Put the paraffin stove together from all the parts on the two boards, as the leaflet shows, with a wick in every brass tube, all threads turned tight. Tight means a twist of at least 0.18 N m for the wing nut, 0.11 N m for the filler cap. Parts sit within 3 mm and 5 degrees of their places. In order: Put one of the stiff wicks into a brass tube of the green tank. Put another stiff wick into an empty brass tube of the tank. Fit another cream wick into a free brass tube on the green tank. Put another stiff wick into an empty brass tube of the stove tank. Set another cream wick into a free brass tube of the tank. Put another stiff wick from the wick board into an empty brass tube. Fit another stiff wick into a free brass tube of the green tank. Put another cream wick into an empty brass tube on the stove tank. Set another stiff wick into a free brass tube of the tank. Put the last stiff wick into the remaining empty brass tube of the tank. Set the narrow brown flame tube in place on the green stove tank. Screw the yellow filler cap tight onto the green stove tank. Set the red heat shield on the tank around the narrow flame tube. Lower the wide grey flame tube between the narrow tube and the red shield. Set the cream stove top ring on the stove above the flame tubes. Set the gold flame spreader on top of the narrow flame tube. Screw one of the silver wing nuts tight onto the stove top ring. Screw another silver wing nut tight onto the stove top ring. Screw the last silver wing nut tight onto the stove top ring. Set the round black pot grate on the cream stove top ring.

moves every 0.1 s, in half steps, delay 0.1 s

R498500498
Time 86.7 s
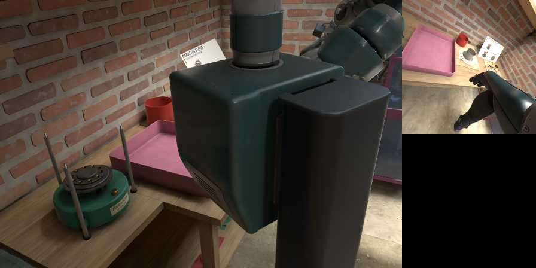C527 R578584485500600500447500585096t515488623i521606624m504606625r487607622l472604602e614496397

hold
B500497501
B501494502
B501490502
B502488503
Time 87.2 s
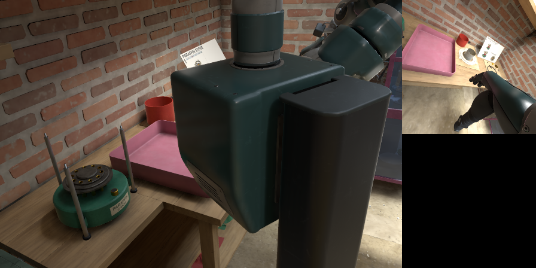C527 R578584485500600500447500585096t515488623i521606624m504606625r487607622l472604602e614496398

B502484504
B502482505
B502479505
B503476506
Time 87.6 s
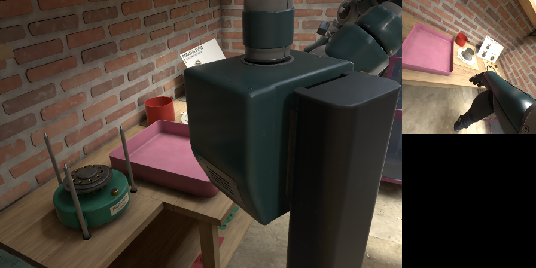C527 R583585491500600500446500584096t515488623i521606624m504606625r487607622l472604602e619497403

R498498498 B504473506
B504471507
B504468508
B504466509
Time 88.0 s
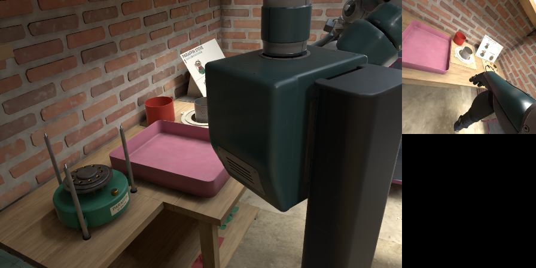C527 R589585499500600500445500583096t515488623i521606624m504606625r487607622l472604602e626497411

B504463509
B505461510
B505459510
B506457511
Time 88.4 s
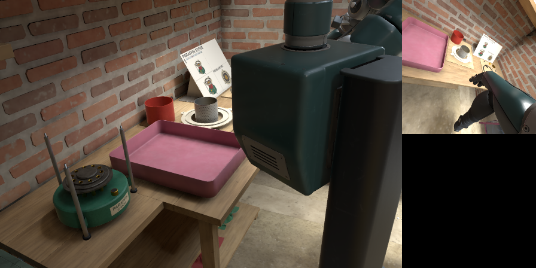C527 R597584510500600500442500582096t515488623i521606624m504606625r487607622l472604602e636497423

B506455511
B506453512
B506452512
B506451512
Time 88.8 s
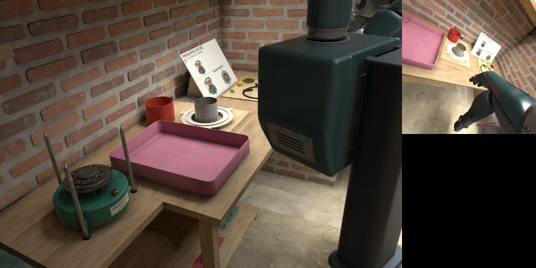C527 R606584524500600500440500580096t515488623i521606624m504606625r487607622l472604602e648497438

B507449513
B507448513
B507447514
B507446513
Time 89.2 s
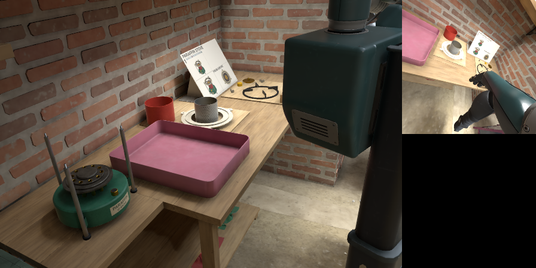C527 R617584541500600500437500578096t515488623i521606624m504606625r487607622l472604602e661496456

B507445514
B507445513
B507446514
B507445514
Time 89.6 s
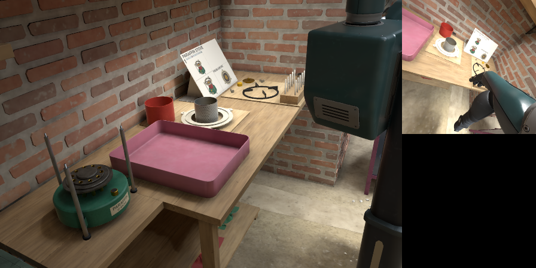C527 R627585559500600500434500575096t515488623i521606624m504606625r487607622l472604602e675496475

B507445514
B507445514
B507446513
B507447513
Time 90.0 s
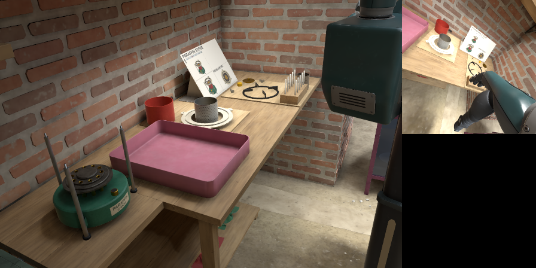C527 R636585577500600500431500572096t515488623i521606624m504606625r487607622l472604602e687496495

B507447513
B507448513
B507449513
B507451512
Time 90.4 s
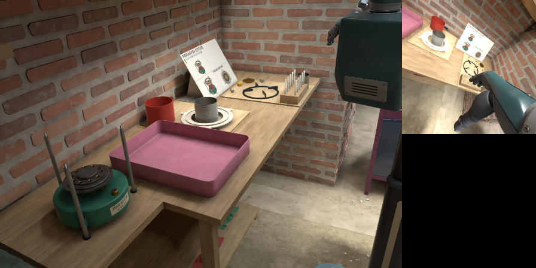C527 R645584594500600500428500570096t515488623i521606624m504606625r487607622l472604602e699496515

B506452512
B506454512
B505455512
B505457511
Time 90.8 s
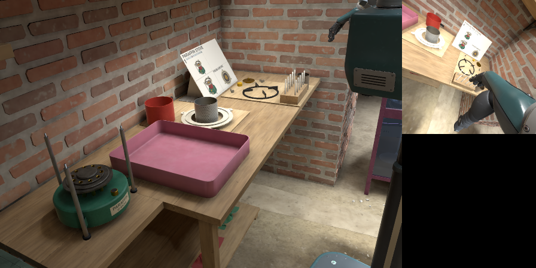C527 R652585611500600500426500567096t515488623i521606624m504606625r487607622l472604602e709496534

B505459510
B505462509
B505464509
B504466509
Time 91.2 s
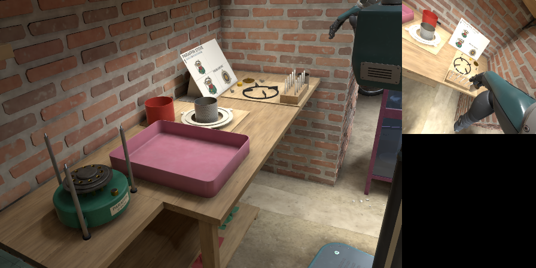C527 R657585625500600500424500565096t515488623i521606624m504606625r487607622l472604602e717496550

B504469508
B504471507
B503474506
B503476506
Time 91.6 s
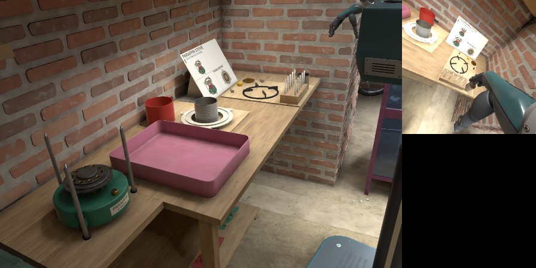C527 R661584636500600500423500563096t515488623i521606624m504606625r487607622l472604602e722496563

B502480505
B502483504
B502486504
B502488503
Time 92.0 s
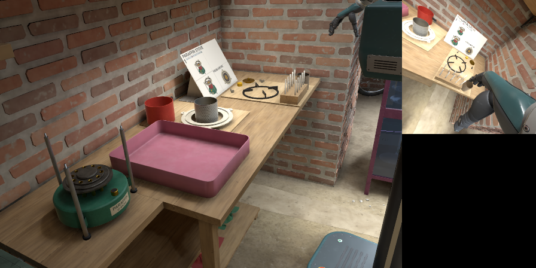C527 R664585643500600500422500562096t515488623i521606624m504606625r487607622l472604602e726496571

B501491502
B500494501
hold
hold
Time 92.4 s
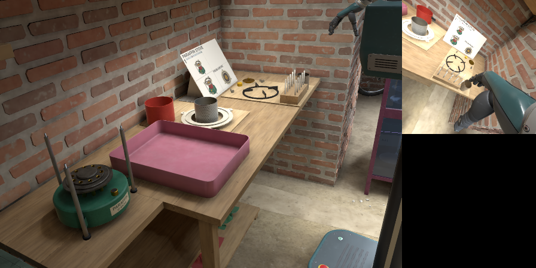C527 R665585646500600500422500562096t515488623i521606624m504606625r487607622l472604602e728496575

hold
hold
hold
hold
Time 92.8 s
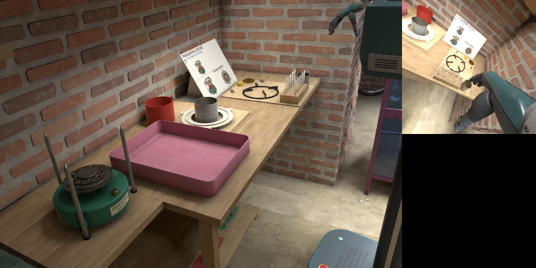C527 R664584645500600500422500562096t515488623i521606624m504606625r487607622l472604602e728496575

Ri499500500m500495500r500499500
Ri497500500m500471496r500482501l500495503
Ri495500500m501446477r501452490l503467506
Ri495500500m502447460r502437461l507440489
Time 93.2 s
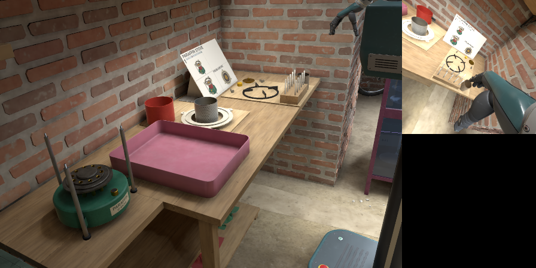C527 R664584646500600500422500562094t515488623i519606624m504588624r487596623l472601604e728496575

Rm502468455r502455449l507442460
Rm501489470r502481459l502469454
Rr501497482l501494468
Rr500500496l501501491
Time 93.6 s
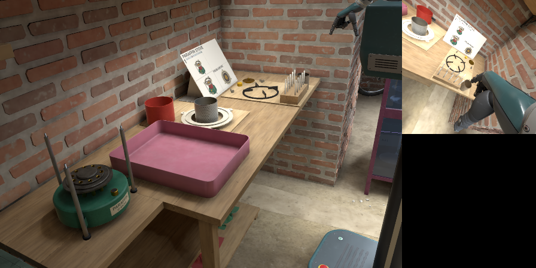C527 R665584646500600500422500562072t515488623i515605624m506544576r490540572l478538567e728496575

Rr500501495l501500496
Rr500500498
R494500500502500504500r500500498l500500498
R484500505503500510500r500500499
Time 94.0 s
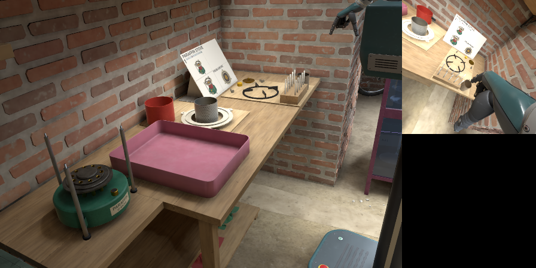C527 R664584646500600500422500562072t515488623i515605624m506544574r490540568l479539560e728496575

R471502512505500518500e519530519
R461502524508500529500e522542527
R450502533512502535500e530558536
R443500541514506541500e534572542
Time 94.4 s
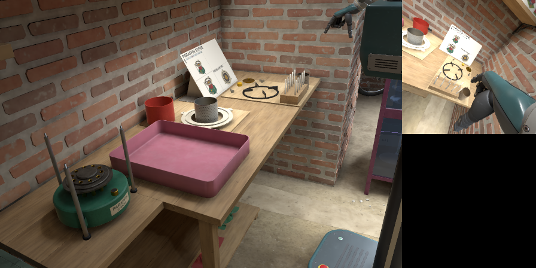C527 R657585650484599505423485561072t515488623i515605624m506544574r490540567l479539560e731501578

R439502546513512543500e531584550
R439506554515518543500e523594555
R436514560516522539500e514602563
R436526560510526531500e502608568
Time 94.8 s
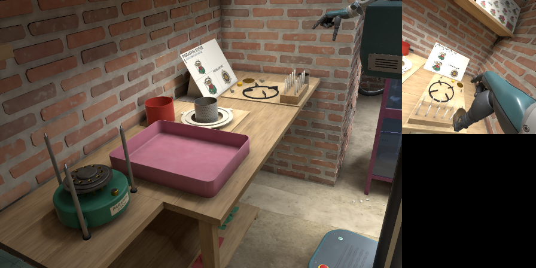C527 R644585661457589517437457565072t515488623i515605624m506544574r490540567l479539560e736516588

R435538556505528522500e490610572
R433554546499530512500e476606573
R428566532494528500500e460600574
R425574512487524489500e448592571
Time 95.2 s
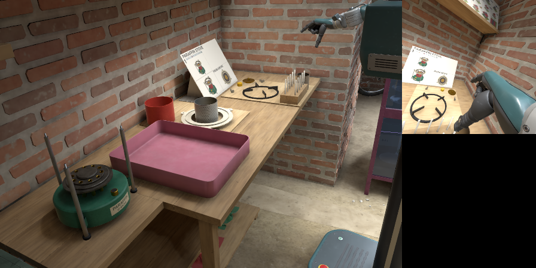C527 R630594672450582528457448574072t515488623i515605624m506544574r490540567l479539560e734537602

R422578491483518479500e434576566
R421576473480510473500
R426572458478502467500
R433560446480496465500e425538550
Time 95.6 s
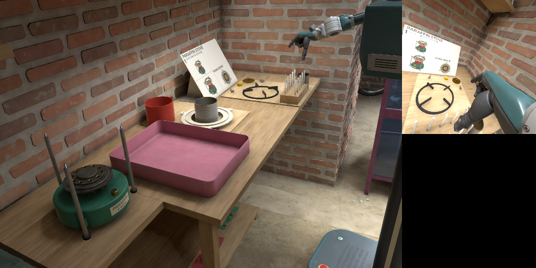C527 R614610671465591521459465584072t515488623i515605624m506544574r490540567l479539560e721554616

R441546440482490465500e428526540
R451532441484488467500e430514534
R463528444486486471500e442512525
R473518456489488477500e457506517
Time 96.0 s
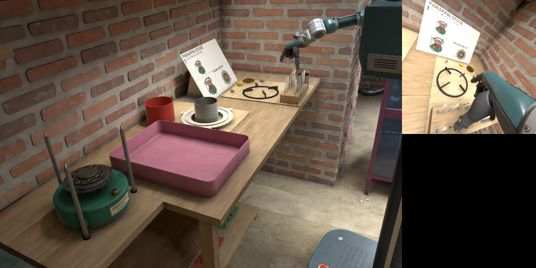C527 R604619660485598509449484584072t515488623i515605624m506544574r490540567l479539560e706560625

R484512467493490484500e467500512
R493504482497496490500e484496507
R498498492e496502502
R500498496500500500500e500500500
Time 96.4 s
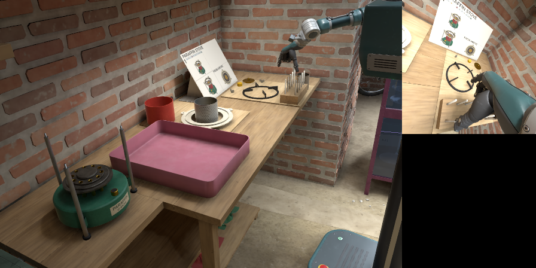C527 R600622654498600503442496581072t515488623i515605624m506544574r490540567l479539560e699560628

Re500498500
hold
hold
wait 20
R500522494t500502501i500492502
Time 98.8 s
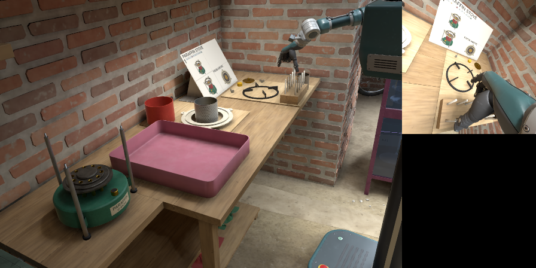C527 R600622654497600503442496581072t515488623i515605624m506544574r490540567l479539560e699560628

R500544494t500507502i500487502
R500556494t500512501i500484501
R500546496t500513501i500488500
R500532496t500510500i500489500
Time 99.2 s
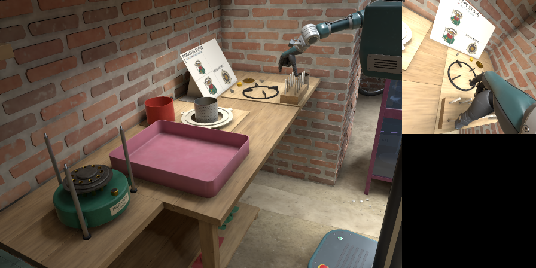C527 R600629653497600503442496581059t515494625i515593626m506544574r490540567l479539560e698562628

R500518496i500488500
R500506498t500504499i500488500
Rt500509500i500489500
Rt500510500i500488500
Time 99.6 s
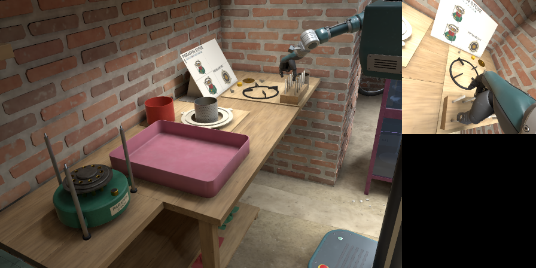C527 R600634653497600503442496581041t515504625i515578626m506544574r490540567l479539560e697564628

Rt500510500i500495500
Rt500509500i500494500
Rt500510500i500496500
Rt500511500
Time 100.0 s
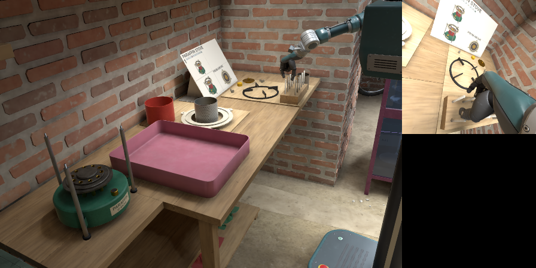C527 R600634653497600503442496581025t515516625i515569626m506543574r490540567l479539560e697564628

Rt500504499i500494499r500500499
Rt501516496i502483495m500500498r500500497l500501498
Rt500504500i500501500m501500500r500500499l500501500
R500498494t501509498i501495498m500500499r500500499l500500499
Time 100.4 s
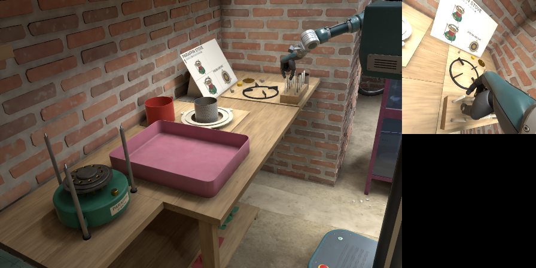C527 R600634653497600503442496581010t515526624i516560624m506543574r490540566l479539559e697564628

Rt499496501i498510502m500500501r500500501l500500501
Rr500500501
hold
Rt500498501
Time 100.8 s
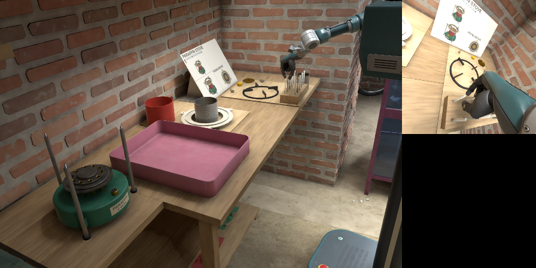C527 R600634653497600503442496581008t515530624i515563625m506544574r490540566l478539559e697564628

hold
R496500498
R490506501
R490516503
R494526502
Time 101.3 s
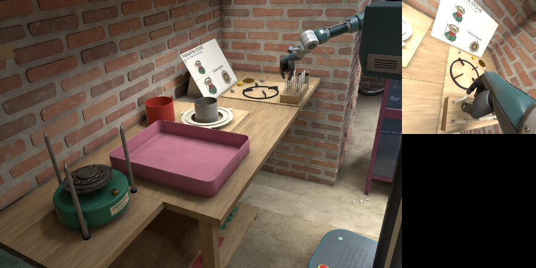C527 R599635653497600503442496581011t515528625i515565625m506544574r490540566l478539560e696564628

R500524498
R500512496
hold
hold
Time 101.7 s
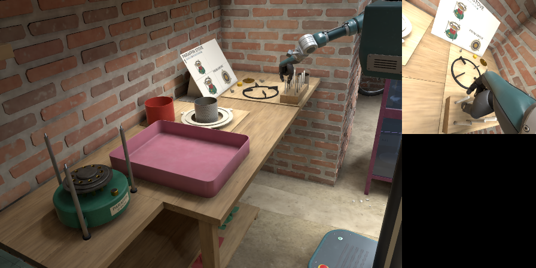C527 R599639654497600503442496581011t515528625i515565625m506544574r490540566l478539560e695566628

hold
Rt500506500i500496500
hold
Rt500506500
Rt500505500i501496500
Rt500505500i501496500
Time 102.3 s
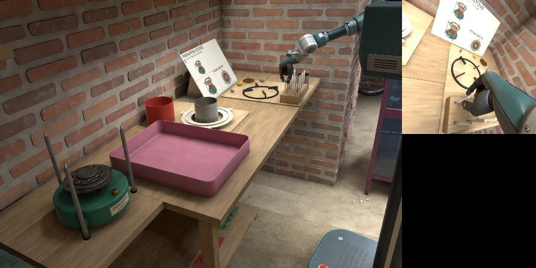C527 R599639654497600503442496581004t515533625i515561625m506543574r490540566l478539560e694566628

Rt500505500i501496500
Rt500505500i500496500
Rt500505500i500496500
Rt500504499i500497499
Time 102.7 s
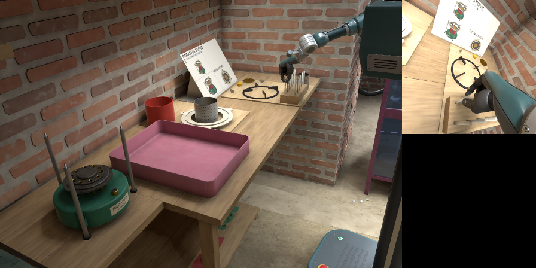C527 R599639654497600503442496581000t515538625i516558626m506543574r490540566l478539560e695566628

Rt501505498i501495498m500500497r500500497l501500498
hold
Rt500508498i501492498m500500497r500500497l501500497
Rt500508498m500500497r500500497
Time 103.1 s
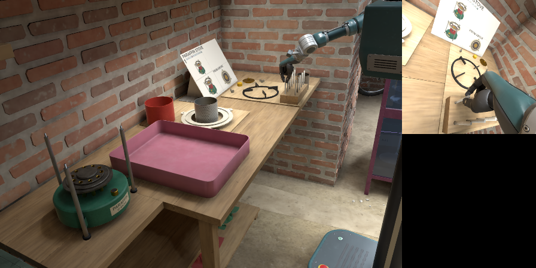C527 R599639654497600503442496581000t515539625i516557625m506544572r490540564l479539558e695566628

Rm500500497r500500497l500500498
hold
Rm500500497r500501498l500501498
R500488498
R500466498
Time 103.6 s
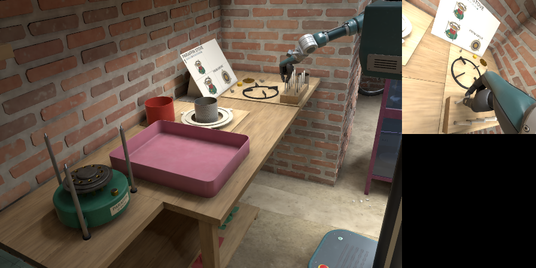C527 R599639654497600503442496581000t515539625i516557626m506544568r490540560l479540555e695566628

R500440498
R498420498
R488412499500502500500
R470412504500510500500
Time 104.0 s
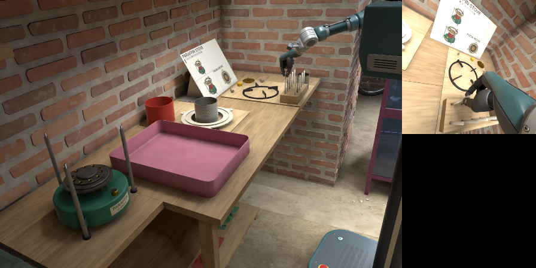C527 R599628654497600503442496581000t515539625i516557626m506544567r490541560l479540554e697563628

R445422511500518500500
R423434517500526500500e409488521
R409444521500530498500
R405444520502534498500
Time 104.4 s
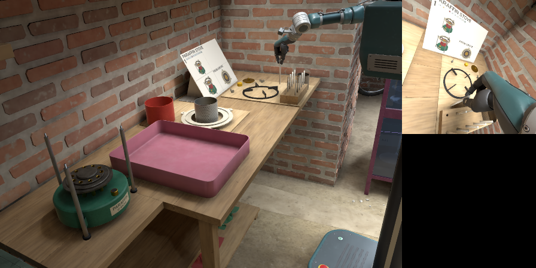C527 R589613656497600503452496587000t515539625i516557626m506544567r490541560l479540554e686561631

R407446521502534500500
R407446521502532500500
R419452517500528500500
R435462512500524500500
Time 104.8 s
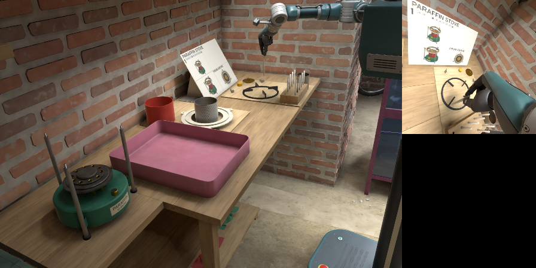C527 R570601662499600504473496596000t515539625i516557626m506544567r490541560l479540554e661558632

R459474508502516500500
hold
R498496498
hold
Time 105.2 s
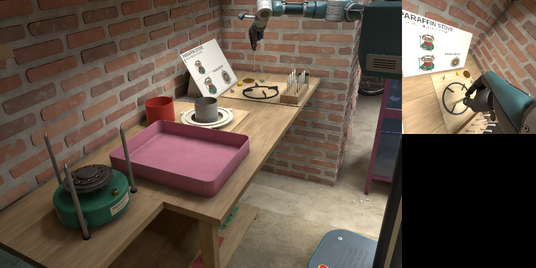C527 R560595664499600504485495599000t515539625i516557626m506544567r490541560l479540554e648556630

hold
B501502501
B503507506
B506514513
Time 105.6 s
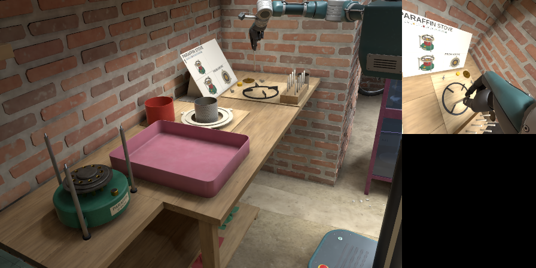C527 R560595664499600505485495599000t515539625i516557626m506544567r490541560l479540554e648556630

B509522520
B512531526
B515538532
B517545538
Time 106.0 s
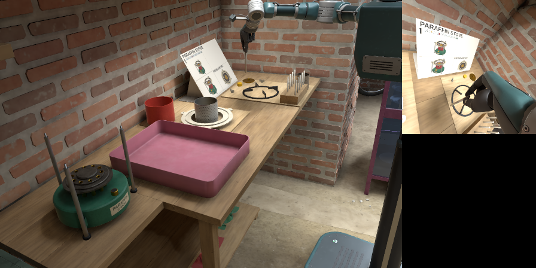C527 R545596655499600505480495598000t515539625i516557626m506544567r490541560l479540554e634556625

B519550544
B520556548
B522560552
B523565555
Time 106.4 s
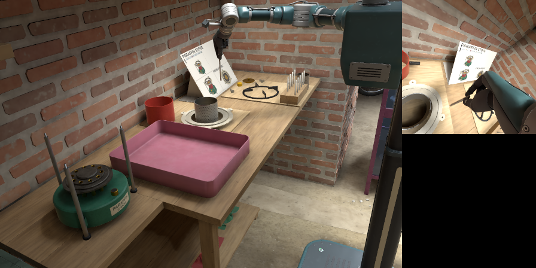C527 R510596629498600504468495595000t515539625i516557626m506544567r490541560l479540554e602556610

B524568558
B525570560
B525571561
B525571561
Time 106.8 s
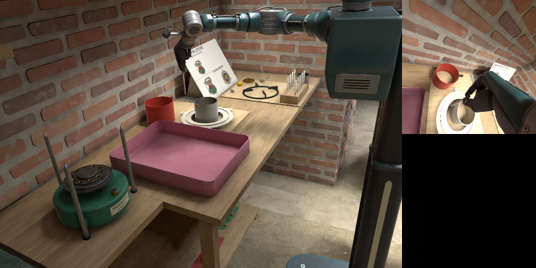C527 R467596587498600504453495588000t515539625i516557626m506544567r490541560l479540554e562556584

B525571561
B525569560
B524567557
B522563554
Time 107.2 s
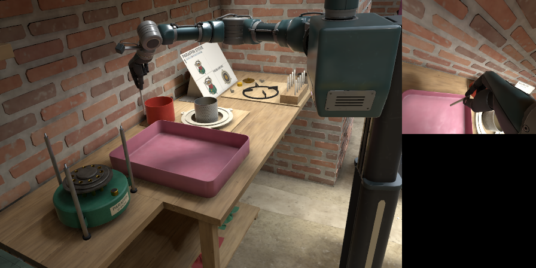C527 R431595536497600504439495579000t515539625i516557626m506544567r490541560l479540554e525556549

B521559551
B520554547
B518548542
B516542536
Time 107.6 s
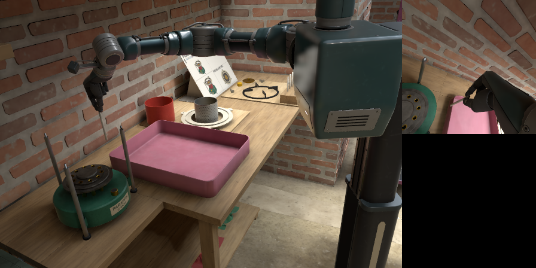C527 R409595493496600503429495570000t515539625i516557626m506544567r490541560l479540554e498556515

B514535530
B511528524
B508520518
B505512511
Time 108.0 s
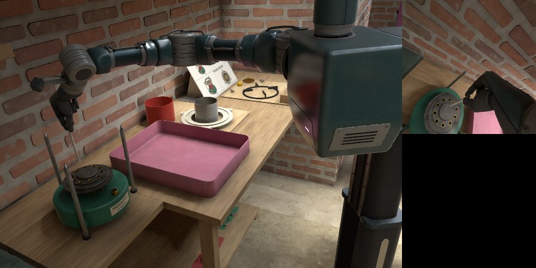C527 R396595457496600503422495562000t515539625i516557626m506544567r490541560l479540554e484556492

hold
hold
hold
hold
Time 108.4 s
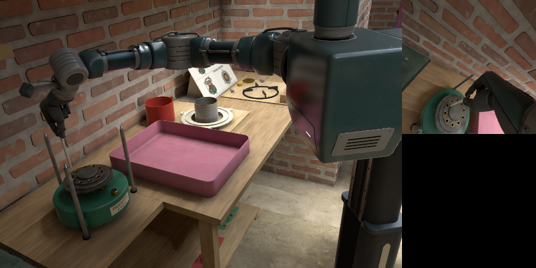C527 R394595451496600503421495561000t515539625i516557626m506544567r490541560l479540554e481556487

Rt502508498r500501499l500500499
hold
hold
hold
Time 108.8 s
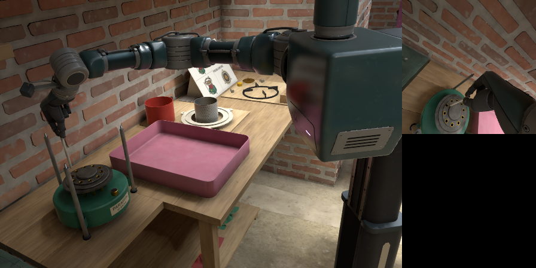C527 R394596451496600503421495561000t515539625i516557626m506544567r490541559l478540554e481556487

hold
R498498500
R494500502
R490520505
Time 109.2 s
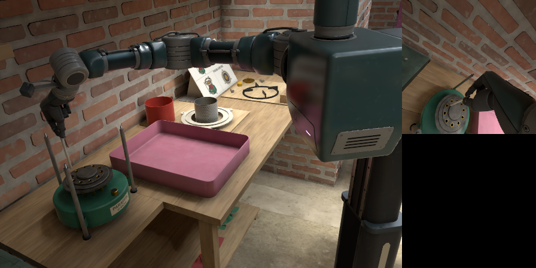C527 R393595451496600503421495561000t515539625i516557626m506544567r490542559l478540553e481556487

R488538507
R494542506
R498528502
R504516500500500500500
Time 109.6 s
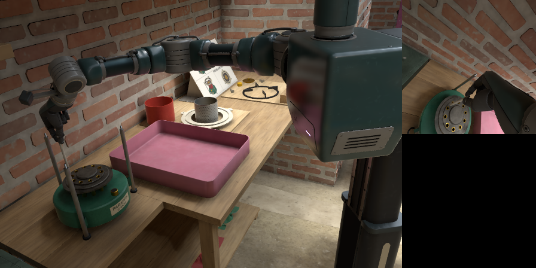C527 R391601452496600503420495560000t515539625i516557626m506544567r490542559l478540553e481559486

R504508498
hold
R502500498
hold
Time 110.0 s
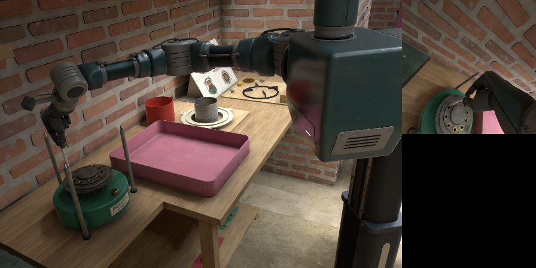C527 R391604452496600503420495560000t515539625i516557626m506544567r490542559l478540553e481560486

hold
hold
R510500495500500502500t500507497
R517504491500500504500
R516510493
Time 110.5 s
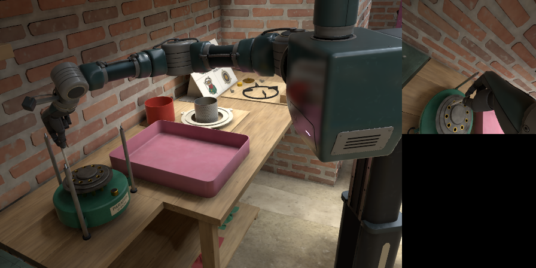C527 R392604452496600503420495560000t515539625i516557626m506544567r490542559l478540553e481561486

R510514495
R506516496
R504516496
R504514496
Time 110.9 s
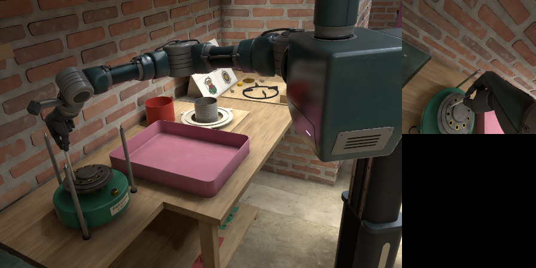C527 R393607451494600503420494560000t515540624i516557626m506544567r490542559l478540553e482562488

hold
Rt501505499
hold
hold
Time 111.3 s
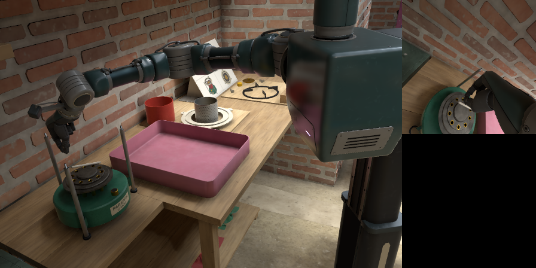C527 R393609451495600502420494560000t515542624i516554625m506544567r490542559l478540553e482563488

hold
hold
R502496500
Rt500503499i500497499r500500501l500500501
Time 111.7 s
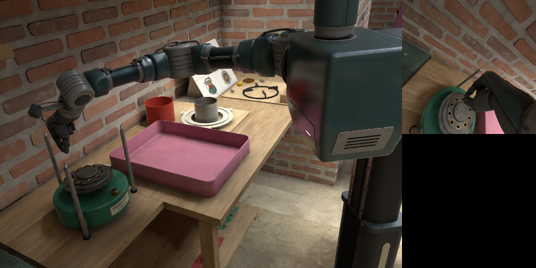C527 R393609451495600502420494560000t515543624i516554625m506544567r490542559l478540553e482563488

Rm500500501
hold
hold
hold
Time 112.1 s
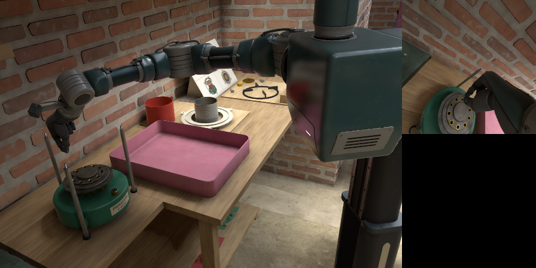C527 R393608451495600502420494560000t515542624i516554625m506544567r490542560l478540554e482563488

Ri501498499
hold
Rr500500501
Ri500497499
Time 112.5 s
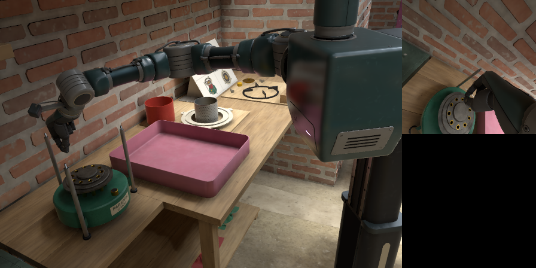C527 R393608451495600502420494560000t515543624i517555625m506544568r490542560l478540554e482563488

hold
hold
hold
hold
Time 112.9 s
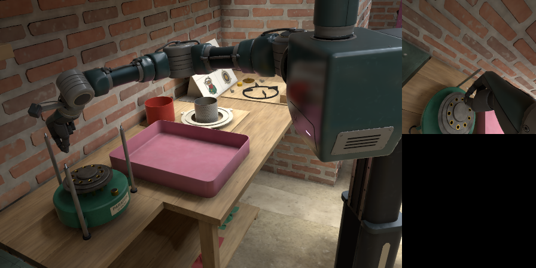C527 R393608451495600502420494560000t515543624i516555625m506544568r490542561l478540554e482563488

hold
hold
hold
hold
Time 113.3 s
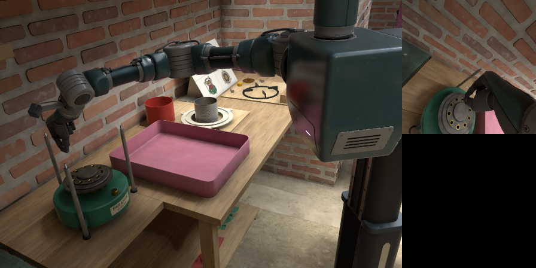C527 R393608451495600502420494560000t515543624i516555625m506544568r490542561l478540554e482563488

hold
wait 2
Rt500501499i500499500
Rt500491502i499511502m500500501
Rt499472504i498525503m500500502r500499501l501500501
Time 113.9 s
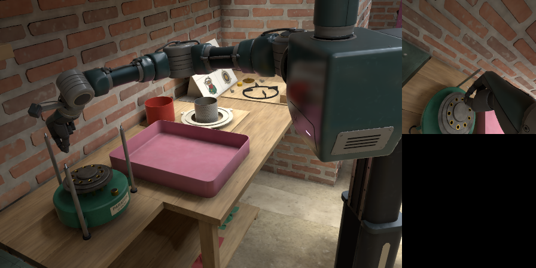C527 R393608451495600502420494560000t515543624i516555625m506544568r490542561l478540554e482563488

Rt501460503i498539501m500500505r500499503l501499502
Rt502462499i499537497m500500505r500498504l501499504
Rt501470495i501521497m500499504l500499504
Rt500481496i501514497m500500502r500500502
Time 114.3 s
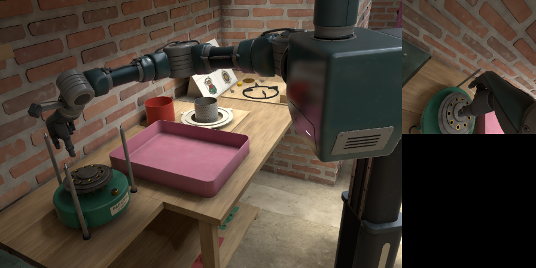C527 R393608451495600502420494560046t515506627i514592627m506544572r491540563l479540556e482563488

Rm500500501r500500502
Rr500501501l500500501
hold
hold
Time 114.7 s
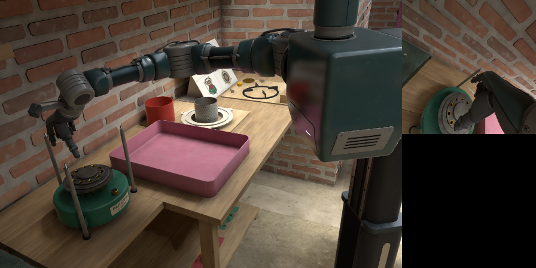C527 R393608451495600502420494560072t515488623i515605624m506543574r491540566l479539560e482563488

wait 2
R506482502500498502500t500505501i500496501
R513468511500494500500t500512502i500488502
R530462538498484500500t500515501i500483498e531480550
R548466563496474498500t500513497i500486495e557478580
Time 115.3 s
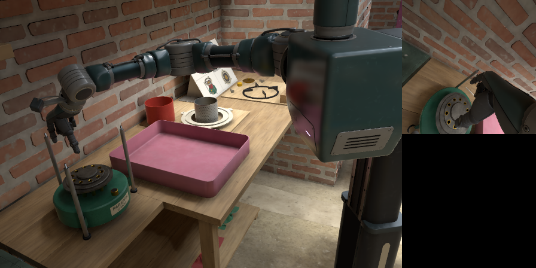C527 R395605453495600502419494558060t515495624i515597625m506543574r491540566l479539560e483562489

R561470584496468498500t500511492i500489488
R563472586494466498500t500511484i501489485
R561472582494466496500t500510485i501489488
R558474576494468496500t500510490i501490494
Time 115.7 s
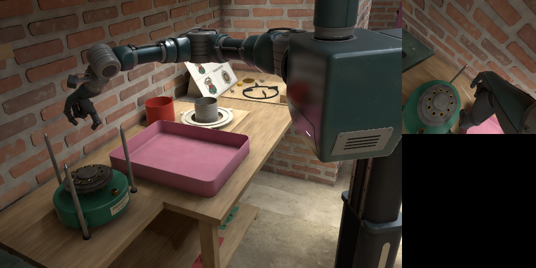C527 R406599470496600498408497539034t516512614i516579611m506543574r491540566l479539560e498558507

R548478561496472498500t501512496i501491499
R537484546498480498500t501510499i501489500
R521490523t502510499i501495500
R508496506500496500500i501495500
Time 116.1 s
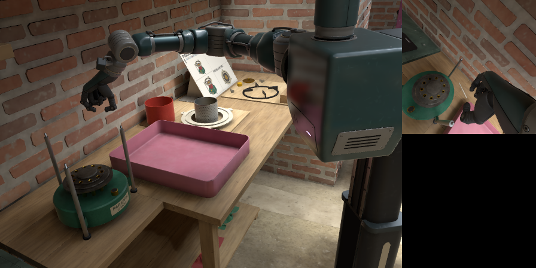C527 R415596482499600496403500522015t517524607i517566608m506543574r491540566l479539560e513557517

Rt500505500
R502500498500500500500t499495500i500498499
Rt499497499i500496498m500500498r499500498l500500498
Rt500501500i500499500m500500501r499500500l501500500
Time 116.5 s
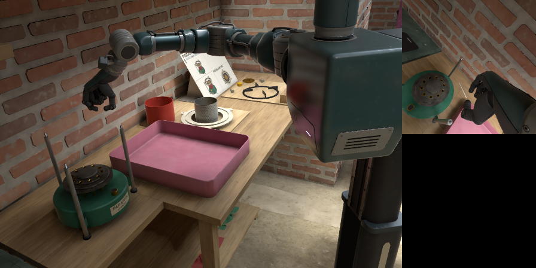C527 R415596482499600496402500522011t517527607i518563608m506543574r491540566l479539560e514557518

R504500498m500500501r500500501
Rt501504500i500501501m500500501l500500501
Rt500501499i500498499m500500499r500500499l500500499
R502500498t501501500i500501500m500501500r499500500l499500500
Ri500501500r499500500l501500500
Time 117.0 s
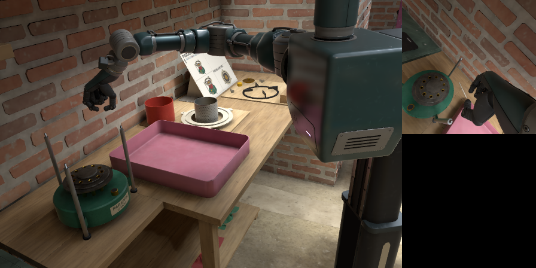C527 R415596482499600496402500522007t517530606i518562607m506543574r490540565l479539559e514557518

Rm500500501r500500501l500500501
B502502497
B510509489
B521518476
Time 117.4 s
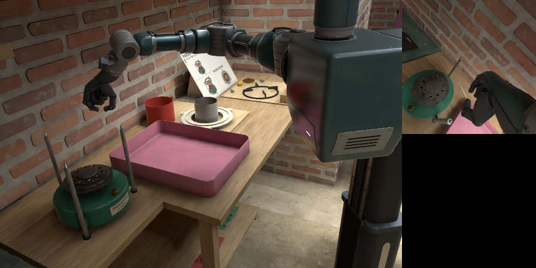C527 R416596483499600496402500522008t518531607i518563608m506544575r490540566l478539560e514557518

B533528463
B542535454
B548540448
B550541445
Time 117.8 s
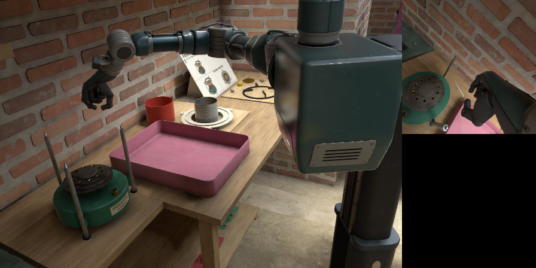C527 R412596486498600496405500533008t518531607i518563608m506543575r490540566l478539560e513557512

B549540446
B544536450
B537530458
B527522469
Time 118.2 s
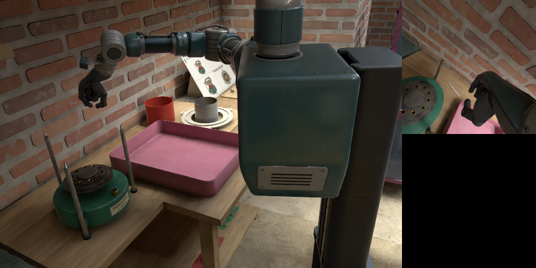C527 R407596492498600496411500546008t518531607i518563608m506543575r490540566l478539560e512557502

B516513482
B507505493
B508502496
B517503493
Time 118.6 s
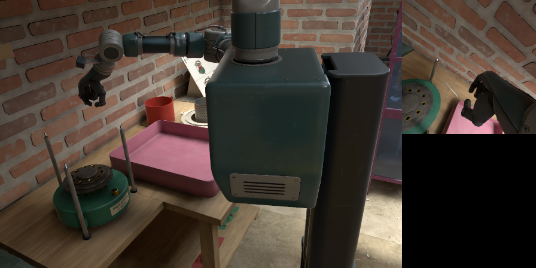C527 R406596495498600496414500550008t518531607i518563608m506543575r490540566l478539560e512557499

B530506487
B540509483
B547511480
B550511479
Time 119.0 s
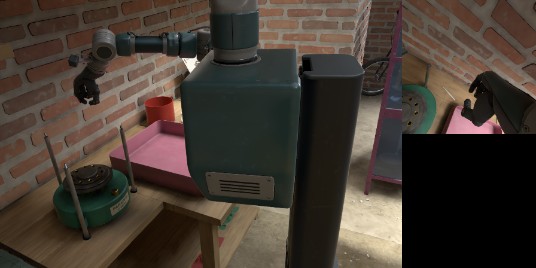C527 R399596499497600496416500554008t518531607i518563608m506543575r490540566l478539560e505557500

B550510479
B547509480
B540508482
B532507486
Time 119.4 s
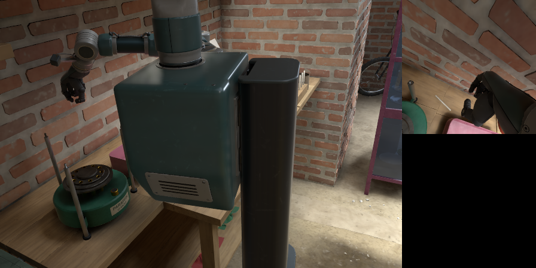C527 R385596508497600497419500558008t518531607i518563608m506543575r490540566l478539560e492557502

B521505491
B510502495
hold
hold
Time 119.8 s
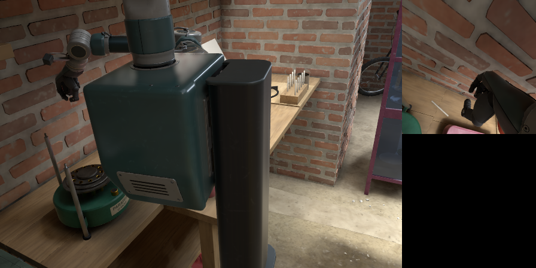C527 R381596511497600497420500560008t518531607i518563608m506543575r490540566l478539560e486557503

hold
hold
hold
hold
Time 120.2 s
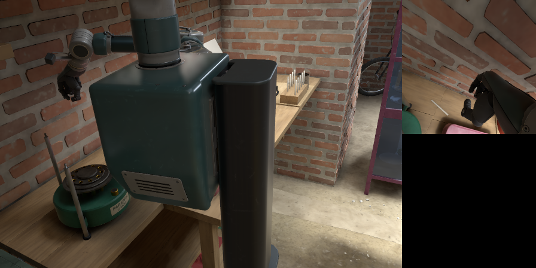C527 R382596511497600497420500560008t518531607i518563608m506543575r490540566l478539560e486557503

hold
hold
R504522494
R505550490502502498500
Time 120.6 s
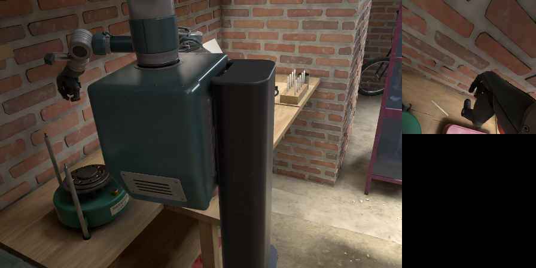C527 R381596511497600497420500560008t518531607i518563608m506543575r490540566l478539560e486557503

R504586492
R502604494500500498500
R504616496
R504618496500500500500
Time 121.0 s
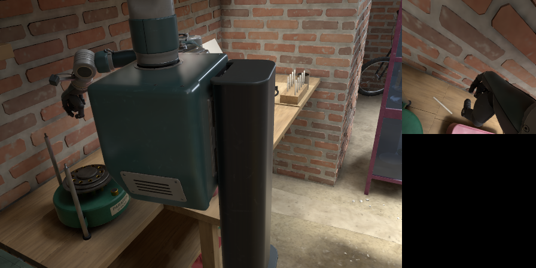C527 R382614510499600497420501561008t518531607i518563608m506543575r490540566l478539560e486561503

R504614496e490530495
R502608496e482526495
R502602498
R502598498
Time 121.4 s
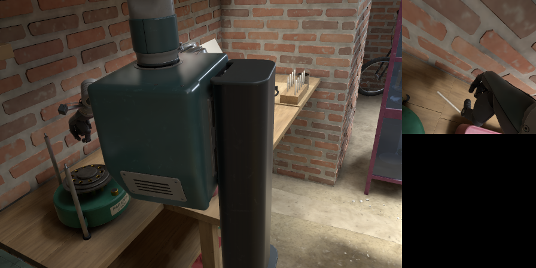C527 R382638510499600497420501560008t518531607i518563608m506543575r490540566l478539560e484567502

R502596498
R502592498
R502578496
R502556496502502500500
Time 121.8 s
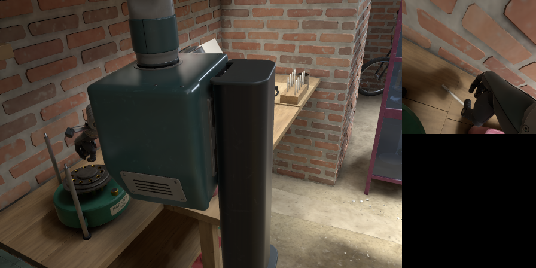C527 R382658510499600497420501560008t518531607i518563608m506543575r490540566l478539560e480574500

R502534498
R502518498
R502506498
hold
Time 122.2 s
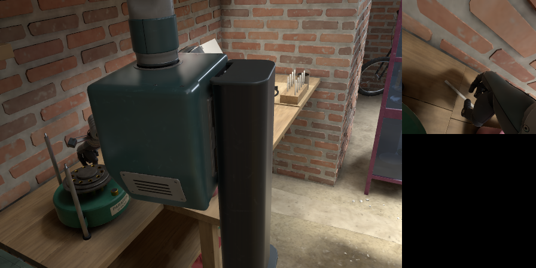C527 R382665510499600497421501561008t518531607i518563608m506543575r490540566l478539560e478579498

hold
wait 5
R500496496
hold
hold
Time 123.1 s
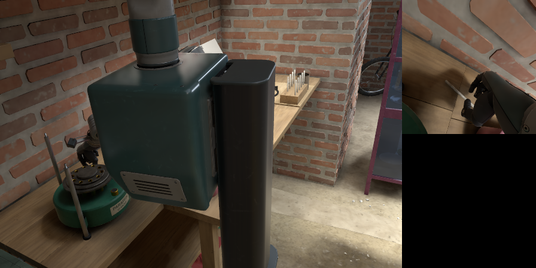C527 R382664510499600497421501561008t518531607i518563608m506543575r490540566l478539560e478579498

hold
R500510500498498502500
R500522502
R500532500498498500500
R500532498
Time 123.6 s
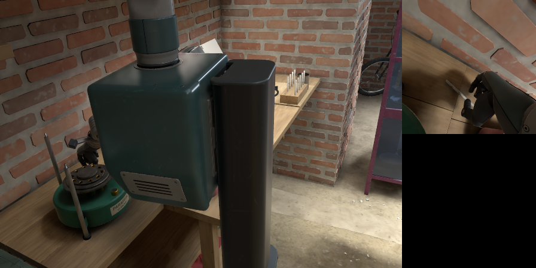C527 R382666511498600496420501560008t518531607i518563608m506543575r490540566l478539560e477580498

R500526496
R502516498
R502506498
Rt499500500
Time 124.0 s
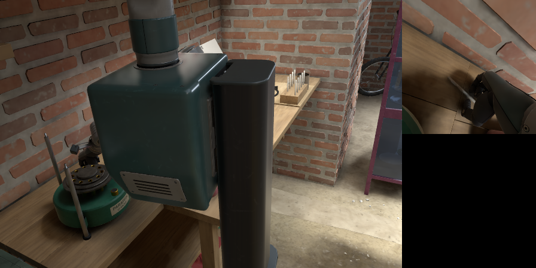C527 R381671511499600496420501560007t518531607i518563607m506543575r490540566l478539560e475582497

R502504496
hold
Ri499501502
hold
Rt500503500i500499502
Rt500505500i500496501
hold
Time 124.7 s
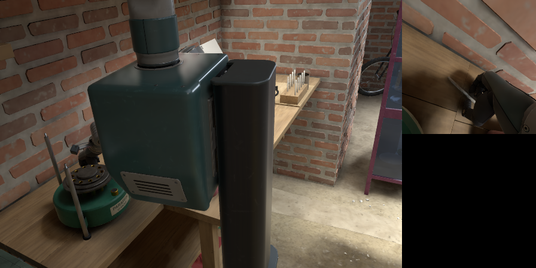C527 R381671511498600496420501560005t517532607i518562607m506543574r490540566l478539560e475583496

Rt500503500i500496501
Ri500496501
Rt500501500i500496501
Rt500502500i500495501
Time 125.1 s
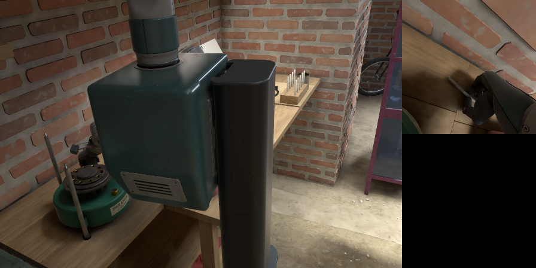C527 R381671511498600496420501560000t517536607i518557608m506543574r490540566l478539560e475583496

Rt500502500i500495500
Rt500498500i500500501
Rt500501498i500499499m500500499r500500499l501500499
Rt501503497i501498498m500500497r500500497l501500497
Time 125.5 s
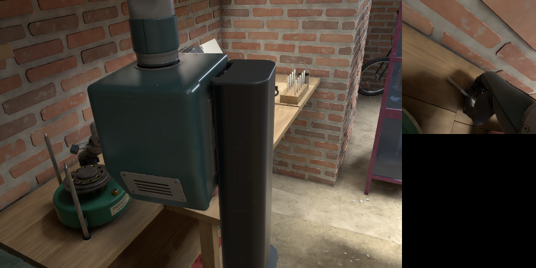C527 R381671511498600496420501560000t517536607i519555608m506543574r490540566l478539560e475583496

hold
Ri500497500m500500497r500500497
R504500494t500503499m500500497r500500497l501500497
R504496494i500497500m500500497
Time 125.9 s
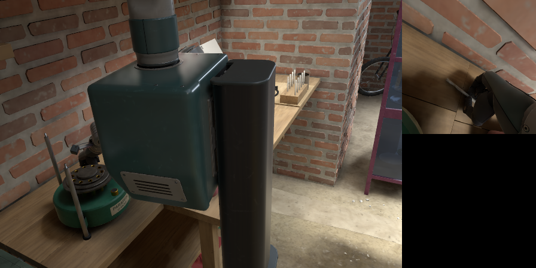C527 R381672511498600496420501560000t518537605i519555607m507543571r490540563l479539557e475583496

R504490496m500500497r500500497
R502482498m500500497r500500497l500500498e500486504
R500476498
R500476498t501504499i501497498m500500497r500501498l500501498
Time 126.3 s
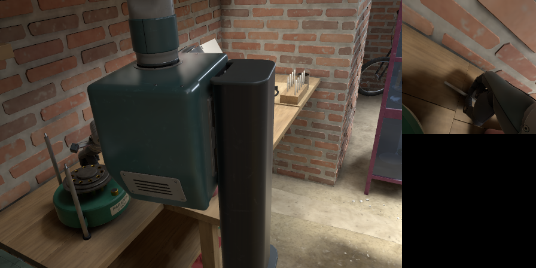C527 R381670511499600496420501560000t517537606i519554608m507544568r490540560l479539554e476581497

R500476496
R500474498
R500474498
R502476496t500503499i500496498m500501499r500502499l500501499
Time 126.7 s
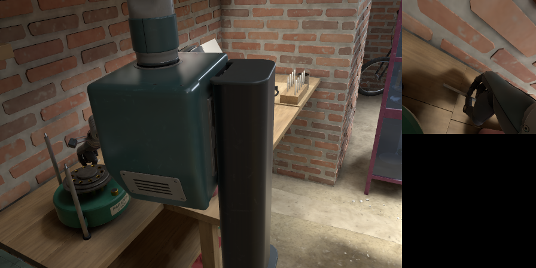C527 R381665511499600496420501560000t518538606i519554608m507544565r490541558l479540553e477579498

R502484496
R502492498
hold
hold
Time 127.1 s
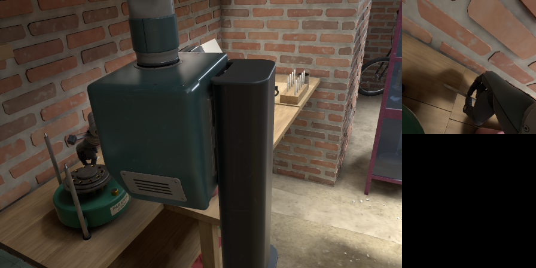C527 R381662511499600496420501560000t518537606i519554608m507545564r490542557l479541552e478577499

hold
R500474496
R500450496
R500428498
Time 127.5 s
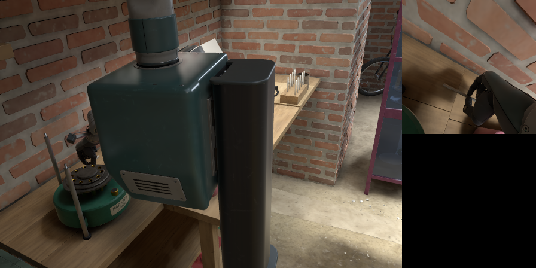C527 R381659511499600496420501560000t518537606i519554608m507545564r490542557l479541552e478577499

R502422498500498500500
R500414498
R500418496e514466509
R500426496
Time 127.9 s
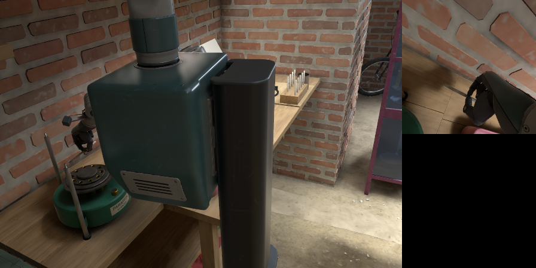C527 R381646511498600496420501560000t518537606i519554608m507545564r490542557l479541552e482571501

R500438498
R500462498
hold
hold
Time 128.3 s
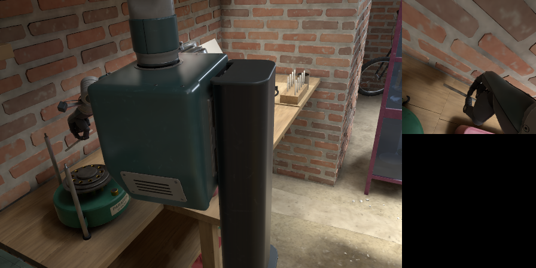C527 R381633511499600496420501560000t518537606i519554608m507545564r490542557l479541552e484566502

hold
R502498496
B499500500
B491499496
B477496490
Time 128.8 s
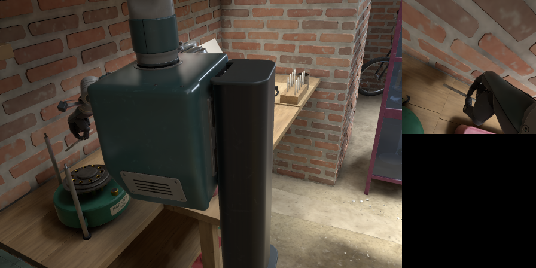C527 R382633511499600496420501560000t518537606i519554608m507545564r490542557l479541552e484566502

B461494482
B448492476
B441492473
B440492473
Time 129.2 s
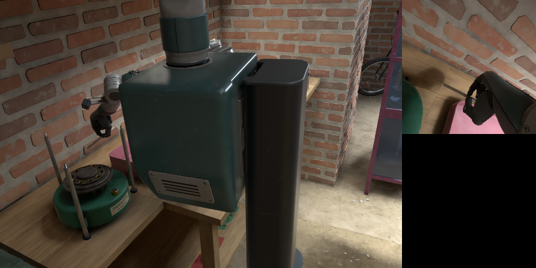C527 R406633513498600496423501564000t518537606i519554608m507545564r490542557l479541552e504566500

B447493476
Rt500502499i501495497 B458494481
B474496488
B489497494
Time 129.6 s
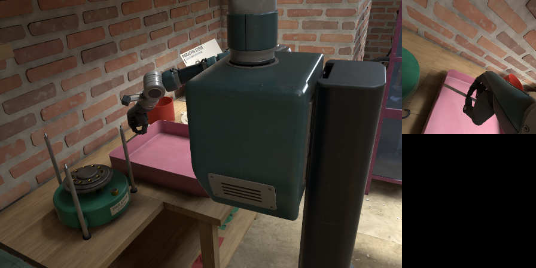C527 R435633514498600496427501569000t518537606i519554608m507545564r490542557l479541552e533566494

B498495492
B498488482
B493479467
B487470453
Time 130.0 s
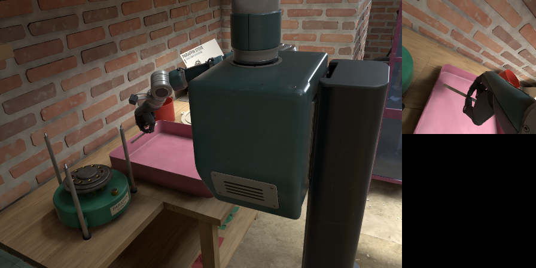C527 R442634519499600496430501571000t518537606i519554608m507545564r490542557l479541552e541566494

B483464441
B480459433
B479455428
B478453426
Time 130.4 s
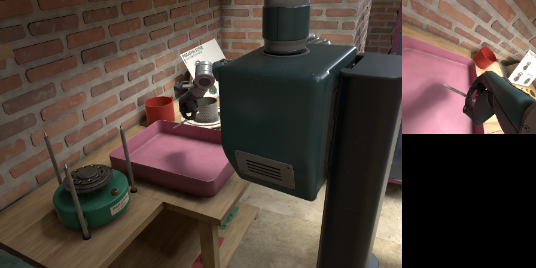C527 R484633542497600497443501582000t518537606i519554608m507545564r490542557l479541552e573566500

B479453425
B479454427
B480457431
B482461437
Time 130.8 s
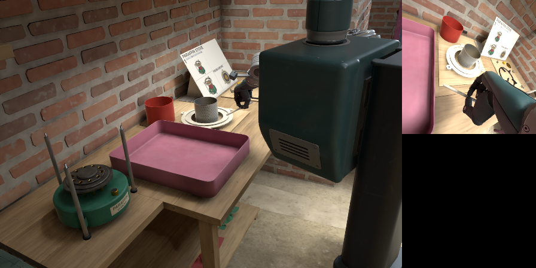C527 R539633560497600497461501592000t518537606i519554608m507545564r490542557l479541552e617566501

B485467446
B489474457
B492482471
B496490484
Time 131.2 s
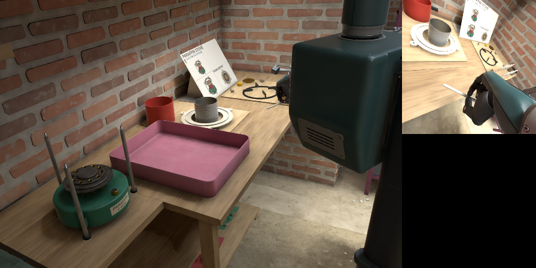C527 R578633565496600498475501597000t518537606i519554608m507545564r490542557l479541552e650566495

hold
hold
hold
hold
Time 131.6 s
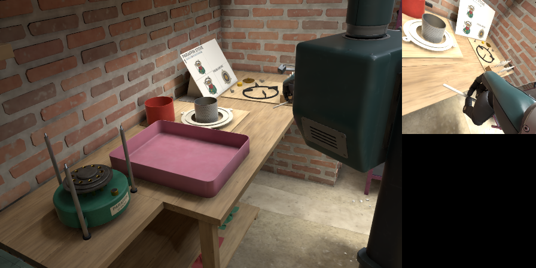C527 R581633566496600498476501597000t518537606i519554608m507545564r490542557l479541552e655566493

hold
hold
hold
hold
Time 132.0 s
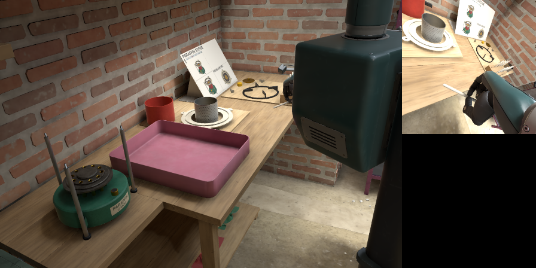C527 R582633566496600498477501597000t518537606i519554608m507545564r490542557l479541552e655566493

hold
R490510491502508502500
R479526483502516504500
R463544474502524504500
R456554471504530506500
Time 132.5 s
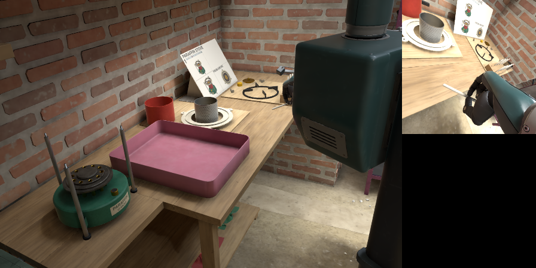C527 R580636564495600499482500598000t518537606i519554608m507545564r490542557l479541552e654568493

R450560467504532506500
R454560467504532508500
R462558472504528506500
R471556478504522504500
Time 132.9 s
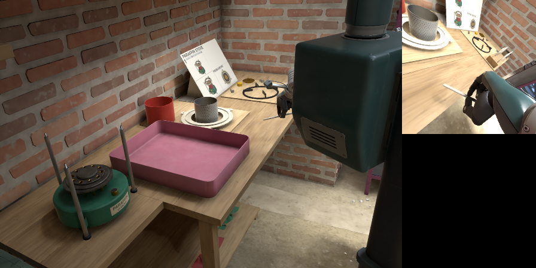C527 R571648559490599502503498600000t518537606i519554608m507545564r490542557l479541552e647576496

R481554485502514502500
R489550489500508502500
R494544494e484516501
R498534496500502500500
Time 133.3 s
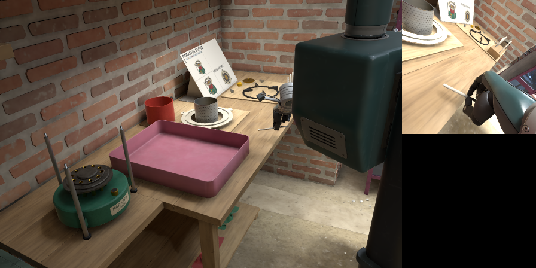C527 R566659556487599504514497599000t518537606i519554608m507545564r490542557l479541552e641583496

R498522498
R500512498
R500504498
hold
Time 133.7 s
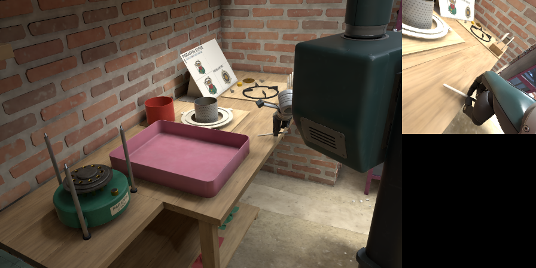C527 R566664556487599504515498599000t518537606i519554608m507545564r490542557l479541552e639585497

hold
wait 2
R496506500502500502500
R492514500
R492518500500500502500
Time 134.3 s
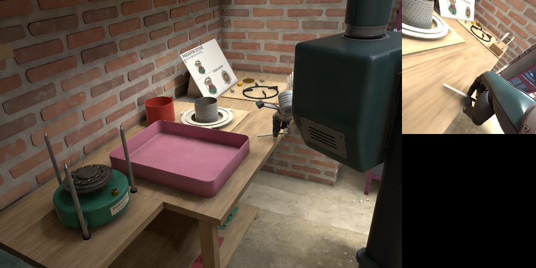C527 R565666556487599505515497599000t518537606i519554608m507545564r490542557l479541552e639585497

R494514502500500502500
R498512500
R500512498
R500512496
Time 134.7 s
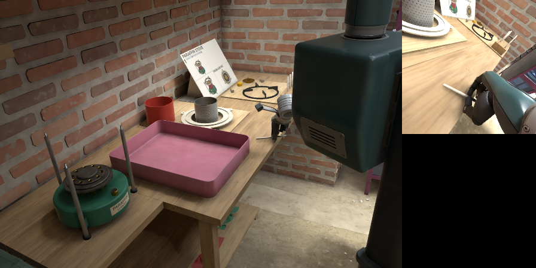C527 R564669557486599505515498599000t518537606i519554608m507545564r490542557l479541552e637587496

R500512496
R498510498
R498510498
hold
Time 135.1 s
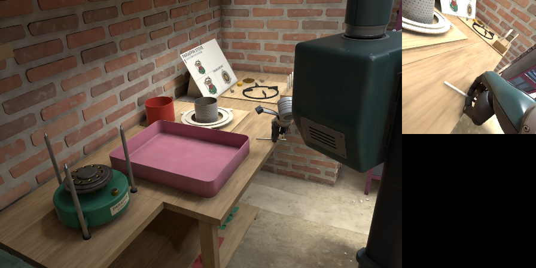C527 R564671557486599505515498599000t518537606i519553608m507545564r490542557l479541552e636589496

hold
R500504498
hold
hold
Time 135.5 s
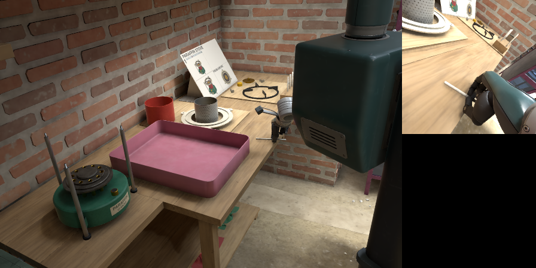C527 R564671557485599505515497599000t518537606i519553607m507545564r490542557l479541552e636589496

Rt500501500i500498499
Rt500500501i500499500
Rt500499500i500501500
Rt500498500i500502500
Rt500497500i500503500
Rt500496501i499504500
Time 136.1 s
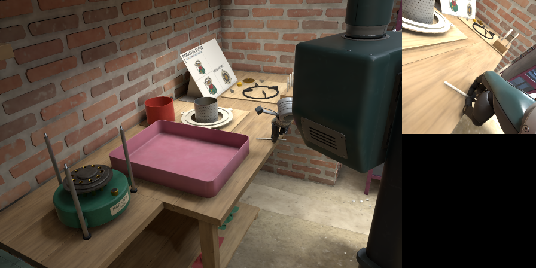C527 R564672557485599505515498599000t518536605i519554607m507545564r490542557l479541552e636589496

Rt500493503i498509501m500499504r500498502l500499502
Rt500492503i498510501m500500506r500499504l501497503
Rt500493502i499509501m500500506l500498505
Rt500494502m500500506r500500502
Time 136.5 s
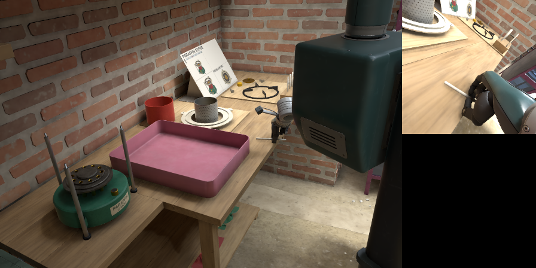C527 R564672557485599505515497599006t518532606i518562607m507544567r491541559l479540553e636589496

Rt500499500i500500501m500499505r500499505l500500505
Rt500503499i501495499m500500502r500499503l501500502
R500502494t500504499m500500497r499500499l501501498
R500498494m500500497l501500497
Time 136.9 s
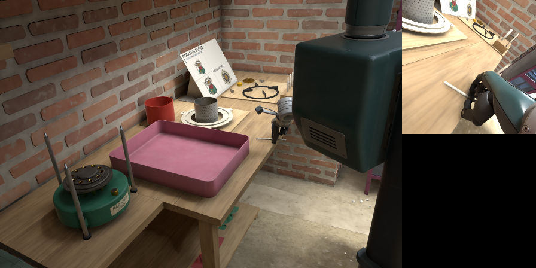C527 R564672557485599505515498599009t518530606i518564607m507543573r491540564l479539559e636589496

R500490496i500498500m500500497l501500497
R500480498t500502500m500500497r500500497l500500498
R500470498t500498501i499502501m499500504r500500502l500500502
R498464498l500499503
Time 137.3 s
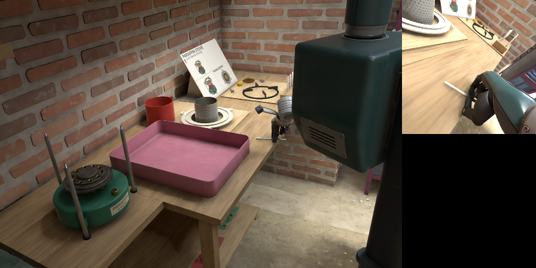C527 R564670557486599505515498599003t518534605i518560607m507544569r490541561l479539555e637588496

R498458498t500498501e508478506
R498452498t500499501r500500502l500500502
R500450498r500500502
R498450498r500500502
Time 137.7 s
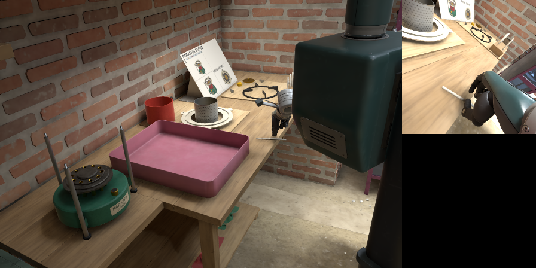C527 R564662557486599505515497599006t518532606i518563607m506543574r490540563l479538558e639584497

R500460498r500500502l500500501
R498478498
hold
hold
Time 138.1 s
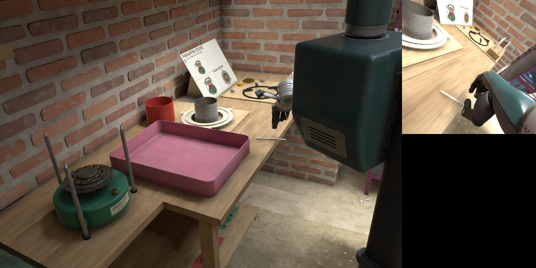C527 R564655557486599505515498599007t518531606i518563607m506543574r490540566l478539559e641581497

hold
Ri500500501
Rt500497504i499504506
Rt500486514i497517516
Rt501471518i496532516
Rt498466513i497536508
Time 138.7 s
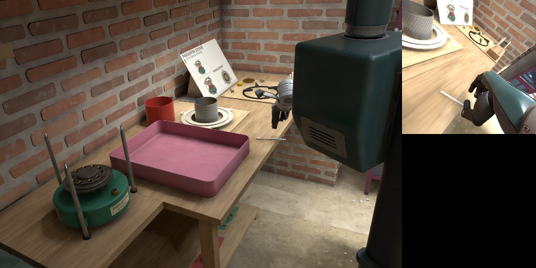C527 R564655557486599505515498599014t518527612i516569616m506543574r490540566l478539560e641581497

Rt500471504i501524501
Rt498485499
Rt498493498i501503499
Rt498497499
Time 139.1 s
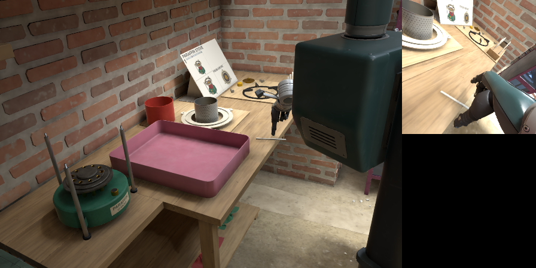C527 R564655557486599505515498599068t517491624i515604624m506543574r490540566l478539560e641581497

R502498496t499503501i500498501
R510498495500502506500t500510501i500493501
R520498495495506512500t500511501i500488500
R526502496491514521500t500512500i500489500
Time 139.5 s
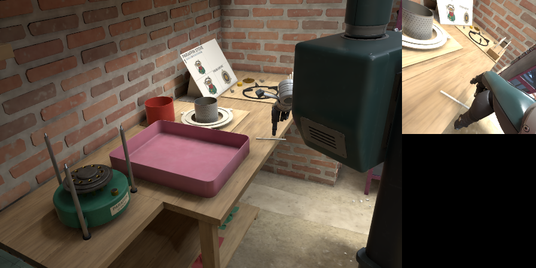C527 R565655556484599505515498599064t515493624i515600626m506543574r490540566l478539560e642581497

R526508494488520531500t499510500i500490500
R526512494486522537500t500511500i500489500
R526514494484522537500t500512500i500489500
R524514495484522537500t500510500i500490500e533492482
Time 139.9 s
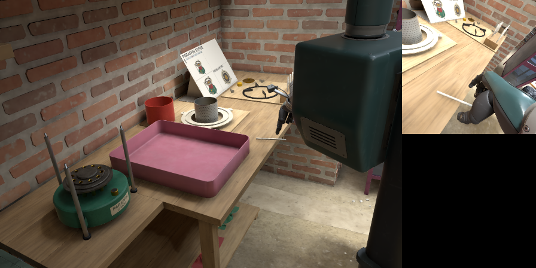C527 R570656555465594499526510596042t515507625i515585626m506543574r490540566l478539560e649580493

R524514493486524537500t500510500i500488500e531492482
R526514494486524537500t500509500i500488500
R526514494486522537500t500509500i500494500
R524514493486522537500t500500499i500497499
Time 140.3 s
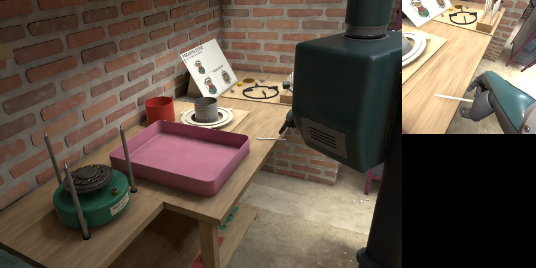C527 R574659555441581497536529589023t515519625i515571626m506543574r490540566l478539560e656579489

R524514493484522537500t500504499i500492499m500500499r500500499l501501499
R523516491484522537500t500502500i500498500m501500500r500499500l501500500
R525516491484522537500t500504500r500500501
R523518487484522537500t500501500i500502500m500500501r500500501
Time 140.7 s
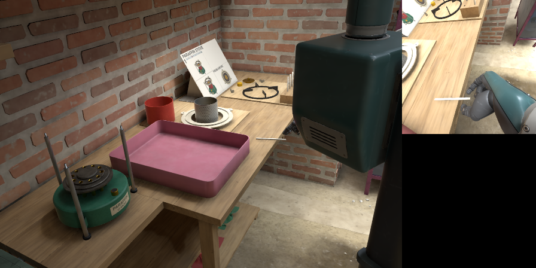C527 R578661554424565498538546580016t515523624i515565625m506543574r490540566l479539559e660579485

R521516489486522535500t500503499i500496499m500500499r500500499l500500499
R517512491488518529500t500501500i499500500m499500500r500500499l500501500
R513510491491514523500t500502500i500498500
R508506492493512520500t500506499i501495499m500500498r500501498l500501498
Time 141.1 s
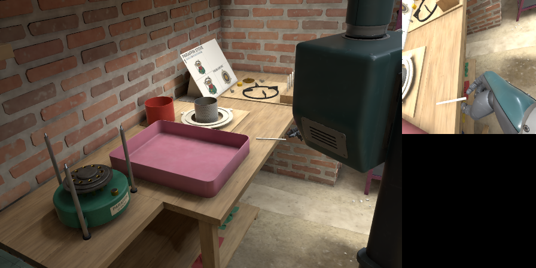C527 R583664553409542506534565567012t515527624i515564625m506543573r490540565l479539559e663580483

R507508488491512519500t500501500i500501500m500500501r500500501l500499500
R507506488491512523500r500500501l500499501
R511506491490514527500l500500501
R515508491488518531500
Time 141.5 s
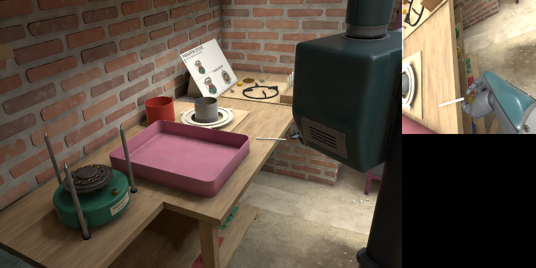C527 R585666552405529512530574560010t515529624i516564625m506543574r490540566l479539559e665585478

R518510493486520533500
R512512495488518529500
R496512498493512520500
R482510501497506510500
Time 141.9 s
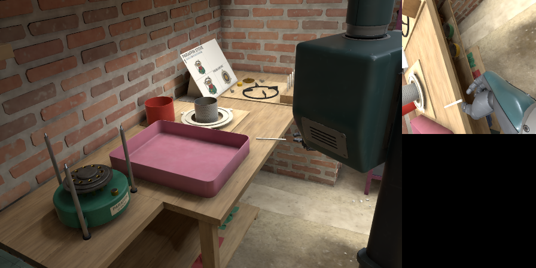C527 R588668551403512521521584551011t515528624i515566625m506543575r490540566l478539559e666598467

R480506503
R486502501
hold
hold
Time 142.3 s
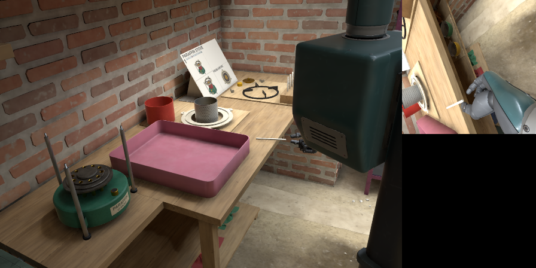C527 R585670552403506524517586548011t515528624i515566625m506543575r490540566l478539559e663602466

hold
hold
R498498498
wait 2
R492502498502498502500
R484504497
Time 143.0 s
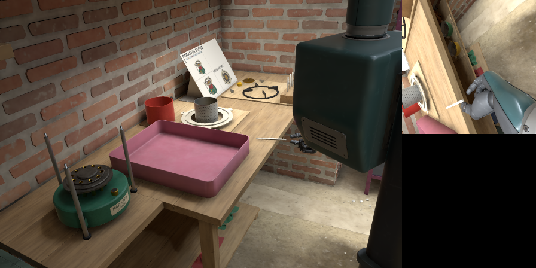C527 R585670552403506524517586548011t515528624i515566625m506543575r490540566l478539559e663602466

R478504497502498502500
R478500501
R478500503
R478498503
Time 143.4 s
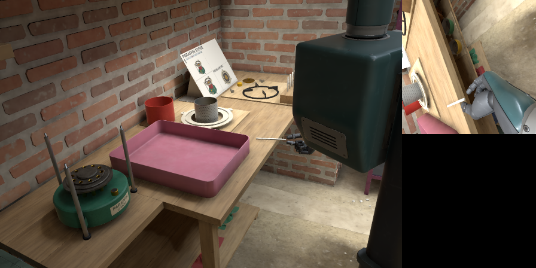C527 R581671552403504523515586549011t515528624i515566625m506543575r490540566l478539559e660605466

R478498501
R478498501
hold
R494498500
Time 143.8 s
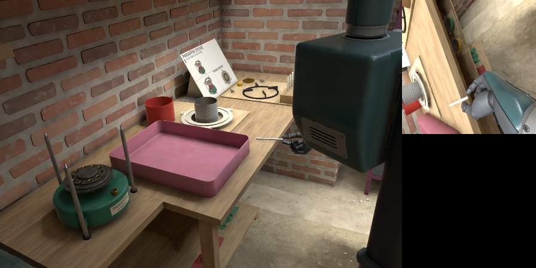C527 R576671553403504523515586549011t515528624i515566625m506543575r490540566l478539559e658605468

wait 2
Rt500504500i500496500
hold
Ri500496500
Rt499503500i500495500
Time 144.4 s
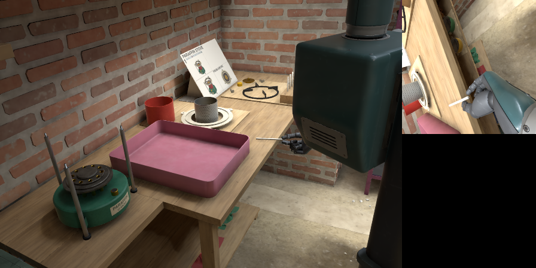C527 R576671553403504523515586549007t515531624i516562625m506543575r490540566l478539559e658605469

Rt499503500
Rt500503500i501495500
Rt500503500i500495500
Rt500503500i500495500
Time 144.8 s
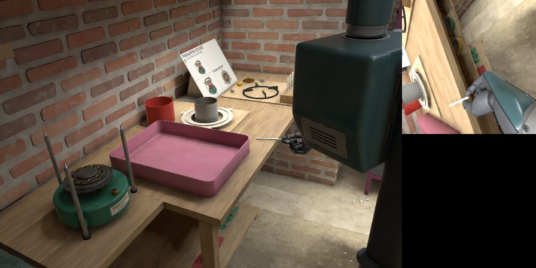C527 R576671553403504523515586549001t515534624i516557626m506543575r490540566l478539559e658605469

Rt500503500i500495500
Rt500499500
Rt501504499i501495498m500500498r500500499l501500499
Rt501505498i501494497m500500497r500500497l501500497
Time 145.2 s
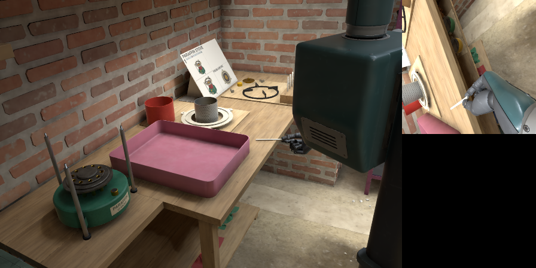C527 R576671553403504523515586549000t515534624i516554626m506543575r490540566l478539559e658605469

Rt501509498i501494498m500500497
Rm500500497r500500497e495512490
Rt501507498m500500497r500500497l500500498e493522482
R500500496m500500497l500500498e489530475
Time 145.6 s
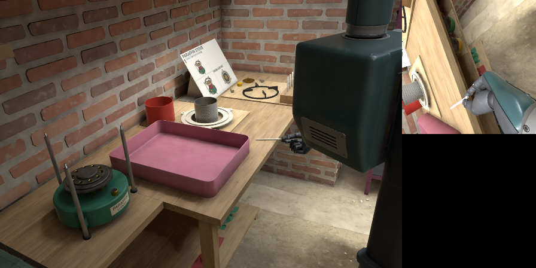C527 R576671553403504523515586549000t515536624i516554626m506543571r490540563l479539556e658606468

Rm500500497r500501498e488532473
Rm500500497r500501498l500501498e484534471
R500498498e482536471
R500486498e489524477
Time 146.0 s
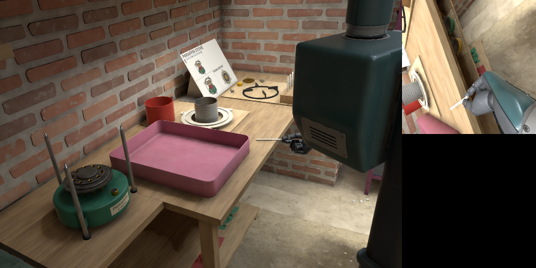C527 R576671553403504523515586549000t515536624i516554626m506544567r490541560l479540554e656612463

R500474498e505502490
R500466498500500498500e518482505
R498468498498500494500e523470517
R496464498497498484500e534442538
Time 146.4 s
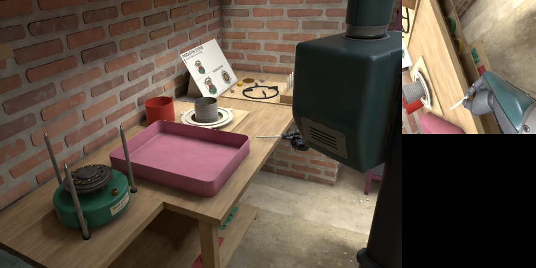C527 R576667553403504523515586549000t515536624i516554626m506543566r490541559l478541553e656613461

R496460498494498472500e535422552
R498458498492500463500e527428548
R498458498490502459500
R498458498492502459500
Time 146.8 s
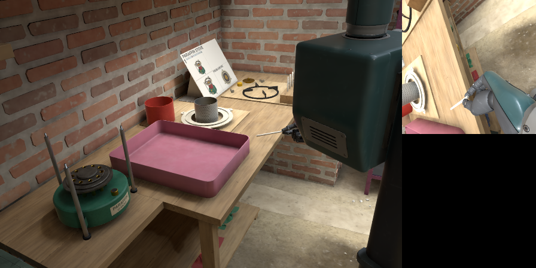C527 R576660553405521522529584546000t515536624i516554626m506543566r490541559l478541553e663600469

R500456498492502459500
R500458498490500459500
R498456498491500457500
R496456498490500459500
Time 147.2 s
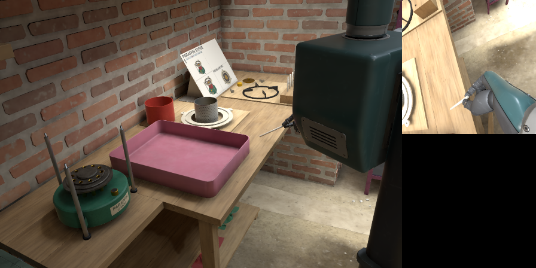C527 R577652553417552521555573540000t515536624i516554626m506543566r490541559l478541553e662594475

R494456498492500459500
R496456498490498459500
R496456496490498459500
R496456496490498459500
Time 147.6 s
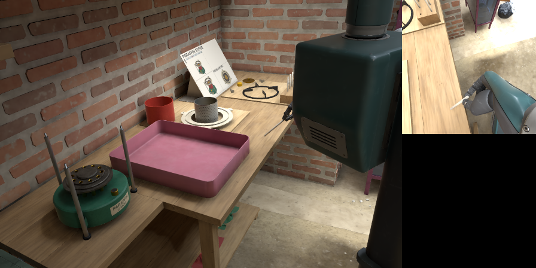C527 R577644553435574517574556536000t515536624i516554626m506543566r490541559l478541553e656593482

R496458498490498459500e445488545
R496464498490500459500e443484545
R496468498490500459500
R496472496490500459500
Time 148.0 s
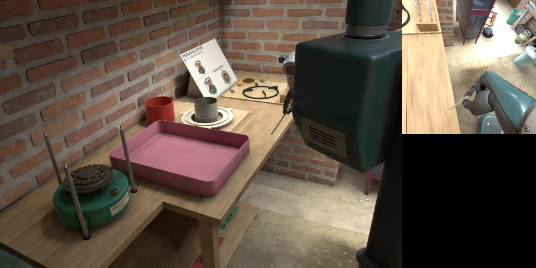C527 R578637553459590512587535533000t515536624i516554626m506543566r490541559l478541553e645591491

R494474498491498457500
R494478498491498457500
R492480498492498459500e444460537
R494484496492500465500e456436539
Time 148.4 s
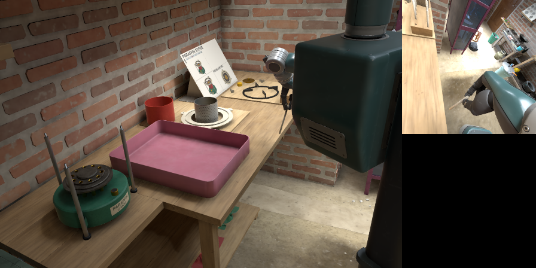C527 R578632553487599505594510532000t515536624i516554626m506543566r490541559l478541553e632589497

R498484498494500472500e468428534
R500488498495500482500e475450523
R500492498499500490500e483470513
hold
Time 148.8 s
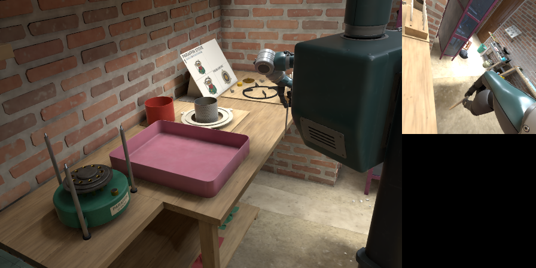C527 R578629553504600502595495532000t515536624i516554626m506543566r490541559l478541553e625577504

hold
hold
R498498496
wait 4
R498476498500498500500t500505499m500501500r500501499
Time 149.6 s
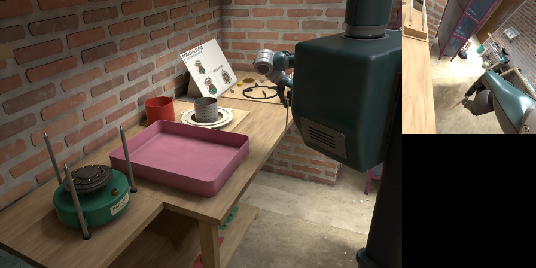C527 R578629553506600502594494532000t515536624i516554626m506543566r490541559l478541553e624575505

R494452500500494500500e501456510
R479434509502484500500e493432516
R463434516504470500500e485428515
R449438523504456500500t501507499e483438511
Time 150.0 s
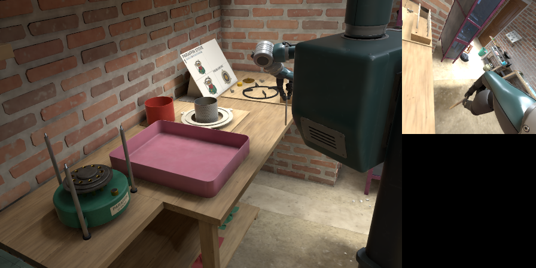C527 R576620555506600503592494539000t515536624i516553626m506544566r490542559l478541553e624568506

R440446527504448500500e484456507
R438452530506444502500e486468505
R438454532506444502500
R440452531506444502500
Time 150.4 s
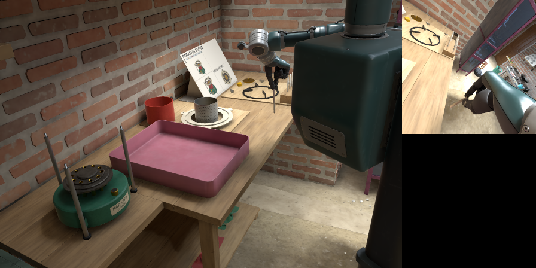C527 R564609561504600508572492569000t515536625i516554626m506544566r490542559l478541553e621558508

R438452530506444502500
R438452530506444502500
R440454531506446502500
R450460525506456502500
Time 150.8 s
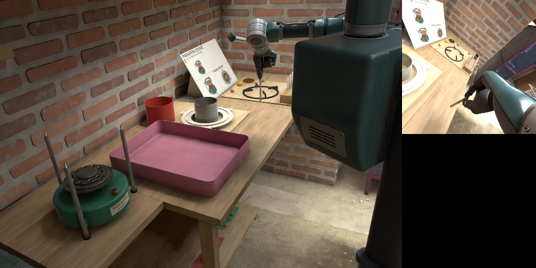C527 R551599568500599512540489591000t515536625i516554626m506544566r490542559l478541553e620553508

R463470518504466502500
R479482509504482502500
R494494502502494502500
R500500496
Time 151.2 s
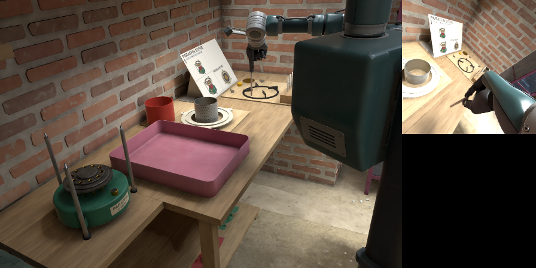C527 R545594572497599514521487597000t515536625i516554626m506544566r490542559l478541553e619552508

hold
hold
hold
B500500502
Rt502506498 B501500508
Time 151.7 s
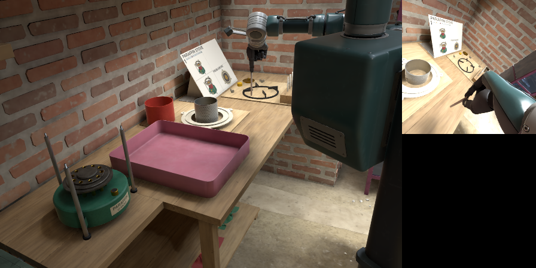C527 R545594572496599514521487597000t515536625i516554626m506544566r490542559l478541553e620552508

B501499517
B502498526
B503497535
B504496544
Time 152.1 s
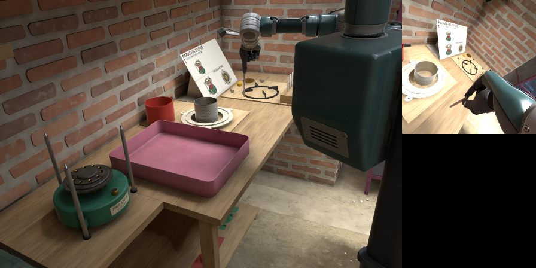C527 R535594570496599514516487598000t515536625i516554626m506544566r490542559l478541553e615552510

B505496552
B505495559
B506495565
B506494571
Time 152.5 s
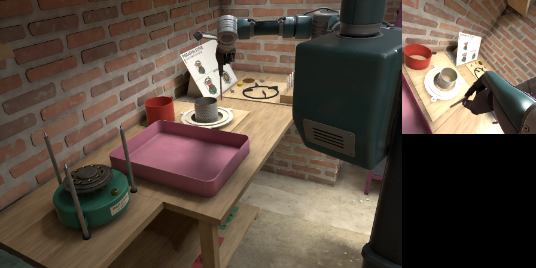C527 R509594564494599513501487599000t515536625i516554626m506544566r490542559l478541553e598552517

B507494576
B507494580
B507494584
B507493586
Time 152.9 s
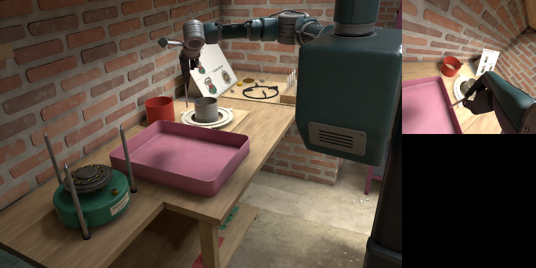C527 R473594549491599512479487597000t515536625i516554626m506544566r490542559l478541553e571552521

B508493588
B508493588
B508494587
R500498496 B507493585
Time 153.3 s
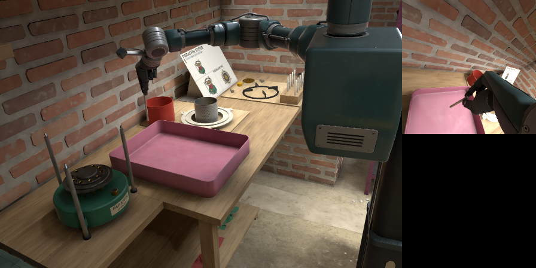C527 R438594522488599509456487589000t515536625i516554626m506544566r490542559l478541553e540552519

B507494583
B507494579
B507494575
B506494569
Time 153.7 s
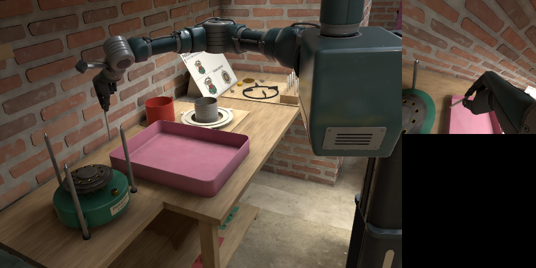C527 R412594489487599506436487576000t515536625i516554626m506544566r490542559l478541553e511552510

B505495564
B505496556
B504496549
B503496541
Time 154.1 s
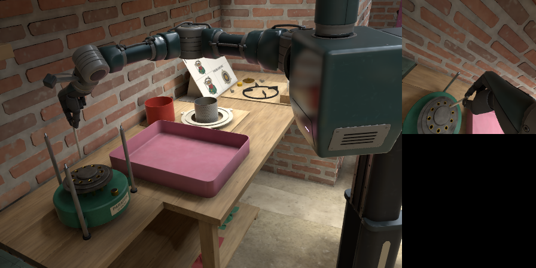C527 R398594461486599504424487564000t515536625i516554626m506544566r490542559l478541553e491552499

B502497533
B502498524
B502499514
hold
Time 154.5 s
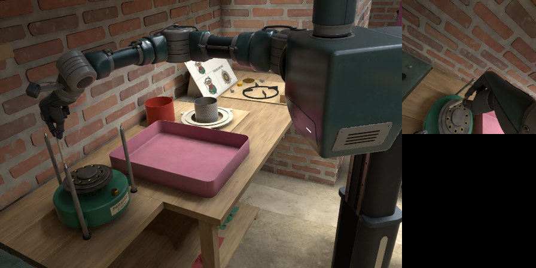C527 R393594447485599502419487557000t515536625i516554626m506544566r490542559l478541553e481552491

hold
hold
hold
hold
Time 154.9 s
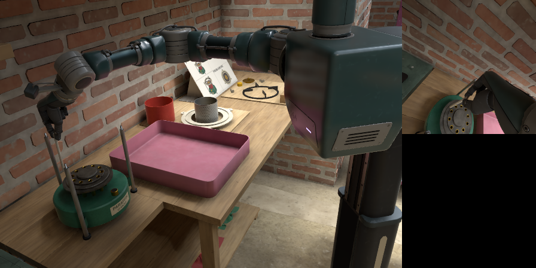C527 R392594446485599502419487557000t515536625i516554626m506544566r490542559l478541553e480552490

R502500500
R505504512500502498500
R506512526498504496500
R506526530496506494500
R506536526496506494500t500507498i501494498
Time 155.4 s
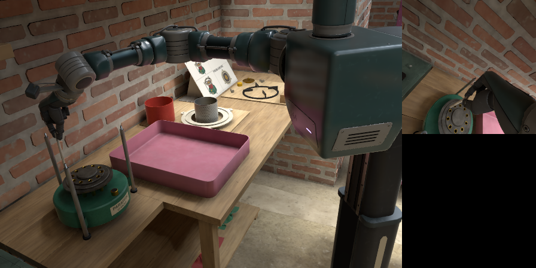C527 R393595449487599502419488558000t515536625i516554626m506544566r490542559l478541553e481552492

R505536514
R504526502
R504516496
R504508496
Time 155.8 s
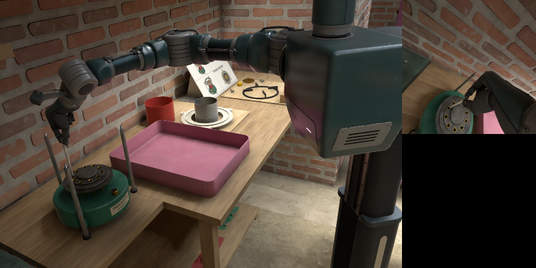C527 R393602452490599500420491560000t515536625i516554626m506544566r490542559l478541553e482555493

R502502498
hold
hold
hold
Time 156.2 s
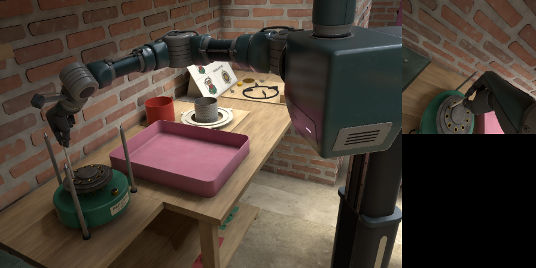C527 R393604452490599501420491560000t515536625i516554626m506544566r490542559l478541553e481556493

hold
R504504498
R504512498
R502516498
R502514498
R502514496
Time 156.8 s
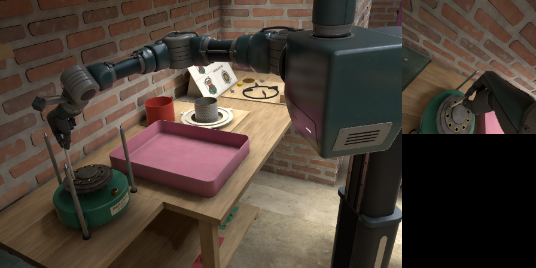C527 R393606452490599501420491560000t515536625i516554626m506544566r490542559l478541553e481557493

R504514498
R504508498
hold
R502498498
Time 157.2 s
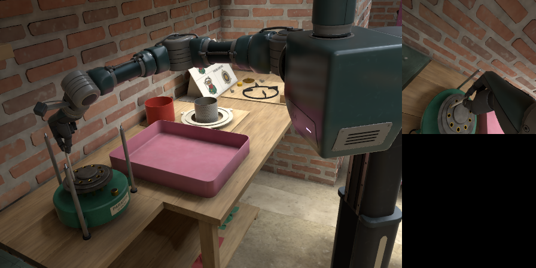C527 R393609452490599501420491560000t515536625i516554626m506544566r490542559l478541553e482558493

hold
R502496498
R502488498
R502478498
R502474498e500486500
R504476498e500488500
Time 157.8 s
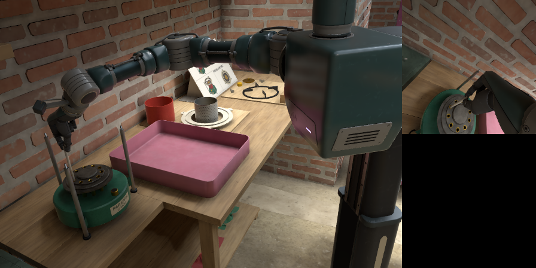C527 R393607452490599501420491560000t515536625i516554626m506544566r490542559l478541553e481558493

R504484498e500490500
R502490498
hold
Rt502507498i501495498
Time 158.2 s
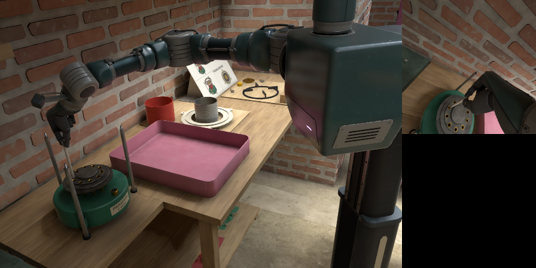C527 R393603452490599501420491560000t515536625i516554626m506544566r490542559l478541553e482555493

hold
hold
hold
R504506496
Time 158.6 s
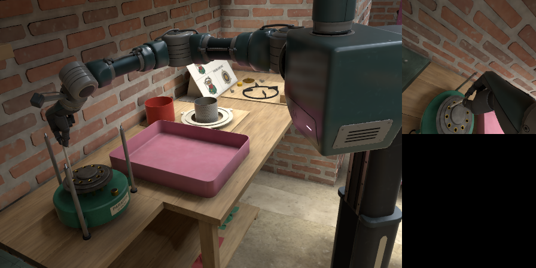C527 R393603452490599501420491560000t515537624i516554626m506544566r490542559l478541553e481555493

R504512496
R504518496
R502516498
R502516498
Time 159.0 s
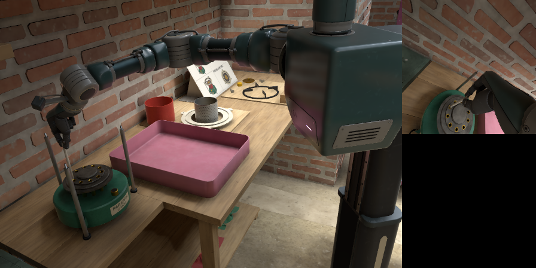C527 R393605452490599501420491560000t515537624i516554626m506544566r490542559l478541553e481556493

R502514498
R504508498
hold
hold
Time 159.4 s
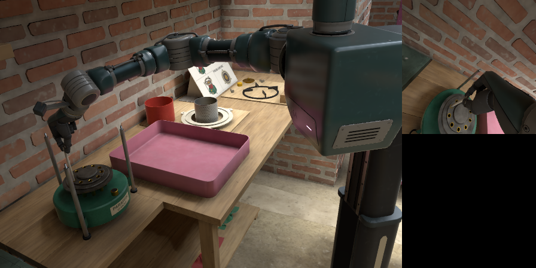C527 R393608452490599501420491560000t515537624i516554626m506544566r490542559l478541553e481558493

R502514498
R502534498
R504554498
R504564500
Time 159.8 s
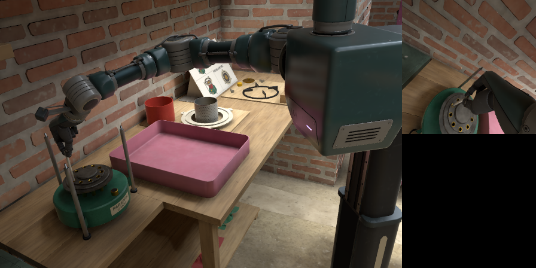C527 R393613452490599501420491560000t515537624i516554626m506544566r490542559l478541553e481559492

R504572500e498528492
R504570498e499528490
R502558498e499524490
R504544498e497518490
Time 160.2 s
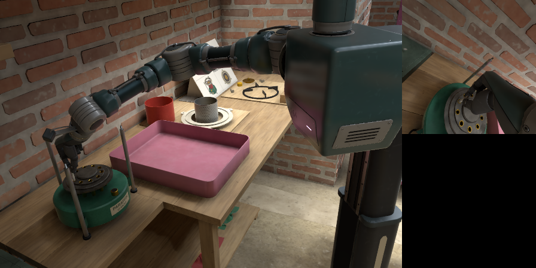C527 R393627452490599501420492560000t515537624i516554626m506544566r490542559l478541553e481565491

R502522498e498512494
R504506498e500506498
hold
hold
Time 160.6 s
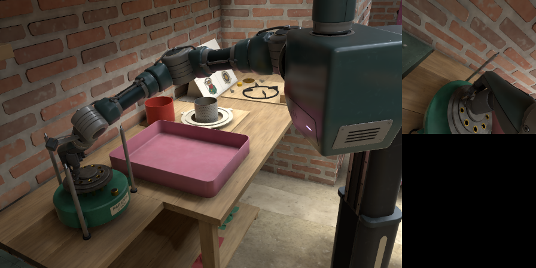C527 R393632452490599500420491559000t515537624i516555626m506544566r490542559l478541553e481567490

Rt500504499i500495499
R502496498t500501500i500498500
Rt500499500i500501500
R502496498t500499500
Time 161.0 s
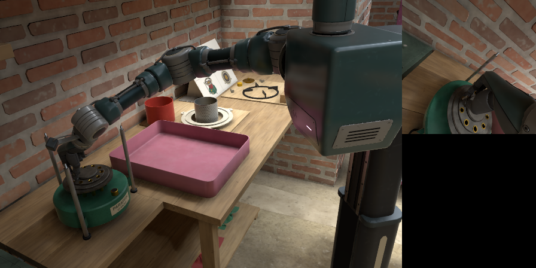C527 R393632452490599501420491559000t515536625i516555626m506544566r490542559l478541553e481567490

R502488498t500498499i500502499
R502480498t500498500i500503500
R502470498t500494500i499507500m500500501r500500501l500500501
R502464498t500493500i499509500m500500502r500500503l500500502
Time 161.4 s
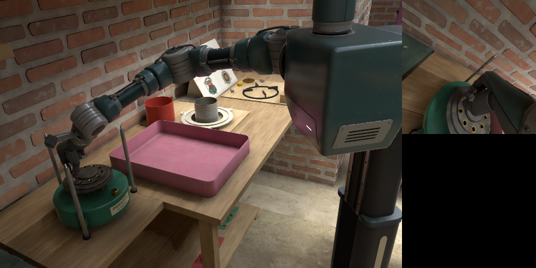C527 R393629452490599501420491559002t515534624i516557626m506544567r490542559l478541553e481566491

R502450498t500495500r500500504l500500503
R502440498m500500502l500500503
R502442498m500500502
R502454498m500500502r499500502l500500502
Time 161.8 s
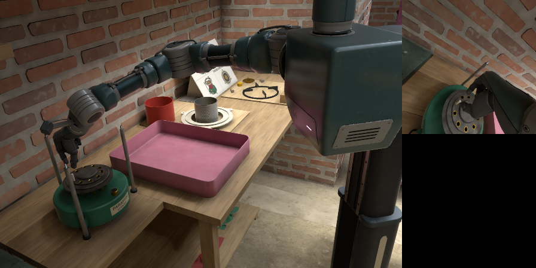C527 R393621452490599501420491560011t515529624i515565626m506545569r490542562l478540556e481563492

R502476498m500500502
Rm500500502r500500502
R502498498m500500502r500499501l500499501
Rm500500502r500499501
Rm500500502r500499501l501499501
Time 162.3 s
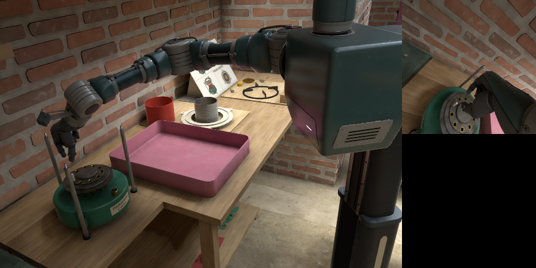C527 R393615452490599501420491560012t515528624i515566626m506544572r490541565l478540559e482561492

B499497497
B497493493
Rm500499501r500500501 B494487487
B492482481
B489476476
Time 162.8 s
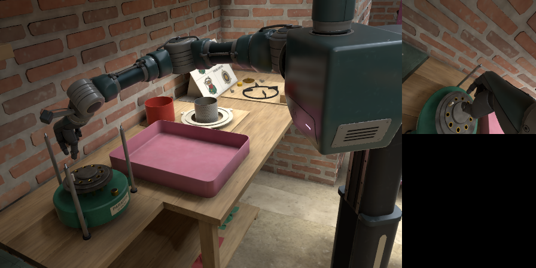C527 R394615457490599501421491561012t515528624i515566626m506544574r490540566l479539559e484561497

B487471471
B484467467
B482463462
B480460458
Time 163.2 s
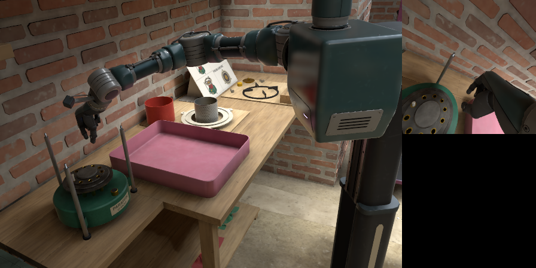C527 R403615483490599502426491567011t515528624i515566626m506543574r490540566l479539559e495561515

B479456455
B477453452
R502498498 B476450449
B474449447
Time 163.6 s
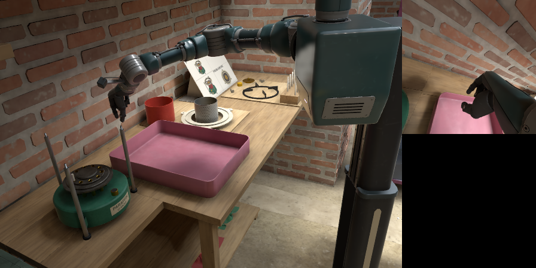C527 R420615522490599503435491576011t515528624i515566626m506543574r490540566l479539559e515561543

B473447445
B473446444
B473445443
B473445443
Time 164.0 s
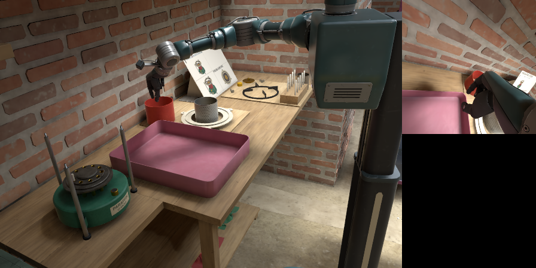C527 R448615567491599504448491585011t515528624i515566626m506543574r490540566l479539559e545561573

B472445444
B473446445
B474448446
B475450448
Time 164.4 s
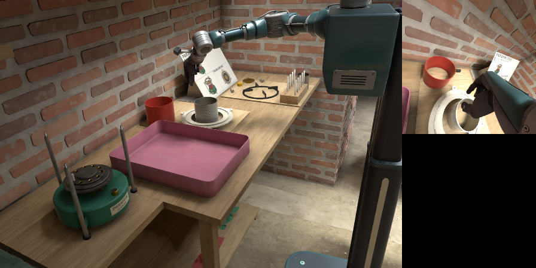C527 R484615609491599506462491592011t515528624i515566626m506543574r490540566l479539559e580561598

B476452450
B478455454
B480459457
B482462461
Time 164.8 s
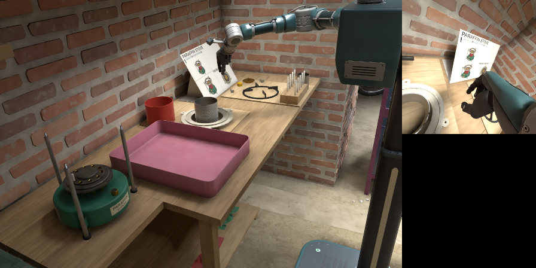C527 R521615641492599507476491597011t515528624i515566626m506543574r490540566l479539559e615561616

B484466465
B487471470
B489476475
B491480480
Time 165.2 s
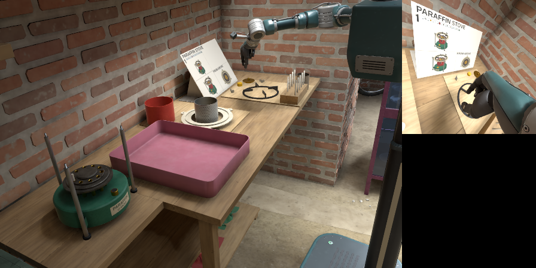C527 R550615660493599508486491599011t515528624i515566626m506543574r490540566l479539559e641561626

B493485486
B496491491
hold
hold
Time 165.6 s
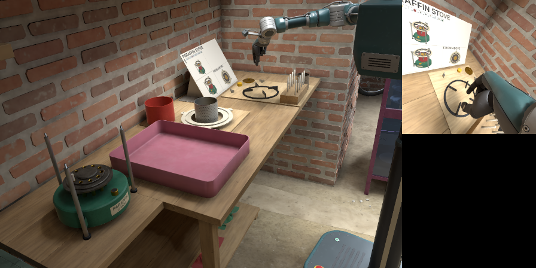C527 R564615667493599508490491599011t515528624i515566626m506543574r490540566l479539559e653561629

hold
R525502489500496500500
R553506481500488500500
R584512469500478498500
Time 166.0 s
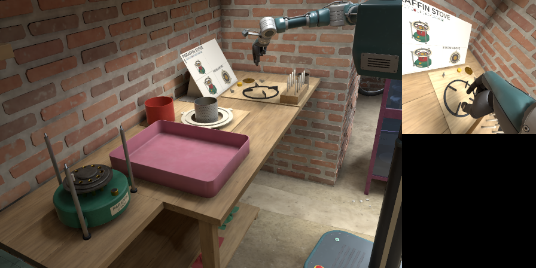C527 R564615666494599508489491599011t515528624i515566626m506543574r490540566l479539559e654561630

R599514458500470498500
R605516452500466496500e629492494
R605516454500464496500e629488484
R605518454500464496500e624484475
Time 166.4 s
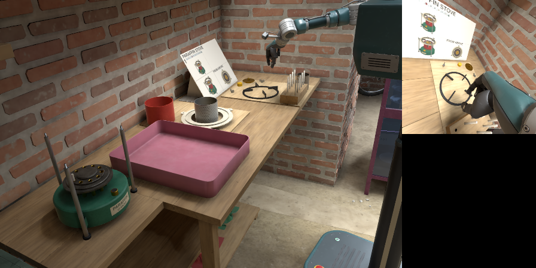C527 R583618660494600507471491595011t515528624i515566626m506543574r490540566l479539559e677561630

R605520454500466498500e622482465
R597526458500468498500
R584534465500472498500
R553542477500482498500
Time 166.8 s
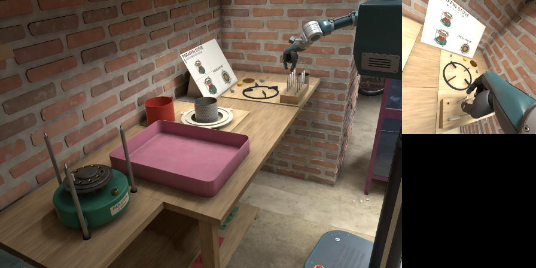C527 R604623651494600506448492585011t515528624i515566626m506543574r490540566l479539559e701557624

R523540487
R502530496
R500518498
hold
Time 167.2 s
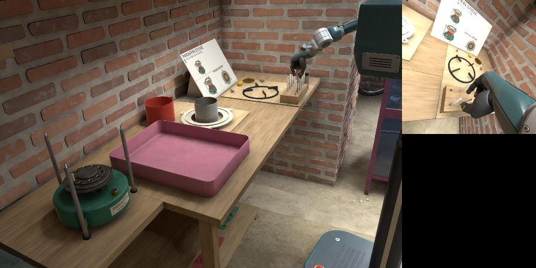C527 R611631648495600506442492581011t515528624i515566626m506543574r490540566l479539559e707558621

R502500496500500500500
hold
hold
hold
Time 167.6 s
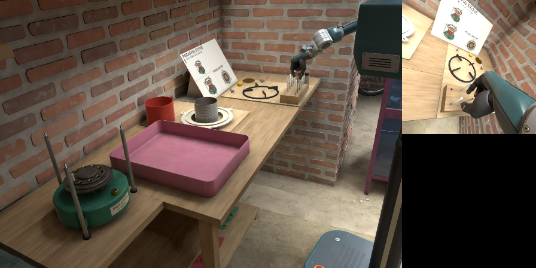C527 R611632648495600506442492581011t515528624i515566626m506543574r490540566l479539559e707558621

hold
hold
R502500498
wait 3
R496508494
R490518491
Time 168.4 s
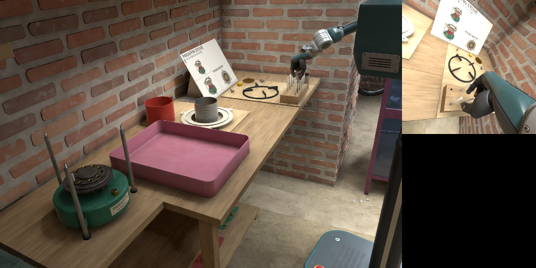C527 R612633648495600506442492581011t515528624i515566626m506543574r490540566l479539559e707558621

R492530492
R496532496
R502522498
hold
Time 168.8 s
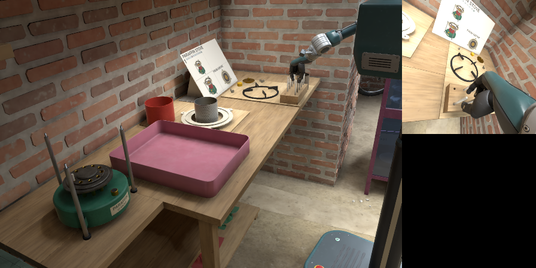C527 R610638647495600506442493581011t515528624i515566626m506543574r490540566l479539559e705560622

R500500496
hold
Rt500503500i500496500
Rt500505500i500494500
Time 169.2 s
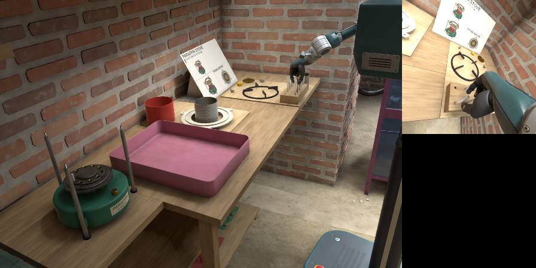C527 R610639647495600506442492581011t515528624i515566626m506543574r490540566l479539559e705560622

Rt500505500i501494500
Rt500505500i501493500
Rt500504500i501494500
Rt500504500i501494500
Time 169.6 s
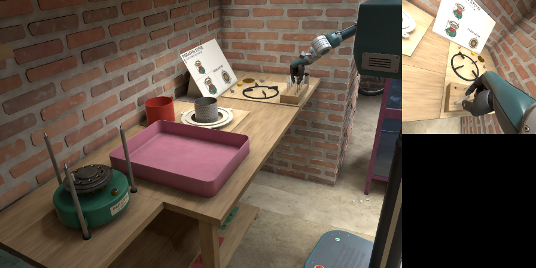C527 R610639647495600506442492581003t515533624i516559626m506543574r490540566l479539559e705560622

Rt500505500i501493499
Rt500501500i500496500
Rt500505498i500494498m500500499r500500499
Rt501506497i501493497m500500497r500500497l500500497
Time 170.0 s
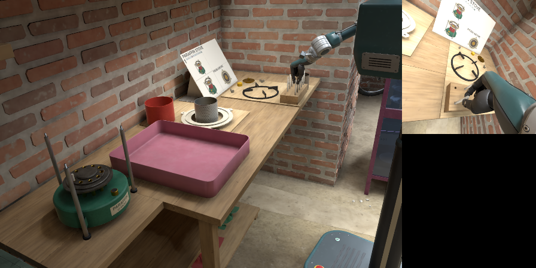C527 R610639647495600506442492581000t515536625i517555626m506543574r490540566l479539559e705560622

Rt500509497i501492497
Ri501493498m500500497r500500497
Rt500508498m500500497r500500497l501501498
Rm500500497l501501498
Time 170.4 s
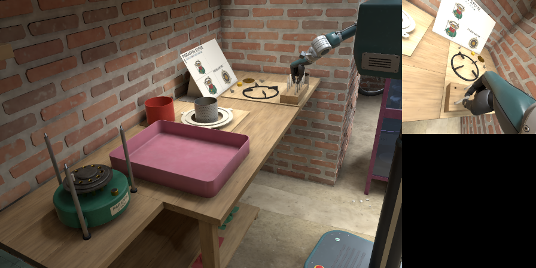C527 R610639647495600506442492581000t515537624i516554626m506543571r490540563l479539557e705560622

hold
Rt501507498m500500497r500501498l500501498
R500494498
R500474498
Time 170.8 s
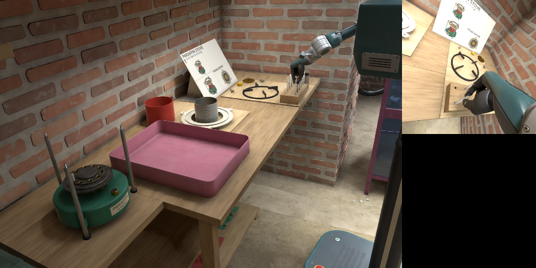C527 R610639647495600506442492581000t515537624i516554626m506543567r490541560l479541554e705560622

R500448498
R498422498
R492410500500502500500
R470410506500508498500
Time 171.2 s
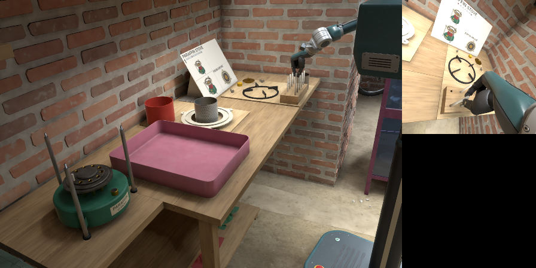C527 R610628648495600506442492581000t515537624i516554626m506543566r490541560l479541553e707558621

R447420517500516498500
R420434525500524498500e418498537
R406444530500530500500e393496540
R398446534500532500500e382494535
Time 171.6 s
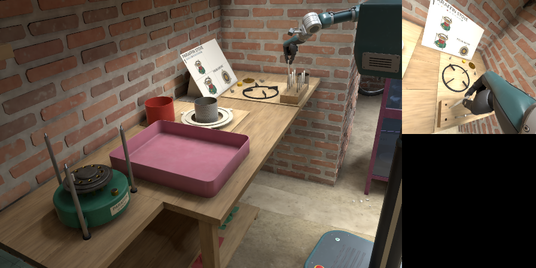C527 R598612652496600506453493588000t515537624i516554626m506543566r490541560l479541553e698557625

R398448532500532500500e376492527
R400448532500532498500
R404450530502530498500
R418456525502526500500
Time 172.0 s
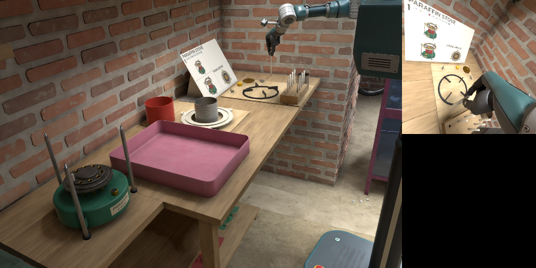C527 R578601660498600506474494596000t515537624i516554626m506543566r490541560l479541553e673555631

R441468519502520500500
R469482510
R490492501
hold
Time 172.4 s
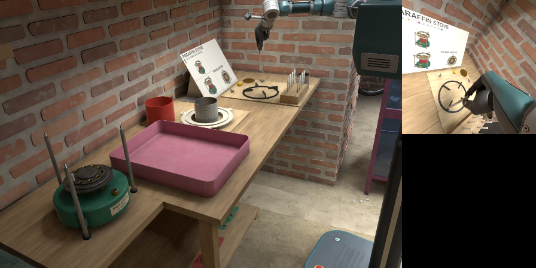C527 R567596663499600507485493599000t515537624i516554626m506543566r490541560l479541553e656553630

hold
hold
R500500496500500500500 B501503503
B504510510
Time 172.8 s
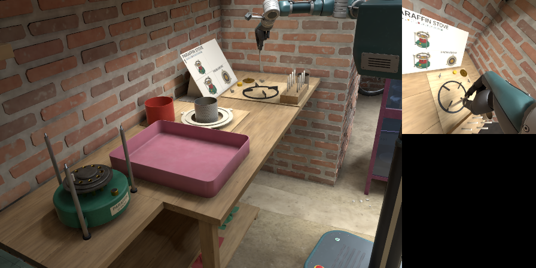C527 R567596663499600507485493599000t515537624i516554626m506543566r490541560l479541553e656553630

B508519518
B512528527
B515536534
B517543541
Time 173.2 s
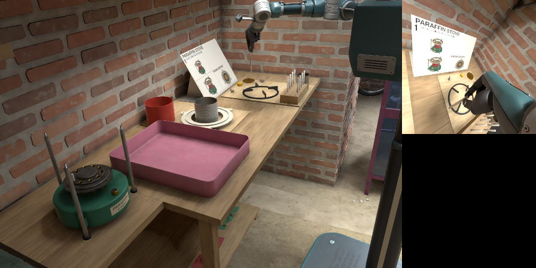C527 R551596654498600507479493598000t515537624i516554626m506543566r490541560l479541553e644553627

B519549546
B521555552
B523560556
B524564560
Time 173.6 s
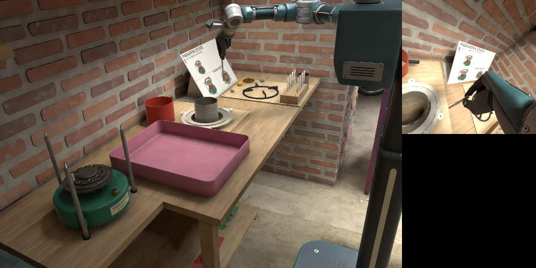C527 R512596628497600507466493594000t515537624i516554626m506543566r490541560l479541553e611553615

B525567563
B525569566
B526571567
B526571566
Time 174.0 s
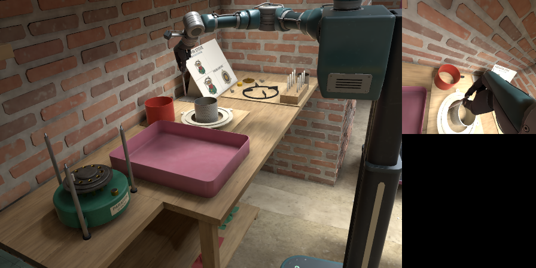C527 R467596585496600506450493586000t515537624i516554626m506543566r490541560l479541553e567553590

B526570565
B525568564
B524565562
B523561558
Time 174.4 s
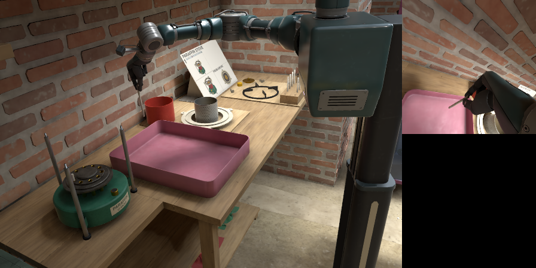C527 R430596533495600505435493576000t515537624i516554626m506543566r490541560l479541553e527553557

B521556553
B519550548
B517544542
B515537535
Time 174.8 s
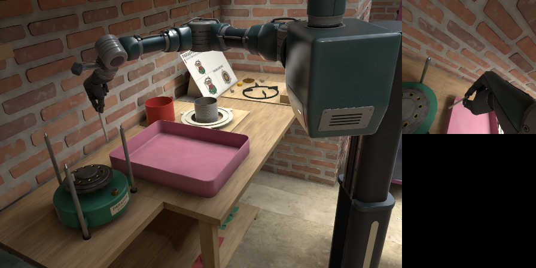C527 R408596487495600505424493565000t515537624i516554626m506543566r490541560l479541553e499553524

Rt502507498m500501500r500501499 B513530528
B509522521
B506514513
B502506506
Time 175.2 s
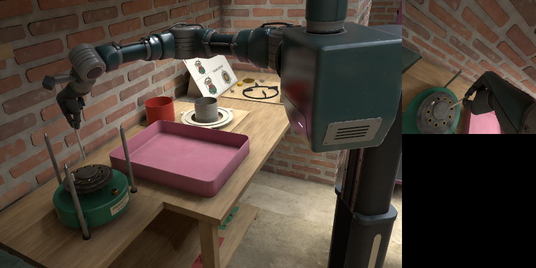C527 R399596462494600504420493559000t516536624i516554626m506544566r490542559l479541553e486553504

hold
hold
hold
hold
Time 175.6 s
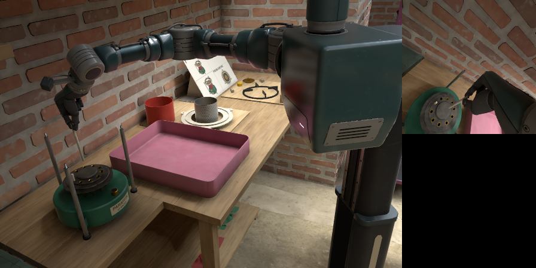C527 R399596462494600504419493559000t516536624i516554626m506544566r490542559l479541553e485553501

hold
hold
hold
hold
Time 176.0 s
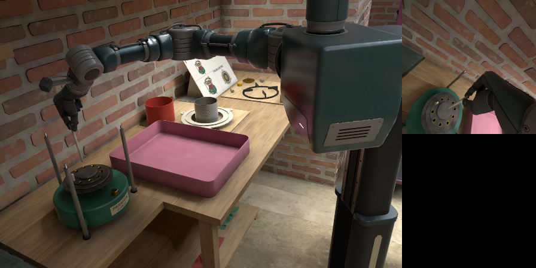C527 R398596461494600504419493559000t516536624i516554626m506544566r490542559l479541553e484553501

R488502491502500502500
R471510482502500506500
R461524476504502508500
R465534478505502510500
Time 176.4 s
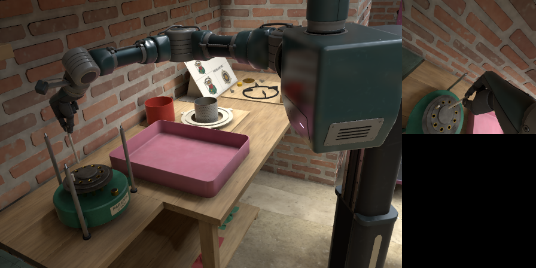C527 R394597459492600505420491559000t516536624i516554626m506544566r490542559l479541553e483554499

R481532487
R494526496
R502518500t500507498i501492497
R504510498
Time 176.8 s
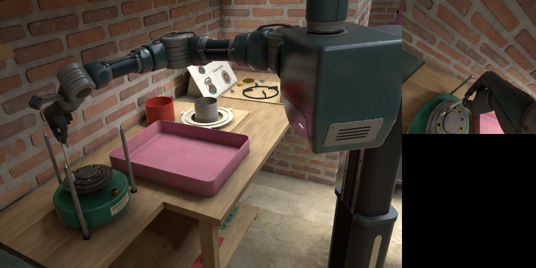C527 R390604457488599507420486559000t516536624i516554626m506544566r490542559l479541553e480557494

R502504498
hold
hold
R504498498
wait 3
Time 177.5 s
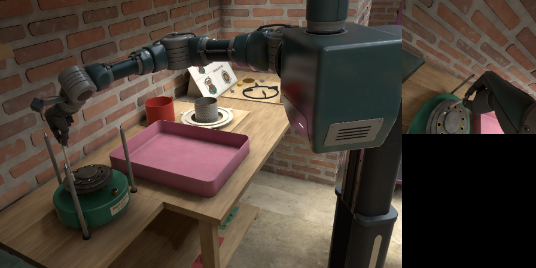C527 R390605457488599507420486559000t516536624i516554626m506544566r490542559l479541553e480558494

hold
hold
R502498496
hold
R502498496
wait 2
R502502502496502500500
R500506506494502498500
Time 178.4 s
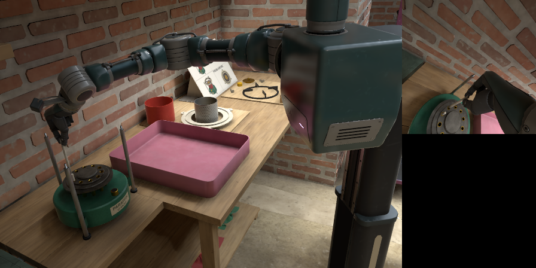C527 R390605457488599507420486559000t516536624i516554626m506544566r490542559l479541553e480558494

R502512506496500498500
R502514500
R504514496
R502512496
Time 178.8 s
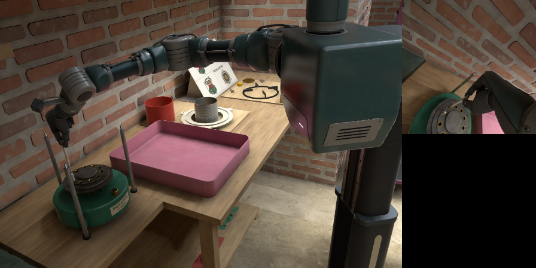C527 R390607458489599504421489560000t516536624i516554626m506544566r490542559l479541553e480559495

R502508498
hold
R504500498
hold
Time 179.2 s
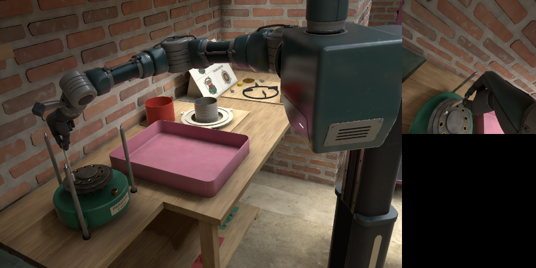C527 R390609458489599504420489560000t516536624i516554626m506544566r490542559l479541553e480560495

R504502498
R502514498
R502530498e498506496
R502550498
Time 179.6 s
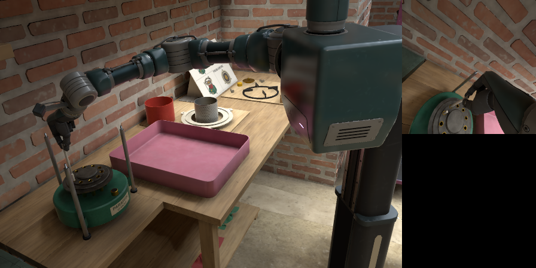C527 R390610458489599504420489560000t516536624i516554626m506544566r490542559l479541553e480561495

R502562498
R504572498
R504572498
R504560498
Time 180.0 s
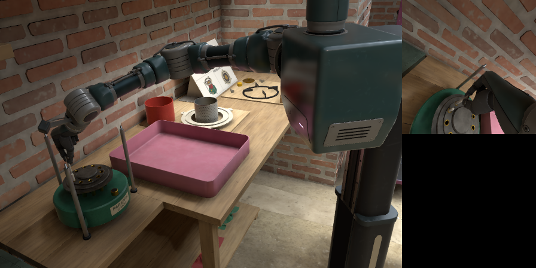C527 R390622458489599504420489559000t515536624i516554626m506544566r490542559l479541553e480565493

R504544498
R504522498
hold
hold
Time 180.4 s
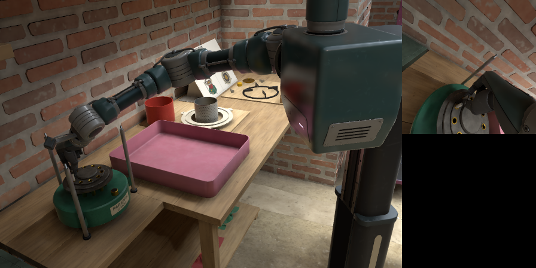C527 R390632458489599504420489559000t516537624i516554626m506544566r490542559l479541553e480570492

Rt499505499i501494498
R502496498t500502500i501498500
Rt500499500i500501500
R502496498t500498500
R502490498t500498499i499501499
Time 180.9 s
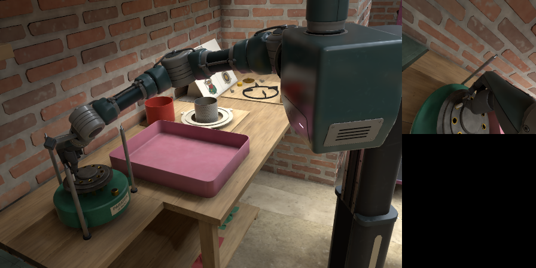C527 R390632458489599504420489559000t516536625i516555627m506544566r490542559l479541553e480570492

R502480498t500497500i500502500
R504462500t500494500i499507500m500500501r500500501l500500501e500482506
R508450502t500492500i499510499m500500502r500498503l500498503e501472512
R521432517500492500500t499495500i499508499r500499505l500499504
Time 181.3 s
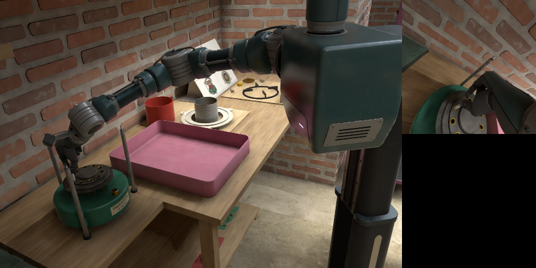C527 R390629458489599504420489559003t516533624i516558626m506544567r490542559l479541553e481568493

R536424532500484498500m500500502r500499505l500500503
R540428536500482498500m500500502r500500504l500500502
R534448528500486498500m500500502l500500502
R519472513500492500500m500500502
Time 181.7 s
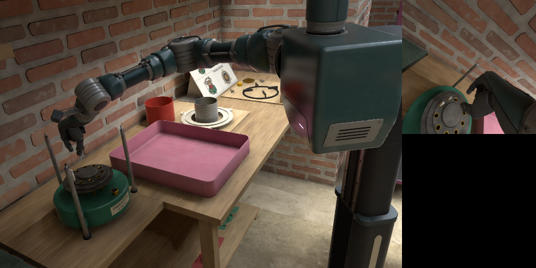C527 R396615464490599504416489553012t515528624i515565625m507544569r490541565l478540557e486561503

Rm500500502
Rm500500502l501499501
Rm500500502
Rm500500502
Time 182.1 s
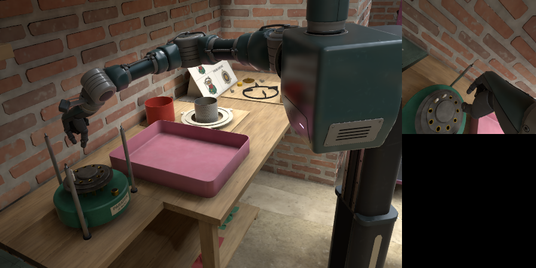C527 R398612465490599503414489550012t515528624i515566625m507544571r490541566l478540559e489560506

B499497497
Rm499500502 B497493493
B494487487
B491482482
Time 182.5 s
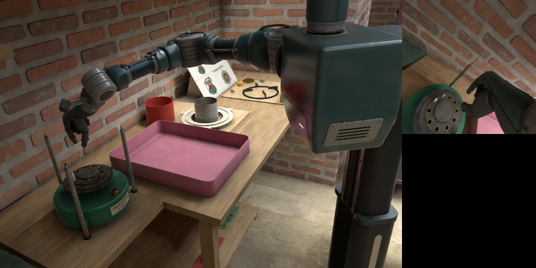C527 R398612467490599504414489550012t515528624i515566625m507544573r490541566l479539560e490560508

B489476476
B486472472
B484468467
R502498498 B482464463
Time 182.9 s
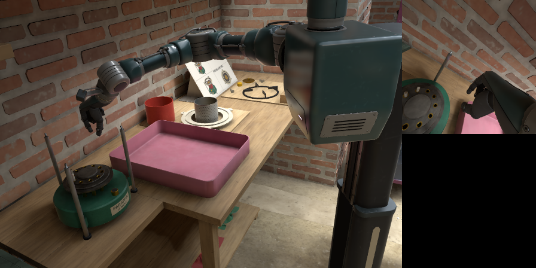C527 R406612488490599504418489556012t515528624i515566625m506544574r490541566l479539560e500560522

B480460459
B478456455
B476453452
B475451449
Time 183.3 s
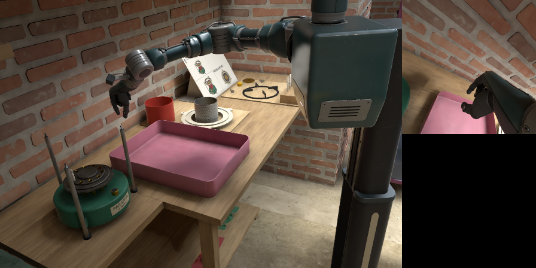C527 R422612522491599505424489565012t515528624i515566625m506544574r490541566l479539560e520560546

B474449448
B473448446
B472447445
B472446444
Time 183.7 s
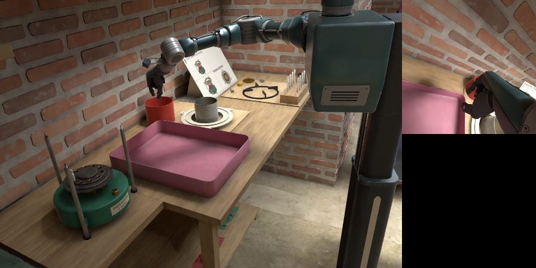C527 R450612565491599506435489575012t515528624i515566625m506544574r490541566l479539560e549560573

B472446444
B472446444
B473447445
B474448447
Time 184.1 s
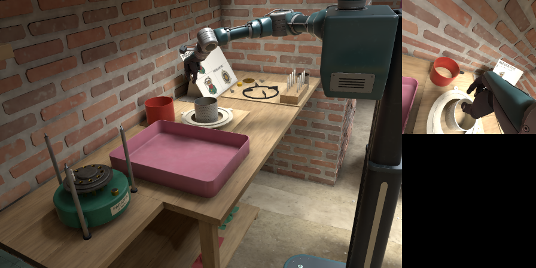C527 R486612605493599508448490585012t515528624i515566625m506544574r490541566l479539560e585560597

B475451449
B476453452
B477456454
B479459458
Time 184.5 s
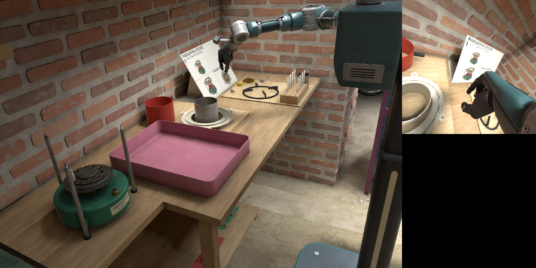C527 R524612637494599509461490591012t515528624i515566625m506544574r490541566l479539560e621560615

B481463461
B484467466
B486471470
B489475476
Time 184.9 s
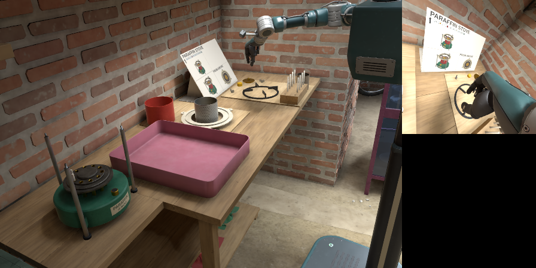C527 R557612657495599509471489595012t515528624i515566625m506544574r490541566l479539560e651560624

B491480480
R500498496 B494486486
B496491491
hold
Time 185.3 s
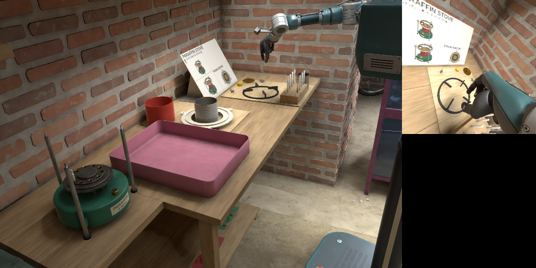C527 R575612666495599510477489597012t515528624i515566625m506544574r490541566l479539560e666560628

hold
hold
hold
hold
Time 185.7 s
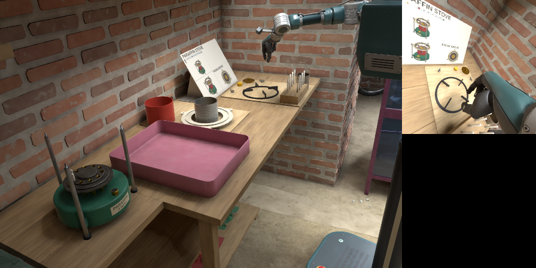C527 R576612667495599510477489597012t515528624i515566625m506544574r490541566l479539560e668560628

hold
hold
hold
hold
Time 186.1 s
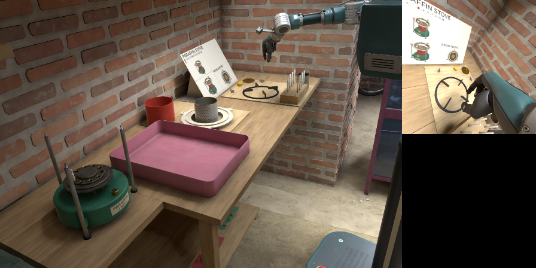C527 R577612667495599510477489597012t515528624i515566625m506544574r490541566l479539560e668560628

R518506495500496500500
R539516492500488500500
R565526490500478498500
R581532487498466498500
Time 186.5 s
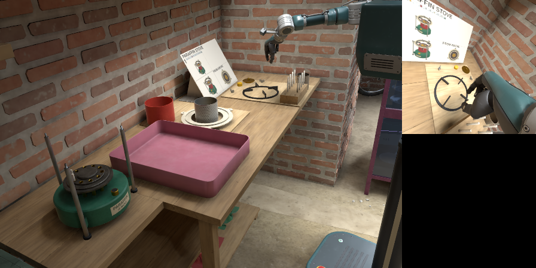C527 R581614666495599510472489595012t515528624i515566625m506544574r490541566l479539560e673560628

R589538485498460498500
R589540485496460498500
R571546486498468498500
R551550489498476500500
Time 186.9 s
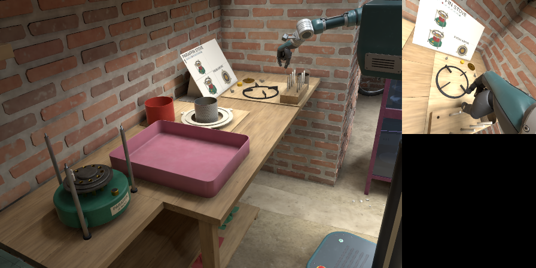C527 R599622664495600507448492585012t515528624i515566625m506544574r490541566l479539560e693561625

R527548492
R510536497500496500500
R500522498
R500512498500500500500
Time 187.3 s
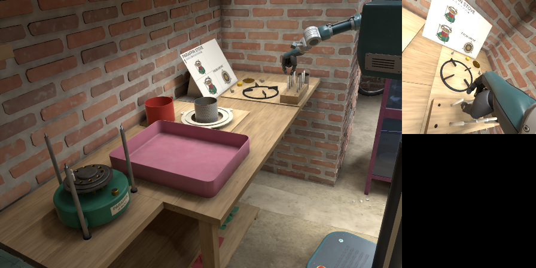C527 R604631663495600506441492580012t515528624i515566625m506544574r490541566l479539560e700562622

hold
hold
hold
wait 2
R498514496t500505500i500496500e496500502
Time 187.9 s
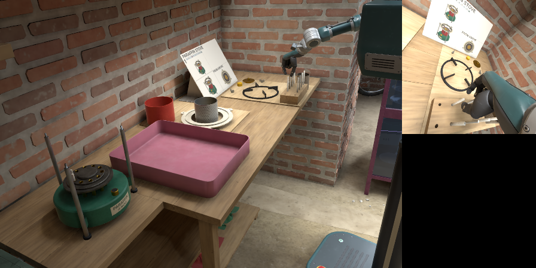C527 R604633663495600506441493580012t515528624i515566625m506544574r490541566l479539560e700562622

R498528496e490502503
R500530498i500496500
R500522498t500504500i500496500
Rt500504500i500496500
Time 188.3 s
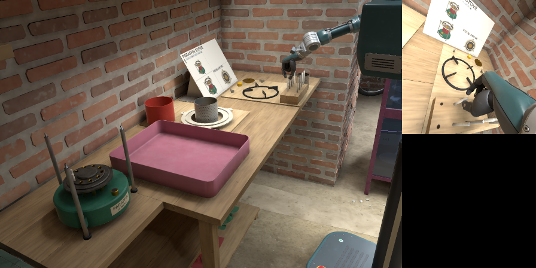C527 R604637663495600506441493580005t515533624i515562625m506544574r490541566l479539560e698563623

R500502496t500504500i500496500
Rt500504500i501495500
Rt500504500i501496500
Rt500504500i501495500
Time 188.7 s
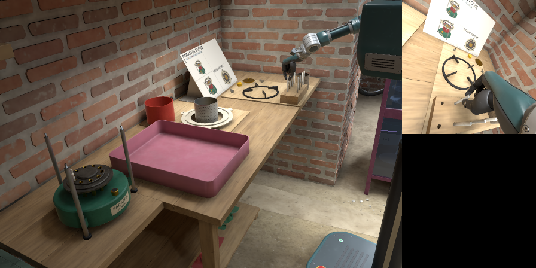C527 R604639663495600506441493580000t515537624i516558625m506544574r490541566l479539560e698563623

R500494496t500503499i500497499
R500476496t500505498i500494498m501500497r500500498l500500498
R500454498r500500497
R500428498t501508498i501493498m500500497l500500497
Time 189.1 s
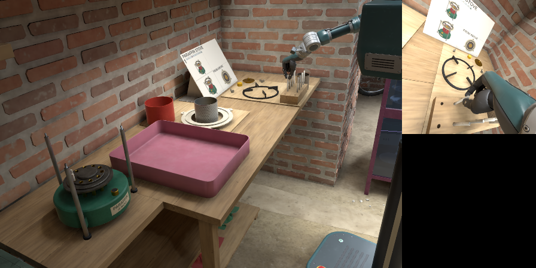C527 R604637663495600506441493580000t515537625i516556626m506544574r490541565l479539559e698563623

R496414496m500500497r500500497
R480408495500506500500m500500497r500500497l501500498
R462412492500514498500t501507498m500500497l501501498
R437420488500524498500
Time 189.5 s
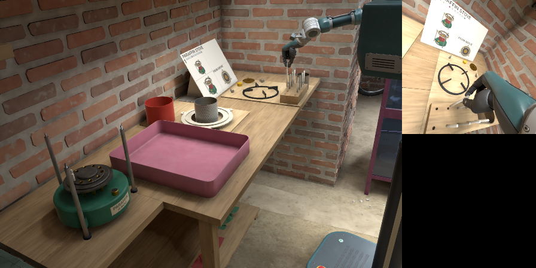C527 R602619663495600506444492582000t515538625i516556626m506544569r491540561l479539556e700559623

R417430487500532498500m500500497r499501498l500501498e406484527
R407436486500536498500e392486524
R407436486500536498500e381482517
R409438483500536500500
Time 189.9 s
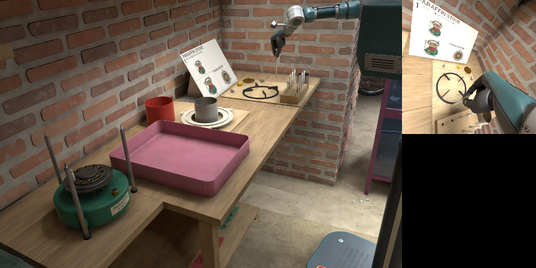C527 R585604661497600506463493593000t515538625i516556626m506544566r490541559l479540554e683556627

R413438485502534500500
R427450486502528498500
R447464489500522498500
R472480492
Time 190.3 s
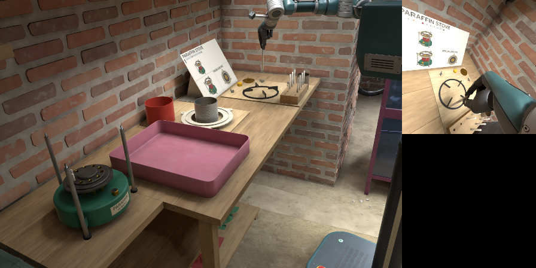C527 R569593658499600507484493599000t515538625i516556626m506544566r490541559l479540554e660552628

hold
R502498498
hold
hold
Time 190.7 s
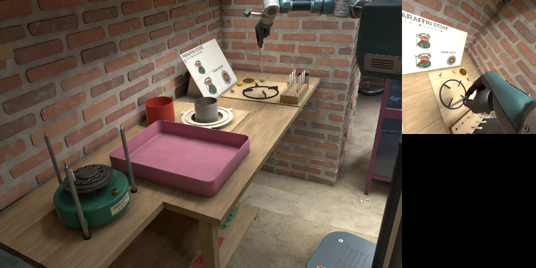C527 R567591658499600507488493599000t515538625i516556626m506544566r490541559l479540554e655551627

hold
R498500496
R498500496
hold
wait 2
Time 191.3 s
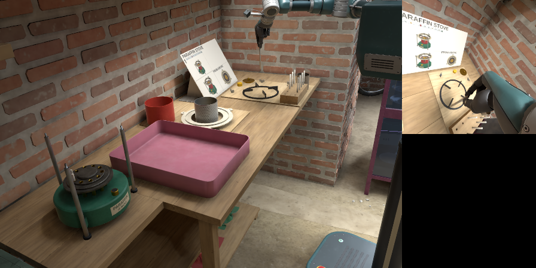C527 R566592658499600507487493599000t515538625i516556626m506544566r490541559l479540554e654552627

B501502502
B503507507
B506515514
B509524522
B512532530
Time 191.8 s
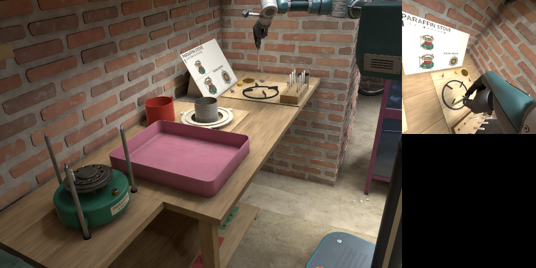C527 R562592656499600507486493599000t515538625i516556626m506544566r490541559l479540554e649552626

B515539538
B517546544
B519552549
B520558554
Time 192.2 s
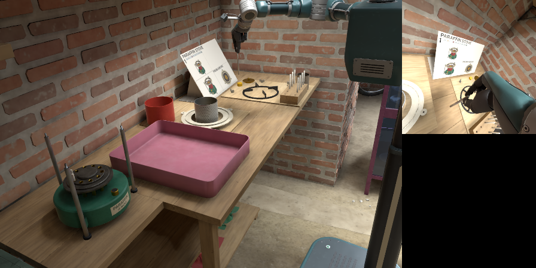C527 R532592637498600507476493597000t515538625i516556626m506544566r490541559l479540554e622551616

B522562559
B523566563
B524568565
B524571567
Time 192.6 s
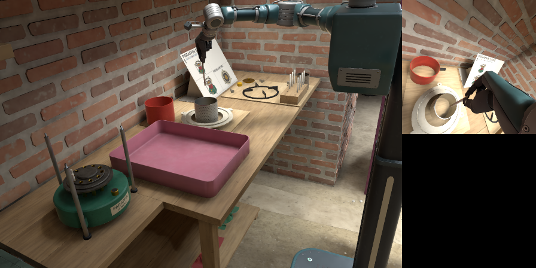C527 R489592602497600506460493592000t515538625i516556626m506544566r490541559l479540554e582551596

B524571567
B524571567
B524570566
B523568565
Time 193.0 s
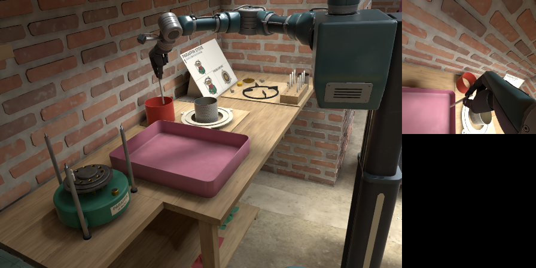C527 R447592553496600506444493582000t515538625i516556626m506544566r490541559l479540554e540551565

B522565561
B521560557
B520555552
B518549547
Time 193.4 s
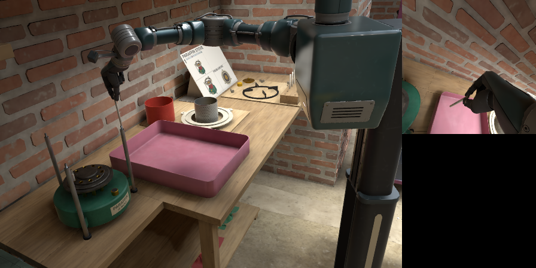C527 R420592506495600505432493573000t515538625i516556626m506544566r490541559l479540554e507551529

B516543541
B513536535
B511528528
B508520520
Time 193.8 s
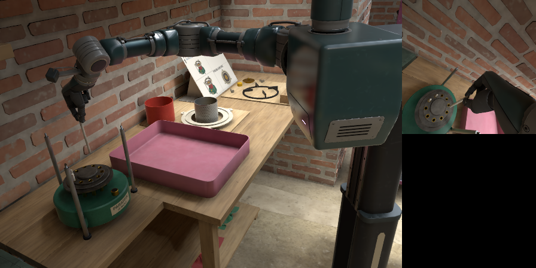C527 R404592466495600505423493563000t515538625i516556626m506544566r490541559l479540554e488551501

B505512511
hold
hold
hold
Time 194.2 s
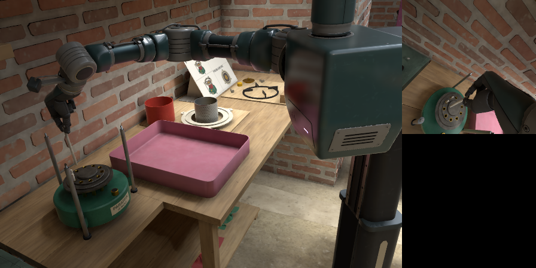C527 R399592449494600504420493559000t515538625i516556626m506544566r490541559l479540554e482551492

hold
hold
hold
hold
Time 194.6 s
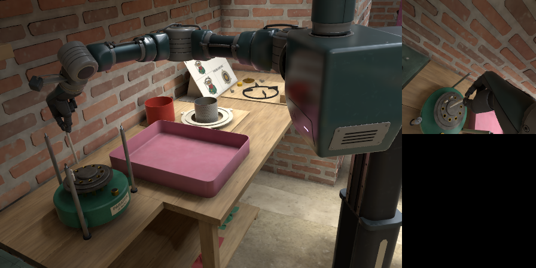C527 R399592450494600504420493559000t515538625i516556626m506544566r490541559l479540554e482552492

hold
hold
hold
R504496496500506500500
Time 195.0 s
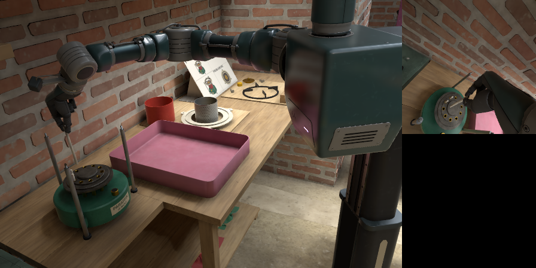C527 R399592450494600504420493559000t515538625i516556626m506544566r490541559l479540554e482552492

R504496496500514502500
R504508494502528504500
R506526494502542504500
R506538492502546504500
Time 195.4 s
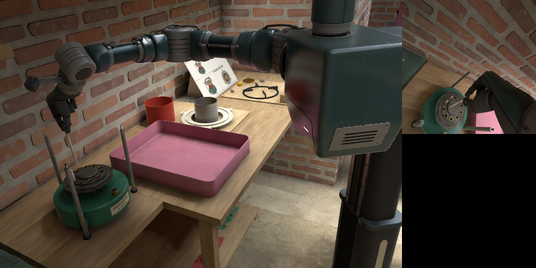C527 R399592449493600504426492567000t515538625i516556626m506544566r490541559l479540554e481552489

R506540492502540504500
R506538496502524504500
R506534498500510502500
R506526500500502500500
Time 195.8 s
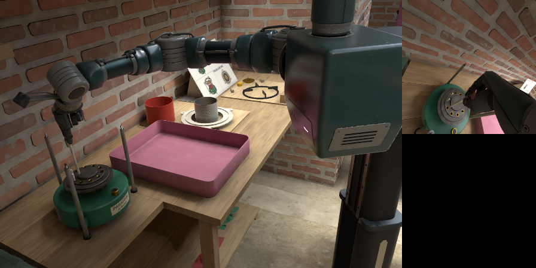C527 R399600448492599507446490584000t515538625i516556626m506544566r490541559l479540554e477556483

R504514498
R502506498
hold
hold
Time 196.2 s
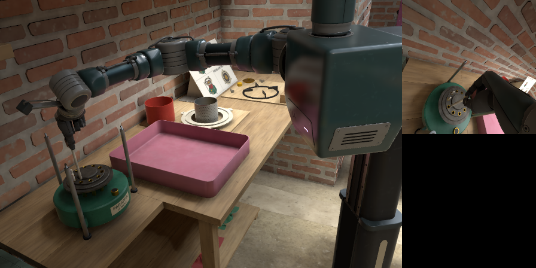C527 R400604448492599507447490584000t515538625i516556626m506544566r490541559l479540554e477558483

R502498498t502506498
hold
hold
hold
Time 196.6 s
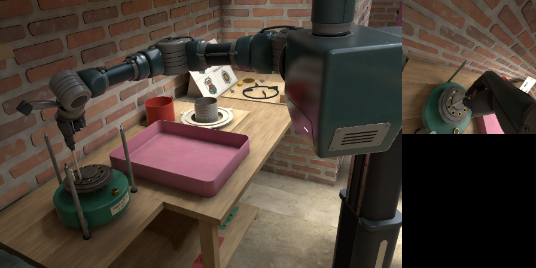C527 R400604449492599507447490584000t516538625i516556626m506544566r490541559l479540554e477558483

hold
R504496500
hold
hold
hold
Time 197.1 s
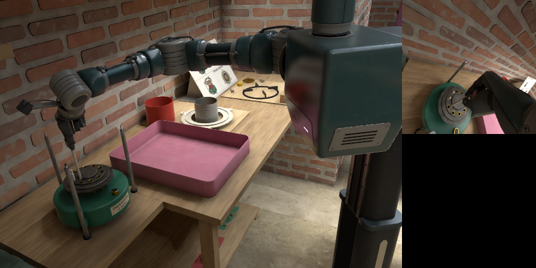C527 R400604449492599507447490584000t516538625i516556626m506544566r490541559l479540554e478558483

R502506498
R502514500e500498500
R502518500e500500500
R502516500e500508498
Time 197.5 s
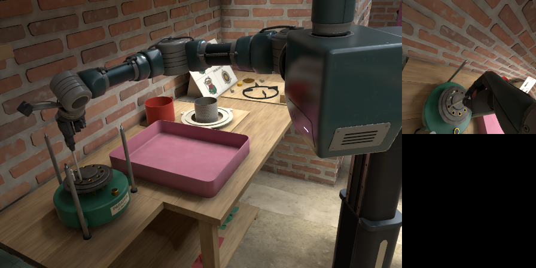C527 R400605449492599507447490584000t516538625i516556626m506544566r490541559l479540554e478558483

R504516498e500512498
R504520498
hold
Rt499505498
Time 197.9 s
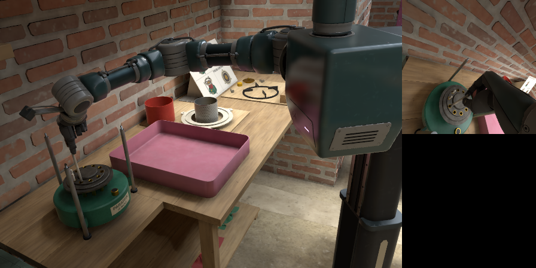C527 R400608449492599507447490584000t516540624i516554625m506544566r490541559l479540554e478559483

Rt499504499r500501500
hold
R504498498
hold
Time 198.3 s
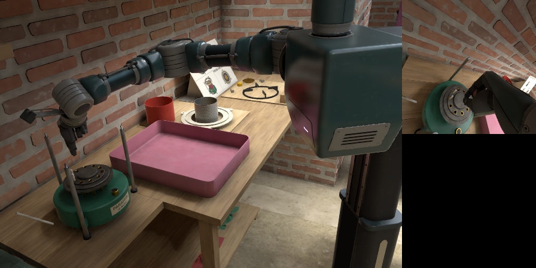C527 R400609449492599507447490584000t516541624i517553625m506544566r490542559l479540554e478560483

R502500498
R502500498t499502499i500498499
Rm500500501
Rt500502499r500500501l500500501
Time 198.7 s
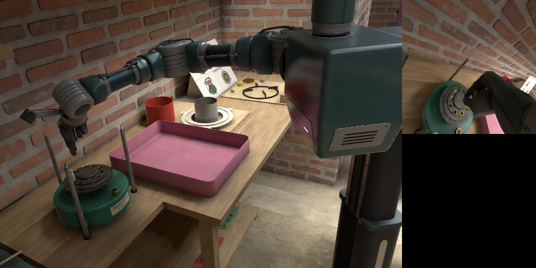C527 R400609449492599507447490584000t516541624i517553625m506544566r490542559l479540554e478560483

Rm500500502
hold
R502496498t499495501i499505501m500500504r500499503l500499503
R504482502t499489501i498510501
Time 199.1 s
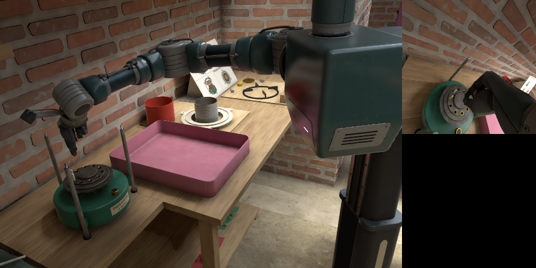C527 R400610449492599507447490584000t516541624i516553625m506544568r490542560l478540555e478560483

R508466508502498496500t500488501i499511501
R520464535511494485500t500491500i499508500m500500502r500500502l500500502
R532472564520490473500t500496500m500500502r500500502
R541480585526486467500r500500502l501500502
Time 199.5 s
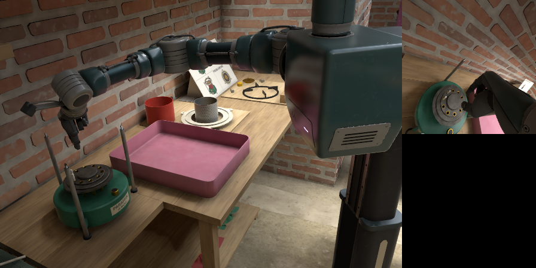C527 R402604454499599511444490582010t515529624i515564626m507544572r490541563l478539558e478558485

R545484591526484463500m500500502r500500502e520474537
R545484591528484464500
R545484589528486464500m500499501r500499501
R547484589528486464500
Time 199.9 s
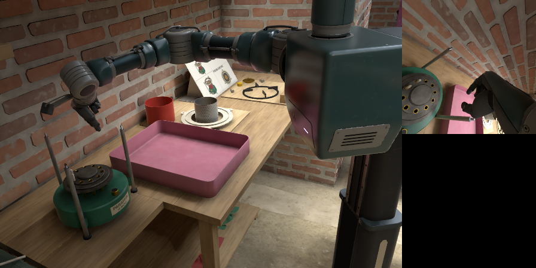C527 R412601474521593531434490574011t515528625i515565625m507544574r490541566l479539559e483553493

R547486589526486461500
R545486589526484463500
R545488587526486465500e526486532
R538490572524488471500e523486525
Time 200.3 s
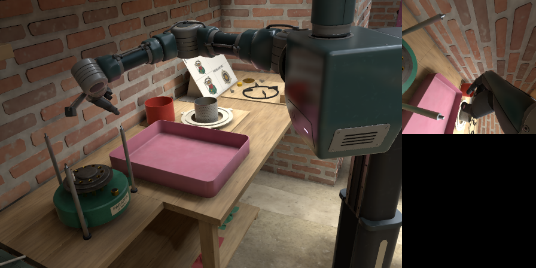C527 R421598493539577550425495566011t515528625i515565625m507543574r490540566l479539559e488550500

R529492552517492477500
R516496527509494486500
hold
R504498498502500500500
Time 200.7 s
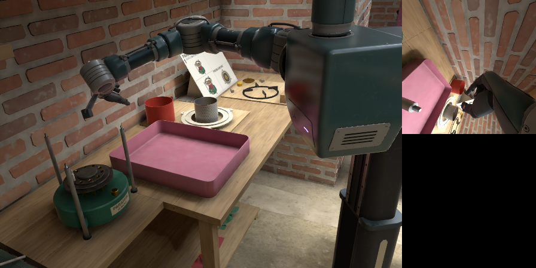C527 R426596504546565560421500561011t515528625i515565625m507543574r490540566l479539559e492548504

hold
hold
hold
B502502500
R502498498 B506507499
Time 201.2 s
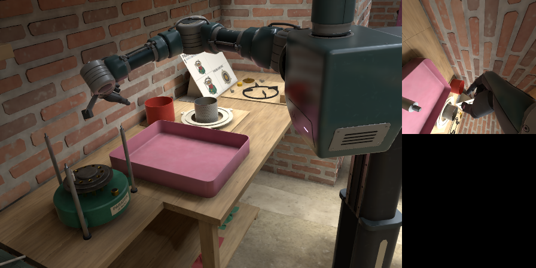C527 R427596504546565560421499562011t515528625i515565625m507543574r490540566l479539559e492548504

B510513499
B515519498
B520525499
B524531498
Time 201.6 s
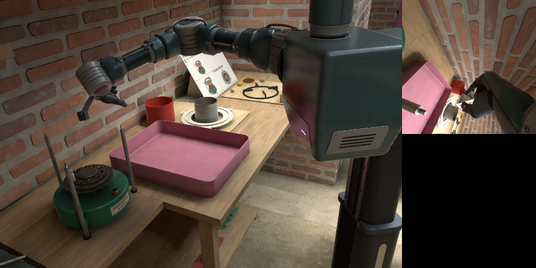C527 R424596499546565560421499562011t515528625i515565625m507543574r490540566l479539559e489548499

B528536497
B531540496
B535543496
B538547497
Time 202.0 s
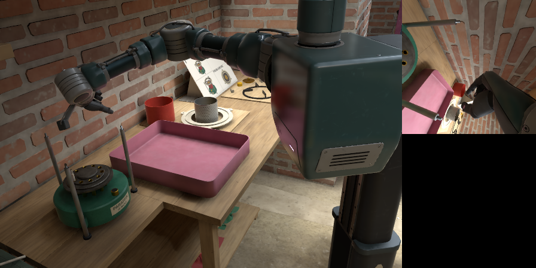C527 R415596485547565560422499563011t515528625i515565625m507543574r490540566l479539559e480548485

B541551496
B543554496
B545556495
B546558496
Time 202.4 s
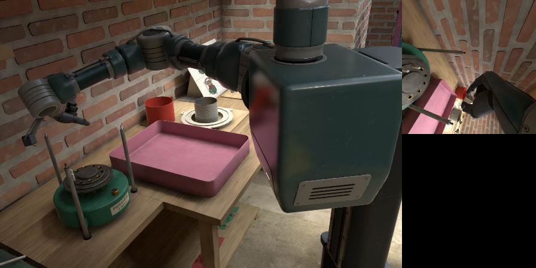C527 R401596466548565559423499563011t515528625i515565625m507543574r490540566l479539559e467548465

B548560495
B548560495
B548560495
B548560495
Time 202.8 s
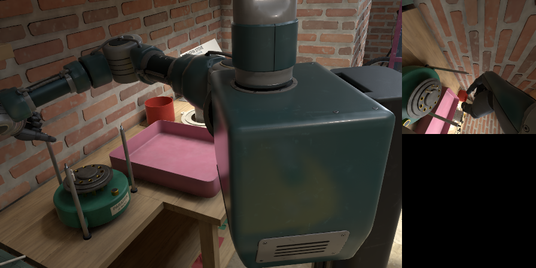C527 R385596442548565558424499564011t515528625i515565625m507543574r490540566l479539559e451548440

B547559495
B546558495
B544555496
B542553496
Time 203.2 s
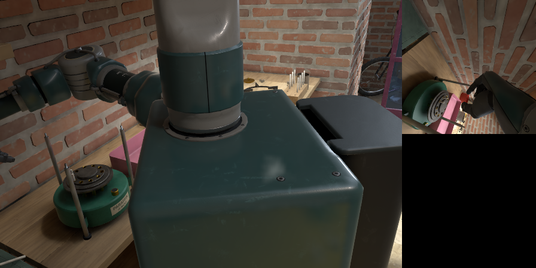C527 R368596419549565558424499565011t515528625i515565625m507543574r490540566l479539559e434548416

B540549496
B537546496
B534542497
B530538497
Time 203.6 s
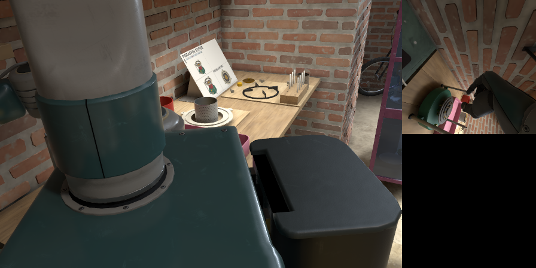C527 R354596399550565557425499566011t515528625i515565625m507543574r490540566l479539559e420548396

B526533497
B522528498
B517522498
B513516499
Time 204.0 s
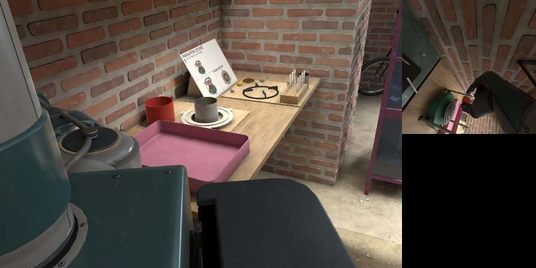C527 R344596386550565557426499567011t515528625i515565625m507543574r490540566l479539559e410548382

B509511499
hold
hold
hold
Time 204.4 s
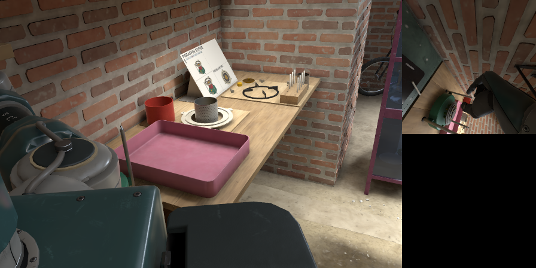C527 R340596381550565557426499567011t515528625i515565625m507543574r490540566l479539559e406548377

hold
hold
hold
R500520496
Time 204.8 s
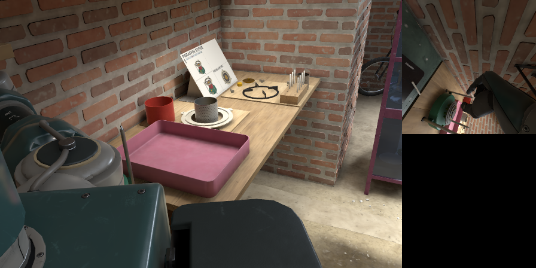C527 R341596381550565557426499567011t515528625i515565625m507543574r490540566l479539559e406548377

R498544498
R492572496500502500500
R486590491
R485604489502502500500
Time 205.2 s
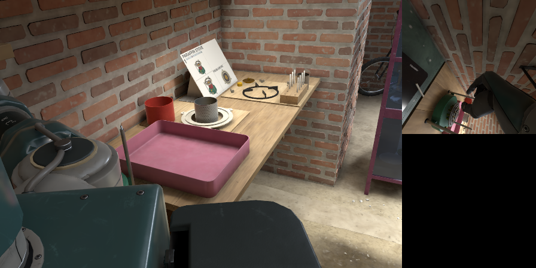C527 R339604381551565557426499567011t515528625i515565625m507543574r490540566l479539559e404552376

R485606489502502502500e468546462
R483606489502502502500
R485604491
R494602498500502500500
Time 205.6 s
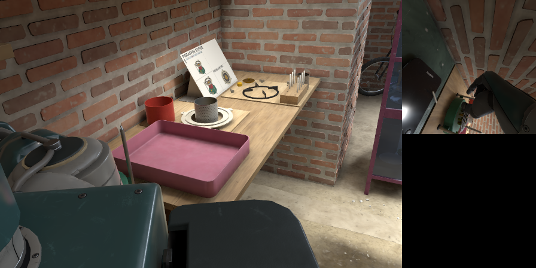C527 R335626379551565556427498569011t515528625i515565625m507543574r490540566l479539559e398562368

R504596506
R517586517
R529574526500500502500
R530550528
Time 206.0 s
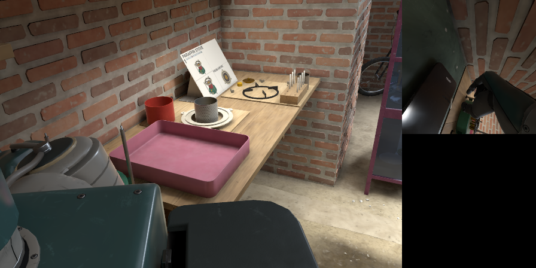C527 R334644380552564556428499569011t515528625i515565625m507543574r490540566l479539559e396573362

R525532523e510510509
R515516513
R510508505
R506500500
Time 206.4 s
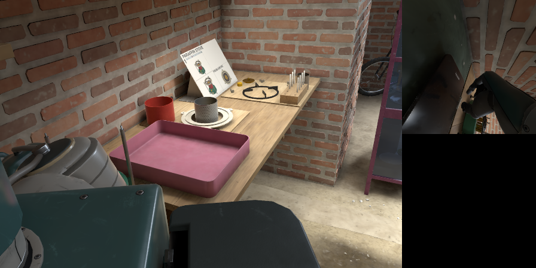C527 R339654385552565556428498569011t515528625i515565625m507543574r490540566l479539559e398576364

hold
hold
R502498498
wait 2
R506502504
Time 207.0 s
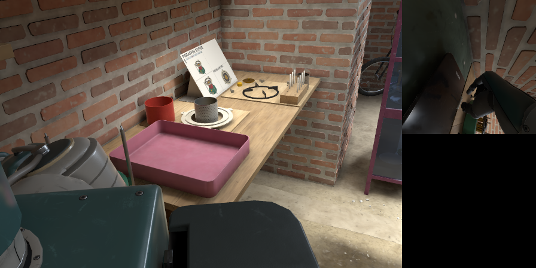C527 R340655386552565556428498569011t515528625i515565625m507543574r490540566l479539559e399576364

R509508513
R511512519502498500500
R511512517
R511510513
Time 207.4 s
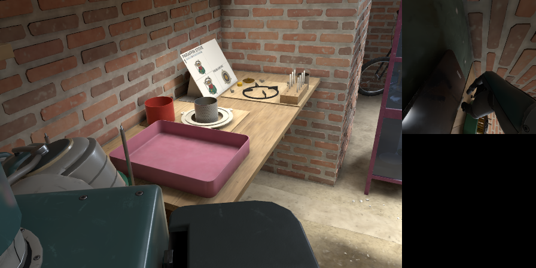C527 R341657389551564557427498569011t515528625i515565625m507543574r490540566l479539559e400577365

R511510511
R511510511
R512510509
R512508507
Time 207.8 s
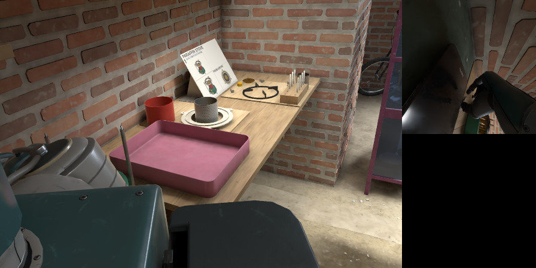C527 R343659391551564557427498568011t515528625i515565625m507543574r490540566l479539559e401578366

R510504505
hold
hold
hold
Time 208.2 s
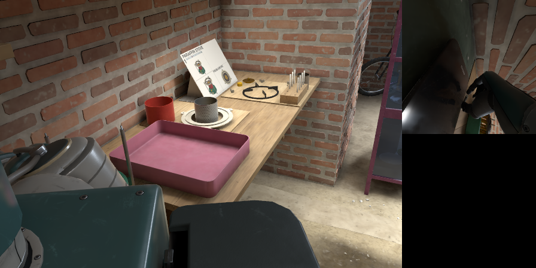C527 R344660392551564557427498568011t515528625i515565625m507543574r490540566l479539559e402579367

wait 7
R502500498
hold
hold
hold
Rt500503500i500497500
Rt500506500i500495500
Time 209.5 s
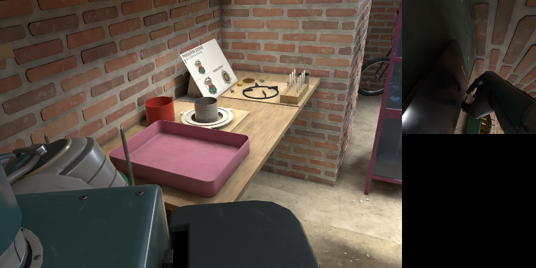C527 R344661392551564557427498568011t515528625i515565625m507543574r490540566l479539559e402579367

Ri501495500
Rt500505500i501494500
Rt500505500i501495500
Rt500505500i500495500
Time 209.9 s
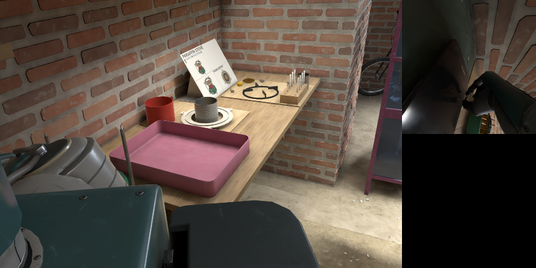C527 R344661392551564557427498568001t515534625i516559626m507543574r490540566l479539559e402579367

Rt500505500i500495500
Rt500501500i500497500
Rt500505498i501494498m500500499r500500499l500500499
Rt500506497i501494497m500500497r500500497l500500497
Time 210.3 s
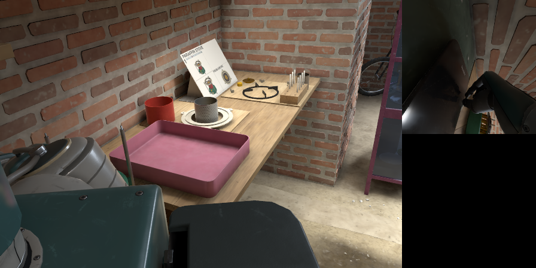C527 R344661392551564557427498568000t515537625i516556626m507543574r490540566l479539559e402579367

Rt500509497i501492497
Rt501509498i501493498m500500497r500500497
Rt501508498m500500497r500500497l501501498
Ri501492498m500500497l501501498
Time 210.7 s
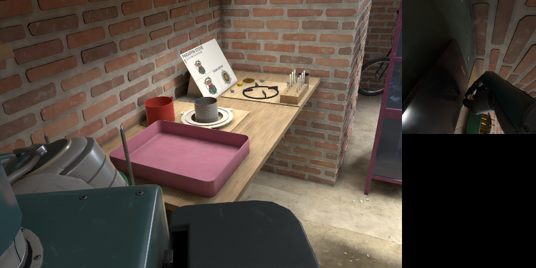C527 R344661392551564557427498568000t515538624i516556626m507543571r490540563l479539556e402579367

hold
Rt501507498m500500497r500501498l500501498
hold
hold
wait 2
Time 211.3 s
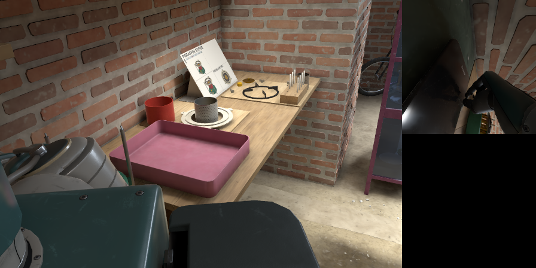C527 R344661392551564557427498568000t515538625i516555626m507543566r490541559l479541553e402579367

R500490496
R498482494
R496474494
R496470494
R496464494
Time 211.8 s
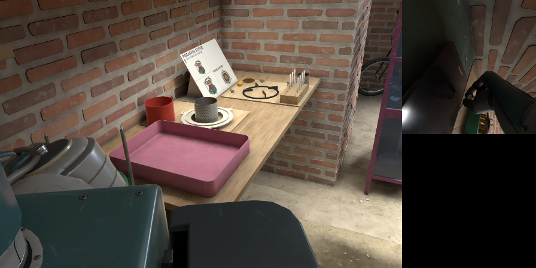C527 R343658392551564557427498568000t515538625i516555626m507543566r490541559l479541553e402578367

R496458494
R500448498e503470514
R504438500498500502500e507462522
R514424509496502506500
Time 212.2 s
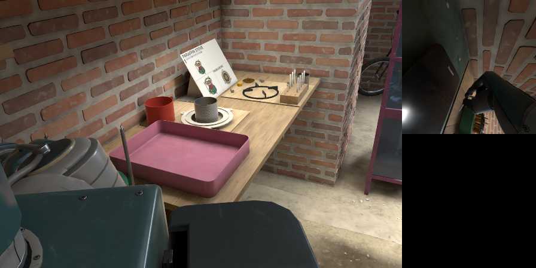C527 R342650391551564557427498568000t515538625i516555626m507543566r490541559l479541553e402573370

R525414522491502512500
R540412540485504519500
R555420553478506527500
R566428564476508531500
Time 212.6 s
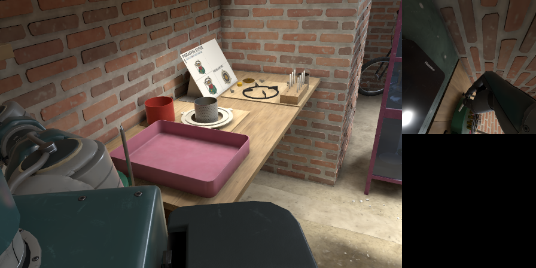C527 R347634395546572552428496569000t515538625i516555626m507543566r490541559l479541553e412563381

R570434568474508533500
R570436570474508535500
R572436570474508535500
R572436570472508534500
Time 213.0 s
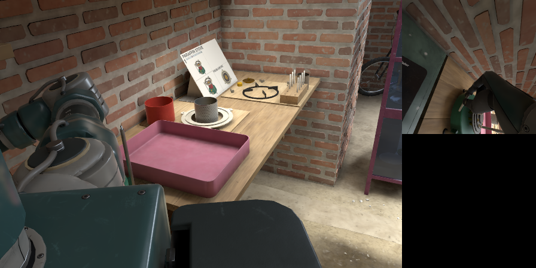C527 R360622408530589535433494574000t515538625i516555626m507543566r490541559l479541553e440556396

R572436570472508534500
R574438570472508534500
R574440568474508535500e625504489
R574440568474508535500e613512483
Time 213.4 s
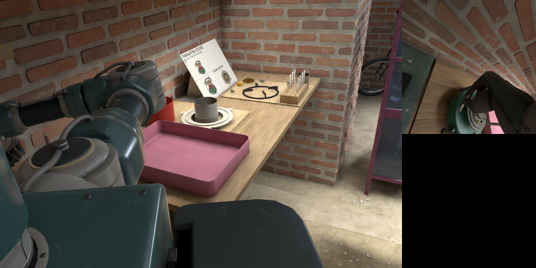C527 R374610422509599515438494579000t515538625i516555626m507543566r490541559l479541553e469553399

R572440568472508534500e599522478
R574440570472508536500
R572446568472508534500
R564460562476508531500
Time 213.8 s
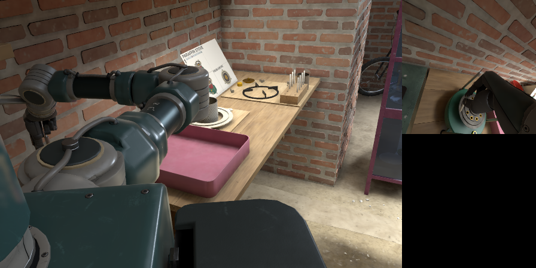C527 R388598436484599495444495583000t515538625i516555626m507543566r490541559l479541553e490557395

R553480549480506527500
R532508530487504517500
R513530511
R500532500
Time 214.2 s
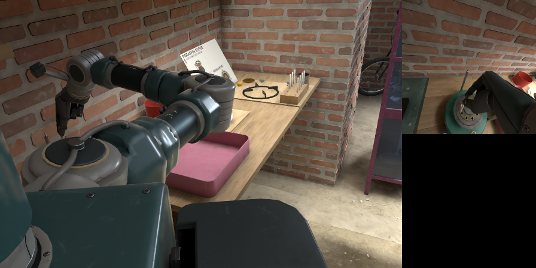C527 R399594447466592483449497586000t515538625i516555626m507543566r490541559l479541553e499560391

R498520496
hold
hold
hold
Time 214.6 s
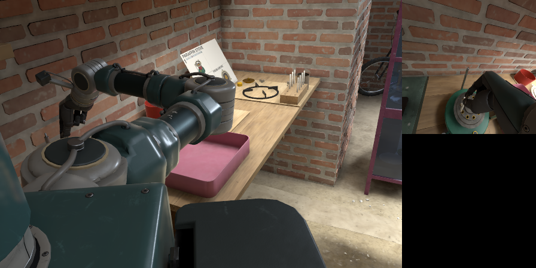C527 R399599447466592482449498586000t515538625i516555626m507543566r490541559l479541553e500561391

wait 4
R498500496t502507498m500501500r499501499
hold
hold
hold
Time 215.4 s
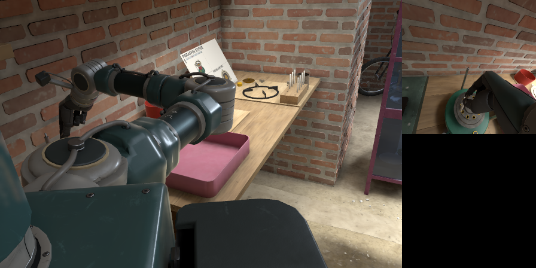C527 R398599447466592482449498586000t515538625i516555626m507544566r490541559l479541553e500561391

R502504506500500502500
R505508512498500502500
R507512516
R507512514498500502500
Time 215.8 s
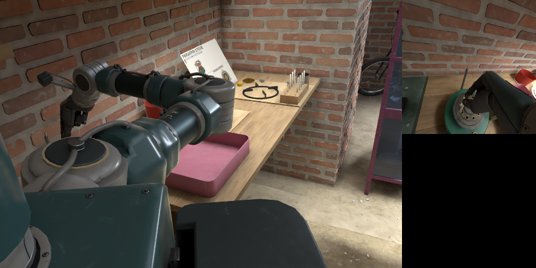C527 R399600448465592482449498586000t515538625i516555626m507544566r490541559l479541553e499561391

R504516508
R502520504
R500524500e496512500
R500522498
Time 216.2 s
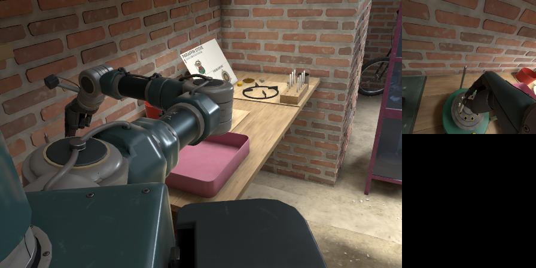C527 R400603451465592481449498586000t515538625i516555626m507544566r490541559l479541553e499562391

R502518496
R500510498500500500500
R500504498
hold
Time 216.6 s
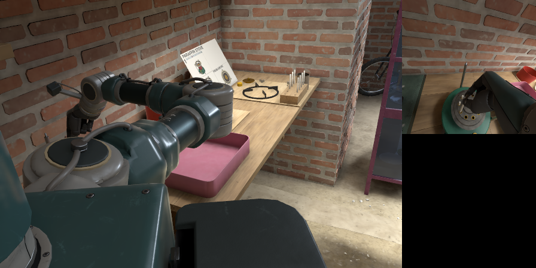C527 R400607451465591481449498586000t515538625i516555626m507544566r490541559l479541553e499563391

R500498496
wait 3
R500500496502500500500
R502502492506500502500
R505504490508500502500
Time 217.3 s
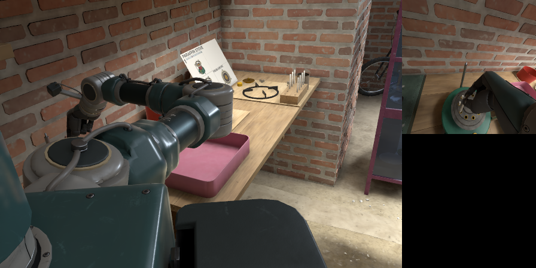C527 R400607451464592481449498586000t515538625i516555626m507544566r490541559l479541553e499563391

R505504490506500502500
R504504492506500502500
R502504492506500502500
R500502494504500502500
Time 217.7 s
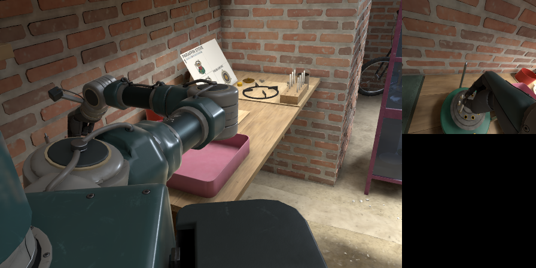C527 R401608450463592485449493586000t515538625i516555626m507544566r490541559l479541553e501564390

R500500496t500507498i501491497
hold
hold
hold
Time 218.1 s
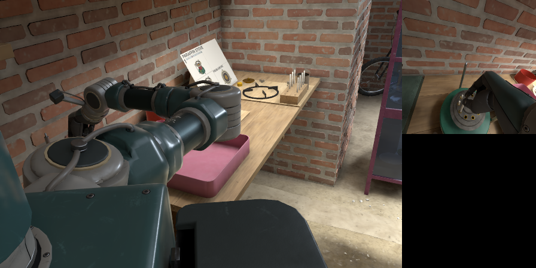C527 R401609449462592487449491585000t515537625i516555626m507544566r490541559l479541553e502564389

R498502498
R498504498
R498506498
R498506496
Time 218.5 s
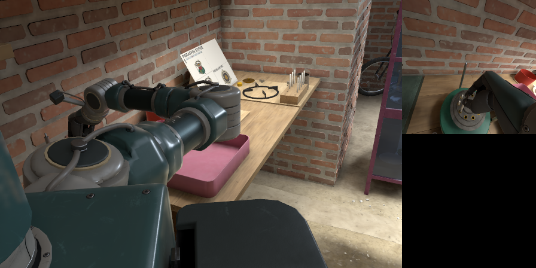C527 R401609450462592486449491585000t515537625i516555626m507544566r490541559l479541553e502564389

R500504496
R500502496
hold
hold
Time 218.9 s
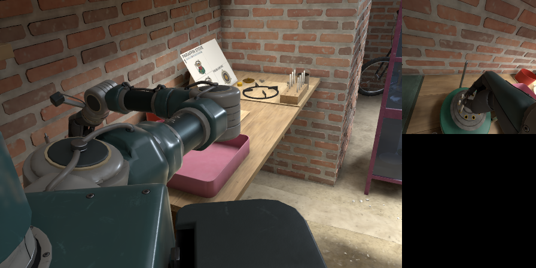C527 R401611449462591487449491585000t515537625i516555626m507544566r490541559l479541553e502564389

hold
R500518498
R500538498
R500556498
R498564498e488514503
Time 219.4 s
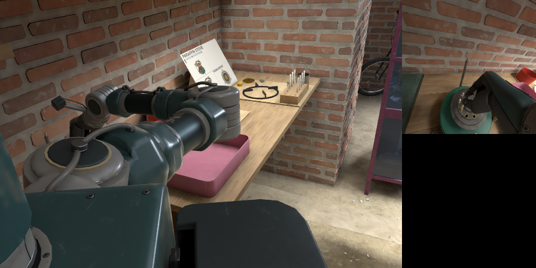C527 R401614450462592486449491585000t515537625i516555626m507544566r490541559l479541553e502564389

R500570496e486520503
R500570496
R500562496
R500548498
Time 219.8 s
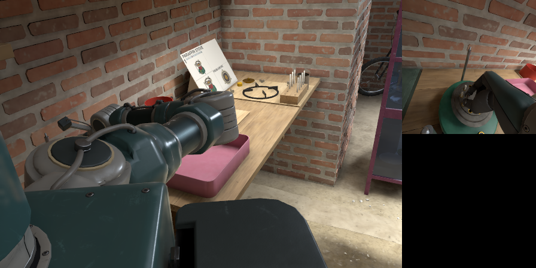C527 R401626449462592486449491585000t515537625i516555626m507544566r490541559l479541553e500567390

R500528498
hold
hold
hold
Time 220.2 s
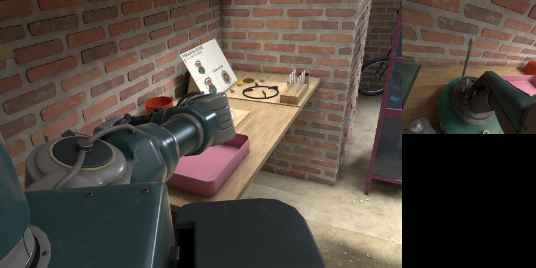C527 R400635450462591486449491585000t515537625i516555626m507544566r490541559l479541553e498568390

R500496496t500505499i501494498
Rt500502499i500498499
R500496496t500499500i500501500
R500494496i500501500
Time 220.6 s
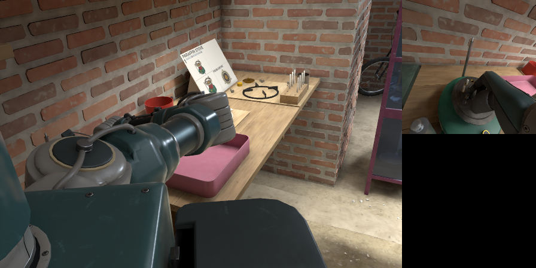C527 R400635449462592487449491585000t515537625i516555626m507544566r490541559l479541553e498568390

R500486496t500498500i500502500
R500478496t500498500i500502500
R498464496t500495500i499506500m500500501r500500501l500500501
R496450494t500492500i499509500m500499503r500499504l500498503
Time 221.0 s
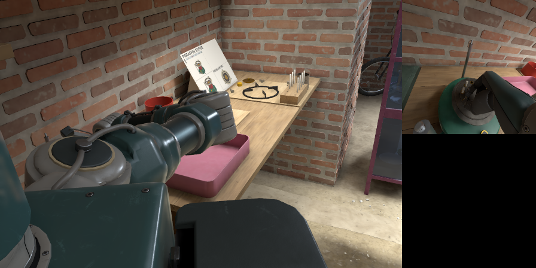C527 R401632449462592487449491585001t515535625i516557626m507544566r490541559l479541553e499568390

R493432486502498500500t500494499m500499504l500499504e510492497
R487420475504494498500m500499504r500499504l500500503e510492497
R476420459504490496500m500499504r500501503l500500502e504486500
R463432442506486494500i500500499m500500502r500500502e494486506
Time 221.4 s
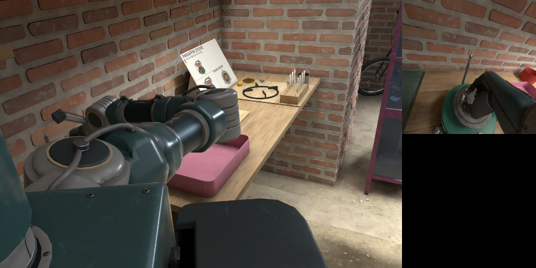C527 R399618447463592487447490584011t515528624i515566626m507543571r490540563l478540557e502566389

R452448425506480492500m499500502r500500502e490486507
R445458413508478492500m499501502l501500501e481488511
R441464406508476492500e477486513
R442466404510476493500r500500501l501500501e467486516
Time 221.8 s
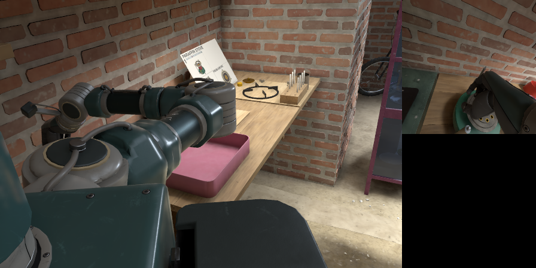C527 R390607431469594488436488576011t515528624i515565625m506543574r490540565l478540558e500563390

R442466404511474491500l500499501e461488518
R445468407509476490500e459492518
R454474423506480492500
R465480444506486496500
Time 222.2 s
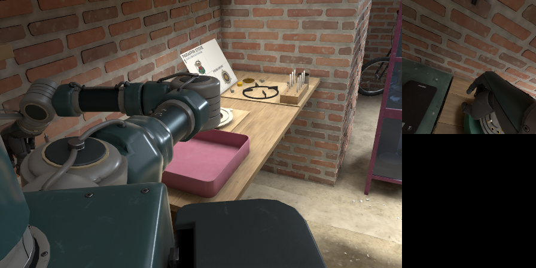C527 R378601413477597490423488563012t515528624i515566625m506544574r490540566l478539559e493560394

R482488469504492498500
hold
hold
hold
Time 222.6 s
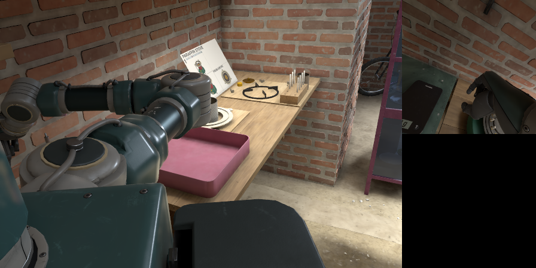C527 R375599408479597491420488559012t515528624i515566625m506544574r490540566l478539560e489559395

hold
hold
B499499499
B497495498
B495490496
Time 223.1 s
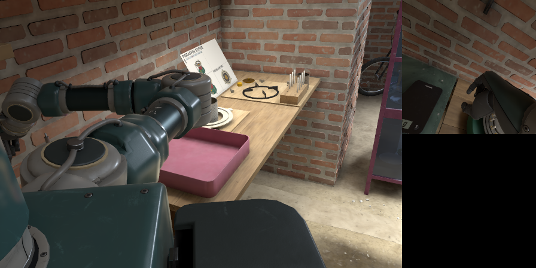C527 R375599408479597491420488559012t515528624i515566625m506544574r490540566l478539560e489559395

B492485494
B489481492
B486476490
B483471489
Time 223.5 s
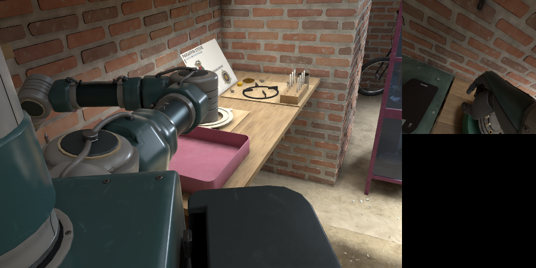C527 R380599415479597491421488560012t515528624i515566625m506544574r490540566l478539560e494559400

R502498496 B481467487
B479464485
B477461483
B475458482
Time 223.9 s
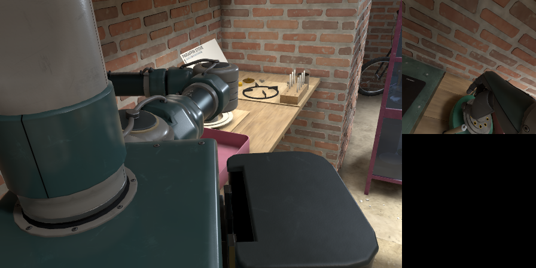C527 R392599431478597492423488563012t515528624i515566625m506544574r490540566l478539560e506559413

B473455482
B472453481
B471452480
B471451479
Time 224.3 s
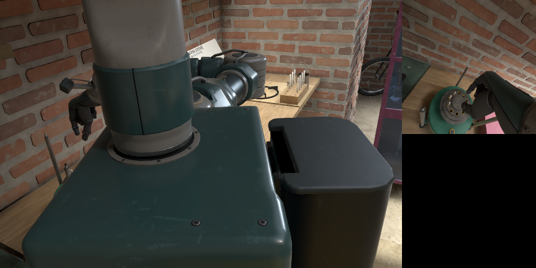C527 R411599454478597493426488567012t515528624i515566625m506544574r490540566l478539560e523559429

B471450479
B471450479
B471450479
B471451480
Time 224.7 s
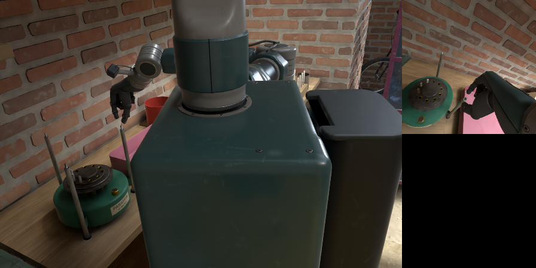C527 R434599478477597495431488571012t515528624i515566625m506544574r490540566l478539560e544559447

B472453480
B473455481
B475458482
B477460484
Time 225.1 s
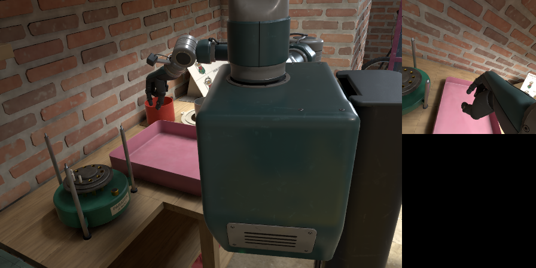C527 R454599497477597496434488574012t515528624i515566625m506544574r490540566l478539560e565559463

B479464485
B481467486
B483472488
B486476490
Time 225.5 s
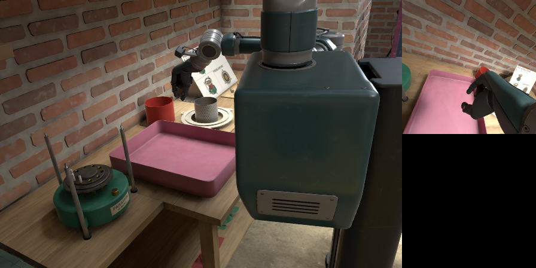C527 R476599516477597497438488578012t515528624i515566625m506544574r490540566l478539560e582559474

B489480492
B492485494
B494490496
B497495498
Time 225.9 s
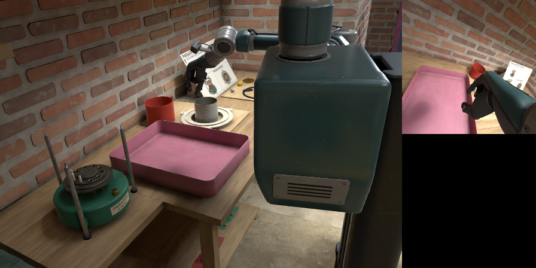C527 R486599524477597498440488579012t515528624i515566625m506544574r490540566l478539560e592559480

B499497499
B500497499
B499494498
B498490497
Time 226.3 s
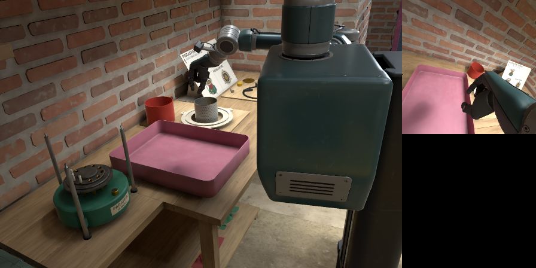C527 R488598526477597498440488579012t515528624i515566625m506544574r490540566l478539560e594559481

B497486495
B497482494
B497479493
B496477492
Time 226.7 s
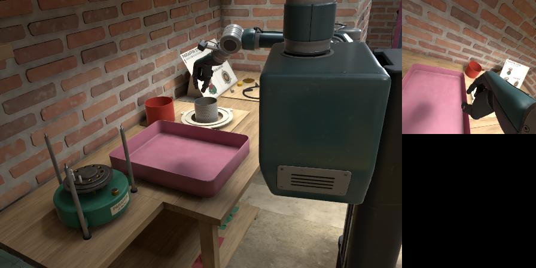C527 R493599532477597498441488580012t515528624i515566625m506544574r490540566l478539560e597559485

B495474491
B495472490
B495469489
B494466488
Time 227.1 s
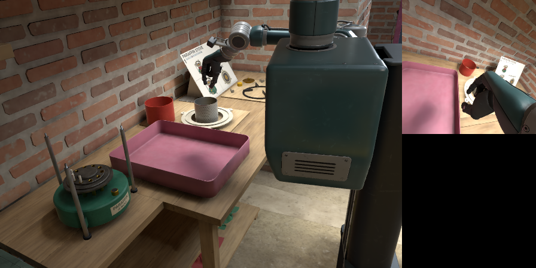C527 R501599542477597499443488581012t515528624i515566625m506544574r490540566l478539560e605559494

B493463487
B493461486
B493459485
B493457485
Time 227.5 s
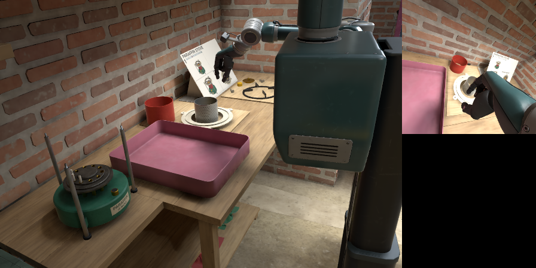C527 R514599558477597499446488584012t515528624i515566625m506544574r490540566l478539560e616559505

B492455485
B491454484
B491452483
B491451482
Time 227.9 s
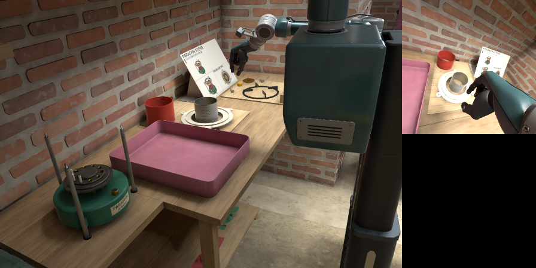C527 R530599575477597500450488586012t515528624i515566625m506544574r490540566l478539560e630559518

B491449482
B491449482
B491448482
B490448482
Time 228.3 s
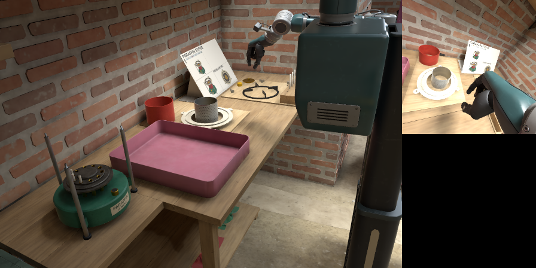C527 R550599595477597502455488588012t515528624i515566625m506544574r490540566l478539560e647559533

B490448482
B490448482
B491448481
B491448482
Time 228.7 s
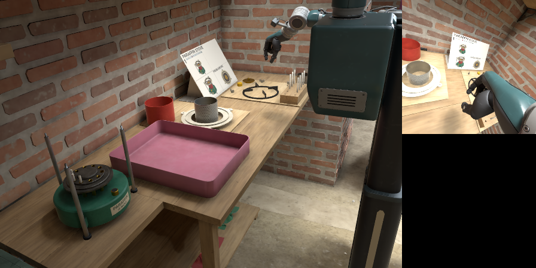C527 R572599614477597503459488590012t515528624i515566625m506544574r490540566l478539560e665559547

B491449482
B491449482
B491450482
B491452483
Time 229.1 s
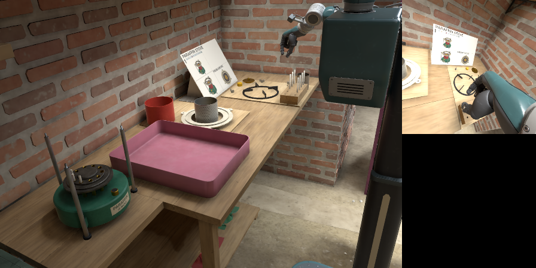C527 R594599632477597504464488592012t515528624i515566625m506544574r490540566l478539560e683559560

B491454484
B492455484
B493457485
B493459486
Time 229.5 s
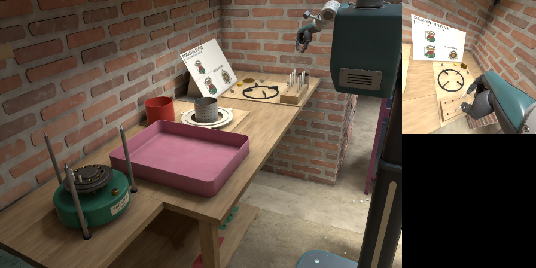C527 R615599646477597505468488594012t515528624i515566625m506544574r490540566l478539560e701559571

B493461487
B493463487
B494465488
B494468489
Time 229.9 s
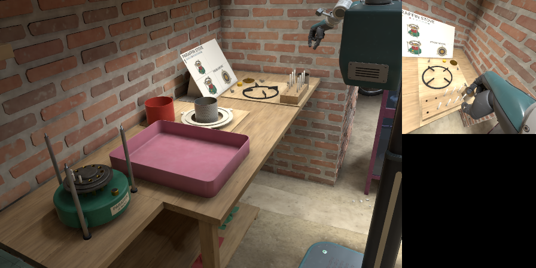C527 R633599659478597506472488595012t515528624i515566625m506544574r490540566l478539560e716559579

B495471490
B495474490
B496477491
B497480493
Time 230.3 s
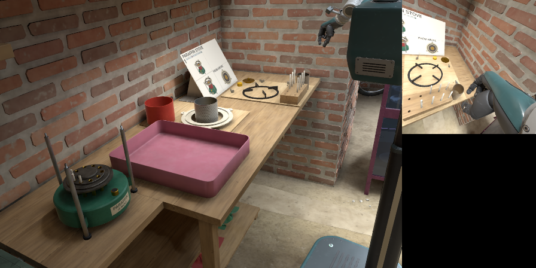C527 R648599667478597507475488596012t515528624i515566625m506544574r490540566l478539560e728559585

B498483495
B498486495
B498489496
B498493497
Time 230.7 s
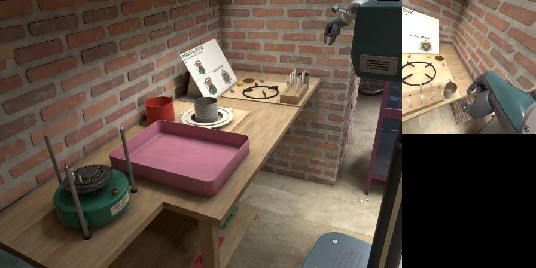C527 R656599672478597507477488596012t515528624i515566625m506544574r490540566l478539560e735559589

B499496499
hold
hold
hold
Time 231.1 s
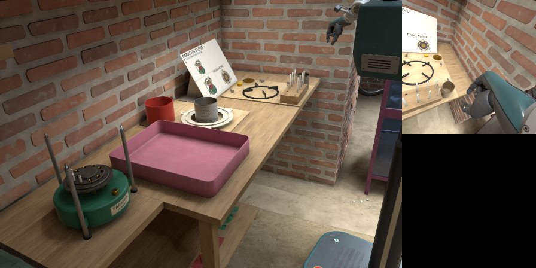C527 R659599673478597507477488597012t515528624i515566625m506544574r490540566l478539560e737559590

hold
hold
R483508491500498498500
R461520482500494496500
R434532472500486492500
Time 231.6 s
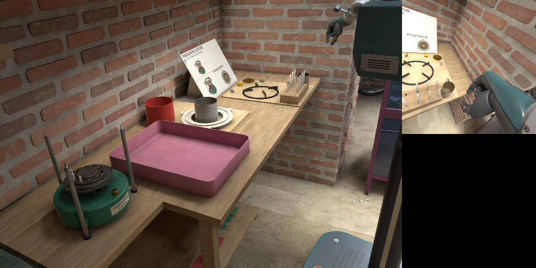C527 R658599673478597507477488597012t515528624i515566625m506544574r490540566l478539560e737559590

R416538467503480490500
R408542464503476488500
R406544462503474488500
R406546460501474488500
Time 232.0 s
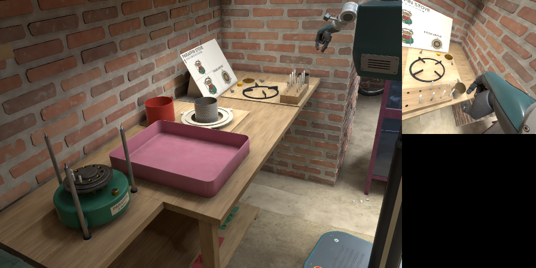C527 R642607667484599506464489593012t515528624i515566625m506544574r490540566l478539560e731556599

R406546460501476488500
R414550463501478488500
R426556470503482490500
R447566477502486494500
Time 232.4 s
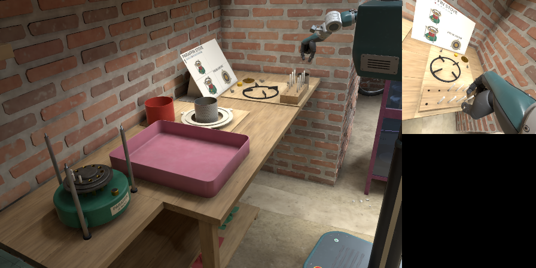C527 R624616660492600505448492585012t515528624i515566625m506544574r490540566l478539560e719554611

R467572482500492496500
R487562489500496498500
R494544494
R500524498
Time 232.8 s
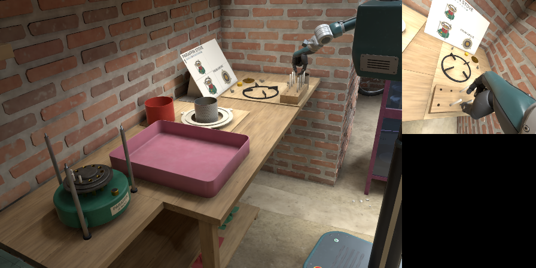C527 R616630657496600505442494581012t515528624i515566625m506544574r490540566l478539560e709555618

R500514496
hold
hold
hold
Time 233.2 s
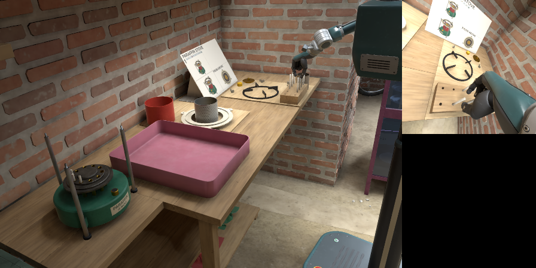C527 R616634656495600505441493581012t515528624i515566625m506544574r490540566l478539560e708555618

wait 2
R500498498
R500500498t500501500i500499500
R500508498t500504500i500497500
R498518496
R498522496i500496500
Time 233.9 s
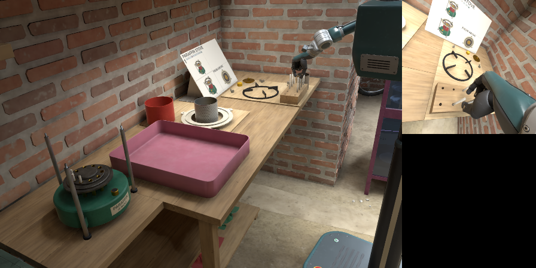C527 R615635657495600505441493581009t515530624i516564625m506544574r490540566l478539560e708556618

R500520496t500503500i500496500
R500510496i500496500
Rt500503500i500496500
Rt500503500i500496500
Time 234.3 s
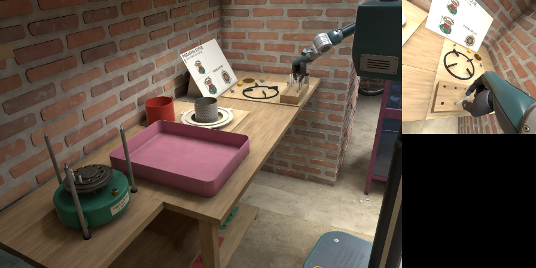C527 R615639657495600505441493581003t515533624i516560625m506544574r490540566l478539560e706556619

Rt500503500i501496500
Rt500503500i501496500
R500496498t500503500i501496500
R500474498t500499500i500499500
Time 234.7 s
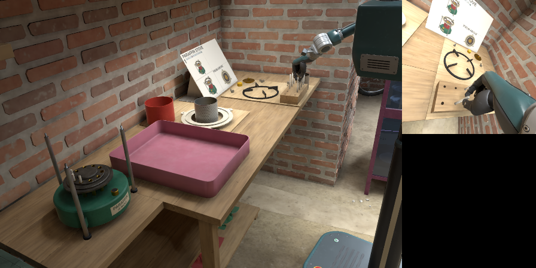C527 R615639656495600505441493581000t515536624i516556626m506544574r490540566l478539560e706556619

R500450498t500504499i500495498m500500498r500500498l501500499
R498424496m500500497r500500497l501500497
R494410498500502500500t501507498i501495498
R472410504500508500500m501500497r500500497l501500497
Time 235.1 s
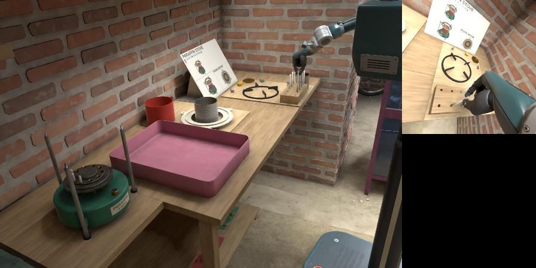C527 R615628657495600505442493581000t515536624i516554625m506544572r490540564l479539558e709555618

R445420511500516500500m501500497r500500497
R419434515500524498500m500500497l500501498
R403442520500530498500m500500497r500501498
R395446522500532498500
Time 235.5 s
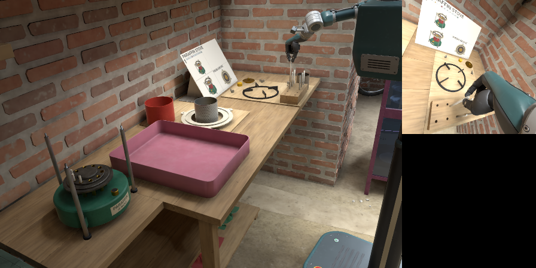C527 R603612660496600505453493588000t515537624i517555625m506544569r490540561l479540555e702553622

R397446522502532500500m500500498r500501498l500501499
R399448520502532500500e370446522
R403450520502532500500
R417452519502526500500
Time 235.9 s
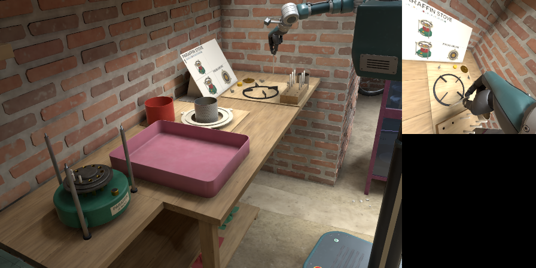C527 R582601665498600506474493596000t515537624i517555625m506544567r490541559l478541554e677549629

R439472510500518498500
R470484504500510500500
hold
hold
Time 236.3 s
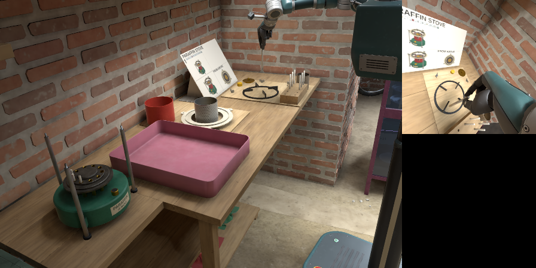C527 R571596667498600506485493599000t515537624i517555625m506544566r490541559l478541554e659543629

R502498498
hold
B502504504
B504511510
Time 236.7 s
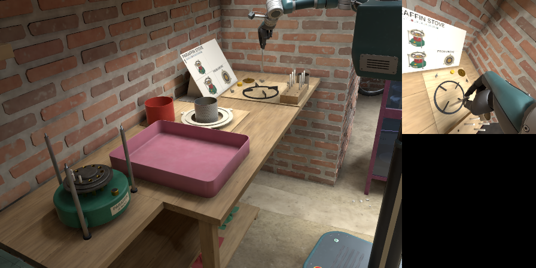C527 R571596668498600507485493599000t515537624i517555625m506544566r490541559l478541554e660543629

B508520518
B510528525
B514536532
B516544538
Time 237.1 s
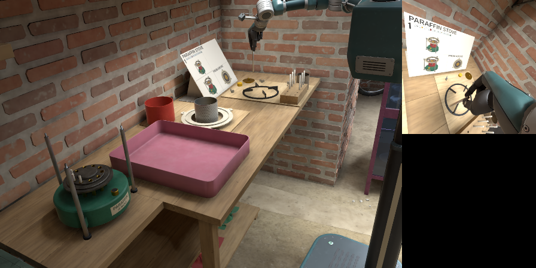C527 R555596658498600506480493598000t515537624i517555625m506544566r490541559l478541554e647543626

B518550543
B519556549
B520560553
B522565557
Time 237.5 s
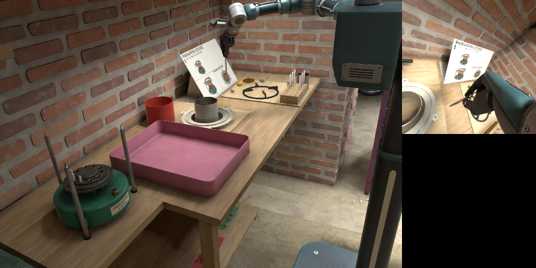C527 R517596633497600506467493594000t515537624i517555625m506544566r490541559l478541554e615543613

B523568559
B524570562
B523571563
B523571563
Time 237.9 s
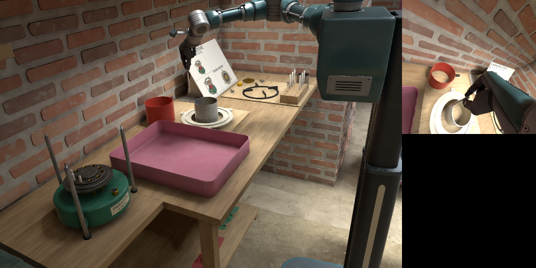C527 R472596592496600505452493587000t515537624i517555625m506544566r490541559l478541554e574543590

B523571561
B523568559
B522565557
B521561554
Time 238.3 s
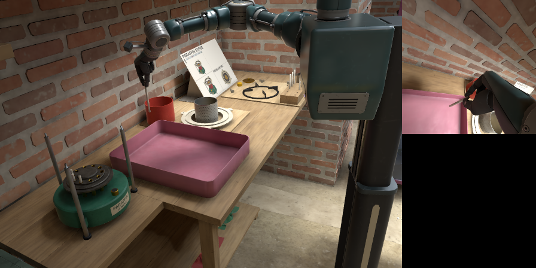C527 R435595543495600505438493578000t515537624i517555625m506544566r490541559l478541554e535543558

B520557550
B518551545
B516544539
B513537533
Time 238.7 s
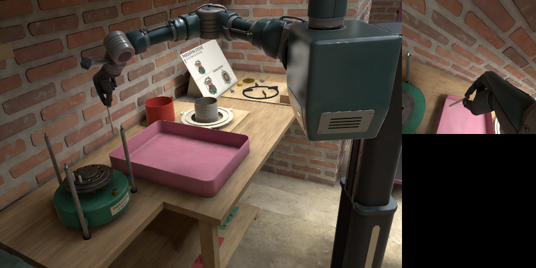C527 R411596499495600504427493568000t515537624i517555625m506544566r490541559l478541554e507543527

B511529526
B508521519
B505513511
hold
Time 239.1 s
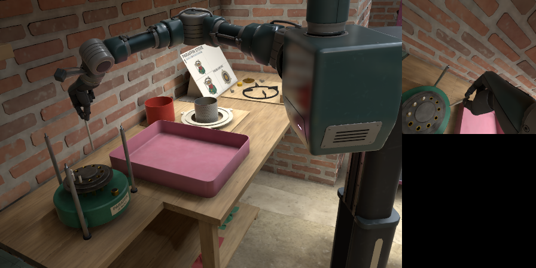C527 R402596477494600504423493563000t515537624i517555625m506544566r490541559l478541554e494543509

hold
hold
hold
hold
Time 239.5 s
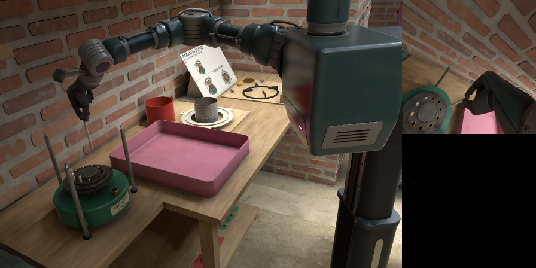C527 R402596477494600503423493563000t515537624i517555625m506544566r490541559l478541554e493543507

hold
R502498496
hold
hold
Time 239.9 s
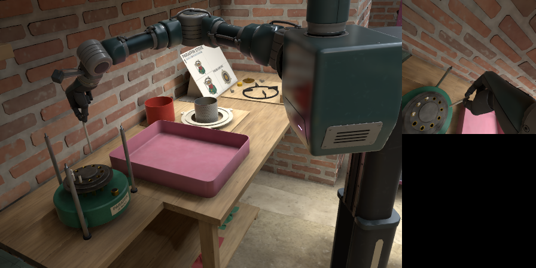C527 R402596475494600504422493563000t515537624i517555625m506544566r490541559l478541554e493543507

R487504481
R470510464500498502500
R451520445500496504500
R447528443500494504500
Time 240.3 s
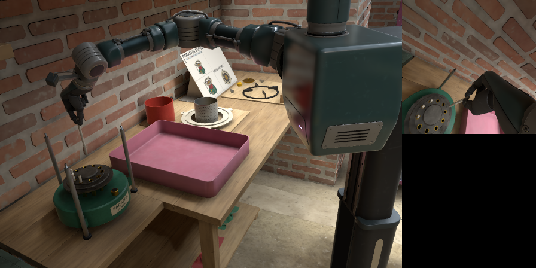C527 R397597471493600503422493562000t515537624i517555625m506544566r490541559l478541554e490544503

R466536460
R489538485
R504528500
R506516500t502505499r500501500
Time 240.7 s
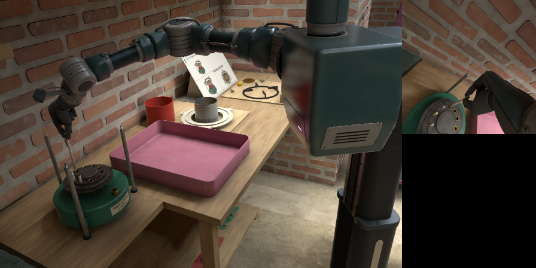C527 R391604465492600503421492560000t515537624i517555625m506544566r490541559l478541554e484547496

R502504496500500502500
hold
hold
hold
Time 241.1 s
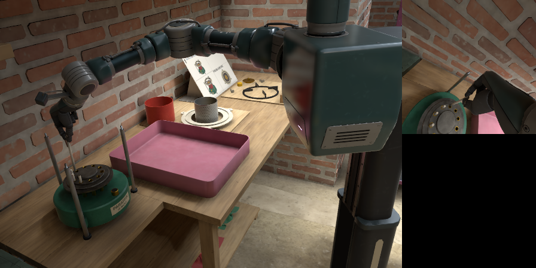C527 R391606465492600503421491560000t516537624i517555625m506544566r490542559l478541554e484549496

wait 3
R504498498
hold
hold
R504498498
hold
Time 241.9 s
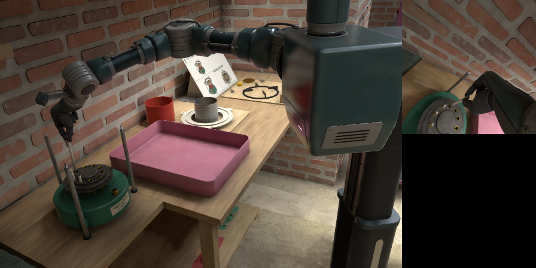C527 R391606465492600503421491560000t516537624i517555625m506544566r490542559l478541554e484549496

hold
R502496498500500498500
R502494498498500496500
R500494498
R500494500498500498500t500506498
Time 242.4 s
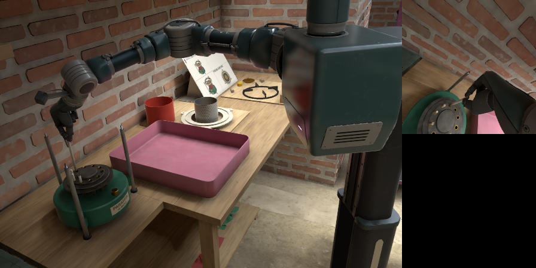C527 R391605465493600502421493560000t516537624i517555625m506544566r490542559l478541554e484548496

hold
hold
hold
R502500498500500498500
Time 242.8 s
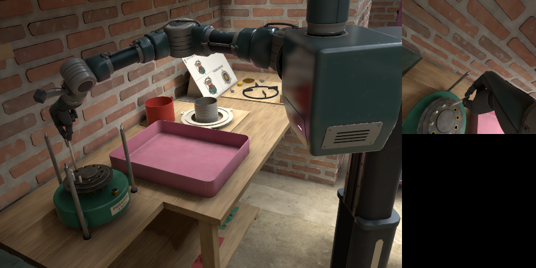C527 R391605465494600502421494560000t516537624i517555625m506544566r490542559l478541554e483548496

R502502498e496496494
hold
hold
hold
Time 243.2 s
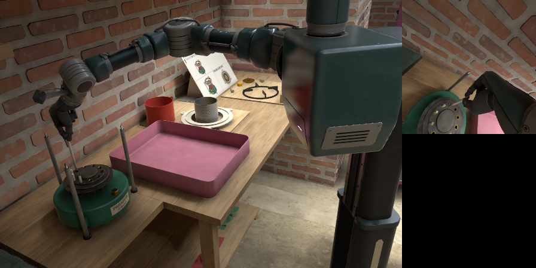C527 R391605465495600502420495560000t516537624i517555625m506544566r490542559l478541554e483548495

hold
R504500498502500502500
R506500496504500504500
R506500496504500504500
hold
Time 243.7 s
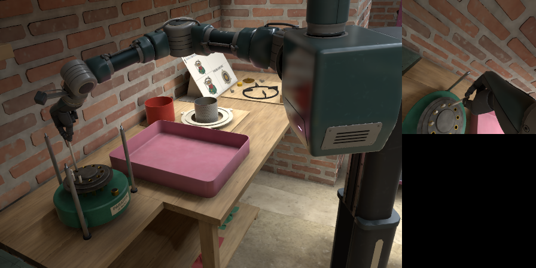C527 R391605465493600503421493560000t516537624i517555625m506544566r490542559l478541554e483548496

hold
hold
R502500498502500502500
hold
hold
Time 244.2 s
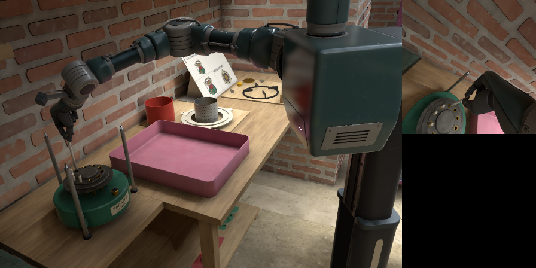C527 R391605465492600504421492560000t516537624i517555625m506544566r490542559l478541554e483548496

R502498498
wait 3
R500496498498500500500
hold
hold
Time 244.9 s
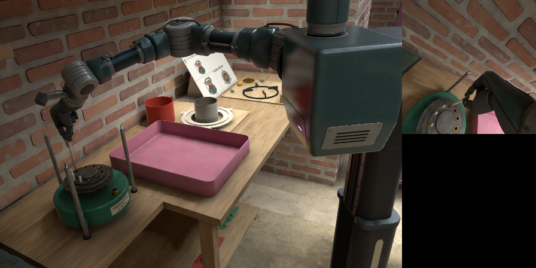C527 R391605465492600503421492560000t516537624i517555625m506544566r490542559l478541554e483548496

hold
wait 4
Rt499505499
hold
hold
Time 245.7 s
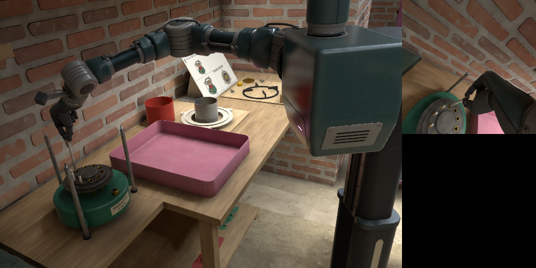C527 R391605465492600503421492560000t516537624i517555625m506544566r490542559l478541554e483548496

hold
R504500498
hold
R506500496
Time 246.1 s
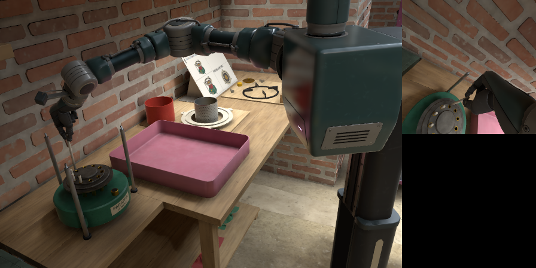C527 R391605465492600503421492560000t515537624i517555625m506544566r490542559l478541554e483548496

hold
hold
Rt501506498i500495499
hold
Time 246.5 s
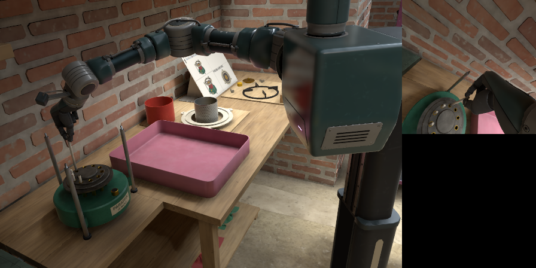C527 R391606465492600503421492560000t515537624i517555625m506544566r490542559l478541554e484548496

hold
R502498498
hold
hold
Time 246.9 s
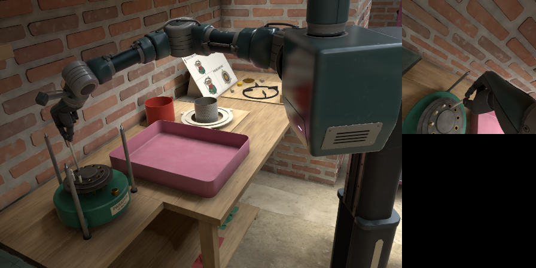C527 R391606465492600503421492560000t515538624i516556626m506544566r490542559l478541554e484548496

R502494498
R502492498500500502500
R502492498502500506500
R504496496502500508500
R504498496502500508500
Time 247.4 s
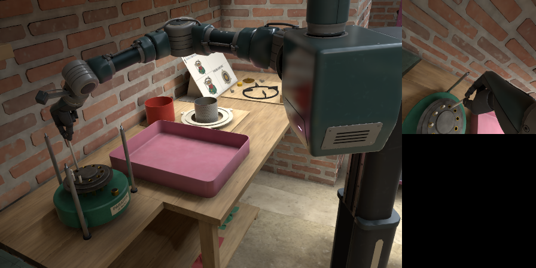C527 R391605465491599503421490560000t515538624i516556626m506544566r490542559l478541554e484548496

hold
hold
R502498498
hold
R502498498
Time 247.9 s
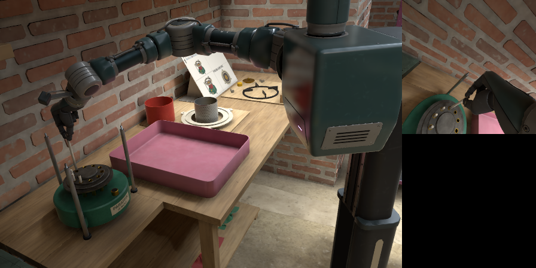C527 R391605465487599504421487560000t515538624i516556626m506544566r490542559l478541554e484548497

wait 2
R502498498
hold
R500500500
hold
R500504498
R502504498
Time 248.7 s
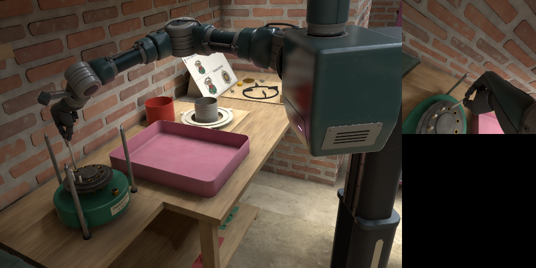C527 R391605465487599504421487560000t515538624i516556626m506544566r490542559l478541554e484548497

R502506498
R504506498
R504506498
R502504498
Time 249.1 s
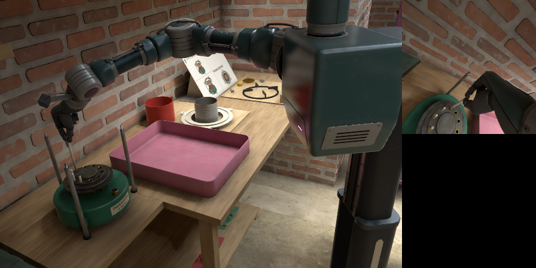C527 R391607465487599504421487560000t515538624i516556626m506544566r490542559l478541554e484549497

Rt501504499i501494498
hold
hold
R504514496
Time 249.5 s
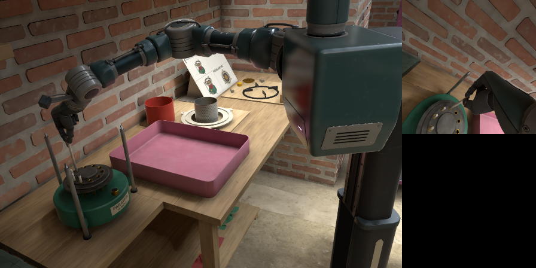C527 R390607465487599504421487560000t515537624i516555626m506544566r490542559l478541554e484549497

R504534496
R504558498
R502570498e491528487
R504576498
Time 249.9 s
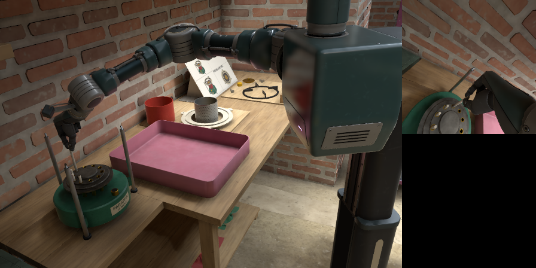C527 R391613465487599504421487560000t515537624i516555626m506544566r490542559l478541554e484552496

R504572498
R504564500
R504548500500502502500
R504526498
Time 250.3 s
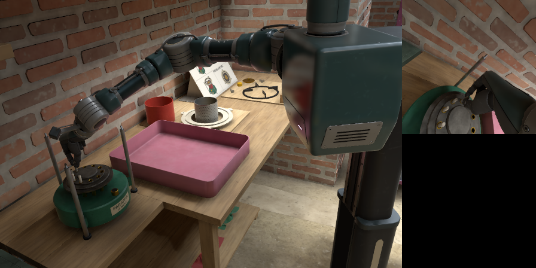C527 R390630465487599504421488560000t515537624i516555626m506544566r490542559l478541554e482559494

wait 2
R502498500t501504499i501496499
Rt500501500i500499500
R502496500t500499500i500501500
R502496498t500499500i500501500
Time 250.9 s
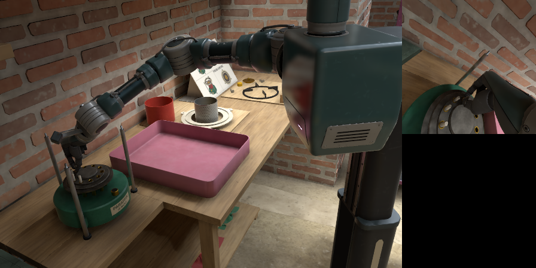C527 R391632465487599504421487561000t516536625i516555626m506544566r490542559l478541554e482561494

R502490498t500498500i500502500
R502480498t500497500i500503500
R504466500502498500500t500494500i499507500m500500501r500500501l500500501
R510458505502496500500t500494500i499508500m500500502r500498503l500500502e505476512
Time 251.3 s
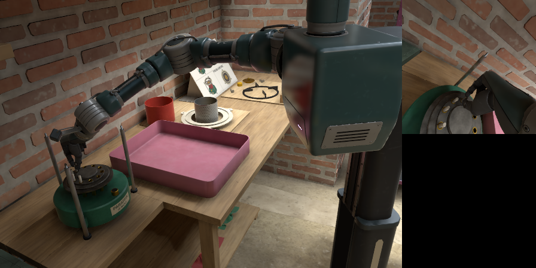C527 R390629465487599504421487561002t516534625i516558626m506544566r490542559l478541554e483560494

R530462530500488498500m500501504r500498503l500500503e531472546
R553472559500480498500m500501504r500498503l500500502e558474576
R569482580500474496500m500500502r500500502l500500502
R573482582500472496500m500500502r500500502
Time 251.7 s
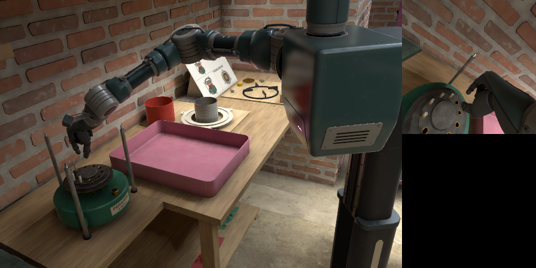C527 R398623473487599504416487552011t515529625i515565626m506545570r490540563l478541557e489555503

R573486580500470496500m500500502r500500502
R573484578500470496500r500500502l500499501
R573484578500472496500m500500502l501498502
R570484576500474496500
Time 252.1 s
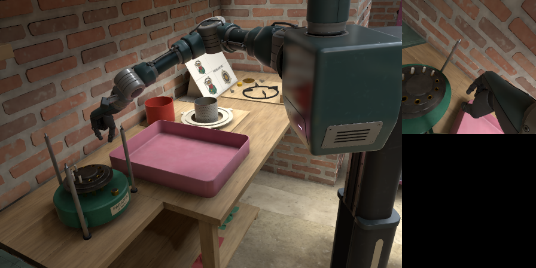C527 R413620490490599502406490534011t515528625i515565626m506545572r490540565l478540558e508553520

R558488564500478496500m500499501
R541490547500482498500m500499501
R523494523500490498500
hold
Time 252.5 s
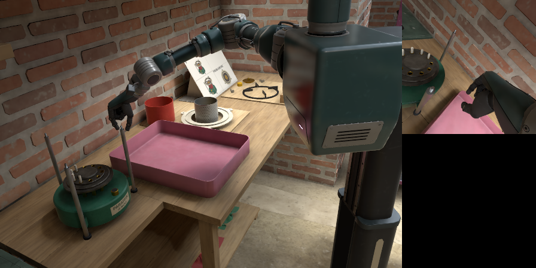C527 R423619503492600501402492520011t515528625i515565626m507544574r490540566l479539559e525552528

hold
R502500496500500500500
hold
R504498498
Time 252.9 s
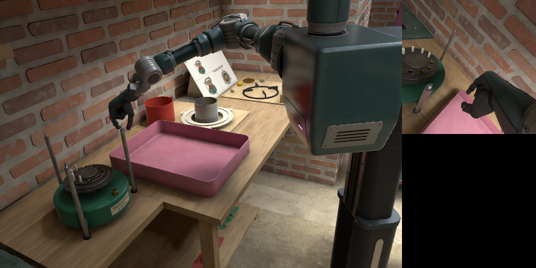C527 R423619503492600501402492519011t515528625i515565626m507544574r490540566l479539559e527552529

B499497498
B497493494
B495488489
B493484485
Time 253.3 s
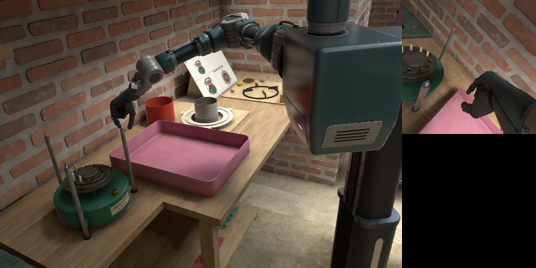C527 R425618505492600501402492520011t515528625i515565626m507544574r490540566l479539559e528552530

B490479480
B488475476
B486471472
B485467469
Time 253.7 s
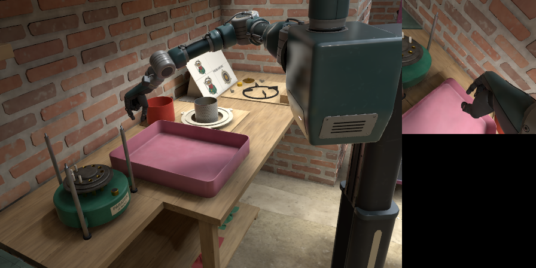C527 R435619523492600501404492526011t515528625i515565626m507544574r490540566l479539559e538552540

B483463466
B481460462
B479457459
B478455457
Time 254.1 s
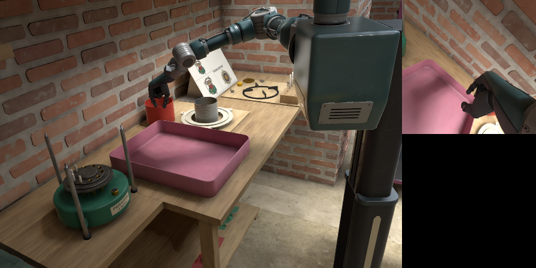C527 R453619552493600502407492536011t515528625i515565626m507544574r490540566l479539559e557552558

B477453455
B476452453
B475450452
B475449451
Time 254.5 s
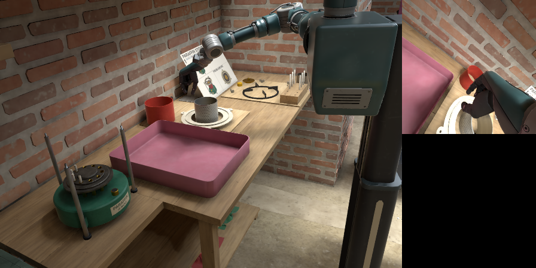C527 R482619586493600503412492547011t515528625i515565626m507544574r490540566l479539559e585552577

B475448451
B475448451
B475449451
B476450452
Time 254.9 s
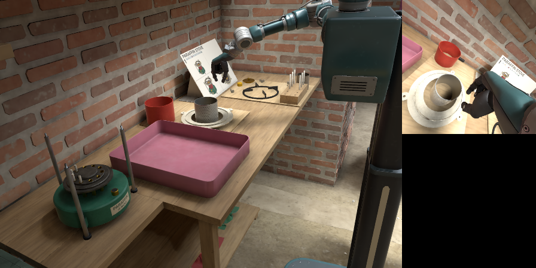C527 R518619618493600504420492559011t515528625i515565626m507544574r490540566l479539559e618552595

B476452453
B477453455
B478455457
B480457460
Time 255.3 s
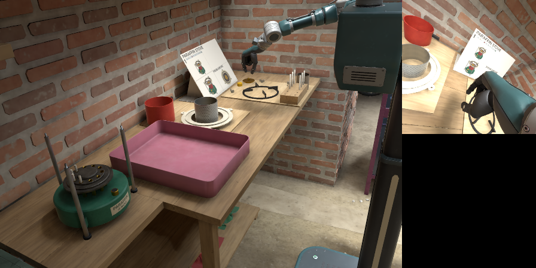C527 R555618643494600505428492569011t515528625i515565626m507544574r490540566l479539559e652552607

B482461463
B483464466
B485468469
B486471473
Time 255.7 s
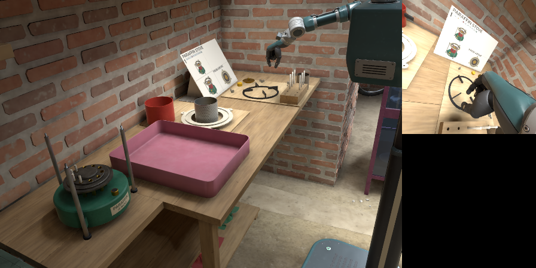C527 R586619659494600505436492576011t515528625i515565626m507544574r490540566l479539559e680552614

B489475476
B491479481
B493484485
B495489490
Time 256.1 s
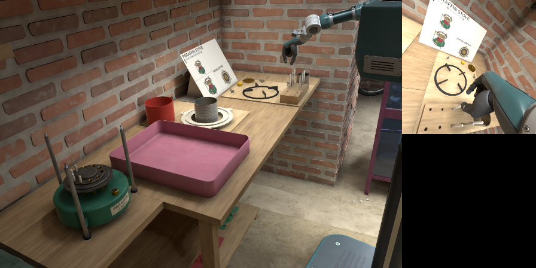C527 R607618668495600506441492580011t515528625i515565626m507544574r490540566l479539559e699552617

B497494494
hold
hold
hold
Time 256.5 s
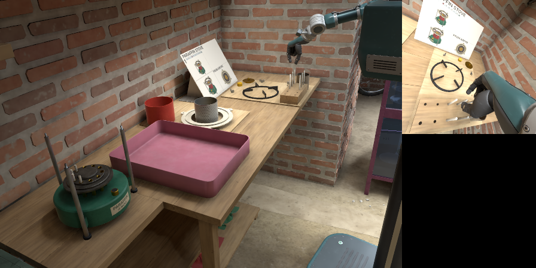C527 R611618670495600506442492581011t515528625i515565626m507544574r490540566l479539559e704552618

hold
hold
hold
hold
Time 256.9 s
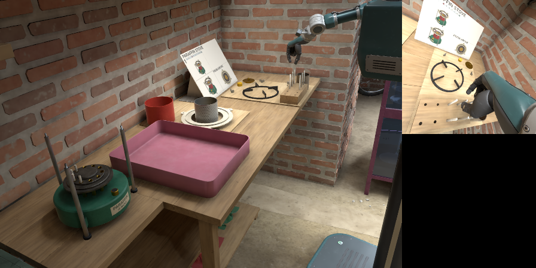C527 R611618670495600506442492581011t515528625i515565626m507544574r490540566l479539559e704552617

hold
R496514502
R492532508500498498500
R491552510
R492556508
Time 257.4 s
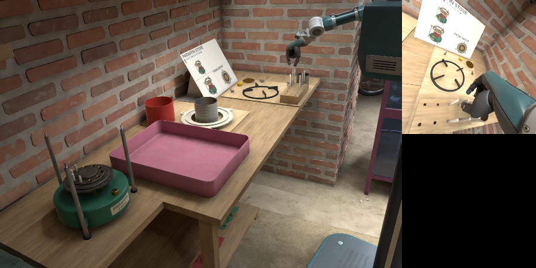C527 R610623671496600506441493581011t515528625i515565626m507544574r490540566l479539559e702553618

R498548502
R500532498
R502518496
R500510496
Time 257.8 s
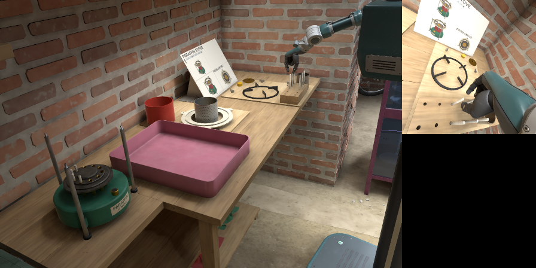C527 R610632672496600506441493581011t515528625i515565626m507544574r490540566l479539559e699555620

hold
hold
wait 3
R498512498t499506500i500493500
R496526498
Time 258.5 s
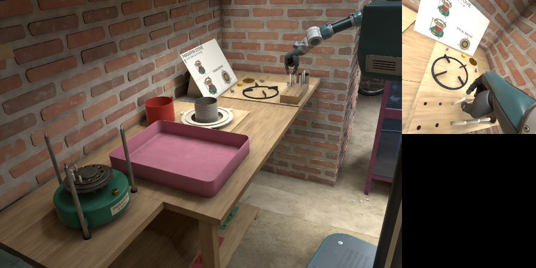C527 R610633672496600506441493581011t515528625i515565626m507544574r490540566l479539559e698556620

R496530498i501493500
R498520498t500505500i501493500
R500510496t500505500i501493500
Rt501505500i501493499
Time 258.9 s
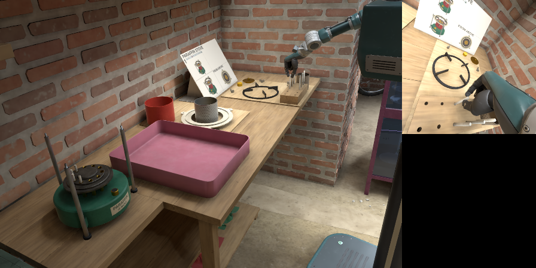C527 R609638672496600506441493581001t515535625i516557626m507544574r490540566l479539559e696557621

Rt501502499
Rt501507497i501492497m500500498r500501499l500501499
Rm500500497r500500497l500500497
R500494498t501509498m500500497
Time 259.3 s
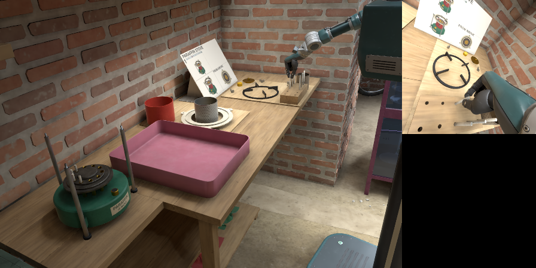C527 R609639672496600506441493581000t515535625i517553626m507544574r490540566l479539559e696558621

R500474498t500508498m500500497r500500497l500500497
R500448496i501492498m500500497r500500497l501501498
R500422494
R499408490500502500500t501507498m500500497r500501498l500501498e520474495
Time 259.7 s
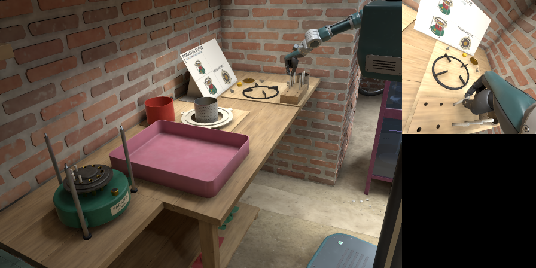C527 R609634672496600506441493581000t514537625i516554626m507544570r490540562l479539556e698556620

R490408469500508498500e514476495
R479418445500516498500e504480496
R471432420500524498500r499501499e492486504
R466440406500530498500e473488510
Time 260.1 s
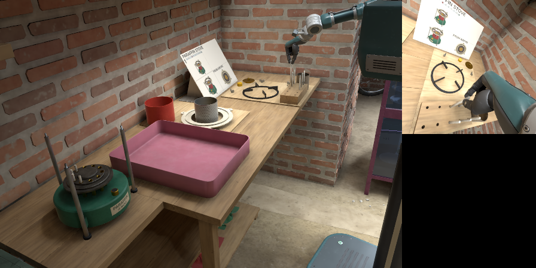C527 R608618669496600506444493583000t514536625i516553626m507544567r491541560l479540554e701552619

R464446398500534498500e461482514
R464446396500534498500
R464446396502534498500
R464448400500532498500
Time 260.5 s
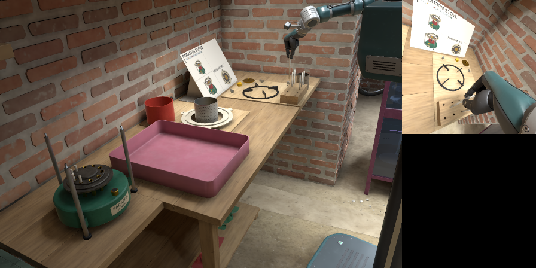C527 R600605648498600507466493594000t514536625i516553626m507544567r490541559l478540554e693548622

R469458416500528498500
R478468437500520498500
R488482463500512500500
hold
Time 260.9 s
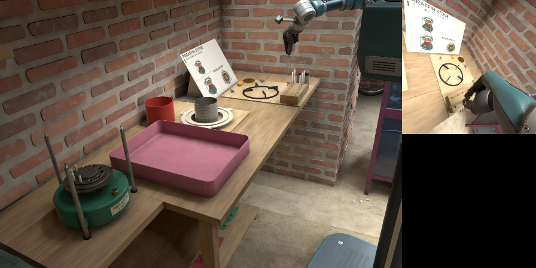C527 R594596631499600508485492598000t514536625i516553626m507544567r490541559l478540554e679544624

hold
R500500496498500498500
hold
hold
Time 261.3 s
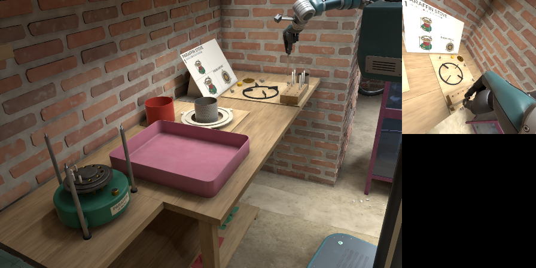C527 R594595629500600507487493599000t514536625i516553626m507544567r490541559l478540554e677544624

hold
hold
B501502502
B503507507
Rt502508498i501493498m500501499 B506515515
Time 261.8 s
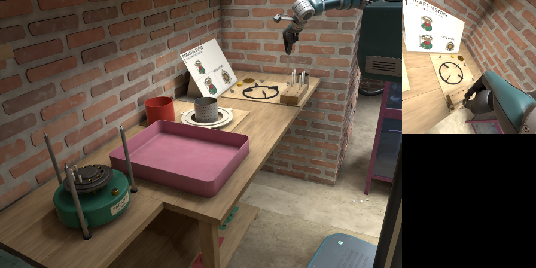C527 R594595629500600507487493599000t514536625i516553626m507544567r490541559l478540554e677544624

B510524524
B513533532
B516541540
B518548546
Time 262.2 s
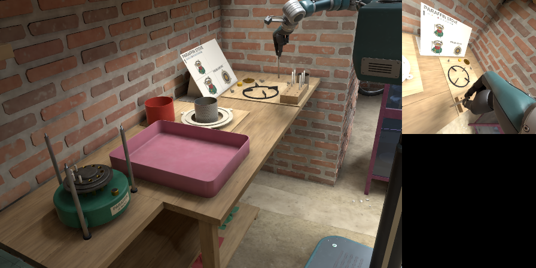C527 R578595621499600507481493598000t515536625i516553626m507545566r490541559l478540554e660544621

R502498496 B520553552
B522558557
B523562562
B524566565
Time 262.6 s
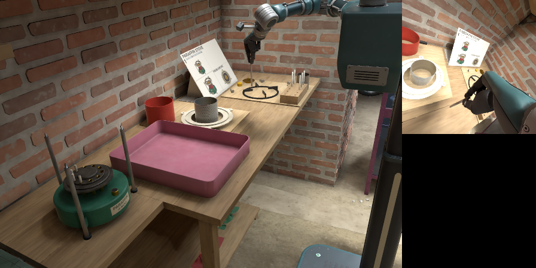C527 R542595597499600507467493594000t515536625i516553626m507545566r490541559l478540554e624544610

B524569568
B525571569
B525571569
B525570568
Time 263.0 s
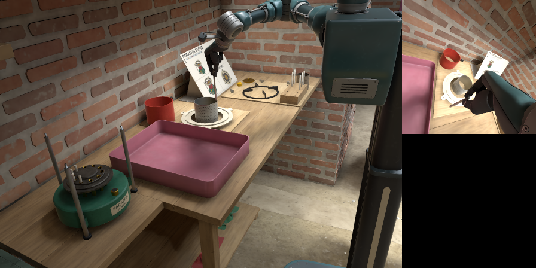C527 R500595559497600506450493586000t515536625i516553626m507545566r490541559l478540554e578544586

B524568567
B523566565
B522562561
B521557556
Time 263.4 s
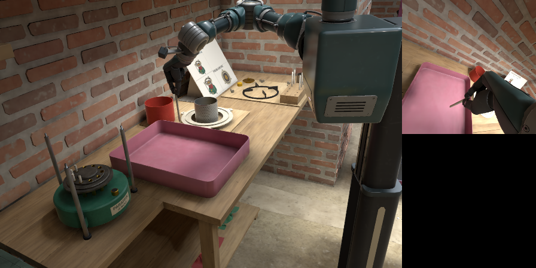C527 R470595518496600506436493576000t515536625i516553626m507545566r490541559l478540554e538544555

R502498498500500502500 B519550550
B517544543
B515537537
R504500500 B512530529
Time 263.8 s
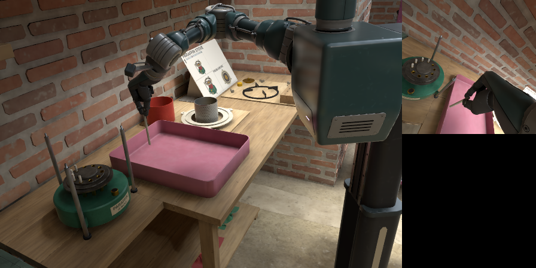C527 R446595473495600505424493564000t515536625i516553626m507545566r490541559l478540554e512544526

B509521522
B505513513
hold
hold
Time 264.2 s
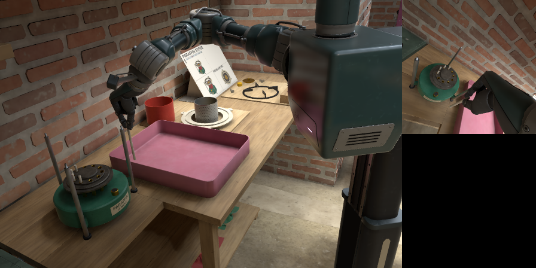C527 R439595454494600505420493559000t515536625i516553626m507545566r490541559l478540554e501544511

hold
hold
hold
hold
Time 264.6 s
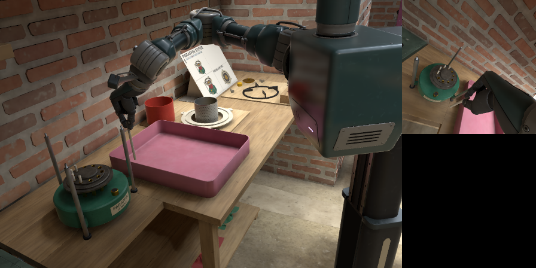C527 R440595455494600505420493559000t515536625i516553626m507545566r490541559l478540554e501544511

hold
hold
R500498498
R480498495500496500500
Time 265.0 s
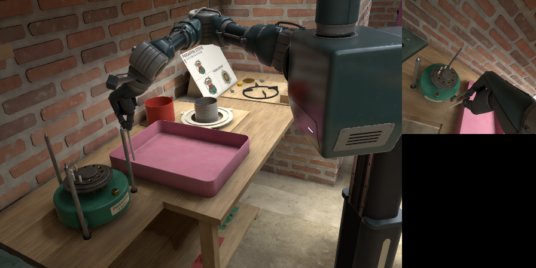C527 R439595454494600505420493559000t515536625i516553626m507545566r490541559l478540554e501544511

R454500491500492500500
R425500488498486502500
R405498482496482502500
R395498484496478504500e472500472
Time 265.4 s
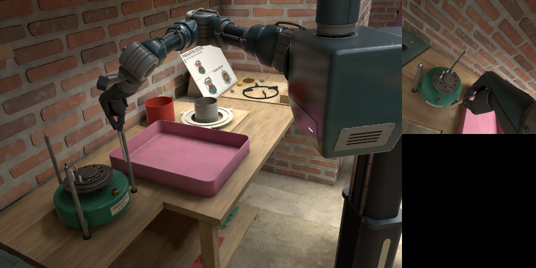C527 R431595453494600504417493555000t515536625i516553626m507545566r490541559l478540554e498544508

R395500484496476504500e470498468
R415516487496480504500
R443536489498486504500
R472544494
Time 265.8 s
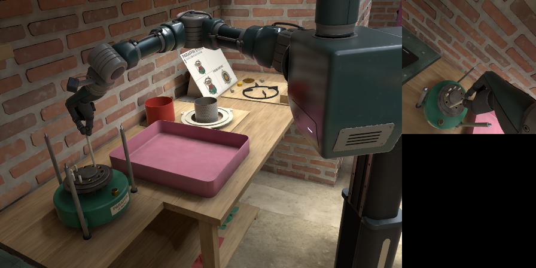C527 R410596450493600501410493542000t515536625i516553626m507545566r490541559l478540554e492545502

R492542498500498502500
R502528498
R504516498
R502506498
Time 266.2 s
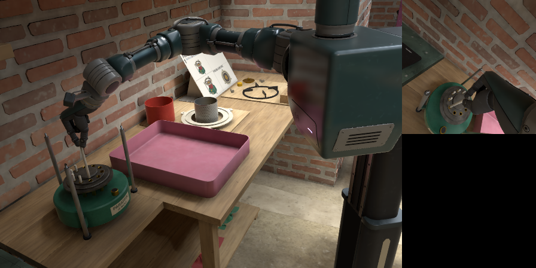C527 R406604450492600500408493539000t515536625i516553626m507545566r490541559l478540554e490548500

hold
hold
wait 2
R504498500500500502500
R506500504
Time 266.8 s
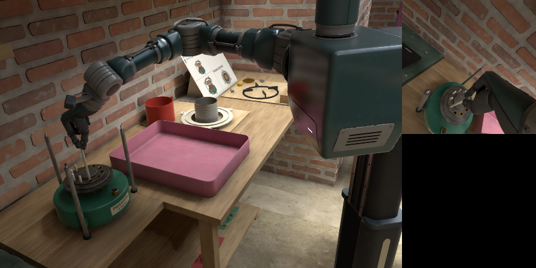C527 R406605450492600500408492539000t515536625i516553626m507545566r490541559l478540554e490549500

hold
hold
hold
hold
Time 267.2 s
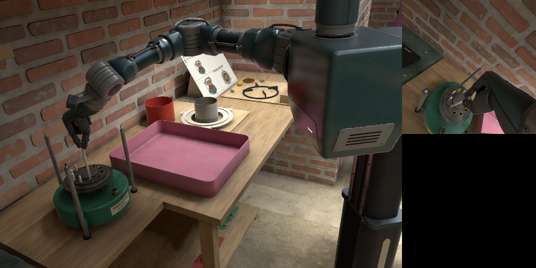C527 R406606450491600500408492539000t515536625i516553626m507545566r490541559l478540554e491549501

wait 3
R500500498
R500504498
R502506498
R504508498
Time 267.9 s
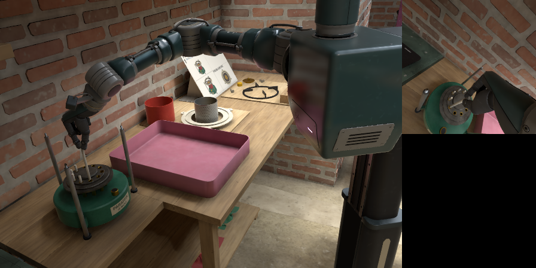C527 R406606450491600500408492539000t515536625i516553626m507545566r490541559l478540554e491549501

R504508498
R502506498
hold
R502500498
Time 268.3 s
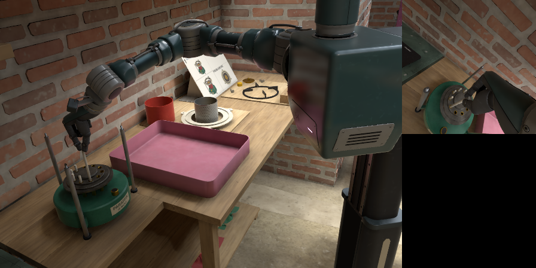C527 R406608450491600500408492539000t515536625i516553626m507545566r490541559l478540554e490550501

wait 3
R502516498
R502534498
R504556498e494520494
R504568498e492520492
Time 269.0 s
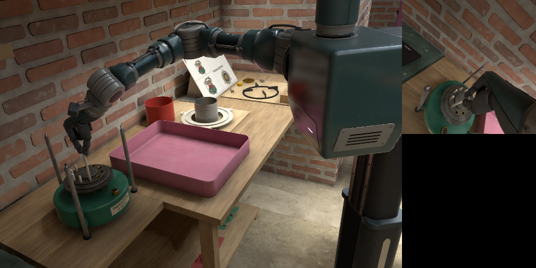C527 R406611450491600500408492539000t515536625i516553626m507545566r490541559l478540554e490552501

R504576498
R502574498500500502500
R504562498
R504548498
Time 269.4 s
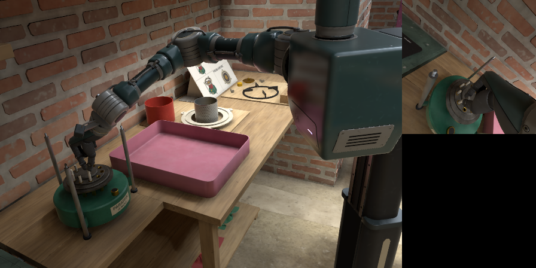C527 R406626450491600500408492539000t515536625i516553626m507545566r490541559l478540554e489557499

R504526498
hold
hold
Rt500506498i501495498
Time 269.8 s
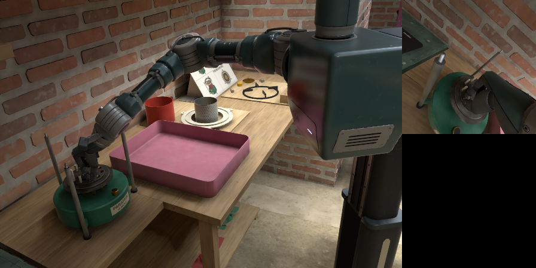C527 R406633450490600500408491539000t515536625i516553626m507545566r490541559l478540554e488560498

R502496500t500502499i500498499
Rt500499500i500501500
Rt500499500
R504488498t500499500i500503501
R504478498t500498500i499504501
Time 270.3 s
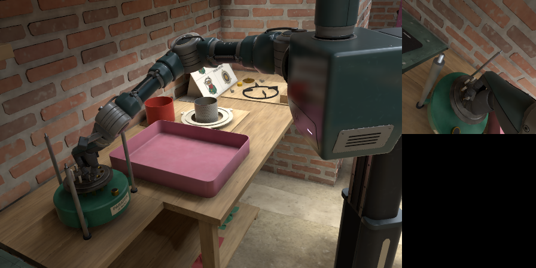C527 R405633450491600500408491539000t515534625i516553626m507545566r490541559l478540554e488560498

R502464498t500495500i498511501m500500501r500500501l500500501
R502452500t500492499i498516499m500499504r500499503l500499502
R504436508t500495499i499513499m500500505r500499505l501498503e511470515
R505426522500498500500t500498500i500507499m500500502r500499505l501499503e519462525
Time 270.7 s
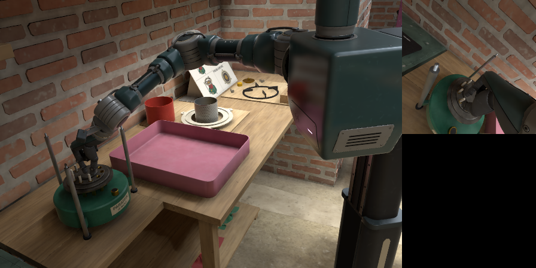C527 R406626451490600500408491539008t515530625i515562628m507544567r490541560l478540555e489558500

R509430545500494500500i500499499m500500502r500500502l501499503
R514444565502490498500t500501500m500500502r500500502
R517454583502488498500l500500502
R523462591500488498500m499500502
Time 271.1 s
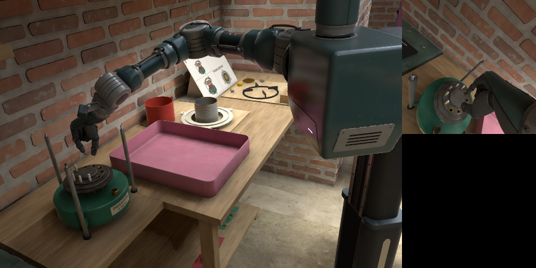C527 R407613459491600500407491536013t515528625i515566626m507544571r490540565l479539558e496552507

R533468592500488500500
R543468587500486500500m500500502e581492555
R556468577502486500500
R566470570502486498500m500500501
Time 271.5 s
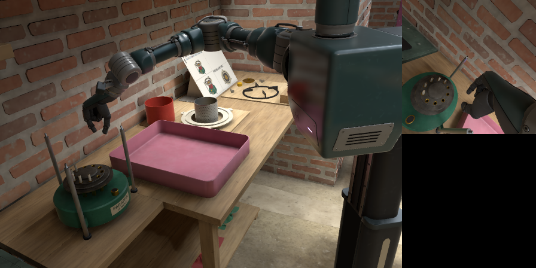C527 R413606478492600500404492527011t515528624i515566626m506544573r490540566l478539559e510550518

R572476562502488498500
R573484556500490498500
R564504544500490500500
R550526533500492500500
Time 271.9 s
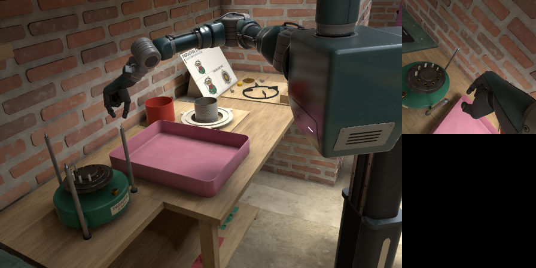C527 R427602492492600500402492519011t515528624i515566626m506544574r490540566l478539559e529551527

R535554520
R521570511500498498500
R512570505
R506558500
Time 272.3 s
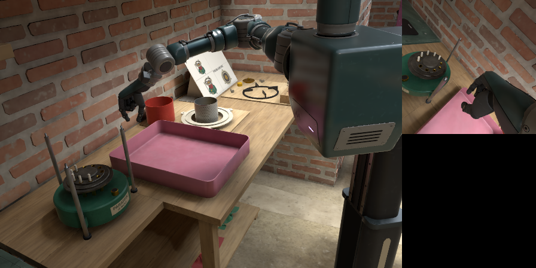C527 R435611497493600500401493515011t515528624i515565626m506544574r490540566l478539559e537553529

R504532498
hold
R502498498
hold
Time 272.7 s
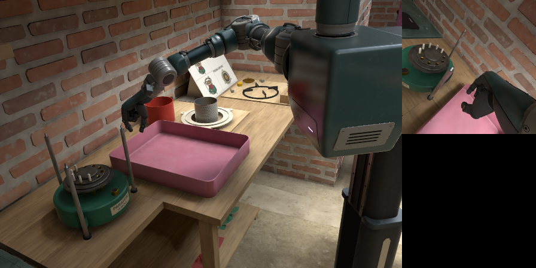C527 R435620498493600500401493515011t515528624i515565626m506544574r490540566l478539559e537554529

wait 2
B499499499
B498496496
B496491492
B494486487
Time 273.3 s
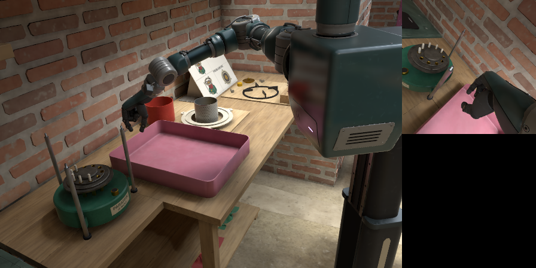C527 R436620498493600500401493515011t515528624i515565626m506544574r490540566l478539559e537554530

B492481482
B490477477
B488473473
B486470469
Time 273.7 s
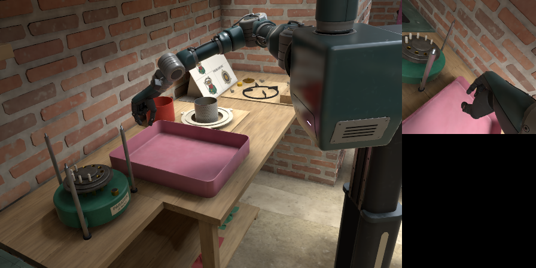C527 R442620512493600500402493520011t515528624i515565626m506544574r490540566l478539559e546554539

B484466465
B482463462
B481460459
B480457456
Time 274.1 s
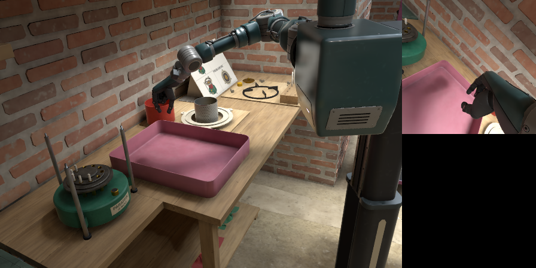C527 R458620538493600501405493529011t515528624i515565626m506544574r490540566l478539559e564554555

B478454453
B477452452
B476451450
B476450449
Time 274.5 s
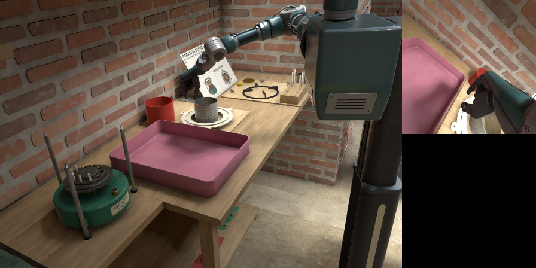C527 R484620571493600502409493541011t515528624i515565626m506544574r490540566l478539559e590554574

B475449448
B475449448
B475449448
B475450448
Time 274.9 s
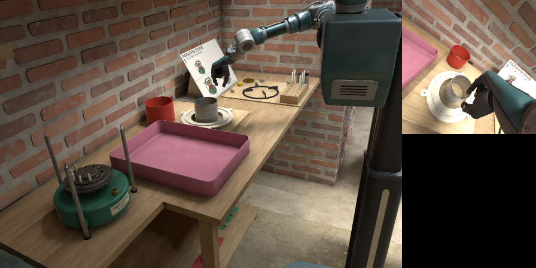C527 R517620604494600503416493554011t515528624i515565626m506544574r490540566l478539559e623554591

B476450449
R500498496502500500500 B477452450
B478453452
B479456455
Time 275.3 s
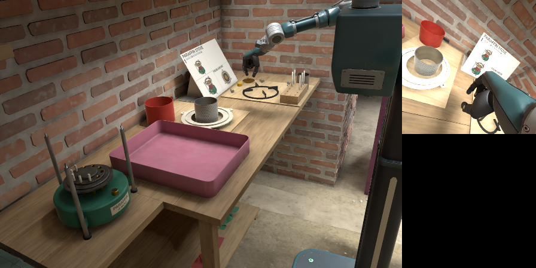C527 R555619632494600504425493566011t515528624i515565626m506544574r490540566l478539559e657554603

B480458458
B481461460
B483463463
B485467467
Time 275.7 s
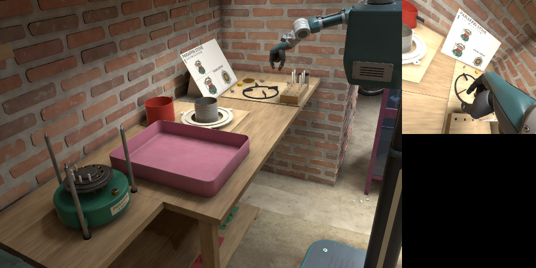C527 R590619650495600505434493574011t515528624i515565626m506544574r490540566l478539559e688554610

B487471471
B488476475
B491480479
B493484484
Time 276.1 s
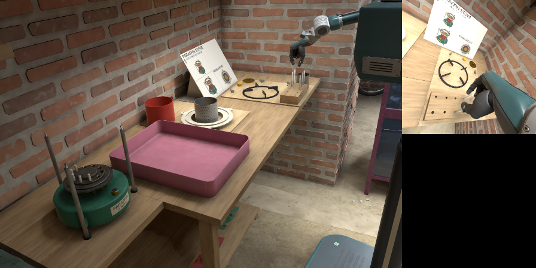C527 R615620661495600505440493580011t515528624i515565626m506544574r490540566l478539559e709554612

B495488488
B497493493
hold
hold
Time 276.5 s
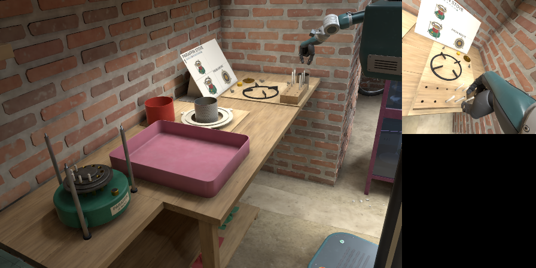C527 R627619665495600505443493582011t515528624i515565626m506544574r490540566l478539559e719554612

hold
hold
hold
hold
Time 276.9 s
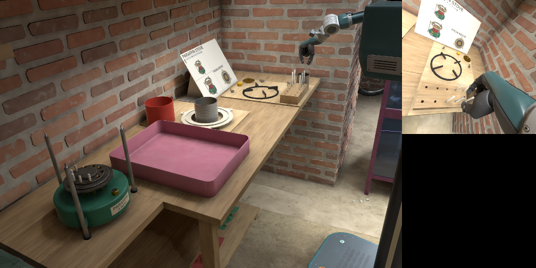C527 R626619665495600506443493582011t515528624i515565626m506544574r490540566l478539559e719554612

hold
hold
R488512499
R476528501500498500500
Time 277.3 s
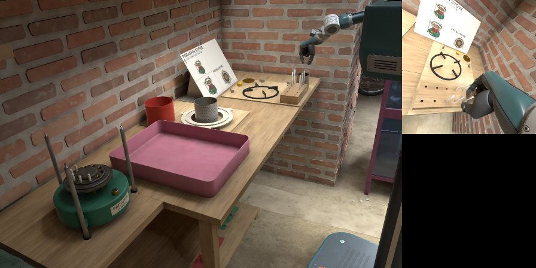C527 R627619665495600505443493582011t515528624i515565626m506544574r490540566l478539559e719554612

R470546500500496498500
R474556500502496498500
R486550499502496500500
R496536498
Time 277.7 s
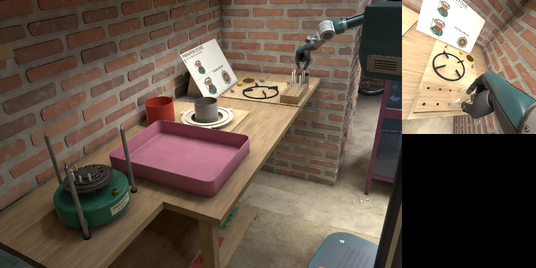C527 R621628666496600506442493581011t515528624i515565626m506544574r490540566l478539559e713555616

R502518496
R500510496
hold
hold
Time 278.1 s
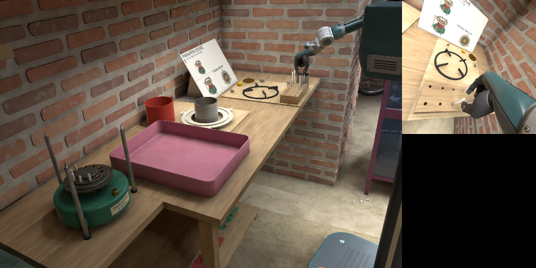C527 R621633666496600506441493580011t515528624i515565626m506544574r490540566l478539559e711556617

hold
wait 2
R500510498t500504500i501494500
R498522498
R498526496t500504500i501494500
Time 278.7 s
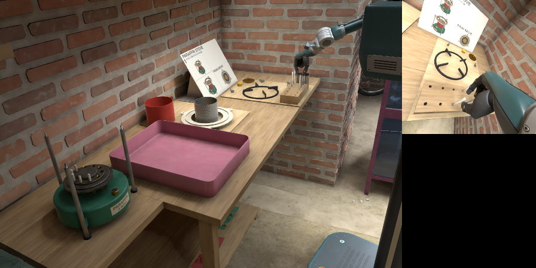C527 R621634666496600506441493580010t515529624i515565626m506544574r490540566l478539559e711557617

R498520496t499504500i500494500
Rt499504500i500494500
R502502498t500504500i501494500
Rt500504500i501494499
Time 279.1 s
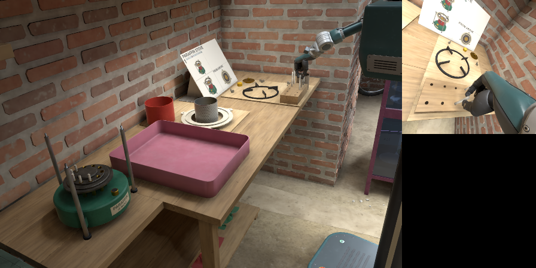C527 R620639666496600506441493580001t515534624i516557626m506544574r490540566l478539559e709558618

Rt500501500i500497499
Rt501505499i501494498m500500499r500500499l500500499
R500496496t501506498i501494498m500500497r500500497l501500497
R498474496t501507498i501493498
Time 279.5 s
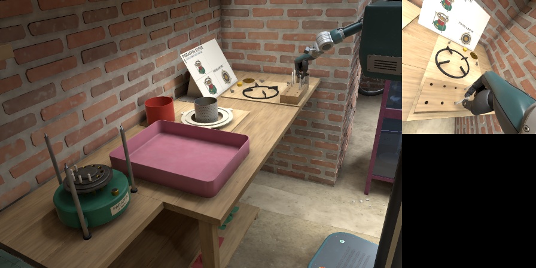C527 R621639666496600506441493580000t515535625i516554626m506544574r490540566l478539559e709558618

R498448496m500500497r500500497
R498420498m500500497r500500497l500501498
R492408496500504500500m500500497
R470404498500514500500
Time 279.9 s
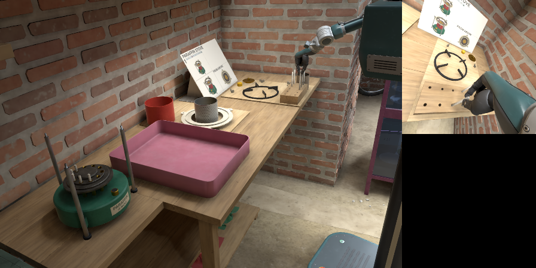C527 R620630666496600506441493580000t515536624i516553626m506544570r490540562l479539556e712556616

R444412499500524498500m500500497r500501498l500501498
R420420501500534498500
R406428500500540498500
R402432500500544498500
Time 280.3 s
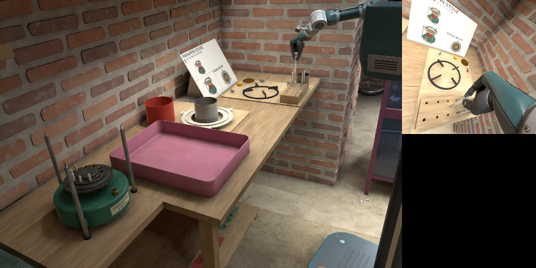C527 R611611666497600506454493589000t515536624i516553626m506544567r490541560l478541554e704554620

R404434500500544498500e374462529
R420444499502536498500e389462517
R442456499502528500500e419470507
R470478496500516500500
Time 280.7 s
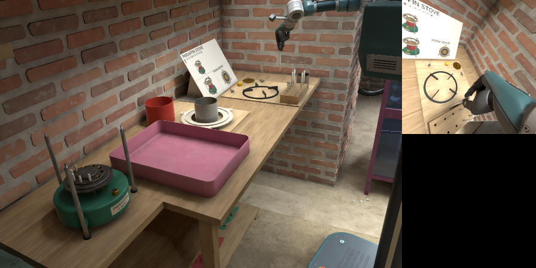C527 R592598667499600507481493598000t515536624i516553626m506544566r490541559l478541553e680547626

hold
hold
hold
hold
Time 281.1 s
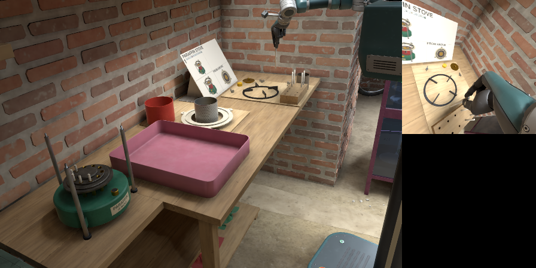C527 R588595667499600507489493599000t515536624i516553626m506544566r490541559l478541553e675546626

hold
hold
R498500496
hold
hold
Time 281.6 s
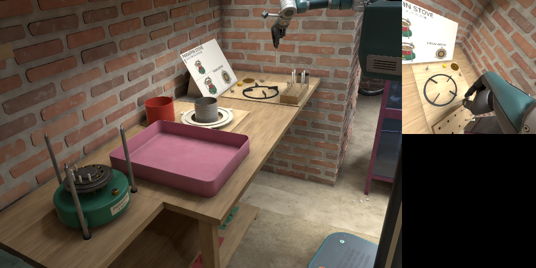C527 R588596667499600507488493599000t515536624i516553626m506544566r490541559l478541553e675546626

hold
B501502502
B503507507
B506515514
B510524522
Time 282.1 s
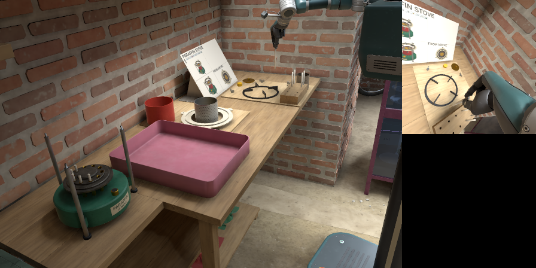C527 R586596666499600507488493599000t515536624i516553626m506544566r490541559l478541553e673546626

B513532530
B516539538
B518546544
B520552549
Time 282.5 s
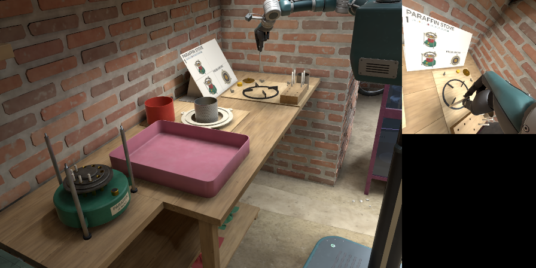C527 R566596656499600507481493598000t515536624i516553626m506544566r490541559l478541553e651546621

B521558554
B523562559
B524566562
B525568564
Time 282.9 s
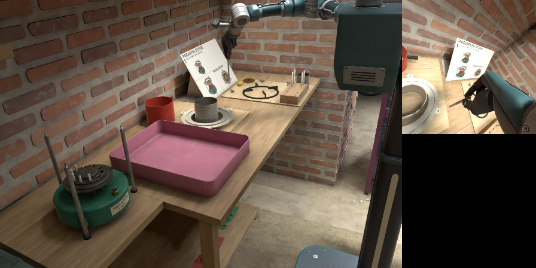C527 R518596626498600506466493594000t515536624i516553626m506544566r490541559l478541553e612546607

B525570566
B525570567
B525570567
B525569565
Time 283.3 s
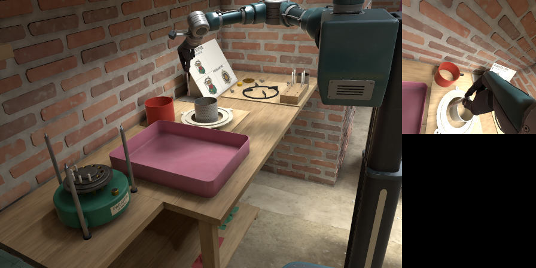C527 R471596583497600506449493586000t515536624i516553626m506544566r490541559l478541553e567546582

B525567563
B523563560
B522558556
R504498500 B520553551
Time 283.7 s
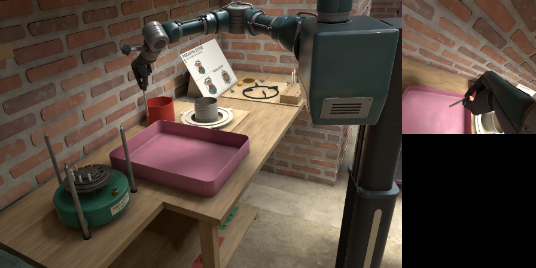C527 R434596533496600505434493575000t515536624i516553626m506544566r490541559l478541553e529546550

B519547545
B516541539
B513534532
B510526525
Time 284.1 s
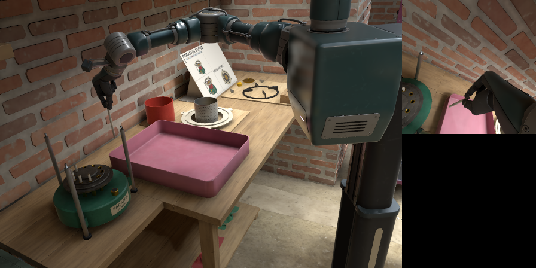C527 R413595493495600505425493566000t515536624i516553626m506544566r490541559l478541553e505546522

B507518517
B504509509
hold
hold
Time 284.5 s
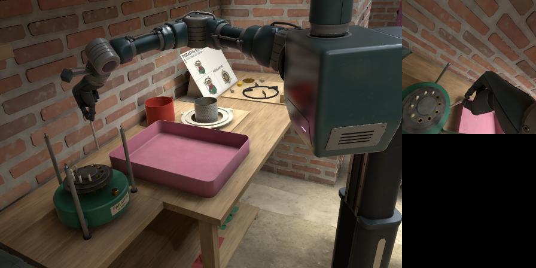C527 R406596476495600505421493561000t515536624i516553626m506544566r490541559l478541553e496546510

hold
hold
hold
hold
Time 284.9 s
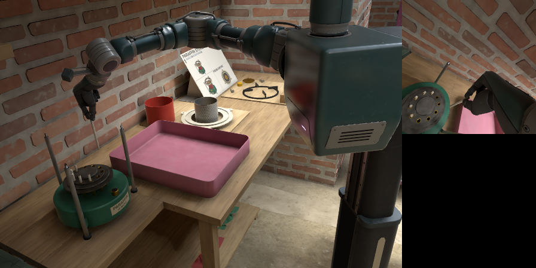C527 R407596477495600504421493561000t515536624i516553626m506544566r490541559l478541553e496546510

hold
hold
R492500492500494500500
R483502483500486500500
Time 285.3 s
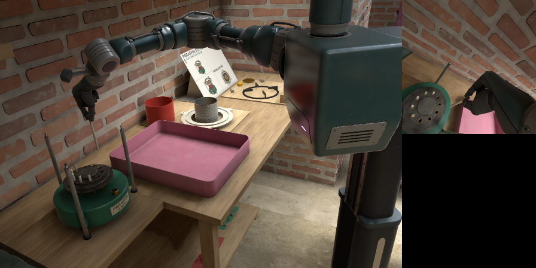C527 R406596476495600504421493561000t515536624i516553626m506544566r490541559l478541553e496546510

R473504478500472502500
R471506478498462504500
R473508480498454504500
R473508480498452502500
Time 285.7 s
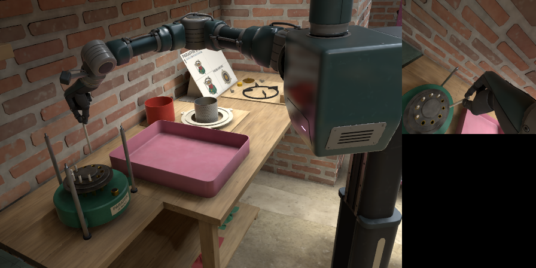C527 R401597473493600503412493547000t515536624i516553626m506544566r490541559l478541553e495547509

R475512480498458502500
R481520483498466504500
R491528489498480502500e500510500
R498528496e498504498
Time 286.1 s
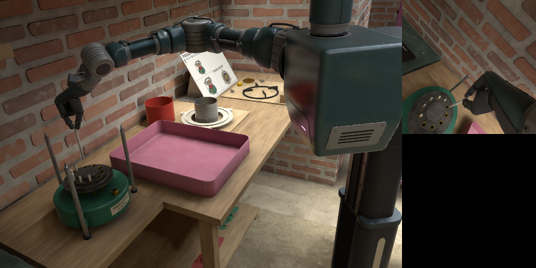C527 R396600469492600501402492519000t515536624i516553626m506544566r490541559l478541553e495550509

R504522496e500506500
R504512498
R502504498
R502502498
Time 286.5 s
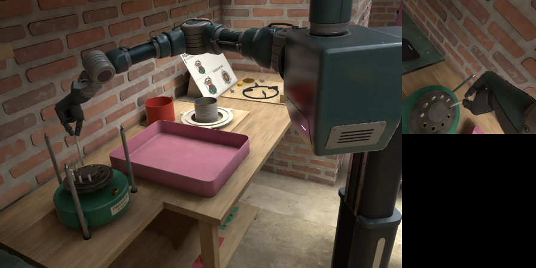C527 R395604469492600500402492516000t515536624i516553626m506544566r490541559l478541553e495551509

hold
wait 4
R504496500
hold
hold
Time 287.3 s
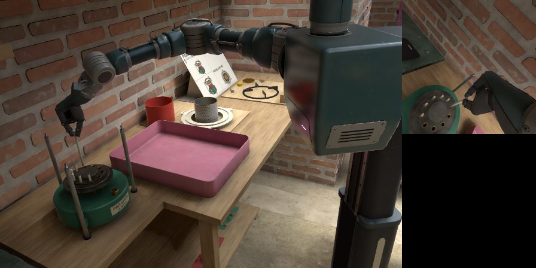C527 R395605469492600500402492516000t515536624i516553626m506544566r490541559l478541553e495551509

hold
R502502498504500500500
R502504500
R502502500504500502500
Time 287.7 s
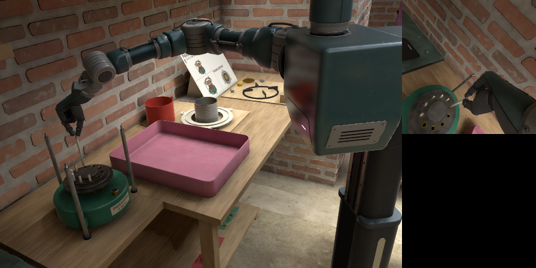C527 R395605469492600500402492516000t515536624i516553626m506544566r490541559l478541553e495551509

hold
hold
R504500498
hold
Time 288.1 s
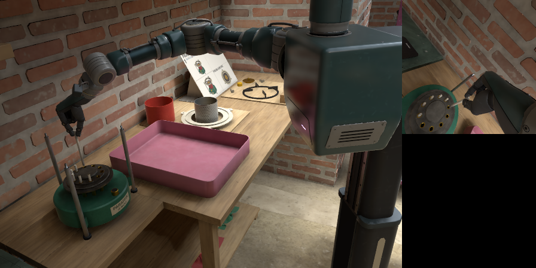C527 R395605470491600502402491516000t515536624i516553626m506544566r490541559l478541553e495551509

hold
hold
R502498496
R504498494
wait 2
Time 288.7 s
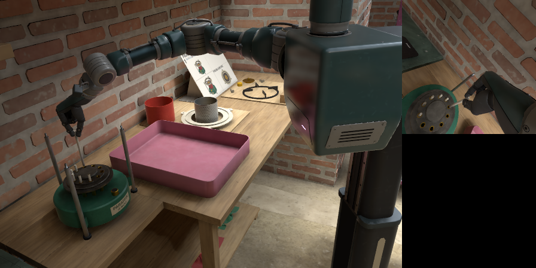C527 R395605470491600502402491516000t515536624i516553626m506544566r490541559l478541553e495551509

R504502496
R504506496
R502508498
R502508498
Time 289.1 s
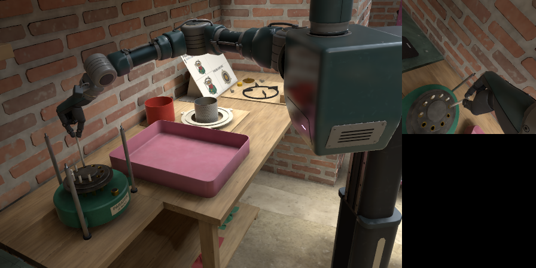C527 R396606469491600502402491516000t515536624i516553626m506544566r490541559l478541553e495551509

hold
R504502496
hold
hold
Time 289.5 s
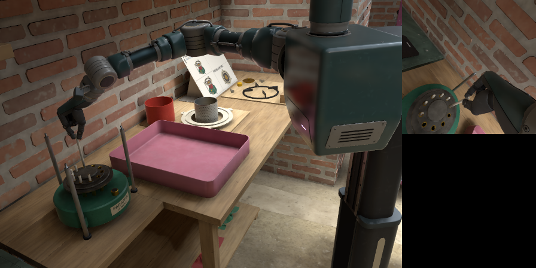C527 R395607469491600502402491516000t515536624i516553626m506544566r490541559l478541553e495552509

hold
R502516498
R502534498
R502556498
R504568500
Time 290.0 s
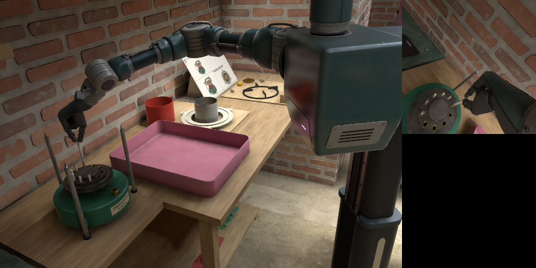C527 R396610469491600502402491516000t515536624i516553626m506544566r490541559l478541553e495553509

R504576500e492526492
R504574498500502500500
R504560496
R504546498
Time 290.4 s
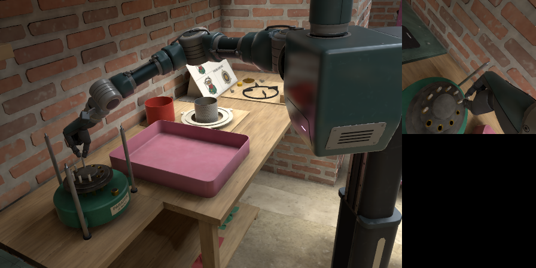C527 R395626469491600502402491516000t515536624i516554626m506544566r490541559l478541553e493559507

R504526498
hold
hold
hold
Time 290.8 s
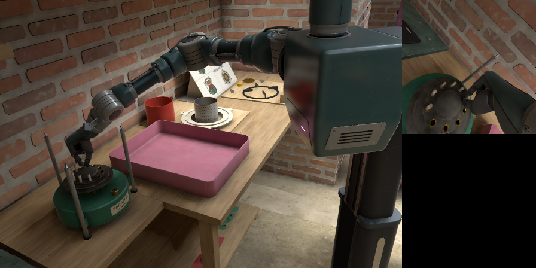C527 R395632469491600502402491516000t515537624i516554626m506544566r490541559l478541553e493562506

Rt501503499i501496499
R504496498t500499500i500499500
Ri500501500
R502494498t500498500i500501499
R502490498t500497500i500502499
R502482498t500497500i499504500
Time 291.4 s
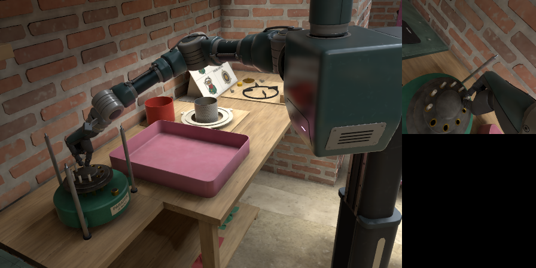C527 R395632469491600502402491516000t515535624i516555626m506544566r490541559l478541553e493561506

R504470498t500492500i498516499m500500503r500500502l500500502
R504464498i498516497m500499505r500500503l500499504
R502464498t500496500i499511497m500500503r500500504
R500468498i500502499m500500502r500501503l501499503
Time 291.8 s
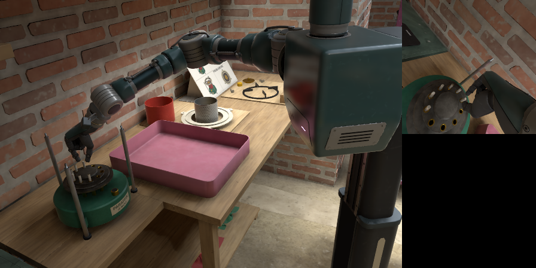C527 R396627469491600502402491516010t515529624i515565626m506544569r490541561l478540555e494560507

R502478498i500497501m500500502r500500502l501499503
Rm500499503r500500502l500500502
Rm500500502l500500501
R502498496m500500502r500499501
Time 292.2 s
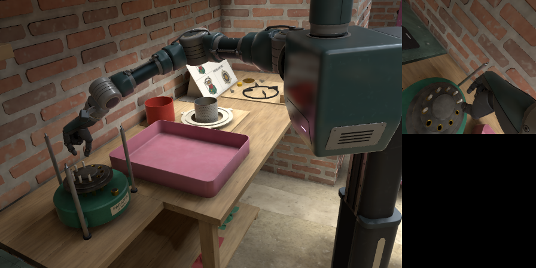C527 R396623469491600502402491516012t515528624i515567625m506543572r490541564l479539559e494558508

Ri500499500m500501502r500499501
hold
B499499499
B498495496
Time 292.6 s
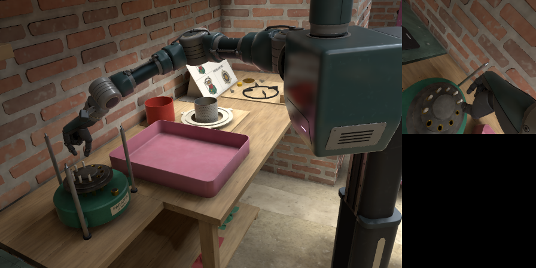C527 R396622469491600502402491516012t515528624i515566625m506543574r490540566l478539559e494558508

B496490491
B494484485
B491479479
B489474474
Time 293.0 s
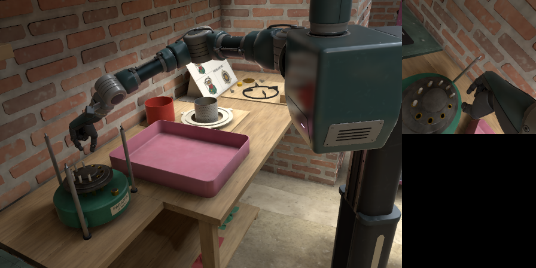C527 R399623479491600502402491519012t515528624i515566625m506544574r490540566l478539559e497558513

B486470470
B484466467
B482462463
B481458459
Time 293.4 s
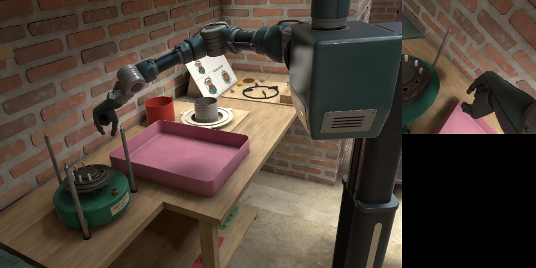C527 R411623507492600503404491527012t515528624i515566625m506544574r490540566l478539559e511558531

B479455455
B478453453
B477450450
B476448449
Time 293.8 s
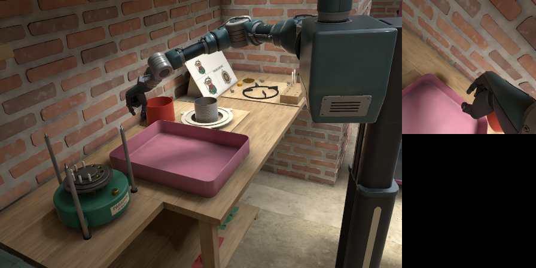C527 R432623546492600504409491539012t515528624i515566625m506544574r490540566l478539559e534558556

B475447447
B474447447
B474447446
B474447447
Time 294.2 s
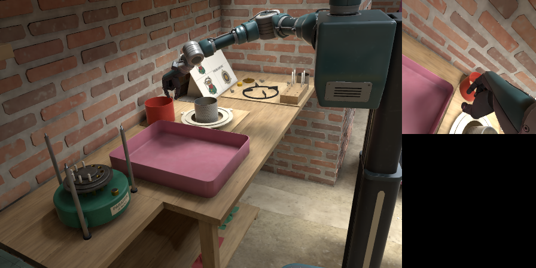C527 R464623587493600505416491553012t515528624i515566625m506544574r490540566l478539559e565558582

B475447447
B476448449
B477450450
B478453453
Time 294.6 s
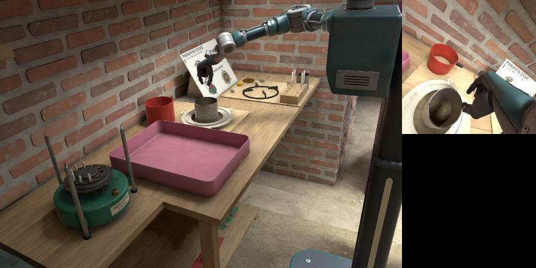C527 R496622619493600506423491563012t515528624i515566625m506544574r490540566l478539559e600558603

B479456456
B481459459
B483462463
B485466466
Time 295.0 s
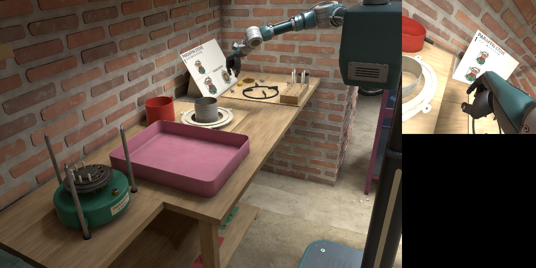C527 R535622649494600507433491574012t515528624i515566625m506544574r490540566l478539559e633558617

B487471471
B489475475
B491480481
B494485486
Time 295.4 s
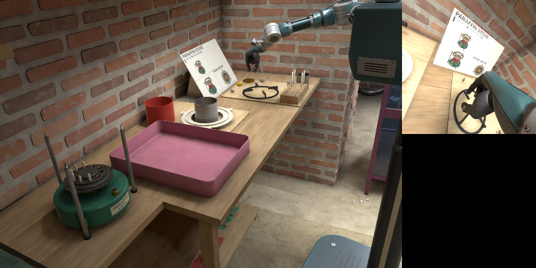C527 R557623662495600507439491578012t515528624i515566625m506544574r490540566l478539559e655558624

B496491491
hold
hold
hold
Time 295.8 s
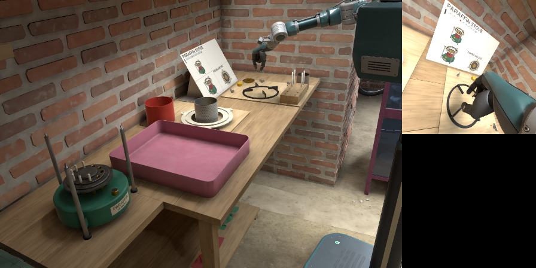C527 R566623667495600508441491580012t515528624i515566625m506544574r490540566l478539559e663558626

R524498503
R553500513
R585500525
R603500528
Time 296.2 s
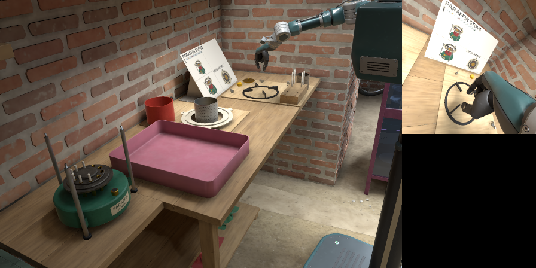C527 R572623668495600508441491580012t515528624i515566625m506544574r490540566l478539559e667558626

R610500531
R610500531
R610502531498500498500e579488481
R610504531
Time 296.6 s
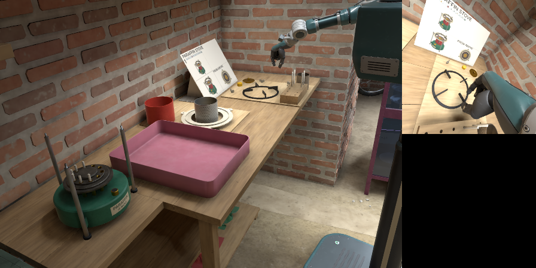C527 R595623675495600507441491580012t515528624i515566625m506544574r490540566l478539559e686558623

R601510526
R585522521
R553532513
R524536505
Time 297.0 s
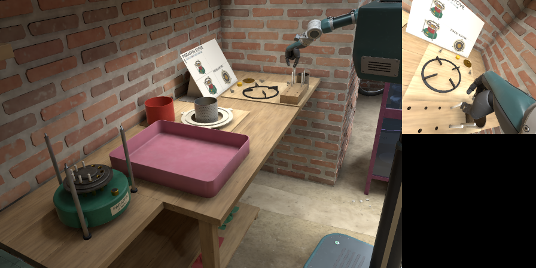C527 R614627681496600507441492580012t515528624i515566625m506544574r490540566l478539559e699556618

R504528498
R500516496500502500500
R500506496
hold
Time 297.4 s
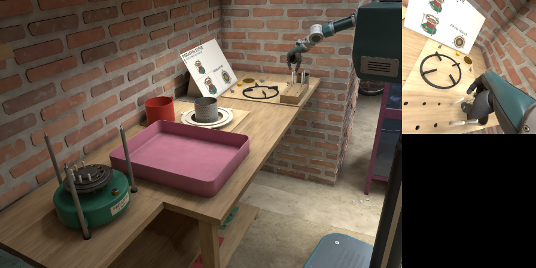C527 R615632681496600506441492581012t515528624i515566625m506544574r490540566l478539559e700558618

hold
R498498496
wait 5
R502498498
hold
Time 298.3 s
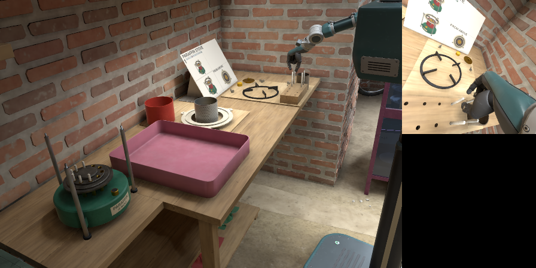C527 R615632681496600506441492581012t515528624i515566625m506544574r490540566l478539559e699558618

hold
hold
R498514496t500502500i500497500
R494530494t500505500i500495500
R494532494
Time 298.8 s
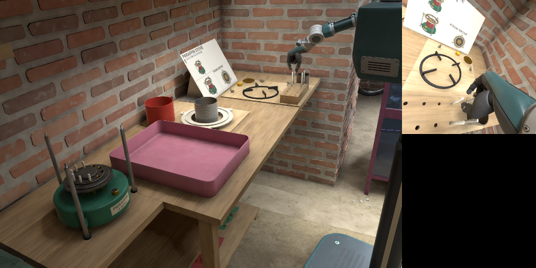C527 R615633682496600506441492581011t515528624i515565625m506544574r490540566l478539559e699558618

R498522496t501504500i501495500
R502510498t500504500i500495500
Rt500504500i500495500
Rt500504500i501495500
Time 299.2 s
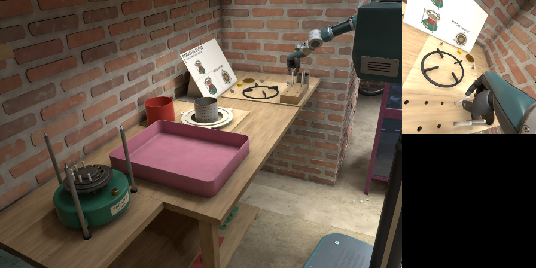C527 R615639681496600506441493581003t515533624i516559626m506544574r490540566l478539559e697559619

Rt500504500i501494500
Rt500504500i501494500
R498494496t500503499i500496498
R500474496t501506498i501494497m500500497r500500498l501500498
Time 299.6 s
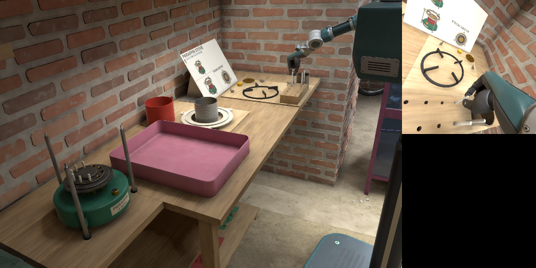C527 R615638681496600506441492581000t515536625i516555626m506544574r490540566l478539559e697559619

R500448496i501496497r500500497
R500420498i500498498m500500497l501500497
R498402496m500500497r500500497
R498388496m500500497r500500497l500500498
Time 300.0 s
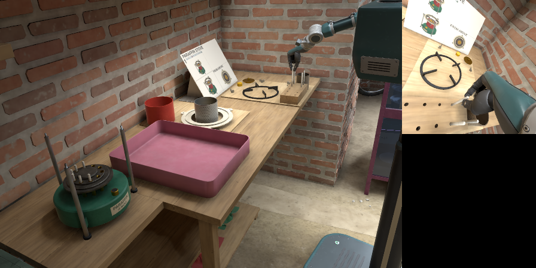C527 R615630681496600506442492581000t515536625i516554626m506544571r490540563l479539557e700557618

R498386496
R500402498500498500500i501495498m500500497r500501498l500501498e508480496
R500426498
R500458498
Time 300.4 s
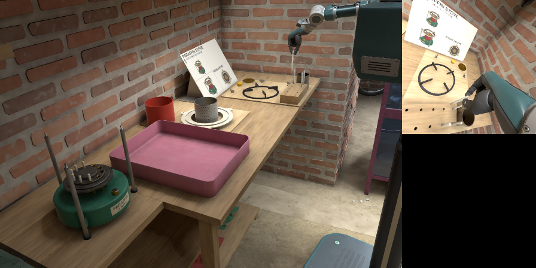C527 R615608681496600507441492581000t515537624i516555625m506544568r490540560l479540555e703554617

Rr499501499
hold
hold
hold
B501503503
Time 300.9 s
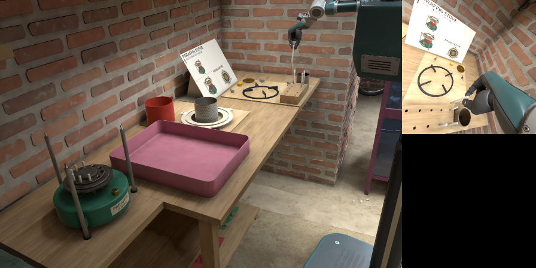C527 R615603682496600506441492581000t515537624i516555625m506544567r490541559l479540554e704552616

B504510510
B508520519
R492498494500500498500 B511529528
B514537536
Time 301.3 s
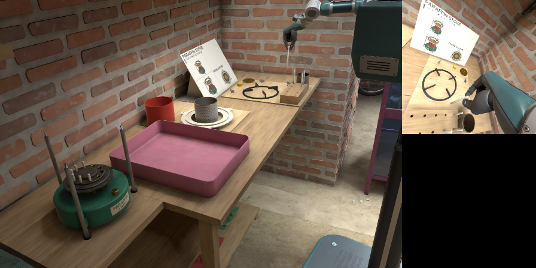C527 R605603678495600506439492579000t515537624i516555625m506544567r490541559l479540554e697552616

B516544543
B519550548
B520556554
R504498496 B521561559
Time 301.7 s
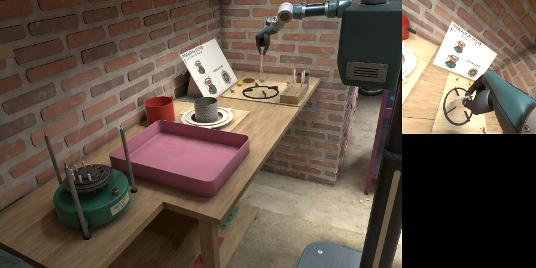C527 R565603660495600506429493570000t515537624i516555625m506544567r490541559l479540554e667552612

B522565563
B523568565
B524570567
B524571569
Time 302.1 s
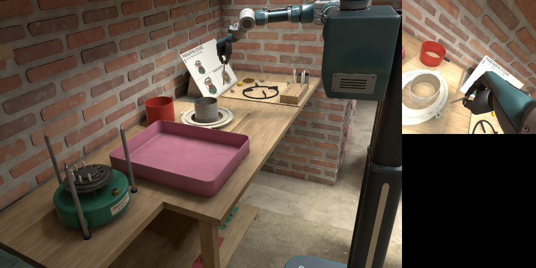C527 R514603627494600505418493556000t515537624i516555625m506544567r490541559l479540554e625552598

B524571569
B524569567
B523567565
B522564562
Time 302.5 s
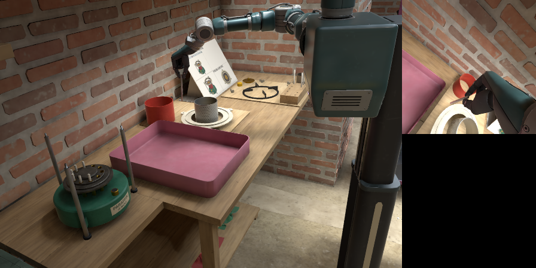C527 R466603582494600504408493540000t515537624i516555625m506544567r490541559l479540554e581552574

B521560558
B520554552
R502498498 B518548547
B515542541
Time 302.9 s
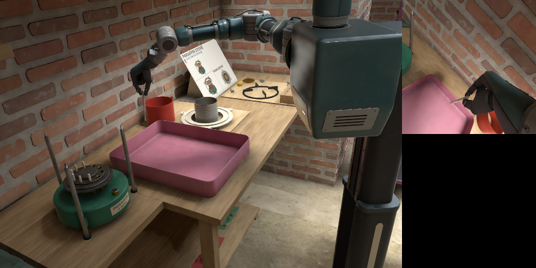C527 R434603537493600503403493524000t515537624i516555625m506544567r490541559l479540554e547552548

B513535534
B510527526
B507518518
B504509509
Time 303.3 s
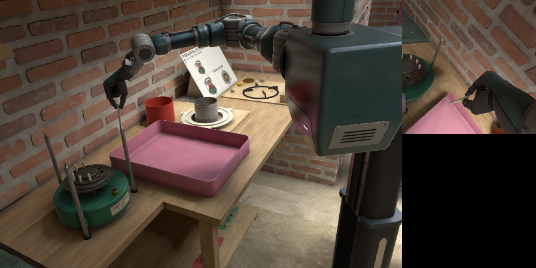C527 R419603510493600502401493515000t515537624i516555625m506544567r490541559l479540554e529552529

hold
hold
hold
hold
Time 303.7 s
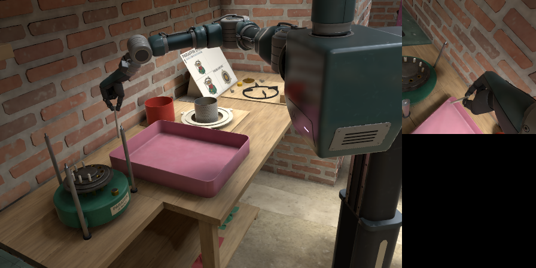C527 R418603509493600502401493515000t515537624i516555625m506544567r490541559l479540554e526552526

hold
hold
hold
hold
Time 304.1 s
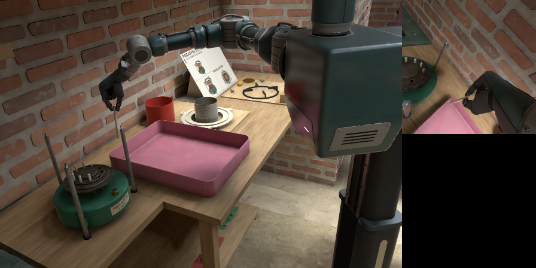C527 R418603507493600502401493514000t515537624i516555625m506544567r490541559l479540554e526552526

hold
R499496476500504500500
R497492452500508500500
R493488423500518498500
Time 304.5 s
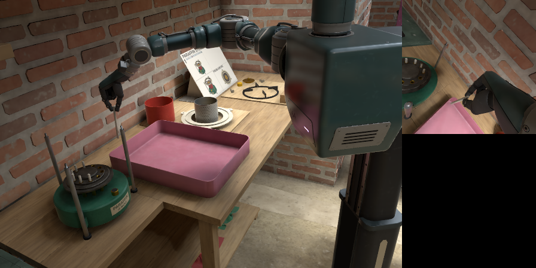C527 R417602505493600502402493516000t515537624i516555625m506544567r490541559l479540554e525552526

R491484407500526496500
R490482393498530494500
R488482391498530494500
R488482393498530496500e421486451
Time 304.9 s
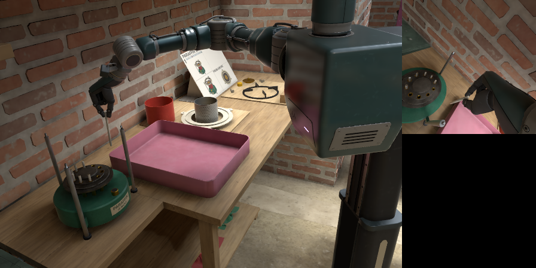C527 R415600486496600501406496533000t515537624i516555625m506544567r490541559l479540554e515552521

R490482393498530496500
R490482395498532496500
R490488399498530496500
R493512421500522496500
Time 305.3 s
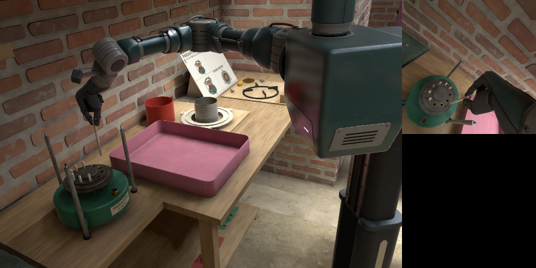C527 R412596465499600500415499553000t515537624i516555625m506544567r490541559l479540554e499550510

R497534448500514496500
R501542476500508498500
R502536492
R504524498
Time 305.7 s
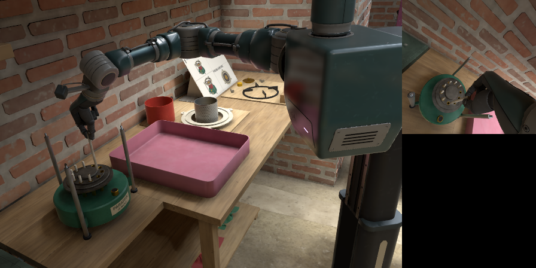C527 R411602456501600500421501561000t515537624i516555625m506544567r490541559l479540554e489552501

R504514498
R502506498
R502502498
hold
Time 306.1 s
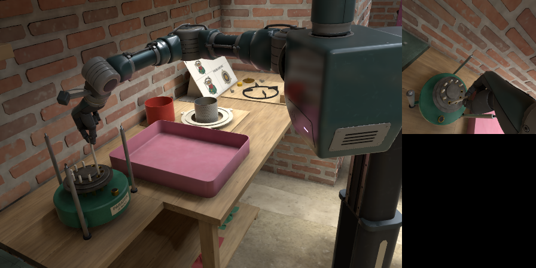C527 R411605456500600500420501561000t515537624i516555625m506544567r490541559l479540554e489553501

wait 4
R500498496
hold
hold
hold
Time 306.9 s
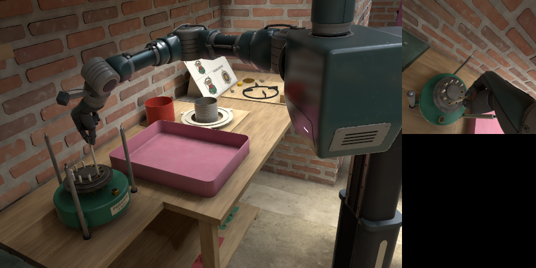C527 R411605455500600500420501561000t515537624i516555625m506544567r490541559l479540554e489553501

hold
R500500496
hold
R498502496
R500504498
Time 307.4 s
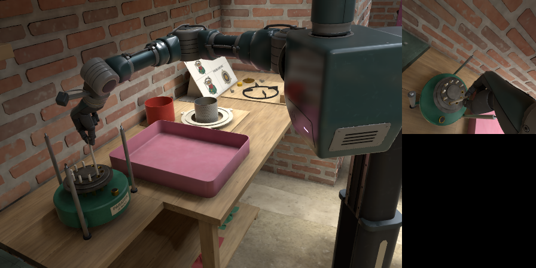C527 R411606455500600500420501561000t515537624i516555625m506544567r490541559l479540554e489553501

R502508498
R504508498
R504508498e502498502
R502506498
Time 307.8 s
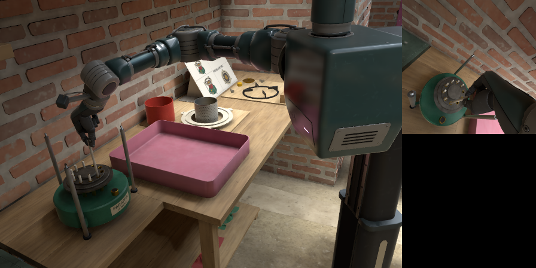C527 R410607455501600500420501560000t515537624i516555625m506544567r490541559l479540554e489554501

hold
hold
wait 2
R504516498
R504536498
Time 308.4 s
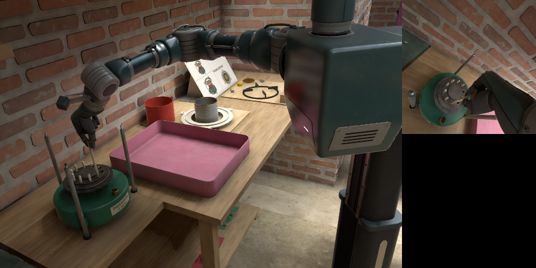C527 R410608455500600500420501560000t515537624i516555625m506544567r490541559l479540554e489554500

R504558498
R502568498
R502576498
R504574498e496528492
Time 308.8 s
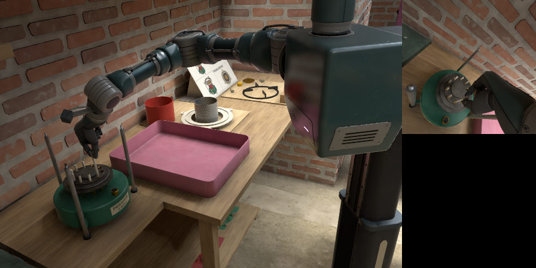C527 R410619455501600500420501560000t515537624i516555625m506544567r490541559l479540554e488558500

R504562498e494518492
R502548498e498520494
R502526496e498512496
Re500506498
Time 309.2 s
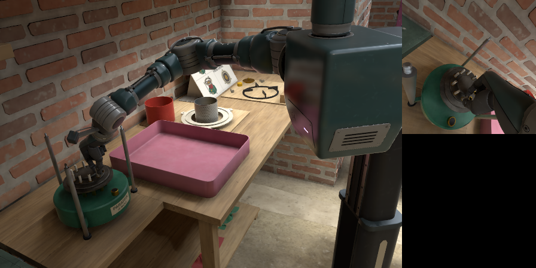C527 R410632455501600500420501560000t515537624i516555625m506544567r490541559l479540554e488563498

hold
hold
R502498498t501504498i501497499
Rt500501500i500499500
Rt500499500i500501500
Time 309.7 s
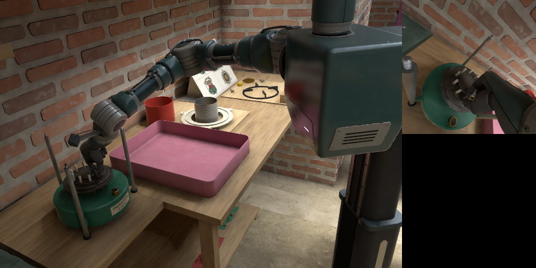C527 R411633455500600500420500560000t515537624i516555625m506544567r490541559l479540554e488564498

R502496498t500499500i500502500
R502488498t500498500i500502500
R500480498t500497500i499503500
R500466498t500494500i499506500m500500501r500500501l500500501
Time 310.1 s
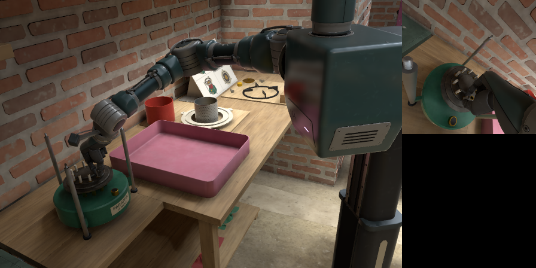C527 R411632455501600500420501560000t515536624i516557625m506544566r490541559l479540554e488563498

R502456504t500494500i499507500m500499503r500500502l500500502
R503448522500494502500i499506500m500500505r500500503
R501450546500488502500t500497500m500500505r500500503
R499462578500482504500i500502500m500500504r500500503l500500502e549478553
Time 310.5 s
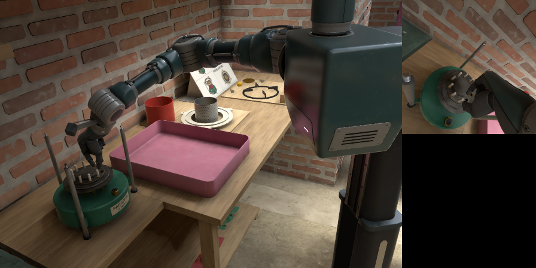C527 R410624456500600500419500559009t515530624i515563625m507543569r490541561l478540556e489560501

R502476596502478504500e559482558
R508484603502474504500m500500502r500500502e569484560
R516484599502474504500r500500502l500500501
R529482594502474504500
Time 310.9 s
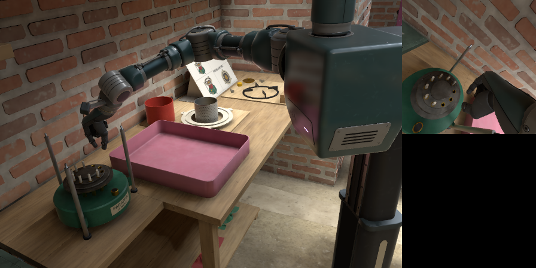C527 R411619475498600501412498547011t515528624i515565625m507543573r490541564l478540557e501556512

R543484589502474504500r500499501
R557484586500474504500l501499501
R565484580500474504500
R566490572502476504500
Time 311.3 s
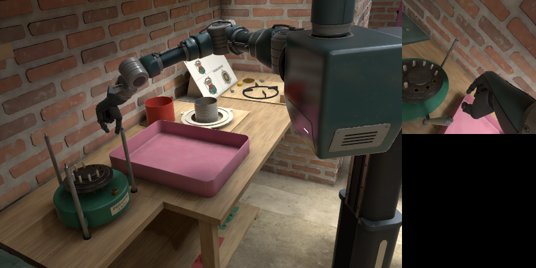C527 R418616494495600501405495529011t515528624i515565625m507543574r490540566l478540558e519555523

R558502562502480504500l500500501
R540520540500486502500
R521530519
R506524502
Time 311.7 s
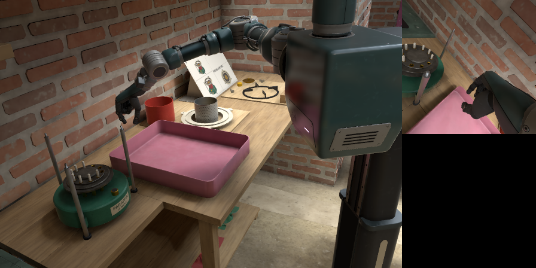C527 R429617507492600501402492516011t515528624i515565625m507543574r490540566l478539559e535554528

R502508498
hold
hold
hold
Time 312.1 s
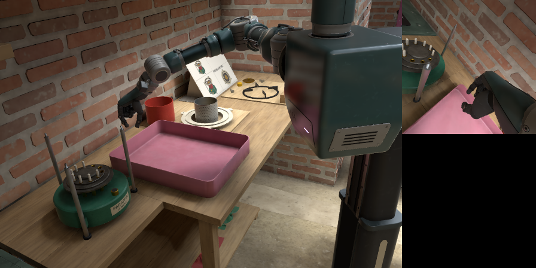C527 R430620508493600501401493515011t515528624i515565625m507543574r490540566l478540560e535554528

B499498498
B497494494
B495488488
B493483483
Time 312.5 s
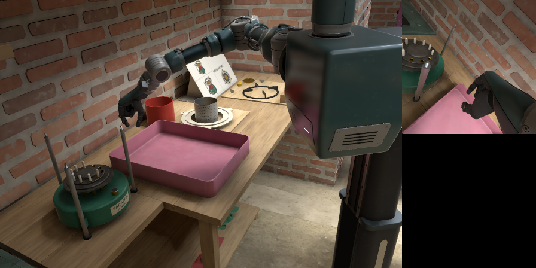C527 R431620509493600501401493516011t515528624i515565625m507543574r490540566l478540560e537554529

B490479479
B488475475
B486472471
B484468466
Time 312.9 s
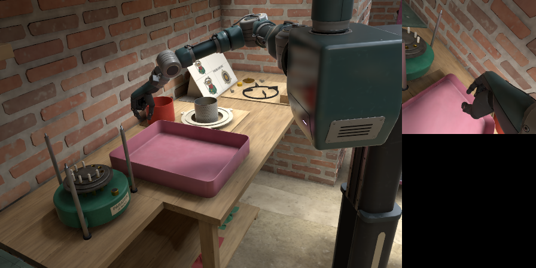C527 R440620526493600501403493521011t515528624i515565625m507543574r490540566l478540560e547554539

B482465463
B481461459
B480458457
B478455454
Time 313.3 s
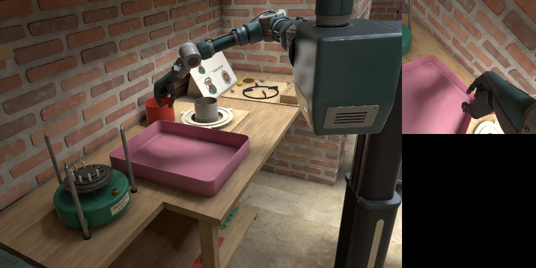C527 R459620553493600502405493531011t515528624i515565625m507543574r490540566l478540560e566554556

B477454452
B476452449
B475451448
B474450448
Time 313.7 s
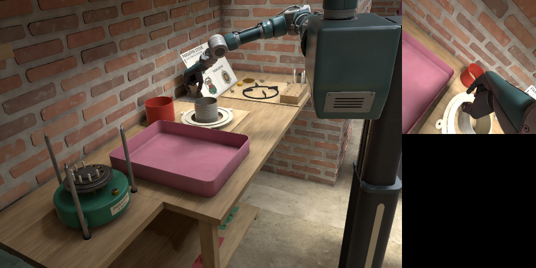C527 R487620587493600503410493544011t515528624i515565625m507543574r490540566l478540560e595554575

B474450447
B474450447
B475450447
B475451449
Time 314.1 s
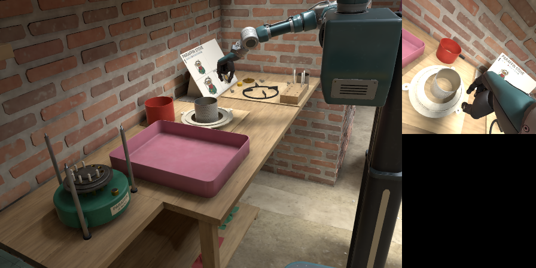C527 R525620619494600504418493557011t515528624i515565625m507543574r490540566l478540560e629554591

B476452450
B476453451
B478455453
B479458456
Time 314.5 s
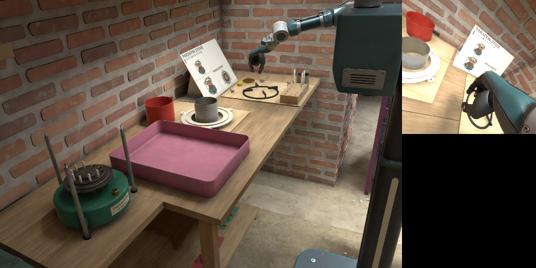C527 R564620644494600505427493568011t515528624i515565625m507543574r490540566l478540560e663554601

B481461460
B482464463
B484468466
B486471470
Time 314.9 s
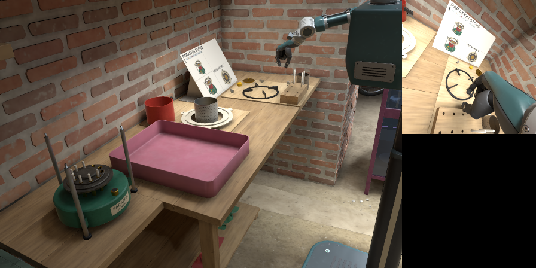C527 R599620660495600505435493576011t515528624i515565625m507543574r490540566l478540560e692554606

B488475474
B491479479
B493484483
B495489488
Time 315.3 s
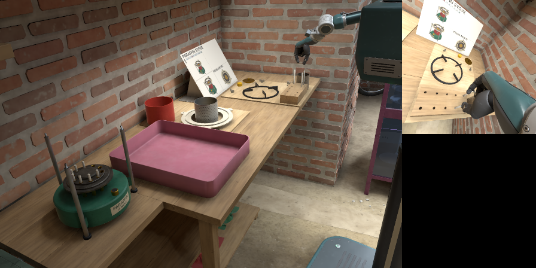C527 R623620668495600506441493581011t515528624i515565625m507543574r490540566l478540560e712554607

B496493493
hold
hold
hold
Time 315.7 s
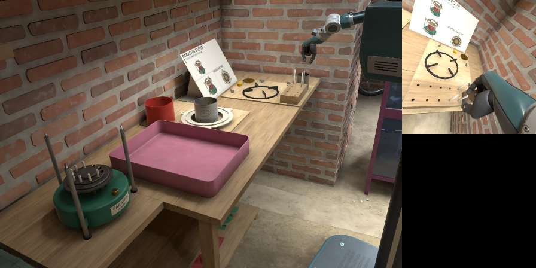C527 R631620670496600506443493582011t515528624i515565625m507543574r490540566l478540560e718554607

hold
hold
R492512508
R481526517500498500500
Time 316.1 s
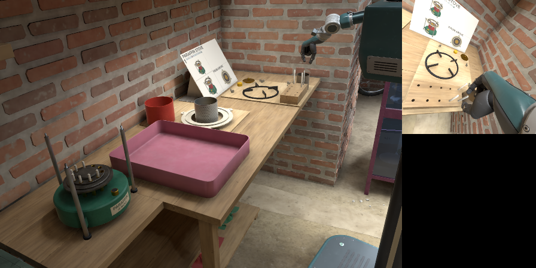C527 R630620670496600506443493582011t515528624i515565625m507543574r490540566l478540560e718554607

R477544521500496500500
R481554519502496498500
R489550509
R496536500
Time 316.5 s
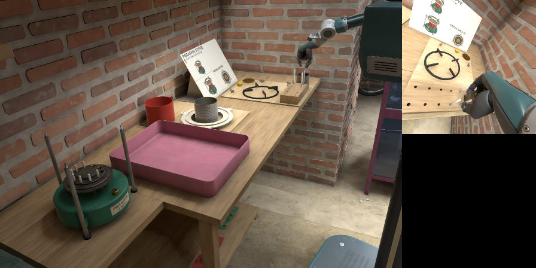C527 R626628674496600506442493581011t515528624i515565625m507543574r490540566l478540560e712556611

R500520496
R500510496
hold
hold
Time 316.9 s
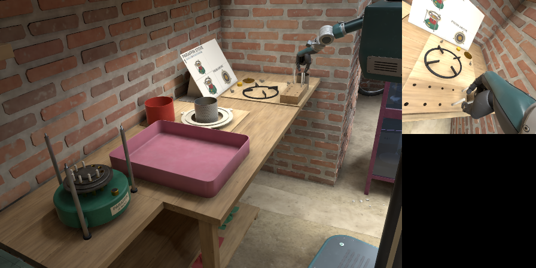C527 R626633675496600506441493581011t515528624i515565625m507543574r490540566l478540560e709558612

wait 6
R498498496
hold
hold
R500512496t501504500i500496500
R500522496
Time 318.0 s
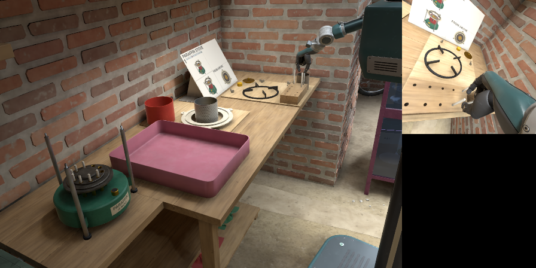C527 R626634675496600506441493581011t515528624i515565625m507543574r490540566l478540560e709558612

R500526496t500504500i500496500
R500518496t500504500i500496500
R500510496i500496500
R500502496t500504500i500496500
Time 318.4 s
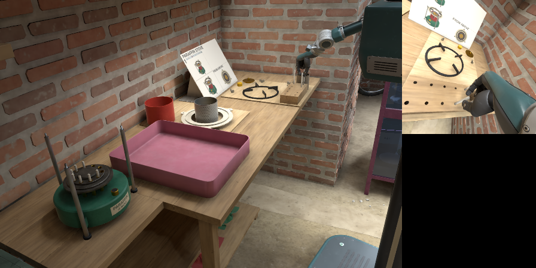C527 R626638675496600506441493581003t515533624i516560625m507543574r490540566l478540560e708559613

Rt500504500i501495500
Rt500504500i501495500
Rt500504500i501495500
R500494496t500502499i500498499
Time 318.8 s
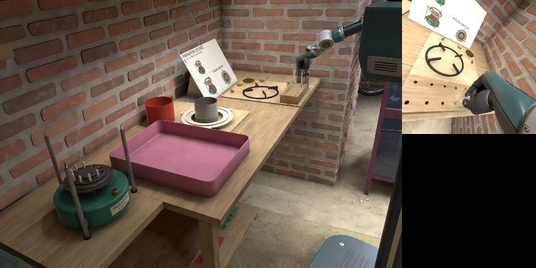C527 R626639675496600506441493581000t515537625i516556626m507543574r490540566l478540560e708559613

R500474496t500504498i500496498m500500498r500501498l501500498
R500448498m500500497r500500497
R498422496t500507498i501494498m500500497l501500497
R492408496500502500500m500500497r500500497
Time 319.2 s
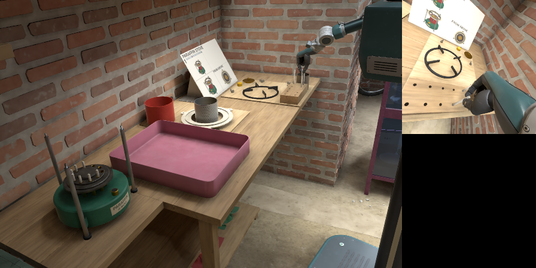C527 R626632675496600506441493581000t515537624i516555625m507543572r490540564l479540558e709558612

R471404490500508500500i501494499m500500497r500500497l500500498
R447410485500518500500t501506499m500500497l500500498
R421420479500526500500i501493498m500500497r500501498l500501498e446488529
R409428477500530498500l500501498e424488536
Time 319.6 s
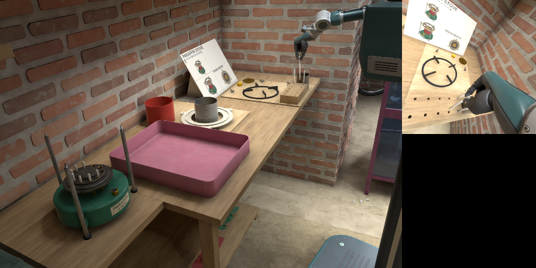C527 R619613673496600507449492586000t515538624i516555626m507544568r490540561l479540555e709556612

R403430476500532498500e410484539
R407434474500532500500
R423442479500528500500
R443458483500520498500
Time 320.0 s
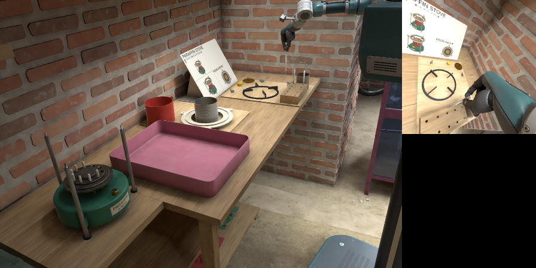C527 R599599669498600507469493595000t515537625i516555626m507544567r490541560l478541554e692552619

R471476490500512498500
R490492493500504500500r500501499
hold
hold
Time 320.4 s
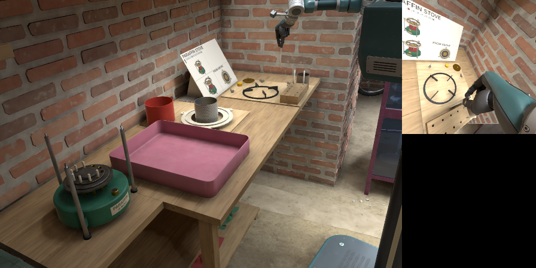C527 R594595667499600507476493597000t515537625i516555626m507544567r490542559l478541554e683551621

hold
hold
B502504504
B505511512
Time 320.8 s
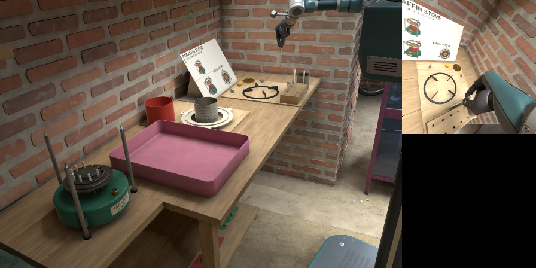C527 R594595667499600507476493597000t515537625i516555626m507544567r490542559l478541554e683551621

B508520521
B512529529
B515537536
B518544544
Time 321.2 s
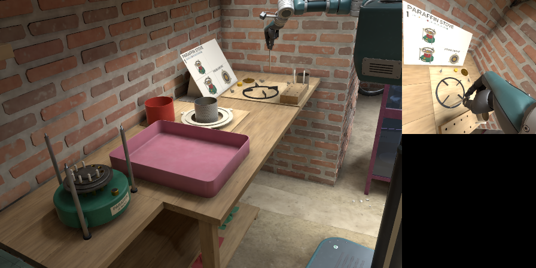C527 R575596659498600507470493595000t515537625i516555626m507544567r490542559l478541554e670551619

B519550550
B521556556
B523561560
B524565565
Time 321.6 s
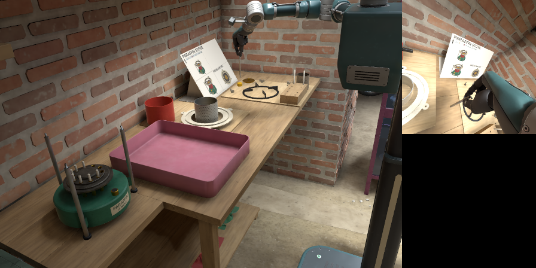C527 R532596635497600506456493590000t515537625i516555626m507544567r490542559l478541554e634551610

B525567568
Rt502507498 B525569570
B526570571
B526571570
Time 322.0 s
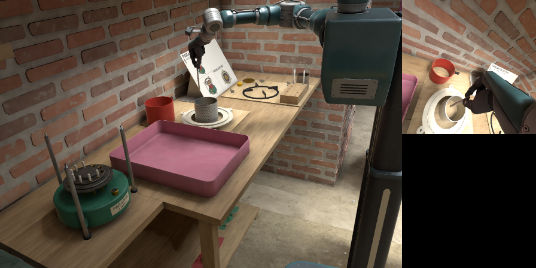C527 R482596594496600506440493579000t515537625i516555626m507544567r490542559l478541554e588551590

B525569569
B524567566
B523563563
B523559559
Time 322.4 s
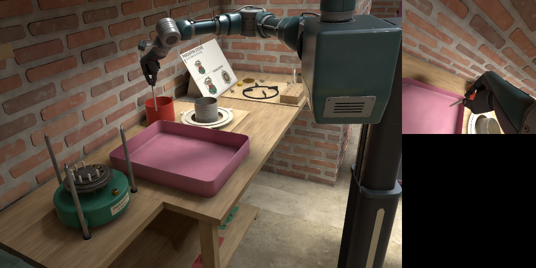C527 R445596550495600505427493568000t516537625i516555626m507544567r490542559l478541554e546551560

B521553554
B518547548
B516540540
B513533533
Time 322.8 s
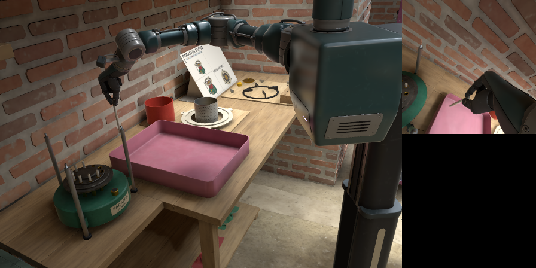C527 R416596500495600504416493554000t516537625i516555626m507544567r490542559l478541554e516551530

B510525525
B507516517
B504508508
hold
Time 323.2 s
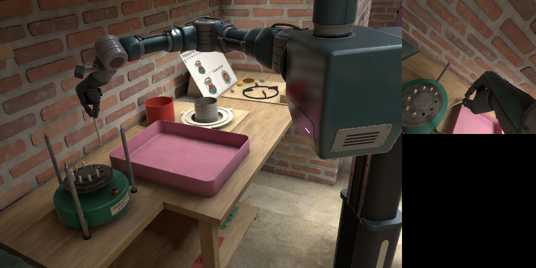C527 R408595480494600504413493549000t516537625i516555626m507544567r490542559l478541554e504551514

hold
hold
hold
hold
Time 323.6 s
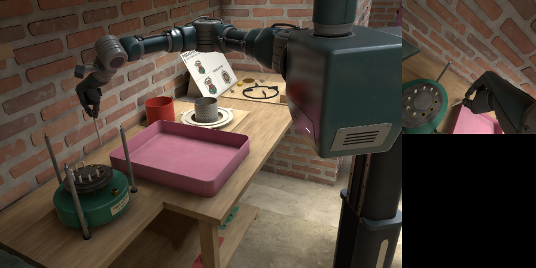C527 R408596481494600503413493549000t516537625i516555626m507544567r490542559l478541554e503551513

hold
hold
hold
R493502482502506502500
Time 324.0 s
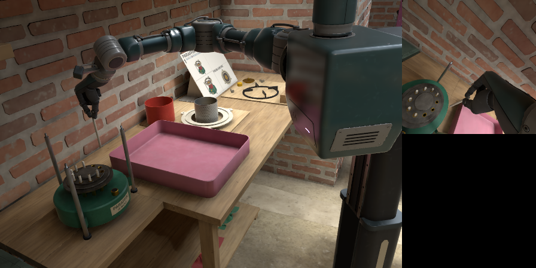C527 R408596480494600504413493549000t516537625i516555626m507544567r490542559l478541554e502551513

R484510463504510502500
R475524448506516502500
R477534451508522502500
R486536467506516502500
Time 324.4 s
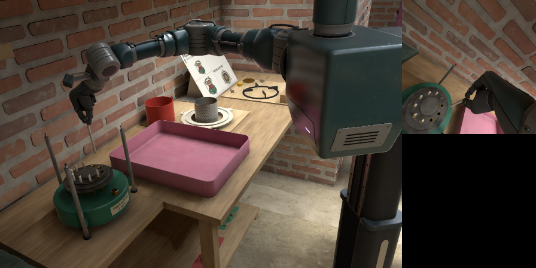C527 R404599473493600507417491556000t516537625i516555626m507544567r490542559l478541554e497552508

R497532488
R504522500
R504512500500500502500
hold
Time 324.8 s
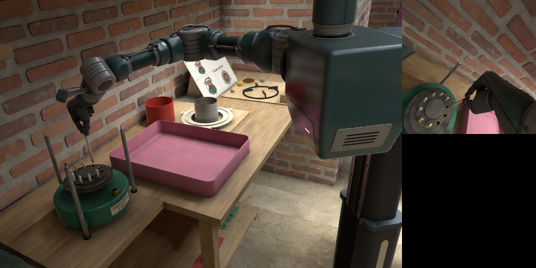C527 R402605471493599509420489560000t516537625i516555626m507544567r490542559l478541554e492554504

hold
hold
hold
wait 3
R504498500
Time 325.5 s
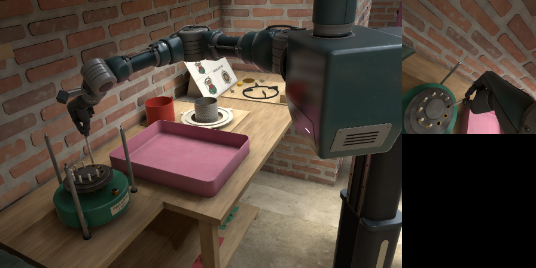C527 R402605470492599509420489560000t516537625i516555626m507544567r490542559l478541554e492555504

hold
hold
hold
R502500500496500500500
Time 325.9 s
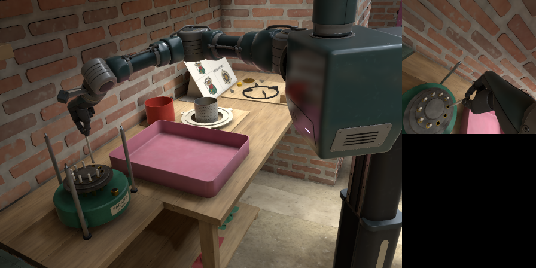C527 R402605471492599509420489560000t516537625i516555626m507544567r490542559l478541554e492555504

R502500502492500500500
R504500502490500501500
R504498502
R502498500496500500500
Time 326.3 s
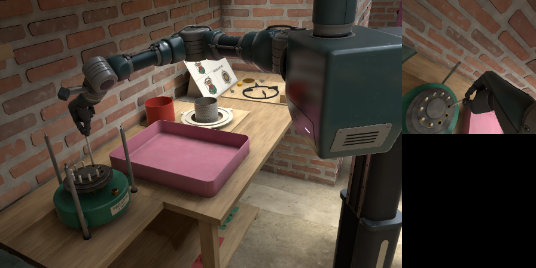C527 R402606471492600504420491560000t516537625i516555626m507544567r490542559l478541554e493555505

R502498496498500500500
R502498496
hold
hold
R502498496
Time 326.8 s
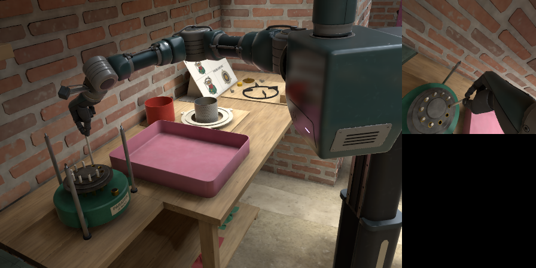C527 R402605471492600502420492560000t516537625i516555626m507544567r490542559l478541554e494555505

R502498494
R502498494500500502500
hold
hold
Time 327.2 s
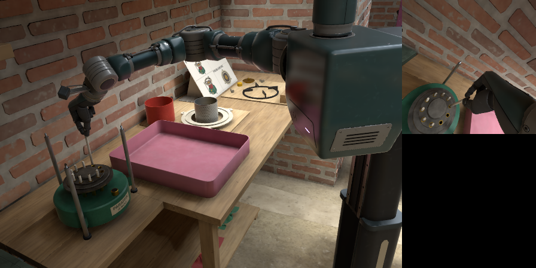C527 R402605471491600502421492560000t516537625i516555626m507544567r490542559l478541554e494555505

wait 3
R504500500
R504502500
R504506500
R502508498
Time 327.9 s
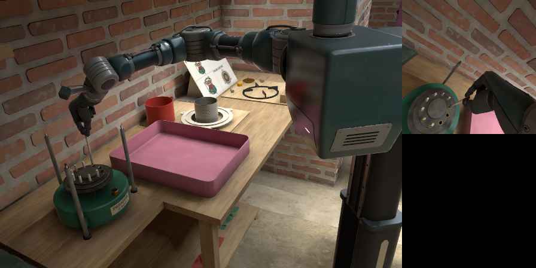C527 R402606471491600502421492560000t516537625i516555626m507544567r490542559l478541554e494555506

R502508498
hold
R504502498
hold
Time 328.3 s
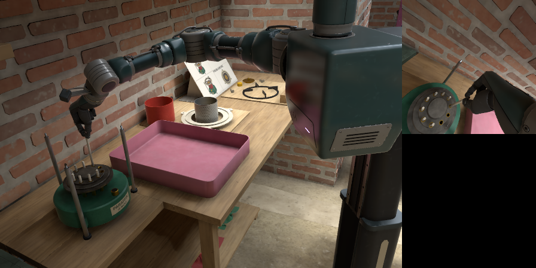C527 R402607471491600502420492560000t516537625i516555626m507544567r490542559l478541554e494556506

hold
hold
R502516498t500507498i501495499e498502498
R502536498e496510496
R502558498e494518494
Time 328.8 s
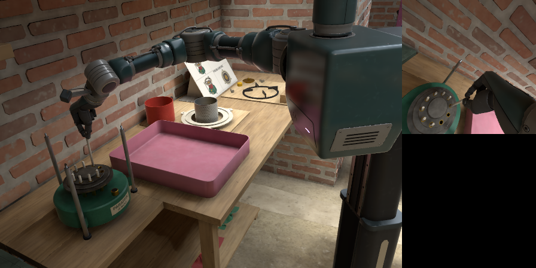C527 R403609471491600502421492560000t516537625i516555626m507544567r490542559l478541554e494556506

R504568498
R504574498
R504574498
R504566500500502500500
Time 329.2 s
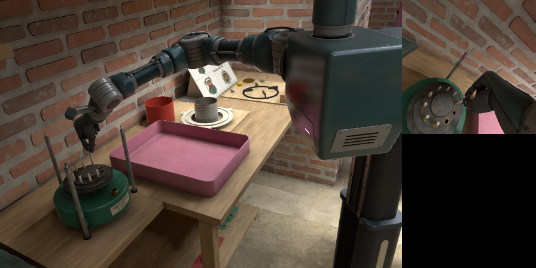C527 R402622471491600502420492560000t515538624i516555626m507544567r490542559l478541554e493561504

R504550500
R506526500
hold
Ri501493497m500501499
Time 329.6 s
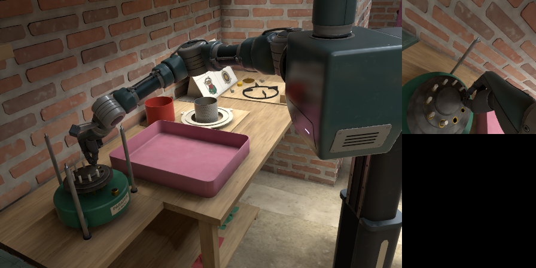C527 R402632471491600502421492560000t515538624i516556626m507544567r490542559l478541554e493565503

R504500500
Rt500504498i500495498
R504498500t500502500i500498500m500499500
R504496500t500499500i500501501m500499501
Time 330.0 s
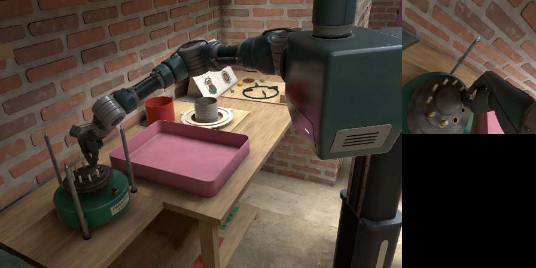C527 R402633471491600502421492560000t516538624i516556626m507544566r490542559l478541554e493566503

Rt500499500i500501500
R504496500t500498500i500502500
R502488500t500497500
R502478498t500494500i500506500m500500501r500500501l500500501
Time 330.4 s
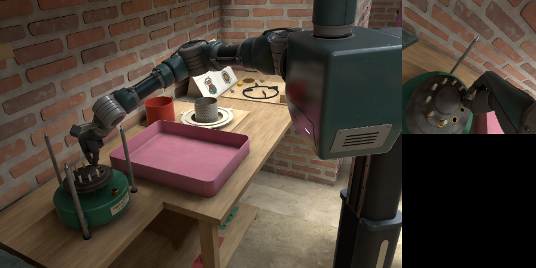C527 R403632471492600502421492560000t516537624i516558626m507544567r490542559l478541554e493565503

R502468498t499491500i499508499m500499503r500500502l500500502e502482504
R504462504500496500500t499494500m500499504l500500503
R512466533500488500500i499504499r500500502l500500502
R522478565500478500500m500500502r500500502l500500502
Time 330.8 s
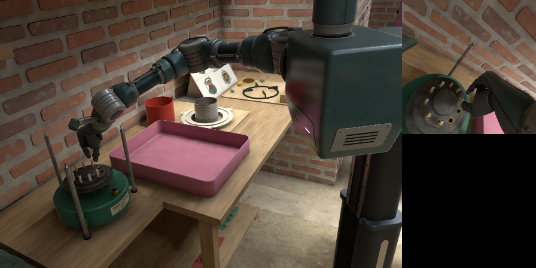C527 R403628471491600502421492560008t515530625i516563626m507543569r490542560l478541555e493562504

R529488588500472500500m500500502l500500502
R530490594500470500500r500500502
R529492592502470500500i500499500m499500502r500500502
R527490588502470500500m499501502l501499501
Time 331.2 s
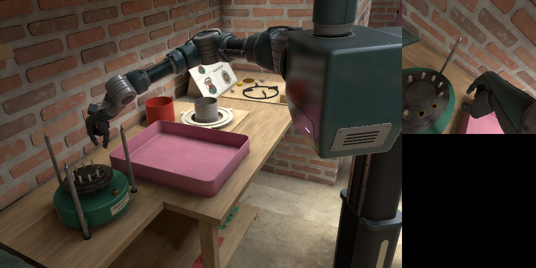C527 R408624487492600501411492545011t515528625i515566625m507543572r490542563l478541558e506560515

R524492572502474500500r500499501
R519494553500482500500m500501501r500499501
R510498527500490500500l500499501
R506498508r500499501
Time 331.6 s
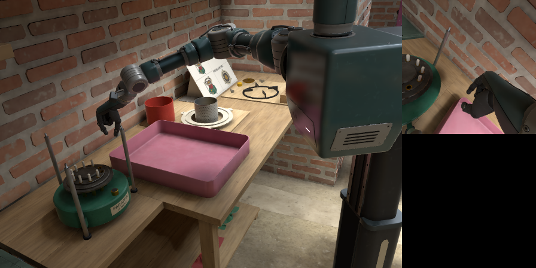C527 R412623503492600501404492528011t515528625i515565625m506543574r490541565l479540559e517558522

hold
hold
hold
hold
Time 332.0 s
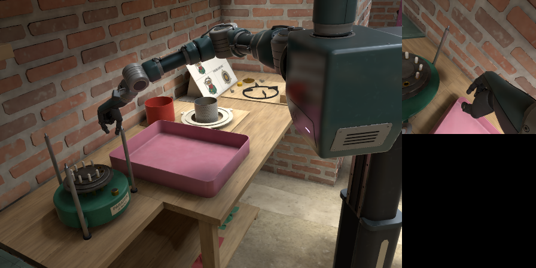C527 R412623504492600501404492527011t515528625i515565625m506543574r490540566l478539560e518558522

B499498498
B497494494
B495488489
B492483484
B490478479
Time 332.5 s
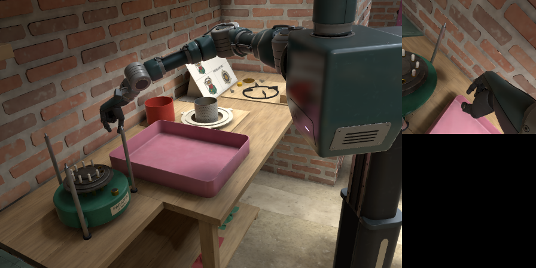C527 R414623508492600501404492528011t515528625i515565625m506543574r490540566l478539560e521558525

B487475475
B486471472
B484467468
B482463464
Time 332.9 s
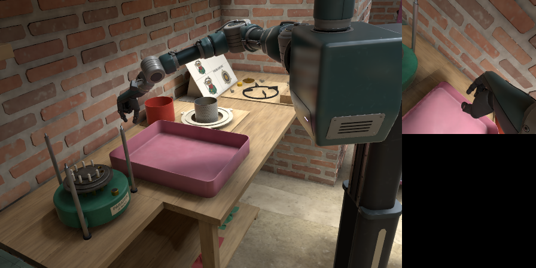C527 R426623529492600501407492535011t515528625i515565625m506543574r490540566l478539560e533558539

B480460461
B479458458
B477455456
B476453453
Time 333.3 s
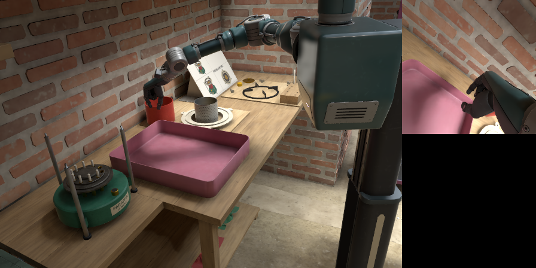C527 R443623557492600502410492543011t515528625i515565625m506543574r490540566l478539560e554558559

B475451452
B475451450
B474450450
B474449450
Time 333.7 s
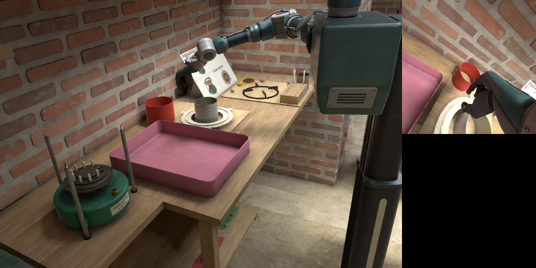C527 R477623597493600503418492556011t515528625i515565625m506543574r490540566l478539560e583558580

B473448450
B474449450
B474451451
B476452452
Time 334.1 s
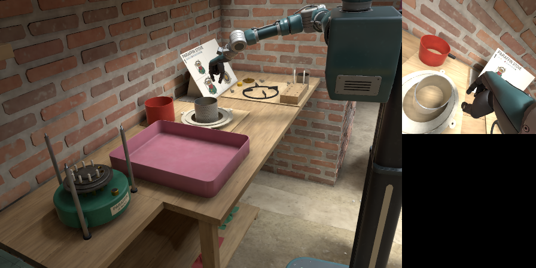C527 R515623631493600504427492567011t515528625i515565625m506543574r490540566l478539560e618558599

B477454454
B478456456
B479458459
B481461462
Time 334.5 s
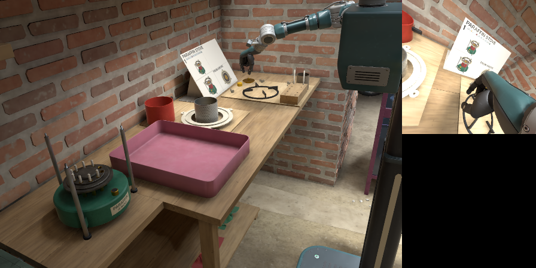C527 R553623656494600505436492577011t515528625i515565625m506543574r490540566l478539560e651558611

B483464465
B484468469
B486472473
B488477477
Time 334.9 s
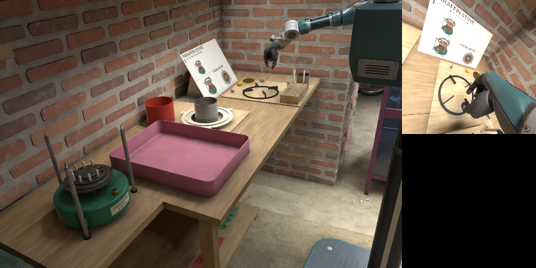C527 R585623672494600506444492583011t515528625i515565625m506543574r490540566l478539560e677558618

B491481481
B493485486
B496490490
B498495495
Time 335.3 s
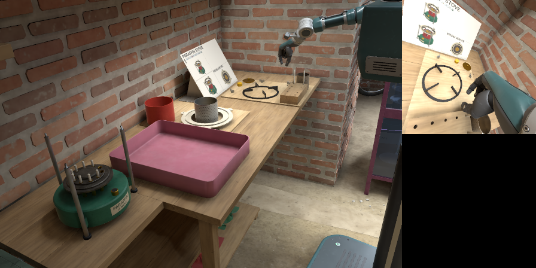C527 R604623680495600506449492586011t515528625i515565625m506543574r490540566l478539560e692558620

hold
hold
hold
hold
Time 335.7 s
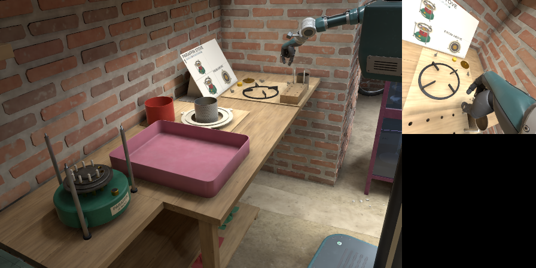C527 R606623681495600506450492586011t515528625i515565625m506543574r490540566l478539560e695558620

R506500500
R517504509500498500500
R533512522500494500500
R554522537500488498500
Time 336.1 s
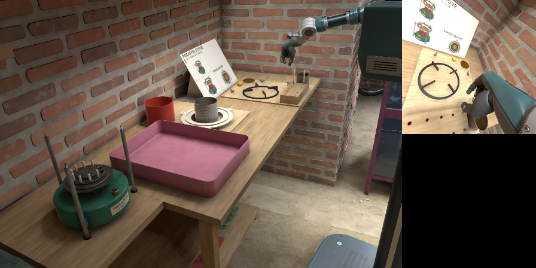C527 R607623682495600506449492586011t515528625i515565625m506543574r490540566l478539560e695558620

R566530544500484498500
R550532533502486498500
R525530514
R506522500
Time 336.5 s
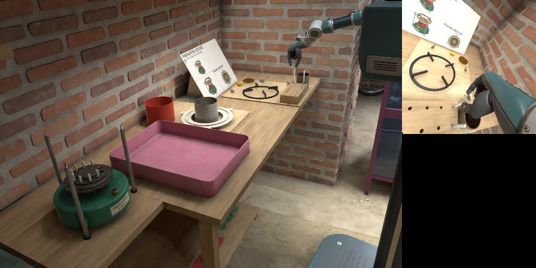C527 R619629690496600506442493581011t515528625i515565625m506543574r490540566l478539560e699559619

R500514496500500500500
hold
hold
hold
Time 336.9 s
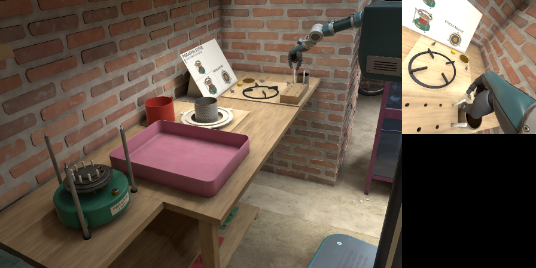C527 R619633690496600506441493580011t515528625i515565625m506543574r490540566l478539560e698560619

R500498496
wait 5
R498498496
hold
hold
hold
R502512496t500506500i500495500
R504524496
R504528496i500495500
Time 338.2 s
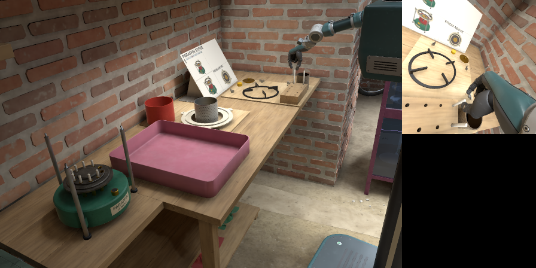C527 R619634690496600506441492580010t515529625i515564625m506543574r490540566l478539560e698560619

R500520496t500505500i500495500
R500510496t500505500i501495500
Rt500505500i501495500
Rt500505500i501495500
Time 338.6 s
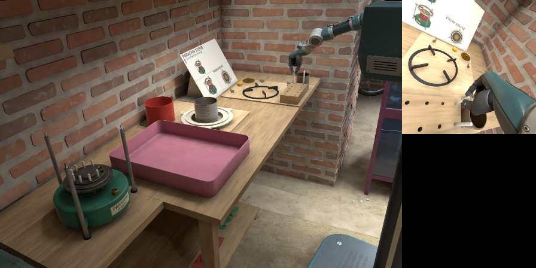C527 R619638690496600506441493580000t515536625i516558626m506544574r490540566l478539560e697561619

Rt500502499i500498499
Rt501505498i501495498m500500498r500500498l501501498
R500496496m500500497r500500497
R500480496t501507498i501493498m500500497l501500497
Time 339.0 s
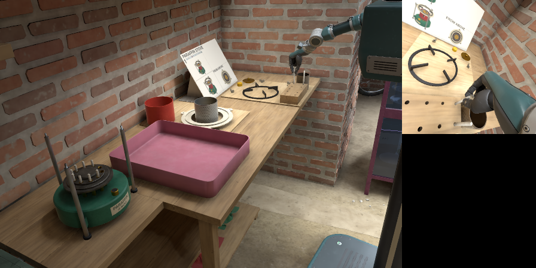C527 R619638690496600506441493580000t515538625i516556626m506544574r490540566l478539560e697561619

R500460496m500500497r500500497l500500498
R500436496m500500497l500500498
R496422494
R487416485500502500500i501495499m500500498r500501498l500501498
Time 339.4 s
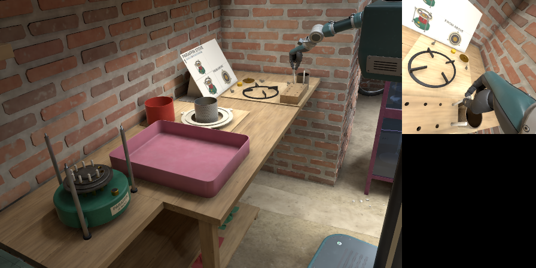C527 R620632690496600506441492580000t515538624i516555626m506544570r490540562l479539556e699560618

R475418475500506500500
R462422464500512498500e496480504
R454428457500514498500r499501500
R458442459500512500500
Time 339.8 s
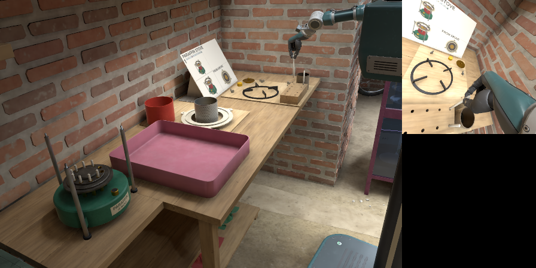C527 R615615686496600506445493583000t515539624i517556626m506544568r490541560l479540554e701556618

R470460468500510500500
R485480483
hold
hold
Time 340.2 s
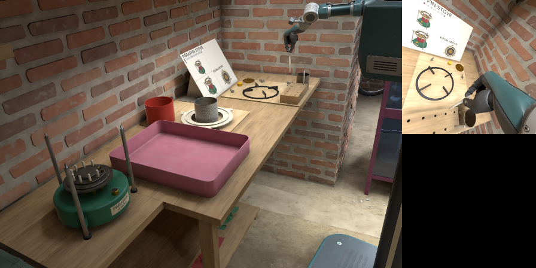C527 R609606680496600507451492587000t515539624i517556626m506544568r490541560l478541554e698554619

hold
R500498496
B501502502
B503507507
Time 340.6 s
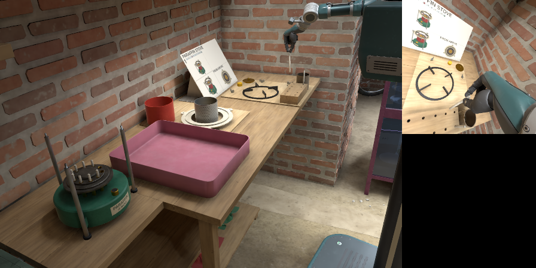C527 R609607681497600507451493587000t515539624i517556626m506544568r490542560l478541554e698554619

B507515515
B510524523
B514533531
B517540538
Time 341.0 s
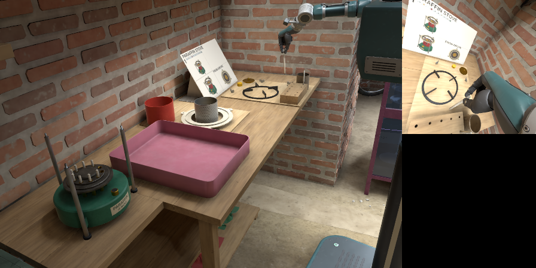C527 R598607677496600506448493585000t515539624i517556626m506544568r490542560l478541554e688554618

B520547545
B521552550
Rt501505499i500494498 B523558555
B524562559
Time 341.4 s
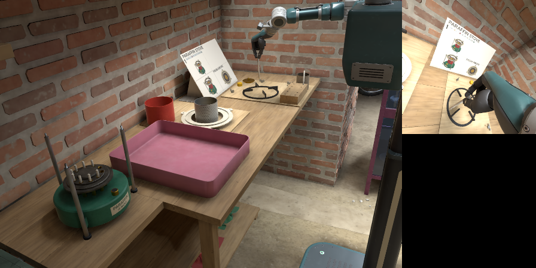C527 R559607658495600506438493578000t515539624i517556626m506544568r490542560l478541554e656554612

B525566563
B526568565
B527570566
B527570566
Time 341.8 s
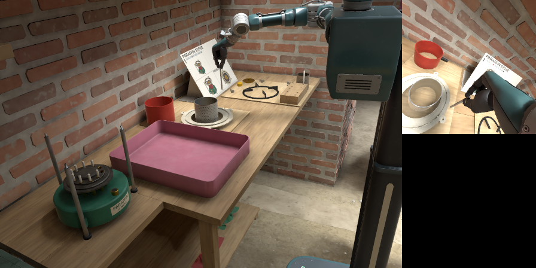C527 R508607624495600505425493566000t515538625i516555626m506544568r490542560l478541554e613554595

B527569566
B526567565
B525565562
B524561558
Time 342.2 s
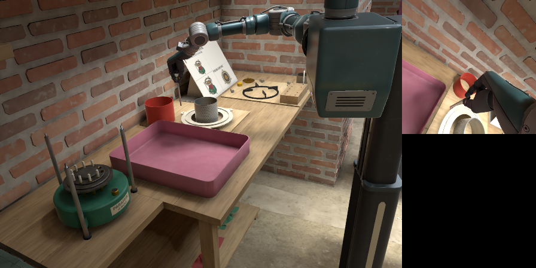C527 R461606579494600504414493551000t515538625i516555626m506544568r490542560l478541554e570554570

B522556553
B520550548
B518544542
B516537536
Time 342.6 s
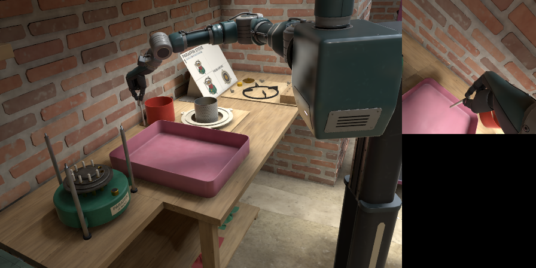C527 R430606535493600503407493537000t515538625i516555626m506544568r490542560l478541554e538554543

B513529529
B509521521
B506513513
hold
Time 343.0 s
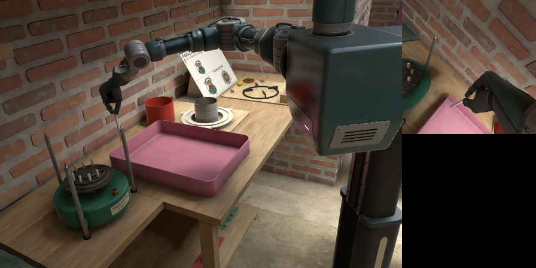C527 R416606510493600503405493529000t515538625i516555626m506544568r490542560l478541554e523554526

hold
hold
hold
hold
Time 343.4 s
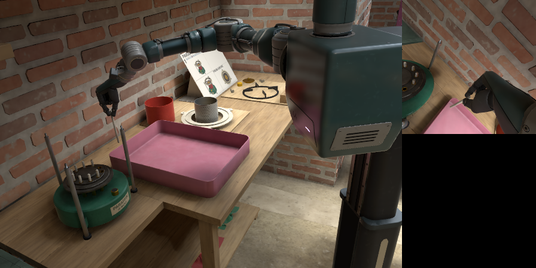C527 R414607506493600502404493528000t515538625i516555626m506544568r490542560l478541554e521554524

hold
hold
hold
hold
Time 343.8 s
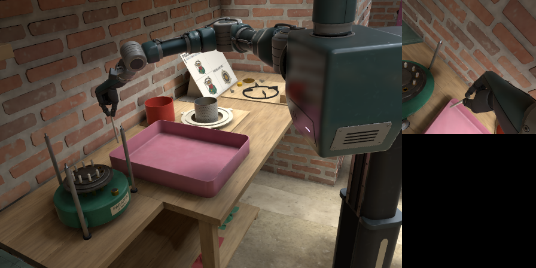C527 R414606506493600502404493527000t515538625i516555626m506544568r490542560l478541554e521554524

R501494478500506500500
R501490454500512500500
R499486424502524502500
R498484406502536502500
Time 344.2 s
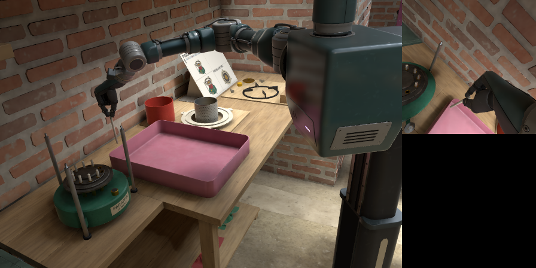C527 R414606502493600502405493531000t515538625i516555626m506544568r490542560l478541554e519554523

R496482394502542502500
R496482394502544502500
R496482394502544502500e413494439
R498484396500544502500
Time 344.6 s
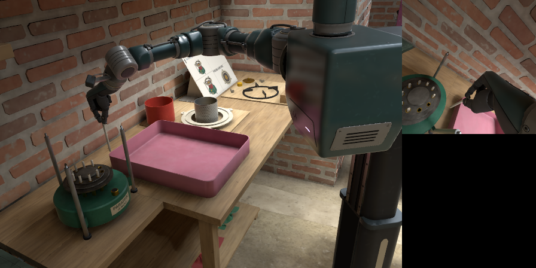C527 R413602482492600505417491555000t515538625i516555626m506544568r490542560l478541554e505555516

R499490408502538502500t502507498i501493498
R501502424502532500500m500500499
R501516456500518500500r500500499
R503526482t501506498i501495498
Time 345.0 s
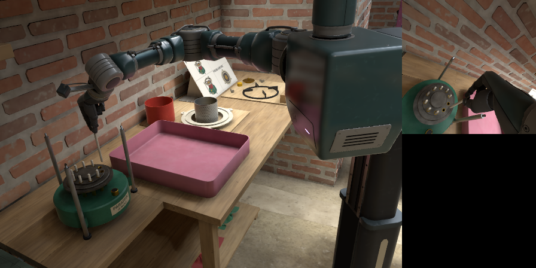C527 R412600465491599507434489574000t515538625i516555626m506544568r490542560l478541554e490555502

R504524500
R504514500500500500500r500500501
R502506498i501494498m500500501
hold
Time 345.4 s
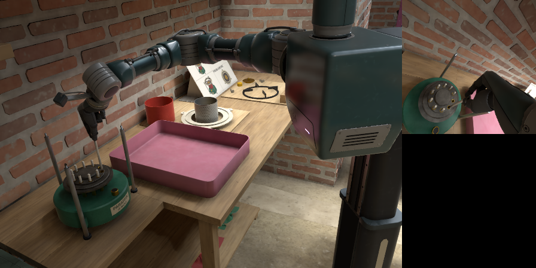C527 R412605462492599507438490578000t515538625i516555626m506544567r490541560l478541554e488557500

hold
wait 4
R502498500
hold
hold
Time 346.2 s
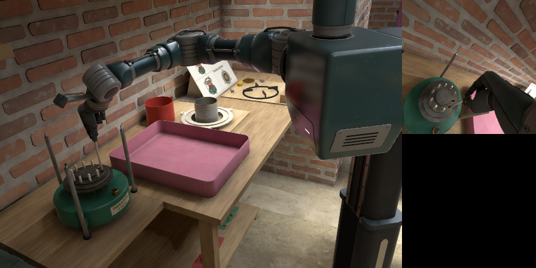C527 R412606461492599507438490578000t515538625i516555626m506544568r490541560l478541554e488557500

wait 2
R504498498500500502500
hold
R504500498498500502500
R502502498
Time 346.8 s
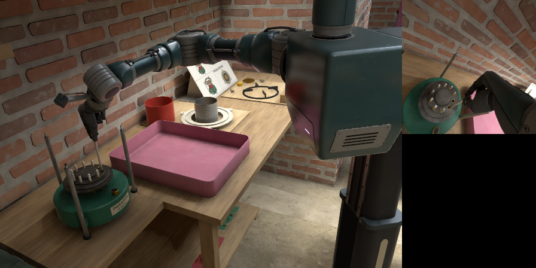C527 R412606462491599507438489578000t515538625i516555626m506544568r490541560l478541554e489557500

R502504498
R502504498
R502506498
R502504498
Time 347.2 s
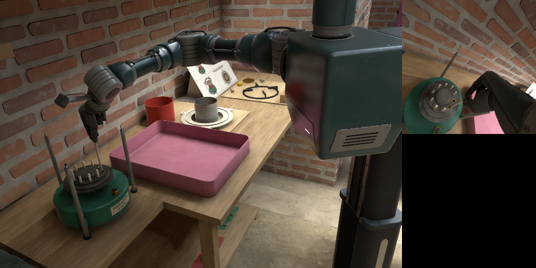C527 R412606462491599506438490578000t515538625i516555626m506544568r490541560l478541554e489558501

R502502498
R502500498
hold
hold
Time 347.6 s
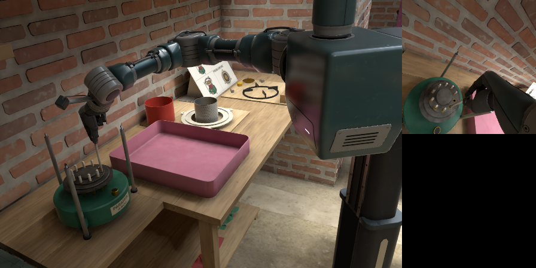C527 R411607462491599506438490578000t515538625i516555626m506544568r490541560l478541554e489558501

hold
R504516498
R504534498
R504556498e500520496
R502568498e498522494
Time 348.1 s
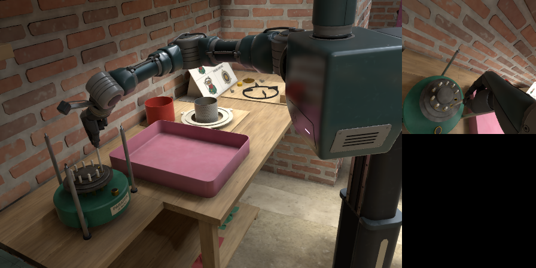C527 R412612462491599506438490578000t515538625i516555626m506544568r490541560l478541554e489560501

R504576498e496524492
R504576498
R504562498
R504548498
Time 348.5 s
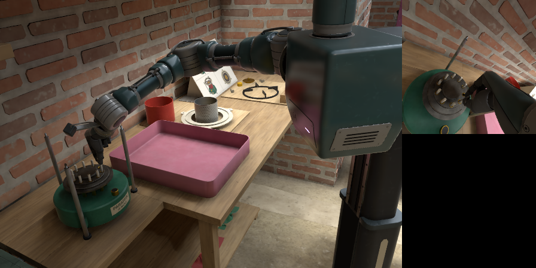C527 R411627461491599506437490577000t516538625i516555626m506544568r490541560l478541554e488564499

R504524500
R504508500
Rt500506499i501493498
Rt499506498m500500499r500500499
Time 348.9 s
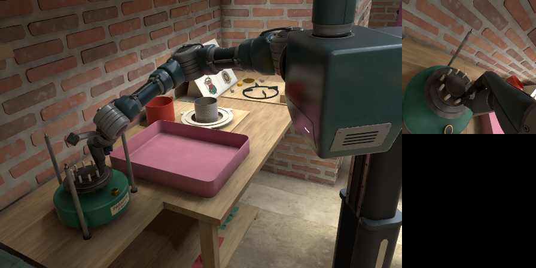C527 R411632461491599506437490577000t516538625i516555626m506544568r490541560l478541554e488567498

Rt500505498i501494498
Rt500502499i500498499r500501500
R504496500t500499500i500501500m500500501r500500501
Rt500499500i500502500m500500501
R504494498t500498500i500502500
R502488498t500498500i500502500
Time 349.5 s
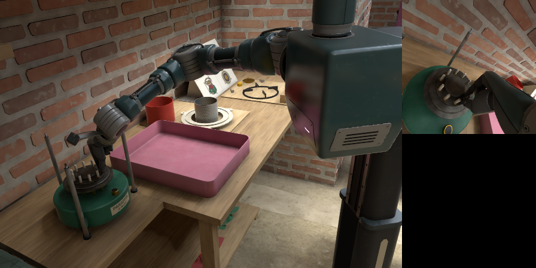C527 R412632462491599506438490577000t516537625i516557626m506544568r490541560l478540554e489567498

R500478498t500495500i499505500m500500501r500500501l500500501
R500466498t499492500i499508500m500500502r500500502l500500502
R500456502t499494500m500499503
R497452522500492500500m500499504r500500502l500500502
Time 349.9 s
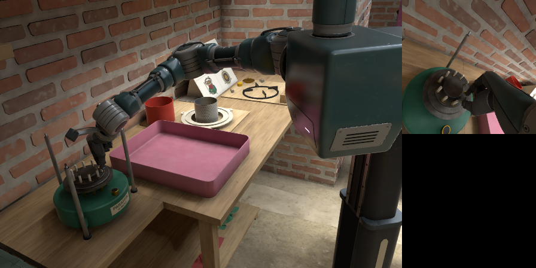C527 R412628462491599506438490577006t516532625i516561626m506544569r490541561l478540555e489566499

R493452546500484500500r500500502
R490466574500476498500m500500502r500500502l500500502e547474553
R489480591500468498500m500501501r500500502e557476557
R498488598500464500500e568482562
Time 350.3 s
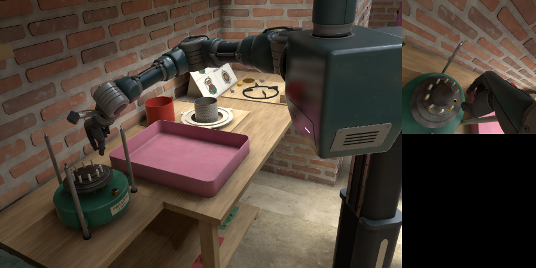C527 R410620470491599505430490571011t515529625i516565626m506543573r490541564l478540557e494562506

R514490595500464500500r500499501l501499501e578486563
R537488588500466500500m500500501r500499501
R553488581500466500500
R562496572500468498500l500499501
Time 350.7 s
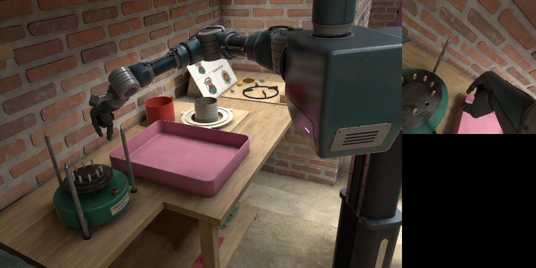C527 R412618490491600504415491552011t515528625i516566626m506544574r490540566l479540559e509558518

R558506562500472498500
R540520538500480500500
R521530517500490500500
R506524502
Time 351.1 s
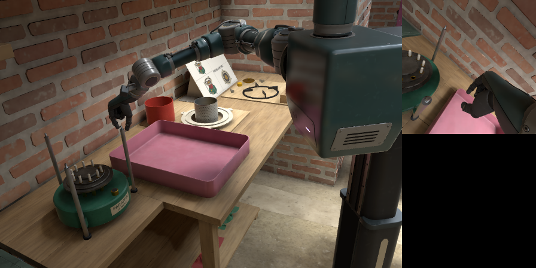C527 R423619503492600502406491534011t515528625i516566626m506543574r490540566l478539560e526556526

hold
hold
hold
R504498498
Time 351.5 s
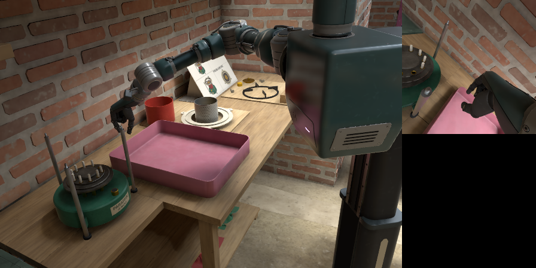C527 R423623504492600502406492533011t515528625i516566626m506543574r490540566l478539560e526557526

hold
B499499499
B498496496
B496491492
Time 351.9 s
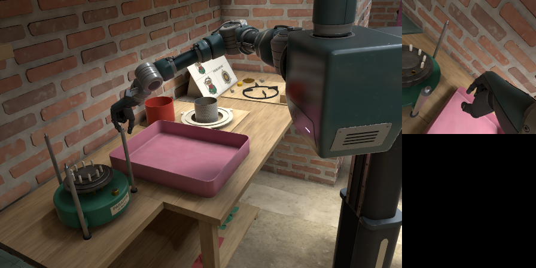C527 R424623504492600502406492533011t515528625i516566626m506543574r490540566l478539560e526557526

B494486487
B492481482
B490477478
B488473474
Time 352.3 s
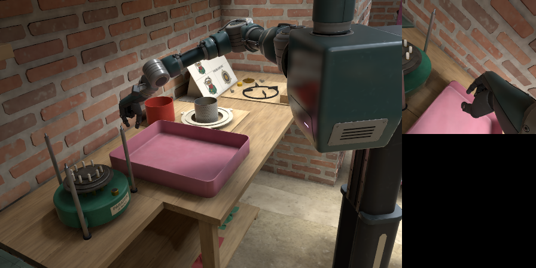C527 R430623516492600503407492537011t515528625i516566626m506543574r490540566l478539560e532557533

B485470471
B483466467
B482463463
B481459460
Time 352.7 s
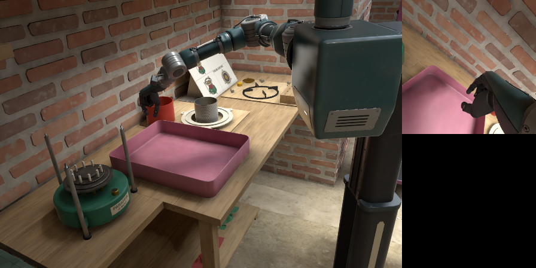C527 R445623541492600503411492544011t515528625i516566626m506543574r490540566l478539560e547557548

B479457457
B478454455
B476453453
B476451452
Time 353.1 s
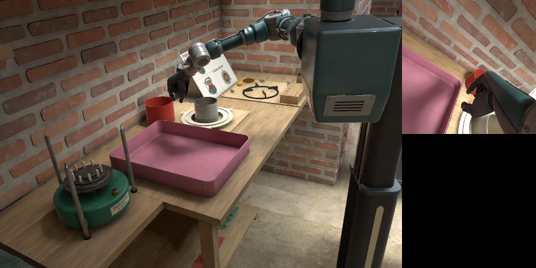C527 R469623575493600504417492555011t515528625i516566626m506543574r490540566l478539560e571557568

B475450451
B475449450
B474449449
B474449449
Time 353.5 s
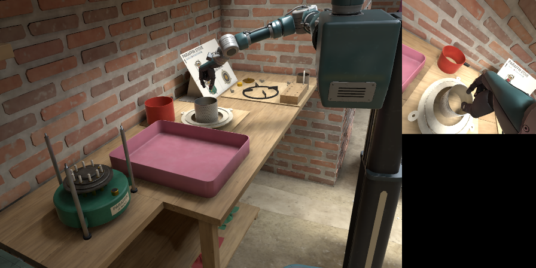C527 R503623609493600505426492566011t515528625i516566626m506543574r490540566l478539560e602557588

B475449450
B476450451
B476451452
B477453454
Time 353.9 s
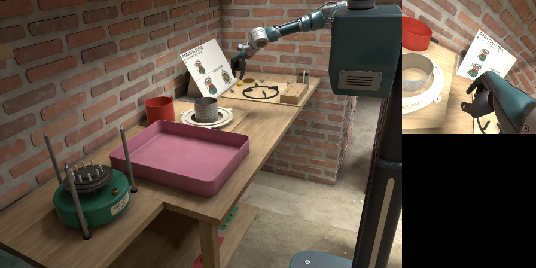C527 R541623638494600506436492576011t515528625i516566626m506543574r490540566l478539560e637557604

B478455456
B480458458
B481461461
B483464465
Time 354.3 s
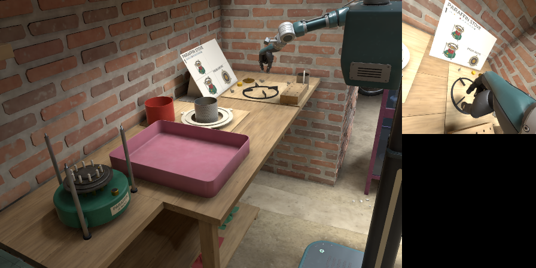C527 R577623659495600507446492584011t515528625i516566626m506543574r490540566l478539560e669557613

B484467469
B486471472
B488475475
B491480479
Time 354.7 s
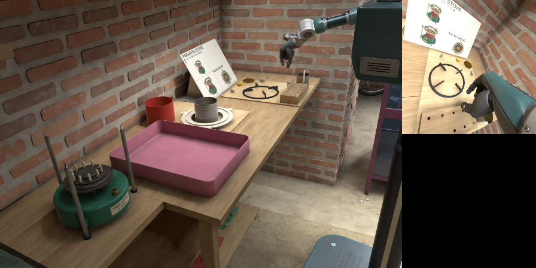C527 R605623671495600507453492588011t515528625i516566626m506543574r490540566l478539560e693557618

B493484484
B495489489
B497493494
hold
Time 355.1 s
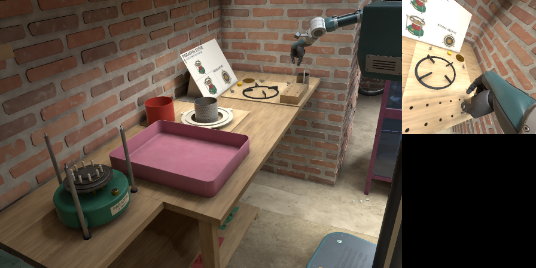C527 R618623676496600507457492590011t515528625i516566626m506543574r490540566l478539560e705557619

hold
hold
hold
hold
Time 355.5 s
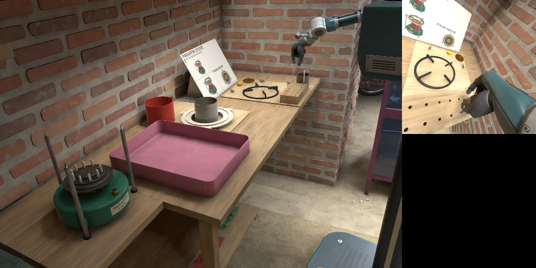C527 R618623676496600507457492590011t515528625i516566626m506543574r490540566l478539560e706557619

R518506507500496500500
R535516518500488500500
R554528531498478500500
R562534534498470500500
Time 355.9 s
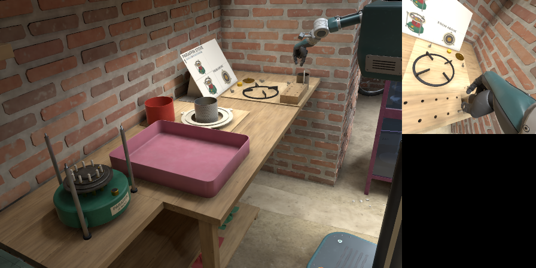C527 R621624678496600507454492588011t515528625i516566626m506543574r490540566l478539560e708557618

R546532527500478500500
R523530511500488500500
R504522500
R500514496
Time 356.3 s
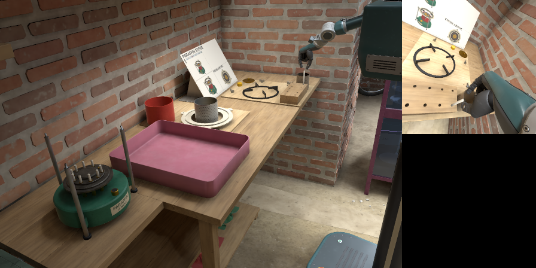C527 R631632684496600505441493580011t515528625i516566626m506543574r490540566l478539560e712557616

hold
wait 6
R498498496
hold
hold
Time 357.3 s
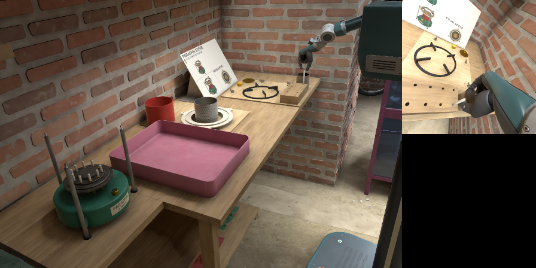C527 R631633684496600505441493580011t515528625i516566626m506543574r490540566l478539560e711557617

hold
R500512496t500506500i500494500
R500524496
R500528496t499506500i500493500
R500522498t500506500i501493500
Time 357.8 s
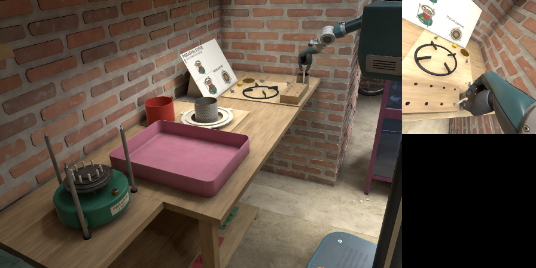C527 R631636684496600505441493580004t515533625i516561626m506543574r490540566l478539560e711558617

R500512496t500506500i501493500
Rt500506499i501493499
Rt500502499i500496499
Rt500507497i501493497m500500498r500500499l501501499
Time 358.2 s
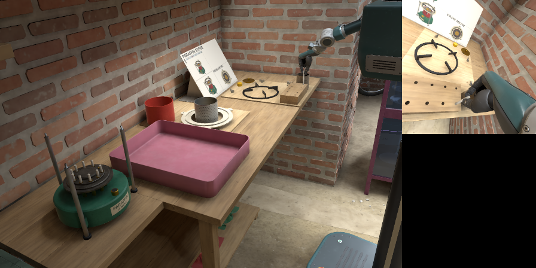C527 R631639684496600505441493580000t515537625i516555626m506543574r490540566l478539560e710559617

Ri501493497m500500497r500500497l501500497
R500494496t501508498i501493498m500500497
R500478496m500500497r500500497l500500497
R500456498m500500497r500500497l500500497
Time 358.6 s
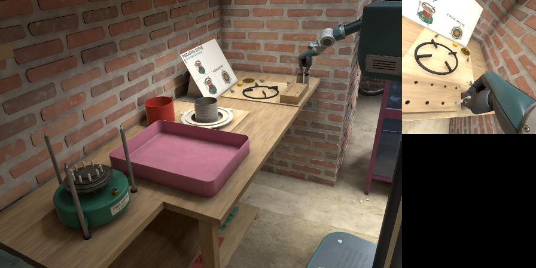C527 R631638684496600505441493580000t515538624i516555626m506544572r490540563l479539557e710559617

R498434498t501505498i501494498m500500497l500501498
R496420496r500501498
R487410489500504500500
R473408484500508500500
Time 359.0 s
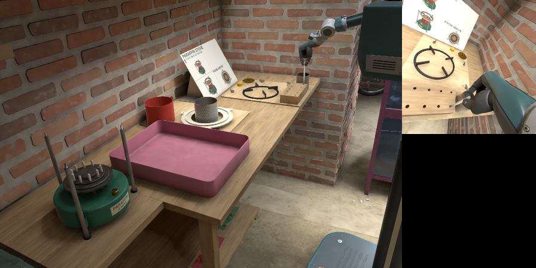C527 R630625684496600505441493581000t515537624i516554626m506544568r490540560l479540555e713556616

R457410479502512498500
R447418477500514498500
R453434479500512500500
R467452484500510500500
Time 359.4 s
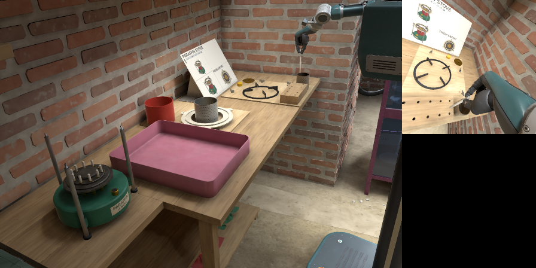C527 R622607680496600506449493586000t515537624i516554626m506544568r490541560l479540555e711555617

R485474489
R494490494
hold
hold
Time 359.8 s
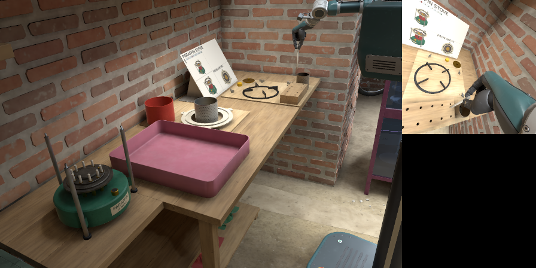C527 R619603679496600506451493587000t515537624i516554626m506544568r490541560l479540555e708555618

hold
hold
R500500496t502506499
hold
hold
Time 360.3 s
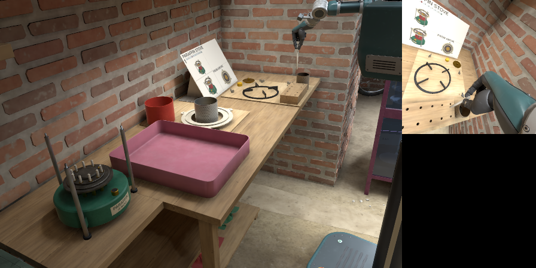C527 R619603679496600506451493587000t515537625i516554626m506544568r490541560l479540555e708555618

hold
hold
B502504504
B504511510
B508520518
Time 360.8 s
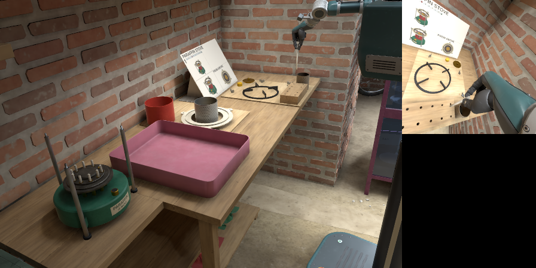C527 R618603679496600506451493587000t515537625i516554626m506544568r490541560l479540555e708555618

B511528525
B514535532
B516542538
B518549543
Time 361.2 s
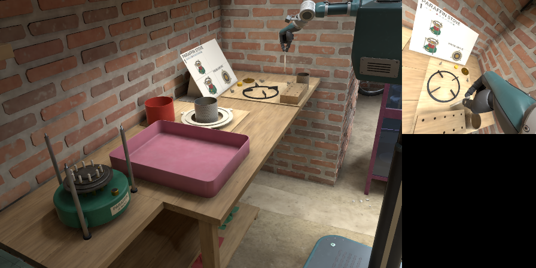C527 R597603670496600506446493584000t515537625i516555626m506544568r490541560l479540555e690555616

B520555548
B521559553
B523563557
B524567560
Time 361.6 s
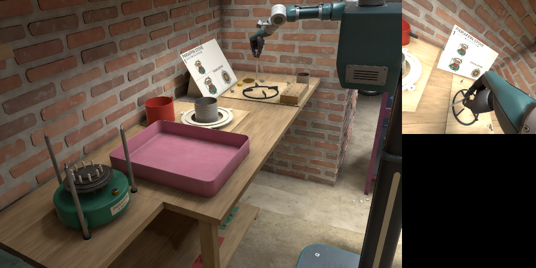C527 R555603649495600505435493576000t515537625i516555626m506544568r490541560l479540555e655555608

B524570562
B524571564
B525571564
B525571563
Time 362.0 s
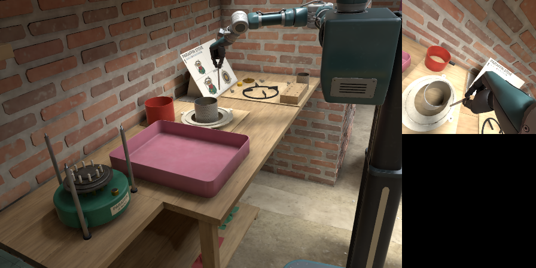C527 R506603614495600504423493563000t515537625i516555626m506544568r490541560l479540555e612555590

B524570562
B523567560
B523563557
B521558553
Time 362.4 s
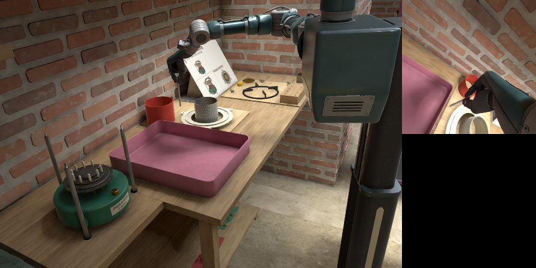C527 R463603569494600503413493548000t515537625i516555626m506544568r490541560l479540555e572555565

B520554548
B518548543
B516541537
B513534531
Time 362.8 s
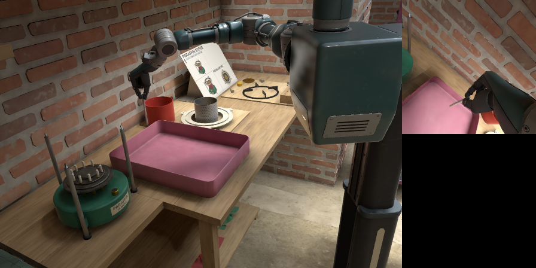C527 R435603529494600502407493536000t515537625i516555626m506544568r490541560l479540555e543555540

B510526524
B507518516
B504510509
hold
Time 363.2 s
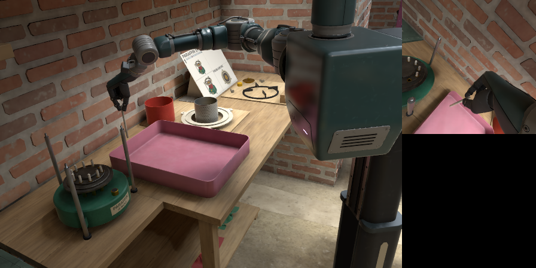C527 R423603506493600502404493529000t515537625i516555626m506544568r490541560l479540555e530555526

hold
hold
hold
hold
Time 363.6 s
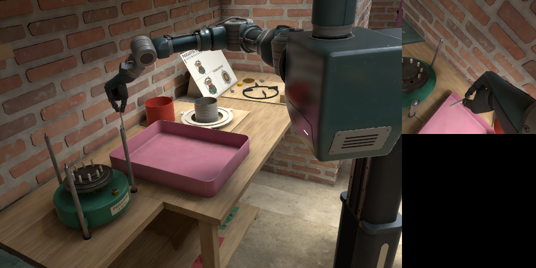C527 R423603506493600502404493528000t515537625i516555626m506544568r490541560l479540555e529555525

hold
hold
hold
hold
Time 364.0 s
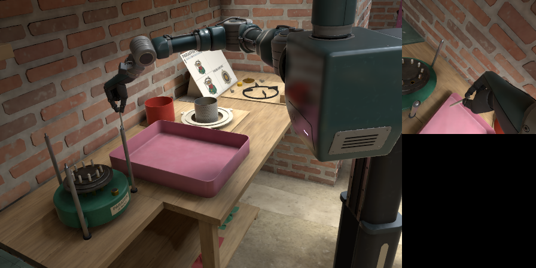C527 R422603505493600502404493528000t515537625i516555626m506544568r490541560l479540555e529555524

R495494480500506500500
R487490457500514500500
R476484428502526500500
R471482412502538500500
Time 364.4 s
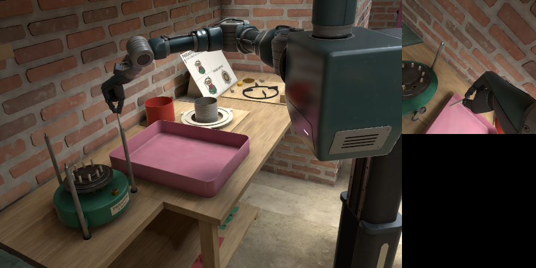C527 R420602500494600502406493534000t515537625i516555626m506544568r490541560l479540555e525555523

R466478400502546500500
R466478400502548500500
R466480402502548500500e396496430
R469486408502544500500
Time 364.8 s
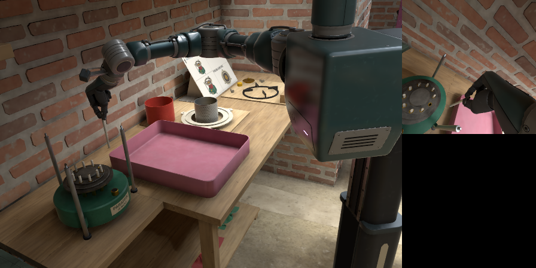C527 R413598480494600504422493562000t515537625i516555626m506544568r490541560l479540555e506556514

R478508429502534500500t501507498
R489532453502522498500
R497542482i501495499
R500536494500504500500
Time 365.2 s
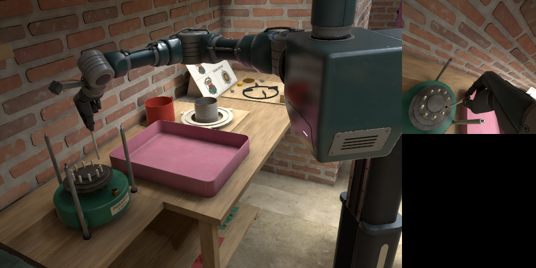C527 R408601467496600506437492577000t515537625i516555626m506544568r490541560l479540555e491557501

R504524498t501506498
R504514496
hold
R502500498
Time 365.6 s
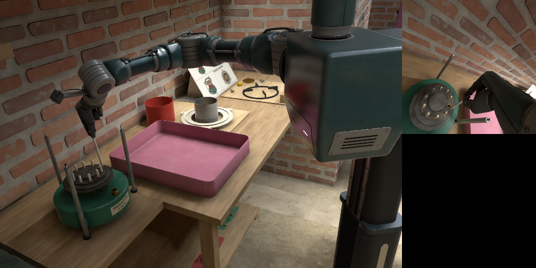C527 R408606468496600506437492578000t515538624i516555627m506544568r490541560l479540555e490559500

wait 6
R502498500
hold
hold
hold
R504498496502500504500
R504496496504500508500
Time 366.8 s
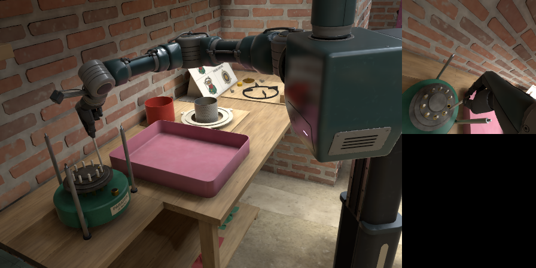C527 R408606468496600506437492577000t515538624i516555627m506544568r490541560l479540555e490559500

R504496494505500510500
R504496496505500510500
R504498496504500508500
R502498498502500506500
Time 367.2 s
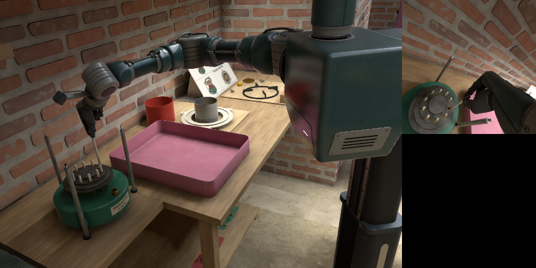C527 R408605467489599509438486577000t515538624i516555627m506544568r490541560l479540555e491560501

hold
hold
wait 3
Rt501505499i501493498
hold
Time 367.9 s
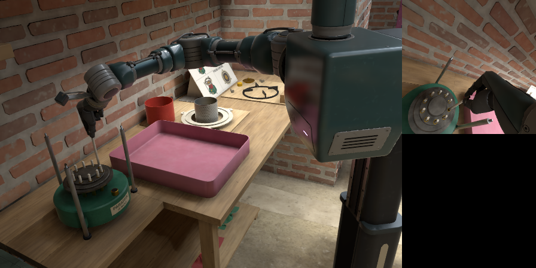C527 R408605467487599510438484577000t515538624i516555627m506544568r490541560l479540555e491560501

hold
R502498496
R502500496
R502502496
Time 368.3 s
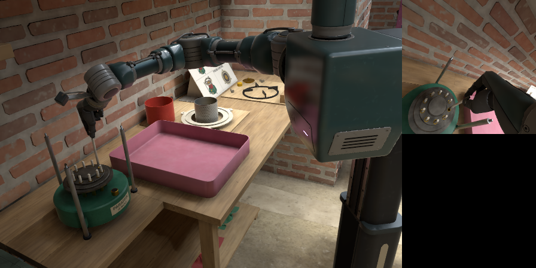C527 R408605467487599510438484577000t515537625i517554626m506544568r490541560l479540555e491560501

R504504496
R504506498
R502508498
R502506498
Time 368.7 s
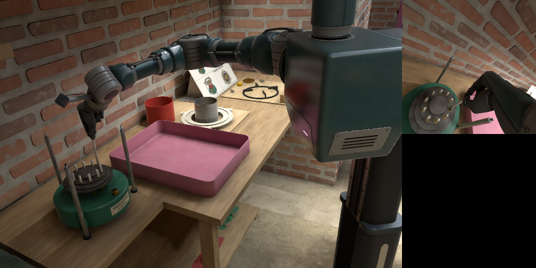C527 R408606467487599510438484577000t515537625i517554626m506544568r490541560l479540555e491560501

hold
hold
R502502498
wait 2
R502494498
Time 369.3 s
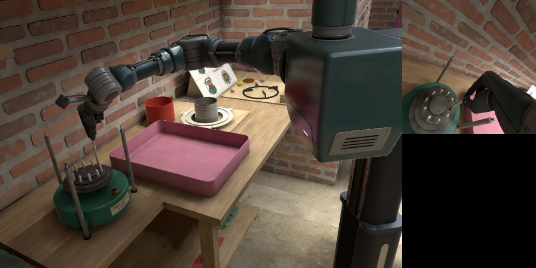C527 R408607467487599510438484577000t515537625i517554626m506544568r490541560l479540555e491561501

R502488498
R502486498i501495498
R502488498t502506498
hold
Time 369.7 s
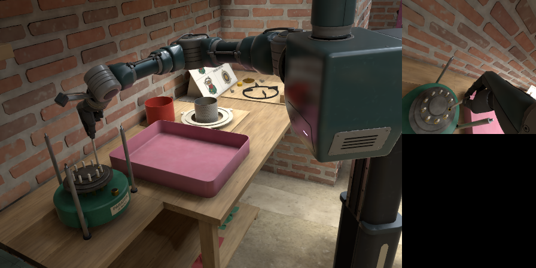C527 R408605467487599510438484577000t515537625i517554626m506544568r490541560l479540555e491560501

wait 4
R504498498
hold
hold
hold
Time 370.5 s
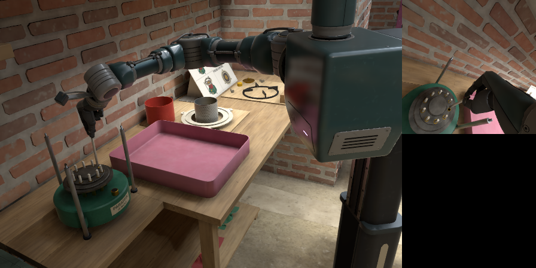C527 R408605467487599510438484577000t516538625i517555626m506544568r490541560l479540555e491560501

R502500498500500496500e498494498
R502502500498500494500e498494498
R502502500496500494500e494494496
R502502500498500494500
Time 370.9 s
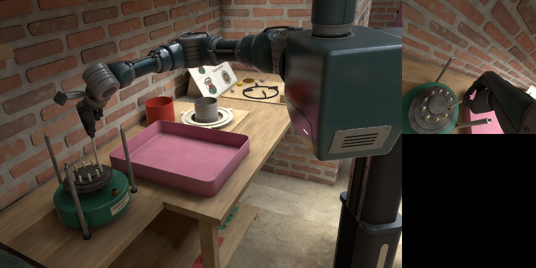C527 R408605467489599509438486577000t516538625i517555626m506544568r490541560l479540555e491559501

hold
hold
hold
hold
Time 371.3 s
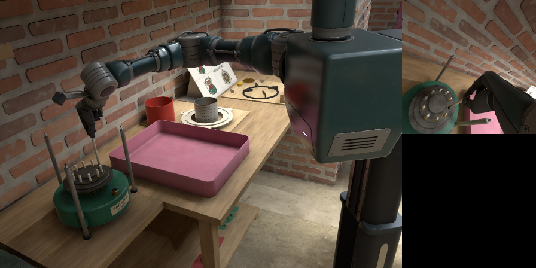C527 R408605467492599508437488577000t516538625i517555626m506544568r490541560l479540555e491559500

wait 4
R502500496
hold
R502500496
R502500496
R502502496
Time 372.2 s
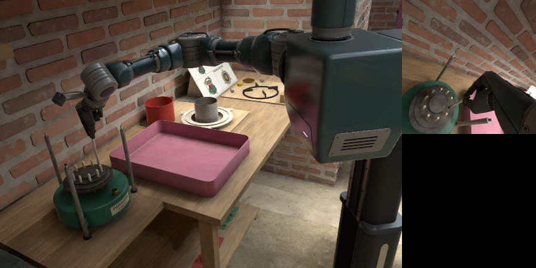C527 R408606467492599508437488577000t516538625i517555626m506544568r490541560l479540555e490559500

R502506498
R502506498
R504506498
hold
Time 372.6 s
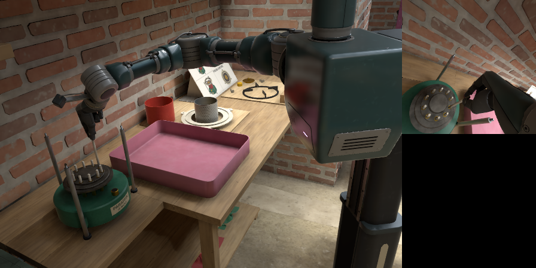C527 R408607467492599508437488577000t516538625i517555626m506544568r490541560l479540555e490560500

hold
R502498498
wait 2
R502514498
R502534498
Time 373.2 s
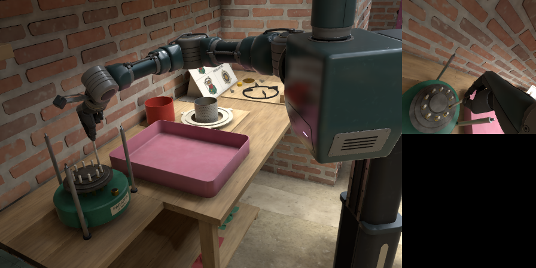C527 R408608467492599508437488577000t516538625i517555626m506544568r490541560l479540555e490560500

R504556498
R504568498
R504574498
R504572498
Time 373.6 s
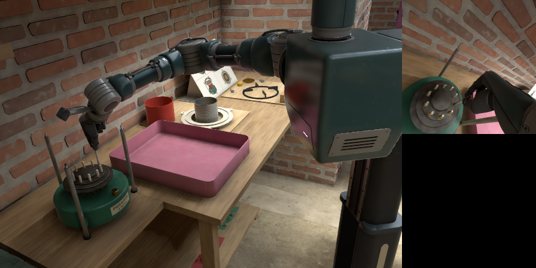C527 R408618467492599508437488577000t516538625i517555626m506544568r490541560l479540555e490564500

R502562498e498520492
R504546498
R504524496t500505499i500493498
hold
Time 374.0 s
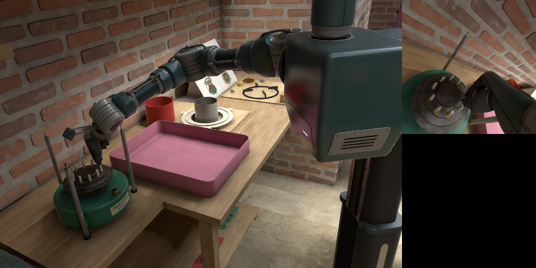C527 R408630467492599508437488577000t516538624i517555626m506544568r490541560l479540555e490569498

R502500498
hold
Rt500503499i501494498
R504496496t500501500i500498500
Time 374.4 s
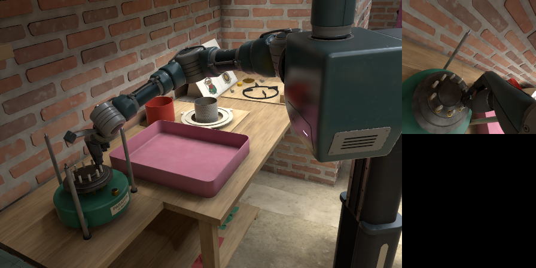C527 R408632467492599508437488577000t516538625i516555626m506544568r490541560l479540555e490569498

Rt500499500i500501500
R502496498i500501500
R502496498t500498500i500501500
R502490498t500497500i499504500
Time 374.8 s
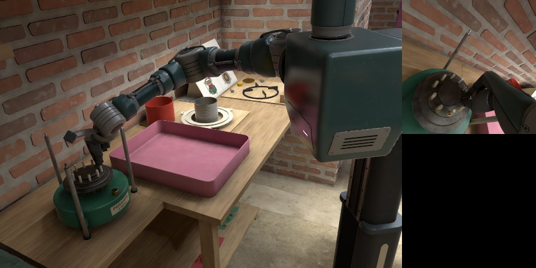C527 R408632467492599508437488577000t516537625i516556627m506544568r490541560l479540555e490569498

R504480498t500495500i498511500m500500501r500500501l500500501
R504474498t500491499i498516498m500500503r500500502l500500502
R502472498t500493500i499512498m500500504r500499503l500500503
R500472498t500496500i500503499m500499503r500499503l500500502
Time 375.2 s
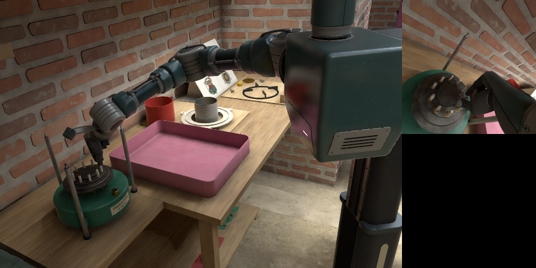C527 R408629467492599508437488577004t515534625i515561627m506544569r490541561l479540555e490568498

R500472498i501497500m500500502r500500502l500500502
R502482498m500500502r500500502
Rr500500502
Rl501500501
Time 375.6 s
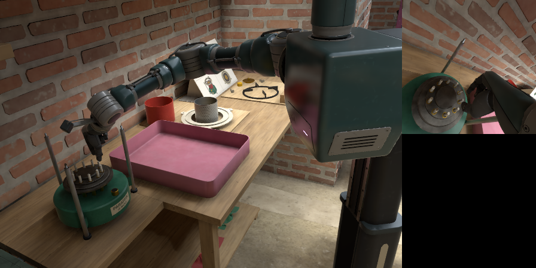C527 R408624467492599508437488577012t515528625i515567626m507543573r490540564l478540558e490567499

hold
R502494498t500497500i500502500
R502474500t500492500i500508500l500499501
R504448500t500486500i500513500
R510426509t500483500i500517500e511470517
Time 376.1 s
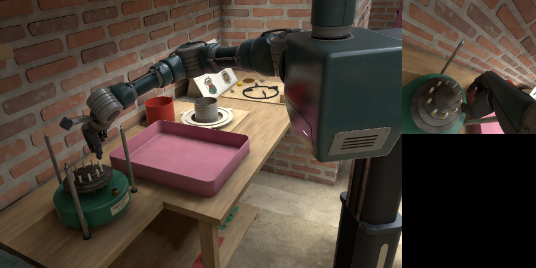C527 R408621467492599508437488577018t515523625i516571626m507543574r490540566l479539560e491566499

R519416517498498500500t500482500i500517500e520462527
R530418530498496500500t500482500i500518500
R542434543500492498500
R553450557500492498500t500493499
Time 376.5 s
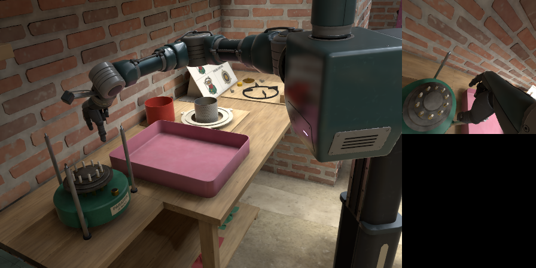C527 R413605472492599507436489576051t515502625i515593626m507543574r490540566l479539560e495559504

R560464570500490498500
R571478578500490498500
R577488585500488498500
R581490587498488500500
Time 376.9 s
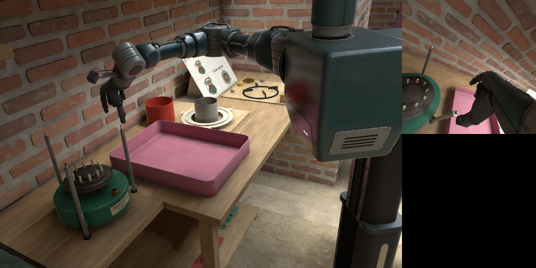C527 R423599485492599507431490572057t515498624i515596626m507543574r490540566l479539560e510556516

R581490589498488500500
R581490589498488498500
R579492587500488498500
R575498583500488498500
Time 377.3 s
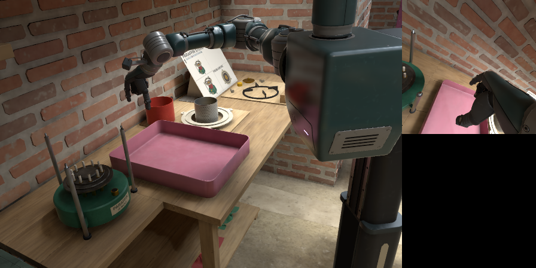C527 R442598506493600505425491565057t515498624i515596626m507543574r490540566l479539560e535554526

R570506576500490498500
R560520568498492498500e590494501
R551538555498492498500e574498498
R540558542500494500500e552500497
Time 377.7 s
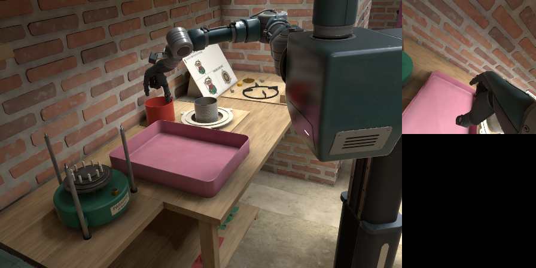C527 R455601521494600504420493560057t515498624i515596626m507543574r490540566l479539560e557551528

R528570530500496500500
R517570515
R510560507
R504536500
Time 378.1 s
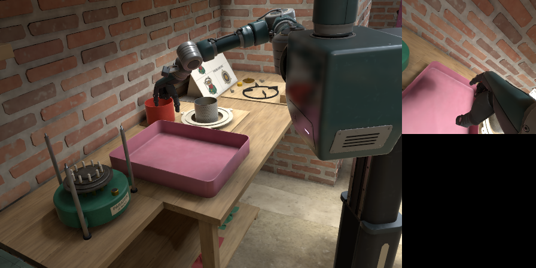C527 R460615527494600504418493557057t515498624i515596626m507543574r490540566l479539560e564551527

hold
hold
hold
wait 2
R500498498
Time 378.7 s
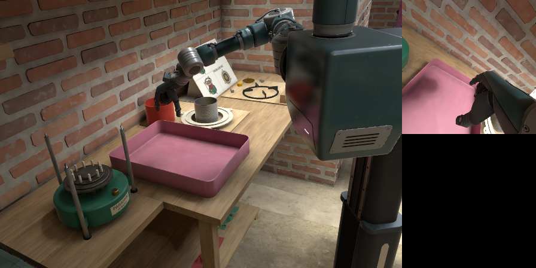C527 R460618527494600504418493557057t515498624i515596626m507543574r490540566l479539560e563550527

hold
R500498498
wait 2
B500499500
B499496498
B497491495
B496485492
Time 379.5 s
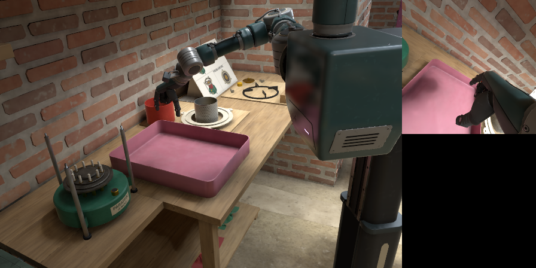C527 R460618527494600504418493557057t515498624i516596626m507543574r490540566l479539560e563550528

B495480489
B494476487
B492472484
B491469482
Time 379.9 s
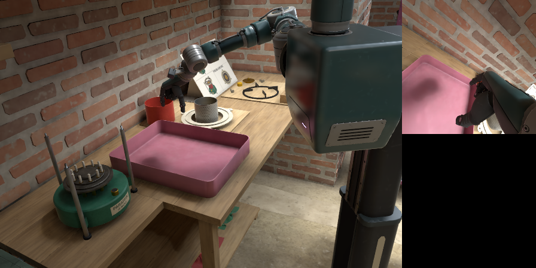C527 R464618536494600504420493559057t515498624i515596626m507543574r490540566l479539560e568550536

B490465480
B489461479
B488458477
B487455475
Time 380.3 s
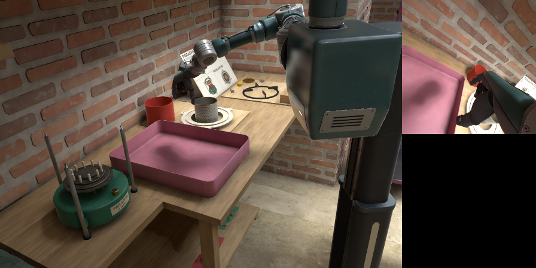C527 R475618558495600504424493564057t515498624i515596626m507543574r490540566l479539560e578550550

B486454473
B486452473
B486451472
B486449472
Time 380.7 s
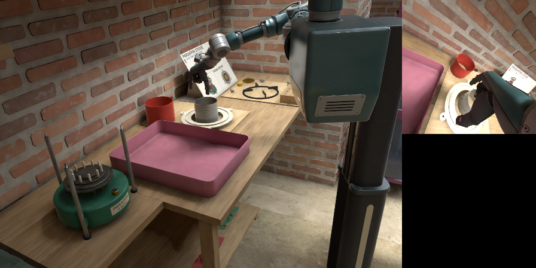C527 R491618584495600505429493570057t515498624i515596626m507543574r490540566l479539560e593550568

B485449471
B485449472
B485450472
B486451473
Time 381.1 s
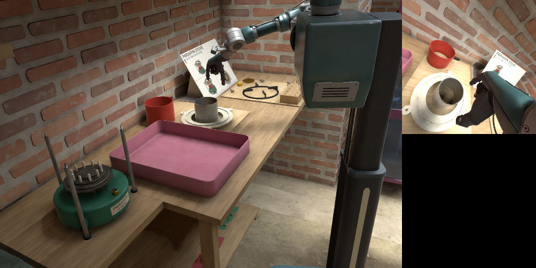C527 R508618608495600505434493574057t515498624i515596626m507543574r490540566l479539560e611550587

B486453473
B487455474
B488457476
B489460478
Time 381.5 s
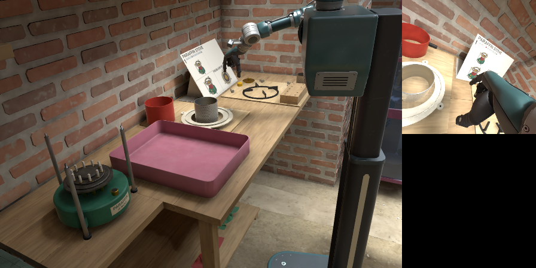C527 R531618635496600505440493580057t515498624i515596626m507543574r490540566l479539560e629550603

B489463480
B490467481
B492470483
B493475486
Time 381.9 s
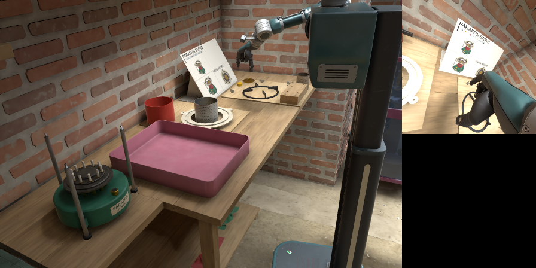C527 R548618653496600506445493583057t515498624i515596626m507543574r490540566l479539560e644550615

B495479489
B496484491
B497489493
B498494496
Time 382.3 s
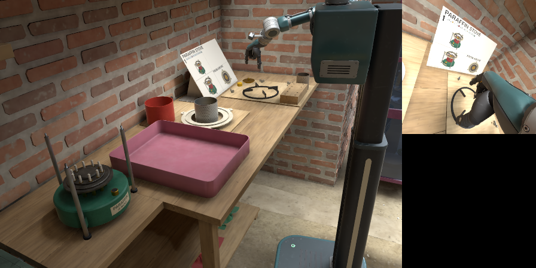C527 R559618662496600506448493585057t515498624i515596626m507543574r490540566l479539560e653550622

hold
hold
hold
hold
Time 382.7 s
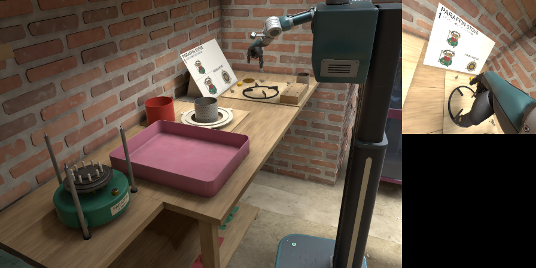C527 R561618664496600506449493586057t515498624i515596626m507543574r490540566l479539560e655550623

hold
hold
hold
hold
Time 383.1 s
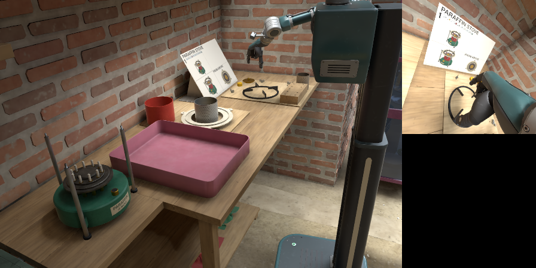C527 R561618664496600506449493586057t515498624i515596626m507543574r490540566l479539560e655550623

R522500507500498500500
R547504519500496500500
R576506533500494500500
R594506540498490500500
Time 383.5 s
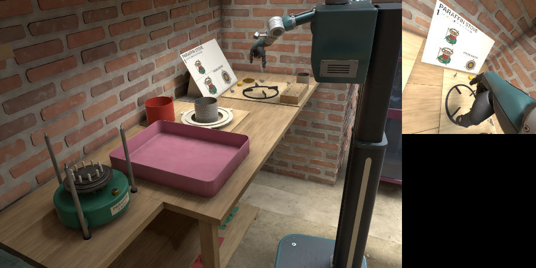C527 R566619667496600506447493585057t515498624i516596626m507543574r490540566l479539560e658550621

R604506544498488500500
R605506546498488500500e544478461
R605506546498490500500e534478466
R603506546498488500500e526484473
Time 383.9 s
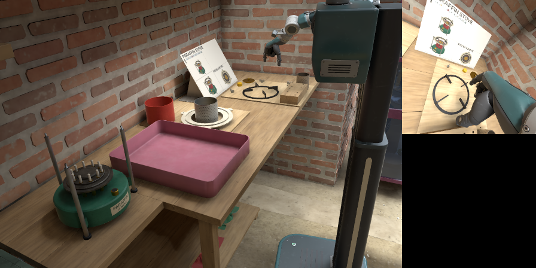C527 R588621676496600504441495580057t515498624i516596626m507543574r490540566l479539560e669545612

R603506546498488498500e521492477
R601506546498488498500e519516483
R601508546498488498500e519542485
R601508546498488500500
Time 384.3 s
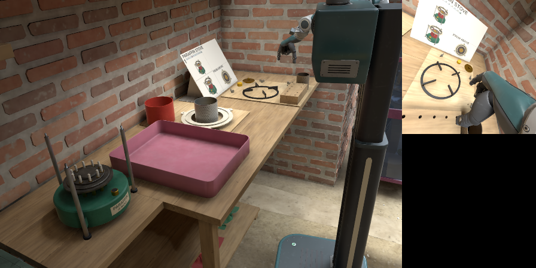C527 R609622687497600502435497576057t515498624i516596626m507543574r490540566l479539560e674544607

R596516542500488500500
R584526535500488500500
R563546526500490500500
R541560518
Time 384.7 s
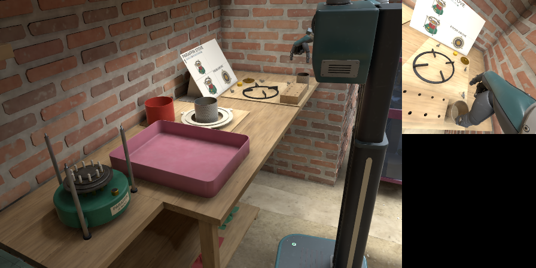C527 R629627695497600501430497571057t515498624i516596626m507543574r490540566l479539560e677555604

R519560509
R506548502
R500532498
R498518496
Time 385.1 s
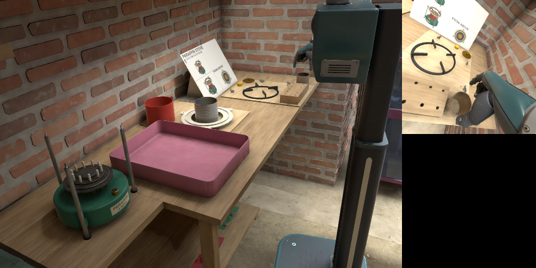C527 R633639697497600501428498570057t515498624i516596626m507543574r490540566l479539560e674563606

hold
hold
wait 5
R496498496
hold
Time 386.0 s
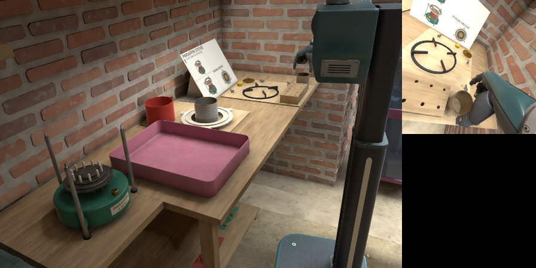C527 R633640697498600501428498570057t515498624i516596626m507543574r490540566l479539560e674564606

hold
hold
R500494500
R502490502500500498500
R502496502
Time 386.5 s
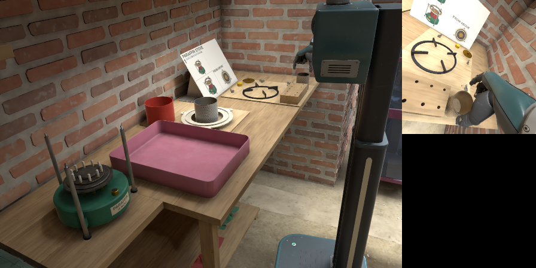C527 R633640697498600501428498570057t515498624i516596626m507543574r490540566l479539560e674564606

R500504500
hold
hold
hold
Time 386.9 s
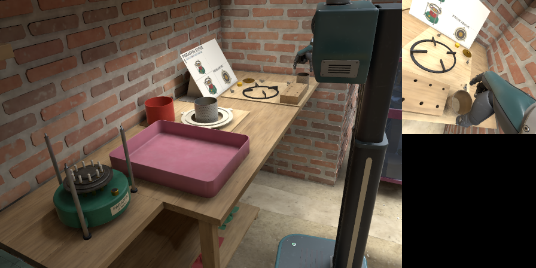C527 R633640698498600501428498570057t515498624i516596626m507543574r490540566l479539560e674564607

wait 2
R498496498
R498492498
R498496498
R498502498
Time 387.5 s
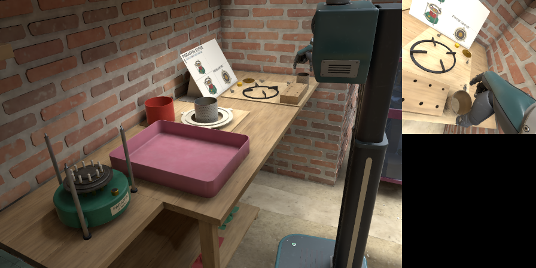C527 R633639698498600501428498570057t515498624i516596626m507543574r490540566l479539560e674564607

R498504498
hold
hold
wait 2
R498494496
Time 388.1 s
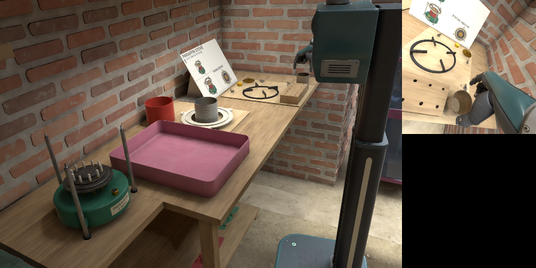C527 R633640698498600501428498570057t515498624i516596626m507543574r490540566l479539560e674564607

R498492496502500498500
R498496498
R498504498
hold
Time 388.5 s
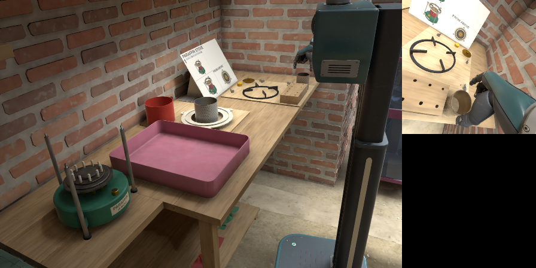C527 R633640698499600502428498570057t515498624i516596626m507543574r490540566l479539560e674563606

hold
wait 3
R504508500
R508518502498500500500
R506530502
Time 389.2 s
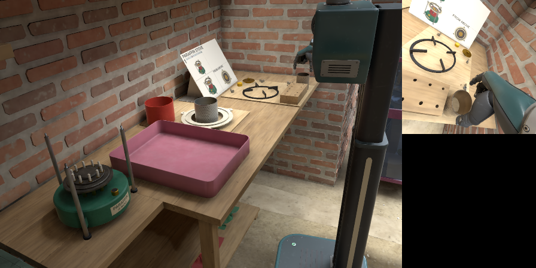C527 R634641698499600502428498570057t515498624i516596626m507543574r490540566l479539560e674564607

R500536500
R498540498
R498536498
R498522498
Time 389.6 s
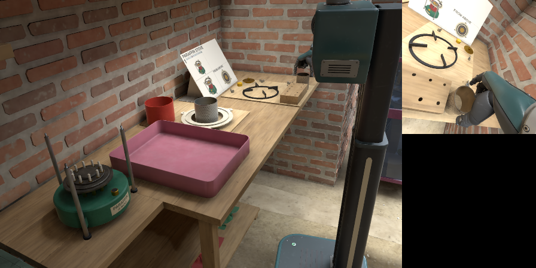C527 R635648699499600501428499570057t515498624i516596626m507543574r490540566l479539560e671569608

hold
hold
hold
Rt500507501i500496500
hold
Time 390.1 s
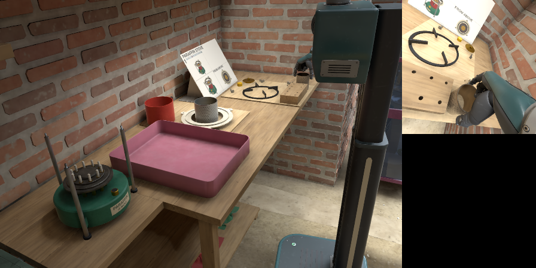C527 R634651699499600501428499570057t515498624i516596626m507543574r490540566l479539560e670571608

Rt500506500i500496500
Rt500503500i500496500
Rt500502500
Rt500504500i500496500
Ri500496500
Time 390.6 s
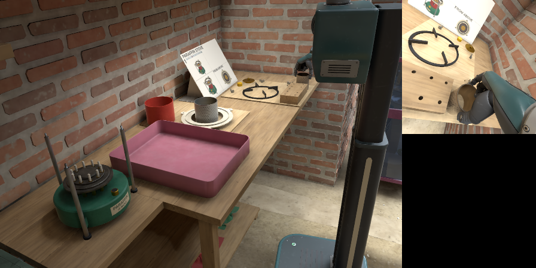C527 R635651699499600501428499570046t515505625i516589626m507543574r490540566l479539560e670571608

hold
Rt500501500i500498500
Rt500507500i500493500m500500498r500501498l500501498
Rt500513500i500487500m500500497r500500497l501500497
Rt500514500i500486500m500500497l501500497
R500486498t501515499i501485499m500500497r500500497l501500497
R504468500500502500500m500500497r500500497
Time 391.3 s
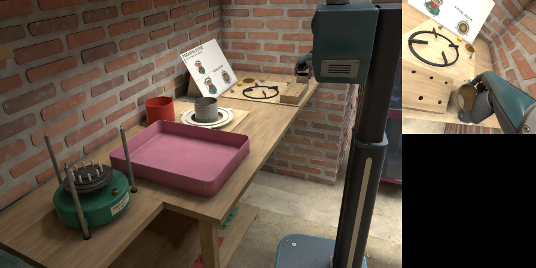C527 R635651699499600501428499570042t515508625i515587626m507543571r491540563l479539557e670571608

R508448502500504500500m500500497l500500498
R508434504500508500500m500500497r499500497l500500498
R496434496500508500500
R475442480500508500500m500500497r500501497l500501498
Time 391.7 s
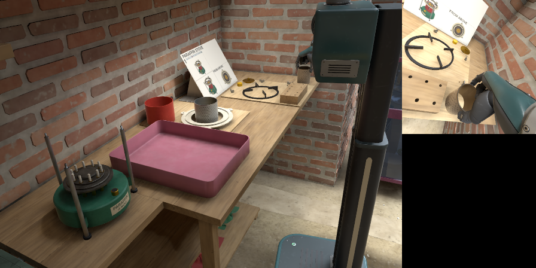C527 R636640700499600501431499572042t515507625i515586625m507543567r490540560l479539554e673566607

R450454463500506500500
R425466449500504500500e508438496
R409474439t500515499m500501498r499501499l500501498e498436504
R404478434500502500500e489434509
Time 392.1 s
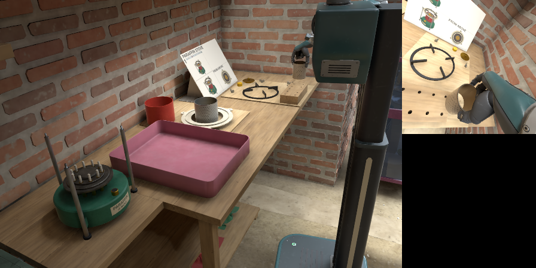C527 R626632692499600501434498575042t515507625i515586625m507543565r491541558l479540553e676554605

R404478434500504500500e481440515
R404480434m500501499r500501499l500501499e477448517
R404480434500504500500e477462517
R404480432e483486515
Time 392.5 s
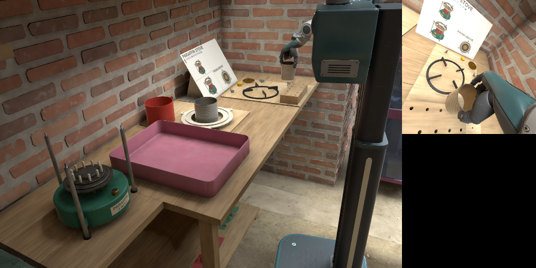C527 R606627679499600502434498576043t515508625i515586625m507545563r490542556l478542551e673540607

R404480432498504502500
R404478434
R406480434500504500500
R404478434500504500500
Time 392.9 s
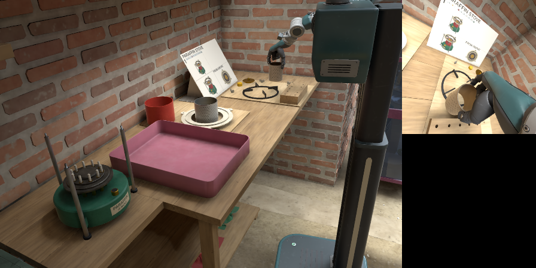C527 R587623666498600501436498577043t515508625i515586625m507545563r490542556l478542551e670540610

R406480434e466530534
R406480434
R406480434500502500500
R406478434500504500500
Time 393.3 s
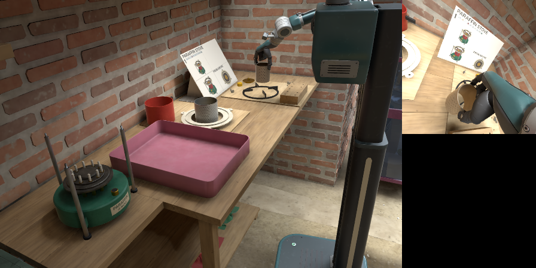C527 R567619653498600501437498578043t515508625i515586625m507545563r490542556l478542551e664545616

R408480434
R409482439500502500500
R422490457500504500500
R449504487500504500500
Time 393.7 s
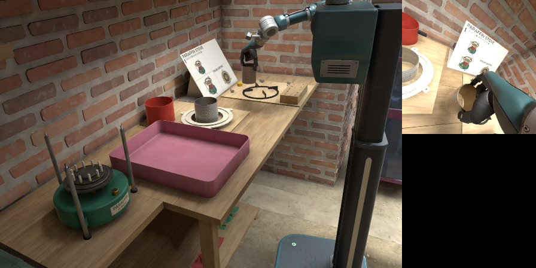C527 R550615642498600501439498579043t515508625i515586625m507545563r490542556l478542551e649550626

R474510506500504500500
hold
hold
hold
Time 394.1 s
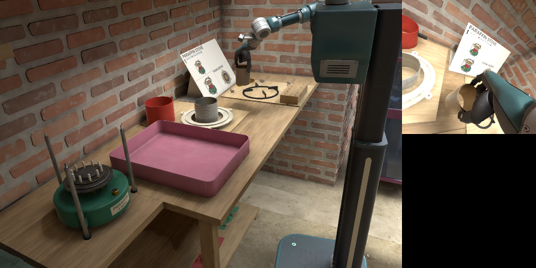C527 R543616641498600501441498581043t515508625i516586625m507545563r490542556l478542551e641552630

Rt502515499r500501500
R500500498
B500501501
B502506504
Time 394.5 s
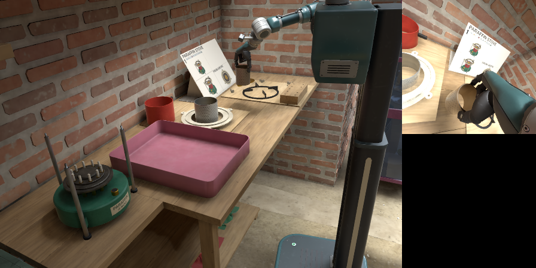C527 R543616641498600501441498581043t516508625i516586625m507545563r490543556l478542551e641552630

B506516511
B510529519
B513541528
B516550535
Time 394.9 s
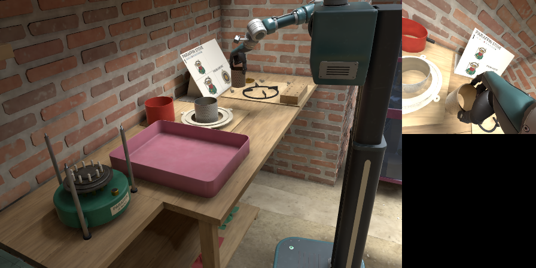C527 R534616633498600500438498579043t516508625i516586625m507545563r490543556l478542551e634552626

B518558540
B519563543
B520566545
B520566546
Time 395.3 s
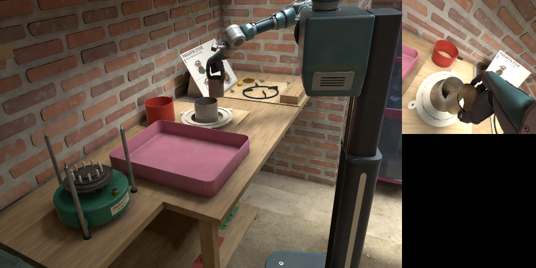C527 R508616606498600500431498572043t516508625i516586625m507545563r490543556l478542551e607552608

B519564544
B518560541
B517554537
B514546532
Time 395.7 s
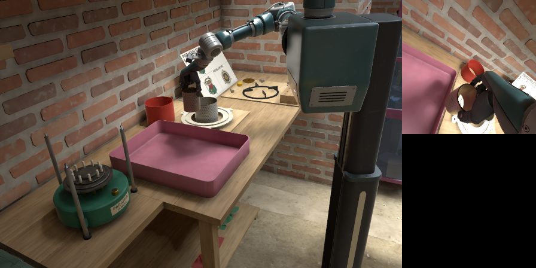C527 R478616565498600500421498562043t516508625i516586625m507545563r490543556l478542551e579552584

B511535525
B508524517
Rt500515499 B504511508
hold
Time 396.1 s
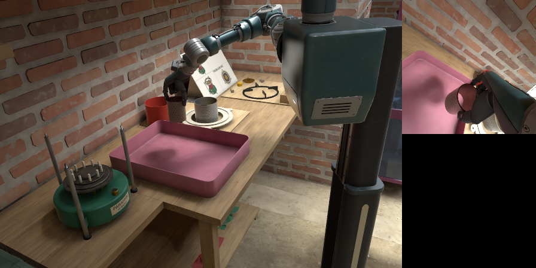C527 R466616545498600500417498556043t516508625i516586625m507545563r490543556l478542551e563552568

hold
hold
hold
hold
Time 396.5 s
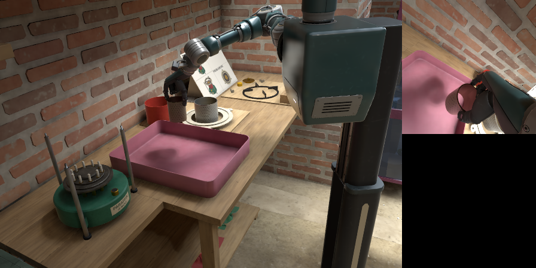C527 R467616546498600500417498556043t515508625i516586625m507545563r490543556l478542551e563552567

hold
hold
hold
hold
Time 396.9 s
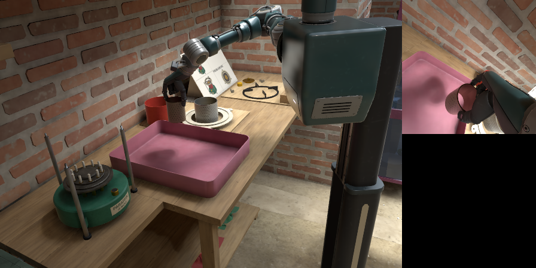C527 R466616545498600500417498556043t515508625i516586625m507545563r490543556l478542551e562552567

hold
R485494481
R464490462500502500500
R437486440500504500500
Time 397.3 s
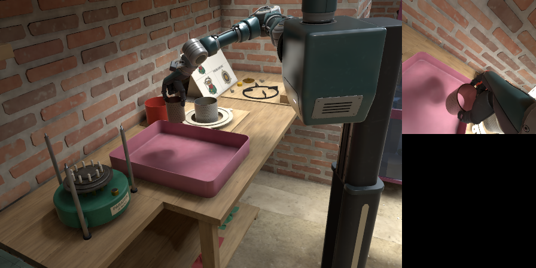C527 R464616543498600500417498556043t515508624i516586625m507545563r490543556l478542551e561553567

R422484427502504500500
R413482421502506500500
R413482421500506500500
R415482419500506500500
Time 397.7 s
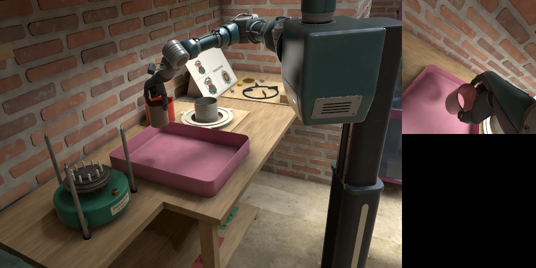C527 R448613529498600501420498559043t515508624i516586625m507545563r490543556l478542551e540557564

R419482419e393508452
R423480415502506502500
R427480414502506502500
R431482408500506502500
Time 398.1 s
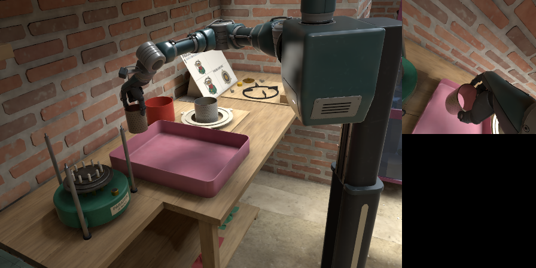C527 R431609513498600501422498563043t515508624i516586625m507545563r490543556l478542551e517560554

R433482406500506500500
R440482402500506500500e417498417
R444480399502506500500e423494411
R448480395502506502500e429494406
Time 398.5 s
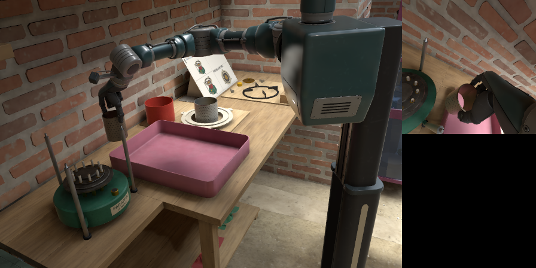C527 R419606496498600501424498565043t515508624i516586625m507545563r490543556l478542551e499561538

R450482393e436492402
R452482393500504500500
R454484397500506500500
R459498407500506502500
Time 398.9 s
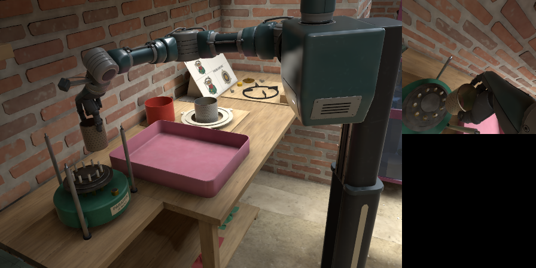C527 R408602475498600502427497568043t515508624i516586625m507545563r490543556l478542551e485559518

R468518426500504502500
R483534457
R495540484
R502530498
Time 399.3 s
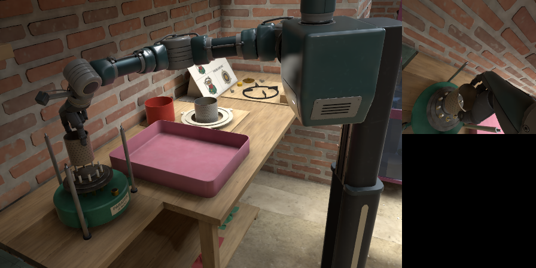C527 R400605459498600502429497570043t515508624i516586625m507545563r490543556l478542551e479560501

R504516500
R504506496
R502502496
hold
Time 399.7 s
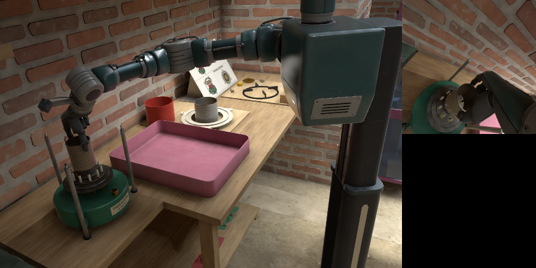C527 R400609460497600502429497570043t515508624i516586625m507545563r490543556l478542551e479563501

hold
hold
hold
R504498498
R506498500
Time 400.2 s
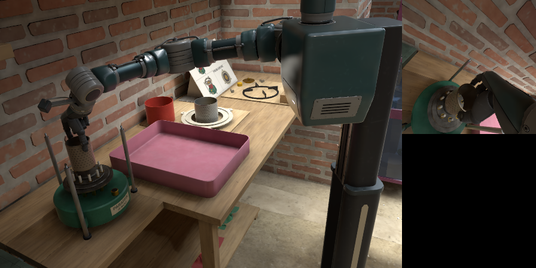C527 R400609460497600502429497570043t515508624i516586625m507545563r490543556l478542551e479563501

R506498500
hold
hold
R504508498
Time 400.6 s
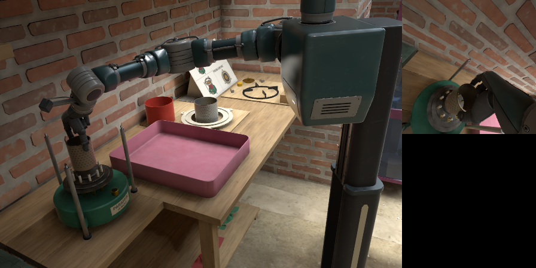C527 R400609460497600502429497570043t515508624i516586625m507545563r490543556l478542551e480563501

R506520498e500506498
R504530498e500510496
R502528498e500512494
R502526498e500514494
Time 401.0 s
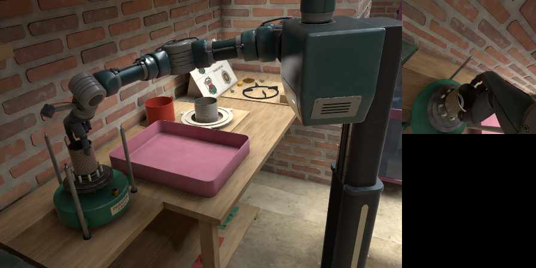C527 R401613460497600502429497570043t515508624i516586625m507545563r490543556l478542551e480564502

R504520498
R504512498
hold
hold
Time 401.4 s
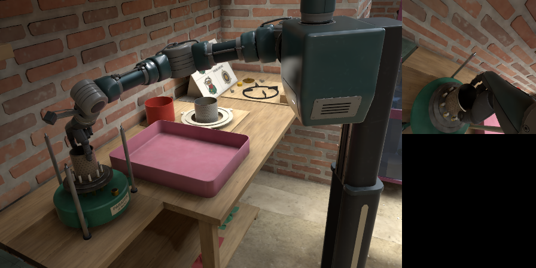C527 R401617460497600502429497570043t515508624i515586625m507545563r490543556l478542551e480566501

R502500498t499511500i500489500
Rt500504500i500496500
Rt500499500i500501500
Rt500499500i500501500
R502496498t500498500i500502500
R502490498t500498500i500502500
R502476498t500494500i500506500m500499502r500499501l500499501
R504464498m500499505r500498504
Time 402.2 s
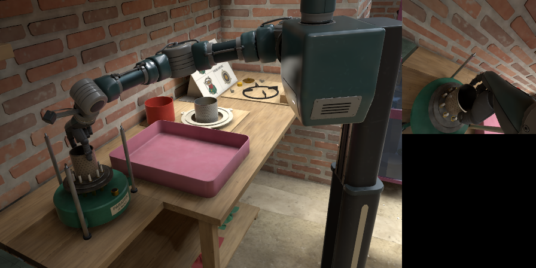C527 R401617460497600502429497570047t515505624i515589625m507545563r490543556l478542551e480566501

R504462498m500500506r500499503l500499504
R504470498m500500506r500499507l501497505
R502480498m500500506r500499505l501498506
R500486498m500499505r500500504l501500503
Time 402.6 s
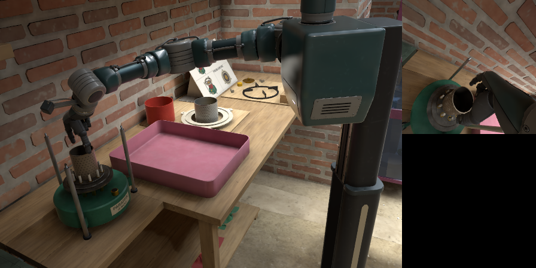C527 R401610460497600502429497570055t515500625i515594625m507544570r490541562l478539555e480563502

Rr500500502l500501503
Rr500500502l500500502
hold
Rm500500501
hold
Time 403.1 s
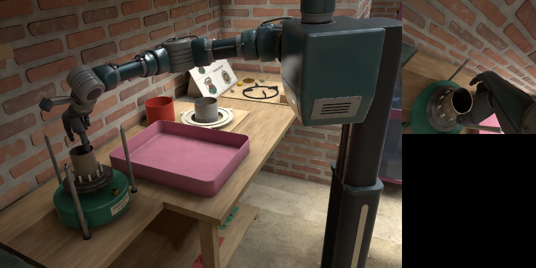C527 R401609460497600502429497570054t515500625i515594625m507543574r490540566l478539559e480563502

hold
R506484504500498498500t500505500i500494500
R509470515502494498500t500511500i500489500
R515470547508484498500t500511500i500488500e513480551
R525486580514472499500t500511500i500488500e527482586
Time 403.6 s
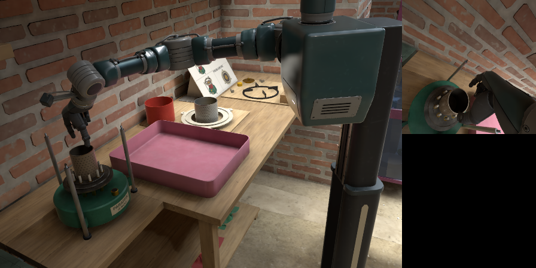C527 R401606461498600502427497569047t515504625i515589625m507544574r490540566l478539559e480561503

R530494602516466497500t500501500i500497500
R532496604516464497500t500506500i500493500m500500498r500500499l501500499
R530492602516466497500t500502500i500498500m499500500r500500501l501500500
R530494600516466497500t500503500
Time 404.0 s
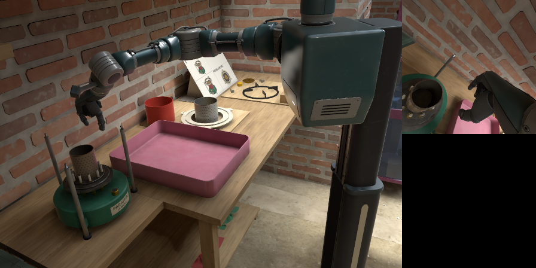C527 R407604483498599514413491548032t515513625i515578625m507544574r490540565l479539559e487559523

R530494598516464497500i500498500m500500501r500500501l500500501e565488586
R530496596516466497500t500502500i500501500e564486576
R527496580514472497500
R521498557510480497500t500501500i500501500
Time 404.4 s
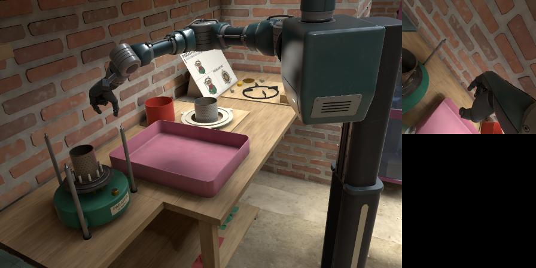C527 R413604504496597525404489525029t515516625i515577625m506543574r490540566l479539560e500556540

R510496529
R504498508502496500500
hold
hold
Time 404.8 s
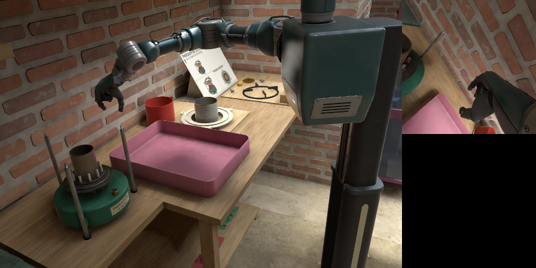C527 R415603510495596528402490518029t515516625i515577625m506544574r490540566l479539560e506556546

hold
B499498499
B498494498
B496488496
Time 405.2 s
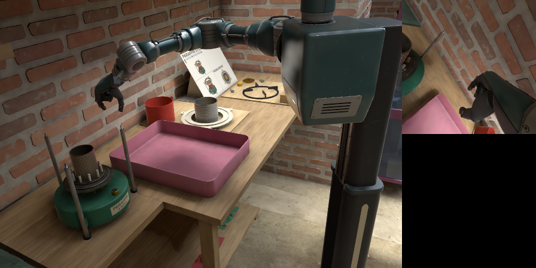C527 R415603510495596528402490518029t515516625i515577625m506544574r490540566l479539560e506556546

B494483494
B492479492
B491475491
B489471490
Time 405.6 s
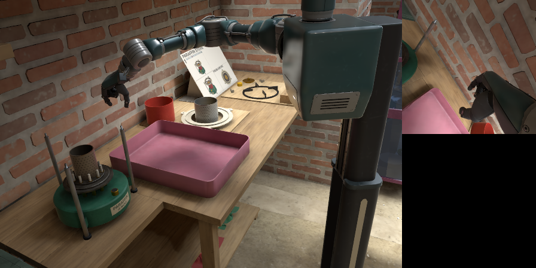C527 R419603521496596528403490520029t515516625i515577625m506544574r490540566l479539560e510556553

B488467488
B486463487
B485459485
B483456484
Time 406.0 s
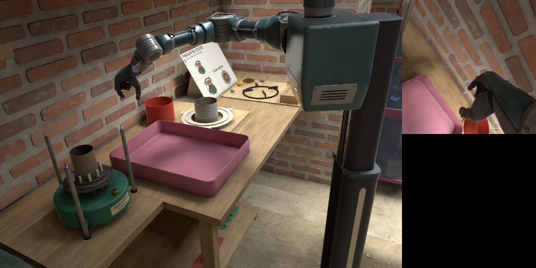C527 R426603540497596529403490523029t515516625i515577625m506544574r490540566l479539560e518556568

B482454483
B481451482
B481449482
B480447481
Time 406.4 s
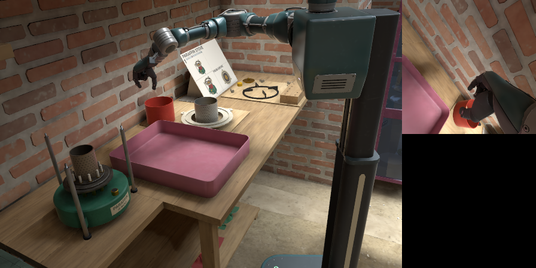C527 R439603566498596529405490528029t515516625i515577625m506544574r490540566l479539560e532556590

B480446481
B479445480
B479444480
B479444479
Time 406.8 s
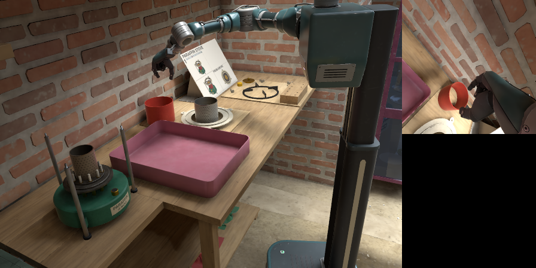C527 R454603596500596529406490533029t515516625i515577625m506544574r490540566l479539560e548556614

B479444480
B479445480
B479446481
B480447481
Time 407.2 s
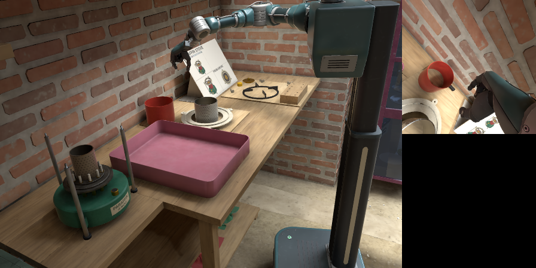C527 R472603626501596529408490538029t515516625i515577625m506544574r490540566l479539560e567556638

B481449482
B482451482
B482454483
B483457484
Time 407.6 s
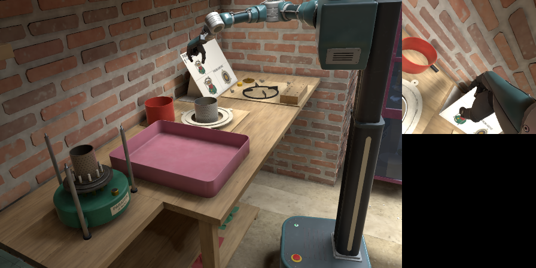C527 R490603652503596528410490543029t515516625i515577625m506544574r490540566l479539560e585556660

B485460486
B487464487
B488467488
B489471490
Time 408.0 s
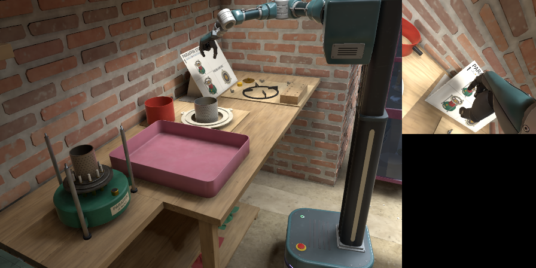C527 R504603671504596528412490547029t515516625i515577625m506544574r490540566l479539560e600556676

B491475491
B493480493
B495485494
B496489496
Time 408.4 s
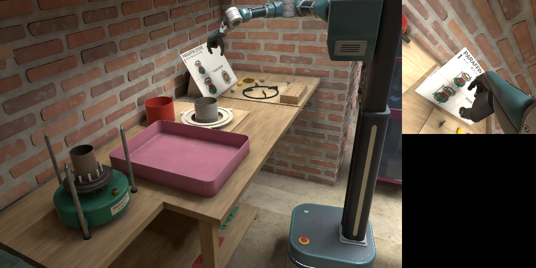C527 R514603682504596528413490549029t515516625i515577625m506544574r490540566l479539560e610556686

B498494498
hold
hold
hold
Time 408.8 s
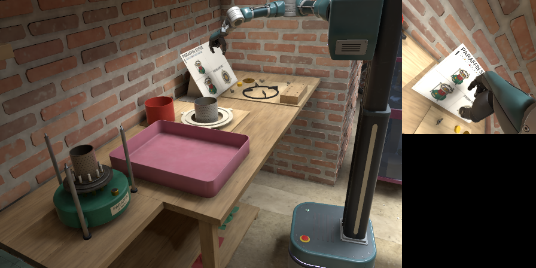C527 R515603685505596528414490549029t515516625i515577625m506544574r490540566l479539560e613556688

hold
hold
hold
hold
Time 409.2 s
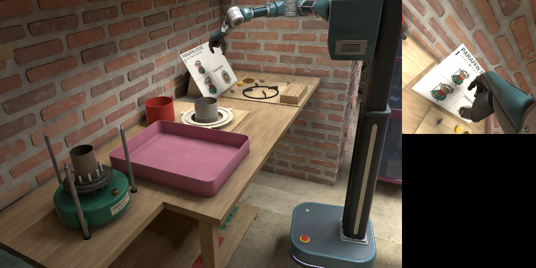C527 R515603685505596528414490549029t515516625i515577625m506544574r490540566l479539560e613556688

hold
R513512511502496500500
R526528530504490498500
R543548553508484494500
R552558565510476495500
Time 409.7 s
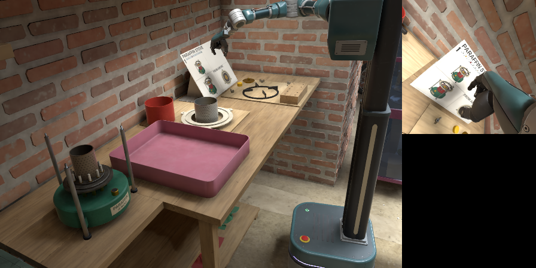C527 R518607689504595530411490545029t515516625i515577625m506544574r490540566l479539560e617557690

R558566570510472493500
R558564572512470495500
R558564572512472495500
R560564574512472493500e560502508
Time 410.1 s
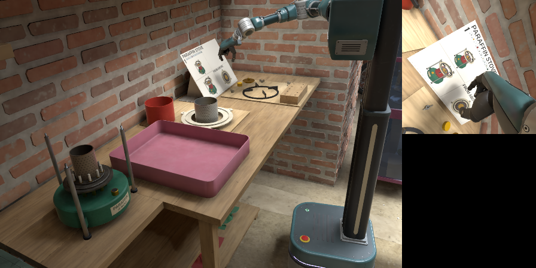C527 R530621704502592539404491526029t515516625i515577625m506544574r490540566l479539560e631560693

R558564574512472493500e550496505
R558564572512470493500e542502502
R554568565510472495500
R551574559510476495500
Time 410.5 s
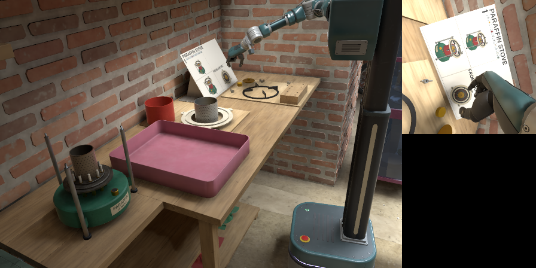C527 R541634720499588547400496506029t515516625i515577625m506544574r490540566l479539560e642560694

R537582544508482496500
R524586529504488498500
R513574513502494498500
R506554502
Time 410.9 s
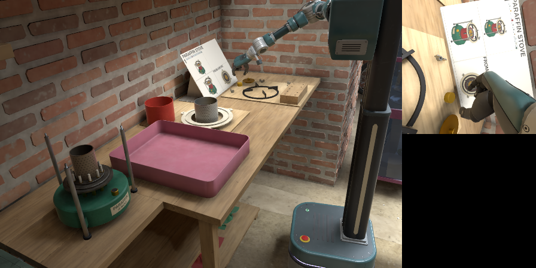C527 R548651729496586550400498494029t515516625i515577625m506544574r490540566l479539560e644564694

R502530496
R500516496
hold
hold
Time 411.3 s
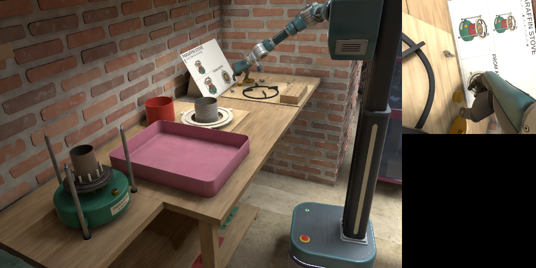C527 R548658729496586551400499493029t515516625i515577625m506544574r490540566l479539560e641568693

R502498496
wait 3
R500510498
R500524498
R500532496
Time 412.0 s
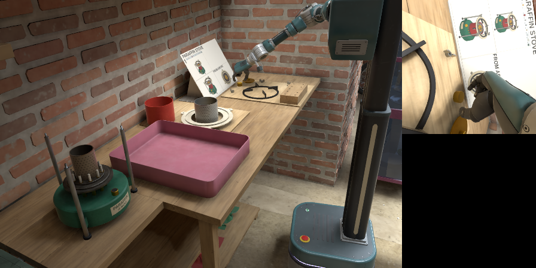C527 R548659729496586551400499494029t515516625i515577625m506544574r490540566l479539560e641569693

R498528496
R500518496
hold
hold
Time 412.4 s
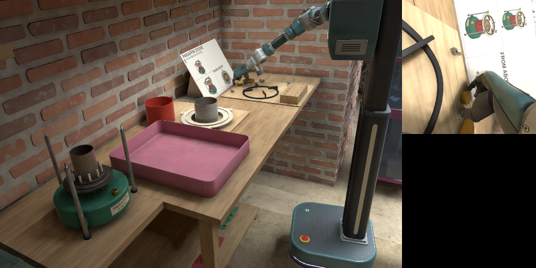C527 R547664729496586551400499493029t515516625i515577625m506544574r490540566l479539560e639573692

hold
hold
R500498496
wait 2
R500498496t500505500i500495500
hold
Rt500505500i500495500
Rt500505500i500495500
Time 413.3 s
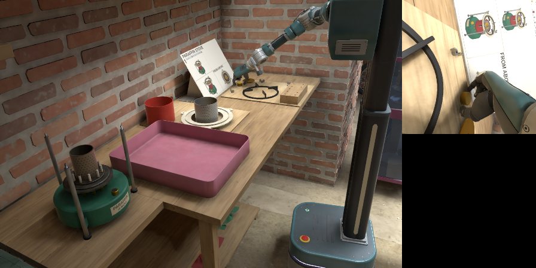C527 R547664729496586551400499493024t515519625i515574625m506544574r490540566l479539560e639573692

Rt500505500i500495500
Rt500505500i500495500
Rt500505500i500495500
Rt500503499i500497499
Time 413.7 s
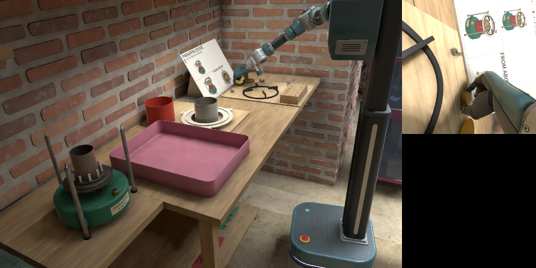C527 R547664729496586551400499493017t515524625i515569626m506544574r490540566l479539560e639573692

Rt500508498i501491498m500500498r500500498l500500498
Rt501513496i502486496m500500497r500500497l501500497
R502488496t501515496i502486496m500500497
R502468496t501515496i502485496m500500497r500500497l501501497
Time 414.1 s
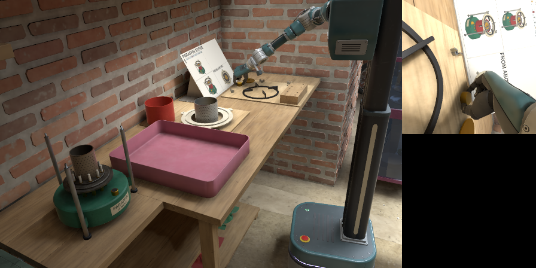C527 R547664729496586551400499493015t515526624i516567625m506544572r490540564l479539558e639573692

R495446486500498502500m500500497r500500497
R486434467502492500500m500500497l500500498
R475438442500484500500m500500497r500500497l500500498e506464506
R463448420500478500500e496474504
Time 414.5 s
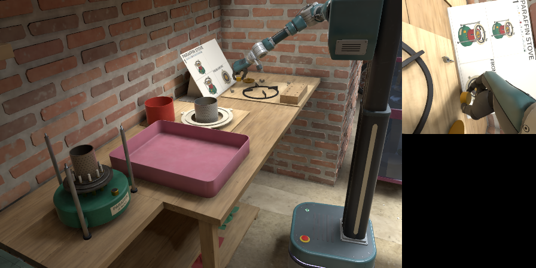C527 R545654725494586551401499490014t515526624i516567625m507544569r490540561l479539555e641568693

R456458405500474500500m500500497r500500497l500501498e486482501
R452462399500472500500e478486501
R452462401500472500500m500500497r500501498l500501498
R454462401500472500500
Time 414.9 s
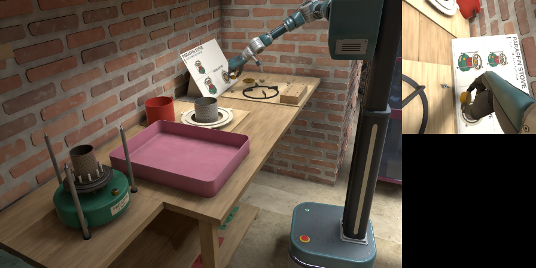C527 R536645706484586549404498472014t515526624i516567625m507544565r491540558l479540553e639564694

R454462403500474500500
R454464401500474500500m500501499r499501499l500501499
R454462403500472500500
R454462403500472500500e452480493
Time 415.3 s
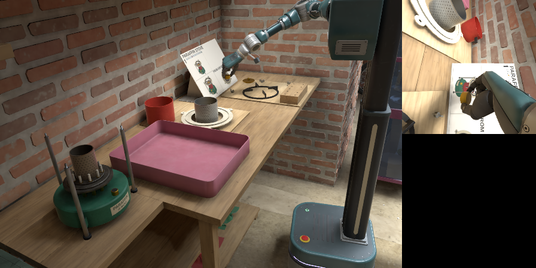C527 R526637687476585546411499455015t515526624i516567625m507544563r490541557l478541551e633562693

R459466413500476500500r500501499
R468472430500482500500
R481484455498488500500
R491490477
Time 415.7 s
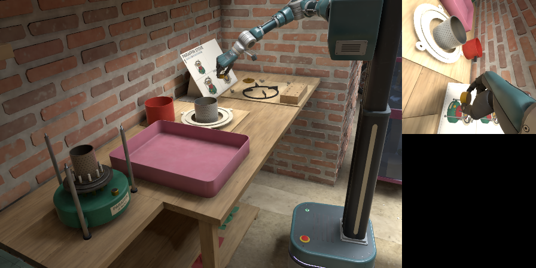C527 R517631671469585542419499441015t515526624i516567625m507545563r490542556l478542551e624559692

R500498492500498500500
hold
R502500498
B501502501
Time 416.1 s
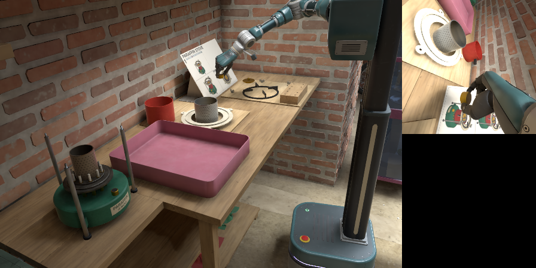C527 R517631669468585541420499440015t515526624i516567625m507545563r490542556l478542551e622558691

B503508503
B506516506
B508525510
B511534514
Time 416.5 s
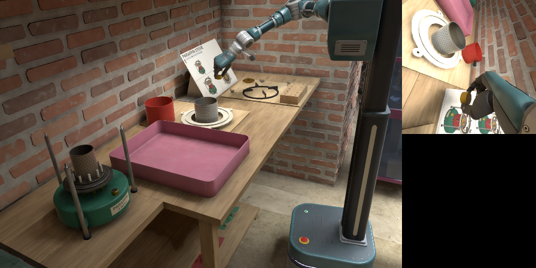C527 R513631665468585541420499439015t515526624i516567625m507545563r490542556l478542551e619558689

B514542517
B517549519
B518554521
B519559523
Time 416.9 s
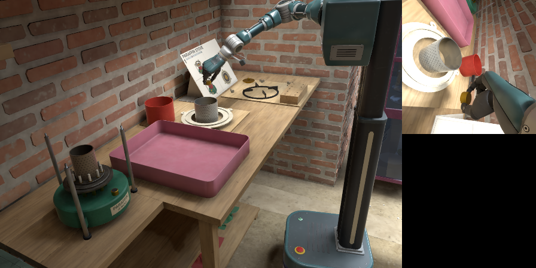C527 R499631647466585539423499436015t515526624i516567625m507545563r490542556l478542551e603558674

B521564525
B522568527
B523570528
B523571529
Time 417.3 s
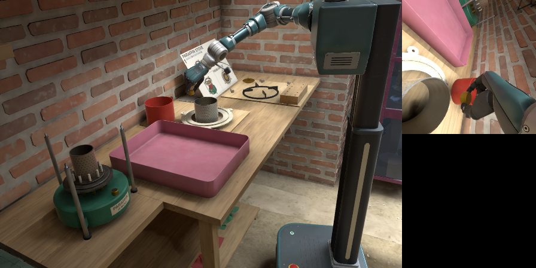C527 R475631610463585537428499430015t515526624i516567625m507545563r490542556l478542551e580558649

B523571528
B522570527
B522567526
B521564526
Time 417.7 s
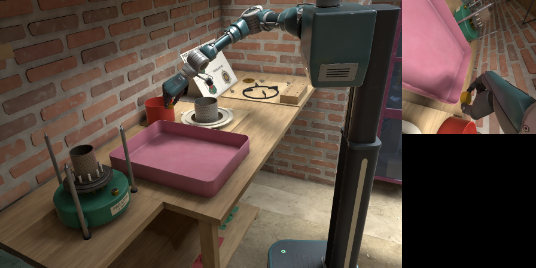C527 R455631572460585534434499425015t515526624i516567625m507545563r490542556l478542551e556558619

B520560524
B518555522
B516548519
B514541517
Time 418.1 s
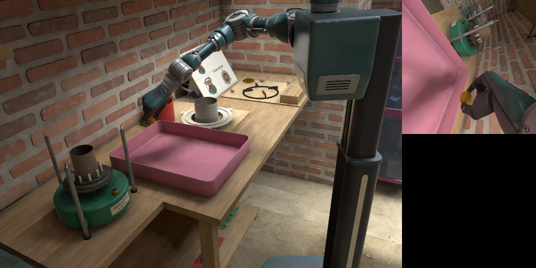C527 R439631538458585531439499420015t515526624i516567625m507545563r490542556l478542551e537558591

B511534513
B509526510
B506517507
B503508504
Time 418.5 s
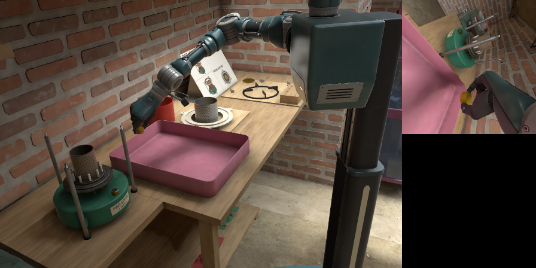C527 R432631520457585530442499418015t515526624i516567625m507545563r490542556l478542551e527558575

hold
hold
hold
hold
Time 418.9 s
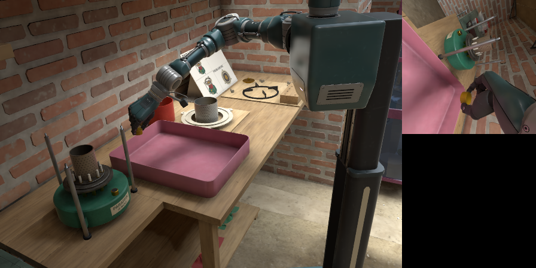C527 R432631519457585529443499418015t515526624i516567625m507545563r490542556l478542551e526558572

hold
hold
hold
hold
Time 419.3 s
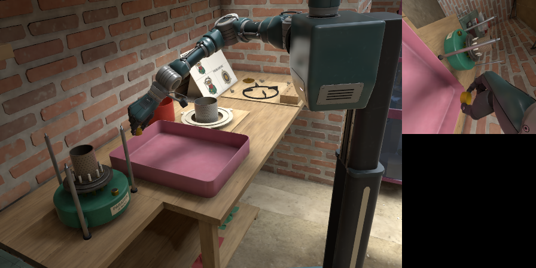C527 R432631518457585529443499418015t515526624i516567625m507545563r490542556l478542551e525558572

R509498479500496500500
R517496453500492500500t502514497
R534494426500486500500
R547492413500482500500
R556492403500478500500
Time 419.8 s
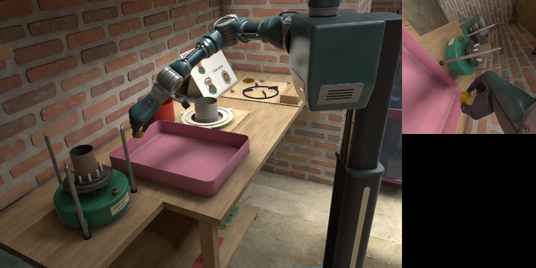C527 R435630510456585527447499415015t516526624i516567625m507545563r490542556l478542551e524559571

R552492401500476500500
R542492404500476500500e471500478
R528492405500476500500e462496470
R509492408500478500500e452492459
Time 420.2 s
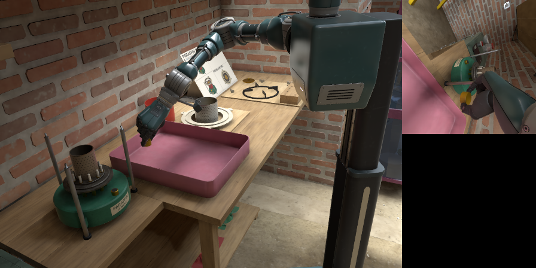C527 R445629491452585520461499408015t516526624i516567625m507545563r490542556l478542551e520561568

R491492409500478500500
R471490414500476500500
R457490415500476500500
R441490416500476500500
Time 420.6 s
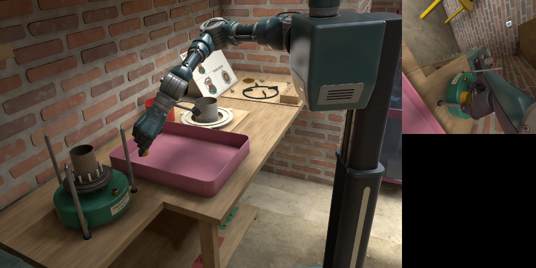C527 R443628472449585512477500403015t516526624i516567625m507545563r490542556l478542551e509559558

R435494418500478500500
R434502428500480500500e447474411
R444516439500482502500
R459538455498486502500
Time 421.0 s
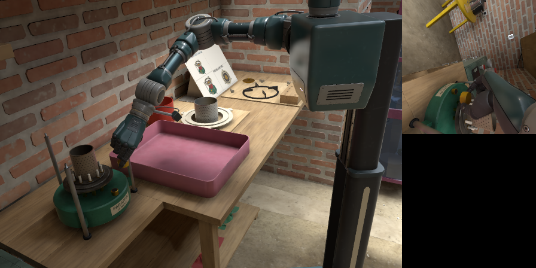C527 R431626458448585506490501400015t516526624i516567625m507545563r490542556l478542551e497553540

R478560471498492500500
R491560485500496500500e492548471
R498546492
R502528496
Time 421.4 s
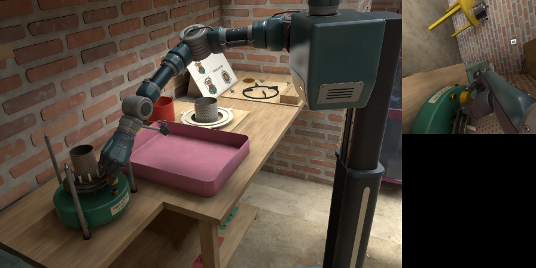C527 R422636450448585501499500400015t516526624i516567625m507545563r490542556l478542551e493561531

R504514498
R504506498
R504502498
hold
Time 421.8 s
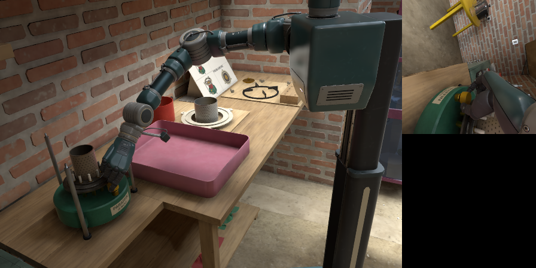C527 R422641449447585501499501400015t516526624i516567625m507545563r490542556l478542551e493563530

Rt500515496
hold
hold
hold
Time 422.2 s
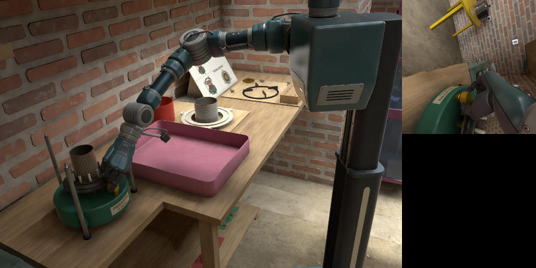C527 R422641449447585501499501400015t516526624i516567625m507545563r490542556l478542551e493563530

hold
R504498498
R506500498
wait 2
R502498498
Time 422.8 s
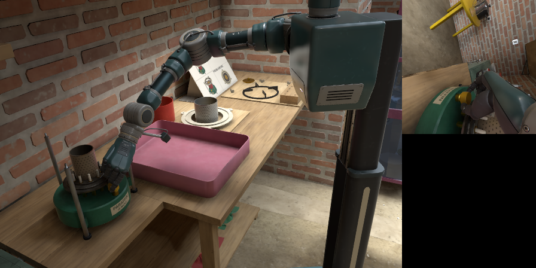C527 R423641450447585501499501400015t515526624i516567625m507545563r490542556l478542551e493563530

R502500498
R504506498
R506512498
R504516498
R504516498500502502500
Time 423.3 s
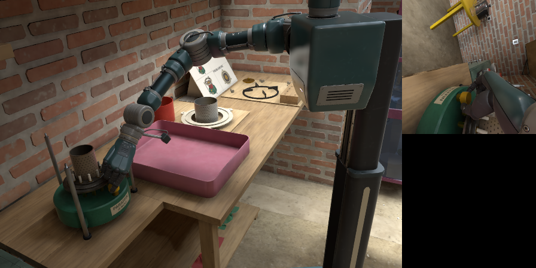C527 R423642450447585501499501400015t515526624i516567625m507545563r490542556l478542551e493564530

R502512498500508500500
R504504496500514500500e496492492
R504502496502522500500e500504496
R504502494500528500500
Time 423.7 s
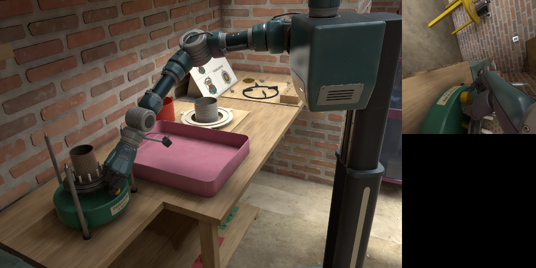C527 R423644450447585503494500400015t515526624i516567625m507545563r490542556l478542551e493564529

R502502494500532500500
R502502494500542500500
R500502494502558500500
R498500494500570502500t504514497
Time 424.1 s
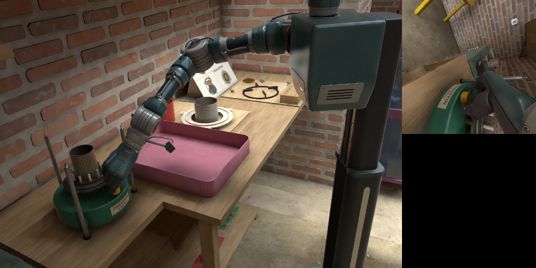C527 R423644449450585514473500404015t514526624i516567625m507545563r490542556l478542551e494571529

R496500494500574502500
R496500494500570500500
R498500496502566500500
R498500496502552500500e493512446
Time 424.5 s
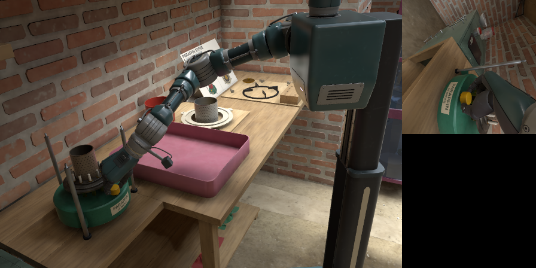C527 R423644449459585533435498424015t515526624i516567625m507545563r490542556l478542551e495582521

R500502498502534500500
R502500498500516500500
hold
hold
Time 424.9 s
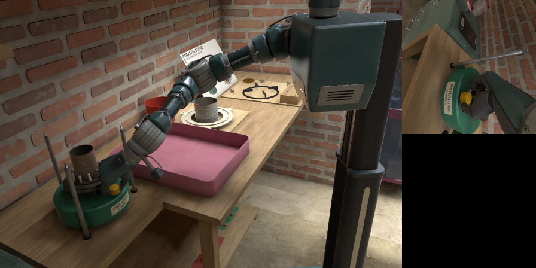C527 R422644448472585544414498449015t516526624i516567625m507545563r490542556l478542551e494584513

R506500500500490500500t501509498i501490498
R508500498500478500500t500502500i500498500
R508500500500462502500t500499500i500501500
R508502500500448502500t500498500
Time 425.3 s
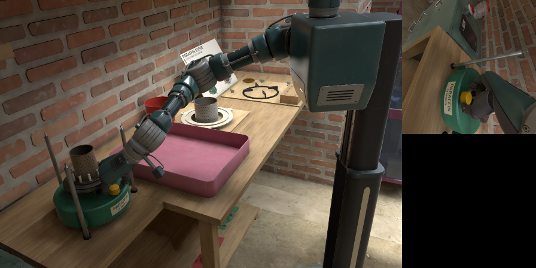C527 R423644448469586542418498443015t516526624i515568626m507545563r490542556l478542551e494584515

R508500502500442500500t500497500i500501500e505476552
R508498504500444500500t500497500i501501500e503468548
R509496513500456500500t500497500i501501499
R513498519500470500500
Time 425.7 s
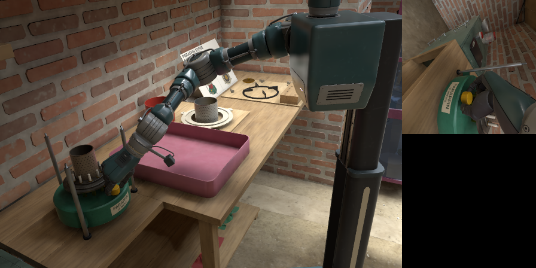C527 R423645449456585529444499417019t515523624i515571626m507545563r490542556l478542551e496580525

R503498522
R493498522
R489500523i500492499
R487500519i500489499
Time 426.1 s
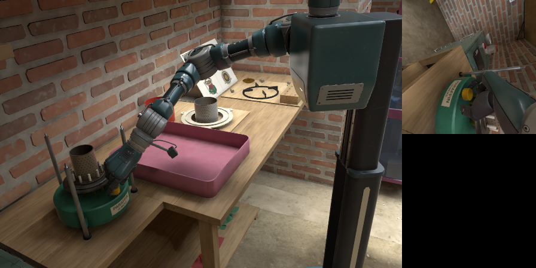C527 R424645451452585522456499410025t515522624i516579626m507545563r490542556l478542551e496577531

R477500485i500487499
R469498448i501486499
R485498447500500500500i501490499
R508498474i500501500m500499504r500498503l500499501
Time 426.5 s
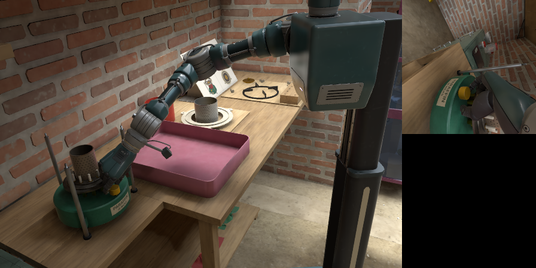C527 R419645450453585523455499410020t515521624i516569625m507545563r490542556l478542551e495577526

R524498493i499504501m500499505
R530498494t502505500i499505501l500499501
R529498486t503506499r500500502l500500501
R525498477t503507499l501500502
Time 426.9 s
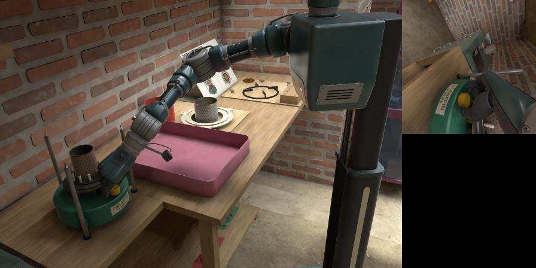C527 R421645447452585523456499410024t513518625i515570625m507544568r490540559l478541552e495578526

R520498473t503507499i500501500
R517498479t503508499r500500501e497500490
R527500518l500499501e506496526
R535500556t500506499
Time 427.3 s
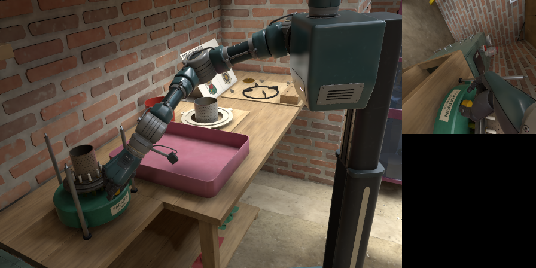C527 R425645444452585523456499410023t516519625i515571626m507544568r490541560l479541554e495579524

R521500553t499499500m500500503r500500502l500500502
R497498518t498497501m500500504r500500503l500500503
R476500499m500500504r500500502
R470500502i499497499r500500502
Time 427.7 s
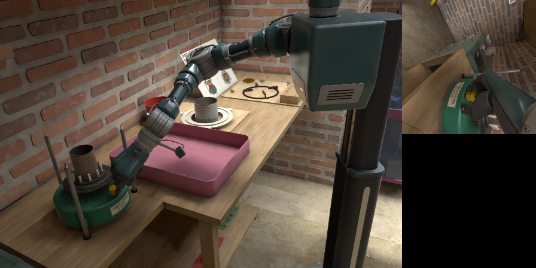C527 R429645451452585522456499410020t516524624i516574626m507544570r490541562l478540556e497578532

R471500512t499499500l500500501
R475500523i499496499
R480498527i500493500r500500501
R487498521i500490499
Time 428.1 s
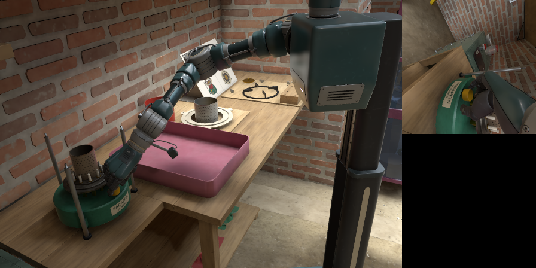C527 R424645452453585522457499410024t515522625i515578626m507544573r490541564l478540557e496577531

R479500483i500487499l501499501
R471500444i501486498
R485498445i501491499
R508498474i500501500m500500501
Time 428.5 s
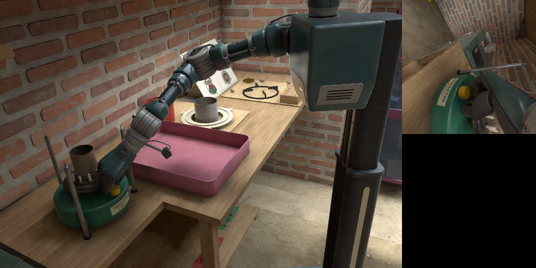C527 R419645450453585523456499410019t515522624i515568625m507544572r490541565l479539558e495577526

R524498495i500505501e502502506
R530498494t504505500e502500506
R529498486
R527500478t505506499
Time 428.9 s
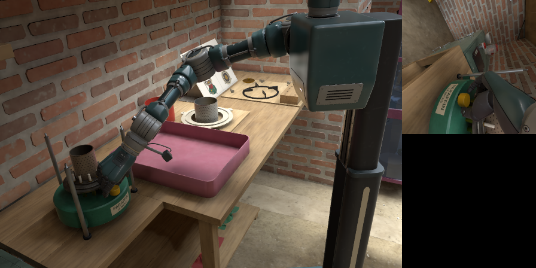C527 R421645448453585523456499410023t512519625i515570625m507544573r490541565l479539559e495577526

R522500471
R517500477t503508499
R525500518
R535500556
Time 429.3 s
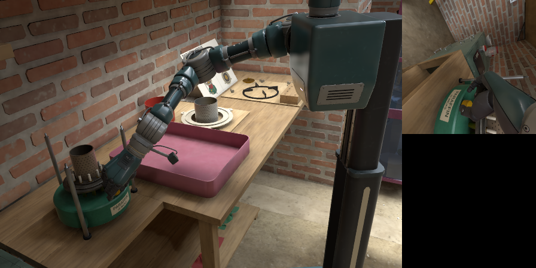C527 R425645443452585523456499410020t517522624i515571625m507544573r490541565l479539559e495579524

R521498553t498498500r500500501l500500501
R497498518t498497500
R476500499t498497500m500500501
R468500502
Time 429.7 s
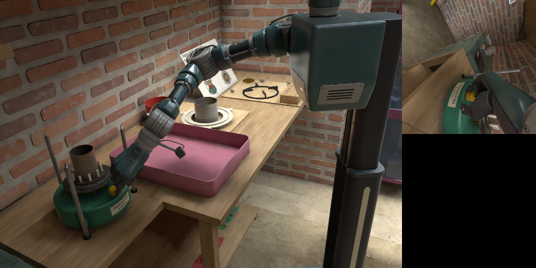C527 R429645451453585522456499410020t516524624i516574626m507544573r490540566l479539559e497579532

R469498512
R475498523i499496499
R482500527
R487500521i500490499
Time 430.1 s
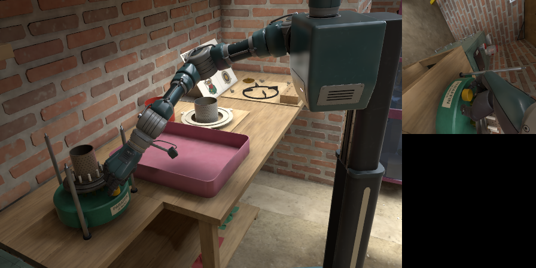C527 R424645452453585522456499410024t515522624i515579626m507544574r490541566l479539559e497577531

R477500483i501488499e486492467
R471500444i502487499e476494432
R485498445i501491499
R508498474i500501500
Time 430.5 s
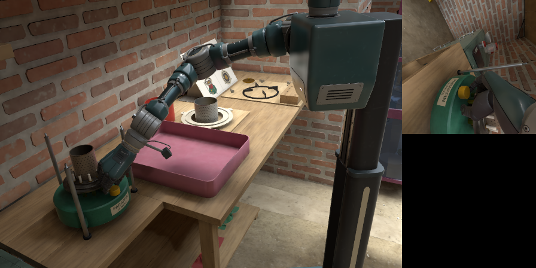C527 R419645450453585523456499410019t515522624i515569625m507544574r490541566l479539559e494576526

R524498493i500504501
R530498494t503505500i500505501
R531498484t504505500
R527498478t504506500
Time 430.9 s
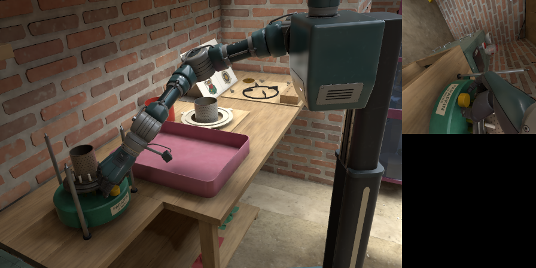C527 R421645448453585523456499410024t512518624i515570626m507544574r490541566l479539559e495577525

R520498471t504507500
R515498479t503508499
R525500518t502508499
R537500556t500505499
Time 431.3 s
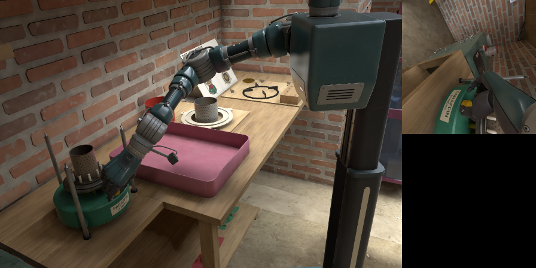C527 R425645443452585523456499410021t517521625i515571626m507544574r490541566l479539559e495578524

R521500553t498499500
R495498518t498496501
R476500499t498496500
R470500500
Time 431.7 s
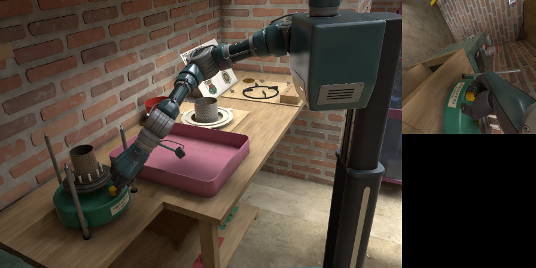C527 R429645451453585522456499410019t516524624i516573626m507544574r490541566l479539559e497579532

R472500496502496500500i498499499
R479500491502488500500i498498499e487478483
R490498491500470500500e486464493
R498498496500458500500i500498500e486446499
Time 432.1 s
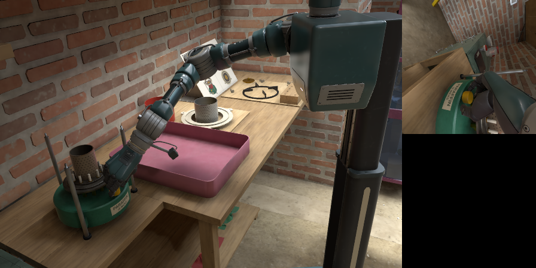C527 R424646449452585521460500408021t515522624i515573625m507544574r490541566l479539559e496576529

R502496500500460500500
R502496498500468502500i501500500
R504498498500472500500
R504498500500480500500
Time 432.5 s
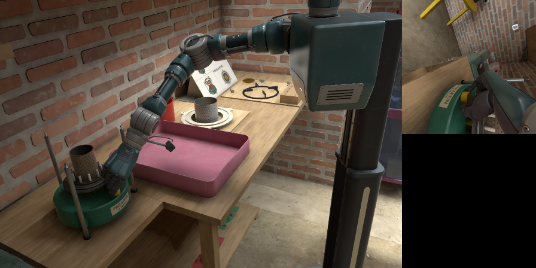C527 R423645449448585508485500401021t515522624i515571625m507544574r490541566l479539559e493566529

R500496500
hold
hold
hold
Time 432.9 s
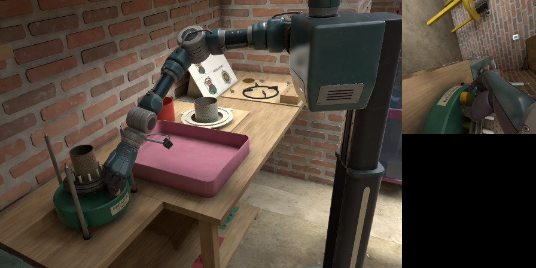C527 R423645450447585504494501400021t515522624i515572625m507544574r490541566l479539559e492561527

hold
hold
R506500496
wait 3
R506500498t500504500i500497500
hold
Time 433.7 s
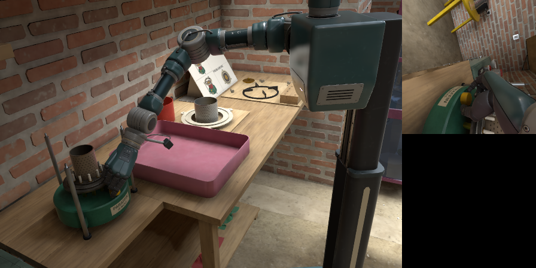C527 R423645449447585504493501400021t515522624i515572625m507544574r490541566l479539559e492561527

Ri500497500
Rt500499500i500497500
R504498496t500498500i500496500
Rt500499500i500501500
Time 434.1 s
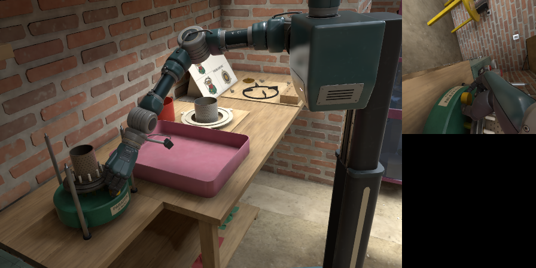C527 R423645450447585504493501400017t515524624i515569625m507544574r490541566l479539559e492561527

Rt500507499i500495499m500500499r500500499l500500499
Rt501514497i501490497m500500497r500500497l501500497
R504500498500504500500t501514497i501488497
R504500498500510500500t501513497m500500497r500500497l501501497e502504502
R506500494500522500500t501513497i502488497m500500497r500500497l501501497e509534513
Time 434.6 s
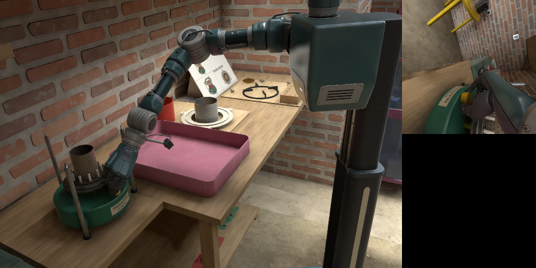C527 R423645450448585504493501400015t515525624i515567625m507544572r490540563l479539557e492561527

R504500494500534500500m500500497
R502500496500546500500t502515496i502486496m500500497r500500497l500500498
R500500494500556502500t504517496i502485496m500500497r500500497l500500498
R498498494500566502500t504518495i501484495m500500497l500500498
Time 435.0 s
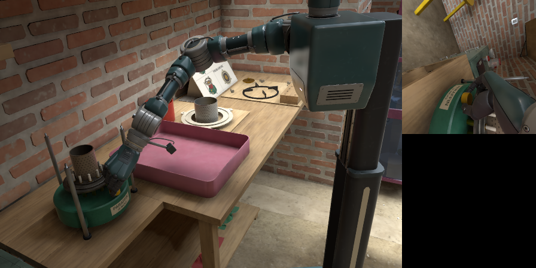C527 R424645449450585514472500404014t513526624i516566625m507544568r490540560l479540554e494571529

R498498496500570502500t505518495m500500497r500501497l500501498
R496498496502566500500m500500497
R496498498502554500500
R498498500502540500500t507518495m500501498r499501499l500501499
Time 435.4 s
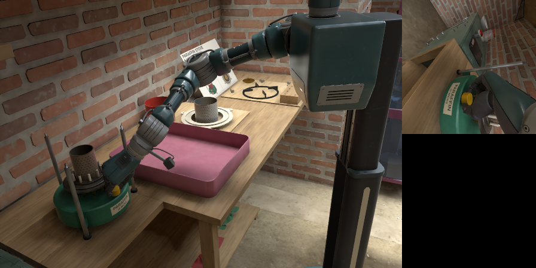C527 R424645448459586531437498422014t512526624i516566625m507544565r491541557l479540552e495582522

R500498504502524502500
hold
hold
Rt502514496r500501499
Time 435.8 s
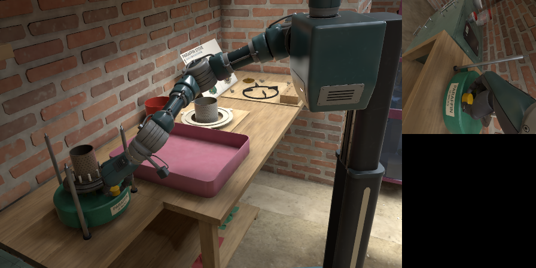C527 R424645447467585540421498439011t516529624i516565624m507545563r490542556l478542551e495584516

Rt502512497i502487497
Rt501505499i501495499r500501500
R497496510500498500500t500499500i499500500r500499500
R499498510500480500500t500499500i499501500
R501500510502456500500t500498500i499501500e502480542
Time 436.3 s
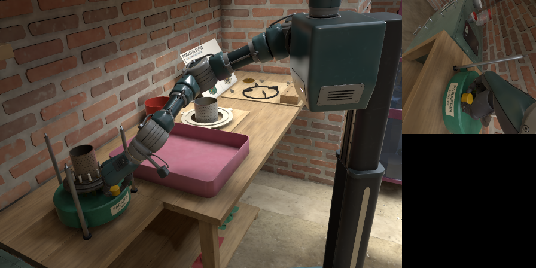C527 R424645447466586539421498438014t516527624i516567625m507545563r490542556l478542551e495584516

R503500512502440500500t499498500i499502500e503470554
R505500510500434500500t499497500i500502500e503464554
R506502506500434500500t499497500i500502499e500456542
R506500504500434498500
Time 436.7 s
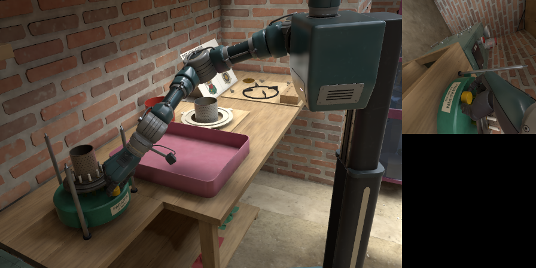C527 R424645449453585525452499412018t516525624i515571625m507545563r490542556l478542551e495579526

R506498502500446498500t500499500
R504496500498464500500i500499500
R504498498498474500500
R504498500498476500500t500499500m500499504r500500503l500498502
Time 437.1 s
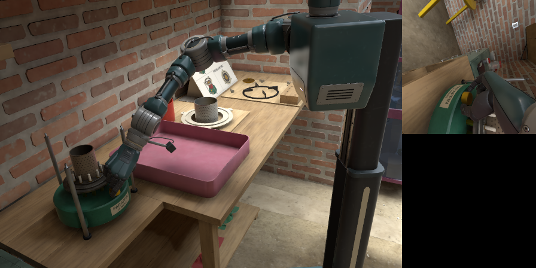C527 R424645449448585509482500402020t516523624i516571624m507545563r490542556l478542551e494569530

R502496502500476500500t499498501i499501501m500498507r500499503l500498505e489460485
R504496502500480500500m499499509r500499507l500499504e496482496
R504496498500488500500t499498500i499502500l500499503e500500500
Ri500501500m500501504r500500503
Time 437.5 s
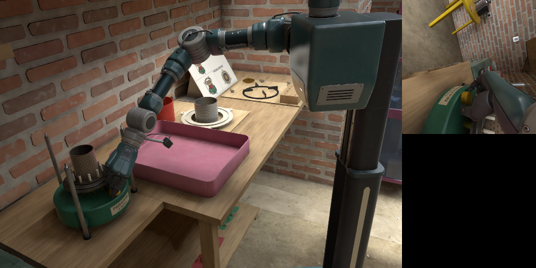C527 R423645450447585502497500400021t515521625i515572625m506543571r490540561l478540555e492561527

R506498496500498500500t500499500m500500502r500500502l501500502
Rm500500502r500500502l501500502
R504500498
Rr500500502l500500502
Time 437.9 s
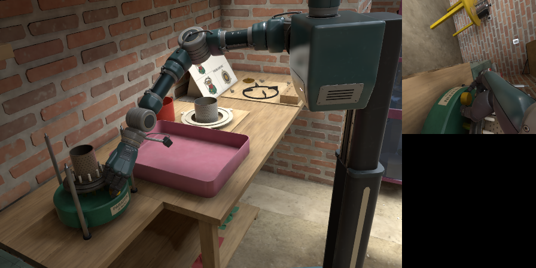C527 R423645450447585501499500400023t515520624i515573625m506543574r490540564l479539557e492562528

hold
Rl500500502
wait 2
R502498500
hold
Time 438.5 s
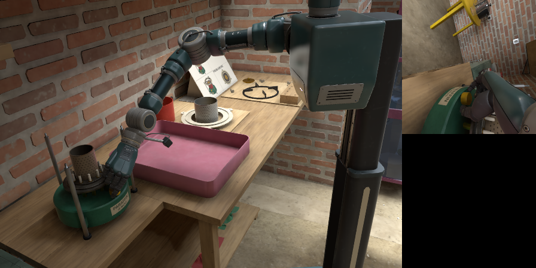C527 R423645450447585501498500400023t515520625i515573625m506543574r490540566l479539560e492562528

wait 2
Rt500504500i500497500
Rt500505500i500495500
Rt500505500
Rt500505500i500495500
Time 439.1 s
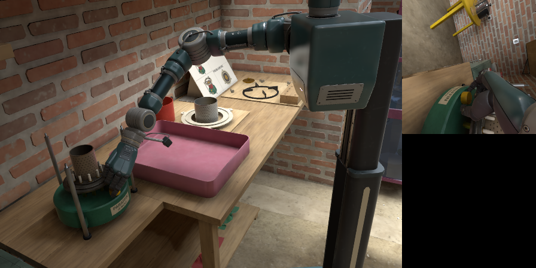C527 R423645450447585501498500400019t515523625i515571625m506543574r490540566l479539560e492562528

Rt500504500i500501500
Rt500500499i500499500
Rt500507498i501492498m500500499r500500499l500500499
Rt501513496i502484496m500500497r500500497l501500497
R504500496500504500500t501518495i502480494
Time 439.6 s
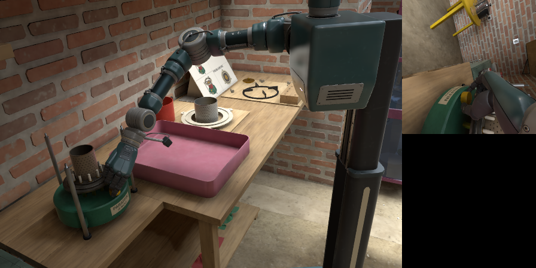C527 R423645450447585501498500400015t515526624i515570626m506543574r490540566l478539559e492562528

R502500496500510500500i502481495m500500497r500500497
R504500494502516500500m500500497r500500497l501500498e489474475
R504500492502522500500t502511497i502488497m500500497l501500498
R504500492500532500500t502514497i502487497m500500497r500500497l500500498
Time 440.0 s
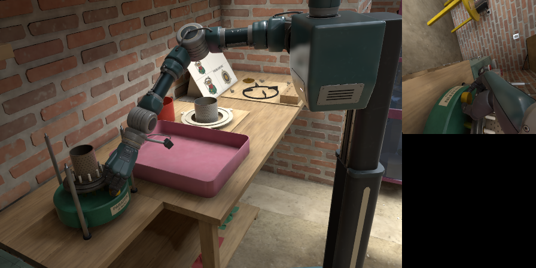C527 R423645450448585505491501400014t514527624i515567625m506543569r490540562l479539556e491558525

R502500494498542502500t504517495i502486496m500500497r500500497l500500498
R500500494500552502500t505519495i502485496m500500497l500500498
R496498496502564502500m500500497r500501497l500501498
R494498496502570502500
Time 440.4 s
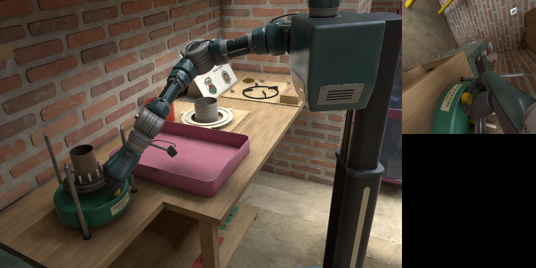C527 R424645449452585519462499408013t512527624i516566625m506543566r490540559l479539553e494572529

R492500498500568502500t507519495m500501498l500501499e497536450
R490500501500560502500
R490500505502546502500r499501499l500501499
R494500506502532500500
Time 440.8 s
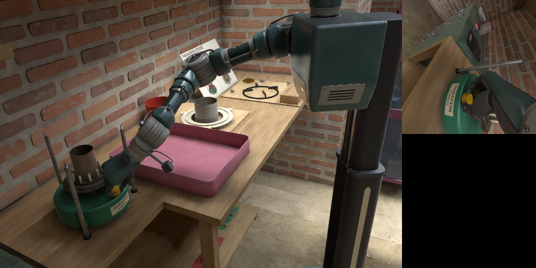C527 R424645447464586536427498432010t516529624i517564624m506544563r490541557l479540552e494580520

R493500510
Rt500514495m500501499r500502499
hold
hold
R495500514504486502500t500507498i500494498r499500500
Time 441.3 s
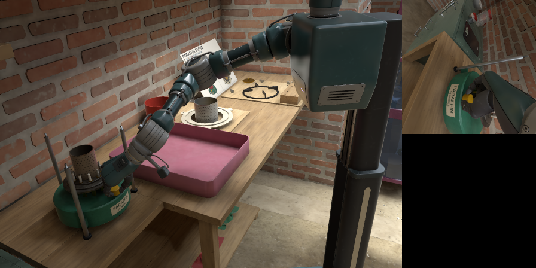C527 R424645446467586539421498439008t518531623i517562624m506545562r490543556l478541551e494582516

R497500516504468502500t500501500i500499500m500499501r500499500
R497498518502456500500t500499500i500501500
R499498516500454500500t499499500i500501500e501474544
R501486510500470500500t497498500i500501500
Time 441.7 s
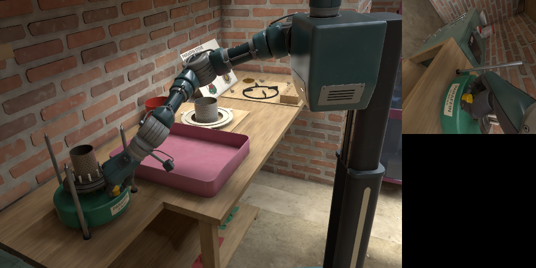C527 R424645447459585532436498423010t521530623i517565625m506544563r490542556l478541551e494580521

R506472504t497497500i500501500
R510462499502496500500t495489500i499507500m500500503r500498502l500499502
R514462495t496488501i498509500m500500506r500498506l501498505
R512476493t497491501i498508501m500499507r500499505
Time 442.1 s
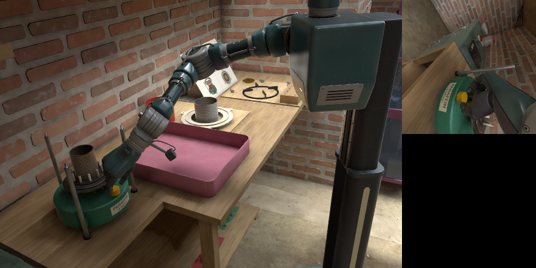C527 R425640449456585529443499418019t517524624i517571625m506544565r490541557l478541552e494576526

Ri499503500m500499507r500500503l500499503
Rr500500502l500500502
Rm500500503r500500502
Rl501500502
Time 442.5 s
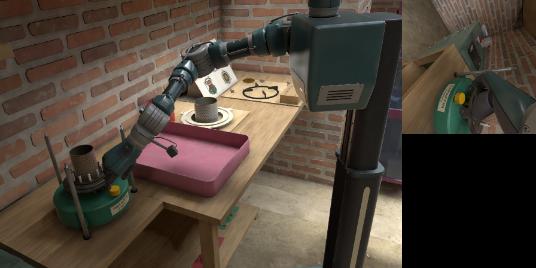C527 R426638448456585529443499417028t515517624i516576625m506543573r490540562l478539557e494574527

Ri499500500r500500502
Rt500499500i500502500m500500501
Rt500493501i501509502m499501512l500500501
Rt500483501i504516502m498513534r500500501
Rt500476499i505524499m499544547r500500501l500500501
Rt500478497i506521497m501558538r500500502
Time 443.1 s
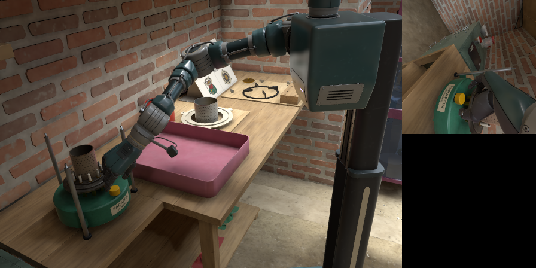C527 R426638448456585529444499417039t515510625i517585627m506544588r490540564l479539559e494574526

Ri505513497m502545517
Rt500493499m502524502
Rm500511500
hold
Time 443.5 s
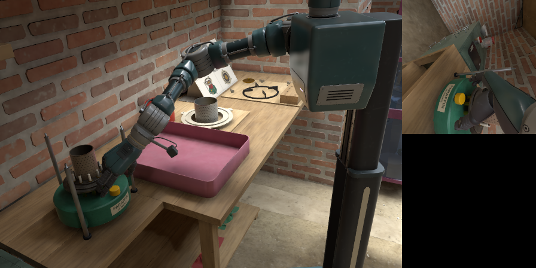C527 R426638448456585529444499417096t515489623i523605624m506600625r490540566l479539559e494574526

Rm500503500
hold
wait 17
R502474498t500505501i500497501m500499500
R502448498t500512501i500488501m500493500
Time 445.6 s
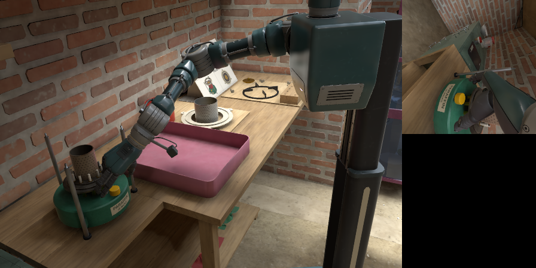C527 R426638448456585529444499417096t515487623i523605624m506606625r490540566l479539559e494574526

R502420504t500516501i500484501m500488500
R504410508498502500500t500514500i500486500m500488500e497450520
R501406516496504500500t500513500i500488500m500488500e500446526
R501412522496504500500t500513500i500487500m500488500e504452528
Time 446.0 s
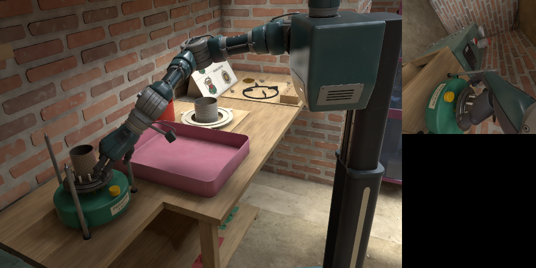C527 R426624449456585529443498418075t515503624i523590625m506595625r490540566l479539559e493567530

R500420532496506502500t500513500i500487500m500488500e508458533
R500430536494506502500t500512500i500488500m500488500
R501440544492508502500t500510500i500489500m500488500
R499446552492510502500t500508500i500496500m500488500
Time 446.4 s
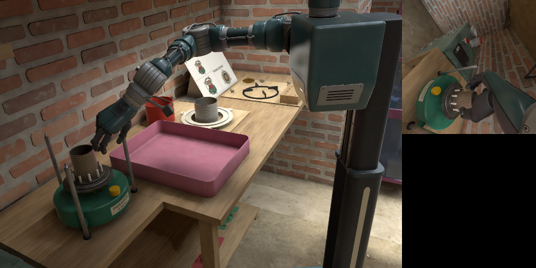C527 R426608455457586527440495420045t515518624i523575625m506581625r490540566l479539559e495558537

R498456560490510501500t500502500i500496500m500493500
R498464564488510501500t500502500m500495500
R500476572488512501500i500499500m500499500e537496556
R497482580488514501500t501507499i500497500m500497499r500500498l500500499e542494561
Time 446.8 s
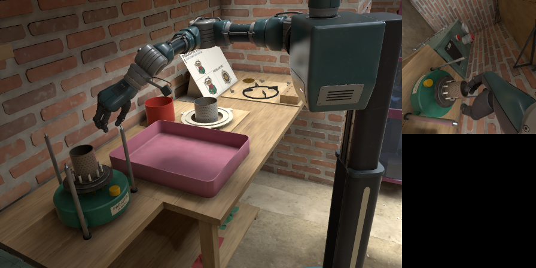C527 R426599467458588523435488425030t515524624i523568625m506570625r490540566l479539559e501555547

R497492588486516501500t500501500i501500500m500499500r499500500l500500501
R498500594484516501500t501506499i500496500m500496499r500500499l500500499
R498506602482516503500t500498500i500501500m500500501r500500501l500500501
R498516608482518503500
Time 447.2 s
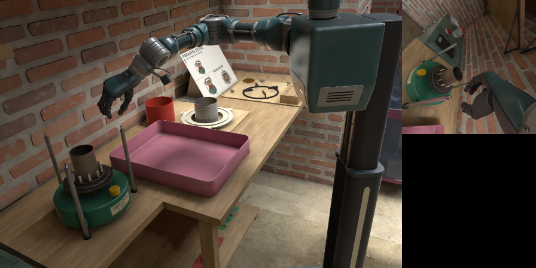C527 R425597485459589518428480434024t515528624i524567625m506567625r490540566l478539559e510556560

R495522612482520503500t499497501e565510554
R495522612482520503500
R497524612482518503500
R497522612482518503500l501500500
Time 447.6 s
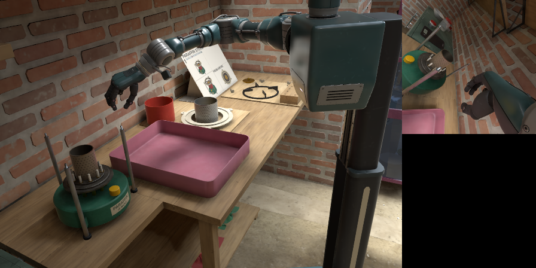C527 R424601507459591511421471447026t515526624i524568625m506568626r490540566l478539560e524558571

R497522614482518503500
R497522614482520503500
R497522614482520503500
R497522612482520503500e535496516
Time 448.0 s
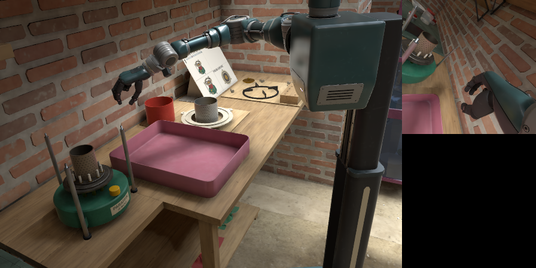C527 R423606531458591504415463462027t515526625i524568625m506568626r490540566l479539560e536560578

R498526608482518503500e525492512
R496530600482516503500
R497546582486514503500
R500560560490512503500
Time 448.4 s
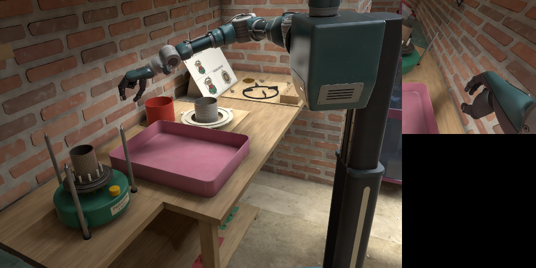C527 R422611553457590497412457478027t515526625i524568625m506568626r490540566l479539560e542560581

R502564532
R501552512498502500500
R502530500
hold
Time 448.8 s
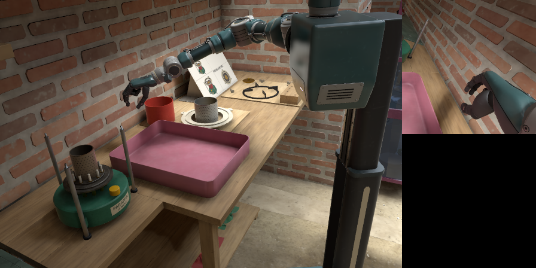C527 R421622563456590495412455485027t515526625i524568625m506568626r490540566l479539560e541562580

hold
hold
hold
B500499500
B498496500
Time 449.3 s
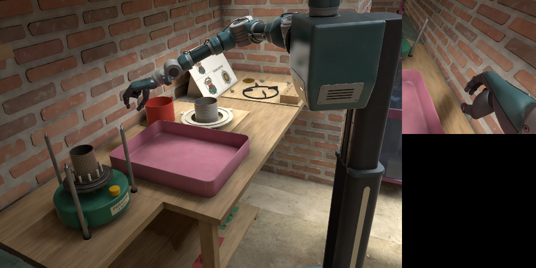C527 R421625563456590494412456485027t515526625i524568625m506568626r490540566l479539560e540562579

B494491501
B489484502
B485476503
B482469503
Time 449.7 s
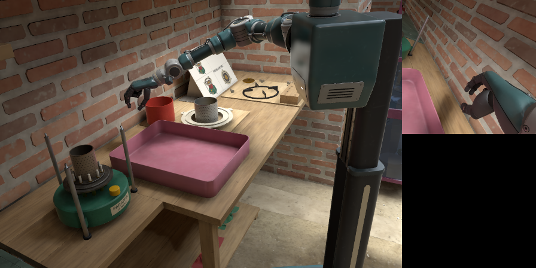C527 R422625565456590495412456484027t515526625i524568625m506568626r490540566l479539560e542562583

B478464503
B475460504
B473456505
B472453505
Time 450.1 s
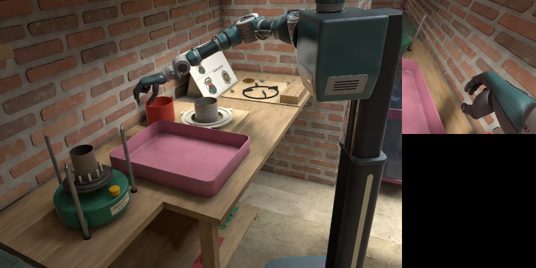C527 R429625576456590494412456484027t515526625i524568625m506568626r490540566l479539560e549562596

B471451505
B470450505
B470451506
B470452505
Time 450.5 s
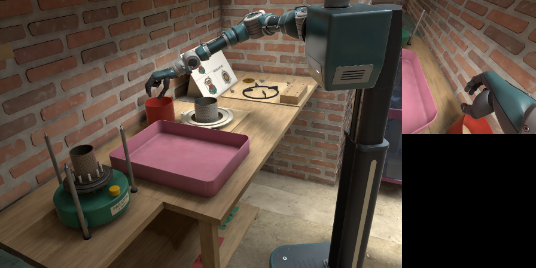C527 R441625596456590493412456482027t515526625i524568625m506568626r490540566l479539560e559562615

B472454505
B474457505
B477462505
B480467504
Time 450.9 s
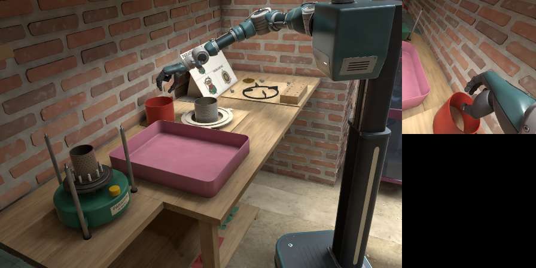C527 R451624613456590493412456481027t515526625i524568625m506568626r490540566l479539560e569562634

B483472503
B487478502
B491485501
B495493500
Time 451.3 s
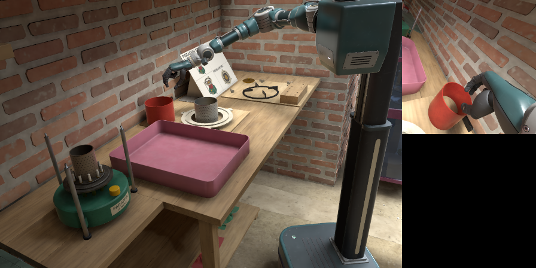C527 R456625623456590492413456480027t515526625i524568625m506568626r490540566l479539560e574562645

hold
hold
hold
hold
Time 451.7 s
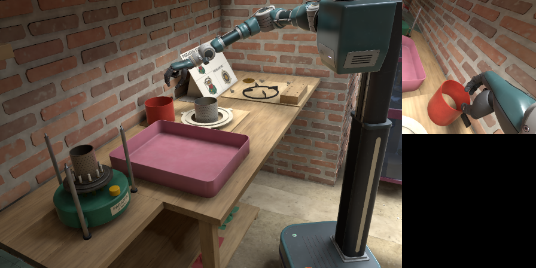C527 R457625625456590492413456480027t515526625i524568625m506568626r490540566l479539560e575563647

hold
hold
hold
hold
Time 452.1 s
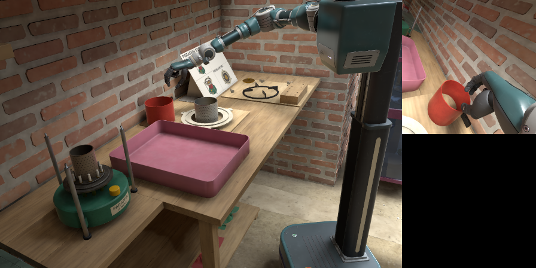C527 R458625625456590492413456480027t515526625i524568625m506568626r490540566l479539560e576562647

R505500490500502500500
R505506490500504500500e498508500
R505528490e494526494
R503548490500504502500e493542490
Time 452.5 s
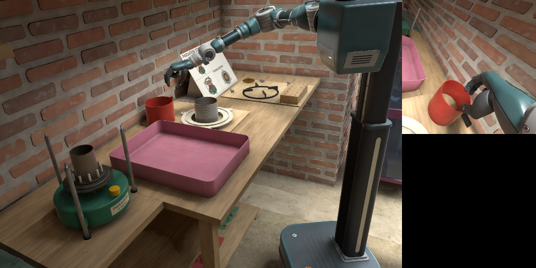C527 R458625624456590492412456481027t515526625i524568625m506568626r490540566l479539560e576563647

R504550492e493542490
R504534492
R504518496502500500500
R504510494
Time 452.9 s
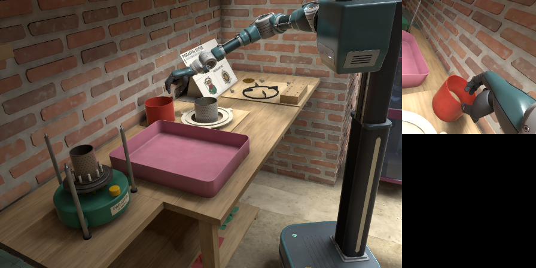C527 R457634624456589493412455482027t515526625i524568625m506568626r490540566l479539560e575570646

R502504494
hold
hold
hold
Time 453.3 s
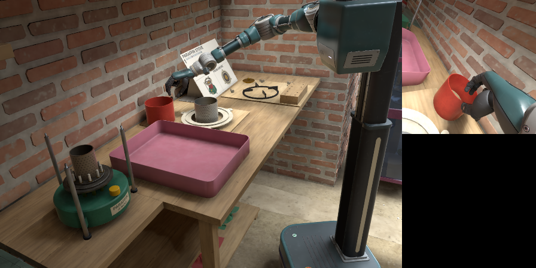C527 R457636623456590493412456482027t515526625i524568625m506568626r490540566l479539560e575571645

hold
hold
hold
R504496492
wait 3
R504514494
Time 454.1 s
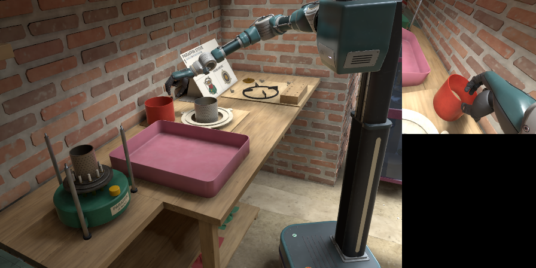C527 R457635623456590493412456482027t515526625i524568625m506568626r490540566l479539560e575572645

R502526494
R502538494
R502536496
R502536496
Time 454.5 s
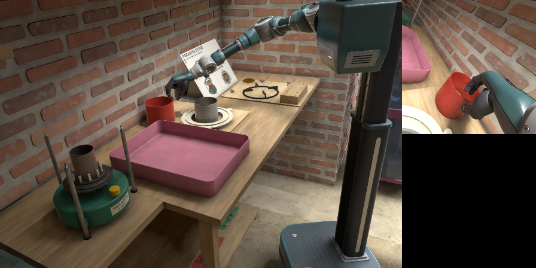C527 R457640623456590493412456482027t515526625i524568625m506568626r490540566l479539560e574574644

R502530498
R502520496
hold
hold
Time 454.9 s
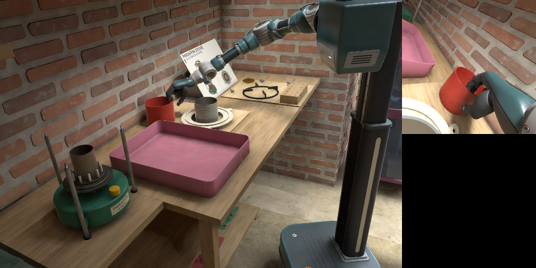C527 R457647623456590493412456482027t515526625i524568625m506568626r490540566l479539560e572577642

hold
Rt502519498i498492501m498490500
Rt505533489i498492500
Rt506533488i498492500m498489499
Rt505524488i499490498m500491498
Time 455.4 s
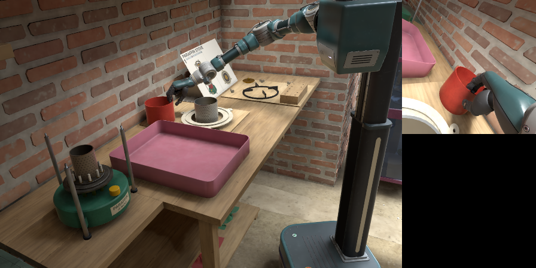C527 R457647623456590493412456482005t517542623i522562626m505561626r490540566l479539560e572577642

Rt506529480m500486494
Rt506530475i499490498
Rt506530474i499488497
Rt505527477i499486497
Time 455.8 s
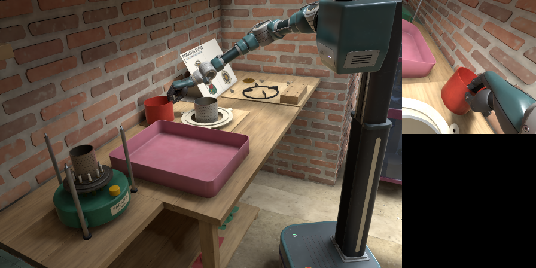C527 R457647623456590493412456482000t519553618i522564627m503560627r490540566l479539560e572577642

Rt504523480i499482495
Rt503522482
hold
hold
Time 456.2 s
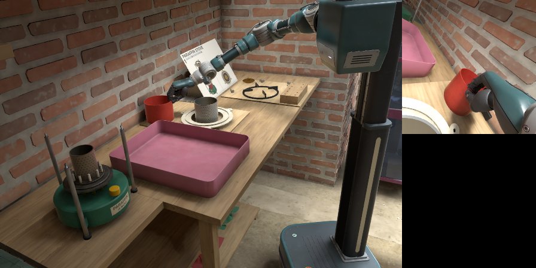C527 R457647623456590493412456482000t521556615i521566628m503560627r490540566l479539560e572577642

R504478496
R504456494
R507428490500502502500
R509414481500506502500
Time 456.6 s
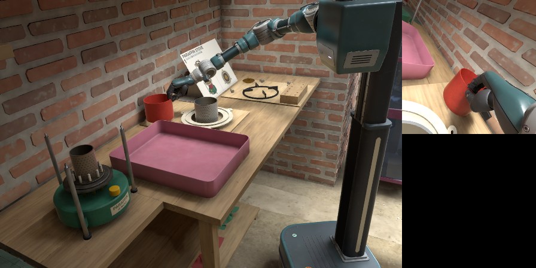C527 R456643623456590493412456482000t521556615i521566628m503560627r490540566l479539560e573575643

R510408467500512500500
R511412453500516500500e520510507
R510418436500522500500
R510424424500528502500
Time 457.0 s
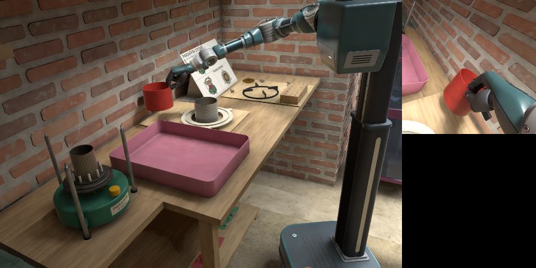C527 R458626617456590496411456489000t521556615i521566628m503560627r490540566l479539560e579576646

R513430413500534502500
R515434409500538502500
R516436405500538500500
R516436405502538500500
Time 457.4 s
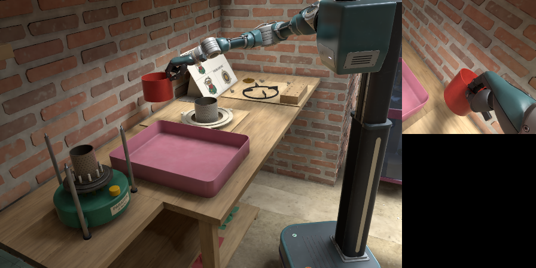C527 R460611601456589505411455509000t521556615i521566628m503560627r490540566l479539560e575582642

R516436403502538500500e418522429
R516436403502538500500e411514417
R516438403502536498500e407508404
R516438403500536498500e408500394
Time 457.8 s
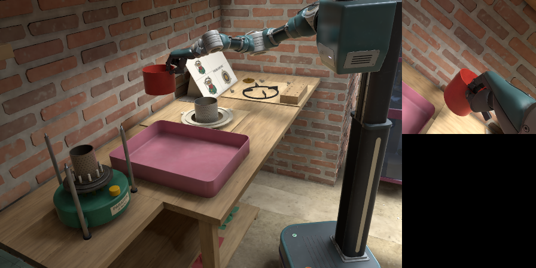C527 R463600585457589515416455530000t521556615i521566628m503560627r490540566l479539560e559587628

R516438403502538498500e411488385
R514440407502536498500e420470391
R510458430502524498500e442456426
R506474460502514498500e466456464
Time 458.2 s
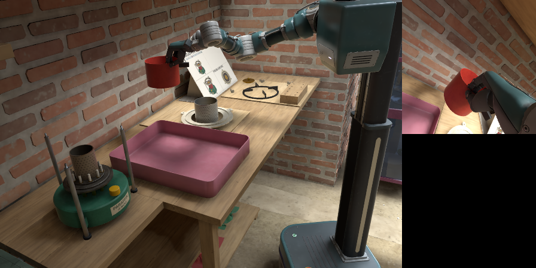C527 R466586564463589526429455554000t521556615i521566628m503560627r490540566l479539560e542585606

R504482468502504500500e474434492
R503482456502498502500e470376504
R506486474502504500500e475328513
R508488496500512498500e488364505
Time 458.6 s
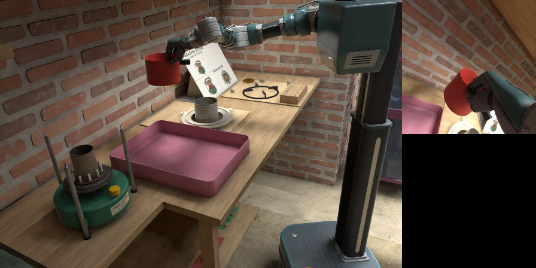C527 R467581556464589528432454557000t521556615i521566628m503560627r490540566l479539560e535569602

R508488502500514498500
R507488486500510500500
R505490480500506500500
R503486478500506500500
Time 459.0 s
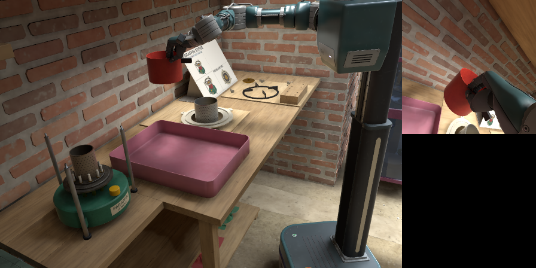C527 R468579556467589531436455563000t521556615i521566628m503560627r490540566l479539560e533552601

R506480472502510500500e492440465
R508474460502514500500e491408443
R508472464502514500500e495424448
R505482478e498464470
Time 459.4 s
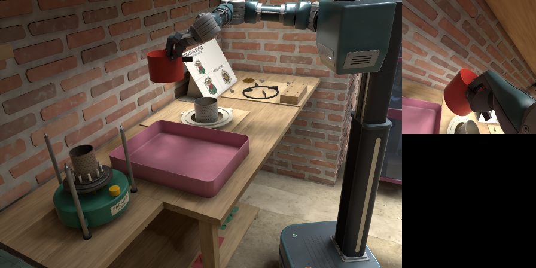C527 R468576550469589533441455567000t521556615i521566628m503560627r490540566l479539560e531542594

hold
hold
hold
R504498496
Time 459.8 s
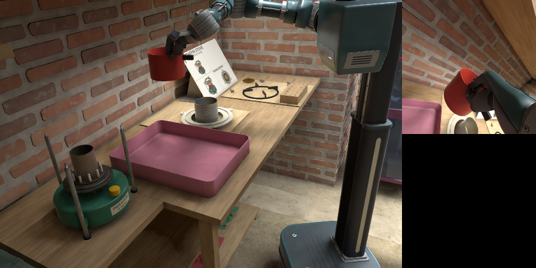C527 R469574548471589534443455569000t521556615i521566628m503560627r490540566l479539560e531537590

B500501500
B503504501
B508511502
B515520503
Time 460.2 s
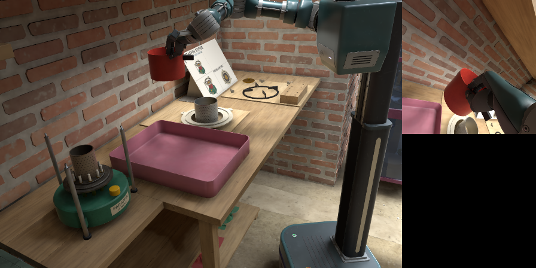C527 R469574548471589534443455569000t521556615i521566628m503560627r490540566l479539560e530537590

B520529505
B525537507
B530543508
B534549508
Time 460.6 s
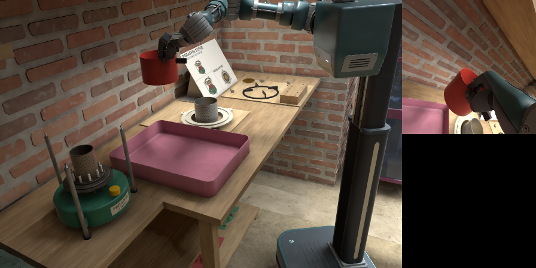C527 R461574535470589533442455568000t521556615i521566628m503560627r490540566l479539560e523537577

B537553509
B539557510
B541559510
B542560510
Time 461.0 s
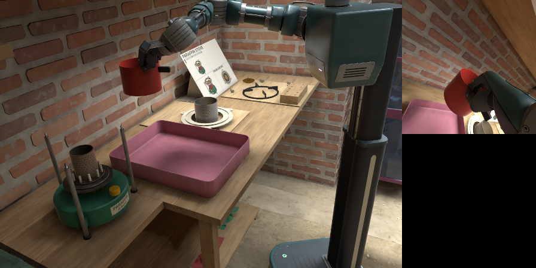C527 R447574509469589533440455566000t521556615i521566628m503560627r490540566l479539560e508537553

B541559510
B540558511
B538556510
B536552509
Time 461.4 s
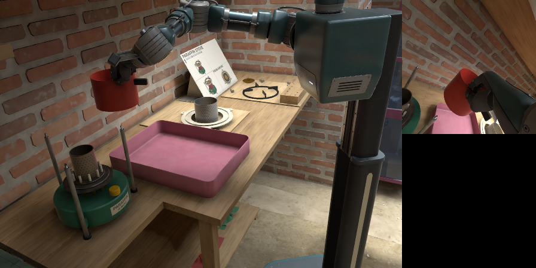C527 R432574478469589532438455565000t521556615i521566628m503560627r490540566l479539560e492537525

B532546508
B528540507
B524533506
B519526504
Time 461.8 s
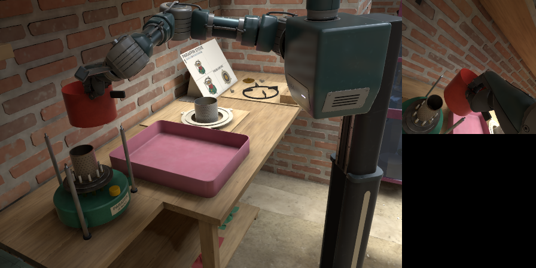C527 R422574455468589531437455563000t521556615i521566628m503560627r490540566l479539560e479537501

B512518503
B506509501
hold
hold
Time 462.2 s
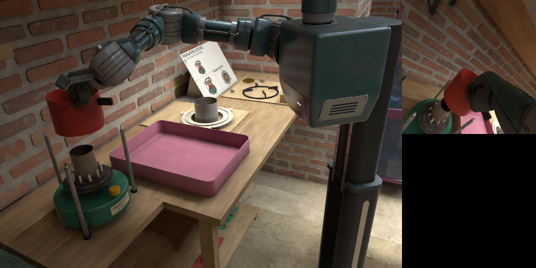C527 R416574442468589531436455563000t521556615i521566628m503560627r490540566l479539560e474537491

hold
hold
hold
hold
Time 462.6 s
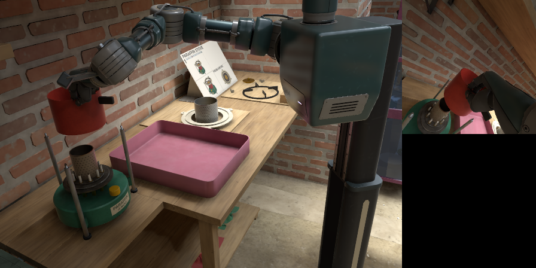C527 R417574444467589531436455563000t521556615i521566628m503560627r490540566l479539560e474537492

hold
hold
R504500498
R502510500502496500500e502496504
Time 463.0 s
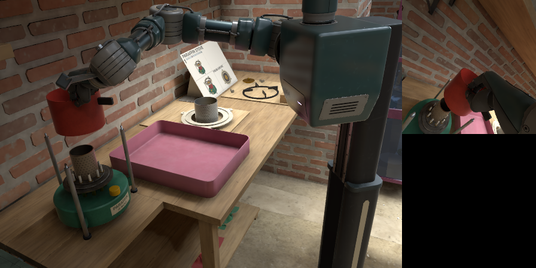C527 R417574443467589531436455563000t521556615i521566628m503560627r490540566l479539560e474537491

R500524502502490500500e503490510
R500536506500480500500e508482529
R502540508500472498500e510484537
R501544510502468498500e509494543
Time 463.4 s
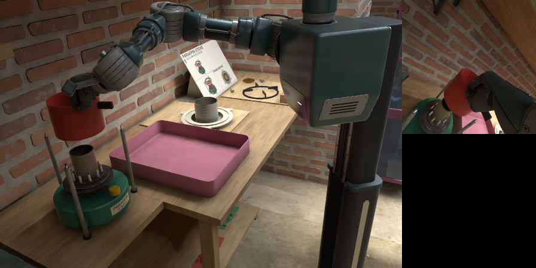C527 R416579444466589529432455558000t521556615i521566628m503560627r490540566l479539560e475535494

R502542506502470498500e508506541
R502538502500480500500
R502530498500492500500
R502520496
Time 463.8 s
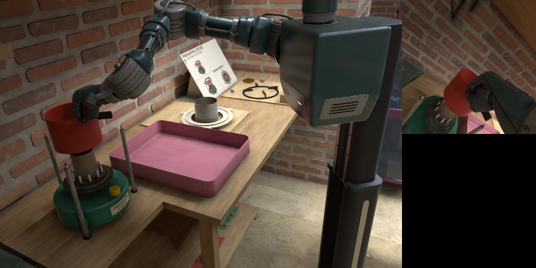C527 R415587445463590523421456544000t521556615i521566628m503560627r490540566l479539560e476536501

R502512496
R504504498
hold
hold
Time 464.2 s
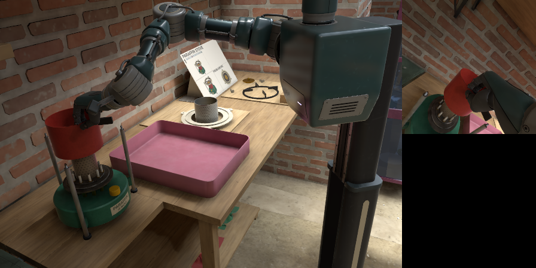C527 R415591445462590522421456542000t521556615i521566628m503560627r490540566l479539560e476538501

hold
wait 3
R502498500
hold
R502498500
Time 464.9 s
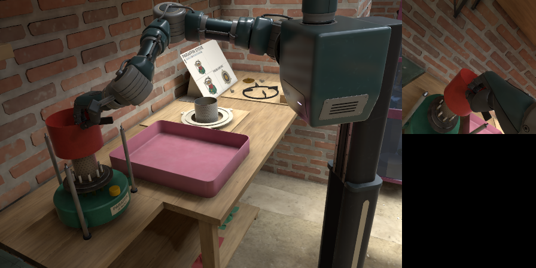C527 R415591445462590522421456543000t521556615i521566628m503560627r490540566l479539560e476538501

hold
hold
R504510500
R504524502
R504544502
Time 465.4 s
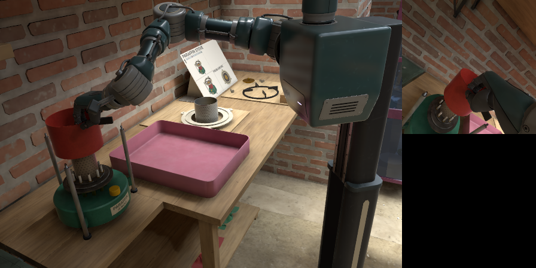C527 R415592446462590522421456543000t521556615i521566628m503560627r490540566l479539560e476538501

R502558500e494528494
R502570498e493534488
R502570498e493540488
R504560498e495534490
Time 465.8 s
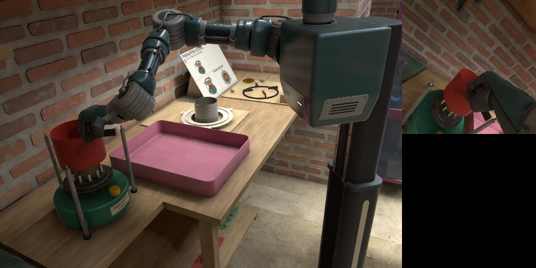C527 R415604446462590522421456542000t521556615i521566628m503560627r490540566l479539560e475544500

R504546498
R504528498
R502514498
R502506498
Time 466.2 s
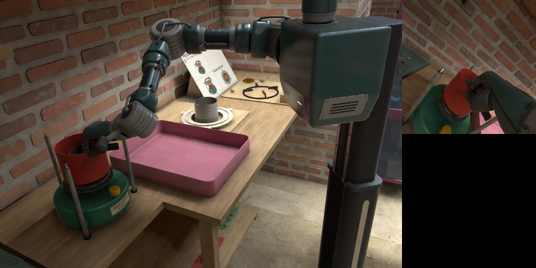C527 R415614446462590522421456542000t521556615i521566628m503560627r490540566l479539560e474550499

hold
hold
hold
hold
R504506496
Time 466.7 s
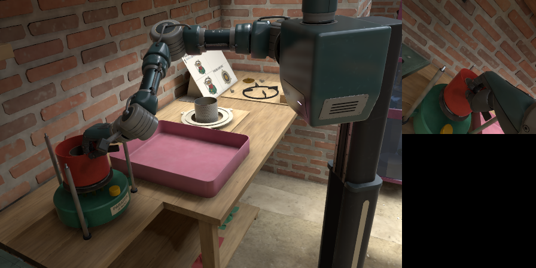C527 R415615446462590522421456542000t521556615i521566628m503560627r490540566l479539560e474550498

R504514496500500502500
R504518496
R502514498
R504508498
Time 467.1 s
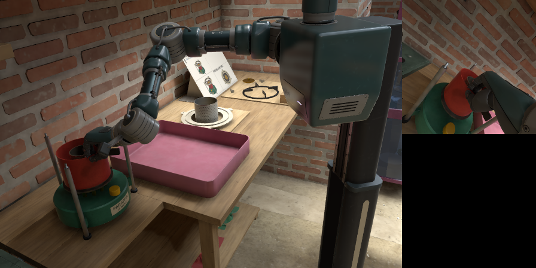C527 R415618446462590522421456542000t521556615i521566628m503560627r490540566l479539560e474552498

hold
hold
R502500498500500500500t501512492i500491498m501493497
Rt500499500i500499500m500499500
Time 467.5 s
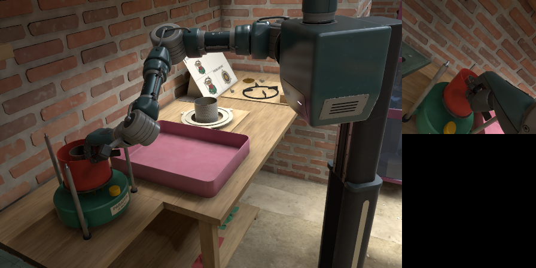C527 R415619446462590522421456542000t521556615i521566628m503560627r490540566l479539560e474553498

R502502498i500501500m500501500
R502500498t500498500i500501500m499502500
R502498498i499501500m499502500
R502490498t499496501i499501499m500503499
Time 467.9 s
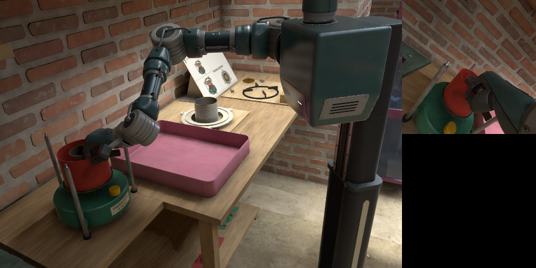C527 R415619446462590522421456542000t521554616i521569628m502562627r490540566l479539560e474553498

R502476498t497481506i501503498m502507499
R502462498t495473508i503504498m503507499e502478506
R504452498i503501499e502470504
R504448498m502502499e504466508
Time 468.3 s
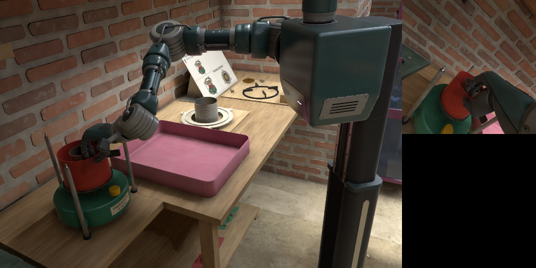C527 R415614446462590522421456542021t517534622i522572626m504568626r490540566l479539560e474551498

R502456498t499495501
R500468500i500499500
R502482498t499498501
R502488498
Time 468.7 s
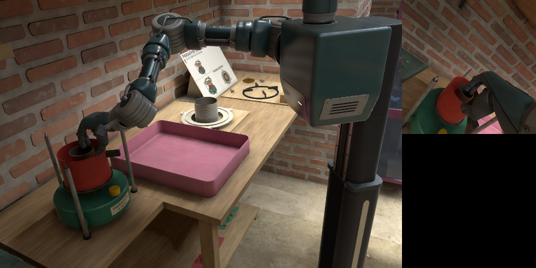C527 R415606446462590522421456543029t516525624i523570626m506569625r490540566l479539560e474545500

hold
Ri500499500
hold
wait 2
R504476500t500506500i500494500m500495500
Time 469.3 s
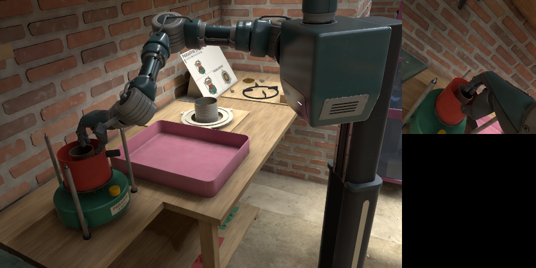C527 R415605446462590522421456543030t515524625i523569626m506569625r490540566l479539560e474545500

R506452504
R511436519
R518440537498502498500t500504499i500497499e519464547
R526462566496504496500t500501499i500500499m500499500e528472570
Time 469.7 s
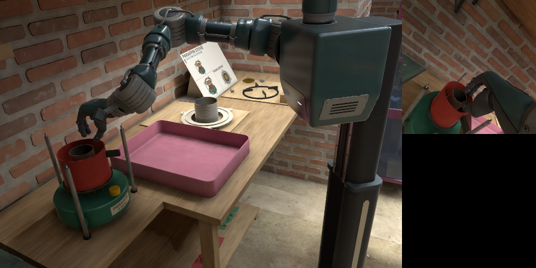C527 R417596448462590522421456543019t515530625i523563626m506565625r490540566l479539560e476541503

R535486586496504494500e535488584
R540508601496504494500t500499500e544502597
R544514607496504494500e554508601
R544518609496504494500e564510602
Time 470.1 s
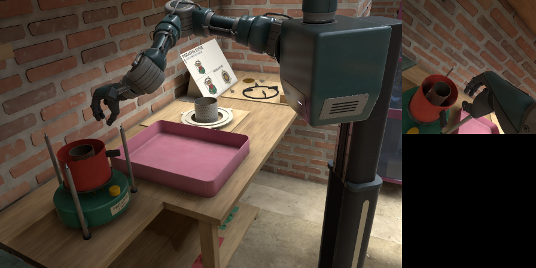C527 R423594467466592520420461546018t515531624i523564625m506564625r490540566l479539560e483538519

R546516609496506494500e572516600
R544518607494506494500e581516595
R544516607494506494500
R544518609496504494500
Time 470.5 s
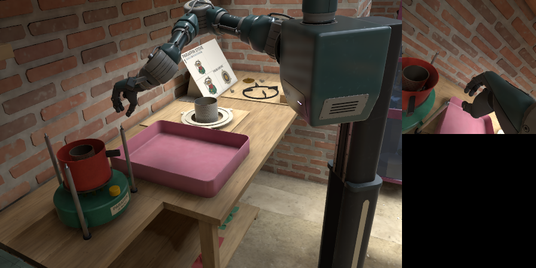C527 R432598489471594517420466550018t515530624i523564625m506564625r490540566l479539560e497540540

R544518609496504494500
R544516609496504494500
R544516609494504494500
R544516609494506494500
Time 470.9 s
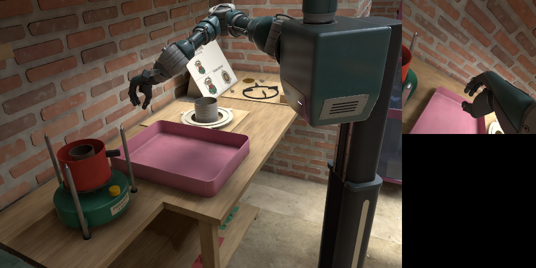C527 R441602512476596515420472553018t515530624i523564625m506564625r490540566l479539560e518547556

R544516609496506494500
R544516607496504494500
R544518609496504494500
R544518609494506494500e610538508
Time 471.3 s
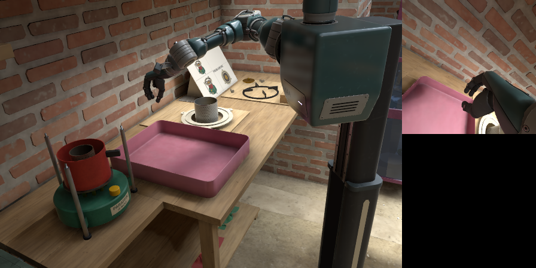C527 R450606534481597512421478557018t515530624i523564625m506564625r490540566l479539560e543555564

R544518609494506494500e598542500
R544516609496504496500
R544516609496504494500
R544516609496506494500
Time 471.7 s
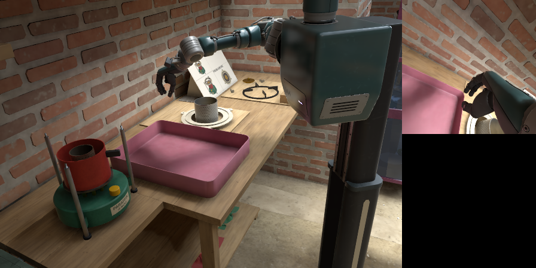C527 R459611557486599509422483560018t515530624i523564625m506564625r490540566l479539560e563562565

R542516609496506494500
R544518609496504494500e543512491
R544518609496504494500e533510492
R542516609494506496500e524506493
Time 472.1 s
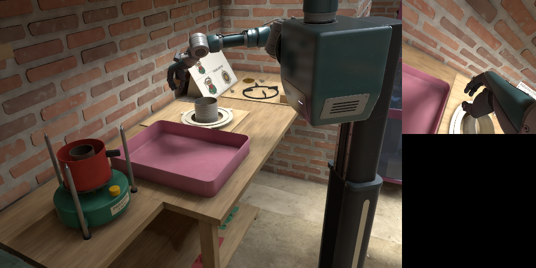C527 R467615580491599506423489563018t515530624i523564625m506564625r490540566l479539560e574564563

R542516609496506496500e512500497
R542516611496504494500e500500500
R542518609496504494500
R538522602496504494500
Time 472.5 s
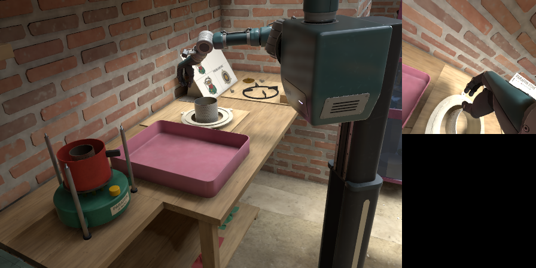C527 R476619603495600502425495566018t515530624i523564625m506564625r490540566l479539560e578565562

R537532592496504494500
R528550570498504496500
R519564547
R511564523e474512504
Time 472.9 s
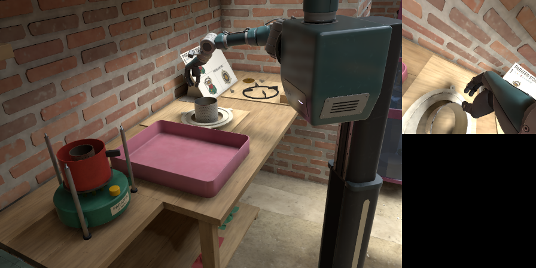C527 R483627621499600500427499568018t515530624i523564625m506564625r490540566l479539560e574564563

R506552508
R500534498500500500500
R500518496
R500506496
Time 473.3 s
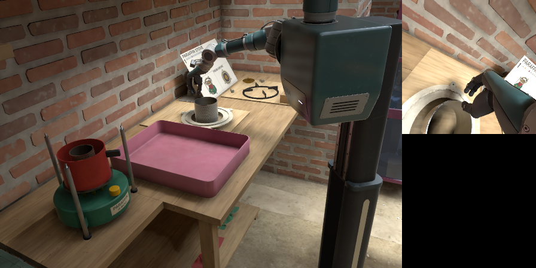C527 R484637623499600500427499568018t515530624i523564625m506564625r490540566l479539560e571565563

hold
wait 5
R500498494
hold
hold
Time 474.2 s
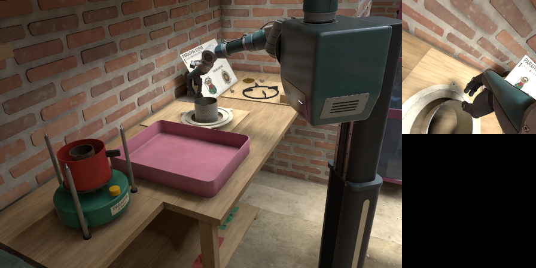C527 R484638623499600500427499568018t515530624i523564625m506564625r490540566l479539560e570565563

hold
R506512496500502500500
R512524495500502498500
R510536497
R504536496
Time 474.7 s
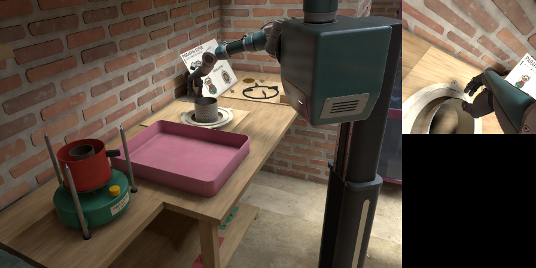C527 R485640623500600500427500569018t515530624i523564625m506564625r490540566l479539560e570565563

R500524496
R502508496
R502500496
hold
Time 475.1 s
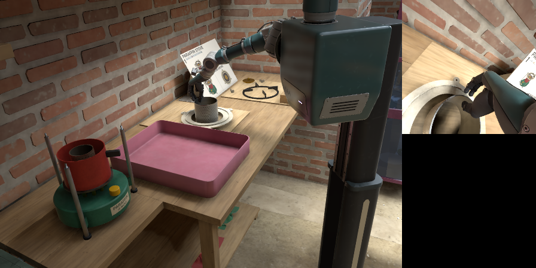C527 R485645623500600500427500569018t515530624i523564625m506564625r490540566l479539560e568566564

Rt500502500i500499500m500498500
Rt500504500i500497500m500495500
hold
Rt500504500i500497500m500495500
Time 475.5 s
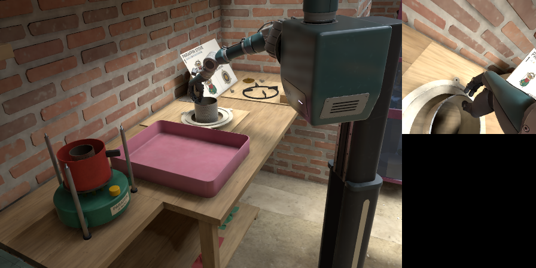C527 R485645623500600500427500569015t515532624i523563625m506562625r490540566l479539560e568566564

Rt500503500i500497500m500495500
Rt500503500i500497500m500495500
Rt500503500i500497500m500495500
Rt500503500i500496500m500495500
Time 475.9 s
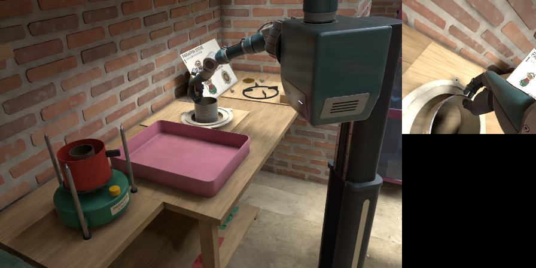C527 R485645623500600500427500569006t515536624i523559625m506556625r490540566l479539560e568566564

Rt500504500
Ri500496500m500500499
Rt500499500i500496500m500501499
hold
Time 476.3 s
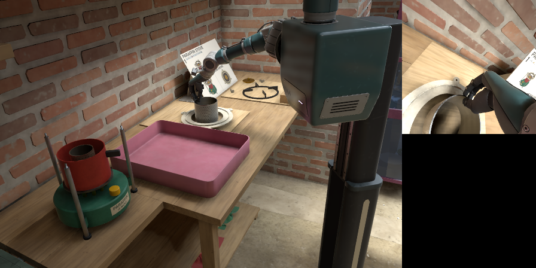C527 R485645623500600500427500569000t515538625i523555625m506553626r490540566l479539560e568566564

Rt500508497i500498499m500496498
Rt502524491i498492496m499489495r500500497l500500498
Rt505536481i496485492m499483490l500500497
Rt505537479i496482491m498481489r500500497l501500497
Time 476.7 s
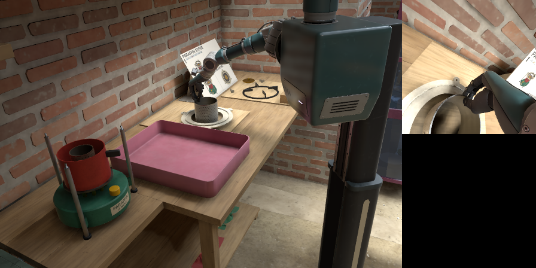C527 R485646623500600500427500569000t515541624i524552625m506553625r490540566l479539559e568566564

R500494496i497482490m499481488r500500497l501501497
R502476496i499481490m499482489r500500497
R502458496r500500497l500500498
R502442494r500500497l500500498e516500497
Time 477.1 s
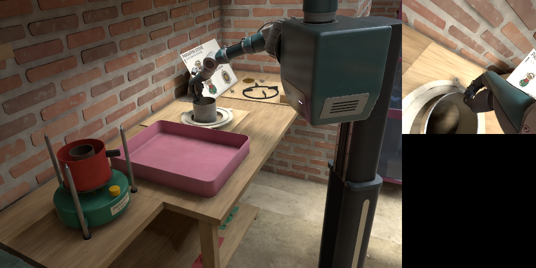C527 R485644623500600500427500569000t516542623i522553624m506551624r490540562l479540555e569565564

R498434494e514498497
R495424490i496482491r500501497l500501498e510496499
R485420481e504490500
R466426466e490490503
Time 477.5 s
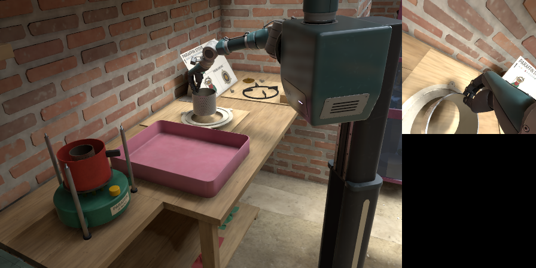C527 R485632622500600500428500569000t516542624i523552624m506551624r490540559l479540553e573565563

R449438449r499501499l500501498
R430452434
R420466423
R415472419r500501499
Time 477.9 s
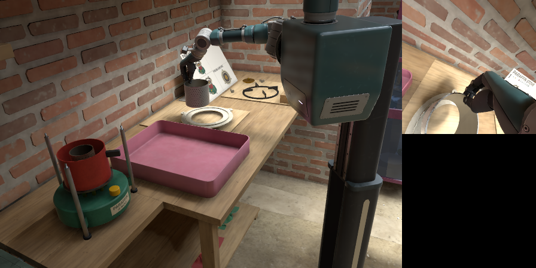C527 R476619613500600500428500569000t516542623i523553625m506551624r490541557l478541551e571562564

R417474417
R417472417
R417472419
R417472419
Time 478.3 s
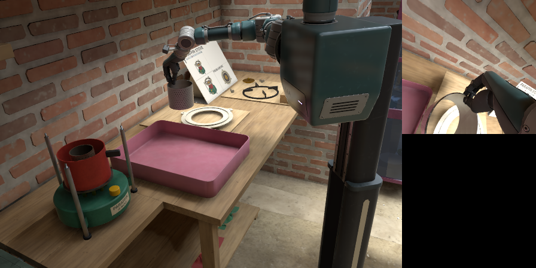C527 R458613597500600500428500569000t516542623i523553625m506551624r490542556l478542551e559558565

R417472419
R419472417
R423470415
R429472414
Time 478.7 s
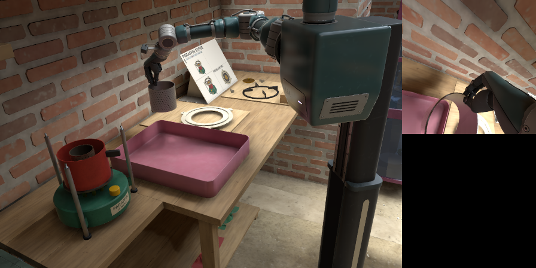C527 R440607581500600500428500569000t516542623i523553625m506551624r490542556l478542551e543554564

R431472412e421474475
R435472408e422468471
R439470406500502500500t503535479i497482491r500501500e424472469
R446470405e426478466
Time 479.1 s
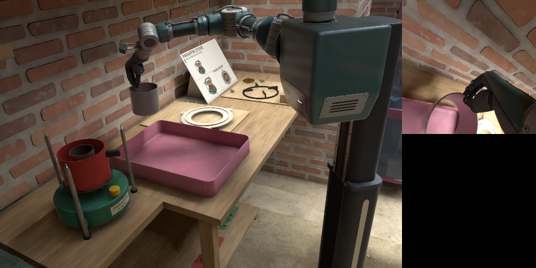C527 R425602563499600500428500569000t516542623i523553625m506551624r490542556l478542551e527549560

R450472401e428476462
R452472397
R456470395
R462472392
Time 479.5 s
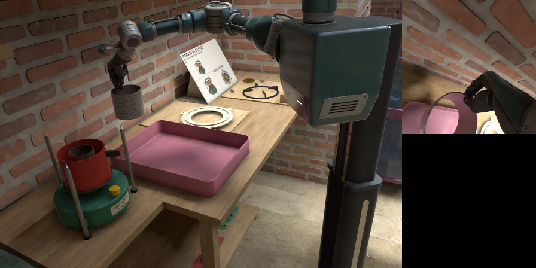C527 R414596544499600500428499570000t516542623i521553625m506551624r490543556l478542551e513544552

R466472392
R468472390
R471472388e440478438
R471472386e442476432
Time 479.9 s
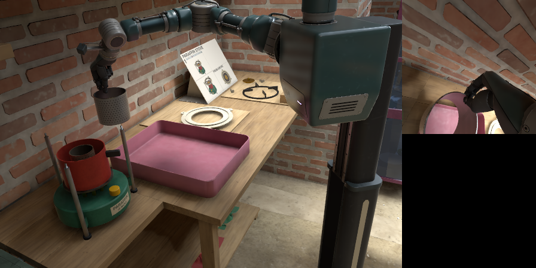C527 R406590522499600500428499570000t516542623i521553625m506551624r490543556l478542551e500540542

R471470386t502535480i498481490e442480426
R471472386e446482423
R473472386
R473472388i496484492m498482488
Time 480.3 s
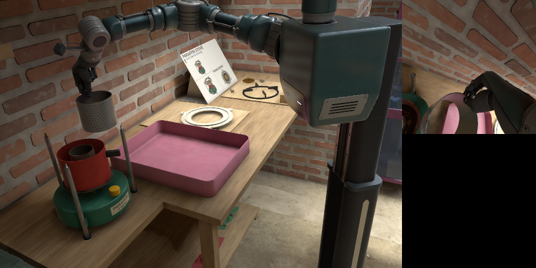C527 R399585499499600500428499570000t516542623i524552624m506551625r490543556l478542551e488535528

R473474388i496486493
R474486398
R479498413i496484492
R489516445i494488494
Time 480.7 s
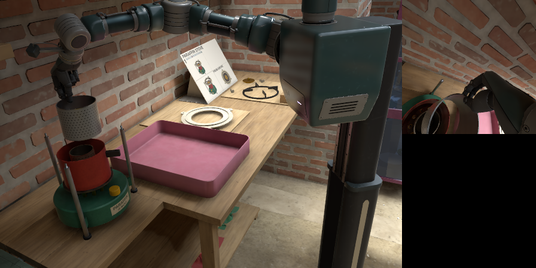C527 R393580476499600500428499570000t516542624i526551624m507551625r490543556l478542551e479534509

R497528476t502536479i493490495m498481487
R502528496e493510490
R502516500i495486493
hold
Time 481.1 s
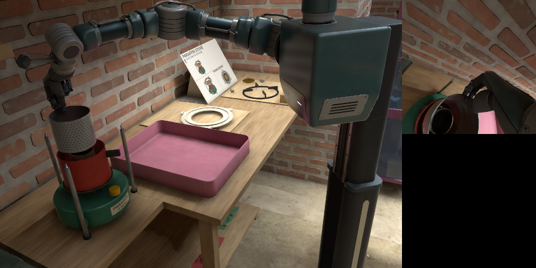C527 R391585470499600500428499570000t515542623i524552624m506552624r490543556l478542551e477536503

R504500496
hold
hold
hold
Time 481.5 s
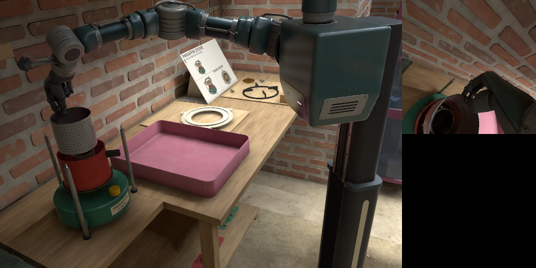C527 R391586469498600500428499570000t515542624i526552624m506551624r490543556l478542551e477536503

hold
Rt504536479m499481488
R506498500
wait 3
R504508498498500496500
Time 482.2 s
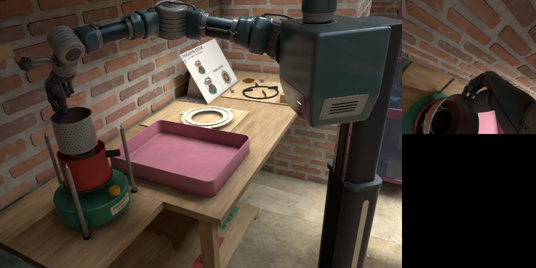C527 R391586470498600500428499570000t515542624i526552624m506551624r490543556l478542551e477536504

R506520498496500492500
R506540498496500492500
R504552500
R504564500t505536479i494485492
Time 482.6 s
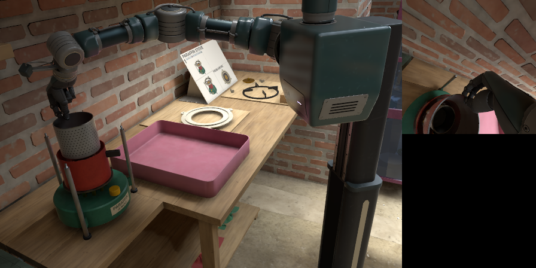C527 R392592470503600498428503570000t515542624i526552624m506551625r490543556l478542551e476538503

R504566498
R504560498
R502548498i501481491e496524494
R504532498e498510494
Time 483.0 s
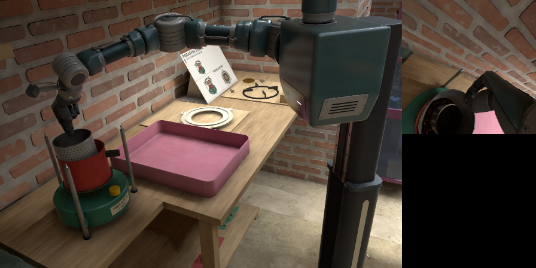C527 R391605470503600499428503569000t516542623i517553624m505550624r490543556l478542551e475545504

R504518496e498508494
Rt502535479m499484489
R502500498
hold
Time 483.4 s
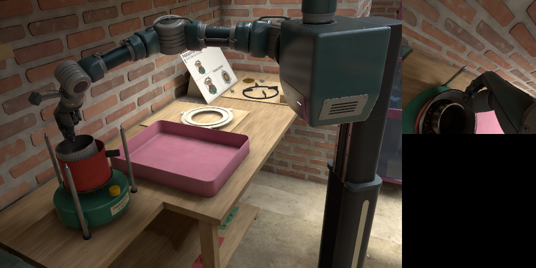C527 R392609470503600499428503569000t517542624i522553625m506550624r490543556l478542551e475547503

hold
Rt500535479i498482491
hold
hold
R504490500
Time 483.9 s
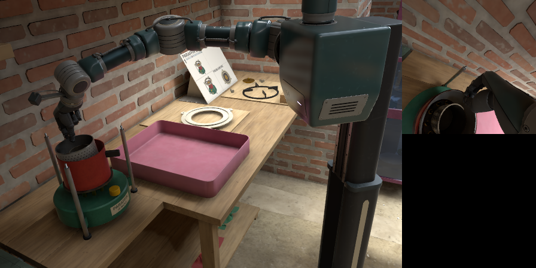C527 R391609470503600499428503569000t517542623i521553625m506550624r490543556l478542551e475547503

R506484502498502502500i499481490
R508480504
R508482504
R508486504t499535479i498481491
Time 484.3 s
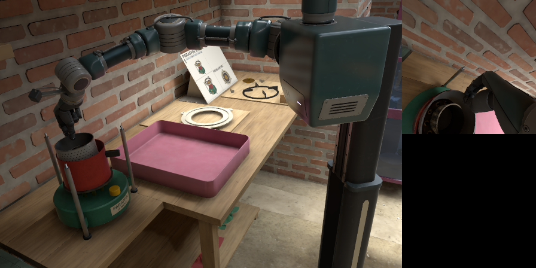C527 R392607470502600498429503570000t517542623i521553624m506550624r490543556l478542551e476546505

R508488504
hold
Ri497483492
hold
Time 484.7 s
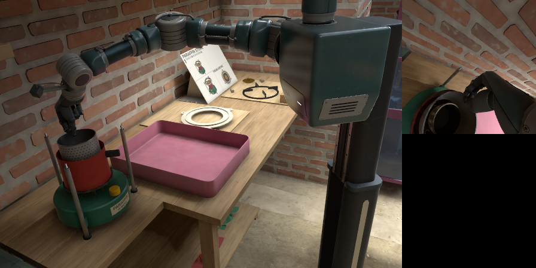C527 R393605472502600498429503570000t517542623i523553625m506550624r490543556l478542551e476545506

hold
hold
R504498498t498535480i496485493
R506498498502500502500
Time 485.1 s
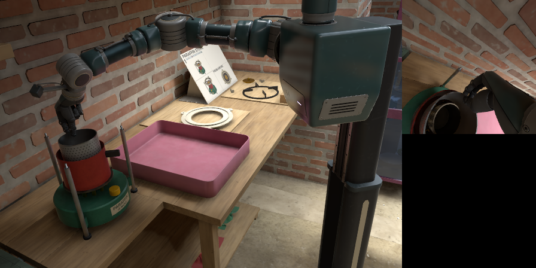C527 R393605472502600498429503570000t517542623i524553625m506550624r490543556l478542551e476545506

R506498498504500504500
R506498496
R506502496502500504500
R504506498
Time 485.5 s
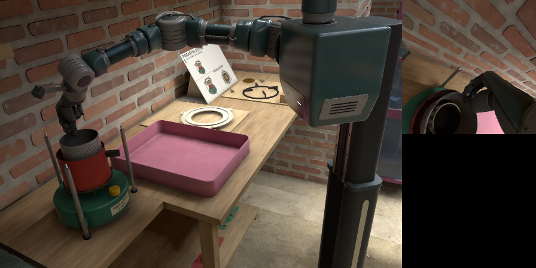C527 R393605471500600499429501570000t517542624i525552625m506550624r490543556l478542551e476545506

R504510498
R502514498
R504516498
R504516498
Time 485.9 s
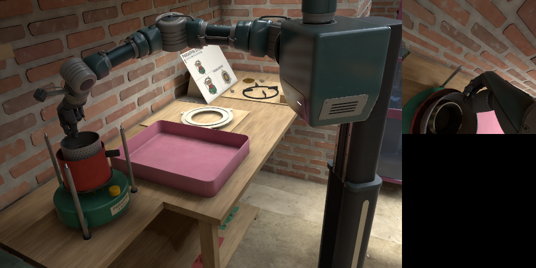C527 R393607471499600500429499570000t517542624i525552625m506550624r490543556l478542551e476546507

R504512498
R502508498
hold
hold
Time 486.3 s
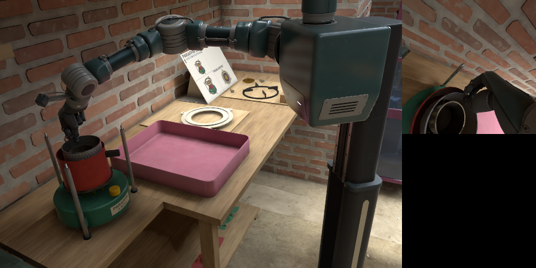C527 R393610471499600500429500570000t517542624i525552625m506550624r490543556l478542551e476547507

R504498498
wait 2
R500500498
R498502496
R500506494
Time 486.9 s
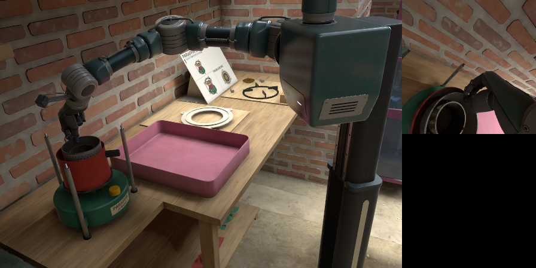C527 R393611471499600500429499570000t517542624i525552625m506550624r490543556l478542551e476548506

R502506494t497535479
R502506496
R502506498
hold
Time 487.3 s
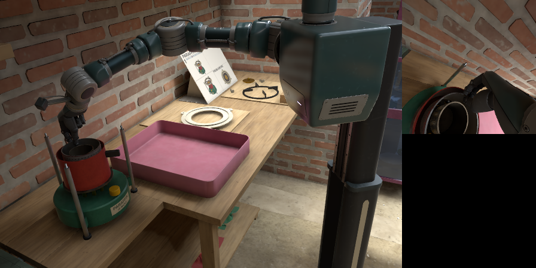C527 R393612471499600500429499570000t516542624i525552625m506550624r490543556l478542551e476549506

hold
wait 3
R504500500
R502498500
R502496500
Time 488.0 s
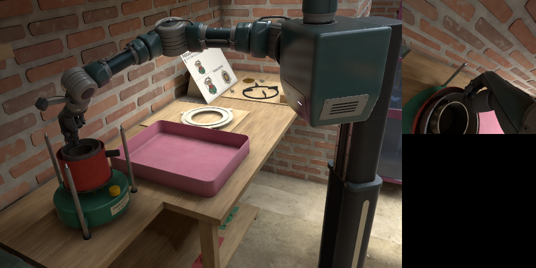C527 R393612471499600500429499570000t516542624i525552625m506550624r490543556l478542551e476549505

R502496500
R502498500
R502500500
R502502498
R502504498
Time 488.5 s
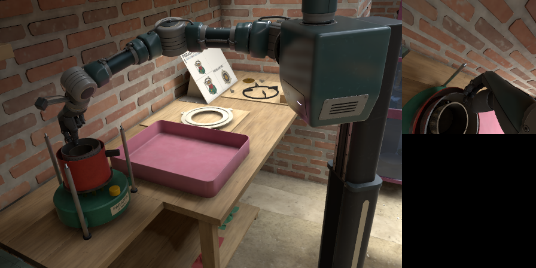C527 R393612471499600500429499570000t516542624i525552625m506550624r490543556l478542551e476549506

hold
Ri495485492
hold
R504504500
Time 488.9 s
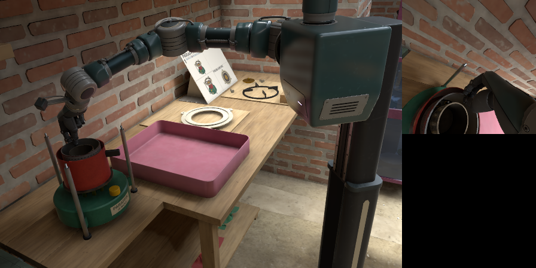C527 R392612471499600500429499570000t516541624i526551624m506550624r490543556l478542551e476549505

Rt498536479i494487494m499484490
hold
hold
Rt498499498i500499500m501500500l501500500
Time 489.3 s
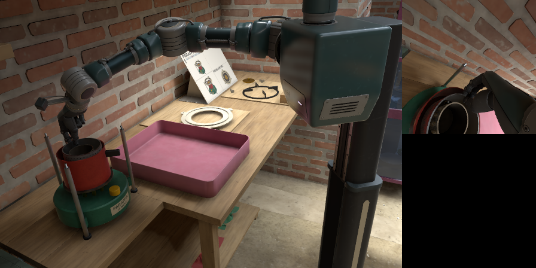C527 R392612471499600500429499570000t515541624i526551624m505550624r490543556l478542551e476549505

Rt500485499
Rt501487498
Rt501484498m500501500
R504504498t500484500
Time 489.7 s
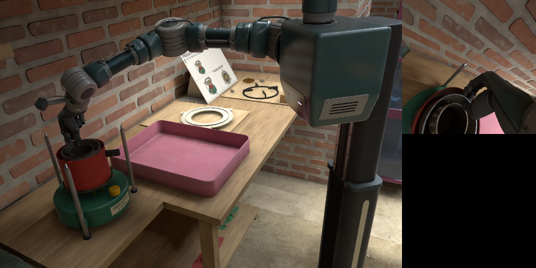C527 R392613471499600500429499570004t516530622i526551624m506548623r490543556l479542551e476549505

Rt499482502
Rt500489504
Rt501499504m500502502
Rt502506504i501501500
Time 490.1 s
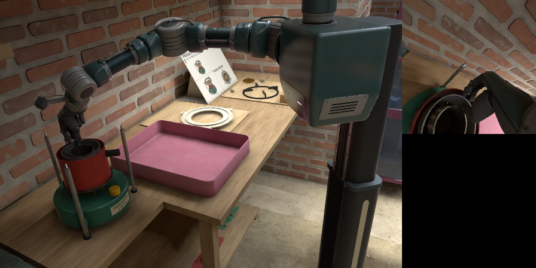C527 R392612472499600499429499570009t516525622i526550624m506548622r490543556l479542551e476549506

R506506492502498500500t502507503
Rt501503503
Rt500497501i499499499
Rt498491499
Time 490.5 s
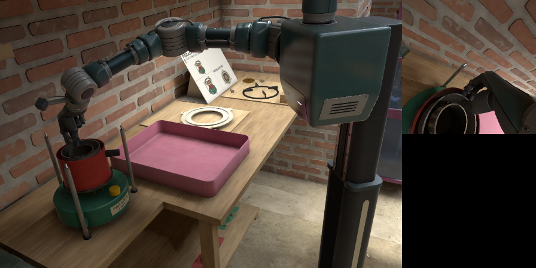C527 R392613471499600500428499570003t518532626i527551624m506548623r490543556l479542551e476549505

R506502496t499494496m500502501
R506492496t499494495i500499500e500490498
R506480496t499496493
R504466496t499496496i500499500
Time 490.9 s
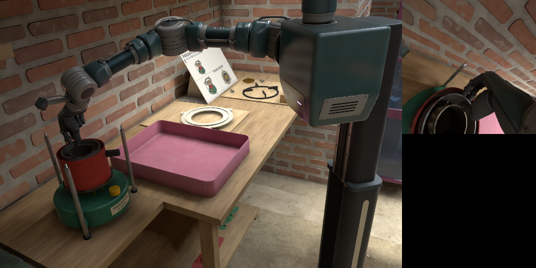C527 R392612471499600500428499570008t517528622i526551624m506550624r490543556l479542551e476548505

R504458498t498498502
R502458498t498499505
R502464498
R502474498t499501502
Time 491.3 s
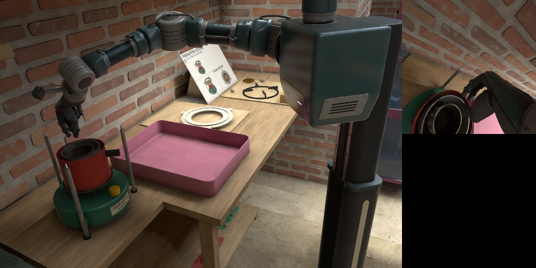C527 R393604471499600500428499570011t515525623i526550624m506550624r490543556l479542551e476545506

R504484498
hold
hold
hold
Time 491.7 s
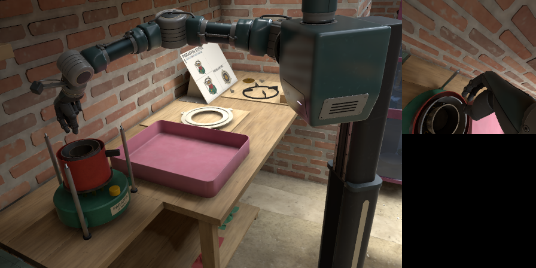C527 R393602471499600500428499570010t514525624i526550624m506550624r490543556l479542551e476543506

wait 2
Rt500501500i500505500m500505500r500498502l501499503
Rt500502500i500507501m500508501r500499504l500499503
Rt500498500i499510501m500511501r500497505l500498506
Rt500492500i499512501m500511500r500499506
Rt500487501i498516501m500516501
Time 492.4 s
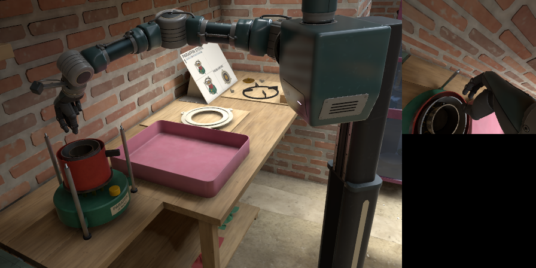C527 R393602471499600500428499570018t514526624i526559625m506559625r490541561l479540555e476543506

Rt501484501i499519501m500518501r500501503l500500502
Rt501482500i498515501m500519501r500500502l500500502
Rt501485500i499518500m500515500r500500502
Rt500485500i499517500m500517500
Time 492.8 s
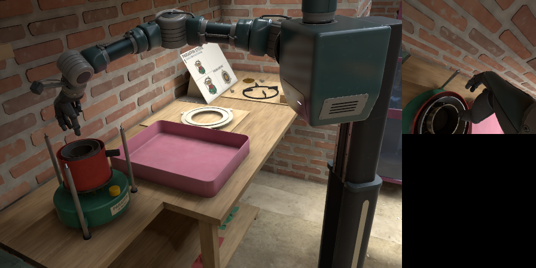C527 R393602471499600500428499570058t515506625i524579626m506580626r490541565l478539558e476543506

Rt500487499i500521499m500519500l501500501
Rt500490498i500518498m500519499
Rt500495499i500507500m500507500
R504486498t500506500i500489500m500489499
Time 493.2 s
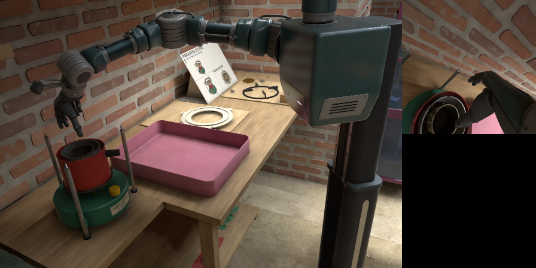C527 R393602471499600500428499570096t515491624i524604625m506603625r490541566l479539559e476543506

R506466500t500514501m500488500
R519460517498500500500i500489500m500489500
R542474541498500498500t500511499i500492499m500490500e523482553
R562498564496500496500t500510500i500489500m500488500e537488580
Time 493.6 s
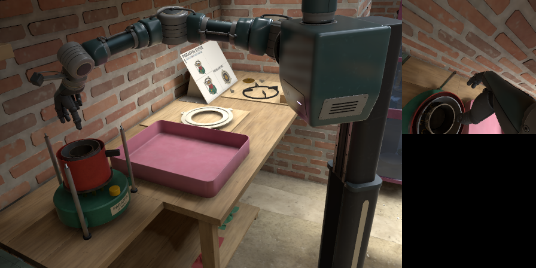C527 R395596473499600499428500570071t515504625i524590626m506590625r490541566l479539560e478541509

R574514576496500496500t500511500i500489500m500488500
R579526581496500496500t500502500i500499500m500499500
R581528579496498496500t500513499i500495500m500495499r500500499l500500499
R579528579496498496500t499500500i500497500m500497500r500499500l499500500
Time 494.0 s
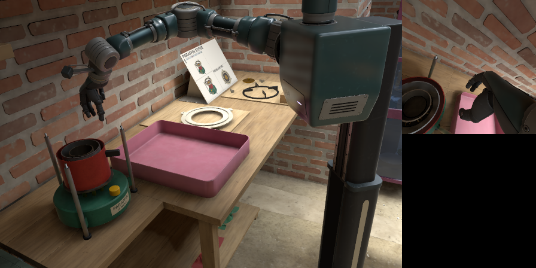C527 R410600489502600497428503570052t515513624i523581625m506580625r490541566l479539559e487540527

R579528579496498494500t500504500i500495500l500500501e571512580
R579528581496500494500t501509499i500495499m500495499r500500499l501500500
R579526579496500496500t502524495i499489498m500489497r500500497l501500497
R579526581496500496500t500503500i500497500m500498500r500501500l500500499
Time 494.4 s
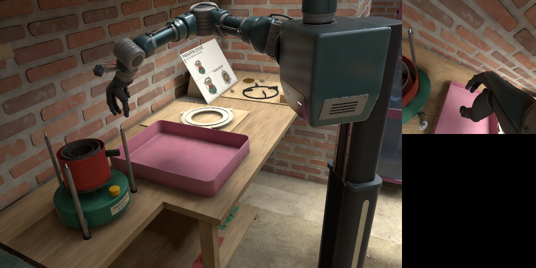C527 R426606505505600494428508569037t515522624i523574625m506574625r490540565l479539559e502543544

R579528581496498494500t499492501i500503501m501504501r500500501l500500501
R579528581496498496500i501506501
R579528581496498496500l500500501
R579526581496500496500
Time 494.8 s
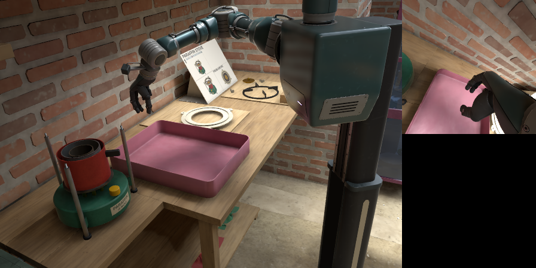C527 R442613522508599491427512568040t515520624i524575625m507575625r490540566l479539559e521549557

R577526581496500496500
R579528581496500496500
R579528581496498496500
R579528581496498496500
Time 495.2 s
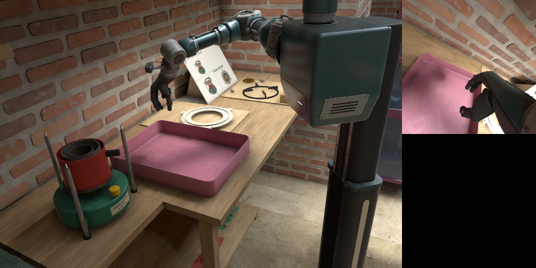C527 R458619539511599488428517567042t515518624i524575625m507575625r490540566l479539560e543554564

R579528579496500496500e598524500
R579528579496500496500e598524496
R577526579496498496500e591524489
R579528583498498494500
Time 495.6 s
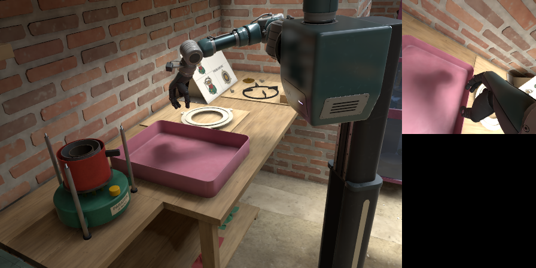C527 R474625556514598485427521566042t515518624i524575625m507575625r490540566l479539560e564559565

R577526581496500496500
R579530581496500496500
R577528581496500496500
R577526581496498496500e551508483
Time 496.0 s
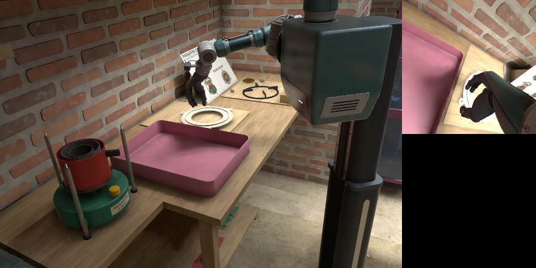C527 R490631573518597482428525564042t515518624i524575625m507575625r490540566l479539560e580561562

R577526581e545512483
R574532576498500498500
R568538570498500496500
R555552555498500496500
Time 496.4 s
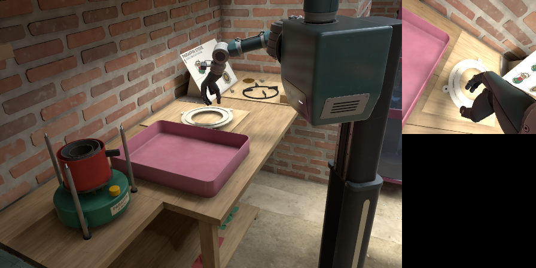C527 R505638589520596480428528563042t515518624i524575625m507575625r490540566l479539560e590562558

R540568540498500496500e490522501
R521570521e484524503
R508558508
R502538500
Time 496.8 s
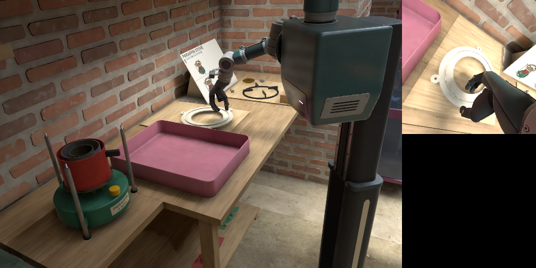C527 R513650597523595479429531563042t515518624i524575625m507575625r490540566l479539560e590565558

R500522498
R498510496
hold
hold
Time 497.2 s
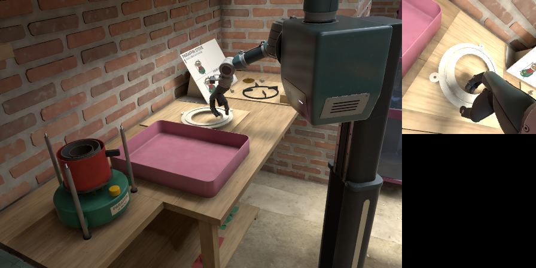C527 R513656597523595479429531563042t515518624i524575625m507575625r490540566l479539560e588566558

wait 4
R498500498
R496500498
hold
hold
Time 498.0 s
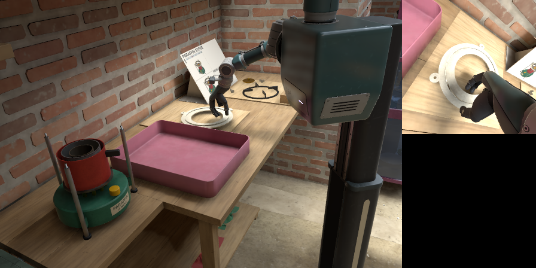C527 R512656597523595479429531563042t515518624i524575625m507575625r490540566l479539560e588566558

hold
R500514496
R498530496
R498536498500498500500
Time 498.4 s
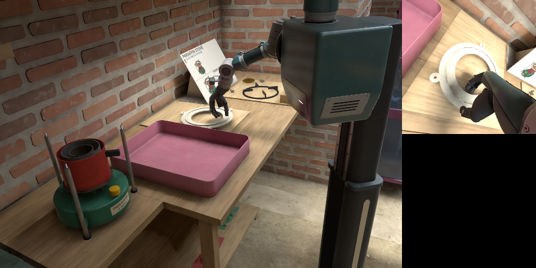C527 R512658597523595479429531563042t515518624i524575625m507575625r490540566l479539560e587566559

R498532498
R498522498
R498512498
R500504498
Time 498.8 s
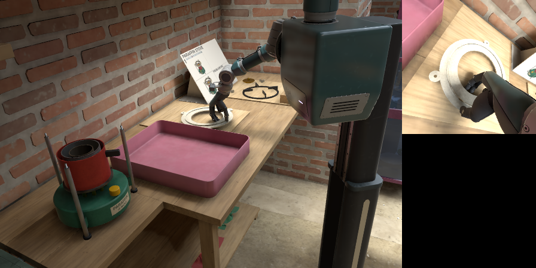C527 R512664597523595480428531562042t515518624i524575625m507575625r490540566l479539560e584568559

hold
R500500496
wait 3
Rt500505500i500495500m500496500
R498498498
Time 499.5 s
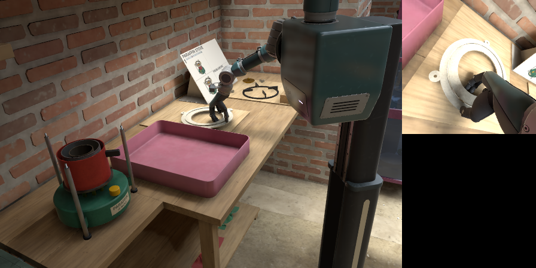C527 R512664597523595480428531562042t515518624i524575625m507575625r490540566l479539560e584568559

Rt500505500i500495500m500496500
R500498498t500504500i500495500m500496500
Rt500504500i500495500m500496500
Rt500504500i500495500m500496500
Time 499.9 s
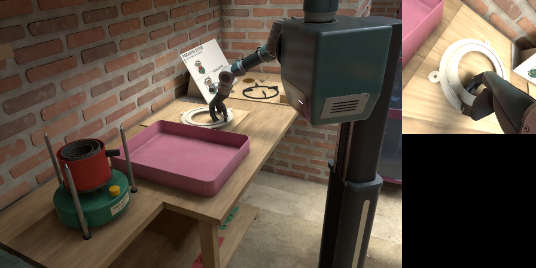C527 R512664597523595480428531562031t515524624i524569625m507571625r490540566l479539560e584568559

Rt500499500i499500500m500496500
R500500496498500500500t500501500i500498500m499500500
R500498496494500496500t501517496i499491498m499494498r500500499l500500499
R498494498491500489500t503533489i498484495m499487495r500500497l500500497
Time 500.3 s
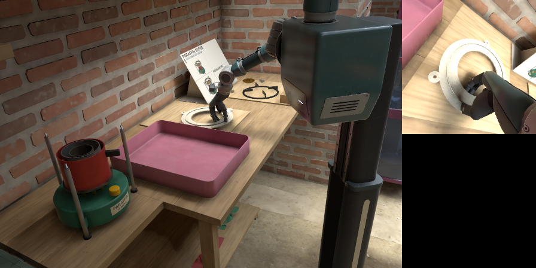C527 R512664597523595479428531562029t515524625i524568626m507568625r490540566l479539560e584568559

R496494500487500485500t505541481i497479492m499481491l501500497
R496494500487500483500t505539482i497479492r500500497
R496494500487500483500t505538482i497477491m499480491r500500497l501501498e457504509
R496490500487500485500t504530486i497477491m500485493l501500498
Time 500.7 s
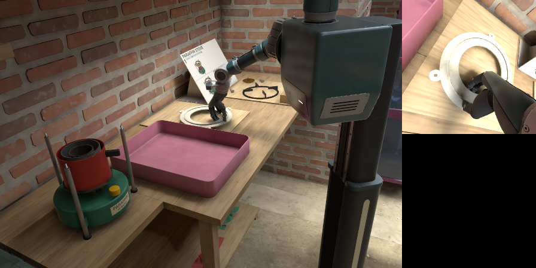C527 R512664597532590471432543559013t515536622i523565625m505562623r490540563l479539557e577568561

R500492500487500485500t505525488i498481493m500489495r500500497l500500498
R498492500487500487500t506526487i498483494m500490496r500500497l500500498
R498494500489500487500
R498490500491500489500i496485495r499501498l500501498e437464512
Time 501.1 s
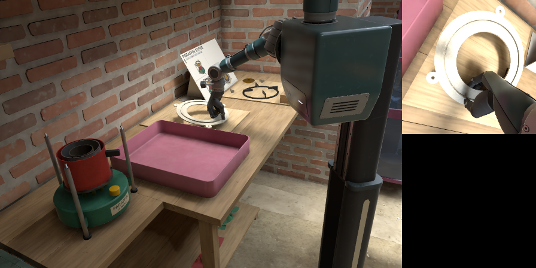C527 R512663597542583463437556554005t513538621i524558623m506558622r491540559l479539554e569568563

R500488500491500489500e419440513
R500488500491500489500e409442509
R498484498492500492500i497482493r500501499l500501499e434466504
R498464496496500496500
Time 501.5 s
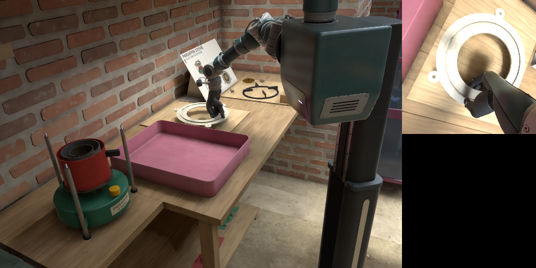C527 R512661598549576457443565550005t514538621i523560624m505557623r490541558l479540552e555559565

R502450494
R504446496r500501499l500501499
R504458496e518488501
R500472496e502494502
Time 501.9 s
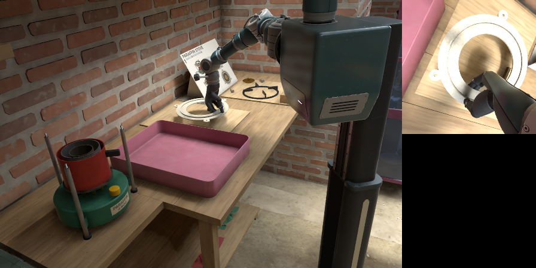C527 R512653598551574455445568548005t514538621i521560624m505557622r490541557l478542551e558556565

R500484496
hold
hold
hold
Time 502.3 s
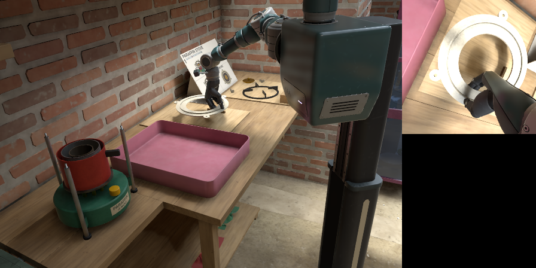C527 R512650598551573455445568548005t514538621i521560624m505557622r490542556l478542551e559555565

hold
hold
R500474496
R496450492
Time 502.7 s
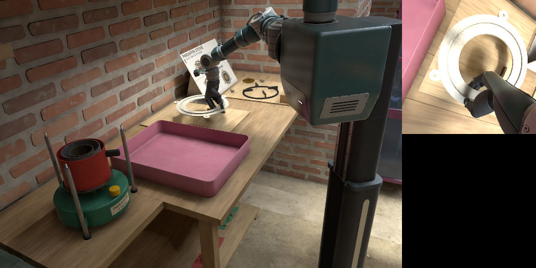C527 R512649598551573455445568548005t514538621i521560624m505557622r490542556l478542551e559555565

R493432482
R488430467
R477440451
R468452438
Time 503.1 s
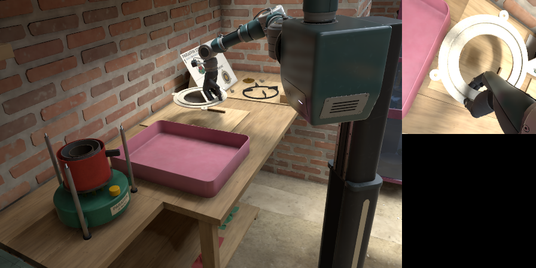C527 R510637593550574455445568548005t514538621i521560624m505557622r490542556l478542551e566553565

R460462426
R457468419500502502500
R455472415t504526488r500501499e490506503
R455472415e484508501
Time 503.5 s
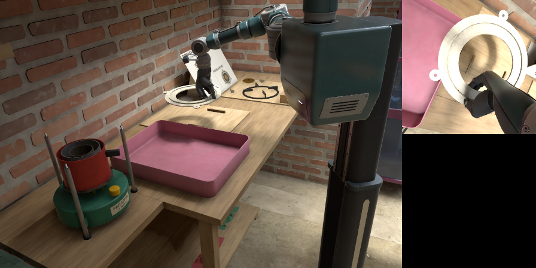C527 R502630578550574454445568549005t514538621i521560624m505557622r490542556l478542551e568552565

R455472415e478506503
R457472415
R457472415500502502500
R457472415
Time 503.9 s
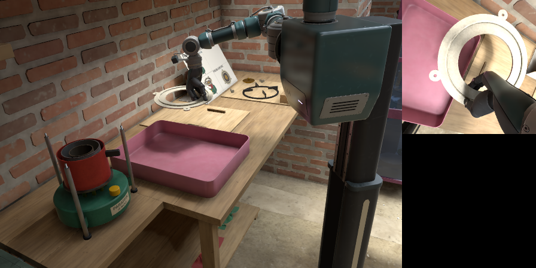C527 R492624561549574454445568549005t513538621i521560623m505557622r490543555l478542551e564552565

R455470415
R457472415
R457472417
R457472417498502502500
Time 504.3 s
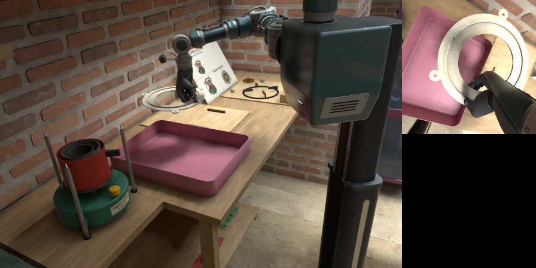C527 R483619544549574453445568549005t513538622i521560623m505557622r490543555l478542551e557552565

R457470415
R457470415
R457472415
R457472417
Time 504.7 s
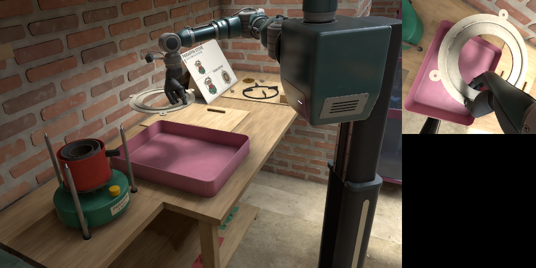C527 R473613527548573452445568548005t513538622i521560623m505557622r490543555l478542551e545553565

R457472417
R459470415500502502500
R457470415
R459470417
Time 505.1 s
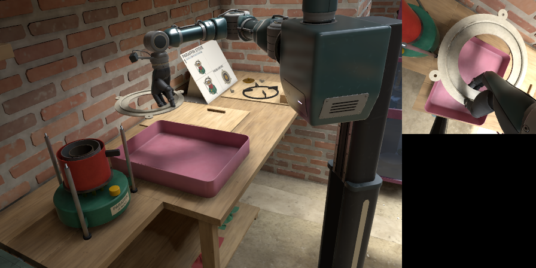C527 R464607510548573451445568548005t513538622i521560623m505557622r490543555l478542551e531553561

R457472417
R457472417500502502500
R457472415
R459470415
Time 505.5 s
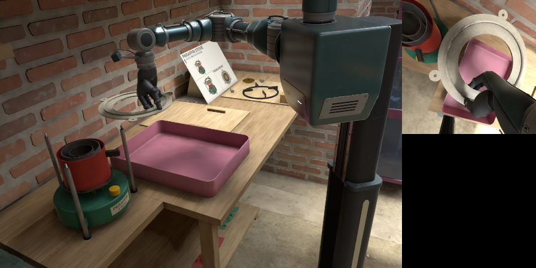C527 R455602493547573450446569548005t513538622i521560623m505557622r490543555l478542551e516553555

R459472415
R459470417
R459472417500502502500
R459472417e441462440
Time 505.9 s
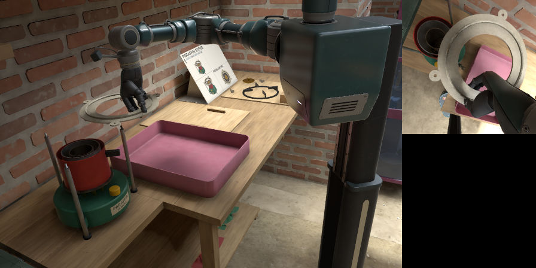C527 R446596476547573450446569549005t513538622i521560623m505557622r490543555l478542551e502552545

R461478420
R462486428
R471510440
R479528457
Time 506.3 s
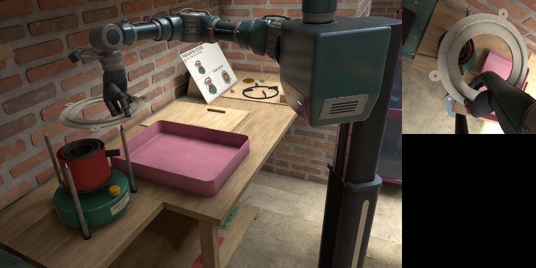C527 R437593461547573449446569549005t513538622i521560623m505557622r490543555l478542551e490547533

R490538473500502502500
R497538486t504526488i499482493
R500528496
R502516498
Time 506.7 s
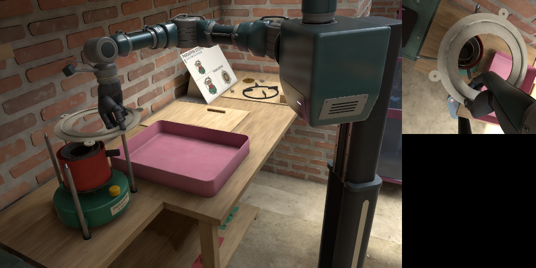C527 R434601456546572449446569549005t513538622i522559623m505557623r490543555l478542551e486550528

hold
Ri498484493m500491494
hold
hold
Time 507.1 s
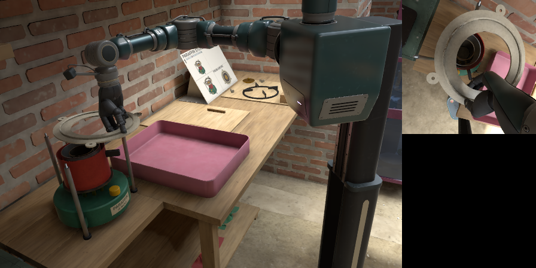C527 R434602456546572449446569549005t512538622i524558623m506557622r490543555l478542551e486551528

Ri497486495
R502498498
hold
hold
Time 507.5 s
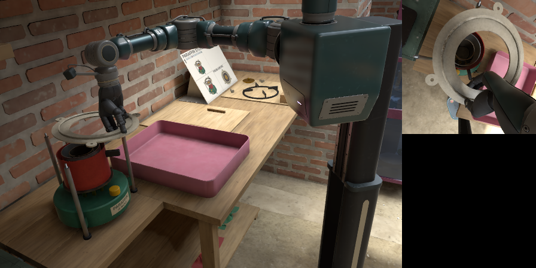C527 R434602456546572449446569549005t512538621i524558623m506558622r490543555l478542551e486551528

hold
Rt507525488i497485494
R506498498
hold
hold
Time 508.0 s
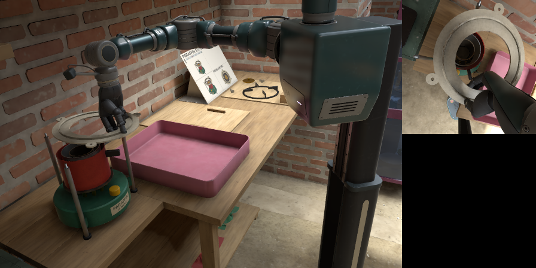C527 R435602456546572449446569549005t513538622i523558623m506557622r490543555l478542551e486551528

hold
R489496487504502500500
R475498475504504498500
R466498462504506496500
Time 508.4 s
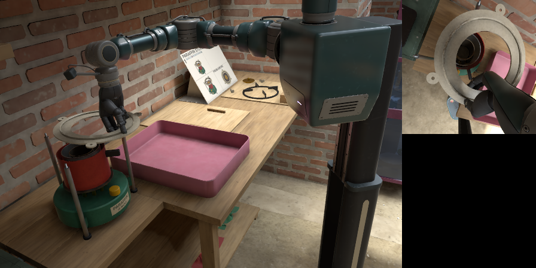C527 R434602456546573449447569549005t513538622i523558623m506557622r490543555l478542551e486551527

R464500462506506494500
R464498462506506496500e470494438
R466498464506506496500e474494438
R472500470504506498500e477498447
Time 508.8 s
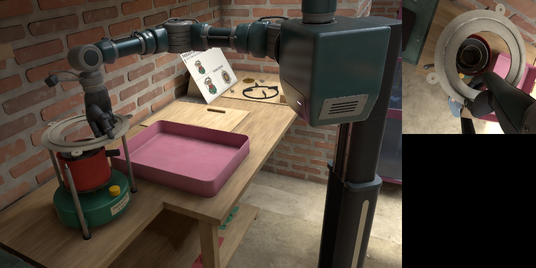C527 R426602448547572449452569553005t513538622i523558623m506557622r490543555l478542551e479550515

R479506477504504498500e485502455
R489512485
R496512494502502502500
R500508498
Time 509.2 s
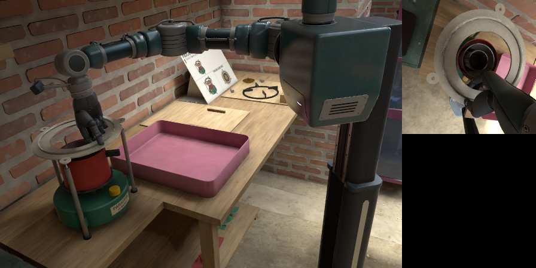C527 R421604443548572449455569556005t513538622i523558623m506557622r490543555l478542551e476551506

R504510500
R504506498t507526487i497484493
hold
R502498498
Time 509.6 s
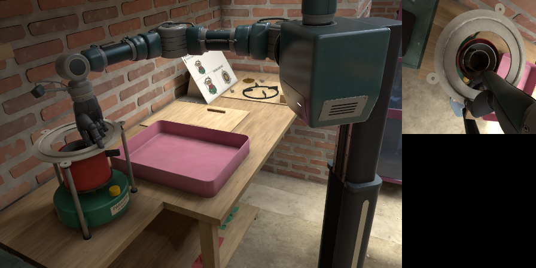C527 R421606444547572449455569556005t513538622i523558623m506557622r490543555l478542551e476552507

hold
hold
hold
R500496500502500500500
R500496500502498500500
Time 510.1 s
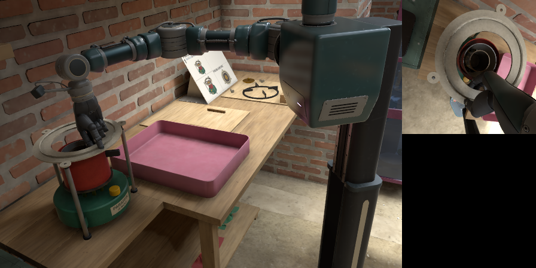C527 R421606444547572449455569556005t513538621i523558623m506557622r490543555l478542551e476552507

hold
R502498498
R502500498500500502500
R502502498
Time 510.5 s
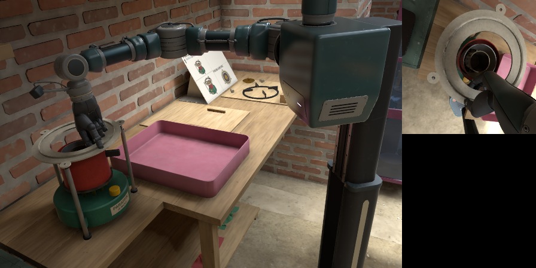C527 R421606444548572450455570556005t513538621i523558623m506557622r490543555l478542551e476552506

R502502498500500504500
R504500496500500504500
R504500498
R504502500500502502500
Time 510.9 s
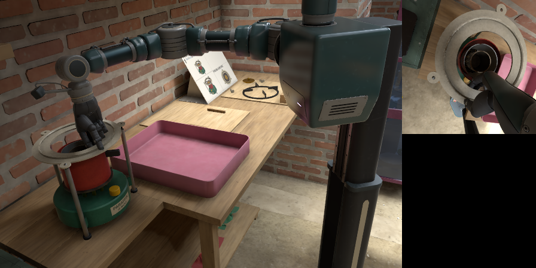C527 R421607443548572449454570555005t513538621i523558623m506557622r490543555l478542551e476552506

R504502500498502502500
R504502500
R502500500
R502502500500500502500
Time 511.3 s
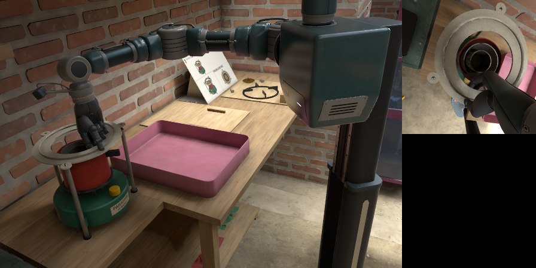C527 R421608444547571447454571554004t513538621i523558623m506557622r490543555l478542551e476553508

R500502500
R500502498500500502500
hold
R502502498
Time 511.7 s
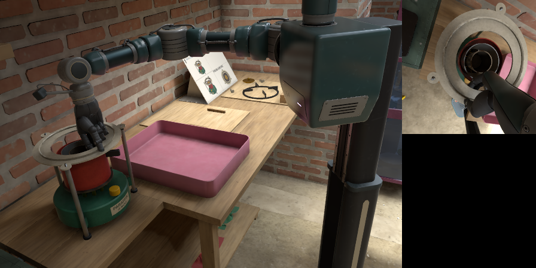C527 R421608444547570447454571553004t513538621i523558623m506557622r490543555l478542551e476554508

R504502498
R504504498
R502504498
R502504498
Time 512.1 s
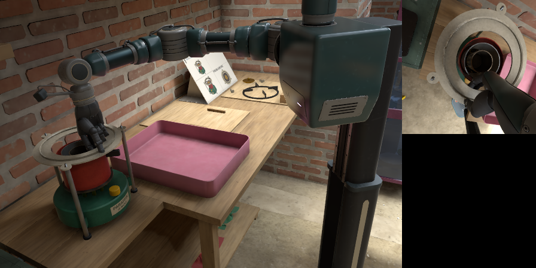C527 R421609444547570447454571553004t513538621i523558623m506557622r490543555l478542551e476554508

R502506498
hold
R502504500t508526487
hold
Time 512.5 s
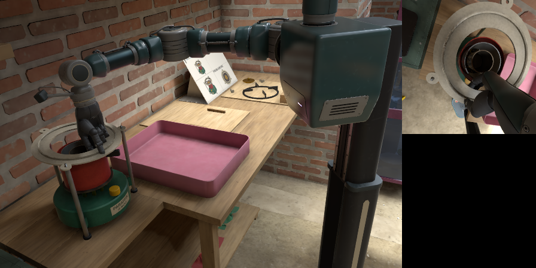C527 R421610443547571447454571553003t513539621i522556622m506557622r490543555l478542551e476555508

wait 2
R502500500
R502498498500500500500
R502496498500500498500
hold
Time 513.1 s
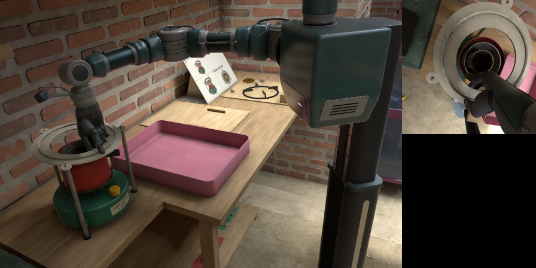C527 R421610444547570447454571553003t514539621i522556622m506557622r490543555l478542551e476555508

R502498498498500498500
R504498498498500498500
R502498500498502496500
hold
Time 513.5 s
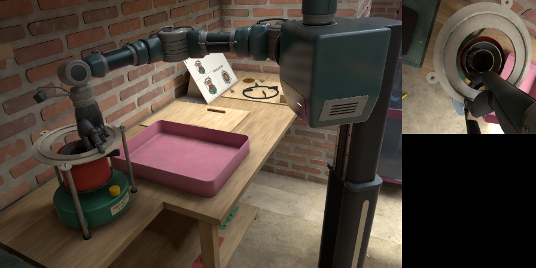C527 R421610444549568446456573552003t514539621i522556622m506557622r490543555l478542551e476555507

R502496498500500498500
R502496498500500498500
R502498498500500496500
hold
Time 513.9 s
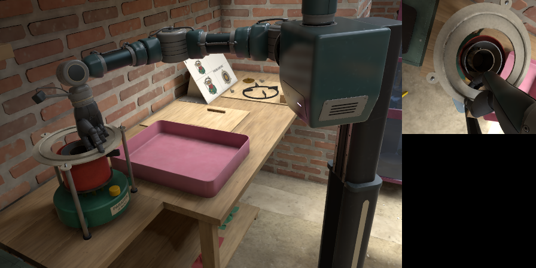C527 R421609444551566445458575551003t514539621i522556622m506557622r490543555l478542551e476555507

R502498498500500498500
R502496500498500498500t507525488i499487495m499490495
hold
hold
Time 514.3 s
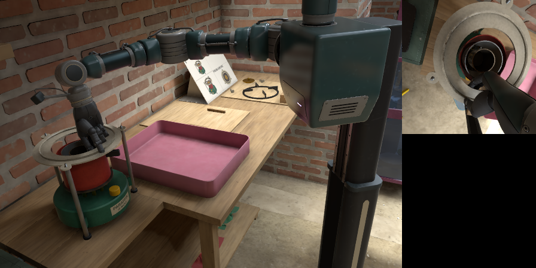C527 R421609444553564444460577550003t514539621i523556622m505557622r490543555l478542551e476556506

R502498498
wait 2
R498496496508500506500t503513495i498494498m500495498
R494494496513502513500t500501500i500499500m500499500
R492492494517502517500t500499500i500501500m500501500
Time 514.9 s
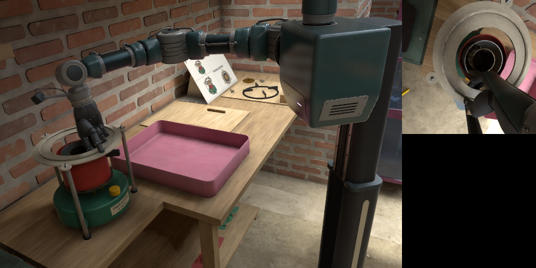C527 R421609444552565445459576551003t514539621i524556623m505557622r490543555l478542551e476556506

R490492493517502519500t501499500i500500499m500501500
R490492493517502519500t502500499i500500499m500502499e496478492
R492492494517502519500t502500499i500501499m500502499
R492492494519502517500t503491501i500510501m500511501r500499504l500498503
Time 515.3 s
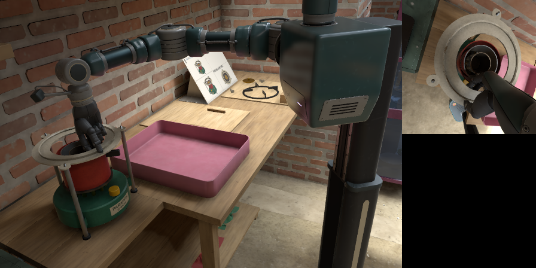C527 R419609443543576452452564560011t512534622i524560623m505560623r490543555l478542551e476552505

R492494494519502517500t504484501i500518502m501519502l500499503
R492494494517502517500t504482502i499520502m502518502r500498507l501498506
R496496494517502517500t501490501i499513501m501509501r500499504l501499503
R496496494517502517500t500498501i499501501m501500501r500500502
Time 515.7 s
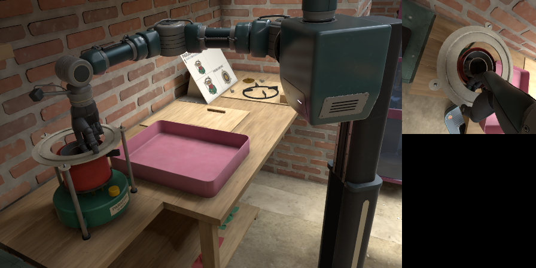C527 R416608442533586461446551567042t516519623i525577625m505576624r490541560l478541554e475549503

R496496494517502517500t499502500i500496500r500500502l500500502
R496496494517502517500i500495500
R496492494515502517500e497482482
R498480494509502511500r500500502l500500502
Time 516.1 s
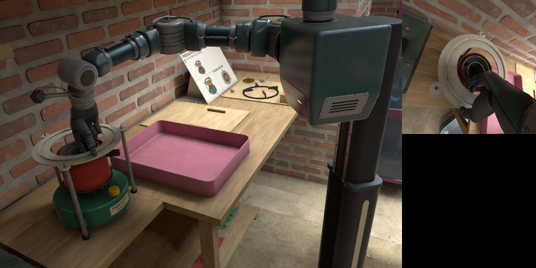C527 R415607442523593470443538573045t515517624i524578625m506577625r490541563l478540557e474546500

R502466496
R502454500
R502452500r500499501l501499501
R502458498
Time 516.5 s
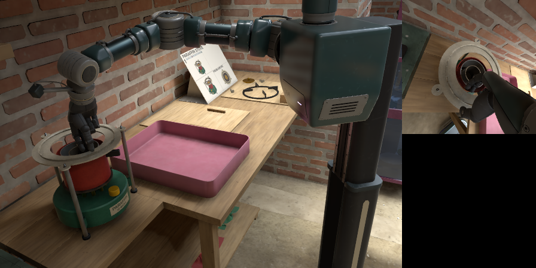C527 R414602442517595475442530575044t515517624i524577625m506576625r490541565l478540559e475542499

R504468496
R504478498
R502486498
hold
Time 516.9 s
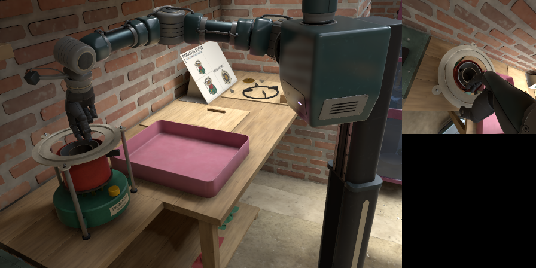C527 R414595442517595475442530575044t515518624i524577625m506576625r490540566l479539560e475539499

R502498498
hold
hold
R504498498
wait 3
Rt500499501i500501501m500499500
Rt500493502i498509502m499491497
Rt500483501i495519501m499475480
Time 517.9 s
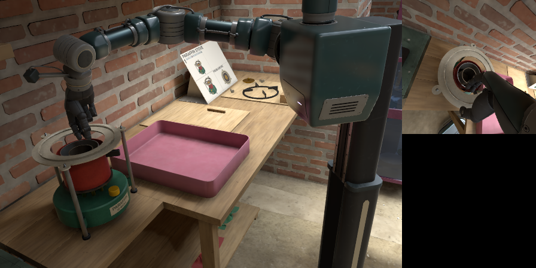C527 R414594442517595475442530575044t515517624i524577625m506576625r490540566l479539560e475539499

Rt500475499i495524498m500469459
Rt500477497i494520496m500478459
Ri495511497m501492471
Rm501498490
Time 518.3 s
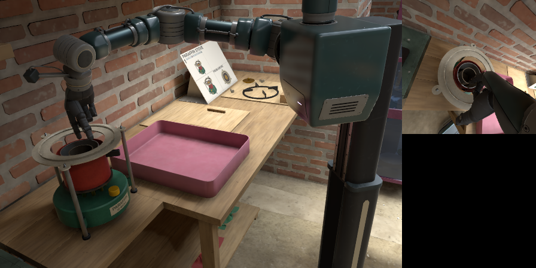C527 R414594442517595475442530575064t515493625i518601625m505544588r490540566l479539560e475539499

Ri499501500m500500495
Rm500500497
hold
R502492498t500511502i500495502
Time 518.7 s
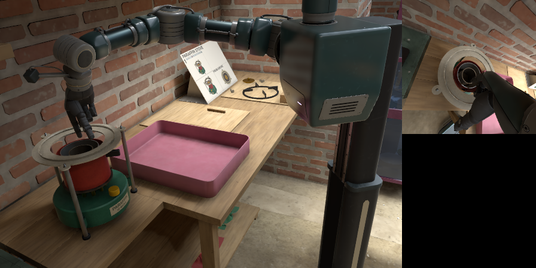C527 R414594442517595475442530575072t515488623i515606624m506543576r490540566l479539560e475539499

R502482498t500517502i500489502
R504472498t500516501i500489501
R504470498t500511500i500488500
R504476498t500510500i500489500
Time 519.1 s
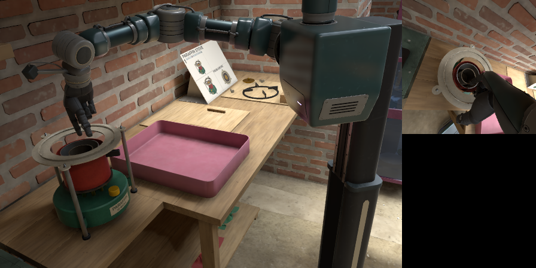C527 R414591442517595475442530575052t515502625i515595626m506543575r490540566l479539560e475538499

R502486498t500513500i500488500
Rt500513500i500488500
Rt500511500i500489500
Rt500509500i500488500
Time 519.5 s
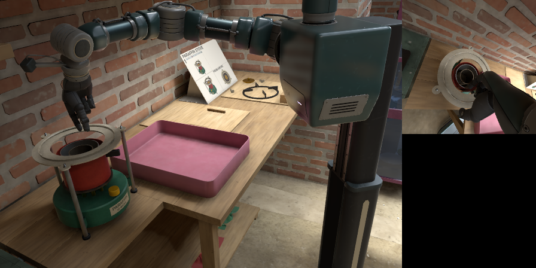C527 R414588442517595475442530575031t515516625i515581625m506543575r490540566l479539560e475536499

Rt500503499i500494499l500500499
Rt500498500i499499500 B497495498
Rt500502500i499497500 B490487493
Rt501513497i501487497m500500499r500501499 B481475486
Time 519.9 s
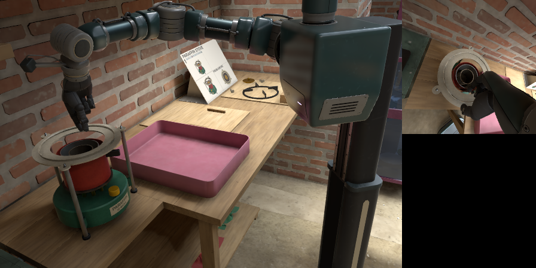C527 R414588442517595475442530576020t515522624i515572625m506543574r490540566l479539559e476536499

Rt500501500i500499500m500501500r500501500 B473465479
Rt500503500i500497500 B468457475
Rt501512497i502488497m500500498r500500498l500501499 B464452472
Rt500499500i500499500m500499500r499500500l500500501 B462450472
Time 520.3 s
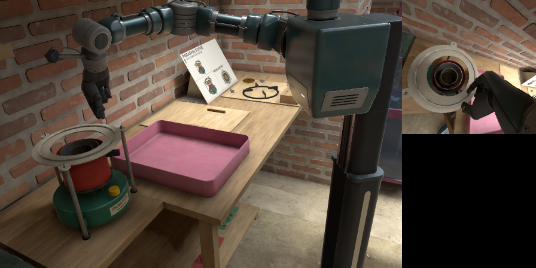C527 R422588464515595474446530579014t515527624i515568625m506544574r490541566l479539559e487536519

Rt500496501i499504501m500500501l500500501 B463452472
B466456475
Rr500500501 B472463478
B478472483
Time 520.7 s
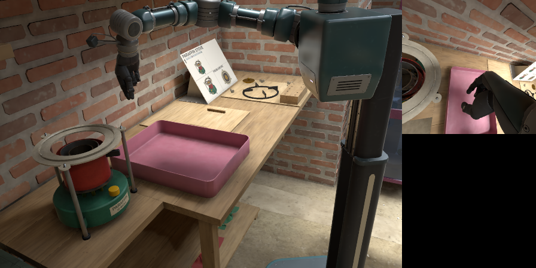C527 R437588499513595472452530582013t515527624i515567625m506544574r490541566l479539560e505536547

Rt500499500 B487482489
B495492496
B499495498
B498492496
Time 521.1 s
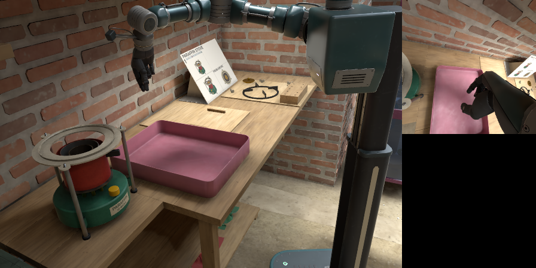C527 R445588513512595472455530584015t515526624i515568625m506544575r490540566l479539560e514536558

B495483491
B492474487
B489466484
R504498504500500500500 B488460481
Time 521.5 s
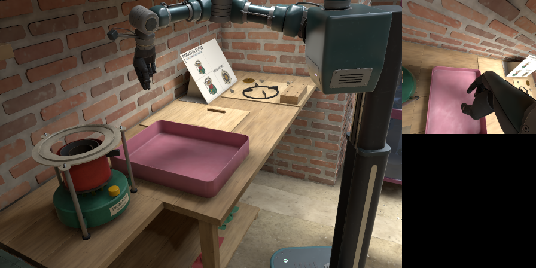C527 R446588521512595472457530585015t515525624i515568625m506544575r490540566l479539560e517536567

R502500500 B486456479
B485452477
B484449476
B484446474
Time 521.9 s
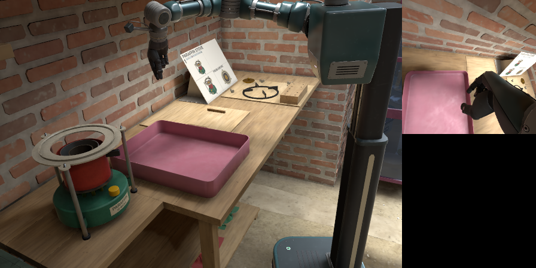C527 R455588548510595472462530587015t515525624i515568625m506544575r490540566l479539560e528536589

B483445472
B482443472
B482443472
B482444473
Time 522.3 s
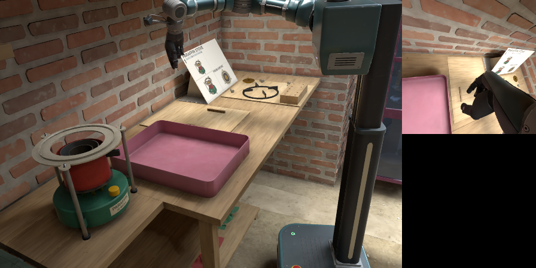C527 R468588582508595471469530590015t515525624i515568625m506544575r490540566l479539560e544536616

B483447473
B484449475
B486453477
B487458480
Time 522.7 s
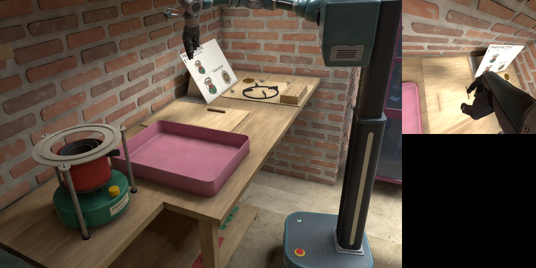C527 R484588614506595470476530592015t515525624i515568625m506544575r490540566l479539560e562536642

B489463482
B490469485
B493475488
B495483492
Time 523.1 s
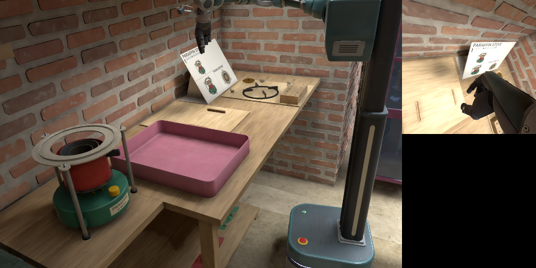C527 R495588634504595470480530593015t515525624i515568625m506544575r490540566l479539560e576536660

B497490495
hold
hold
hold
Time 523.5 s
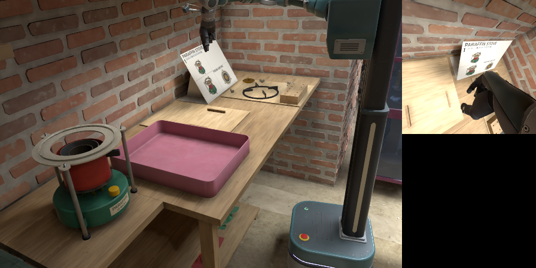C527 R500588643504595470482530594015t515525624i515568625m506544575r490540566l479539560e580536665

hold
hold
hold
hold
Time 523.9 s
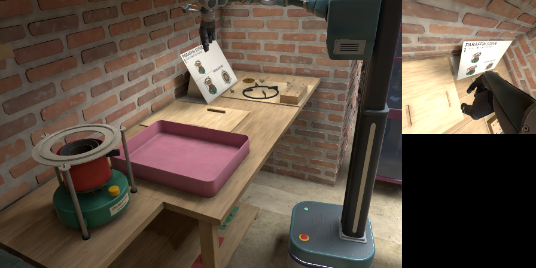C527 R500588642504595470482530594015t515525624i515568625m506544575r490540566l479539560e580536665

hold
R513508515502498500500
R528520538502496502500
R544534567504492502500
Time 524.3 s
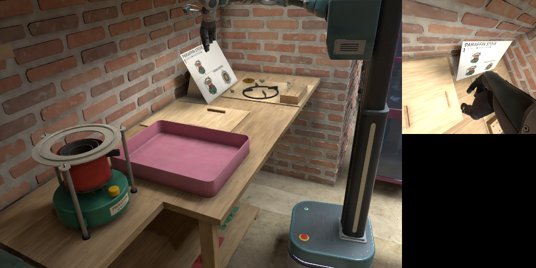C527 R501589645504596471481529594015t515525624i515568625m506544575r490540566l479539560e581537666

R553540583508488504500
R557544590510486505500e568516562
R559546590508486504500e573516558
R557544588508486502500e573520552
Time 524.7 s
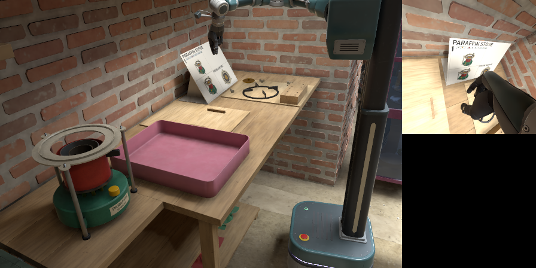C527 R512598662504597476473524593015t515525624i515568625m506544575r490540566l479539560e593540679

R559546590508486502500e575524549
R559544590510486505500e576520543
R559544590510486505500
R559544590508486504500
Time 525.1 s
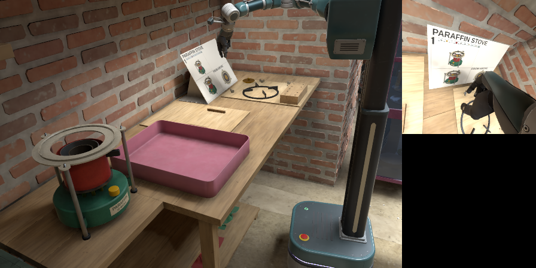C527 R523608681504598482463518591015t515525624i515568625m506544575r490540566l479539560e609544689

R559546590508486504500
R557546592508486504500
R557544590510486505500e569516516
R559544590510486505500
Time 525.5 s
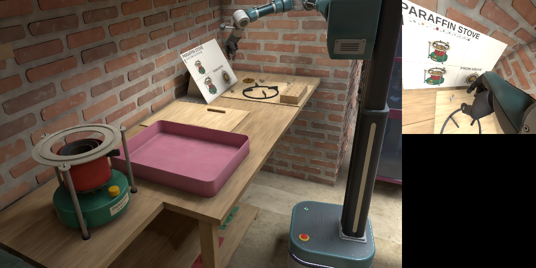C527 R535617701503599487453513588015t515525624i515568625m506544575r490540566l479539560e625549695

R559542590510486505500
R559544592508488504500
R559546592508488504500
R559544590508486504500e544508503
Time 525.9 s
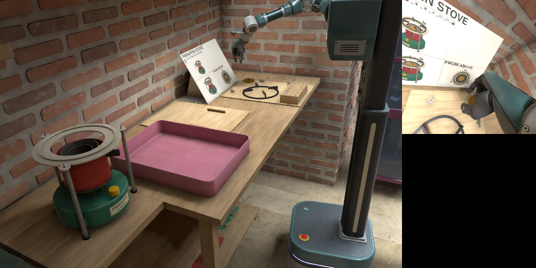C527 R546627720501600494445506583015t515525624i515568625m506544575r490540566l479539560e639553697

R557544588510486505500e534508500
R553548583510488505500
R552556577508488504500
R538566560506490502500
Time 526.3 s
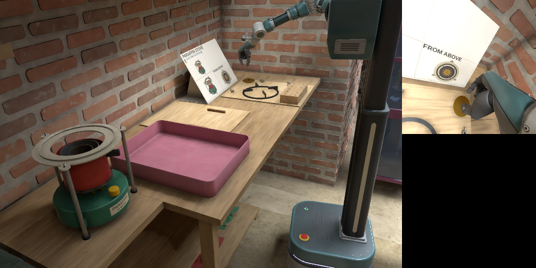C527 R558637738500600500437500578015t515525624i515568625m506544575r490540566l479539560e647555697

R528576540504494502500
R513572517
R506556504
R502532498502500500500
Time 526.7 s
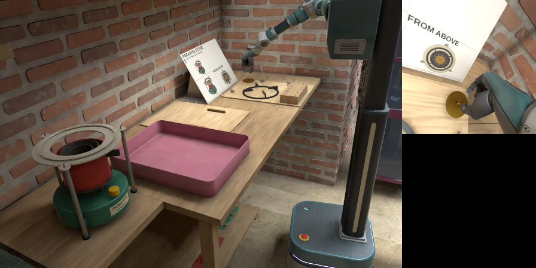C527 R562652746498600501434498575015t515525624i515568625m506544575r490540566l479539560e644559697

R502516496
R502506496
hold
hold
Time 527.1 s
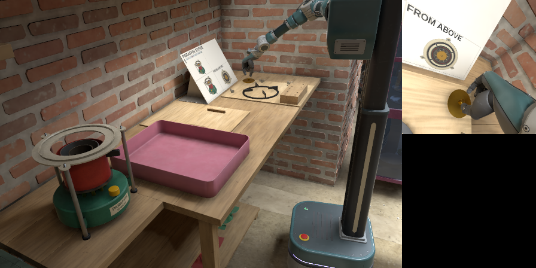C527 R562655746498600502433498575015t515525624i515568625m506544575r490540566l479539560e642561697

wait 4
R500496494
hold
hold
hold
R506508494
R508520492
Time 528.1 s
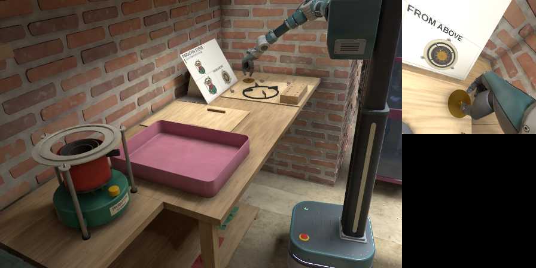C527 R562655746498600502434498575015t515525624i515568625m506544575r490540566l479539560e642561697

R508530494
R502530496
R502520496
hold
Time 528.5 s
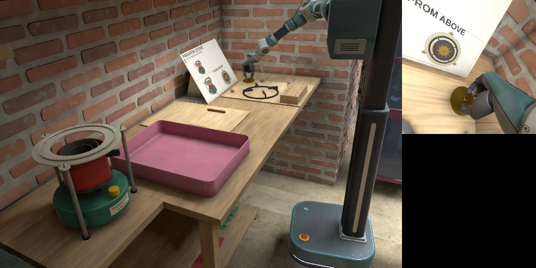C527 R563661746499600502433498575015t515525624i515568625m506544575r490540566l479539560e640564697

R502498496
hold
Rt500503500i500497500
Rt500505500i500495500
Rt500505500i500495500
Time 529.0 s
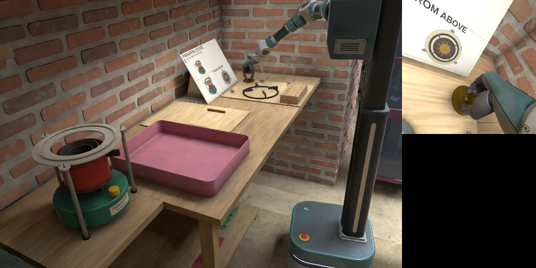C527 R563662746498600502433498575015t515525624i515568625m506544575r490540566l479539560e640564697

Rt500505500i501494500
Rt500504500i501494500
Rt500504500i501494500
Rt500505500i500494500
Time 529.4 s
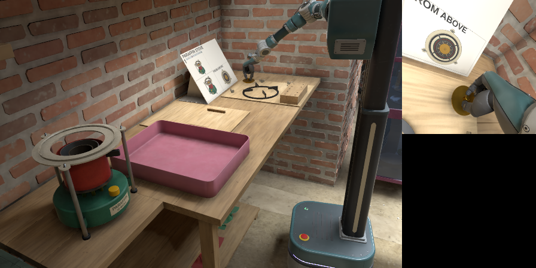C527 R563662746499600502433498575005t515532624i516561626m506544575r490540566l479539560e640564697

Rt500502499i500497499
Rt500507497i501492497m500500498r500500498l500500498
Rt501513496i502488495m500500497r500500497l501500497
R502494496t501515495i502487495
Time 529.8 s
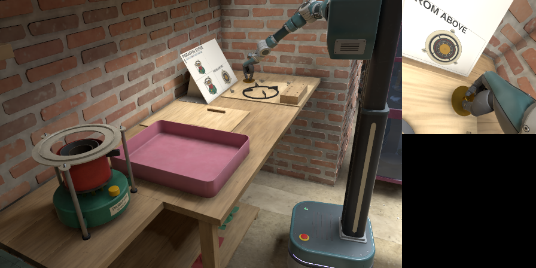C527 R563662746498600502433498575003t515533625i516558626m506544575r490540566l479539560e640564697

R502476496i502487495m500500497r500500497l501501497e502486502
R500452494m500500497r500500497
R495426486m500500497l501500498
R487410475500502500500t502514496m500500497r500500497l500500498
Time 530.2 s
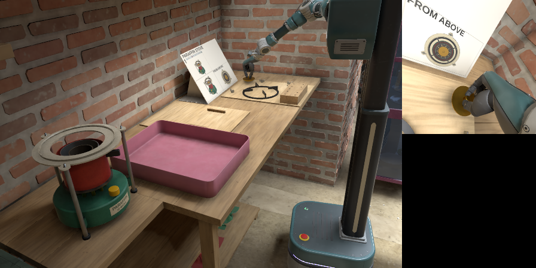C527 R563658746498600502433498575002t515534624i516557625m506544571r490540562l479540556e642561697

R474410462
R463420448500504500500m500500497r500501497l500500498
R450436433500506500500
R443446420500506500500m500500497r500501498l500501498
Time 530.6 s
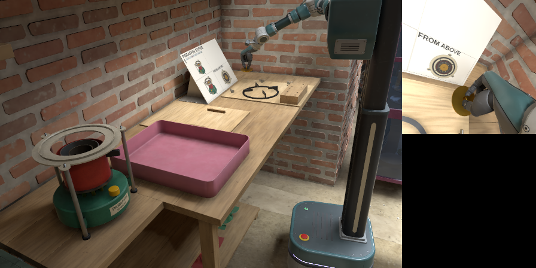C527 R558641739498600502435497576002t515534624i516557625m506544568r490540559l479540554e648557697

R435452414500506500500e458486502
R433452410500506500500m500500497r500501498
R433454410500506500500
R433456410500508500500m500501498r500501499l500501499
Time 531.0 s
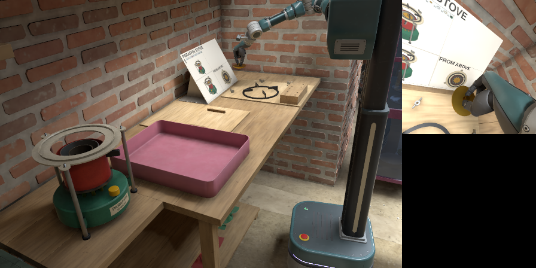C527 R545630723498600502439497579002t515534624i516557625m506544565r490541557l478541552e641554697

R433456410500508500500
R433454410500506500500e427484486
R435454410500506500500e425482484
R435454410500508500500e419480477
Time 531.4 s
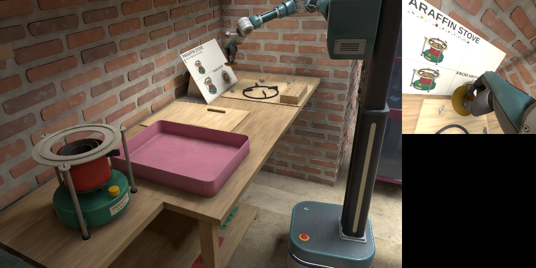C527 R532621705497600502443497582002t515534624i516557625m507545563r490542556l478542551e628552696

R433454410500508500500
R433454412500506498500
R433454412500506500500
R435454410500506500500e417482455
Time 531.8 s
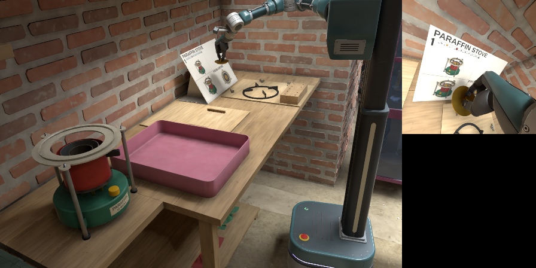C527 R518612687498600503447497585002t515534624i516557625m507545563r490542556l478542551e611548690

R435454410500508500500e415478447
R433452410500508500500e417480441
R433456410500506500500e420486435
R435456410500506500500e424484429
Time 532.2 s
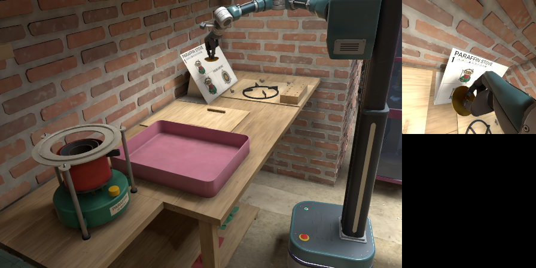C527 R504603670498600502452497588002t515534624i516557625m507545563r490542556l478542551e593544680

R435454412500508500500
R437454414500508502500
R448462427
R463474446500504500500
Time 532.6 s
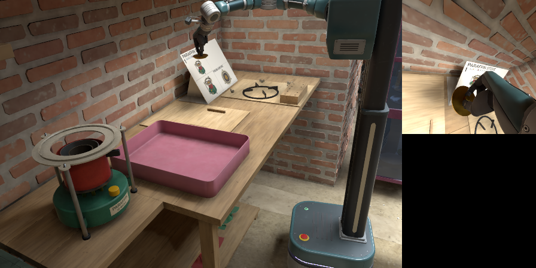C527 R490593652497600502456497590002t515534624i516557625m507545563r490542556l478542551e578541664

R482484471
hold
hold
hold
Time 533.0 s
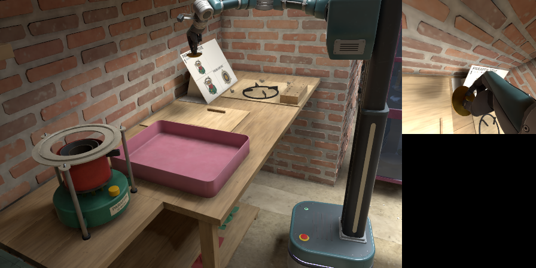C527 R485590645498600502458497591002t515534624i516557625m507545563r490542556l478542551e573540657

hold
R500500496
B501503501
B502509503
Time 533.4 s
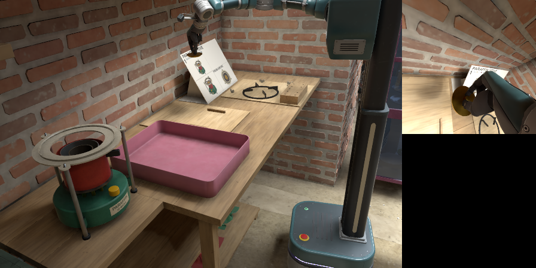C527 R485590645497600502458497591002t515534624i516557625m507545563r490542556l478542551e573540657

B505520507
B507531511
B510542515
B511550518
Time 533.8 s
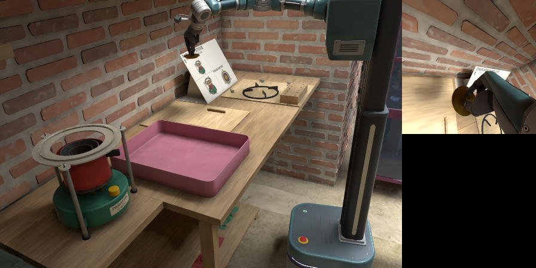C527 R480590637497600502457497590002t515534624i516557625m507545563r490542556l478542551e568541649

B513557520
B514562521
B515566523
B515568524
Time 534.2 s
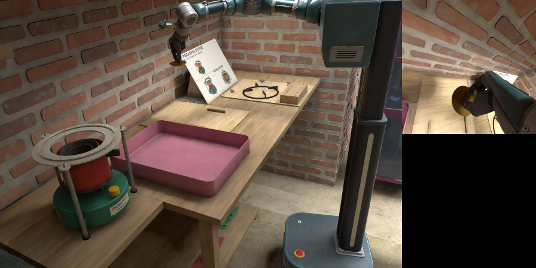C527 R464590607497600502452497588002t515534624i516557625m507545563r490542556l478542551e552541625

Rt503514495r499501500 B515569525
B515568524
B515565523
B514560521
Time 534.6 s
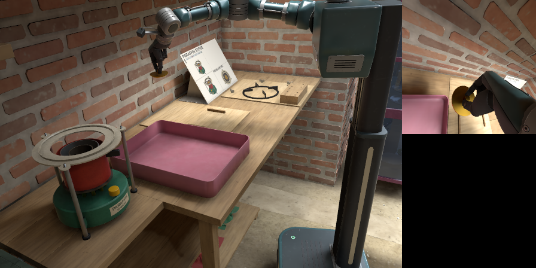C527 R448590570497600502446497584002t515534624i516557625m507545563r490543556l478542551e533540594

B512554519
B510546516
B509537513
B507528510
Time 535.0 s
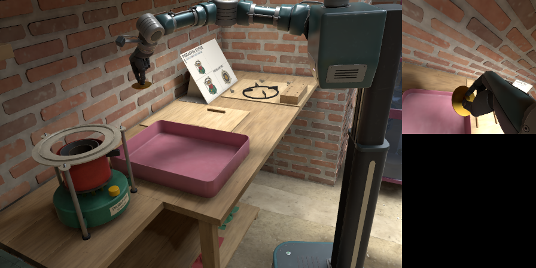C527 R436590538497600502441497581002t516534624i516557625m507545563r490543556l478542551e520540568

B504517506
B502508503
B504508503
B510518507
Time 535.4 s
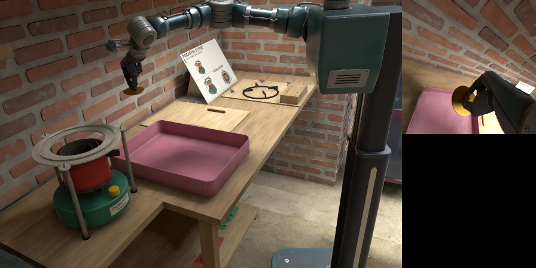C527 R432590526497600502440497580002t516534624i516557625m507545563r490543556l478542551e516540558

B517533512
B522546517
B526554520
B528558521
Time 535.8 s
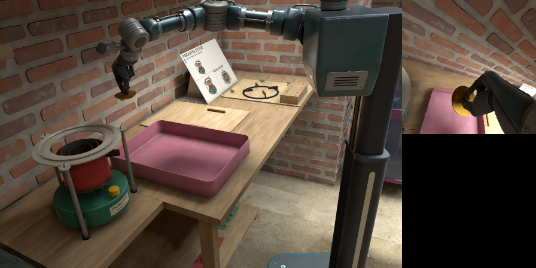C527 R424590513497600501437497578002t516534624i516557625m507545563r490543556l478542551e507541544

B529558521
B527555519
B523548517
B518539514
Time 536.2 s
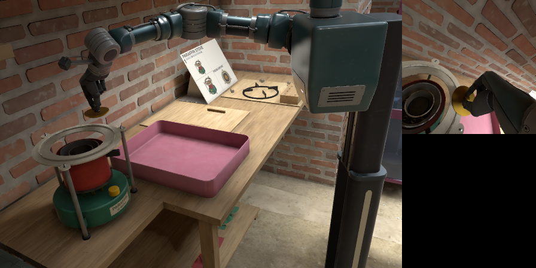C527 R409590478497600502433497574002t516534624i516557625m507545563r490543556l478542551e490540516

B513527510
B507513505
hold
hold
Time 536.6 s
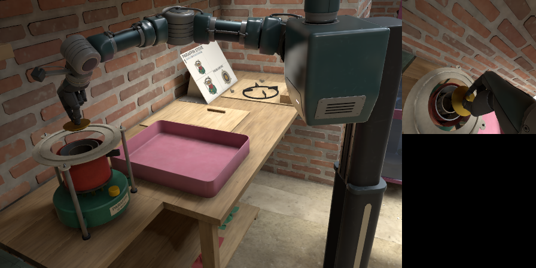C527 R402590460497600502430496572002t516534624i516557625m507545563r490543556l478542551e482540501

hold
hold
hold
hold
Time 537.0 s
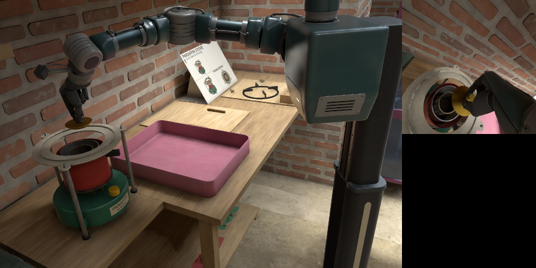C527 R403590463497600501431497572002t516534624i516557625m507545563r490543556l478542551e482540502

hold
hold
hold
Rt501514496
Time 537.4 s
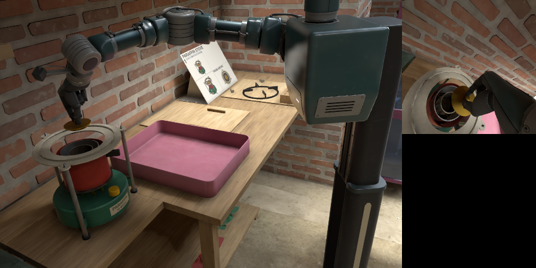C527 R403590461497600501431497572002t516534624i516557625m507545563r490543556l478542551e482541502

R500498496
R496496494502500502500
R492504492504498502500
R493526490504498502500
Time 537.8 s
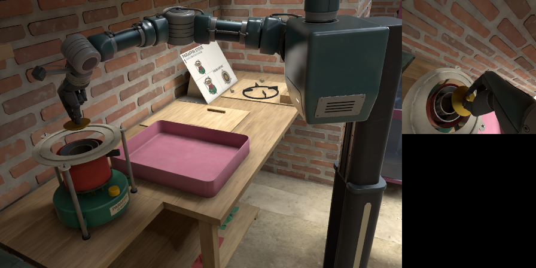C527 R402590461496600502431496572002t515534624i516557625m507545563r490543556l478542551e482541501

R492546492
R496542496
R502528498
R504514498
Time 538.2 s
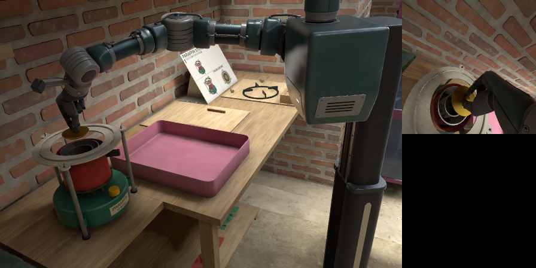C527 R400597460496600503430495571002t515534624i516557625m507545563r490543556l478542551e481545498

R504508496
R502504496
hold
hold
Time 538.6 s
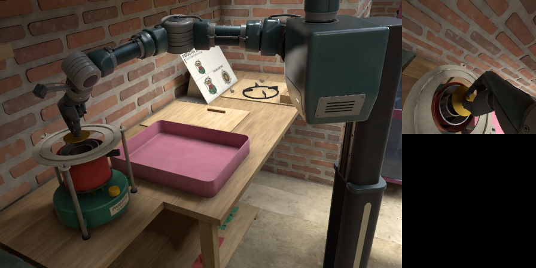C527 R400599460495600503430495571002t515534624i516557625m507545563r490543556l478542551e481546498

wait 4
R502498500
hold
R504498500
R504498498
hold
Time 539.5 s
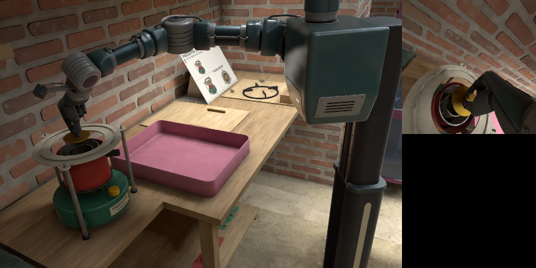C527 R400599460495600503430495571002t515534624i516557625m507545563r490543556l478542551e481546499

hold
R504506496
R504516494498500498500
R504530494
R502536496
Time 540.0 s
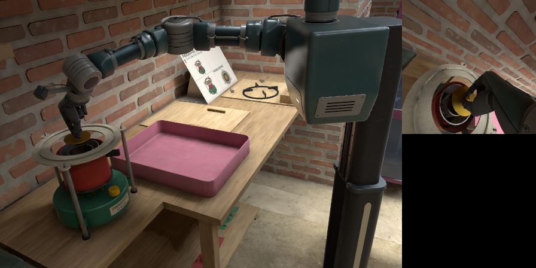C527 R400601460496600503430495571002t515534624i516557625m507545563r490543556l478542551e481547499

R502536498
R502528498e498508492
R504520498e498508494
R504516498e498508494
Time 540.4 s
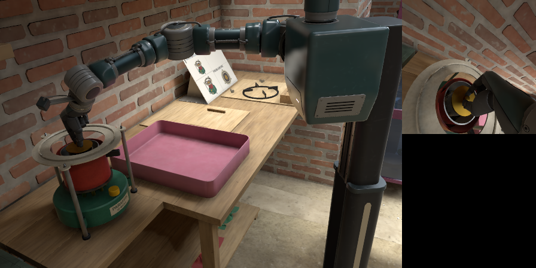C527 R400608460497600502430496571002t515534624i516557625m507545563r490543556l478542551e481550498

hold
R502504500
hold
hold
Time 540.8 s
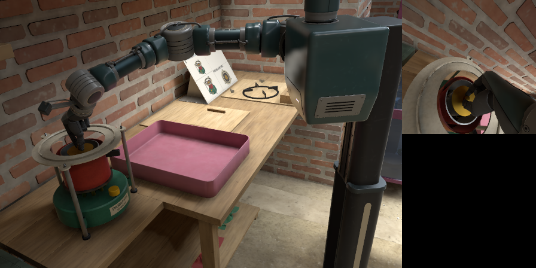C527 R400610460496600502430496571002t515534624i516557625m507545563r490543556l478542551e481551498

hold
Rt501509497i501491497
R502500498t500502499i500498499
Rt500499500i500501500
Rt500499500i500502500
R504496496t500498500i500502500
R504490498t500498500i499502500
R502472498t500494500i499507500m500500502r500499502l500499501
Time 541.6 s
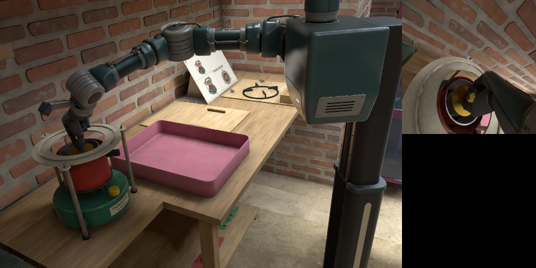C527 R400610460497600502430496571006t515532624i516560625m507545563r490543556l478542551e481551498

R502458498t500494500i499508500m500498506r500500504l501497503
R502454498m500499505r500498506l500499504
R502460498i500503500m500499507r500499503l501499503
R502472498m500501504r501497504l500501504
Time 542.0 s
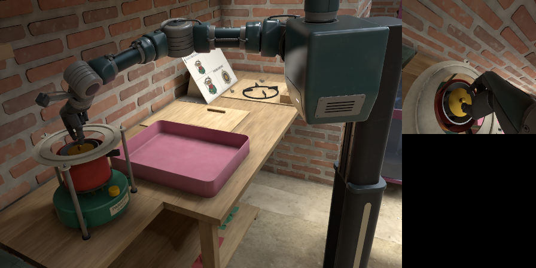C527 R400604460496600502430496571015t515526624i515567625m507544567r490542560l478539554e481548498

R502484498m500501503r501498503l501499504
R504492498m500500502r500499503l501499504
Rr500500502
Rm500500502
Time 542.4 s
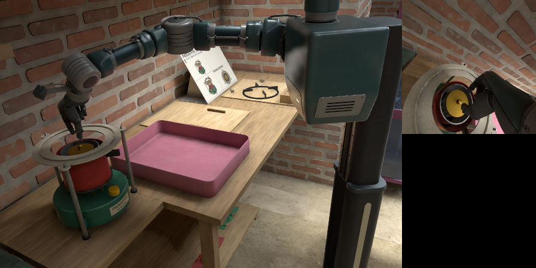C527 R400600460496600502430496571016t515525624i515568625m507544571r490539564l479539558e481546499

Rm499500502r500501501
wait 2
R502488496
R502476496
R502468498
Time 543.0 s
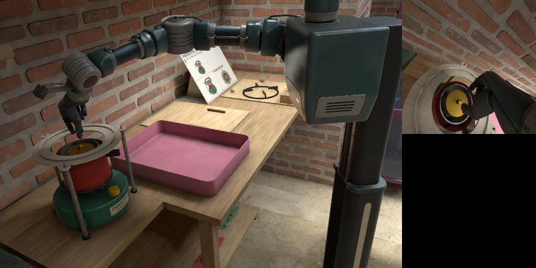C527 R400599460497600502430496571016t515525624i515568626m506544574r490540566l479539559e481546499

R504470498
R504480498
hold
hold
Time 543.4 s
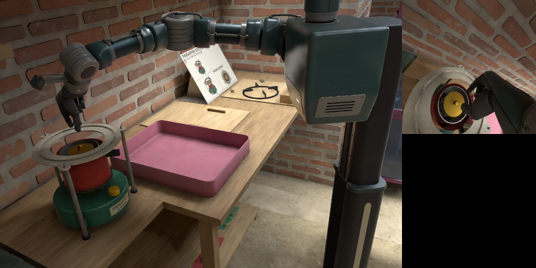C527 R400594460496600502430496571016t515525624i515568626m506544574r490540566l479539559e481544499

hold
B497496500
B493488500
R504498500 B486479501
B481470501
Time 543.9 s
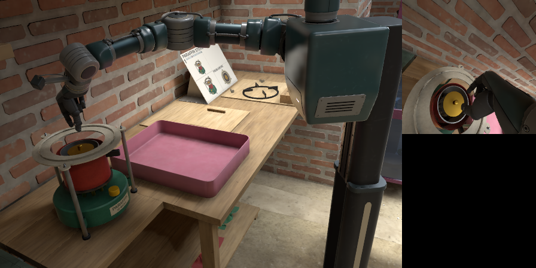C527 R401594461497600503430496571016t515525624i515568626m506544574r490540566l479539559e482544500

B476463501
B472456500
B468451501
B466447501
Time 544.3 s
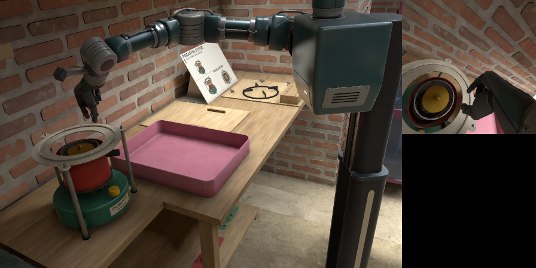C527 R410594475496600502430496571016t515525624i515568626m506544574r490540566l479539559e491543515

B464445501
B463443501
B463443501
B464444502
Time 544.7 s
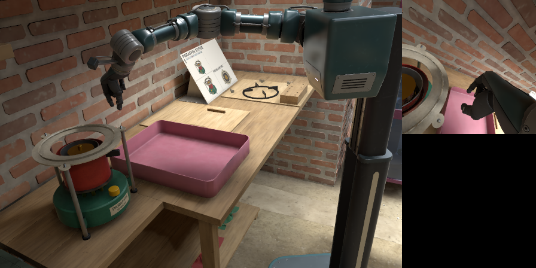C527 R424594497496600502430496571016t515525624i515568626m506544574r490540566l479539559e505543537

B466447501
B468450501
B472456501
B476462501
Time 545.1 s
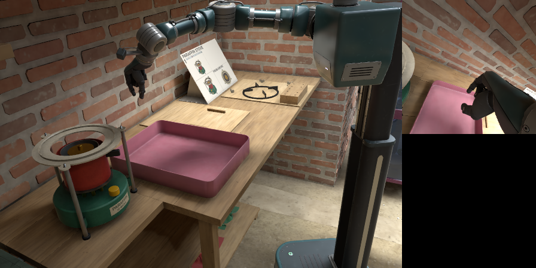C527 R438594519496600502429496571016t515525624i515568626m506544574r490540566l479539559e519544558

B481470501
B485478500
B491487500
B496494500
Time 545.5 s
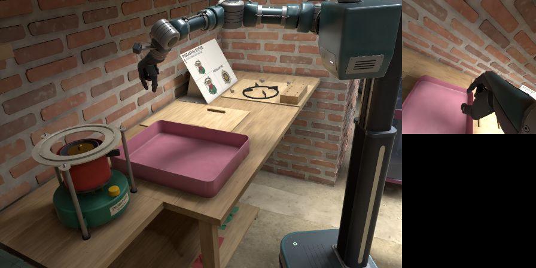C527 R446594532496600502429496570016t515525624i515568626m506544574r490540566l479539559e527544571

hold
hold
hold
hold
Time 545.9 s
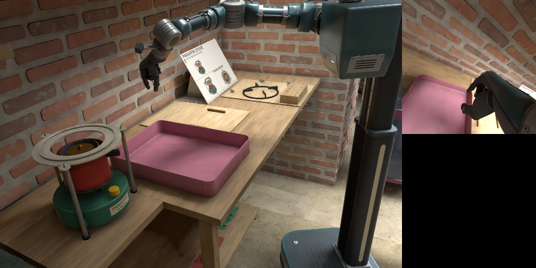C527 R447594533497600502429496570016t515525624i515568626m506544574r490540566l479539559e528544573

hold
hold
hold
R506500500
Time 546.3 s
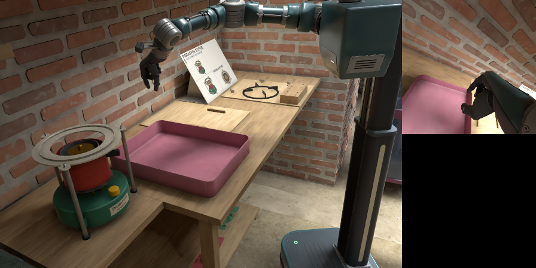C527 R447594534496600502429496571016t515525624i515568626m506544574r490540566l479539559e528544573

R519504515500502500500
R536508534500504500500
R557512557500508500500
R572516574500512500500
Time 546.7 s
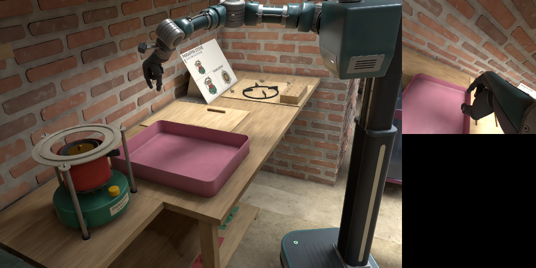C527 R450595537496600502430496571016t515525624i515568626m506544574r490540566l479539559e529544579

R579518581500514500500e533502590
R581520581500514500500e539502588
R579520579500514498500e545506587
R579522581500514498500e547510581
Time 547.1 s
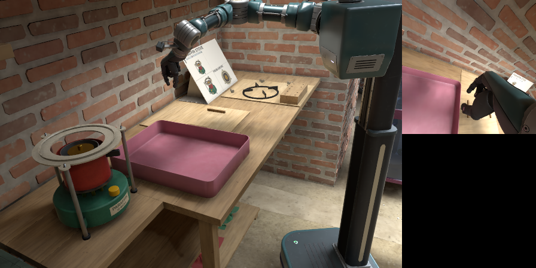C527 R465599553496600502437496577016t515525624i515568626m506544574r490540566l479539559e536544598

R579522581500514498500e553508579
R581520581500514500500
R581518581500512500500
R581520581500512498500
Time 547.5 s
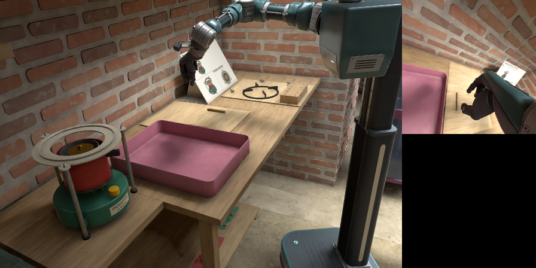C527 R481604570496600501444497583016t515525624i515568626m506544574r490540566l479539559e547546614

R579520581502514498500
R579520581502514498500
R579520581500514498500e585508559
R579520581500514500500
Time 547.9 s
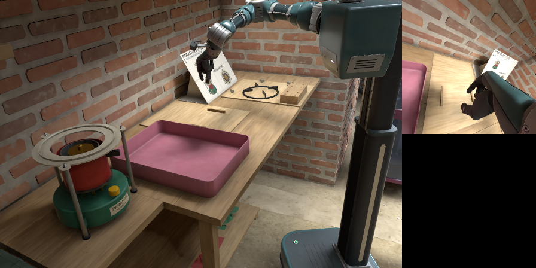C527 R497609587497600502452497588016t515525624i515568626m506544574r490540566l479539559e562549628

R579520581500514500500
R579520581500514500500
R579518581500514500500
R579518581500512500500
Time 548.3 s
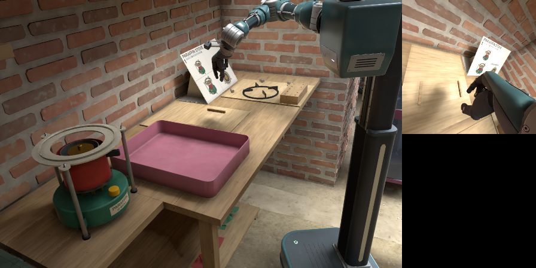C527 R513613604497600501461498592016t515525624i515568626m506544574r490540566l479539559e582551639

R579520581502512498500
R579520581502514498500
R579520579500514500500e618512505
R579520579500514500500e622514499
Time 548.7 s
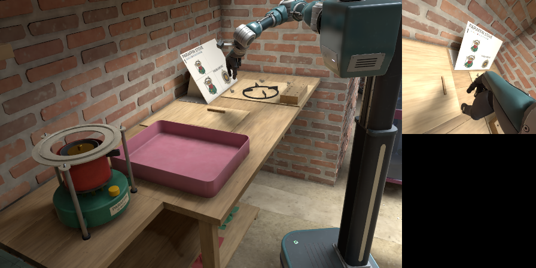C527 R529618621498600501470498595016t515525624i515568626m506544574r490540566l479539559e604553644

R579518581500514500500e617514491
R579518581500514500500
R579520581500514500500
R579520581502512500500
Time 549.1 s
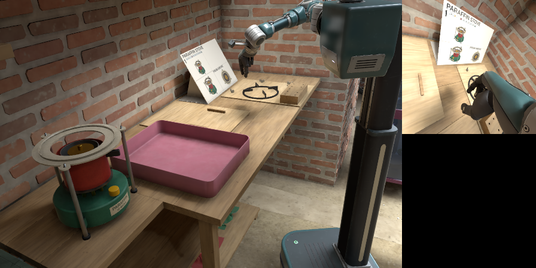C527 R545622638498600500479499598016t515525624i515568626m506544574r490540566l479539559e628556643

R579520581502512500500e590500469
R579520583502514500500
R577520581500514500500
R577520581500514500500
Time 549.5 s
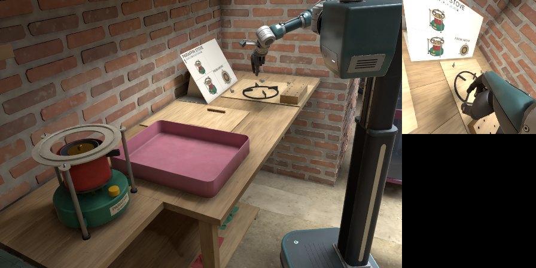C527 R562627655498600501488499599016t515525624i515568626m506544574r490540566l479539559e646555637

R577520581500514500500e548496473
R577520581500514500500e544498475
R577518581502514500500e533504478
R577520581502514500500
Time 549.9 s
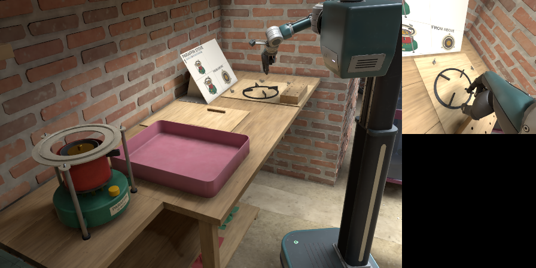C527 R576631670498600500496500600016t515525624i515568626m506544574r490540566l479539559e657554631

R575520581502514500500
R577520581500512500500
R577518581500512500500
R577518581500514500500
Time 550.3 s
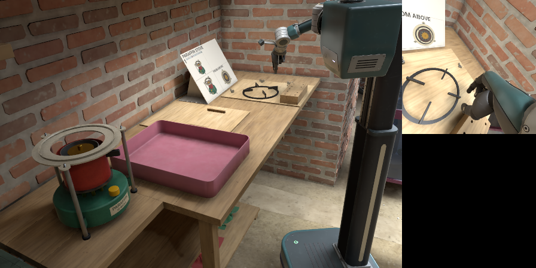C527 R594637689498600500507500600016t515525624i515568626m506544574r490540566l479539559e662554628

R575518581502514500500e492512506
R573520580502514498500e488516507
R570528574502512498500e479524515
R562536566500512500500
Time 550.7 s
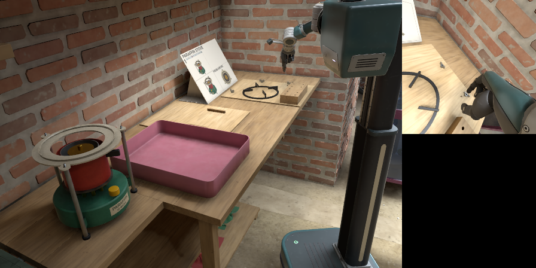C527 R610641706499600500516500599016t515525624i515568626m506544574r490540566l479539559e661555628

R547552549500508500500
R530564532502506500500
R513564515
R504550504
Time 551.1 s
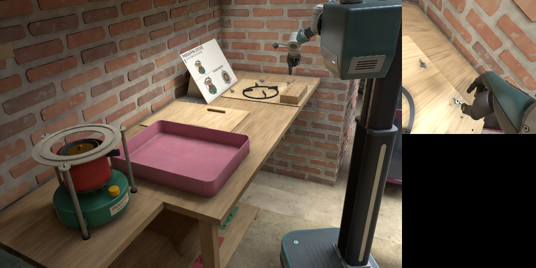C527 R621652717499600500522500598016t515525624i515568626m506544574r490540566l479539559e656561631

R498530498
R498516496
R498506496
hold
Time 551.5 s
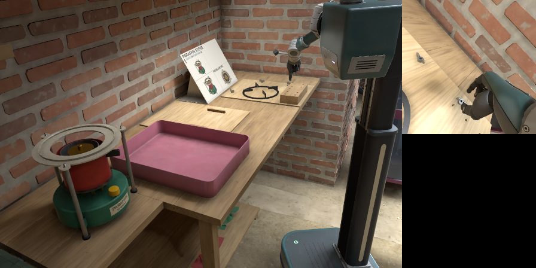C527 R621659718499600501522499597016t515525624i515568626m506544574r490540566l479539559e653565632

hold
R498498496
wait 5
R496498496
R494498494
hold
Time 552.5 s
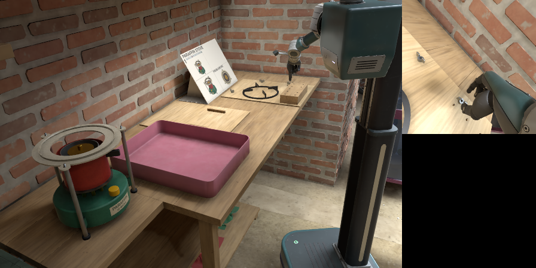C527 R621659718499600501523499597016t515525624i515568626m506544574r490540566l479539559e653566632

hold
hold
R502512496
R502526494
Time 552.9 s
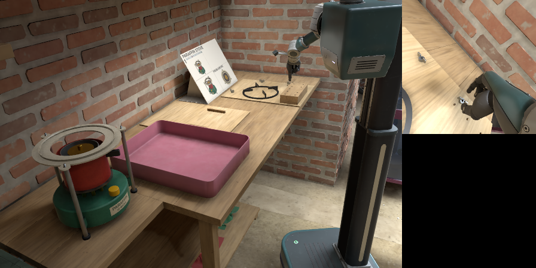C527 R620660718499600501522499597016t515525624i515568626m506544574r490540566l479539559e653565632

R502536496500500498500e484542499
R498536496e486552495
R498526496e488540495
hold
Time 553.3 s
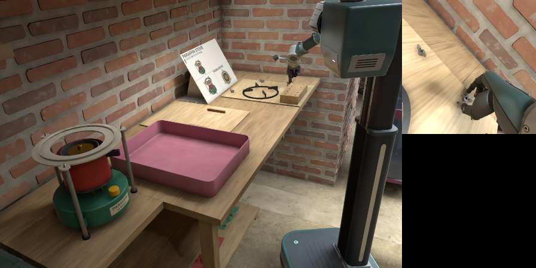C527 R621667718500600501522499597016t515525624i515568625m506544574r490540566l479539559e652572631

hold
Rt501500500
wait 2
Rt501504500i500495500
hold
Rt500505500i500495500
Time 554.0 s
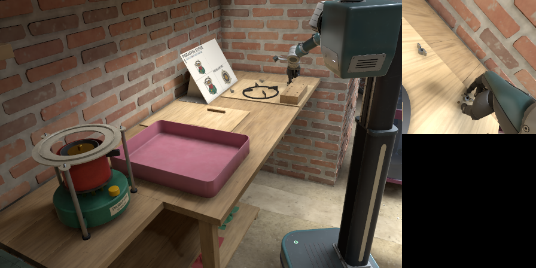C527 R621667718500600501522499597014t515526624i515568626m506544574r490540566l479539559e652573631

Rt500504500i501493499
Rt500503500
Rt500503500i501493499
Rt500503500i500495500
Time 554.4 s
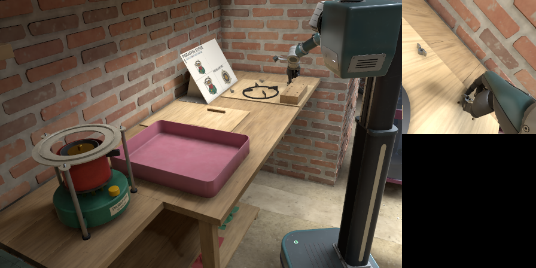C527 R621667718500600501522499597006t515531624i516562625m506544574r490540566l479539559e652573631

Rt500503500
Rt501500500i499500500
Rt501505498i501495498m500500499r500500499
Rt502511496i502490496m501500497r500500497l500500498
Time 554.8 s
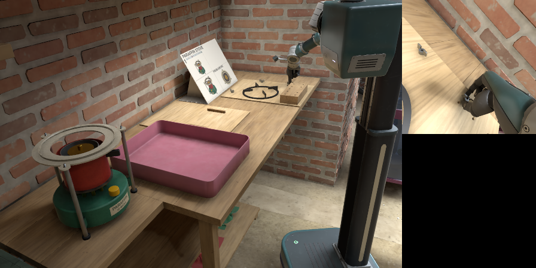C527 R621667718500600501522499597005t515532624i516560625m506544574r490540566l479539559e652573631

Rt501514496i502488496l501500497
R500490496t501513496m500500497r500500497
R500468496m500500497r500500497l501501497
R496442494i502488496m500500497r500500497
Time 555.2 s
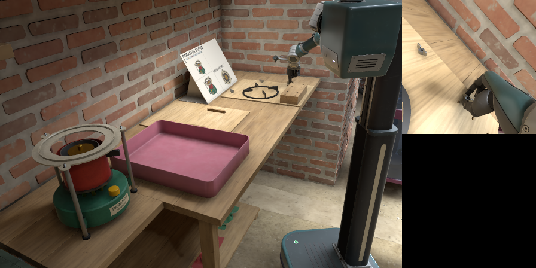C527 R621666718500600501522499597002t515534623i516558625m506544571r490540562l479539557e652573631

R493420490m500500497r500500497l500500498
R483414479500498500500m500500497r500500497l500500498
R472418466500496500500
R455430451500492500500m500500497r500501498l500501498
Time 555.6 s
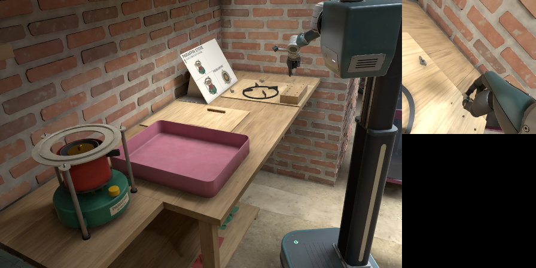C527 R619651715500600501522499598002t515534623i516558625m507544567r491540559l479539554e658564629

R442446438498490500500
R428458426498488500500
R421468417500486500500m500501498r499501499l500501499e508492494
R417472413500486500500
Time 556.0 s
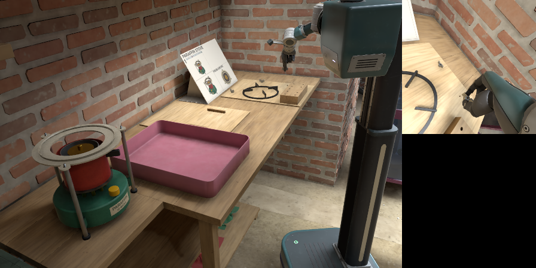C527 R607640702500600501515499599002t515534623i516558625m507544565r491541557l479540552e663557627

R417474413500486500500
R417474413498486500500m500500499r500501499l500501499
R417474413498484500500
R417474411500484500500e479506515
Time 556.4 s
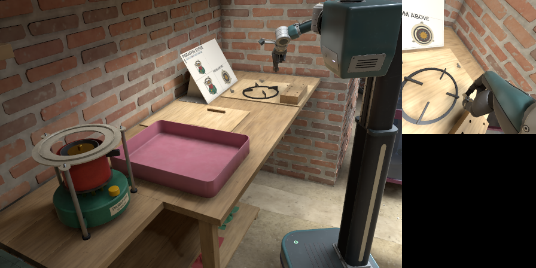C527 R591634685499600501505499600003t515534623i516558625m507545563r490542556l478542551e663556627

R417474411500486500500
R417474413500486500500
R417474413498486500500
R417474413498486500500
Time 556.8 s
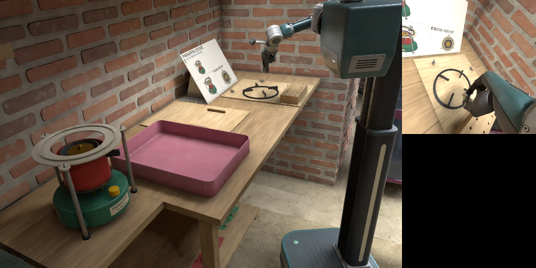C527 R574629667499600502495498600002t515534623i516558625m507545563r490542556l478542551e657556631

R417474413498486500500e440506533
R419474413500484500500e430506532
R419474411500486500500e422502533
R419472411500486500500e410502531
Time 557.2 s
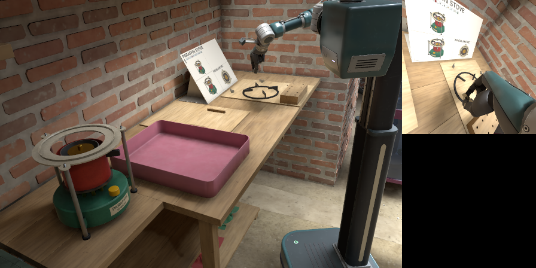C527 R557623650499600501484499599002t515534623i516558625m507545563r490542556l478542551e645557637

R417472413500486500500
R419474413500484500500
R419474413500484500500
R419474411498486500500
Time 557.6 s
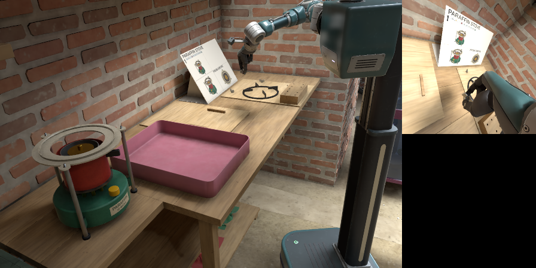C527 R542618635498600502476498597002t515534623i516558625m507545563r490542556l478542551e625556643

R419472411498486500500
R421472413500486500500
R421472413500486500500
R421472413500486502500
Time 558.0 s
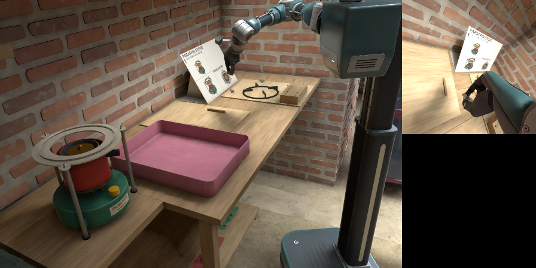C527 R524612615499600501465498594002t515534623i516558625m507545563r490542556l478542551e600553643

R421474413500486502500e392474466
R423474413500486500500e396474460
R421472411500484500500
R423472411498484500500
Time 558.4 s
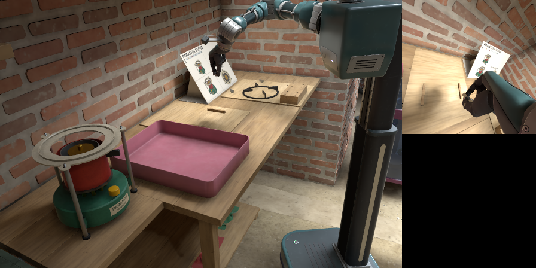C527 R507606597498600502456498590002t515534623i516558625m507545563r490542556l478542551e576548637

R423472413500486502500
R423472413500486502500
R421472413500486500500
R421472413500486500500e428482430
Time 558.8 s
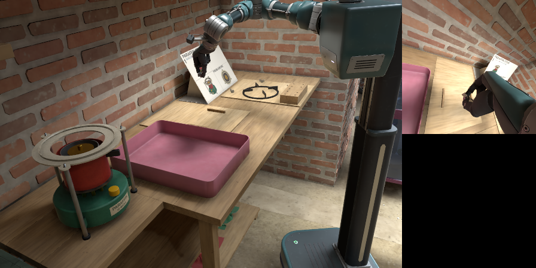C527 R490600580498600501447498585002t515534623i516558625m507545563r490542556l478542551e558545625

R421472413500486502500e432480424
R423472413500486502500e438484422
R423472413500486502500e445490421
R431474422500486502500e452490423
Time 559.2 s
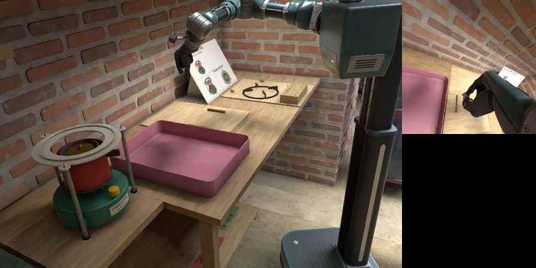C527 R474595563498600502439497579002t515534623i516558625m507545563r490542556l478542551e543541609

R446480437500488502500
R466486460
R487494481
hold
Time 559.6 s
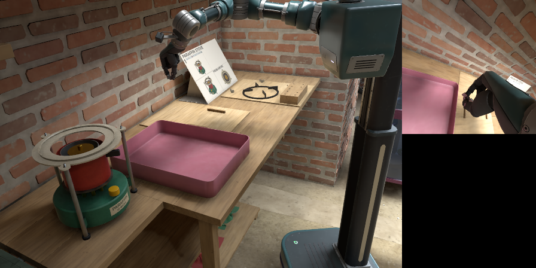C527 R463591551497600502434497575002t515534623i516558625m507545563r490542556l478542551e536540596

hold
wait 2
R504498498
R506498498
hold
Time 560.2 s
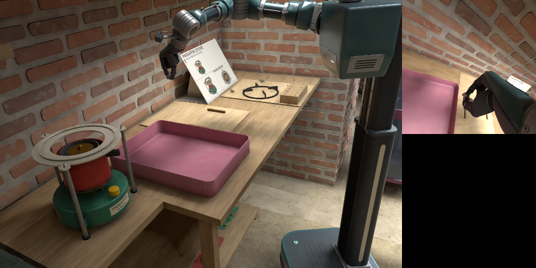C527 R463591551497600502434497575002t515534623i516558625m507545563r490542556l478542551e535540596

Rt501511497i502487495r500501500
R502500498
hold
B502503501
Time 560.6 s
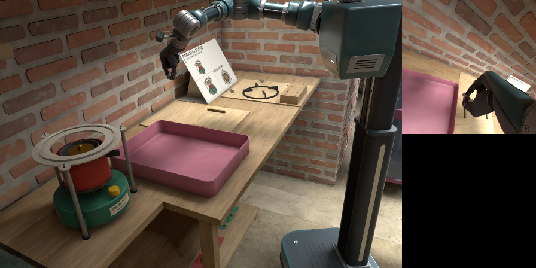C527 R464591552497600502434497575003t515534624i516558625m507545563r490543556l478542551e536540596

B508510505
B517521512
B525533518
B532543523
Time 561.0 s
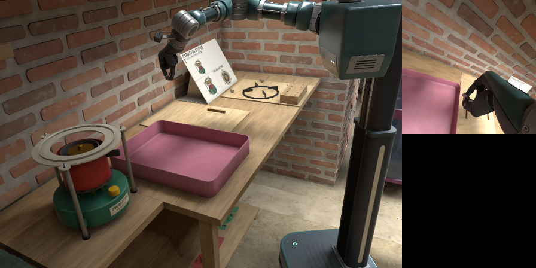C527 R461591547497600501433497574003t515534624i516558625m507545563r490543556l478542551e532540591

B537549526
B539552529
B539552529
R506496504500500500500 B537550527
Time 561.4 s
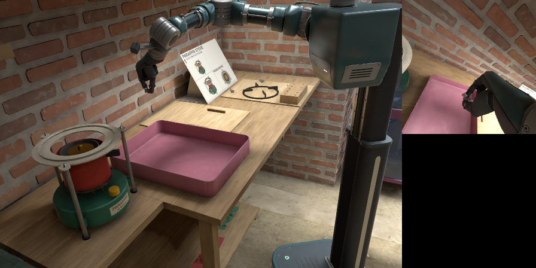C527 R445591514497600502428497569003t515534624i516558625m507545563r490543556l478542551e513540564

B533544523
B527536519
B519526515
B511515509
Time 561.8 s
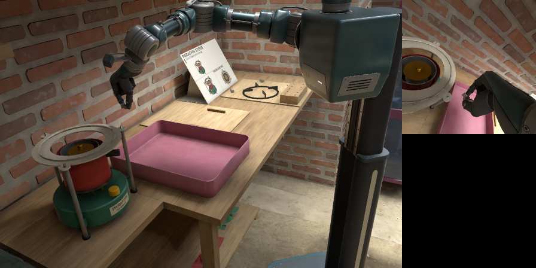C527 R432591482497600502423497564003t515534624i516558625m507545563r490543556l478542551e497540538

hold
hold
hold
hold
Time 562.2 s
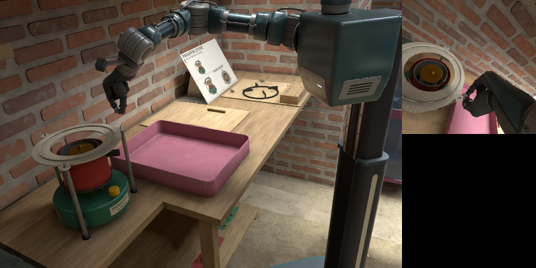C527 R431591476497600502422497563003t515534624i516558625m507545563r490543556l478542551e494539532

hold
hold
hold
hold
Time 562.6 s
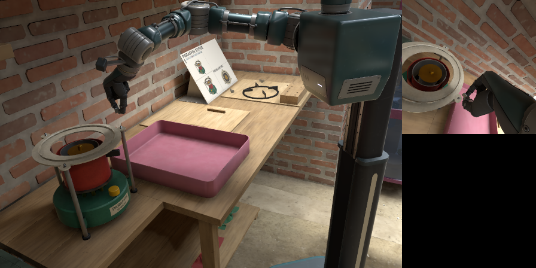C527 R431591476497600501422497563003t515534624i516558625m507545563r490543556l478542551e494540532

hold
hold
R498504506
R493512516
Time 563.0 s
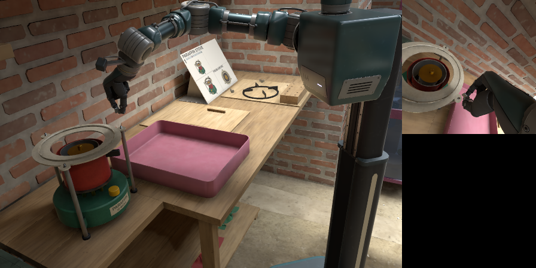C527 R431591476497600501422497563003t515534624i516558625m507545563r490543556l478542551e494540532

R491526519
R493534516500502502500
R498530508
R500518502
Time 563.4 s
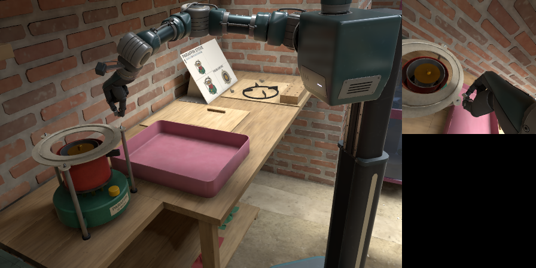C527 R428596479497600501423497563003t515534624i516558625m507545563r490543556l478542551e494542534

R502506498
hold
hold
hold
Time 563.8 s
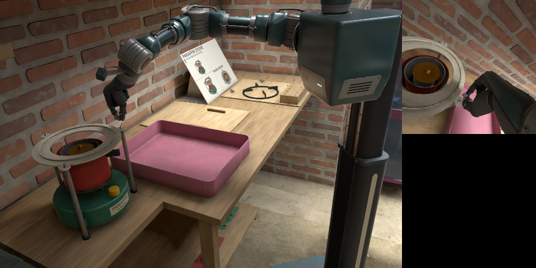C527 R428598480496600501423496563003t515534624i516558625m507545563r490543556l478542551e494544534

hold
R504508494502490500500
R505516490502480500500
R505520490500480500500
R502518492500488500500
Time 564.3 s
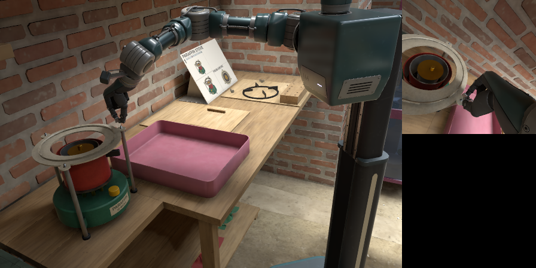C527 R428601479496600502418496557003t515534624i516558625m507545563r490543556l478542551e494544535

R502516496500494500500
R502514496500500500500
R502508498500508500500
R502502498500516500500e495498484
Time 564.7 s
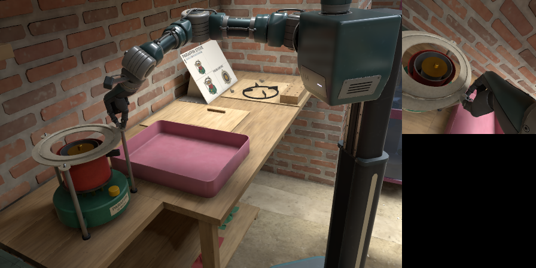C527 R428604478496600502416496554003t515534624i516558625m507545563r490543556l478542551e494546535

R504498498500528500500
R504498498500538500500
R504498498500540500500t501508498i501493498
R504498498500536500500t502506498i501494498
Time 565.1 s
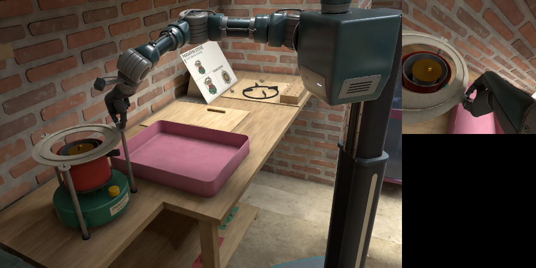C527 R428604478497600502427496568003t514534624i516558625m507545563r490543556l478542551e493546531

R504498498500522500500t502508498i501492498
Rt503509497i501490496
Rt502510497i501489496
Rt503511496i502488495
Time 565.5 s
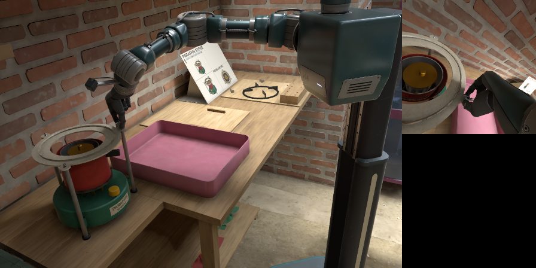C527 R428604478497600502439497579002t515534624i516558625m507545563r490543556l478542551e492547526

Rt501509498i501491497
Rt500503499i500497499
R508496498t500499500i500501500
R522492497500494500500t500499500i500501500
R536488496500488500500t500498500i500501500
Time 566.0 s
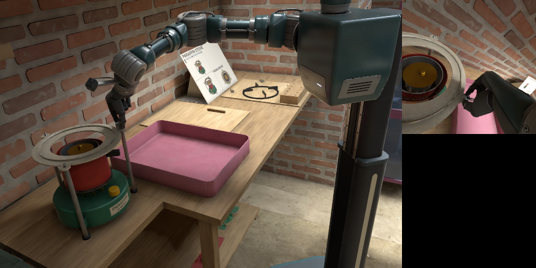C527 R428604478497600502439497579004t515534624i516561625m507545563r490543556l478542551e492547526

R543490493498484500500t500497500i500500499e508490529
R539494488498482500500t500493500i500502499m500500502r500499501l500499501e507492522
R529498482500482500500t500493500i499503499m500501504r500500503e503494510
R521498477500484500500i499503499m500498507r500499504l501498505
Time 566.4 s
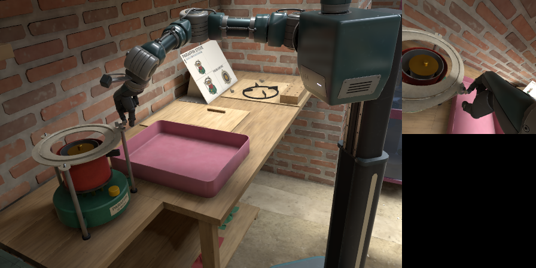C527 R436603477497600501431497572012t515529624i515568626m507545564r490543557l478541551e493546532

R512498473500484500500m500498508r500497505l501499503
R506498472500484500500r500498506l501499506
R495500476500484500500i501496500m500499503l500499504
R487498481500484500500m500500502r500501503l500499504
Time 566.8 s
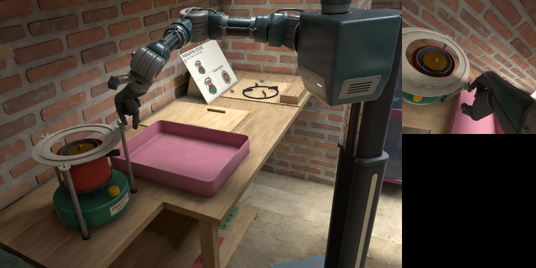C527 R437603472497600501423497564017t514525624i514572625m507543572r490540563l479540556e493545531

R479500489500484500500i501495500r500500502l500500502
R476500497500484500500i501497500
R477500509500484500500t501500501m499501501
R479500517500484500500i501501500
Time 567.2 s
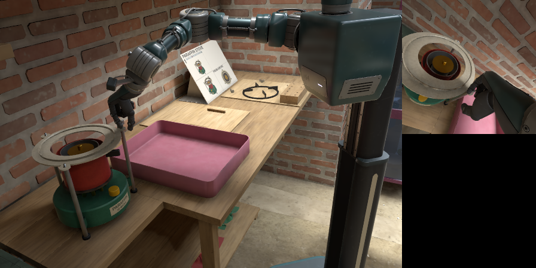C527 R433603470497600501417497556014t514525624i515566625m507543573r490540566l479539559e493545530

R486500525500484502500i500503500
R492500528500484502500i500504501
R502500530500486500500i499506501
R510500529500486500500i499507502
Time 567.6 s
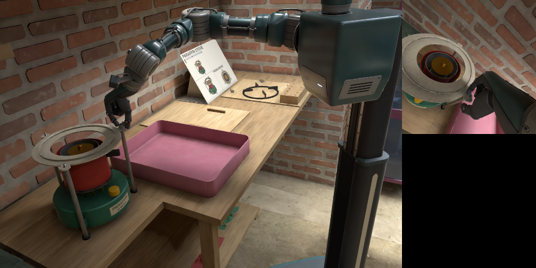C527 R430603475496600501411496545014t515525625i516565625m506544574r490540566l479539559e494546536

R521500523500486500500i498506501e518494541
R529500520500484500500
R533498510500486500500
R536500500500486500500
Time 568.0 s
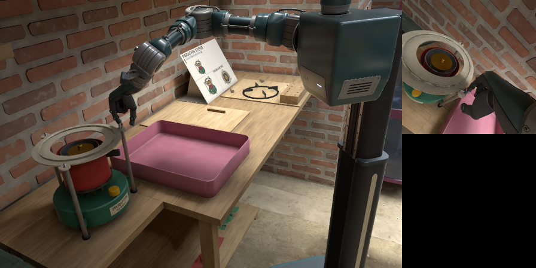C527 R433603480496600500406496535018t515525625i515573626m506544574r490540566l479539559e498545544

R533500488500484498500i499497500
R525500481500484498500i500495499
R518500475500484500500i500493499
R510500475500484500500i501492499
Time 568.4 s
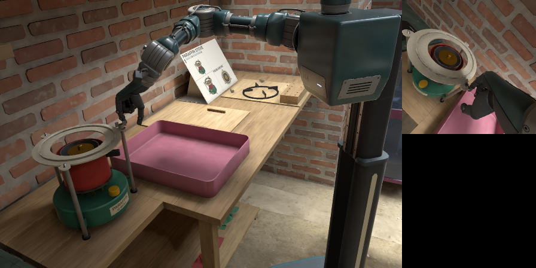C527 R438603478497600500403497525019t515525625i514574626m506544574r490540566l479539559e499545547

R498498474500484500500i501492499
R487498477500484500500i501493499
R481498483500484500500
R476500493500484500500
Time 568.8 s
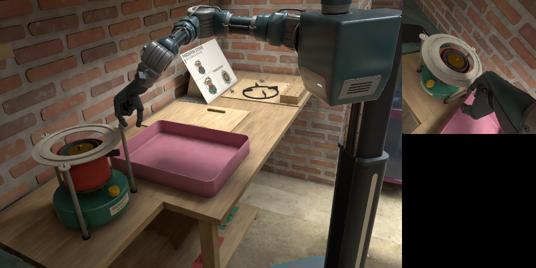C527 R437603474497600501401497514014t515525625i515565625m506544574r490540566l479539559e499545546

R474500502500484500500i500502500e502500504
R475500513500486500500e505498510
R481500521500486502500i500505501e511500521
R486500525500484502500i499506502
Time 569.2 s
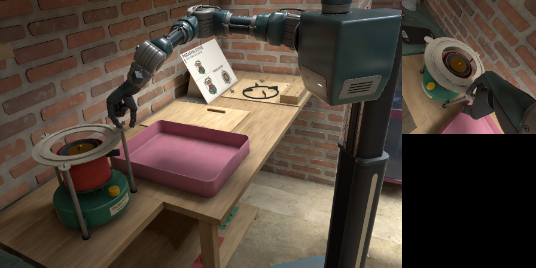C527 R432603475497600501400497503013t515525625i516563624m506544574r490540566l479539559e499545546

R496500530500484500500i499508502
R504500532500486500500i499507501
R516500529500486500500i498506501
R525500523500484500500i498503500
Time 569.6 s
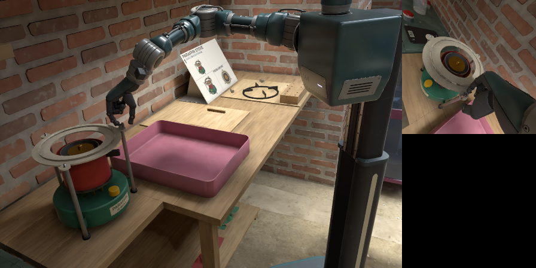C527 R431603479497600500400497493016t515525625i516569626m506544574r490540566l479539559e502546552

R531500514500484500500t500499500
R532500506502486500500i499497499
R532500494502486500500i500495499
R527498486500484500500i501493499
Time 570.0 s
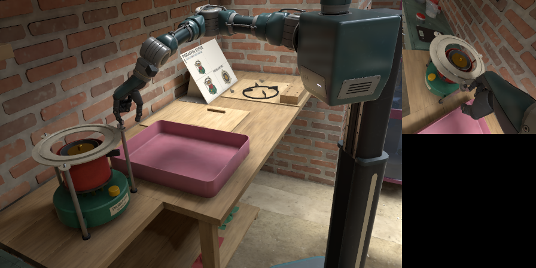C527 R436604483496600501402497481020t515525625i514576626m506544574r490540566l479539559e506547558

R519498479500484500500i501492499
R512498475500484500500i501492499
R502500472500484500500i501493499e493494490
R492500473500484500500
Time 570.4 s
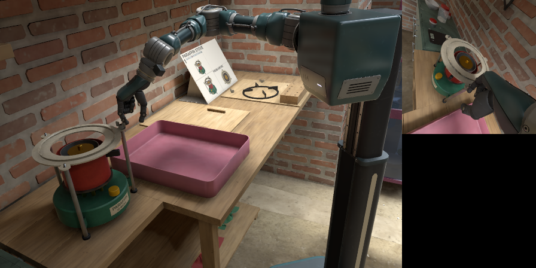C527 R439603481496600501404496472017t515525625i514570625m506544574r490540566l479539559e507547559

R481500479500484500500
R477500489500484498500
R474500498500484500500i500502501
R474500506500484500500i500504501
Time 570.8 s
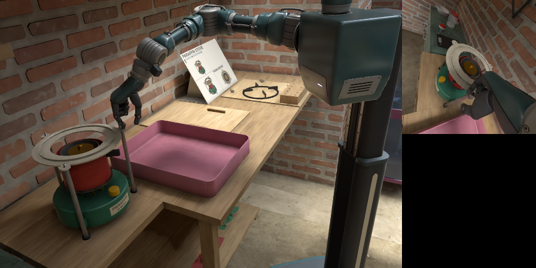C527 R435603477497600500408497460014t515525625i516563624m506544574r490540566l479539559e504546556

R477500515500484500500i500506502
R481500521500484500500i499507502
R490500527500486502500i499507501
R498500532500486502500i498506501
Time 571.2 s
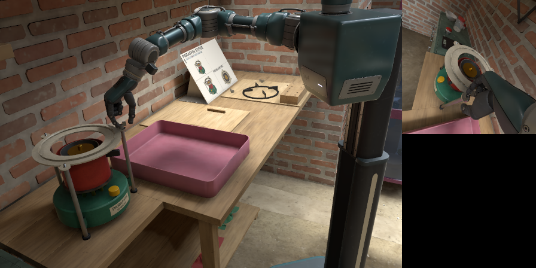C527 R431603479497600500413497451015t515525625i516566625m506544574r490540566l479539559e504547556

R508500533500486500500i498504500
R516498529500486500500
R525498520500486500500i499497499
R529498512500484500500i500495499
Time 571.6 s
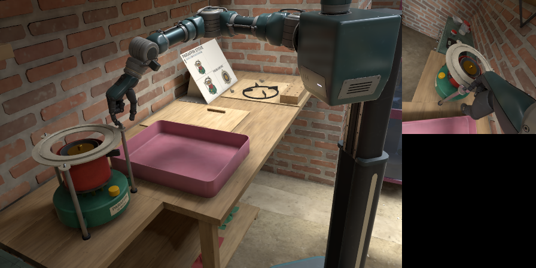C527 R431604485496600500419497441020t515525625i514575626m506544574r490540566l479539559e508548561

R530500502502484500500i500493499
R529500492502484500500i501492499e506496506
R523500481500484498500i501491499
R516498475500484498500i501492499
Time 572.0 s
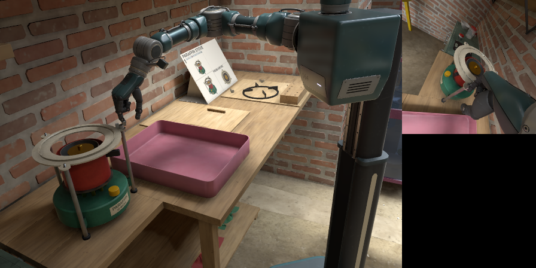C527 R436604486496600500426497433018t515524625i514572626m506544574r490540566l479539559e510549564

R506500470500484500500i501495499
R496500470500484500500
R485500475500484500500
R479500481500484500500i500503501
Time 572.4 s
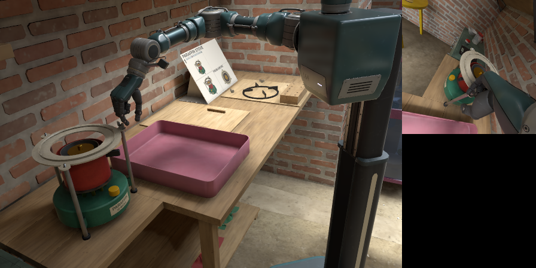C527 R436604481497600500434498425014t515524625i516563624m506544574r490540566l479539559e508549561

R475500490500484500500i499504501
R474500498500484500500i499506501
R475500509500486500500i499507501
R479498517500486502500i499507501
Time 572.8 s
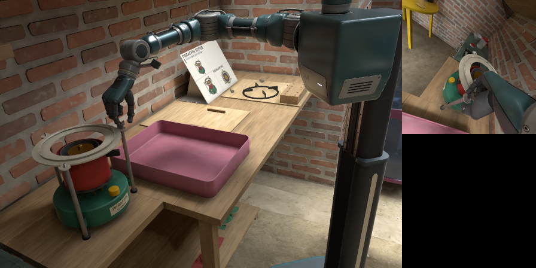C527 R431604479497600500442498419014t515525625i516564624m506544574r490540566l479539559e505551556

R484498525500486502500
R492498532502484500500i499504501
R502500532502484500500i499501500
R510500529500486500500
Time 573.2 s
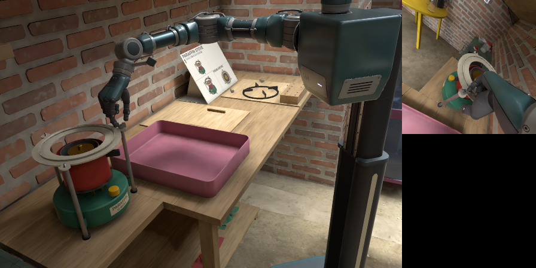C527 R428604484497600500452499412019t515525625i515574626m506544574r490540566l479539559e504553556

R521500523500486500500i499496499
R525498518500486500500i500494499
R528500506502484500500i501491499e506496508
R528500496502486500500i501490499
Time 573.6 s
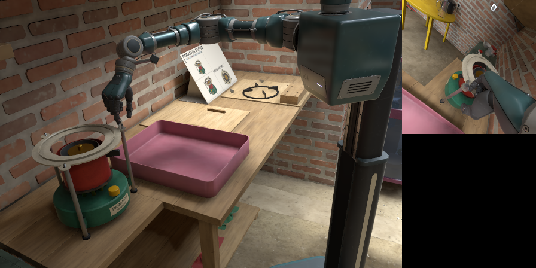C527 R430604488496600499461498408020t515524625i514576626m506544574r490540566l479539559e506554559

R522500493502490500500i501491499
Ri501493500
R508500496i501497500
hold
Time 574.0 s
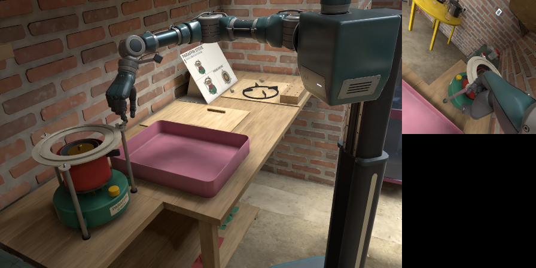C527 R433604488496600500466499406015t515524625i515565625m506544574r490540566l479539559e507553560

R504498498i500501500
R500486500i500503500
R496476498
R487476477500500500500i500503501
R483488455i499503501
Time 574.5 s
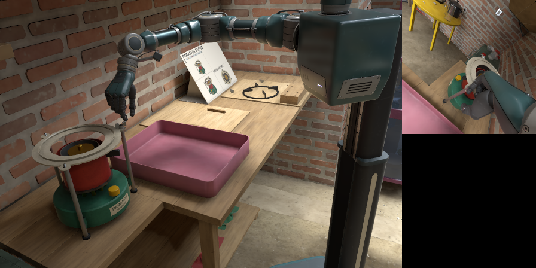C527 R433602488496600500467499406015t515525625i516566625m506544574r490540566l479539559e507553559

R481500447
R485508457
R493520476
R500526492
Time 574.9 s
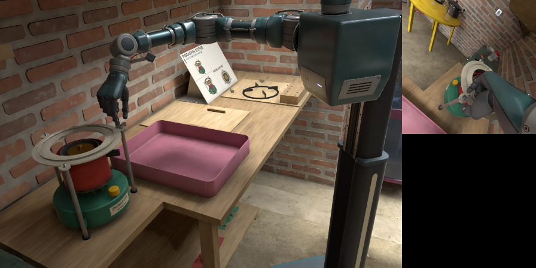C527 R429601479497600500467499406017t515525625i515568626m506544574r490540566l479539559e502553552

R504522500
hold
hold
hold
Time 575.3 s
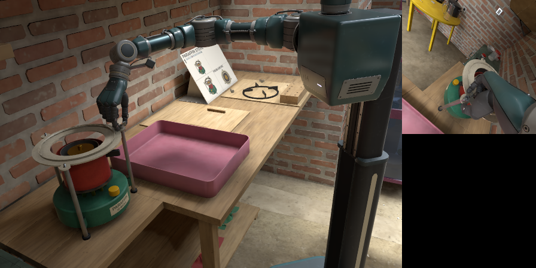C527 R428605478497600500467499406017t515525625i515568626m506544574r490540566l479539559e501555551

Rt500506500i500493500
hold
Rt500506500i501493500
Rt500505500i501493500
Rt500505500i501493500
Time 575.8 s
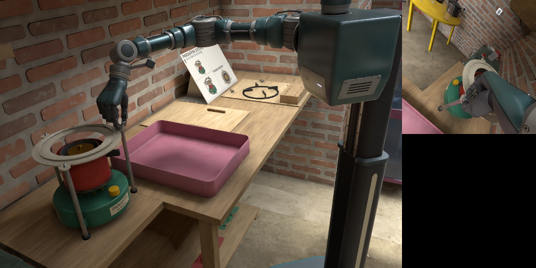C527 R428605478497600500467499406008t515530625i515562626m506544574r490540566l479539559e501555551

Rt500506500i501493500
Rt500504499i500495498
Rt501509497i502490496m500500498r500500498l500500499
Rt501515495i502485494m501500497r500500497l501500497
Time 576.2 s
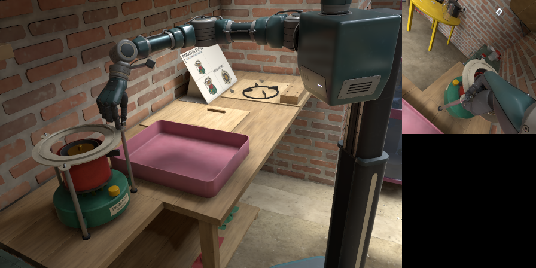C527 R428605478496600500467499406004t515532625i516558627m506544574r490540566l479539559e501555551

R502498498t502516495i503485494
R504498500500508500500t501511496i501490496m500500497r500500497
R506498504500522500500t501507498i501493498m500500497r500500497l500500498
R508498506500540500500m500500497l500500498e515480525
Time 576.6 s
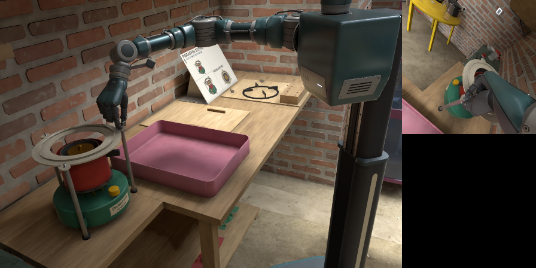C527 R428605478497600500465499406002t515533625i517557626m507544571r490540563l479539557e501555551

R506498506500558500500t502506498i501491497m500500497r500500497l500500498e515468523
R506498504500568500500t503507498i501488496m500500497l500501498
R504498504500574500500t504508498i501487496m500500497r500501497l500501498
R504498504502578500500t504511497i502484495m500500497l500501498
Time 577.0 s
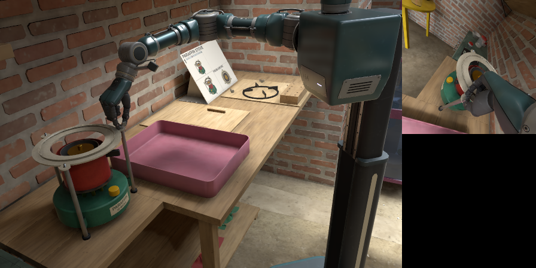C527 R429605479496600500435498424003t512534624i516560626m506544567r491540559l479540554e504549556

R506500502502582500500t504512496i503482494m500500497l500501498
R504500502502584500500t504512496m500501498r499501499
R504500504502582500500i502482493r499501499l500501499
R504500504502580500500m500501499
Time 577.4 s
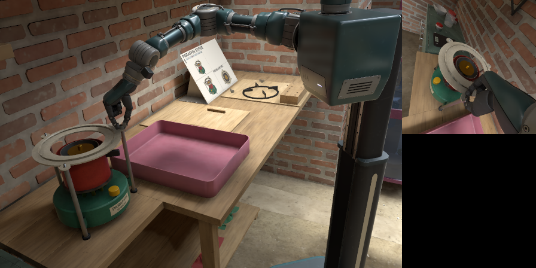C527 R429605479497600500405497469002t511536623i517560627m507544564r490541557l478541552e503545554

R504500504502578500500r500501499e473490448
R504498506502572498500
R506498506502562498500
R506498506502552498500
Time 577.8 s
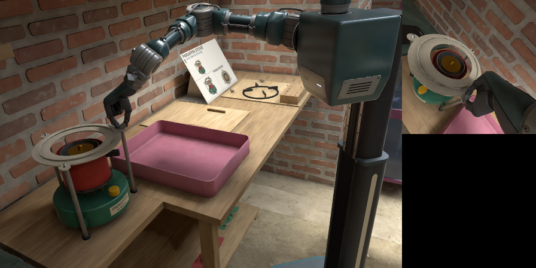C527 R428605478496600500402496519002t509535623i517559626m507545563r490542556l478542551e498543545

R506498506502538500500
R506498506502526500500
R508498506t509513497i501485495r500501499
hold
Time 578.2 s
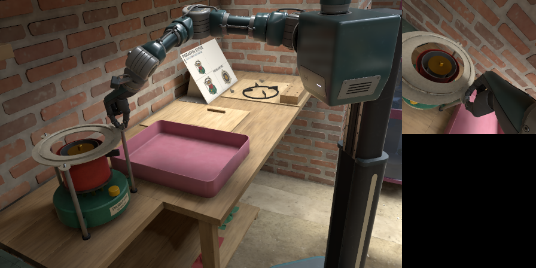C527 R428605478496600500410496544002t508535623i517558626m507545563r490542556l478542551e496544539

hold
Rt510514496i502484494
R508498506502496498500t506508498i501490497
R508498506502478498500t501501500i500498500
R508496506502462498500t499499500i499501500e512498529
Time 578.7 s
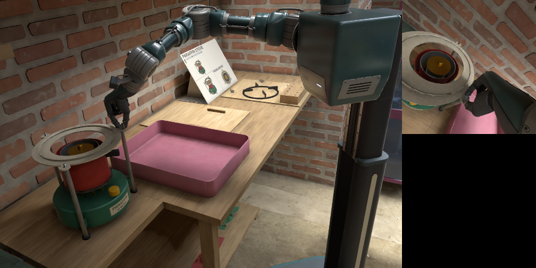C527 R428605478496600500410496544002t509535623i518559626m507545563r490543556l478542551e496544539

R508496508502454498500t499498500i499501500e516496535
R506496506502454500500t499497500i499501499e516496533
R504490506502460500500t499496500i499501499
R504480504502470500500t502493500i499507498m500499503r500498502l500499502
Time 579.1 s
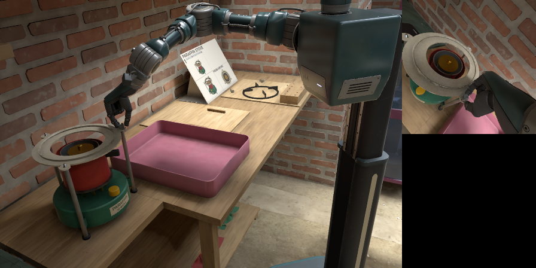C527 R429604479497600500401497516006t508533624i517562627m507545563r490543556l478542551e499543546

R504466502500480500500t504493500i498508498m500498507r500499504l501498503
R504460500500488500500t505495501m500498507r500498507l501498505
R502460498t504498501i498503499m500499507r500499506l500499503
R502468496i499499500m500500505r500500504
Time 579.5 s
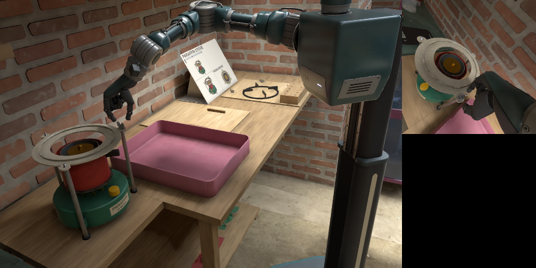C527 R429599480496600500400496500016t512526624i515570625m507543568r490541560l479540554e501541550

R502470496t502500500i500498501m500500502r500500502l500500502
R502474498i500497501m500500502r500500502
Rm500501502
R502494500r500500502l500500502
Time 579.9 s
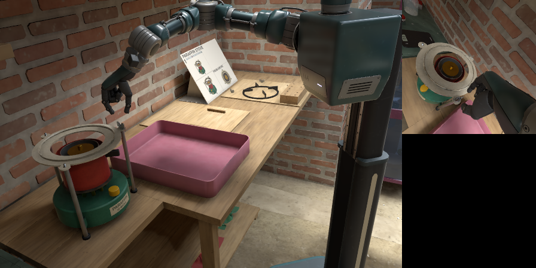C527 R429594480497600501400497500016t514526624i515570625m507543572r490541564l478539557e502539550

Rr500499501
hold
Rl501500501 B497499498
B487494489
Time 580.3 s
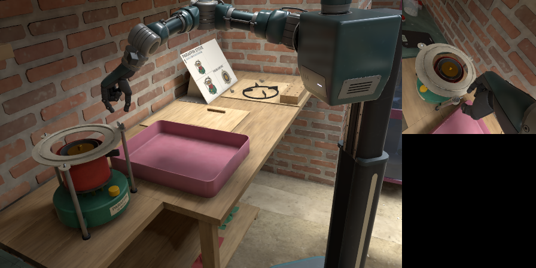C527 R429592480497600501400497500016t515526624i515568626m507544574r490540566l478539559e502539550

R506498498 B473488476
B461484465
B459484464
B468487472
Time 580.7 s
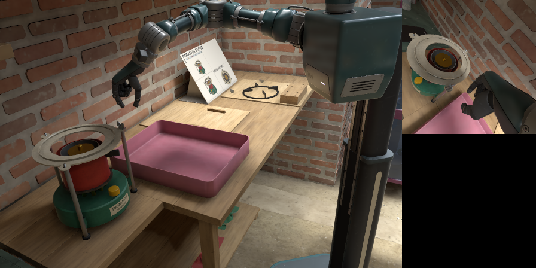C527 R438593494497600501400497505016t515526624i515568626m507544574r490540566l479539559e515539561

B485493487
B498495495
B502491493
B500481483
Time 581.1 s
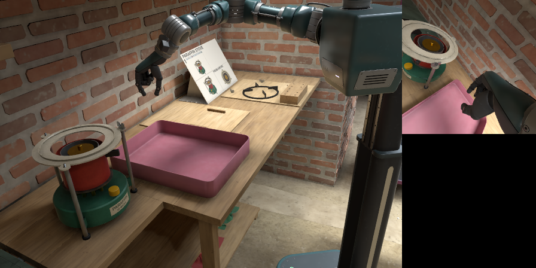C527 R449592509496600501401496511016t515525624i515568626m507544574r490540566l479539559e527539570

B496471473
B493463466
B491457461
B490453457
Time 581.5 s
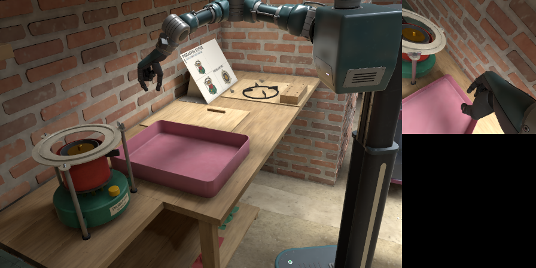C527 R450592529497600501402497517016t515525624i515568626m507544574r490540566l479539559e534539586

B490450454
B490448452
B490447452
B490448453
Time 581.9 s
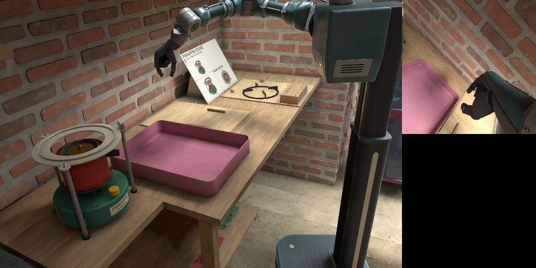C527 R460592570497600502405497530016t515525624i515568626m507544574r490540566l479539559e550539616

B491451455
B492455458
B493460463
B494466469
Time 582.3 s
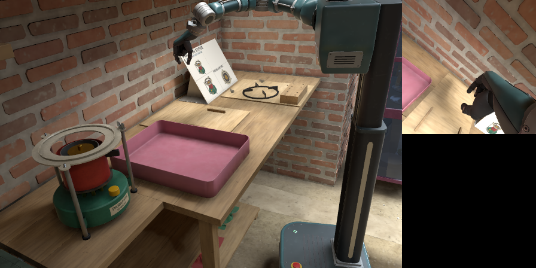C527 R476592610497600502409497542016t515525624i515568626m507544574r490540566l479539559e571539643

B495474475
B497482483
B498490491
hold
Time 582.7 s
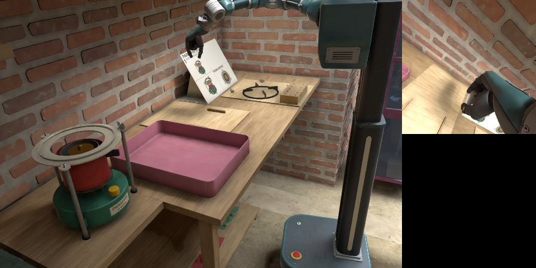C527 R487592632497600502413497549016t515525624i515568626m507544574r490540566l479539559e584539657

hold
hold
hold
hold
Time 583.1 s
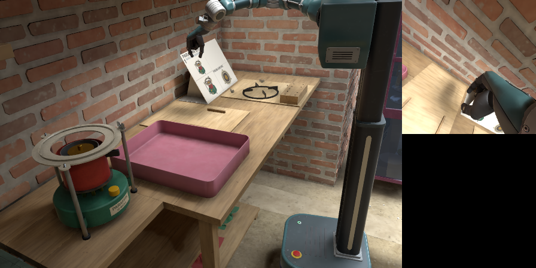C527 R487592632497600502413497549016t515525624i515568626m507544574r490540566l479539559e585539658

hold
hold
hold
hold
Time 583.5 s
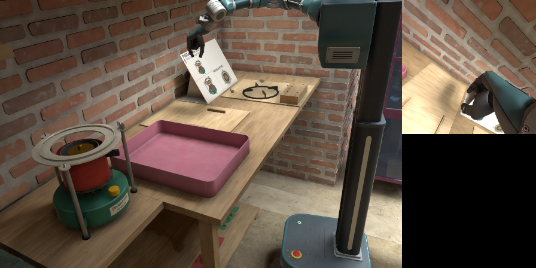C527 R488592633497600502413497549016t515525624i515568626m507544574r490540566l479539559e585539659

R517506513500504500500
R534516534500512500500
R557528557500522500500
R568534570500530500500
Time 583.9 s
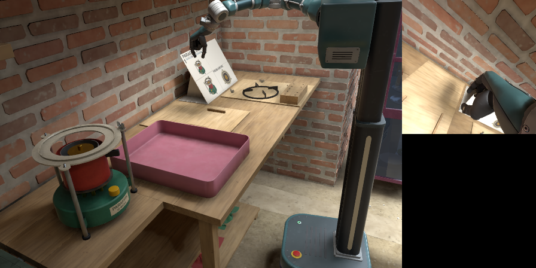C527 R492595638497600502415497553016t515525624i515568626m507544574r490540566l479539559e588540661

R576536577500534500500e564514530
R575536579500534500500
R576536577500534500500
R575536579500536498500
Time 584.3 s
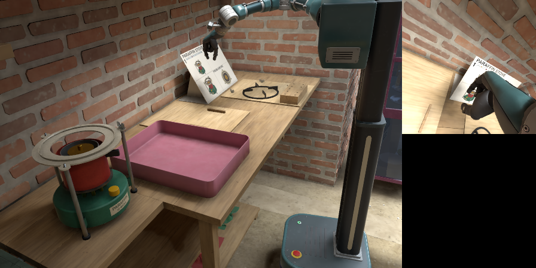C527 R507602654497600502430497572016t515525624i515568626m507544574r490540566l479539559e601543667

R575536579502536498500
R573536578502534500500e561512514
R575536579500534500500
R575536579500536500500
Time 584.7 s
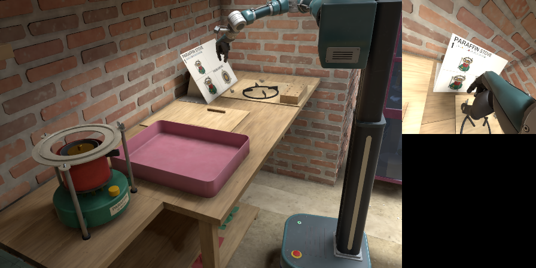C527 R522610671498600502450497586016t515525624i515568626m507544574r490540566l479539559e614547670

R575538579500536498500
R575538579502534498500
R575536579502534500500
R575536579500536500500
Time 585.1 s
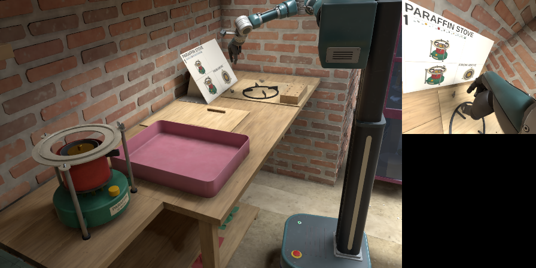C527 R537618687498600502473498596016t515525624i515568626m507544574r490540566l479539559e625551672

R575534581500536500500
R573536578500534500500
R575536579502534500500e524504501
R573536578502536500500
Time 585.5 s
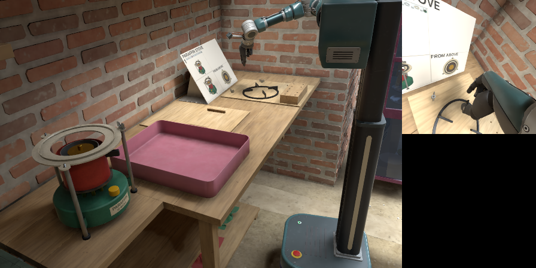C527 R552626704498600501497498600016t515525624i515568626m507544574r490540566l479539559e634554672

R575534579500536500500
R575536579500534500500
R575534579500534500500
R574536576502534500500
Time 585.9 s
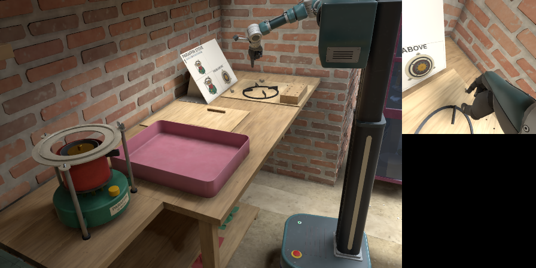C527 R566633719499600501519499598016t515525624i515568626m507544574r490540566l479539559e637554671

R570540572502534500500
R562548564502530498500
R547562549500522498500e456514501
R532572532500514500500
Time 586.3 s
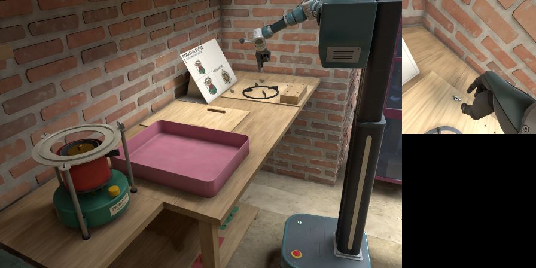C527 R581644736499600502543499590016t515525624i515568626m507544574r490540566l479539559e635557671

R515564517502508500500
R508550502
R502530496
R502516496
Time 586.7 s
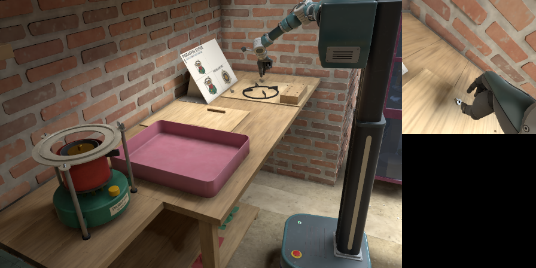C527 R584656740500600502547498588016t515525624i515568626m507544574r490540566l479539559e627561671

R502506496
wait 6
R502496496
hold
hold
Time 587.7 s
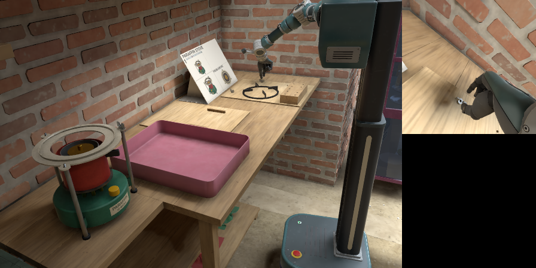C527 R584658740500600502547498588016t515525624i515568626m507544574r490540566l479539559e626562671

hold
R496508494
R494522492500500502500
R494534492
R500536496
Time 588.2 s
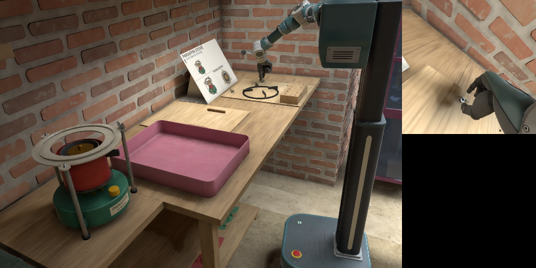C527 R583661739499600502547499588016t515525624i515568626m507544574r490540566l479539559e624563671

R502522496
R502506496500500500500
hold
hold
hold
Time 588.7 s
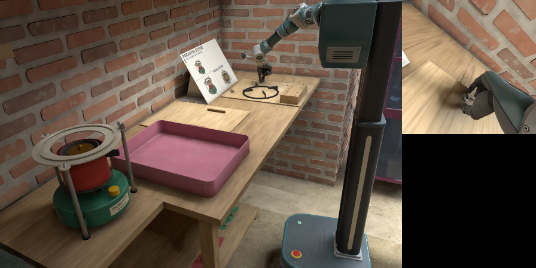C527 R583665739499600502547499588016t515525624i515568626m507544574r490540566l479539559e622566670

Rt500505500i500494500
hold
hold
Rt500504500i501493500
Rt500504500i501493500
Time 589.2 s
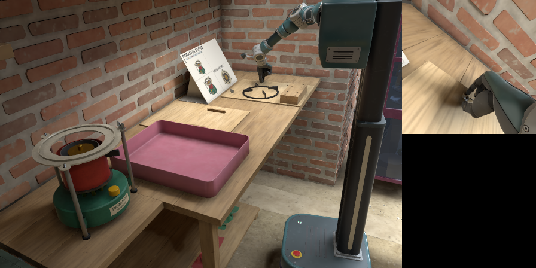C527 R583665739499600502547499588009t515530624i515564626m507544574r490540566l479539559e622566670

R500500496t500504500i501492499
Rt500504500i501492499
Rt500503499i501494498
Rt501508497i502490496m500500498r500501498l500500499
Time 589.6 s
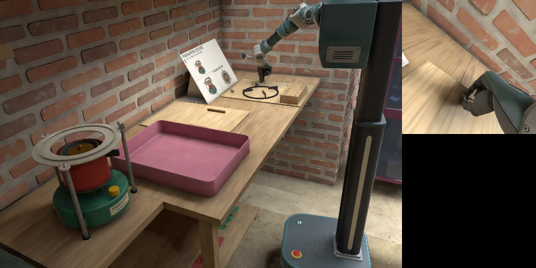C527 R583664739499600502547499588004t515533625i515559626m507544574r490540566l479539559e622566670

Rt502514495i503485494m500500497r500500497l500500497
R500490496t502515495
R500472496m500500497r500500497
R500446496t501512496i501489496m500500497r500500497l501501498
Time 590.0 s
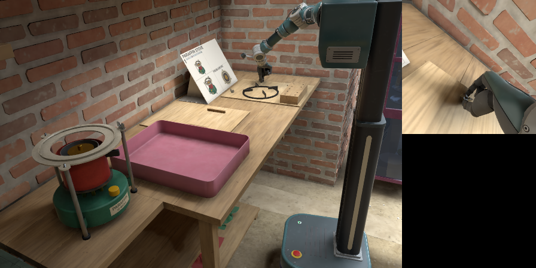C527 R583664739499600502547499588002t515534624i517557625m507544572r490540563l479539557e622566670

R500426496t501507498i501493498m500500497l501501498
R494412494t501505499i501494499m500500497r500500497l500501498
R485404489t501506498i501493498m500500497l500500498
R473400484t501508498i501491497m500500497r500501498l500500498e522466501
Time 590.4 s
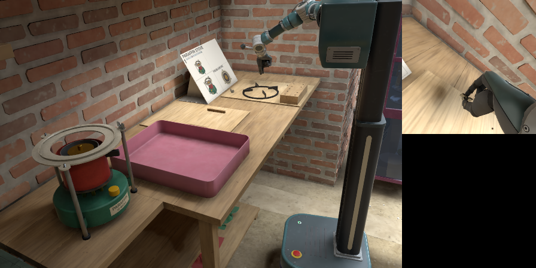C527 R582649738499600502547499588003t515533624i517558626m507544568r491540560l479540554e629560671

R463402480t501510497i501489496m500500497r499501498l500501498
R455406475t501512497m500500497l500501498
R448410471t502513496i502488496r499501498
R442410469t502514495i503487495m500501498
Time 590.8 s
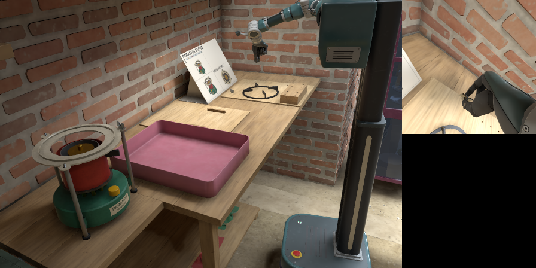C527 R574629734499600502547499588002t515534624i516557626m507544564r490541558l478541552e633554672

R440412468i502486495r500501499
R440412468r500502499l500500499
R440412468t501511497i501488496
R440412468t500507499i501492498e452472497
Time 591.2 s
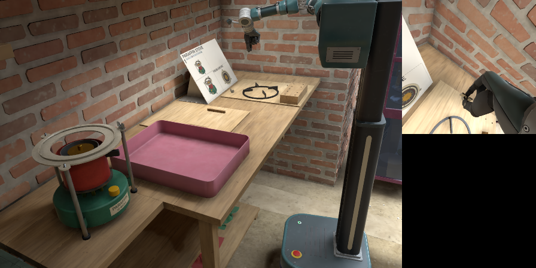C527 R562611729499600502548499588002t516535623i516557626m507545563r490542556l478541551e628551672

R442412469t500505499i501493498m500500501e450466495
R450420471m500499501r500500501l501500501
R459438476t501507498m500499502r500499502
R475462484
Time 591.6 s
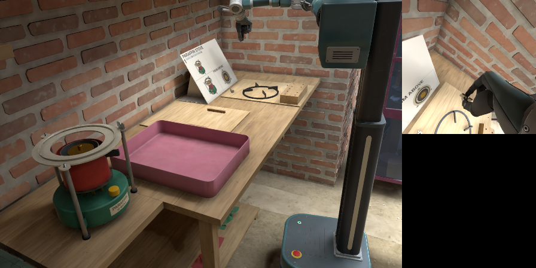C527 R551595723499600502548499588003t515533624i516557626m507545564r490543556l478541551e619545671

R490482493
hold
hold
hold
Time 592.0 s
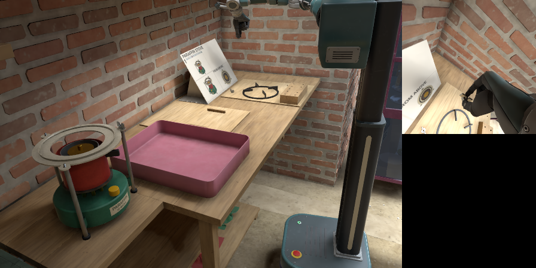C527 R548591722499600502548499588003t515533624i516557626m507544565r490542558l479541552e616543670

hold
hold
R502500496
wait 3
B500502501
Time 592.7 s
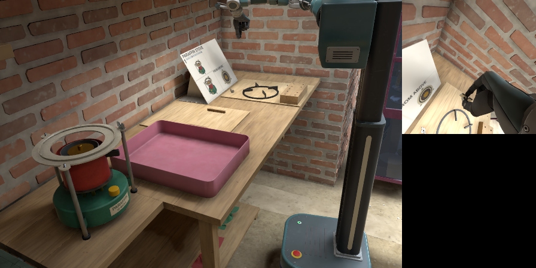C527 R548591722499600502548499588003t515533624i516557626m507544565r490542558l479541552e616543670

B502507503
B504514507
B506522512
R496496492 B507529517
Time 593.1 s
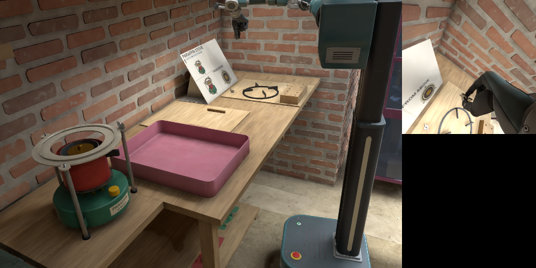C527 R546592720498600502547499588003t515533624i516557626m507544565r490542558l479541552e614543668

B508537520
B510543523
B511549526
B513554530
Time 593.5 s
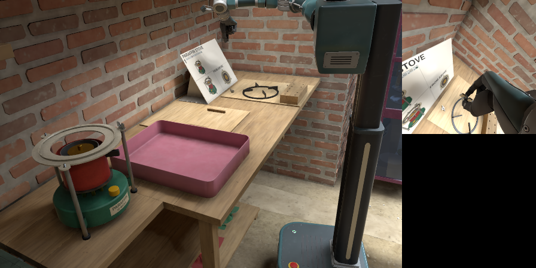C527 R529591702499600502542499591003t515533624i516557626m507544565r490542558l479541552e600543655

B513560533
B514564535
B515568537
B516570538
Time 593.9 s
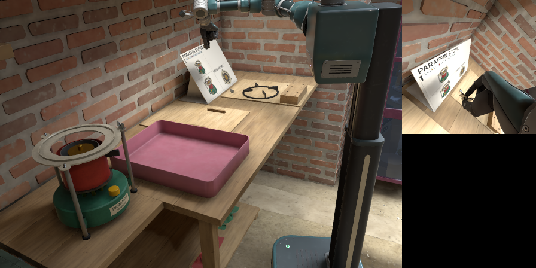C527 R499591667498600502533499595003t515533624i516557626m507544565r490542558l479541552e577543630

B516573540
B516574540
B516575541
B516575541
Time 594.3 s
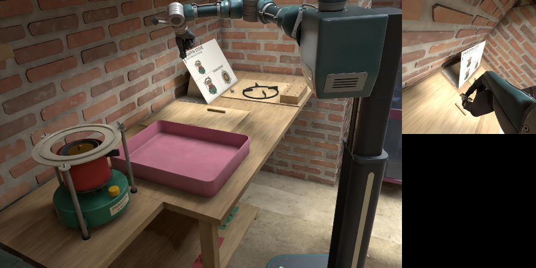C527 R470591624498600502522499598003t515533624i516557626m507544565r490542558l479541552e553543598

B516574540
B516572539
B515570538
B515567536
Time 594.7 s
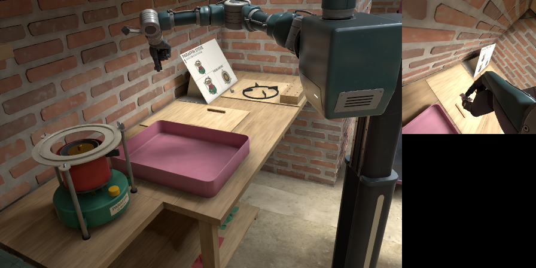C527 R447591579498600502511499599003t515533624i516557626m507544565r490542558l479541552e532543562

B514562534
B513557531
B512552529
B511546525
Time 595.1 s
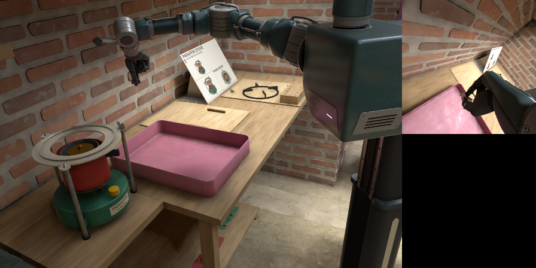C527 R431591539498600501501499600003t515533624i516557626m507544565r490542558l479541552e517543529

B510540522
B508533518
B506526514
B504519510
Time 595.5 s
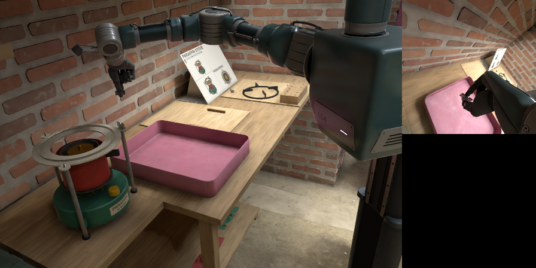C527 R424591513498600501495498600003t515533624i516557626m507544565r490542558l479541552e509543507

B503512506
B503505503
B508500504
B517500507
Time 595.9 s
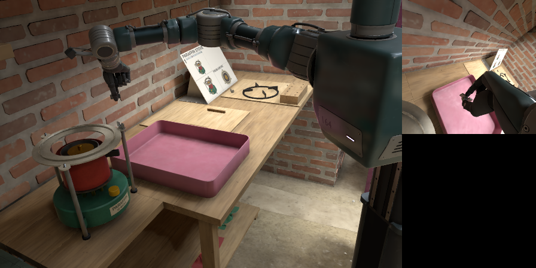C527 R422591506498600501493499600003t515533624i516557626m507544565r490542558l479541552e507543499

B529501512
B539503516
B546503520
B549503521
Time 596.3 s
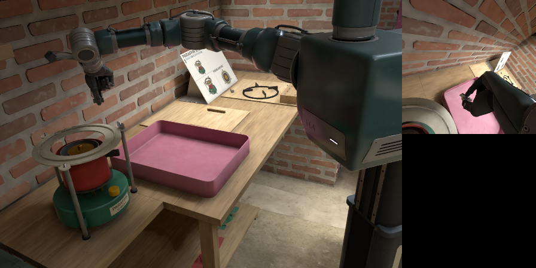C527 R406591497497600501490499599003t515533624i516557626m507544565r490542558l479541552e494543494

B549503521
B546503519
B540502517
B532501513
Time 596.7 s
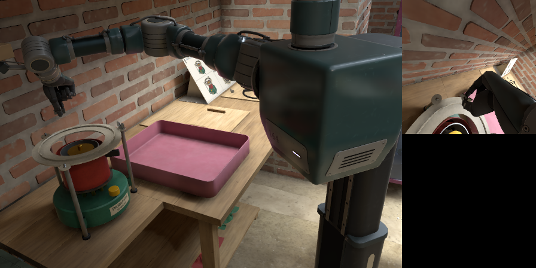C527 R381592480498600501484499599003t515533624i516557626m507544565r490542558l479541552e470543482

B521501509
B510501504
hold
hold
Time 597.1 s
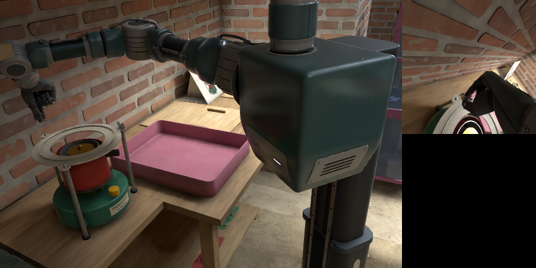C527 R372592473498600501482499598003t515533624i516557626m507544565r490542558l479541552e459543477

hold
hold
hold
hold
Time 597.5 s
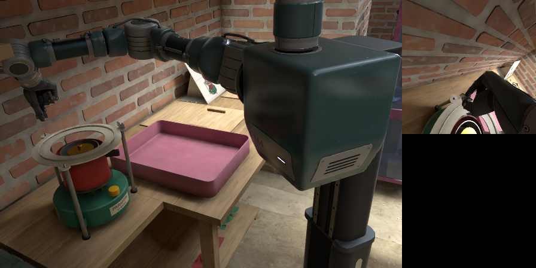C527 R373591474498600501482499598003t515533624i516557626m507544565r490542558l479541552e459543476

hold
Rt502508498i501494498l500500501
hold
hold
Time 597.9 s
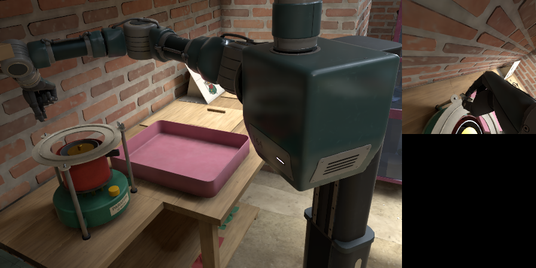C527 R373591474498600501482499598003t515533624i516558626m507544565r490542558l479541552e458543476

R500500508
R497504518502500500500
R497522516
R502536506502500502500t500506498
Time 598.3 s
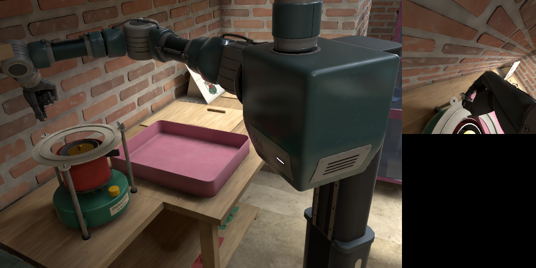C527 R372592476498600502482498598002t516534624i516558626m507544565r490542558l478541553e458544476

R504534500
R504518498
R504506496
hold
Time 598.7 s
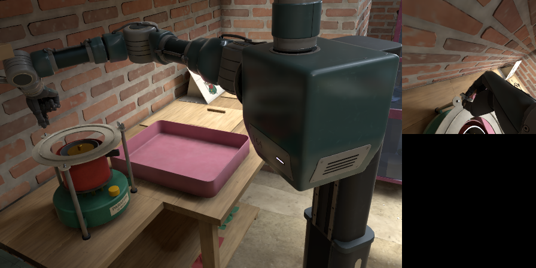C527 R372598477497600502482497598002t516534624i516558626m507544565r490542558l478541553e458546477

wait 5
R502496500
hold
hold
hold
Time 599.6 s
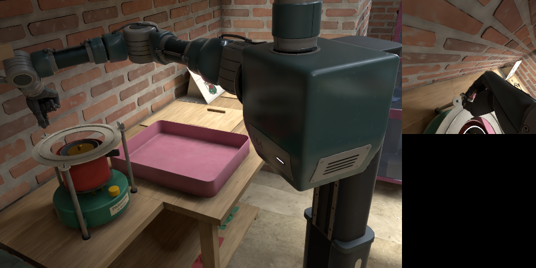C527 R372598477497600502482497598002t516534624i516558626m507544565r490542558l478541553e458546477

R502506494502498500500
R501516490504498498500
R501522490504498498500
R500518492504498500500
R504516498
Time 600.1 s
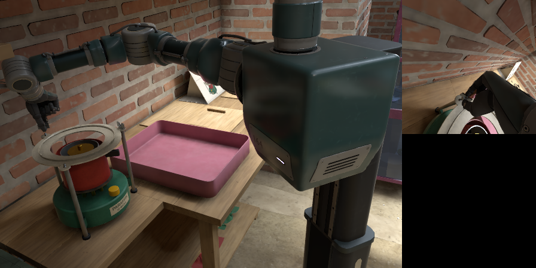C527 R371601475498600504481496598002t516534624i516558626m507544565r490542558l478541553e457547475

R504514498500500500500t499507498
R504508500500508500500
R502500498500518500500
R502498498500530500500
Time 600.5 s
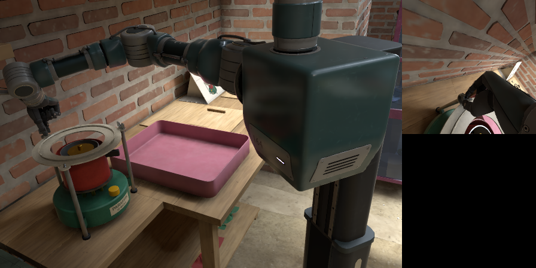C527 R371604475498600505482495598002t515534624i516557626m507544565r490542558l478541553e457548475

R502498498500538500500
R502498498500538500500e468496458
R504498498500534500500t503508498i501493498
R504496498500522500500t504507498i501494498
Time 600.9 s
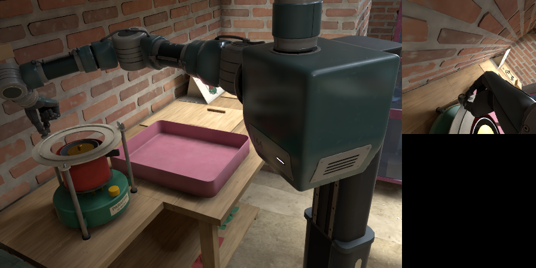C527 R371604475499600505505495600002t513534624i516557626m507544565r490542558l478541553e452548469

R504498498
hold
Rt504507498
Rt503505499i500496499
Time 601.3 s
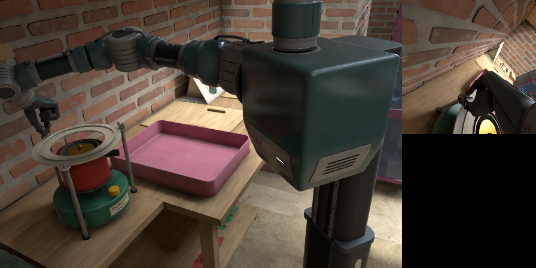C527 R371604475499600504515496599002t513534624i516557626m507544565r490542558l478541553e450547466

Rt501502500i500499500
R504494496t500499500i500501500
R509490486498494502500t500499500i500501500
R515488477494486504500t500498500i500502500
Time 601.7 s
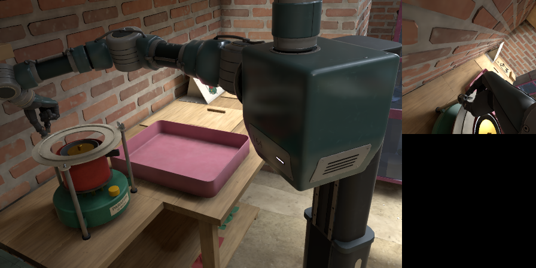C527 R371604475499600505515496599003t513533624i516558626m507544565r490542558l478541553e450547466

R518490469494482502500t500497500i500501499
R518494469496484500500t500494500i500504499m500500501r500500501l500500501
R510498467500484500500t501493500i500505498m500501503r500500502l500500502
R502498468500484500500i500505498m500500504l501498505
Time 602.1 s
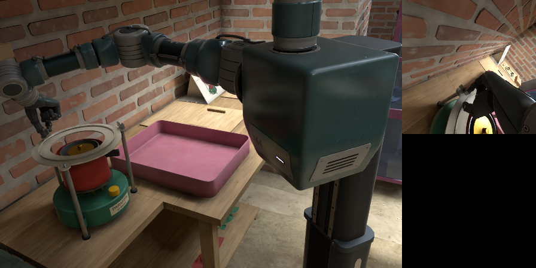C527 R374603470498600501504499600012t513529624i515568626m507544565r490542558l478541553e453546471

R494498472500482500500t502497500i500501498m499500506r500497504l501498504
R487498479500482500500m499499505r500498504l500499502
R483498487500482500500i501494499m500499505l500500502
R478498495500484500500i501493499r500500502
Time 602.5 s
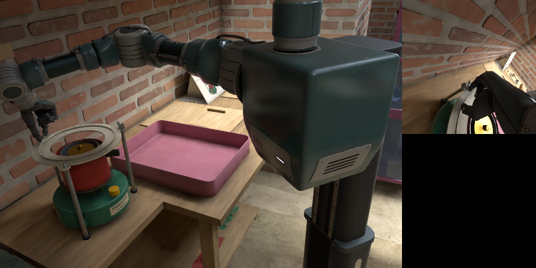C527 R372603465498600502491498600019t515525624i514574625m506544572r490540563l478539557e453546470

R478498507500484502500i501493500m500500502r500500502
R483500517500482502500r500500502l501500501
R492500528500482500500
R500500530500484500500i500501501
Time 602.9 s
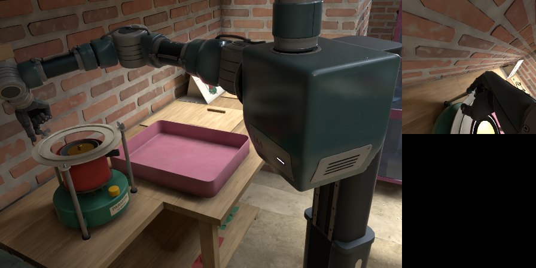C527 R368602466498600502479498598015t515524624i515565624m506543574r490540565l479539559e453547470

R508500529500484500500i500503501
R516500527500484500500i500505502
R525500522500484500500
R531498514500484502500i499506502
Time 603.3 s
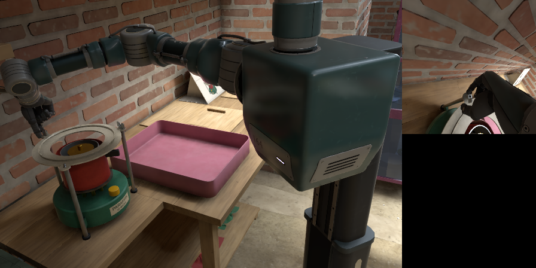C527 R369603472498600502468498595015t515525624i516565625m506543574r490540566l479539559e457547475

R536498504500484502500i499505501
R536498496500484500500i498505500
R533498486500484498500
R525498477500482500500i499499499
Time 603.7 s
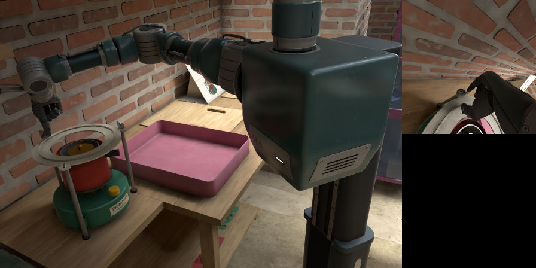C527 R375603473497600501458498591019t515525624i515573626m506543574r490540566l479539559e464548482

R516498473500484500500i500497499
R508498470500484500500i500495499
R498498472498484500500i500494499
R491498475498482500500i501492499
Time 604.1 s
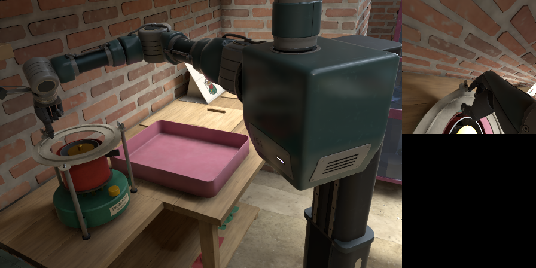C527 R377603468497600501447497585020t515524624i514574626m506543574r490540566l479539559e467548485

R485498485500482500500i501492499
R478498493500482500500i501493500e494492494
R476500503500484500500i501496500
R479500513500484502500
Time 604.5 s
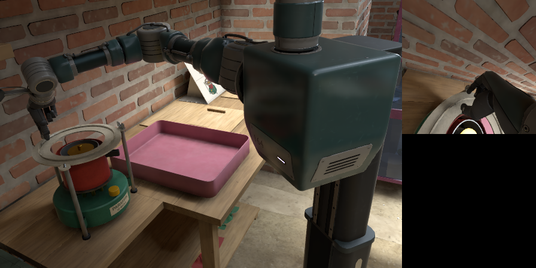C527 R374603466498600501437498578015t515524624i515565625m506543574r490540566l479539559e466548484

R487500523500484502500i500501500
R492498530500484500500i500504501
R502498530500484500500i499506501
R510500529500484500500i499507501
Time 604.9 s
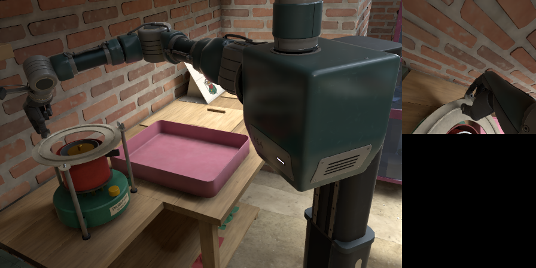C527 R370603470498600501429498570014t515525624i516563625m506543574r490540566l479539559e467548485

R521500525500484500500i499507501
R527498520500484500500i499507501
R533498512500484500500i498506501
R536498504500484500500
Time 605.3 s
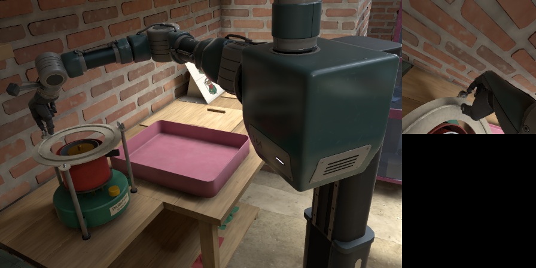C527 R373603474498600501421498561018t515525624i515571626m506544574r490540566l479539559e472549489

R532498494500484500500
R529498484500484500500i500497499
R521498477500484500500i500495499
R514498473500482500500i500494499
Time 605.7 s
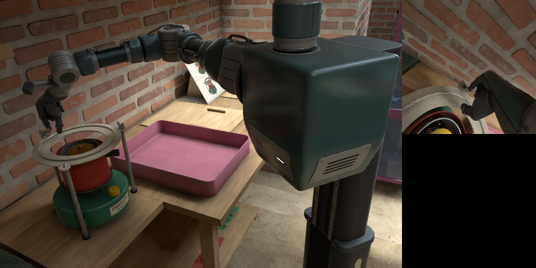C527 R379604474498600501415497552020t515524624i514575626m506544574r490540566l479539559e479551493

R502498474500482500500i501493499
R493498476500484500500i501492499
R485498481500484500500
R479500487500482502500i501495500
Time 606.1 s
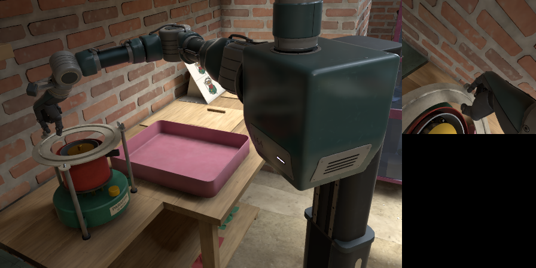C527 R379603469498600501409497542017t515524624i515569625m506543574r490540566l479539559e480551493

R476500499500482500500
R475500509498484500500i500501500
R479500517500484500500
R487500523500484502500i500505501
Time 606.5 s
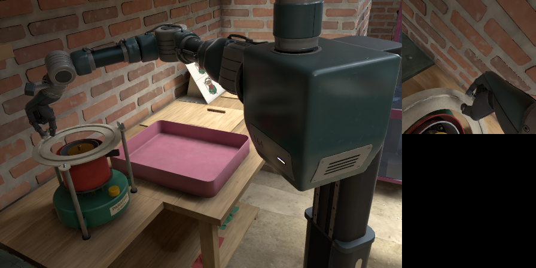C527 R374603469497600501405497530013t515524624i516562624m506543574r490540566l479539559e477551492

R494500528500484500500i499507501
R504500532500484500500i499508502
R512498531500484500500i499507501
R522498527500484502500i499507501
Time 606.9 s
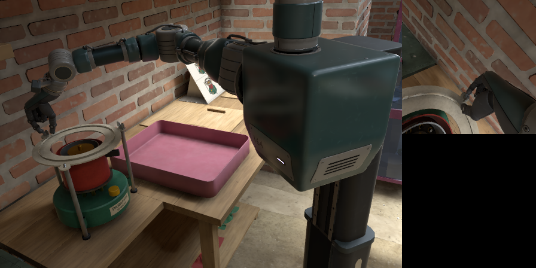C527 R372604474497600501402497518016t515525624i516567625m506544574r490540566l479539559e478551492

R529498520500484502500
R533498510500484500500i499501500
R534498500500484500500i499498500
R531498492500484500500i499495500
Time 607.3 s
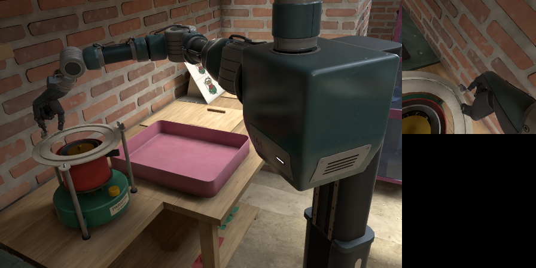C527 R377604478497600501400497507020t515525624i515575626m506544574r490540566l479539559e484552495

R525498483500484500500i500493499
R517498477500484498500i501491499
R508498474500482500500i501491499
R498498474500482500500i501493499
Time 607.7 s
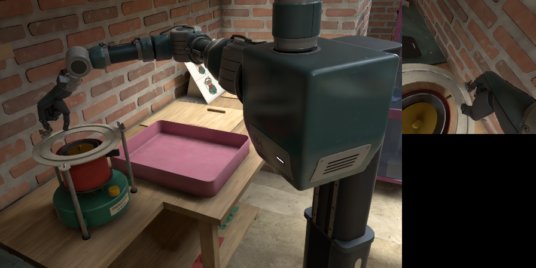C527 R381604476497600501400497498019t515524624i514573626m506543574r490540566l479539559e487553497

R487498477500482500500i501494499
R479500483500484500500
R475500490500484500500
R474500500500482500500i500503500
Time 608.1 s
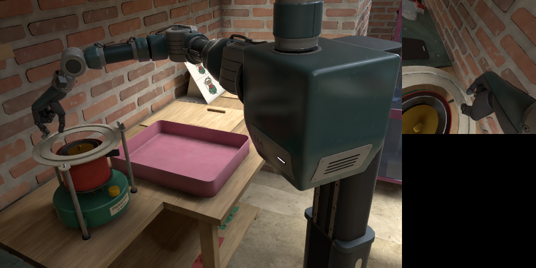C527 R378604472497600500401497486014t515524624i515563624m506543574r490540566l479539559e484553496

R475500511500482500500i500505501
R479498519500484500500i499507501
R488498525500484500500i499509502
R496498530500484502500i499508501
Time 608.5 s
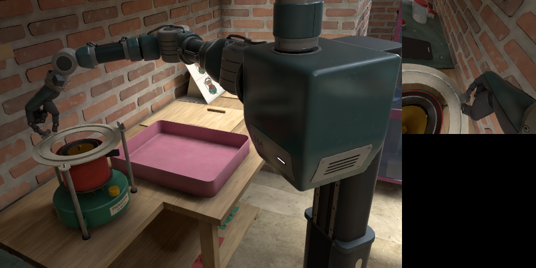C527 R373604474497600500404498474014t515525624i516563624m506543574r490540566l479539559e479552493

R508498533500484502500i499507501
R516498531500484500500i499504501
R525498525502484500500
R529498516502484500500i499498500
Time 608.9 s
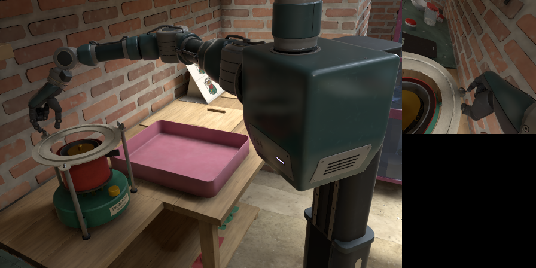C527 R373604480497600500408497461019t515525624i515574626m506544574r490540566l479539559e478552493

R532500506500484500500i499496499
R530500498500484500500i500494499
R527500488500484500500i500492499
R521498481500486498500i501492499
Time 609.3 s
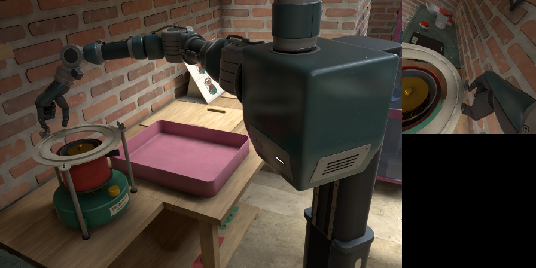C527 R378604482497600501413497451020t515524624i514575626m506544574r490540566l479539559e482552495

R513498485500490498500i501492499
hold
R504498494
hold
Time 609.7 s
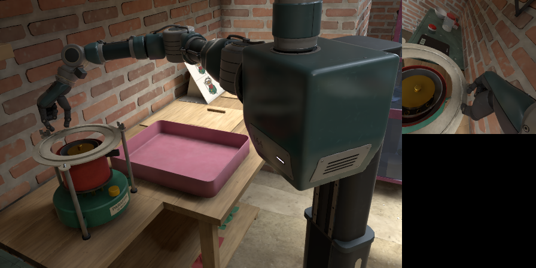C527 R380604480497600501416498446016t515524624i515566625m506543574r490540566l479539559e482552495

hold
R502486500i501500500
R498474500i501501500
R479476491i500502500
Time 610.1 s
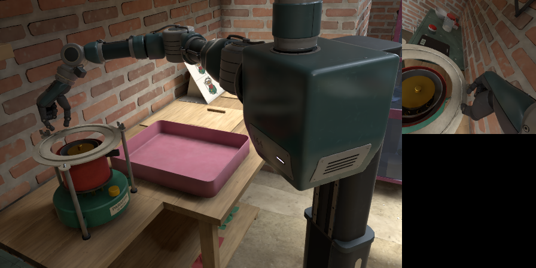C527 R380603480498600501416498446015t515524624i516566625m506543574r490540566l479539559e482552495

R461488478i499502500
R456500471i499502500
R463508476
R483518487
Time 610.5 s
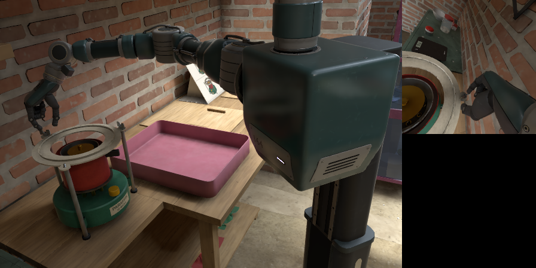C527 R372601476498600501416499446016t515525624i515568625m506544574r490540566l479539559e475551491

R496524494
R504520500
Re496490498
hold
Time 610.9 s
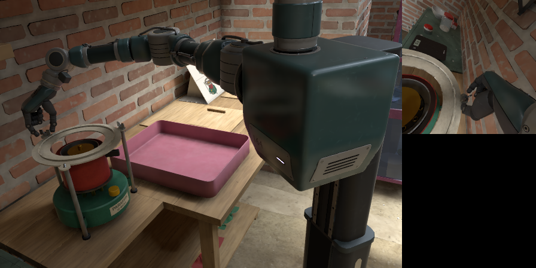C527 R370606475498600501416498446016t515525624i515568625m506544574r490540566l479539559e472552489

R504496496
Rt500502500i500499500
Rt500504500i500497500
hold
Rt500504500i500497500
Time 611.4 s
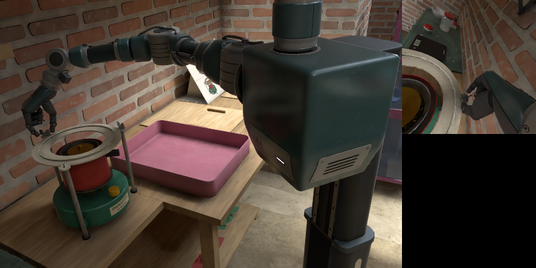C527 R370605475498600501416498446014t515526624i515567625m506544574r490540566l479539559e472552489

Rt500503500i500497500
Rt500503500i500497500
Rt500503500i500496500
Rt500503500
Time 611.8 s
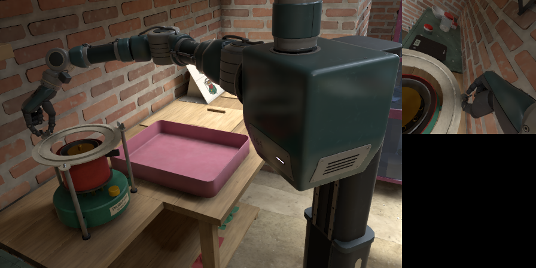C527 R370605475498600501416498446008t515530624i515564625m506543574r490540566l479539559e472552489

Rt499503500i500496500
Rt499498500i500496500
Rt500498500
Rt500503499i500499499
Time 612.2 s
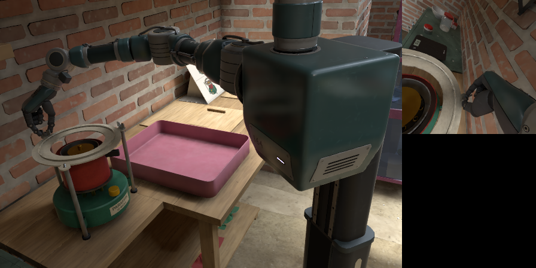C527 R370605475498600501416498446005t515532624i515560625m506543574r490540566l479539559e472552489

Rt501508498i501495498m500500498r500500499l500500499
Rm500500497r500500497l500500497
R504498498500502500500
R506498498500516500500t500505499m500500497r500500497
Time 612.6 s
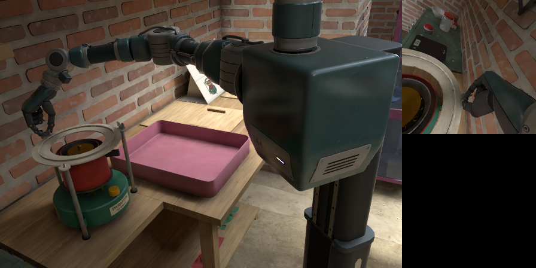C527 R370606475498600501416498446004t515533624i516559625m506544572r490540564l479540558e472552489

R510498499500532500500m500500497r500500497l501500498
R510498501500550502500t501506499i501495499m500500497l501501498
R508498500500562500500i501493498m500500497r500500497l500501498
R506498500500572500500t503506498i501490497m500500497l500500498
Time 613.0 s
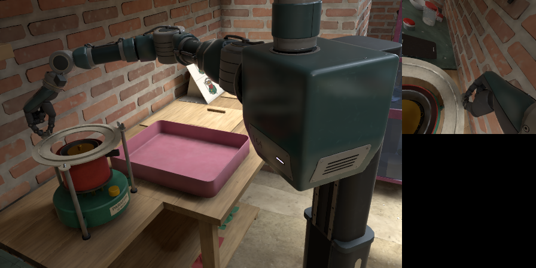C527 R371605475497600500405497469003t514534624i516561625m506544569r490540561l479540555e476552491

R504498498500578500500t503508498i501487496m500500497r500501497l500500498
R502498498502582500500t503509497i502486495m500500497l500501498
R502498498502582500500t503511497i502486495m500500497l500501498
R502498500500582500500t504511497r500501499
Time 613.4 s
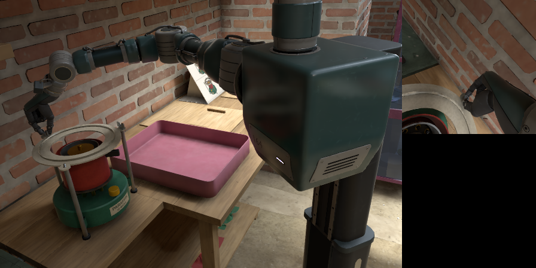C527 R370605475497600501402497521003t513534624i516559625m506544565r490541558l478541552e477552492

R502498500500580500500t505512497m500501498l500501499
R502498500500578500500r499501499
R502498500502572500500t507513496r499501499
R502498500502564500500
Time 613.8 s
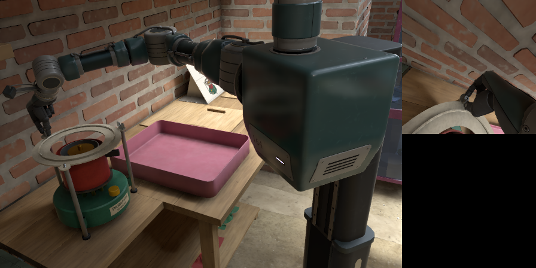C527 R370605474497600500428498569003t511533624i517558625m506545563r490542557l478542551e470551487

R502498500500554498500t510514496i501488496r500502499e456468457
R502498500500542500500
R502496500500528500500t513514496
R504498498500516500500
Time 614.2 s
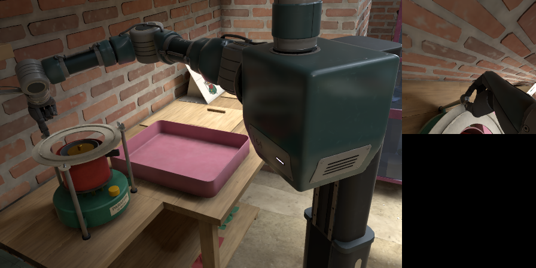C527 R370605475497600501455498589003t508533623i517558625m506545563r490543556l478542551e462547481

Rt514515496
hold
hold
R504496500500482498500t508509498i500494498
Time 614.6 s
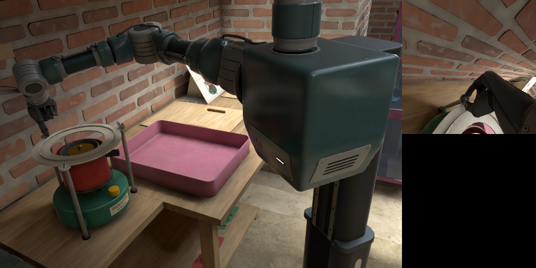C527 R370605475497600501458498591003t508533623i517558625m506545563r490543556l478542551e461547480

R506496500500462498500t501501500i500499500
R508496500500452500500t499499500i500501500
R508494500502454502500t498498500i500501500
R506490500500460502500t499498500i500502500
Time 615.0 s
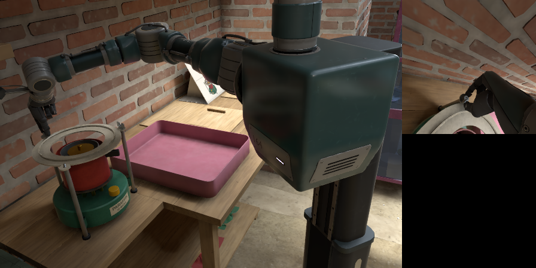C527 R370605475498600501437498577005t509532624i517559625m506545563r490543556l478542551e465548484

R504482498500466500500t500497500i500503500
R504468498500476500500t502494500i499508500m500500502r500499502l500499501
R504460496500486500500t504495500i498509499m500499507r500498506l501498505
R502460496500494500500t505496501i499506500m500499508r500498504l500499503e504486500
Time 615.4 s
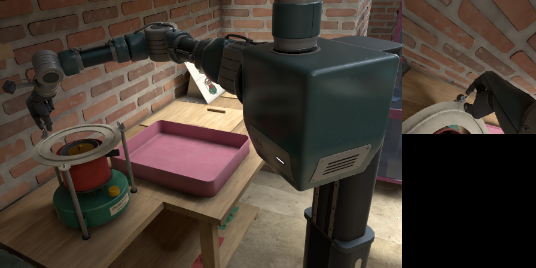C527 R371601475497600501422497563012t509528624i516565625m506545564r490543557l478542552e471549488

R502466498500498500500i499502500m500499508r500497504l501498505
R502466498t503499500m500500505r500498504l500500503
R504472500m500500502
R504480500t501500500m500500502l500500502
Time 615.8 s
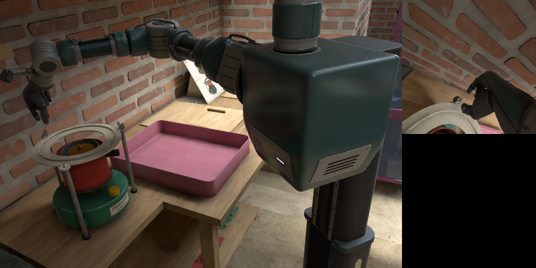C527 R371594475498600501421498561016t514525624i515569625m507543573r490539563l478540557e471547488

Rr500500502
hold
Rl501500501
Rr500501501
hold
Rl500499500 B496500499
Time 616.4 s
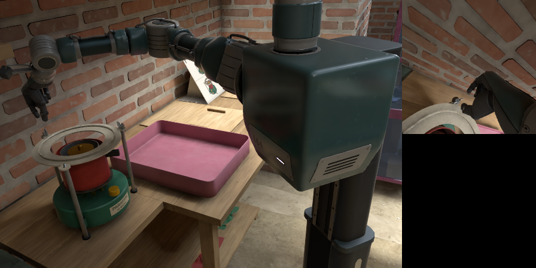C527 R371592475498600501421498561016t515525625i515569625m507543574r490540566l479540559e471546488

B485500496
B469500492
B454501488
B446501485
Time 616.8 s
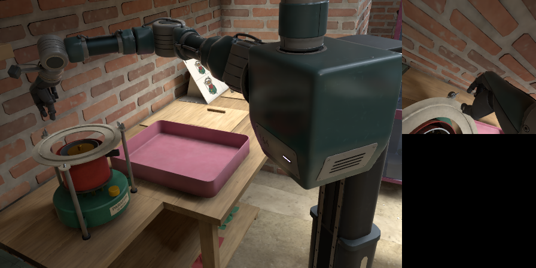C527 R378593480498600501422498562016t515525625i515569625m507543574r490540566l479539559e478546491

B445501485
B452501488
B466501492
B483500496
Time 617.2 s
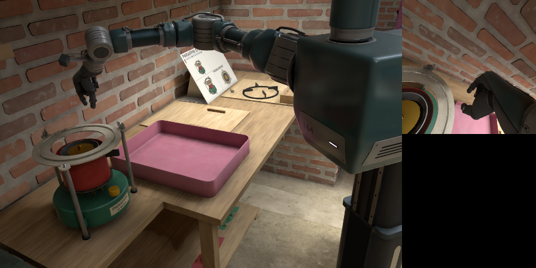C527 R404592494497600501424497565016t515525625i515569625m507543574r490540566l479539559e502546501

B496499498
B501496499
B499492498
B495487496
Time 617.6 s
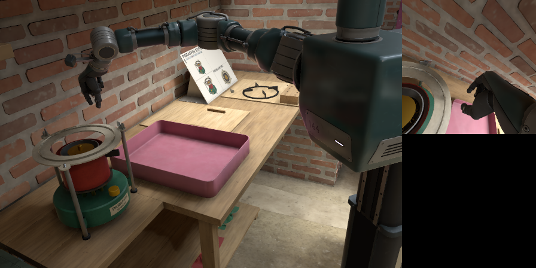C527 R405593496498600501425498566016t515525625i515569625m507543574r490540566l479539559e507546503

B491483493
B488479491
B486476491
B485473490
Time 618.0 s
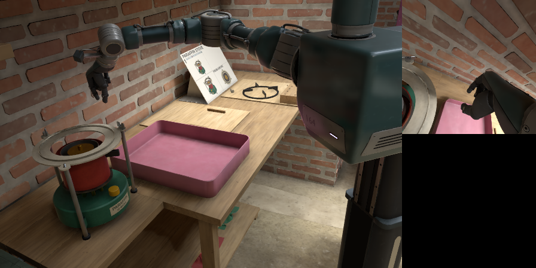C527 R409592506498600501426498567016t515525625i515569625m507543574r490540566l479539559e510546511

B484470489
B483467487
B482463487
R504498498 B480461485
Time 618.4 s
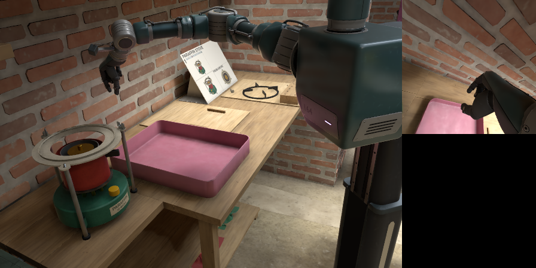C527 R416592527498600501428498570016t515525625i515569625m507543574r490540566l479539559e516546526

B479458484
B477456483
B476454483
B475453483
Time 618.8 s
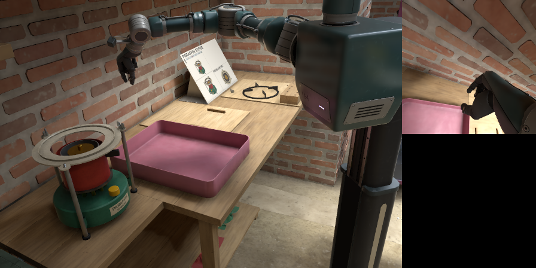C527 R425592554498600501432498573016t515525625i515569625m507543574r490540566l479539559e525546548

B475451482
B475450481
B474449481
B473449481
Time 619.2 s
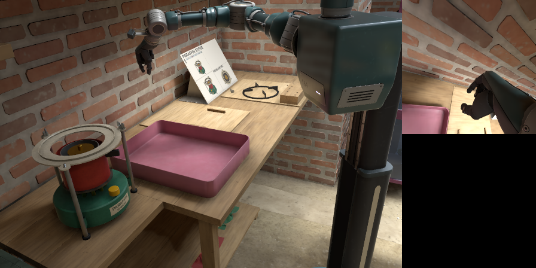C527 R438592584498600501436498576016t515525625i515569625m507543574r490540566l479539559e537546572

B473449481
B474449481
B474449481
B474450481
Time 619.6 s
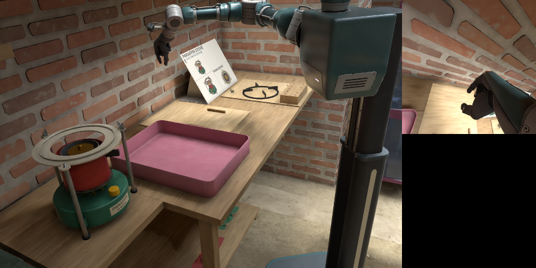C527 R453592614498600502440498580016t515525625i515569625m507543574r490540566l479539559e551546597

B475452482
B476453482
B477454483
B477456484
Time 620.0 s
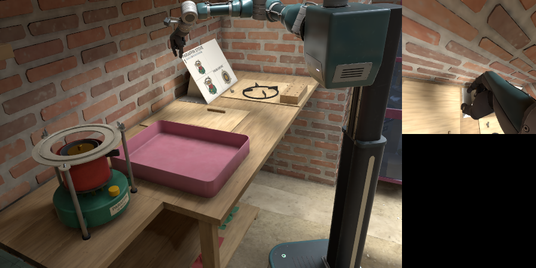C527 R468592642498600502444498583016t515525625i515569625m507543574r490540566l479539559e566546621

B478459485
B480462485
B482464486
B483467488
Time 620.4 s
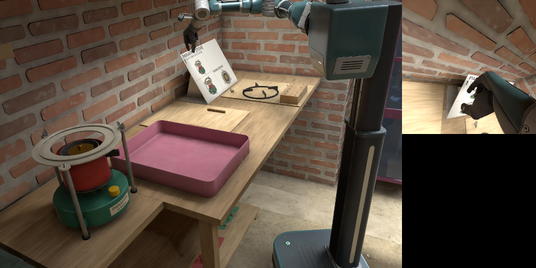C527 R482592665498600502448498585016t515525625i515569625m507543574r490540566l479539559e579546640

B485470490
B487474490
B489477491
B490481493
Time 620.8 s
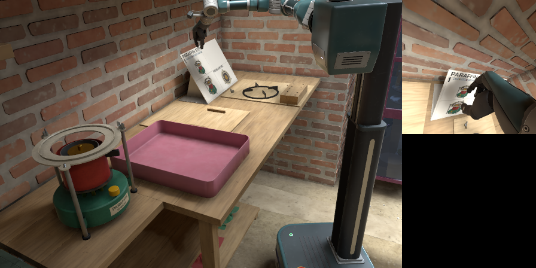C527 R493592681498600502450498587016t515525625i515569625m507543574r490540566l479539559e590546654

B492484495
B494488496
B496492497
hold
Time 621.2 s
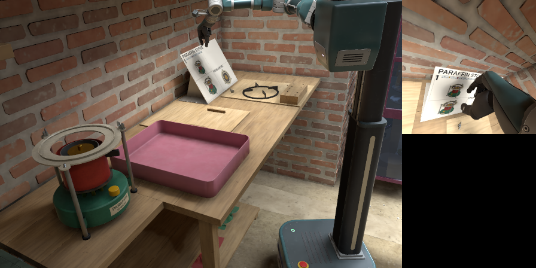C527 R498592689498600502452498587016t515525625i515569625m507543574r490540566l479539559e595546661

hold
hold
R516516503500506500500
R531536510500516500500
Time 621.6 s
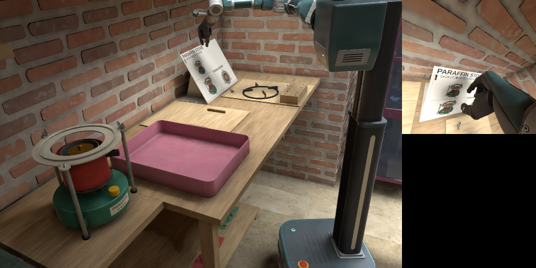C527 R499592689498600502452497588016t515525625i515569625m507543574r490540566l479539559e596546662

R549560517500532500500
R557574517500544500500
R565584520500552500500
R565584520500552500500
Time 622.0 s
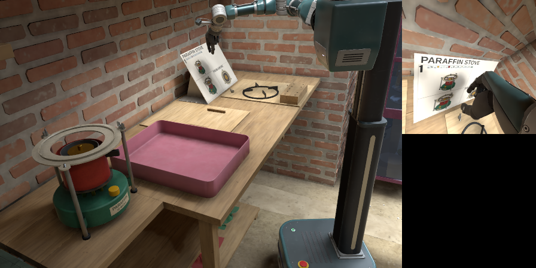C527 R508606693498600502474498597016t515525625i515569625m507543574r490540566l479539559e599549662

R565584520500552500500
R565584520500554500500
R567584520500554500500
R565582520502552500500
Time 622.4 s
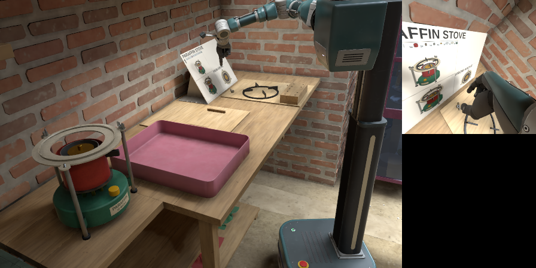C527 R521624698498600501511499599016t515525625i515569625m507543574r490540566l479539559e600552663

R559586518500548500500e472512496
R551588515500542500500e466514492
R539590512500532500500e459516490
R528590506500520498500
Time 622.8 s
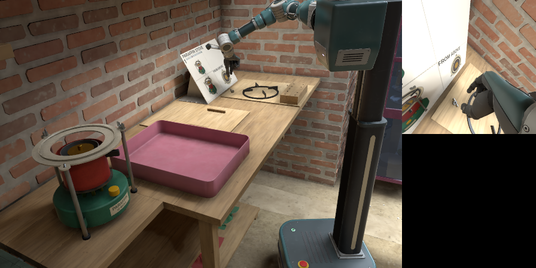C527 R532642702498600502542499591016t515525625i515569625m507543574r490540566l479539559e596555662

R514574503500510500500
R506552498
R502528498
R502512496
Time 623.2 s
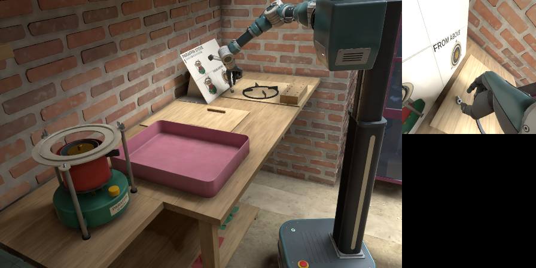C527 R534656703498600501548500588016t515525625i515569625m507543574r490540566l479539559e589559660

R502504496
hold
R502498498
hold
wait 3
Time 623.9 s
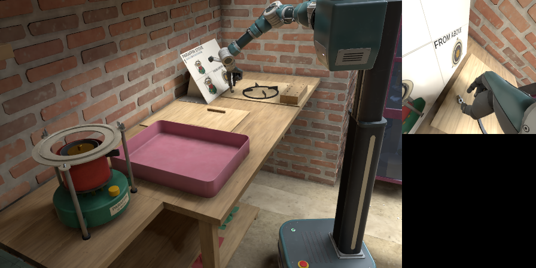C527 R534658703498600501548500588016t515525625i515569625m507543574r490540566l479539559e588560659

R502496500
hold
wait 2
R500512496
R498526496
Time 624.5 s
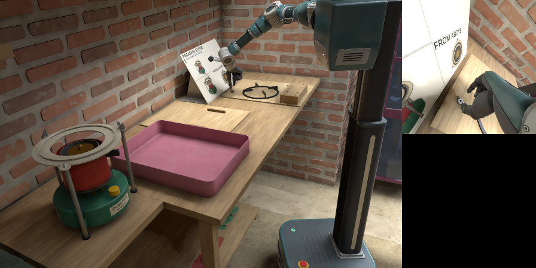C527 R534657703498600501548500588016t515525625i515569625m507543574r490540566l479539559e588560659

R498538496500502498500
R500538498
R502524496
R504508496
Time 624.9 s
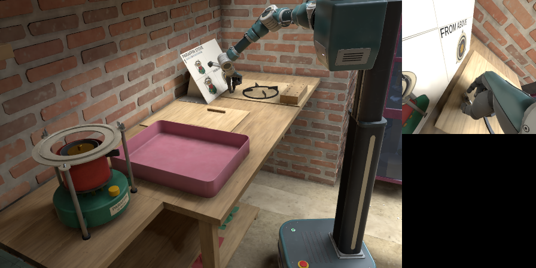C527 R533665703499600501548499588016t514525624i515569625m507543574r490540566l479539559e583564657

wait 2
Rt500499500
hold
R504502498
hold
Rt500502500i500498500
Rt500504500i500496500
hold
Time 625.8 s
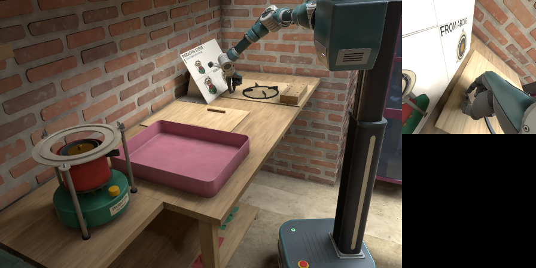C527 R533665703499600501548500587015t515525624i515568625m507543574r490540566l479539559e583565657

Rt500505500i500495500
Rt500506500i500496500
Ri500496500
R506502500502500500500t500506499i500495500
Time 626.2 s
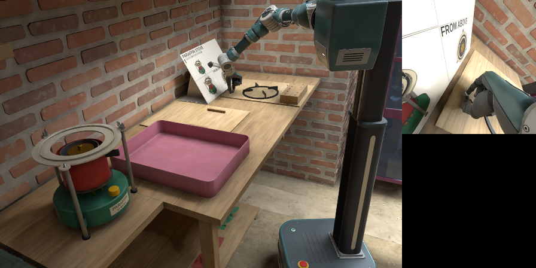C527 R533665702499600501548500588012t515527625i515564625m507543574r490540566l479539559e583565657

Rt501507499i501495500
Rt501507499i501495500
R504502498i500495500
Rt500502499i500498499
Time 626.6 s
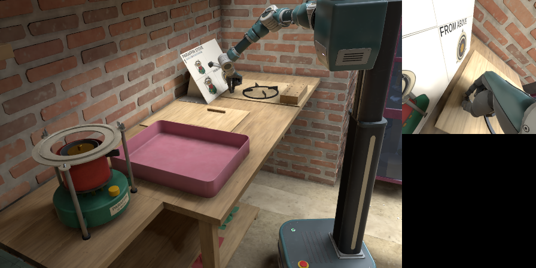C527 R533665703498600502548499588004t515532625i516558626m507543574r490540566l479539559e583564657

Rt501508497i501493497m500500498r500500498l500501499
Rt501513496i502489495m500500497r500500497l501500497
Rt501515495i502487495l501501497
R504498498m500500497r500500497
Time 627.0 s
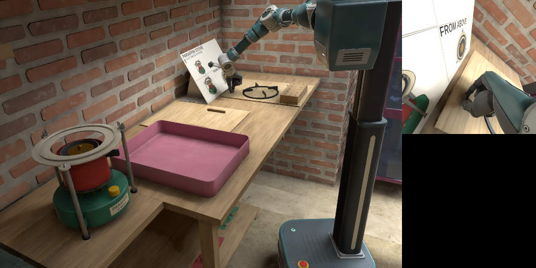C527 R533665703499600502548499588003t515532624i516557625m507544573r490540564l479539558e583565657

R504482498t502513496m500500497r500500497l501501498
R504458498t502513496m500500497l500500498
R500432494500498500500m500500497r500500497l500500498
R495416486500496500500
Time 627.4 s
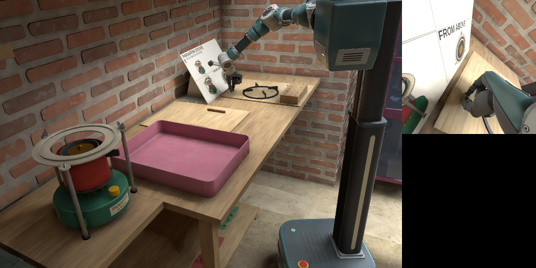C527 R533662703499600502548499588002t515533624i516557625m507544569r490540561l479540555e585563658

R486412473500492500500m500500497r500501497l500501498
R476416463500488500500
R463426446500482500500m500500497r500501498l500501498
R452438433500478500500
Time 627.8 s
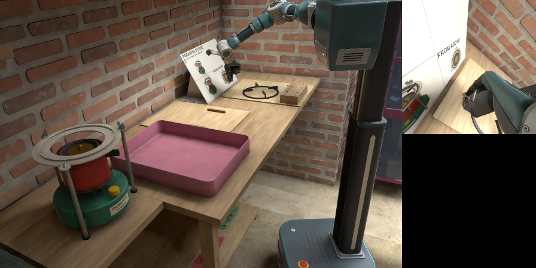C527 R531645699499600502544499590002t515533624i516557625m507544566r490541558l479541553e593557661

R443448420500474500500
R439454414500472500500m500501498r499501499l500501499
R437456410500470500500
R437458410500470500500
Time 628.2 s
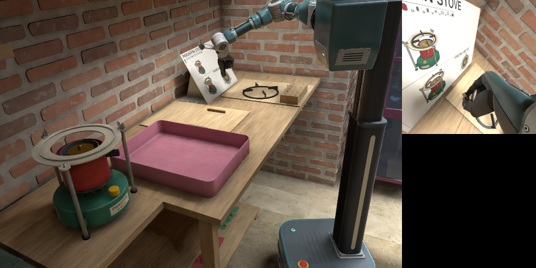C527 R520634684498600502528499596002t515533624i516557625m507544564r490541557l478541551e591554661

R437458410500470500500r500502499
R437458410500470500500
R435456410500470500500
R437456410500470500500
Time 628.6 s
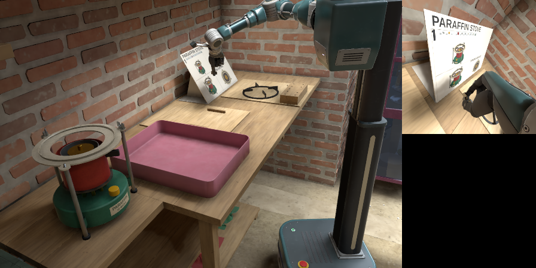C527 R506625666498600502507498600003t515533624i516557625m507545563r490543556l478542551e583553658

R437456410498470500500
R437458410498470500500e444470469
R437458410500470500500e440466464
R437456410500470500500e444470463
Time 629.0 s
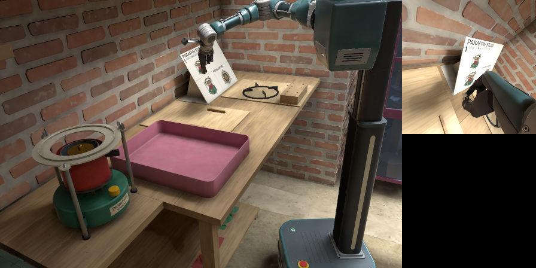C527 R493616648498600501486498599003t515533624i516557625m507545563r490543556l478542551e573550653

R437456410500470500500
R437456410500470502500
R437456410500470502500
R437456410500470502500
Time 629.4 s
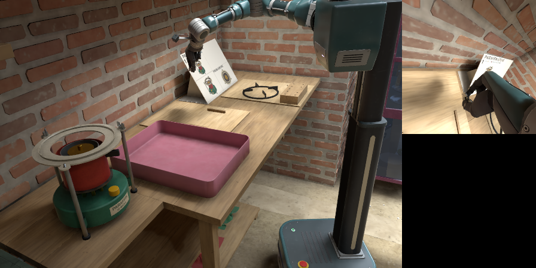C527 R479607630498600502465497594003t515533624i516557625m507545563r490543556l478542551e561545645

R437456410500470500500e451480449
R437458410500470500500e451480445
R437456412500470500500e455480443
R441458414500470502500
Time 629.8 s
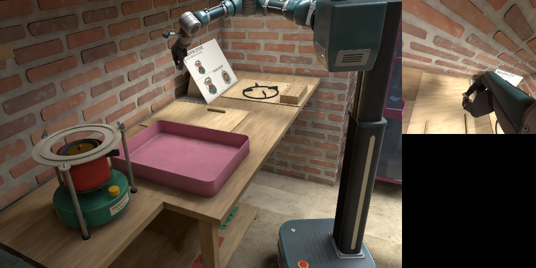C527 R468600614498600502448497586003t515533624i516557625m507545563r490543556l478542551e551541635

R452464429500476502500
R465474446500482502500
R482486471
R495494488500496500500
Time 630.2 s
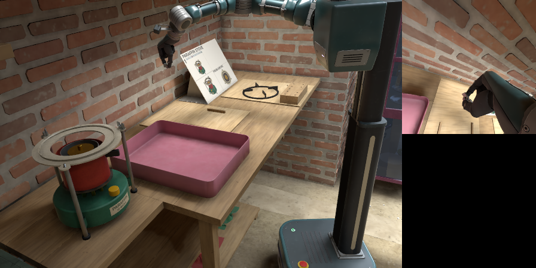C527 R455591597497600502432496574003t515533624i516557625m507545563r490543556l478542551e544538625

hold
hold
hold
B502506504
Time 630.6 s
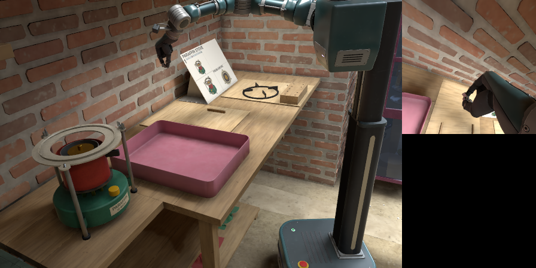C527 R454591596497600502431497572003t515533624i516557625m507545563r490543556l478542551e543538623

B505518511
B509533520
B512546528
B514555534
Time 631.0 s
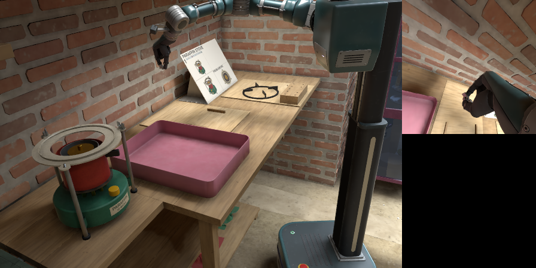C527 R451591587497600502429497571003t515533624i516557625m507545563r490543556l478542551e539538615

B515561537
B516564539
R506498506 B516564539
B515560537
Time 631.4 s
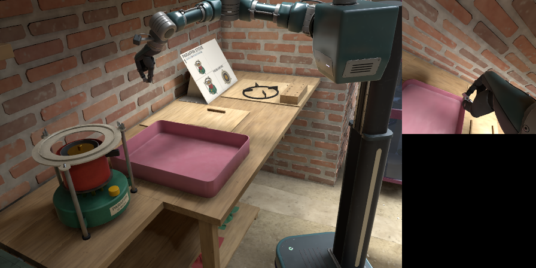C527 R440591543497600502422497563003t515533624i516557625m507545563r490543556l478542551e524538582

B513554532
B511544527
B509532520
B505519512
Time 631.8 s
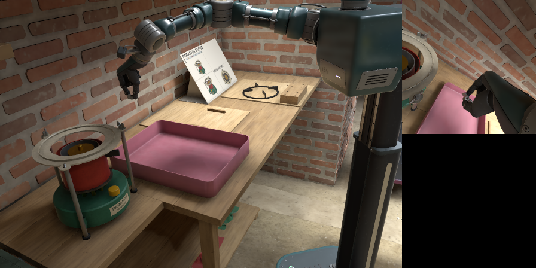C527 R434591502497600502417496555003t515533624i516557625m507545563r490543556l478542551e515538550

B503507505
B507503505
B517506511
B528514519
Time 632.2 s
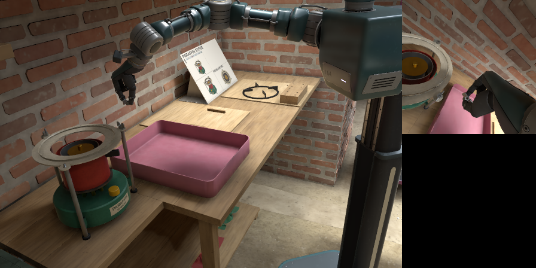C527 R433590493497600502415496553003t515533624i516557625m507545563r490543556l478542551e512538542

B537520525
B543524530
B546525532
B546525532
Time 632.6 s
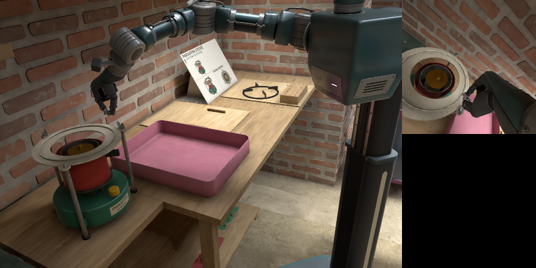C527 R420591471497600501412497547003t515533624i516557625m507545563r490543556l478542551e496539524

B544523530
B540521528
B533517523
B524513517
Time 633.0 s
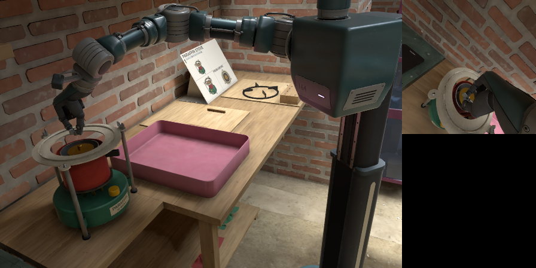C527 R406591441497600501408497540003t515533624i516557625m507545563r490543556l478542551e477538501

B514507510
hold
hold
hold
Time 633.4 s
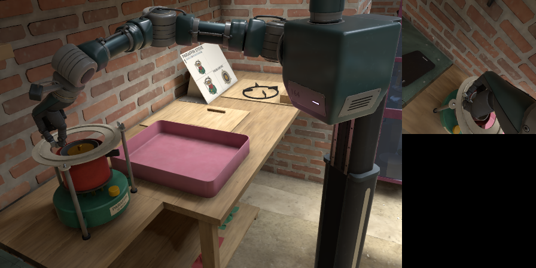C527 R401591428497600501407497536003t515533624i516557625m507545563r490543556l478542551e470538492

Rt503513496
R500502492500500500500
hold
R502498498
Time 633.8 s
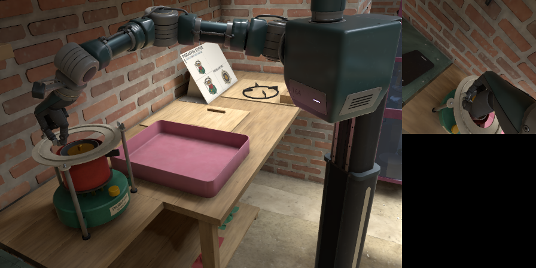C527 R402591430497600501407497537003t516533624i516557625m507545563r490543556l478542551e470538492

hold
hold
hold
R507502490502500502500
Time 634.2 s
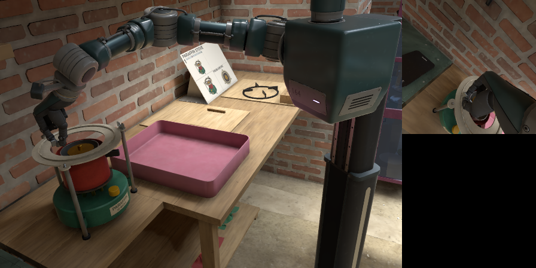C527 R401591429497600501407497537003t516533624i516557625m507545563r490543556l478542551e470538492

R511506483504498502500
R511522485
R506534494
R504534500
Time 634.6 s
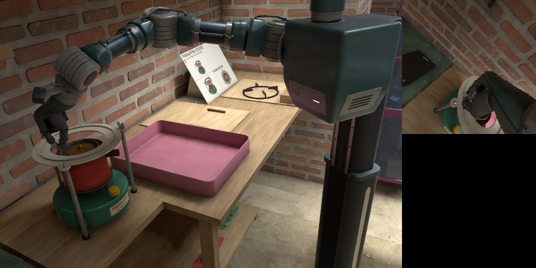C527 R402593427496600502407495536003t516533624i516557625m507545563r490543556l478542551e470539490

R502520500
hold
R504500498
hold
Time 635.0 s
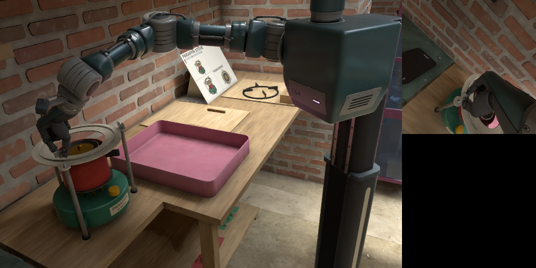C527 R402598427496600502407495536003t516533624i516557625m507545563r490543556l478542551e469542490

hold
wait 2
Rt500513496
hold
R502500498
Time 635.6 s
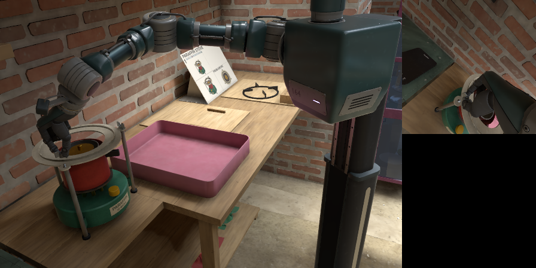C527 R402598427496600502407495536003t516533624i516557625m507545563r490543556l478542551e469542490

hold
hold
R504498498
R504500498500502500500
R504506496500506500500
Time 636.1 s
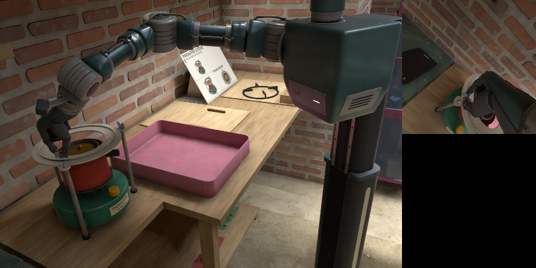C527 R402598427496600502407495536003t515533624i516557625m507545563r490543556l478542551e469542490

R504516492498510500500
R504520492498510502500
R504518494
R504516498
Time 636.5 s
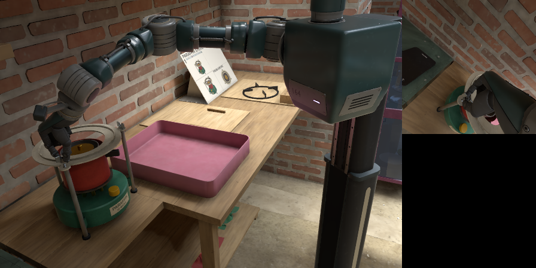C527 R402601426495600501409495541003t515533624i516557625m507545563r490543556l478542551e469544488

R504514498500502500500
R504508500500510500500t503513496
R502502498500518500500
R504498498500528500500e498500466
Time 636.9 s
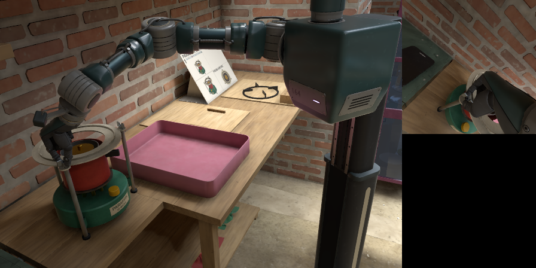C527 R402604426495600501411495545003t515533624i516557625m507545563r490543556l478542551e469545487

R504498498500536500500
R504498498500540500500
R504498498502536500500
R504498498502522500500
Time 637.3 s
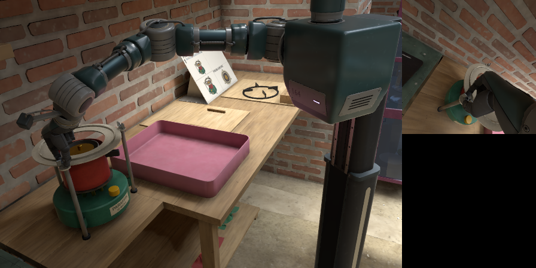C527 R402604426496600501425496566003t514533624i516557625m507545563r490543556l478542551e468546480

hold
hold
Rt503510498i501491497
R506496498t501503499i500497499
R520492499498494500500t500499500i500501500
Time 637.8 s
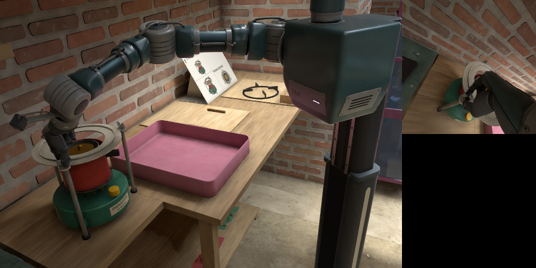C527 R402604426496600502429496570003t514533624i516557625m507545563r490543556l478542551e469546476

R536488498496488500500t500498500i500501500
R544490497498486498500t499497500i500499499
R543494493498486500500t500496500i500497498
R533498484500484500500t500494500i500503499m500500502r500499501l500499501e501492512
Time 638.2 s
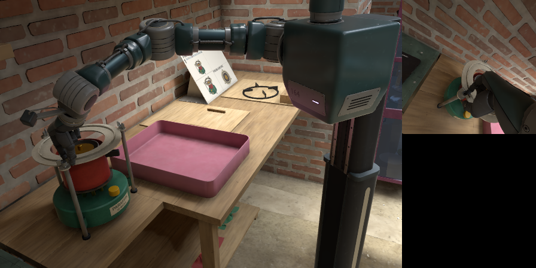C527 R407603426496600501425497566007t514532624i515563626m507545563r490543556l478542551e469545482

R525500477500484500500t501494500i500505499r500499502l500500503
R516500473500486500500t501496501i500505500m500499507r500498506l500499503
R508498474500486500500i501503500m499500506r500499504l501498506
R497498476500486500500m499500506r500498506l501498504
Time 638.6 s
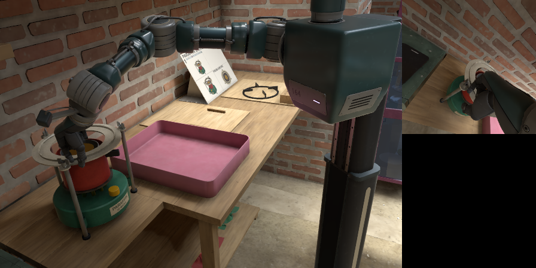C527 R412603422496600500419497558016t514526624i514570625m507544565r490542558l478542553e469544483

R489498479500484500500t500499500m500500505r500499505l500500503
R481500487500484500500i501498500m500499504l500500502
R476500495500486500500
R476500507500486500500i500499500r500500501l501499502
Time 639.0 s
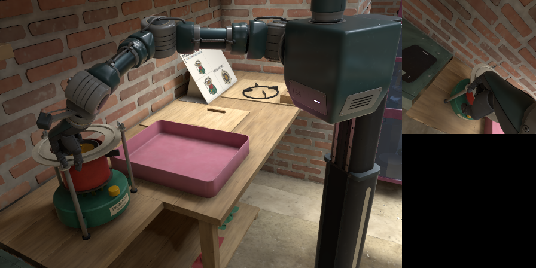C527 R410602418496600500413497549017t515525624i515570625m506544573r490540565l478540558e469544481

R477500515500486500500m500500501
R483500523500486500500i499502500
R490500527500486500500
R500500530500486500500
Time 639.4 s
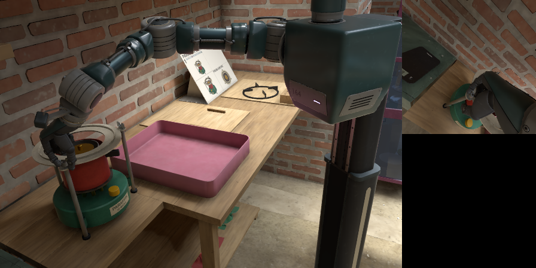C527 R405602420497600500408497540015t515525624i516566625m506543574r490540566l479539559e469544484

R508500531500486500500i499504501e504496540
R520500527500486500500i499504501e506494542
R529500522500486500500e506494538
R533498512500486500500
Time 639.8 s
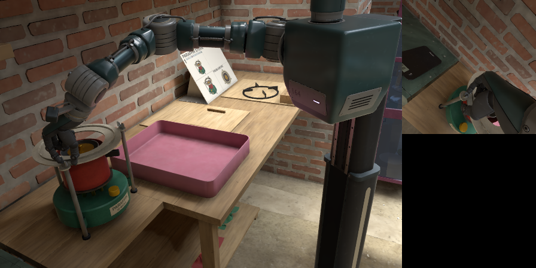C527 R406603426497600500405497530017t515525624i515570626m506543574r490540566l479539559e469544493

R534498502500486500500i499498500
R533498492500486500500i499496499
R527498484500486500500i500494499
R519498477500486500500i501493499
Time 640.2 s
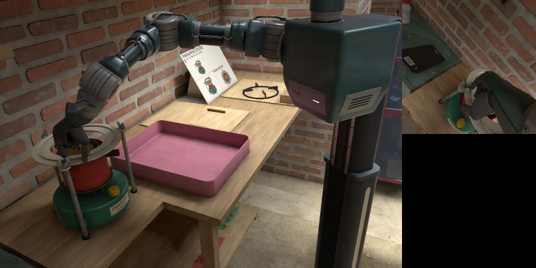C527 R411603428496600500402496521019t515524624i514574626m506543574r490540566l479539559e471543499

R512500473500486500500i501493499
R502500472500486500500i501493499
R491498475500486500500
R481498485500486500500
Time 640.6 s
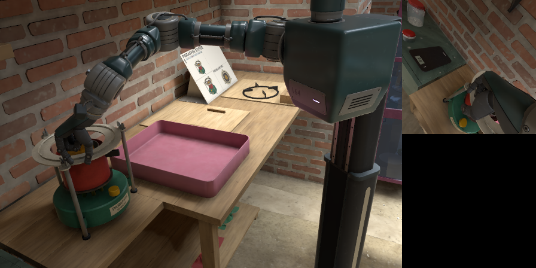C527 R413603423496600500401496511016t515524624i515568625m506543574r490540566l479539559e470543498

R474500492500484500500
R472500502500486500500i500502501
R475500511500486500500i500504501
R481500519500486500500i500505501e503500516
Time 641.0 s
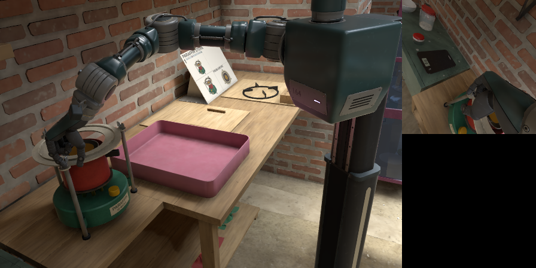C527 R409603421497600500400497501014t515524624i515563624m506543574r490540566l479539559e470544497

R486500525500486500500i499506501e506498526
R494500530500486502500i499507501
R504500530500486502500i499506501
R514500531500486500500i499505501
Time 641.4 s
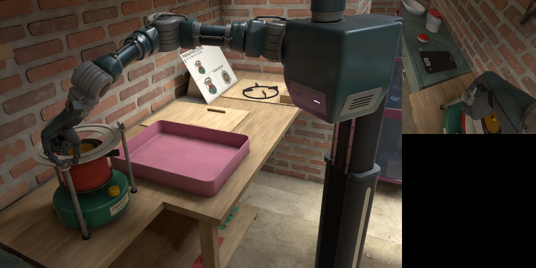C527 R405603425496600500401496490016t515525624i516567625m506543574r490540566l479539559e471544501

R522500527500486500500
R529498518500486500500
R532498508500488500500i499497499
R532498496500486498500i499494499
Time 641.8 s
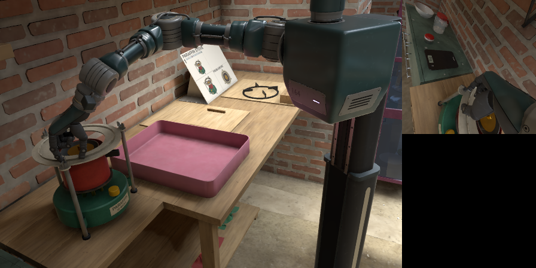C527 R408603430496600500402496480020t515525624i515575626m506543574r490540566l479539559e473545509

R529498486500486500500i500493499
R521498479500486500500i501492499
R514500475500486500500i501491499
R502500472500484500500i501493499
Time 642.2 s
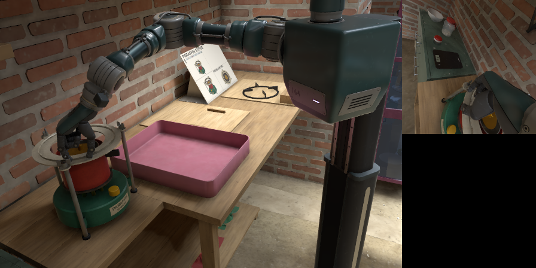C527 R413603429496600500404496471018t514524624i514572626m506543574r490540566l479539559e474545511

R492500473500484500500
R481500479500486500500e495498484
R477500487500486500500i500501500
R474498496500486500500i500503501
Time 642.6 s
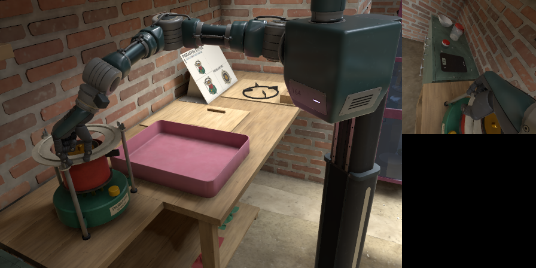C527 R411603424496600500408497461014t514524624i515563624m506543574r490540566l479539559e473545508

R474498506500486500500i500505501
R477500515500486500500i499506501
R483500523500486500500i499506501
R490500527500486500500i499506501
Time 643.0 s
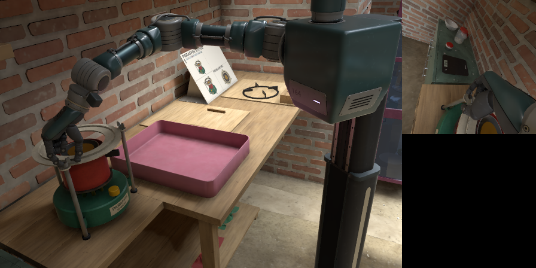C527 R406603425497600500412497452014t515525624i516565625m506543574r490540566l479539559e473546507

R498500532500486502500i499506501
R508500533500488502500
R518500529500488500500i499501500
R527498520500486500500
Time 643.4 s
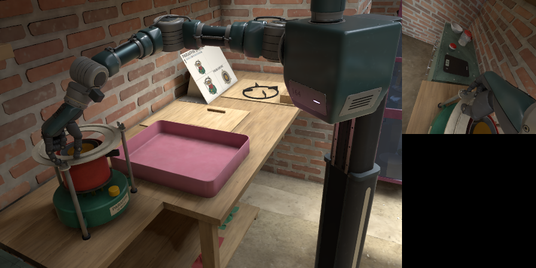C527 R404603430496600499418496444019t515525624i515573626m506543574r490540566l479539559e474547512

R531498512500486500500i499496499
R532500502502486500500i500493499
R529500492502486498500i501491499e504496506
R523500481500486498500i501491499
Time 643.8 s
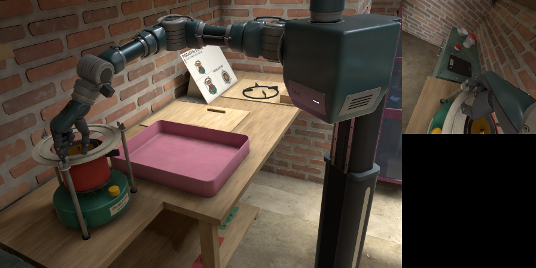C527 R409604433496600499423496436020t515524624i514575626m506543574r490540566l479539559e477548518

R518498473500484500500t501500500i501493499
R508500468500484500500i501495499
R498500468500484500500
R488500473500486500500
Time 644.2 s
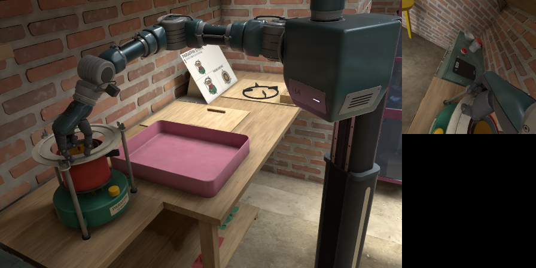C527 R411603430496600499430497429014t515525624i515565624m506543574r490540566l479539559e476547516

R481502483500486500500i500503501
R476500493500486500500i500505501
R474500500500486500500i499506501
R475500511500486500500i499507501
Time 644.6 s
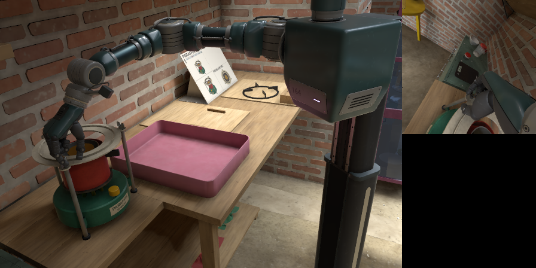C527 R407604426496600499438497422014t515525624i516563624m506543574r490540566l479539559e474549511

R479500519500486500500i499506501
R486498527500486500500i499506501
R494498530500486500500i499504501
R504500532500486502500
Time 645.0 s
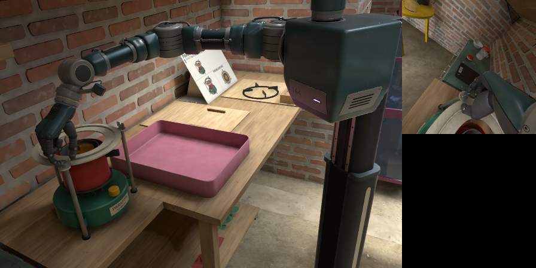C527 R403604429497600499446498416017t515525624i515570625m506543574r490540566l479539559e473552509

R512500531502488502500i499499500
R521500523502488500500i499496500
R527498516500486498500i500493499e505500516
R530500506500486498500i501491499
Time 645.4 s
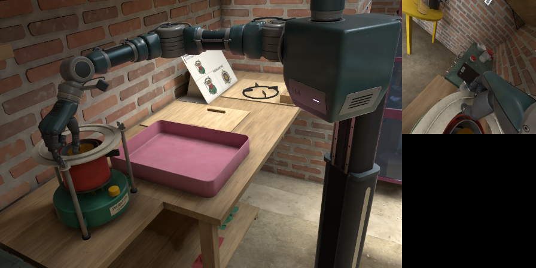C527 R404604434496600499454498411020t515525624i514576626m506543574r490540566l479539559e475553513

R530500496502486500500i501490499
R525500491502490500500i501492499
Ri501494499
hold
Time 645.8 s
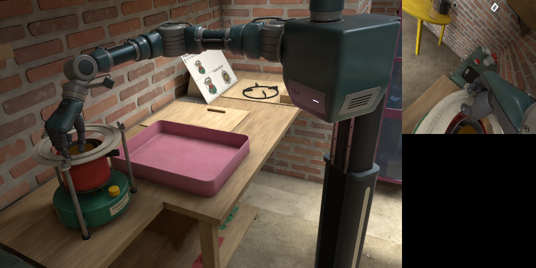C527 R407604435496600499462498408016t515524624i515567625m506543574r490540566l479539559e475553516

hold
R502486500i500501500
R498476498i500502500
R487474479i500503500
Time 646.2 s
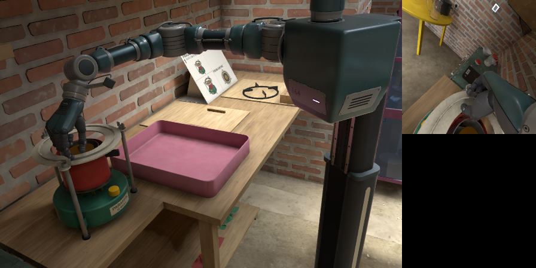C527 R408604435497600500462498407014t515525624i515565625m506543574r490540566l479539559e475553515

R481486457i500503500
R479498449i500503501
R485510457
R493520478
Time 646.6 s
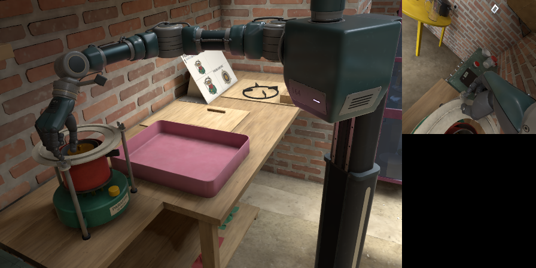C527 R405600429497600500463498407016t515525624i515568625m506543574r490540566l479539559e472552508

R500526494
R504520502
R504508500
hold
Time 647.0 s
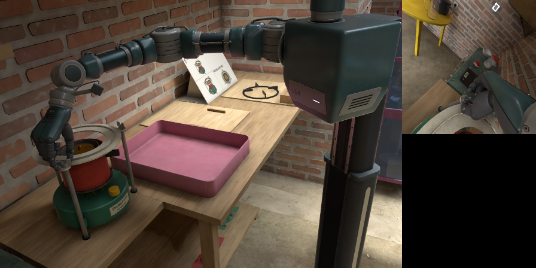C527 R403605425497600500462499407017t515525624i515569626m506543574r490540566l479539559e472554505

hold
Rt500503500i500496500
Rt500505500i500494500
Ri500494500
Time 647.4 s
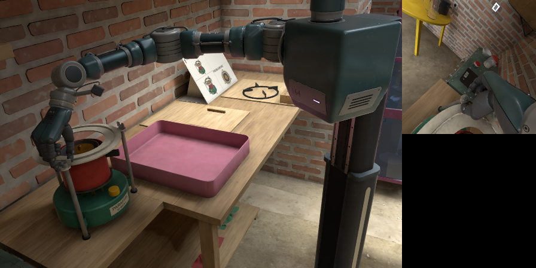C527 R403605425496600500462498407014t515526624i515568626m506543574r490540566l479539559e472554505

Rt500504500i500494500
Rt500504500i500494500
Ri501493500
Rt500499500i501493500
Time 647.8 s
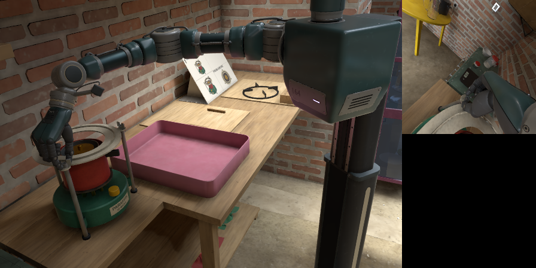C527 R403605425497600500462498407006t515531624i515560626m506543574r490540566l479539559e472554505

hold
Rt501506499i501494498m500500499
Rt501511497i502490495m500500497r500500497l500500497
R504498500500502500500t501508498i501494497
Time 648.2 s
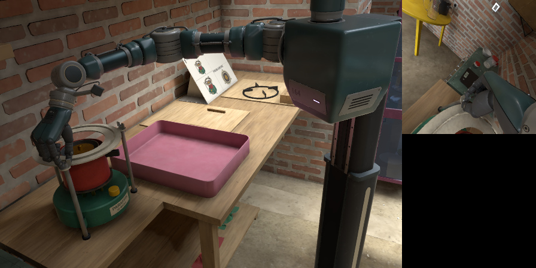C527 R403605425497600500463498407004t515530624i516556626m506543574r490540566l479539559e472554505

R504498502500516500500t500506498m500500497r500500497l501500497e502488508
R506498504500532500500i500493498m500500497r500500497l501501498
R506498502500550500500m500500497r500500497l501501498
R504498502500562500500t502506499i501491497m500500497l500500498
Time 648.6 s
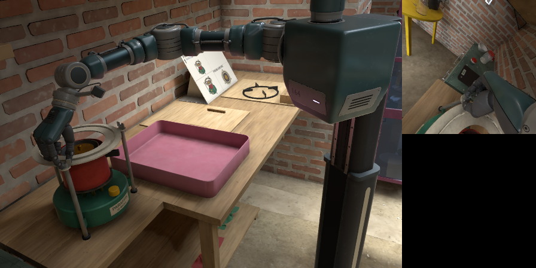C527 R403605425497600500450498414003t513532624i516558626m506544570r490540562l479540556e472552506

R502498502500570500500t504507499i502489496m500500497r500500497l500500498
R502498502500574500500t505509498i502487495m500500497l500500498
R504500500502580500500t504512497i502486495m500500497r500501497l500501498
R504498498502584500500t504513496i502485494m500500497l500501498e490476459
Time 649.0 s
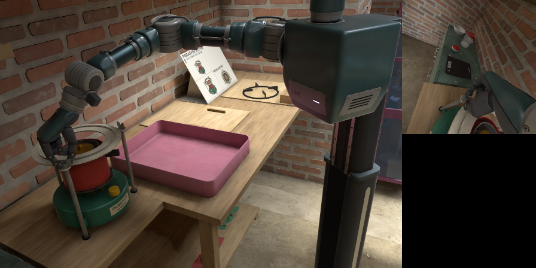C527 R403605425497600499415497447003t512532624i516558626m507544566r490540559l479540553e473546508

R504498498502584502500t504513496
R504498500502582502500i503484494m500501498r499501499l500501499
R504498500502578500500
R504498500502574500500e490498433
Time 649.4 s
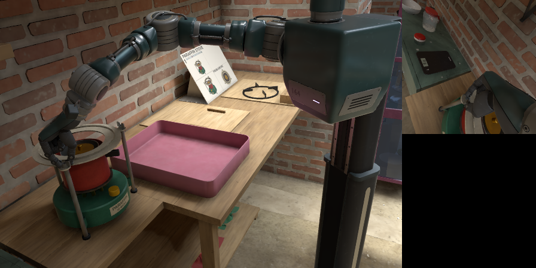C527 R403605425496600499400496500002t508534623i517557626m507544564r490541557l478541551e471543499

R504498498502566500500r500501499
R504498498502556500500
R504498498500544498500
R506498498500530498500
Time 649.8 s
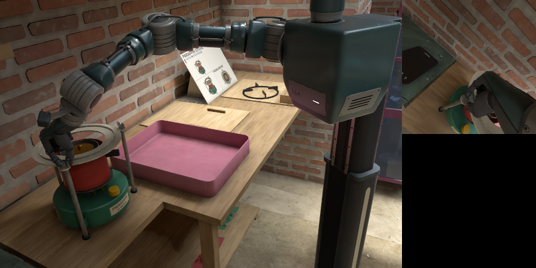C527 R402605425496600500409496541001t506534623i518556625m507545563r490542556l478542551e469543488

R506498496502516498500
R506498498502508500500t512512498r500501500
hold
hold
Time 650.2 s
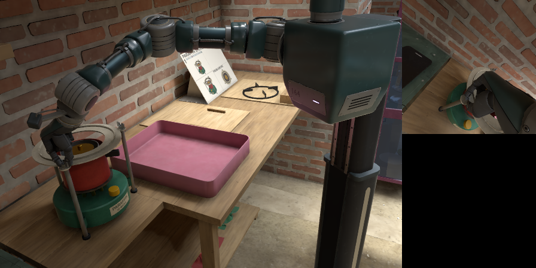C527 R402605425496600500414496551001t506534623i518556625m507545563r490543556l478542551e469543484

R506498498500480498500t510510498i500488496e501494514
R506496498500462498500t504504499i500495498
R508496500500452500500t500499500i501500500
R508496500502452500500t499499500i501500500
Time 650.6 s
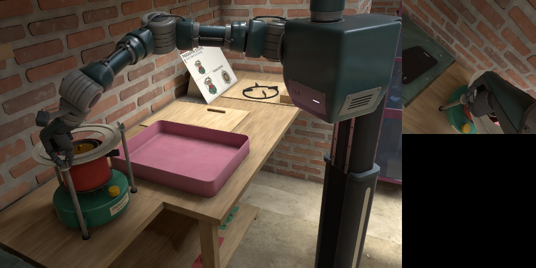C527 R402604425496600500407497536002t507534623i517558626m507545563r490543556l478542551e469542487

R506490500502456500500t498498500i500501500
R504482500500464500500t499497500i500500499
R504470498500476500500t500495500i500503499m500500501
R504460498500486500500t504490501i498511499m500499505r500500503l500498504e505482512
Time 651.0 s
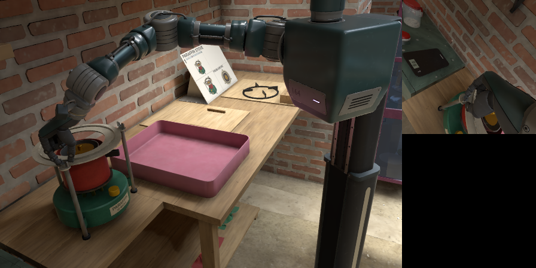C527 R403602426496600500400496509006t506532623i518560626m507545563r490543556l478542551e470542495

R504460498t506485501i498516500m500500506r500498506l500499503e504482504
R504466498t507482501i498518500m500500506r500499503l501498506e504484502
R502470498500498500500t505481500i499518500m500500506r500498505
R502472500t503486500i499514500m500499505r500499505l501499504
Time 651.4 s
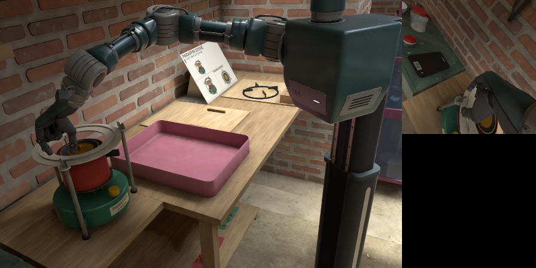C527 R403595426496600500400496505031t512515624i516578626m507544570r490541561l478540556e471538497

R502480500
Rt501497500l500500502
hold
hold
B500500499
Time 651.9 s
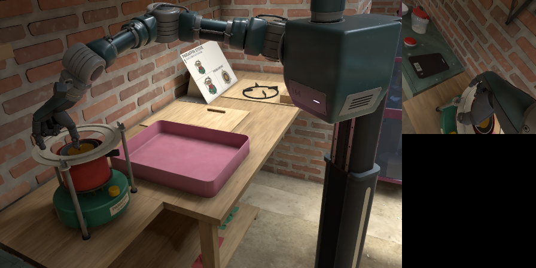C527 R403592426496600500400496504047t515504624i515589626m507543574r490540566l479539560e471537498

B497497491
B492491476
B485485458
B479480443
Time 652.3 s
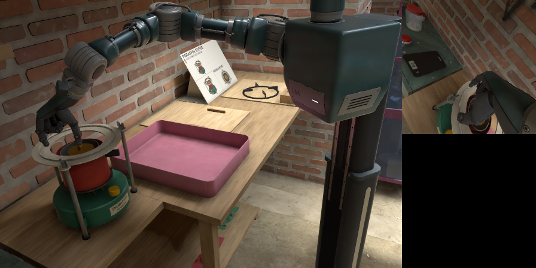C527 R403592434496600501400496508047t515504624i515589626m507543574r490540566l479539560e473537502

B475477432
B474475428
B475476429
B477479436
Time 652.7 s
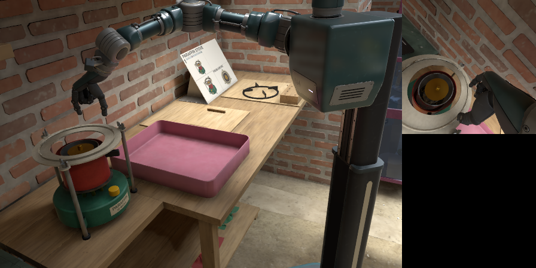C527 R410592483496600501404496527047t515504624i515589626m507543574r490540566l479539560e490537533

B481482446
B486487461
B492493478
hold
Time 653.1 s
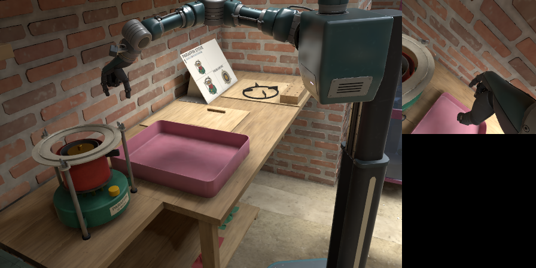C527 R421592516496600501409496540047t515504624i515589626m507543574r490540566l479539560e509537556

hold
hold
hold
hold
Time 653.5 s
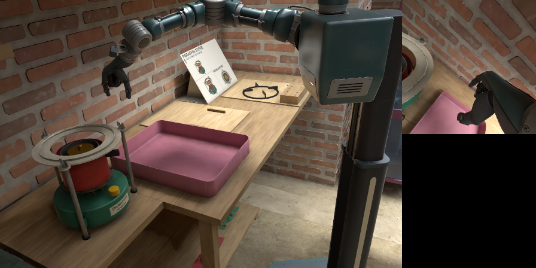C527 R421592515497600502409496540047t515504624i515589626m507543574r490540566l479539560e511537557

hold
hold
hold
hold
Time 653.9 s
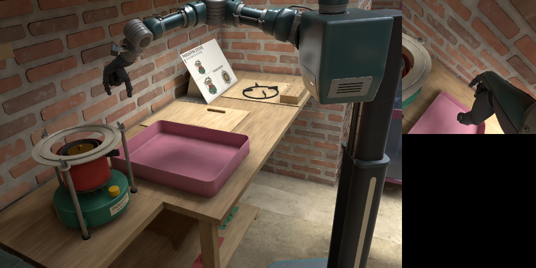C527 R421592516497600501409496541047t515504624i515589626m507543574r490540566l479539560e511537558

hold
R519504515500502500500
R538508534500504500500
R561514558502510502500
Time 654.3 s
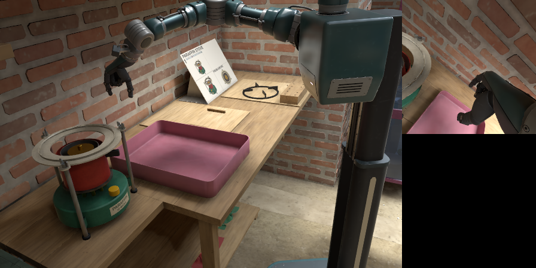C527 R423593518497600502409497541047t515504624i515589626m507543574r490540566l479539560e512537559

R574518572502514502500
R581524579502516500500e564506570
R583522579502516500500
R584522577502516500500
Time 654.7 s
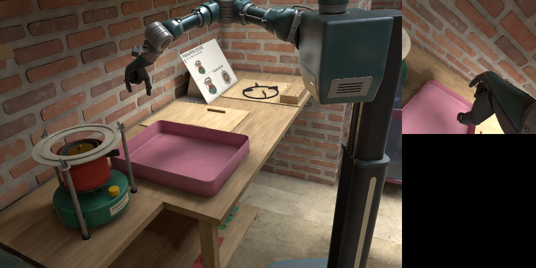C527 R438597533496600502413495550047t515504624i515589626m507543574r490540566l479539560e523538572

R581522579502516500500
R581524581502516500500
R581522579502514500500
R583522579502514500500
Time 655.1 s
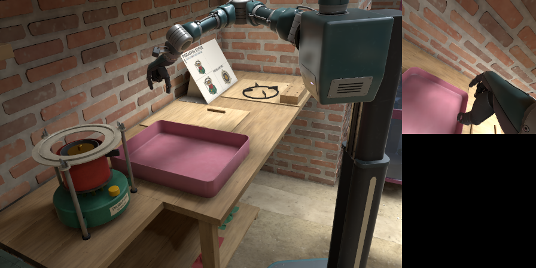C527 R454603550495600503420494559047t515504624i515589626m507543574r490540566l479539560e538542585

R583522579502516500500
R583524579502516500500
R581522579502516500500
R581522579502516500500
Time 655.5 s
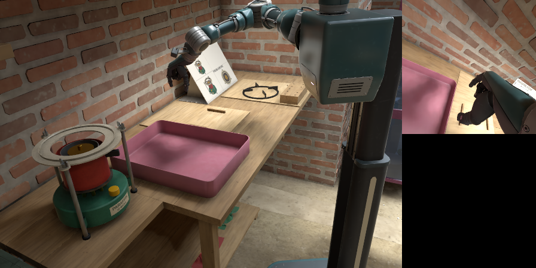C527 R471608566495600505426493567047t515504624i515589626m507543574r490540566l479539560e558549594

R581522579502516500500
R581522579502516500500
R581522579502516502500
R581522579502516502500e607536492
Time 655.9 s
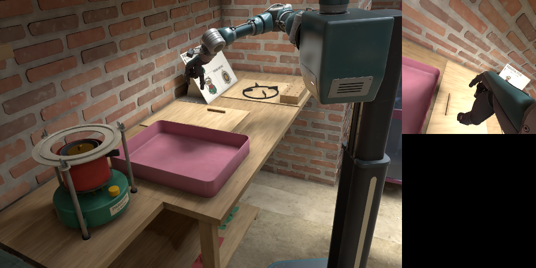C527 R487613583495600506434493575047t515504624i515589626m507543574r490540566l479539560e579555597

R581522579502516500500
R581522579502516500500
R581524581502514500500
R581522581502514502500
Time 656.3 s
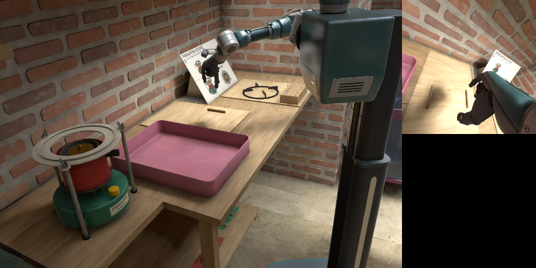C527 R504618600495600507443492582047t515504624i515589626m507543574r490540566l479539560e600561595

R581522579502516502500e580520469
R581522579502516500500e572518468
R581522579504516500500
R579522581504516500500
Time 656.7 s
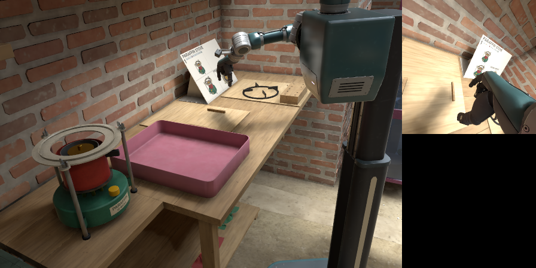C527 R520623617496600508452491587047t515504624i515589626m507543574r490540566l479539560e616565589

R579522579502516502500
R579522579502516502500e544508473
R581522579502516500500e535508476
R579522579502516500500e525508481
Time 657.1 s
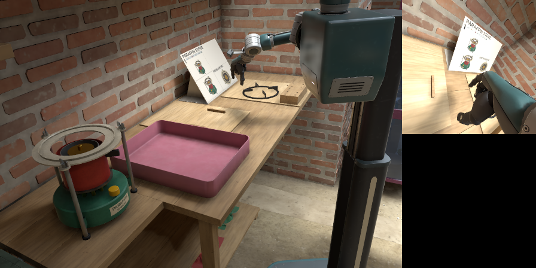C527 R537628633496599510462489592047t515504624i515589626m507543574r490540566l479539560e627565583

R579522581502516502500
R579522579504516502500
R579522579504516500500
R577522579502516500500
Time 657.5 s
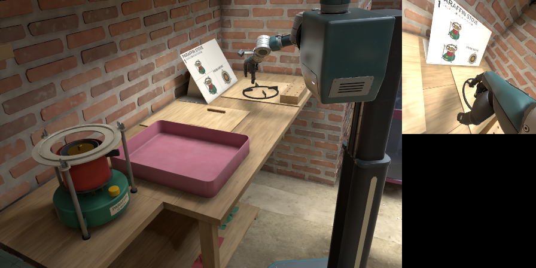C527 R553633650496599511473488595047t515504624i515589626m507543574r490540566l479539560e632566579

R577524579502516500500
R574528572502514500500
R564536566502512500500e484520507
R547554549502510502500
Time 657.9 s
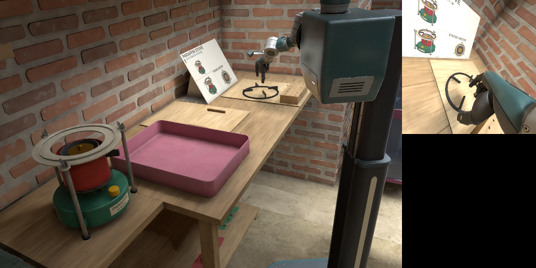C527 R569639666497599512483488598047t515504624i515589626m507543574r490540566l479539560e632566579

R532568532502508500500
R515564515
R504550504
R498532498
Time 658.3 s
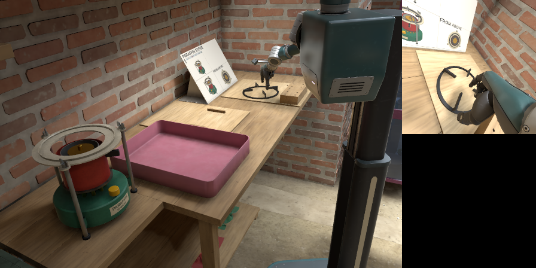C527 R575652673498599513487487598047t515504624i515589626m507543574r490540566l479539560e628573581

R498516496
R498506496
hold
hold
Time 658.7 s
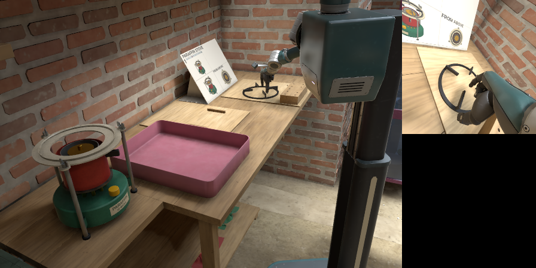C527 R575656673498599513487487598047t515504624i515589626m507543574r490540566l479539560e626575581

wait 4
R494498496
hold
hold
hold
R498504504
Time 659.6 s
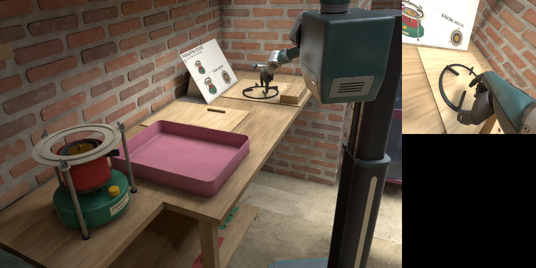C527 R575655673498599513487487598047t515504624i515589626m507543574r490540566l479539560e626576581

R497510510
R495520510
R498528504
R498530498
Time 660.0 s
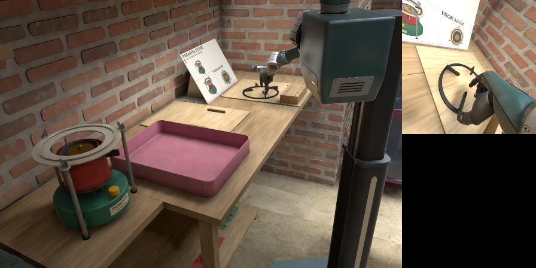C527 R574659675498599513487487598047t515504624i515589626m507543574r490540566l479539560e624577582

R500528496
R498518496
hold
hold
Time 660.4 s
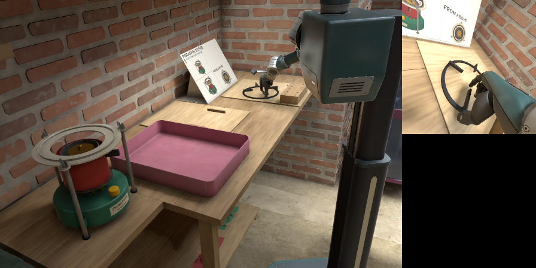C527 R574664675498599513487487598047t515504624i515589626m507543574r490540566l479539560e622580582

hold
R502498498
R504498498
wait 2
R500498496
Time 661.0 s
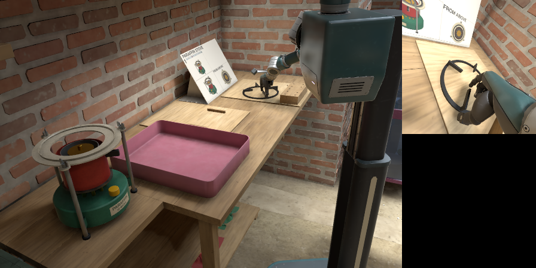C527 R575663675498599513487487598047t515504624i515589626m507543574r490540566l479539560e622580582

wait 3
Rt500506500i500496500
hold
Ri500496500
Rt500505500i500496500
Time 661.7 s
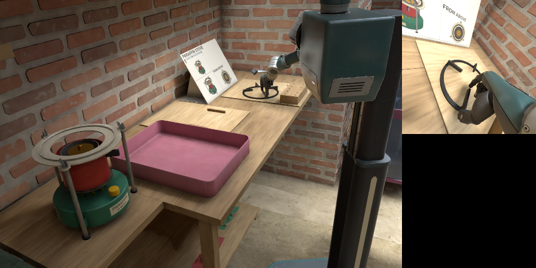C527 R575663675498599513487487598042t515508624i515586626m507543574r490540566l479539560e622580582

Rt500504500i500496500
Rt500504500i500496500
Rt500499500i500495500
Rt500498500i500499500
Rt501507500i501493500l500500499
Rt501516498i501486498m500500497r500500497l501500497
Rt501522497i502480496
Rt501520497m500500497r500500497
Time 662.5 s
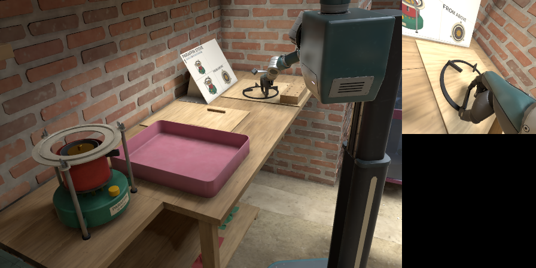C527 R575663675498599513487487598034t515513624i515580626m507543573r490540565l479539559e622580582

R498488496t501522497i502479496m500500497r500500497l501500497
R498472496m500500497
R498456496m500500497r500500497
R498444496m500500497r500500497l500500498
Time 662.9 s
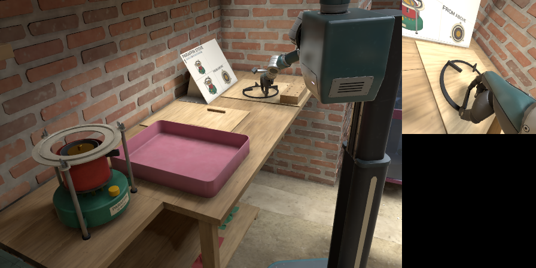C527 R575661675498599513487487598033t515513624i515579625m507543569r490540561l479539555e623578582

R498446498
R498458498m500500497r500501497l500501498
R498472498
R498482496
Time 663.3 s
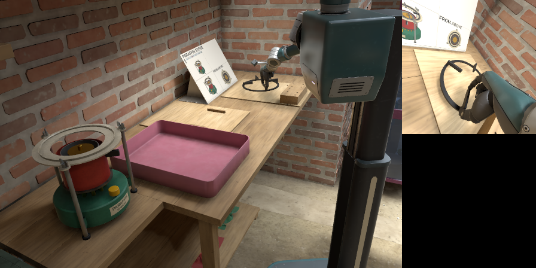C527 R575652675498599513487487598033t515513624i515579625m507543566r490540558l479539553e626573582

R500490498m500501498r499501499l500501499
R500494498
R498496498
R498496496502500500500m500501499r500501499l500501499
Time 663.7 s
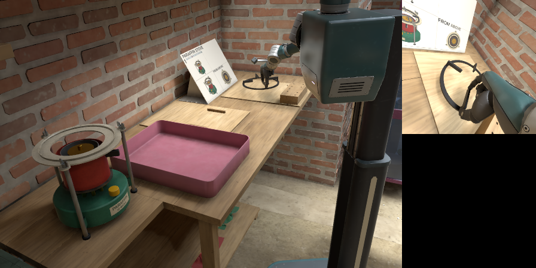C527 R575650675498599513487487598033t515513624i515579625m507544563r490541557l479541552e626571582

hold
hold
hold
R496474496
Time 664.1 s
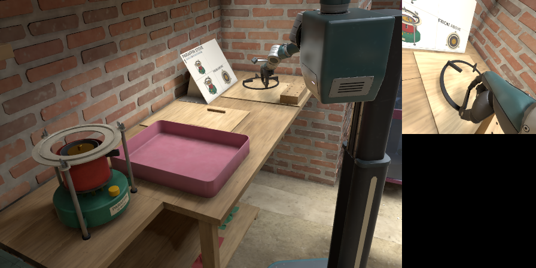C527 R575650675498599513487487598034t515513624i515579625m507545562r490542556l478542551e627571582

R494450492502498500500
R487432481502496500500
R476432467502492500500
R459440447500488500500
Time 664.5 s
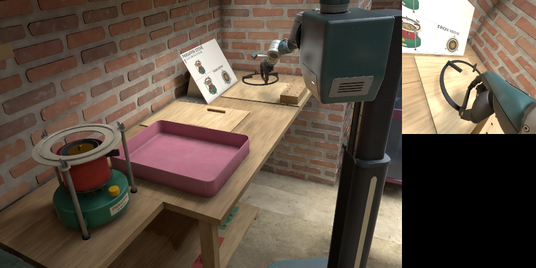C527 R575644674498599513486486598034t515513624i515579625m507545562r490542556l478542551e630567581

R448456431500484500500
R439468420500480500500
R435474414500478500500e515496489
R433476412500478500500e511504491
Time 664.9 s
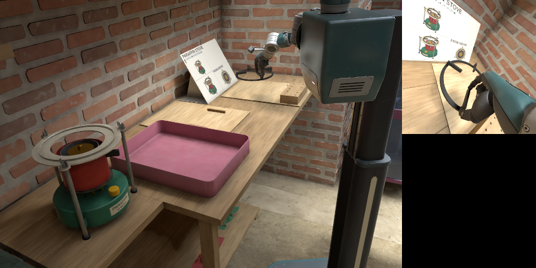C527 R565632661496599513476486596034t515513624i515579625m507545562r490542556l478542551e635563578

R433478412500480502500e506502494
R433478412500480502500e500498500
R433478412500478500500e496496504
R433476412502478500500
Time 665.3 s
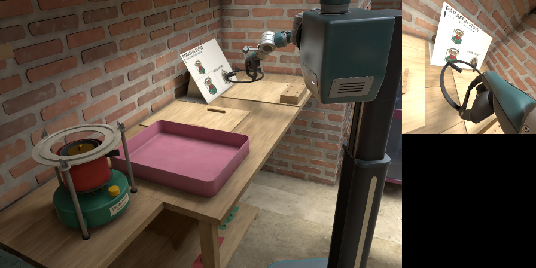C527 R553628646494599512464486592034t515513624i515579625m507545562r490542556l478542551e637563576

R433476412500478500500
R433478412500478500500
R433478412500478500500e479500517
R433478412500478502500e475504519
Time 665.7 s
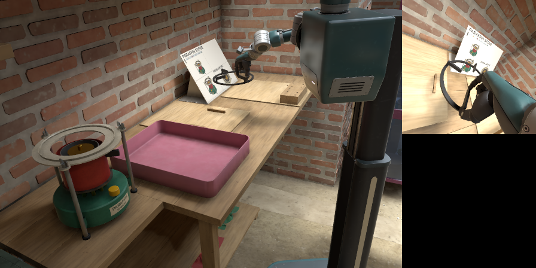C527 R538623626492599511448486585034t515513624i515579625m507545562r490542556l478542551e635561578

R433476412500478502500e469502522
R435478412500480500500e464502526
R435476412500480500500
R435478412500478500500
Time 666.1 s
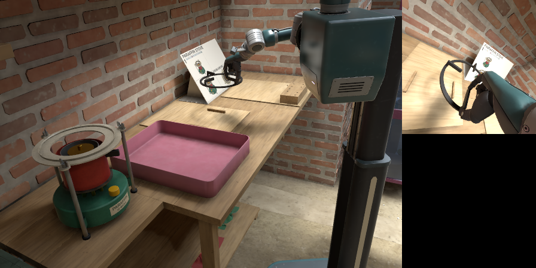C527 R525618608490599510437486576034t515513624i515579625m507545562r490542556l478542551e629562582

R435476412500478500500
R435476412500478500500e436500532
R433476412500478502500
R433478412500478502500
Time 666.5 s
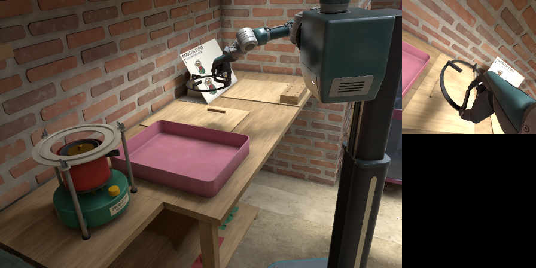C527 R511613591489599508426486565034t515513624i515579625m507545562r490542556l478542551e617561589

R435478412500480502500
R435476412500480502500
R435476412500478502500
R437476412500478500500
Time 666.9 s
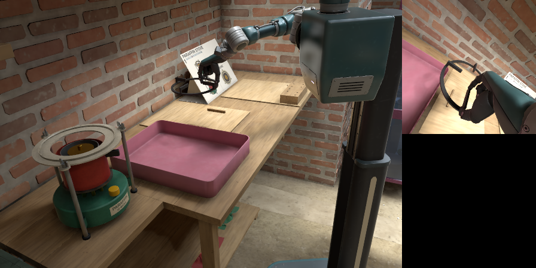C527 R498609573487599507417486554034t515513624i515579625m507545562r490542556l478542551e599558595

R437476412500478500500
R437476412500480502500t503522496r500501500
R437476412500478502500
R437476412500478502500
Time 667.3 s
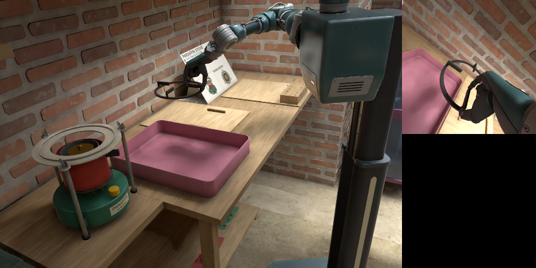C527 R484604555487599505410486541034t515513624i515579625m507545562r490542556l478542551e577553597

R437474414500478502500
R437476412500480502500
R437476412500480502500e406472466
R437476412500478502500e412472463
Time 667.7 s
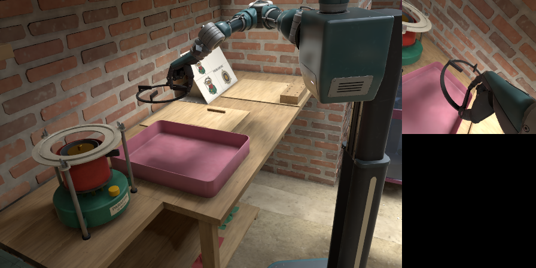C527 R471600538486599503405486526034t516513624i515579625m507545562r490543556l478542551e556549593

R439474414500478502500e420470459
R439476412500478502500
R437474412500480502500t500522496
R437474412500480502500
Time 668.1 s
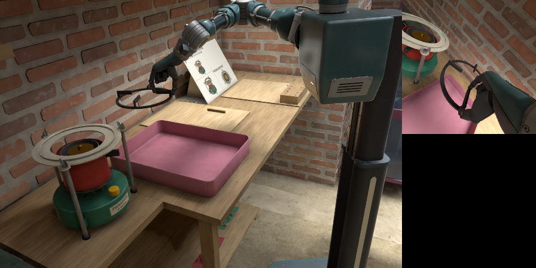C527 R458595520486599501402486512034t516513624i515579625m507545562r490543556l478542551e538543584

R439476414500478502500
R439476414500478504500
R437476414500478504500e440484436
R437474412500480502500
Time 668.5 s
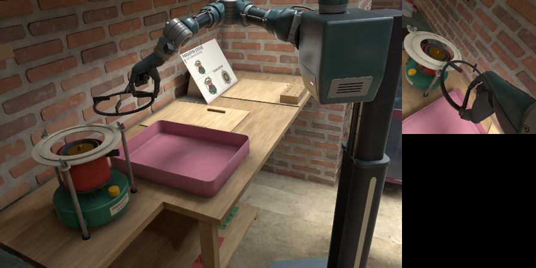C527 R444591503485599499401485497034t515514624i515579625m507545562r490543556l478542551e523540573

R437474412500480502500
R439476412500478502500
R439478414500478502500
R443484418498480502500e456498423
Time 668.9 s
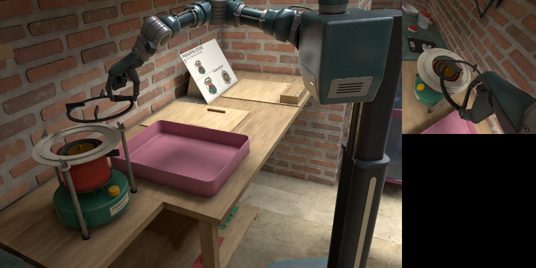C527 R431586485486599498403486482034t515514624i515579625m507545562r490543556l478542551e511538558

R448496427498482504500
R459518443500486504500
R472542460500492502500
R485550479500496502500
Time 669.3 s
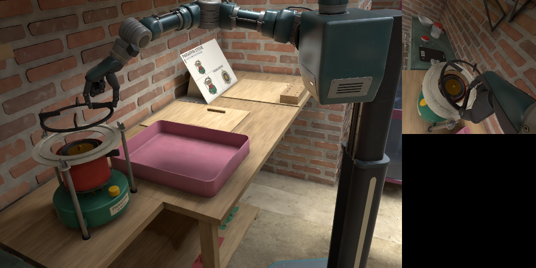C527 R420584471485599496406485471034t515514624i515579625m507545562r490543556l478542551e504539544

R497544490
R502530496
R504516496
R504506498
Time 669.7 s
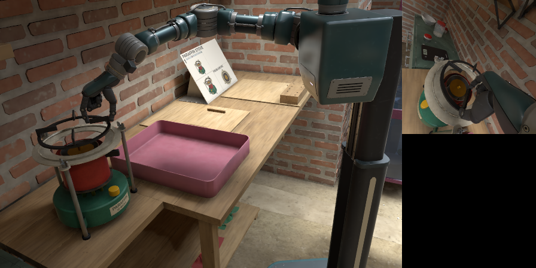C527 R417594468485599496407485468034t515514624i515579625m507545562r490543556l478542551e502544541

hold
hold
hold
hold
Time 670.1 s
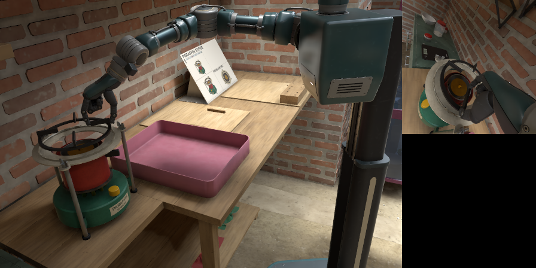C527 R417596468485599496407485468034t515514624i515579625m507545562r490543556l478542551e502544541

hold
hold
R506496498
hold
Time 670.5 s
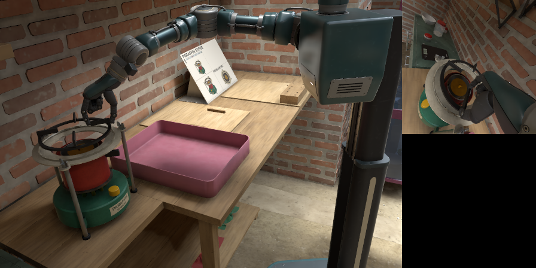C527 R417596468485599496407485468034t515514624i515579625m507545562r490543556l478542551e502544541

hold
hold
R504504492498498500500
R505510488
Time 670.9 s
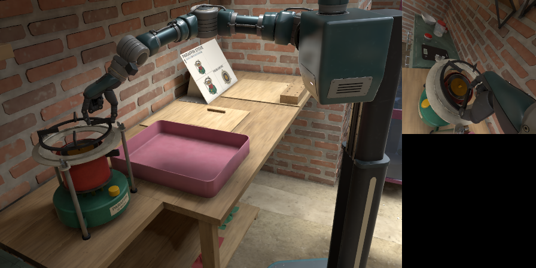C527 R417595468485599496407485468034t515514624i515579625m507545562r490543556l478542551e502544541

R505514488
R504512492
R504512494
R504510496
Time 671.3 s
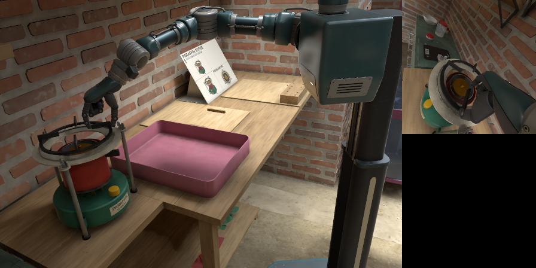C527 R418598466486599495407485467034t515514624i515579625m507545562r490543556l478542551e501546540

R502508498
R502504498
R502502498
R502500496
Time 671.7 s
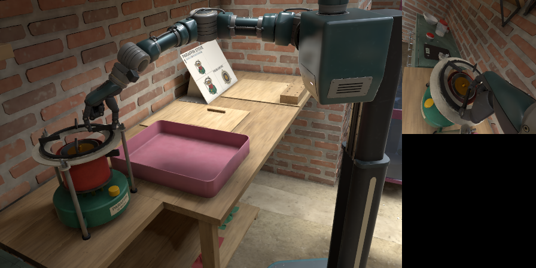C527 R418600466486599495407485467034t515514624i515579625m507545562r490543556l478542551e501547540

R502500496
R502500496
R504500496e498498496
Re500496498
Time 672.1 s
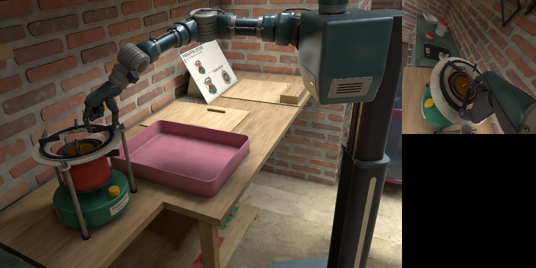C527 R418601466486599495407485467034t515514624i515579625m507545562r490543556l478542551e501547540

R504498498
R504500500
hold
R502502500
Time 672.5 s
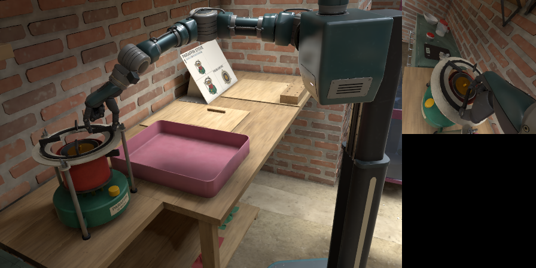C527 R418601466486599495407485467034t515514624i515579625m507545562r490543556l478542551e501547540

R502500498
hold
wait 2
R502500498500500500500t501516498i502484498
Rt500506500i500495500
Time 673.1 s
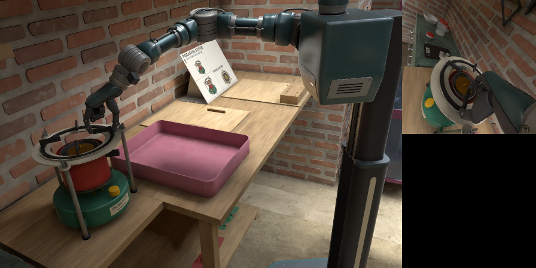C527 R418602466486599495407485467034t515514624i515579625m507545562r490543556l478542551e501547540

Rt500499500i500501500
Rt500499500i500501500
Rt500498500i500501500
Rt500498500i500502500
Rt500494500i500505500m500499502r500499501l500499501
Rt500490500i500511500m500499506r500500503
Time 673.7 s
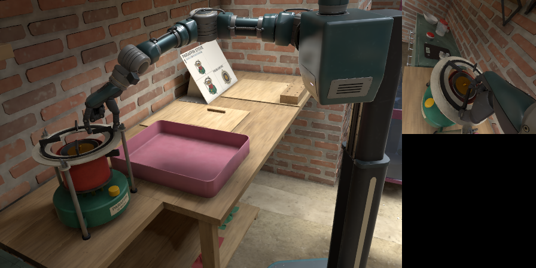C527 R418602466486599495407485467038t515510624i515582625m507545562r490543556l478542551e501547540

Rt500486500i500515500r500499504l500499504
Rt500484499i500515499m500500506r500498507l500499503
Rt500486498i500513498m500500506l501499506
Rr500500503
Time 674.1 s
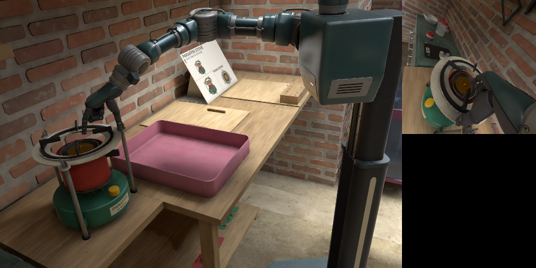C527 R418602466486599495407485467063t515494624i515600625m507544569r490541562l478540554e501547540

Rm500499504r500500502l501499504
Rr500500502l500500502
hold
Rl500500501
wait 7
R502496498
R502490498
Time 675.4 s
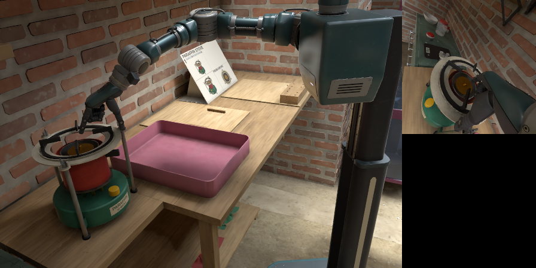C527 R418602466486599495407485467071t515488623i515605624m507543574r490541566l479539560e501547540

R504474496
R504458496
R506446496
R510442499
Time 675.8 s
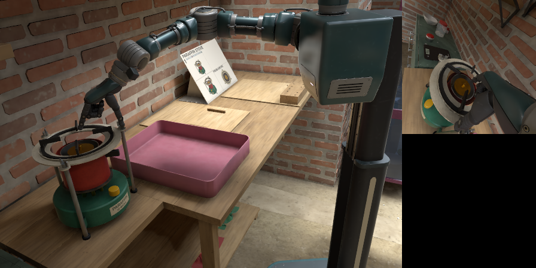C527 R418598466486599495407485467071t515488623i515605624m507543574r490541566l479539560e501545540

R518442497e506466504
R530448496
R551456493
R569464492
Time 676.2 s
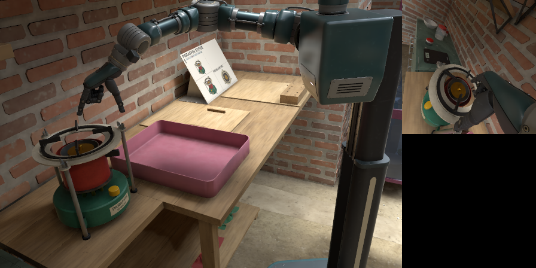C527 R421586466485599495407485467071t515488623i515605624m507543574r490541566l479539560e503539542

R579466491
R583470491
R583472489e519474525
R579474489e517474519
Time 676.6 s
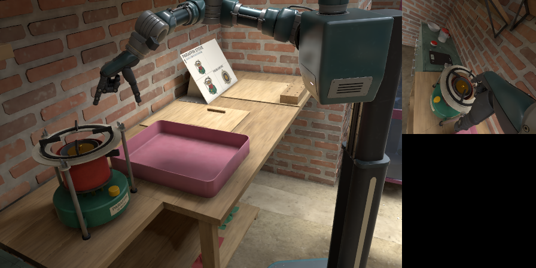C527 R436579464485599495407484467071t515488623i515605624m507543574r490541566l479539560e507534548

R563478492
R545486493
R526492496
R516494497
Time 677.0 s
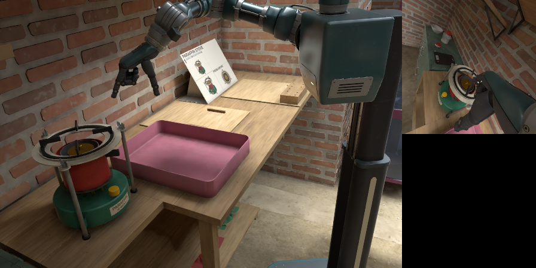C527 R449575463485599495407485467071t515488623i515605624m507543574r490541566l479539560e509530551

hold
hold
hold
hold
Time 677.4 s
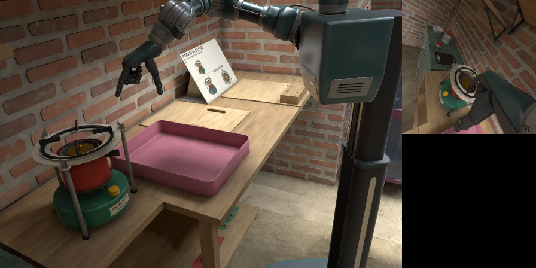C527 R451575463486599495407485467071t515488623i515605624m507543574r490541566l479539560e510530552

hold
hold
hold
hold
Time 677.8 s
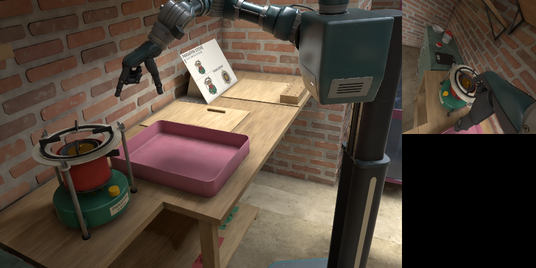C527 R451575463486599495407485467071t515488623i515605624m507543574r490541566l479539560e510530552

hold
hold
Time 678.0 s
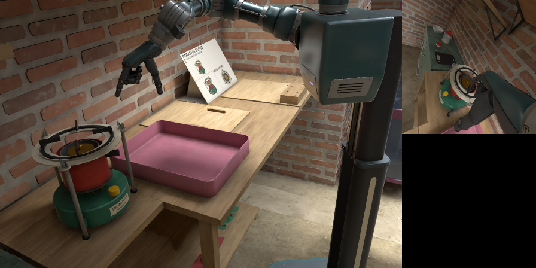C527 R451575463486599495407485467071t515488623i515605624m507543574r490541566l479539560e510530552

hold
hold
hold
hold
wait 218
done
